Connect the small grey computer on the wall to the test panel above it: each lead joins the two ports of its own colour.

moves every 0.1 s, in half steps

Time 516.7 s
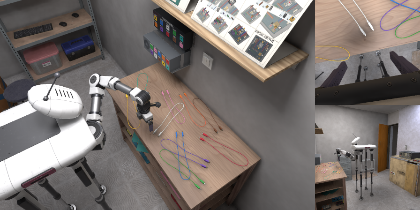C550 R475790461500600500553500415110e404750512

hold
R500496500
R500486500e500486500
R500472500e500472500
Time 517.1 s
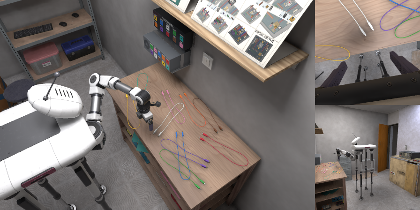C550 R475788461500600500553500415110e404749512

R500460500e500460500
R500452500e500456498
R500450500e500456498
R500454500e500458500
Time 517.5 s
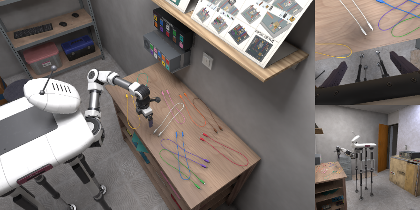C550 R475778461500600500553500415110e404741512

R500458500e500458500
R500460500e500458500
R500460500e500458500
R500458500e500458500
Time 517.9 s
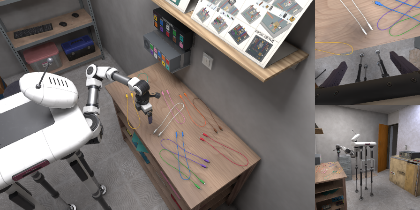C550 R475769461500600500553500415110e404732512

R500460500e500460500
R500460500e500460500
R500460500e500460500
R500462500e500460500
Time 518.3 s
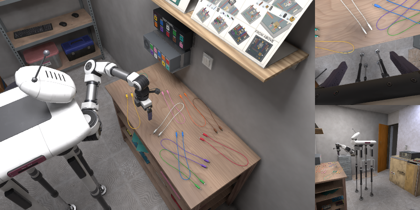C550 R475761461500600500553500415110e404724512

R500462500e500460500
R500460500e500460500
R500460500e500460500
R500468500e500464502
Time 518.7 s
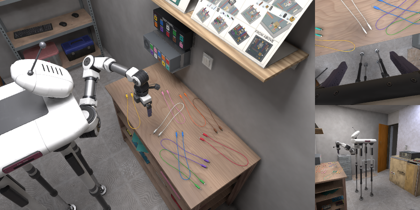C550 R475753461500600500553500415110e404715512

R500480500e500472502
hold
R500500500
hold
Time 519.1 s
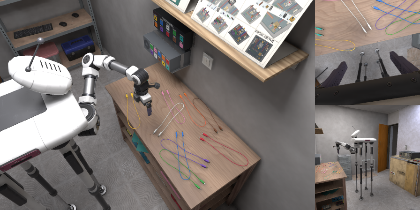C550 R475752461500600500553500415110e403712512

hold
hold
R498500498492492503460
R498502496483484508460
R499506492472474515460
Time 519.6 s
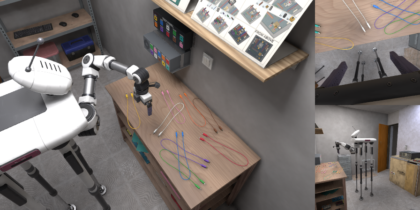C550 R474752461498600495558497418110e403713513

R499506490464468520500
R499504488457462523500
R501500488457460523460
R505496489457460525460e491532511
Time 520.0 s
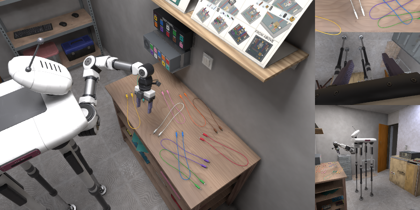C550 R474753458488593465577487438066e402720515

R509492489455462527460e491534511
R511490491455462529500e493534509
R513488493456462529500
R517486496456464529500
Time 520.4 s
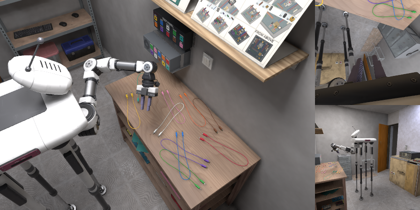C550 R476751456485574435593488466026e401727517

R520482498456464531500
R524482503454466531500
R527480507454466531500e489536505
R529480509454466533500e485538504
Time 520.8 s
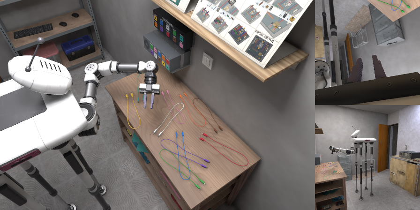C550 R481747457491546412600502491026e399736519

R531478511456468533500e490536503
R534478516456470533500
R538478522454470533500
R538478524454470533500
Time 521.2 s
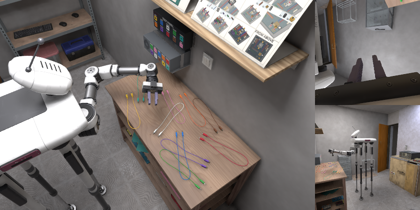C550 R488742460504515401596526508026e396744519

R539480527454470535500e476538499
R541482529454470535500e478536498
R543484531454470535500e476540495
R543482529454470533500e472536495
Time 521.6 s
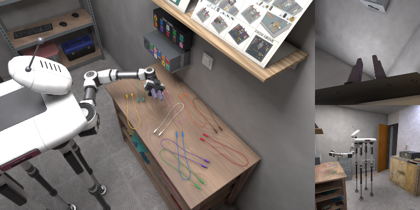C550 R496738466525486404584552514026e392752519

R541484529454470533500e468532494
R541484531454470533500e471534493
R541482533454470533500e469532491
R536482534454470533500e465528490
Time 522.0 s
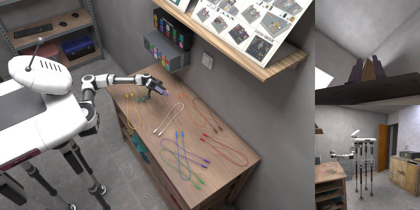C550 R505734473549465420567574508026e386759518

R534484536454472535500e465526490
R532484540452472535500e469526489
R527482543452472535500e465522488
R521482545452474535500
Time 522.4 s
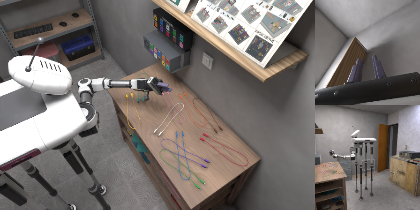C550 R511731481572456446547588491026e379764515

R517480544454474535500
R513478542454474535500
R508476539454474537500
R500474538454474537500
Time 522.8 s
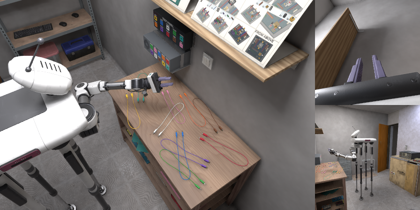C550 R514726489589463474528590467026e375770512

R494476540456472537500
R489488549458472538500
R485504559456472537500
R483516566454472537500
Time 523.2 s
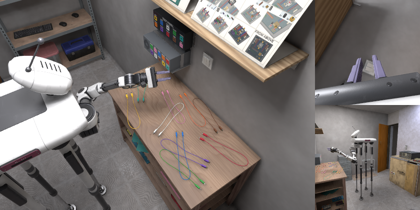C550 R512723499599483500514581443026e377778511

R478524568454472537500
R474528568454474535500
R469532563454474533500
R461534558454474533500e479446506
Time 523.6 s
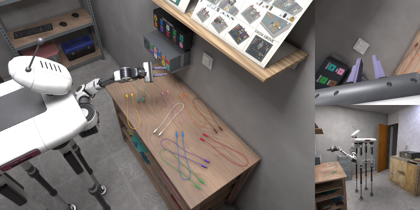C550 R506729512598510519509560421026e375772512

R456534551454474535500e473440507
R449534543452474535500e473442505
R446532536452474533500e479448504
R443526526454476531500e480444500
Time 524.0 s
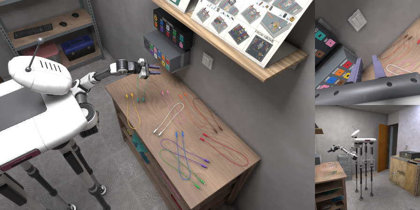C550 R496736521588540526513532406026e370761513

R442520516455478529500
R445514508459480526500
R451512503465484522500
R464506498474490517500
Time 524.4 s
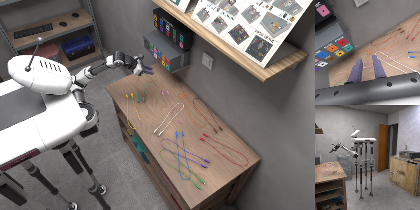C550 R485739523575562522523507403026e367753512

R474502497483492512500
R486500498491496507500
hold
hold
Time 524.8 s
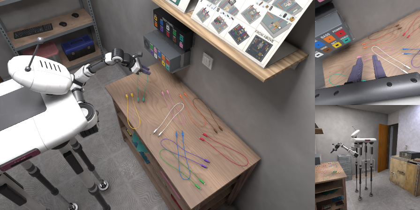C550 R482740522571568519526500403026e366750512

R500500500500500500500
B501500500
R500500500 B509504500
B521509500
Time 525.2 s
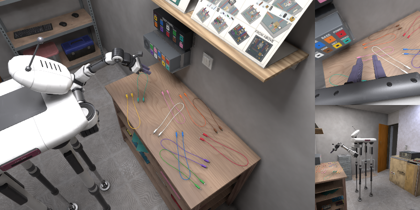C550 R483739524571568519526500403026e367750513

B530514500
B528513500
B516507500
hold
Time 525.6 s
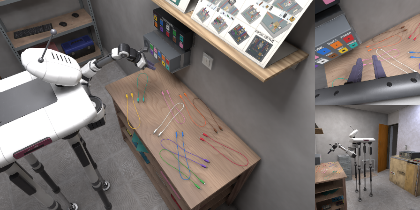C550 R489740534571568519526500403026e373750522

hold
hold
hold
hold
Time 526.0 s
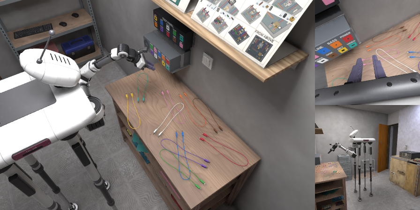C550 R489740532571568519526500403026e373750522

hold
R504510486502510502497
R507524475504524504500
R511540457504538504500
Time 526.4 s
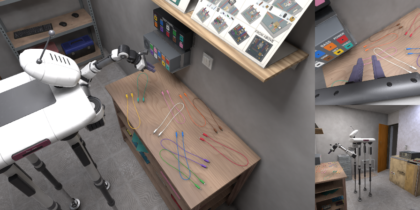C550 R490743529571569513516502401023e373752522

R512550445506548505500
R511562435505556507500e518550500
R509568433505560507500e520548500
R508570432505560507500e524548501
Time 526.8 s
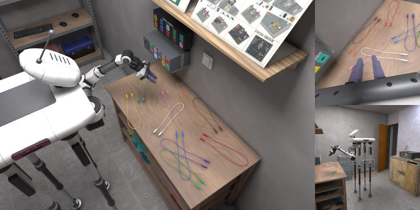C550 R492756516569572488477507403023e377762522

R506572432503560506500e530552499
R504572430503560506500e530544499
R502574432503560506500
R500576432503560506500
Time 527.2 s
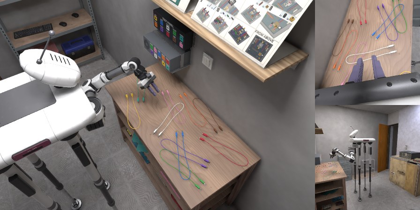C550 R493771502555575464439508421023e383772522

R497574433503560506500
R497576433504560504500
R497574433504560504500e546526499
R499572434504560504500e550518502
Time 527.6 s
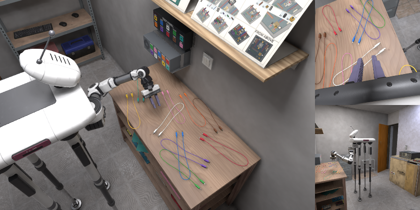C550 R493786488533578447411507454023e392780522

R499570436504560504500e556514502
R501568436503560506500e564516501
R501562438503560506500e572512500
R502556442503560506500e576504500
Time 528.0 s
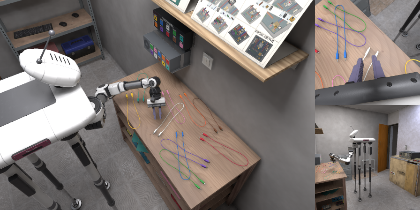C550 R494800475506580441400504495023e405783522

R504552446501558506500e579502499
R503548452501550506500e568492500
R501546458502540504500e552474506
R498540466500524502500e532480504
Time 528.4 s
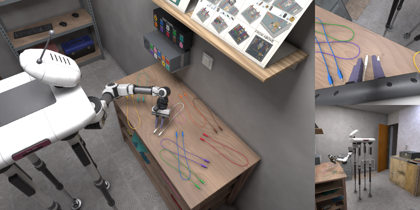C550 R495810465483581444404500529023e419781523

R497532475500512500500
R498518486500506500500
hold
hold
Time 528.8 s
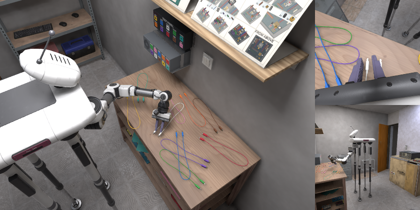C550 R494813463481581444405500532023e421781522

hold
R506508505504508498500
R511516509506518497500
R515526514508528497500
R515532514511532495500e540472502
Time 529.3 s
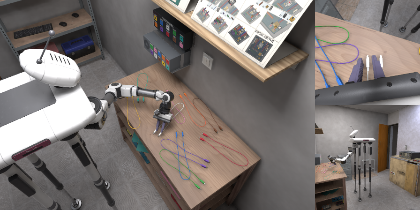C550 R496816464476583450409500542023e425780522

R511540509511528495500e534462506
R506542505507520495500e522474502
R500538498
R498528496502504498500
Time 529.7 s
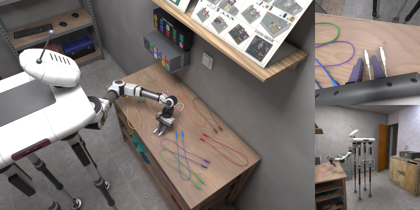C550 R497824465472586458417500556023e430775522

R498516498
R498506498500500500500
hold
hold
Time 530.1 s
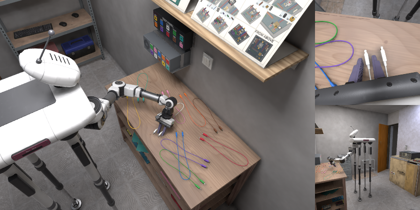C550 R497826465472587458417500556022e430776522

R498504500500500500477
hold
hold
hold
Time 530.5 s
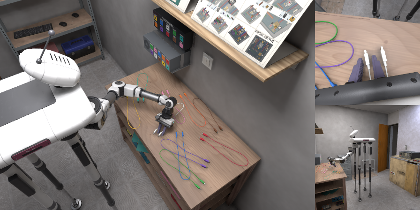C550 R497826465473587458417501556018e430776522

R498504500502500502500
hold
R500492502
R503472506
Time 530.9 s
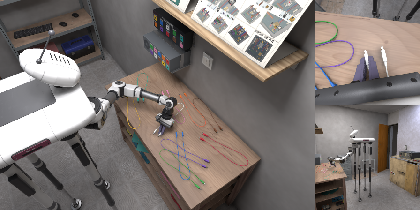C550 R497825465472587458417500556008e430776522

R511442509496494500500
R519418506490482497500e495474509
R524404501484470496500e483476512
R523398491480460496500e473486511
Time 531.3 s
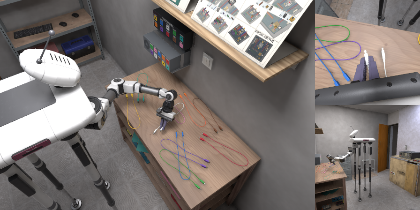C550 R501810466479585451411504546008e429771524

R522396486479454494500e463494510
R522394486479454494500e465496508
R521390490479456494500e469488509
R521388492478456496500e471484509
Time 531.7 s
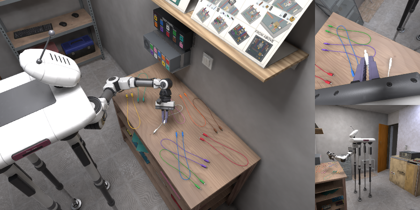C550 R505788464500577436402513515008e422770526

R518386498478458496500e471478509
R518384500481460494500e473474509
R520384502481460494500e475472509
R522384502481460494500e475470509
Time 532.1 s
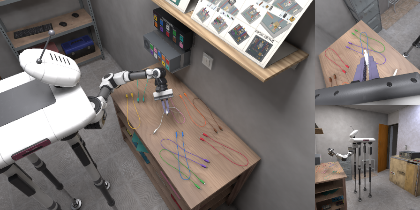C550 R509765464523566429403517484008e417764528

R521384506479458494500e475470507
R521386506479458492500e477464506
R523390511477458491500e475466505
R525392513475458493500e473464505
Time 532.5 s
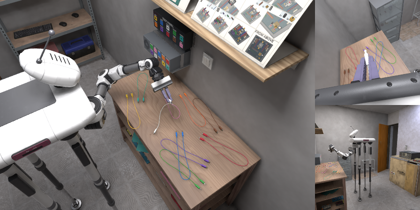C550 R513741466547554430413517454008e412756529

R527398515471458493500e475474503
R526402517467458492500e470474503
R523400515467462492500e476466501
R515388510471468493500e484452500
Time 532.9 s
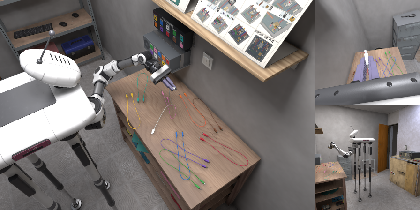C550 R517720469568536437430507429008e407749530

R506378501478478496500e494438499
R497374494486488496500e502426496
R493374487492494497500e513420491
R490372483496496498500e517416488
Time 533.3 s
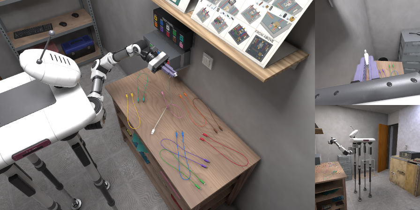C550 R517694468576527441438501421008e407735529

R486376480e518418484
R484380478498498500500e516418480
R486392478e517428478
R488406481e513436477
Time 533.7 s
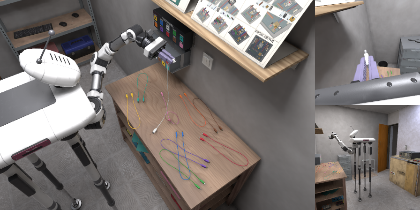C550 R514670463576526441439500421008e411718525

R488424483
R489442487
R495462491e517484492
Re512498497
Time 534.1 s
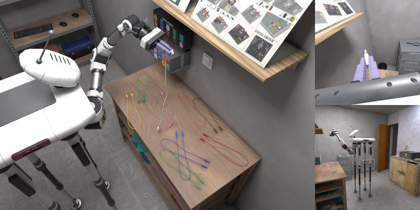C550 R512658460576526441439500421008e414710521

R500496500
R500500502
hold
hold
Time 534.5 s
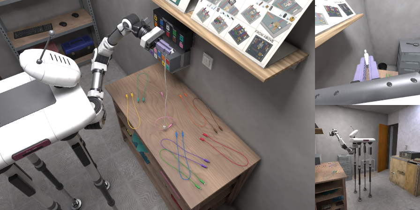C550 R512657460576526441439500421008e415710521

hold
hold
hold
hold
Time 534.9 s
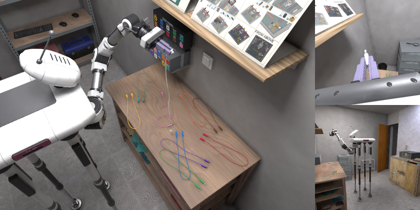C550 R512657460576526441439500421008e415710521

hold
hold
hold
hold
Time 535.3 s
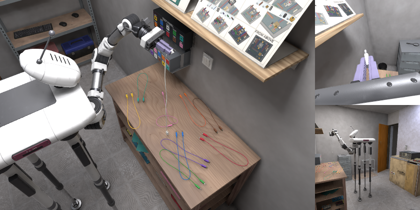C550 R512657460576526441439500421008e415710521

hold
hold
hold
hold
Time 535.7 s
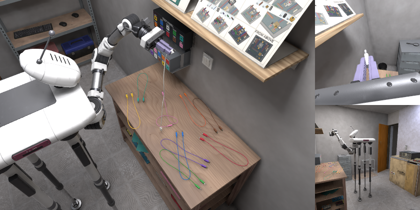C550 R512657460576526441439500421008e415710521

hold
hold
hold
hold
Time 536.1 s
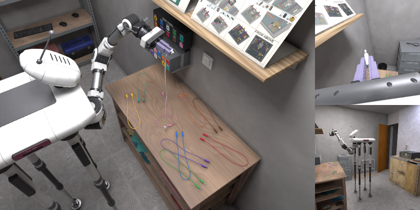C550 R512657460576526441439500421008e415710521

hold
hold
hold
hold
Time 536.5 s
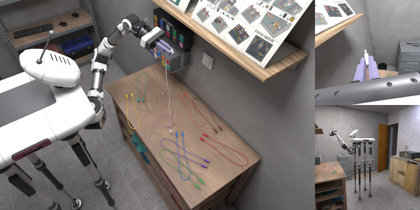C550 R512657460576526441439500421008e415710521

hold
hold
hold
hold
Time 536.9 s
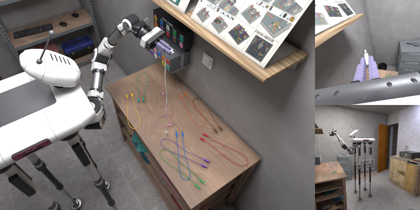C550 R512657460576526441439500421008e415710521

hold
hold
R497524506
R492550513
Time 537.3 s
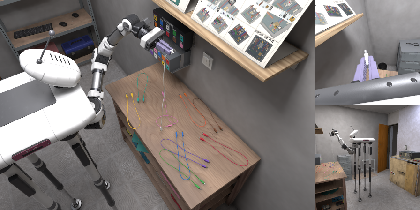C550 R512659461576526441439500421008e414711522

R485576530e467564527
R477592546498500502500e459580528
R471598565493498507500e451594527
R469594581489498513500e454590519
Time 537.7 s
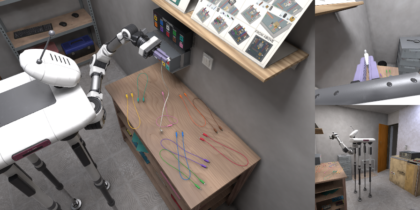C550 R507676469577526441440497420008e406727527

R472582591481494522500e453574511
R477572596473490529500e453560505
R481566597468484535500e456538499
R483566597468480535500e452528495
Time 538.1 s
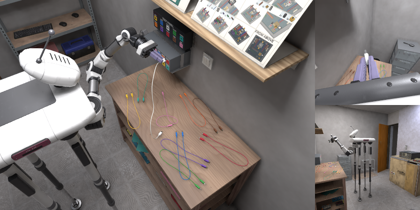C550 R502692489576529441448472419008e397740528

R481568597468478535500e450526494
R481568597468478533500e455528493
R479570594468478531500e455524491
R479576594469478529500
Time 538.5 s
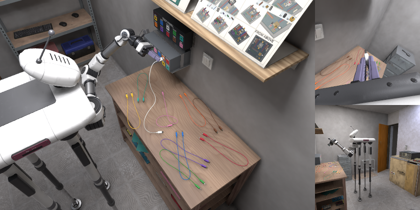C550 R498706508577533445469444423008e387746527

R479572596467478525500
R477574596467478523500e471534491
R475576596466478520500e469536489
R473576594464480518500e475536489
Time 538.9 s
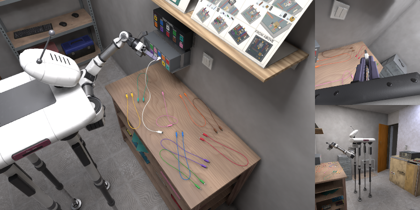C550 R493721528580532449491423436008e381753525

R473576594462482514500e483542490
R473574596462482512500e489540491
R471574595461482510500e495544491
R467574595461484506500e499542492
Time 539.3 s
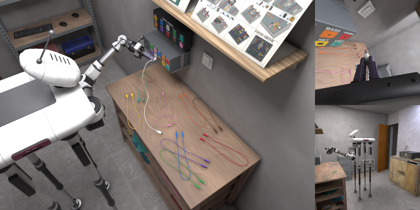C550 R487736548584525451504408460008e378762523

R461572594460486502500e503542492
R458570592460488498500
R454564589462492494500e531554495
R460558586467494492500e546544501
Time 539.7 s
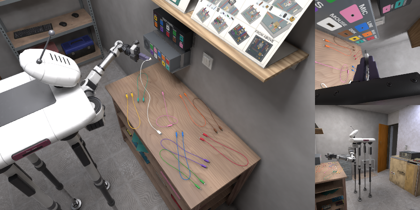C550 R478751567588510453504401487008e381772522

R492546576475498493500e569522512
R528532559487500494500e579498517
R544518541
R539506527
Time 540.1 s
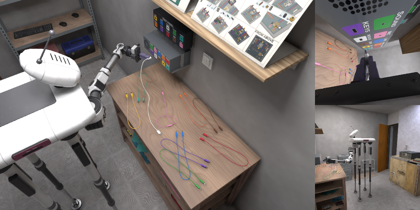C550 R480759580588500453500400500008e395773525

R523498515
R509498505
hold
hold
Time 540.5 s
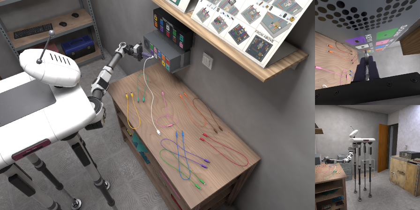C550 R483759582588500453500400500008e399771526

hold
hold
hold
hold
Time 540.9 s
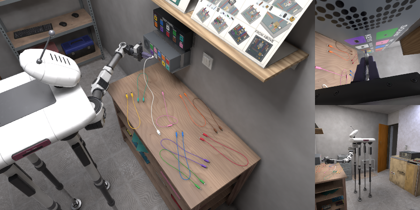C550 R483759582588500453500400499008e399771526

hold
hold
hold
R500506504498498498500
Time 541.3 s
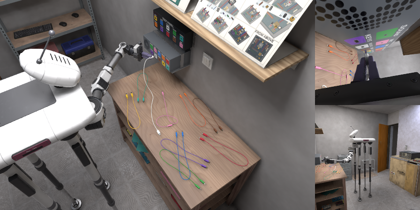C550 R483759582588500453500400499008e399771526

R501512510498496496500
R503510508498496496500
R508502505
R512498501
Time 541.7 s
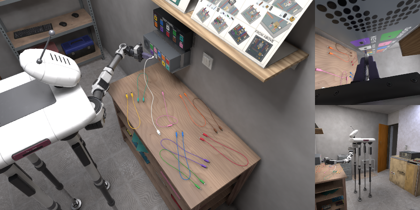C550 R484761583589498455498400500008e400772526

R516496502
R515498506
R511498507
R509498505
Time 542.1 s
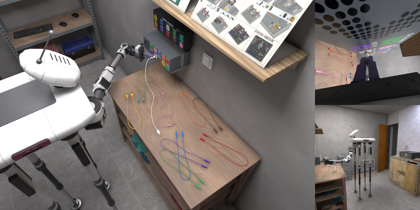C550 R486761584589498455498400501008e403771526

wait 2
R506498503
hold
R509498505500496498500
R513498508
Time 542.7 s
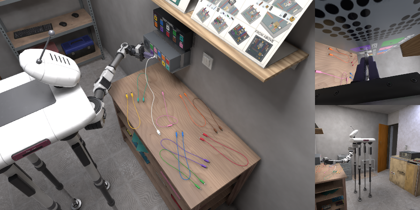C550 R486761584589498455499400500008e404770526

R517498508
R519498508
R519500508500492498500
R519500506500486498500
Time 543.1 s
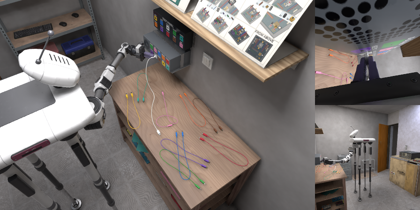C550 R487761585589498455498400500008e404770527

R519500508
R517500508500496500500
R509500505500502500500
R504498502500502498500
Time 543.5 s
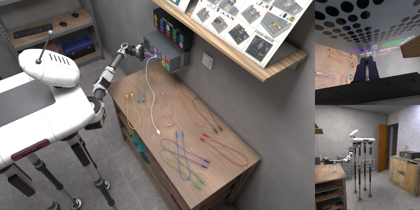C550 R487760585590498456498400500008e404771526

R502498502500502498500
hold
hold
R504498502500500498516
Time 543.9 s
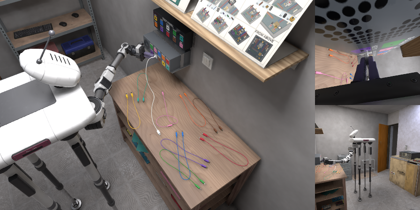C550 R487761585589498455498400500008e404770527

hold
hold
R504500500500498500500
R500502500
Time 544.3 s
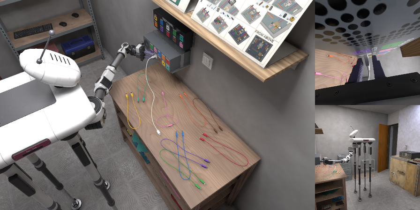C550 R487760585589498455498400500024e405770527

hold
R496500502
R477500506
R453500509
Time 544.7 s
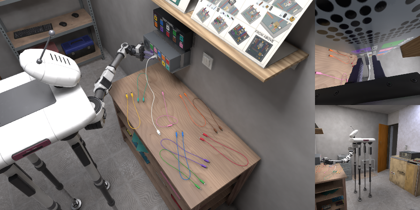C550 R486760585589498455498400500024e404770526

R422500495e439512491
R411500472502500502500e408532480
R444496439511498509500e397544468
R497490415522498517500e413538466
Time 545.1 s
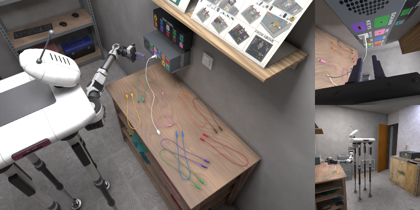C550 R471760580590501457500400498024e388776522

R539492400532500522500e436518475
R556502398537502526500e457500485
R560514396539508527500e472486495
R556524396539512527500
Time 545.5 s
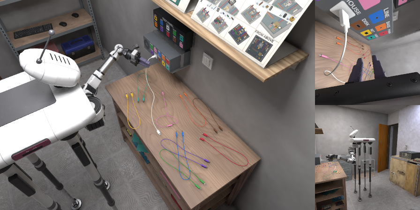C550 R481760559587528459517405473024e378777519

R550532395537514526500
R546538394537516526500e495472508
R540544394537518526500e497464510
R536546395537518526500e503462512
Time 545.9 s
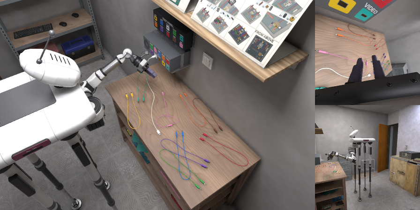C550 R491767538575554461530420447024e376772520

R534546395537518526500e510460515
R532546395537516526500e522450521
R530546395540516525500e532444522
R530546395540514525500e545434525
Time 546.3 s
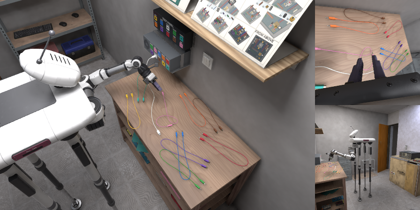C550 R499777516558576471536444425024e380762524

R528542394540514525500
R524540392540510525500
R524534394540508525500
R521530398540504523500e626408510
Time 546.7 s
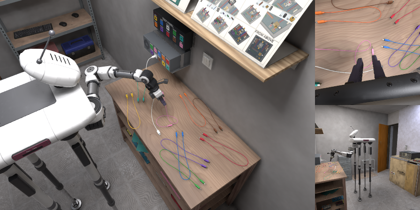C550 R505785494542590491537474411024e397747529

R520526410536500520500
R518524426530498515500
R517526452519496512500
R517526476511496507500
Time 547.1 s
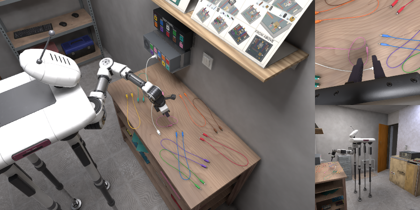C550 R509791478530595510539497408024e421734528

R511518493
hold
hold
R500500500
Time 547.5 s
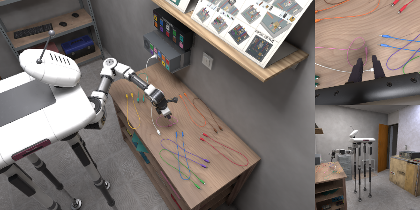C550 R510794477528595512540500409024e425734527

R500502500
R502520502500504498500
R502540504502508496500e494516503
R503564508503510494500e491532505
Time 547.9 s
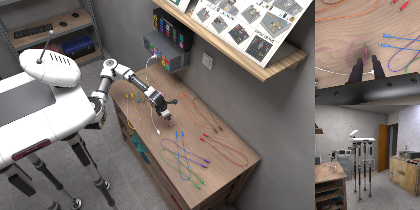C550 R511799477531594512537500407024e424736528

R505578511503512492500e487542507
R507588513503512490500e485552506
R507588513503512490500e485552504
R507580509501510492500
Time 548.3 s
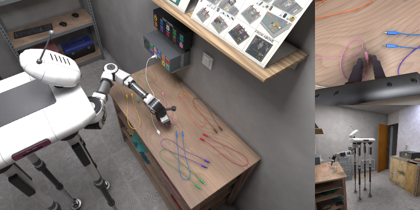C550 R512817480537592512530500404024e422746529

R509568507501508494500
R509550505
R508536505
R504518502
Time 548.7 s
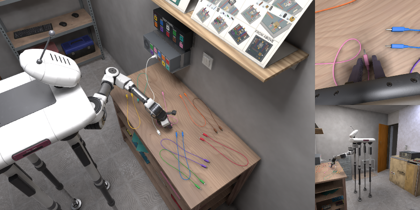C550 R514826481540591511527500404023e421753529

R500508500
hold
hold
R500508500500500502476
hold
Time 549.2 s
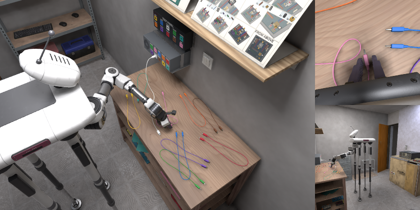C550 R514826481540591510527499404023e421754529

hold
hold
hold
hold
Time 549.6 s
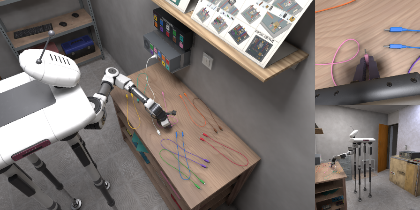C550 R514826480540591510527498404009e421754528

R497496506e500486502
R491476505e500474500
R490444497502502502500e494460503
R489412491500506504500
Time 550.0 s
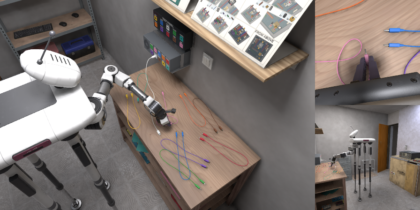C550 R513818480539592510526500403009e421749529

R495390487497510506500e490430501
R504380486495516508500e496426496
R509374487496520504500e495434493
R509372487496524500500e487446494
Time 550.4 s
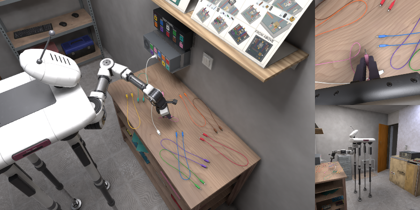C550 R513794477537593504514498401009e419735528

R505372489497526494500e474460497
R499372492497526488500e462470498
R494374495496526483500e456482499
R492374497496528479500e454492501
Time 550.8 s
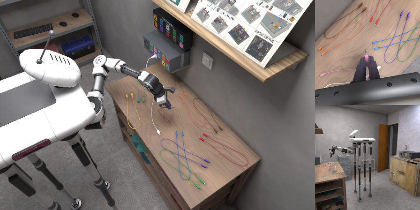C550 R512767476545589495495497400009e413728527

R490376497494530477500e458504501
R488378497492530477500e464512502
R486378500493530475500
R485378504491532473500
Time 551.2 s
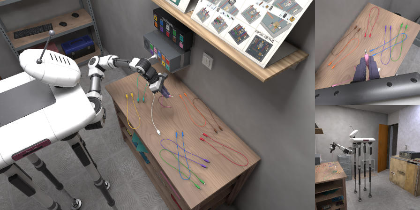C550 R509742476557580481474496404009e405730528

R485384510489534471500
R484394520487538470500e493554507
R483396526487538470500e501548506
R485392527489532473500e514526504
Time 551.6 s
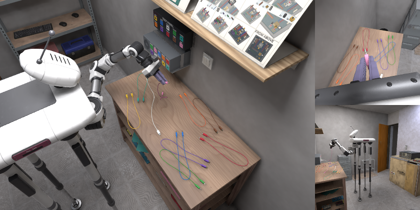C550 R505719480565564459449497414009e403739529

R490384515492524479500e530486499
R494378499495514487500e535446494
R496374485499508494500e534420488
R495372475e530408481
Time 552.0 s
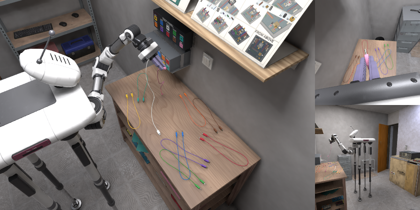C550 R503694479566558452441500419009e410731528

R495374471500500498500e529406475
R495378469e528406469
R497388470e526412465
R497402470e522422464
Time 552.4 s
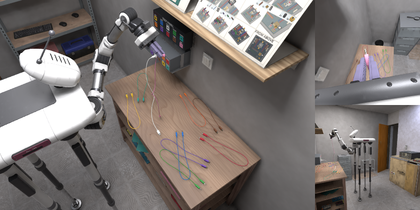C550 R502670473566558452441500420009e416712522

R497422473e517440470
R498440480e519460476
R499460488e522478484
R501482494
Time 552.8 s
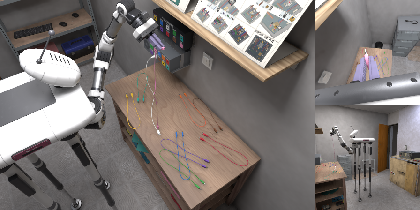C550 R502659469566558451441500420009e420702517

R500496498
hold
hold
hold
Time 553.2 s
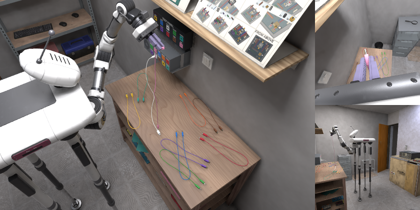C550 R502659469566558451441500419009e420702516

hold
hold
hold
hold
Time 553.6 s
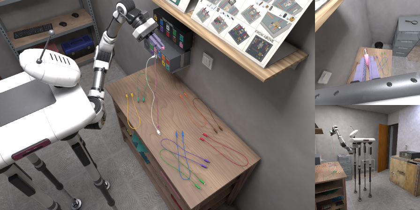C550 R502659469566558451441500419009e420702516

hold
hold
hold
hold
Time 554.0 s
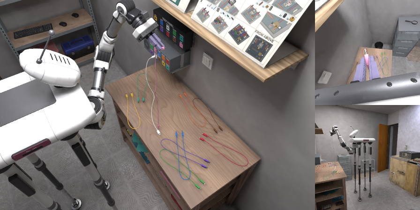C550 R502659469566558451441500419009e420702516

hold
hold
hold
hold
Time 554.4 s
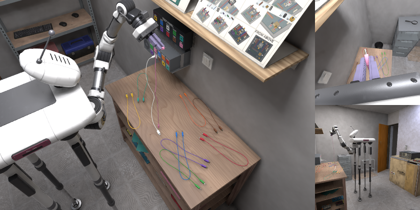C550 R502659469566558451441500419009e420702516

hold
hold
hold
R500504502
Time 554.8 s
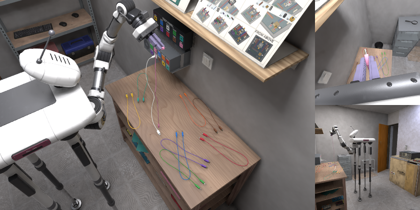C550 R502659469566558451441500419009e420702516

R497522506
R492546513
R487572527
R481588542500498500500e460576538
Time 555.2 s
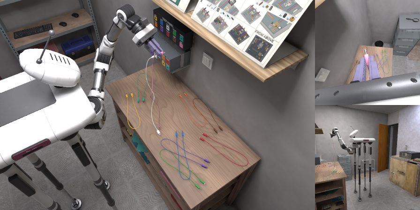C550 R500670473566557452441500419009e418709521

R477596562500492500500e444582536
R477594578500484502500e436580529
R489584585500470502500e432564519
R500574591502458504500
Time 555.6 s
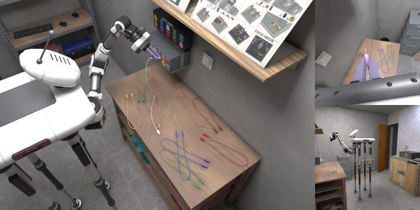C550 R497688489573558462454500411009e405725527

R504566593503452506500
R502562595503450508500
R499564599501452512500e440508493
R493568600501456512500e447506492
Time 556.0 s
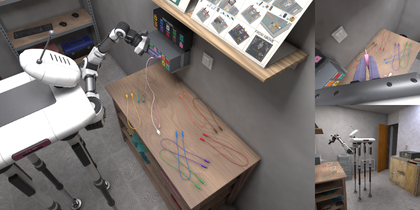C550 R497701508577563488487498401009e393730526

R489568601500460514500e453510493
R485570601498462514500e462514494
R483570601498464514500e467508492
R479568602498464514500
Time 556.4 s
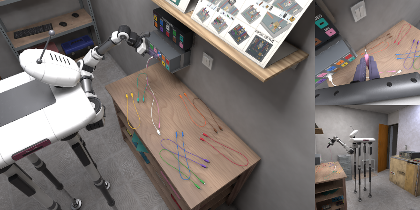C550 R494715529571570507513497401009e384732525

R475568602496464516500
R473568602496466516500
R469568601496468518500e486504496
R463564600494470519500e485496494
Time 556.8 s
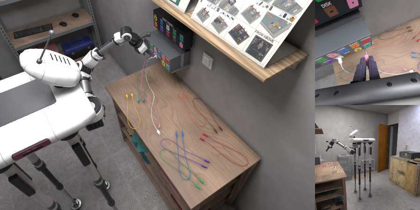C550 R488729550559578520536496407009e381735524

R453560597494472521500e489492495
R445558595493474523500e496492498
R443552592493478525500e508486501
R452546585491482525500e520486504
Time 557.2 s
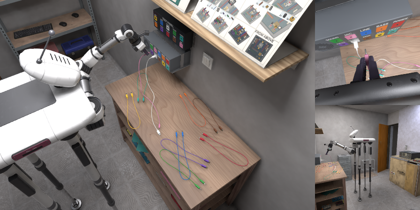C550 R476741569542588523552498415009e380733523

R486536573494490519500e537484508
R521526561497494512500
R538514542499498506500
R535506526
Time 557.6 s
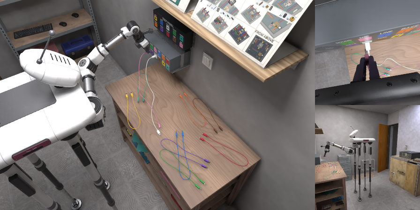C550 R480746581534592522555499417009e389731526

R521500512
R509500505
hold
hold
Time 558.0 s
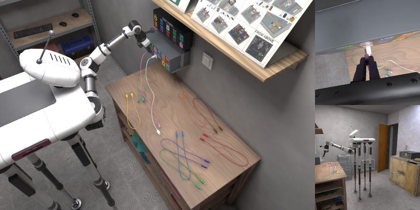C550 R482746582534591522555500417009e392730526

hold
hold
hold
hold
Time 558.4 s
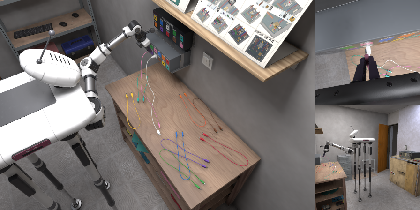C550 R482746582534591522555500417009e392730526

R502502498502502498500
R506504499502504496500
R510506501
R514506504
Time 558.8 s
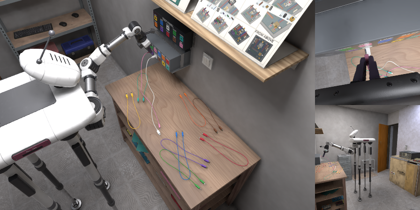C550 R483747582536591522554500416009e392732527

R515508506
R513508508
R513504508
R513500508
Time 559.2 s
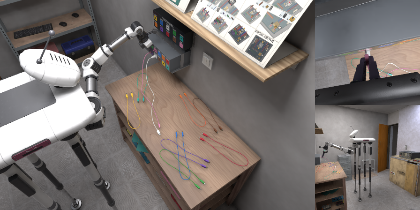C550 R486748583536591522554499416009e395732527

hold
hold
R504500502502500498500
hold
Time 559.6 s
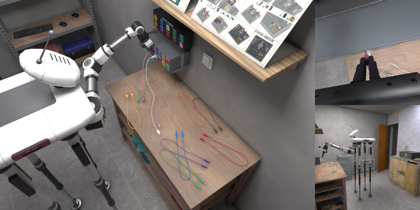C550 R486748584536591523554500416009e396732527

hold
R509500505
R515500510502500498500
R519500512
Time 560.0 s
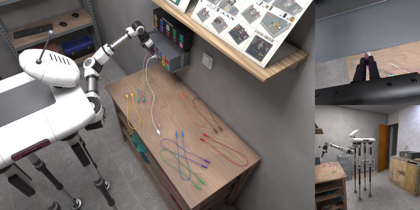C550 R487748584535591522554500416009e397732527

R523502513502500496500
R519504510505500491500
R515504510509500487500e482510500
R515502510507502489500
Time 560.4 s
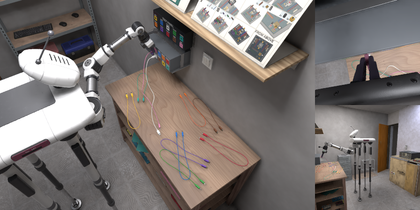C550 R488748584538589524554500416009e397733527

R513500508502500496500
R509498505500500500500
R504498500500500502500
R502498500500500502500
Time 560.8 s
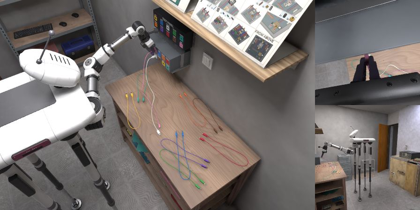C550 R488748584536591523554500416009e397732527

R502498500500500500500
hold
hold
R502498500500500498514
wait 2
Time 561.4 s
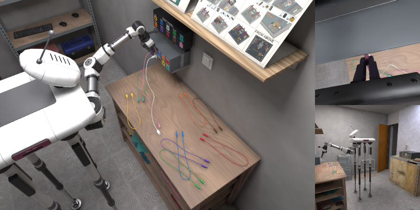C550 R488748584536591522554500416011e397731527

hold
hold
hold
R494490497
R483474490
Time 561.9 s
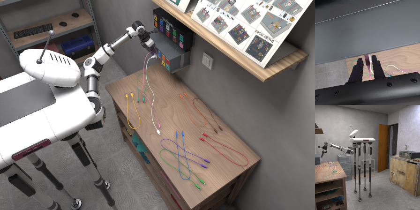C550 R488748584536590523554500416023e397731527

R460464475
R434464458e431486484
R440482441500506498500
R479508421501514490500
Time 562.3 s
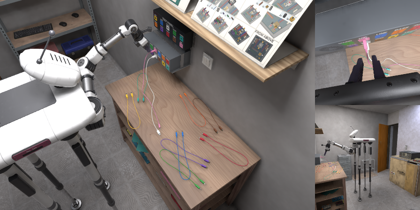C550 R477741576537590523553500415023e386729525

R526534410502522486500
R560548412502526484500e489556505
R578552416500530484500e511556509
R584554417500532486500e521554510
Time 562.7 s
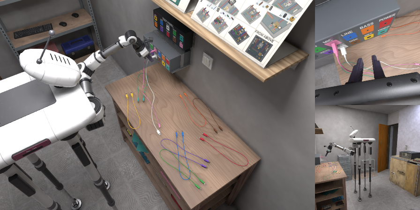C550 R487749559550585517538497407023e382740525

R585554419499534488500e533552512
R585554421501536490500
R583554423501536492500
R581554422501536494500e551542508
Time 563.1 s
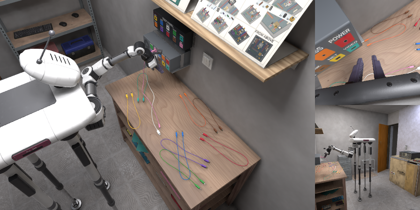C550 R504760543558581505514496401023e390751527

R581556424501538494500e555534508
R581554424501540494500e562534505
R581558426502540496500e568536504
R581552424502540496500e574528500
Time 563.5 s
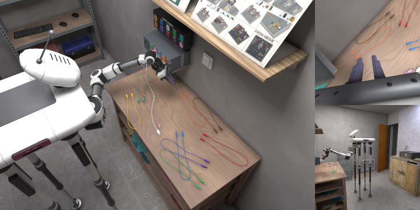C550 R521771528560579489486497401023e403757529

R579556424502540496500e577530496
R581552426502540498500e579526493
R581554426502538498500e588526488
R581554424500538498500e586526483
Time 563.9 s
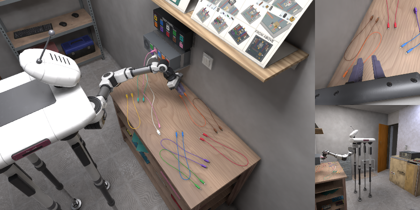C550 R538782513556579474459499409023e419763528

R583552427500540496500e591522478
R583550427500540496500e596522470
R585550427500538496500e597516464
R587550425500536496500
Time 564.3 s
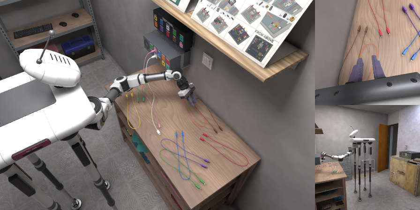C550 R555793498549578460435501424023e439767522

R587548427500536496500
R589544425498534498500
R588540429496532498500e613496426
R588538431496528498500e610488416
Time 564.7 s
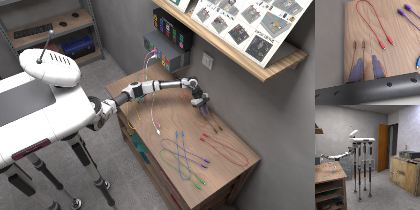C550 R574803483538576448419501442023e462769509

R579536440496522498500e600488411
R566532449496516500500e589486409
R551528461496510500500e567486421
R533524472498506498500
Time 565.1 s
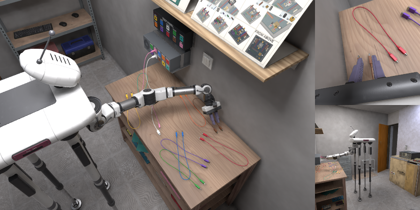C550 R588810472531574441412500453023e481766491

R518520484
R507510493500500500500
hold
hold
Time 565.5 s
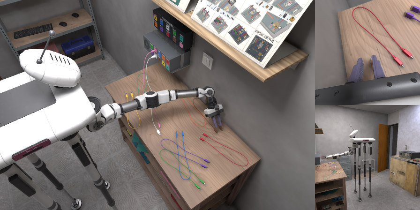C550 R590813470531574440411500454023e484765487

hold
R493518505
R485536508500502500500
R483550506
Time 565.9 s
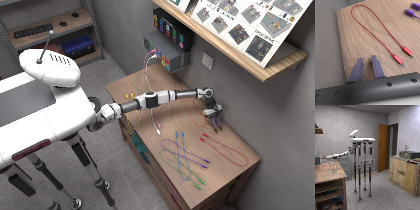C550 R589816471530574440411500455023e483768488

R490552499
R496544496
R501532494
hold
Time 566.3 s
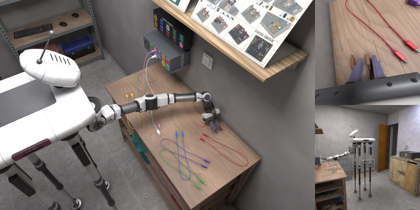C550 R588825470530574440411500455023e482772487

R500506498
hold
hold
R500502500500500500477
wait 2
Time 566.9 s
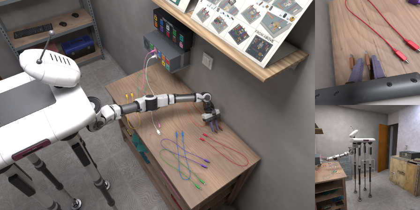C550 R588826470531574440411500455016e482772486

hold
hold
hold
R498490500
R495470506
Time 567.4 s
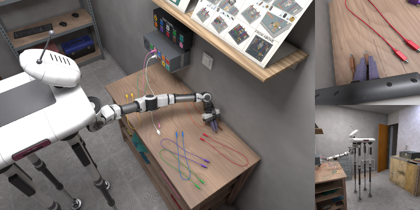C550 R587825470530574440411500455008e482772487

R487442511496500498500
R470418513493498491500e446496572
R453404505489496487500e420508590
R440398495484494482500e406522588
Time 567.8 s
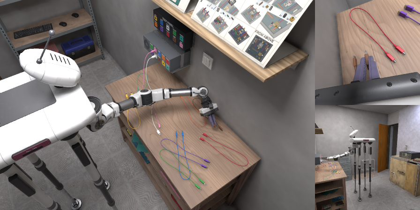C550 R582810472535570438412504453008e472772499

R437396487478494479500e408532570
R439392485476494479500e415528555
R441386487476496483500e431522539
R443386490475496485500e440516532
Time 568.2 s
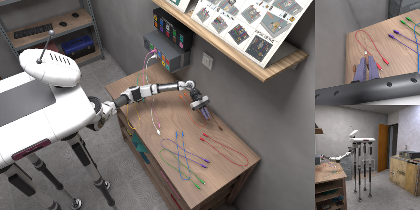C550 R569788470547555431415509448008e454777511

R445384492475496485500e447512526
R447384492477494485500e451510523
R447386492477494487500e458508517
R446386494477494487500e460506516
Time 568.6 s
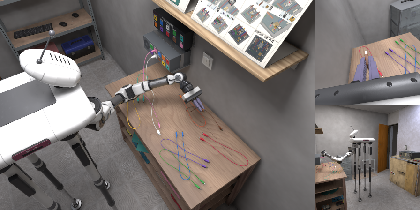C550 R558764468555539426418509443008e444779516

R444386496477494485500e460506514
R442386498477492485500e460506514
R438390497477490487500e458504513
R434394497477486489500e454504515
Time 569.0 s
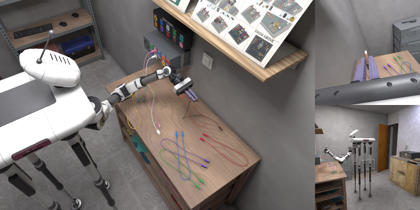C550 R546741467563521425422507437008e436780519

R428398498479482490500e446500516
R424400500481478490500e437492519
R432396496483478492500e443468524
R449388490488480497500e465436528
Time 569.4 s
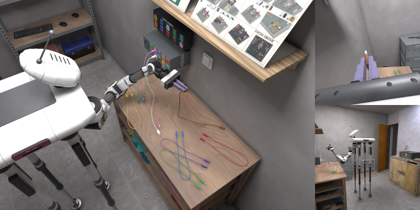C550 R530720467574507433433503426008e424777523

R472382485492486499500e491410527
R488376481496490500500e512396521
R500374478e525390513
R507372475498496500500e530388505
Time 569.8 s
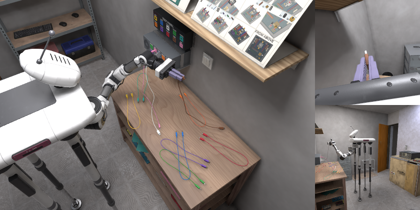C550 R526695462579504438438501421008e425756528

R511376475e533390496
R513380473e536398488
R513390473e536408482
R513406473e530420479
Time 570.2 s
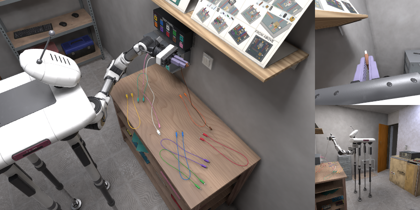C550 R529670457579504439439500421008e432735526

R510424479500498498500
R510442485
R505462491
hold
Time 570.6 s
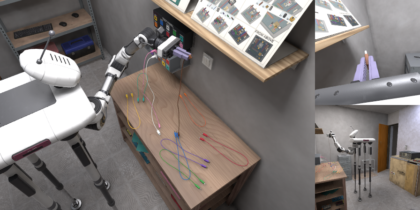C550 R530658453579504439439500421008e436724522

hold
hold
R502500500
hold
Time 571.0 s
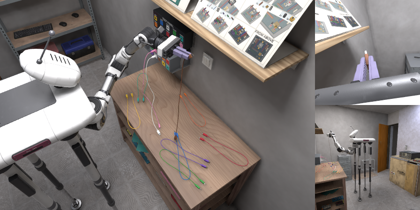C550 R531657453579504439439500421008e436724522

hold
hold
hold
hold
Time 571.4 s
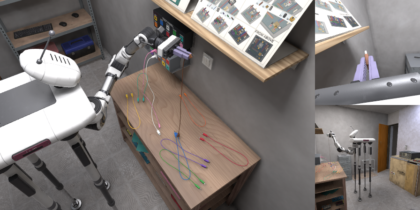C550 R531657453579504439439500421008e437724522

hold
hold
hold
hold
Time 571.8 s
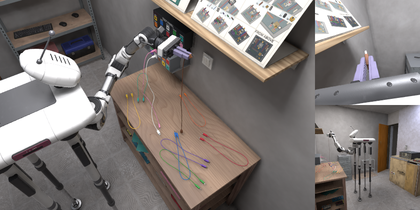C550 R531657453579504439439500421008e437724522

hold
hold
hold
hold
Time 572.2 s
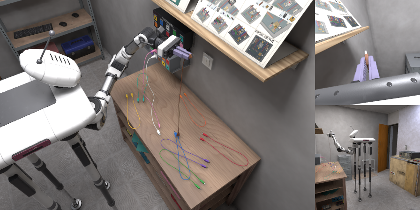C550 R531657453579504439439500421008e437724522

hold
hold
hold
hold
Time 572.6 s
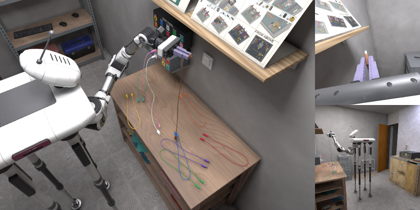C550 R531657453579504439439500421008e437724522

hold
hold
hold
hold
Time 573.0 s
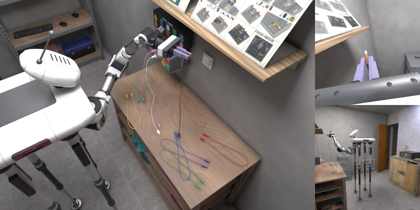C550 R531657453579504439439500421008e437724522

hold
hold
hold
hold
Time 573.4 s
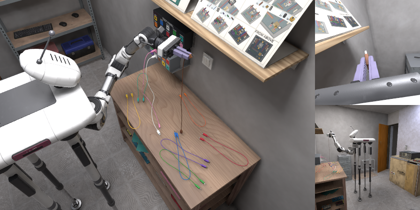C550 R531657453579504439439500421008e437724522

R500504502
R497522506
R493544511e482538516
R485568525e469558523
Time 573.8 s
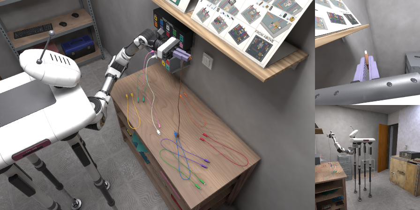C550 R530662454579504439439500421008e435727523

R480584538498500502500e461580526
R472594555493500505500e455594523
R468594569491498509500e443594520
R467586579484494516500
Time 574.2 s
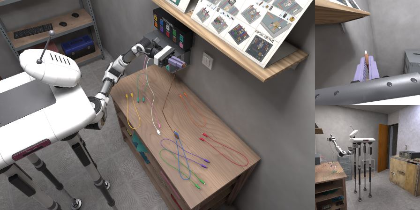C550 R525680465580503440440495420008e425745528

R467576581477490526500
R471572581472488533500e433546505
R475566584470484535500e431534502
R474566588470484535500e434526499
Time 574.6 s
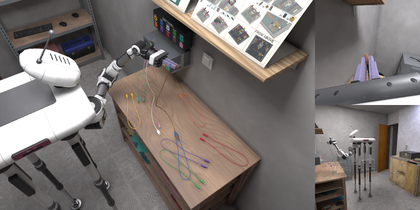C550 R519695481584509446450469419008e412756529

R474564590472484535500e438524497
R474566592472484533500e438520495
R474566592472486531500
R472566591473486529500
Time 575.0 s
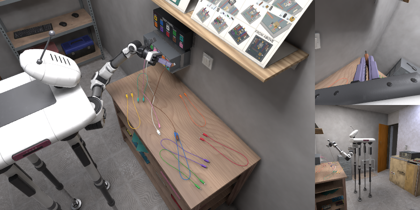C550 R513708500586517452469443424008e399762528

R472568591471488527500
R470568591469488525500e461528488
R470568593469488525500e463524488
R468568593469488523500e465526486
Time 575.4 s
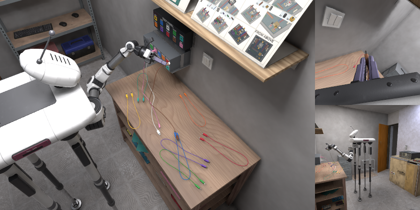C550 R507722519586522455487424437008e391768525

R466568591468488519500e473528487
R464566591466488516500e475532485
R462564590464488514500e478534483
R458564588463488510500e478536481
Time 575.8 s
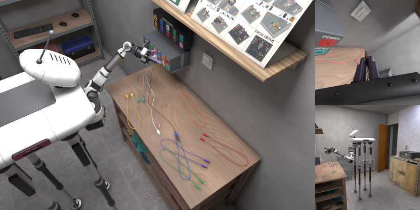C550 R499736537587521456500410457008e386775522

R452564585463486506500e476540479
R449564583464482502500e477546475
R447560581464480498500e475548471
R451556577464478494500e479548470
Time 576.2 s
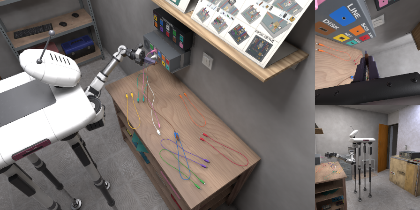C550 R488749555592511462505402483008e382784517

R462552572469478491500e489546473
R493542564479484492500
R524530555489490495500
R540518539
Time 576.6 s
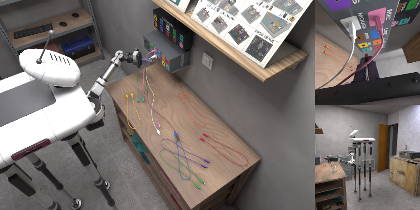C550 R485758568596500472500400500008e383790514

R535508526
R521502512
hold
hold
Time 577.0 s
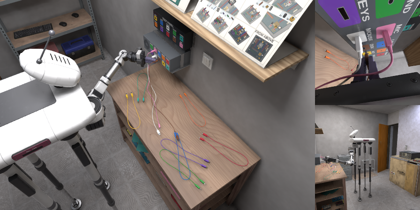C550 R490759572596500472500400500008e388789517

hold
hold
hold
hold
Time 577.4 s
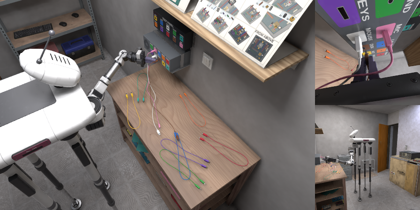C550 R490759572596500473500400500008e387789517

hold
hold
hold
hold
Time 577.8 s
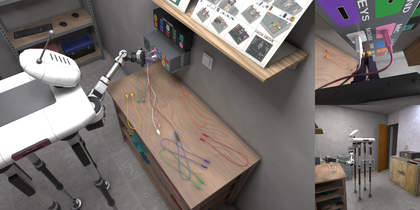C550 R490759572596500472500400500008e387789517

hold
hold
hold
R499504506500498498500
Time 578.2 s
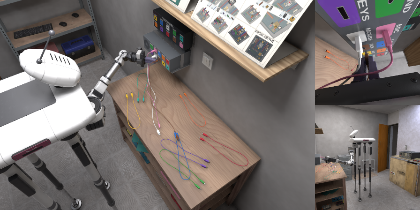C550 R490759572596500472500400500008e387789517

R499508510500496496500
R501506508
R506502505
R510498503
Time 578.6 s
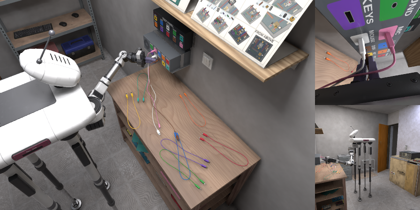C550 R490760573597498474498400500008e388790516

R513498506
R513498508
R511498507
R509498505500498500500
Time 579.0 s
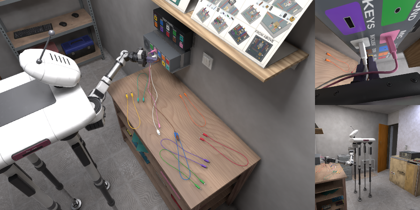C550 R492760574596499474499400500008e390789517

hold
hold
R509498505e500494502
R515498508500496498500
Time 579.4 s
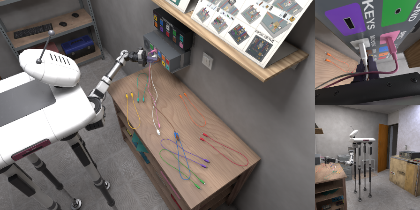C550 R492760574597499474499400500008e390788517

R519498510500498498500
R521498508
R521498508500492500500
R521498506500486500500
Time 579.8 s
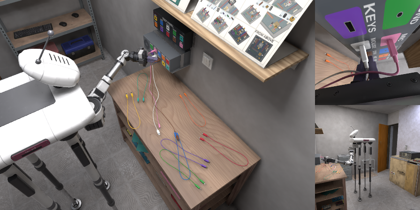C550 R493760575597499475499400500008e390788518

hold
R519498506500496498500
R511498505500502498500
R504498502500504498500
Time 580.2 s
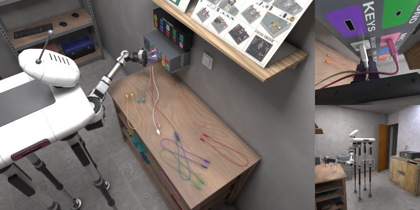C550 R493760575597499476499400500008e390789517

R502498502
hold
R504498500
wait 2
R504498500500500500516
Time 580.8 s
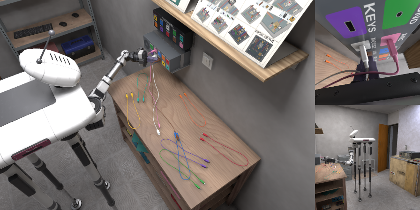C550 R493760575597498475498400500008e390788517

hold
hold
R502500500
R496500502
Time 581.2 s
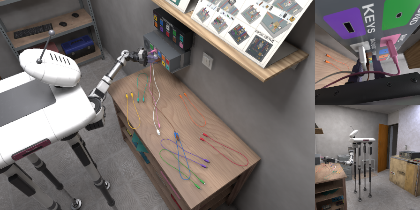C550 R494760575597498475498400500024e391788518

R475500503
R451502503
R425502488e448514478
R413498470502502500500e435518471
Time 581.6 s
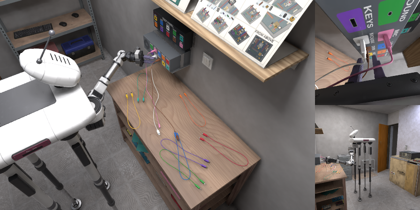C550 R485760574597498475498400500024e385790515

R449486456511508507500
R504476446521514514500
R552486431530512521500
R573504422538506524500e496470514
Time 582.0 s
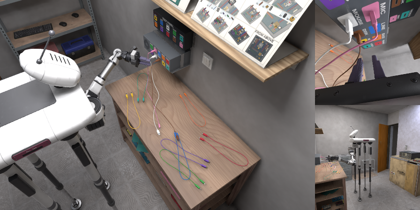C550 R483757564595510470507401487024e380788515

R574520414539500527500e487472509
R566530409539496528500e481468508
R559536406537492530500
R555538403535490532500
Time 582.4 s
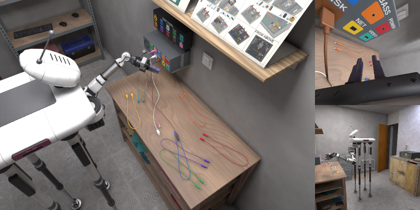C550 R498762545590537478527412462024e376781516

R549540403530488534500
R547542403528486535500e507418529
R545540400526484537500e530402538
R543538400524482537500e560398541
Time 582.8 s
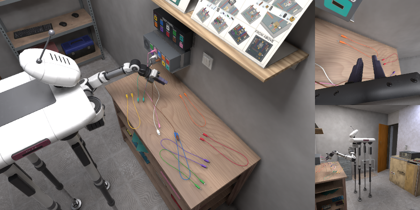C550 R508770525579561496551430450024e378766522

R539538400522478537500e588402540
R538534398520476538500e621400536
R536532395516474538500e648408525
R534530393512472536500e666412506
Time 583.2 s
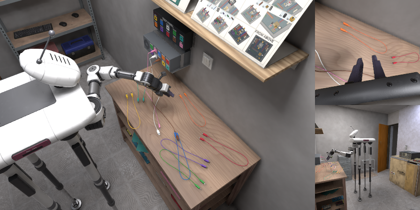C550 R517778503559579515575454452024e401746529

R530528393508468535500e676424487
R526526390506466535500e685444466
R525524388504464533500e679460449
R521524386503464530500e666472434
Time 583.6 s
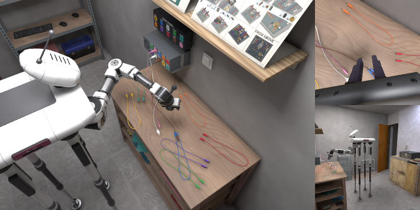C550 R523784481532590529593477470024e438734524

R516522389499464526500e647482424
R514522395497464524500e621470421
R510522411496466520500e595476428
R506520428496472516500e569478437
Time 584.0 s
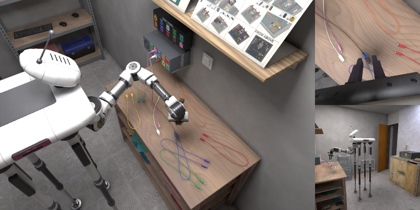C550 R526789459507594533600494495024e464728509

R503524454497478512500e543482456
R503524476497486506500e523492476
R501516490498492502500e509498491
hold
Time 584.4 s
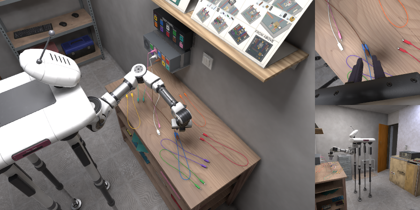C550 R527794453498595531600500507024e470726502

R500500500
hold
R500502502500500500494
R494512515
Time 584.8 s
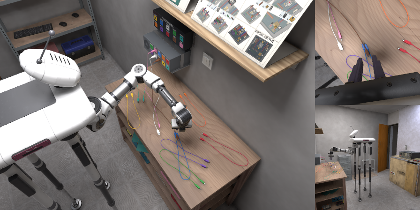C550 R527794453498595531600500507024e470726502

R487524531502498500500
R481536546502494500500
R478548554504492500500
R478560554504494500500e473522529
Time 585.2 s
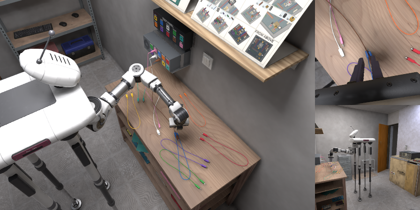C550 R523802462497594533599500511018e466730507

R481568548504496500500e479522522
R488572533
R494576519500498500500
R496572514
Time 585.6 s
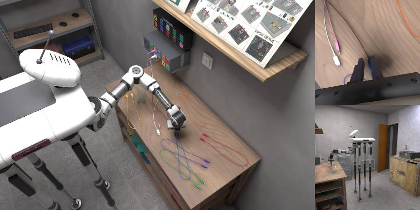C550 R520817468496594534599500513018e463736511

R498562514500500500500
R499544510e504518498
R499530506
R500516504
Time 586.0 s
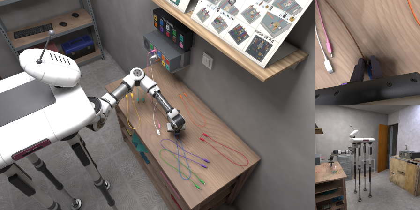C550 R520826470496594534599500513018e463741511

hold
hold
hold
R500498498500500500482
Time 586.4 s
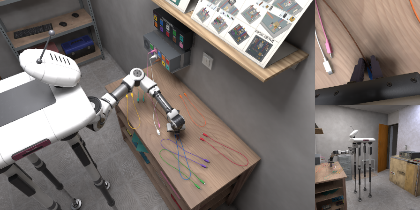C550 R520826470496594534599500513018e463742511

hold
hold
hold
hold
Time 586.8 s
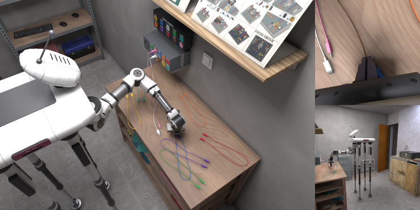C550 R520826470496594534599500513002e463741511

hold
R498500500
R482494498
R466488496
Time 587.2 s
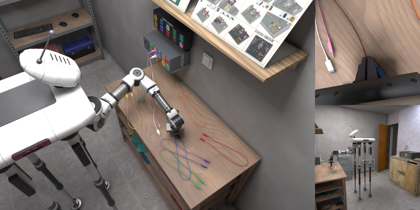C550 R518826470496594534599500513002e463741512

R462494496
R470504499
R482508498
hold
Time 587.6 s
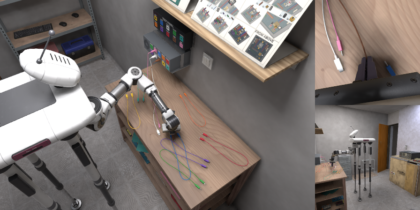C550 R513826469496594534599500513002e460741514

hold
hold
hold
hold
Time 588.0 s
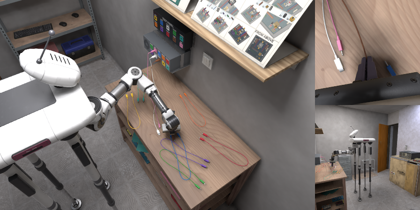C550 R513826469496594534599500513002e460741514

R500500500500500500520
hold
hold
hold
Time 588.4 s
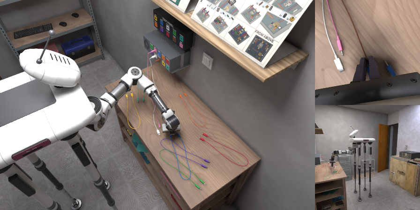C550 R513826469496594534599500513016e460741514

hold
hold
R500498500
R501484492
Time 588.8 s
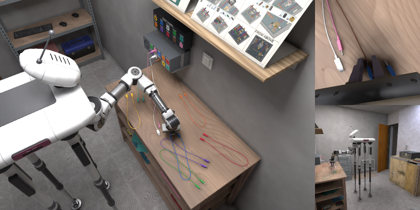C550 R513826469496594534599500513022e460741514

R502466482e509480491
R506456464e520474482
R507454453
R505464452
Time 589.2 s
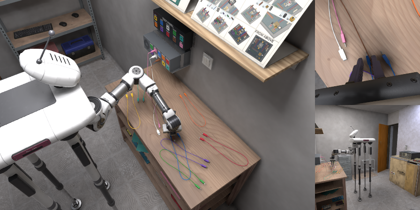C550 R514817462496594534599500512022e463737511

R504476464
R502488480
hold
R500500498
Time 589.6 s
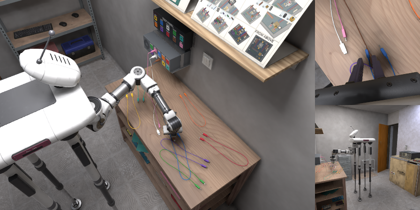C550 R514815458496594534599500513022e466736509

hold
hold
hold
R512500499506490501500
R524502499514482502500
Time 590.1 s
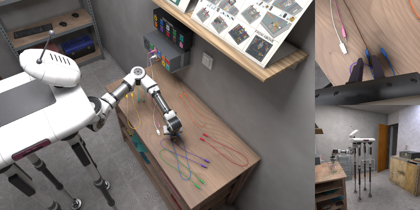C550 R515815458495594535599500515022e467736508

R538504498522472504500
R544504499526466505500e564500433
R548506501527464507500e565484421
R546510503525466507500e562478414
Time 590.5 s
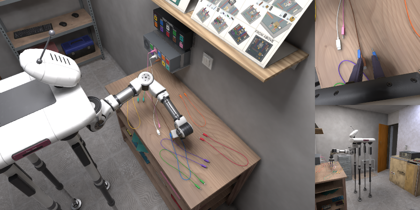C550 R523816458481586547593501536022e479736495

R529528509517476506500e544486434
R510542515510486503500e522506468
R498546516e509520491
R497536510
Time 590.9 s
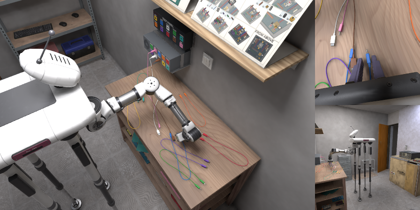C550 R527823460472581551588500548022e485736487

R498520504
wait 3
R500500500500500500478
hold
hold
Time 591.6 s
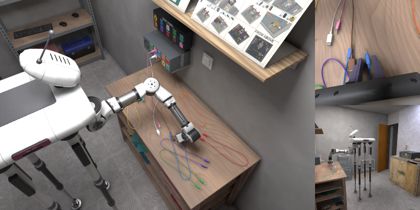C550 R526826461472581551588500548022e485738487

hold
hold
hold
hold
hold
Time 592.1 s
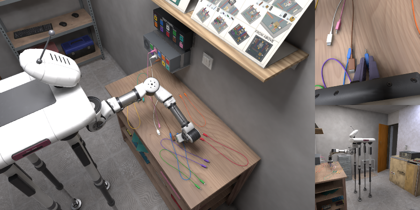C550 R526826461472581551588500548009e485738487

R502488496
R505466491
R508450483492508503500
R507446475477518509500
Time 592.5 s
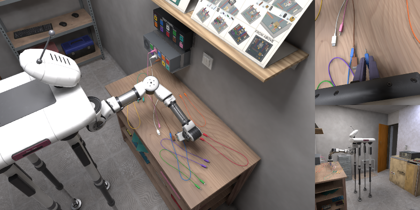C550 R527819458473583549590503544009e485735487

R507450473464530514500e479472524
R503456472460538516500
R501454474464546512500
R499442472471554507500
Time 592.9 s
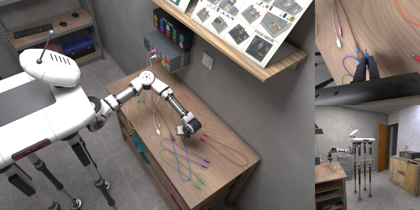C550 R528809453478591534597518514009e480730492

R501430472478558502500
R501420472485558494500e472452517
R501414472489556491500e468446517
R501410472489556487500e464448518
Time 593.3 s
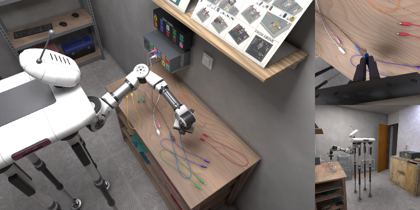C550 R528792447496595530595513471009e474721496

R503410472490556485500e459456522
R503410470490554483500e462484530
R503410470488554483500e468508535
R503410470486554482500
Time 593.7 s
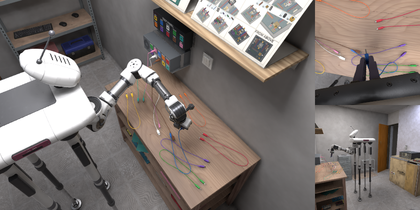C550 R529773441519596520577497436009e467717502

R505410470486554482500
R506410468486554482500
R506410466486554484500
R506412466486554484500e482508518
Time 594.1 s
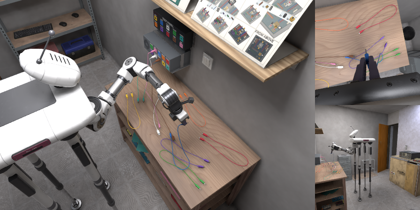C550 R530754435536593500547482413009e461718507

R508412465486556482500e489510513
R510412461486556482500
R511418457490556481500
R513424451494556479500
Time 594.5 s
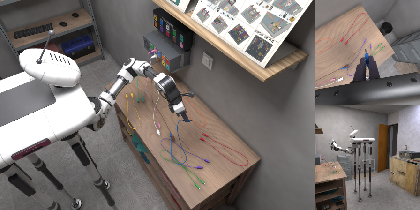C550 R532736427544587477507472404009e460721509

R516430449499554474500
R518436446502552468500e522504482
R518438446506546462500
R520434446509542457500
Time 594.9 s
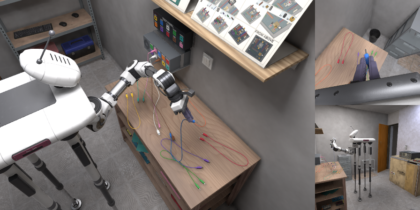C550 R535722416553577463467478408009e465722506

R520420450509536457500
R517402458506530460500e512476479
R513384471504522466500e509462475
R508376485503516474500e503454474
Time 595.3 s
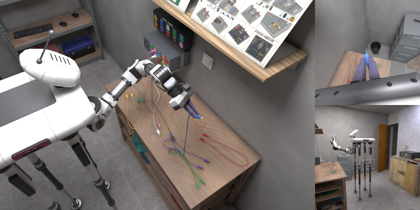C550 R539701409563563455446494416009e468717501

R500372504502512482500e499452474
R493374525499508488500e490452481
R487382549499506492500e483460492
R482396572e473466503
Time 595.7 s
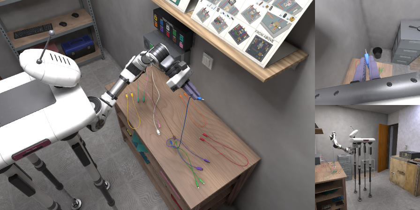C550 R536677415565558452441499419009e466708497

R476414592500502498500e468476515
R470432605e461488526
R469450613e462500532
R469464617500500500500e460508536
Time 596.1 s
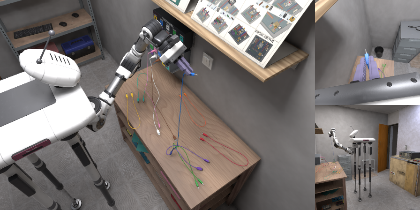C550 R530663437566557451441500420009e459705501

R470478611e464512534
R471488597500500500500e466514532
R477492580
R483496563
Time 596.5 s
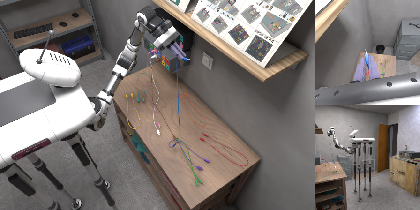C550 R524661456566557451441500420009e452707508

R489500541
hold
hold
hold
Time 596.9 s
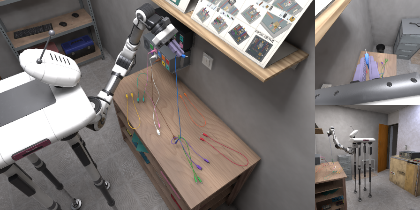C550 R523661460566557451441500419009e451708509

hold
hold
hold
hold
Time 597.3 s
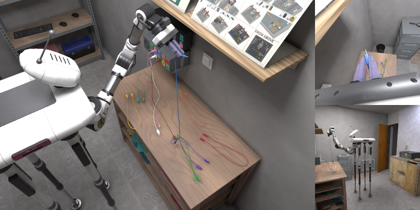C550 R523661460566557451441500419009e451708509

hold
hold
hold
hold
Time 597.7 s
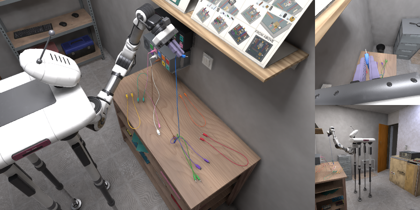C550 R523661460566557451441500419009e451708509

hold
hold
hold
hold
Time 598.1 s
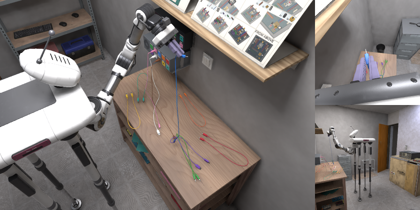C550 R523661460566557451441500419009e451708509

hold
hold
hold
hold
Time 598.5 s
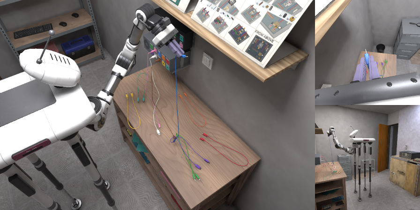C550 R523661460566557451441500419009e451708509

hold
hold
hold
R497522506
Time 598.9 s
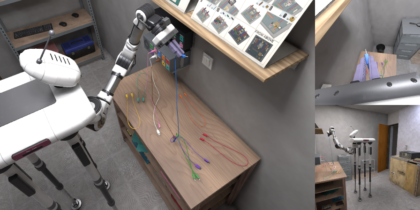C550 R523661460566557451441500419009e451708509

R492548513
R487576529500498500500e479570544
R481592544500494500500e464584552
R482602556500482500500e452590553
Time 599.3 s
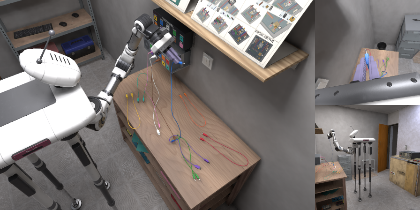C550 R520677466568557454444500417009e447721517

R487598563500466498500e440582548
R498584558500452496500e436554537
R507566549502442496500
R511556545507438495500
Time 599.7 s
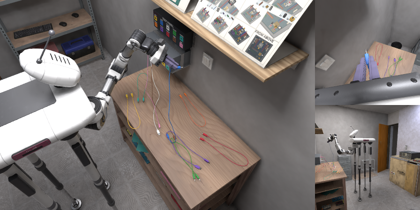C550 R520693477581555481476502403009e435733525

R510554551511438495500
R503556565515442496500
R493558578519446496500
R482560589522454498500e438502511
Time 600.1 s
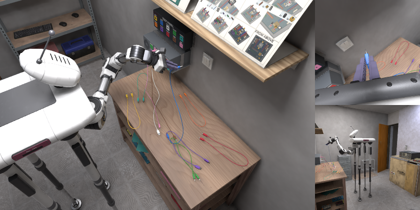C550 R520705491583552520516513402009e425733527

R473562598526460503500
R464562603525468507500
R460564604525474509500
R456562606525478513500e427530506
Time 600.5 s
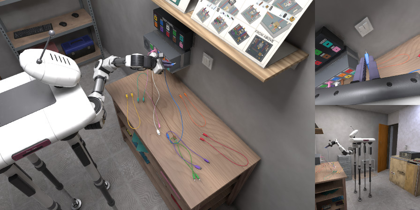C550 R513718512573550547535531412009e411737529

R454560606523480515500e425526502
R450556605521482514500e424524498
R446556605520482516500e430526494
R442554602516482518500e430522492
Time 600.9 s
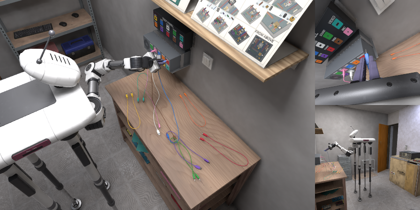C550 R502730533560549563542548423009e396742528

R436552602512480521500e437518491
R431546599506478523500e447502488
R427544595501476526500e453494489
R428538591493476527500e469486491
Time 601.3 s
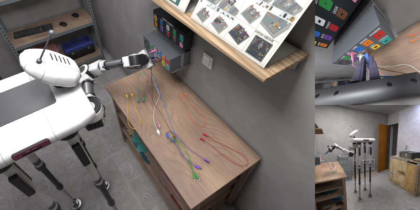C550 R488740553541556572544557431009e384744526

R438532584487476527500e491478495
R476526574488480521500
R513522562492486513500
R535514544
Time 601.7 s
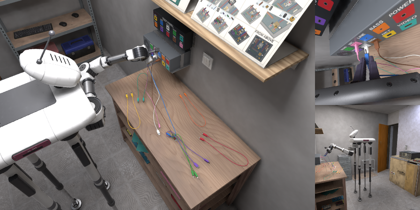C550 R485745568524566571545557432009e386741526

R535508530500498502500
R521502514
R508500505
hold
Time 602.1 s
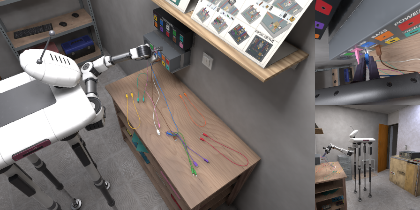C550 R488746571524566571545558432009e391741527

hold
hold
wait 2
R504504496500504498500
R511506495500506498500
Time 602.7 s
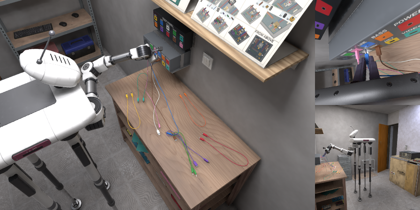C550 R489746570525566571545557432009e391741527

R512508499
R513508506
R513506509
R513504511502500498500
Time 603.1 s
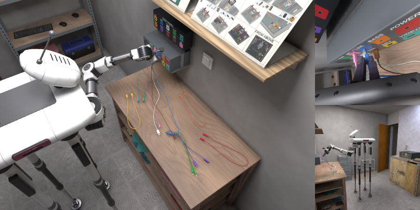C550 R491747571526565571544557431009e392742528

R513502509e510494501
R513502509
hold
R506502503
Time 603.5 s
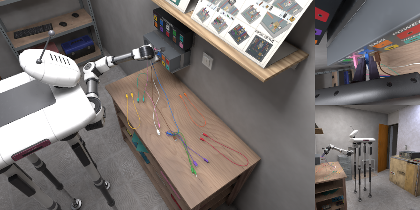C550 R493747572526565571545557431009e394741528

hold
hold
R511500507
R519500512500502498500
R523502515
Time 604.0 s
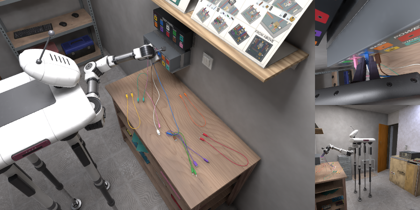C550 R494747573526566571544557431009e395741528

R521504514
R522504517507508493500
R520506516509510489500
R521504514507508491500
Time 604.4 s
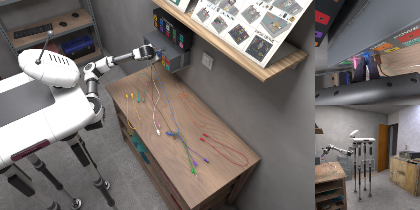C550 R494747573529563572544557431009e395742528

R517504514502502496500
R511502507500500502500
R506500503500498502500
R504500502500498502500
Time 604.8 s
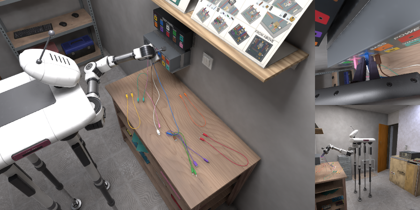C550 R494747573527565571544557431009e395742528

R506500503500500500500
hold
hold
R506502503500502498521
hold
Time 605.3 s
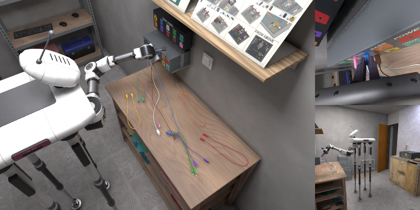C550 R494747573526565571544557431009e396742528

hold
hold
hold
R500500500
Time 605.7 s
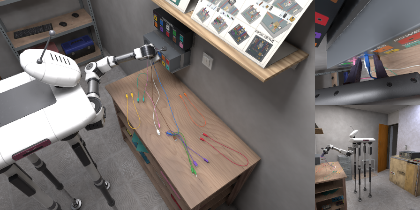C550 R495747574527565571544557431030e396742528

hold
hold
R495494491
R486482478
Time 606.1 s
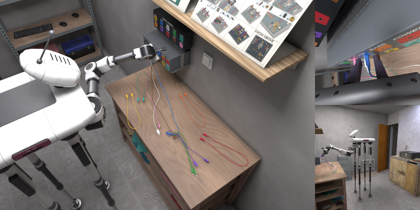C550 R494747572527565571544557431030e395742528

R466474460e470484495
R442474443e447488490
R441486429500506500500e441500487
R467508416500518498500e451520489
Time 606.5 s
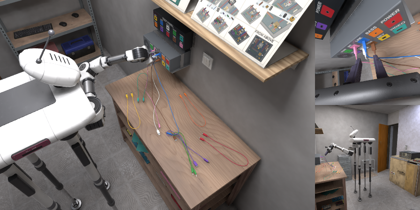C550 R485743560530564571542557430030e387740526

R508528410498530496500e470538495
R544538408497538494500e494546501
R564544409493540493500e513546506
R571546407491538495500e531542508
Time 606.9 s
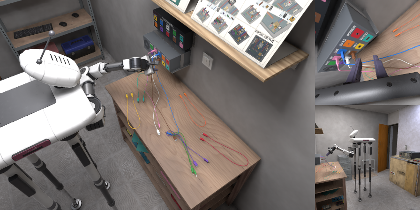C550 R494750541549564559526554420030e384748526

R567542405488534497500e537530508
R565540401488530499500
R562542398486528498500
R560540396484526500500e562524507
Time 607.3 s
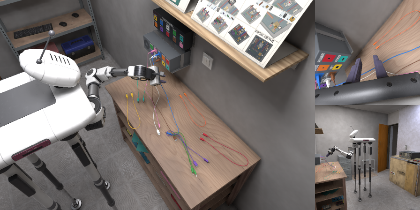C550 R507759521561568541508546412030e394754528

R556540396481522504500e564514507
R554538393481520506500e574506504
R554538393481520506500e578510501
R552536393481520508500e583510497
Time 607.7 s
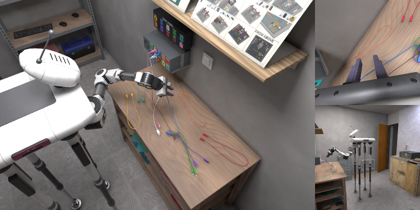C550 R519766500563574523494534406030e409756529

R552534391483518510500e587508496
R550534391483518510500e592506488
R550534391485518512500e592506484
R550534391484518514500e597506477
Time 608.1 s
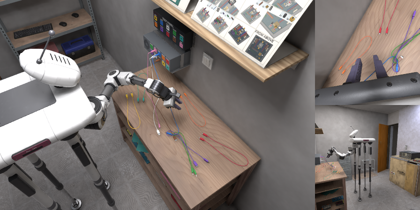C550 R530773477558581506479522405030e427758527

R551532389486518515500e600502471
R551532389488518515500e599502465
R548530391490518515500e599498457
R550528391492518517500e598496451
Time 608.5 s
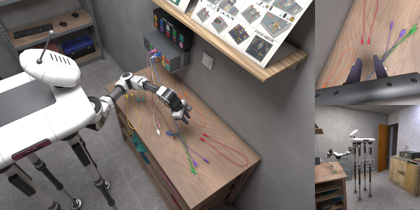C550 R540780455548587492465511407030e448758520

R551528389494520517500e599498441
R551528389496520518500e596494434
R550530393498520518500e593494426
R549528399500518516500e585492423
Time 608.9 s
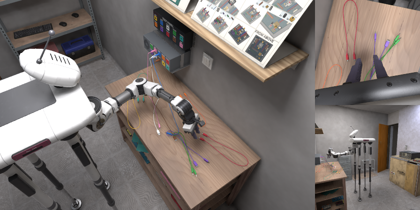C550 R551786433535592484451503413030e469756507

R544528410500516514500e573492426
R539528424503514510500e558500432
R532524445503510506500e542504444
R524524462502506504500e526504463
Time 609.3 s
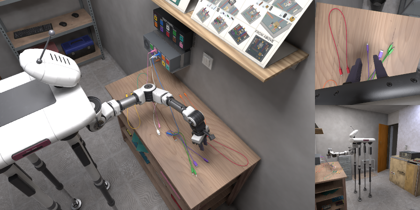C550 R559792418526595483444501417030e482756492

R514520479
R507510491500502500500
hold
hold
hold
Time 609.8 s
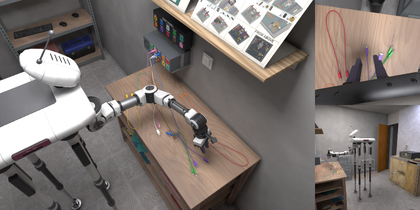C550 R560794416526595482443500418030e484756489

R502520502495502493493
R506542501488506485500
R510566499482510478500
R512576497479514473500
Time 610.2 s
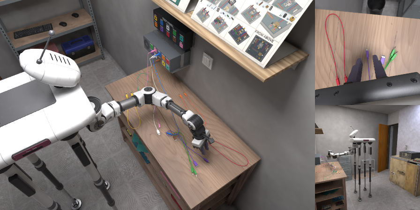C550 R561801417533591475440500420023e479764493

R510584497475514473500e444590532
R511582495475512473500
R511576495478510477500
R511568491484508482500
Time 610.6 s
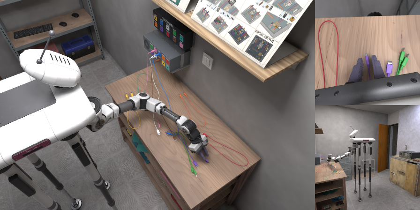C550 R564817416546578458433500426023e468782498

R511554495
R507540495496502496500
R504520498
hold
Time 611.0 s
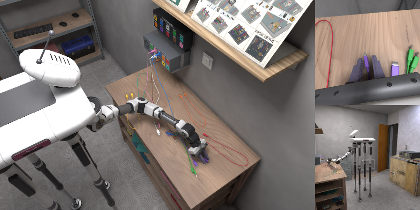C550 R566825415550574454432500427023e465789497

hold
R500508498502500502477
hold
hold
hold
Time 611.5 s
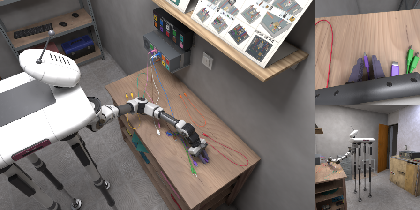C550 R565825415549574454432500427018e465789497

hold
R504508502
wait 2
R502498504
R497476508e501482510
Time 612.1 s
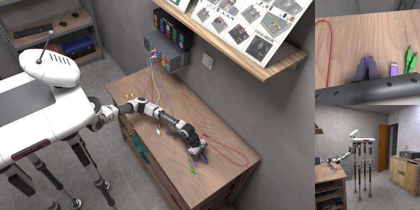C550 R565825415549574454431500427008e465789497

R486452519503498492500e485480527
R469432529504498478500e459490544
R455430539504502464500e430508553
R449430547503506456500
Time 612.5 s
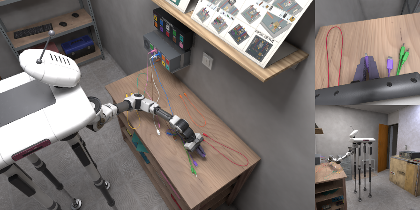C550 R560813420559568456433511427008e458787504

R448426549499512456500
R450414549494518461500
R456402549489522473500
R462396548482524480500e434452551
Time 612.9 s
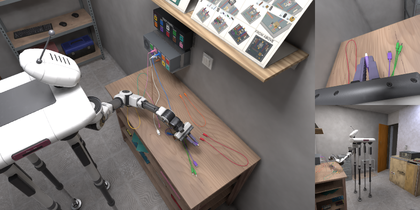C550 R549795431570549448431529433008e438788514

R467392547479526488500e447452542
R469388547479524492500
R469386543478524496500
R471386543478522498500
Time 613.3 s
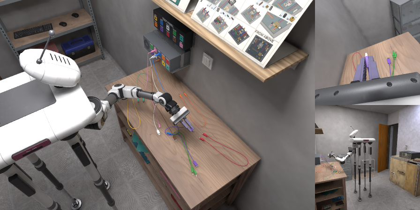C550 R542773440564535431423526442008e429781521

R471384541476522501500e498496502
R473384541477518504500e504488504
R473384541477512506500e507478507
R472384539479506506500e503468510
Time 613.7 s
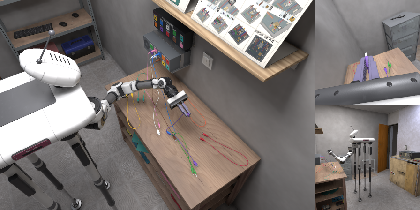C550 R536749449554525420416516448008e429778522

R474384537483496508500e494452517
R476384534487482511500e477430526
R481384526491470511500e464404530
R486382517497464512500e456374529
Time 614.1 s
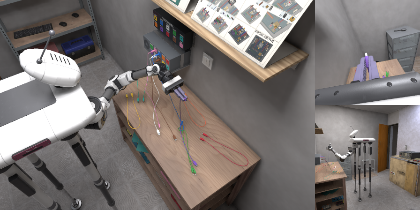C550 R530725456561520423421505439008e425764526

R493378507501466510500e468362521
R496376504501472506500e483366504
R496374504502480504500e491382495
R493374505500486502500e495394487
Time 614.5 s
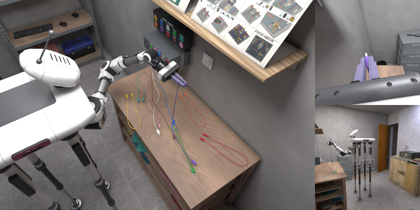C550 R529700457573525436434501425008e421737528

R485372506500490502500e500408484
R473376509500494502500e496424483
R456384513500496500500e488434483
R439394521500496500500e473448487
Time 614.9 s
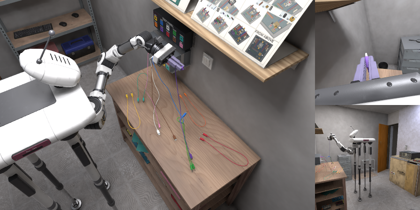C550 R523675458576526440438500422008e420720525

R422410528e463464492
R408430530e452480497
R406452530e447500502
R414470529e451508505
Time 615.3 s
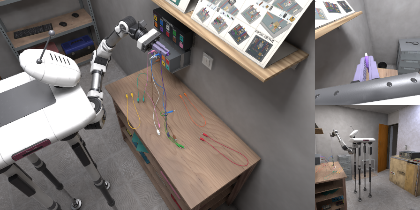C550 R505660464577526441439500421008e410715524

R429486524
R443494520
R464500512
R483500504
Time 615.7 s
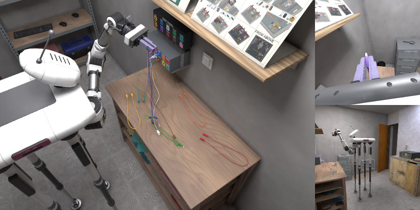C550 R493658468576526441439500421008e404718525

hold
hold
hold
hold
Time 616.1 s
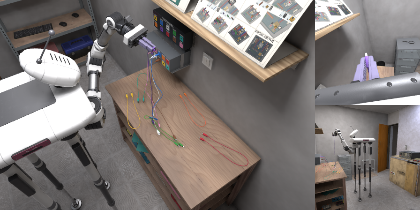C550 R492658467576526441439500421008e403718525

hold
hold
hold
hold
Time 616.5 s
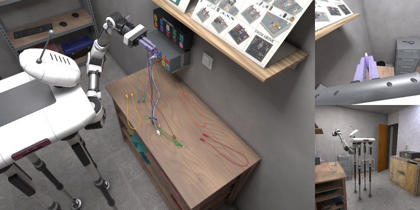C550 R492658467576526441439500421008e403718525

hold
hold
hold
hold
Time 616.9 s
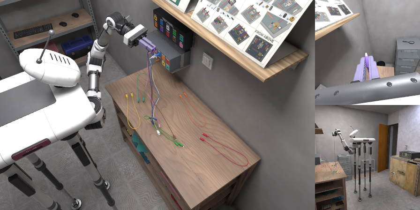C550 R492658467576526441439500421008e403718525

hold
hold
hold
hold
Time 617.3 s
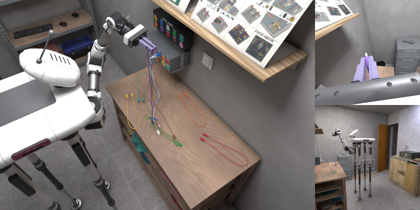C550 R492658467576526441439500421008e403718525

hold
hold
R507478495495500493500
R511454489487500487500e510494497
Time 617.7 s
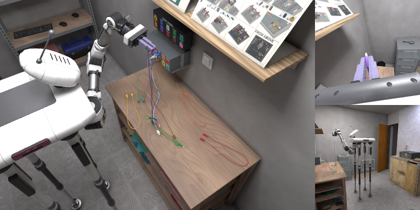C550 R493657467577524440439500421008e404718525

R518432484482500480500e517488496
R520418480481500474500e523488496
R523410478479500472500e531486495
R523410476477498471500e531484493
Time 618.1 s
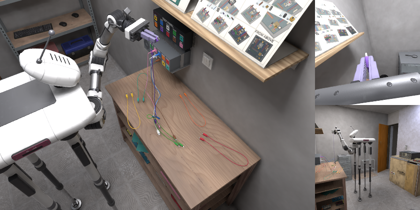C550 R497641463579503438438500421008e409715524

R523412478477498473500e529486493
R521418478479500473500e527482491
R516432482482500478500
R513448487488500483500
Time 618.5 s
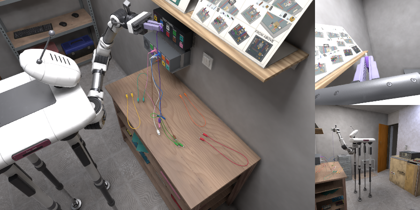C550 R501625459577481440438500421008e414711522

R507470495493500491500
hold
hold
hold
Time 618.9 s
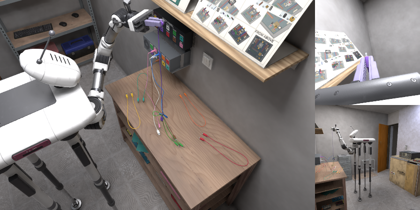C550 R501621459576476440438500421008e416710521

hold
hold
hold
hold
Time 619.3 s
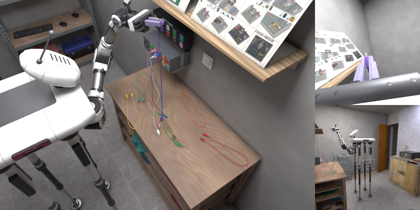C550 R501621459577476440438500421008e416710521

R500502500
R506522505504500502500
R513546513505500507500
R522574523509500513500e494530513
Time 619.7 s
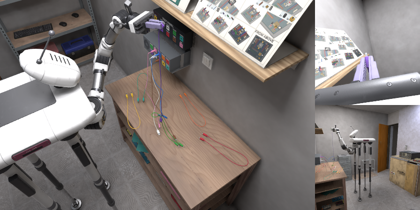C550 R502625460577479440439500421008e416713522

R527592527512498517500e490536515
R531608532516498518500e488544517
R532614534516496520500e490544515
R536616540516494520500e487540513
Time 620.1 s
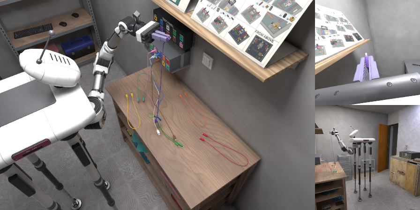C550 R509646466580494440440500420008e414722526

R538616542514494520500e485536510
R535614548514492520500
R528612553512490519500
R515608562510488517500e463538508
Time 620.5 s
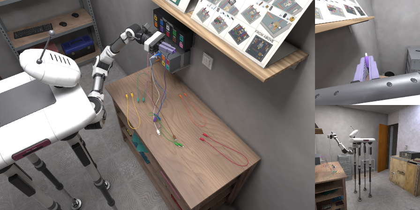C550 R516669476583510445445500417008e410730528

R500602570506486517500
R481590580496488520500
R466580585483492524500e449552502
R460570590475492527500e452544499
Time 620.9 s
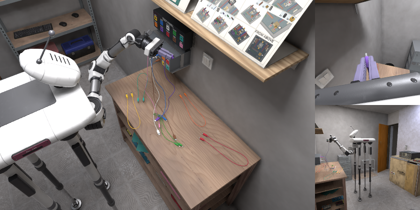C550 R513688491585520451452490413008e400740529

R458562592469490529500e450536496
R460558592464488530500e454532495
R462558590464486530500e456526493
R464564593467486528500e457528491
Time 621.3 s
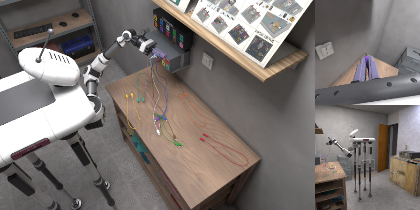C550 R505701510584525452464461416008e391747528

R466562593467484525500e465524492
R466562593465484524500e465528490
R464564593465484522500e471528491
R464566593464484520500e475526491
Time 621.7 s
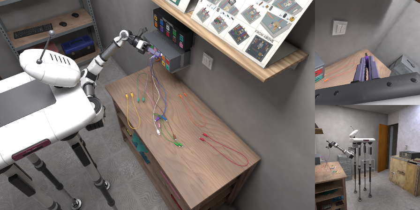C550 R497714529585528454481436426008e384753526

R464566593464484518500e477524491
R464566593464484516500e483526492
R464566593462484514500e491526495
R462566592462484512500e494528495
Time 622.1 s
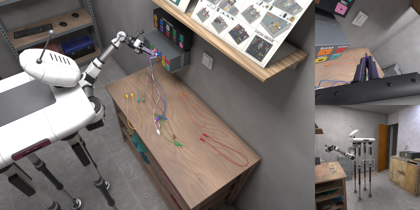C550 R489727548587525456496417445008e380759524

R462566592463484510500e495528493
R460566590461484506500e497528494
R456566588459484504500e499530494
R450566585462484500500e499534492
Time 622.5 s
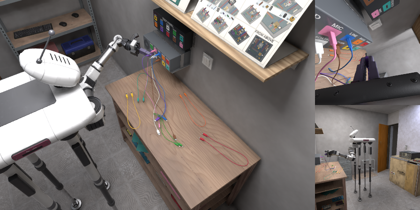C550 R480741567590517460504405470008e379765523

R449564583462482498500e501534494
R451562581464482494500e509544491
R461558576469482492500e523546494
R495548566481486492500e538526504
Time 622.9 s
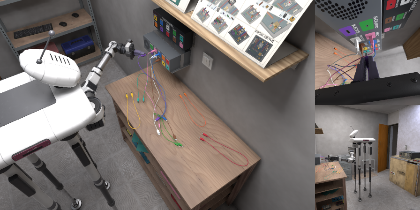C550 R470754584595504468502400495008e381773521

R528532553491492495500
R542516539
R536506524500498500500
R521502512500498500500
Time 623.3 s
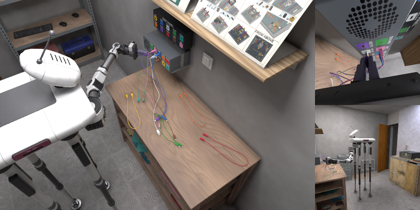C550 R476759592596500472500400500008e392772524

hold
hold
hold
hold
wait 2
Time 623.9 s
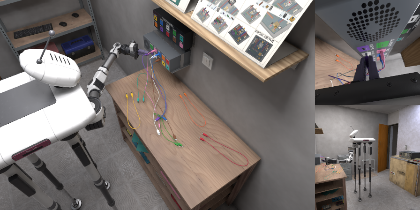C550 R477759593596500472500400500008e392772525

R499506506500498498500
R499510510500496498500
R503508510
R509502505
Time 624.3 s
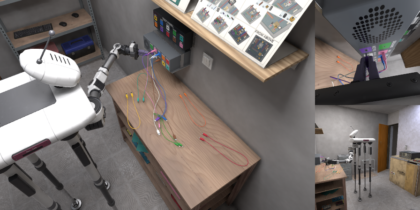C550 R477761595597499474499400500008e393772525

R514498504
R516498504
R515498508
R511500507
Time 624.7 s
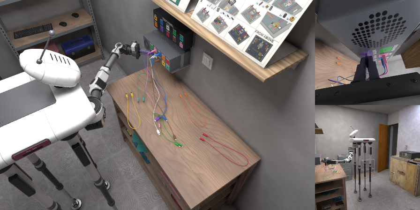C550 R480760596596499473499400500008e396771525

R508500505
R506500505500498498500
hold
hold
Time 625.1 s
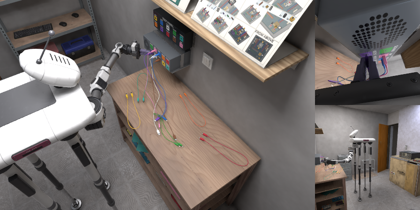C550 R480760596596499473499400500008e397770526

R509500505
R513500506500496500500
R519498508
R523498509
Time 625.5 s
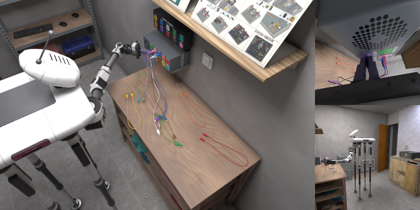C550 R481760596596499474499400500008e398770526

R525500509500492498500
R519500506500488498500e489528489
hold
R515500506500496500500
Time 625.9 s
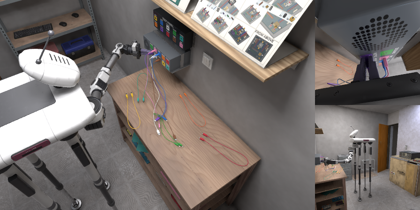C550 R481760596597499476499400500008e397772525

R508500503500502500500
R500498500500504500500
R500498500
hold
R500498498
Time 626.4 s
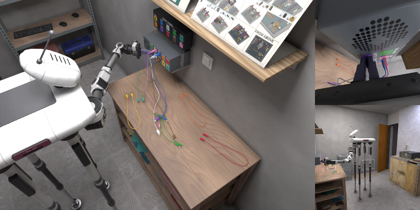C550 R481760596597499475499400500008e399771526

hold
hold
R500498500500502498516
hold
hold
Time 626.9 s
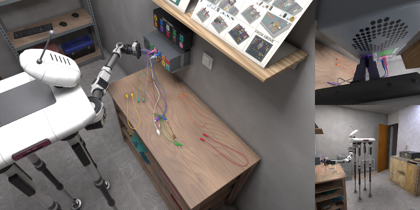C550 R481760596596498474498400500016e399771526

hold
R496502500
R478502502
R453502503
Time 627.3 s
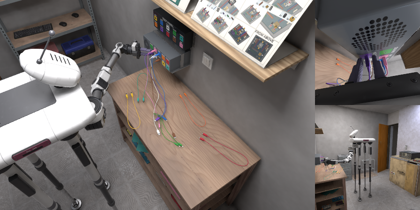C550 R480760596596498474498400500024e398771526

R427500490
R415498470502500502500
R434488442507506507500e415530468
R469476420515512510500e428516474
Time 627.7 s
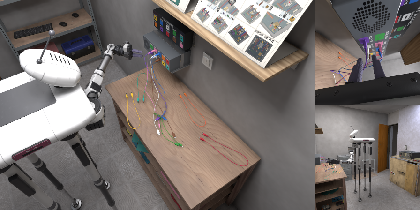C550 R465759591596501473500400497024e385776521

R515474405523516515500
R545482400530518519500
R559496400534520522500e486490498
R561510402536518524500e488486501
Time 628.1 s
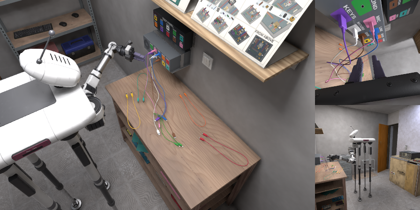C550 R472755571591519464511403478024e378777519

R557524404536516524500e488486501
R555534405538514524500e494486503
R553544407537514526500e494484503
R550548409535512528500e497478506
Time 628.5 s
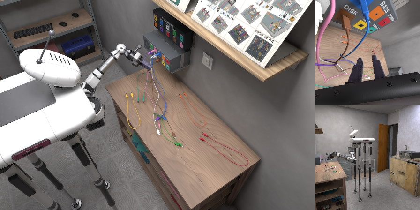C550 R484762552582545464525416452024e376774519

R546552411535510530500e499472508
R544556412535508530500e505462513
R542560414535504532500
R540562414533502532500
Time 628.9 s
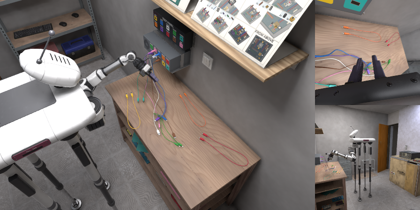C550 R494773533567569474538437433024e376767521

R536564413533500532500
R532566413530498534500e544436525
R528568415530494534500e566432525
R524570414530492534500e582434525
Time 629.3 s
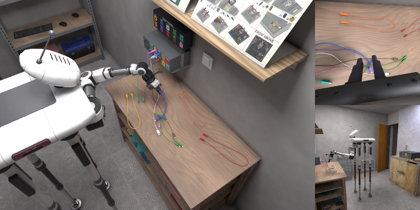C550 R502787515549587491551463422024e385755526

R517568417528488533500
R511566423525486531500
R505556434519486526500
R502550444516486520500
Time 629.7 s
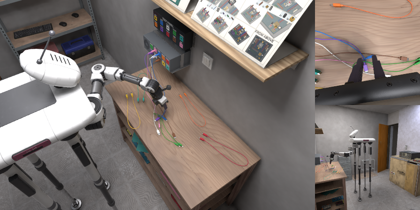C550 R505801499528595510563489423024e406746530

R499538458512488515500
R497528470509492511500
R498516484503496506500
R499506494
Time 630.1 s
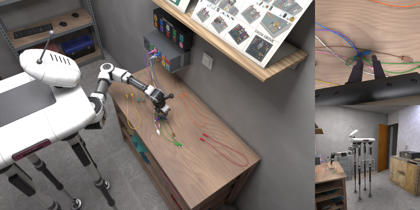C550 R505807492519596518569500427024e417745529

hold
R500498500500500500500
R500500500500500500494
R496502504500508502500
R487504507498520502500e476496501
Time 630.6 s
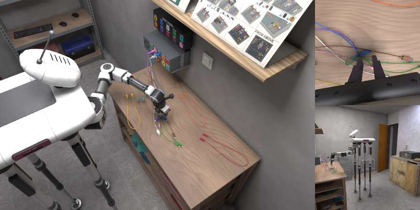C550 R504807492519597517567500426024e417745529

R479506512498534502500e455496503
R474508515498542504500e449500502
R470510517495550506500e441504502
R468510519495556506500e440502499
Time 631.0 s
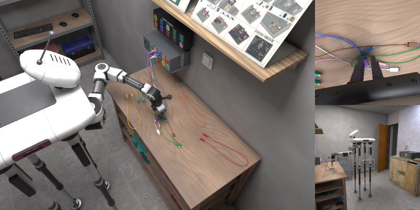C550 R499809495521597510544500410018e407745530

R466508520497558506500
R466510520497556506500
R468512517497554506500
R470510517500550504500
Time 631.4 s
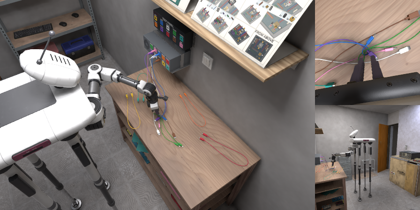C550 R493811499520598501506500400018e396746529

R474506515500544504500e468496496
R478506514500536504500
R485504508500528502500
R489506505500520502500
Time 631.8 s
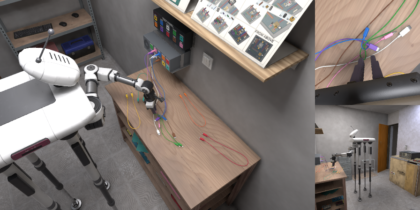C550 R488812502518598496479500402018e391746528

R494500503
hold
hold
hold
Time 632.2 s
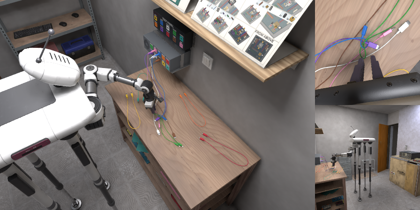C550 R487812502517598496475500403018e391746528

R502510502502510504497
R502518504501518508497
R503526506503524510500
R501532508505528511500
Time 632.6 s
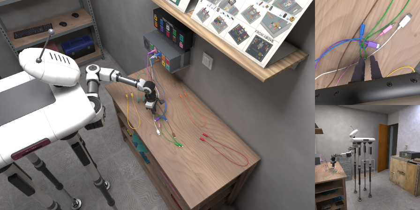C550 R488816503511599495463500407015e394747528

R501538508505528511500
R501540506505524509500
R502538504503516506500
R500530502502508504500
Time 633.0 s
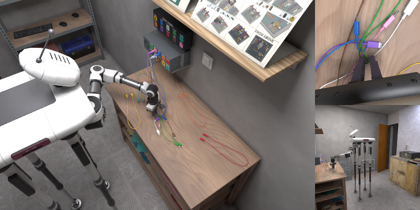C550 R488824504505600497449500414015e399749529

R500516500
R500506500500502500500
R500500500e502492500
hold
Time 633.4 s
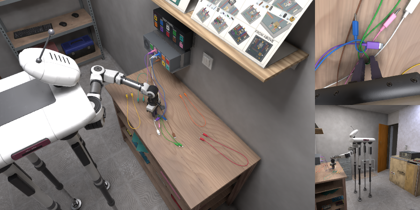C550 R488825504504600497448500414015e400749529

hold
hold
R500500500500500500485
hold
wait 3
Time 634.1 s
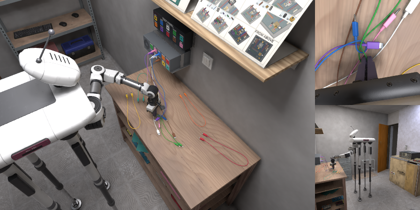C550 R488825504504600497448500414002e400749529

hold
R500498500
R500480500
R500460500
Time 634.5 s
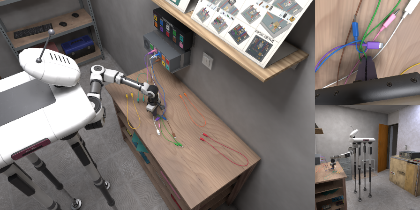C550 R488824504504600497448500414001e400748529

R500448500
R500446500
R502450500
R502458500
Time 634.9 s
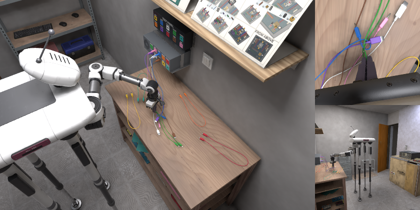C550 R488813504504600497448500414001e399743529

R500476500
Re498488500
hold
hold
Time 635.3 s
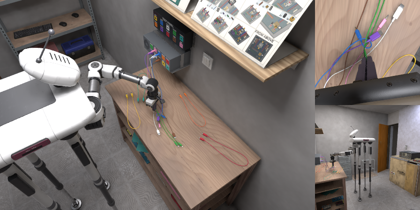C550 R488810504504600497448500414001e399741529

R500500500
hold
hold
R503480494500498498500
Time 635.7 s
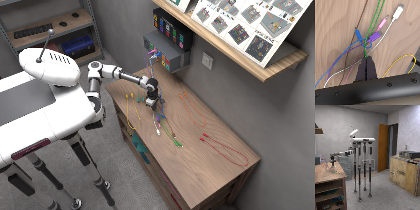C550 R488810504504600497448500414001e399741529

R506458487
R509436477498500498500
R509426471498500498500
R512420465498500496500e508462497
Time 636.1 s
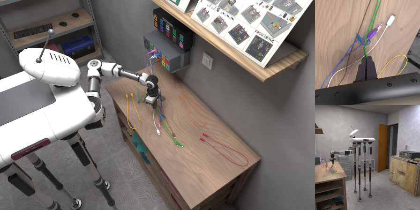C550 R489799500506600496449500414001e400737529

R514418463498500496500e515458496
R514418463496500496500e517460494
R516420464e517464496
R516422462496498496500e521462492
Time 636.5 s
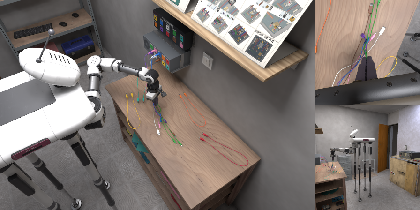C550 R492782493509599495449500414001e403728528

R517422458496498496500
R517422458496500496500
R517422458496500496500
R519426458496500496500e523464491
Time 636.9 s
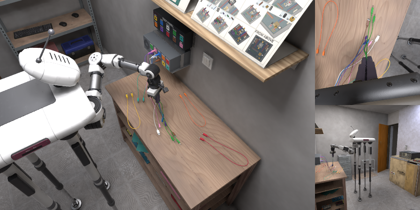C550 R495766484512599493449500414001e408721526

R516434462496500496500e523464489
R514446467498500496500
R511458475
R508476485498500498500
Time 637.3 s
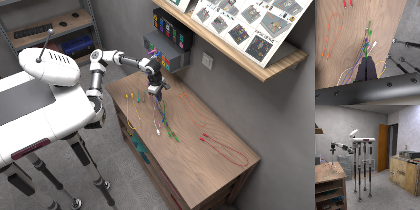C550 R498754477515599492449500414001e413715524

hold
hold
hold
hold
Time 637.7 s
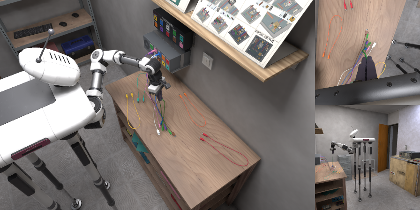C550 R499753476515598491449500414001e413715524

hold
hold
hold
R502498498
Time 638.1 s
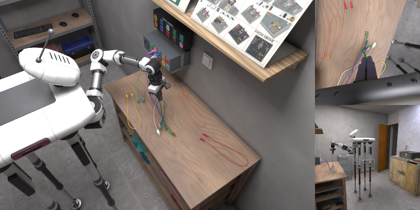C550 R499753476515598491449500414001e413715524

R510490485
R522480468498502498500
R532472451498504496500e545496489
R536468444497504494500e563512491
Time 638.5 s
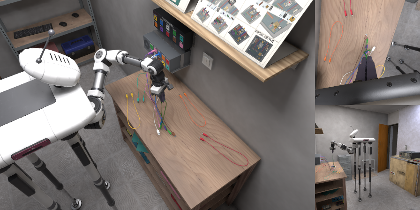C550 R503749469517598490448500415001e419713523

R539468440497502494500e566508489
R541470438497502494500e562490483
R541474436497504494500e563490479
R541474436497504494500e573508480
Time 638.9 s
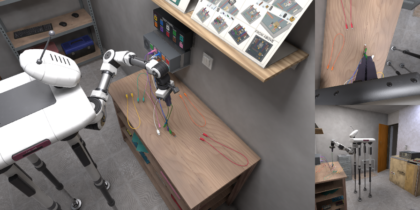C550 R512743456520597487446500416001e432713519

R541476438496504496500
R541480436496504496500
R541480436496504496500
R542482434497504494500e564500467
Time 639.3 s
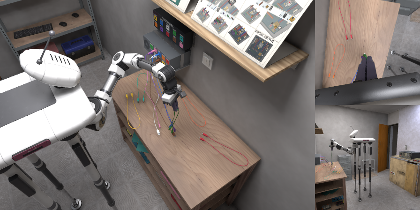C550 R520739444523596484444500417001e446713514

R541484436499506494500e568510465
R541488440498506496500
R534490449498504498500
R525492460498502498500
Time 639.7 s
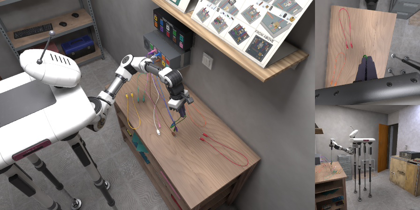C550 R528736432524595482441500419001e458713507

R513496477
R505498492498500498500
hold
hold
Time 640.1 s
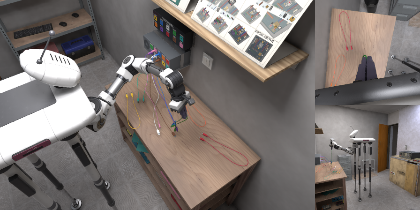C550 R529736430525595482441500419001e460713505

hold
hold
R509518491504502504500
R518536482507504509500
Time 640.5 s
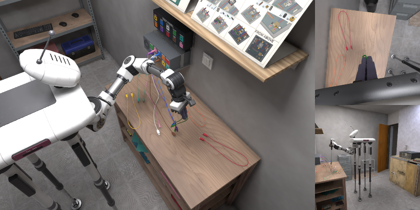C550 R530738429523596483440500420001e461713504

R527550475509506511500
R529556473511506511500e542506464
R527558473511506513500e543506460
R527558473511506513500e543510458
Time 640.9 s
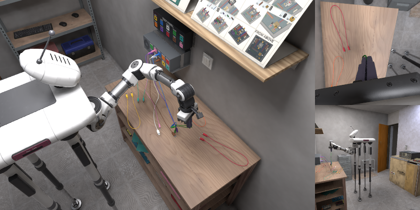C550 R536750424513598489437500423001e470715497

R527560475511506513500e543516456
R527560475513506511500e543516455
R525558475513506511500e541518454
R525558475513506511500e542520450
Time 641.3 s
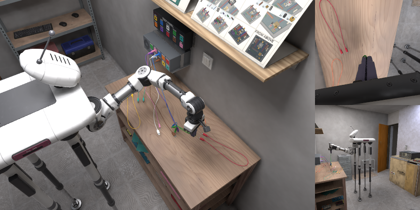C550 R541762419504600497433500425001e479718488

R525562477511504513500e540524450
R525562477513504513500e538524446
R525560479513504511500e536524446
R523556478511504509500e532526449
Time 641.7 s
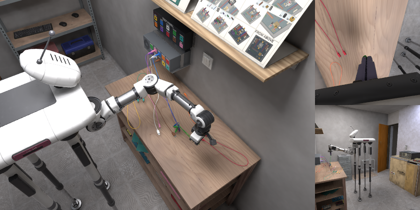C550 R547775414494600506431500427001e487723477

R516546484509504509500e525522458
R511534489507502507500
R507518495
hold
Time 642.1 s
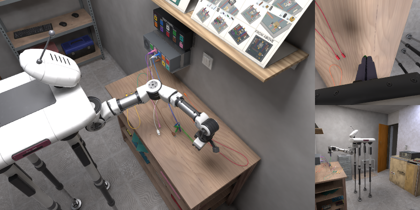C550 R549781412490599510430500428001e491727470

R500500500
R500500500500502500500
hold
hold
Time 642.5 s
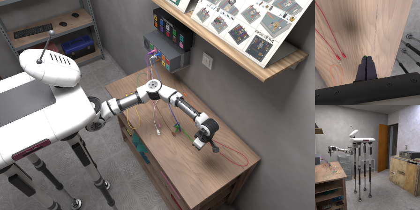C550 R549781412490599510430500429001e491727470

R505508491502500502500
R510516481506500505500
R513524473507502507500
R515524472505502507500
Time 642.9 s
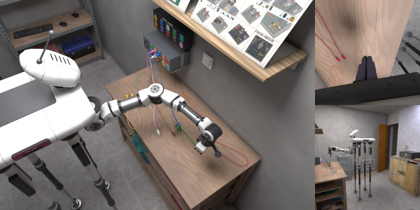C550 R551785408487598513429500429001e494729465

R515522472506502505500
R515522473506502505500
R515522473506502505500
R515522473506502505500
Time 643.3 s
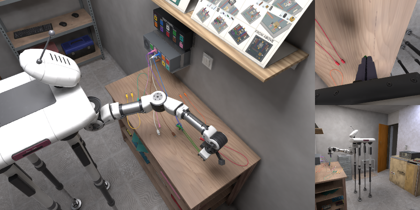C550 R554789403483597517428500430001e497733454

R515522473508502505500
R515522473506502505500
R513520475506500505500
R510516479504500504500
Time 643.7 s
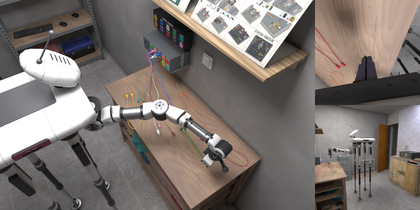C550 R557794398479595522428500431001e499736443

R508510487
hold
hold
hold
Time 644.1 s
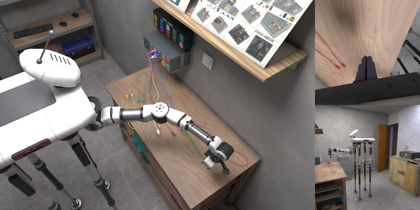C550 R557795397478595522428500431001e499738439

hold
hold
R503500490
R506502483
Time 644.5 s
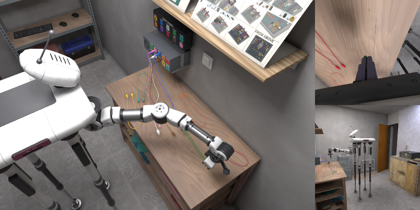C550 R558795396478595522428499431001e499738439

R508504479
R508504481
R508502481
R508502481
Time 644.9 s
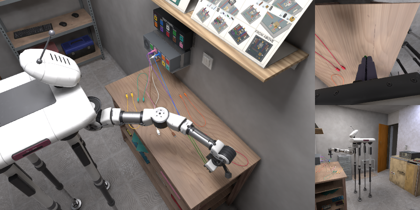C550 R559795392478595522428500431001e499739432

R506502487
hold
hold
hold
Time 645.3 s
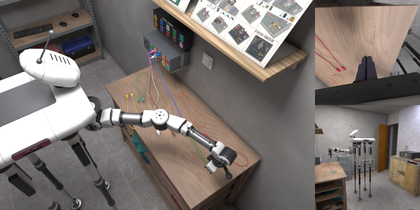C550 R560796391478595522428500431001e499740430

hold
hold
hold
R504508521496502496500e502490538
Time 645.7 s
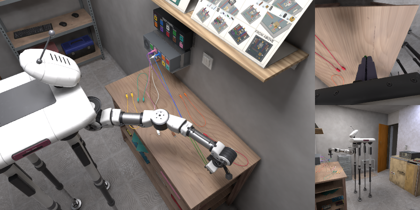C550 R560796391478595522428500431001e499740430

R507516545493504493500e502490577
R508524569489504491500e500490605
R508532575485504488500e495500616
R508540575483504486500
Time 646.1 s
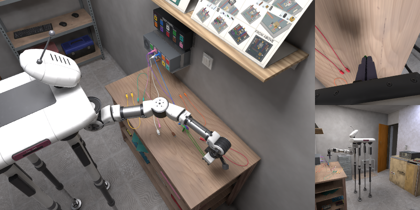C550 R561801405487598515426500433001e499738448

R506548569483506488500
R506558559483506488500
R505568549483504486500
R502574536483504486500e480534568
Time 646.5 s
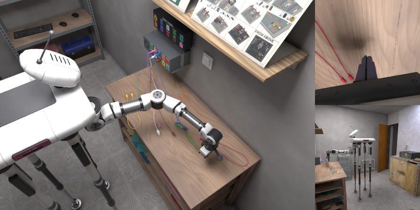C550 R562813416497600504424500435001e495744468

R501572528487502489500
R500560516491502493500
R499544508494500495500
R500524504496500498500
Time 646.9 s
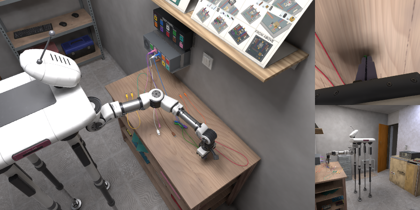C550 R562824419502600498423500436001e492750476

hold
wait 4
R500500500500500500518
hold
hold
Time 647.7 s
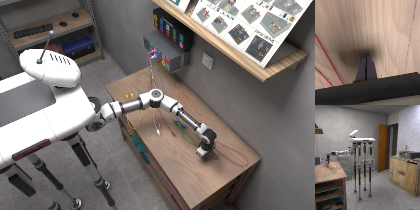C550 R562825420502600497423500436001e491751476

hold
hold
hold
R498488502
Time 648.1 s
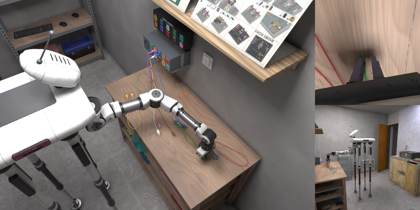C550 R562825420502600497423500436019e491751476

R495468509
R487450531498498498500e483470540
R471446559494494495500e464464570
R456452586494490495500e443470596
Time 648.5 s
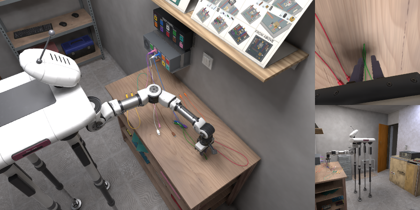C550 R559816425504600496424501435019e488746484

R446468603494490497500e428480605
R444482608494490497500e423486598
R444496608496488500500e420490588
R449500599498488500500
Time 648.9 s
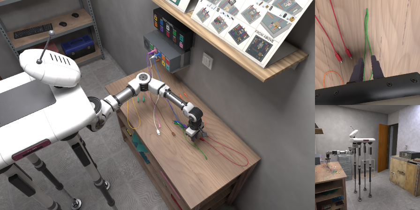C550 R548811447507599493429500429019e472743504

R456502584500492500500
R467504565500494500500
R475506547
R485504530500496502500
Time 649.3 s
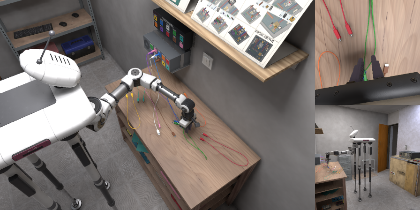C550 R541812461508599493433500426019e460743513

R492502513
hold
hold
R495500508500490500500e491490505
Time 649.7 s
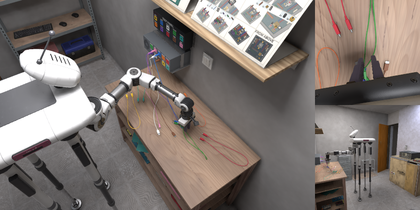C550 R540812463508599493434500425019e459743514

R490500517500478498500
R483500528500464498500
R478500536500454498500
R475500544500446498500e459492524
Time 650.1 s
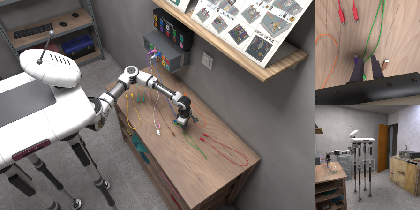C550 R536812468510599495453500412019e454742517

R473500545500442496500e459490522
R473500545500442496500e460486520
R475500542500446498500e462488518
R478500536500454498500
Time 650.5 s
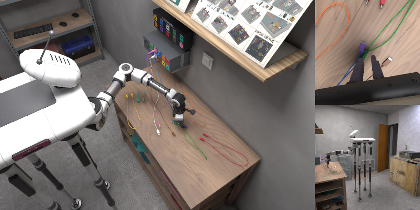C550 R531812477513599499491500400019e446739521

R483500528500462498500
R487500523500470498500
R490500515500478500500
R495500509
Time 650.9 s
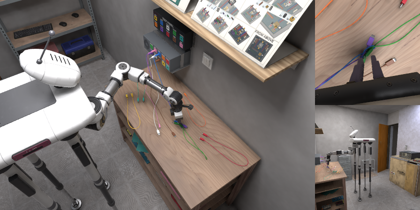C550 R528812482514599502513500401019e442739523

hold
R500500500500500500500
hold
hold
R504502500494510499490
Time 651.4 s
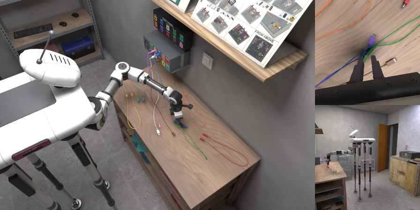C550 R528812482514599502514500401019e442739523

R506502499488522501500
R510506499479536504500e496526504
R512508497475548507500
R516508498473554509500
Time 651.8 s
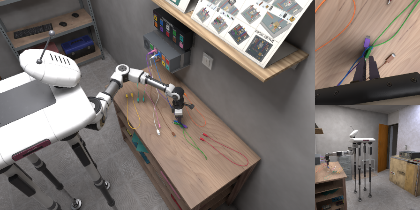C550 R530813482509598484487486402009e441744524

R517506496471558511500
R517506496470558515500
R516508498474558517500e562528469
R517506496476560519500e573518458
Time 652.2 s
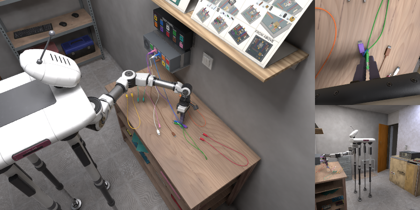C550 R533815482489593466453465419009e450753520

R516504498478560520500
R516504498479558522500
R516506498483554522500
R514504500488548521500
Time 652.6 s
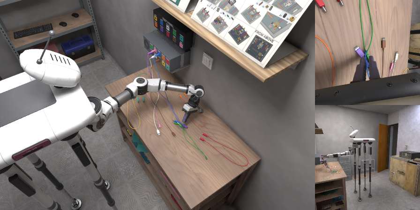C550 R537816481461584463432447449009e468756507

R510502499492540519500
R508502501496530514500e557492440
R506502501497522510500e542484452
R504500502
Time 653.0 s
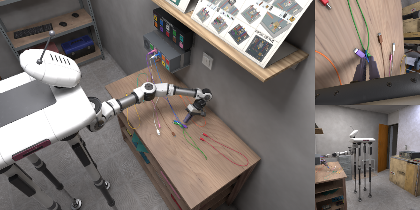C550 R538817481446579470429438466009e480756495

R502500500500504502500
hold
hold
R496510498
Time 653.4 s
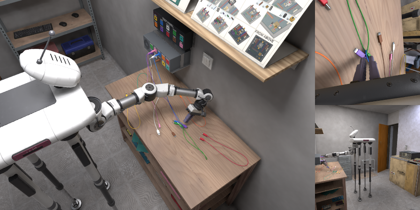C550 R538817481446579470429438466009e481755493

R491518495
R487524492
R489522495
R489522493
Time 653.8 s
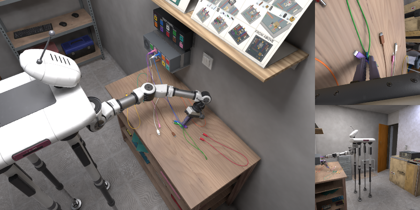C550 R536821480446579470429438466009e479757495

R489518495
R492512497
hold
hold
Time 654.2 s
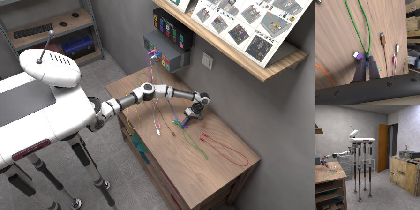C550 R534823479446579470429438466009e478759497

hold
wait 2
R496504502
R494506503
R494508503
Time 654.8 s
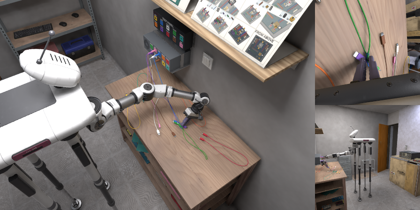C550 R534823479446579470429439466009e478759497

hold
hold
R498508502502500500491
hold
hold
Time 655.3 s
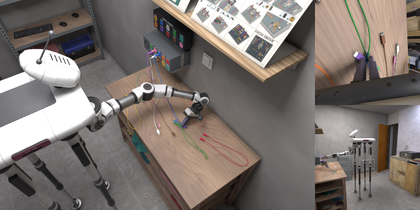C550 R534823479447579470429439466007e477759497

hold
hold
hold
R498496502500500496500
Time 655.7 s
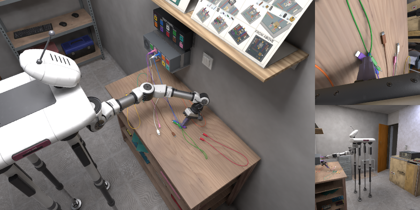C550 R534824480446579471429439465000e477759497

R498486504503500488500
R495476506506498481500e461466546
R496470504507498477500e458460548
R496470504507498477500
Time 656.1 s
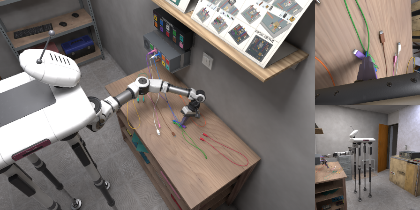C550 R533819480458587474422451462000e471753505

R498472504506498479500
R497474506504498478500
R497474506504498480500
R498480504504500484500
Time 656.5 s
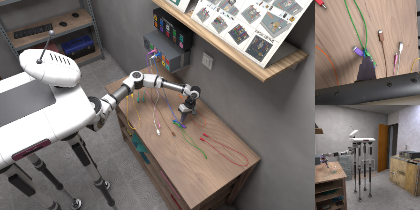C550 R532814481472593477416464459000e462748512

hold
hold
hold
R494502503502490496500
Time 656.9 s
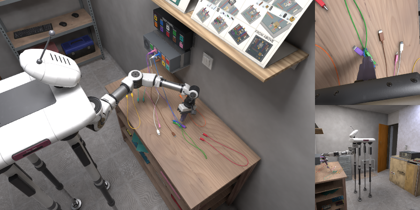C550 R532813481474594478415466459000e461748513

R487504509507478491500
R476504517514466485500e442480536
R472506521518458482500e431476539
R467506523520452480500e428470536
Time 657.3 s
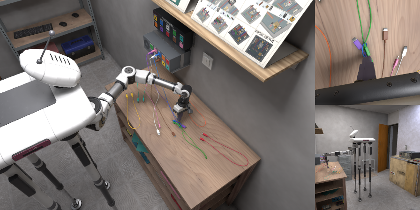C550 R528814485489598483426480436000e451745519

R469506523522452482500
R472506521520458486500
R476504517517464488500
R480504514515472492500
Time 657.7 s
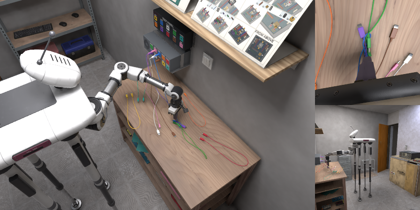C550 R522815489502600495446497416000e440739524

R487502511511480495500
R493502505504490498500
R498500502502496500500
hold
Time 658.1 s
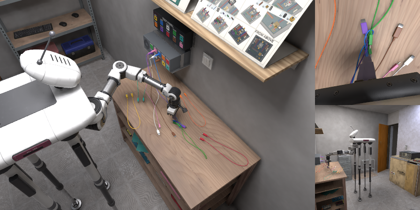C550 R521815490503600499452500412000e437738524

hold
R491504511500508502500
R483506522500516502500
R479508528500520502500e473496509
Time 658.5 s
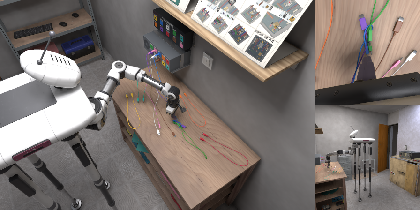C550 R519816492502600498446500416000e436738525

R479508528500522502500
R479510530500522502500
R483510530500522500500
R492510531500522500500
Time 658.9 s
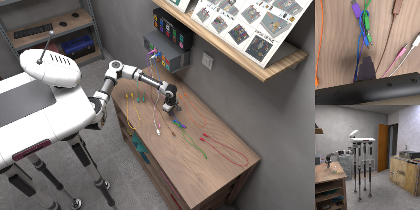C550 R515818498502600498434500425000e431739526

R504508533500520500500
R521506532500514502500
R533504530502508500500
R534512524e527504493
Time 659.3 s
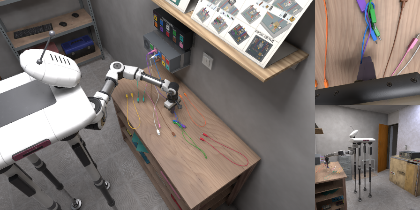C550 R519819505501600499427500431000e432741526

R526520517500500500500
R512524499500492500500
R498522484500486500500
R489514473500480500500
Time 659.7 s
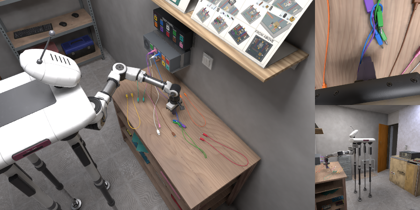C550 R521824504501600499432500427000e436743525

R485506470500478500500
R483502470502476498500
R483502470502478498500
R485500474500480500500
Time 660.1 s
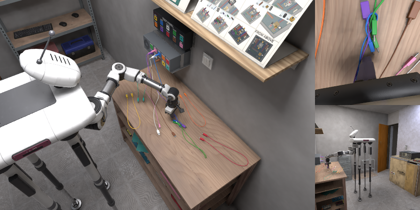C550 R518824498502600499444501417000e434743526

R488500479500484500500
R493500487
hold
hold
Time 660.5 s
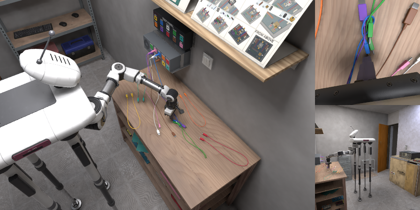C550 R516824495502600500449501414000e434742526

hold
hold
hold
R500500500500500500513
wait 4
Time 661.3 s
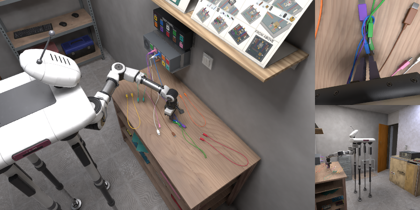C550 R516824495502600499449500414013e434743526

hold
R502494496498498498500e498490500
R508486487495494493500
R510484485495492491500
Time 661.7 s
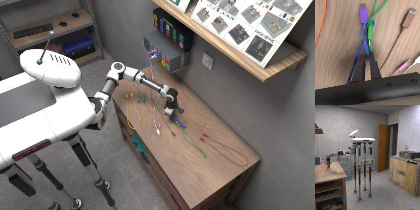C550 R517822494505600498451500413013e433741526

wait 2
R500500500
hold
R498502500500502502497
R494510501501506506500
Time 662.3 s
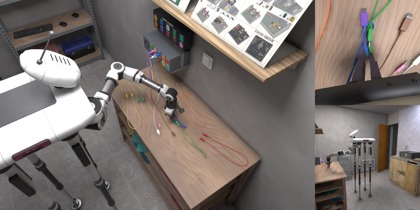C550 R518822493506600497452500412013e433741526

R492516503505508509500
R492520503505508509500
R496520502503506506500
R504520498502502502500
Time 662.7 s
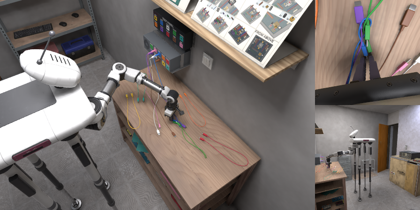C550 R516826494500600499448500415010e435742525

R509514495
R507510495
hold
hold
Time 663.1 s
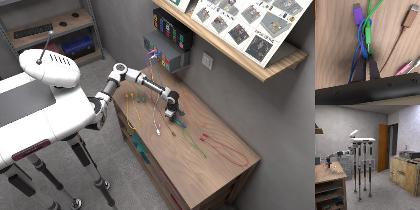C550 R517826494500600500447500415010e437743525

hold
hold
hold
hold
hold
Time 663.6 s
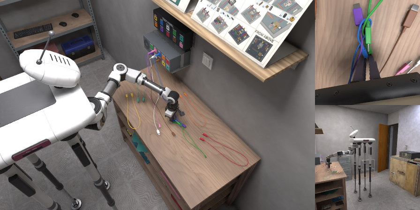C550 R517826493500600500447500415010e437743525

R502508498500500500490
hold
hold
hold
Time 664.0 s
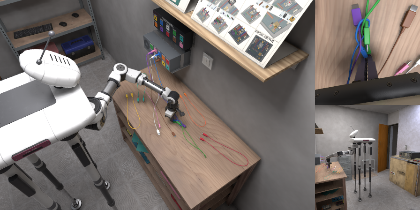C550 R517826493500600500447500415002e437743525

R504506500
R504490500500502500500
R506470503500506500500
R509456507500516498500e500474498
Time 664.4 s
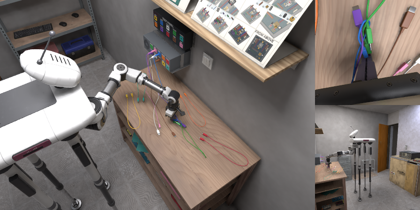C550 R518824493499600500446500416002e437742525

R511456509500524500500e500472498
R515466510500528500500
R517478510500530500500
R519486510500530500500
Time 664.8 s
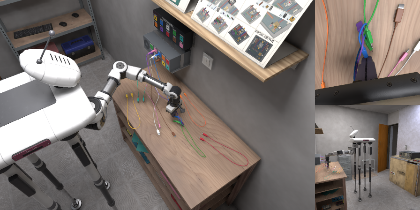C550 R520817495500600500431500428002e438738524

R519490508498530500500
R517492506498532500500
R517494506500532500500
R519496506500532500500e515494494
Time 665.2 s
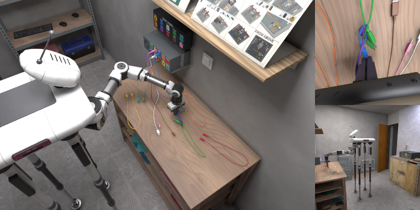C550 R524815497500600500417500445002e440739524

R519498506500530500500
R519498506500530500500
R520498504500530500500
R520498504498532500500
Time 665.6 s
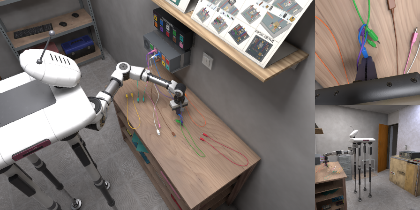C550 R528815498500600500407500464002e443739523

R520498504498532500500
R520500502500530500500
R520500500500530500500
R518500498500532500500e517498492
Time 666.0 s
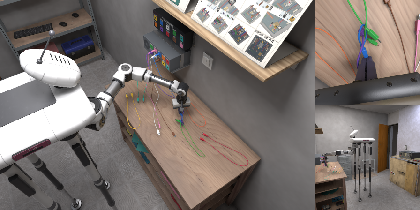C550 R532815499500600500401500486002e446741521

R518500498500532500500
R521500496500530500500
R521500496498530500500
R519500496498530500500
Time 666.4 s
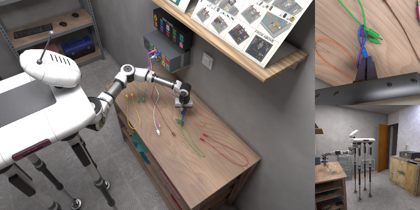C550 R536815498500600500400500508002e450742520

R519500494500532500500
R519500494500532500500
R519500492500532502500e521502488
R519500492500530502500e519496488
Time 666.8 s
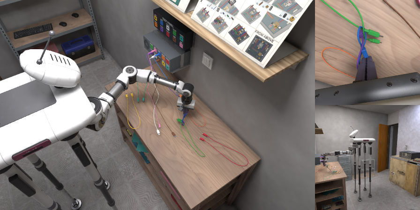C550 R540815497500600500405500530002e453743518

R519500492500530500500
R521502490500530500500
R521502488498532500500
R522502486498532500500
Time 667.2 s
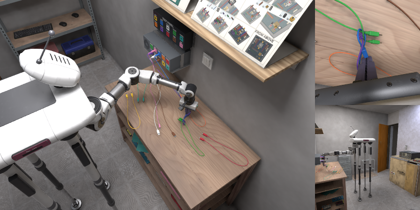C550 R543814496500600500413500549002e457743516

R522504484498532500500
R522506482500534502500
R525506479500534502500e524502483
R525506475498534500500e526502483
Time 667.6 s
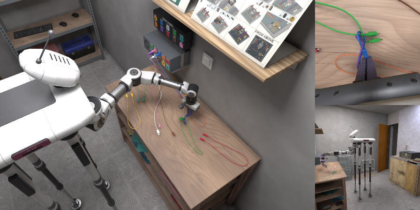C550 R547814496500600501425499566002e460744514

R527508471498534500500e528506481
R528510467498536502500e528510479
R530512463498536502500e531510477
R530514463498534502500e529506477
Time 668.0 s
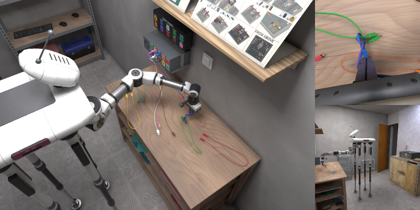C550 R549814495500600501440499580002e462744512

R531514459496530502500e529508477
hold
hold
R519516460498510502500
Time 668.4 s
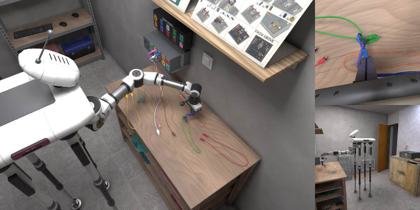C550 R551813495501600501448500586002e464744511

hold
hold
hold
hold
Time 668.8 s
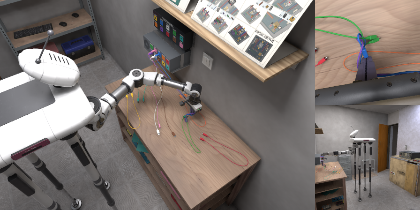C550 R551813495501600502449499586002e464744511

hold
hold
R519514460506508505500
R516512462515508510500
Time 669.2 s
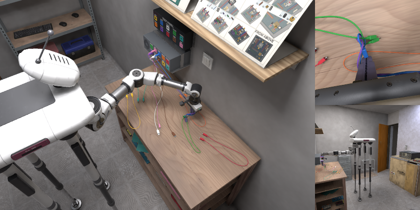C550 R551813495500600503449497586002e464743511

R514508461521508512500
R514506461523510515500
R516504462525510515500
R516504462527508515500
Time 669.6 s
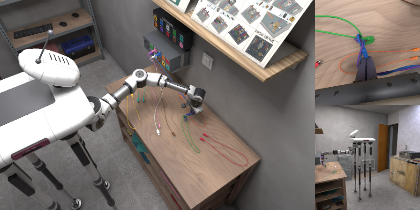C550 R550812495492598520450479584002e470740506

R516502464527508513500
R516502464527510513500e546486447
R516502464525510513500e548490445
R516500462525510515500e547494443
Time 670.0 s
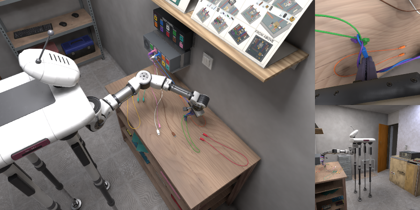C550 R550810495484591538453459578002e476737499

R514500463525508515500
R516500464525508513500
R516500464525510513500
R516498466527510513500
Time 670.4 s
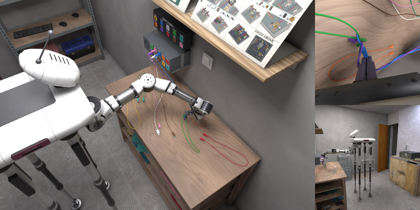C550 R549808496476581554458441569002e482736492

R516498464525510513500
R516498464525510515500
R516498464525510515500
R516498466525510513500
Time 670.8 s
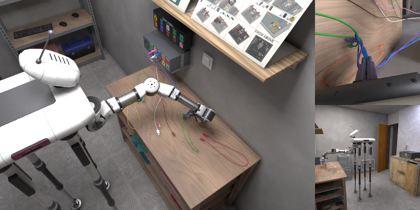C550 R548806496470566568466425557002e487737484

R516498466525510513500e530508443
R516498466525510515500
R516500464521508512500
R516502466515508510500
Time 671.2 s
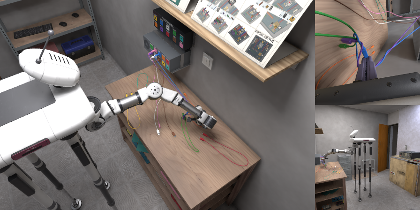C550 R547805496465550579474414543002e491739477

hold
R518506466502508504500
hold
hold
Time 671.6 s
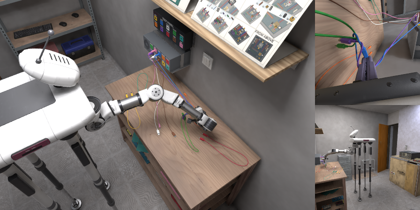C550 R547804496464546581476411540002e491740476

hold
R504500466490504499500
R487490468482500496500
R473480471474496495500e478450532
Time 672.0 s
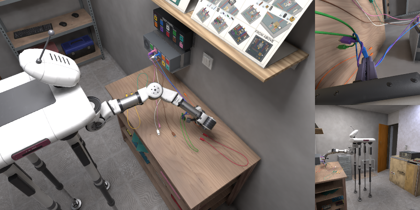C550 R545803495464550579474414544002e489737479

R466476476472494497500e472438531
R460472483472490497500e466442538
R455470489472490497500e460454548
R450470494472488497500e454462553
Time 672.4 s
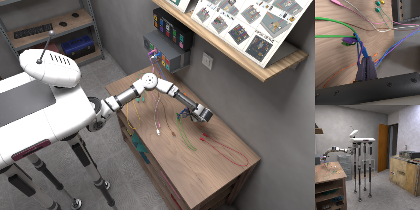C550 R537797492462565566469424557002e483726487

R450470500472488497500e450464553
R449470502472488499500
R451470503474490499500
R458476501478490500500
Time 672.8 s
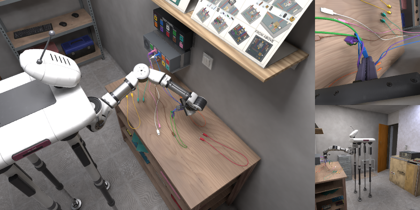C550 R527791492459577549463437568002e472720498

R468482502482492500500
R484490500
hold
R500500498
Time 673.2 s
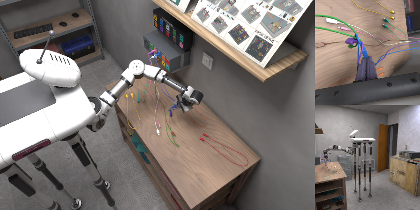C550 R523788492458581541461443572002e467718502

hold
hold
hold
hold
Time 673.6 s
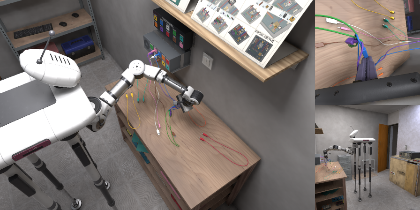C550 R522788492458581542461442572002e467718502

hold
R502498500499506492500
R504496500500512482500
R504494500501516474500
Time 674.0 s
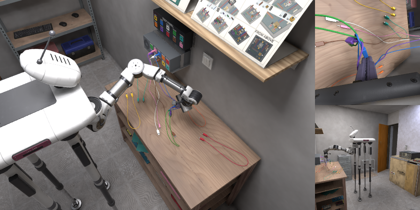C550 R523788492464583543460445573002e465716503

R504494500501518470500
R506494501502518468500e453484529
R506494501502516468500e454502535
R506494501502516468500
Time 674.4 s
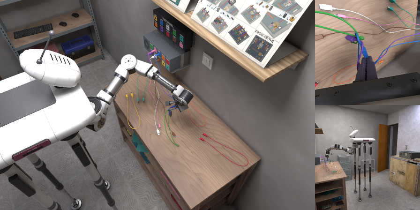C550 R524786492489587548458452577002e456714509

R506494501502516468500e454514535
R506494499502516468500e456524535
R506494499502514468500
R508494499502514468500e456528531
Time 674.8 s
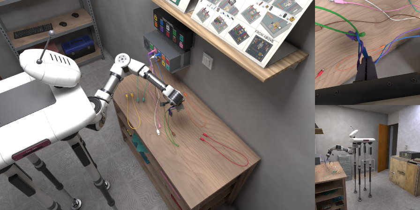C550 R525785492514586549456461581002e446717516

R506494499504512468500e458540534
R506496497504512466500
R508494497504512466500
R508494497502512466500
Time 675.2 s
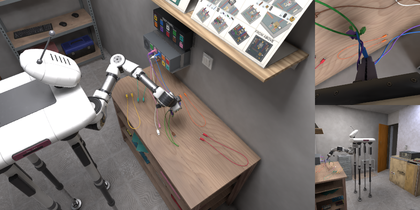C550 R527783492538578549455469584002e438723521

R508494497502510466500
R508494497502510466500
R509494495504510464500
R509494493502510464500
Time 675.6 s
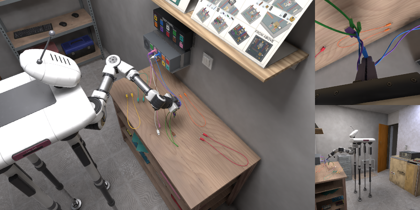C550 R528782491559566547455479587002e430727525

R509494491502508464500
R511494489502508466500
R514494483502508466500
R517496476500510466500
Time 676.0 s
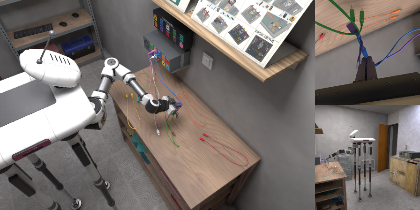C550 R531781489576548544456488589002e426734527

R522498466500512468500
R527502453499514472500
R532506443498514478500
R535510439500516484500
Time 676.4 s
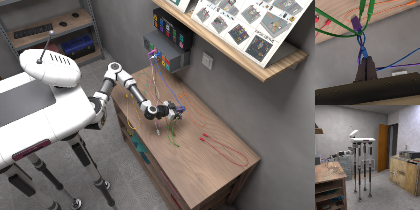C550 R536781481587532537462497592002e429744527

R537512438499516488500
R538514428499520492500
R539516422498520496500
R537516420500522500500
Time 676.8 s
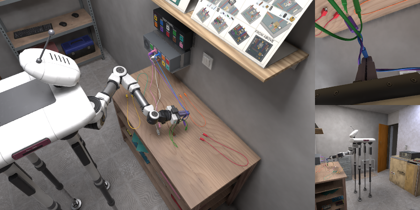C550 R541783474592525531467501594002e436750526

R533514421502520502500
R526512426
R505502492500500500500 B500500500
hold
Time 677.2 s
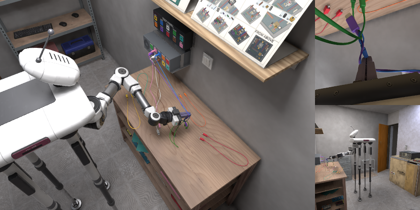C550 R542783474592524532467503594001e436752526

hold
hold
R501502494
R501502494
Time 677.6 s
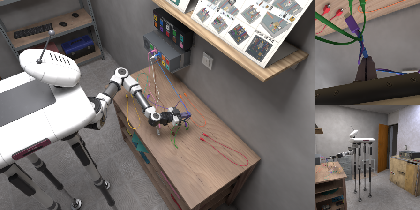C550 R543783472592524531468502595002e437752525

R502502496502502502500
R500500498
R500500500
R500500500
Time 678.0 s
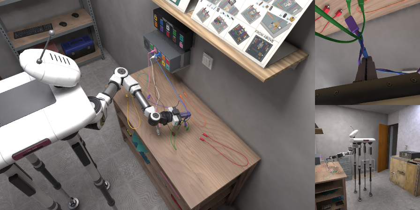C550 R543783473592524530468502595002e436752526

hold
hold
hold
hold
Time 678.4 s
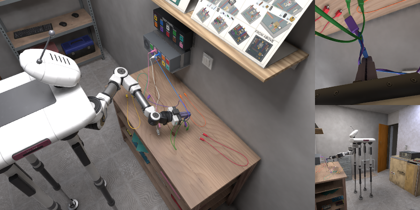C550 R543783473592524530468502595002e436752526

hold
B498501500
B488506500
B474513500
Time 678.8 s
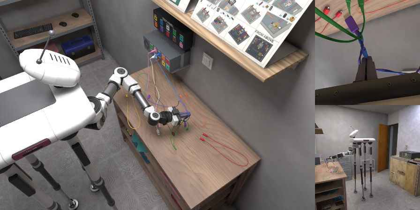C550 R542784473592524530468502595002e434752526

B460519501
B453523501
B453523501
B462519500
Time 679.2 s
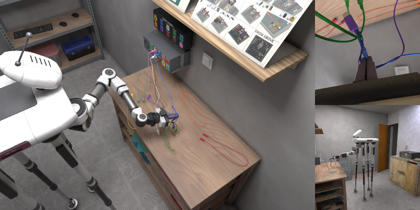C550 R522783470592524530469502595002e415751523

B476511500
hold
hold
hold
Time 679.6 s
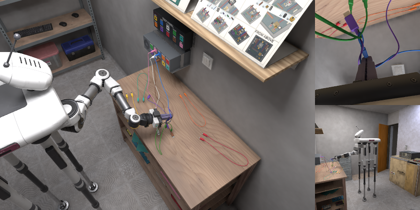C550 R515783470592524530468501595002e408751522

hold
hold
hold
hold
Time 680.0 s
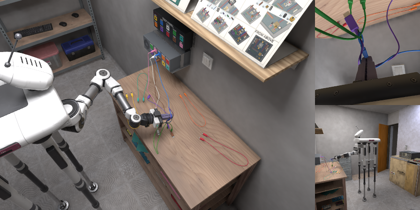C550 R516783470592524530468501595002e409751523

hold
hold
hold
hold
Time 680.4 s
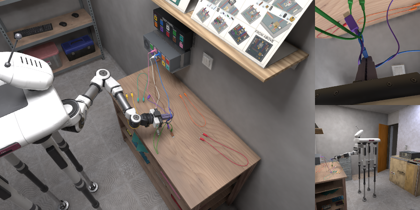C550 R516783470592524530468501595002e408751523

hold
hold
hold
R500498502500492504500
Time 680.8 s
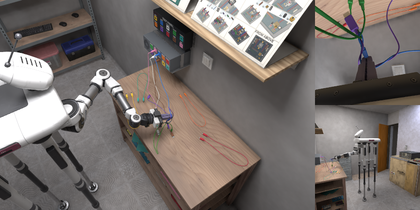C550 R516783470592524530468501595002e408751523

R500498504497484510500
R500496504497480512500
R500496504497478512500
R499496506495476511500
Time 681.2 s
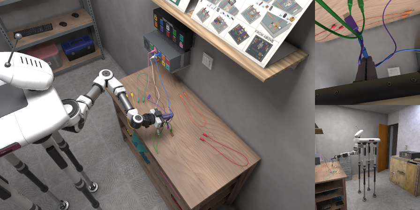C550 R516783471586532541457501590002e415751520

R499496506494476513500
R499496506492476513500
R500496504493476511500
R499496506493476511500
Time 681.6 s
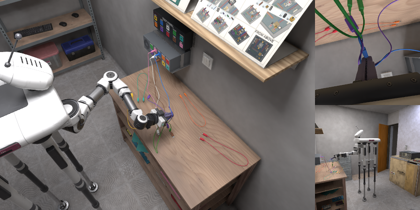C550 R515782472575541552442501582002e423751516

R499496506493478511500
R499496506493478511500
R500496504493476509500
R500496504493476509500e535484478
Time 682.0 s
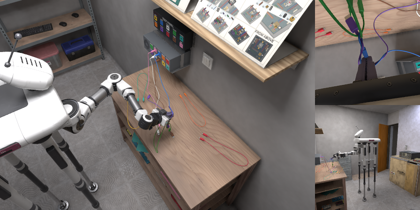C550 R515781473562550561430500571002e430752512

R500496504491478509500e528466483
R499494506491480507500e522466486
R499496506493484505500
R500500502496490504500
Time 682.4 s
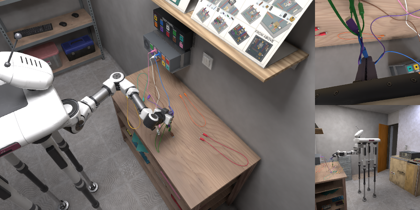C550 R515781474550557566420500561002e435747509

hold
R500500500500500500500
hold
hold
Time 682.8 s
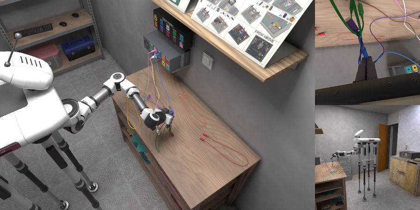C550 R515781474549557566420500559002e435748509

hold
hold
hold
hold
R498496502491500507500
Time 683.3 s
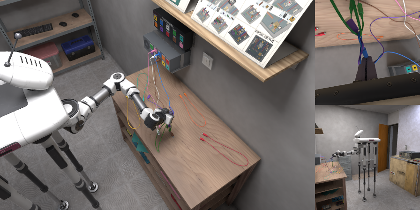C550 R515781474549557566420500559002e435748509

R498494502480500516500
R496490504469500523500e481430510
R495488506463500528500e475406511
R493484505463498528500e477426508
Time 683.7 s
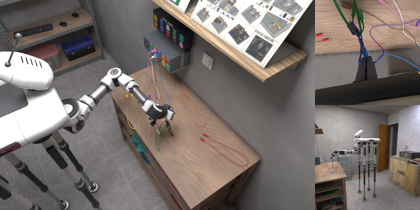C550 R515779475540575554420500560002e432737511

R494488501465500526500e485478506
R496492502473500521500e491494505
R498494502480500516500
R498496500
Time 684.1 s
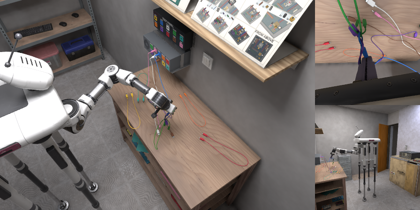C550 R514777475527589537420500560002e430735511

hold
R500500500500500500500
hold
hold
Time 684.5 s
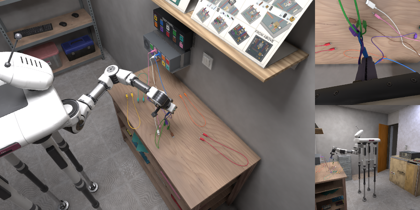C550 R514777475526590535420500560002e430735512

hold
hold
hold
hold
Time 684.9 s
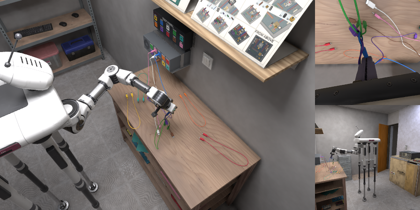C550 R514777475526590535420500560002e430735512

hold
hold
hold
hold
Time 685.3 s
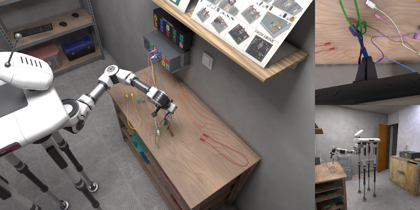C550 R514777475526590535420500560002e430735512

hold
hold
hold
R502500500494490503500e502488496
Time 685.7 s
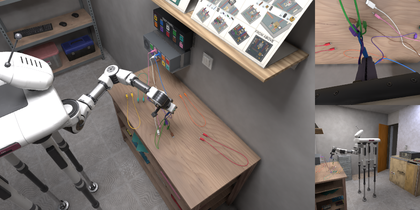C550 R514777475526590535420500560002e430735512

R504500500489480505500e507476491
R508498499483468506500
R508498497479460508500e520482482
R510500499475450507500e518478482
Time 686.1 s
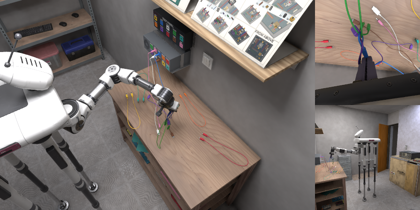C550 R515777475515594529409502542002e433732509

R512498499475446505500e514484485
R512498497476444501500
R512500497476444501500
R510500499478444500500
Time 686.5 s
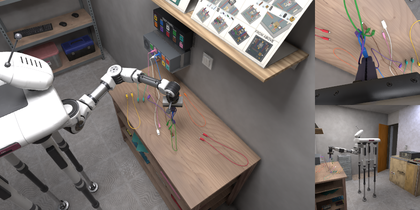C550 R517777475504599515400503504002e436731506

R510498501480442498500
R510498499482442496500e500510502
R512500499482442496500e500506502
R512500501484442496500e493506505
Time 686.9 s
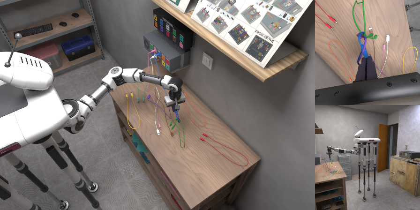C550 R520777475502600502407503463002e437734507

R510498501484440496500
R510498501487440494500
R510498501487440494500
R510498501489440495500e489504509
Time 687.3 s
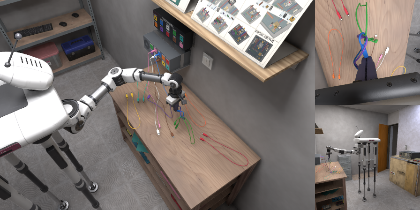C550 R522776475506600493431499428002e435736508

R510498501488440497500e487500509
R508498501490442497500e487498509
R508498503490446497500
R506500503492454497500
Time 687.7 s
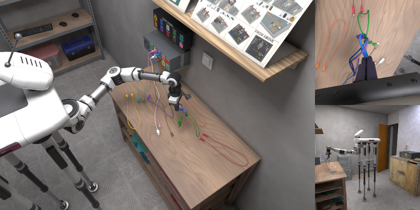C550 R524776475512599489465493407002e433736510

R506500501492460497500
R504500500496470498500
R504498500496478498500
hold
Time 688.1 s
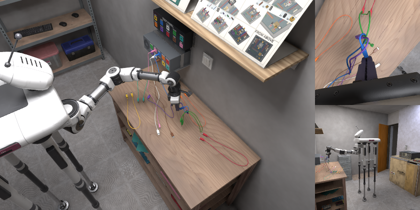C550 R525776476516598488487490401002e432737511

hold
hold
hold
hold
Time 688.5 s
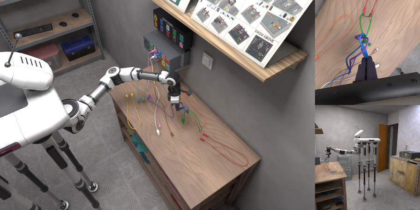C550 R525776476516598487488489401002e432737511

hold
hold
hold
hold
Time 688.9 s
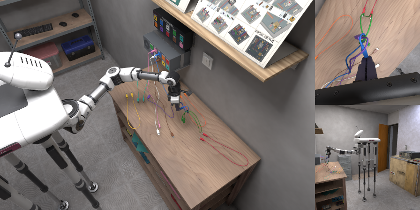C550 R525776476516598487488489401002e432737511

hold
hold
hold
hold
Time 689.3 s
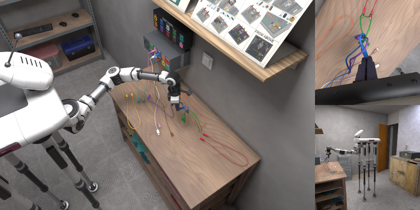C550 R525776476516598487488489401002e432737511

hold
R500500498502488504500
R502500496503476508500
R503502494503462512500e518480484
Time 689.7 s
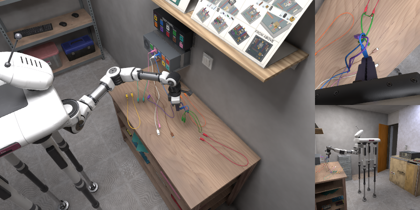C550 R525776475514598489496490401002e433737510

R505502492502454516500
R503500490502446520500
R504502486500442522500
R505502489496440522500
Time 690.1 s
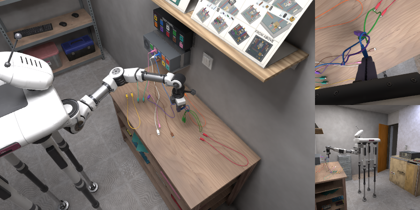C550 R526777473503600492533492406002e439734504

R505502489494442519500e527496475
R505504489492442519500e521496478
R505504489490442519500
R505504491486440519500
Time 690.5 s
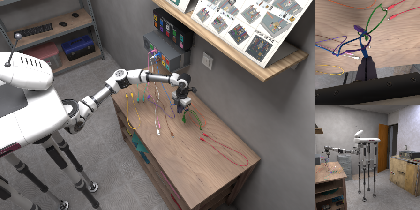C550 R527777471493599485569494428002e444734500

R505504489484440518500
R505506491482442516500
R505506489480442514500e493516509
R505506491481444512500e484516516
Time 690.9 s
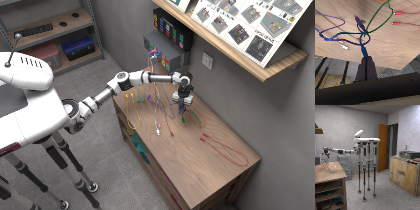C550 R528779469491594468593497463002e445737499

R505504491481446510500e482516520
R505506491481454506500
R505504492483462504500
R502502496488470503500
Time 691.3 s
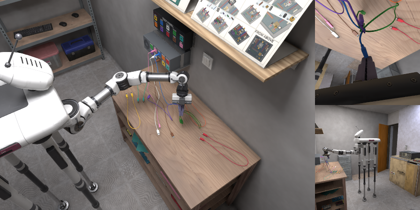C550 R529779467499589454600499496002e441741504

R500502496490478501500
R500502498
hold
hold
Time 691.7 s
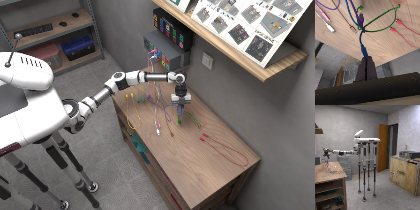C550 R529780467503586450600500506002e439743506

hold
hold
hold
hold
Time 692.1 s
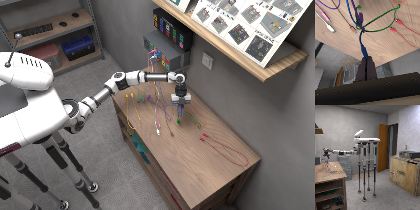C550 R529780467503586450600500506002e439743506

hold
hold
hold
hold
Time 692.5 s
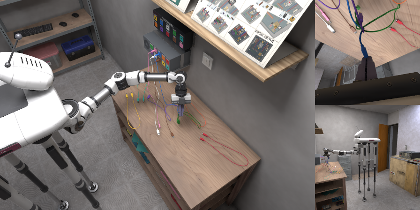C550 R529780467503587450600500506002e439743506

hold
hold
hold
R502520504504500500500
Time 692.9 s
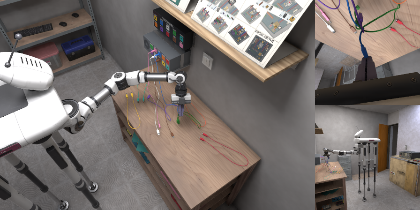C550 R529780467503587450600500506002e439743506

R505542511506502501500
R508562517508502501500
R509568523510502501500e507520495
R509572525512504499500e507514495
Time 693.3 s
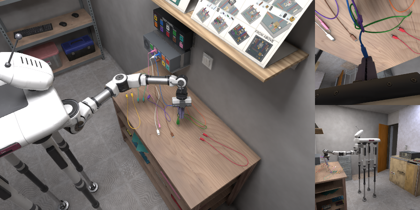C550 R530791470502589454600501504002e440747505

R511572527512504499500
R511570531512502499500
R512568534512500499500
R512568536512500499500
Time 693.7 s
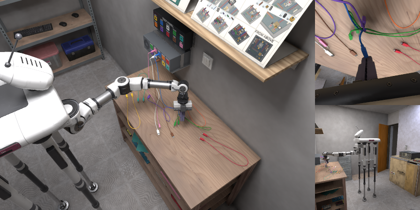C550 R533805476501593462600500503002e442751503

R512568534512500501500
R511566531510500499500e509518489
R509564527510500499500
R506552519
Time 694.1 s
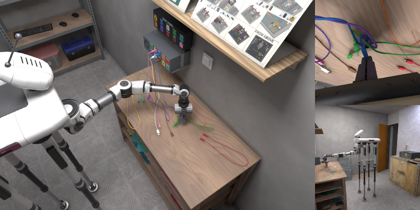C550 R535819483501595469600500503002e445756501

R503538510504500500500
R501522506
hold
hold
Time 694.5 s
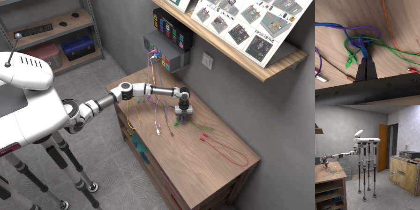C550 R535825484501596471600500503002e445758499

hold
hold
hold
hold
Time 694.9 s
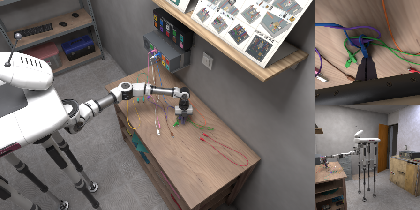C550 R535824484501596471600500503002e445758499

hold
R500500500500500500516
hold
hold
hold
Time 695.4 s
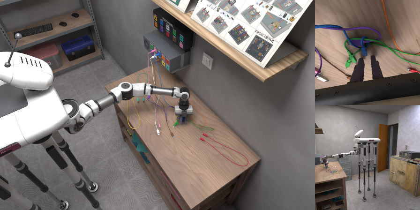C550 R535824484501596471600500503018e445758499

hold
hold
R500490500502504500500
R500470500506512501500
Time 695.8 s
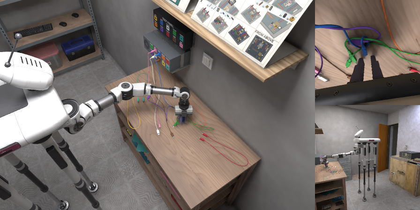C550 R535823484500596472600500501018e446758499

R500450498508524499500
R500438496512536499500
R500438496514548498500e518452486
R501446494517556496500e513454487
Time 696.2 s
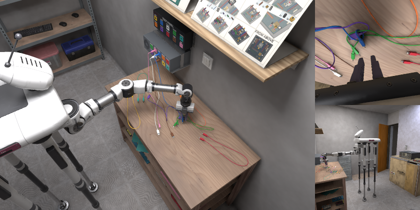C550 R535811483495598481596500473018e448750497

R498456496517560494500e509464493
R499466494515562494500e507472495
R500472496513562493500e500472498
R498478496511562491500
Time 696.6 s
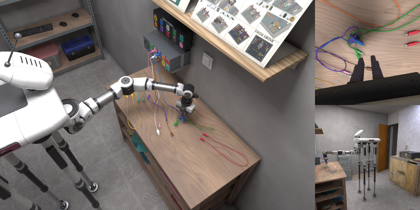C550 R535804482495600495576500435018e449744496

R498482498509562491500
R498486498507564491500
R498490498505564492500
R498492500503564492500e482490516
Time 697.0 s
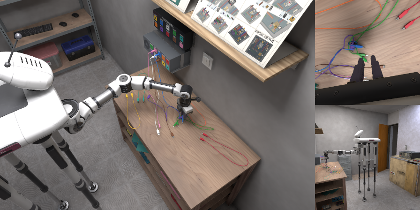C550 R535802482501600501540500408018e446742499

R498494498501564492500
R500494500501564492500
R498494500499562492500
R500496500499562492500e484502516
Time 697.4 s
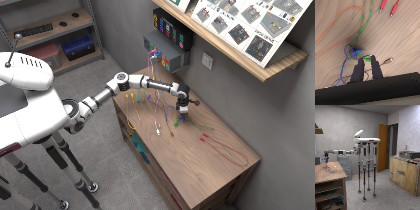C550 R535800482508600500496500400018e443742502

R498498500499564494500
R498498498496566496500
R498500500494564495500
R500500500494564495500e489510509
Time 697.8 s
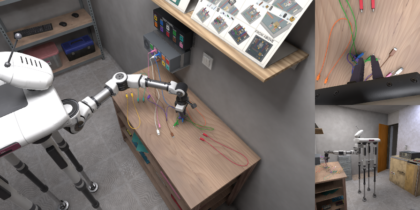C550 R534800482511599493452500412018e440743505

R500500500496564496500
R500498500494564495500
R498500502494564497500
R500500502494562497500
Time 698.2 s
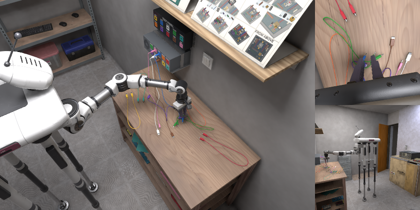C550 R534800482510598486419500442018e440746506

R500500500494556497500
R500502500496548500500
R500502500498540500500e509496493
R500500500498530500500
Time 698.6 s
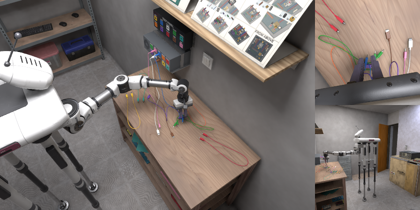C550 R534800482506598481404500471018e441748504

R500498502498518500500
R498500500498508500500
hold
R500500500
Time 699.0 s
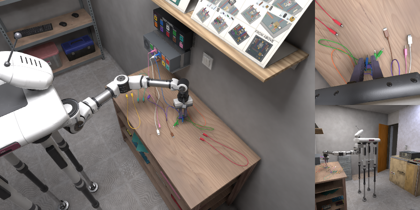C550 R534800482505598480403500476018e442747504

R500500500500500500500
R500500504506500501500
R496502514516500504500
R496502522525500507500
R495504528533500508500
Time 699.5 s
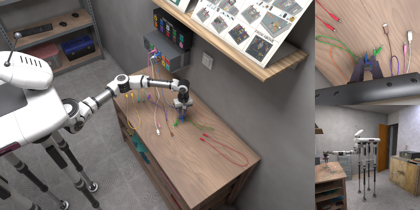C550 R533800484502599489403500476018e443745503

R495502530536500506500
R495502526530500505500e511476487
R496502516520500504500e509480489
hold
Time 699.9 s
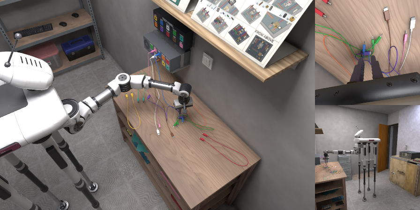C550 R532801489498600509403500476018e445741500

hold
hold
R511504495494492499496
R523510489486484496500
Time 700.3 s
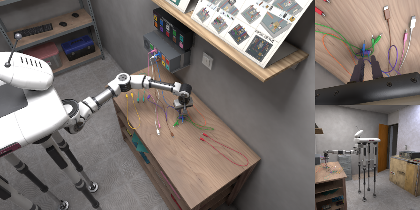C550 R533801489498600509403500475018e446741499

R536516480481476494500
R545518477477470491500
R549520475475468487500
R551522475473466485500
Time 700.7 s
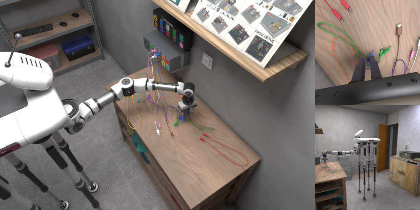C550 R542805485503600493410500456014e450747495

R551526475475466485500
R553530474477468485500
R551542475481474486500
R549554477485480486500e515532477
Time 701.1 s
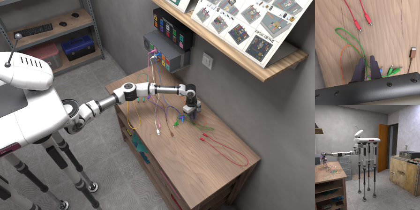C550 R552811480516597479422499438014e453754492

R536562484
R521562490
R509554495
R504540496
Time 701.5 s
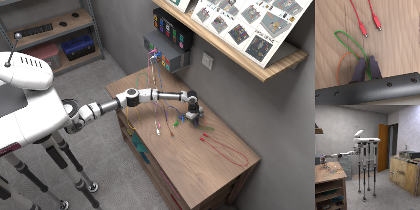C550 R557823477520595477425500434014e456760486

R502520500
hold
hold
hold
R500500500500494500500
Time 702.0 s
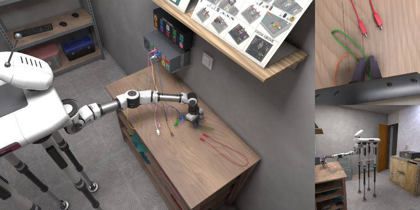C550 R558826478520595477425500434014e456761485

R500500500502488502500
R500502502502486502500
R502502502502486502500
R502502502502486502500
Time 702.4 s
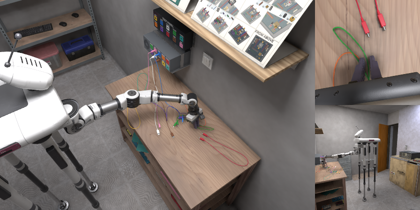C550 R558826478521596480431500428014e456761486

R502502502504486502500
R502502502504486502500
R500502502502484502500
R500502502502484502500
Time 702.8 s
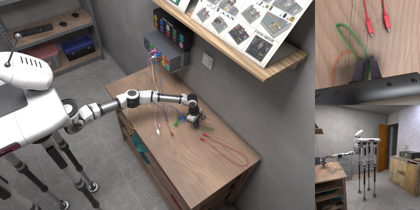C550 R558826478521596483439500421014e456761486

R500502502502486502500
R502502502502486502500
R502502502502486502500e502490498
R502502502502486502500
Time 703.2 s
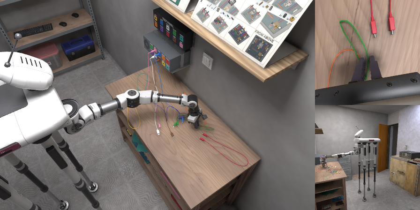C550 R558826478521597487447500415014e456760486

R500502502502488502500
hold
hold
R500502502500498500500
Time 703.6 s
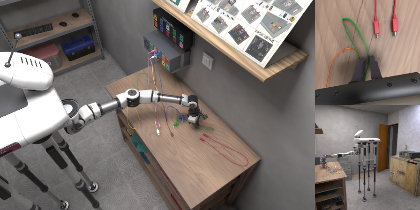C550 R558826478521597488452500412014e456759486

hold
hold
R500502500500500500486
hold
hold
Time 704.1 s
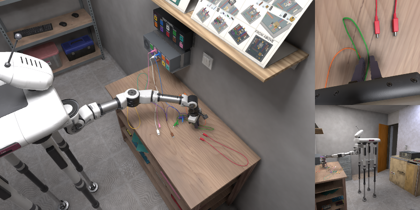C550 R558826479522597489453500412010e456759486

hold
hold
hold
R500500498
R504490500
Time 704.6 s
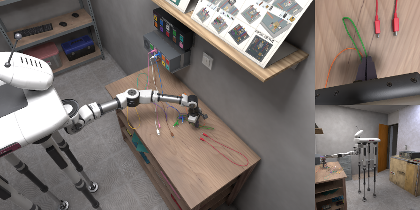C550 R558826479522597489453500412001e456759486

R508476503498500498500
R513466508496498496500
R515466512495496493500
R515470512497496494500
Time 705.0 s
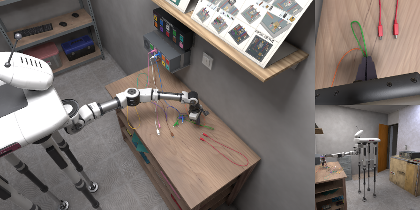C550 R561820480525596487454500411001e456757486

R513476509497496494500
R509484505
hold
hold
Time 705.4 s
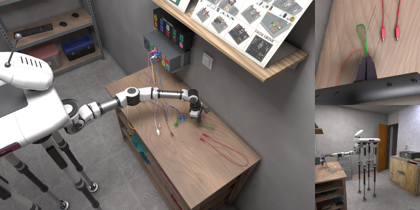C550 R562817481527595486455500411001e456756486

hold
hold
R510488503499494494500
R519474506495488487500
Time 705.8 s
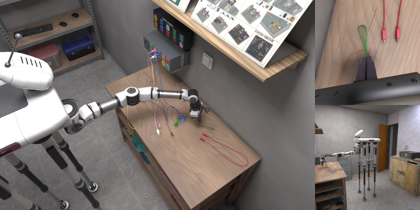C550 R564816482530594486458500409001e456756486

R525462509494486483500
R527458509492486483500
R525454507494488485500
R522448504495490487500e495480509
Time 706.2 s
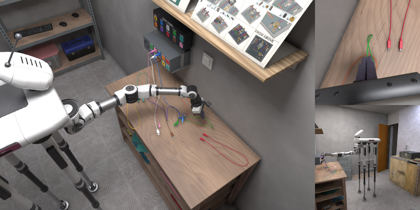C550 R569807484541590485466500406001e454754489

R516444502497494490500e495474509
R510442499497498492500e499472508
R505442492498502496500e498472504
R501440490500504500500
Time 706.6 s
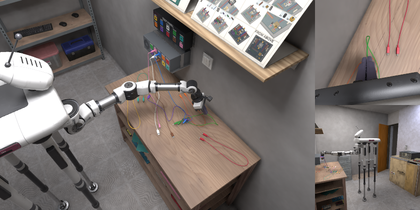C550 R570795483546588485467500406001e454749491

R497440490500506502500
R497440490500508502500
R495442489502508504500
R493444489502508504500
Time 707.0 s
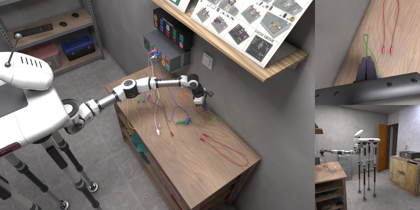C550 R569783481543589483462500407001e455743489

R493450489502508504500
R495460491502508504500
R499478494
hold
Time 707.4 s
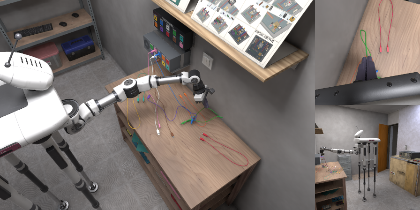C550 R569776479540590482458500409001e456739486

R500500500
hold
hold
hold
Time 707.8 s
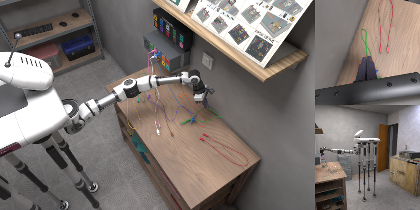C550 R569776479540590482458500409001e457739486

hold
hold
R489482495504500504500
R479464490505502509500e498468496
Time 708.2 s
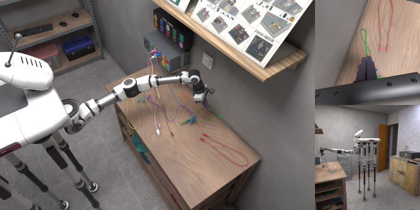C550 R567774479538591483458500409001e456738486

R469450487507504513500
R466446484506506515500
R464446482508506517500
R462446482508506517500
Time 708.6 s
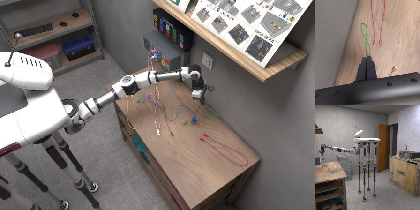C550 R561764475528595486455500411001e456730483

R462448482510508519500
R462448482510508519500
R462452480510508519500
R462454482510508517500
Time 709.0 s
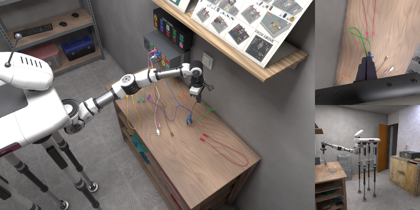C550 R553754471515599491449500414001e458723478

R468462484508508515500
R475472487507506513500
R487486492
R496494498
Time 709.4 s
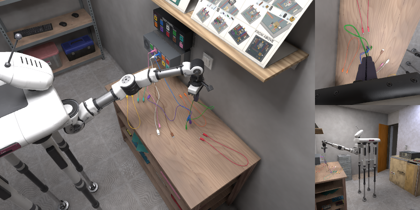C550 R549749469507600495446500416001e459719473

R500500502502500500500
R500500500
hold
hold
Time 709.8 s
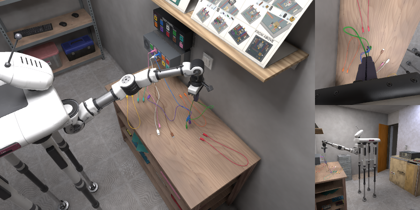C550 R549749469507600496446500416001e459719473

hold
hold
hold
hold
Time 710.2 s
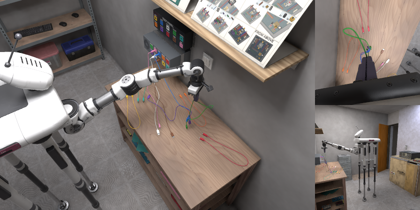C550 R549749469507600496446500416001e459719473

hold
hold
hold
R506518487498504498500e495502509
R509536469495508493500
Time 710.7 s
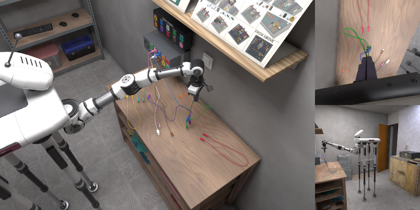C550 R549750468508600495446500416001e459719474

R513552455493510491500
R513560451493512491500
R516564447493512491500
R516564449493512491500
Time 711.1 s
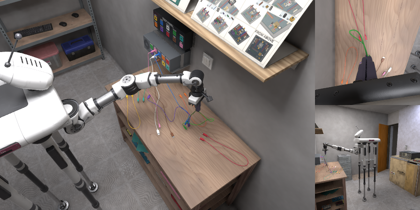C550 R552761458514599490439500420001e458726479

R515566451493512493500
R515568451495512493500e506534503
R515568451494512495500
R515568453494512495500
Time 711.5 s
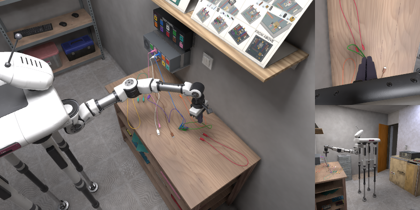C550 R555775449517597485433500426001e459733480

R515570455494512495500
R513570459496512496500
R513570459498512498500
R512572461498512500500e513530475
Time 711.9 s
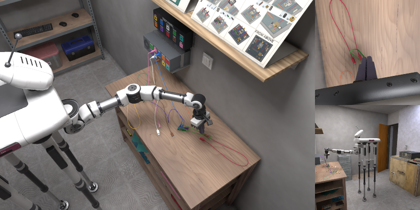C550 R558789440518596481427500432001e462742477

R512572465500510500500e511530475
R511564471500510500500e513530473
R509552477500508500500
R506538483502504500500
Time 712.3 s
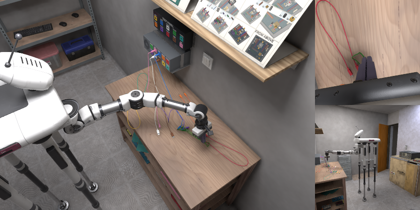C550 R560802433516596479422500437001e465748471

R503522492502502500500
hold
hold
R500498500
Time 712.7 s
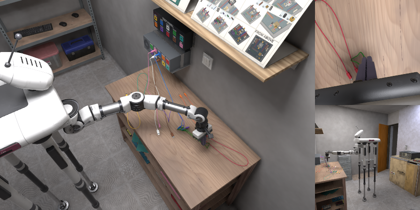C550 R561805432516597480422500438001e465749470

hold
hold
R501500488
R502502478502500500500
R503504470504500502500
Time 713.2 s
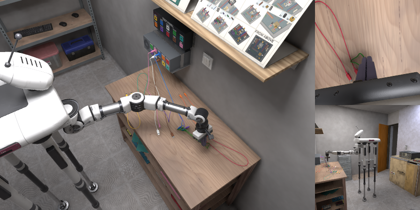C550 R561805430516597480422500438001e466749468

R503502472
R503502472504500502500
R503502472
R503502472504500502500
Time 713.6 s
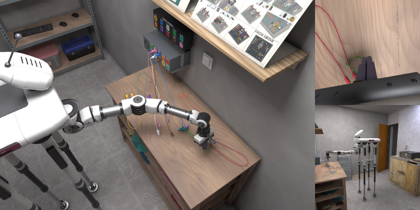C550 R562806424514598483422500438001e468749462

R503502476
R502502486
hold
R502500500
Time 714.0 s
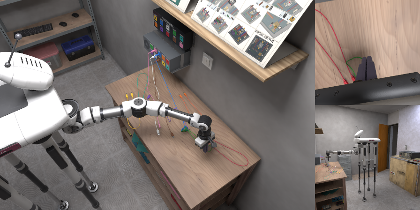C550 R562806421513598484422500438001e469749459

hold
hold
hold
R501498492
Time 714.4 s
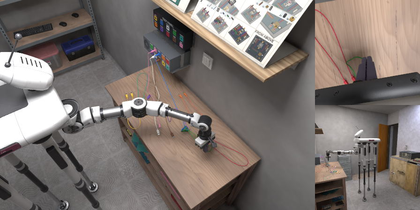C550 R562806421513598484422500438001e469749459

R502496484
R502494480498500498500
R504494480
R504496486
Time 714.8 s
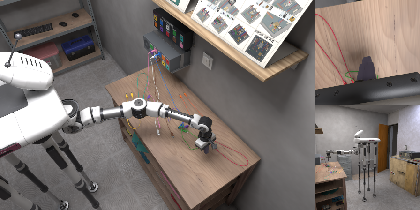C550 R563805418514598483422500438000e469749457

hold
hold
R500500500
hold
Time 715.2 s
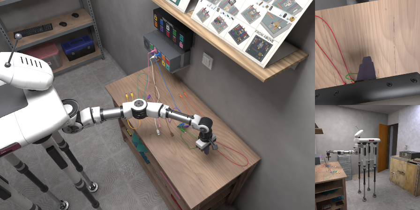C550 R563805417514598483422500438000e470749456

hold
R490496519502502502516
R479490544506502505500
R468484573509504507500
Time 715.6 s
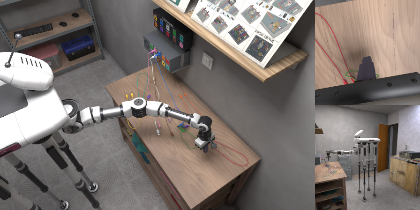C550 R561804421512598484421500438005e469749460

R458482588511506509500
R452486605513508511500e472480573
R449490611515508512500
R449496613515508510500
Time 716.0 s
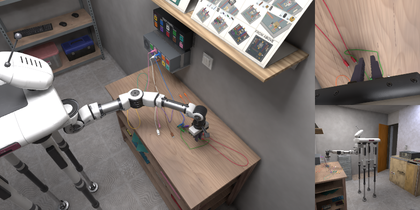C550 R552801441505600493418500442016e463745474

R452500605513508509500
R460504592511506509500e470490551
R468504575509506507500
R475504558508504505500
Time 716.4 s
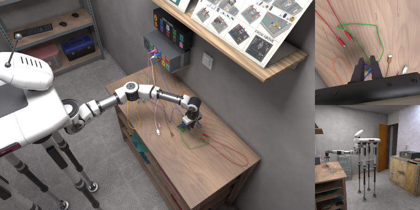C550 R543802460500600501416500446016e457744486

R483504542504504504500
R491504523
hold
hold
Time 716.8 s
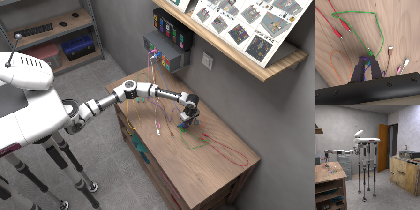C550 R541802465498600502415500448016e455744489

hold
hold
R494500503496490498506
R487500509491480493500
R480500516485468486500
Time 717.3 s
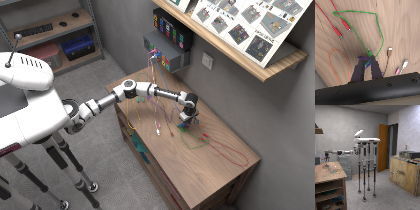C550 R539802466500600500418500442016e453745491

R476502519482460484500e444514566
R472504521478454479500e431518575
R470504521479450475500
R470506521481448474500
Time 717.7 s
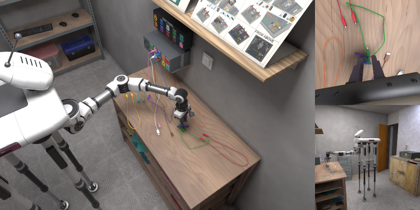C550 R534802470516598489440501420022e439749506

R472502521483448472500
R472506519485448470500e413524555
R474510519489448469500
R476512517493450471500
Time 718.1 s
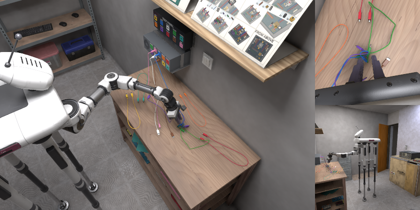C550 R528803474541591490474501404022e422754517

R478512516495454471500
R483512512497460475500
R487510509498466480500
R491510505500474484500
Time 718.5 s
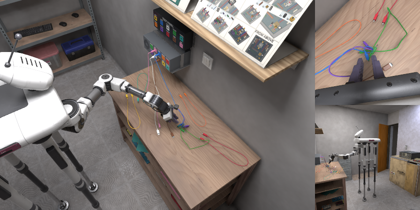C550 R524805477557582502503500400022e413760520

R496510504501480488500e492512501
R498504502
hold
hold
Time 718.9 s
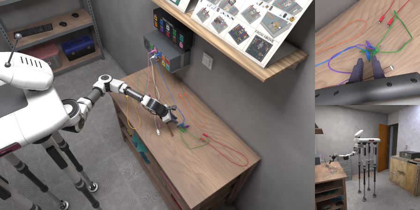C550 R524806477561579507511500401022e411761521

hold
R502516502501502494500
R506532503501506488500
R510544503500508486500
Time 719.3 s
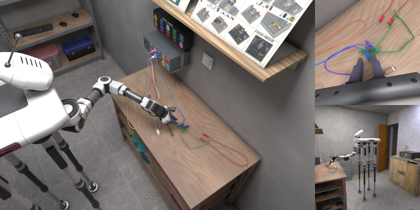C550 R524810478565575506509501400022e410765521

R516544504500508486500
R520544504499506488500
R522542502501506490500
R520534500e505520492
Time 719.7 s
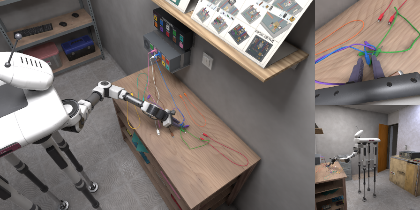C550 R528819479571570504505500400022e407773519

R516526500e511510493
R510514499500500498500e506506497
R504506500
hold
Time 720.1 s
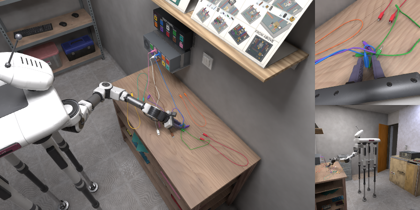C550 R530822479572569504504500400022e409775518

hold
hold
hold
R504498502500500500478
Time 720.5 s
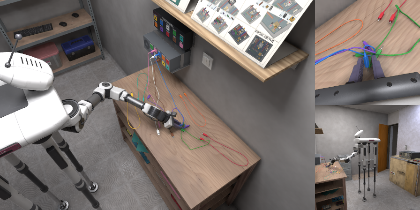C550 R530822479572569504504501400022e408775518

R506496505
R504496504
R500494502
R494482497500504504500
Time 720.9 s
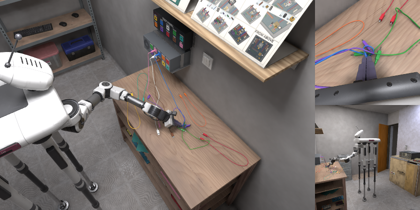C550 R531820479572569503504501400000e409774518

R491462495499508510500
R485446494500518518500
R479444494501526524500
R479446494503532528500e517408508
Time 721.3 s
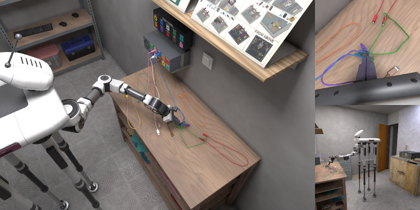C550 R527810478562578495490501400000e410762521

R479454492503534530500
R481458490505536529500
R481462492505536527500
R485462494508538523500
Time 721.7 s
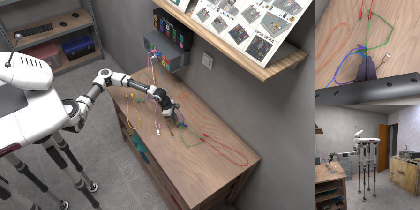C550 R523802476543589484466500406000e415749520

R485464494508540521500
R487464494510542521500
R486464496510542519500e532466483
R488466497512540517500e532464481
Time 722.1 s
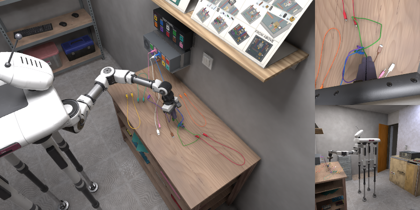C550 R520794475525595481440500420000e421743518

R488466499512540515500e530466481
R488466497514540516500
R488466497515542514500
R488466497515542512500
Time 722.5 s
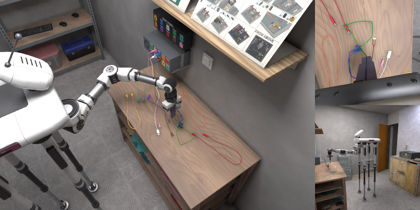C550 R518788474511598485419500441000e427737514

R488466497515542512500
R488468497517540510500e520468480
R490468497517540508500e518464480
R490470499515538506500
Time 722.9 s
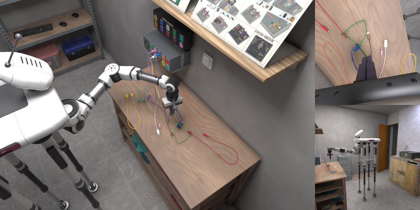C550 R516781474502600496406500467000e431731510

R490472499513534506500
R492480499512528503500
R496484498510520503500
R498492500506512503500
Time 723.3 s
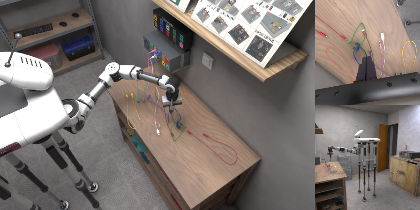C550 R514777473499600503401500484000e433727508

R500498500502504500500
hold
hold
hold
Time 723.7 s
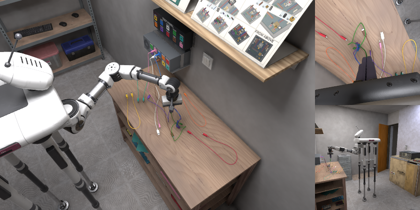C550 R514777473499600504401500485000e433727507

hold
R506514483496502500500
R512532463492504499500e517518492
R521552442488508499500e528532487
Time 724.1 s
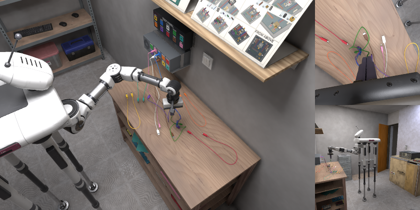C550 R516781469500600500401500487000e435729507

R526564430486510498500e532540483
R529572423484510498500
R529574423484510498500
R527578424484510498500
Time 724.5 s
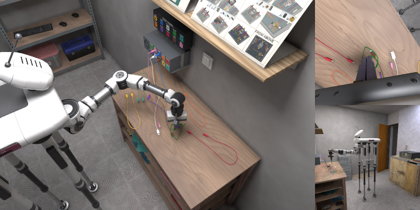C550 R522796453500599489400500494000e442738503

R526580428484512498500e531554473
R521586434486510500500e531554473
R519586442486508500500e523558474
R512582447488506499500e517558478
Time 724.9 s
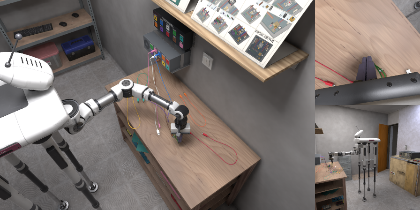C550 R527813440499598479400499501000e448750497

R505578456490504499500e510552483
R502562468492502499500e505540489
R500544478494500499500e503530492
R499522488e500516496
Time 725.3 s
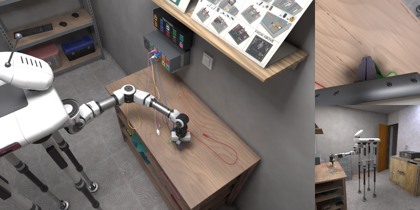C550 R527825434499597474400500502000e450759494

Re500502500
hold
hold
hold
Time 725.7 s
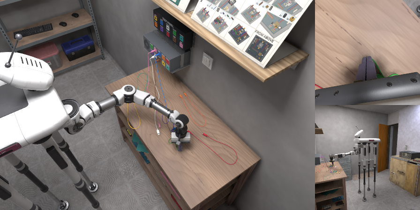C550 R527825434500597474400500502000e450759494

hold
R500500500500500500524
hold
hold
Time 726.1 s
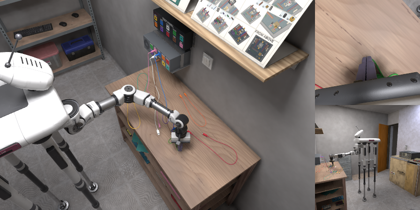C550 R527825434500597474400500502002e450759494

hold
hold
hold
hold
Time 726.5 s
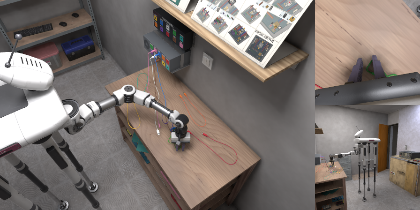C550 R527825434500597474400500502024e450759494

R500484502498498500500
R499464506498494500500
R498446520496482500500
R494440536492468499500
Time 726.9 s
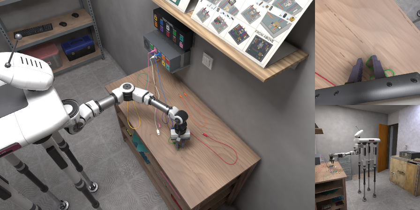C550 R527817436502596472400500494024e448757496

R491444549490456499500e450480553
R488454557488448499500e443480556
R489464561488444497500
R487474563487442494500
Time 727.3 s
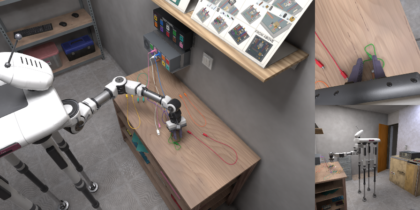C550 R524808448515593467409500458024e437753507

R487480561487442492500
R487486561489442491500e424502548
R490490557489442489500e429500540
R490492557489442489500e425502538
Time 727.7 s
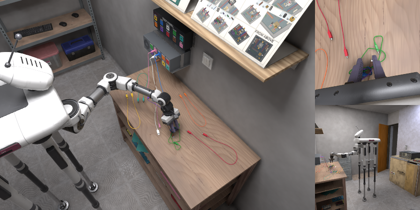C550 R522805461535589470434501425024e422754517

R488498555489442487500e428508532
R486502553490442485500e428510528
R487506549492444483500
R489508545494448481500
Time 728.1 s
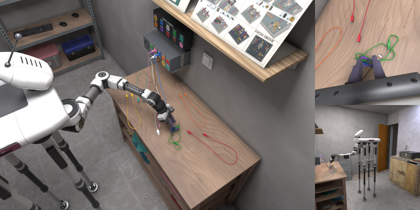C550 R519805471554582482468500405024e408756522

R490512537496454481500
R491512529498460484500
R493510523499470488500
R496508516499478492500
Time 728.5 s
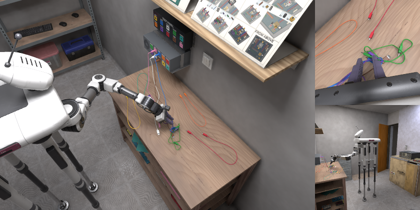C550 R517807477565576496493500400024e400763523

R499506510499486494500
hold
hold
hold
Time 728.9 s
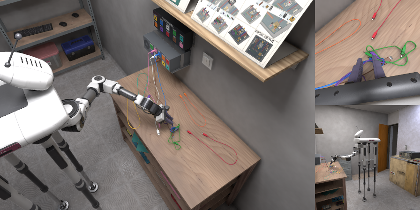C550 R517808478567574498498500400024e399765523

R498496498501492508500e518482500
R496492498500480514500
R496486498499468524500
R494486499497458530500
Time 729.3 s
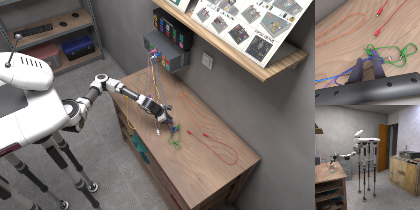C550 R516806477557582507514499401024e405761522

R496482500496452534500e577458478
R496484500492448533500e578462472
R498484502488446533500e572472470
R498490504486446533500e562482471
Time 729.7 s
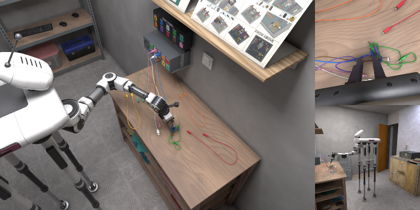C550 R515803477531594516548499413024e420755518

R499490506483446530500
R501492506481444526500
R501494508479444524500
R503496510477444522500e528506481
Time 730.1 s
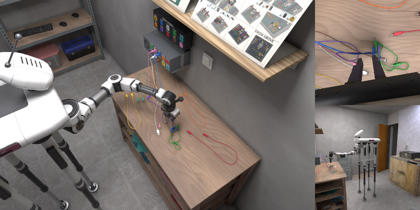C550 R515802479507599509578500438024e430754512

R505498511476446517500e515510488
R505500511476448513500e511512491
R503502510479456510500e500512498
R503502510481462506500
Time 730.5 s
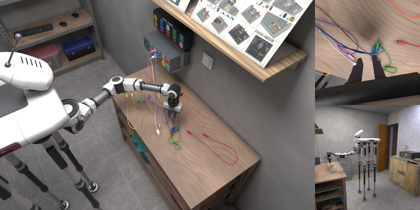C550 R516802481497600493595500468024e433756510

R503502508486472502500
R503502506490480503500
R502502504496490502500
R502500502
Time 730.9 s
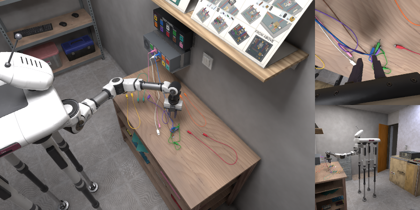C550 R517802482497599486598500480024e432758510

hold
R500500500500500500500
R500502498500500500493
R499510488506506499500
R498520478512512497500
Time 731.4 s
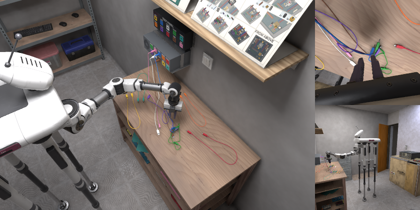C550 R517804481497599489597500477017e432758510

R499530470515516496500
R500534468515516496500
R499538470515516496500
R499540472513514495500
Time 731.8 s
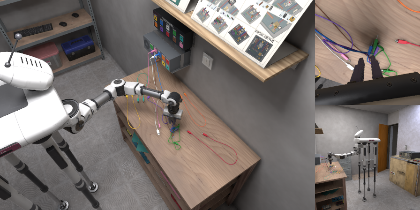C550 R517811475500600500594500467017e434760509

R500538480508510497500
R499532488504506496500e500510498
R498520496502502498500e500502500
hold
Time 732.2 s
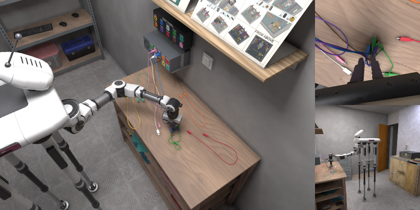C550 R517816472501600503593500464017e434762508

R500500500
hold
R500500500500500500483
R500502500
R498504500
R498504500
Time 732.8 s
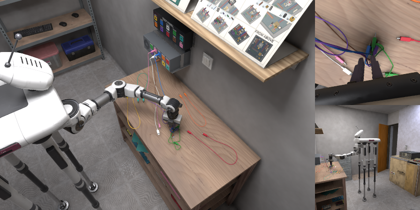C550 R516817472501600503593500464010e434762508

hold
hold
hold
R496500500500492500500
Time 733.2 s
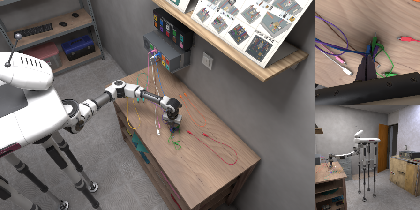C550 R516817472501600503593500464001e434762508

R492502499500484500500
R488502497500480500500
R488502497500480500500
R490502497500478500500
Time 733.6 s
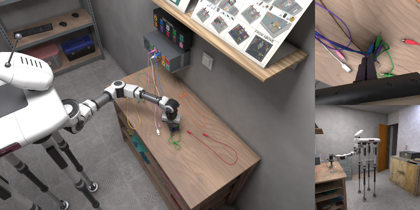C550 R514817472501600503597500477001e433764509

R490502497500478500500
R491502495502480500500
R491502495502480500500
R491504495500480500500e496498504
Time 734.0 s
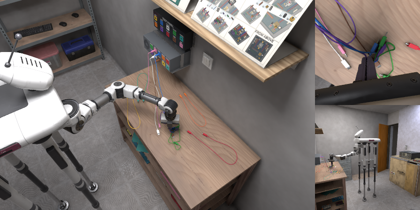C550 R512818471500600504600500492001e432765509

R491504495500478500500e496498504
R492504495500478500500e496504502
R493504493500480500500
R493504493500480498500
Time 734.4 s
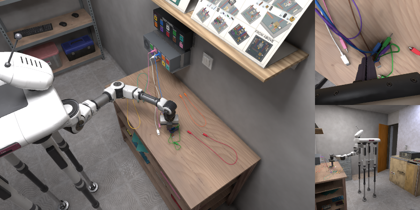C550 R511818469499600503600500507001e432766509

R493504491500478498500
R495506491500478500500
R497506492500480500500
R497506490500480500500
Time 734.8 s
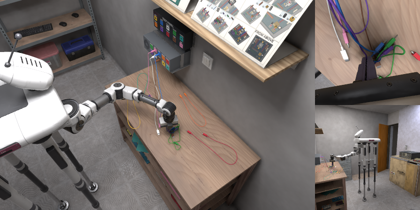C550 R510820468499600503598500522001e431768509

R497506490500480500500
R497506490502478500500
R497506490502478500500
R497506488500480500500e504502496
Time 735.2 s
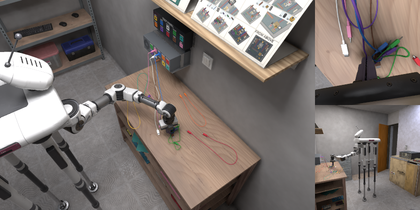C550 R509821466498600504593500537001e432769508

R497508488500480500500
R499508488500480500500
R499508488500480500500
R499506490500478498500
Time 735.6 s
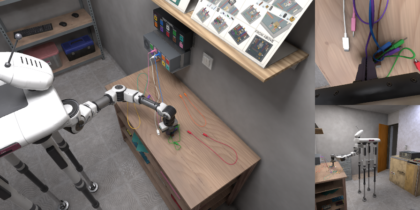C550 R509822463498600503587500550001e433771507

R499506490500478498500
R499506490500482500500
R501506490500484500500
R501504494
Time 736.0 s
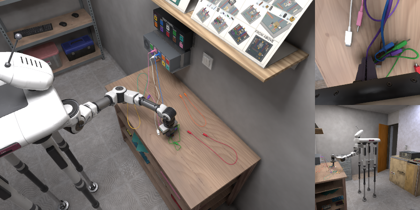C550 R509824461498600503579500561001e433773506

hold
R500500498500500500500
hold
hold
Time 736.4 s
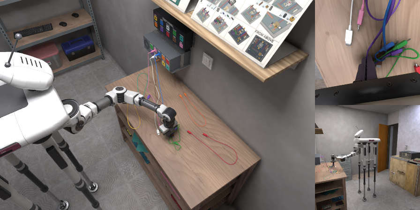C550 R509824461498600503579500561001e434773506

R497504494500498500500
R496508485500496500500
R494510481500496500500e504502496
R496508483500496500500
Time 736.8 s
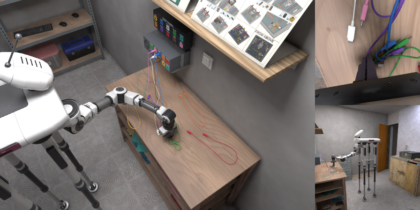C550 R508825458498600503578500563001e434774505

R497504490
hold
R500500500
hold
R500500500500500500514
hold
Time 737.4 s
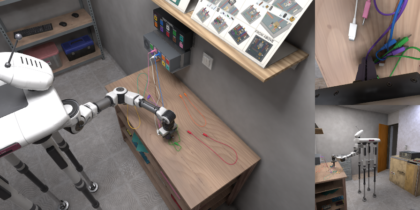C550 R508825457498600503577500563001e434774505

hold
hold
hold
hold
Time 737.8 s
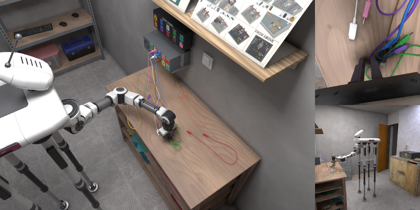C550 R508825457498600503577500563015e434774505

R500498502
R502480502500504500500
R504460504502512500500
R505448509502526502500
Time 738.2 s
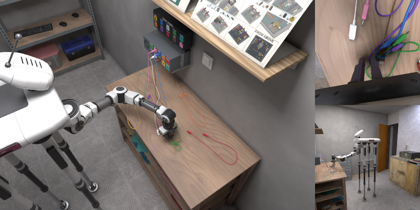C550 R508821458498600503579500561015e435772505

R505450513504540504500e509458505
R508458517504552504500e509454505
R510466519506558503500
R510476517504560502500
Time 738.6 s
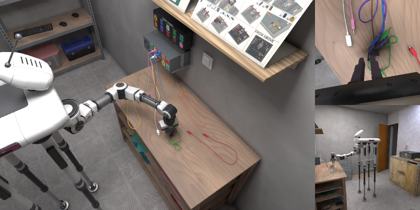C550 R510813461498600507595500531015e437764506

R508482515504560502500
R508488515504560502500
R508490515504560500500e495478508
R510492515504560500500e493478509
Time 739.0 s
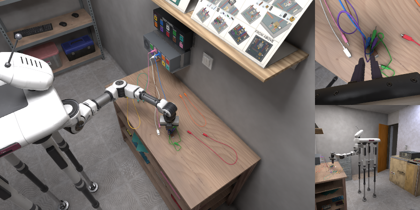C550 R511810464501599511599500488015e436760507

R510492515504560498500e491484509
R511496513504560498500e491486509
R509496513502560500500
R509498511502558500500
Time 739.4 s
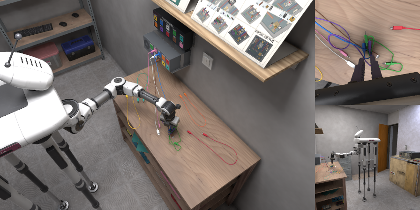C550 R513808467507599512586500448015e434757509

R509496511502554498500
R507498509502548498500
R505500509500540498500
R505500507500530500500e493494505
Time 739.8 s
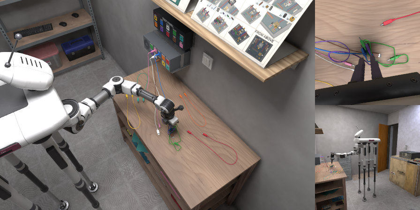C550 R515808469513599510563500422015e432756511

R504500504500520500500
R502500502500510500500
R500500500
hold
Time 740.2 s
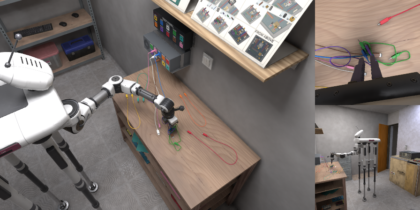C550 R515808469514599509555500417015e431756512

hold
R502500498500512500500
R502498498500526502500
R502496496498540502500
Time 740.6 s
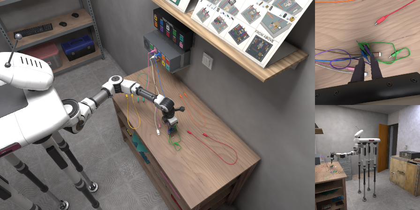C550 R516807469514599508545500411015e431756512

R502496496498550504500e496492504
R505496494498560504500
R505496494499564506500
R505496494499564506500
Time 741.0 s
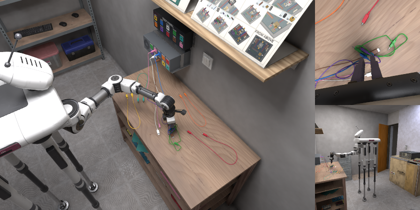C550 R516807468514599501505500400015e430755512

R505496494499564506500e506494497
R505496494500566504500
R503496492500566504500
R503496492499566506500e513494491
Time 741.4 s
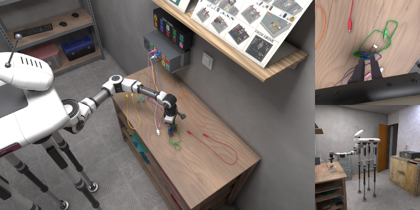C550 R517806467510599495460500408015e432754511

R505498494501566506500e513488491
R505498494502566504500
R503500492502564504500
R503498492504564504500
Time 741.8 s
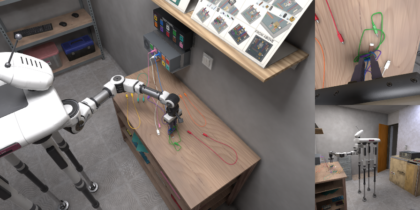C550 R518806465505600494423500436015e435753509

R503500492504566504500
R503500492504566502500e513492489
R503500492504564502500e511488491
R503500494504562502500e511488491
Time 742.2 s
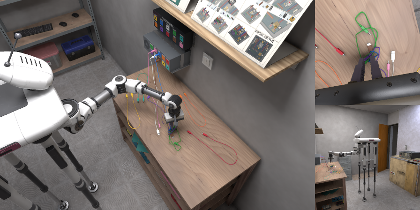C550 R519806464501600496403500477015e438751507

R503502492504560502500
R503500494504552500500
R501502494504544500500
R500502496504534500500
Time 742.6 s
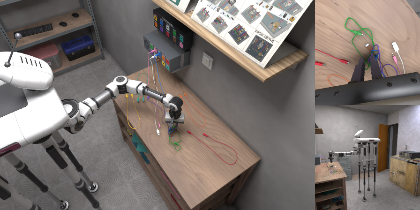C550 R519806462500600499401500512015e440751505

R502502498502524500500
R502500498500512500500
hold
hold
hold
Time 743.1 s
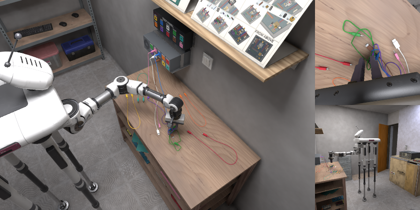C550 R519806462500600500402500520015e440751505

R498508502496508500497
R496514502492516501500
R494520503490520503500e491512507
R496520504489522505500
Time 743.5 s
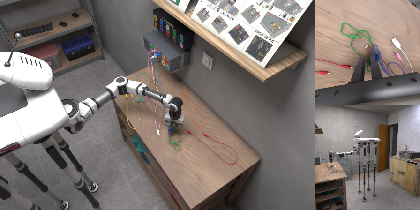C550 R519808463499600495404500529015e439753506

R496520504489522505500
R494520501489522505500
R494520503489522505500
R494520503489522505500
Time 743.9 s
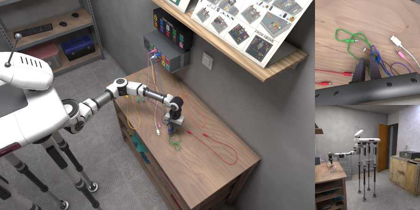C550 R517812463494599489410500544012e438756506

R494520503489522507500
R493518505489522507500
R487518511489520507500
R480516518491516507500
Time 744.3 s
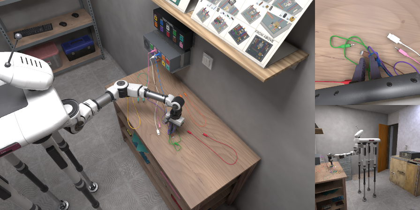C550 R516816464488598483418500557012e438760505

R475510523495510506500e482500514
R477504522498506502500
R484500514
hold
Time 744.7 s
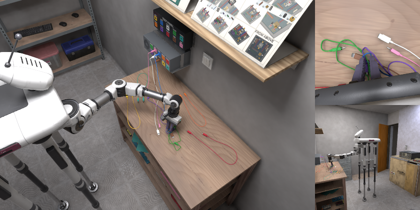C550 R511818468485597481421500561012e435760508

hold
hold
hold
R495506506
R489512509
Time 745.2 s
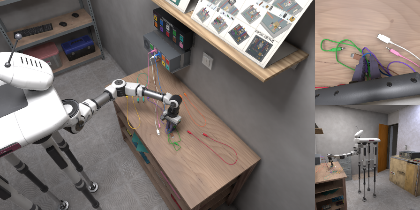C550 R511818469485597481421500561012e434761508

R489518509
R492522503
R496522500
R498520498
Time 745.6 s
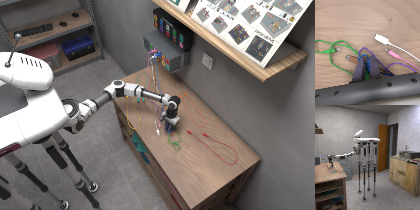C550 R509822470485597481421500561012e433763509

R498512498
hold
hold
hold
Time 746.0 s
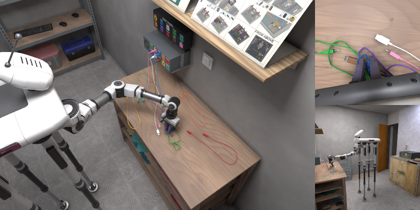C550 R509824470485597481421500561012e432764509

hold
hold
R502496502504498496500
R502492502509498493500
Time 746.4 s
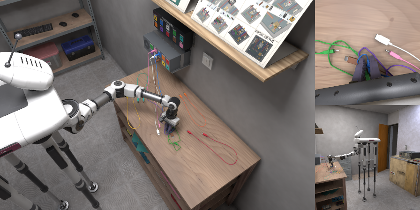C550 R509823470486597482421500561012e432764509

R502488502511498491500
R502488502511498491500
R502490502511496491500
R502492502511496491500
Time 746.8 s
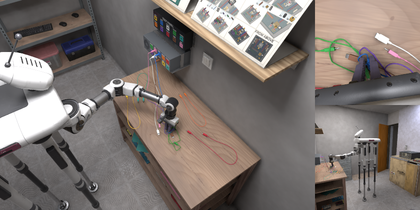C550 R509821470493599490419500559012e431761511

R502490502511496491500
R504490504511498493500e495480506
R504492502511498493500
R502494502509498493500
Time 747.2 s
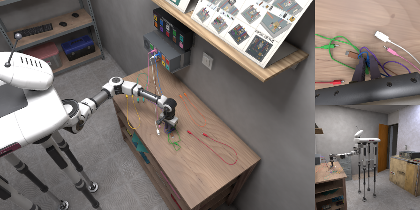C550 R510819471498600497418500557012e430758512

R500496500507498495500
hold
hold
hold
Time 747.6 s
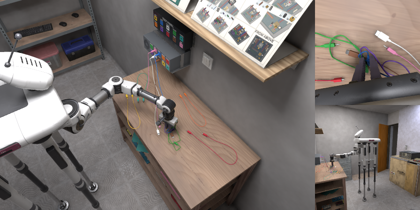C550 R510819471500600500418500557012e430757512

hold
hold
R498506502
R496512502
R496516502
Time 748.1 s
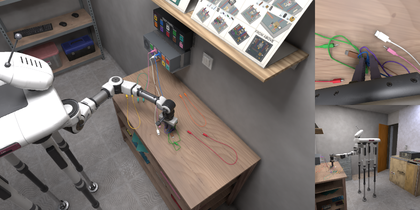C550 R510820471500600500418500557012e430758512

R498516502
R498516500
R498514500
hold
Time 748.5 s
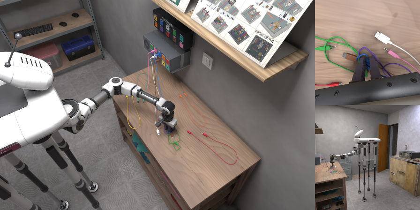C550 R509823471500600500418500557012e429760512

R500504500
hold
hold
hold
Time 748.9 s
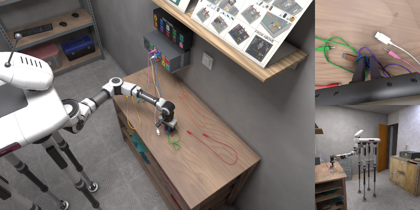C550 R509824471500600500418500557012e429760512

hold
R502500498500500500494
R502502498500500500494
R502504498500500500494
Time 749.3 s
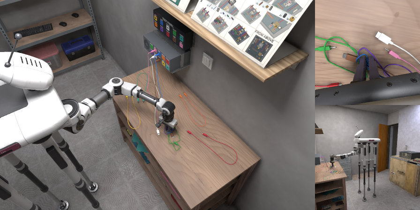C550 R509824471500600500418500557004e430760512

R500502500
R500502502500500500495
R500500502500498500500
R500500498500490502500
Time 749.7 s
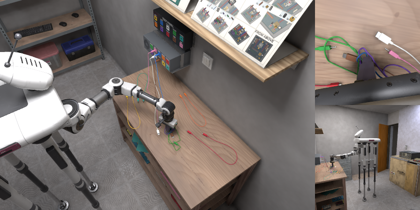C550 R509824471500600500417500556000e430760512

R500494496500482500500
R498490496500478500500
R498488496500476500500
R501488494500474500500e504492498
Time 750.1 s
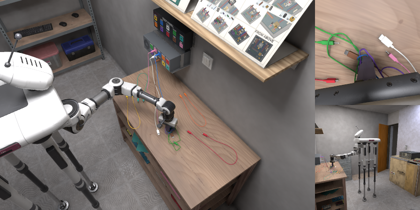C550 R509822470500600500409500542000e430760512

R501490494500474500500e502490500
R501490494500474500500
R501492494500474500500
R503492494500476500500
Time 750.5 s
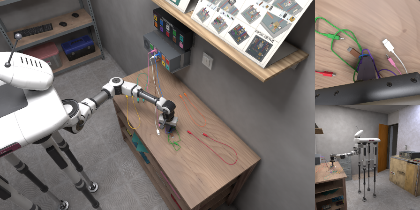C550 R509820469500600499403500524000e430759511

R503492494500476500500
R503492494500474500500
R503494494498474500500
R503494494498474500500
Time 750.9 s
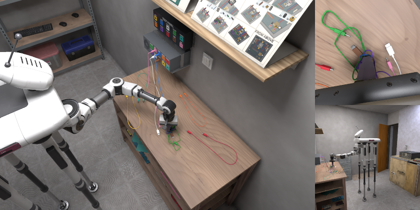C550 R510818467500600498400500506000e431759511

R503494494500476500500
R503494492500476500500
R503494492500474500500e506494497
R505492492498474498500
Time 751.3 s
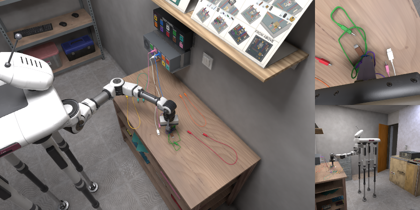C550 R511817466500600498401500488000e432760510

R505492492498474498500
R505492492498476500500
R507492493498476500500
R507492493498474500500
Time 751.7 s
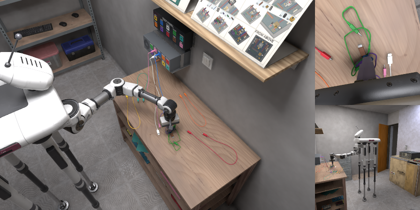C550 R512815465501600496404500471000e433760510

R507494493498474498500
R509492491498476498500
R509492491498476498500e506494497
R509492491498474500500
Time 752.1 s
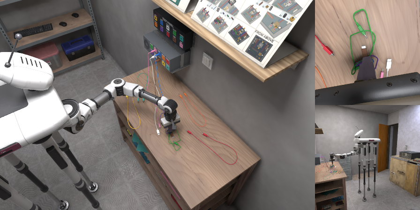C550 R514814463503600495411500454000e433760509

R509492491498474498500
R509492491498476498500
R509492493498476498500
R509492493498474498500
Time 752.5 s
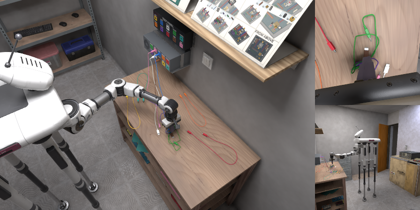C550 R515812461505600494421500439000e434760509

R511490491498474498500
R511490489496476498500
R511490491496476498500
R511492491498474496500e502496498
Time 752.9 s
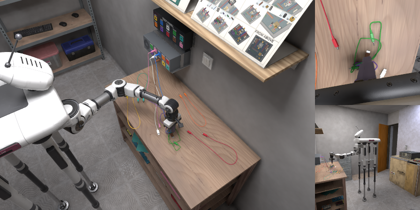C550 R518810459507599493433499426000e435760508

R511490491498474496500e506492497
R511490489498476496500e506492497
R511492491498476496500
R511492491498478498500
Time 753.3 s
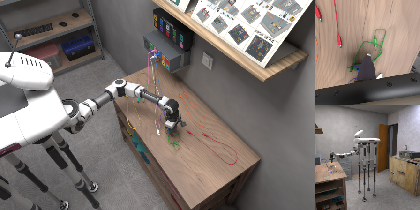C550 R520808457511599493447500415000e436759507

R509494493498482498500
hold
R502498498
R500498500500500500500
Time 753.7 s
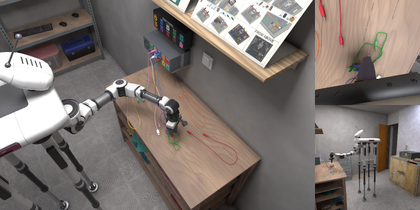C550 R521807457512599493452500412000e437759507

hold
R500500500500502500513
R498502502500512500500
R498502504500524502500
R495502508502538504500
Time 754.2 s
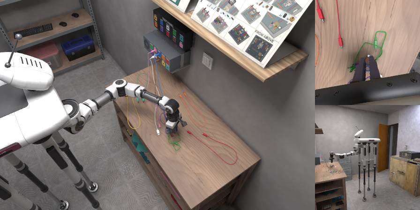C550 R521807457511599492445500416013e437759507

R493502509502552504500
R493504511504560504500e498494502
R493506511504564504500e504490498
R493506511504566504500e504488498
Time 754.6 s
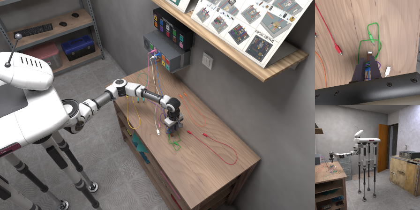C550 R519808459506599492417500444013e437758507

R491506511504566502500e502490500
R491504513504566502500
R491504513504566502500
R493506511504566502500
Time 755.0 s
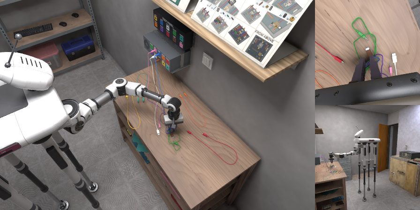C550 R517809462501600493401500488013e437757507

R493508511504564500500
R493508511504564498500e500492502
R493506511504560498500e498490504
R493504509504552498500e498490504
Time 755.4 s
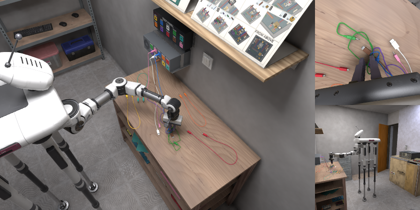C550 R516811464499600497405500532013e437756507

R493506507504544500500
R495504506502534500500
R498504504502524500500
R498502502500512498500
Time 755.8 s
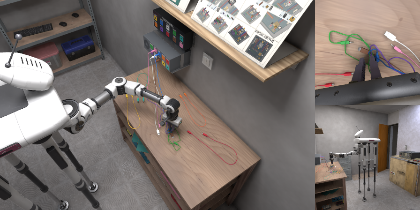C550 R515812465499600500416500555013e436755508

hold
R500500502500500500500
hold
hold
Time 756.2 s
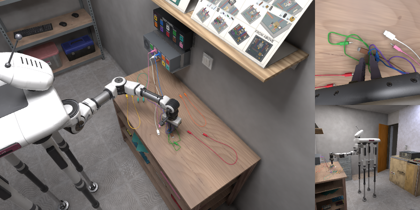C550 R515812465500600500418500557013e436755508

R496508504500502500500
R491516509500504500500
R488522515500504500500
R488522515
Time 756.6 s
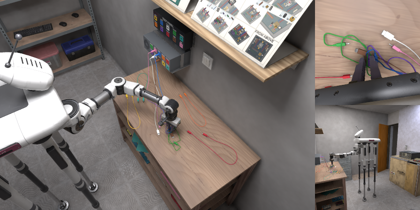C550 R513815467500600500419500558013e434757509

R486520515500502500500
R484518514
R484520514500502500500
R485522512
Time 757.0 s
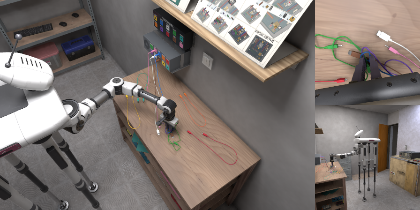C550 R510819470500600500419500559013e431759511

R489524507
R494526503e496506502
R498526502
R498524504
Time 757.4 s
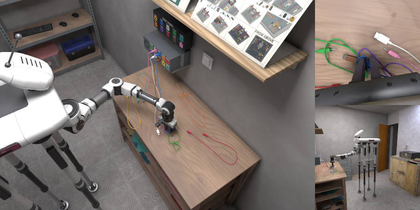C550 R509824471500600500420500559013e429761512

R498516502
hold
hold
hold
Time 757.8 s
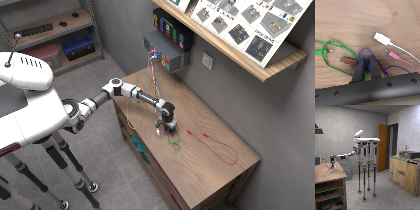C550 R509826471500600500420500559013e429762512

hold
R500502500500500500493
R500502500500500500493
R500502500500500500493
hold
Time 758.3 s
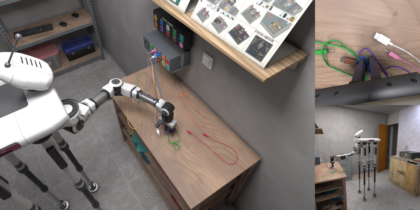C550 R509826471500600500420500559006e429762512

R500500500500500502494
R500500500
hold
hold
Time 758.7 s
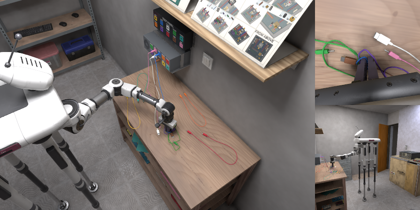C550 R509826471500600500420500559005e429762512

hold
hold
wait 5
R498496500500496500500
R498490498500490500500
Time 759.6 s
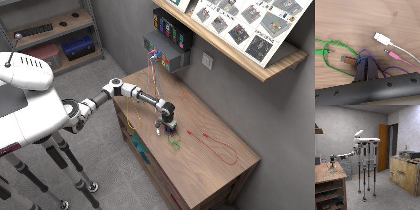C550 R508825471500600500419500559005e429762512

R498486498500486500500
R500486498500486500500
R500490498500486498500
R498492496500486498500
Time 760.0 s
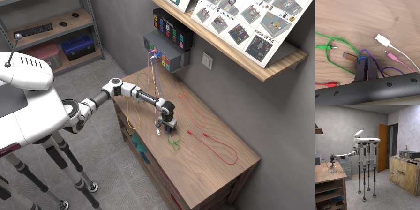C550 R508823470500600500414500550005e429761512

R498492498500486500500
R498490498500486500500
R500492498500486500500
R500494498500488500500
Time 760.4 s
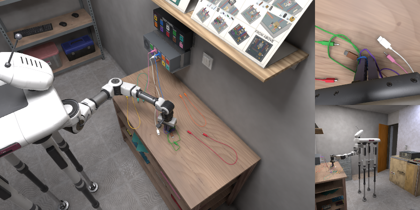C550 R508821470500600500409500541005e429761512

R500496498500492500500
hold
hold
hold
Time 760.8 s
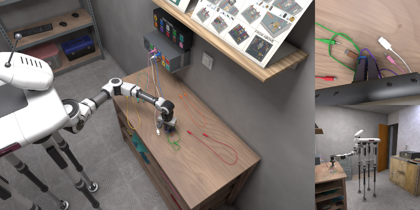C550 R508821470500600500408500538005e429761512

R500500498500492500500
R500498498500482500500
R500496496500478500500e504494498
R500496496500476500500
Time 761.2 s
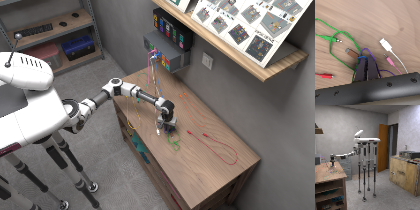C550 R508820469500600499404500529005e429761512

R500496496500476500500
R500496496498476500500
R500496496498478500500
R500498496498478500500
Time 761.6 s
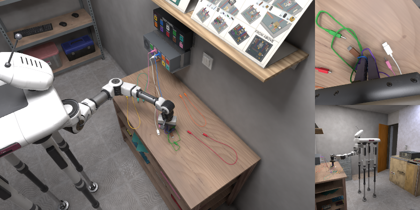C550 R508819468500600498401500513005e429762512

R500498496498478500500
R500496496498476500500
R502496496500476500500
R502496496500476500500
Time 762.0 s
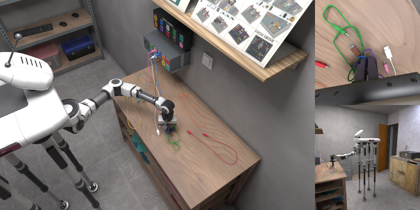C550 R508819468500600497400500496005e429763512

R502496496498478500500
R502496496498478500500e498496502
R502496496498476500500
R503496494498476500500
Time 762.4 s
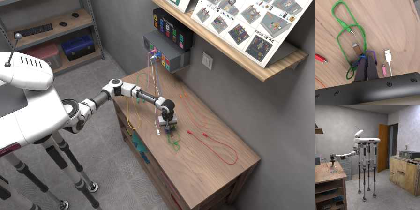C550 R509818467501600496402500480005e429762512

R503496494498478500500
R503496494498478498500
R503494494498476498500
R505494494498476498500
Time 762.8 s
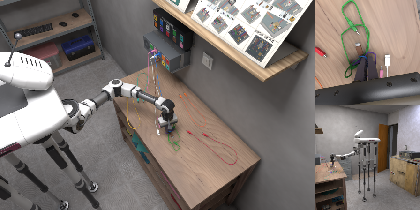C550 R509817466502600494407500464005e429763511

R505494492498478500500
R505496492498478500500
R505494492498476498500
R507494493498476498500e502494500
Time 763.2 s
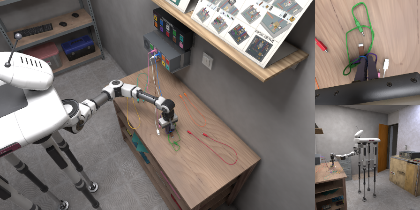C550 R510816464504600493414500449005e430764511

R509492493498478498500e504494498
R509492491498478498500
R509492491498478498500
R509492491498476498500
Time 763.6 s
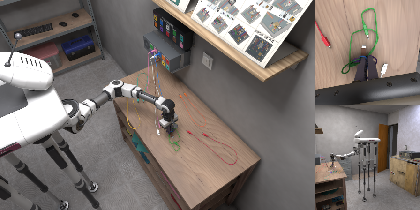C550 R512814463506600493423500436005e430764511

R511490491498476498500
R511490489496478496500
R513492489496478496500
R513492491498478496500
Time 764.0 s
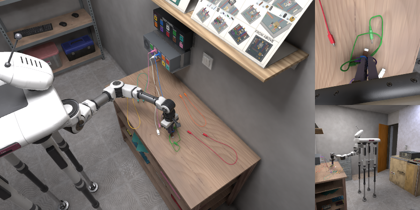C550 R515813461510599492435500424005e431765510

R513490491498476498500
R513488489498478496500e508490497
R513488489498478496500
R513488489498478496500
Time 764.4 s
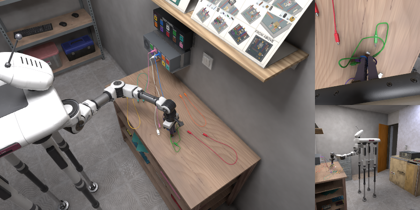C550 R517810459513599492448500415005e433763509

R513490491498480496500
R513492491498484498500
R507496495498490498500
R502498498
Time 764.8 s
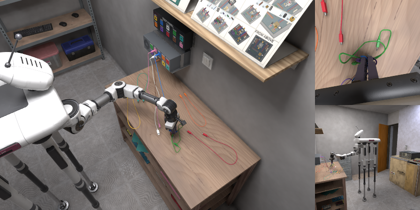C550 R520809457516598493458500409005e434763508

hold
hold
hold
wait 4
R500490502497500492500
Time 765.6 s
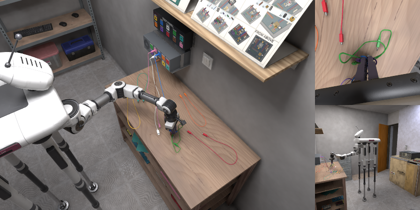C550 R520809457516598492459500409005e434764508

R500478504492500483500
R497470506489500477500
R497470506487500474500
R497470506487500474500
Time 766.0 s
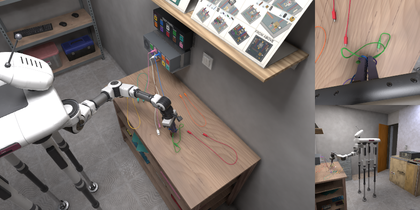C550 R519803458530594486459500409005e426767512

R499468506487500474500
R499468506487500474500
R499468508487500474500
R497468508489500475500e450526515
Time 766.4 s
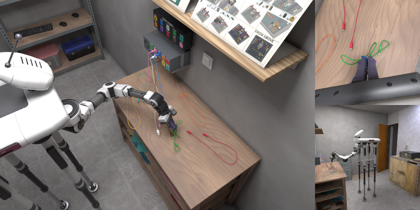C550 R519797460547586478459500409005e417772516

R497468508489500475500e453526511
R499468508487500474500e453532507
R499468508487502474500e455536503
R499468508487502472500e454538501
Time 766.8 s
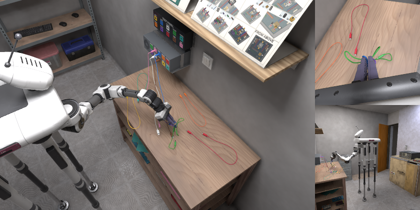C550 R518790462562573472459500409005e407778517

R499468508487500474500
R499474506488500479500
R500480504492500483500
R500488502495500489500
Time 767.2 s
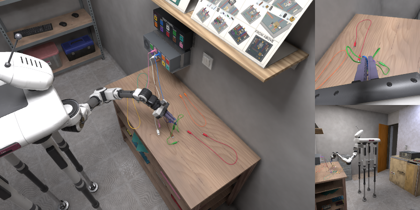C550 R518784463572561467459500409005e400785516

hold
hold
R500500500
hold
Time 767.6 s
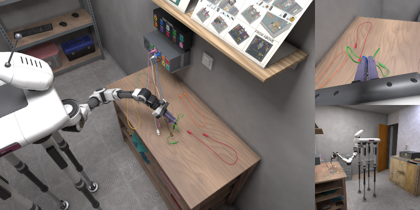C550 R518784464573559466459500409005e400786516

hold
hold
R500498500
R500492502502510502500
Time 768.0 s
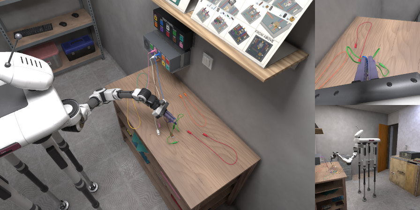C550 R518783464573559466459500409005e400786516

R500482504502520504500
R501474506504526504500
R501470506504528504500
R499470506503530506500
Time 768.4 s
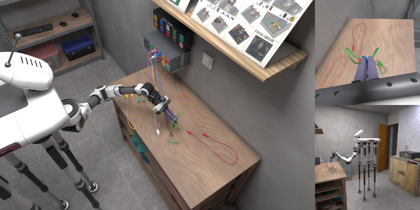C550 R518779465565562457444500417005e403780518

R499470506503530506500
R499470506503530506500
R499472508506528505500e532462502
R499472508506528505500e530460501
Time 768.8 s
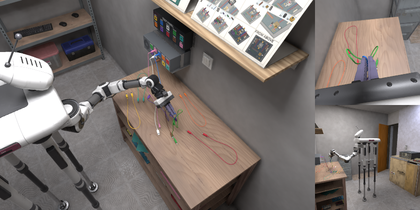C550 R518773466552566446428500430005e409774518

R499472508506530505500
R499470508506530505500
R499472510508528505500
R499472510508528505500
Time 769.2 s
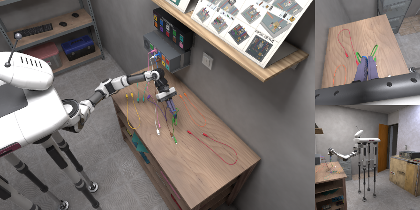C550 R518767468538570440415500447005e416766518

R499472510508528505500
R499476508508524505500
R499482506506518503500
hold
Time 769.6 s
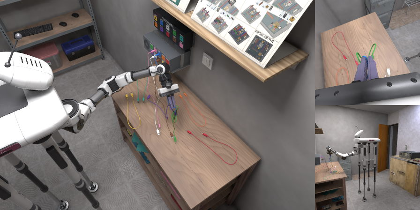C550 R517763469525574438408500462005e423759516

R500496500
hold
hold
hold
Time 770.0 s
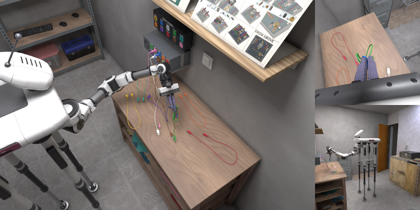C550 R517762469525574438407500463005e423759516

hold
hold
hold
hold
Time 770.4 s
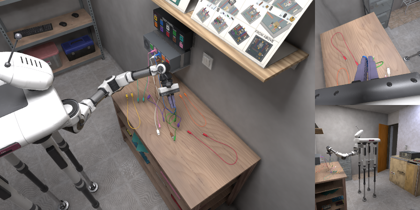C550 R517762469525574438407500463005e423759516

hold
hold
hold
hold
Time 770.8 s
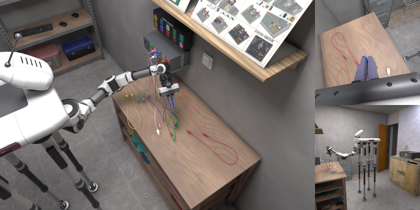C550 R517762469525574438407500463005e423759516

hold
hold
hold
hold
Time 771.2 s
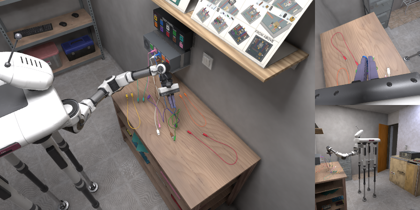C550 R517762469525574438407500463005e423759516

R500500500500502500500
hold
hold
hold
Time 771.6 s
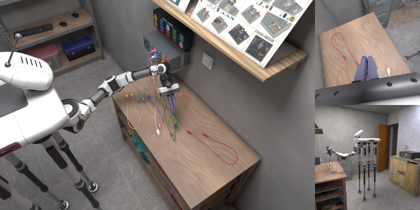C550 R517762469524574438407500464005e423759516

hold
R502498502504488502500e491486507
R506498503510478503500
R510496503513470506500
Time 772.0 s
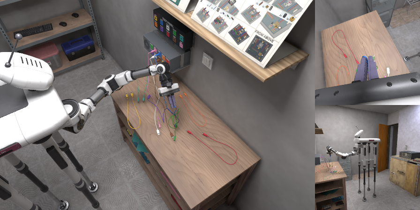C550 R518762469528576442410500457005e422757517

R512494503513468506500
R511494505513466508500
R509494505513464509500
R512494503513464509500
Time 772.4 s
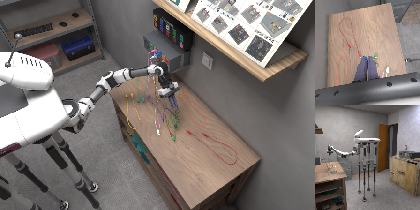C550 R520761470535583456423499437005e421751517

R512494503513464509500e506454497
R512496503511466509500e509456495
R511494505511466509500e509454493
R511494505509464511500
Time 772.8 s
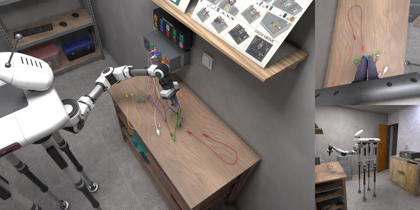C550 R522760471538588472440500420005e423742517

R510496503509464511500
R512496503509464511500
R512494503507464513500
R511494505507464513500
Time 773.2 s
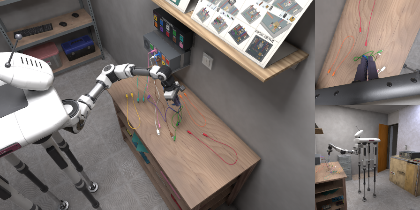C550 R525759471535593486463500407005e427735513

R511496505505464513500
R512496503505464511500e523468478
R511496505503464510500e525470477
R512494503503464510500e525472475
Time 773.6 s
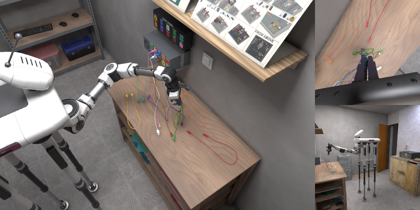C550 R527758472529596496487500401005e432729509

R511498505501464512500e525480475
R512496503501464510500
R511498505501464510500
R512496503501464510500
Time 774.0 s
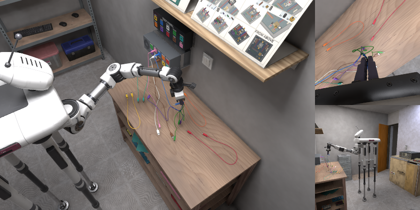C550 R530758473521598503513500401005e437725504

R512496503499462510500
R512498503497462508500
R509500505497464508500e519490478
R509500505497464508500
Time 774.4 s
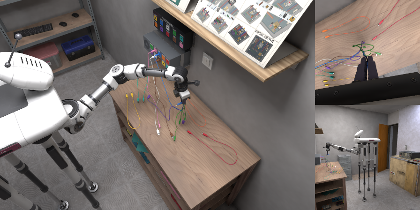C550 R532758474513599505539500408005e442723499

R510498503497464508500
R510500503495462508500
R510500503495464508500
R510502503495464508500
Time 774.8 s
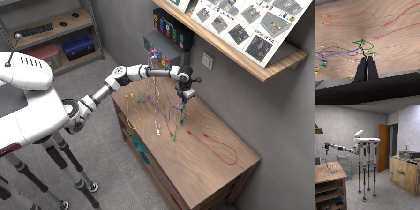C550 R534758475505600504561500421005e447723494

R510500503495464506500
R508502503495462506500e514498481
R508502503493462505500e514496481
R508500503493464505500
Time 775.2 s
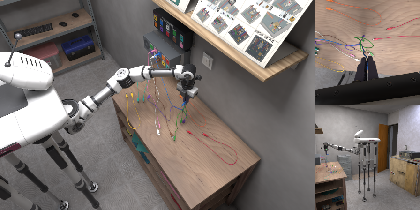C550 R536759475500600500580500440005e450723490

R508502503494464503500
R508502503494462503500
R508502503492462503500
R508502503492464503500
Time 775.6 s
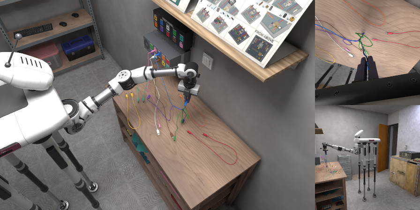C550 R537759476498600494593500463005e452724487

R508504503492464501500
R508504503492464501500
R508504503492462501500
R508502503492462501500e498500502
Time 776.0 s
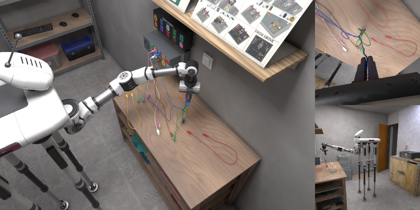C550 R539760477498599487599500488005e453726487

R506504501492464499500
R506502503492464499500
R506504503492464499500
R508504503492464499500
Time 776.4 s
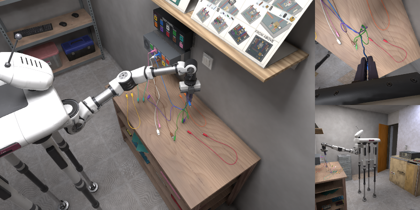C550 R540760477502598482599500514005e452726489

R508506503492466497500
R506504503492470497500
R504502502494478497500
R502500500498488498500
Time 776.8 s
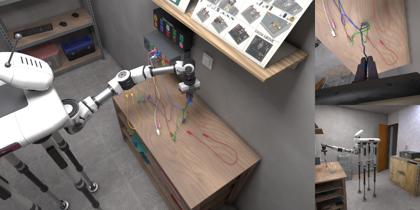C550 R541761478508597477594500535005e450728492

hold
hold
hold
R511514511
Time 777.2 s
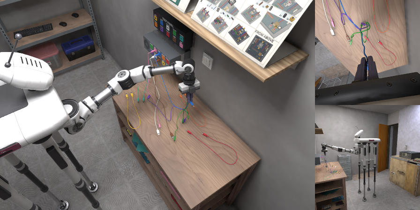C550 R541761478509597478593500537005e449728492

R520530522
R514552520e508522499
R499566508e492528521
R479570494e471532543
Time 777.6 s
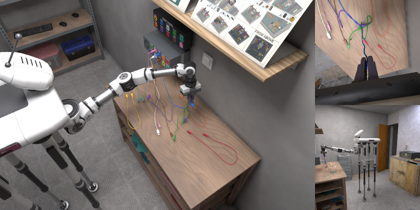C550 R544770481509597478593500536005e450732493

R464566482498502500500e464534550
R456564477
R456562477500504502500
R456564477
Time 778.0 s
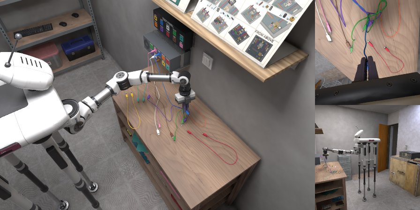C550 R536784477509597478594500535005e443740502

R460566479500504502500
R464570484e471536527
R469570489498504500500e475532521
R474574495500504500500e480532516
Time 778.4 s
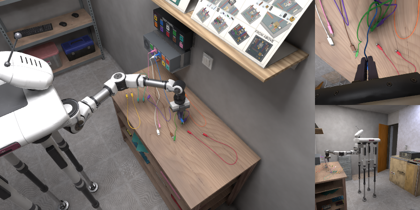C550 R529797473508597477594500533005e437747508

R480578498500504500500e483540512
R486576502500504500500e485542508
R487576507500506500500e489538505
R491574511500506500500e494538501
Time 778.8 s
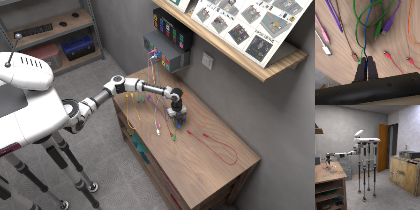C550 R525813473507597477595500530005e434755510

R493568511500504500500e496534500
R497554508500504500500e498526498
R497538506
R500520502500502500500
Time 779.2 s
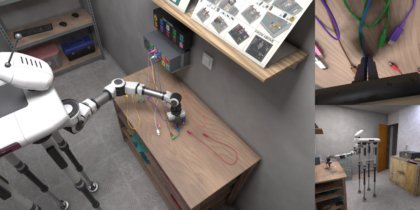C550 R524825475506597477596500527005e433760509

R500506502
hold
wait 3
R500500500500500500512
hold
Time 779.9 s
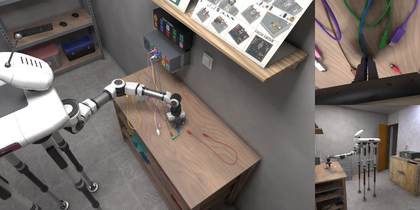C550 R524826475506597477596500527005e433761509

hold
hold
hold
hold
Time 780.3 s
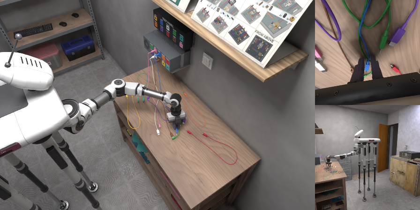C550 R524826475506597477596500527017e433761509

R500488502500502500500
R500468504500504500500
R501444506502514500500
R501428506506528503500
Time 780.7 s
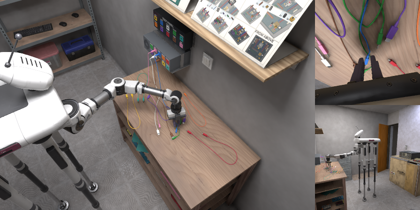C550 R524818476505597477598500520017e433758510

R505428509510544501500e526446487
R505438511512554501500
R505450511512558501500
R503462508512560499500
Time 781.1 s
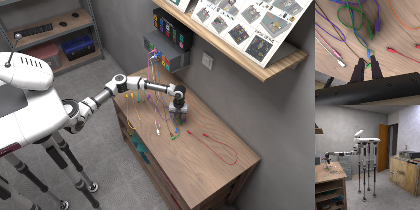C550 R525806478497599486598500483017e438749507

R503470508512560497500
R503476510510562497500e509474491
R503480510508562497500
R503484510506562497500
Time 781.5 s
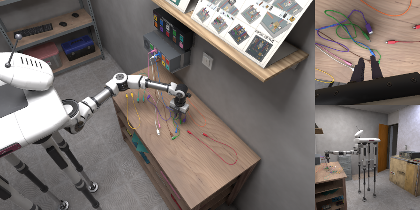C550 R525801480496600495582500442017e440744505

R503488510504562496500
R503490510502562496500
R501492510500562496500e493492505
R501494512500562496500e491492507
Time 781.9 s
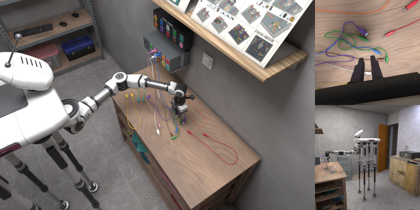C550 R526799482498600499549500413017e440743505

R500496514500562498500e491492505
R499498512500562498500
R499498512500562498500
R501496512500562500500
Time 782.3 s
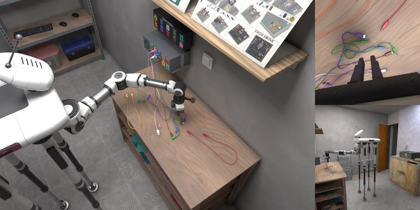C550 R526798485500600500507500400017e438743506

R501498512498562500500
R499500512498562500500e498496504
R498502514498562500500
R499500512500562500500
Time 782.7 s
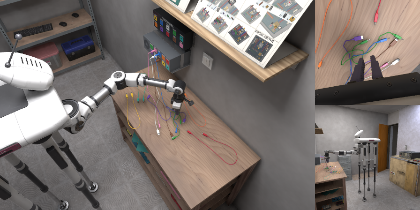C550 R525798488501600499464500407017e438743507

R499502512500562500500
R498502514500562502500
R498502514500560502500e498500502
R499502512498558502500e498498502
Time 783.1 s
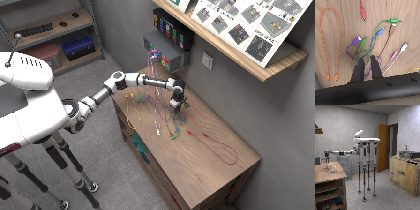C550 R525799490500600500428500430017e437744507

R499502512500554502500e496496502
R499504512500546502500
R501502508500536500500
R501500506500526500500
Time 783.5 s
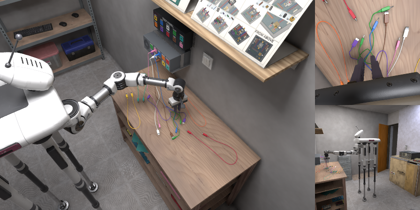C550 R525799492500600500411500455017e437744508

R500500504500518500500
hold
hold
hold
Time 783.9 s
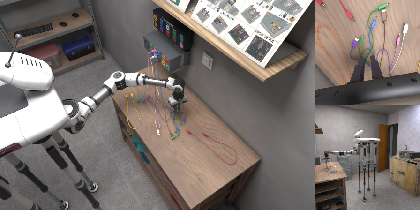C550 R525799493500600500408500460017e437744508

R500506500498510500497
R500512500496522500500
R502516502494530499500
R502518502494536499500
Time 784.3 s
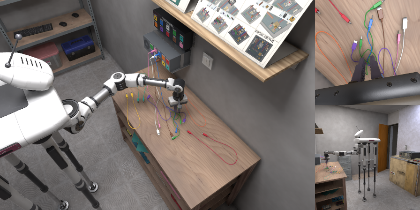C550 R525802493500600497403499475014e436746508

R502520502494540499500e498512502
R502520502492540499500e500506502
R502520502492540499500
R502522502494540501500
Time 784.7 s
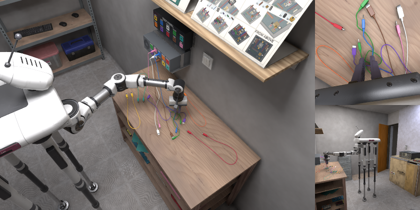C550 R526806493500600493400500504014e436748508

R502520502494540501500
R502520502492538501500
R502522504492538501500
R502524502494540503500
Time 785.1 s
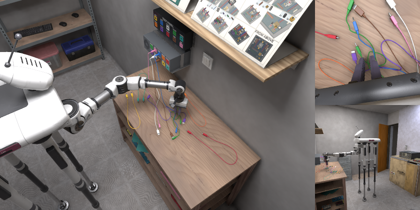C550 R526810494496599489405500531014e438752507

R502522502494540503500
R502524502494540503500
R500528502494540503500e516508486
R502532502496538504500
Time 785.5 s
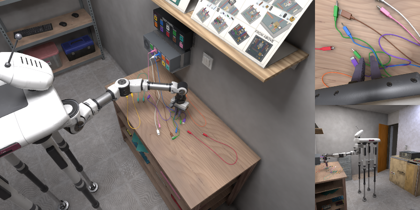C550 R526816494490599487418500557014e441755504

R502544502498524502500
R500554500498510500500
R500550502500502500500
R500536502
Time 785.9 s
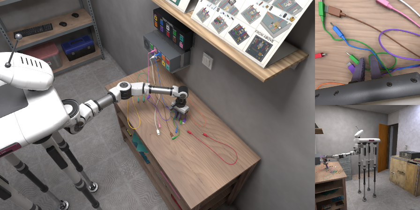C550 R526825495489598487422500563014e443759502

R500518500
R500508500500500500500
R500500500
hold
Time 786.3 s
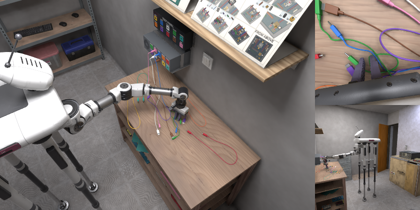C550 R526827495489598487423500563014e443761501

R500500500500500500486
R500502502
R502502504
hold
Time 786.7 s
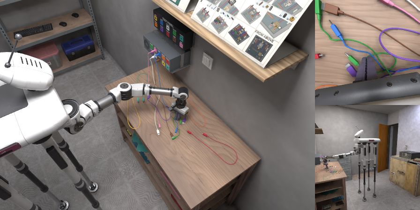C550 R526827495489598487423500563001e443761501

hold
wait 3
R500500500
R503488492500498500500
R506472485500496500500
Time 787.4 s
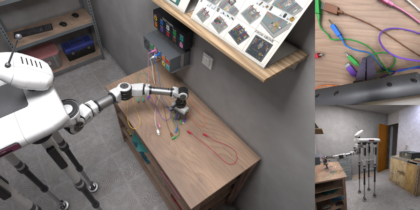C550 R526826495489598486422500563001e443760501

R511460477500494500500e504476496
R511462475500492500500e509476495
R508476483
R503492492500498500500
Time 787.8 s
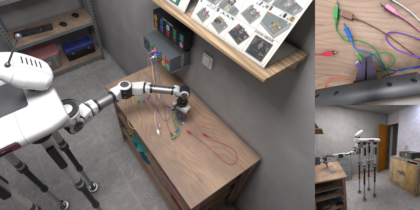C550 R528819490489598486420500560001e445756500

hold
hold
hold
R508498479500496500500
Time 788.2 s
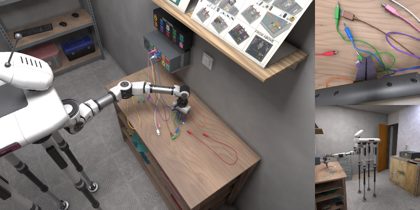C550 R528819490490598486420500559001e445756500

R517494458500490500500
R523492440500488500500
R523492434500486500500
R522492432500486498500e521496478
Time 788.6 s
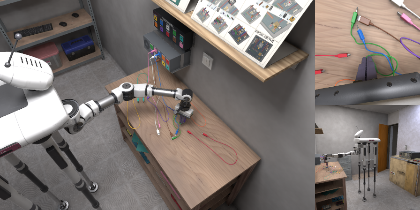C550 R533818480490598485415500553001e449757496

R522492430500484498500e523494476
R522490432500484500500e523492472
R520492430500484500500e525494471
R518494432500482498500
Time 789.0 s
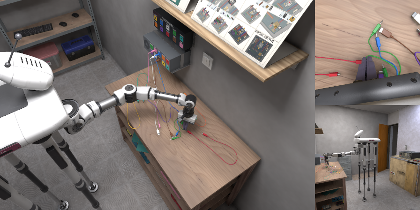C550 R537816466492598484410500543001e453755491

R514494431500480498500
R506492430502480498500
R498490431504480498500
R487488432504480498500
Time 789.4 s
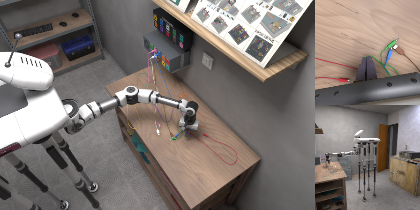C550 R539815451495599485405500530001e456755487

R481486434504480498500e500488500
R477484435504482498500
R477484439506482499500
R479486449506484499500
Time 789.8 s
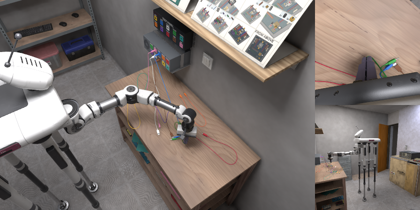C550 R534811438498599488401500517001e456753487

R482490462504488500500
R490494479502494500500
hold
hold
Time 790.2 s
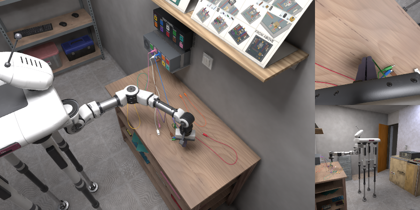C550 R532810433499599490401500511001e457752486

hold
hold
hold
hold
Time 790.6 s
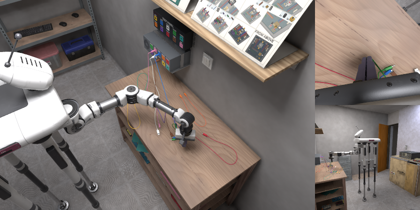C550 R532810433499599490401500511001e457752486

hold
hold
hold
R496492502508496499500
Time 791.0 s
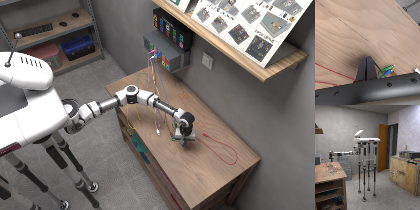C550 R532810433499599490401500511001e457752486

R489484505514490498500
R487478507520488498500e502466498
R487478509522488498500e503464494
R487478507522488498500e505466491
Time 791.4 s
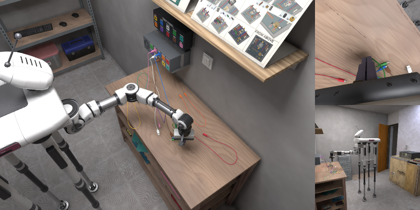C550 R530806434500600502400500504001e457747485

R485478506522486498500
R485476508522486500500
R487478509522488500500
R489480507518490500500
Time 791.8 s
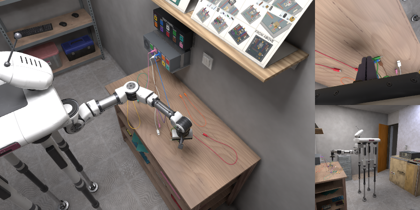C550 R527802435499598517400500495001e459741483

R492484503514492502500
R494492503510494501500
R498498502
hold
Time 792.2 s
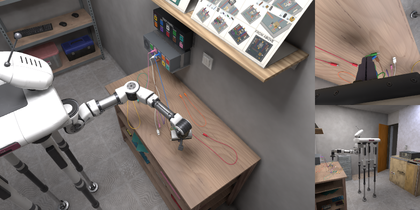C550 R526800436498597524400500490001e459739481

hold
hold
hold
hold
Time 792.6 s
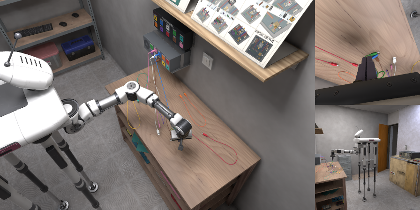C550 R526800436498597524400500490001e460739481

hold
hold
hold
hold
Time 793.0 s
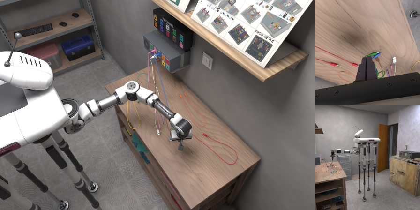C550 R526800436498597524400500490001e460739481

hold
hold
hold
hold
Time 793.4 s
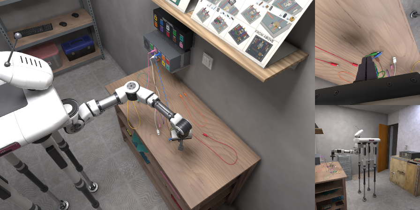C550 R526800436498597524400500490001e460739481

R503496490496496500500
R508490481492494499500
R511488475490492499500
R513488475488492499500
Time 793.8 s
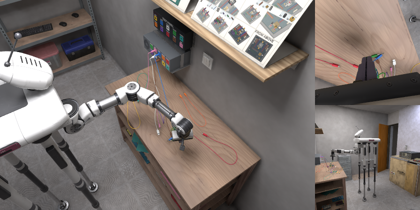C550 R527798433497598520401500487001e460739480

R513490475488492499500
R513490477490494499500e505498489
R513490475490494499500e506492487
R513490475490492497500e508498487
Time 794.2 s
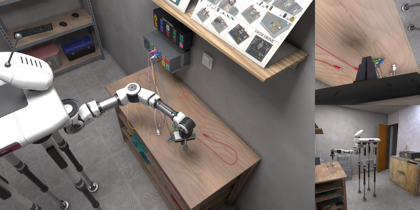C550 R530796428497599512402500482001e461739477

R513492475490492497500
R513492475490494497500
R513494475490494497500
R513494473490494497500
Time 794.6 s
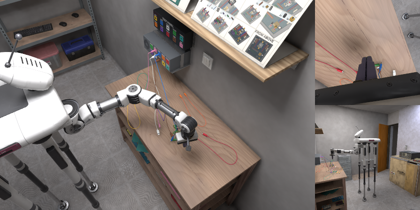C550 R532794423499600506403500477001e462740475

R513496473490494497500
R513496477492494499500
R508498487494496499500
hold
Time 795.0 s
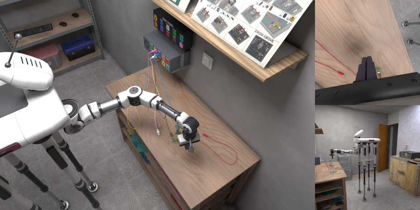C550 R535794419500600500404500473001e464741473

hold
hold
hold
hold
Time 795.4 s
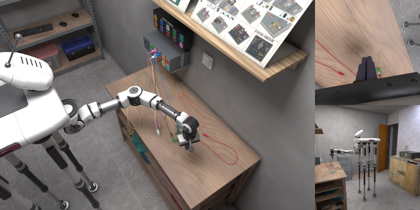C550 R535794419500600500404500473001e463742473

hold
hold
hold
hold
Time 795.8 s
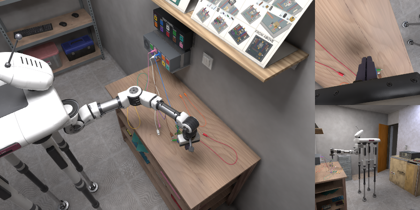C550 R535794419500600500404500473001e463742473

hold
hold
hold
hold
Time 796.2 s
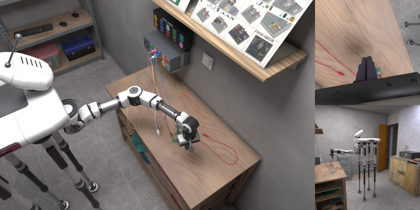C550 R535794419500600500404500473001e463742473

R502500498
R505500491
R508502485498498500500
R508504479
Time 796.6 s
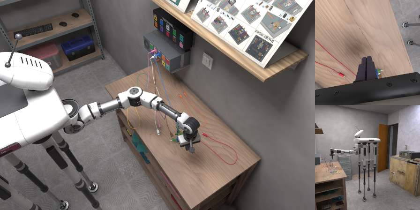C550 R536794417500600499404500473001e464742472

R508504481498498498500
R508504479498498498500e508496483
R510504479
R510502479498498500500
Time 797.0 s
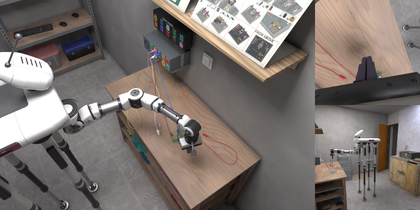C550 R537795413501600498404500471001e466742468

R508504481498498500500
R508504481496498500500
R508502483
R505500489
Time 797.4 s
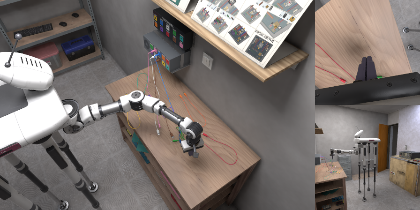C550 R539795410501600497405500470001e467743465

R503500494
hold
hold
hold
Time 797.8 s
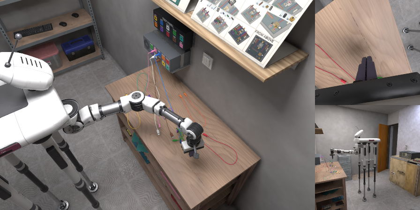C550 R540795409501600496405500470001e467743465

hold
hold
hold
hold
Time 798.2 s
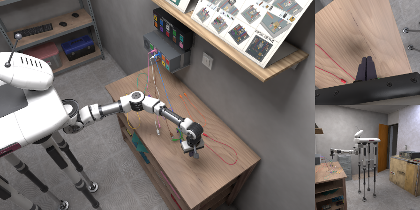C550 R540795409501600496405500470001e467743465

hold
hold
hold
R505504492500498500500
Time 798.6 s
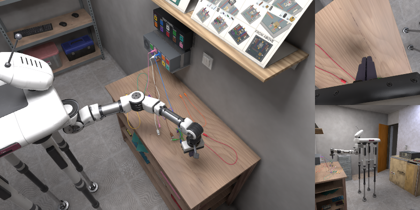C550 R540795409501600496405500470001e467743465

R509510487498496498500
R514512483
R514512483498496498500
R514510481496496500500
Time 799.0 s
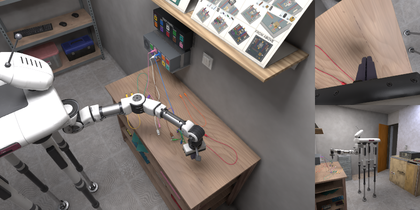C550 R542798406502600495405500467001e468744461

R514512483
R514512483498498500500
R512512483498496498500
R514512483
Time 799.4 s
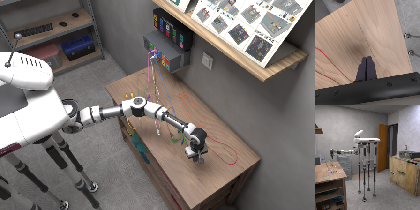C550 R545800403502600494406500465001e469746457

R514510483496496498500
R514510483
R512510485
R507508489498498500500
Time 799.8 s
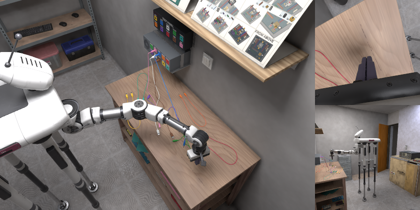C550 R548802400503600492407500464001e470747453

hold
hold
hold
hold
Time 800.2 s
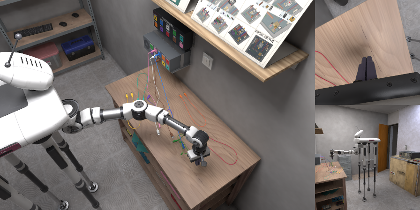C550 R548802399503600492407500463001e470748453

hold
hold
hold
hold
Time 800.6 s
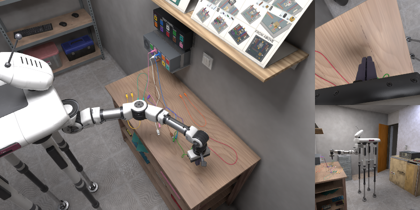C550 R548802399503600492407500463001e470748453

hold
hold
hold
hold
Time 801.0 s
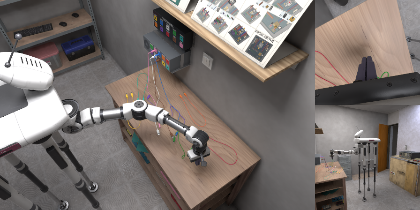C550 R548802399503600492407500463001e470748453

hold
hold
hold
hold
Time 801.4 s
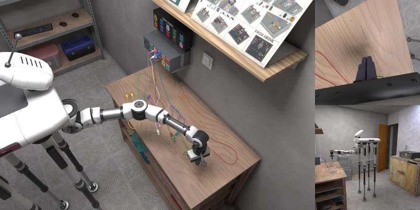C550 R548802399503600492407500463001e470748453

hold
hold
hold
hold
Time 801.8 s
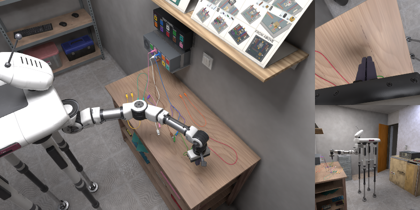C550 R548802399503600492407500463001e470748453

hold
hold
R503514490498500498500e502502496
R506532481494498497500e501512494
R509548469490498497500e501526488
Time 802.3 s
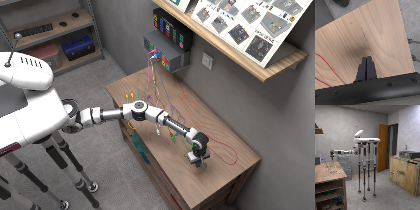C550 R549806397504599489407500462001e470748452

R512556465488498497500e500534486
R510558463489498495500e499538488
R512558467489496495500e499534488
R509556469491498495500
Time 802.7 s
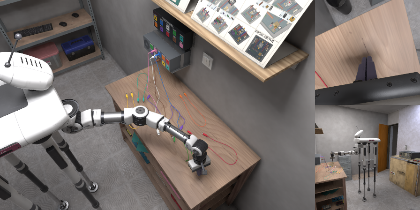C550 R551818390508598481408500460001e470756449

R509550473492498495500
R506540479494500497500
R506528487
R503514494498500500500
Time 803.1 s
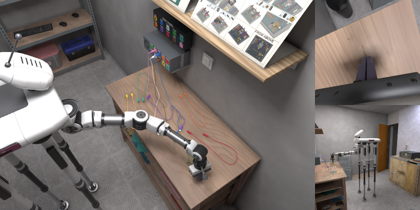C550 R552826386509597478408500460001e470761446

R500506498
hold
hold
R500502500500500500519
hold
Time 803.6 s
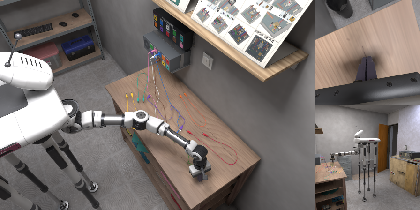C550 R552826386509597478408500460001e470761446

hold
hold
R500496500
R497480506
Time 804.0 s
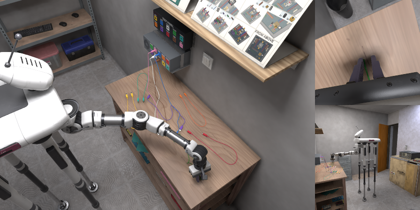C550 R552826386509597478408500460020e470761446

R494458513
R490436533502500500500
R484424551506500503500e494454554
R478424574509500505500
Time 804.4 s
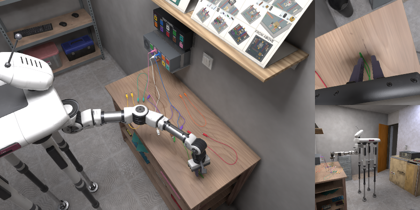C550 R550814392509597480408500460020e470755454

R472428591511500505500
R468442605511500505500
R470452611511500505500e475470580
R469466615509502507500
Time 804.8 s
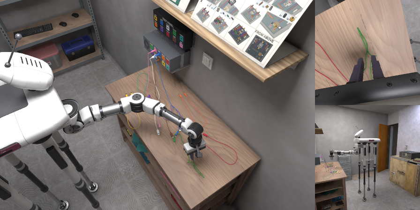C550 R544802412506599487408501460020e466748469

R469474617509502505500e465476577
R468486621508502505500e461482576
R470488621508504505500
R470490621506504505500
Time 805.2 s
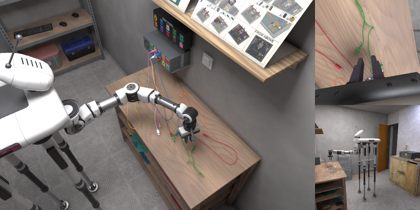C550 R537798437503600493408500462020e457745485

R473492620506504503500
R470498621506504503500e451492563
R471500619506504503500e456492555
R473500616504504502500e456492549
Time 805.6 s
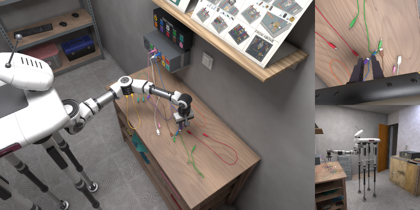C550 R531797461502600497406500465020e447744498

R476502606504504502500e459500542
R477504594504504502500e464500534
R481500578e471496527
R485500559502502502500
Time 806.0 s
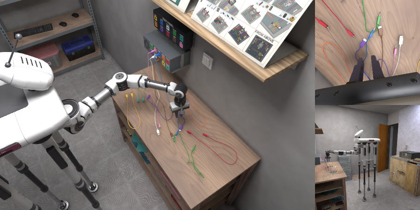C550 R526797481500600499406500467020e440743505

R491502541502502500500
R496502522
hold
hold
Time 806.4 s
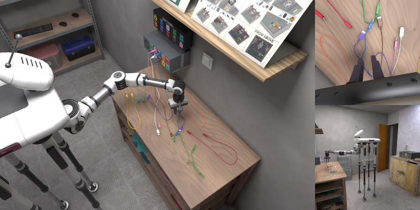C550 R525797486500600500405500468020e437743507

R498502498494510501510
R494506495488522501500
R495520489480536500500
R498534480474546499500
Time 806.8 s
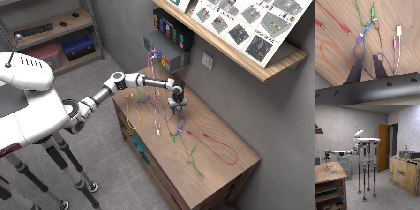C550 R524799485500600492402499482030e436746508

R507550473468552502500e513544487
R515554470467556504500
R527544479469556505500
R535530490473556503500
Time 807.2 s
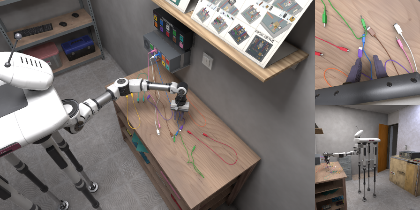C550 R527809480492596472402497520030e443755502

R538516502479550504500
R534514502484542502500
R522518498490528501500
R509526493494516501500
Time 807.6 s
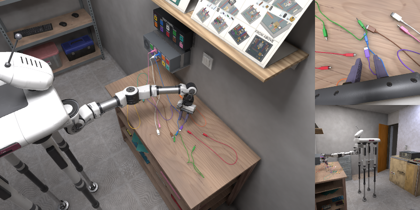C550 R534813480481592465412500548030e456756486

R501520494
R500508498500502500500
hold
hold
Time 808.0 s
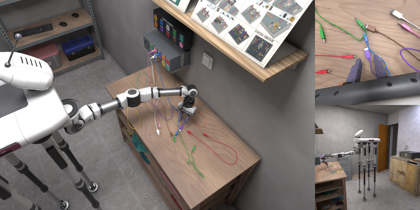C550 R534816480479591465414500551030e457757484

R496514496500494500495
R493528493500490500500
R491540491500492500500
R493540489500496500500
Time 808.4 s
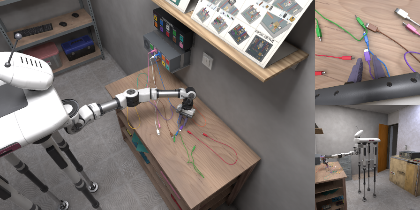C550 R533821478481591464412500547025e455761487

R495536489500498500500
R497526494e498506504
R498512498
R500504500
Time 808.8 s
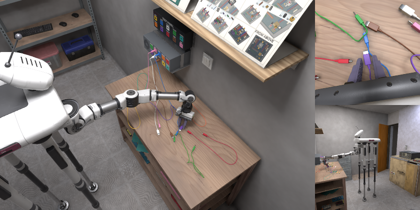C550 R532826477481591464411500546025e454763488

hold
hold
R500498500500500500475
hold
hold
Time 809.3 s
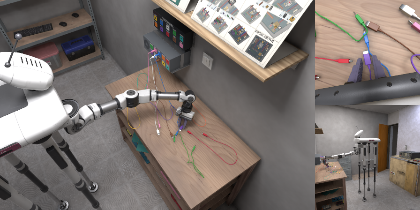C550 R532826477481591464411500546025e454763488

hold
hold
hold
R500498500
R498480498500498500500
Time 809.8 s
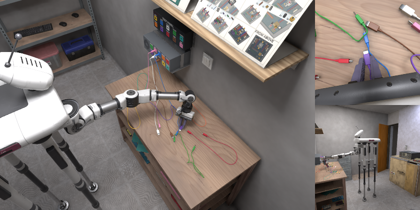C550 R532826477481591464411500546015e454763488

R498458496500496500500
R495444489500494500500
R492442481500490500500
R489446473500486500500
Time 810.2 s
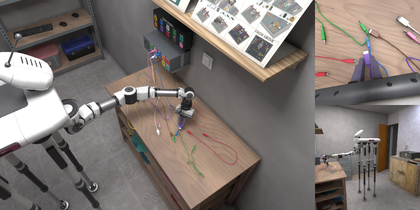C550 R531816475483591463409500542015e451760492

R488452464500484500500
R487460458500482500500e479488528
R487464452500480500500e479486526
R490468449500480500500
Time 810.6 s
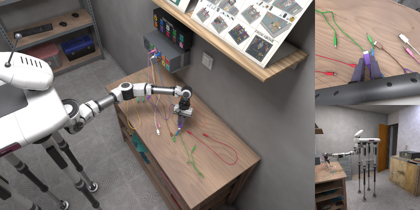C550 R529806467488591461405500530015e446757498

R492474445500480500500
R498478443500478500500
R500482444500478500500
R504484442500478500500
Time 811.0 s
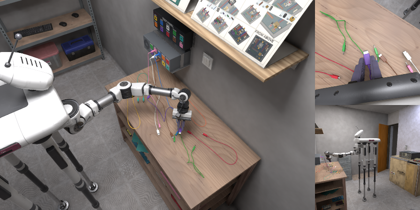C550 R528801455494591460401500515015e445756500

R505486440500478500500
R507486440500480500500e507494493
R508488443500480500500e507488493
R508490449500482500500
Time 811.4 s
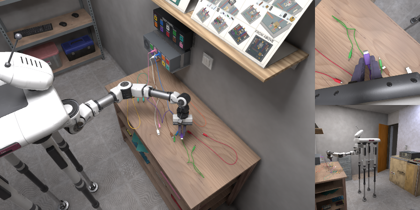C550 R530798443500591460400500501015e446755499

R505494458500486500500
R503496476498492498500
hold
hold
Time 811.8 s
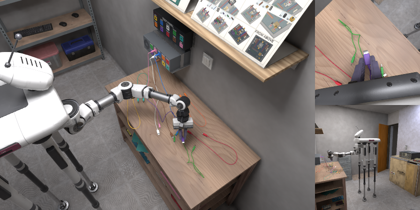C550 R530797438503591459400500494015e447755498

hold
hold
hold
hold
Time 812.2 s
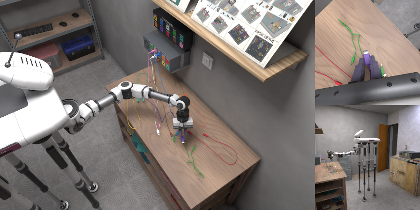C550 R530797438503591459400501494015e447755498

hold
hold
hold
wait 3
R506500483502498500500
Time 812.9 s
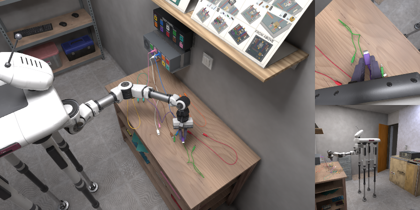C550 R530797438503591459400500494015e447755498

R514500463502494500500
R517502452500492500500
R518502450500492500500
R516502449500494500500e523490472
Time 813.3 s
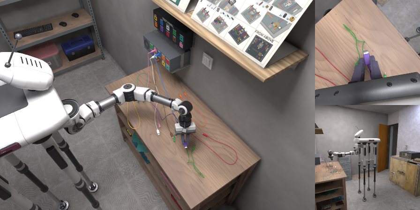C550 R534798428504591460401500489015e451755493

R518500450500494500500
R517500452500492500500
R518500450500492498500
R518502450500494498500
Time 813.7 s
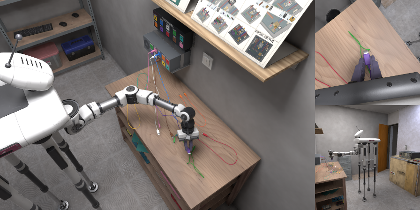C550 R538798418507591460401500484015e456754487

R516502449500494500500
R516502449500494500500
R517500452500494498500e520492466
R517500452500494498500e518492466
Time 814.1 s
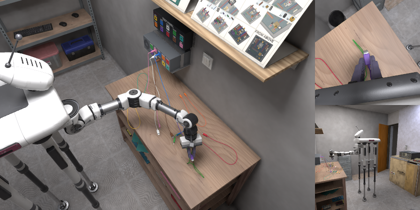C550 R541798408508591460402500480015e460753480

R517500452500494500500e518494462
R515504455498494500500e518498466
R512502461
R506500479
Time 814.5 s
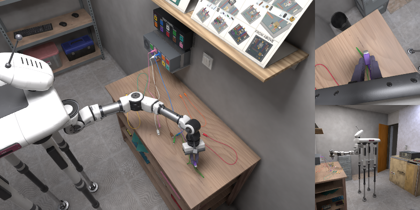C550 R544799399509591460403500477015e464753473

R503498492
hold
hold
hold
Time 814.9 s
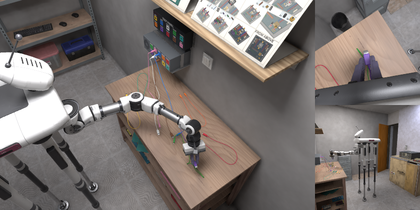C550 R544799399510591460403500477015e464753472

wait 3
R506504481498496500500
R512506461494492499500
R514508445492490497500
R516508443492488497500
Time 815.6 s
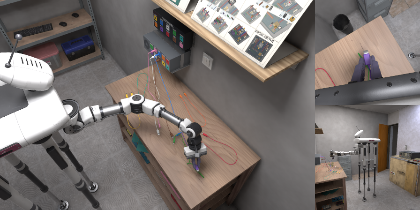C550 R546800392512590458404500473015e466754468

R516508445492488497500e507504473
R516508445491490495500
R514508443491490495500
R514510443490490497500
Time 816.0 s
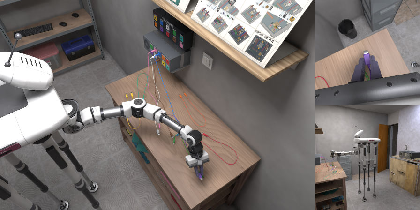C550 R550801381517587454406500465015e468756462

R514508443492488497500
R514508445492490495500
R514508443491490495500e508502469
R514510443491490495500e506506468
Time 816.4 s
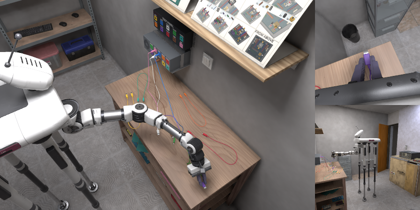C550 R553803370523584450409500458015e469758455

R512508443491490495500e508508465
R510508443491490495500e506510466
R512508445492490495500
R510510445492490495500
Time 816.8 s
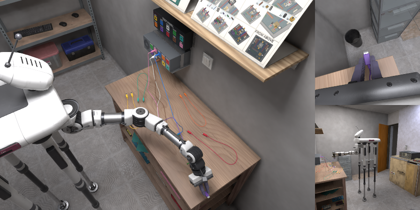C550 R555805359529580447412500452015e470759448

R509508451492492495500
R508506461492492495500
R505502476
hold
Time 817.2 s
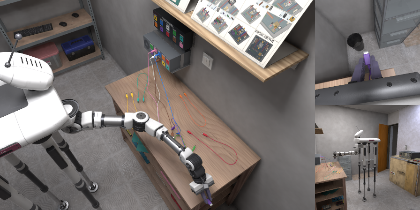C550 R557806350534577445415500448015e471761443

R500500498
hold
hold
hold
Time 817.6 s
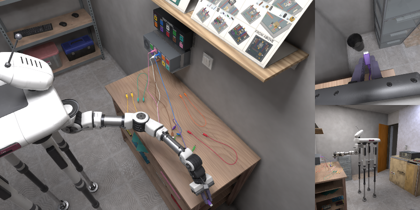C550 R557806350534577445415500448015e471761443

hold
hold
hold
hold
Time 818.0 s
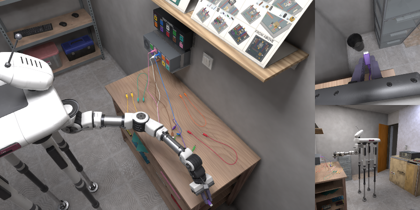C550 R557806350534577445415500448015e471761443

hold
hold
R500502486500502500500
R499504474
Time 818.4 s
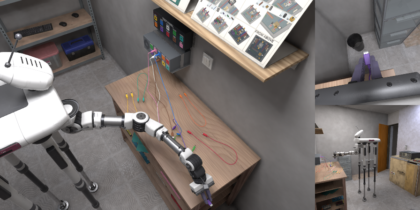C550 R557806350533577445415500448015e471761442

R498504466498504500500
R500504468498504498500
R500504468498504498500
R500504466498504498500
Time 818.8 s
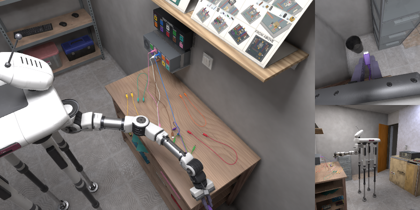C550 R557807343533576444413500450015e471762436

R500502466498504500500
R500502466498504500500
R500504468498504498500
R498504468498504498500
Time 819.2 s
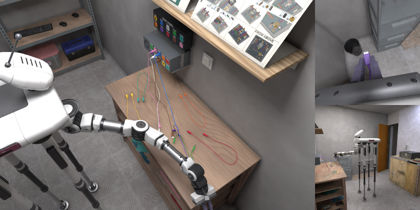C550 R557808336531575442412500453015e470762429

R498504468498504500500
R499502470498504500500
R498502480
hold
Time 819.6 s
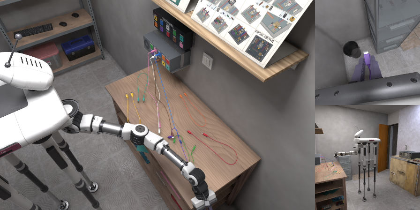C550 R556809330530574440411500455015e470762423

hold
hold
hold
hold
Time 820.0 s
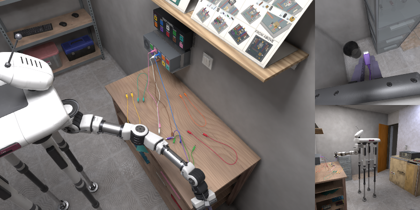C550 R556809330530574440411500455015e470763423

hold
hold
hold
hold
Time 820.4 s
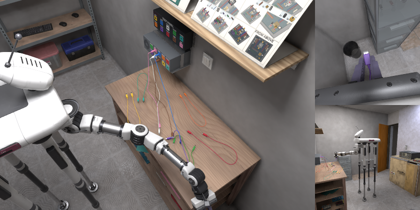C550 R556809330530574440411500455015e470763423

hold
hold
hold
R499504488496500498500e500496498
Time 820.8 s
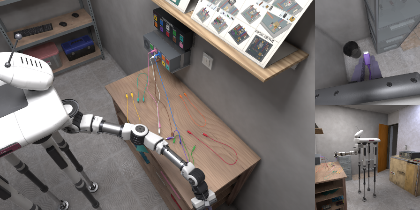C550 R556809330530574440411500455015e470763423

R497506475494500497500e497500492
R495506469492498497500
R495506469492498497500
R495506469491498495500
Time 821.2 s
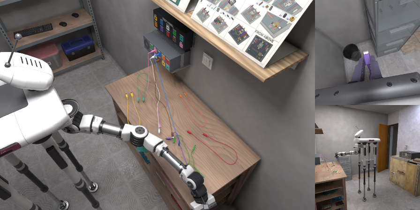C550 R556810325532571437411500454015e469763421

R496506467491498495500
R496506467492498495500
R497506470492498495500
R497506470492498495500
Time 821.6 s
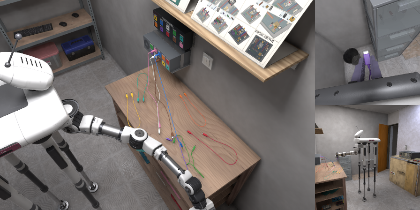C550 R555811319535566434412500453015e468766418

R495506469490498497500
R494506467490498497500
R495508469492498495500
R495506469492498495500
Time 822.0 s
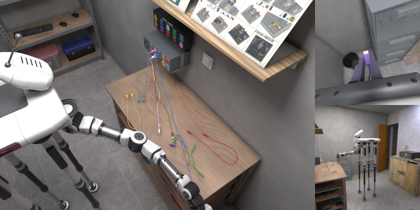C550 R554812313538561431412500452015e467768415

R495506469492498495500
R497506472492498495500
R497506473492498497500
R498502484
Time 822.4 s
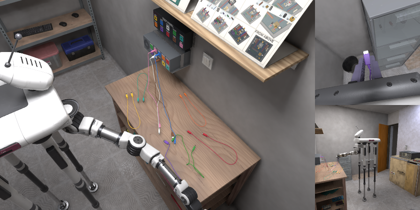C550 R554814307541557428413500451015e465770411

R499500494
hold
hold
hold
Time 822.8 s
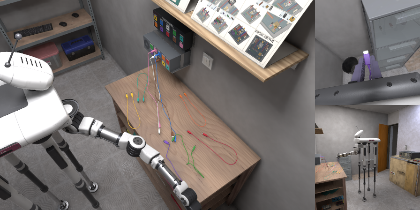C550 R553814306541556428413500450015e465770410

hold
hold
hold
hold
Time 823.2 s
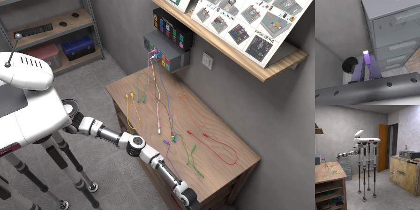C550 R553814306541556428413500450015e465771410

hold
hold
hold
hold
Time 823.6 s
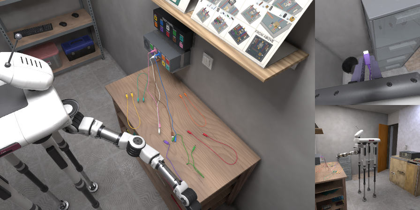C550 R553814306541556428413500450015e465770410

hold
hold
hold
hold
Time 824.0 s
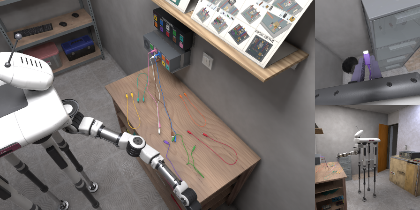C550 R553814306541556428413500450015e465770410

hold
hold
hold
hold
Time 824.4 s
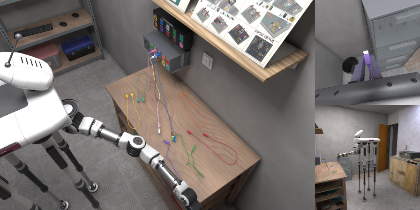C550 R553814306541556428413500450015e465770410

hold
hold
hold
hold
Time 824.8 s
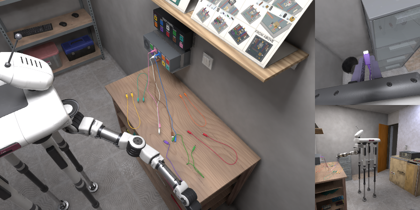C550 R553814306541556428413500450015e465770410

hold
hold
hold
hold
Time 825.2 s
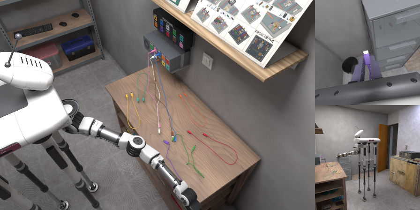C550 R553814306541556428413500450015e465770410

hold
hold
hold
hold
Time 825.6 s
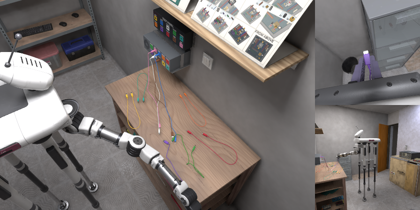C550 R553814306541556428413500450015e465770410

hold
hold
R499478508500498498500
R496454520500496498500e521474549
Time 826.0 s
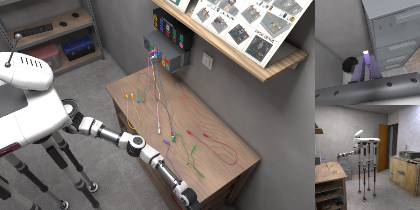C550 R553813306541556428413500450015e465770412

R494426538500492500500e526460575
R490410551498490500500e526452589
R487398561498490500500e522446595
R487392565496490498500e516444592
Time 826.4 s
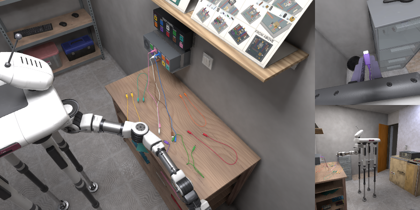C550 R551795315546555430417500445015e471761429

R486388569496488498500e508448589
R486388571494488497500e503452585
R486390573494490497500e497452582
R486390573494490495500e494454576
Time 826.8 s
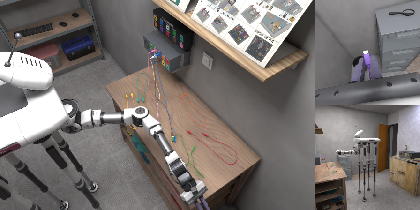C550 R548772330553551432421500438015e471750447

R486392575494490495500e488452575
R486392575494490495500
R485392577492490495500
R483392577492490495500e479460566
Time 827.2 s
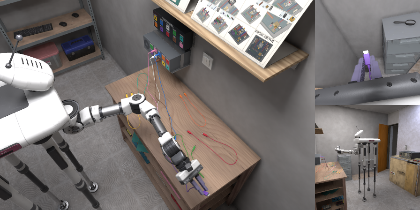C550 R544750345559546434426500433015e468741461

R483396579492490495500e475456566
R483396579495490493500e471456563
R483400581495492493500e467462563
R483398581493492493500e465464559
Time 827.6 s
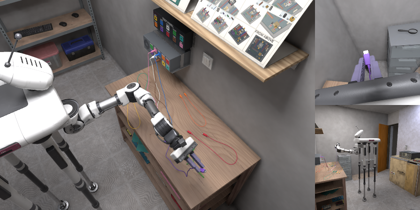C550 R540729362566541437431500428015e462733474

R483398583493492493500e464466556
R481400584495492493500e462468552
R480402586495492493500e460470552
R478404586494494495500e460476548
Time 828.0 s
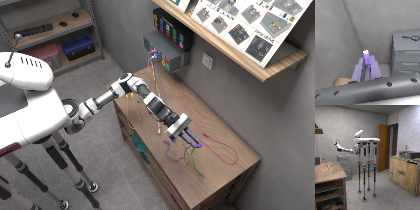C550 R536708379571535439435500424015e454726486

R476404588494494495500e459476546
R474408588494494495500e457478544
R474410590494494495500e457480542
R472410593496496496500e457482540
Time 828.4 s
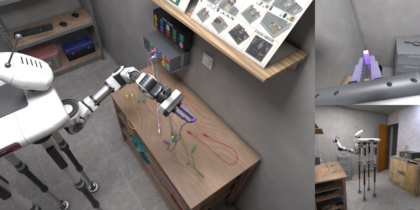C550 R530689397575530441438500421015e445721495

R469414595496496496500e458484538
R465420597e458488536
R461426600498498498500e458492534
R456432604e458496534
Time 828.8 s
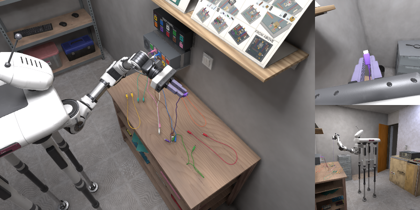C550 R522673417577527442440500420015e436719502

R452440607e456500535
R448448609498498500500e454502535
R445458611e454510535
R441466610e452512535
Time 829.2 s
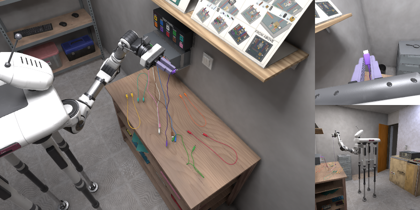C550 R511662440578526443441500419015e427719509

R440474608e452514533
R438482604e452516531
R445488595e459516526
R453492579500502500500e463516522
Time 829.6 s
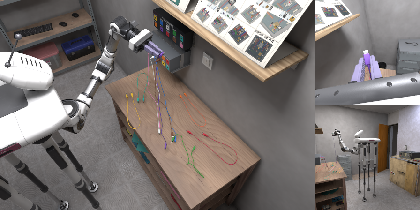C550 R498658461578526443441500419015e417723515

R463496558
R473498543
R485500525
hold
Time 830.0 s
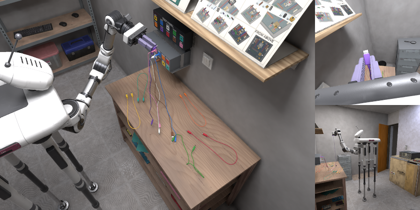C550 R492657471577526442440500420015e413724518

hold
hold
hold
hold
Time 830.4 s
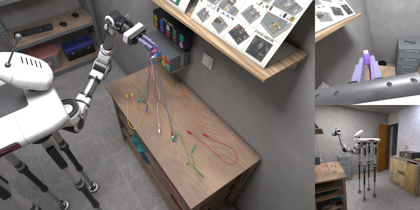C550 R492657471577526442440500420015e413724518

hold
hold
hold
hold
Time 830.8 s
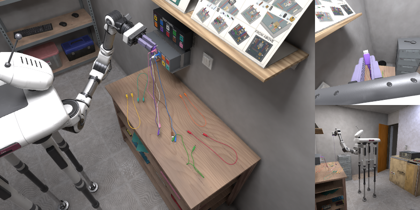C550 R492657471577526442440500420015e413724518

hold
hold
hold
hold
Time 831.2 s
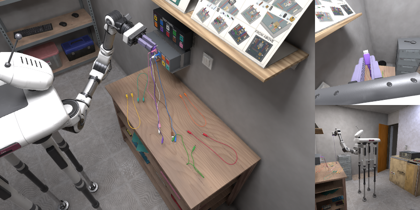C550 R492657471577526442440500420015e413724518

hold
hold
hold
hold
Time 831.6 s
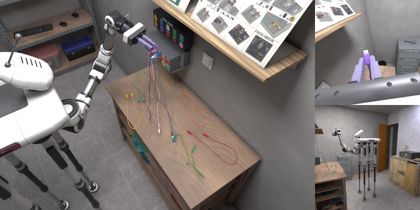C550 R492657471577526442440500420015e413724518

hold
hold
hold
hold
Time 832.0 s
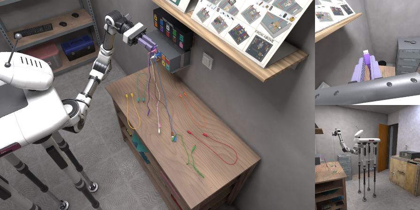C550 R492657471577526442440500420015e413724518

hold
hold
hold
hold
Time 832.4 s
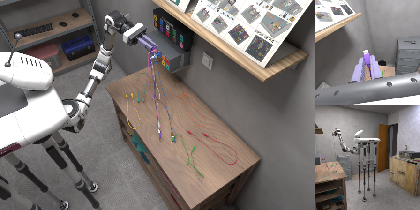C550 R492657471577526442440500420015e413724518

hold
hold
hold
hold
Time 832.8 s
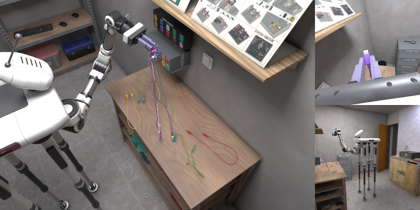C550 R492657471577526442440500420015e413724518

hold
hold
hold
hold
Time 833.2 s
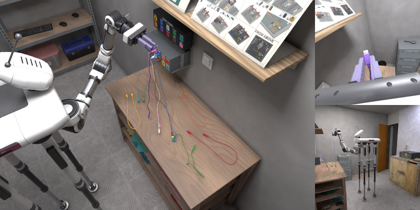C550 R492657471577526442440500420015e413724518

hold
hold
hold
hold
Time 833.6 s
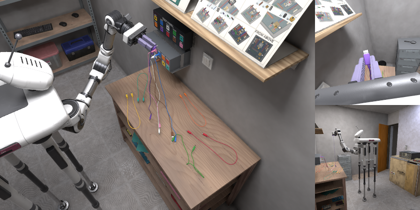C550 R492657471577526442440500420015e413724518

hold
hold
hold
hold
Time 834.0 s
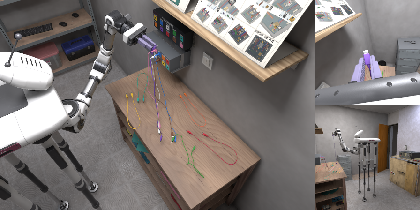C550 R492657471577526442440500420015e413724518

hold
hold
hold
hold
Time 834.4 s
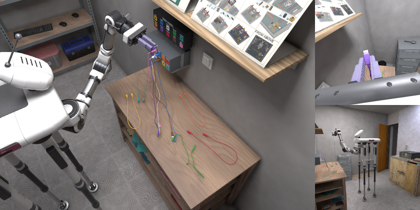C550 R492657471577526442440500420015e413724518

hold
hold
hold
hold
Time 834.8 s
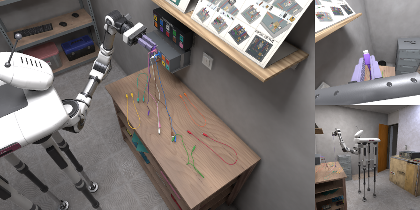C550 R492657471577526442440500420015e413724518

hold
R497522506
R492548513
R487574529
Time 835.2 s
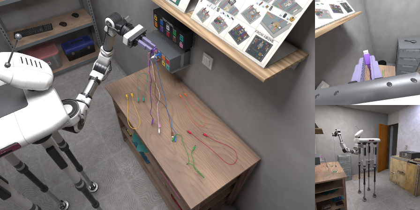C550 R491662472578526442440500420015e412729519

R479588544500498502500e465584526
R475594566499494506500e453578525
R473590581501488510500e443568522
R481578597500480516500e446546516
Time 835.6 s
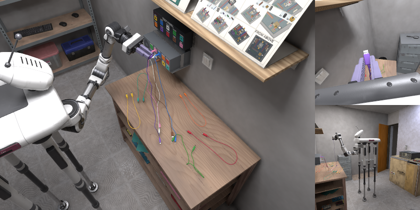C550 R487680484579528446444498417015e404745524

R491568604500472522500e444522514
R498562606499466524500e446506512
R502560607501462524500
R500564605502462522500
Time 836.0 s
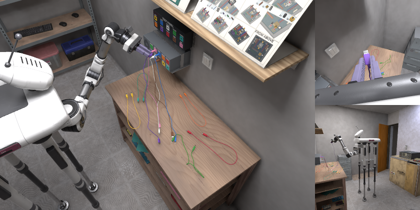C550 R486693505584540464465490407015e393748526

R498568604504464521500
R497572602504464517500e457514503
R495574602504466517500e455510503
R491574600504466517500e460510502
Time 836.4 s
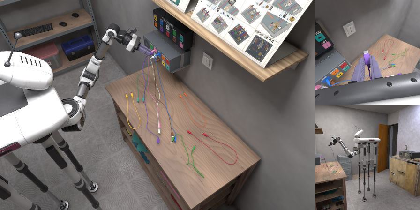C550 R485707526584552486490489401015e384751527

R491574602504466519500
R489572599504468519500
R487580599502468518500
R485578599502468518500
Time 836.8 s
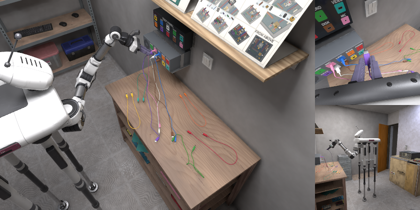C550 R482723547578562506514491401015e379753527

R481576599502468520500e484498500
R475574596500468522500
R470574593497470524500
R464574591495472530500
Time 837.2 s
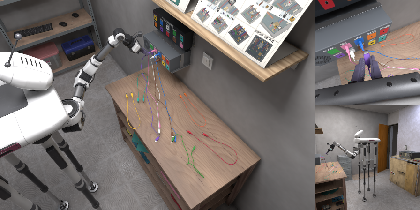C550 R478739566565574520537494407015e377753526

R458570588494474534500
R455564581492476535500e516464502
R460556574490480535500
R489544565491486527500
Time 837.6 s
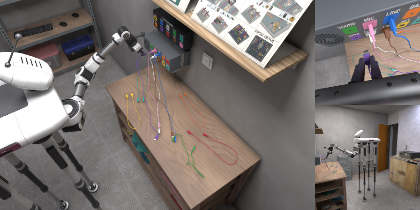C550 R469753583541588524552498415015e381747527

R524532555494492517500
R540518539
R537506526
R521500512
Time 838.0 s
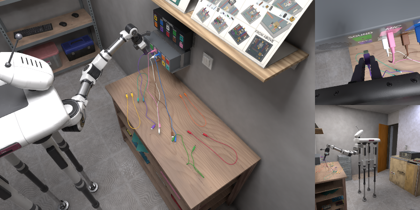C550 R474758592533592522555500417015e393742526

hold
R502500500
hold
hold
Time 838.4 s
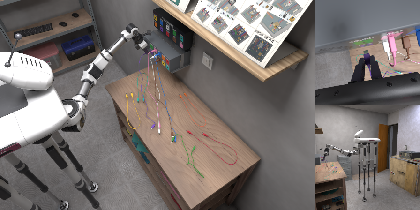C550 R475758593534591522555500417015e395742526

R504500498500502498500
R508502499500504496500
R512508503500504496500
R513510506
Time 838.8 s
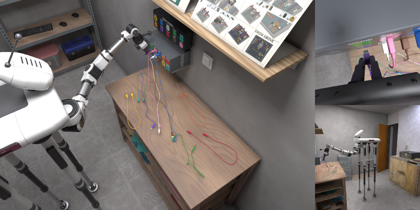C550 R477758593536591522554499416015e395743526

R515512506
R517510506
R515504508
R513502508
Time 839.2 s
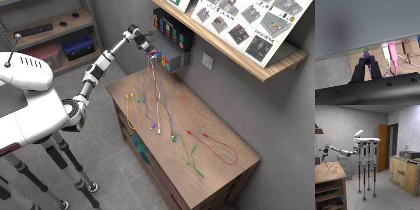C550 R479760594536591522554499416015e398742525

hold
hold
R508502505
hold
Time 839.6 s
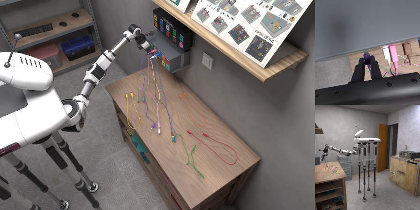C550 R480760595535591521554499416015e400742525

hold
R511502505502500496500
R515502508503500494500
R519502510
R519502510502500496500
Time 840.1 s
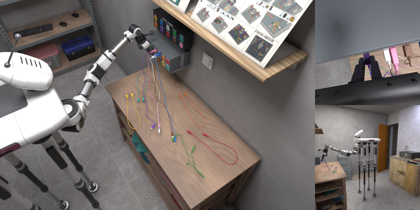C550 R480760595536591521554498416015e401741524

R519504512507500491500
R519506510510500485500
R517504510507500489500
R515504508502500498500
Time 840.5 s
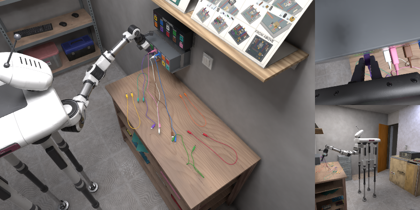C550 R481760595539589523554498416015e399743525

R509502505500500504500
R502500500500500504500
R502500500500500502500e500488500
R502500500
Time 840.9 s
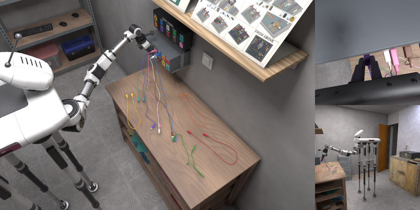C550 R481760595536591522554499416015e400741525

hold
hold
R502500500500500500514
hold
hold
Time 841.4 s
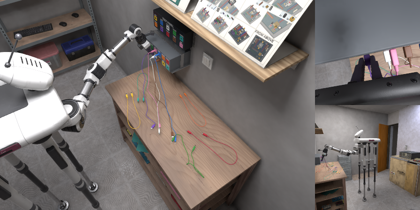C550 R481760595536591522554499416023e400740524

hold
hold
hold
R494492497
R483476490
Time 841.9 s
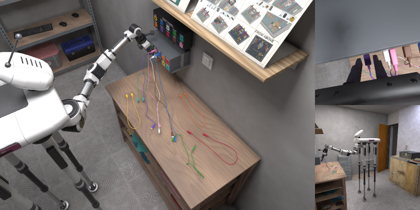C550 R481759595536591522554499416029e400740525

R460464477
R434464460
R415470446497502494500
R410470438490504481500e384548507
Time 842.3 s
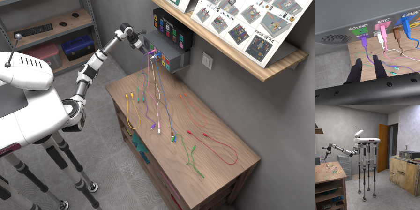C550 R467751586539590521553497415029e386743527

R411470436483506468500e385558499
R413466434478506459500e394568490
R419466433477504455500e407580482
R423462431475500455500e418580475
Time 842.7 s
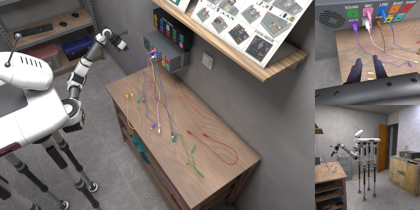C550 R450744573564577509546472416029e364757525

R428462428472496459500
R430458422470494462500
R443456411469488468500
R461456401468484480500e460538475
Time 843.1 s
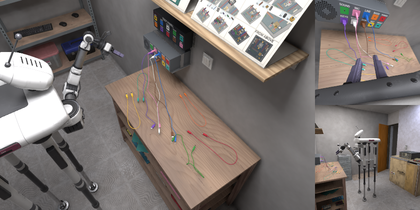C550 R437735556580559502542446427029e352772519

R493462399470480499500e473498491
R527474402474478519500e497452512
R552492413478476536500e511422523
R562510430481472542500e513390524
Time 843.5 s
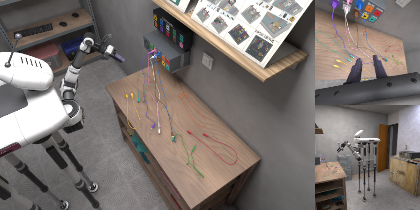C550 R443731537570571502560442446029e350764519

R560532450485468545500e516388518
R552548466485466545500
R541566478487462543500e521408506
R527584491492458537500e520430502
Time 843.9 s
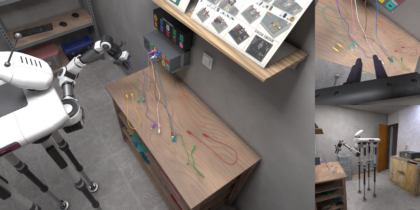C550 R454743531544589508587460470029e354744523

R510594503498458534500e516462502
R499602508503460530500e520488504
R488610515507462529500e506478499
R481612522511464525500e498470496
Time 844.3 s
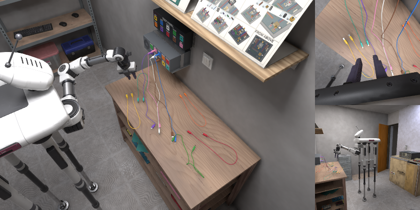C550 R453764533520596519598481496029e357738523

R475608525511468523500e504482498
R475604527511472523500e511506505
R475596525510478521500e515514506
R479582524510484515500
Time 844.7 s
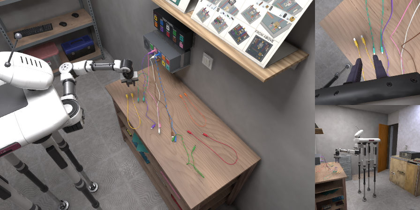C550 R449785538500596527599496514029e359737523

R484562520507488511500
R488546517505492507500
R492530513
R497514506502500502500
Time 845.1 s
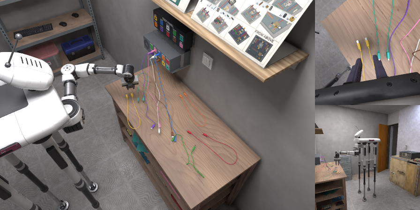C550 R446794541495595530598499518029e360740524

hold
R500498500500500500500
hold
R500504504506498501497
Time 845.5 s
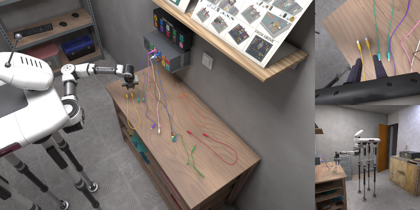C550 R446794541494595531598500518029e360741524

R501512512516498502500
R500524520526496505500e516488502
R499534528535494508500
R498542532539492508500
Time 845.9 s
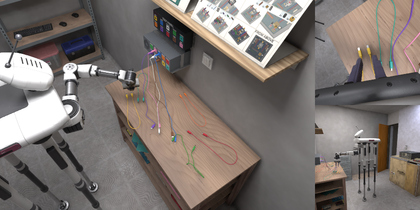C550 R446800546489587548598500522026e363739524

R498552534541494509500
R497564530533494508500
R498578522522496504500e527530507
R496582516512498501500
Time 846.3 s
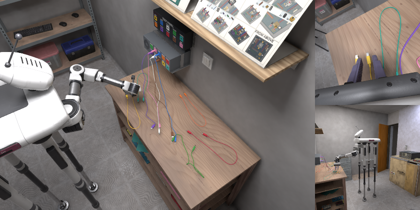C550 R446814551483575564597500526026e370744526

R496574514
R497562512
R499544510
R497526506
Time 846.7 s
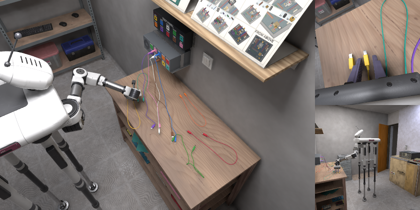C550 R445825554482574565596500526026e371751526

R500510502
hold
hold
R500502500500500500474
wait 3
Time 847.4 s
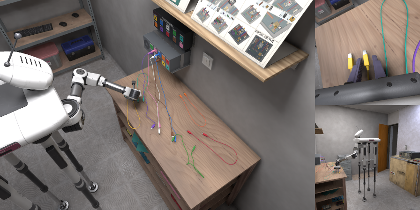C550 R445826554483574565597499526022e371752526

hold
R498502500498500502500
Re504494500
hold
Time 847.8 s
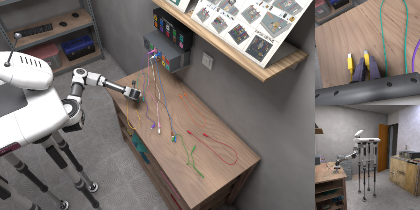C550 R445826554483574565597500526011e372751526

R498490498
R501468490
R511444477496506500500
R523426454492512501500
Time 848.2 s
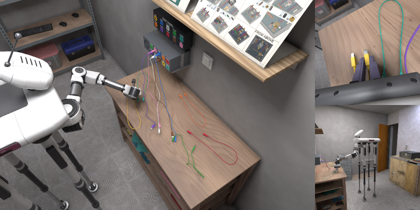C550 R446818551484575564597500523011e371748526

R533416437488520503500e508448499
R541416424485526506500e514444500
R545416420483532506500e521448496
R547416421483534506500e521456496
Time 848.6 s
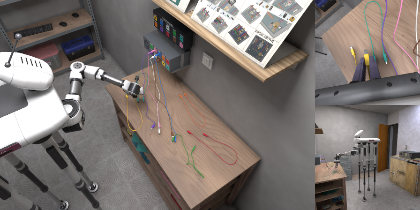C550 R455801535494581558600505504011e373738526

R549414425485536506500e521456496
R548412427487538505500e521456494
R546408429489538505500e521460494
R544406432492540503500e519460492
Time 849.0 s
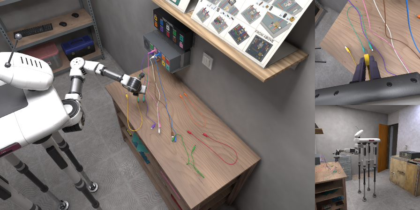C550 R464782520506586551597508476011e377729525

R543402436494540499500e517460490
R543400442496540498500e511462491
R540398446498542496500e509466491
R540398448499542494500e509470491
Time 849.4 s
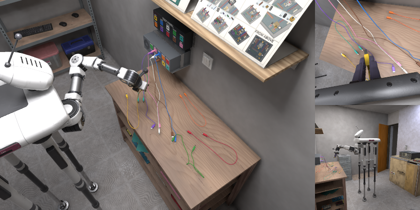C550 R473761508522586546586505449011e380721523

R538396452499544492500e503476492
R537396454499544490500e505484494
R535396456499544488500e504488496
R535396458500546486500e508494497
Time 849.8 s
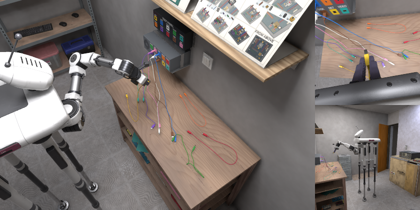C550 R480740499541584536566499425011e382717521

R535398460500548486500e512500499
R532402461498550486500e514506502
R530408463498552484500e518514504
R526414467496556483500e517524508
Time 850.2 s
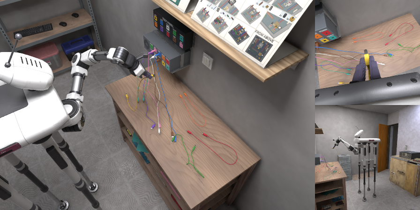C550 R486719491560578517535494406011e385718522

R521428472496558483500
R516446480498560482500
R508468487500562482500
R498486496500562482500
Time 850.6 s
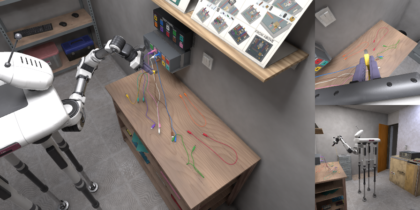C550 R488709487570570488492491401011e389728524

R490494503500562482500e513578511
R483492510500562480500e513574508
R480466514502556482500e518540502
R485424512502544484500e535486494
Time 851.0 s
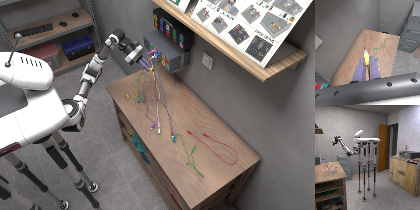C550 R485704490569561460452496412011e392741526

R498392502501532490500e546436485
R516380484501520492500e555412476
R540388462500512496500e558404466
R558400446500506496500
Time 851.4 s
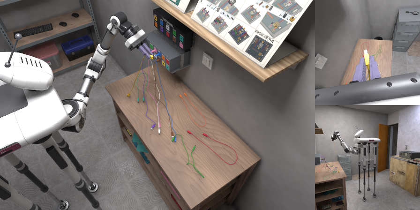C550 R490681486565558451440499420011e403726521

R574418434
R583432427500500498500
R589446421500500498500e569436439
R592458418e566442435
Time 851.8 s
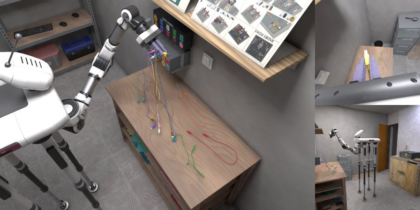C550 R507668471565558450439500421011e418710510

R592466416e566450431
R594472414e575464424
R596480414e582474415
R596486416e583486405
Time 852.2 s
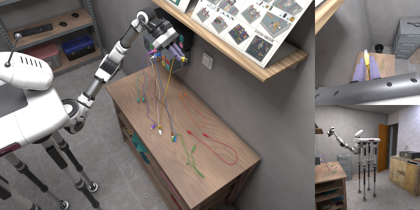C550 R526663453564558450439499421011e433701494

R589492421e571486405
R578494430500498498500e554484413
R563496445e541486424
R549498457e532490433
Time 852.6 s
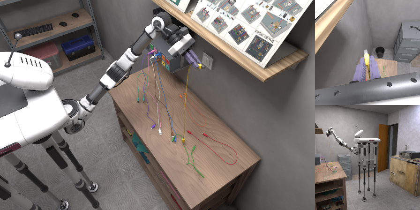C550 R541662440565558450439500421011e446698476

R533500472500500498500e519492454
R516500486
R504500498
hold
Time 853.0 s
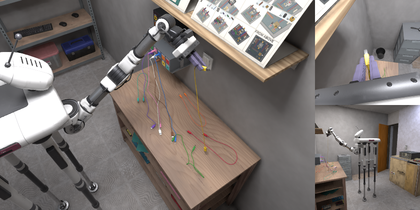C550 R544661438565557450439500421011e448697470

hold
hold
hold
hold
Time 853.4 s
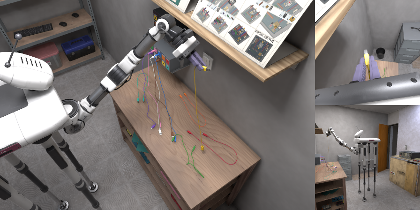C550 R545662438565557450439500421011e448697470

hold
hold
hold
hold
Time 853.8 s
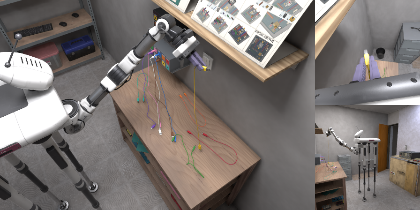C550 R545662438565557450439500421011e448697470

hold
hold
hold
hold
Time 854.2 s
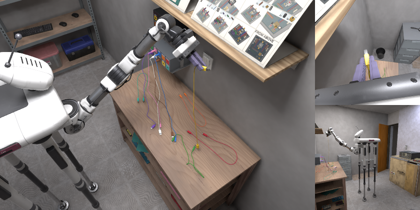C550 R545662438565557450439500421011e448697470

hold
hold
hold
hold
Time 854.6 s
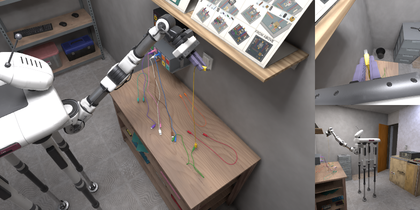C550 R545662438565557450439500421011e448697470

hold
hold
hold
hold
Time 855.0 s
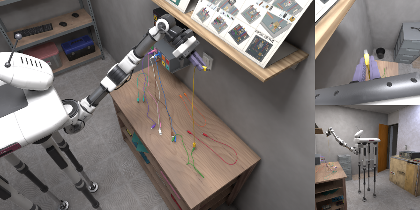C550 R545662438565557450439500421011e448697470

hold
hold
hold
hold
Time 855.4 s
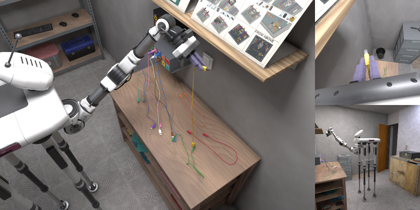C550 R545662438565557450439500421011e448697470

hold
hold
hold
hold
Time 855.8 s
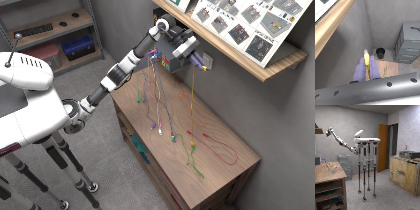C550 R545662438565557450439500421011e448697470

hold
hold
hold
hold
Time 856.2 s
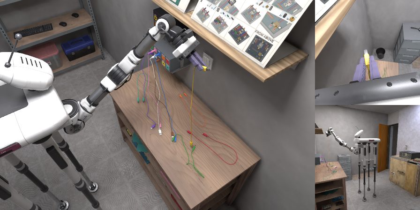C550 R545662438565557450439500421011e448697470

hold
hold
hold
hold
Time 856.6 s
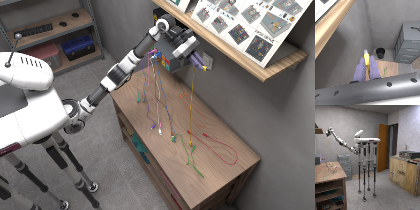C550 R545662438565557450439500421011e448697470

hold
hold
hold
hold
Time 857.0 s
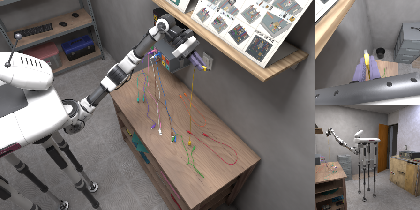C550 R545662438565557450439500421011e448697470

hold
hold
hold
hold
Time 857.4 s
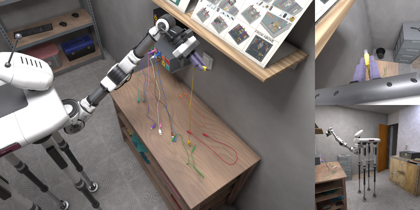C550 R545662438565557450439500421011e448697470

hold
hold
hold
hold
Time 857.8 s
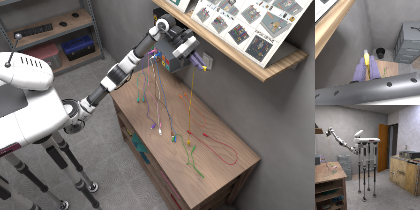C550 R545662438565557450439500421011e448697470

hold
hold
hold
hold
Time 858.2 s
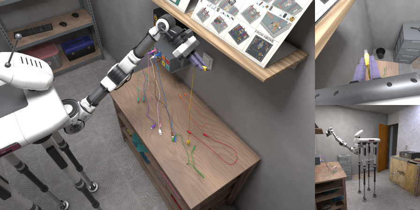C550 R545662438565557450439500421011e448697470

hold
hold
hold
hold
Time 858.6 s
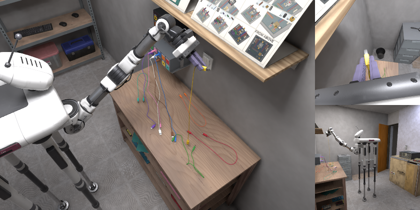C550 R545662438565557450439500421011e448697470

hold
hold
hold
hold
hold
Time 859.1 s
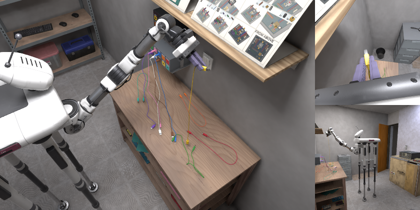C550 R545662438565557450439500421011e448697470

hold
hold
R497524506
R494550513
R489580531502500500500
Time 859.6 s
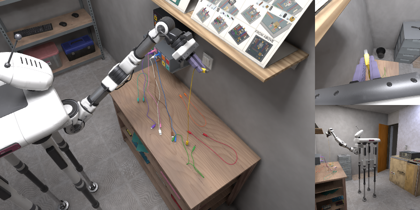C550 R544666438566557451440501420011e449702476

R477594546504502500500
R464596566510504497500e468586603
R457586582517504492500
R454570591530504483500
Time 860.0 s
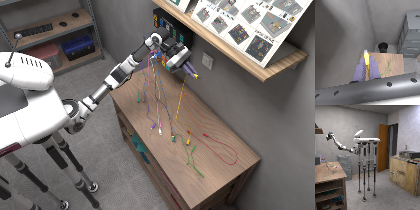C550 R537684451567558454439508421011e443719496

R454556591541502476500
R456548590545498473500
R460548592544494471500e424552570
R463552595542490470500e418558565
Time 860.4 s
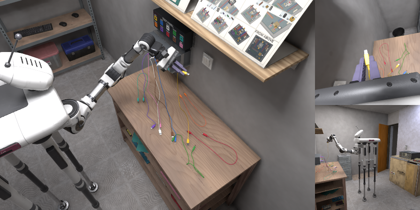C550 R528695469579555473445542428011e429731511

R465556597540488470500e415568559
R465562595537484472500e416574549
R465562597537482474500e415576541
R465566597537482476500
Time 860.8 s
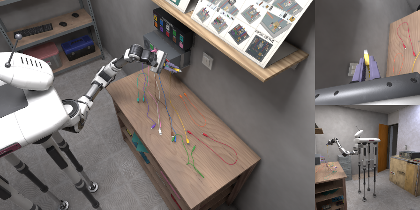C550 R520707489590543496464570439011e412746521

R465566597537480478500
R467570595536476482500
R468570591536474484500
R466572589538470486500
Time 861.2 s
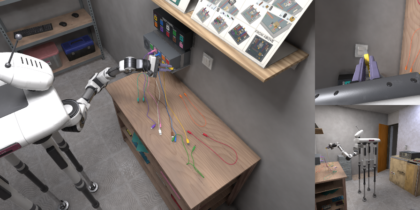C550 R513721508594528521484588456011e396763524

R466572585537466490500e438568493
R467572579537460494500
R470570569535454496500
R472566557530448499500
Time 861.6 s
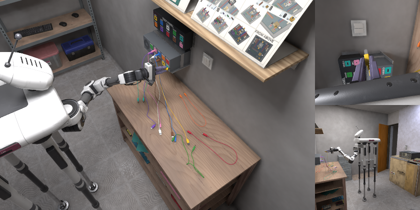C550 R506736525585514551498597477011e386777522

R474562549526444501500
R477558540522440502500
R480556534518436504500
R485550530514434504500
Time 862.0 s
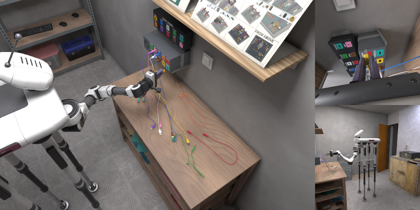C550 R501748533557505582501600493011e393783519

R490548537512436503500
R495542562510446503500
R497534584506458503500e537488494
R492522592502474500500e506488503
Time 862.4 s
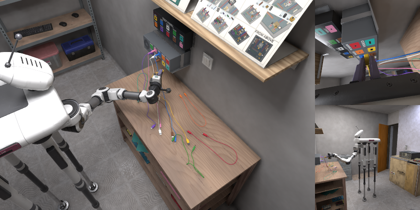C550 R500758545522500597500600500011e405783516

R489510583502488500500
R487504567
R487500549
R491500525
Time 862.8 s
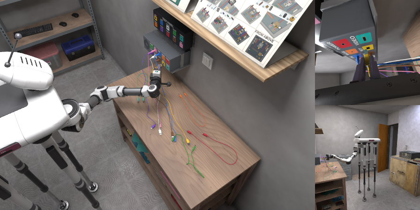C550 R497759559517499599500600501011e402782518

hold
hold
hold
hold
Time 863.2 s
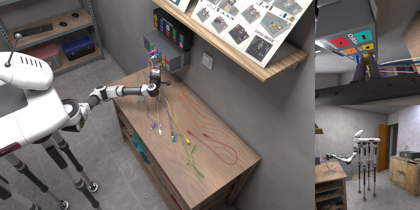C550 R496759560517499599500600501011e401782518

hold
hold
hold
hold
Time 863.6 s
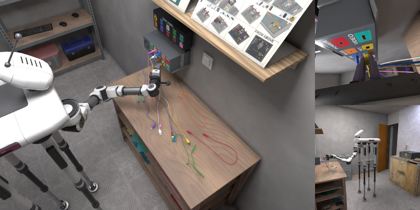C550 R497759560517499599500600500011e401782518

hold
hold
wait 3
R502506504498500500500
R501510506
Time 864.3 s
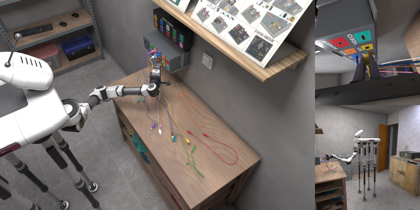C550 R497760561517500599500600500011e401782518

R505508507
R507504509
R509502509
R511502511
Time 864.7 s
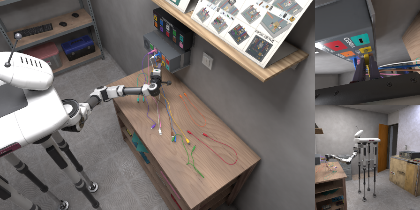C550 R498761562517500599500600500011e402782517

R513500509
R513500508
R511500507500502500500
hold
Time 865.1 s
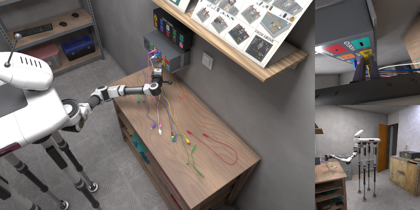C550 R499761563516501599500600499011e403782517

hold
R511500509500504500500
R519500512
R522500517
R526500521
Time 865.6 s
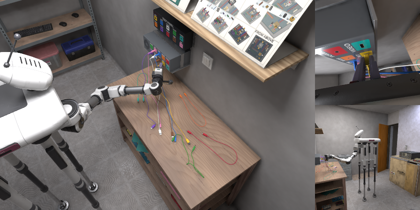C550 R500761564516501599500600499011e404781517

R520500518500510498500
R520500518500516500500
R520500518502512500500
R518500516502504500500
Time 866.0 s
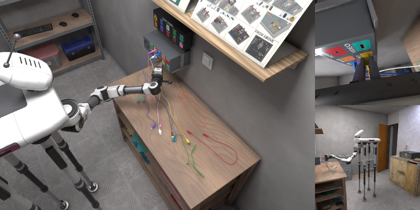C550 R501761564520501598501600499011e403782517

R513500509502500500500e508488503
R508500503502498500500
R506500503502498500500
R506500503
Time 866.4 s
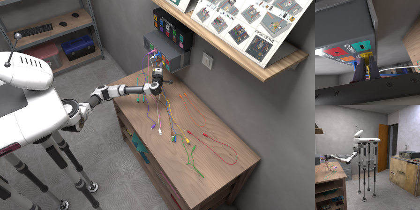C550 R501761564517501598501600499011e404781517

hold
hold
R506500503500502500513
hold
hold
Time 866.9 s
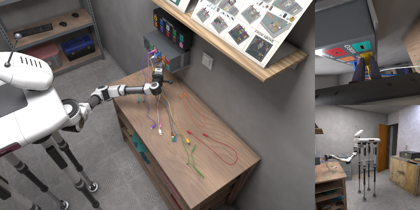C550 R501761564518500598501600499020e404781517

hold
hold
hold
R495500487
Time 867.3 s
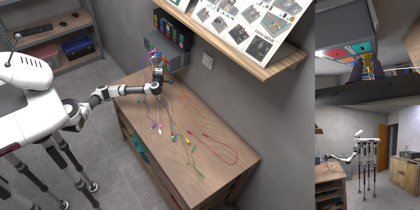C550 R501761564518500598501600499024e404781517

R488500466
R468500444
R439500429
R421494435494508499500e435522505
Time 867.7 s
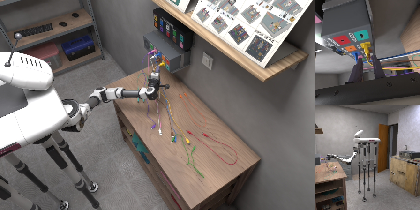C550 R493761552519501598501600499024e400784517

R419482453486524496500e403520507
R428480476479540494500e383524501
R447490492471550493500e378528491
R466512498464552494500e385526483
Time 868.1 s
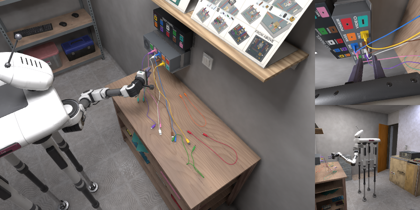C550 R480758548546514588503598482024e378789517

R478530498460552500500e398518479
R483548494457552505500
R485558492456550511500
R485566492458548515500
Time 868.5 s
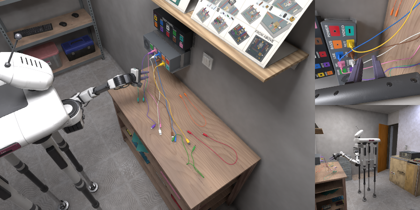C550 R477767546571538559488589456024e360792512

R487570492461548522500
R485570492463548526500
R485570492464548530500
R483568492468548533500
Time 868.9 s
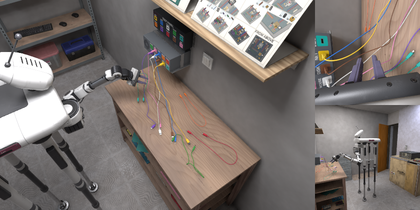C550 R474782545575562521457572445024e351786513

R481568492472548535500
R477564493476548538500
R474560495477548540500
R472556499481548542500
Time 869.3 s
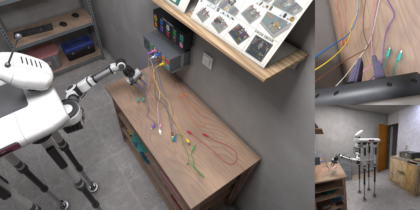C550 R469795544558580486424547455024e356778518

R468554500483548542500e557450530
R464550502485546543500
R459546504489544543500
R459542504492538539500
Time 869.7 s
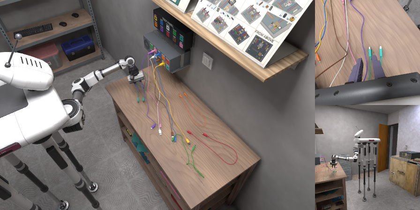C550 R462805544524590464403518481024e369769523

R464540502494532534500
R470538497495524528500e534480506
R481534492498516518500e519476506
R489526493499508510500e508478505
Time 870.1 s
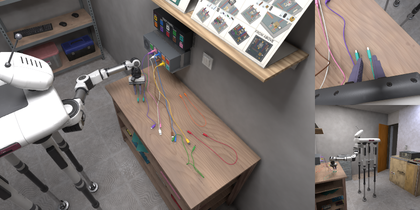C550 R457813543503591459400501496024e376765525

hold
R498504498
hold
R500500500
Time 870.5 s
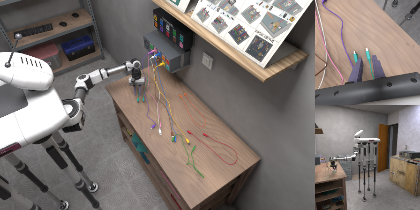C550 R457814543502591459400500496024e376763525

R500506500494500499500
R498518496482500500500
R499534492474498499500
R499548488472498501500
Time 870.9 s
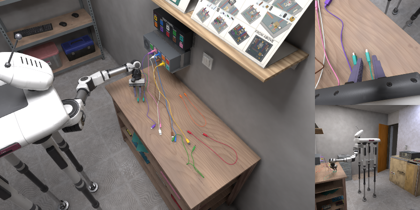C550 R457819542503585448400500496024e378767525

R500548486478500500500
R499542488488500501500
R501528492
R500514496
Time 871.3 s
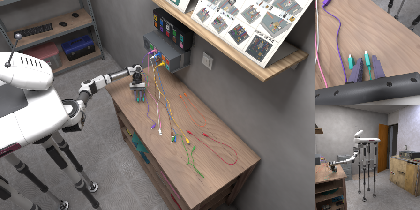C550 R457826540502581441400500496024e381773523

hold
hold
R500504500500500500476
hold
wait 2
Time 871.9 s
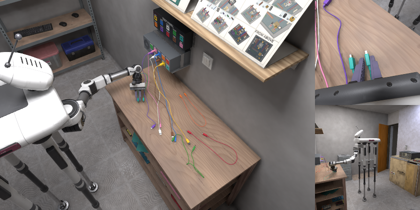C550 R457826540503581441400501496009e381773523

hold
hold
R498492504e498490502
R496472514e501476506
R498450536e511460507
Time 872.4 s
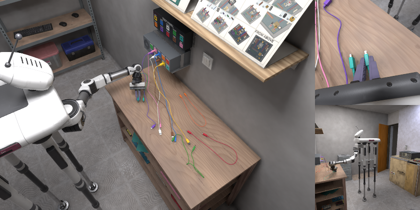C550 R456824541503581441400500496009e381771524

R497436562e533438512
R494438558503488494500e503444512
R490452521509468487500e427478504
R483456486510452485500e380502497
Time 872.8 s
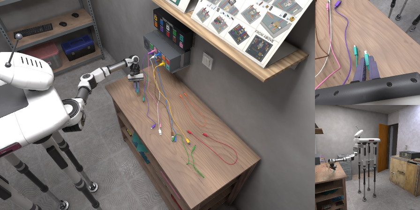C550 R455812550511582444401504486009e379762526

R487440472505444491500e381498489
R494420485498444496500e411484488
R499404506492446501500e448470494
R499402524487446505500e466462496
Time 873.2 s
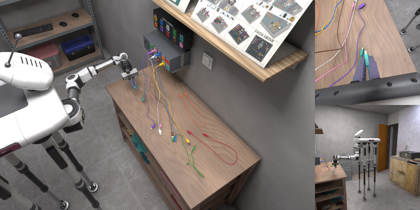C550 R453797547534582453414508450009e360759523

R499408528485444504500e474472497
R495422526488442501500
R492438519490440497500
R487438513492442495500
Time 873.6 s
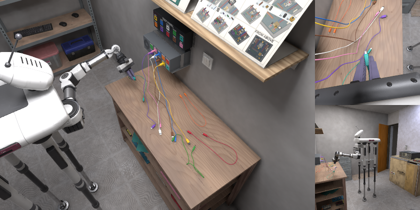C550 R452780553551578463441501419009e352755522

R487420507495448493500e440472479
R490404503498462496500e457452485
R494404499500478498500e479448492
R498416500500490500500e496456498
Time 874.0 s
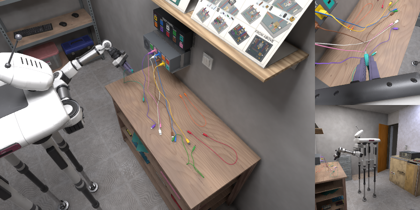C550 R450762553562575478466500406009e343747518

R500434502e506462501
R500458500
hold
hold
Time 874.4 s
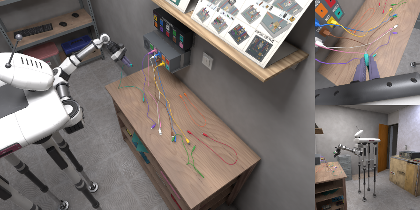C550 R450752553562576478467500406009e345742519

hold
hold
R500500500
hold
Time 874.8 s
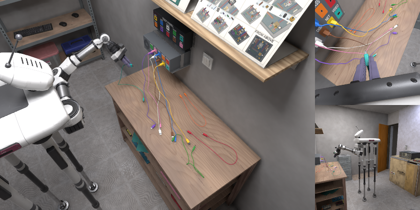C550 R450752553562575478467500406009e345742519

hold
hold
hold
hold
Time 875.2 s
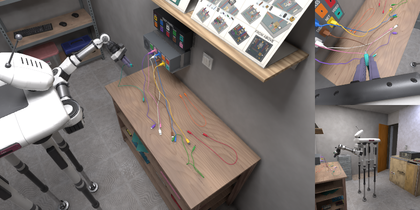C550 R450752553562575478467500406009e345742519

hold
hold
hold
Re508524505
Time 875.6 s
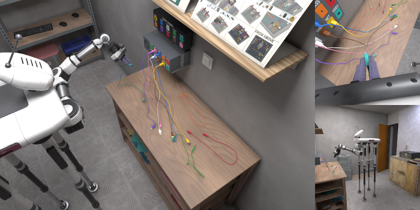C550 R450752553562575478467500406009e345742519

Re519552512
R502500500
hold
hold
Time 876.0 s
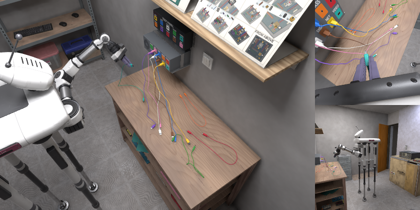C550 R450752553562575478467500406009e347748520

R500498498
hold
hold
hold
R498478504500498498500
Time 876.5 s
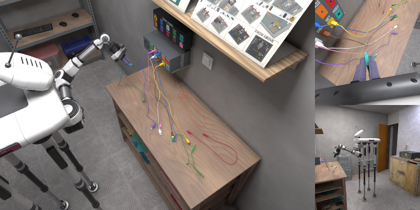C550 R450752553562575478467500406009e347748520

R495452508500494496500
R495420511501490494500e500458498
R494400513501488492500e504448498
R495384511503488490500e504442496
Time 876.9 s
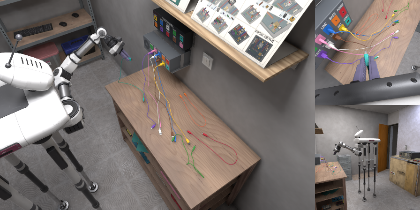C550 R449738555566573482472502404009e348741520

R497376510504488486500e505442494
R502372504506488485500e507440493
R504372496506488483500e505446491
R509374487508488479500e503452490
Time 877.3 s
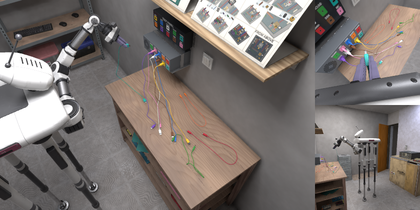C550 R448712556574567490481507402009e349729519

R512376481511490477500e499458488
R519382470515492473500e499466490
R529386459517494472500e499470490
R536398448522498468500e497482494
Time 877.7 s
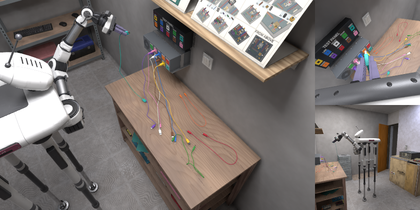C550 R452688550585553501489519403009e349721516

R541408436524502466500e496492496
R547424425526506465500e498506502
R551438417526510465500e503516506
R556452410528514465500e513526513
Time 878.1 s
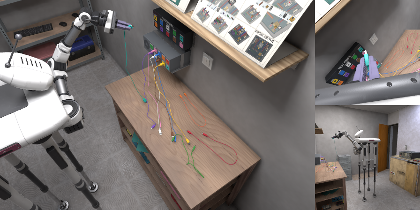C550 R461671535595531506493539408009e349721516

R559464406528518465500e520530516
R561474404528520467500e528530519
R563480402526520469500e536528520
R566482399523520470500e546520519
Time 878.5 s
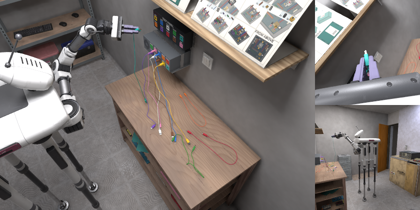C550 R474665516600508498493558419009e354726520

R566484397523522472500e555510516
R568486397521522476500e561504515
R570488397517520478500e569496512
R574488398512520479500e572488508
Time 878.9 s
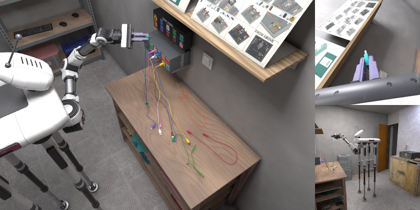C550 R488661495598492483493570429009e366727523

R576490398508518481500e572478502
R576492400506516485500e575470496
R578494400502514486500e575468492
R579496402497512488500e586474489
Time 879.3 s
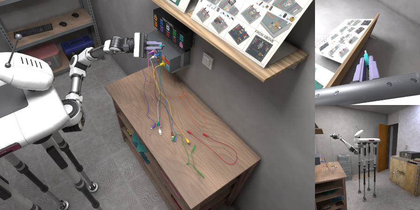C550 R504660474594482471494574433009e382721523

R581498402493508489500e608494488
R583502403489506491500
R585504403485504494500
R587504407480500498500
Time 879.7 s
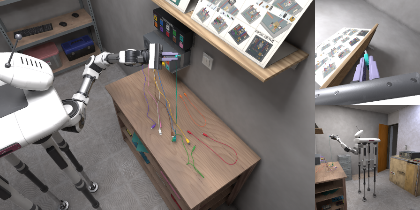C550 R521660454591474467494570429009e408724519

R587504409476496499500
R588504415471488505500
R587502425467482510500
R581498445462474518500e607490403
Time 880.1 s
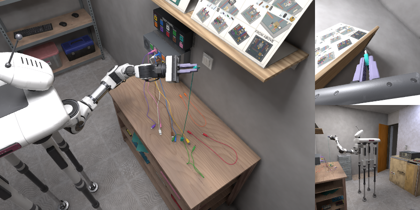C550 R540661438594472478496554416009e439732504

R570494466459468526500
R554490488458466532500
R542488505460468536500
R530488519462470538500
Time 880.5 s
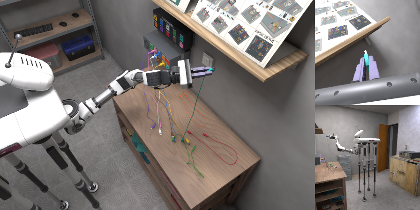C550 R553660433599490504507527404009e453723486

R521488527462474536500
R513490530466478532500e508442443
R509490529471482529500e501448452
R505492525477488522500
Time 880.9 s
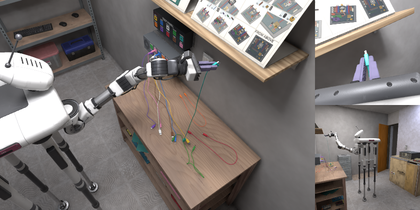C550 R557658439597517519518506402009e455712473

R502494518484492516500
R501498512491496509500
R500498504
hold
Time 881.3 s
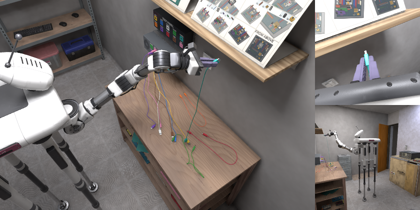C550 R557658441594526520521500402009e456709470

hold
hold
hold
hold
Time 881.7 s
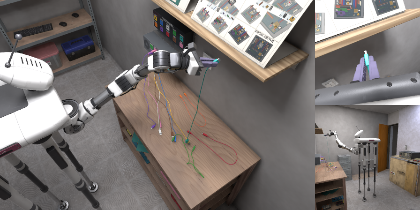C550 R557658441595525520521500402009e456709470

hold
hold
hold
hold
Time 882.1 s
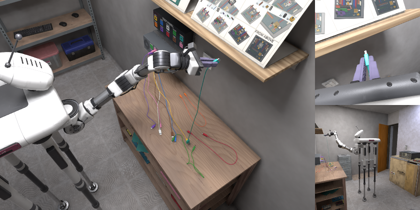C550 R557658441595525520521500402009e456709470

hold
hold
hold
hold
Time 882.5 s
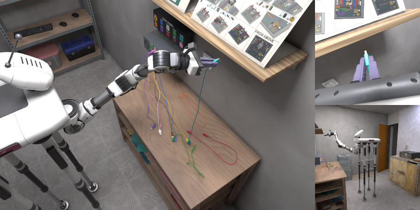C550 R557658441595525520521500402009e456709470

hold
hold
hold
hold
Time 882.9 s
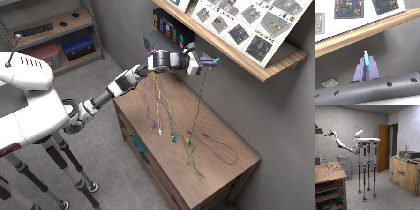C550 R557658441595525520521500402009e456709470

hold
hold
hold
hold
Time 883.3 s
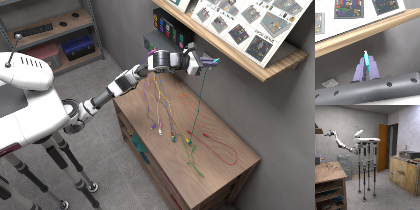C550 R557658441595525520521500402009e456709470

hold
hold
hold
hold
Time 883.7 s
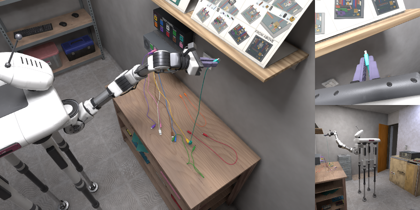C550 R557658441595525520521500402009e456709470

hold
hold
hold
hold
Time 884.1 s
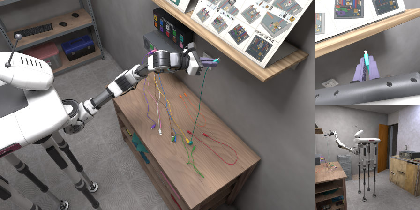C550 R557658441595525520521500402009e456709470

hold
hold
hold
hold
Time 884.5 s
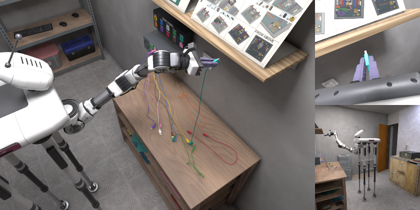C550 R557658441595525520521500402009e456709470

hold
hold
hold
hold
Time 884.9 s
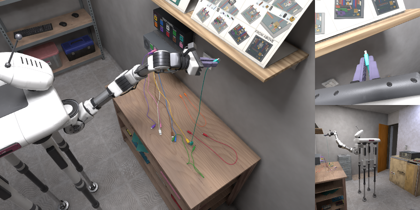C550 R557658441595525520521500402009e456709470

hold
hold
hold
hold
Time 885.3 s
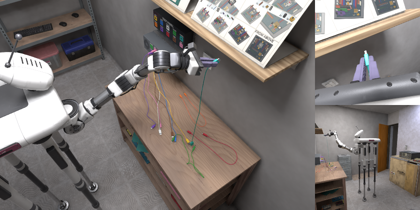C550 R557658441595525520521500402009e456709470

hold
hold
R502500500
R504500502503500492500
R506500503504500486500
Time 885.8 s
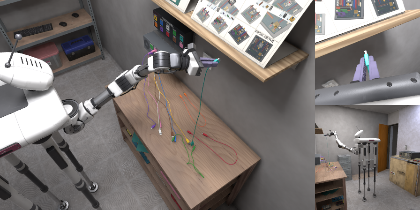C550 R557658441595522521521500402009e456709470

R508502505504500480500
R510504503504500480500
R510504503504500478500
R512502503504500478500
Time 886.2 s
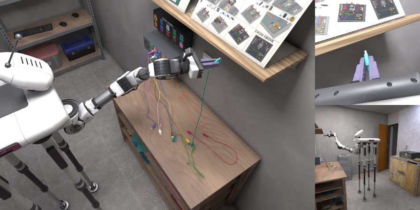C550 R559658442597508521522500402009e456715475

R513502506504500478500
R515502508504500478500
R519502510504500480500
R523502513504502480500
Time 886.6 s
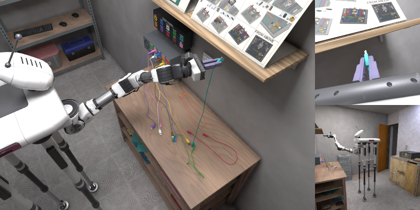C550 R563658444597493522522500402009e457721478

R528504517504500482500e501520510
R532506520504500486500
R532512522503500490500
R528522521501500494500
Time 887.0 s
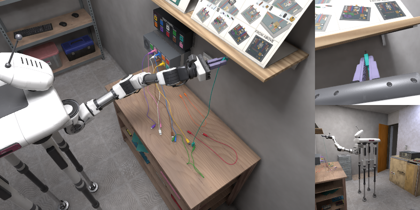C550 R569660448596484521522500402009e457725480

R518530518500500496500
R511530513
R503520506
R502508502
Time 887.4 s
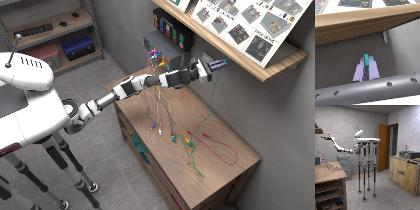C550 R571665451596482521522500402009e457730482

hold
hold
hold
hold
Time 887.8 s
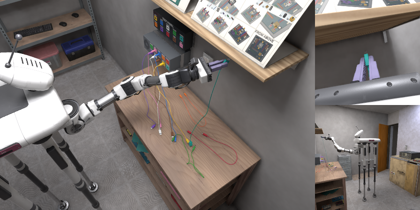C550 R571665451596483521522500402009e457730481

hold
hold
hold
hold
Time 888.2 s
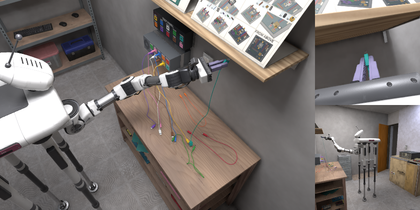C550 R571665451596483521522500402009e457730481

hold
hold
R496514504497500510500
R489530511496500522500
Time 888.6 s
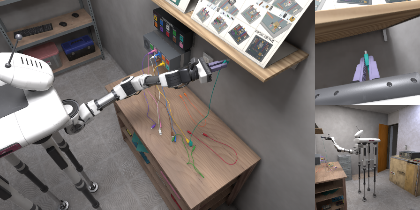C550 R570667451597487521522500402009e457730482

R480548520494500534500e483486522
R469560527491500543500
R456572535491502549500
R443574542494506550500
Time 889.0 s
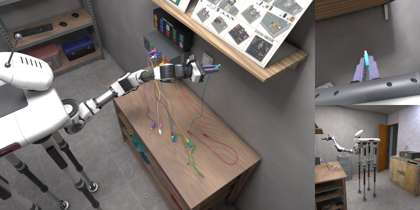C550 R563680457596517520520501402009e454728487

R431568557499512546500
R424556566504520541500e449510565
R421540576513526530500
R422530582522532521500
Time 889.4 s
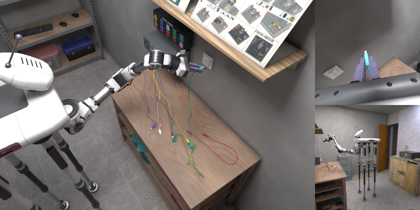C550 R547690470592539508505510401009e444731499

R428528587529532513500
R436532589533530508500
R440542586540524502500e425540560
R444552584542520501500
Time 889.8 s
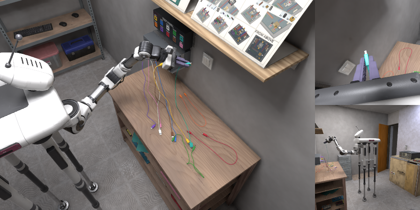C550 R533697487591542502486535407009e430739512

R449560581545514497500
R451566579545510497500
R453572577547506495500
R455574576547504495500
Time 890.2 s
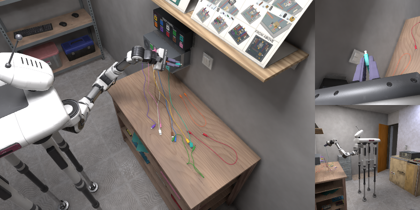C550 R523711503592538510482563425009e414752521

R456576574547500493500e415572521
R456576572545496493500e412572514
R456576570545490493500e415572507
R458578570545488495500
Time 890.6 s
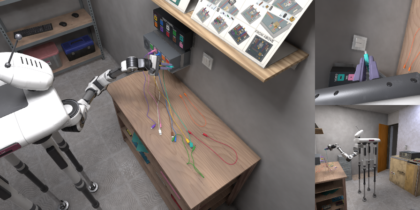C550 R514726518593528525488585449009e396767524

R458578568545482495500
R458576566543478495500
R459572562541470496500
R459568558538462498500
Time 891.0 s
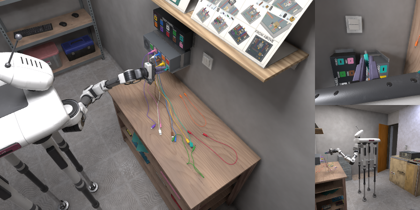C550 R505742531586515548497597475009e383783520

R460558550534454500500
R463548542528448501500
R468538537522442502500
R473532529518440502500
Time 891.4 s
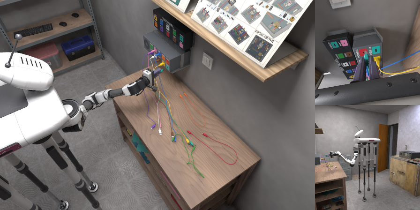C550 R498752539563505578501600493009e384794514

R479524524514438502500
R484518520508436501500e585488493
R492514519506438501500
R502512520504442500500
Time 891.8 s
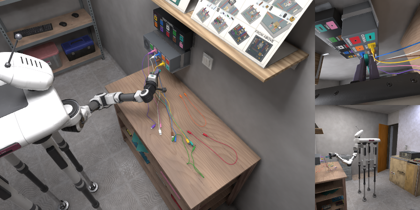C550 R495756544525500597501600499009e400793513

R521514527502456500500
R539512530502470500500
R541510531502484500500
R534506522
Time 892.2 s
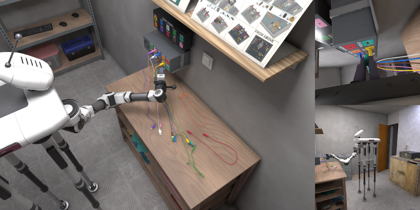C550 R502759550506499600500600501009e415788510

R519502512
R508500505
hold
R500500500
hold
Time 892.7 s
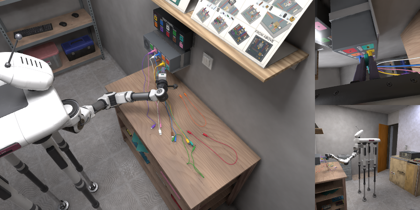C550 R503759551506499600501600500009e416788510

R502506502498500500500
R504512504
R507510509498502500500
R509504511
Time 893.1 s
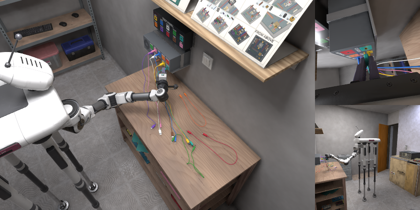C550 R504761552507501600501600499009e416788509

R509502513
R511502513
R511500511
R513500508
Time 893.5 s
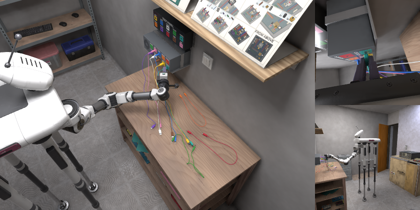C550 R505761554506501600501600499009e417788509

hold
hold
R509500507
hold
hold
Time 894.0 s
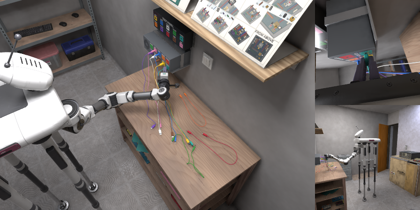C550 R506761554506501600501600499009e418788509

R513500509500504500500e499490506
R515500514500506500500
R515500514
hold
hold
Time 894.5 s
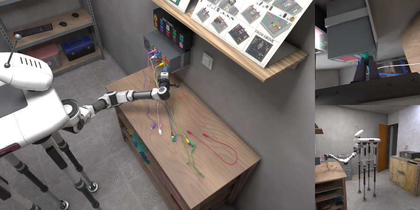C550 R507761555507501600501600499009e418787509

R509500509
R509500507502502500500
R513500511502500500500
R516500516
R518500518500508500500
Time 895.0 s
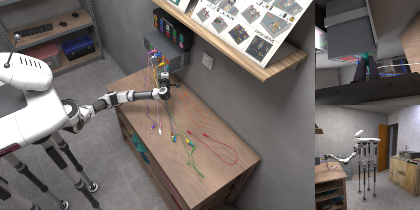C550 R507761555505501600501600499009e419786509

R518500518500516500500
R518500518502512500500
R516500516502506500500
R511500509502500502500
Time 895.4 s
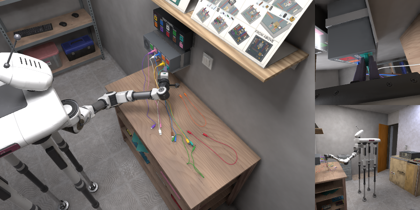C550 R507761555508501600501600499009e417787509

R506500505500498500500
R504500502500498500500
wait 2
R504500504500498502515
hold
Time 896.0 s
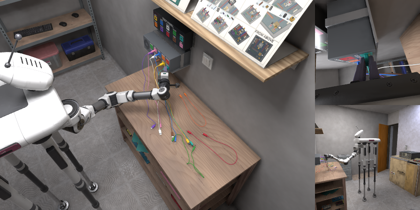C550 R507761555507501600501600499009e418787509

hold
R504500502500500500500
R504500502
hold
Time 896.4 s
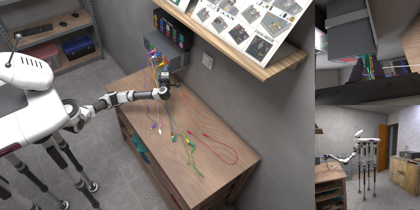C550 R508761555507501600501600499024e419787509

R498498498
R494500481
R488500462
R472500447
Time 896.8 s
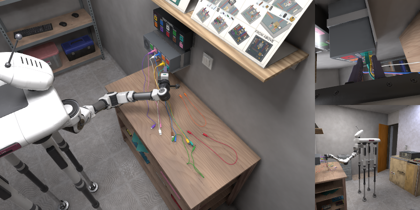C550 R507761551507501600501600499024e418787509

R454500441e479532494
R446502444e476552481
R449502452e479562470
R460500465e486558464
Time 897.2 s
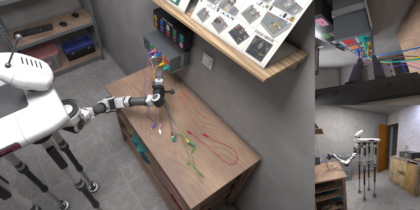C550 R497761540507501600501600499024e414797505

R471498475e491546469
R483500486e496528481
R492500495500500500500
hold
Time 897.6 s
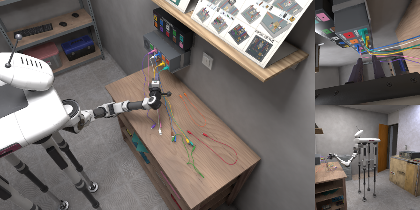C550 R493761537507501600501600499024e413803501

hold
R521498496496506500500e515504488
R544494489490512499500e533506475
R569492477482520498500
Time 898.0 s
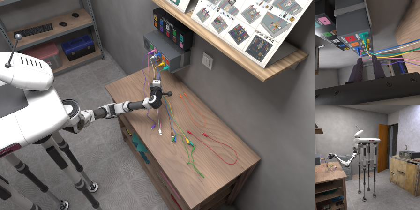C550 R497760536511504599501600496024e416804499

R584488467478524498500
R594482454474528497500
R597482444472530495500
R594482432471530491500
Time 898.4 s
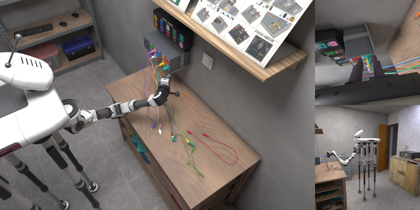C550 R515757528529520593501598478024e429798495

R589484425469528487500
R583488419468524480500e556474466
R578492416468522476500
R572502417465520472500
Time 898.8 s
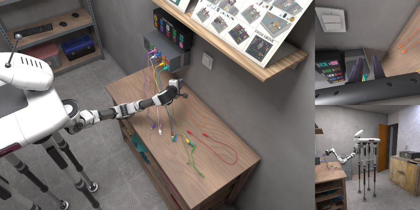C550 R533755512548534580508590457024e440793488

R567512419463518470500
R561522420461512468500
R557530420459508467500
R555538420461502468500
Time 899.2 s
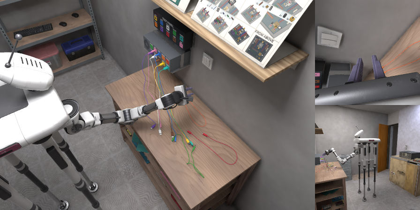C550 R546759496564541565522571433024e446796478

R554544415466498466500
R552548413476492463500
R550550413484486460500e504530444
R542546414491480459500e504524444
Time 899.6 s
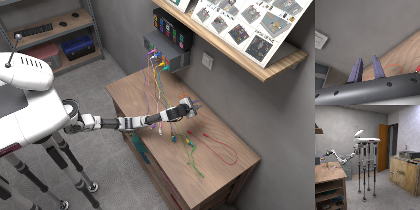C550 R557768479571535561541550424024e448802466

R530542415488476460500
R511550417477476471500
R495562419466474482500
R482566426459474491500
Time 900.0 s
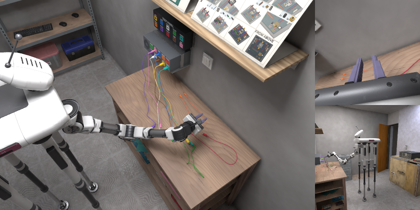C550 R561779462566531569563528427024e450804454

R472568424456474499500
R464568428455472505500
R458566425457472507500
R456560429461474510500
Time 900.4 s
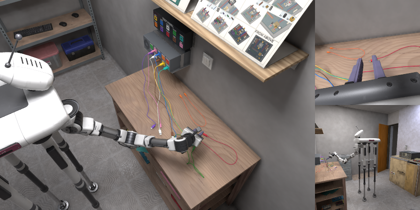C550 R555793446552552567576507435024e452804441

R453554430464474512500
R456544439470478513500
R462534447477482511500
R468524460483486508500
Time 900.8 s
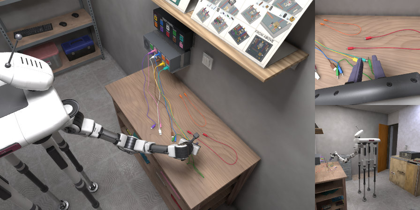C550 R546803433538570561585500447024e453804433

R477516469487488507500
R488508483
hold
R498500500
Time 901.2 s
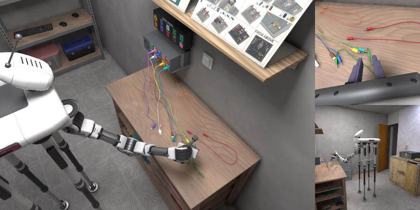C550 R543805429533574559588500452024e453803430

hold
R500502502498500502494
R503512506493500505500
R507524511485500508500
R508536515476500513500
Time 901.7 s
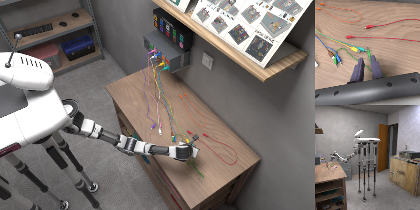C550 R544807430530578555588500452018e453803430

R510546517472498517500
R512552521470498519500
R512554521470500517500
R510552519476500513500
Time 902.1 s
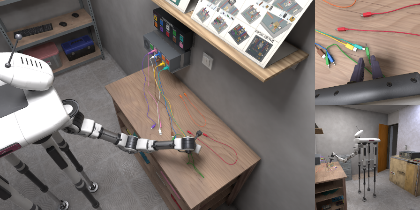C550 R546817434520591537588500452018e454801432

R508548517483500508500
R507538513
R503528508
R502516502500500500500
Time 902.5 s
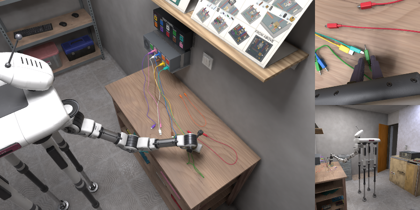C550 R547826437516594530588500452018e454802433

hold
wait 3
R500500500500500500482
hold
hold
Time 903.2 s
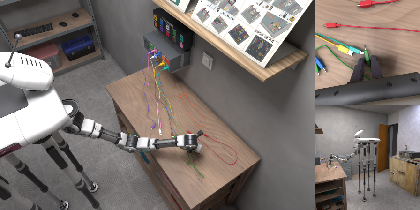C550 R547826437516594530588500453018e454802433

hold
hold
hold
R502498498
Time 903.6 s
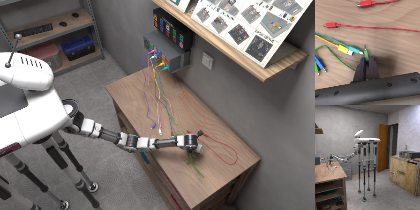C550 R547826437516594530588500453009e454802433

R513492487
R525488477
R527494473
R523504478
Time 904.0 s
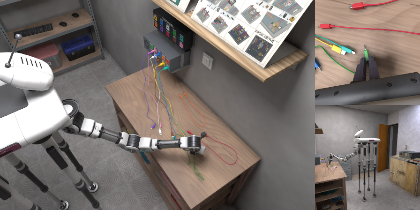C550 R551825432516594530588500453009e457797431

R513508487
R505504494
hold
hold
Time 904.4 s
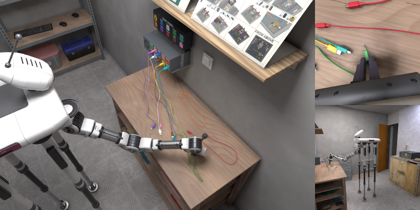C550 R553826431516594530588500452009e458796430

R500500500500500500513
hold
hold
hold
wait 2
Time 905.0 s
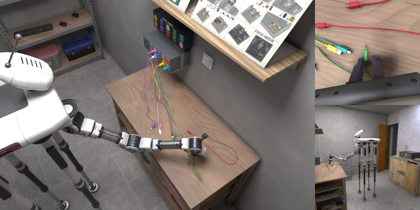C550 R553826431516594530588500452022e458796430

R500496500
R498474498
R498452496
R497444492
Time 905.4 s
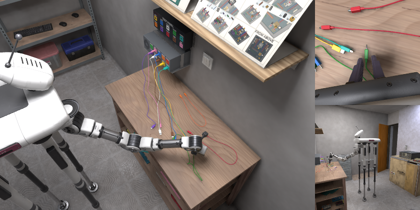C550 R552819431516594530588500452022e459794430

R495454491
R495472493
hold
hold
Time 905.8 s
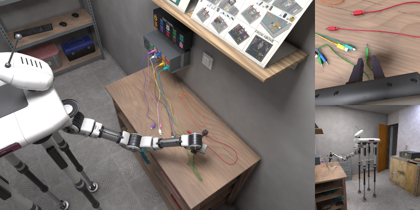C550 R552815430516594530588500452022e460792429

hold
R518506502505500494503
R534508504511498489500
R538506502524498485500
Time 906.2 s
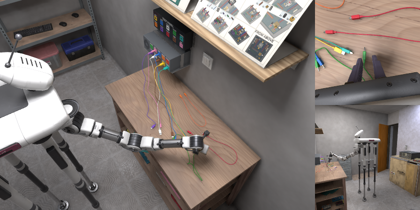C550 R556816430520591535588498453025e460791429

R527502497536498484500
R509492491544498483500
R491484489544498481500e487524494
R469478489534502482500
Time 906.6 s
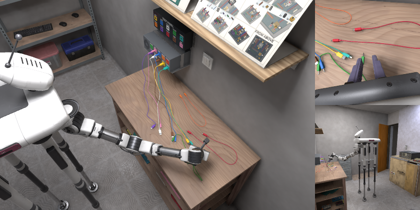C550 R557814428530574560589502454025e459792426

R457482491524504485500
R468498500511502489500
R487516509505502494500
R499518510502500498500
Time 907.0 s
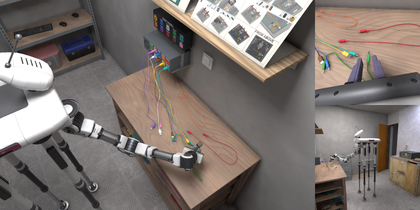C550 R551814429536567565588500452025e454802429

hold
R500500500
hold
R500502502500502502500
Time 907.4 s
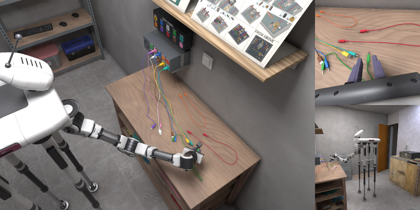C550 R551814429535567565588500453025e454802429

R500508502500508502500
R500514504500518500500
R499524508500526500500
R501530512500530500500
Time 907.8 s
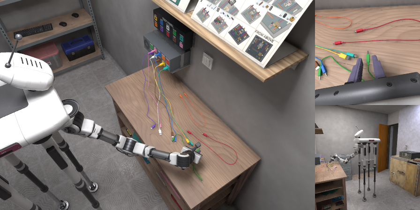C550 R551818430544567560581500441025e450807432

R505536511498526502500
R507538511498518500500
R507534509500510500500
R504528504
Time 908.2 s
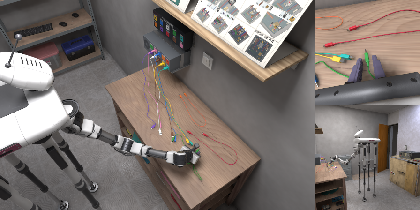C550 R552825432550567554573500432025e445812436

R502514502
hold
hold
hold
R503496506500498500494
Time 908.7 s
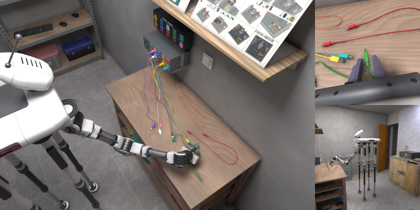C550 R552826433550567554573500432025e445813436

R507494511500496500500
R507502513
R505512509500498500500
hold
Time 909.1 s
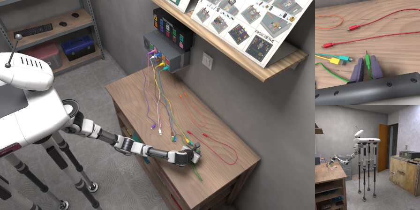C550 R554826434549567555575500434018e445812436

R502506502
hold
hold
hold
hold
R502506502500500500482
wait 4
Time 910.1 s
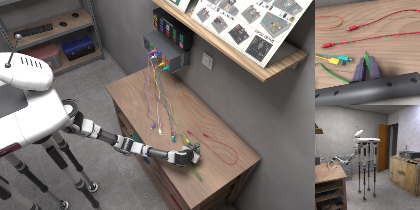C550 R554826434550567555575499433009e445812436

hold
R496494500
R492472495
R492446483503504492500
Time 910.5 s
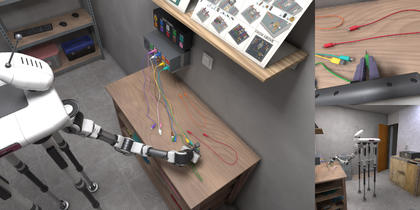C550 R553825434549567555575500434009e445812436

R489428469506510479500
R492426459512518465500
R501430458517526458500
R510430465521532454500
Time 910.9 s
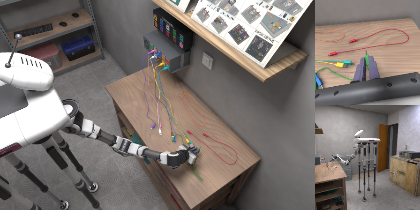C550 R552810427568551553566490425009e441816437

R517428472523534454500
R521424478523536454500
R522420482525540458500
R522416486525542460500
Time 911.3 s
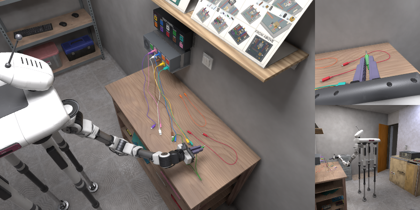C550 R556794422590518539541488410009e433822442

R521412488523542460500
R519410488518542462500e489502547
R519406490516544466500e500492554
R515402490513548469500e509480563
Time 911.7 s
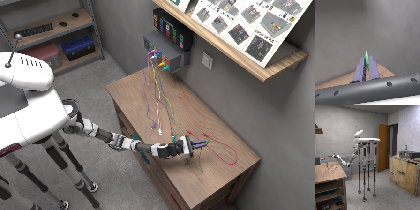C550 R560775420599489511511495401009e431823451

R509398489511550473500e518466576
R501394490508550479500e531442604
R491390491505550489500e540410633
R481390490506546501500e542374652
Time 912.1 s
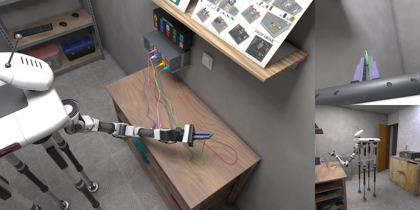C550 R560753418594474477476502403009e436812470

R471392489507542513500e538340651
R465394488508536521500e528328628
R459390485509530525500e519316605
R460386483511524525500e511306582
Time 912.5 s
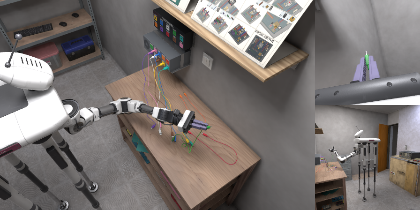C550 R553730415586485452452502412009e442779496

R460380483511520523500e502302559
R464378484508514517500
R466376484507510513500e486334515
R466376484505508511500e481356504
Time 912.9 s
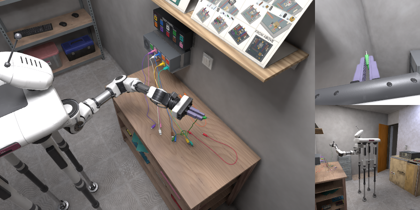C550 R545706411581499442442501419009e441743504

R465372488503506506500e481378494
R461372492502504504500e483404488
R456378499e483424488
R447380508500502502500e479438494
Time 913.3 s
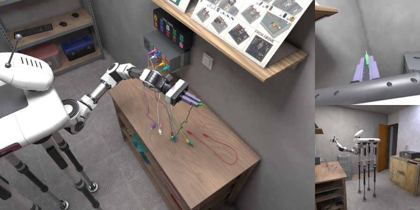C550 R537680409580503439439500420009e437722502

R436390519e470446501
R426404534e460462514
R414426551e449480528
R408448568e441502542
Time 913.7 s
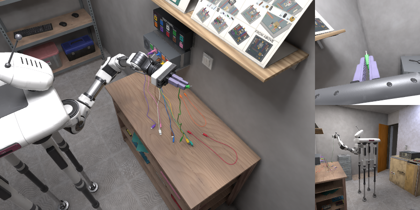C550 R522660415579504439439500421009e429713505

R408468582e438522549
R411482593e438536551
R415492597e438546549
R418498602e441552546
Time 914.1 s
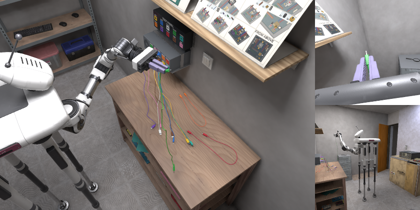C550 R503655433579503439439501421009e416719515

R422502604e443556540
R424504606498502502500e446554534
R426508608e451556529
R430508609e453556525
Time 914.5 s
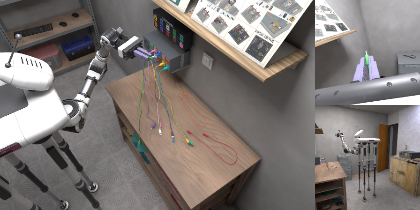C550 R486656454579503439439500421009e404730522

R432510609e456548519
R436508602e458544515
R444508590e467532510
R456508574e473524507
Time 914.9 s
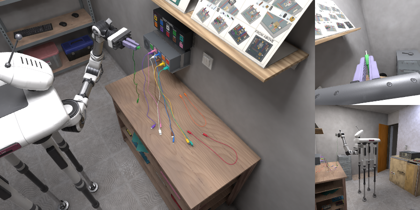C550 R472658474579503439439500421009e396739525

R467506559e477520506
R477504540
R490502519
hold
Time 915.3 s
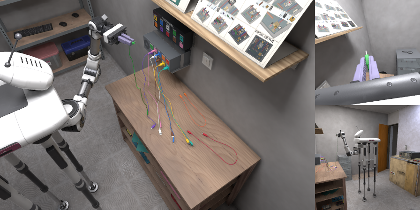C550 R467659483579503439439500421009e393742526

hold
hold
hold
hold
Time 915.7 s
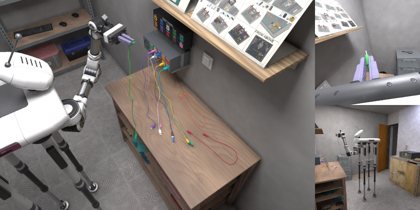C550 R467659483579503439439500421009e393742526

hold
hold
hold
hold
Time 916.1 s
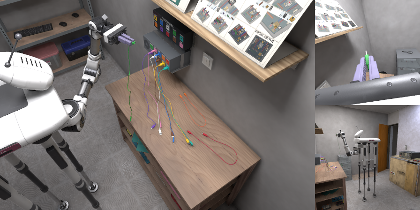C550 R467659483579503439439500421009e393742526

hold
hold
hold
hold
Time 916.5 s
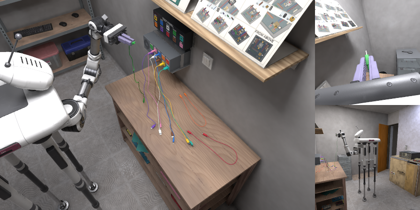C550 R467659483579503439439500421009e393742526

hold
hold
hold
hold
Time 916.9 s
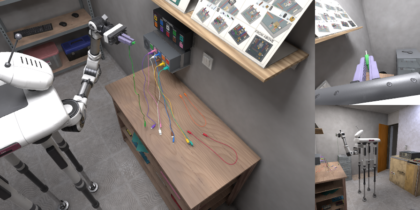C550 R467659483579503439439500421009e393742526

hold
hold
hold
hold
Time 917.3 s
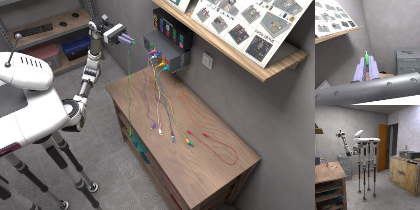C550 R467659483579503439439500421009e393742526

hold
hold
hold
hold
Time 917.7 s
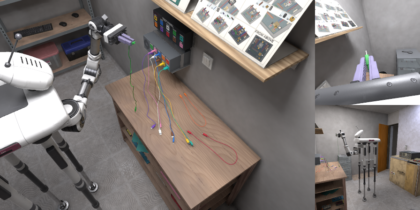C550 R467659483579503439439500421009e393742526

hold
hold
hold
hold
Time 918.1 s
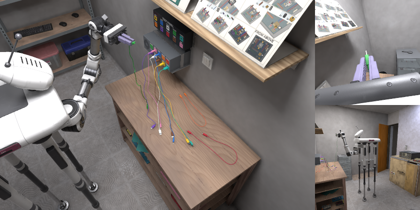C550 R467659483579503439439500421009e393742526

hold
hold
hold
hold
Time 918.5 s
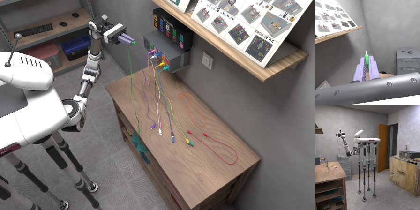C550 R467659483579503439439500421009e393742526

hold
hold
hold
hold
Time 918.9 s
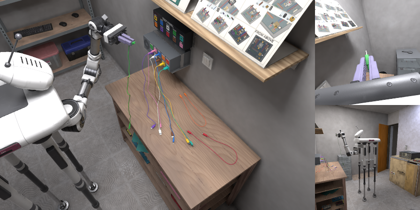C550 R467659483579503439439500421009e393742526

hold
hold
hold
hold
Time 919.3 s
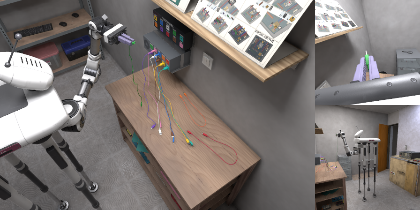C550 R467659483579503439439500421009e393742526

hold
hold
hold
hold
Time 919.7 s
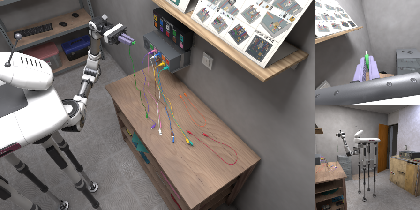C550 R467659483579503439439500421009e393742526

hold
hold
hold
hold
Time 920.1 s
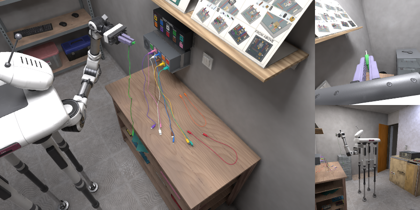C550 R467659483579503439439500421009e393742526

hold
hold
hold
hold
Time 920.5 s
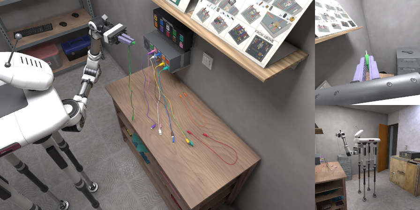C550 R467659483579503439439500421009e393742526

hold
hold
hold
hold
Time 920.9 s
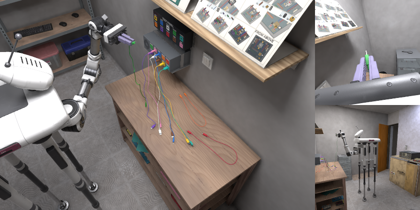C550 R467659483579503439439500421009e393742526

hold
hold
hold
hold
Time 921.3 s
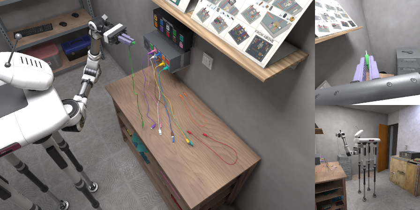C550 R467659483579503439439500421009e393742526

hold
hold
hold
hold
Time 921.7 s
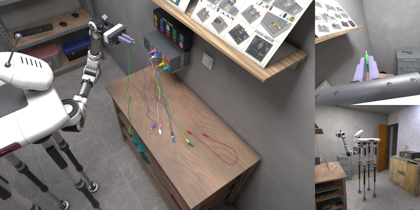C550 R467659483579503439439500421009e393742526

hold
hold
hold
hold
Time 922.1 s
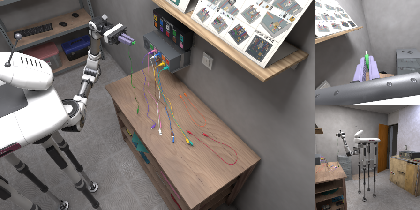C550 R467659483579503439439500421009e393742526

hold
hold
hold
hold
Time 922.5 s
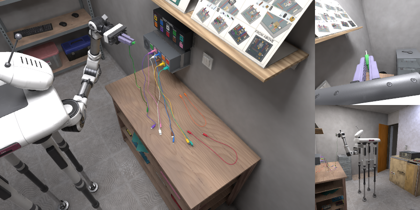C550 R467659483579503439439500421009e393742526

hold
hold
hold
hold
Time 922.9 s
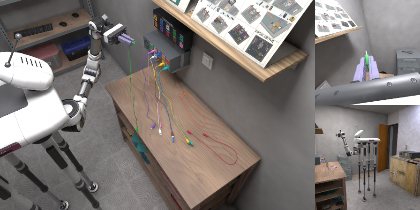C550 R467659483579503439439500421009e393742526

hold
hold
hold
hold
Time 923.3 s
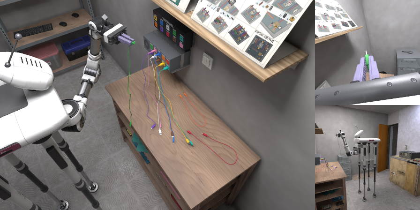C550 R467659483579503439439500421009e393742526

R500504514
R501508526
R502512534
R502514534
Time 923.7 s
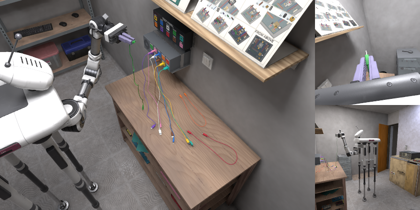C550 R467660487579503439439500421009e393744526

R502514534
R500514534
R500514534
R502516534
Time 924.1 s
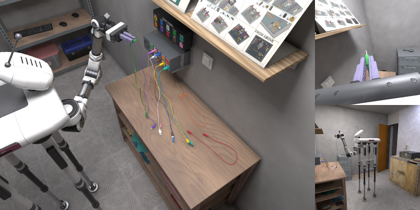C550 R468663494579503439439500421009e393747526

R502516532
R501520530e494510501
R501522530e492516501
R499526528e492518501
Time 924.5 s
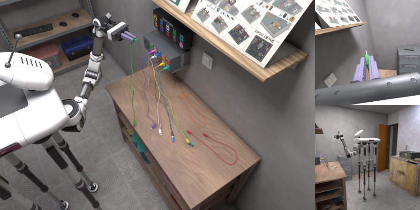C550 R468667501579503439439500421009e392750526

R500528522
R498532516
R497536512500502500500
R497536510
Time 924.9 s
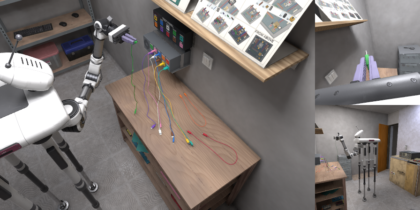C550 R467674505579503439439500421009e391755526

R497536508
R497536506
R495536506
R495534506
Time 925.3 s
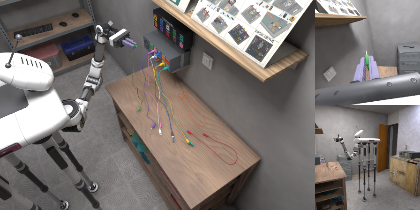C550 R467681506579503439439500421009e390762525

R498522504e490512499
hold
hold
hold
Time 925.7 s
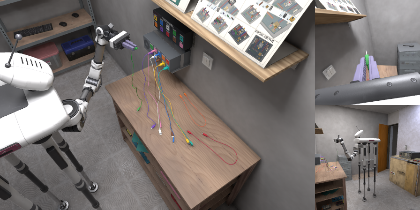C550 R466684506579503439439500421009e389764525

hold
hold
hold
hold
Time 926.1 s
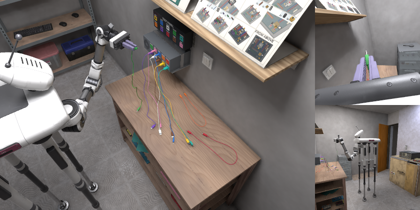C550 R466684507579503439439500421009e389764525

hold
hold
hold
hold
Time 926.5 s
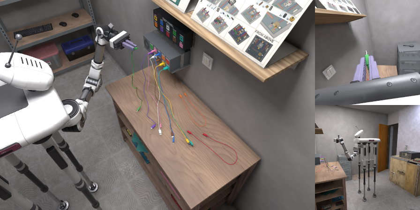C550 R466684507579503439439500421009e389764525

hold
R491516511
R481534526
R473554547
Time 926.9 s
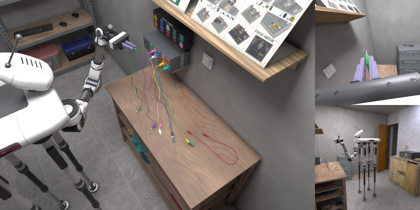C550 R465687509579503439439500421009e388767524

R469566563500498504500
R473566581499490512500
R486558593498482518500e460500502
R510542594497472528500
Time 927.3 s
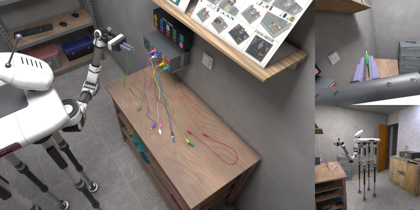C550 R460700524582508444444495417009e382773523

R528530588496464536500
R537530583498458538500
R535540584500456534500
R529554586501456530500
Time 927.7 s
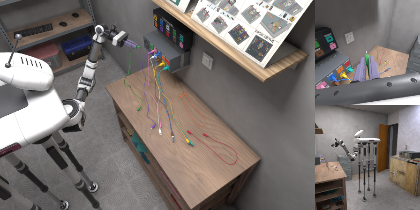C550 R466707542590528466471482406009e377764525

R521564585501458530500e474482501
R515570584503458528500e472484501
R509572583505458527500
R503572583507458527500
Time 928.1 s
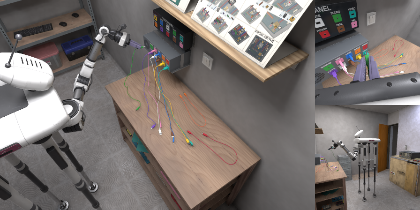C550 R469721559589546493503480402009e372762525

R497572582507456527500
R489570581509456525500
R485566579511456523500e480494498
R487562577513458524500e488486501
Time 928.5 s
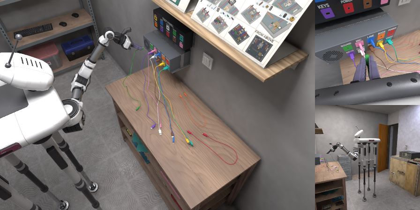C550 R467735576577561521535488407009e368761525

R498556574514464522500e500484502
R519542564510476515500
R539528551507486509500
R544514535
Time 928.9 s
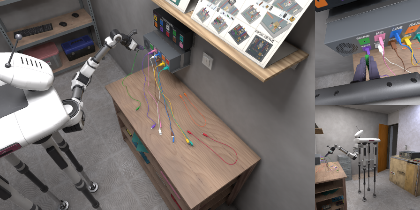C550 R470744589563567539553499415009e372757526

R536508522
R521502510
hold
hold
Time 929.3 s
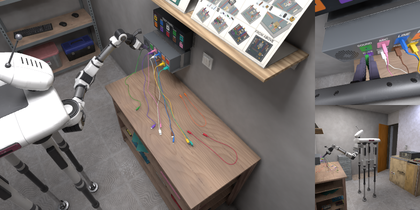C550 R475745592563567540553500415009e377756526

hold
hold
hold
hold
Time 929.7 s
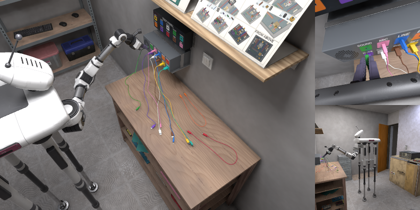C550 R475745592563567540553500415009e377756526

hold
hold
hold
R502506502502498498500
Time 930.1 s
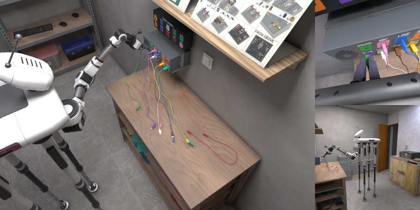C550 R475745592563567540553500415009e377756526

R504510504503498494500
R506510505
R508504503
R510502503
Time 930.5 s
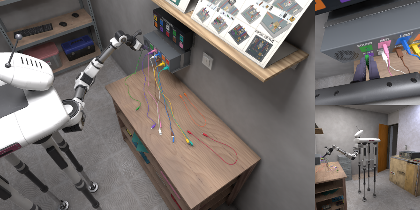C550 R476747593564565541554500416009e377759526

R513502506
R513500508
R513500508
R509500505
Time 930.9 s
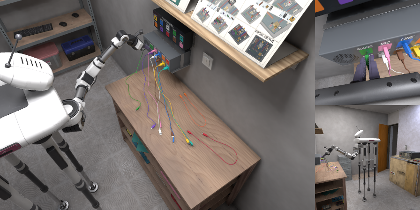C550 R478747594564565541554500416009e379758526

hold
hold
hold
R509500507
R517502512502500498500
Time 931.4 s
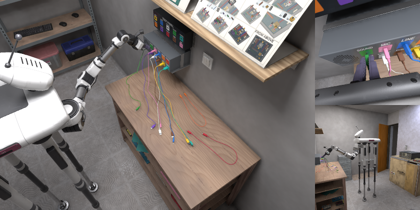C550 R479747595564565541554500416009e380757526

R521502514
R523504515
R519504512505498492500
R517506512507498489500e494514499
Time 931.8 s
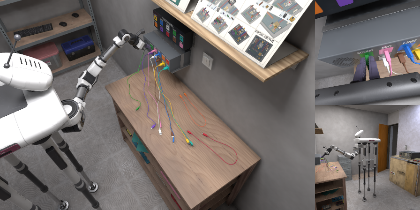C550 R480747595564565541554500416009e382757526

hold
R515504512502500498500
R509502507500500502500
R502500502500500502500
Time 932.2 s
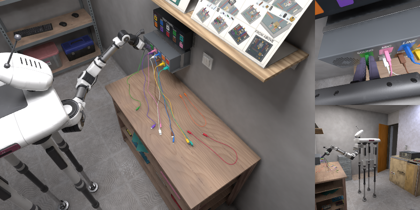C550 R480747595565564541554500416009e381757526

R500500500500500502500
hold
hold
R502500502500500500516
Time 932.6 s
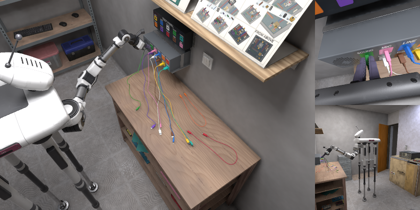C550 R480747595564565541554500416009e381756526

hold
hold
hold
hold
R500500500
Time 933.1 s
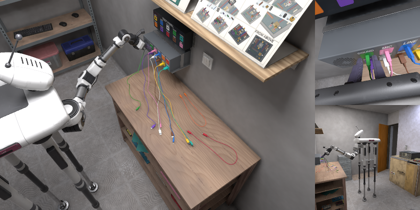C550 R480747596564565541554500416025e381756526

R496498498
R483488488
R464478478
R438472463
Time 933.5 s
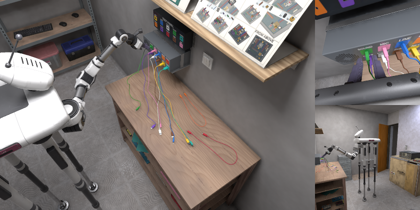C550 R475744593564565541554500416025e378757526

R417474451e426512494
R411464446e421508489
R417450449e435492491
R434440458e453482493
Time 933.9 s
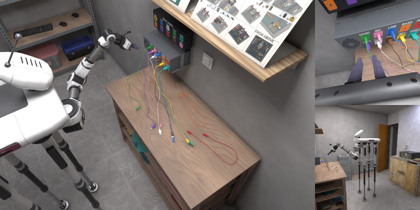C550 R458736582564564542554500416025e364758524

R451440470e470470497
R466448480
R477462485
R489480493
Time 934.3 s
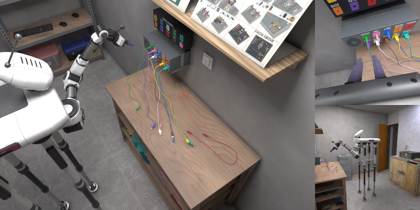C550 R452726577564565541554500416025e359753524

hold
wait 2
R500500500
B501497500
B503491500
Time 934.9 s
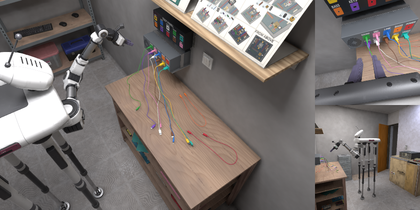C550 R452726577564565541554500416025e359752524

B505484500
B508478500
B510472500
B511467500
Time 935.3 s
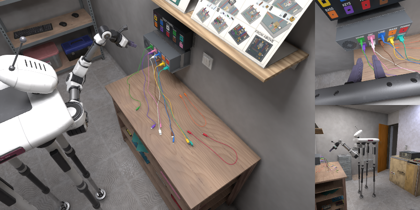C550 R459726572564565541554500416025e366752518

B512463500
B513460501
B515458501
B515456500
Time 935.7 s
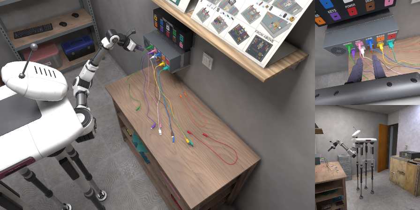C550 R472726562564565541554500416025e379752508

B515456500
B514457500
B514459501
B513462500
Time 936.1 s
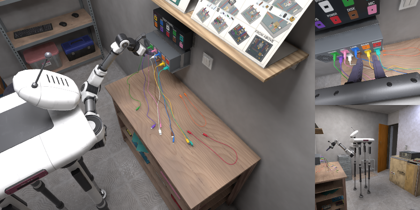C550 R486726550564565541554500416025e394752496

B512466500
B510470500
B508476501
B506482500
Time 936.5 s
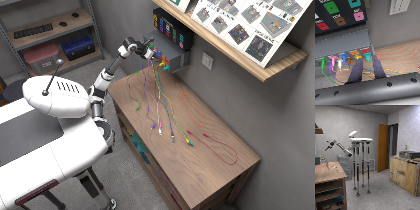C550 R497726542564565541554500416025e404752488

B504488500
hold
hold
hold
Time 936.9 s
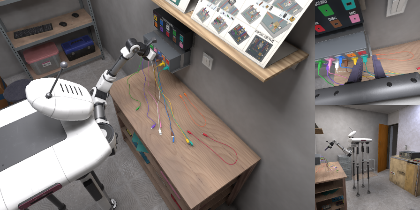C550 R499726540564565541554500416025e407752486

hold
hold
R510504483492502495500
R520510464481504490500
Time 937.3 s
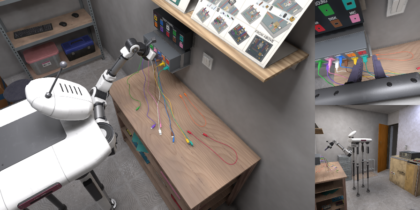C550 R500726539565565540554498416025e407753486

R533516441469506487500
R541518424460508483500e522528502
R544518408453508485500
R543516402449508488500
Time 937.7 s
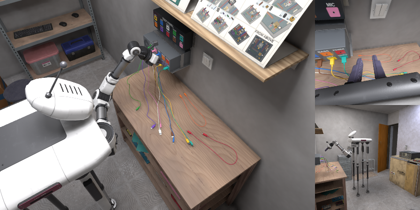C550 R507729524574565520548470417025e411759486

R542512398446506494500
R540508398444506500500e534516502
R538506398445502508500e534500504
R535506399448498514500e538488506
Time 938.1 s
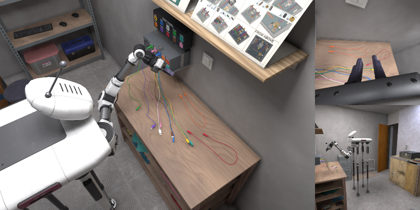C550 R516731504575565491544440433025e418762487

R535504401451494525500e544478507
R537504405454490533500e552468506
R542508410460484538500e554452506
R547516417467478543500e560454503
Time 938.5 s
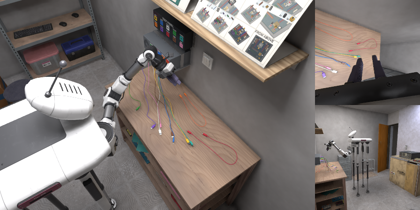C550 R524733484562573473561433458025e428755488

R553524421473474545500
R559528424479470544500e571454496
R562538430485466543500e567454491
R566544435490462539500e570456488
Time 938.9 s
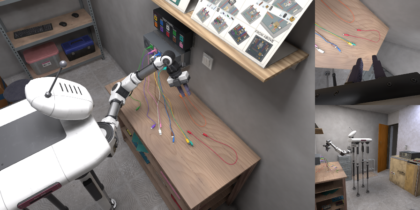C550 R536739469543585469586451484025e442746488

R567550439496458538500
R569556443502456534500
R568564447507454531500
R568570453511452527500
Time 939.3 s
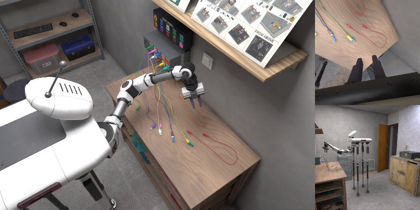C550 R551750457528594479596475512025e458739484

R566578463513454528500e578478464
R563584473515456526500e579486460
R558590484517456526500e579498456
R553596490519458526500e582506451
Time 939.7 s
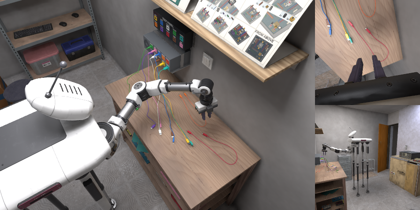C550 R564767451512599494591491541025e474737476

R547602497521460528500e581508445
R540604504523462529500
R531600511527466527500
R525594513529470527500
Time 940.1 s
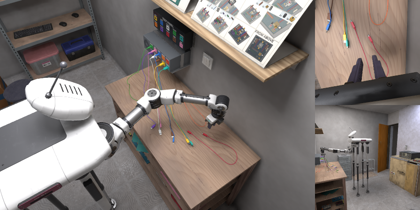C550 R573789451490599510577501564025e491740464

R517580512527474525500
R509564511524478521500
R503548512521484514500
R501532510517490510500
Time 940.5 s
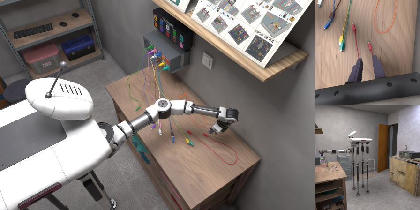C550 R575803454472593523566501575025e502746452

R502516504
R502506500504498502500
hold
hold
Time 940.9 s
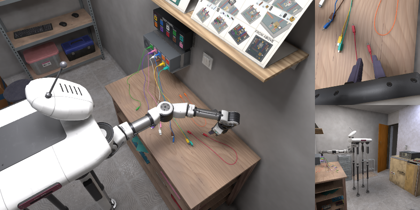C550 R575806454469591526564500577025e504747449

R495518508498498500500e497502508
R490538515498496500500e493512511
R485560523500494500500e488528515
R483570524500492500500e486534515
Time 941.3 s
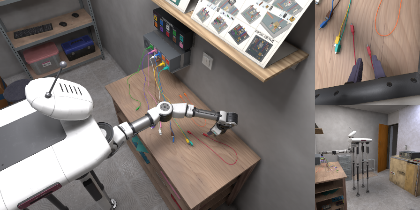C550 R573812457468591525562500579025e503750450

R483570522500492500500
R484560518500494500500
R489548511
R493532507
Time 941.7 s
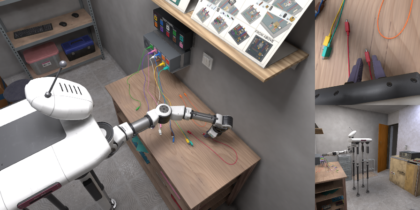C550 R570825461467591524558500581025e501757452

R498516502
hold
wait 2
R500500500500500500475
hold
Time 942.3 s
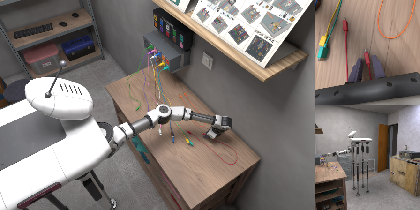C550 R570827461467591524558500581025e501758453

hold
hold
hold
hold
R502488498
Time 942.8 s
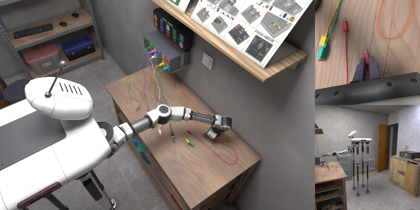C550 R570827461467591524558500581010e501758453

R507466493
R510444485498510496500
R505430474499526490500e478454534
R495428469500542486500e462444552
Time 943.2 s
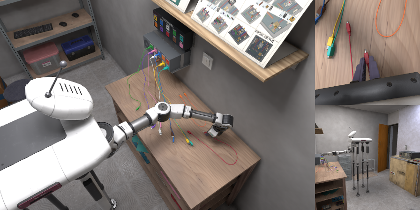C550 R571817458472592526565498576010e499752455

R485432468500554486500
R481434472499560488500
R481428474501562490500
R483420474505560492500e454446535
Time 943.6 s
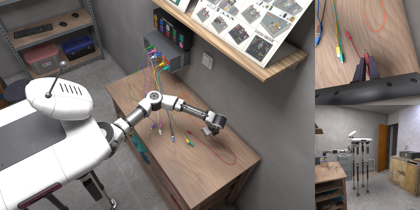C550 R568802452494594534589489544010e489742466

R485414474507558493500e461442526
R487408476509556493500e462438520
R489404477511556493500
R491402477511556493500
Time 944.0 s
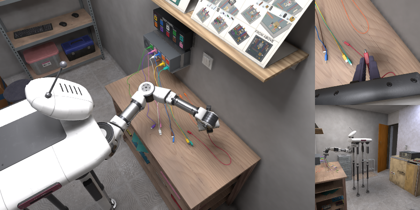C550 R565784446515591539598482504010e480730471

R490400479511556493500e456450515
R492398479511554491500e452450515
R492398479513554489500e450452513
R494400477511554487500e450464515
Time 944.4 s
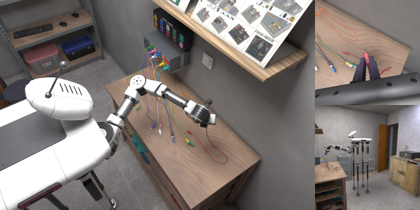C550 R563763442536586537591477464010e470720474

R494402477511554487500e450474517
R496404477511554487500e452484517
R496406477512556485500e454492517
R499410476512556483500e456502519
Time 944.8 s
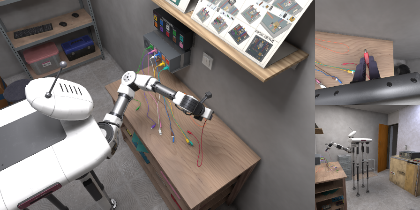C550 R562742437557578526567474431010e461716477

R501416476512556481500e460512520
R503430474514556479500e466524520
R505442474517558476500e469536523
R509458473519558474500
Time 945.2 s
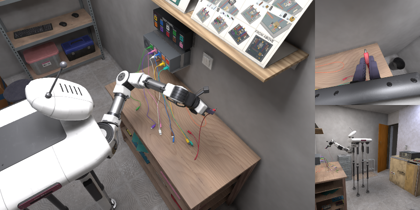C550 R562727432575566508531476408010e453720481

R511472471519556472500
R517480470520552468500
R523478470520550464500e494564515
R526454469518544466500e505542507
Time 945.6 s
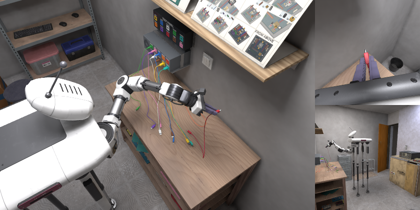C550 R565721426587548486491488401010e451732485

R525416473513536471500e525506493
R525386475508524481500e536472484
R524372481506514487500e543446475
R522370482503506492500e542432468
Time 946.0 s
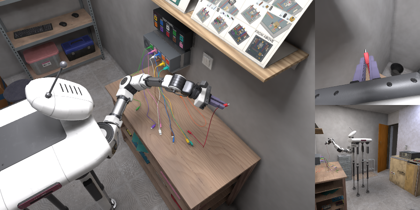C550 R570701422589536473471499404010e457729482

R520372484500504496500e540426462
R518384484500502498500e537430460
R516398486e530438461
R513418489e522448466
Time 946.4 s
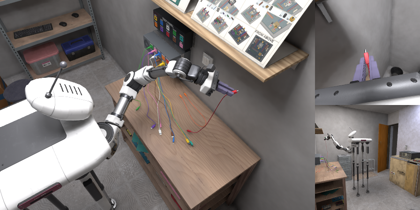C550 R574677418589534471469500405010e465715474

R511438493
R507460495
hold
R502496500
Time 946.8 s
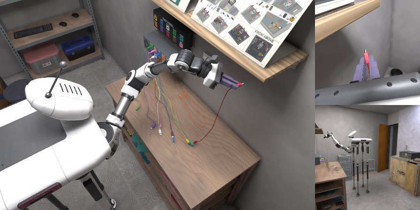C550 R576668417589534471469500405010e468709470

hold
hold
hold
hold
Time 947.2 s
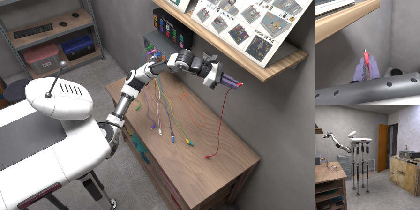C550 R576668417589534471469500405010e468709470

hold
hold
hold
hold
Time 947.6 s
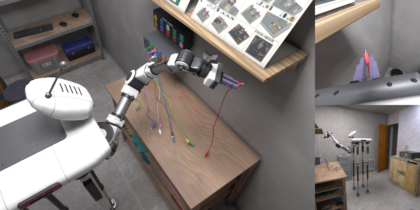C550 R576668417589534471469500405010e468709470

hold
hold
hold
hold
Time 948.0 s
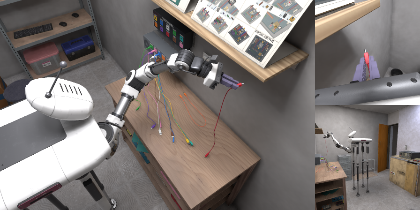C550 R576668417589534471469500405010e468709470

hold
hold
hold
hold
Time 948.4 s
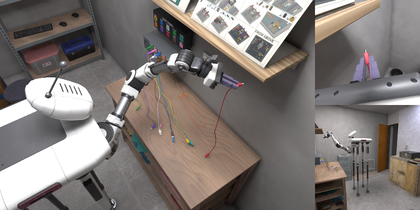C550 R576668417589534471469500405010e468709470

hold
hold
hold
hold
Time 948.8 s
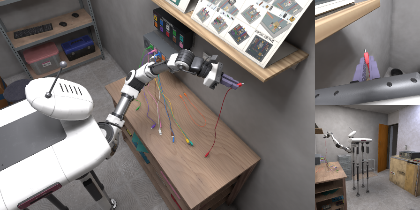C550 R576668417589534471469500405010e468709470

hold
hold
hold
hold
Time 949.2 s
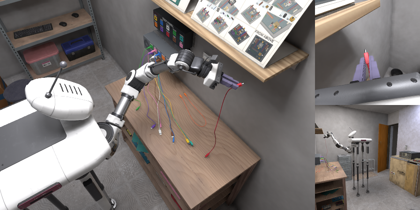C550 R576668417589534471469500405010e468709470

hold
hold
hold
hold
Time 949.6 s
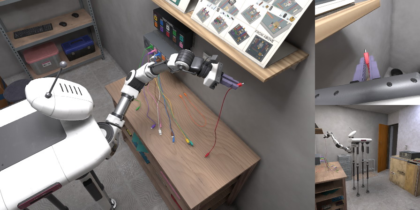C550 R576668417589534471469500405010e468709470

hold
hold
R510512515500492500500
R523526533500484500500e503516506
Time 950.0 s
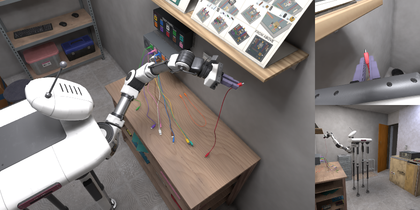C550 R577669419590534474473500404010e468709470

R532544554500476500500e511528509
R536554572502472502500
R530560590502470504500
R521560605501470506500
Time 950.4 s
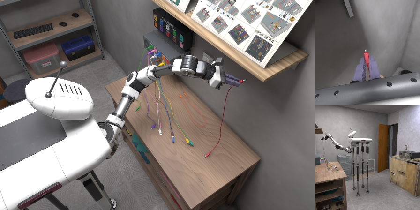C550 R583680435593536492492500400010e468714473

R508558612501472508500e469516523
R497556614501474510500e465514522
R485552615499478512500e463516522
R475550616498482514500e463518522
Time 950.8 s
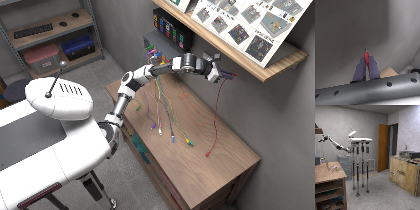C550 R582691458590543508509500400010e461718477

R467548615498484514500e461518522
R460546610498484516500e455518521
R452546607498486516500e458516519
R446544607498486516500e456514517
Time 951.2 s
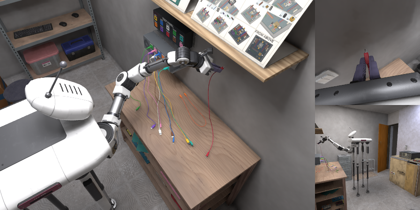C550 R573701481584552516519500402010e453722482

R438544606496488518500e452516517
R432540601496488518500e452514515
R427540597496488518500e452512513
R423542592496486516500e449510510
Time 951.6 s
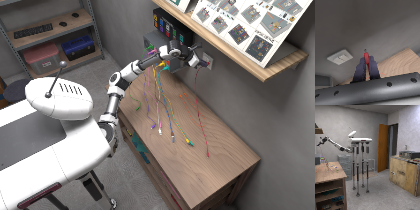C550 R559710501575562521527500404010e443725485

R418542585494486515500
R411542581494488515500
R404542570490490515500
R399546561488494515500e437520507
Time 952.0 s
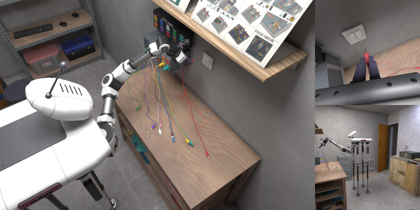C550 R540718517567571523535498406010e432729487

R397552555490494517500e433514503
R400560551494494521500
R405564554497490524500
R409562558499484524500
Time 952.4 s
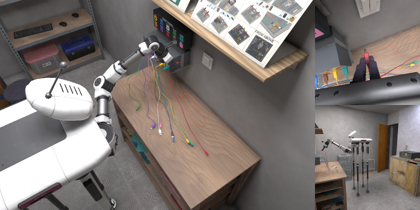C550 R520731528555580524541499409010e419733487

R405556560495482524500e451496492
R401548559492484521500e453486491
R403542562490486519500e463490492
R419542561488488517500e482500496
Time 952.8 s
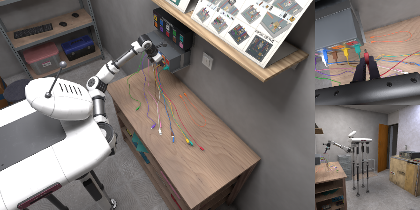C550 R500741540540589524551501414010e410732485

R465536559491490513500
R508528553495494508500
R534518540
R533508528
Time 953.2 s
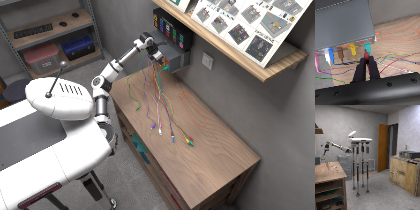C550 R501746550535591522553500416010e416732486

R521502514
R508500505500500500500
hold
hold
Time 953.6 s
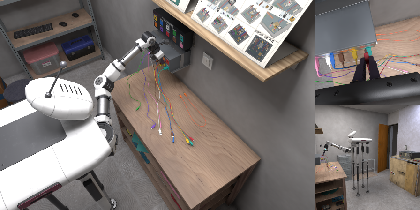C550 R503747551535591522553500415010e420732487

hold
R500498500
hold
hold
R502502498
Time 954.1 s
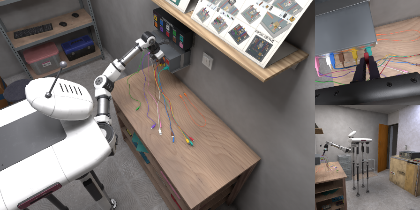C550 R503746551535591522553500415010e420731487

R504506498502500496500
R506508499
R506506501
R510506503
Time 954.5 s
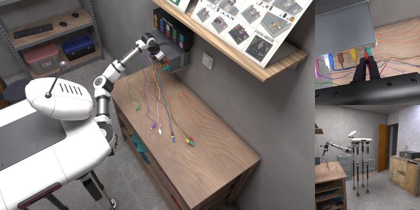C550 R504747551536590523554500416010e419733487

R511510505
R513508506
R513502508
R513500508
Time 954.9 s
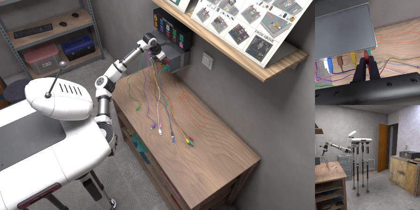C550 R506748552536591522553500415010e422733487

hold
hold
hold
hold
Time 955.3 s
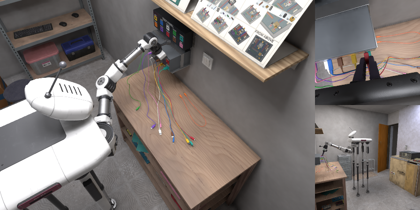C550 R506748552536591522553500415010e422733487

hold
R509500505502500496500
R513500508
R517500510
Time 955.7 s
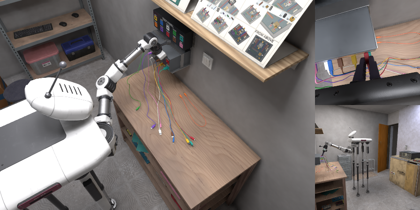C550 R507748552536591522553500415010e423733487

R517502512
R519504512507500493500e494502499
R519504512509500487500
hold
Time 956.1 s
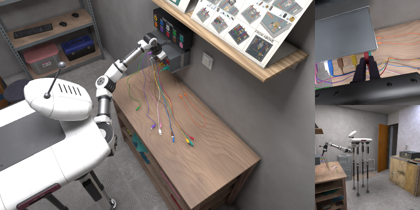C550 R507748552538590523553500415010e422733487

R517502510502500496500
R511500507502500500500
R506498505500500502500
R504498502
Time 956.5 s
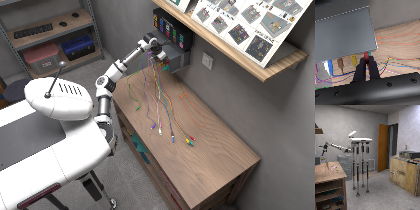C550 R507748552536590522553499415010e422732487

hold
hold
R506498503502500500514
hold
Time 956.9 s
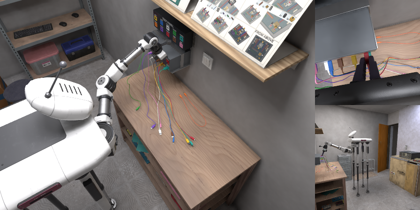C550 R507748552535591522553500415010e423732487

hold
hold
R498496500500500498500
R487482494
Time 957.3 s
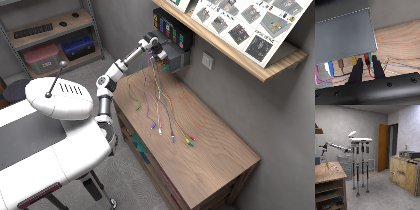C550 R507748552536590523553500415024e423732487

R473468485
R447462468
R433472454500498500500e421496487
R455500453501484494500
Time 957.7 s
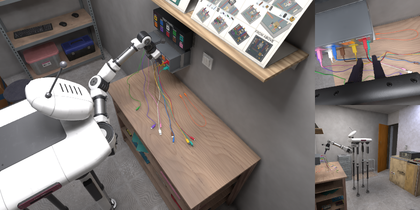C550 R497741545536590524555500416024e413731486

R498530460501468490500
R541558472501456490500
R564568487501450492500
R569570496498446496500
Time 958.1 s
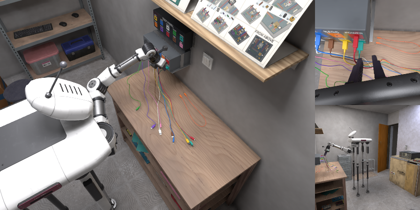C550 R505752541533587535578496437024e409736486

R567568497496442498500e563502511
R563568497492442499500e575502510
R561566497492442501500e584504507
R561566495492442501500e592510504
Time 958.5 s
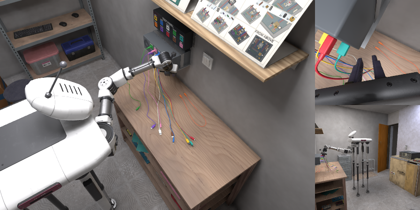C550 R518767540517590540596493474024e424737488

R563566493492444501500e597510499
R564564489492444501500
R566560485492444503500
R567556479492446503500
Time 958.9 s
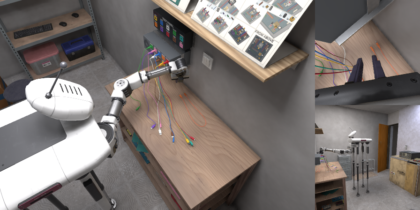C550 R532780538500593537599495514024e445740487

R565552479492450503500
R555548480492458503500
R542546485493466505500
R525540495496478504500
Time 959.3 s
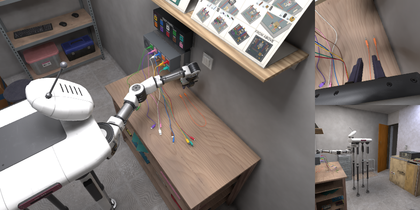C550 R542790535487595529591500541024e467744481

R512534503498488502500
R503520506
hold
hold
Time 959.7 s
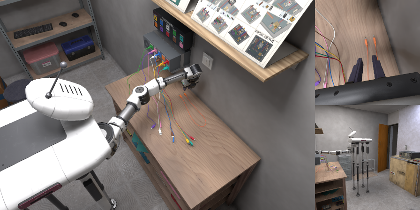C550 R543794535486595528590500544024e471746478

hold
R495508509510500503500
R490518517519500508500e495504506
R485532527530500515500e498508504
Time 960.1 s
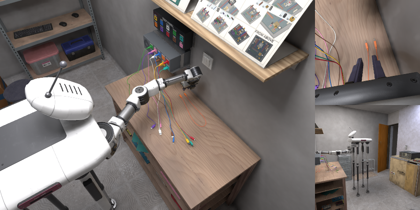C550 R542796538483592536590500544024e470747479

R482540532536500518500e500512500
R480556534538500518500
R482560532534500516500
R487574525525500511500
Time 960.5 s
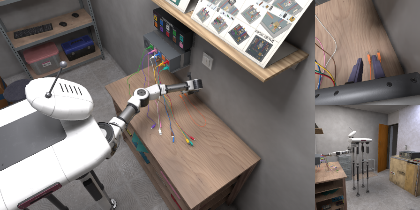C550 R538808544472577557589500545024e471751479

R492580519513500506500
R494580515506500503500
R492570513e509532489
R495552509
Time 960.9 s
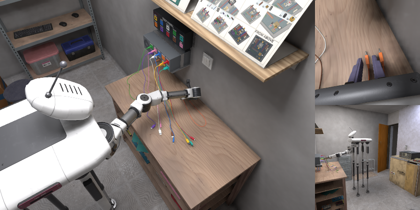C550 R536823547470574560589500545024e473760476

R497534508
R500520502500502500500
hold
hold
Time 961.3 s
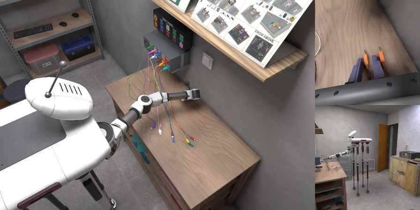C550 R536827548470574560590500544024e474762475

R500500500500500500476
hold
hold
hold
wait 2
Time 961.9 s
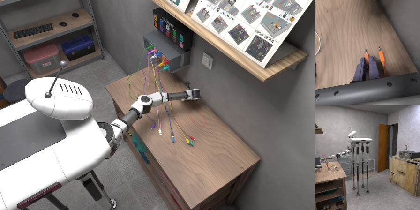C550 R536827548470574560590500544009e474762475

R500496500
R501478494
R504454486498502500500
R504430468494512497500
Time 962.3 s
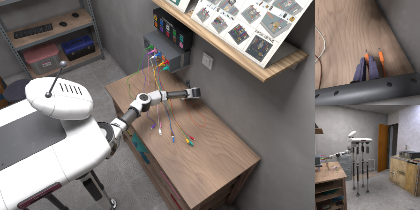C550 R537820546471575560590500543009e472760477

R499416452491522495500e425446542
R493408439487532492500e407438544
R490408430483540492500e401442539
R490408428485546494500e402446529
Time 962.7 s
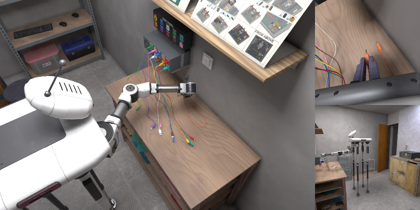C550 R536801533491581558598497520009e455748485

R490416428486550496500e411454520
R496410431494552497500e420454513
R498416431498554498500e427462508
R503412434507556495500e435456503
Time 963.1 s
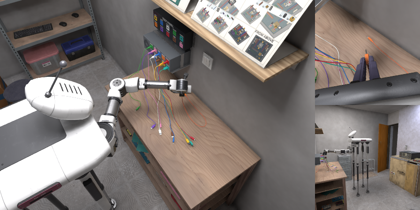C550 R535783519514582556598495483009e439740488

R505418438511556493500
R509420441517554490500
R512422443520552484500
R516424445524552481500e434492497
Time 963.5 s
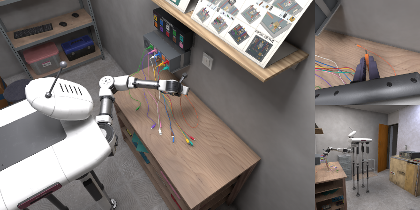C550 R537766507542571556584492447009e426734488

R518426448525550477500e436496495
R522428448523548472500
R524430446521546470500
R528430445522544466500
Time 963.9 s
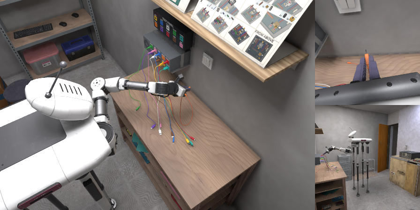C550 R541751496571551548560490421009e414736487

R533430441522542462500e468544498
R541432438521536460500e492548501
R550434431521528460500
R565444425520508466500
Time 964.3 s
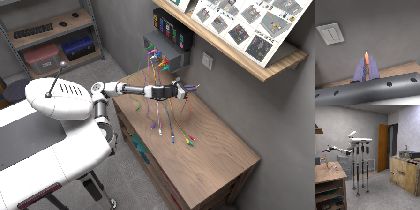C550 R549737483591522536538491408009e412746487

R577452422519486472500
R583460427516464486500e679490502
R580460434512450497500e697440482
R571442441510446503500e698410456
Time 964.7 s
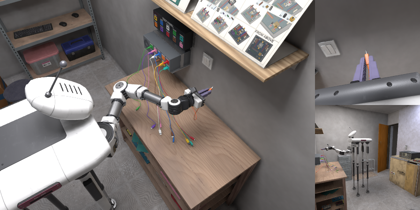C550 R566729469580511559560496420009e444745488

R563424445505450507500e676404435
R552400449501462506500e637402427
R544386453500474504500e600416429
R537378458500486502500e574422432
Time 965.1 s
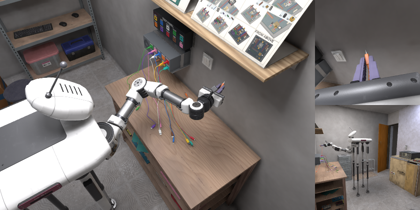C550 R577709459563514576577499436009e474726474

R535378458500492502500e558426434
R533380457502496500500e545430435
R533386457502498500500e540438434
R528400463e535448437
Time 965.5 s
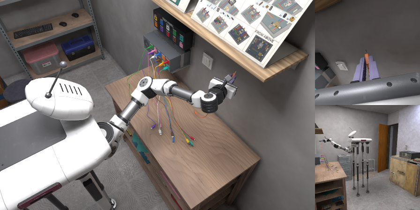C550 R584685451560514578579500439009e484712460

R524416466500500500500e532466445
R519436474e533488455
R514452479
R509476491
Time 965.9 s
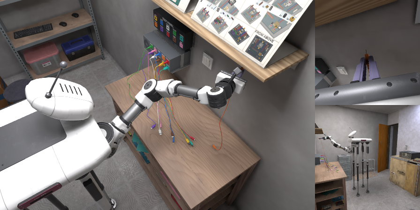C550 R588673446560514578579500439009e491708451

R502490496
hold
hold
hold
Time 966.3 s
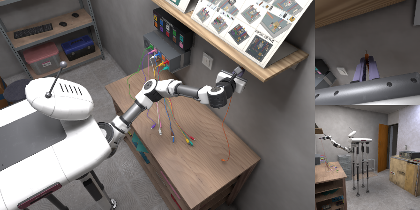C550 R588673446561514578579500439009e491707450

hold
hold
hold
hold
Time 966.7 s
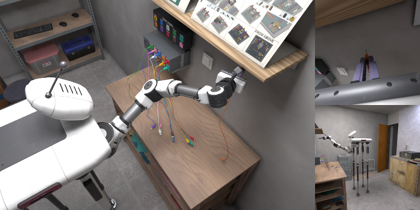C550 R588673446561514578579500439009e491707450

hold
hold
hold
hold
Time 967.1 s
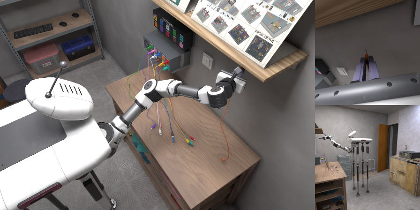C550 R588673446561514578579500439009e491707450

hold
hold
R498514516498504500500
R494530536498508502500
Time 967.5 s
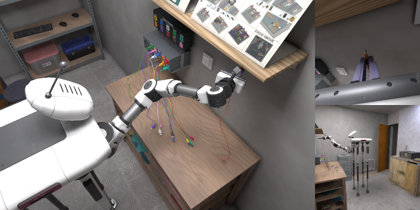C550 R588674447562515577578500437009e491708451

R489550561496512504500
R485560579495514506500
R480568592493514507500e441558582
R475568600491514509500e433558577
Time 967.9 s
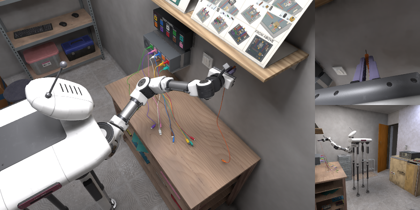C550 R584686464568520570572500430009e482718466

R467566601491512509500e432558569
R459564600489510511500e429554561
R451560599488508515500e428550552
R445556599486508517500e429546544
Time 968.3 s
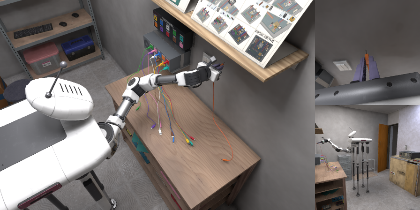C550 R574699484571530564567500425009e467729478

R437552594486506517500e429544538
R432550591484506516500e430538532
R424548586484506518500e426532528
R416546583486506519500e423528524
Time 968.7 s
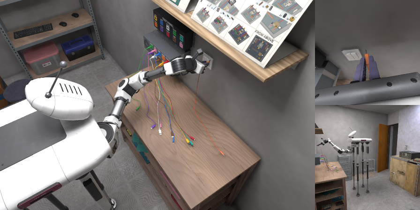C550 R559709503569545556563500422009e452737485

R411542579490506517500
R407540574492504513500
R402540568497504510500
R398540563503506508500e409544508
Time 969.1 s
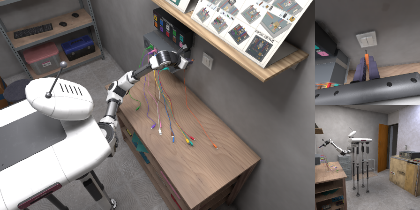C550 R540717517567552552560502420009e436745489

R397540557511508507500
R395540555517508506500
R397542555518508504500e401562487
R399544557514508504500e408560480
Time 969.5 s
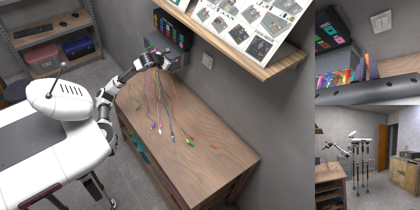C550 R518726528568549554556514418009e416757487

R406544566499506506500e428544480
R411544575485504510500e455516487
R415546575474502517500e469496492
R414546571470498519500e480480498
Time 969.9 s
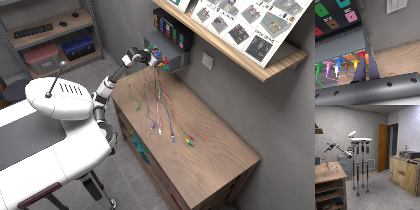C550 R500735543565560546552509415009e404762484

R420546568470496519500e488474501
R436546565474496519500
R479540560482498514500
R518530552489498509500
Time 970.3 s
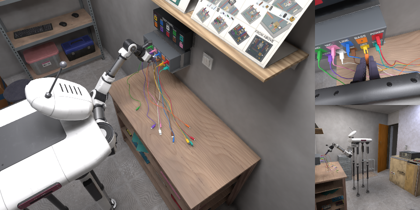C550 R490744555558573536553500415009e405757485

R538518538
R535508526
R521502512
hold
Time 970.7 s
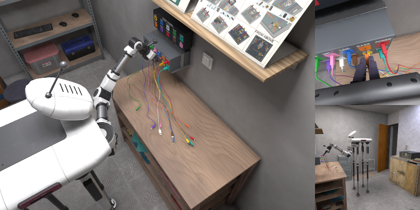C550 R496746560556574536554500416009e412755487

hold
hold
hold
hold
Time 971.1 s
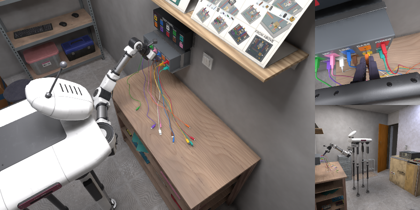C550 R496746560557574536554500416009e412755487

hold
hold
hold
hold
R502506504502500496500
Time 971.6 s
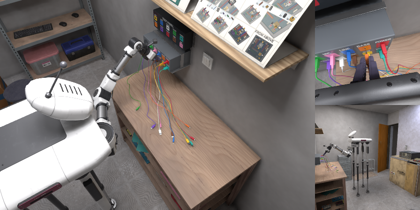C550 R496746560557574536554500416009e412755487

R501510506503500494500
R503510506502500496500
R506504505
R509502505
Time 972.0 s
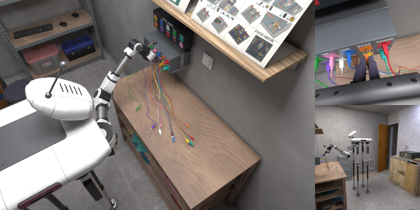C550 R496747561558572537554500416009e412757487

R513502506
R513502508
R513500508
hold
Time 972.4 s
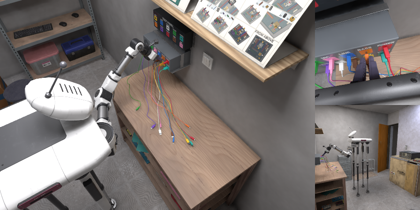C550 R499747563558573537554500416009e414756487

hold
hold
hold
R511500507502500498500e502496500
R519502512502500496500e506496501
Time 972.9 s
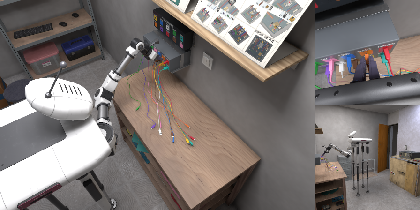C550 R499747563558572537554500416009e414755487

R523502515
R523502515
R525504515507500493500
R525506515509500487500
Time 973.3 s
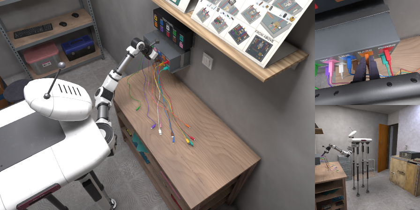C550 R500747563559572537554500416009e415755488

R523504515
R521504514504500496500
R515502510502498502500
R509500505500498502500
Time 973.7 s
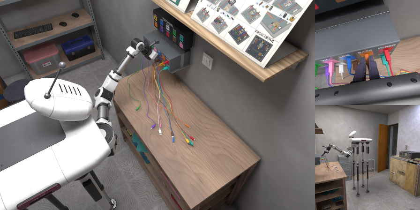C550 R500747563558572537554499416009e415755487

R508500505
R508500505502500500500
hold
hold
R508500505502500498515
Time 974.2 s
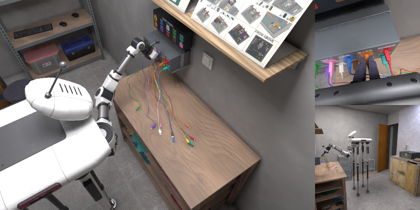C550 R500747563558573537554500416009e415755488

hold
R508500505
hold
R498498500
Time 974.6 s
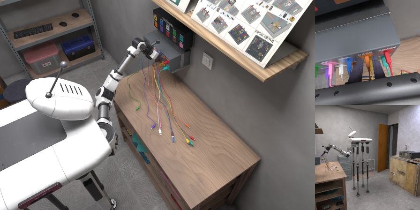C550 R501747564558572537554500416024e416755488

R485486490
R468476480
R443472466
R429476452e431508484
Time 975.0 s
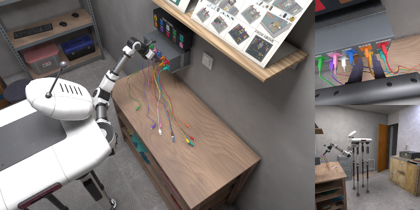C550 R493743559558572538554500416024e411755487

R442492439509502509500e434512483
R475512431520502518500
R516534425529510527500
R540546426531518532500
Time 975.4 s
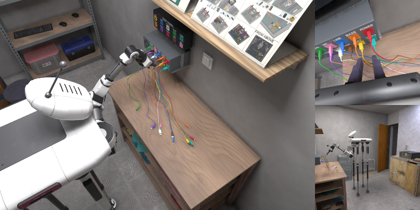C550 R490746545550573547549521415024e400759483

R545552424527530531500
R535554421519538528500e491514495
R523556418513544524500e485516492
R517554417508548523500e487518492
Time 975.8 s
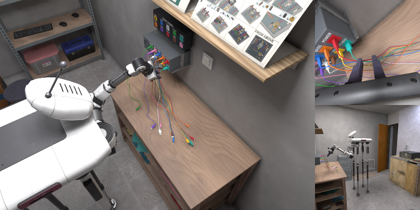C550 R497757529548576544520540410024e398762482

R517552415504550523500e491522493
R517550415498550522500e502512498
R521548416491550523500e510506503
R525546418489548525500e529492511
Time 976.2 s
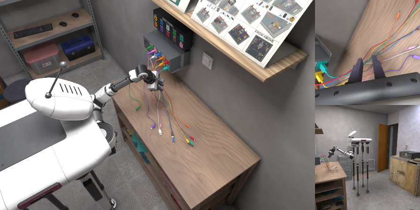C550 R502767511547584526481538410024e398765482

R529540421487544529500e542480517
R533538421482542532500
R536530430482538536500e568456524
R535528436484534536500e568434522
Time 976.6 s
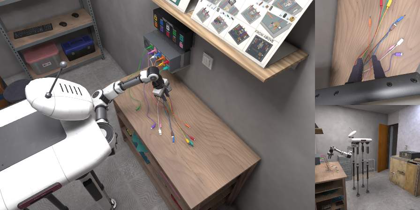C550 R509775496531595504449520416024e409760486

R532520447486528533500e559422517
R527516457489522529500e557432512
R521512470491516523500
R517506478494512517500e540460502
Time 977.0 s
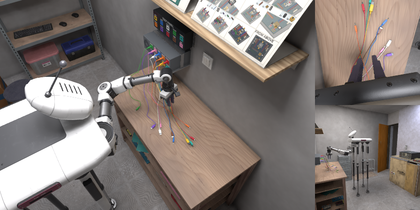C550 R515778488512599493435503424024e421747488

R507506489e520472500
R502500496498502502500
hold
R500500500500500500500
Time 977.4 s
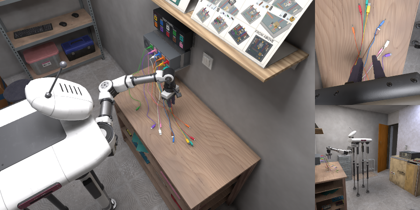C550 R515778487509599492433500426024e423743489

B500501500
B500505500
B500513500
B500523500
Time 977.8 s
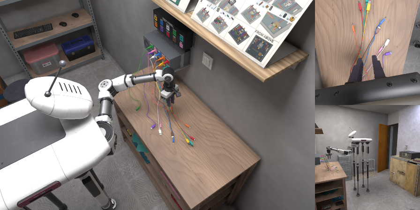C550 R514778489509599492433500426024e422743490

B501531500
B501536500
B501538500
B501536501
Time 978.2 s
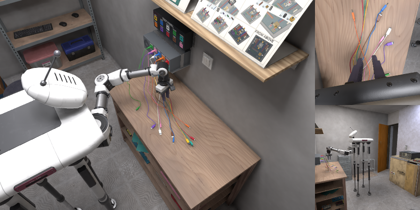C550 R506778502509599492433500426024e415743502

B501532501
B500526500
B500517500
hold
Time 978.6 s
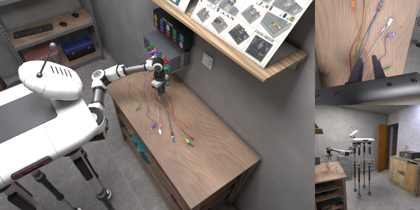C550 R500778511509599492433500425024e409743512

hold
R502500498
hold
hold
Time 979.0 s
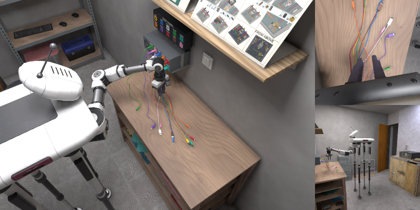C550 R501778510509599492433500425024e409743512

hold
hold
R513510489496502498500
R531524477492502495500
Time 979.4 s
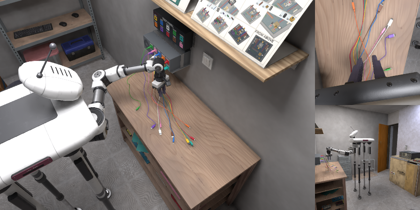C550 R502779509510599490433500426024e409744512

R550540463489504491500
R564550453485504488500e538540500
R572560446484504484500
R577564440484502482500
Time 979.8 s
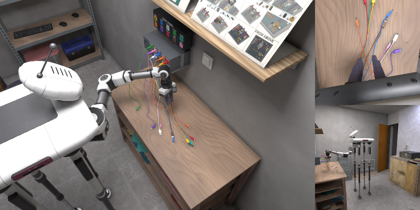C550 R516790499519596480431499428024e417752512

R579568438484502480500
R579570440484502482500e538564488
R576568446484502482500e536558486
R572562454486500482500
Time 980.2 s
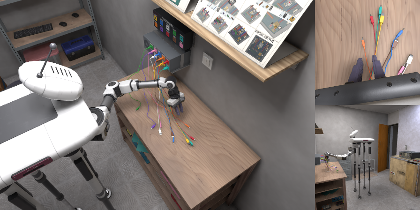C550 R532804488530590469430499429024e425765510

R559558460489500487500
R546552469493500491500
R531542477497500494500
R520532486
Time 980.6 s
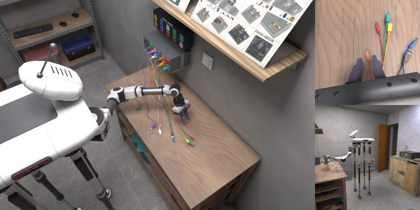C550 R541814482535587465430500429024e431774506

R509516493
hold
R500500500
R500500500498500500500
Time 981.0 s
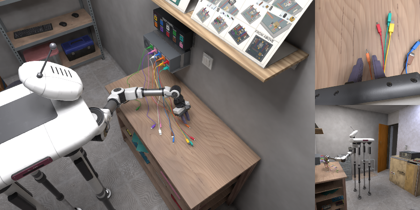C550 R541815482536587466430500429024e432776506

hold
hold
R502514500
R504532498
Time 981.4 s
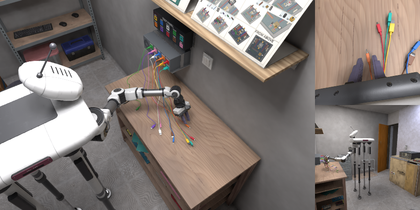C550 R542817482536587465430500429024e432777506

R507544495e503516494
R507544491e505514494
R505534492
R505524494
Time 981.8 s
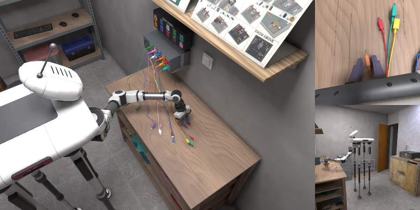C550 R543825480536587465430500429024e433780504

R502514498
hold
R500504500500502500500
hold
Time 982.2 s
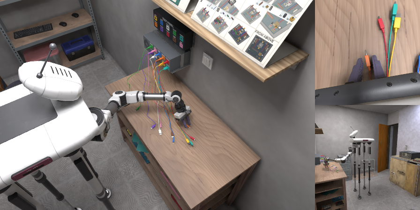C550 R543825480536586465429500429024e433781504

R500504500500500500500
hold
hold
R500504500500500500476
hold
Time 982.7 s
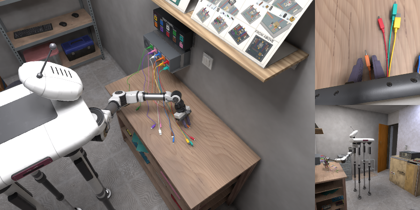C550 R543825480536586465430501429024e432781504

hold
hold
hold
hold
R498500498
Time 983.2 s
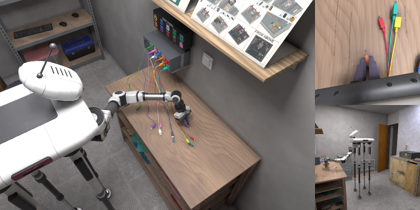C550 R543825481537586465430501429009e432781504

R496482502
R489458507
R476430517504494500500
R465414528506488501500e463452522
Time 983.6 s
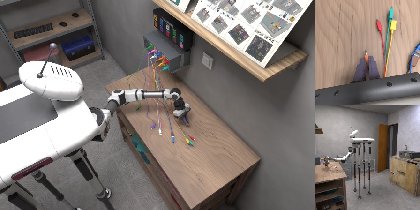C550 R541818482536587466431501428009e430778506

R451406543512482497500e445446524
R446408554515476494500e429448522
R442412566517472492500
R442416572517472490500
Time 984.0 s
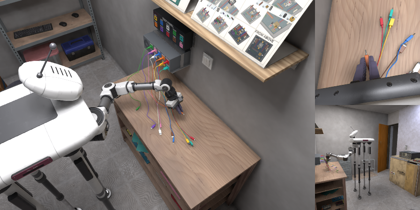C550 R530799492544588481443511418009e417767510

R443420576519474488500
R445422576519476488500
R447422581519476490500e430460500
R447424583519476490500e436460497
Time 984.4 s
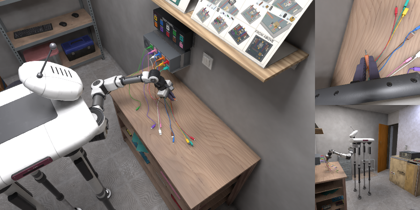C550 R518783508552585502460526412009e402760510

R447424583519476490500e440466493
R449424583521476490500e443466492
R448426585523474491500e449464490
R448428587523474492500e453466491
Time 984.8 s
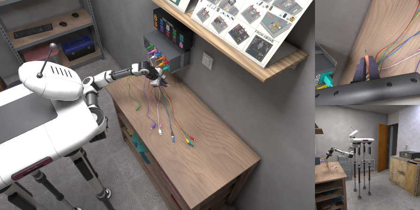C550 R507767525556580524478542412009e391753509

R448428587523476492500e457466491
R450430589523476494500e465470490
R450426591523476494500e469462489
R450434591523476496500
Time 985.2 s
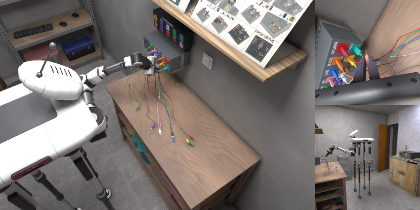C550 R496752543553572545495556417009e383746506

R453432593525476497500
R455432596526476499500
R455436598526474501500e494462495
R457438600524474503500e498458496
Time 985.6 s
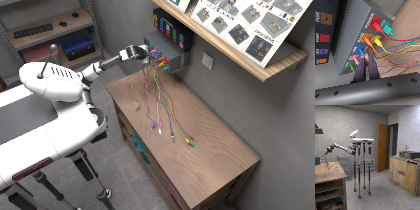C550 R486739562544562565508569428009e381740505

R460444602524474503500e508462499
R462450606524474505500e518470502
R468454611523472507500e530470505
R473458614523472507500e541472509
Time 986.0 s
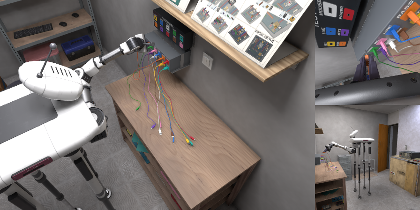C550 R478728583528552581518580443009e384732505

R481466617521472508500e557476512
R491474618521472508500e571480514
R505482615519474510500
R516492608517478510500
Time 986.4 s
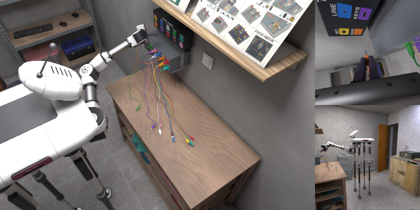C550 R475722607509541591523588458009e399728508

R532498588511484507500
R545504565508490503500
R546506541
R538506524
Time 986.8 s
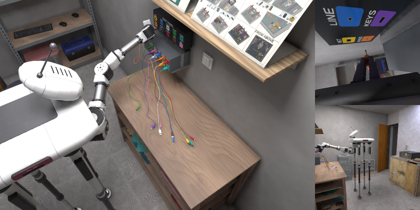C550 R482723622499537593523591464009e419728510

R523504513
hold
hold
hold
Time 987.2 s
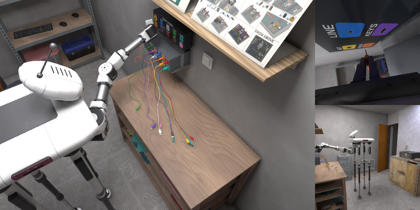C550 R485723624500536593523591465009e423728509

hold
hold
R504508500500502500500
R506512503500506500500
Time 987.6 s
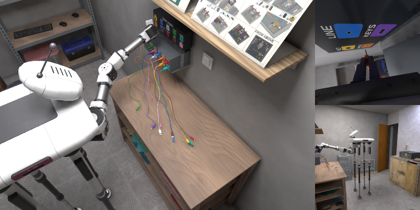C550 R485724624501536593523591464009e423728509

R505512507
R505508509
R511506511
R511504511
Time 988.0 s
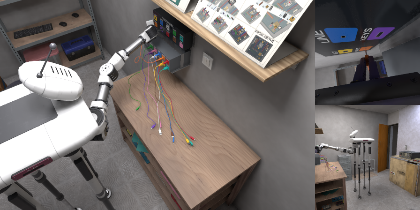C550 R486726626502537593522591464009e424730510

R513502509
R513498508
hold
hold
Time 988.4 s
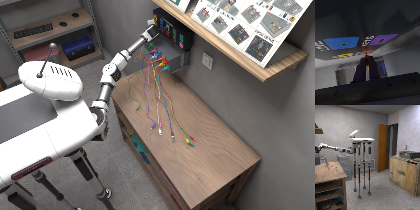C550 R488726627502537593522591464009e429729509

hold
hold
R509500505
R517500510502502498500
R521500512
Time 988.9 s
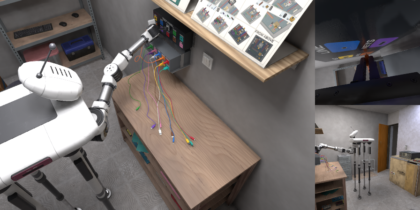C550 R489726628502537593522591464009e431729509

R521500514
R517500512502510498500
R517502514505516494500
R515500512505512494500
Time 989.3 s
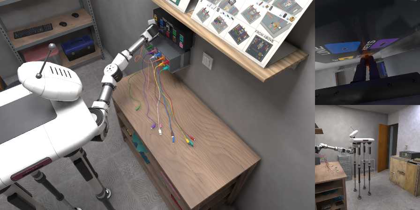C550 R489726628505537593522590463009e431730509

R515500510504504498500
R509498505502498502500
R504498500502496502500
Re500490498
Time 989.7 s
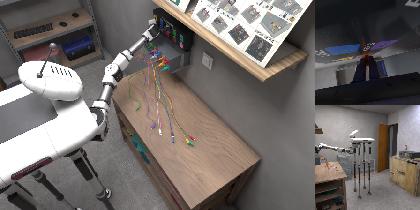C550 R490726628501537593522591464009e432729508

R502498500
hold
hold
R504498500500500500515
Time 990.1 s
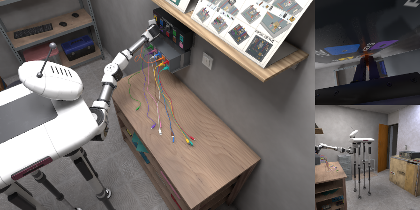C550 R490726628502537593522591464009e431728508

hold
hold
hold
hold
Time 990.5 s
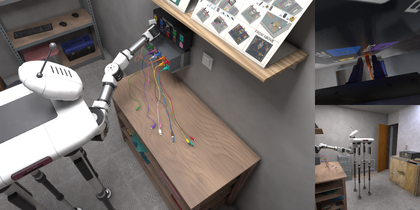C550 R490726628502537593522591464024e432728508

hold
R498498498
R494494479
R485488458
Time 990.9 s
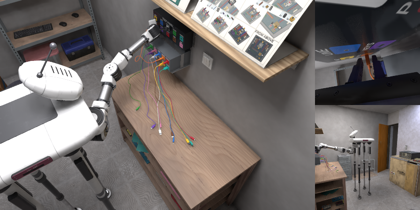C550 R490725626502536593522591464024e430728509

R458486439
R436490428496502498500
R437500419483506494500e384494497
R455510415467512488500e408494492
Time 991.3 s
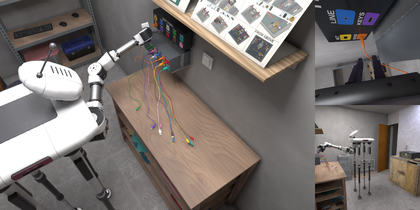C550 R479724610506542590523588457024e408728509

R481514413453518485500e444496494
R499518415445520484500e472500497
R509520415443522484500e486500498
R510522413443520484500
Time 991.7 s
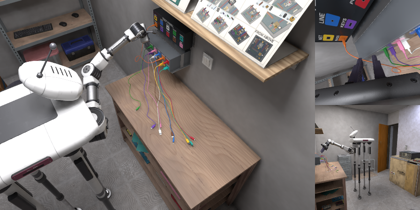C550 R479727593524569568524564427024e399727508

R508520410443520484500
R508520408443520484500
R508518410445518484500
R509516417447516486500e504514502
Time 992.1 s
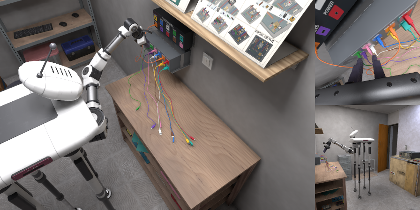C550 R480730575540585535519530406024e398731509

R510510431451514489500
R508508445459512491500
R508506461468510494500
R507504475478508498500
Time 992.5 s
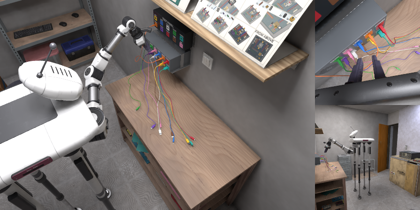C550 R482732565547588509512504401024e401733510

R505500489488504501500
R500500496
hold
R500500500
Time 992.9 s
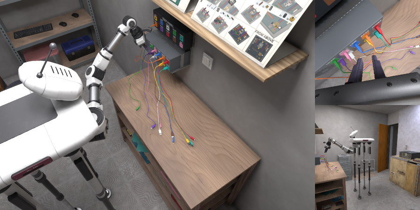C550 R482732564546588505511500401024e403732510

R502502498
R508510481502506498500
R516522462504514496500
R527534437505524494500
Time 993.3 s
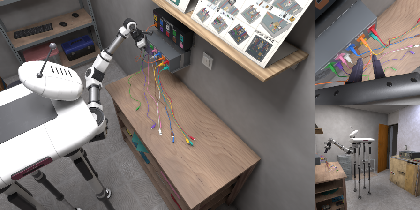C550 R485735559548588504505503400024e401736510

R535546417505530494500e478552502
R545554404502534496500e486554500
R549558399502534498500e500554502
R554560397500534500500
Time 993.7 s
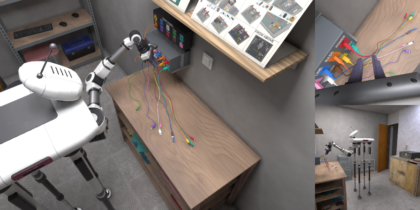C550 R494746540550586496482506402024e399746511

R556560398500532502500
R558562398499530506500e534532504
R557562400499530508500e538526502
R557560400499530510500e550524502
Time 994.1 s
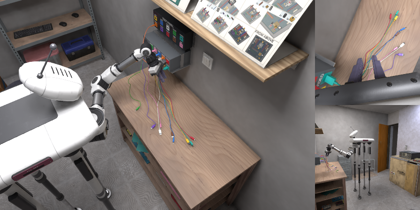C550 R506758519544588485461504408024e405754511

R559560402499528510500e556524500
R559564400499528510500e556518500
R559560400501530508500
R559556402503530508500
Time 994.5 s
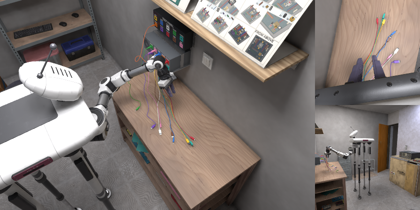C550 R519771499534591478443502418024e417758511

R559554400503532508500
R559554400503532508500e582506487
R557552400505534509500e584500483
R555546403505536507500e583502479
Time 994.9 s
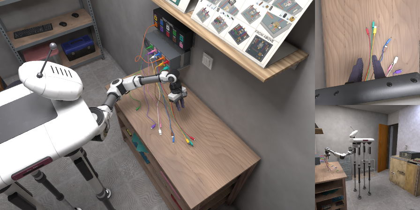C550 R531782478523594474425500434024e434760509

R553544405506536505500e581508475
R547542419504528502500e569506475
R537540436504522500500
R527534455502514500500
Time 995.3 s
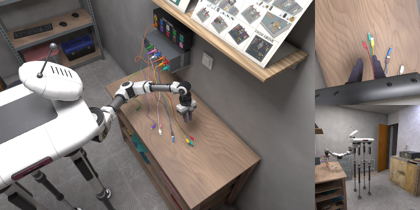C550 R541790463516595473414500450024e449761504

R517530470502508500500
R508518485
hold
hold
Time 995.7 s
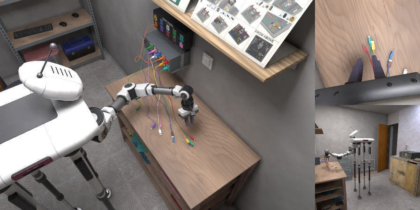C550 R542793460515595473413500451024e452763503

hold
R504514498492494497500
R507532495487490492500
R509550493481484488500
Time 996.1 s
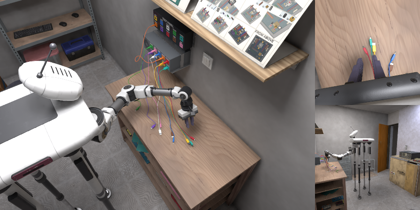C550 R543797459520593468415500447024e450767503

R511558489477480485500e458568497
R513564487476478483500
R515566488476476481500
R513568487478478481500
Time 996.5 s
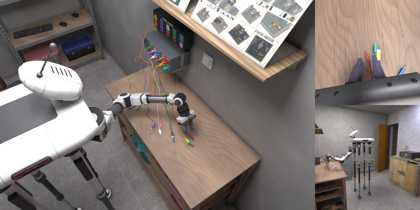C550 R546810457536583458425500434024e441782501

R513566487480478482500
R513560487484484484500
R513554487489488489500e472550477
R509544493495494493500e485528486
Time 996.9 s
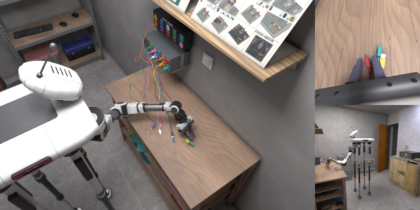C550 R549822455549575455432500426024e434797495

R505532494
R502516498
hold
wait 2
R500498502500498500500
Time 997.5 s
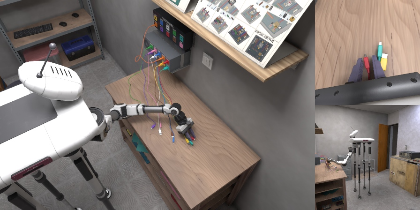C550 R549825455550574455432500426023e433799494

R500494504500496500500
R499498506
R497504508500496500500
R497508506
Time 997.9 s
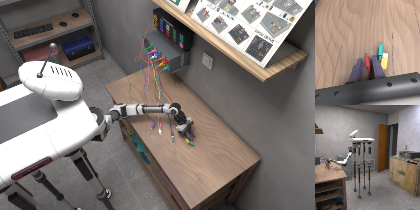C550 R549825456551574456434500425024e432799494

R500504502
hold
hold
hold
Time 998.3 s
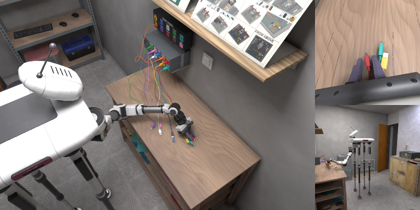C550 R549825456552574456435500424023e431800494

R500504502500500502476
hold
hold
hold
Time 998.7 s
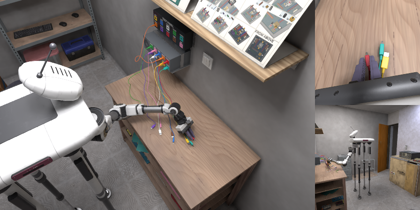C550 R549825457552574456435500424010e431800494

hold
hold
R496492500
R492472503
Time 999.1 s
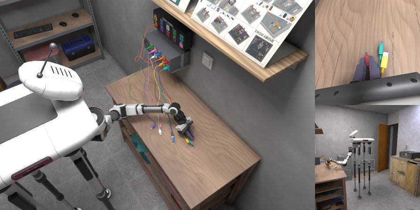C550 R548824457551574456435500424010e431799494

R486446519502496500500
R474430537502490496500
R463422558505482494500e451476525
R455424576505476492500e439476523
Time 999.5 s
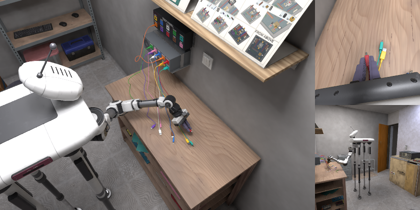C550 R542809465557574463442504419010e426796498

R452424585507472493500e435476521
R450426585509472493500e438474517
R451422583511474495500
R449420583512476497500
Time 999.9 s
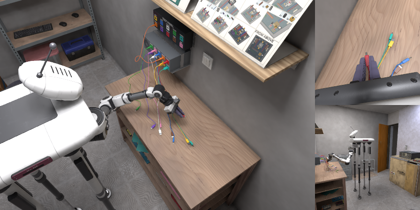C550 R532794482565573479459511410010e413790501

R449420583512478497500
R451420581512478497500
R451418581512478497500e456446519
R451416581514478500500e460440520
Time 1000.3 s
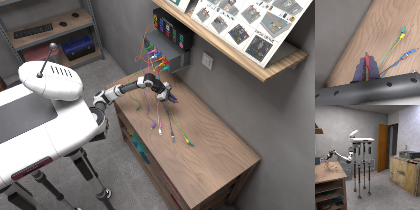C550 R521777499569573496474520406010e404781505

R451416581514480500500e466446514
R453418581512480499500e471448511
R453420583512478499500e467442510
R452420585514478502500
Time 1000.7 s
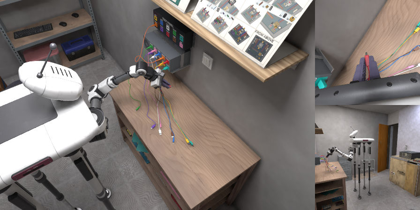C550 R510760515568572513488529405010e397770508

R454420585514476502500
R456420588514476502500
R458424590514476502500e481442504
R459426594514476502500e484440502
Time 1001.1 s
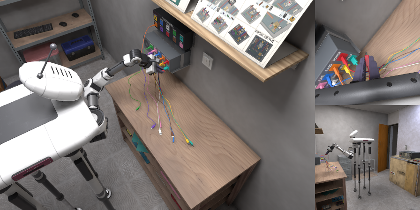C550 R501744533563571531503537407010e393758509

R463428597514474502500e490440501
R469432599514472502500e498444502
R474438604516470502500e506446501
R480444608516470502500e516450504
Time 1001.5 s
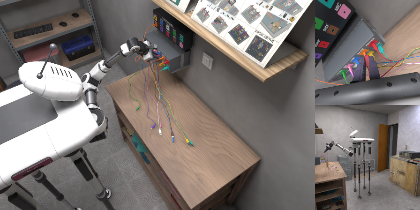C550 R494731554554569549520546413010e392746509

R489448614516470502500e524454503
R497456616516470502500e536452504
R509472616514470502500e548460503
R522480611514472502500
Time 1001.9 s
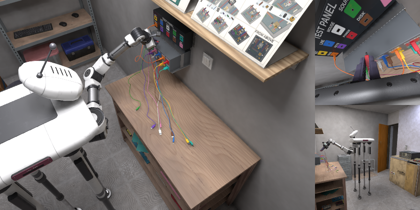C550 R494723577541564565536554424010e400736510

R536490595512478501500
R546498574508486501500
R549504552504492500500
R543508533
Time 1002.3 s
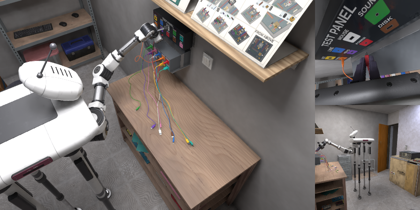C550 R502723592534562571543557430010e414732510

R530506517
hold
R504500500
hold
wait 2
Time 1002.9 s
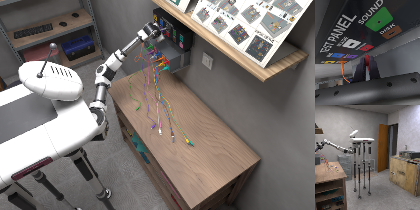C550 R505723593534562571543557430010e418732510

R504504502502500498500
R506508505502498496500
R509510507502498496500
R513508509
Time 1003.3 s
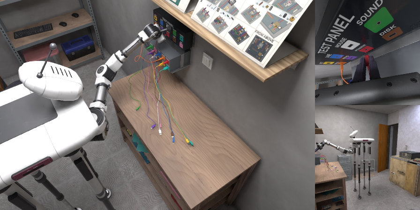C550 R506725594535560572544557431010e419733511

R515506510
R513504509
R513502509e512492497
R513500508
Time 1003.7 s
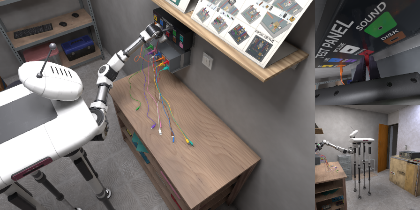C550 R509725596534560572544557431010e422732510

R511500505
hold
R509500505
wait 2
R515502508502502496500
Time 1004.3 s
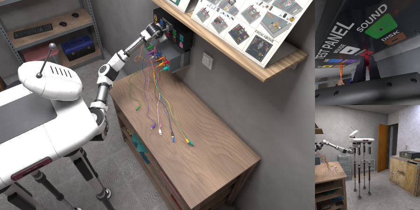C550 R509725596534561572544557431010e423731510

R519502512505504494500
hold
hold
R511502507
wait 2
R509500505
R509500505502502498500
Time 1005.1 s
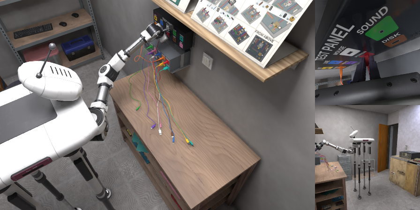C550 R510725597535560572544557431010e423732510

R515502510500500500500
R519502512
R521504514505506494500
R521504514509510489500
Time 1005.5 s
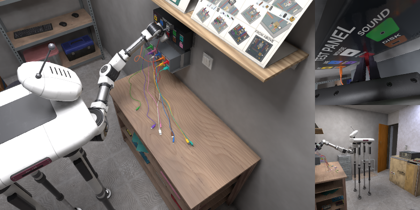C550 R510725597535561571544557430010e424732510

hold
R519502512504502496500
R511502507502498500500
R506500503502498502500
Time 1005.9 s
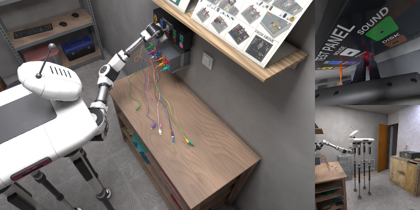C550 R510725597535560572545557431010e423732510

R504500502
hold
R506500503500500500500
hold
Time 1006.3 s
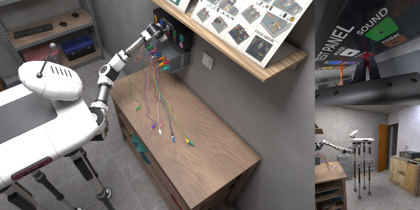C550 R510725597535560572545557431010e423732510

hold
hold
R504500502502500500514
hold
hold
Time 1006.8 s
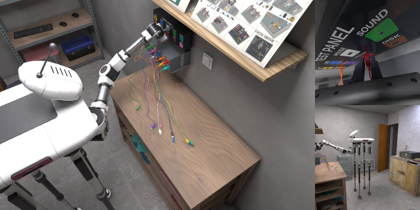C550 R510725597534560572544558431022e424732510

hold
R498498498
R490488483
R475480467
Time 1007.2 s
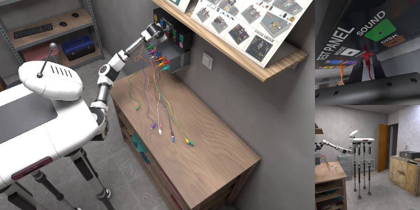C550 R509724595534560573544558432024e423732510

R451476450e433496503
R430482440500502500500e411504502
R428500426502512504500e398516499
R441522415505524511500
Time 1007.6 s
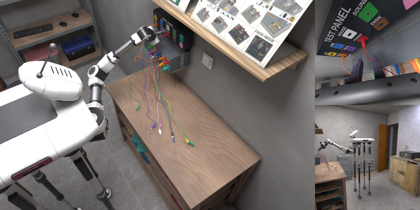C550 R496722581537559572540560430024e406733510

R464542409508536515500
R484552408510546517500
R498556407508550517500
R504558406506550517500e447542488
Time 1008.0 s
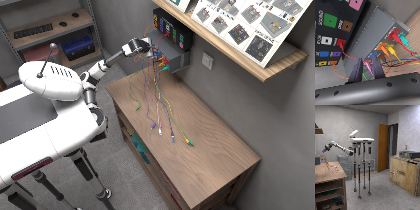C550 R494731562551559563511568428024e390743508

R508558406504550517500e459538489
R508558406500552518500
R510556409496552520500
R512556411494550521500
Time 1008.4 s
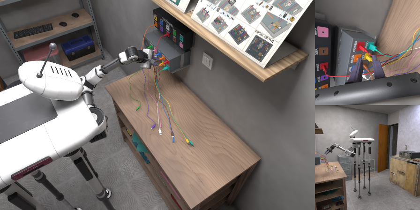C550 R495743544562566543477568430024e384750506

R514556413491550523500
R514556413491550525500e510504503
R511554417493550527500
R509554420493550529500
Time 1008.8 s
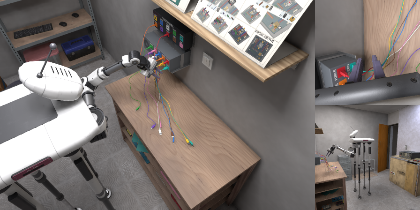C550 R498754526559578519443557442024e385752507

R506556424493550529500
R504558428491548531500
R502560430491548531500
R497562433489546531500e543498509
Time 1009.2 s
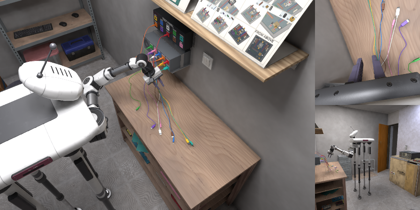C550 R500766512543590495415539464024e393753509

R495568435488546533500e545500509
R491570439486544533500e545504509
R488574442486540533500e547512507
R488568448486534533500e548508505
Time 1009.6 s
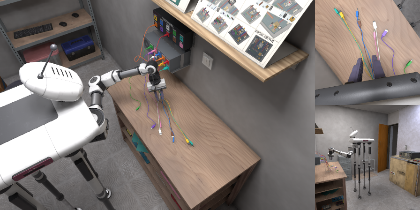C550 R498781499518596477402516489024e402754511

R489564453487528529500e538490504
R490560461489520523500e528488503
R493546471494512515500e516494502
R494534479497506508500e508506501
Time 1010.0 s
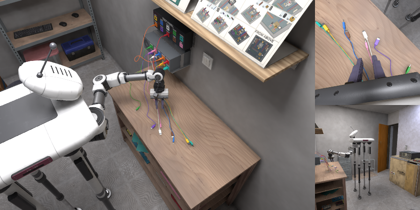C550 R497792492500595470400501501024e408753512

R497520488498502504500
hold
hold
hold
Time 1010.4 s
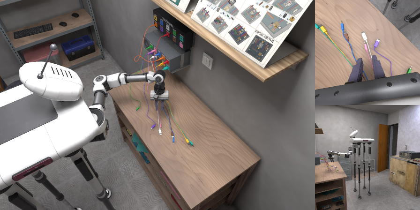C550 R496794490499595469400500502024e409754512

R501520494496500500495
R501542488490500499500
R504564482484498500500
R504576478482498500500e497552492
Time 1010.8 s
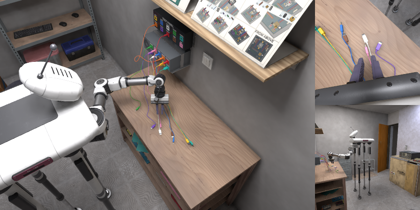C550 R497803488500592461400500501019e408760511

R505582474482498500500
R505582474482498500500
R505574476486498500500
R502562480490498501500
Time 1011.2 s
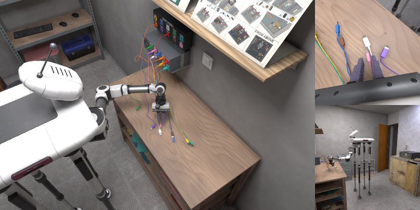C550 R498819483500587451400500500019e408772508

R500546484
R499532490
R500518496e500500500
Re500494502
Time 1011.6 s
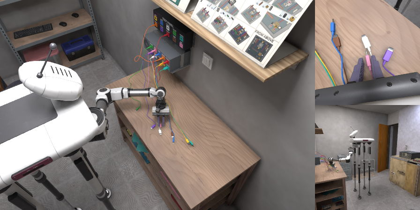C550 R498825481500587450400500499019e408777507

hold
hold
hold
R500500500500500500481
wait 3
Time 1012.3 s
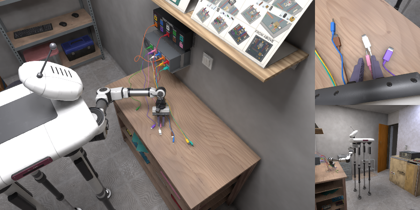C550 R498825481500587450400500499019e408776507

hold
hold
R500496502
R499478506
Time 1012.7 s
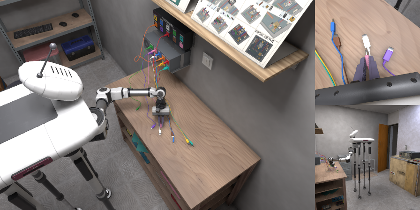C550 R498825481500587450400500499009e408776507

R497456508502498498500
R488442503509488493500
R477436493517476490500
R480432498519460488500e428468498
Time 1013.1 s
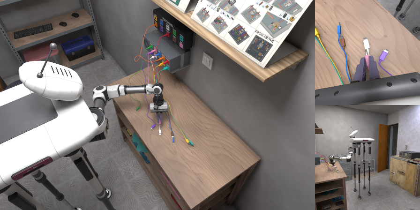C550 R496814482508589456400504491009e402772508

R491430509515450488500e434466497
R505426529509446489500
R515422542505444491500
R524416553503446492500
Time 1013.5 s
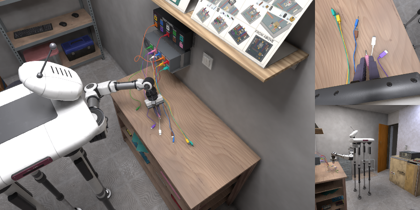C550 R496799487528591470411513456009e392765507

R528414559501448492500e493454505
R529414564499450494500e495450508
R529416566499450494500e503452506
R529414566499450492500e509452505
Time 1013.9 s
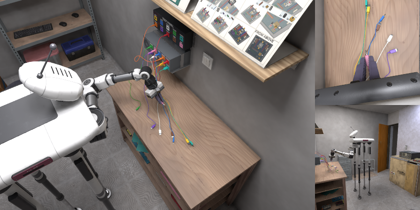C550 R501781499541589482433516427009e391756509

R529414568501450492500e508444505
R529416568501450492500e511442505
R528414570501450494500e518442502
R528412572501450494500e524440503
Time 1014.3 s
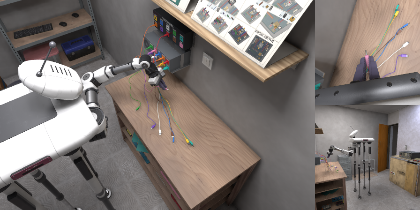C550 R507763513549587498463518409009e394744509

R526416571499452494500e524440499
R524412571499452494500
R520416573498450496500
R518416574496450498500
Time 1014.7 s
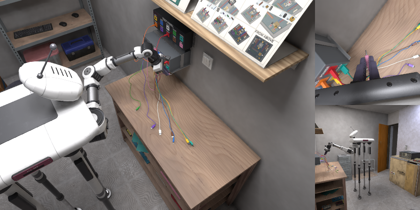C550 R511746528550585513497517402009e400731509

R514418574494450497500e541434491
R510420576490450499500e544434487
R506424577488450499500
R509434580486452498500
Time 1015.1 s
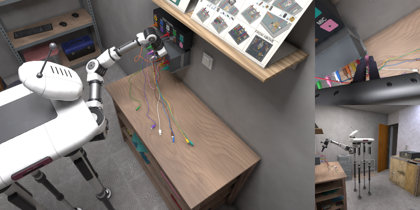C550 R513729543545586523531509405009e410718507

R517446578484458498500
R533468568488470499500
R544488555494484499500
R546502539498492500500
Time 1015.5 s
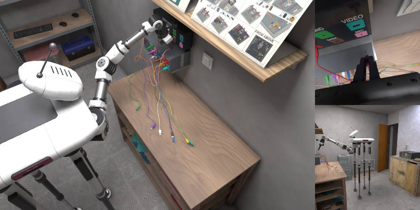C550 R519722557540588524551500414009e427713504

R537504526
R521504512
R508502505
hold
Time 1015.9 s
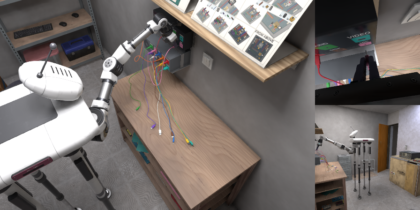C550 R523722561540588525553500415009e434713503

hold
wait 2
R511506505500500498500e506498497
R523514511502500496500
R525514511
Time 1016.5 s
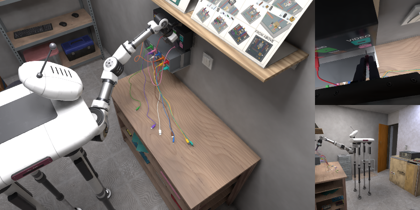C550 R526724562541588525553500415009e436713502

R519512510
R513504508
R513500508
hold
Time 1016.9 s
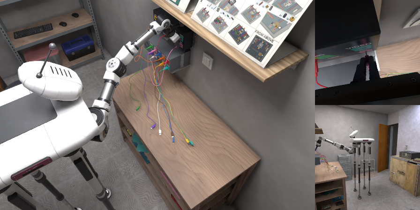C550 R528725564541588525553500415009e439714501

hold
hold
hold
R511502505500500498500
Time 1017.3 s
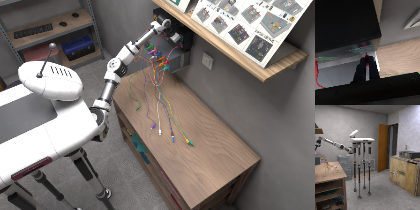C550 R529725564541588525553500415009e440714501

R517500510502500496500
R521502512
R525502515
R525504515507500491500
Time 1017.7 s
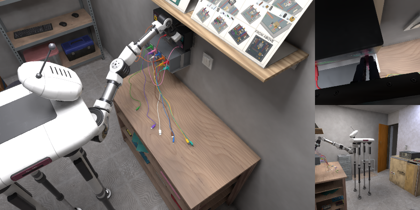C550 R530725565540588525553500415009e444714500

R519506512509500487500
R517504512507500489500
R517502510502500496500
R509500505500500502500
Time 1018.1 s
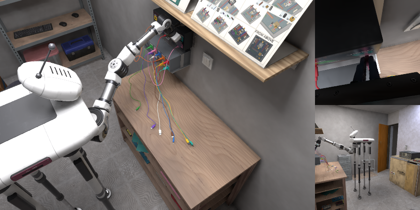C550 R530725565542587526553500415009e442714501

R504498502500500502500
R504498502500500500500
R504498502500500500500
hold
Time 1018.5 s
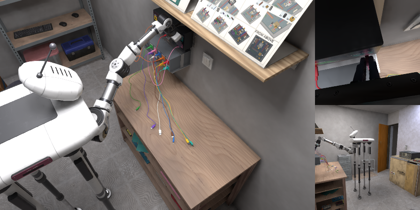C550 R530725565541588525553500415009e443714500

hold
R504498502500500498515
hold
hold
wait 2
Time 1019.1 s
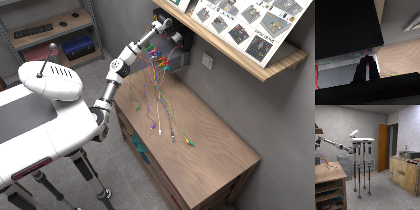C550 R530725565541588525553499415009e444714500

hold
hold
R502500500502500500500
R498498498
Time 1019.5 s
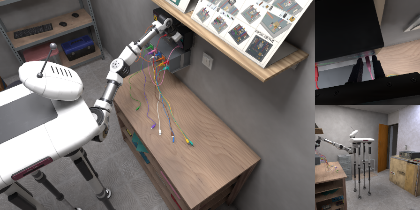C550 R531725565541588525553500415024e444714500

R487484492
R470468485
R443464470500500498500e416482517
R425476451502502496500e379490525
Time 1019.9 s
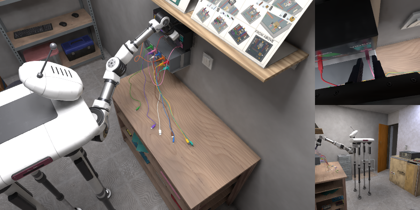C550 R525720562541587526553500415024e436711502

R437506431503512492500e368514528
R469538414501526490500
R504564408501536494500
R525574406500540498500
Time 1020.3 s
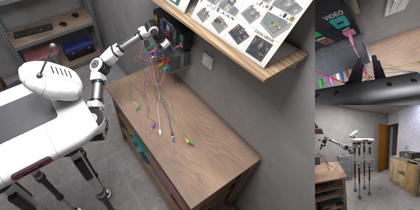C550 R518725546550584522540500408024e414717507

R533578405500542500500e488552517
R533576405500544502500e498548514
R529576405499544506500e507544511
R527574402501542506500e513542509
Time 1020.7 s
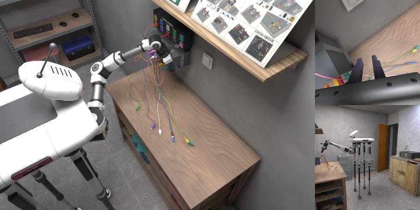C550 R524740527553585508511502401024e413728510

R527574402503542506500e517538508
R525570402503542506500e523536507
R525570402503542508500e528536505
R525570402503542508500e538530502
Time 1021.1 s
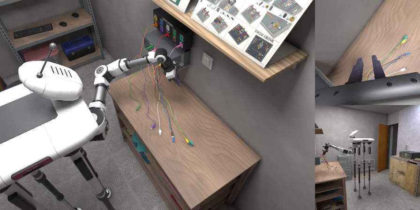C550 R530755507549587495482504402024e417735511

R523568402505542509500e542530501
R523568402505544507500e544528499
R523566402505544507500e553526496
R523566404505544509500e555526494
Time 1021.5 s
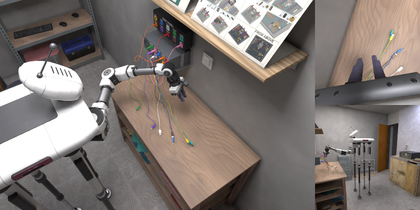C550 R535769487541590485453507412024e426741511

R523564402505544511500e566520489
R523560404503544510500e568516485
R523558406503544510500
R522554412503542510500
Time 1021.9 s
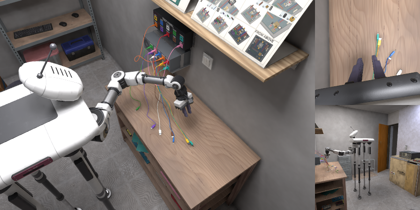C550 R540781467528593477428505431024e440745508

R521550424503536510500
R519544440503528510500
R515538457501518506500e542508483
R511530471500510504500
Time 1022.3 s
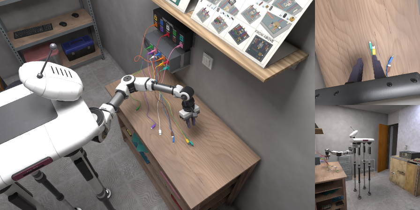C550 R544791454517595474415501448024e453748504

R506516487
R500506496500500500500
hold
R500500500
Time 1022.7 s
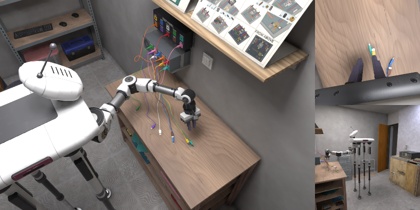C550 R545793452516595473414500449024e454749503

hold
hold
R501520494500500500494
R502544486
R504568478498502500500
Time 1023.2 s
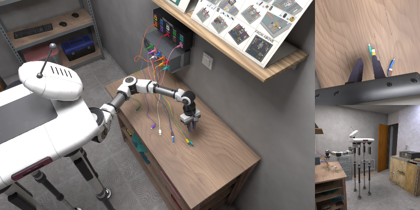C550 R545797451516595473414500449024e454751503

R505580474496502498500e505542494
R505588472e505544492
R505586472498502498500e507542491
R507578475498502498500e505542491
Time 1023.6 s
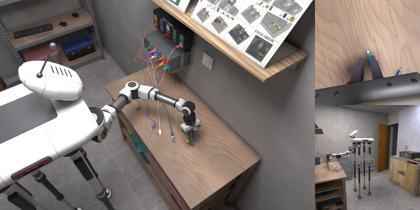C550 R547814445516594471413500450018e456760501

R506568481e509534489
R506550487
R503536490
R502518496
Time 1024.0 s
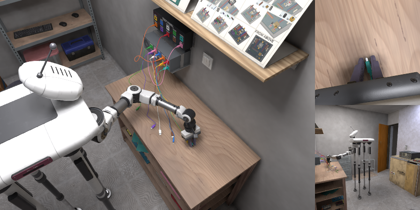C550 R548825442517594471413500451018e458766499

hold
hold
R500504500500500500482
hold
hold
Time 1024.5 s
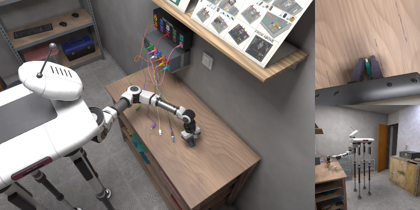C550 R548826442518594471413501450014e457766499

hold
hold
hold
R508500505
R523492513
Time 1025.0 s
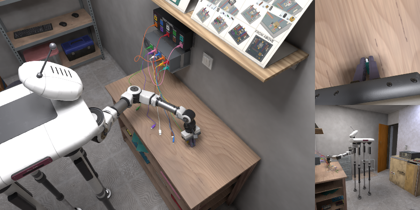C550 R548826442517594471413501451009e458766499

R532492518
R530500515
R521506512
hold
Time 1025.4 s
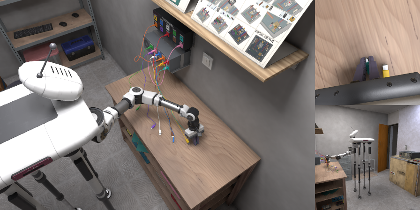C550 R554826445517594471413500450009e461766497

hold
R500500500
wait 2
R500500500500500500513
hold
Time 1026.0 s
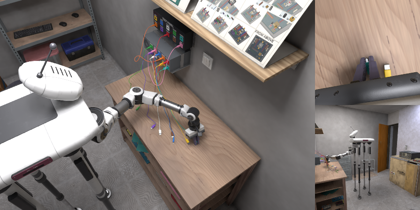C550 R554826446517594471413501450009e461767497

hold
hold
hold
hold
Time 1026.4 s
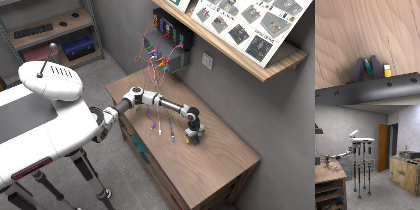C550 R554826446517594471413501450022e461767497

R500492500
R498476504
R493460511e491476511
R488454521e486472515
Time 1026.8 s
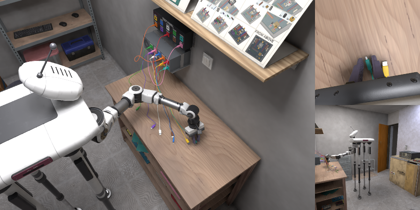C550 R553820447517594471413501450022e460764498

R487458523
R490468521
R492482513
R497492508
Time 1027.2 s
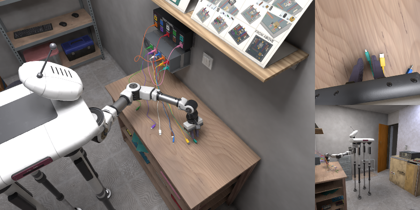C550 R551815451517594471413501451022e457761500

hold
hold
hold
R498494500490502497503
R496488500479504494500
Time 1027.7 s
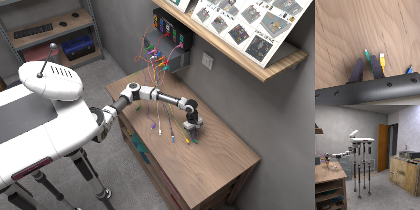C550 R551814451518593469413500451022e457762501

R491488505469502487500
R489494509466498480500e434558517
R493494509464496478500e436560511
R501494506468498482500
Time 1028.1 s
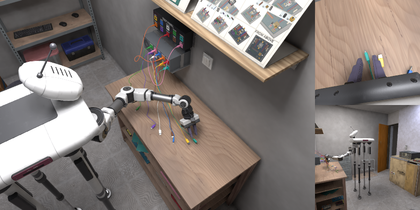C550 R550812453529581449413500451025e445772503

R506506497479500490500
R507520489
R505518491498500498500
R502508496
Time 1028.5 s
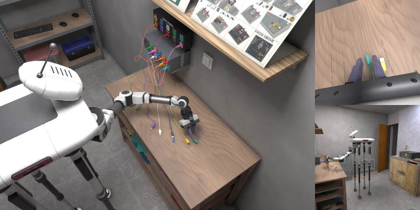C550 R551814452533574442413500451025e443778502

hold
hold
R502510498494494497500
R502522496489488495500
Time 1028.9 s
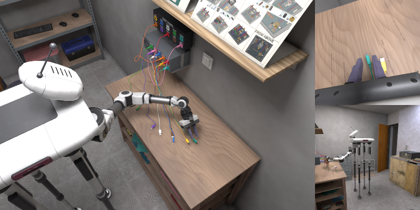C550 R551815452535573442414501449025e443780502

R505538492487486492500
R507544491489488493500
R507542489
R505530492e497514494
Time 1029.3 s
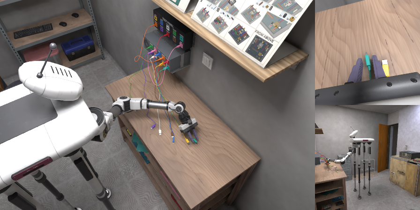C550 R552823450543567439418500442025e438789499

R500516496
R500506500
hold
hold
R500504500500500500475
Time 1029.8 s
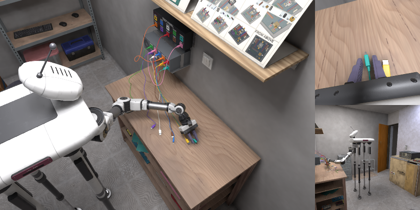C550 R553824450543567439418500442025e439789498

hold
hold
R500504500500500502500
hold
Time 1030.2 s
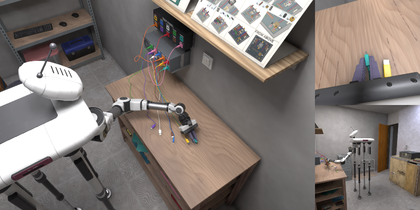C550 R553824450544566439419501442009e438789498

hold
hold
hold
R496492502
R493472507
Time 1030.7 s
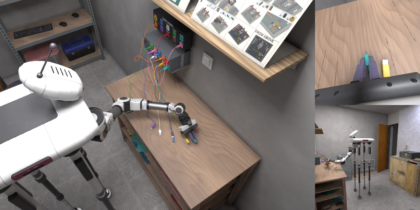C550 R552824450543567439418500442009e438789498

R490444521504496496500
R479426540511490491500e463462528
R473418557518484484500e442456534
R472420571525478479500e428452534
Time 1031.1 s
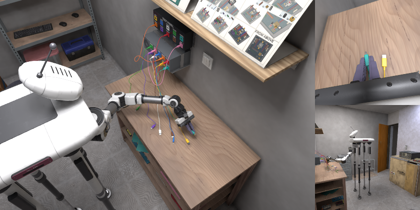C550 R548809459553568450424512436009e431782503

R473424578529474477500e424458528
R477426582531470477500e429460522
R481424582531470477500e436462517
R483422583531470477500
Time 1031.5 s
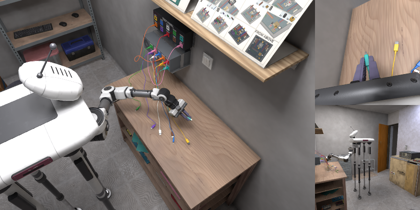C550 R543793475571567477442538428009e417774508

R483420583530470479500
R485420583530470481500
R485420585532470483500
R485420585532470485500
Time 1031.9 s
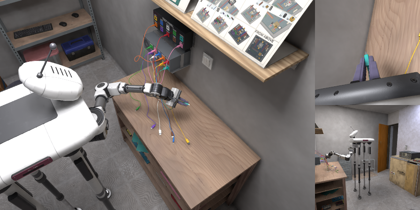C550 R539777492581559508463560429009e408767510

R485418585532468485500e481460506
R485418585532468487500
R485418585533470490500
R485418585533470490500
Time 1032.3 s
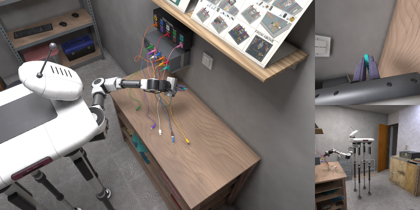C550 R535760509580547537483577438009e405759511

R483416583533468492500
R481416582533468494500e504452504
R479416582535468496500e508450503
R475418582535468496500e506446501
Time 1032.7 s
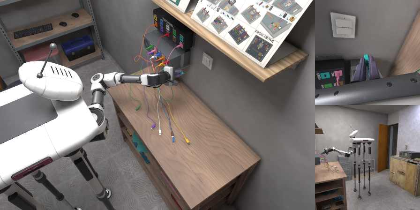C550 R531743526570532564498590456009e406750512

R473418578534466498500
R469418577534466502500
R468420575534466504500
R464420574534464506500
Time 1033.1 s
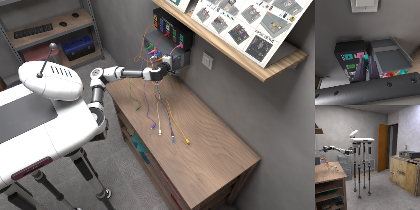C550 R524726542552516584505598479009e408739511

R466424573531462508500e517442494
R470428571529464509500e525440491
R491442567523470509500e535454492
R517464560515480508500e549474493
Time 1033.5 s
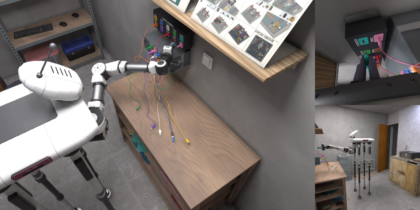C550 R520713556530502595501600498009e413728510

R537482546508490505500e553488496
R541494533504496500500e545496497
R528500517
R513502508
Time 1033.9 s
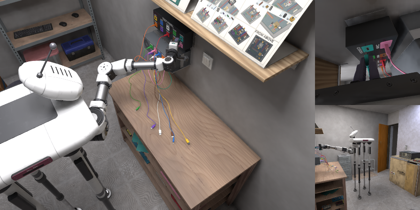C550 R526712562527500596500600500009e422727509

hold
hold
hold
R500506502
R501508506498502500500
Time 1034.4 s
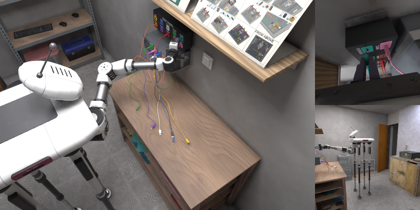C550 R527713563527500596500600500009e422727509

R503508508
R507504509
R509502507
R513500509
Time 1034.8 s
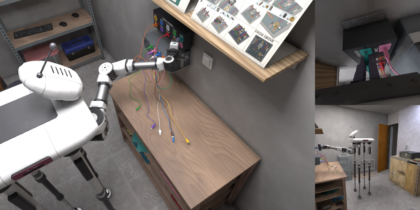C550 R528713564528500596500600499009e423728509

R513500509
R513500508
hold
hold
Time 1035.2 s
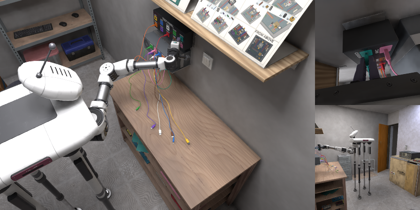C550 R529713565527501596500600499009e425728509

hold
R513500509
R517500514502504500500
R517500514
hold
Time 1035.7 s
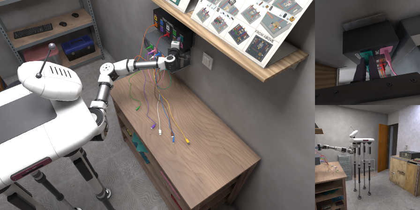C550 R530713566528501596500600499009e425728509

hold
hold
R509500507
R509500507500502498500
R513500511500500498500
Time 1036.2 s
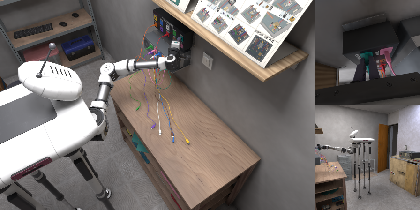C550 R530713566527501596501600499009e425729509

R518500516
R520500518502508500500
R518500518502514500500
R518500518
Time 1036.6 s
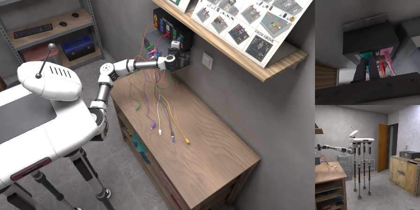C550 R530713566529501596501600499009e425729509

R516500516502504500500
R511500509502498500500
R504500502502496500500
hold
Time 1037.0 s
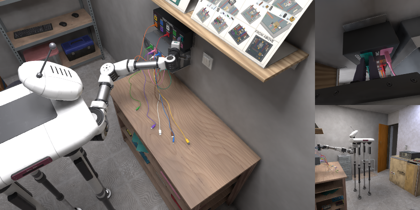C550 R530713566528500596501600500009e425729509

R504500502500498500500
hold
hold
R504500502500500500521
hold
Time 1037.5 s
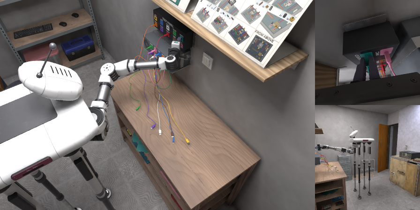C550 R530713566527500596501600499009e426729509

hold
hold
hold
hold
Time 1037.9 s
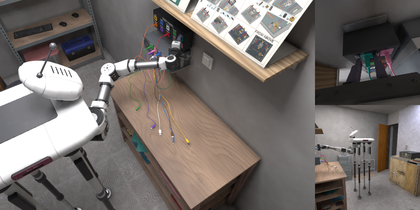C550 R531713566528500596501600499030e426729509

R493500489e494492499
R485500470e482492500
R465500450e468488500
R441500433
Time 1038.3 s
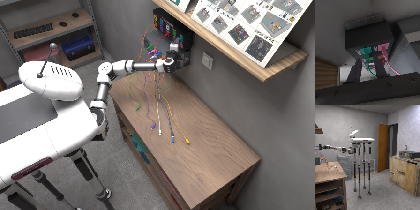C550 R526713559528500596501600500030e423728509

R419498429
R409500432
R410502440e424494496
R421502451
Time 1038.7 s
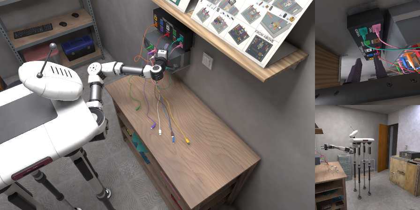C550 R508713545528500596501600500030e408727509

R436498461
R451500472
R470500483
R487502492
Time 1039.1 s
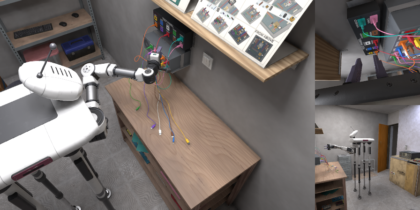C550 R500713539528500596501600500030e399727508

R498500498
hold
hold
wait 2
B500505500
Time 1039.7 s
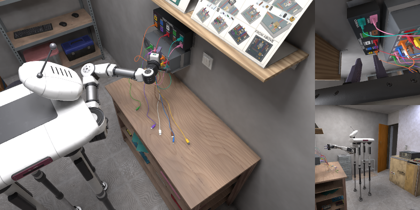C550 R500713539528500596501600500030e398727508

B500513500
B500523500
R496502504498500502500 B501530500
B501535500
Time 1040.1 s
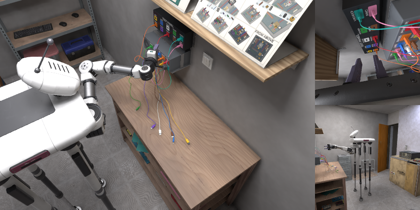C550 R494713547527501596500600499030e394727515

R500500502500500500500 B501537500
B501536501
B501532501
B500526500
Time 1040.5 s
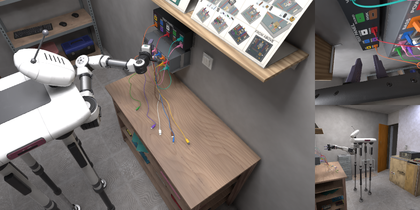C550 R487713560527500596501600499030e386727527

B500517500
hold
hold
hold
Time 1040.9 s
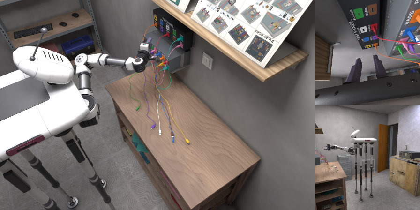C550 R485713562527500596500600499030e384727531

hold
hold
R500500500
hold
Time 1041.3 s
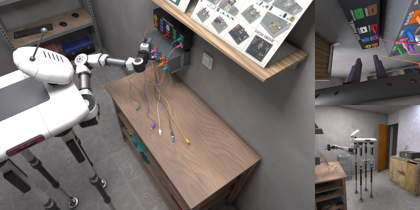C550 R485713562527500596500600499030e384727531

hold
hold
R508502487494510497500
R515504472489520495500
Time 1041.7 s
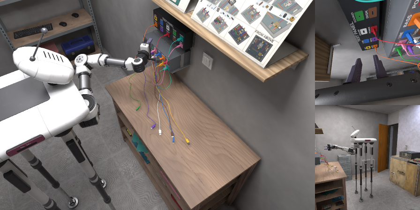C550 R486713561531502595502600497030e384728531

R521512458483532494500
R522522446475540493500
R521534438468548496500e460550498
R517542436466550500500e452552495
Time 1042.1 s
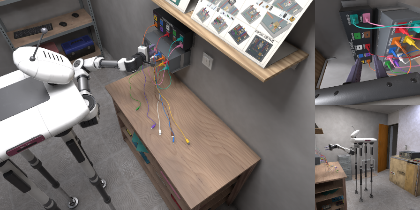C550 R491718549557517580501598478030e378736531

R513550437465552506500
R511556437465552510500
R509558437468550515500
R507560436470550519500
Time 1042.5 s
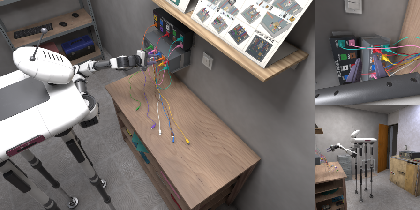C550 R493729536578537550483590459030e370747529

R505562438473550525500
R503564440475550527500
R500566442478552532500
R498566441482552532500
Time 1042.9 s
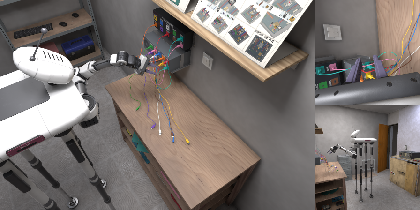C550 R493742525580558513452576457030e369752529

R498564441488550535500e531500509
R500564442492550535500e543494513
R500564444496552536500e549494515
R498564445498552536500e559494515
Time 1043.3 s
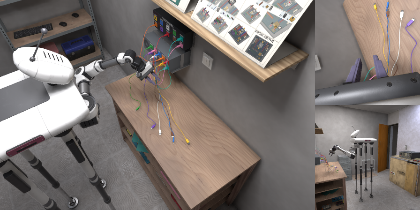C550 R494756513563576484423559477030e376752531

R498560449502550536500e563488515
R500558450506550535500e567482513
R500564450510552533500e573484512
R501558452513552532500
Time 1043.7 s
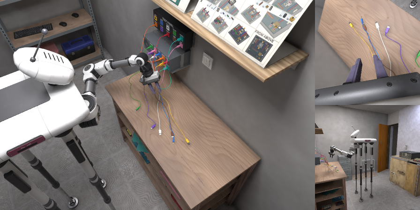C550 R494768503534589470408538511030e390750534

R499560454513552532500
R499560456513552532500
R502560464510548533500e589488496
R502560468508544533500e585484491
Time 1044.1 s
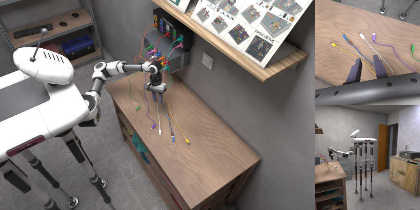C550 R494781494502596471412515545030e407747534

R499558472507536531500
R495554475505528525500e555488490
R494544481502518516500e531478493
R492536485501510508500e512486497
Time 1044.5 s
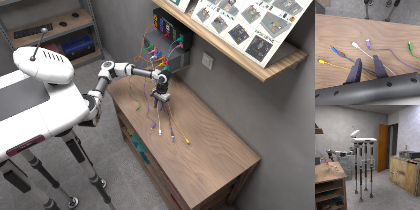C550 R494791489482595475421501561030e419744533

R493522489e504496498
hold
hold
hold
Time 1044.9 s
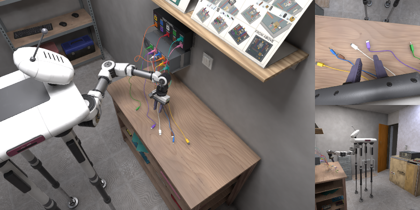C550 R493793488481595475421500561030e420743532

R494520495496500504500
R491544491489500509500
R485566486482502514500
R482578482480502518500e506560497
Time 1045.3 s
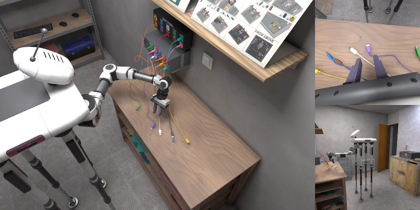C550 R491803486474591467422500562030e420750533

R478584479478502518500e505564494
R480584478480500518500e505560492
R482578480482500514500e503554492
R484568482487500511500
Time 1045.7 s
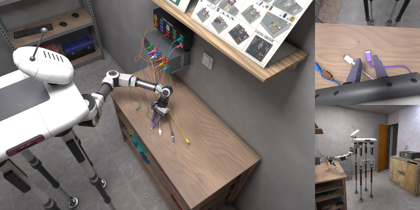C550 R487819482464582455422500562030e422762531

R487552489
R493536493
R498518498
hold
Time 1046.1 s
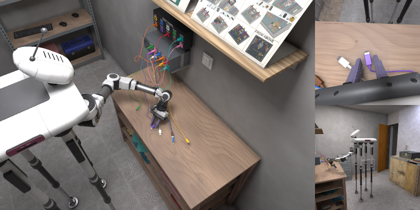C550 R486826480463581454422500562030e421768530

hold
R502496502500502500500
R503492506
R505496507
R503506506
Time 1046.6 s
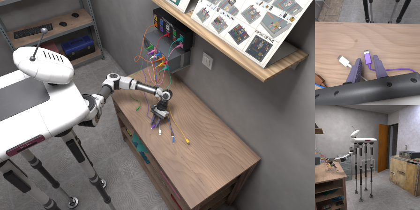C550 R486825481463581454422500563030e422767530

R502510502
hold
hold
R502504500502500500470
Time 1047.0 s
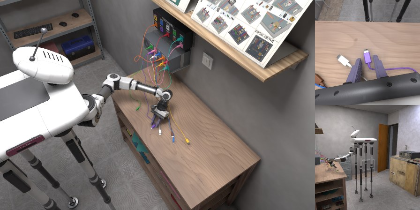C550 R487826482463581454422500563029e422768530

hold
hold
R502504502500500500500
R500504502
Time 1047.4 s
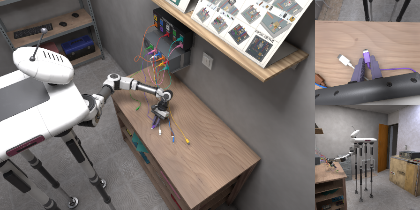C550 R487826481463581454423500563015e422768530

hold
R500490504
R503468508e502478504
R511438513500494500500e499462508
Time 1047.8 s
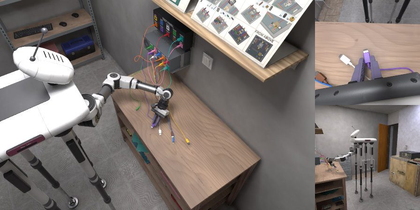C550 R487822483463581454422500563015e422766530

R514412516500484500500e489454511
R512398515500468500500e474454513
R505396507500454500500e454458515
R500410500500444500500e438462515
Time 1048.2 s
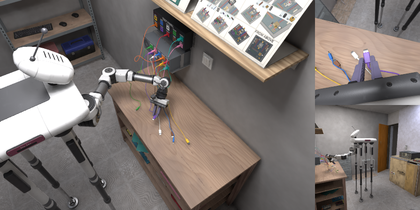C550 R489801485475581447409500542015e417757533

R498430498500438500500
R498450498500436500500
R498460498500436500500e423484506
R496468498500434500500e421480501
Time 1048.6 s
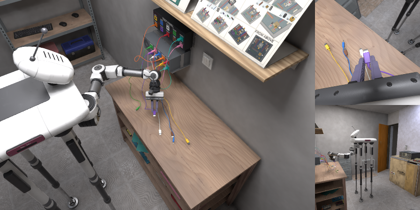C550 R489791485501581441400500498015e402752535

R496472498500434500500e418476499
R498474498500434498500e422476495
R498478498500434500500e424474492
R498478498502434500500e431460488
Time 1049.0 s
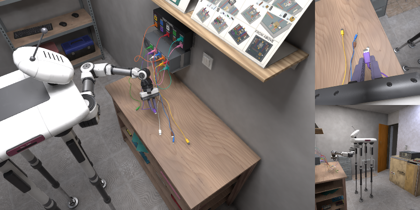C550 R488786484528581448412500453015e386747534

R496480498502434500500e437454485
R498480500500436498500e442444481
R498482500500436498500
R498486500500442500500
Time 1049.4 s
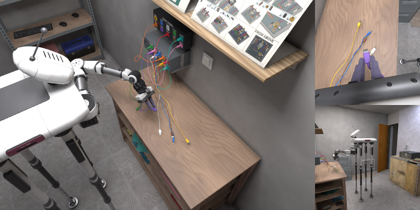C550 R488782484548581466441501419015e374735530

R498486500500450500500
R498490502500460500500e484442480
R498494500500470500500
R498496500500480500500
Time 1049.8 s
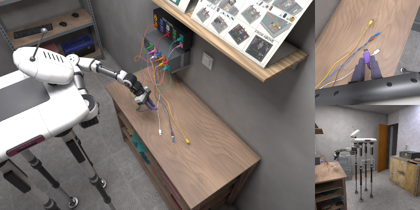C550 R487780483555581479464500407015e370724526

hold
hold
hold
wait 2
Re502512504
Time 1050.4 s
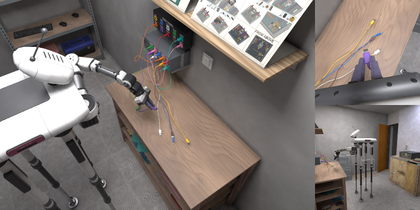C550 R487780484556581480466500406015e370722525

Re503542512
Re504570519
R502500500e508582519
Re512582515
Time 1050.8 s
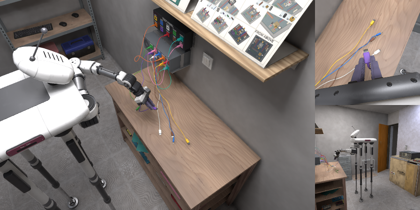C550 R487779484556581480466500406015e371734529

Re515580512
R500500498e519582510
Re515568506
hold
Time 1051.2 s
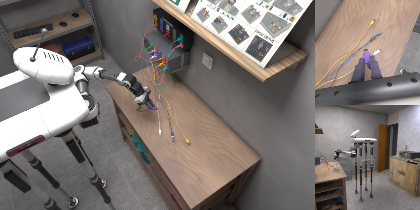C550 R487779484556581480466500406015e374750531

Re504514500
hold
hold
hold
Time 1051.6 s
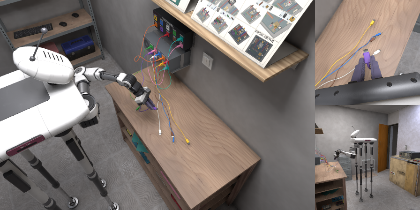C550 R487779484556581480466500406015e374752531

R500500500 B500503500
B500510500
B500519500
B500528499
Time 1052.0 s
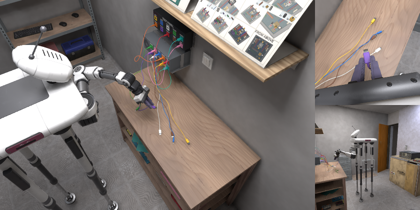C550 R485780488556581480466500406015e372752534

B500534499
B500536499
B500535500
B500530500
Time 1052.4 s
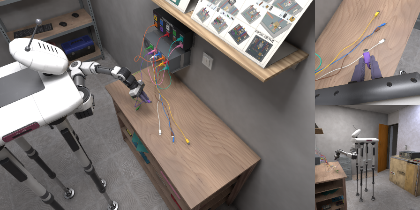C550 R477779500556581480466500406015e365752545

B500522500
B500511500
hold
hold
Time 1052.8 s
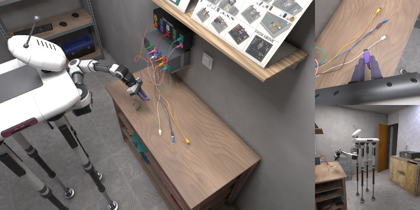C550 R474779503556581480466500406015e361752551

hold
hold
hold
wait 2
R502498502
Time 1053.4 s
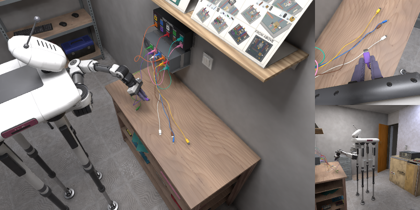C550 R475779503556581480466500406015e362752550

R508488515498500502500
R516476534496500504500
R518460558496494504500
R518446576498488502500
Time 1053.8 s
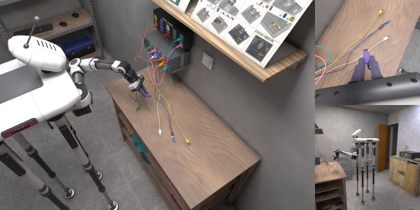C550 R477775510555581479467497406015e363751551

R514434590498480500500
R511430598500476500500e492458497
R507430603500472498500e489456495
R507428603500472496500e491460495
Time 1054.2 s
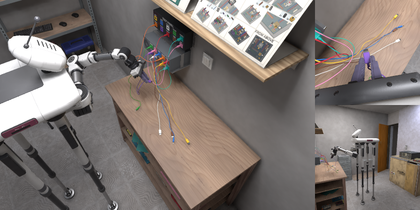C550 R479761529557581487482496402015e362743550

R505430603500470496500e496464496
R505432603502470498500e498458496
R505432603504468498500e502456496
R505432603504468498500e507452495
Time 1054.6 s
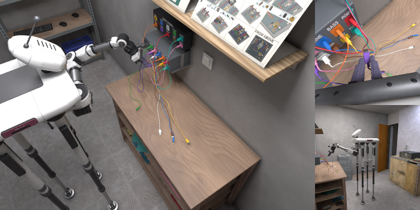C550 R479747550560580500503497400015e361735550

R504434605502468498500e515454496
R506436607502468498500e523454496
R508440608504468500500e527450495
R510444608504468500500e537450496
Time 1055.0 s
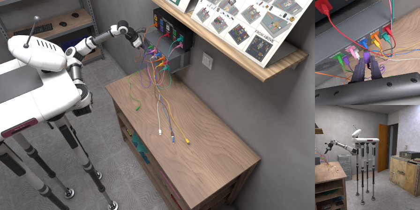C550 R480734572559579514525498403015e366726549

R514446610504468502500e549452495
R520450611502468502500e563456497
R528462608502470504500e577462496
R537474599502474504500e585468495
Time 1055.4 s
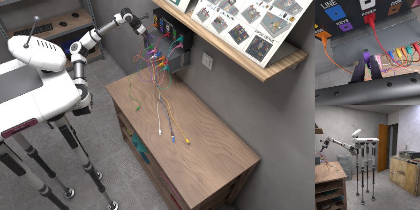C550 R484724594553581526545499411015e378717548

R547488580502484502500
R552498558502490500500
R548504540
R538506524
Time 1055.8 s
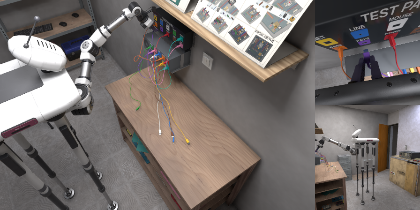C550 R493722608550581531553499415015e395714548

R521504512
hold
hold
hold
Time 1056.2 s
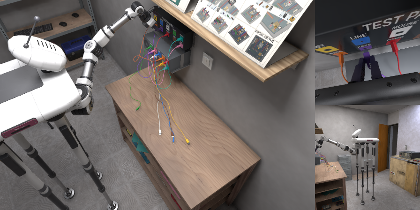C550 R495723609550581531553500415015e398715547

hold
hold
R502506502
R504510502500500498500
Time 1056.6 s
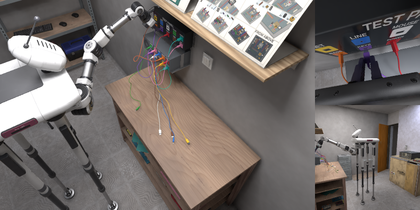C550 R496724610550581531553500415015e398715548

R508510505
R509506505500500498500
R511504505
R513506506
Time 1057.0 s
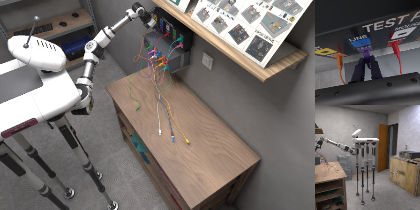C550 R497725611551580531553499415015e399716548

R515504508
R517504508
R517504508
R515504508
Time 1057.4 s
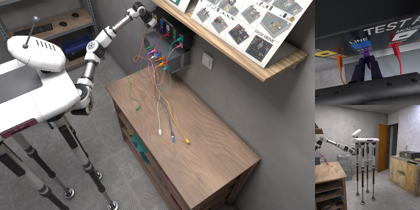C550 R498725611550581530553499415015e402716547

hold
hold
R504504500
R496504496502500496500e472498503
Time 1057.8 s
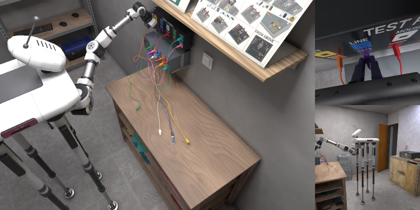C550 R498725611551580531553499415015e402716547

R494502495
R494498495
R500500498
R506502501
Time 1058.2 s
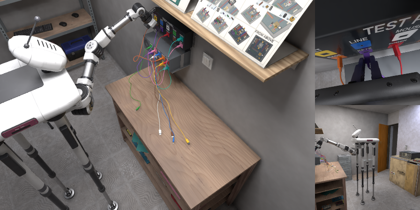C550 R498725611551580532553499415015e399716548

R512502503
R515502506
hold
R513502508
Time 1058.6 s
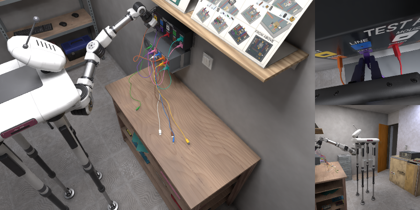C550 R498725611550581530553499415015e402715547

hold
hold
R517504508505500494500
R519504508
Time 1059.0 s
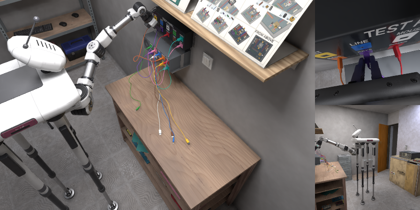C550 R499725611550581531553499415015e403716547

hold
R517504508
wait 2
R504504500
R493504493502500496500
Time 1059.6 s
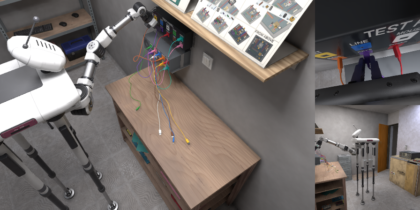C550 R499725611551580531553499415015e402716547

R489504493
R491500493498502502500
R496502496
R504504498
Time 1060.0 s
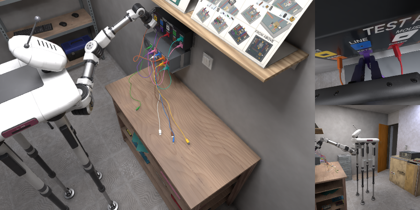C550 R498725611552579532553499415015e399717548

R508504503
R511504505
hold
hold
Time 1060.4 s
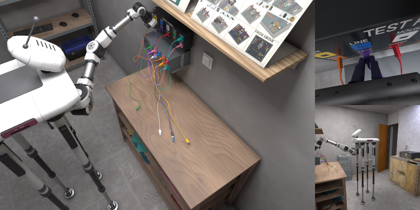C550 R498725611551581531553499415015e402716547

R500504500
R491506493
R481506488
R474506481e465498504
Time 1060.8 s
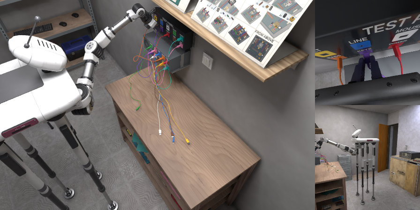C550 R498725611553578533553500415015e398717548

R474504483e480492502
hold
hold
hold
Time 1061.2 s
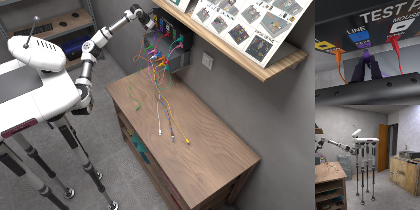C550 R495726609551580531553499415015e395716548

hold
hold
R500498500
R500498500
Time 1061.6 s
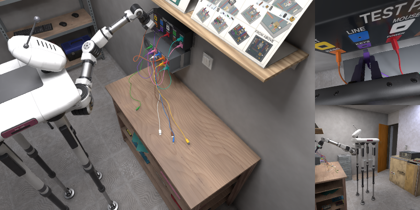C550 R495726609551580531553499415015e395716548

hold
hold
hold
R496496498505500492500
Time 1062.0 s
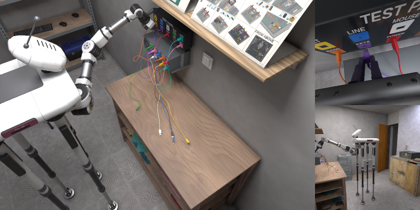C550 R495725609552580531553499415015e395716548

R491494495510500485500
R490490497512500479500
R498490500515502477500
R511494505510502483500
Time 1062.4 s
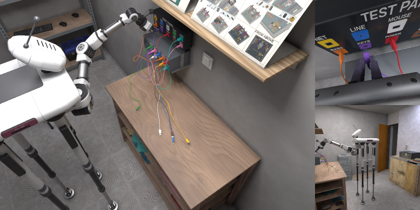C550 R494723608562568538552500415015e385720550

R519498510507500491500
R517500508502500496500
hold
hold
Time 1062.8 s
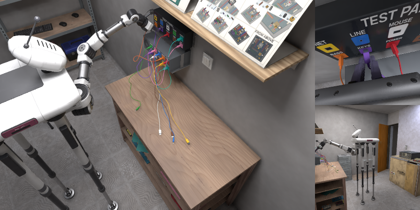C550 R496723610564566539552500415015e385722550

hold
hold
hold
R498500500495500508500
R496500500492500515500e529478493
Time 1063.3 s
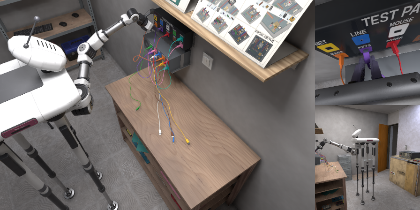C550 R496723610562569538552500415015e386721550

R498498498490500521500
R496500498488498521500
R496500498488498519500
R496500498491500513500
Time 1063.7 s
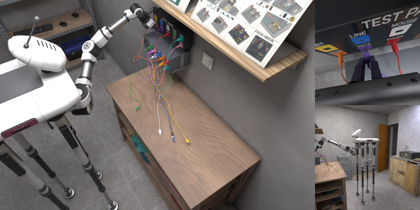C550 R495723609552579532553500415015e395716548

R498498498495500508500
R500500500
hold
hold
hold
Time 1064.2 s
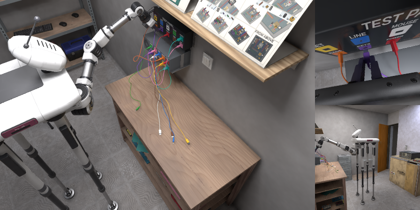C550 R495723609550581531553500415015e398715548

hold
hold
R500502500
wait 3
R502506502500500498500
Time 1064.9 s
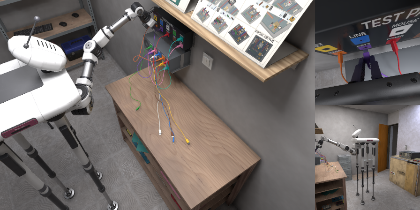C550 R495724609550581531553500415015e398715548

R504510504500500496500
R506510505
R508506505
R511504505
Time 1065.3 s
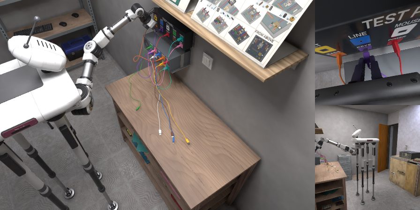C550 R496725610551580531553499415015e397717548

R513506506
R513504508e513494495
R515502508
R515502508
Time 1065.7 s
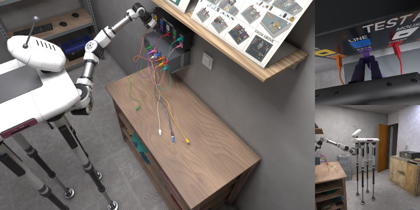C550 R498725611551581530553499415015e400716548

R513504508502498498500
hold
R511504505502500496500
hold
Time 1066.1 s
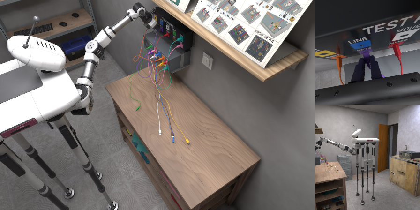C550 R498725611551580531553499415015e401716547

R513504508503500494500
R517506510
R517506510
R515506508502500496500
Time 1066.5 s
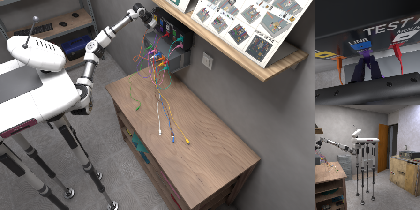C550 R498725611551580531553499415015e401716548

R515506508
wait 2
R513504508
R513504508502500498500
R519506510
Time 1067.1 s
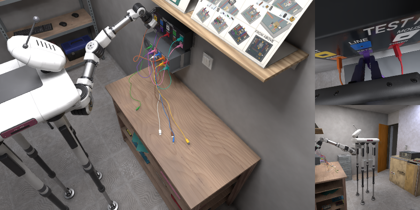C550 R498725611551580531553499415015e401716548

R525506513
R525508515505500491500
R525510515510500485500
R525510513507500489500
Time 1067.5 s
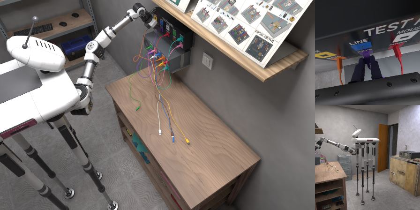C550 R499725612552579532553499415015e400717548

R521508510502500496500
R515506508500500500500
R510504503500500502500
R508504503
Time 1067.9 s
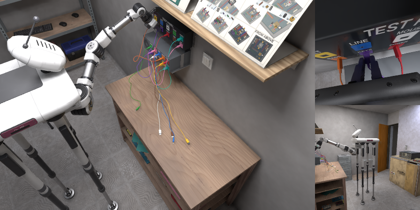C550 R499725612551580532553499415015e401716548

hold
hold
R508506503500500498514
hold
hold
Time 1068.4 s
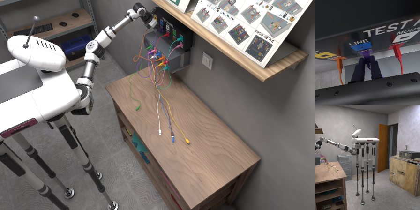C550 R499725612551580532553499415015e401716548

hold
R504502502500500500500
hold
R492490495
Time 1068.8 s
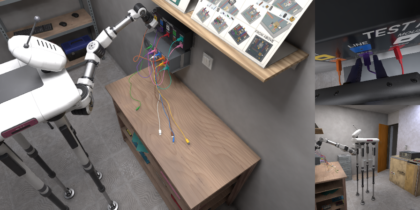C550 R500726612551580532553499415029e402717548

R481478488
R456470475
R430468460e415482501
R428482440498506500500e403488499
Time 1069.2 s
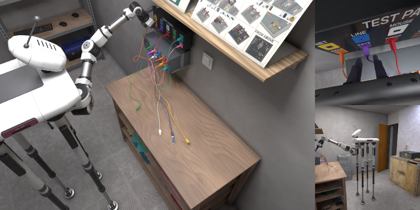C550 R492721607552579532553500415029e392714548

R449500416498516502500e415500501
R483520400496526504500e443516504
R516534393495534506500e477524508
R534544391495538506500e501528510
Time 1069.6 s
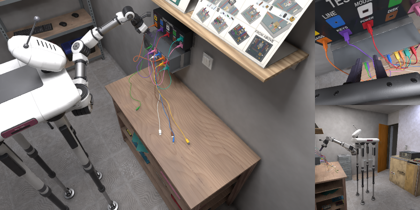C550 R487723588555581523540499408029e379716548

R542550392497540506500e509524509
R542552394497538506500
R540552394499536506500
R540554396501536508500e527524509
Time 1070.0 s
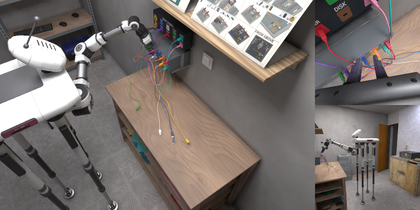C550 R495733567555583508514500401029e382722550

R538556398501536508500e531522508
R538558398501536508500e536520506
R536560397503536506500e540522504
R538558398503534506500e544520503
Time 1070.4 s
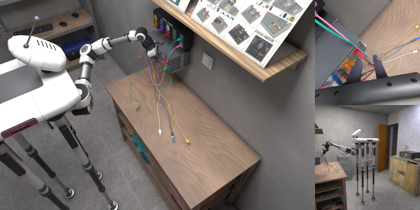C550 R503744546551586496489502401029e389726552

R536560397503534506500e550520502
R535558399503534506500e559516498
R535560399505536507500e559518496
R536558397505536507500e565518493
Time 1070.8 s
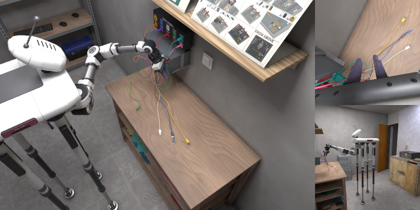C550 R511757525545588487465504406029e401729551

R536558397505534507500e570520490
R535556399506534505500e574518484
R535556399506536505500e575516480
R536556397503536506500e581520475
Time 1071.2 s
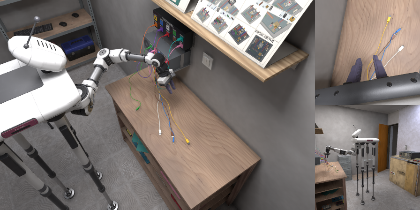C550 R519769504537591481443506418029e415733549

R538554398503536506500e584520469
R538552398505536507500e587518461
R538550398505536507500e590520454
R538548398503536508500e591518446
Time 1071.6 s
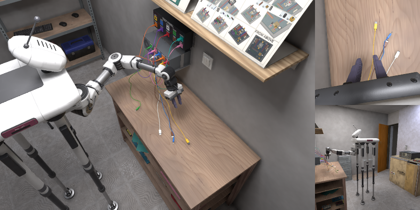C550 R527779483527593475423505436029e434737541

R537546403503536508500
R532542415503532508500
R528538427501526506500
R522534444502518504500
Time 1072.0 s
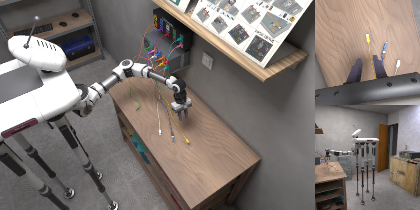C550 R534788465515595472411501455029e450741529

R514530461502510502500e529512471
R508520479500504500500e514504485
hold
R500502500
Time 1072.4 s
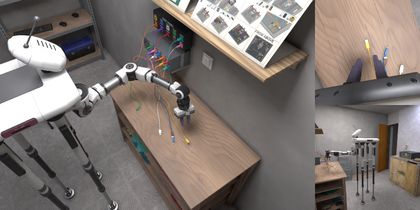C550 R536793459513595472409500459029e454743525

R500500500500500500500
hold
R502512496496500498500
R503530490487500494500
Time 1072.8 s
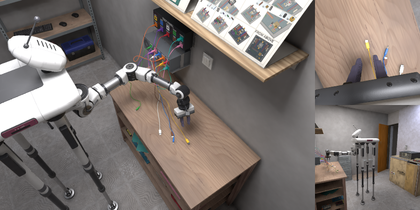C550 R536794459513595471409500459029e454744525

R506552483477500491500
R509570477471500489500e478576520
R509582473467502486500e474590515
R509586471465502486500e469600511
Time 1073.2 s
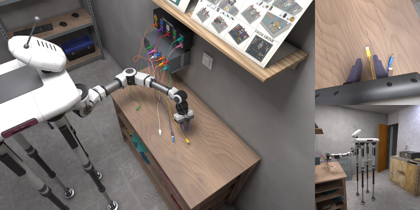C550 R538807455520587454408500460029e450759529

R509582471467500486500e472598501
R509576475475500489500
R506562479483500492500
R506546485
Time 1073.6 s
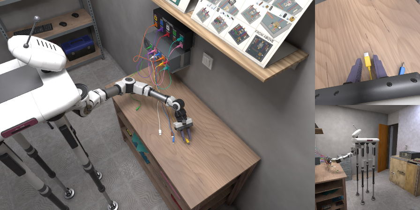C550 R540822450526575439408500460029e445776528

R503528492
hold
hold
hold
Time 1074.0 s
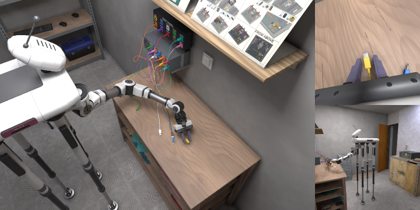C550 R541825449528574438408501460029e445779527

R498500504502500502495
R497496508
R497500512502502502500
R499506512502502502500
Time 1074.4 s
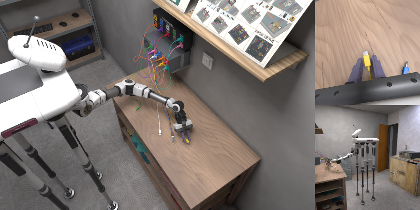C550 R540825451526575439408500461024e445778527

R499508508
hold
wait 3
R500506504502500500476
hold
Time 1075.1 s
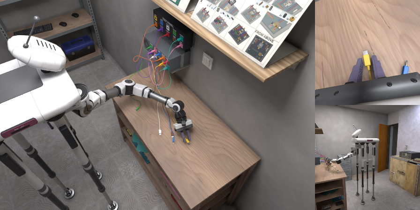C550 R540825451526574439408500461024e444779527

hold
hold
hold
hold
R496496504
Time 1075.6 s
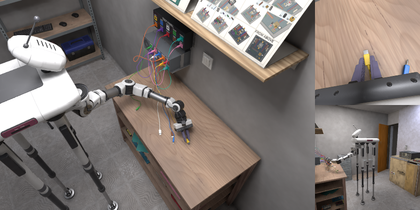C550 R540825451527575439408501461014e444778527

R495478508e501478510
R491450511
R481426512
R468412502
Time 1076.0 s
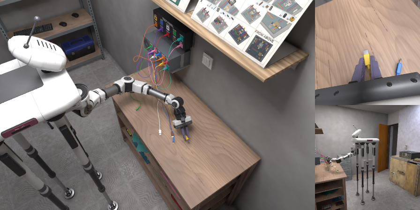C550 R538816453526575439408500461014e443773531

R455404487500500502500e485452528
R448406476e485450527
R449412472500500500500e487448523
R453422473500500500500e490456517
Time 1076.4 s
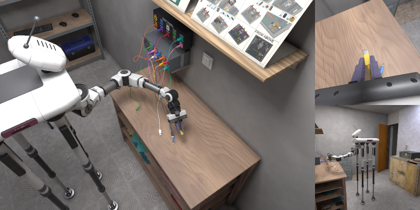C550 R528797449526575440408500461014e440764536

R460434475
R470448481
R477462485
R485476492
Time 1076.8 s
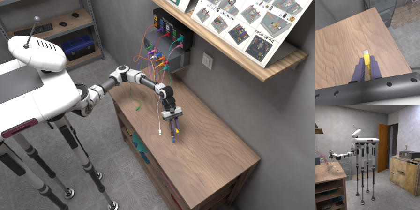C550 R521786445526575440408500461014e439758538

hold
hold
hold
R500500498
hold
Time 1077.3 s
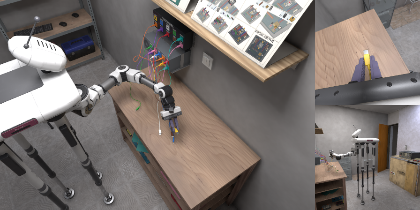C550 R520784444526575439408500461014e439757538

B500505500
B500513500
B500523500
R500498504 B500531501
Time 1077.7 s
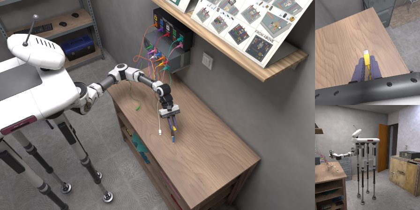C550 R517784449526575439408500461014e437757542

B500536501
B500537500
B500535500
B500530500
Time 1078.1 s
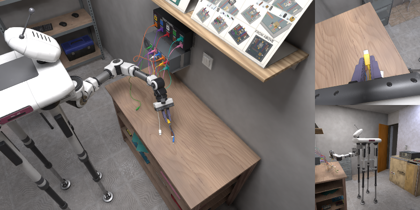C550 R509784462526575439408500461014e428757554

B500522500
B500513500
hold
hold
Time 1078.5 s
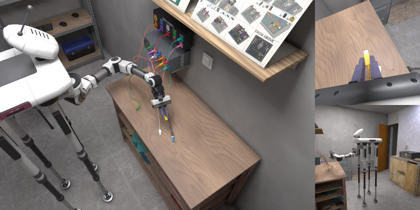C550 R506784466526575439408500461014e425757560

hold
hold
hold
hold
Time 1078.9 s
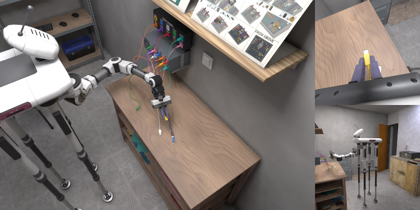C550 R507784466526575439408500461014e425757559

hold
hold
hold
R494486515500494496500
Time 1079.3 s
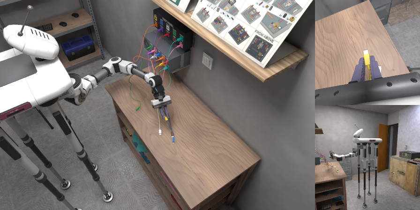C550 R506784466526575440408500461014e425757560

R488472533503486490500
R481456558504476486500
R477446576504468486500e422470546
R475442594502462486500e408466546
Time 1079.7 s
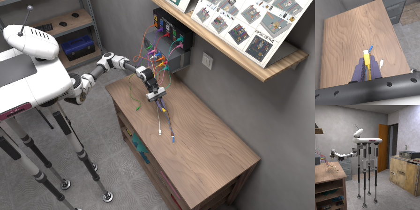C550 R502775479543573448417509444014e414753566

R477440602500460486500e401466543
R478444606499460488500e401474535
R480444608501460490500e409476526
R480448608501458492500e411476520
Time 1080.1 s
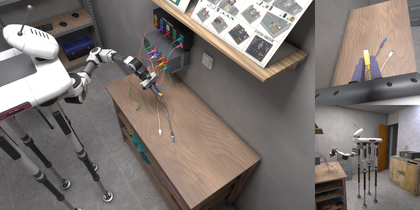C550 R497763501562569463438515423014e394747574

R480448610501458492500e414474515
R480446610501458492500e420476509
R482448611501458492500e425478506
R481450613501460494500e432472500
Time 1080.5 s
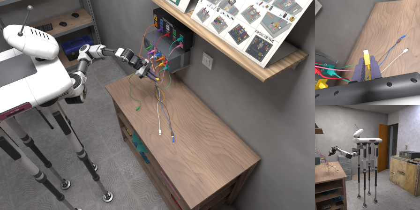C550 R493753523574565484464518409014e377742576

R481450613501460494500
R481448613500460496500
R479450612500460496500e450472494
R481450615500460498500e458468493
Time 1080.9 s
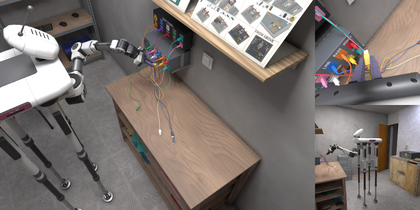C550 R488742546577563505491519402014e366737575

R479450614498460498500e467464490
R479450614498460500500
R479450614498462502500
R479448614496464504500e491462491
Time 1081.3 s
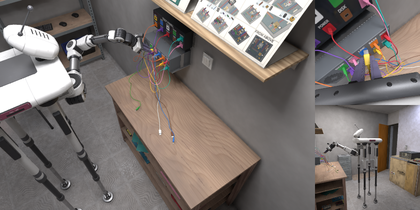C550 R484732570573564524517516403014e360731573

R479448614493464505500e497458490
R477448616491466507500e507454489
R479450616489468509500e519458490
R481450615487472511500e531458491
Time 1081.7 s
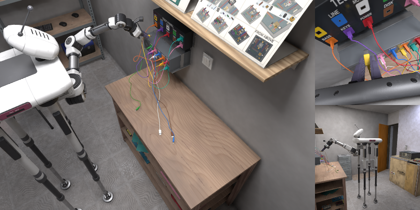C550 R479721594563570534539510408014e361722571

R483450615483474512500e547458491
R489452614480478514500e566458489
R502458607480480514500e586460485
R522470589485486510500e597468483
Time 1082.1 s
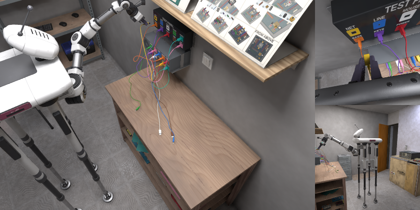C550 R477713616551580531551501414014e374714569

R537482568491492505500e595478482
R541492545e576488484
R537498528
R523500513
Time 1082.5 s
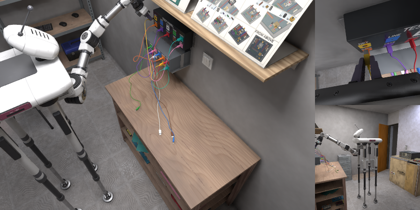C550 R485711625549582530553500415014e391710566

R509500505500500500500
hold
hold
hold
hold
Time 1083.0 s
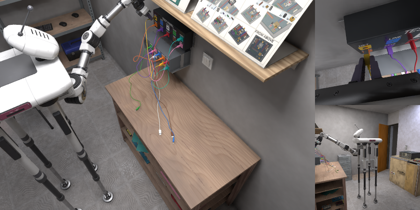C550 R485711625549582530553500415014e392710565

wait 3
R504506502502498498500
R504512504502498496500
R506512505
R506506505
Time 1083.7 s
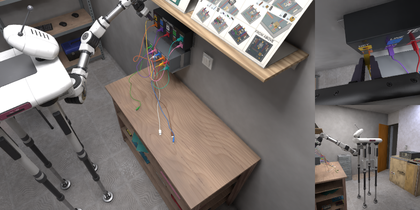C550 R486713626550581532554500416014e391712566

R510504503
R513504506
R515502508500500498500
R517502510
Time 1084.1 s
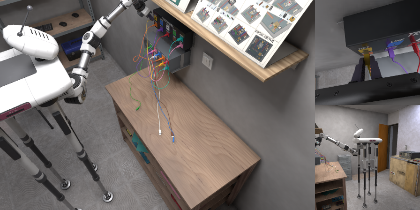C550 R487713627550581531554500416014e394712566

hold
hold
hold
hold
R513504508
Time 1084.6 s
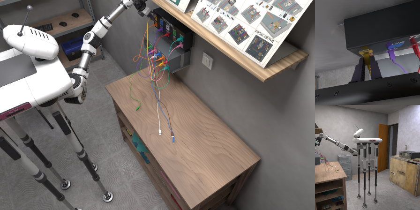C550 R488713627550580532554499416014e395712565

R519502510
R525502513
R528504515
R528506517507500489500
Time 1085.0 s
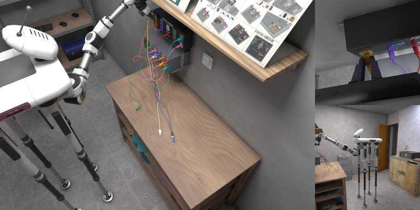C550 R489713628549582530553499415014e399711564

R528506517512500483500
R523506513507500489500
R519504510502500496500
R513500506500500500500
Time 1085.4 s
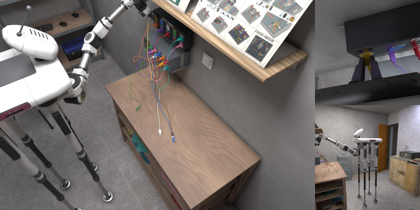C550 R490713628551580532553499415014e397713565

R508498503500500502500
R506498501
hold
hold
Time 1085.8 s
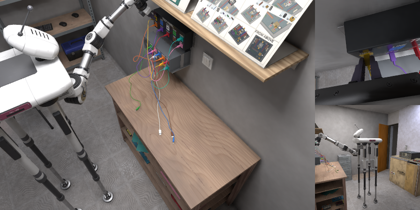C550 R490713628550581531553500415014e398712565

R508498501500500498511
hold
hold
hold
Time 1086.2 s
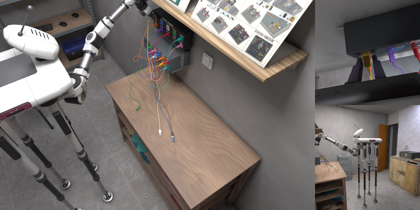C550 R491713628550581531553499415025e399712564

R496498500502500498500
R486488496505500491500e456500513
R475478487510500483500
R445472470512500481500
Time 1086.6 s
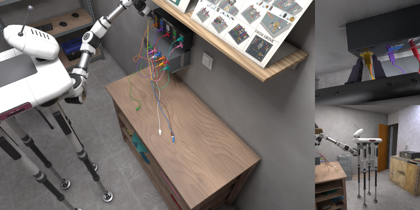C550 R488711627555576534554499416025e390712567

R425474449512502481500
R436494426511512489500e380522515
R466516408510524499500e417520507
R505538398509536507500e461522506
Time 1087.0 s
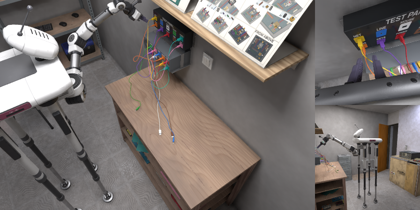C550 R477708613564568536547503412025e367716570

R530552397509542513500e497528510
R540558396509544513500e511524509
R540558394509544513500
R536558393507542513500
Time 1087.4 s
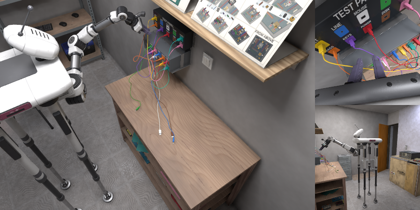C550 R484719592566572522519513403025e367721571

R534558393506542515500e529520507
R532560393506542515500e529522507
R530558393507542513500e534520506
R528558390505542513500e540520504
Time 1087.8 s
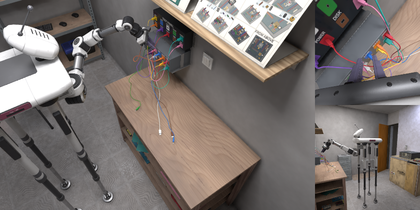C550 R491731570563577507489518402025e373726573

R526558392507542513500e544518503
R526558392507542511500e548516501
R528558392507542511500e555514498
R526558392507542511500e561514495
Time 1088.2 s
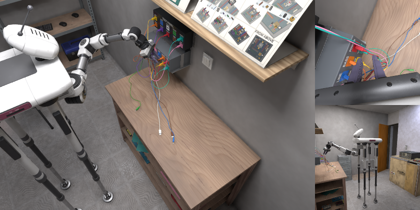C550 R497743548557582493459521411025e383729573

R526558392509542509500e563516493
R526558392509542509500e568514489
R526558392509542509500e574512484
R526558392509542509500e577514480
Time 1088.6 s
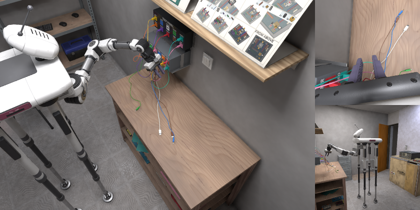C550 R502755526547586483434523429025e397732571

R526556392507542507500e577516476
R526556392507542507500e584518469
R526558394507542509500e585514463
R528558394507544511500e589518456
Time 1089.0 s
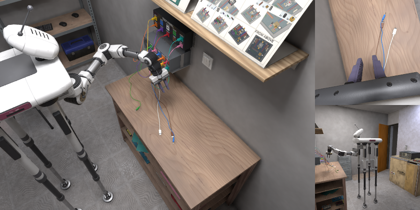C550 R508767504536590476414522453025e414735565

R528556394507544511500e590520448
R530556395505544511500e591522440
R530556397505544513500e590520430
R529554401502544516500e589522421
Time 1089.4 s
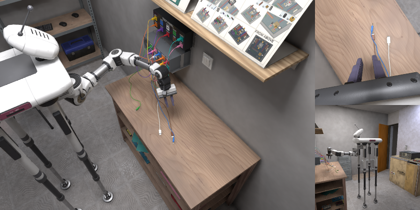C550 R515779482520594471403515483025e433739553

R526552408502542518500
R523548422502534518500
R517544436502526514500
R511538453501518510500
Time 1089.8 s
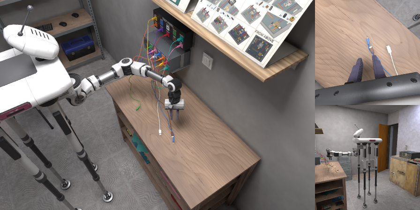C550 R520789465500595469400503508025e448744537

R506530468499510506500
R502518486
R500506496500500500500
hold
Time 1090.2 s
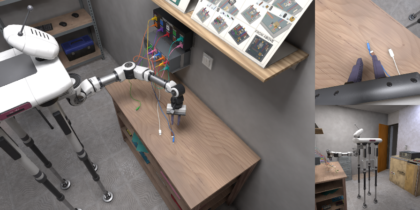C550 R520794461496595469401500513025e451747533

hold
R499520494494500501500e500510504
R495542487486500502500
R494566481477500504500
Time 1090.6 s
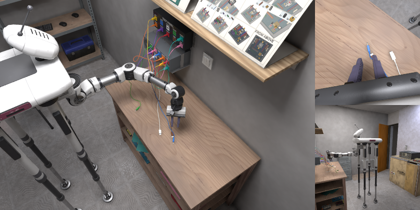C550 R520799460495593463401500513025e450750533

R492578477473500503500
R493586475471500505500e485576508
R493586473473500505500
R493578475477500504500
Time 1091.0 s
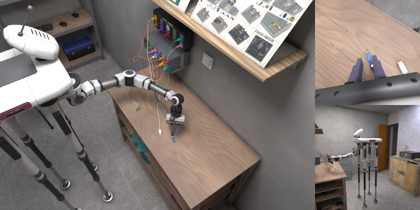C550 R519816454492584446401499513025e448765535

R492568477484500502500
R496550485
R497536490
R500518496
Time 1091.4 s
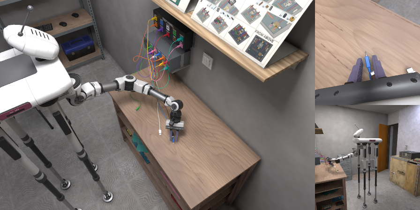C550 R518825452492581442401500513024e446774533

hold
R500506500500500500500
hold
hold
R502500502
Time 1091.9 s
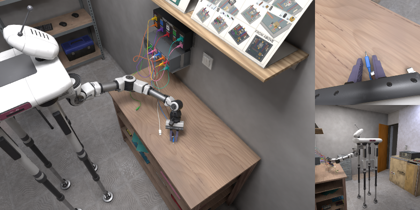C550 R518825452493581442401500513024e446775533

R502494504
R501498506500498500500
R501504506500498500500
hold
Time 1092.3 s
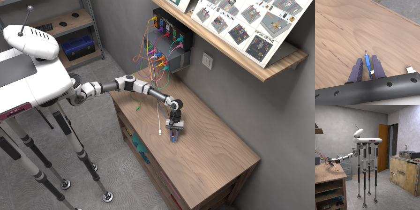C550 R518825453493581441401500512025e446775534

hold
R500504502500500500475
hold
hold
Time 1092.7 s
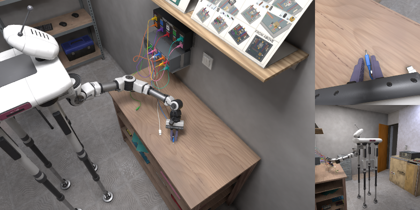C550 R518825453493581441401501512011e445775534

hold
R498504500
hold
R498500500e502490502
R499480506
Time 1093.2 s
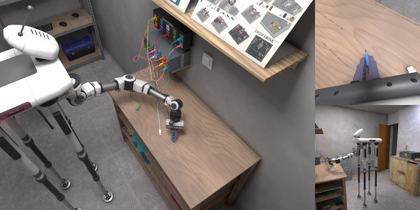C550 R518825453493581441401500512009e446775534

R496456514502496500500
R487426529500486500500
R473412539500476502500e461466564
R464404552498464502500e445458580
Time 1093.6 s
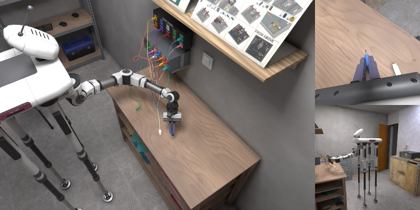C550 R515810459500581441400500500009e442769542

R455408557498458504500e430460585
R454412567495454506500e422462582
R460414574495452508500e422462572
R469416581495452508500e422458564
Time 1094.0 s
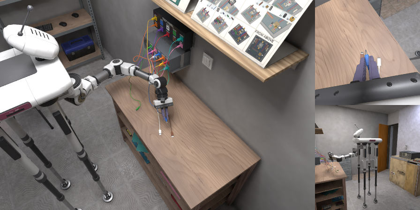C550 R506791473517579441406496467009e426761558

R473418583495454509500
R478420588493454509500
R482420591493454509500e423462542
R484422593491456509500e428458534
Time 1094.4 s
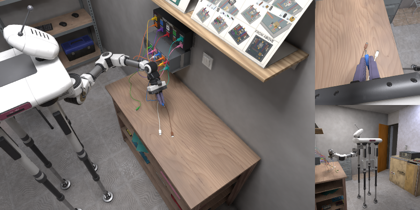C550 R501775492530578445421488439009e411753568

R483422595491458509500
R485424595491458507500
R487422597489456507500
R487424597489456507500e436462515
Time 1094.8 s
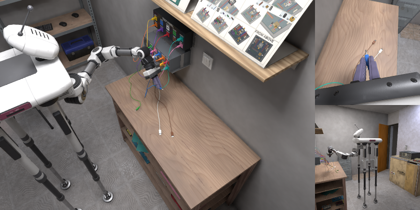C550 R497759511542576450444479420009e396746573

R487426599489458507500e434462513
R489426601489458505500e443462508
R489428601487458505500e445470506
R489430601488458503500e449468502
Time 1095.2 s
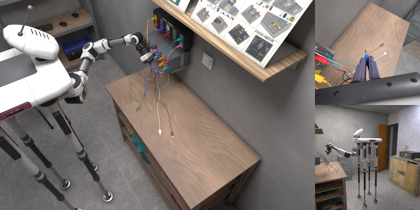C550 R494744532553573458471469410009e384738575

R489432603488458503500e452468501
R488432605488458503500e458466497
R488432605488458503500e464466496
R486438607488458501500e466468494
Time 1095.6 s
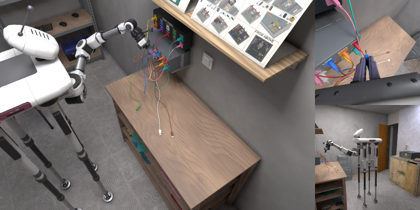C550 R491730553563571468498460408009e376731574

R486440609488460501500e471466493
R485444613486460500500e477472493
R485446613486460500500e483470492
R485452617486460498500e489472493
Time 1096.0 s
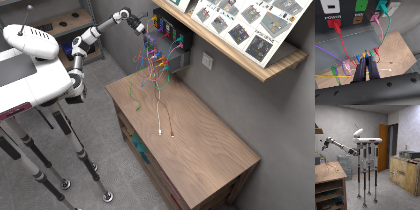C550 R488719577570568480523451416009e371725573

R487456617488462499500e499472492
R495464618488466499500e517478494
R508472614490470499500e535480494
R526482595492478499500e553482494
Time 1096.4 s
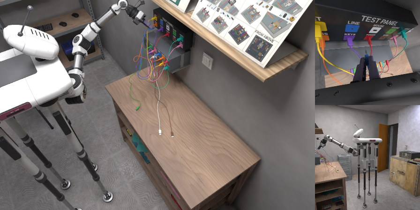C550 R487712600574567490541444428009e374720571

R540488573496486500500e564482489
R545496547
R539500528
R523500513
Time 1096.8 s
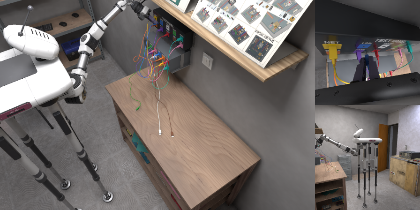C550 R495711610574566492544443431009e387717569

hold
hold
hold
hold
hold
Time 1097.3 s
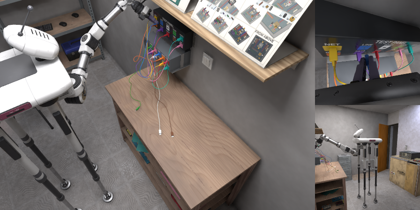C550 R495711610574566492544443430009e388717569

R502506502500498498500
R504510504502498496500
R508510505
R509504505
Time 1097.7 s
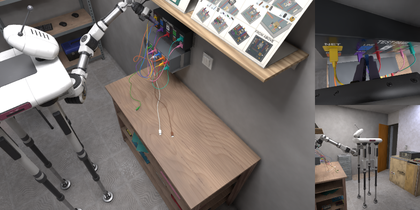C550 R496712610576565494543443430009e387719570

R514502504
R514502504
R515502506
R513500508
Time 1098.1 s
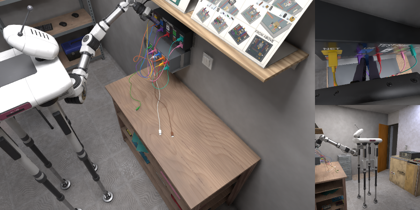C550 R498713611575566493543443430009e390719569

R511500505
R508500503
hold
hold
R515500508500498496500
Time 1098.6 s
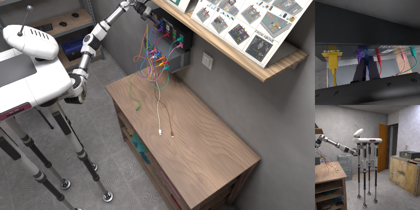C550 R498713612575566493544443430009e392718569

R521500510
R527500513502498496500
R529502513
R525504511505494491500
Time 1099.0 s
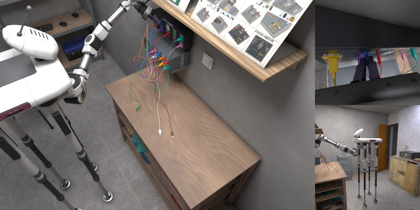C550 R500713613574566492544443430009e395718568

R525504511508490487500
R525504511505492489500
R523502511503496494500
R515502508498500500500
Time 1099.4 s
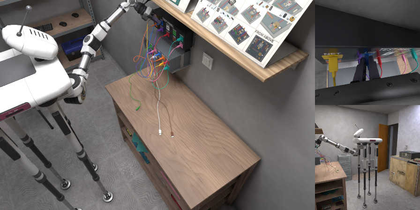C550 R500713613576565495544443430009e393719569

R510500503498502502500
R508500503
hold
hold
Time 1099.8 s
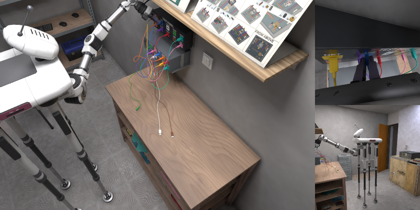C550 R500713613575566493544443430009e394718568

R510500503500500498521
hold
hold
hold
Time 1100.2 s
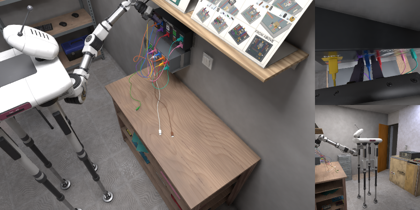C550 R501713613575565493543443430026e395718568

hold
hold
R488492499
R472482499e470488503
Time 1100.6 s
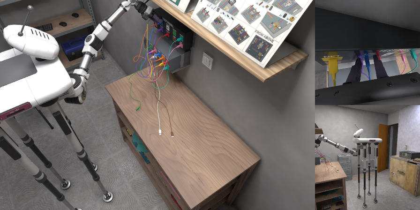C550 R499712613576565493543443430030e394718568

R445474490e437488507
R420474473
R419490449502504500500
R444512423506514501500
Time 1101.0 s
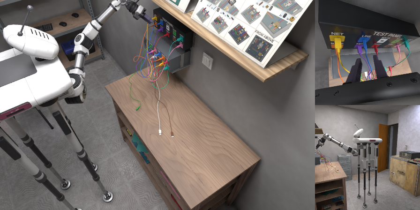C550 R485708606576565494542444429030e378718570

R477532403510526501500e441528509
R508546394514536502500e477530509
R524554392516540504500e499528508
R528556394518542504500e513526508
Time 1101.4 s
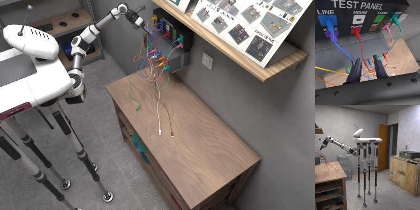C550 R487717584572567483524453415030e371723572

R526556396518544504500e521524506
R523556398518544504500e529526507
R521556398517544506500e534524506
R519558400517544506500e536516502
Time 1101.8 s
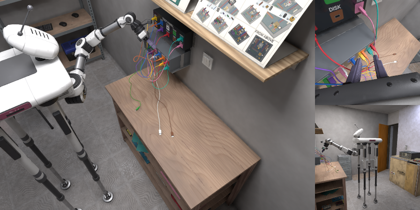C550 R492729564562573472498465406030e376728574

R519558400519544506500
R519556400520544504500
R519556400520542502500e549510497
R517558401520542502500e549510495
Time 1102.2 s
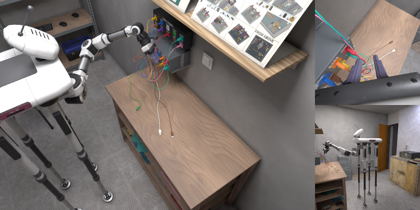C550 R496741543551579466470479407030e384731574

R517558403520544502500e549508493
R517558401520544500500e557510490
R519558401520544500500e562508487
R519560401520542498500e562510485
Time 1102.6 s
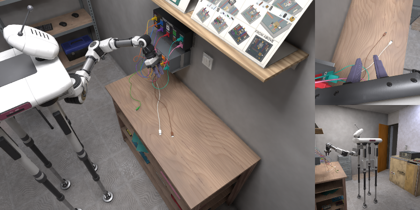C550 R500753523539585464443492418030e396733572

R519560403518542498500e564510481
R519560405518544498500e567510477
R521562406516544498500e576512470
R525564404516544498500e576512466
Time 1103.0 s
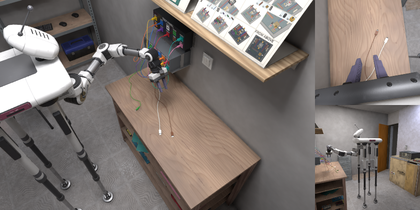C550 R505765503529589465421502439030e410735567

R528564409516544500500e581514459
R530566411514546502500e586520451
R531568417512546503500e585522445
R533568423511544505500e583524439
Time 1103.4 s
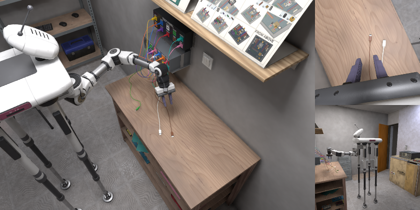C550 R511779485517593466405505468030e427739558

R531564435511538507500e576520436
R530556445507530509500e565518439
R523548460505520509500
R515538472504512504500
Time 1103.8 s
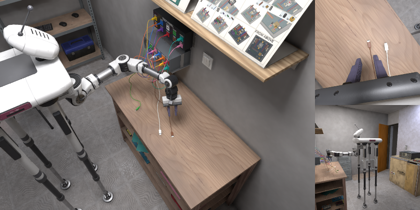C550 R517791475504595469401501488030e441743546

R506528483502506502500
R503512492
hold
hold
hold
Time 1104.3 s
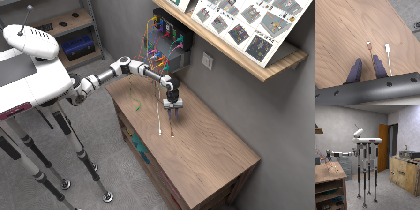C550 R518793473503595469401500489030e443745543

hold
R498520496494500499500
R497542490486500498500
R496568481478500498500e484562516
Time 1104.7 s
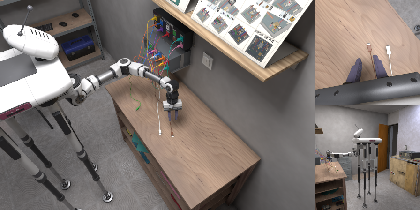C550 R517799472504593463401500489030e442749545

R496578477474500497500e482572514
R495586475472502499500e479580512
R495586475472502499500
R494578477478500498500
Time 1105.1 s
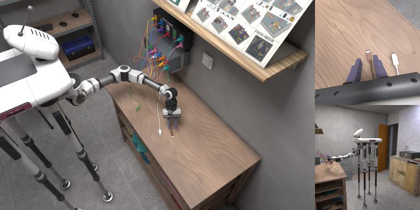C550 R517816467505584446401500490030e438765547

R496566479484500498500
R498550486
R501536490496500500500
R500518496
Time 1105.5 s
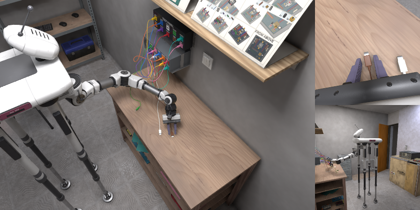C550 R517825464506581442401500490029e436775545

hold
hold
R500496502e502490502
R499492506
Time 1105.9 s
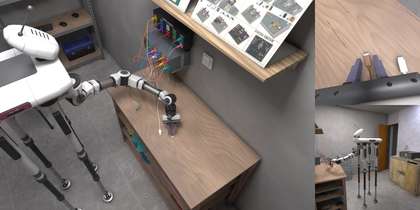C550 R517825465506581442401500490030e436775545

R501498508500498500500
R499508506
hold
R500504502
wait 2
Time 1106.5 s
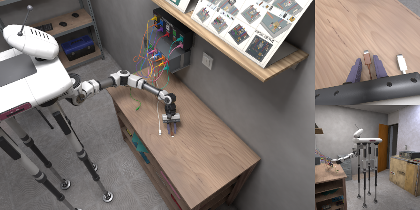C550 R517825466507581441401500489030e435775546

R500504502500500500470
hold
hold
R500504502502500502500
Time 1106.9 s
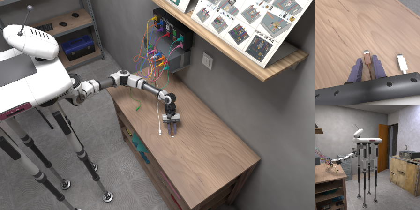C550 R517825466508580441401501489019e435775546

hold
R498504500
R498492502
R497472508
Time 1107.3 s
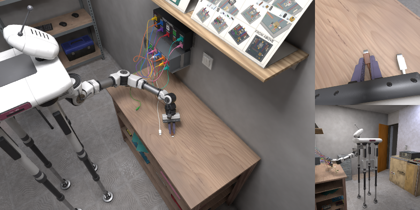C550 R517824466507581441401500489015e435774546

R492446517501494494500e483472528
R481428526502486484500e458464552
R468422535505474476500e434460569
R461424540507462473500e419458574
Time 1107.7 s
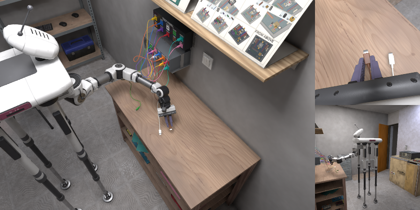C550 R512810472524581446404512476015e428768555

R461426546505454474500e416458567
R466422555502452480500e421456556
R473418563499452488500e431454545
R478416568497452494500
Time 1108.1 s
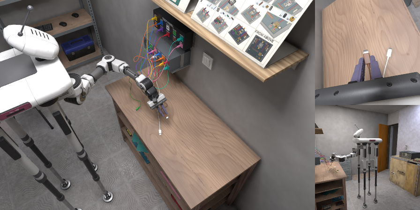C550 R505793483550577460419524446015e412759567

R482416572494452495500
R486414575494454497500
R487416577492454499500
R489416577490454499500e454458517
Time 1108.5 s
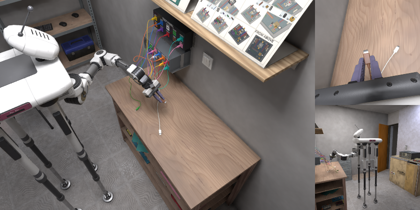C550 R501776499562574474442522422015e400751572

R491416580490454499500e454454513
R493416582492454499500e461454510
R495418582492456499500e465456506
R497420582490456499500e470454503
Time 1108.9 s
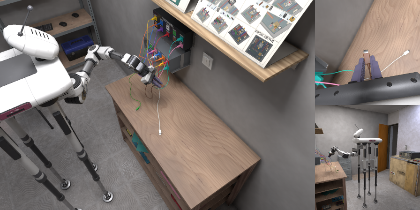C550 R499759515568572490469516406015e392742574

R497420584490454499500
R498420586492454499500
R500424587492456499500
R502426589492456501500e487448492
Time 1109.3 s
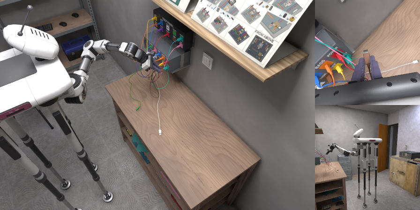C550 R499743533569572507500509400015e387733574

R504430593492454503500e493444489
R506430595491454505500e500442486
R511436596493456505500
R519440599493456507500
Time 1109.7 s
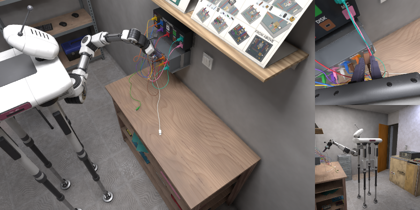C550 R500729552561576523531503405015e387722571

R527450600491460509500
R536462597491464509500e547462475
R545476585495472508500e553470474
R551490568498482504500e557482476
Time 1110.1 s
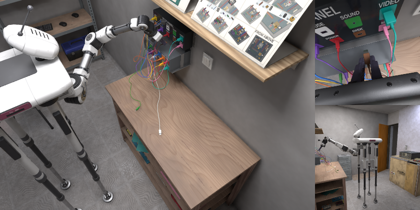C550 R508722571550581531552500414015e397714566

R551500548500492502500
R543504533
R528504519
R513504508
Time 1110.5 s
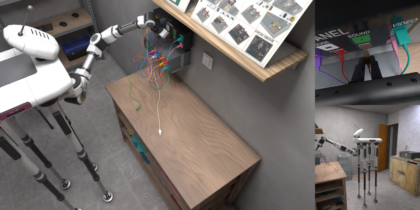C550 R515723578549581531554500416015e405714563

hold
hold
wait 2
R502504500498500498500
R504508502498502496500
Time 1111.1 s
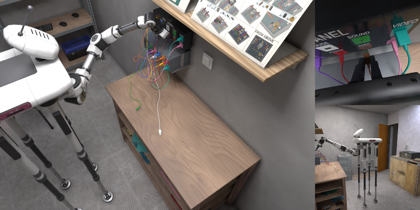C550 R515723577550581531554500416015e405715563

R508510505498502496500
R509508505
R513506506
R513504506
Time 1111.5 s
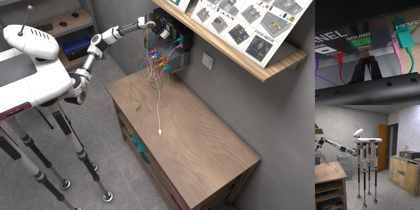C550 R517725579551580530553498415015e406716564

R513502506
R513502508
hold
R509502505
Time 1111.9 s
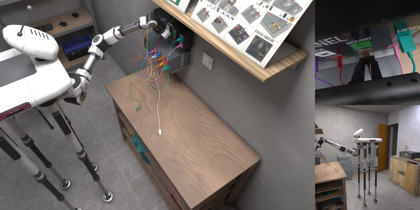C550 R518725579551581530553498415015e408716563

hold
hold
R513504508502500496500
R519504510503500494500
hold
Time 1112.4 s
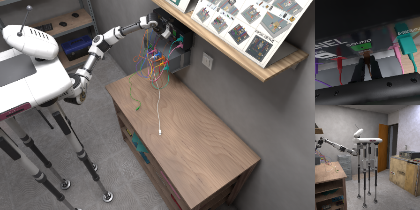C550 R519725580551580531553498415015e408717563

R513504508503500494500
hold
hold
R511502505500500498500
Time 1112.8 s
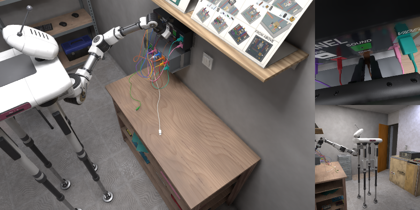C550 R519725580552580531553498415015e408717563

R509502505
R515502508500500500500
R519504510
R521506512505500492500e498500502
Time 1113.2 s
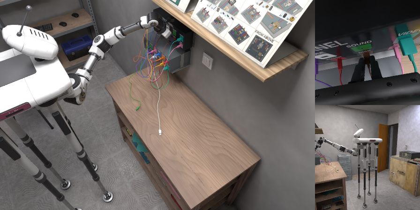C550 R519725580550581530553499415015e410717562

R521508512510500485500
R521506510508500487500
R519504510500500496500
R513502506498500502500
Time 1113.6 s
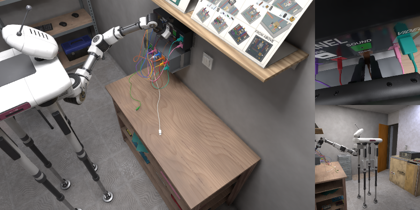C550 R519725580552580531553498415015e408716563

R506500503498500502500
hold
hold
R506502501500500498515
hold
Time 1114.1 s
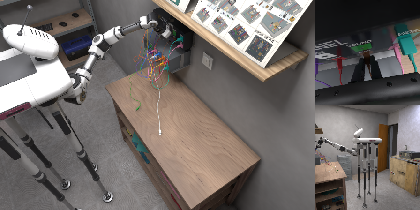C550 R519725580551581530553498415015e408716563

hold
hold
hold
hold
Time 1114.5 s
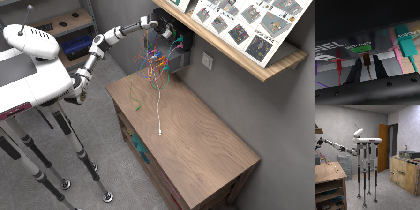C550 R520725580551580530553498415030e409716563

R496496500
R485484492
R468470480
R440466463e451478511
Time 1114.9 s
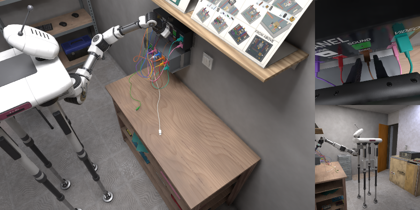C550 R517722578552580530553498415030e406715563

R419474449500502500500e432482517
R427502434502518500500e429506524
R449530420502534498500e440532530
R473556415502548498500e460552530
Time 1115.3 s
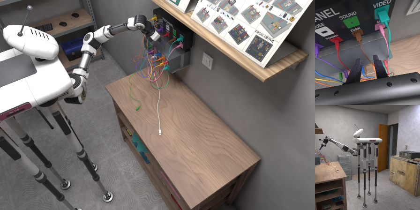C550 R503721565556579526543499410030e393715568

R489566416502554500500e479560526
R497572415504558504500e496560520
R498572413505558507500
R494572413507556509500
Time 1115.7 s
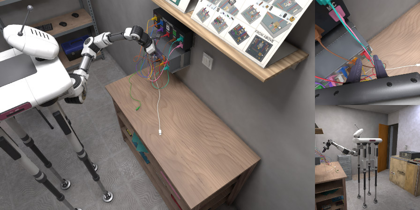C550 R502735548561579506506503400030e390727572

R491570415509554511500
R489570414509554511500
R488570412511554511500e522532500
R488570412511554511500e527524497
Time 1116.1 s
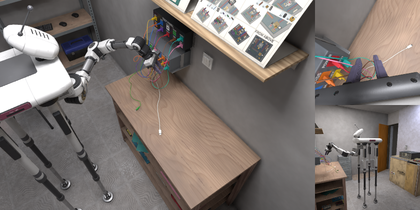C550 R500749530554584490468509406030e395736573

R489568414511554509500
R489570414511554509500
R487570414511554509500
R489568414509554509500
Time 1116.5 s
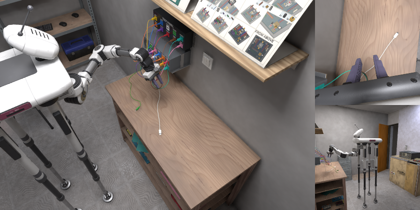C550 R498764512542588479435514426030e402742571

R489566416509554511500e555524480
R491564419507554513500e555520478
R491562420507556513500e562518471
R492562425504554515500e566524465
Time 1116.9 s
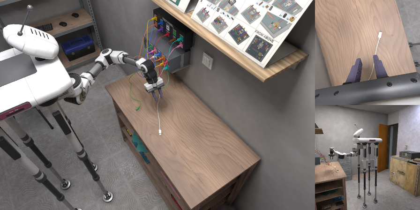C550 R496777495525592471410511457030e414746566

R496558429504552515500e569522459
R497554437504544515500e561516462
R498548447505534513500
R498540462503522508500
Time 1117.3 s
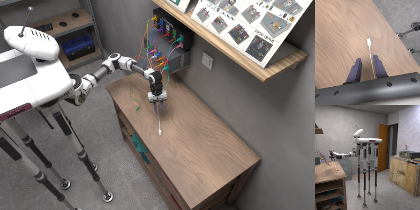C550 R496789482506595469401502488030e427750559

R499530472502514504500
R500520486500506502500
hold
R500500500
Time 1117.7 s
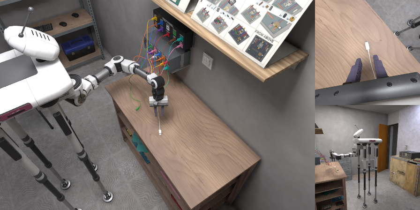C550 R496793478502595469400500494030e430753556

hold
hold
hold
R501520494494500499500e494514503
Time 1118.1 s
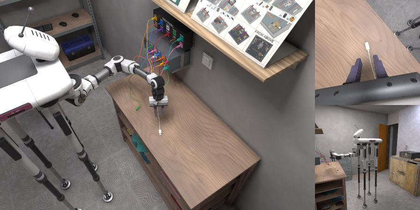C550 R496793478502595469400500494030e430752556

R502544486486500500500e487534507
R500568480478500500500
R500580478472498499500
R501584474470498499500
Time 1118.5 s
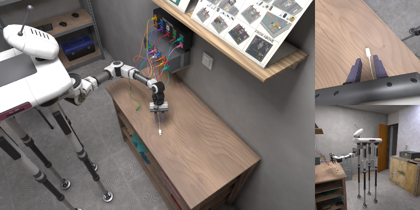C550 R496807474503589454400500493030e426764557

R501584472472500499500
R501578474478500500500e477570489
R500568478484500498500e481552490
R500550486492500499500
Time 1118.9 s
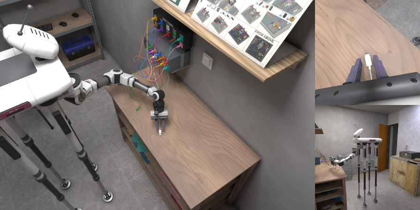C550 R497822469504581442400500493030e422779555

R499536492
R500518496
hold
hold
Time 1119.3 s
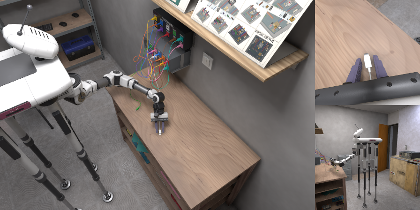C550 R497825469504581441400500493030e421782554

R500496504498500500495
R499492508
R501498512498498500500
R501506510498498500500
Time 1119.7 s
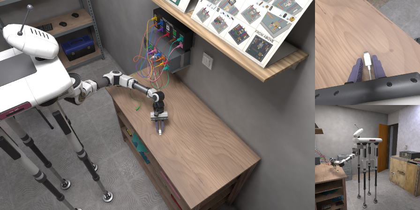C550 R497825470505580440400500492025e420783555

R501508508
hold
R500504502
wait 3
R500504502502500502475
hold
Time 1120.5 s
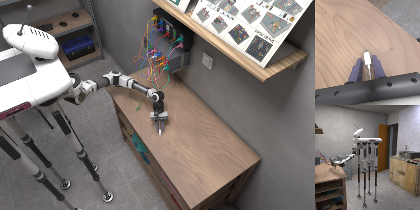C550 R497825471505580440400501492025e419783555

hold
hold
hold
hold
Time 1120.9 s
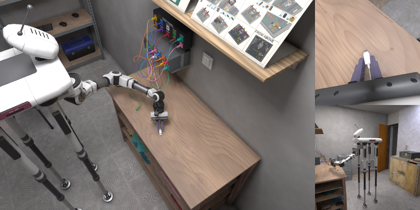C550 R497825471505580440400501492015e419783555

hold
hold
R498492504
R497470510
R496440518500492498500e490470521
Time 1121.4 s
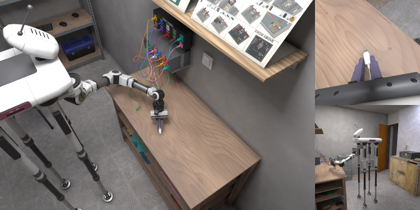C550 R497821472505580440400500492015e419782556

R491416525502478496500e474458535
R486404535503464494500e459456542
R485402541505454494500e451450545
R487406549503448494500
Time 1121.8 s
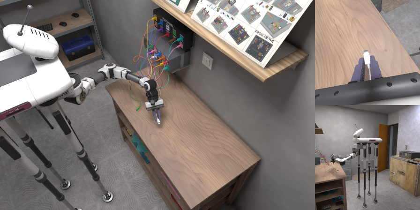C550 R494802479523581446406504466015e411773564

R490408557501446494500
R494412568499448494500
R497414578498450496500e442456530
R499416584496452496500e443452526
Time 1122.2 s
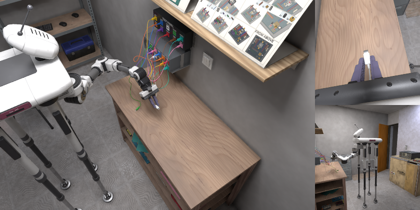C550 R492784494544579458425507434015e399764570

R500416587496454496500
R504418589496456496500
R506418593497458494500
R506420595497458494500
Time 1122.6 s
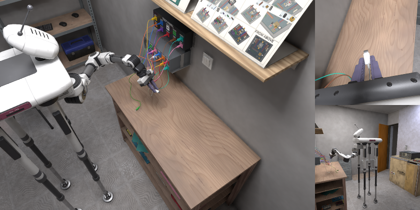C550 R492767513558576471448507415015e389756574

R504420595497458494500e461456508
R504420595496458496500e463450508
R505420597496458496500e467448504
R505422597496458496500
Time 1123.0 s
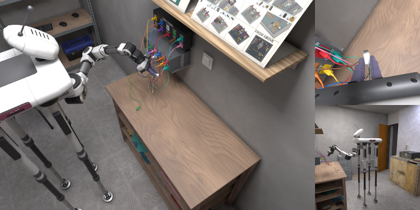C550 R493750532567573487476505403015e381747576

R505420597498458496500
R505422599498458496500
R505422599500456498500e491440495
R503424599500456500500e495432491
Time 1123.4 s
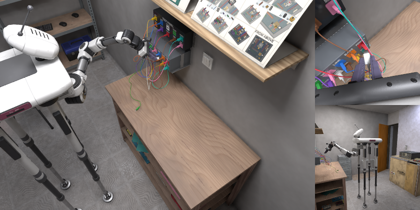C550 R493734552569572507506504400015e378737575

R503424599498456502500e503430488
R503426599497456506500e512436485
R505428599495456508500e527428479
R511432598495458509500
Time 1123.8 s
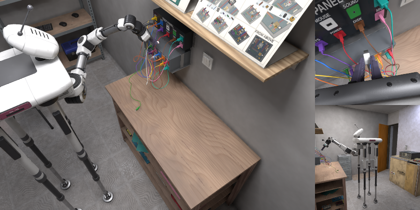C550 R494719573561576524536501407015e381722572

R517438599495460511500
R530452588495470509500
R544470571495480506500
R549486552498490504500e559478474
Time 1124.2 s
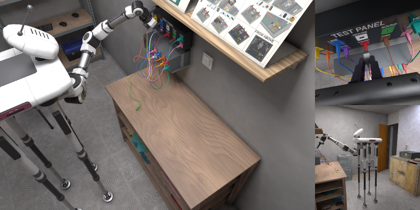C550 R500711589551581530553499415015e393712566

R544496535
R530498519502498500500
R515502508502500498500
hold
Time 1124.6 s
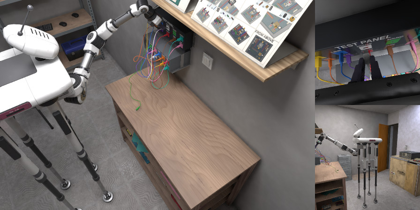C550 R505711593550581532554500416015e400710563

hold
hold
R504506500500500498500
R506512503500502496500
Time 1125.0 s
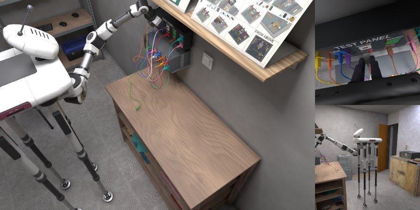C550 R506711593551580532553500415015e400711564

R508512505
R509508507
R513504506
R513504506
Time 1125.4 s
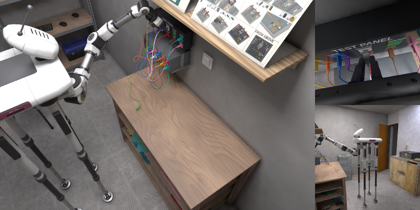C550 R508713595552580531553499415015e401713564

R513502506
R515502508
R513502506
hold
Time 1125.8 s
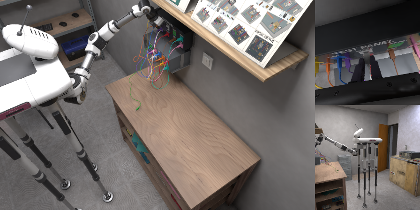C550 R508713595551580531553499415015e403712563

hold
hold
R515504506503500494500
R519504508
R517504508503502494500
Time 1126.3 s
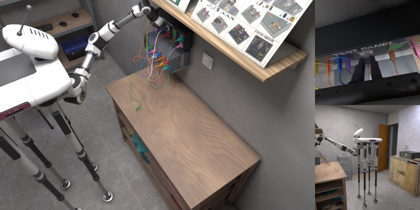C550 R509713596552580532553499415015e403713563

hold
hold
R512504503
R512502503500500498500
R515504506
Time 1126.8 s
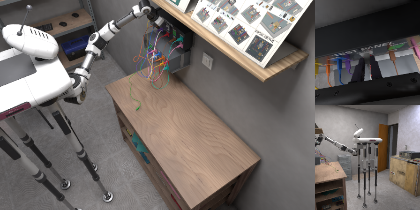C550 R509713596551580531553499415015e403713563

R521506510
R523506511505500491500
R523508511508500485500
R521508510505502489500
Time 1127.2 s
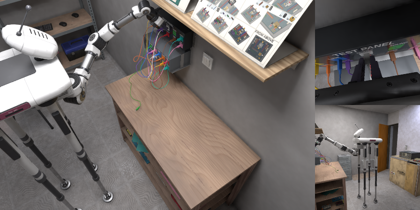C550 R509713596554578533553499415015e403713564

R519506508500502496500
R513504506498500502500
R508502501498500502500e505490494
R506502501
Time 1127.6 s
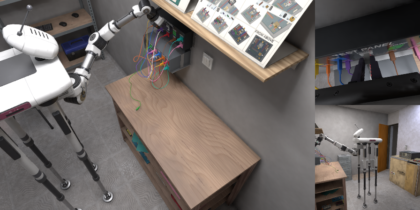C550 R509713596552580531553499415015e403713563

hold
R506502501500500500500
hold
hold
R506502501500500498511
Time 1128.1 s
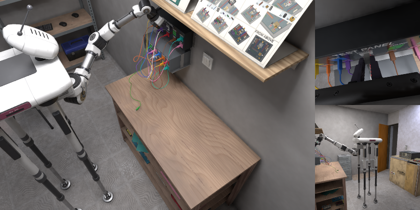C550 R509713596552580531553499415015e403712563

hold
hold
hold
R498498500
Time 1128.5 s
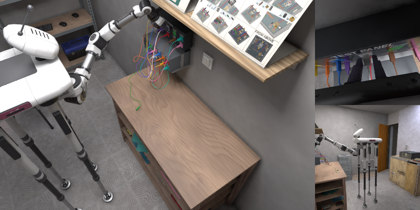C550 R510713596552579531553499415026e404712563

R489488495505500492500
R475478485510500485500
R447470470512500481500
R425474453510502481500e396508529
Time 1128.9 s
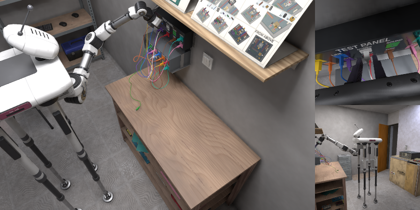C550 R505709593558573536553499415026e394713567

R415496434506504487500e395514525
R418522422501506494500e407524520
R433550414496508502500e432528515
R448570410491510507500e450532513
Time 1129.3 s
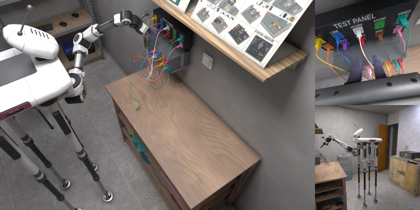C550 R489712578564568536550498413026e375717571

R456584411491506511500e469526509
R461592413492500515500e483518506
R465596418494494519500e498506502
R466598422494488521500e508496499
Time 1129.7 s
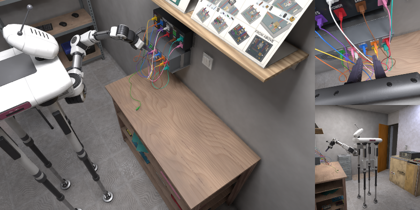C550 R481730560558575531549498413026e370721572

R468598426493482523500e523488496
R470600428493478525500e539484494
R472600430493476525500e549484493
R471602434493474525500e557488492
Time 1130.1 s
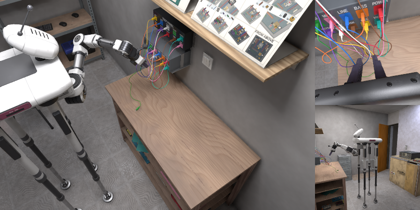C550 R475750545540585534561503421026e377718571

R471602438493474525500e561494493
R471604438491474523500e565506493
R470606440490474519500e561520497
R470608444488474515500e557532498
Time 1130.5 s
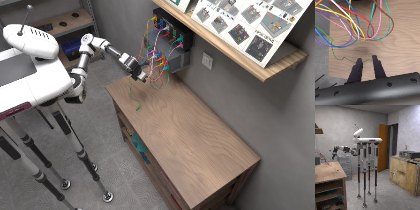C550 R469772532519592534574510433026e390719570

R470610448489478511500e546542501
R467612450489480509500e538550504
R467612456490486503500e526554505
R468606462490490497500
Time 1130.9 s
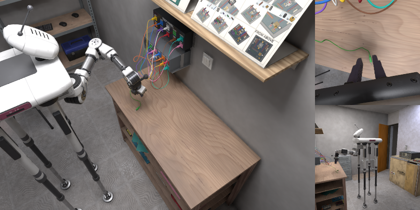C550 R463795522509595529582510444026e398729571

R471592471493494491500
R474578479495498489500
R479560486497502490500
R485542490499502490500e489522505
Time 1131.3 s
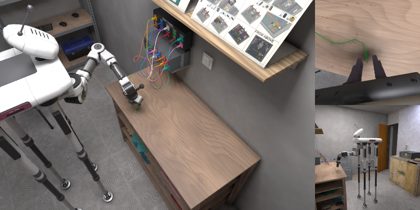C550 R458812517514596526584502445026e397739573

R491522495e494508503
Re498498502
hold
hold
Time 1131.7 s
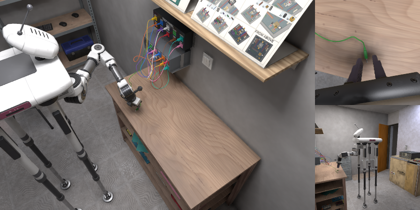C550 R457814516517595526584500445026e396740573

R499518508500504500494
R498534514500506500500
R500546518500506500500
R504546517
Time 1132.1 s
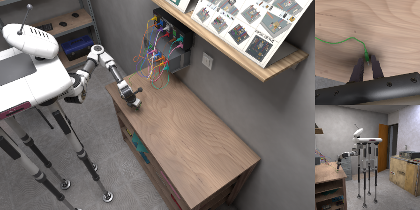C550 R457820518518595525582500443020e394743573

R503538512500502500500
R501528506
R502516502
hold
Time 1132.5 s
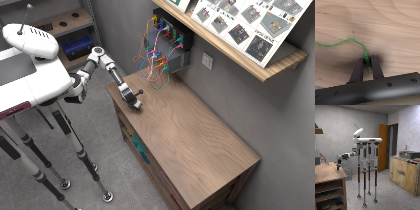C550 R457826520518595525581500442019e393746574

hold
R500502500500500500480
hold
hold
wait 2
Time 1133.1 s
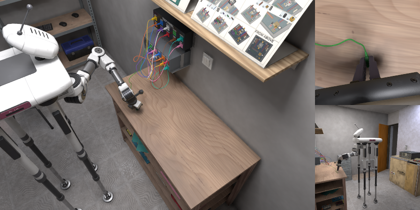C550 R457826520518595525581500442009e393747574

hold
hold
hold
R509500493500496500500
R525496479500488500500e545506489
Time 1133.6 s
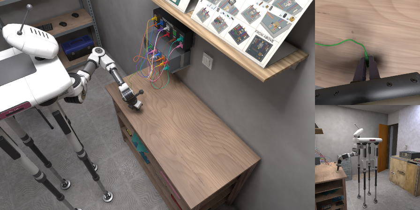C550 R458826519517595526583500444009e394747574

R543492460500478500500e579514475
R556490446500468500500e601520463
R563492437500464498500e608530452
R566494435502464498500e604528447
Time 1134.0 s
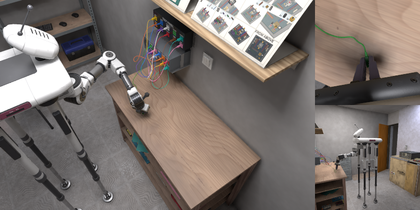C550 R470825508511595528593500463009e413751567

R566498435502464498500e597528442
R565500437500462498500e592522434
R563504439500464498500
R559506444500468498500
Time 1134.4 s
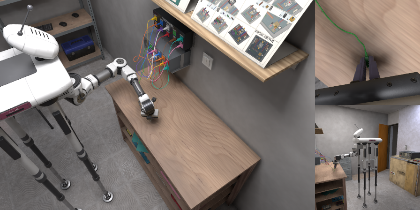C550 R483825496503595531599500489009e432756554

R547508453500474498500
R536506466500480498500
R523504478500488498500
hold
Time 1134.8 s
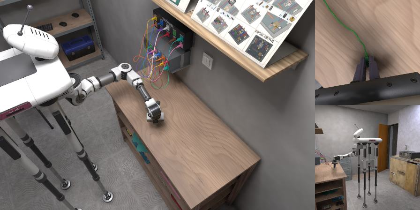C550 R490826489500595531600500501009e440760546

hold
R500500502500500500500
hold
R500500500
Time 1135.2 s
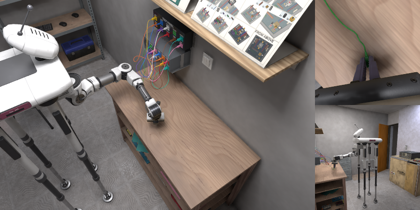C550 R490826489500595531600500501009e440760545

hold
R500500500500500500515
R500500500
hold
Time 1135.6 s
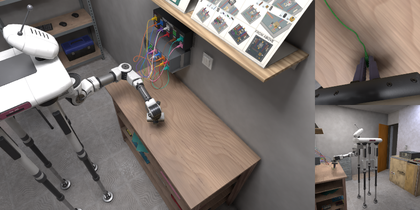C550 R490826489500595531600500501014e440760545

hold
hold
R500488498e502488500
R501474494e504482498
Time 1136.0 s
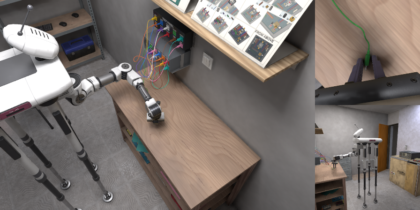C550 R490825489500595531600500501024e440759545

R501460488e506478497
R500456486e511468491
R500460486e511454493
R499468488e513456493
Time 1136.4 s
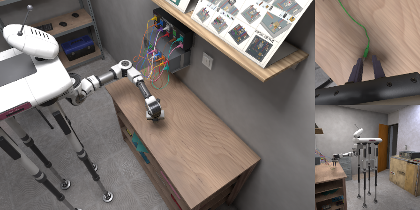C550 R490817486500595531600500501024e442752544

R499482492e507474493
R500492496
hold
hold
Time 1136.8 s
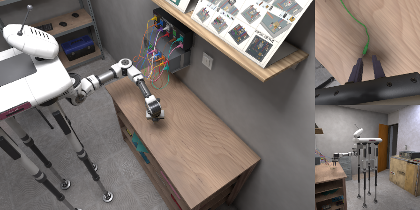C550 R490815486500595531600500501024e443749543

hold
hold
hold
hold
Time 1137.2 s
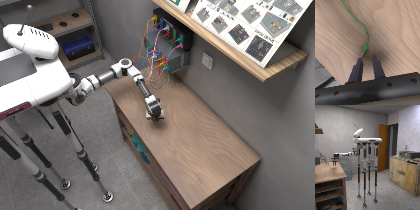C550 R490815486500595531600500501024e443749543

hold
hold
hold
R499500508500510500500
R500500514500522498500
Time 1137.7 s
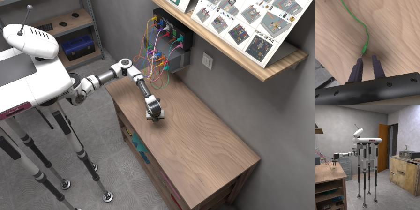C550 R490815486500595531600500499024e443749544

R500498522502538498500
R497498524502548498500
R495498524502556498500e466478536
R496498522500560498500e462478538
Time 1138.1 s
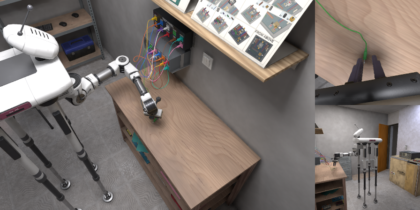C550 R489815491512594530595498468024e437746550

R496498518500562498500e460478536
R495498511500562500500e462482532
R493500507500562500500e460486532
R495498506500562500500e458486532
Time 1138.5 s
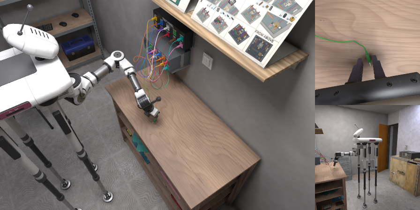C550 R488814493526594522572497430024e429742557

R494502501500562500500
R494498497500562502500
R492496495500562502500e463486522
R493498493502562502500e465484522
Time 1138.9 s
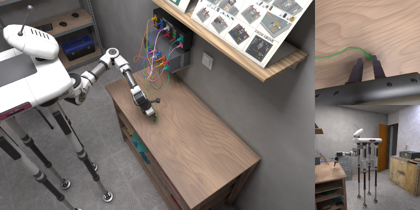C550 R487814493533594510535497406024e421740562

R491498491502562500500e468486519
R493498487502562500500e474490513
R494498485502564502500e474490515
R492498485502564502500e479490510
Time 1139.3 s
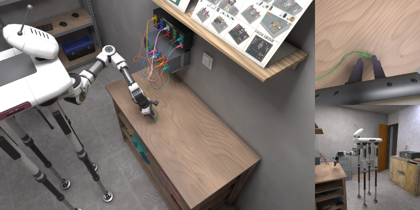C550 R485813491535594496491499400024e415738565

R492498483502562500500e483494508
R492498481502562500500e489496505
R492498481502562500500e489498507
R494498483500564500500e494496501
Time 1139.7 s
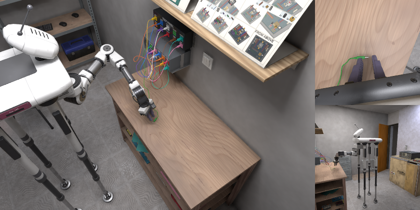C550 R484813487531594483450501414024e413737566

R496498485500564500500e498502500
R495498487500564500500
R495496487500562500500
R497496490500562498500
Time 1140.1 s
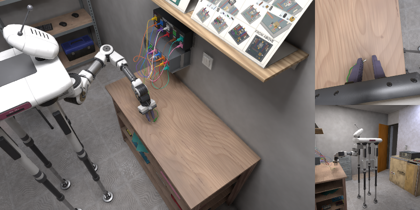C550 R483812484522594472417502444024e412738567

R499498492500564498500
R498498496500564500500e515518494
R502496500498564500500
R508496505496564500500
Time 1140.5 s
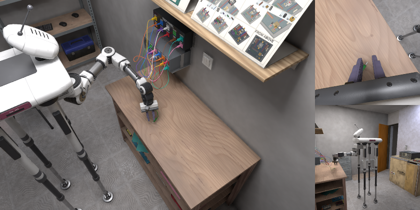C550 R483811483509593465401504485024e415742566

R512498515496564502500
R517498524496562504500
R524498537496558504500e530512483
R529500547495556506500
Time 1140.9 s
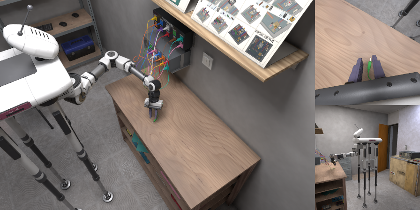C550 R486811488492592463404503528024e419748564

R527504547497548506500
R522512537497540506500
R512520519500528504500
R503524506500518502500
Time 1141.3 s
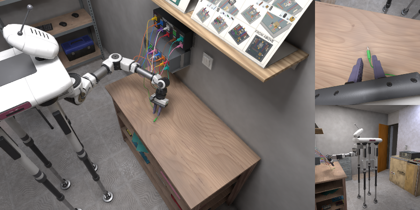C550 R491813496478591465416500554024e425751560

R498518500
hold
hold
hold
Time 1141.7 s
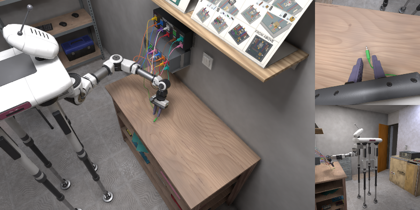C550 R491815496477591466418500557024e426752559

R498508498491500507500e504508496
R496518496482500514500
R493532491476500517500
R489540487476500515500
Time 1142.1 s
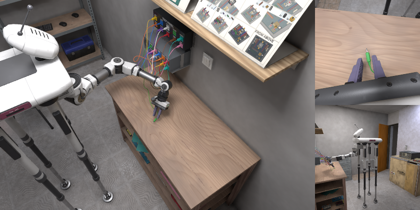C550 R490820495469584455418500557024e427757558

R491542489485500510500
R493534491
R496520496
R498508498
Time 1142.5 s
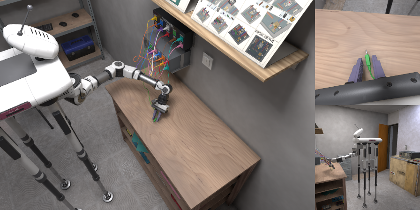C550 R488825493466581451418500557024e427764557

hold
hold
R500502500500500500476
hold
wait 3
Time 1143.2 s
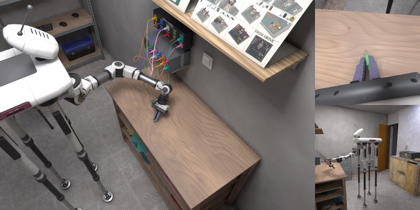C550 R489825493467581451418501557009e427764557

hold
R500492504498500502500e504490500
R503472506493500505500
R507454511482500514500
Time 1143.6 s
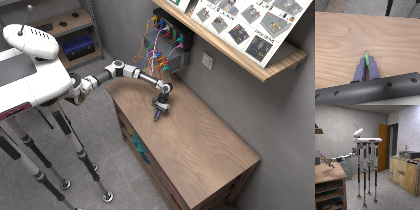C550 R489822494465578449418500557009e427763557

R509450511467500523500
R498444504461500528500
R475428489465500526500e496514500
R458418477476500519500e480496516
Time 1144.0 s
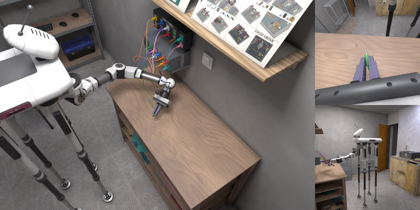C550 R486809494453556432418500557009e428767555

R453424475487500511500e469490525
R458442477493500505500e471488523
R470458483e480490516
R481472488e491490509
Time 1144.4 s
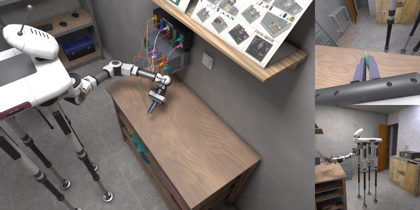C550 R479798489451552430418500557009e423765560

hold
R498498498
hold
hold
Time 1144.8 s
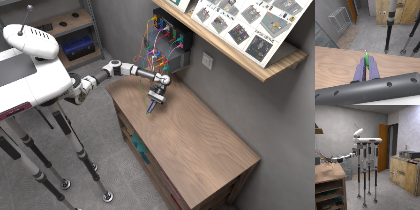C550 R478797489451552430418500557009e422764560

hold
hold
hold
Re498522496
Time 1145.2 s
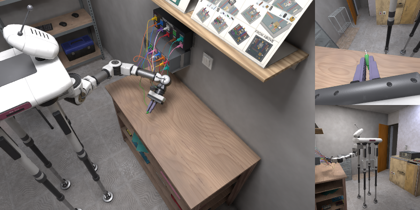C550 R478797489451552430418500557009e422764560

Re493548491
R500500498e496566483
Re498568478
Re499566474
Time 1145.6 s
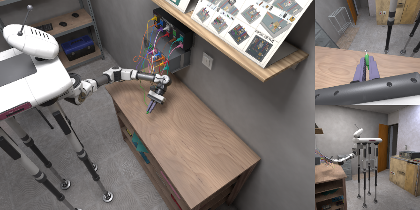C550 R478797489451551429418500557009e422775557

R500500498e499562472
Re498546478
hold
R500500500
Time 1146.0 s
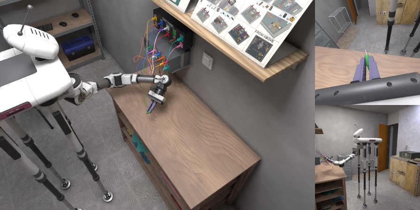C550 R478797489451551429418500557009e422784553

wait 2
R498500498
R488496483504496496500e491490513
R478490465509490493500e479478526
R467472454515478494500e464474536
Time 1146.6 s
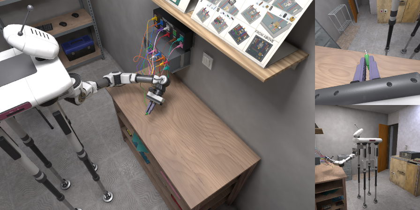C550 R476796485454555430416500554009e420782555

R463456454519466494500e458474538
R469438474522454498500e451466543
R480426500520448504500e449454545
R491420523515444510500e449458539
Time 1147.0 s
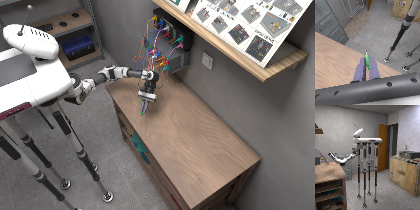C550 R470784480476565428404494527009e410775564

R500420536513444511500e452458533
R507422547509444513500e450456531
R510424555506444515500e448448530
R513424560502446516500e451446527
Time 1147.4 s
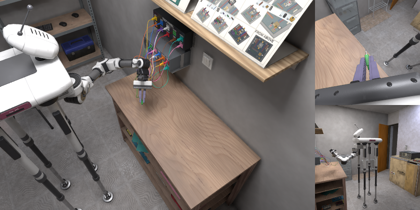C550 R471768489498569427402484487009e400766570

R517424564500446514500e451444523
R521426569498446514500e452444519
R520428571498446514500e450442517
R522430571496448514500
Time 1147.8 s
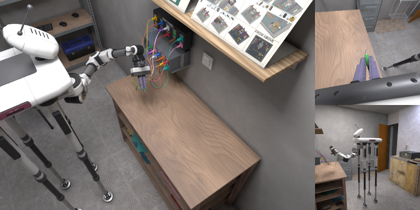C550 R474753503518569430416474452009e390754574

R524430573494448513500
R526432575493448511500
R526434577493448511500e459446504
R526436575491446509500e462442500
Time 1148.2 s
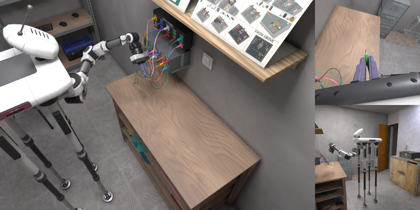C550 R478739518537568436441464428009e382744575

R528438576491446509500e464444498
R530440578491446507500e472446495
R531442580491448507500e475444493
R533446580489446507500e477448491
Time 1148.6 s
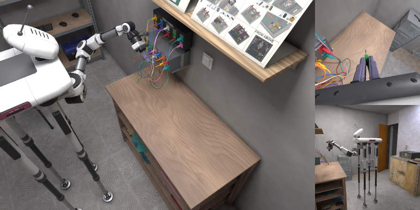C550 R484726534554567449474456414009e375732574

R535448580489446507500e483446488
R537454583491446505500e489446487
R541458583491446505500e496442483
R547464586490446503500e504444482
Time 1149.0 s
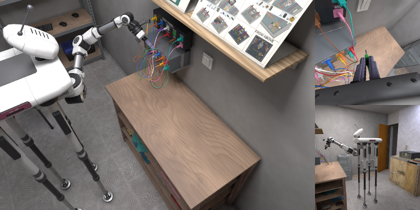C550 R491716551567566467509448415009e373721572

R551470586492446503500
R559478585492450503500
R564484580494458503500e555488492
R565494568496472502500e569510498
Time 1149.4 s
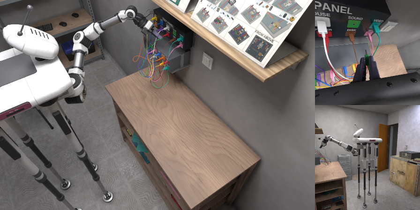C550 R503711568574566486537443427009e380713569

R561498551498482500500e567514497
R550502536e553502492
R538500522e539500492
R521500510
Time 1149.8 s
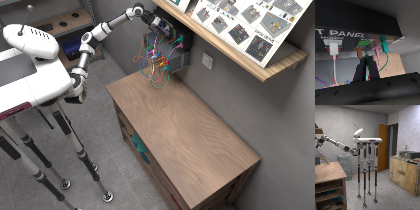C550 R513711577574566491543442431009e391714568

R508502503
hold
hold
hold
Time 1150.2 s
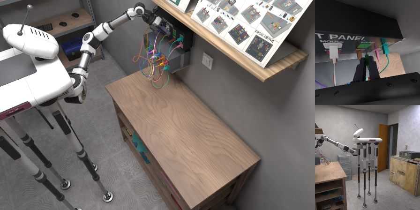C550 R514711577575566492543442430009e392715568

R502504502500500498500
R504506504502498498500
R508506505502498498500
R510504503
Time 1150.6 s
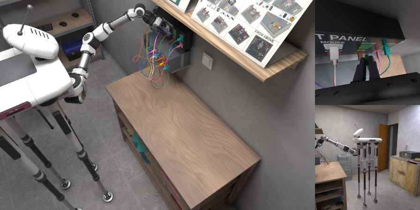C550 R515712578575565493543443430009e392715568

R514504504
R516502504
R515500506
R511500507
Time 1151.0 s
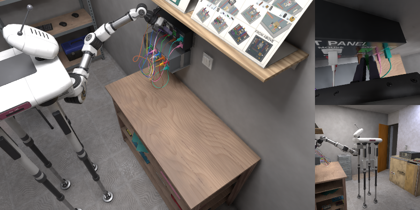C550 R517712579575566493543443430009e395716567

R509500505
hold
hold
R511500505
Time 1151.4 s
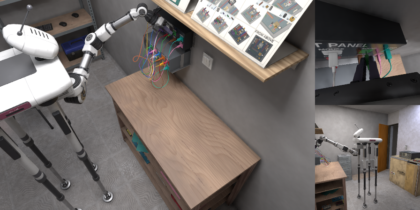C550 R518712579575566493543443430009e396716567

R519500510500498496500
R523502511
R523502511
R523504511505496492500
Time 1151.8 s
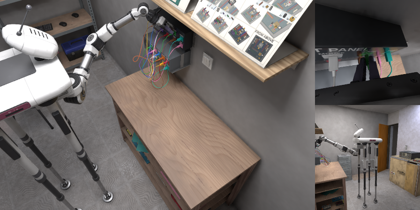C550 R520712581575566493544443431009e399716566

R519504508507492489500
R515504506505494491500
R513502506500500496500
R508500503498504502500
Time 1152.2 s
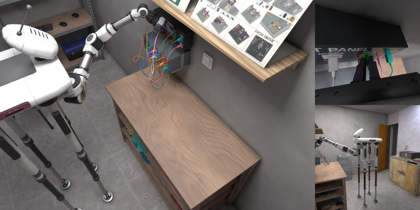C550 R520712581576565494543443430009e397716567

R500498500498504502500e502492496
R500498500498502500500
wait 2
R500498498500500500512
hold
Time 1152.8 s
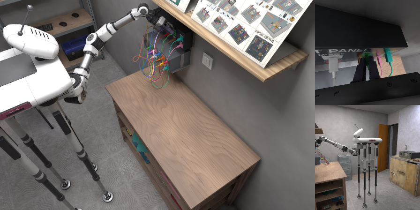C550 R520712581575565493543443430009e398715566

hold
hold
hold
hold
R496500502
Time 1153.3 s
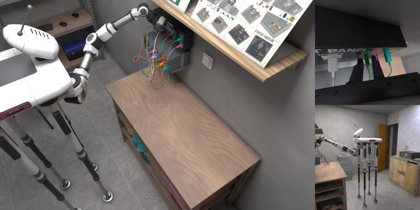C550 R520712580576565493543443430021e398715566

R482488500
R462476498
R435474485
R419478471e420490513
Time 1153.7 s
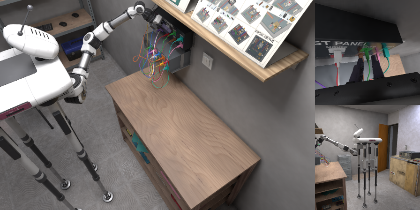C550 R513708579576565493543443430021e391714568

R417486465e416492511
R429490466e429494506
R458496477
R485500490
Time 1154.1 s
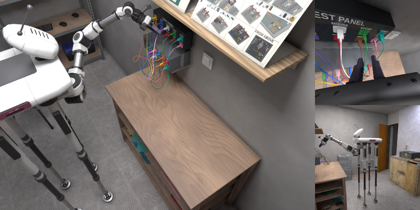C550 R499706573576565493543443430021e377713569

hold
hold
R481494494500506502540
R459486485502514502540
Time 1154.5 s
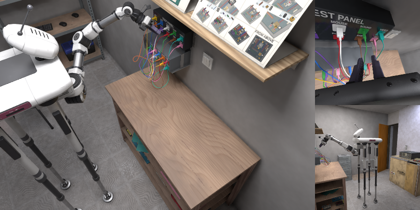C550 R497706572575565492542443429021e376713569

R434480479504524502540
R415478472506532503540e455516505
R398482473512536501540e443516504
R392490476518538500540e435522503
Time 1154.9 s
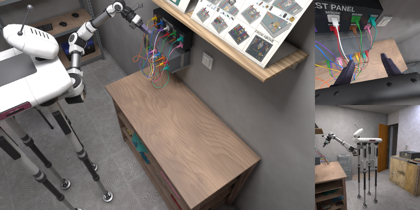C550 R481702567572567481528447420074e367716570

R399512489529536495536
R413538504537530492500
R437564523546518487500
R456578533546506483500e420574497
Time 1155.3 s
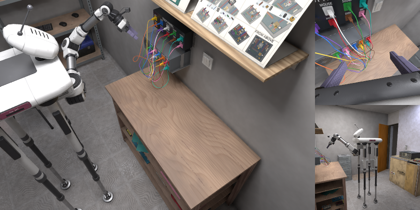C550 R463708567572568485509470405110e353727571

R463582528544494481500e409570486
R462574516538482480500
R460554498530474485500
R463534486519472488500
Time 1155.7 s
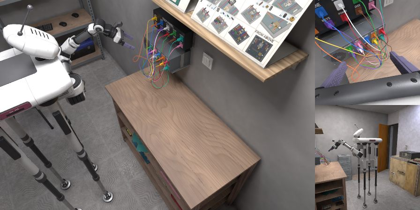C550 R455723570580559511517495402110e335739566

R472520483511476493500
R482512484505482494500
R491506491502490498500
R496502498500496500500
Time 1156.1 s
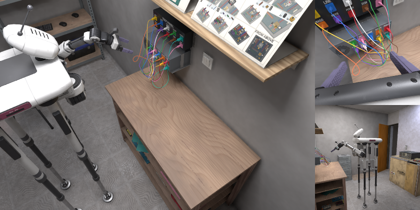C550 R451726567580555525530500405110e328739563

hold
hold
hold
hold
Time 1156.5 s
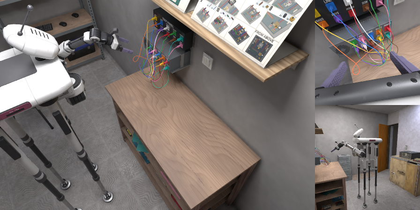C550 R451726567580555525530500405110e328739563

hold
hold
hold
hold
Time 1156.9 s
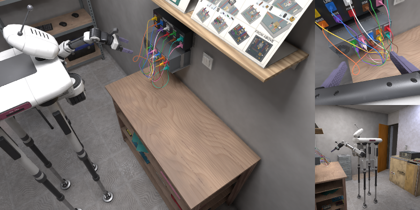C550 R451726567580555525530500405110e328739563

done
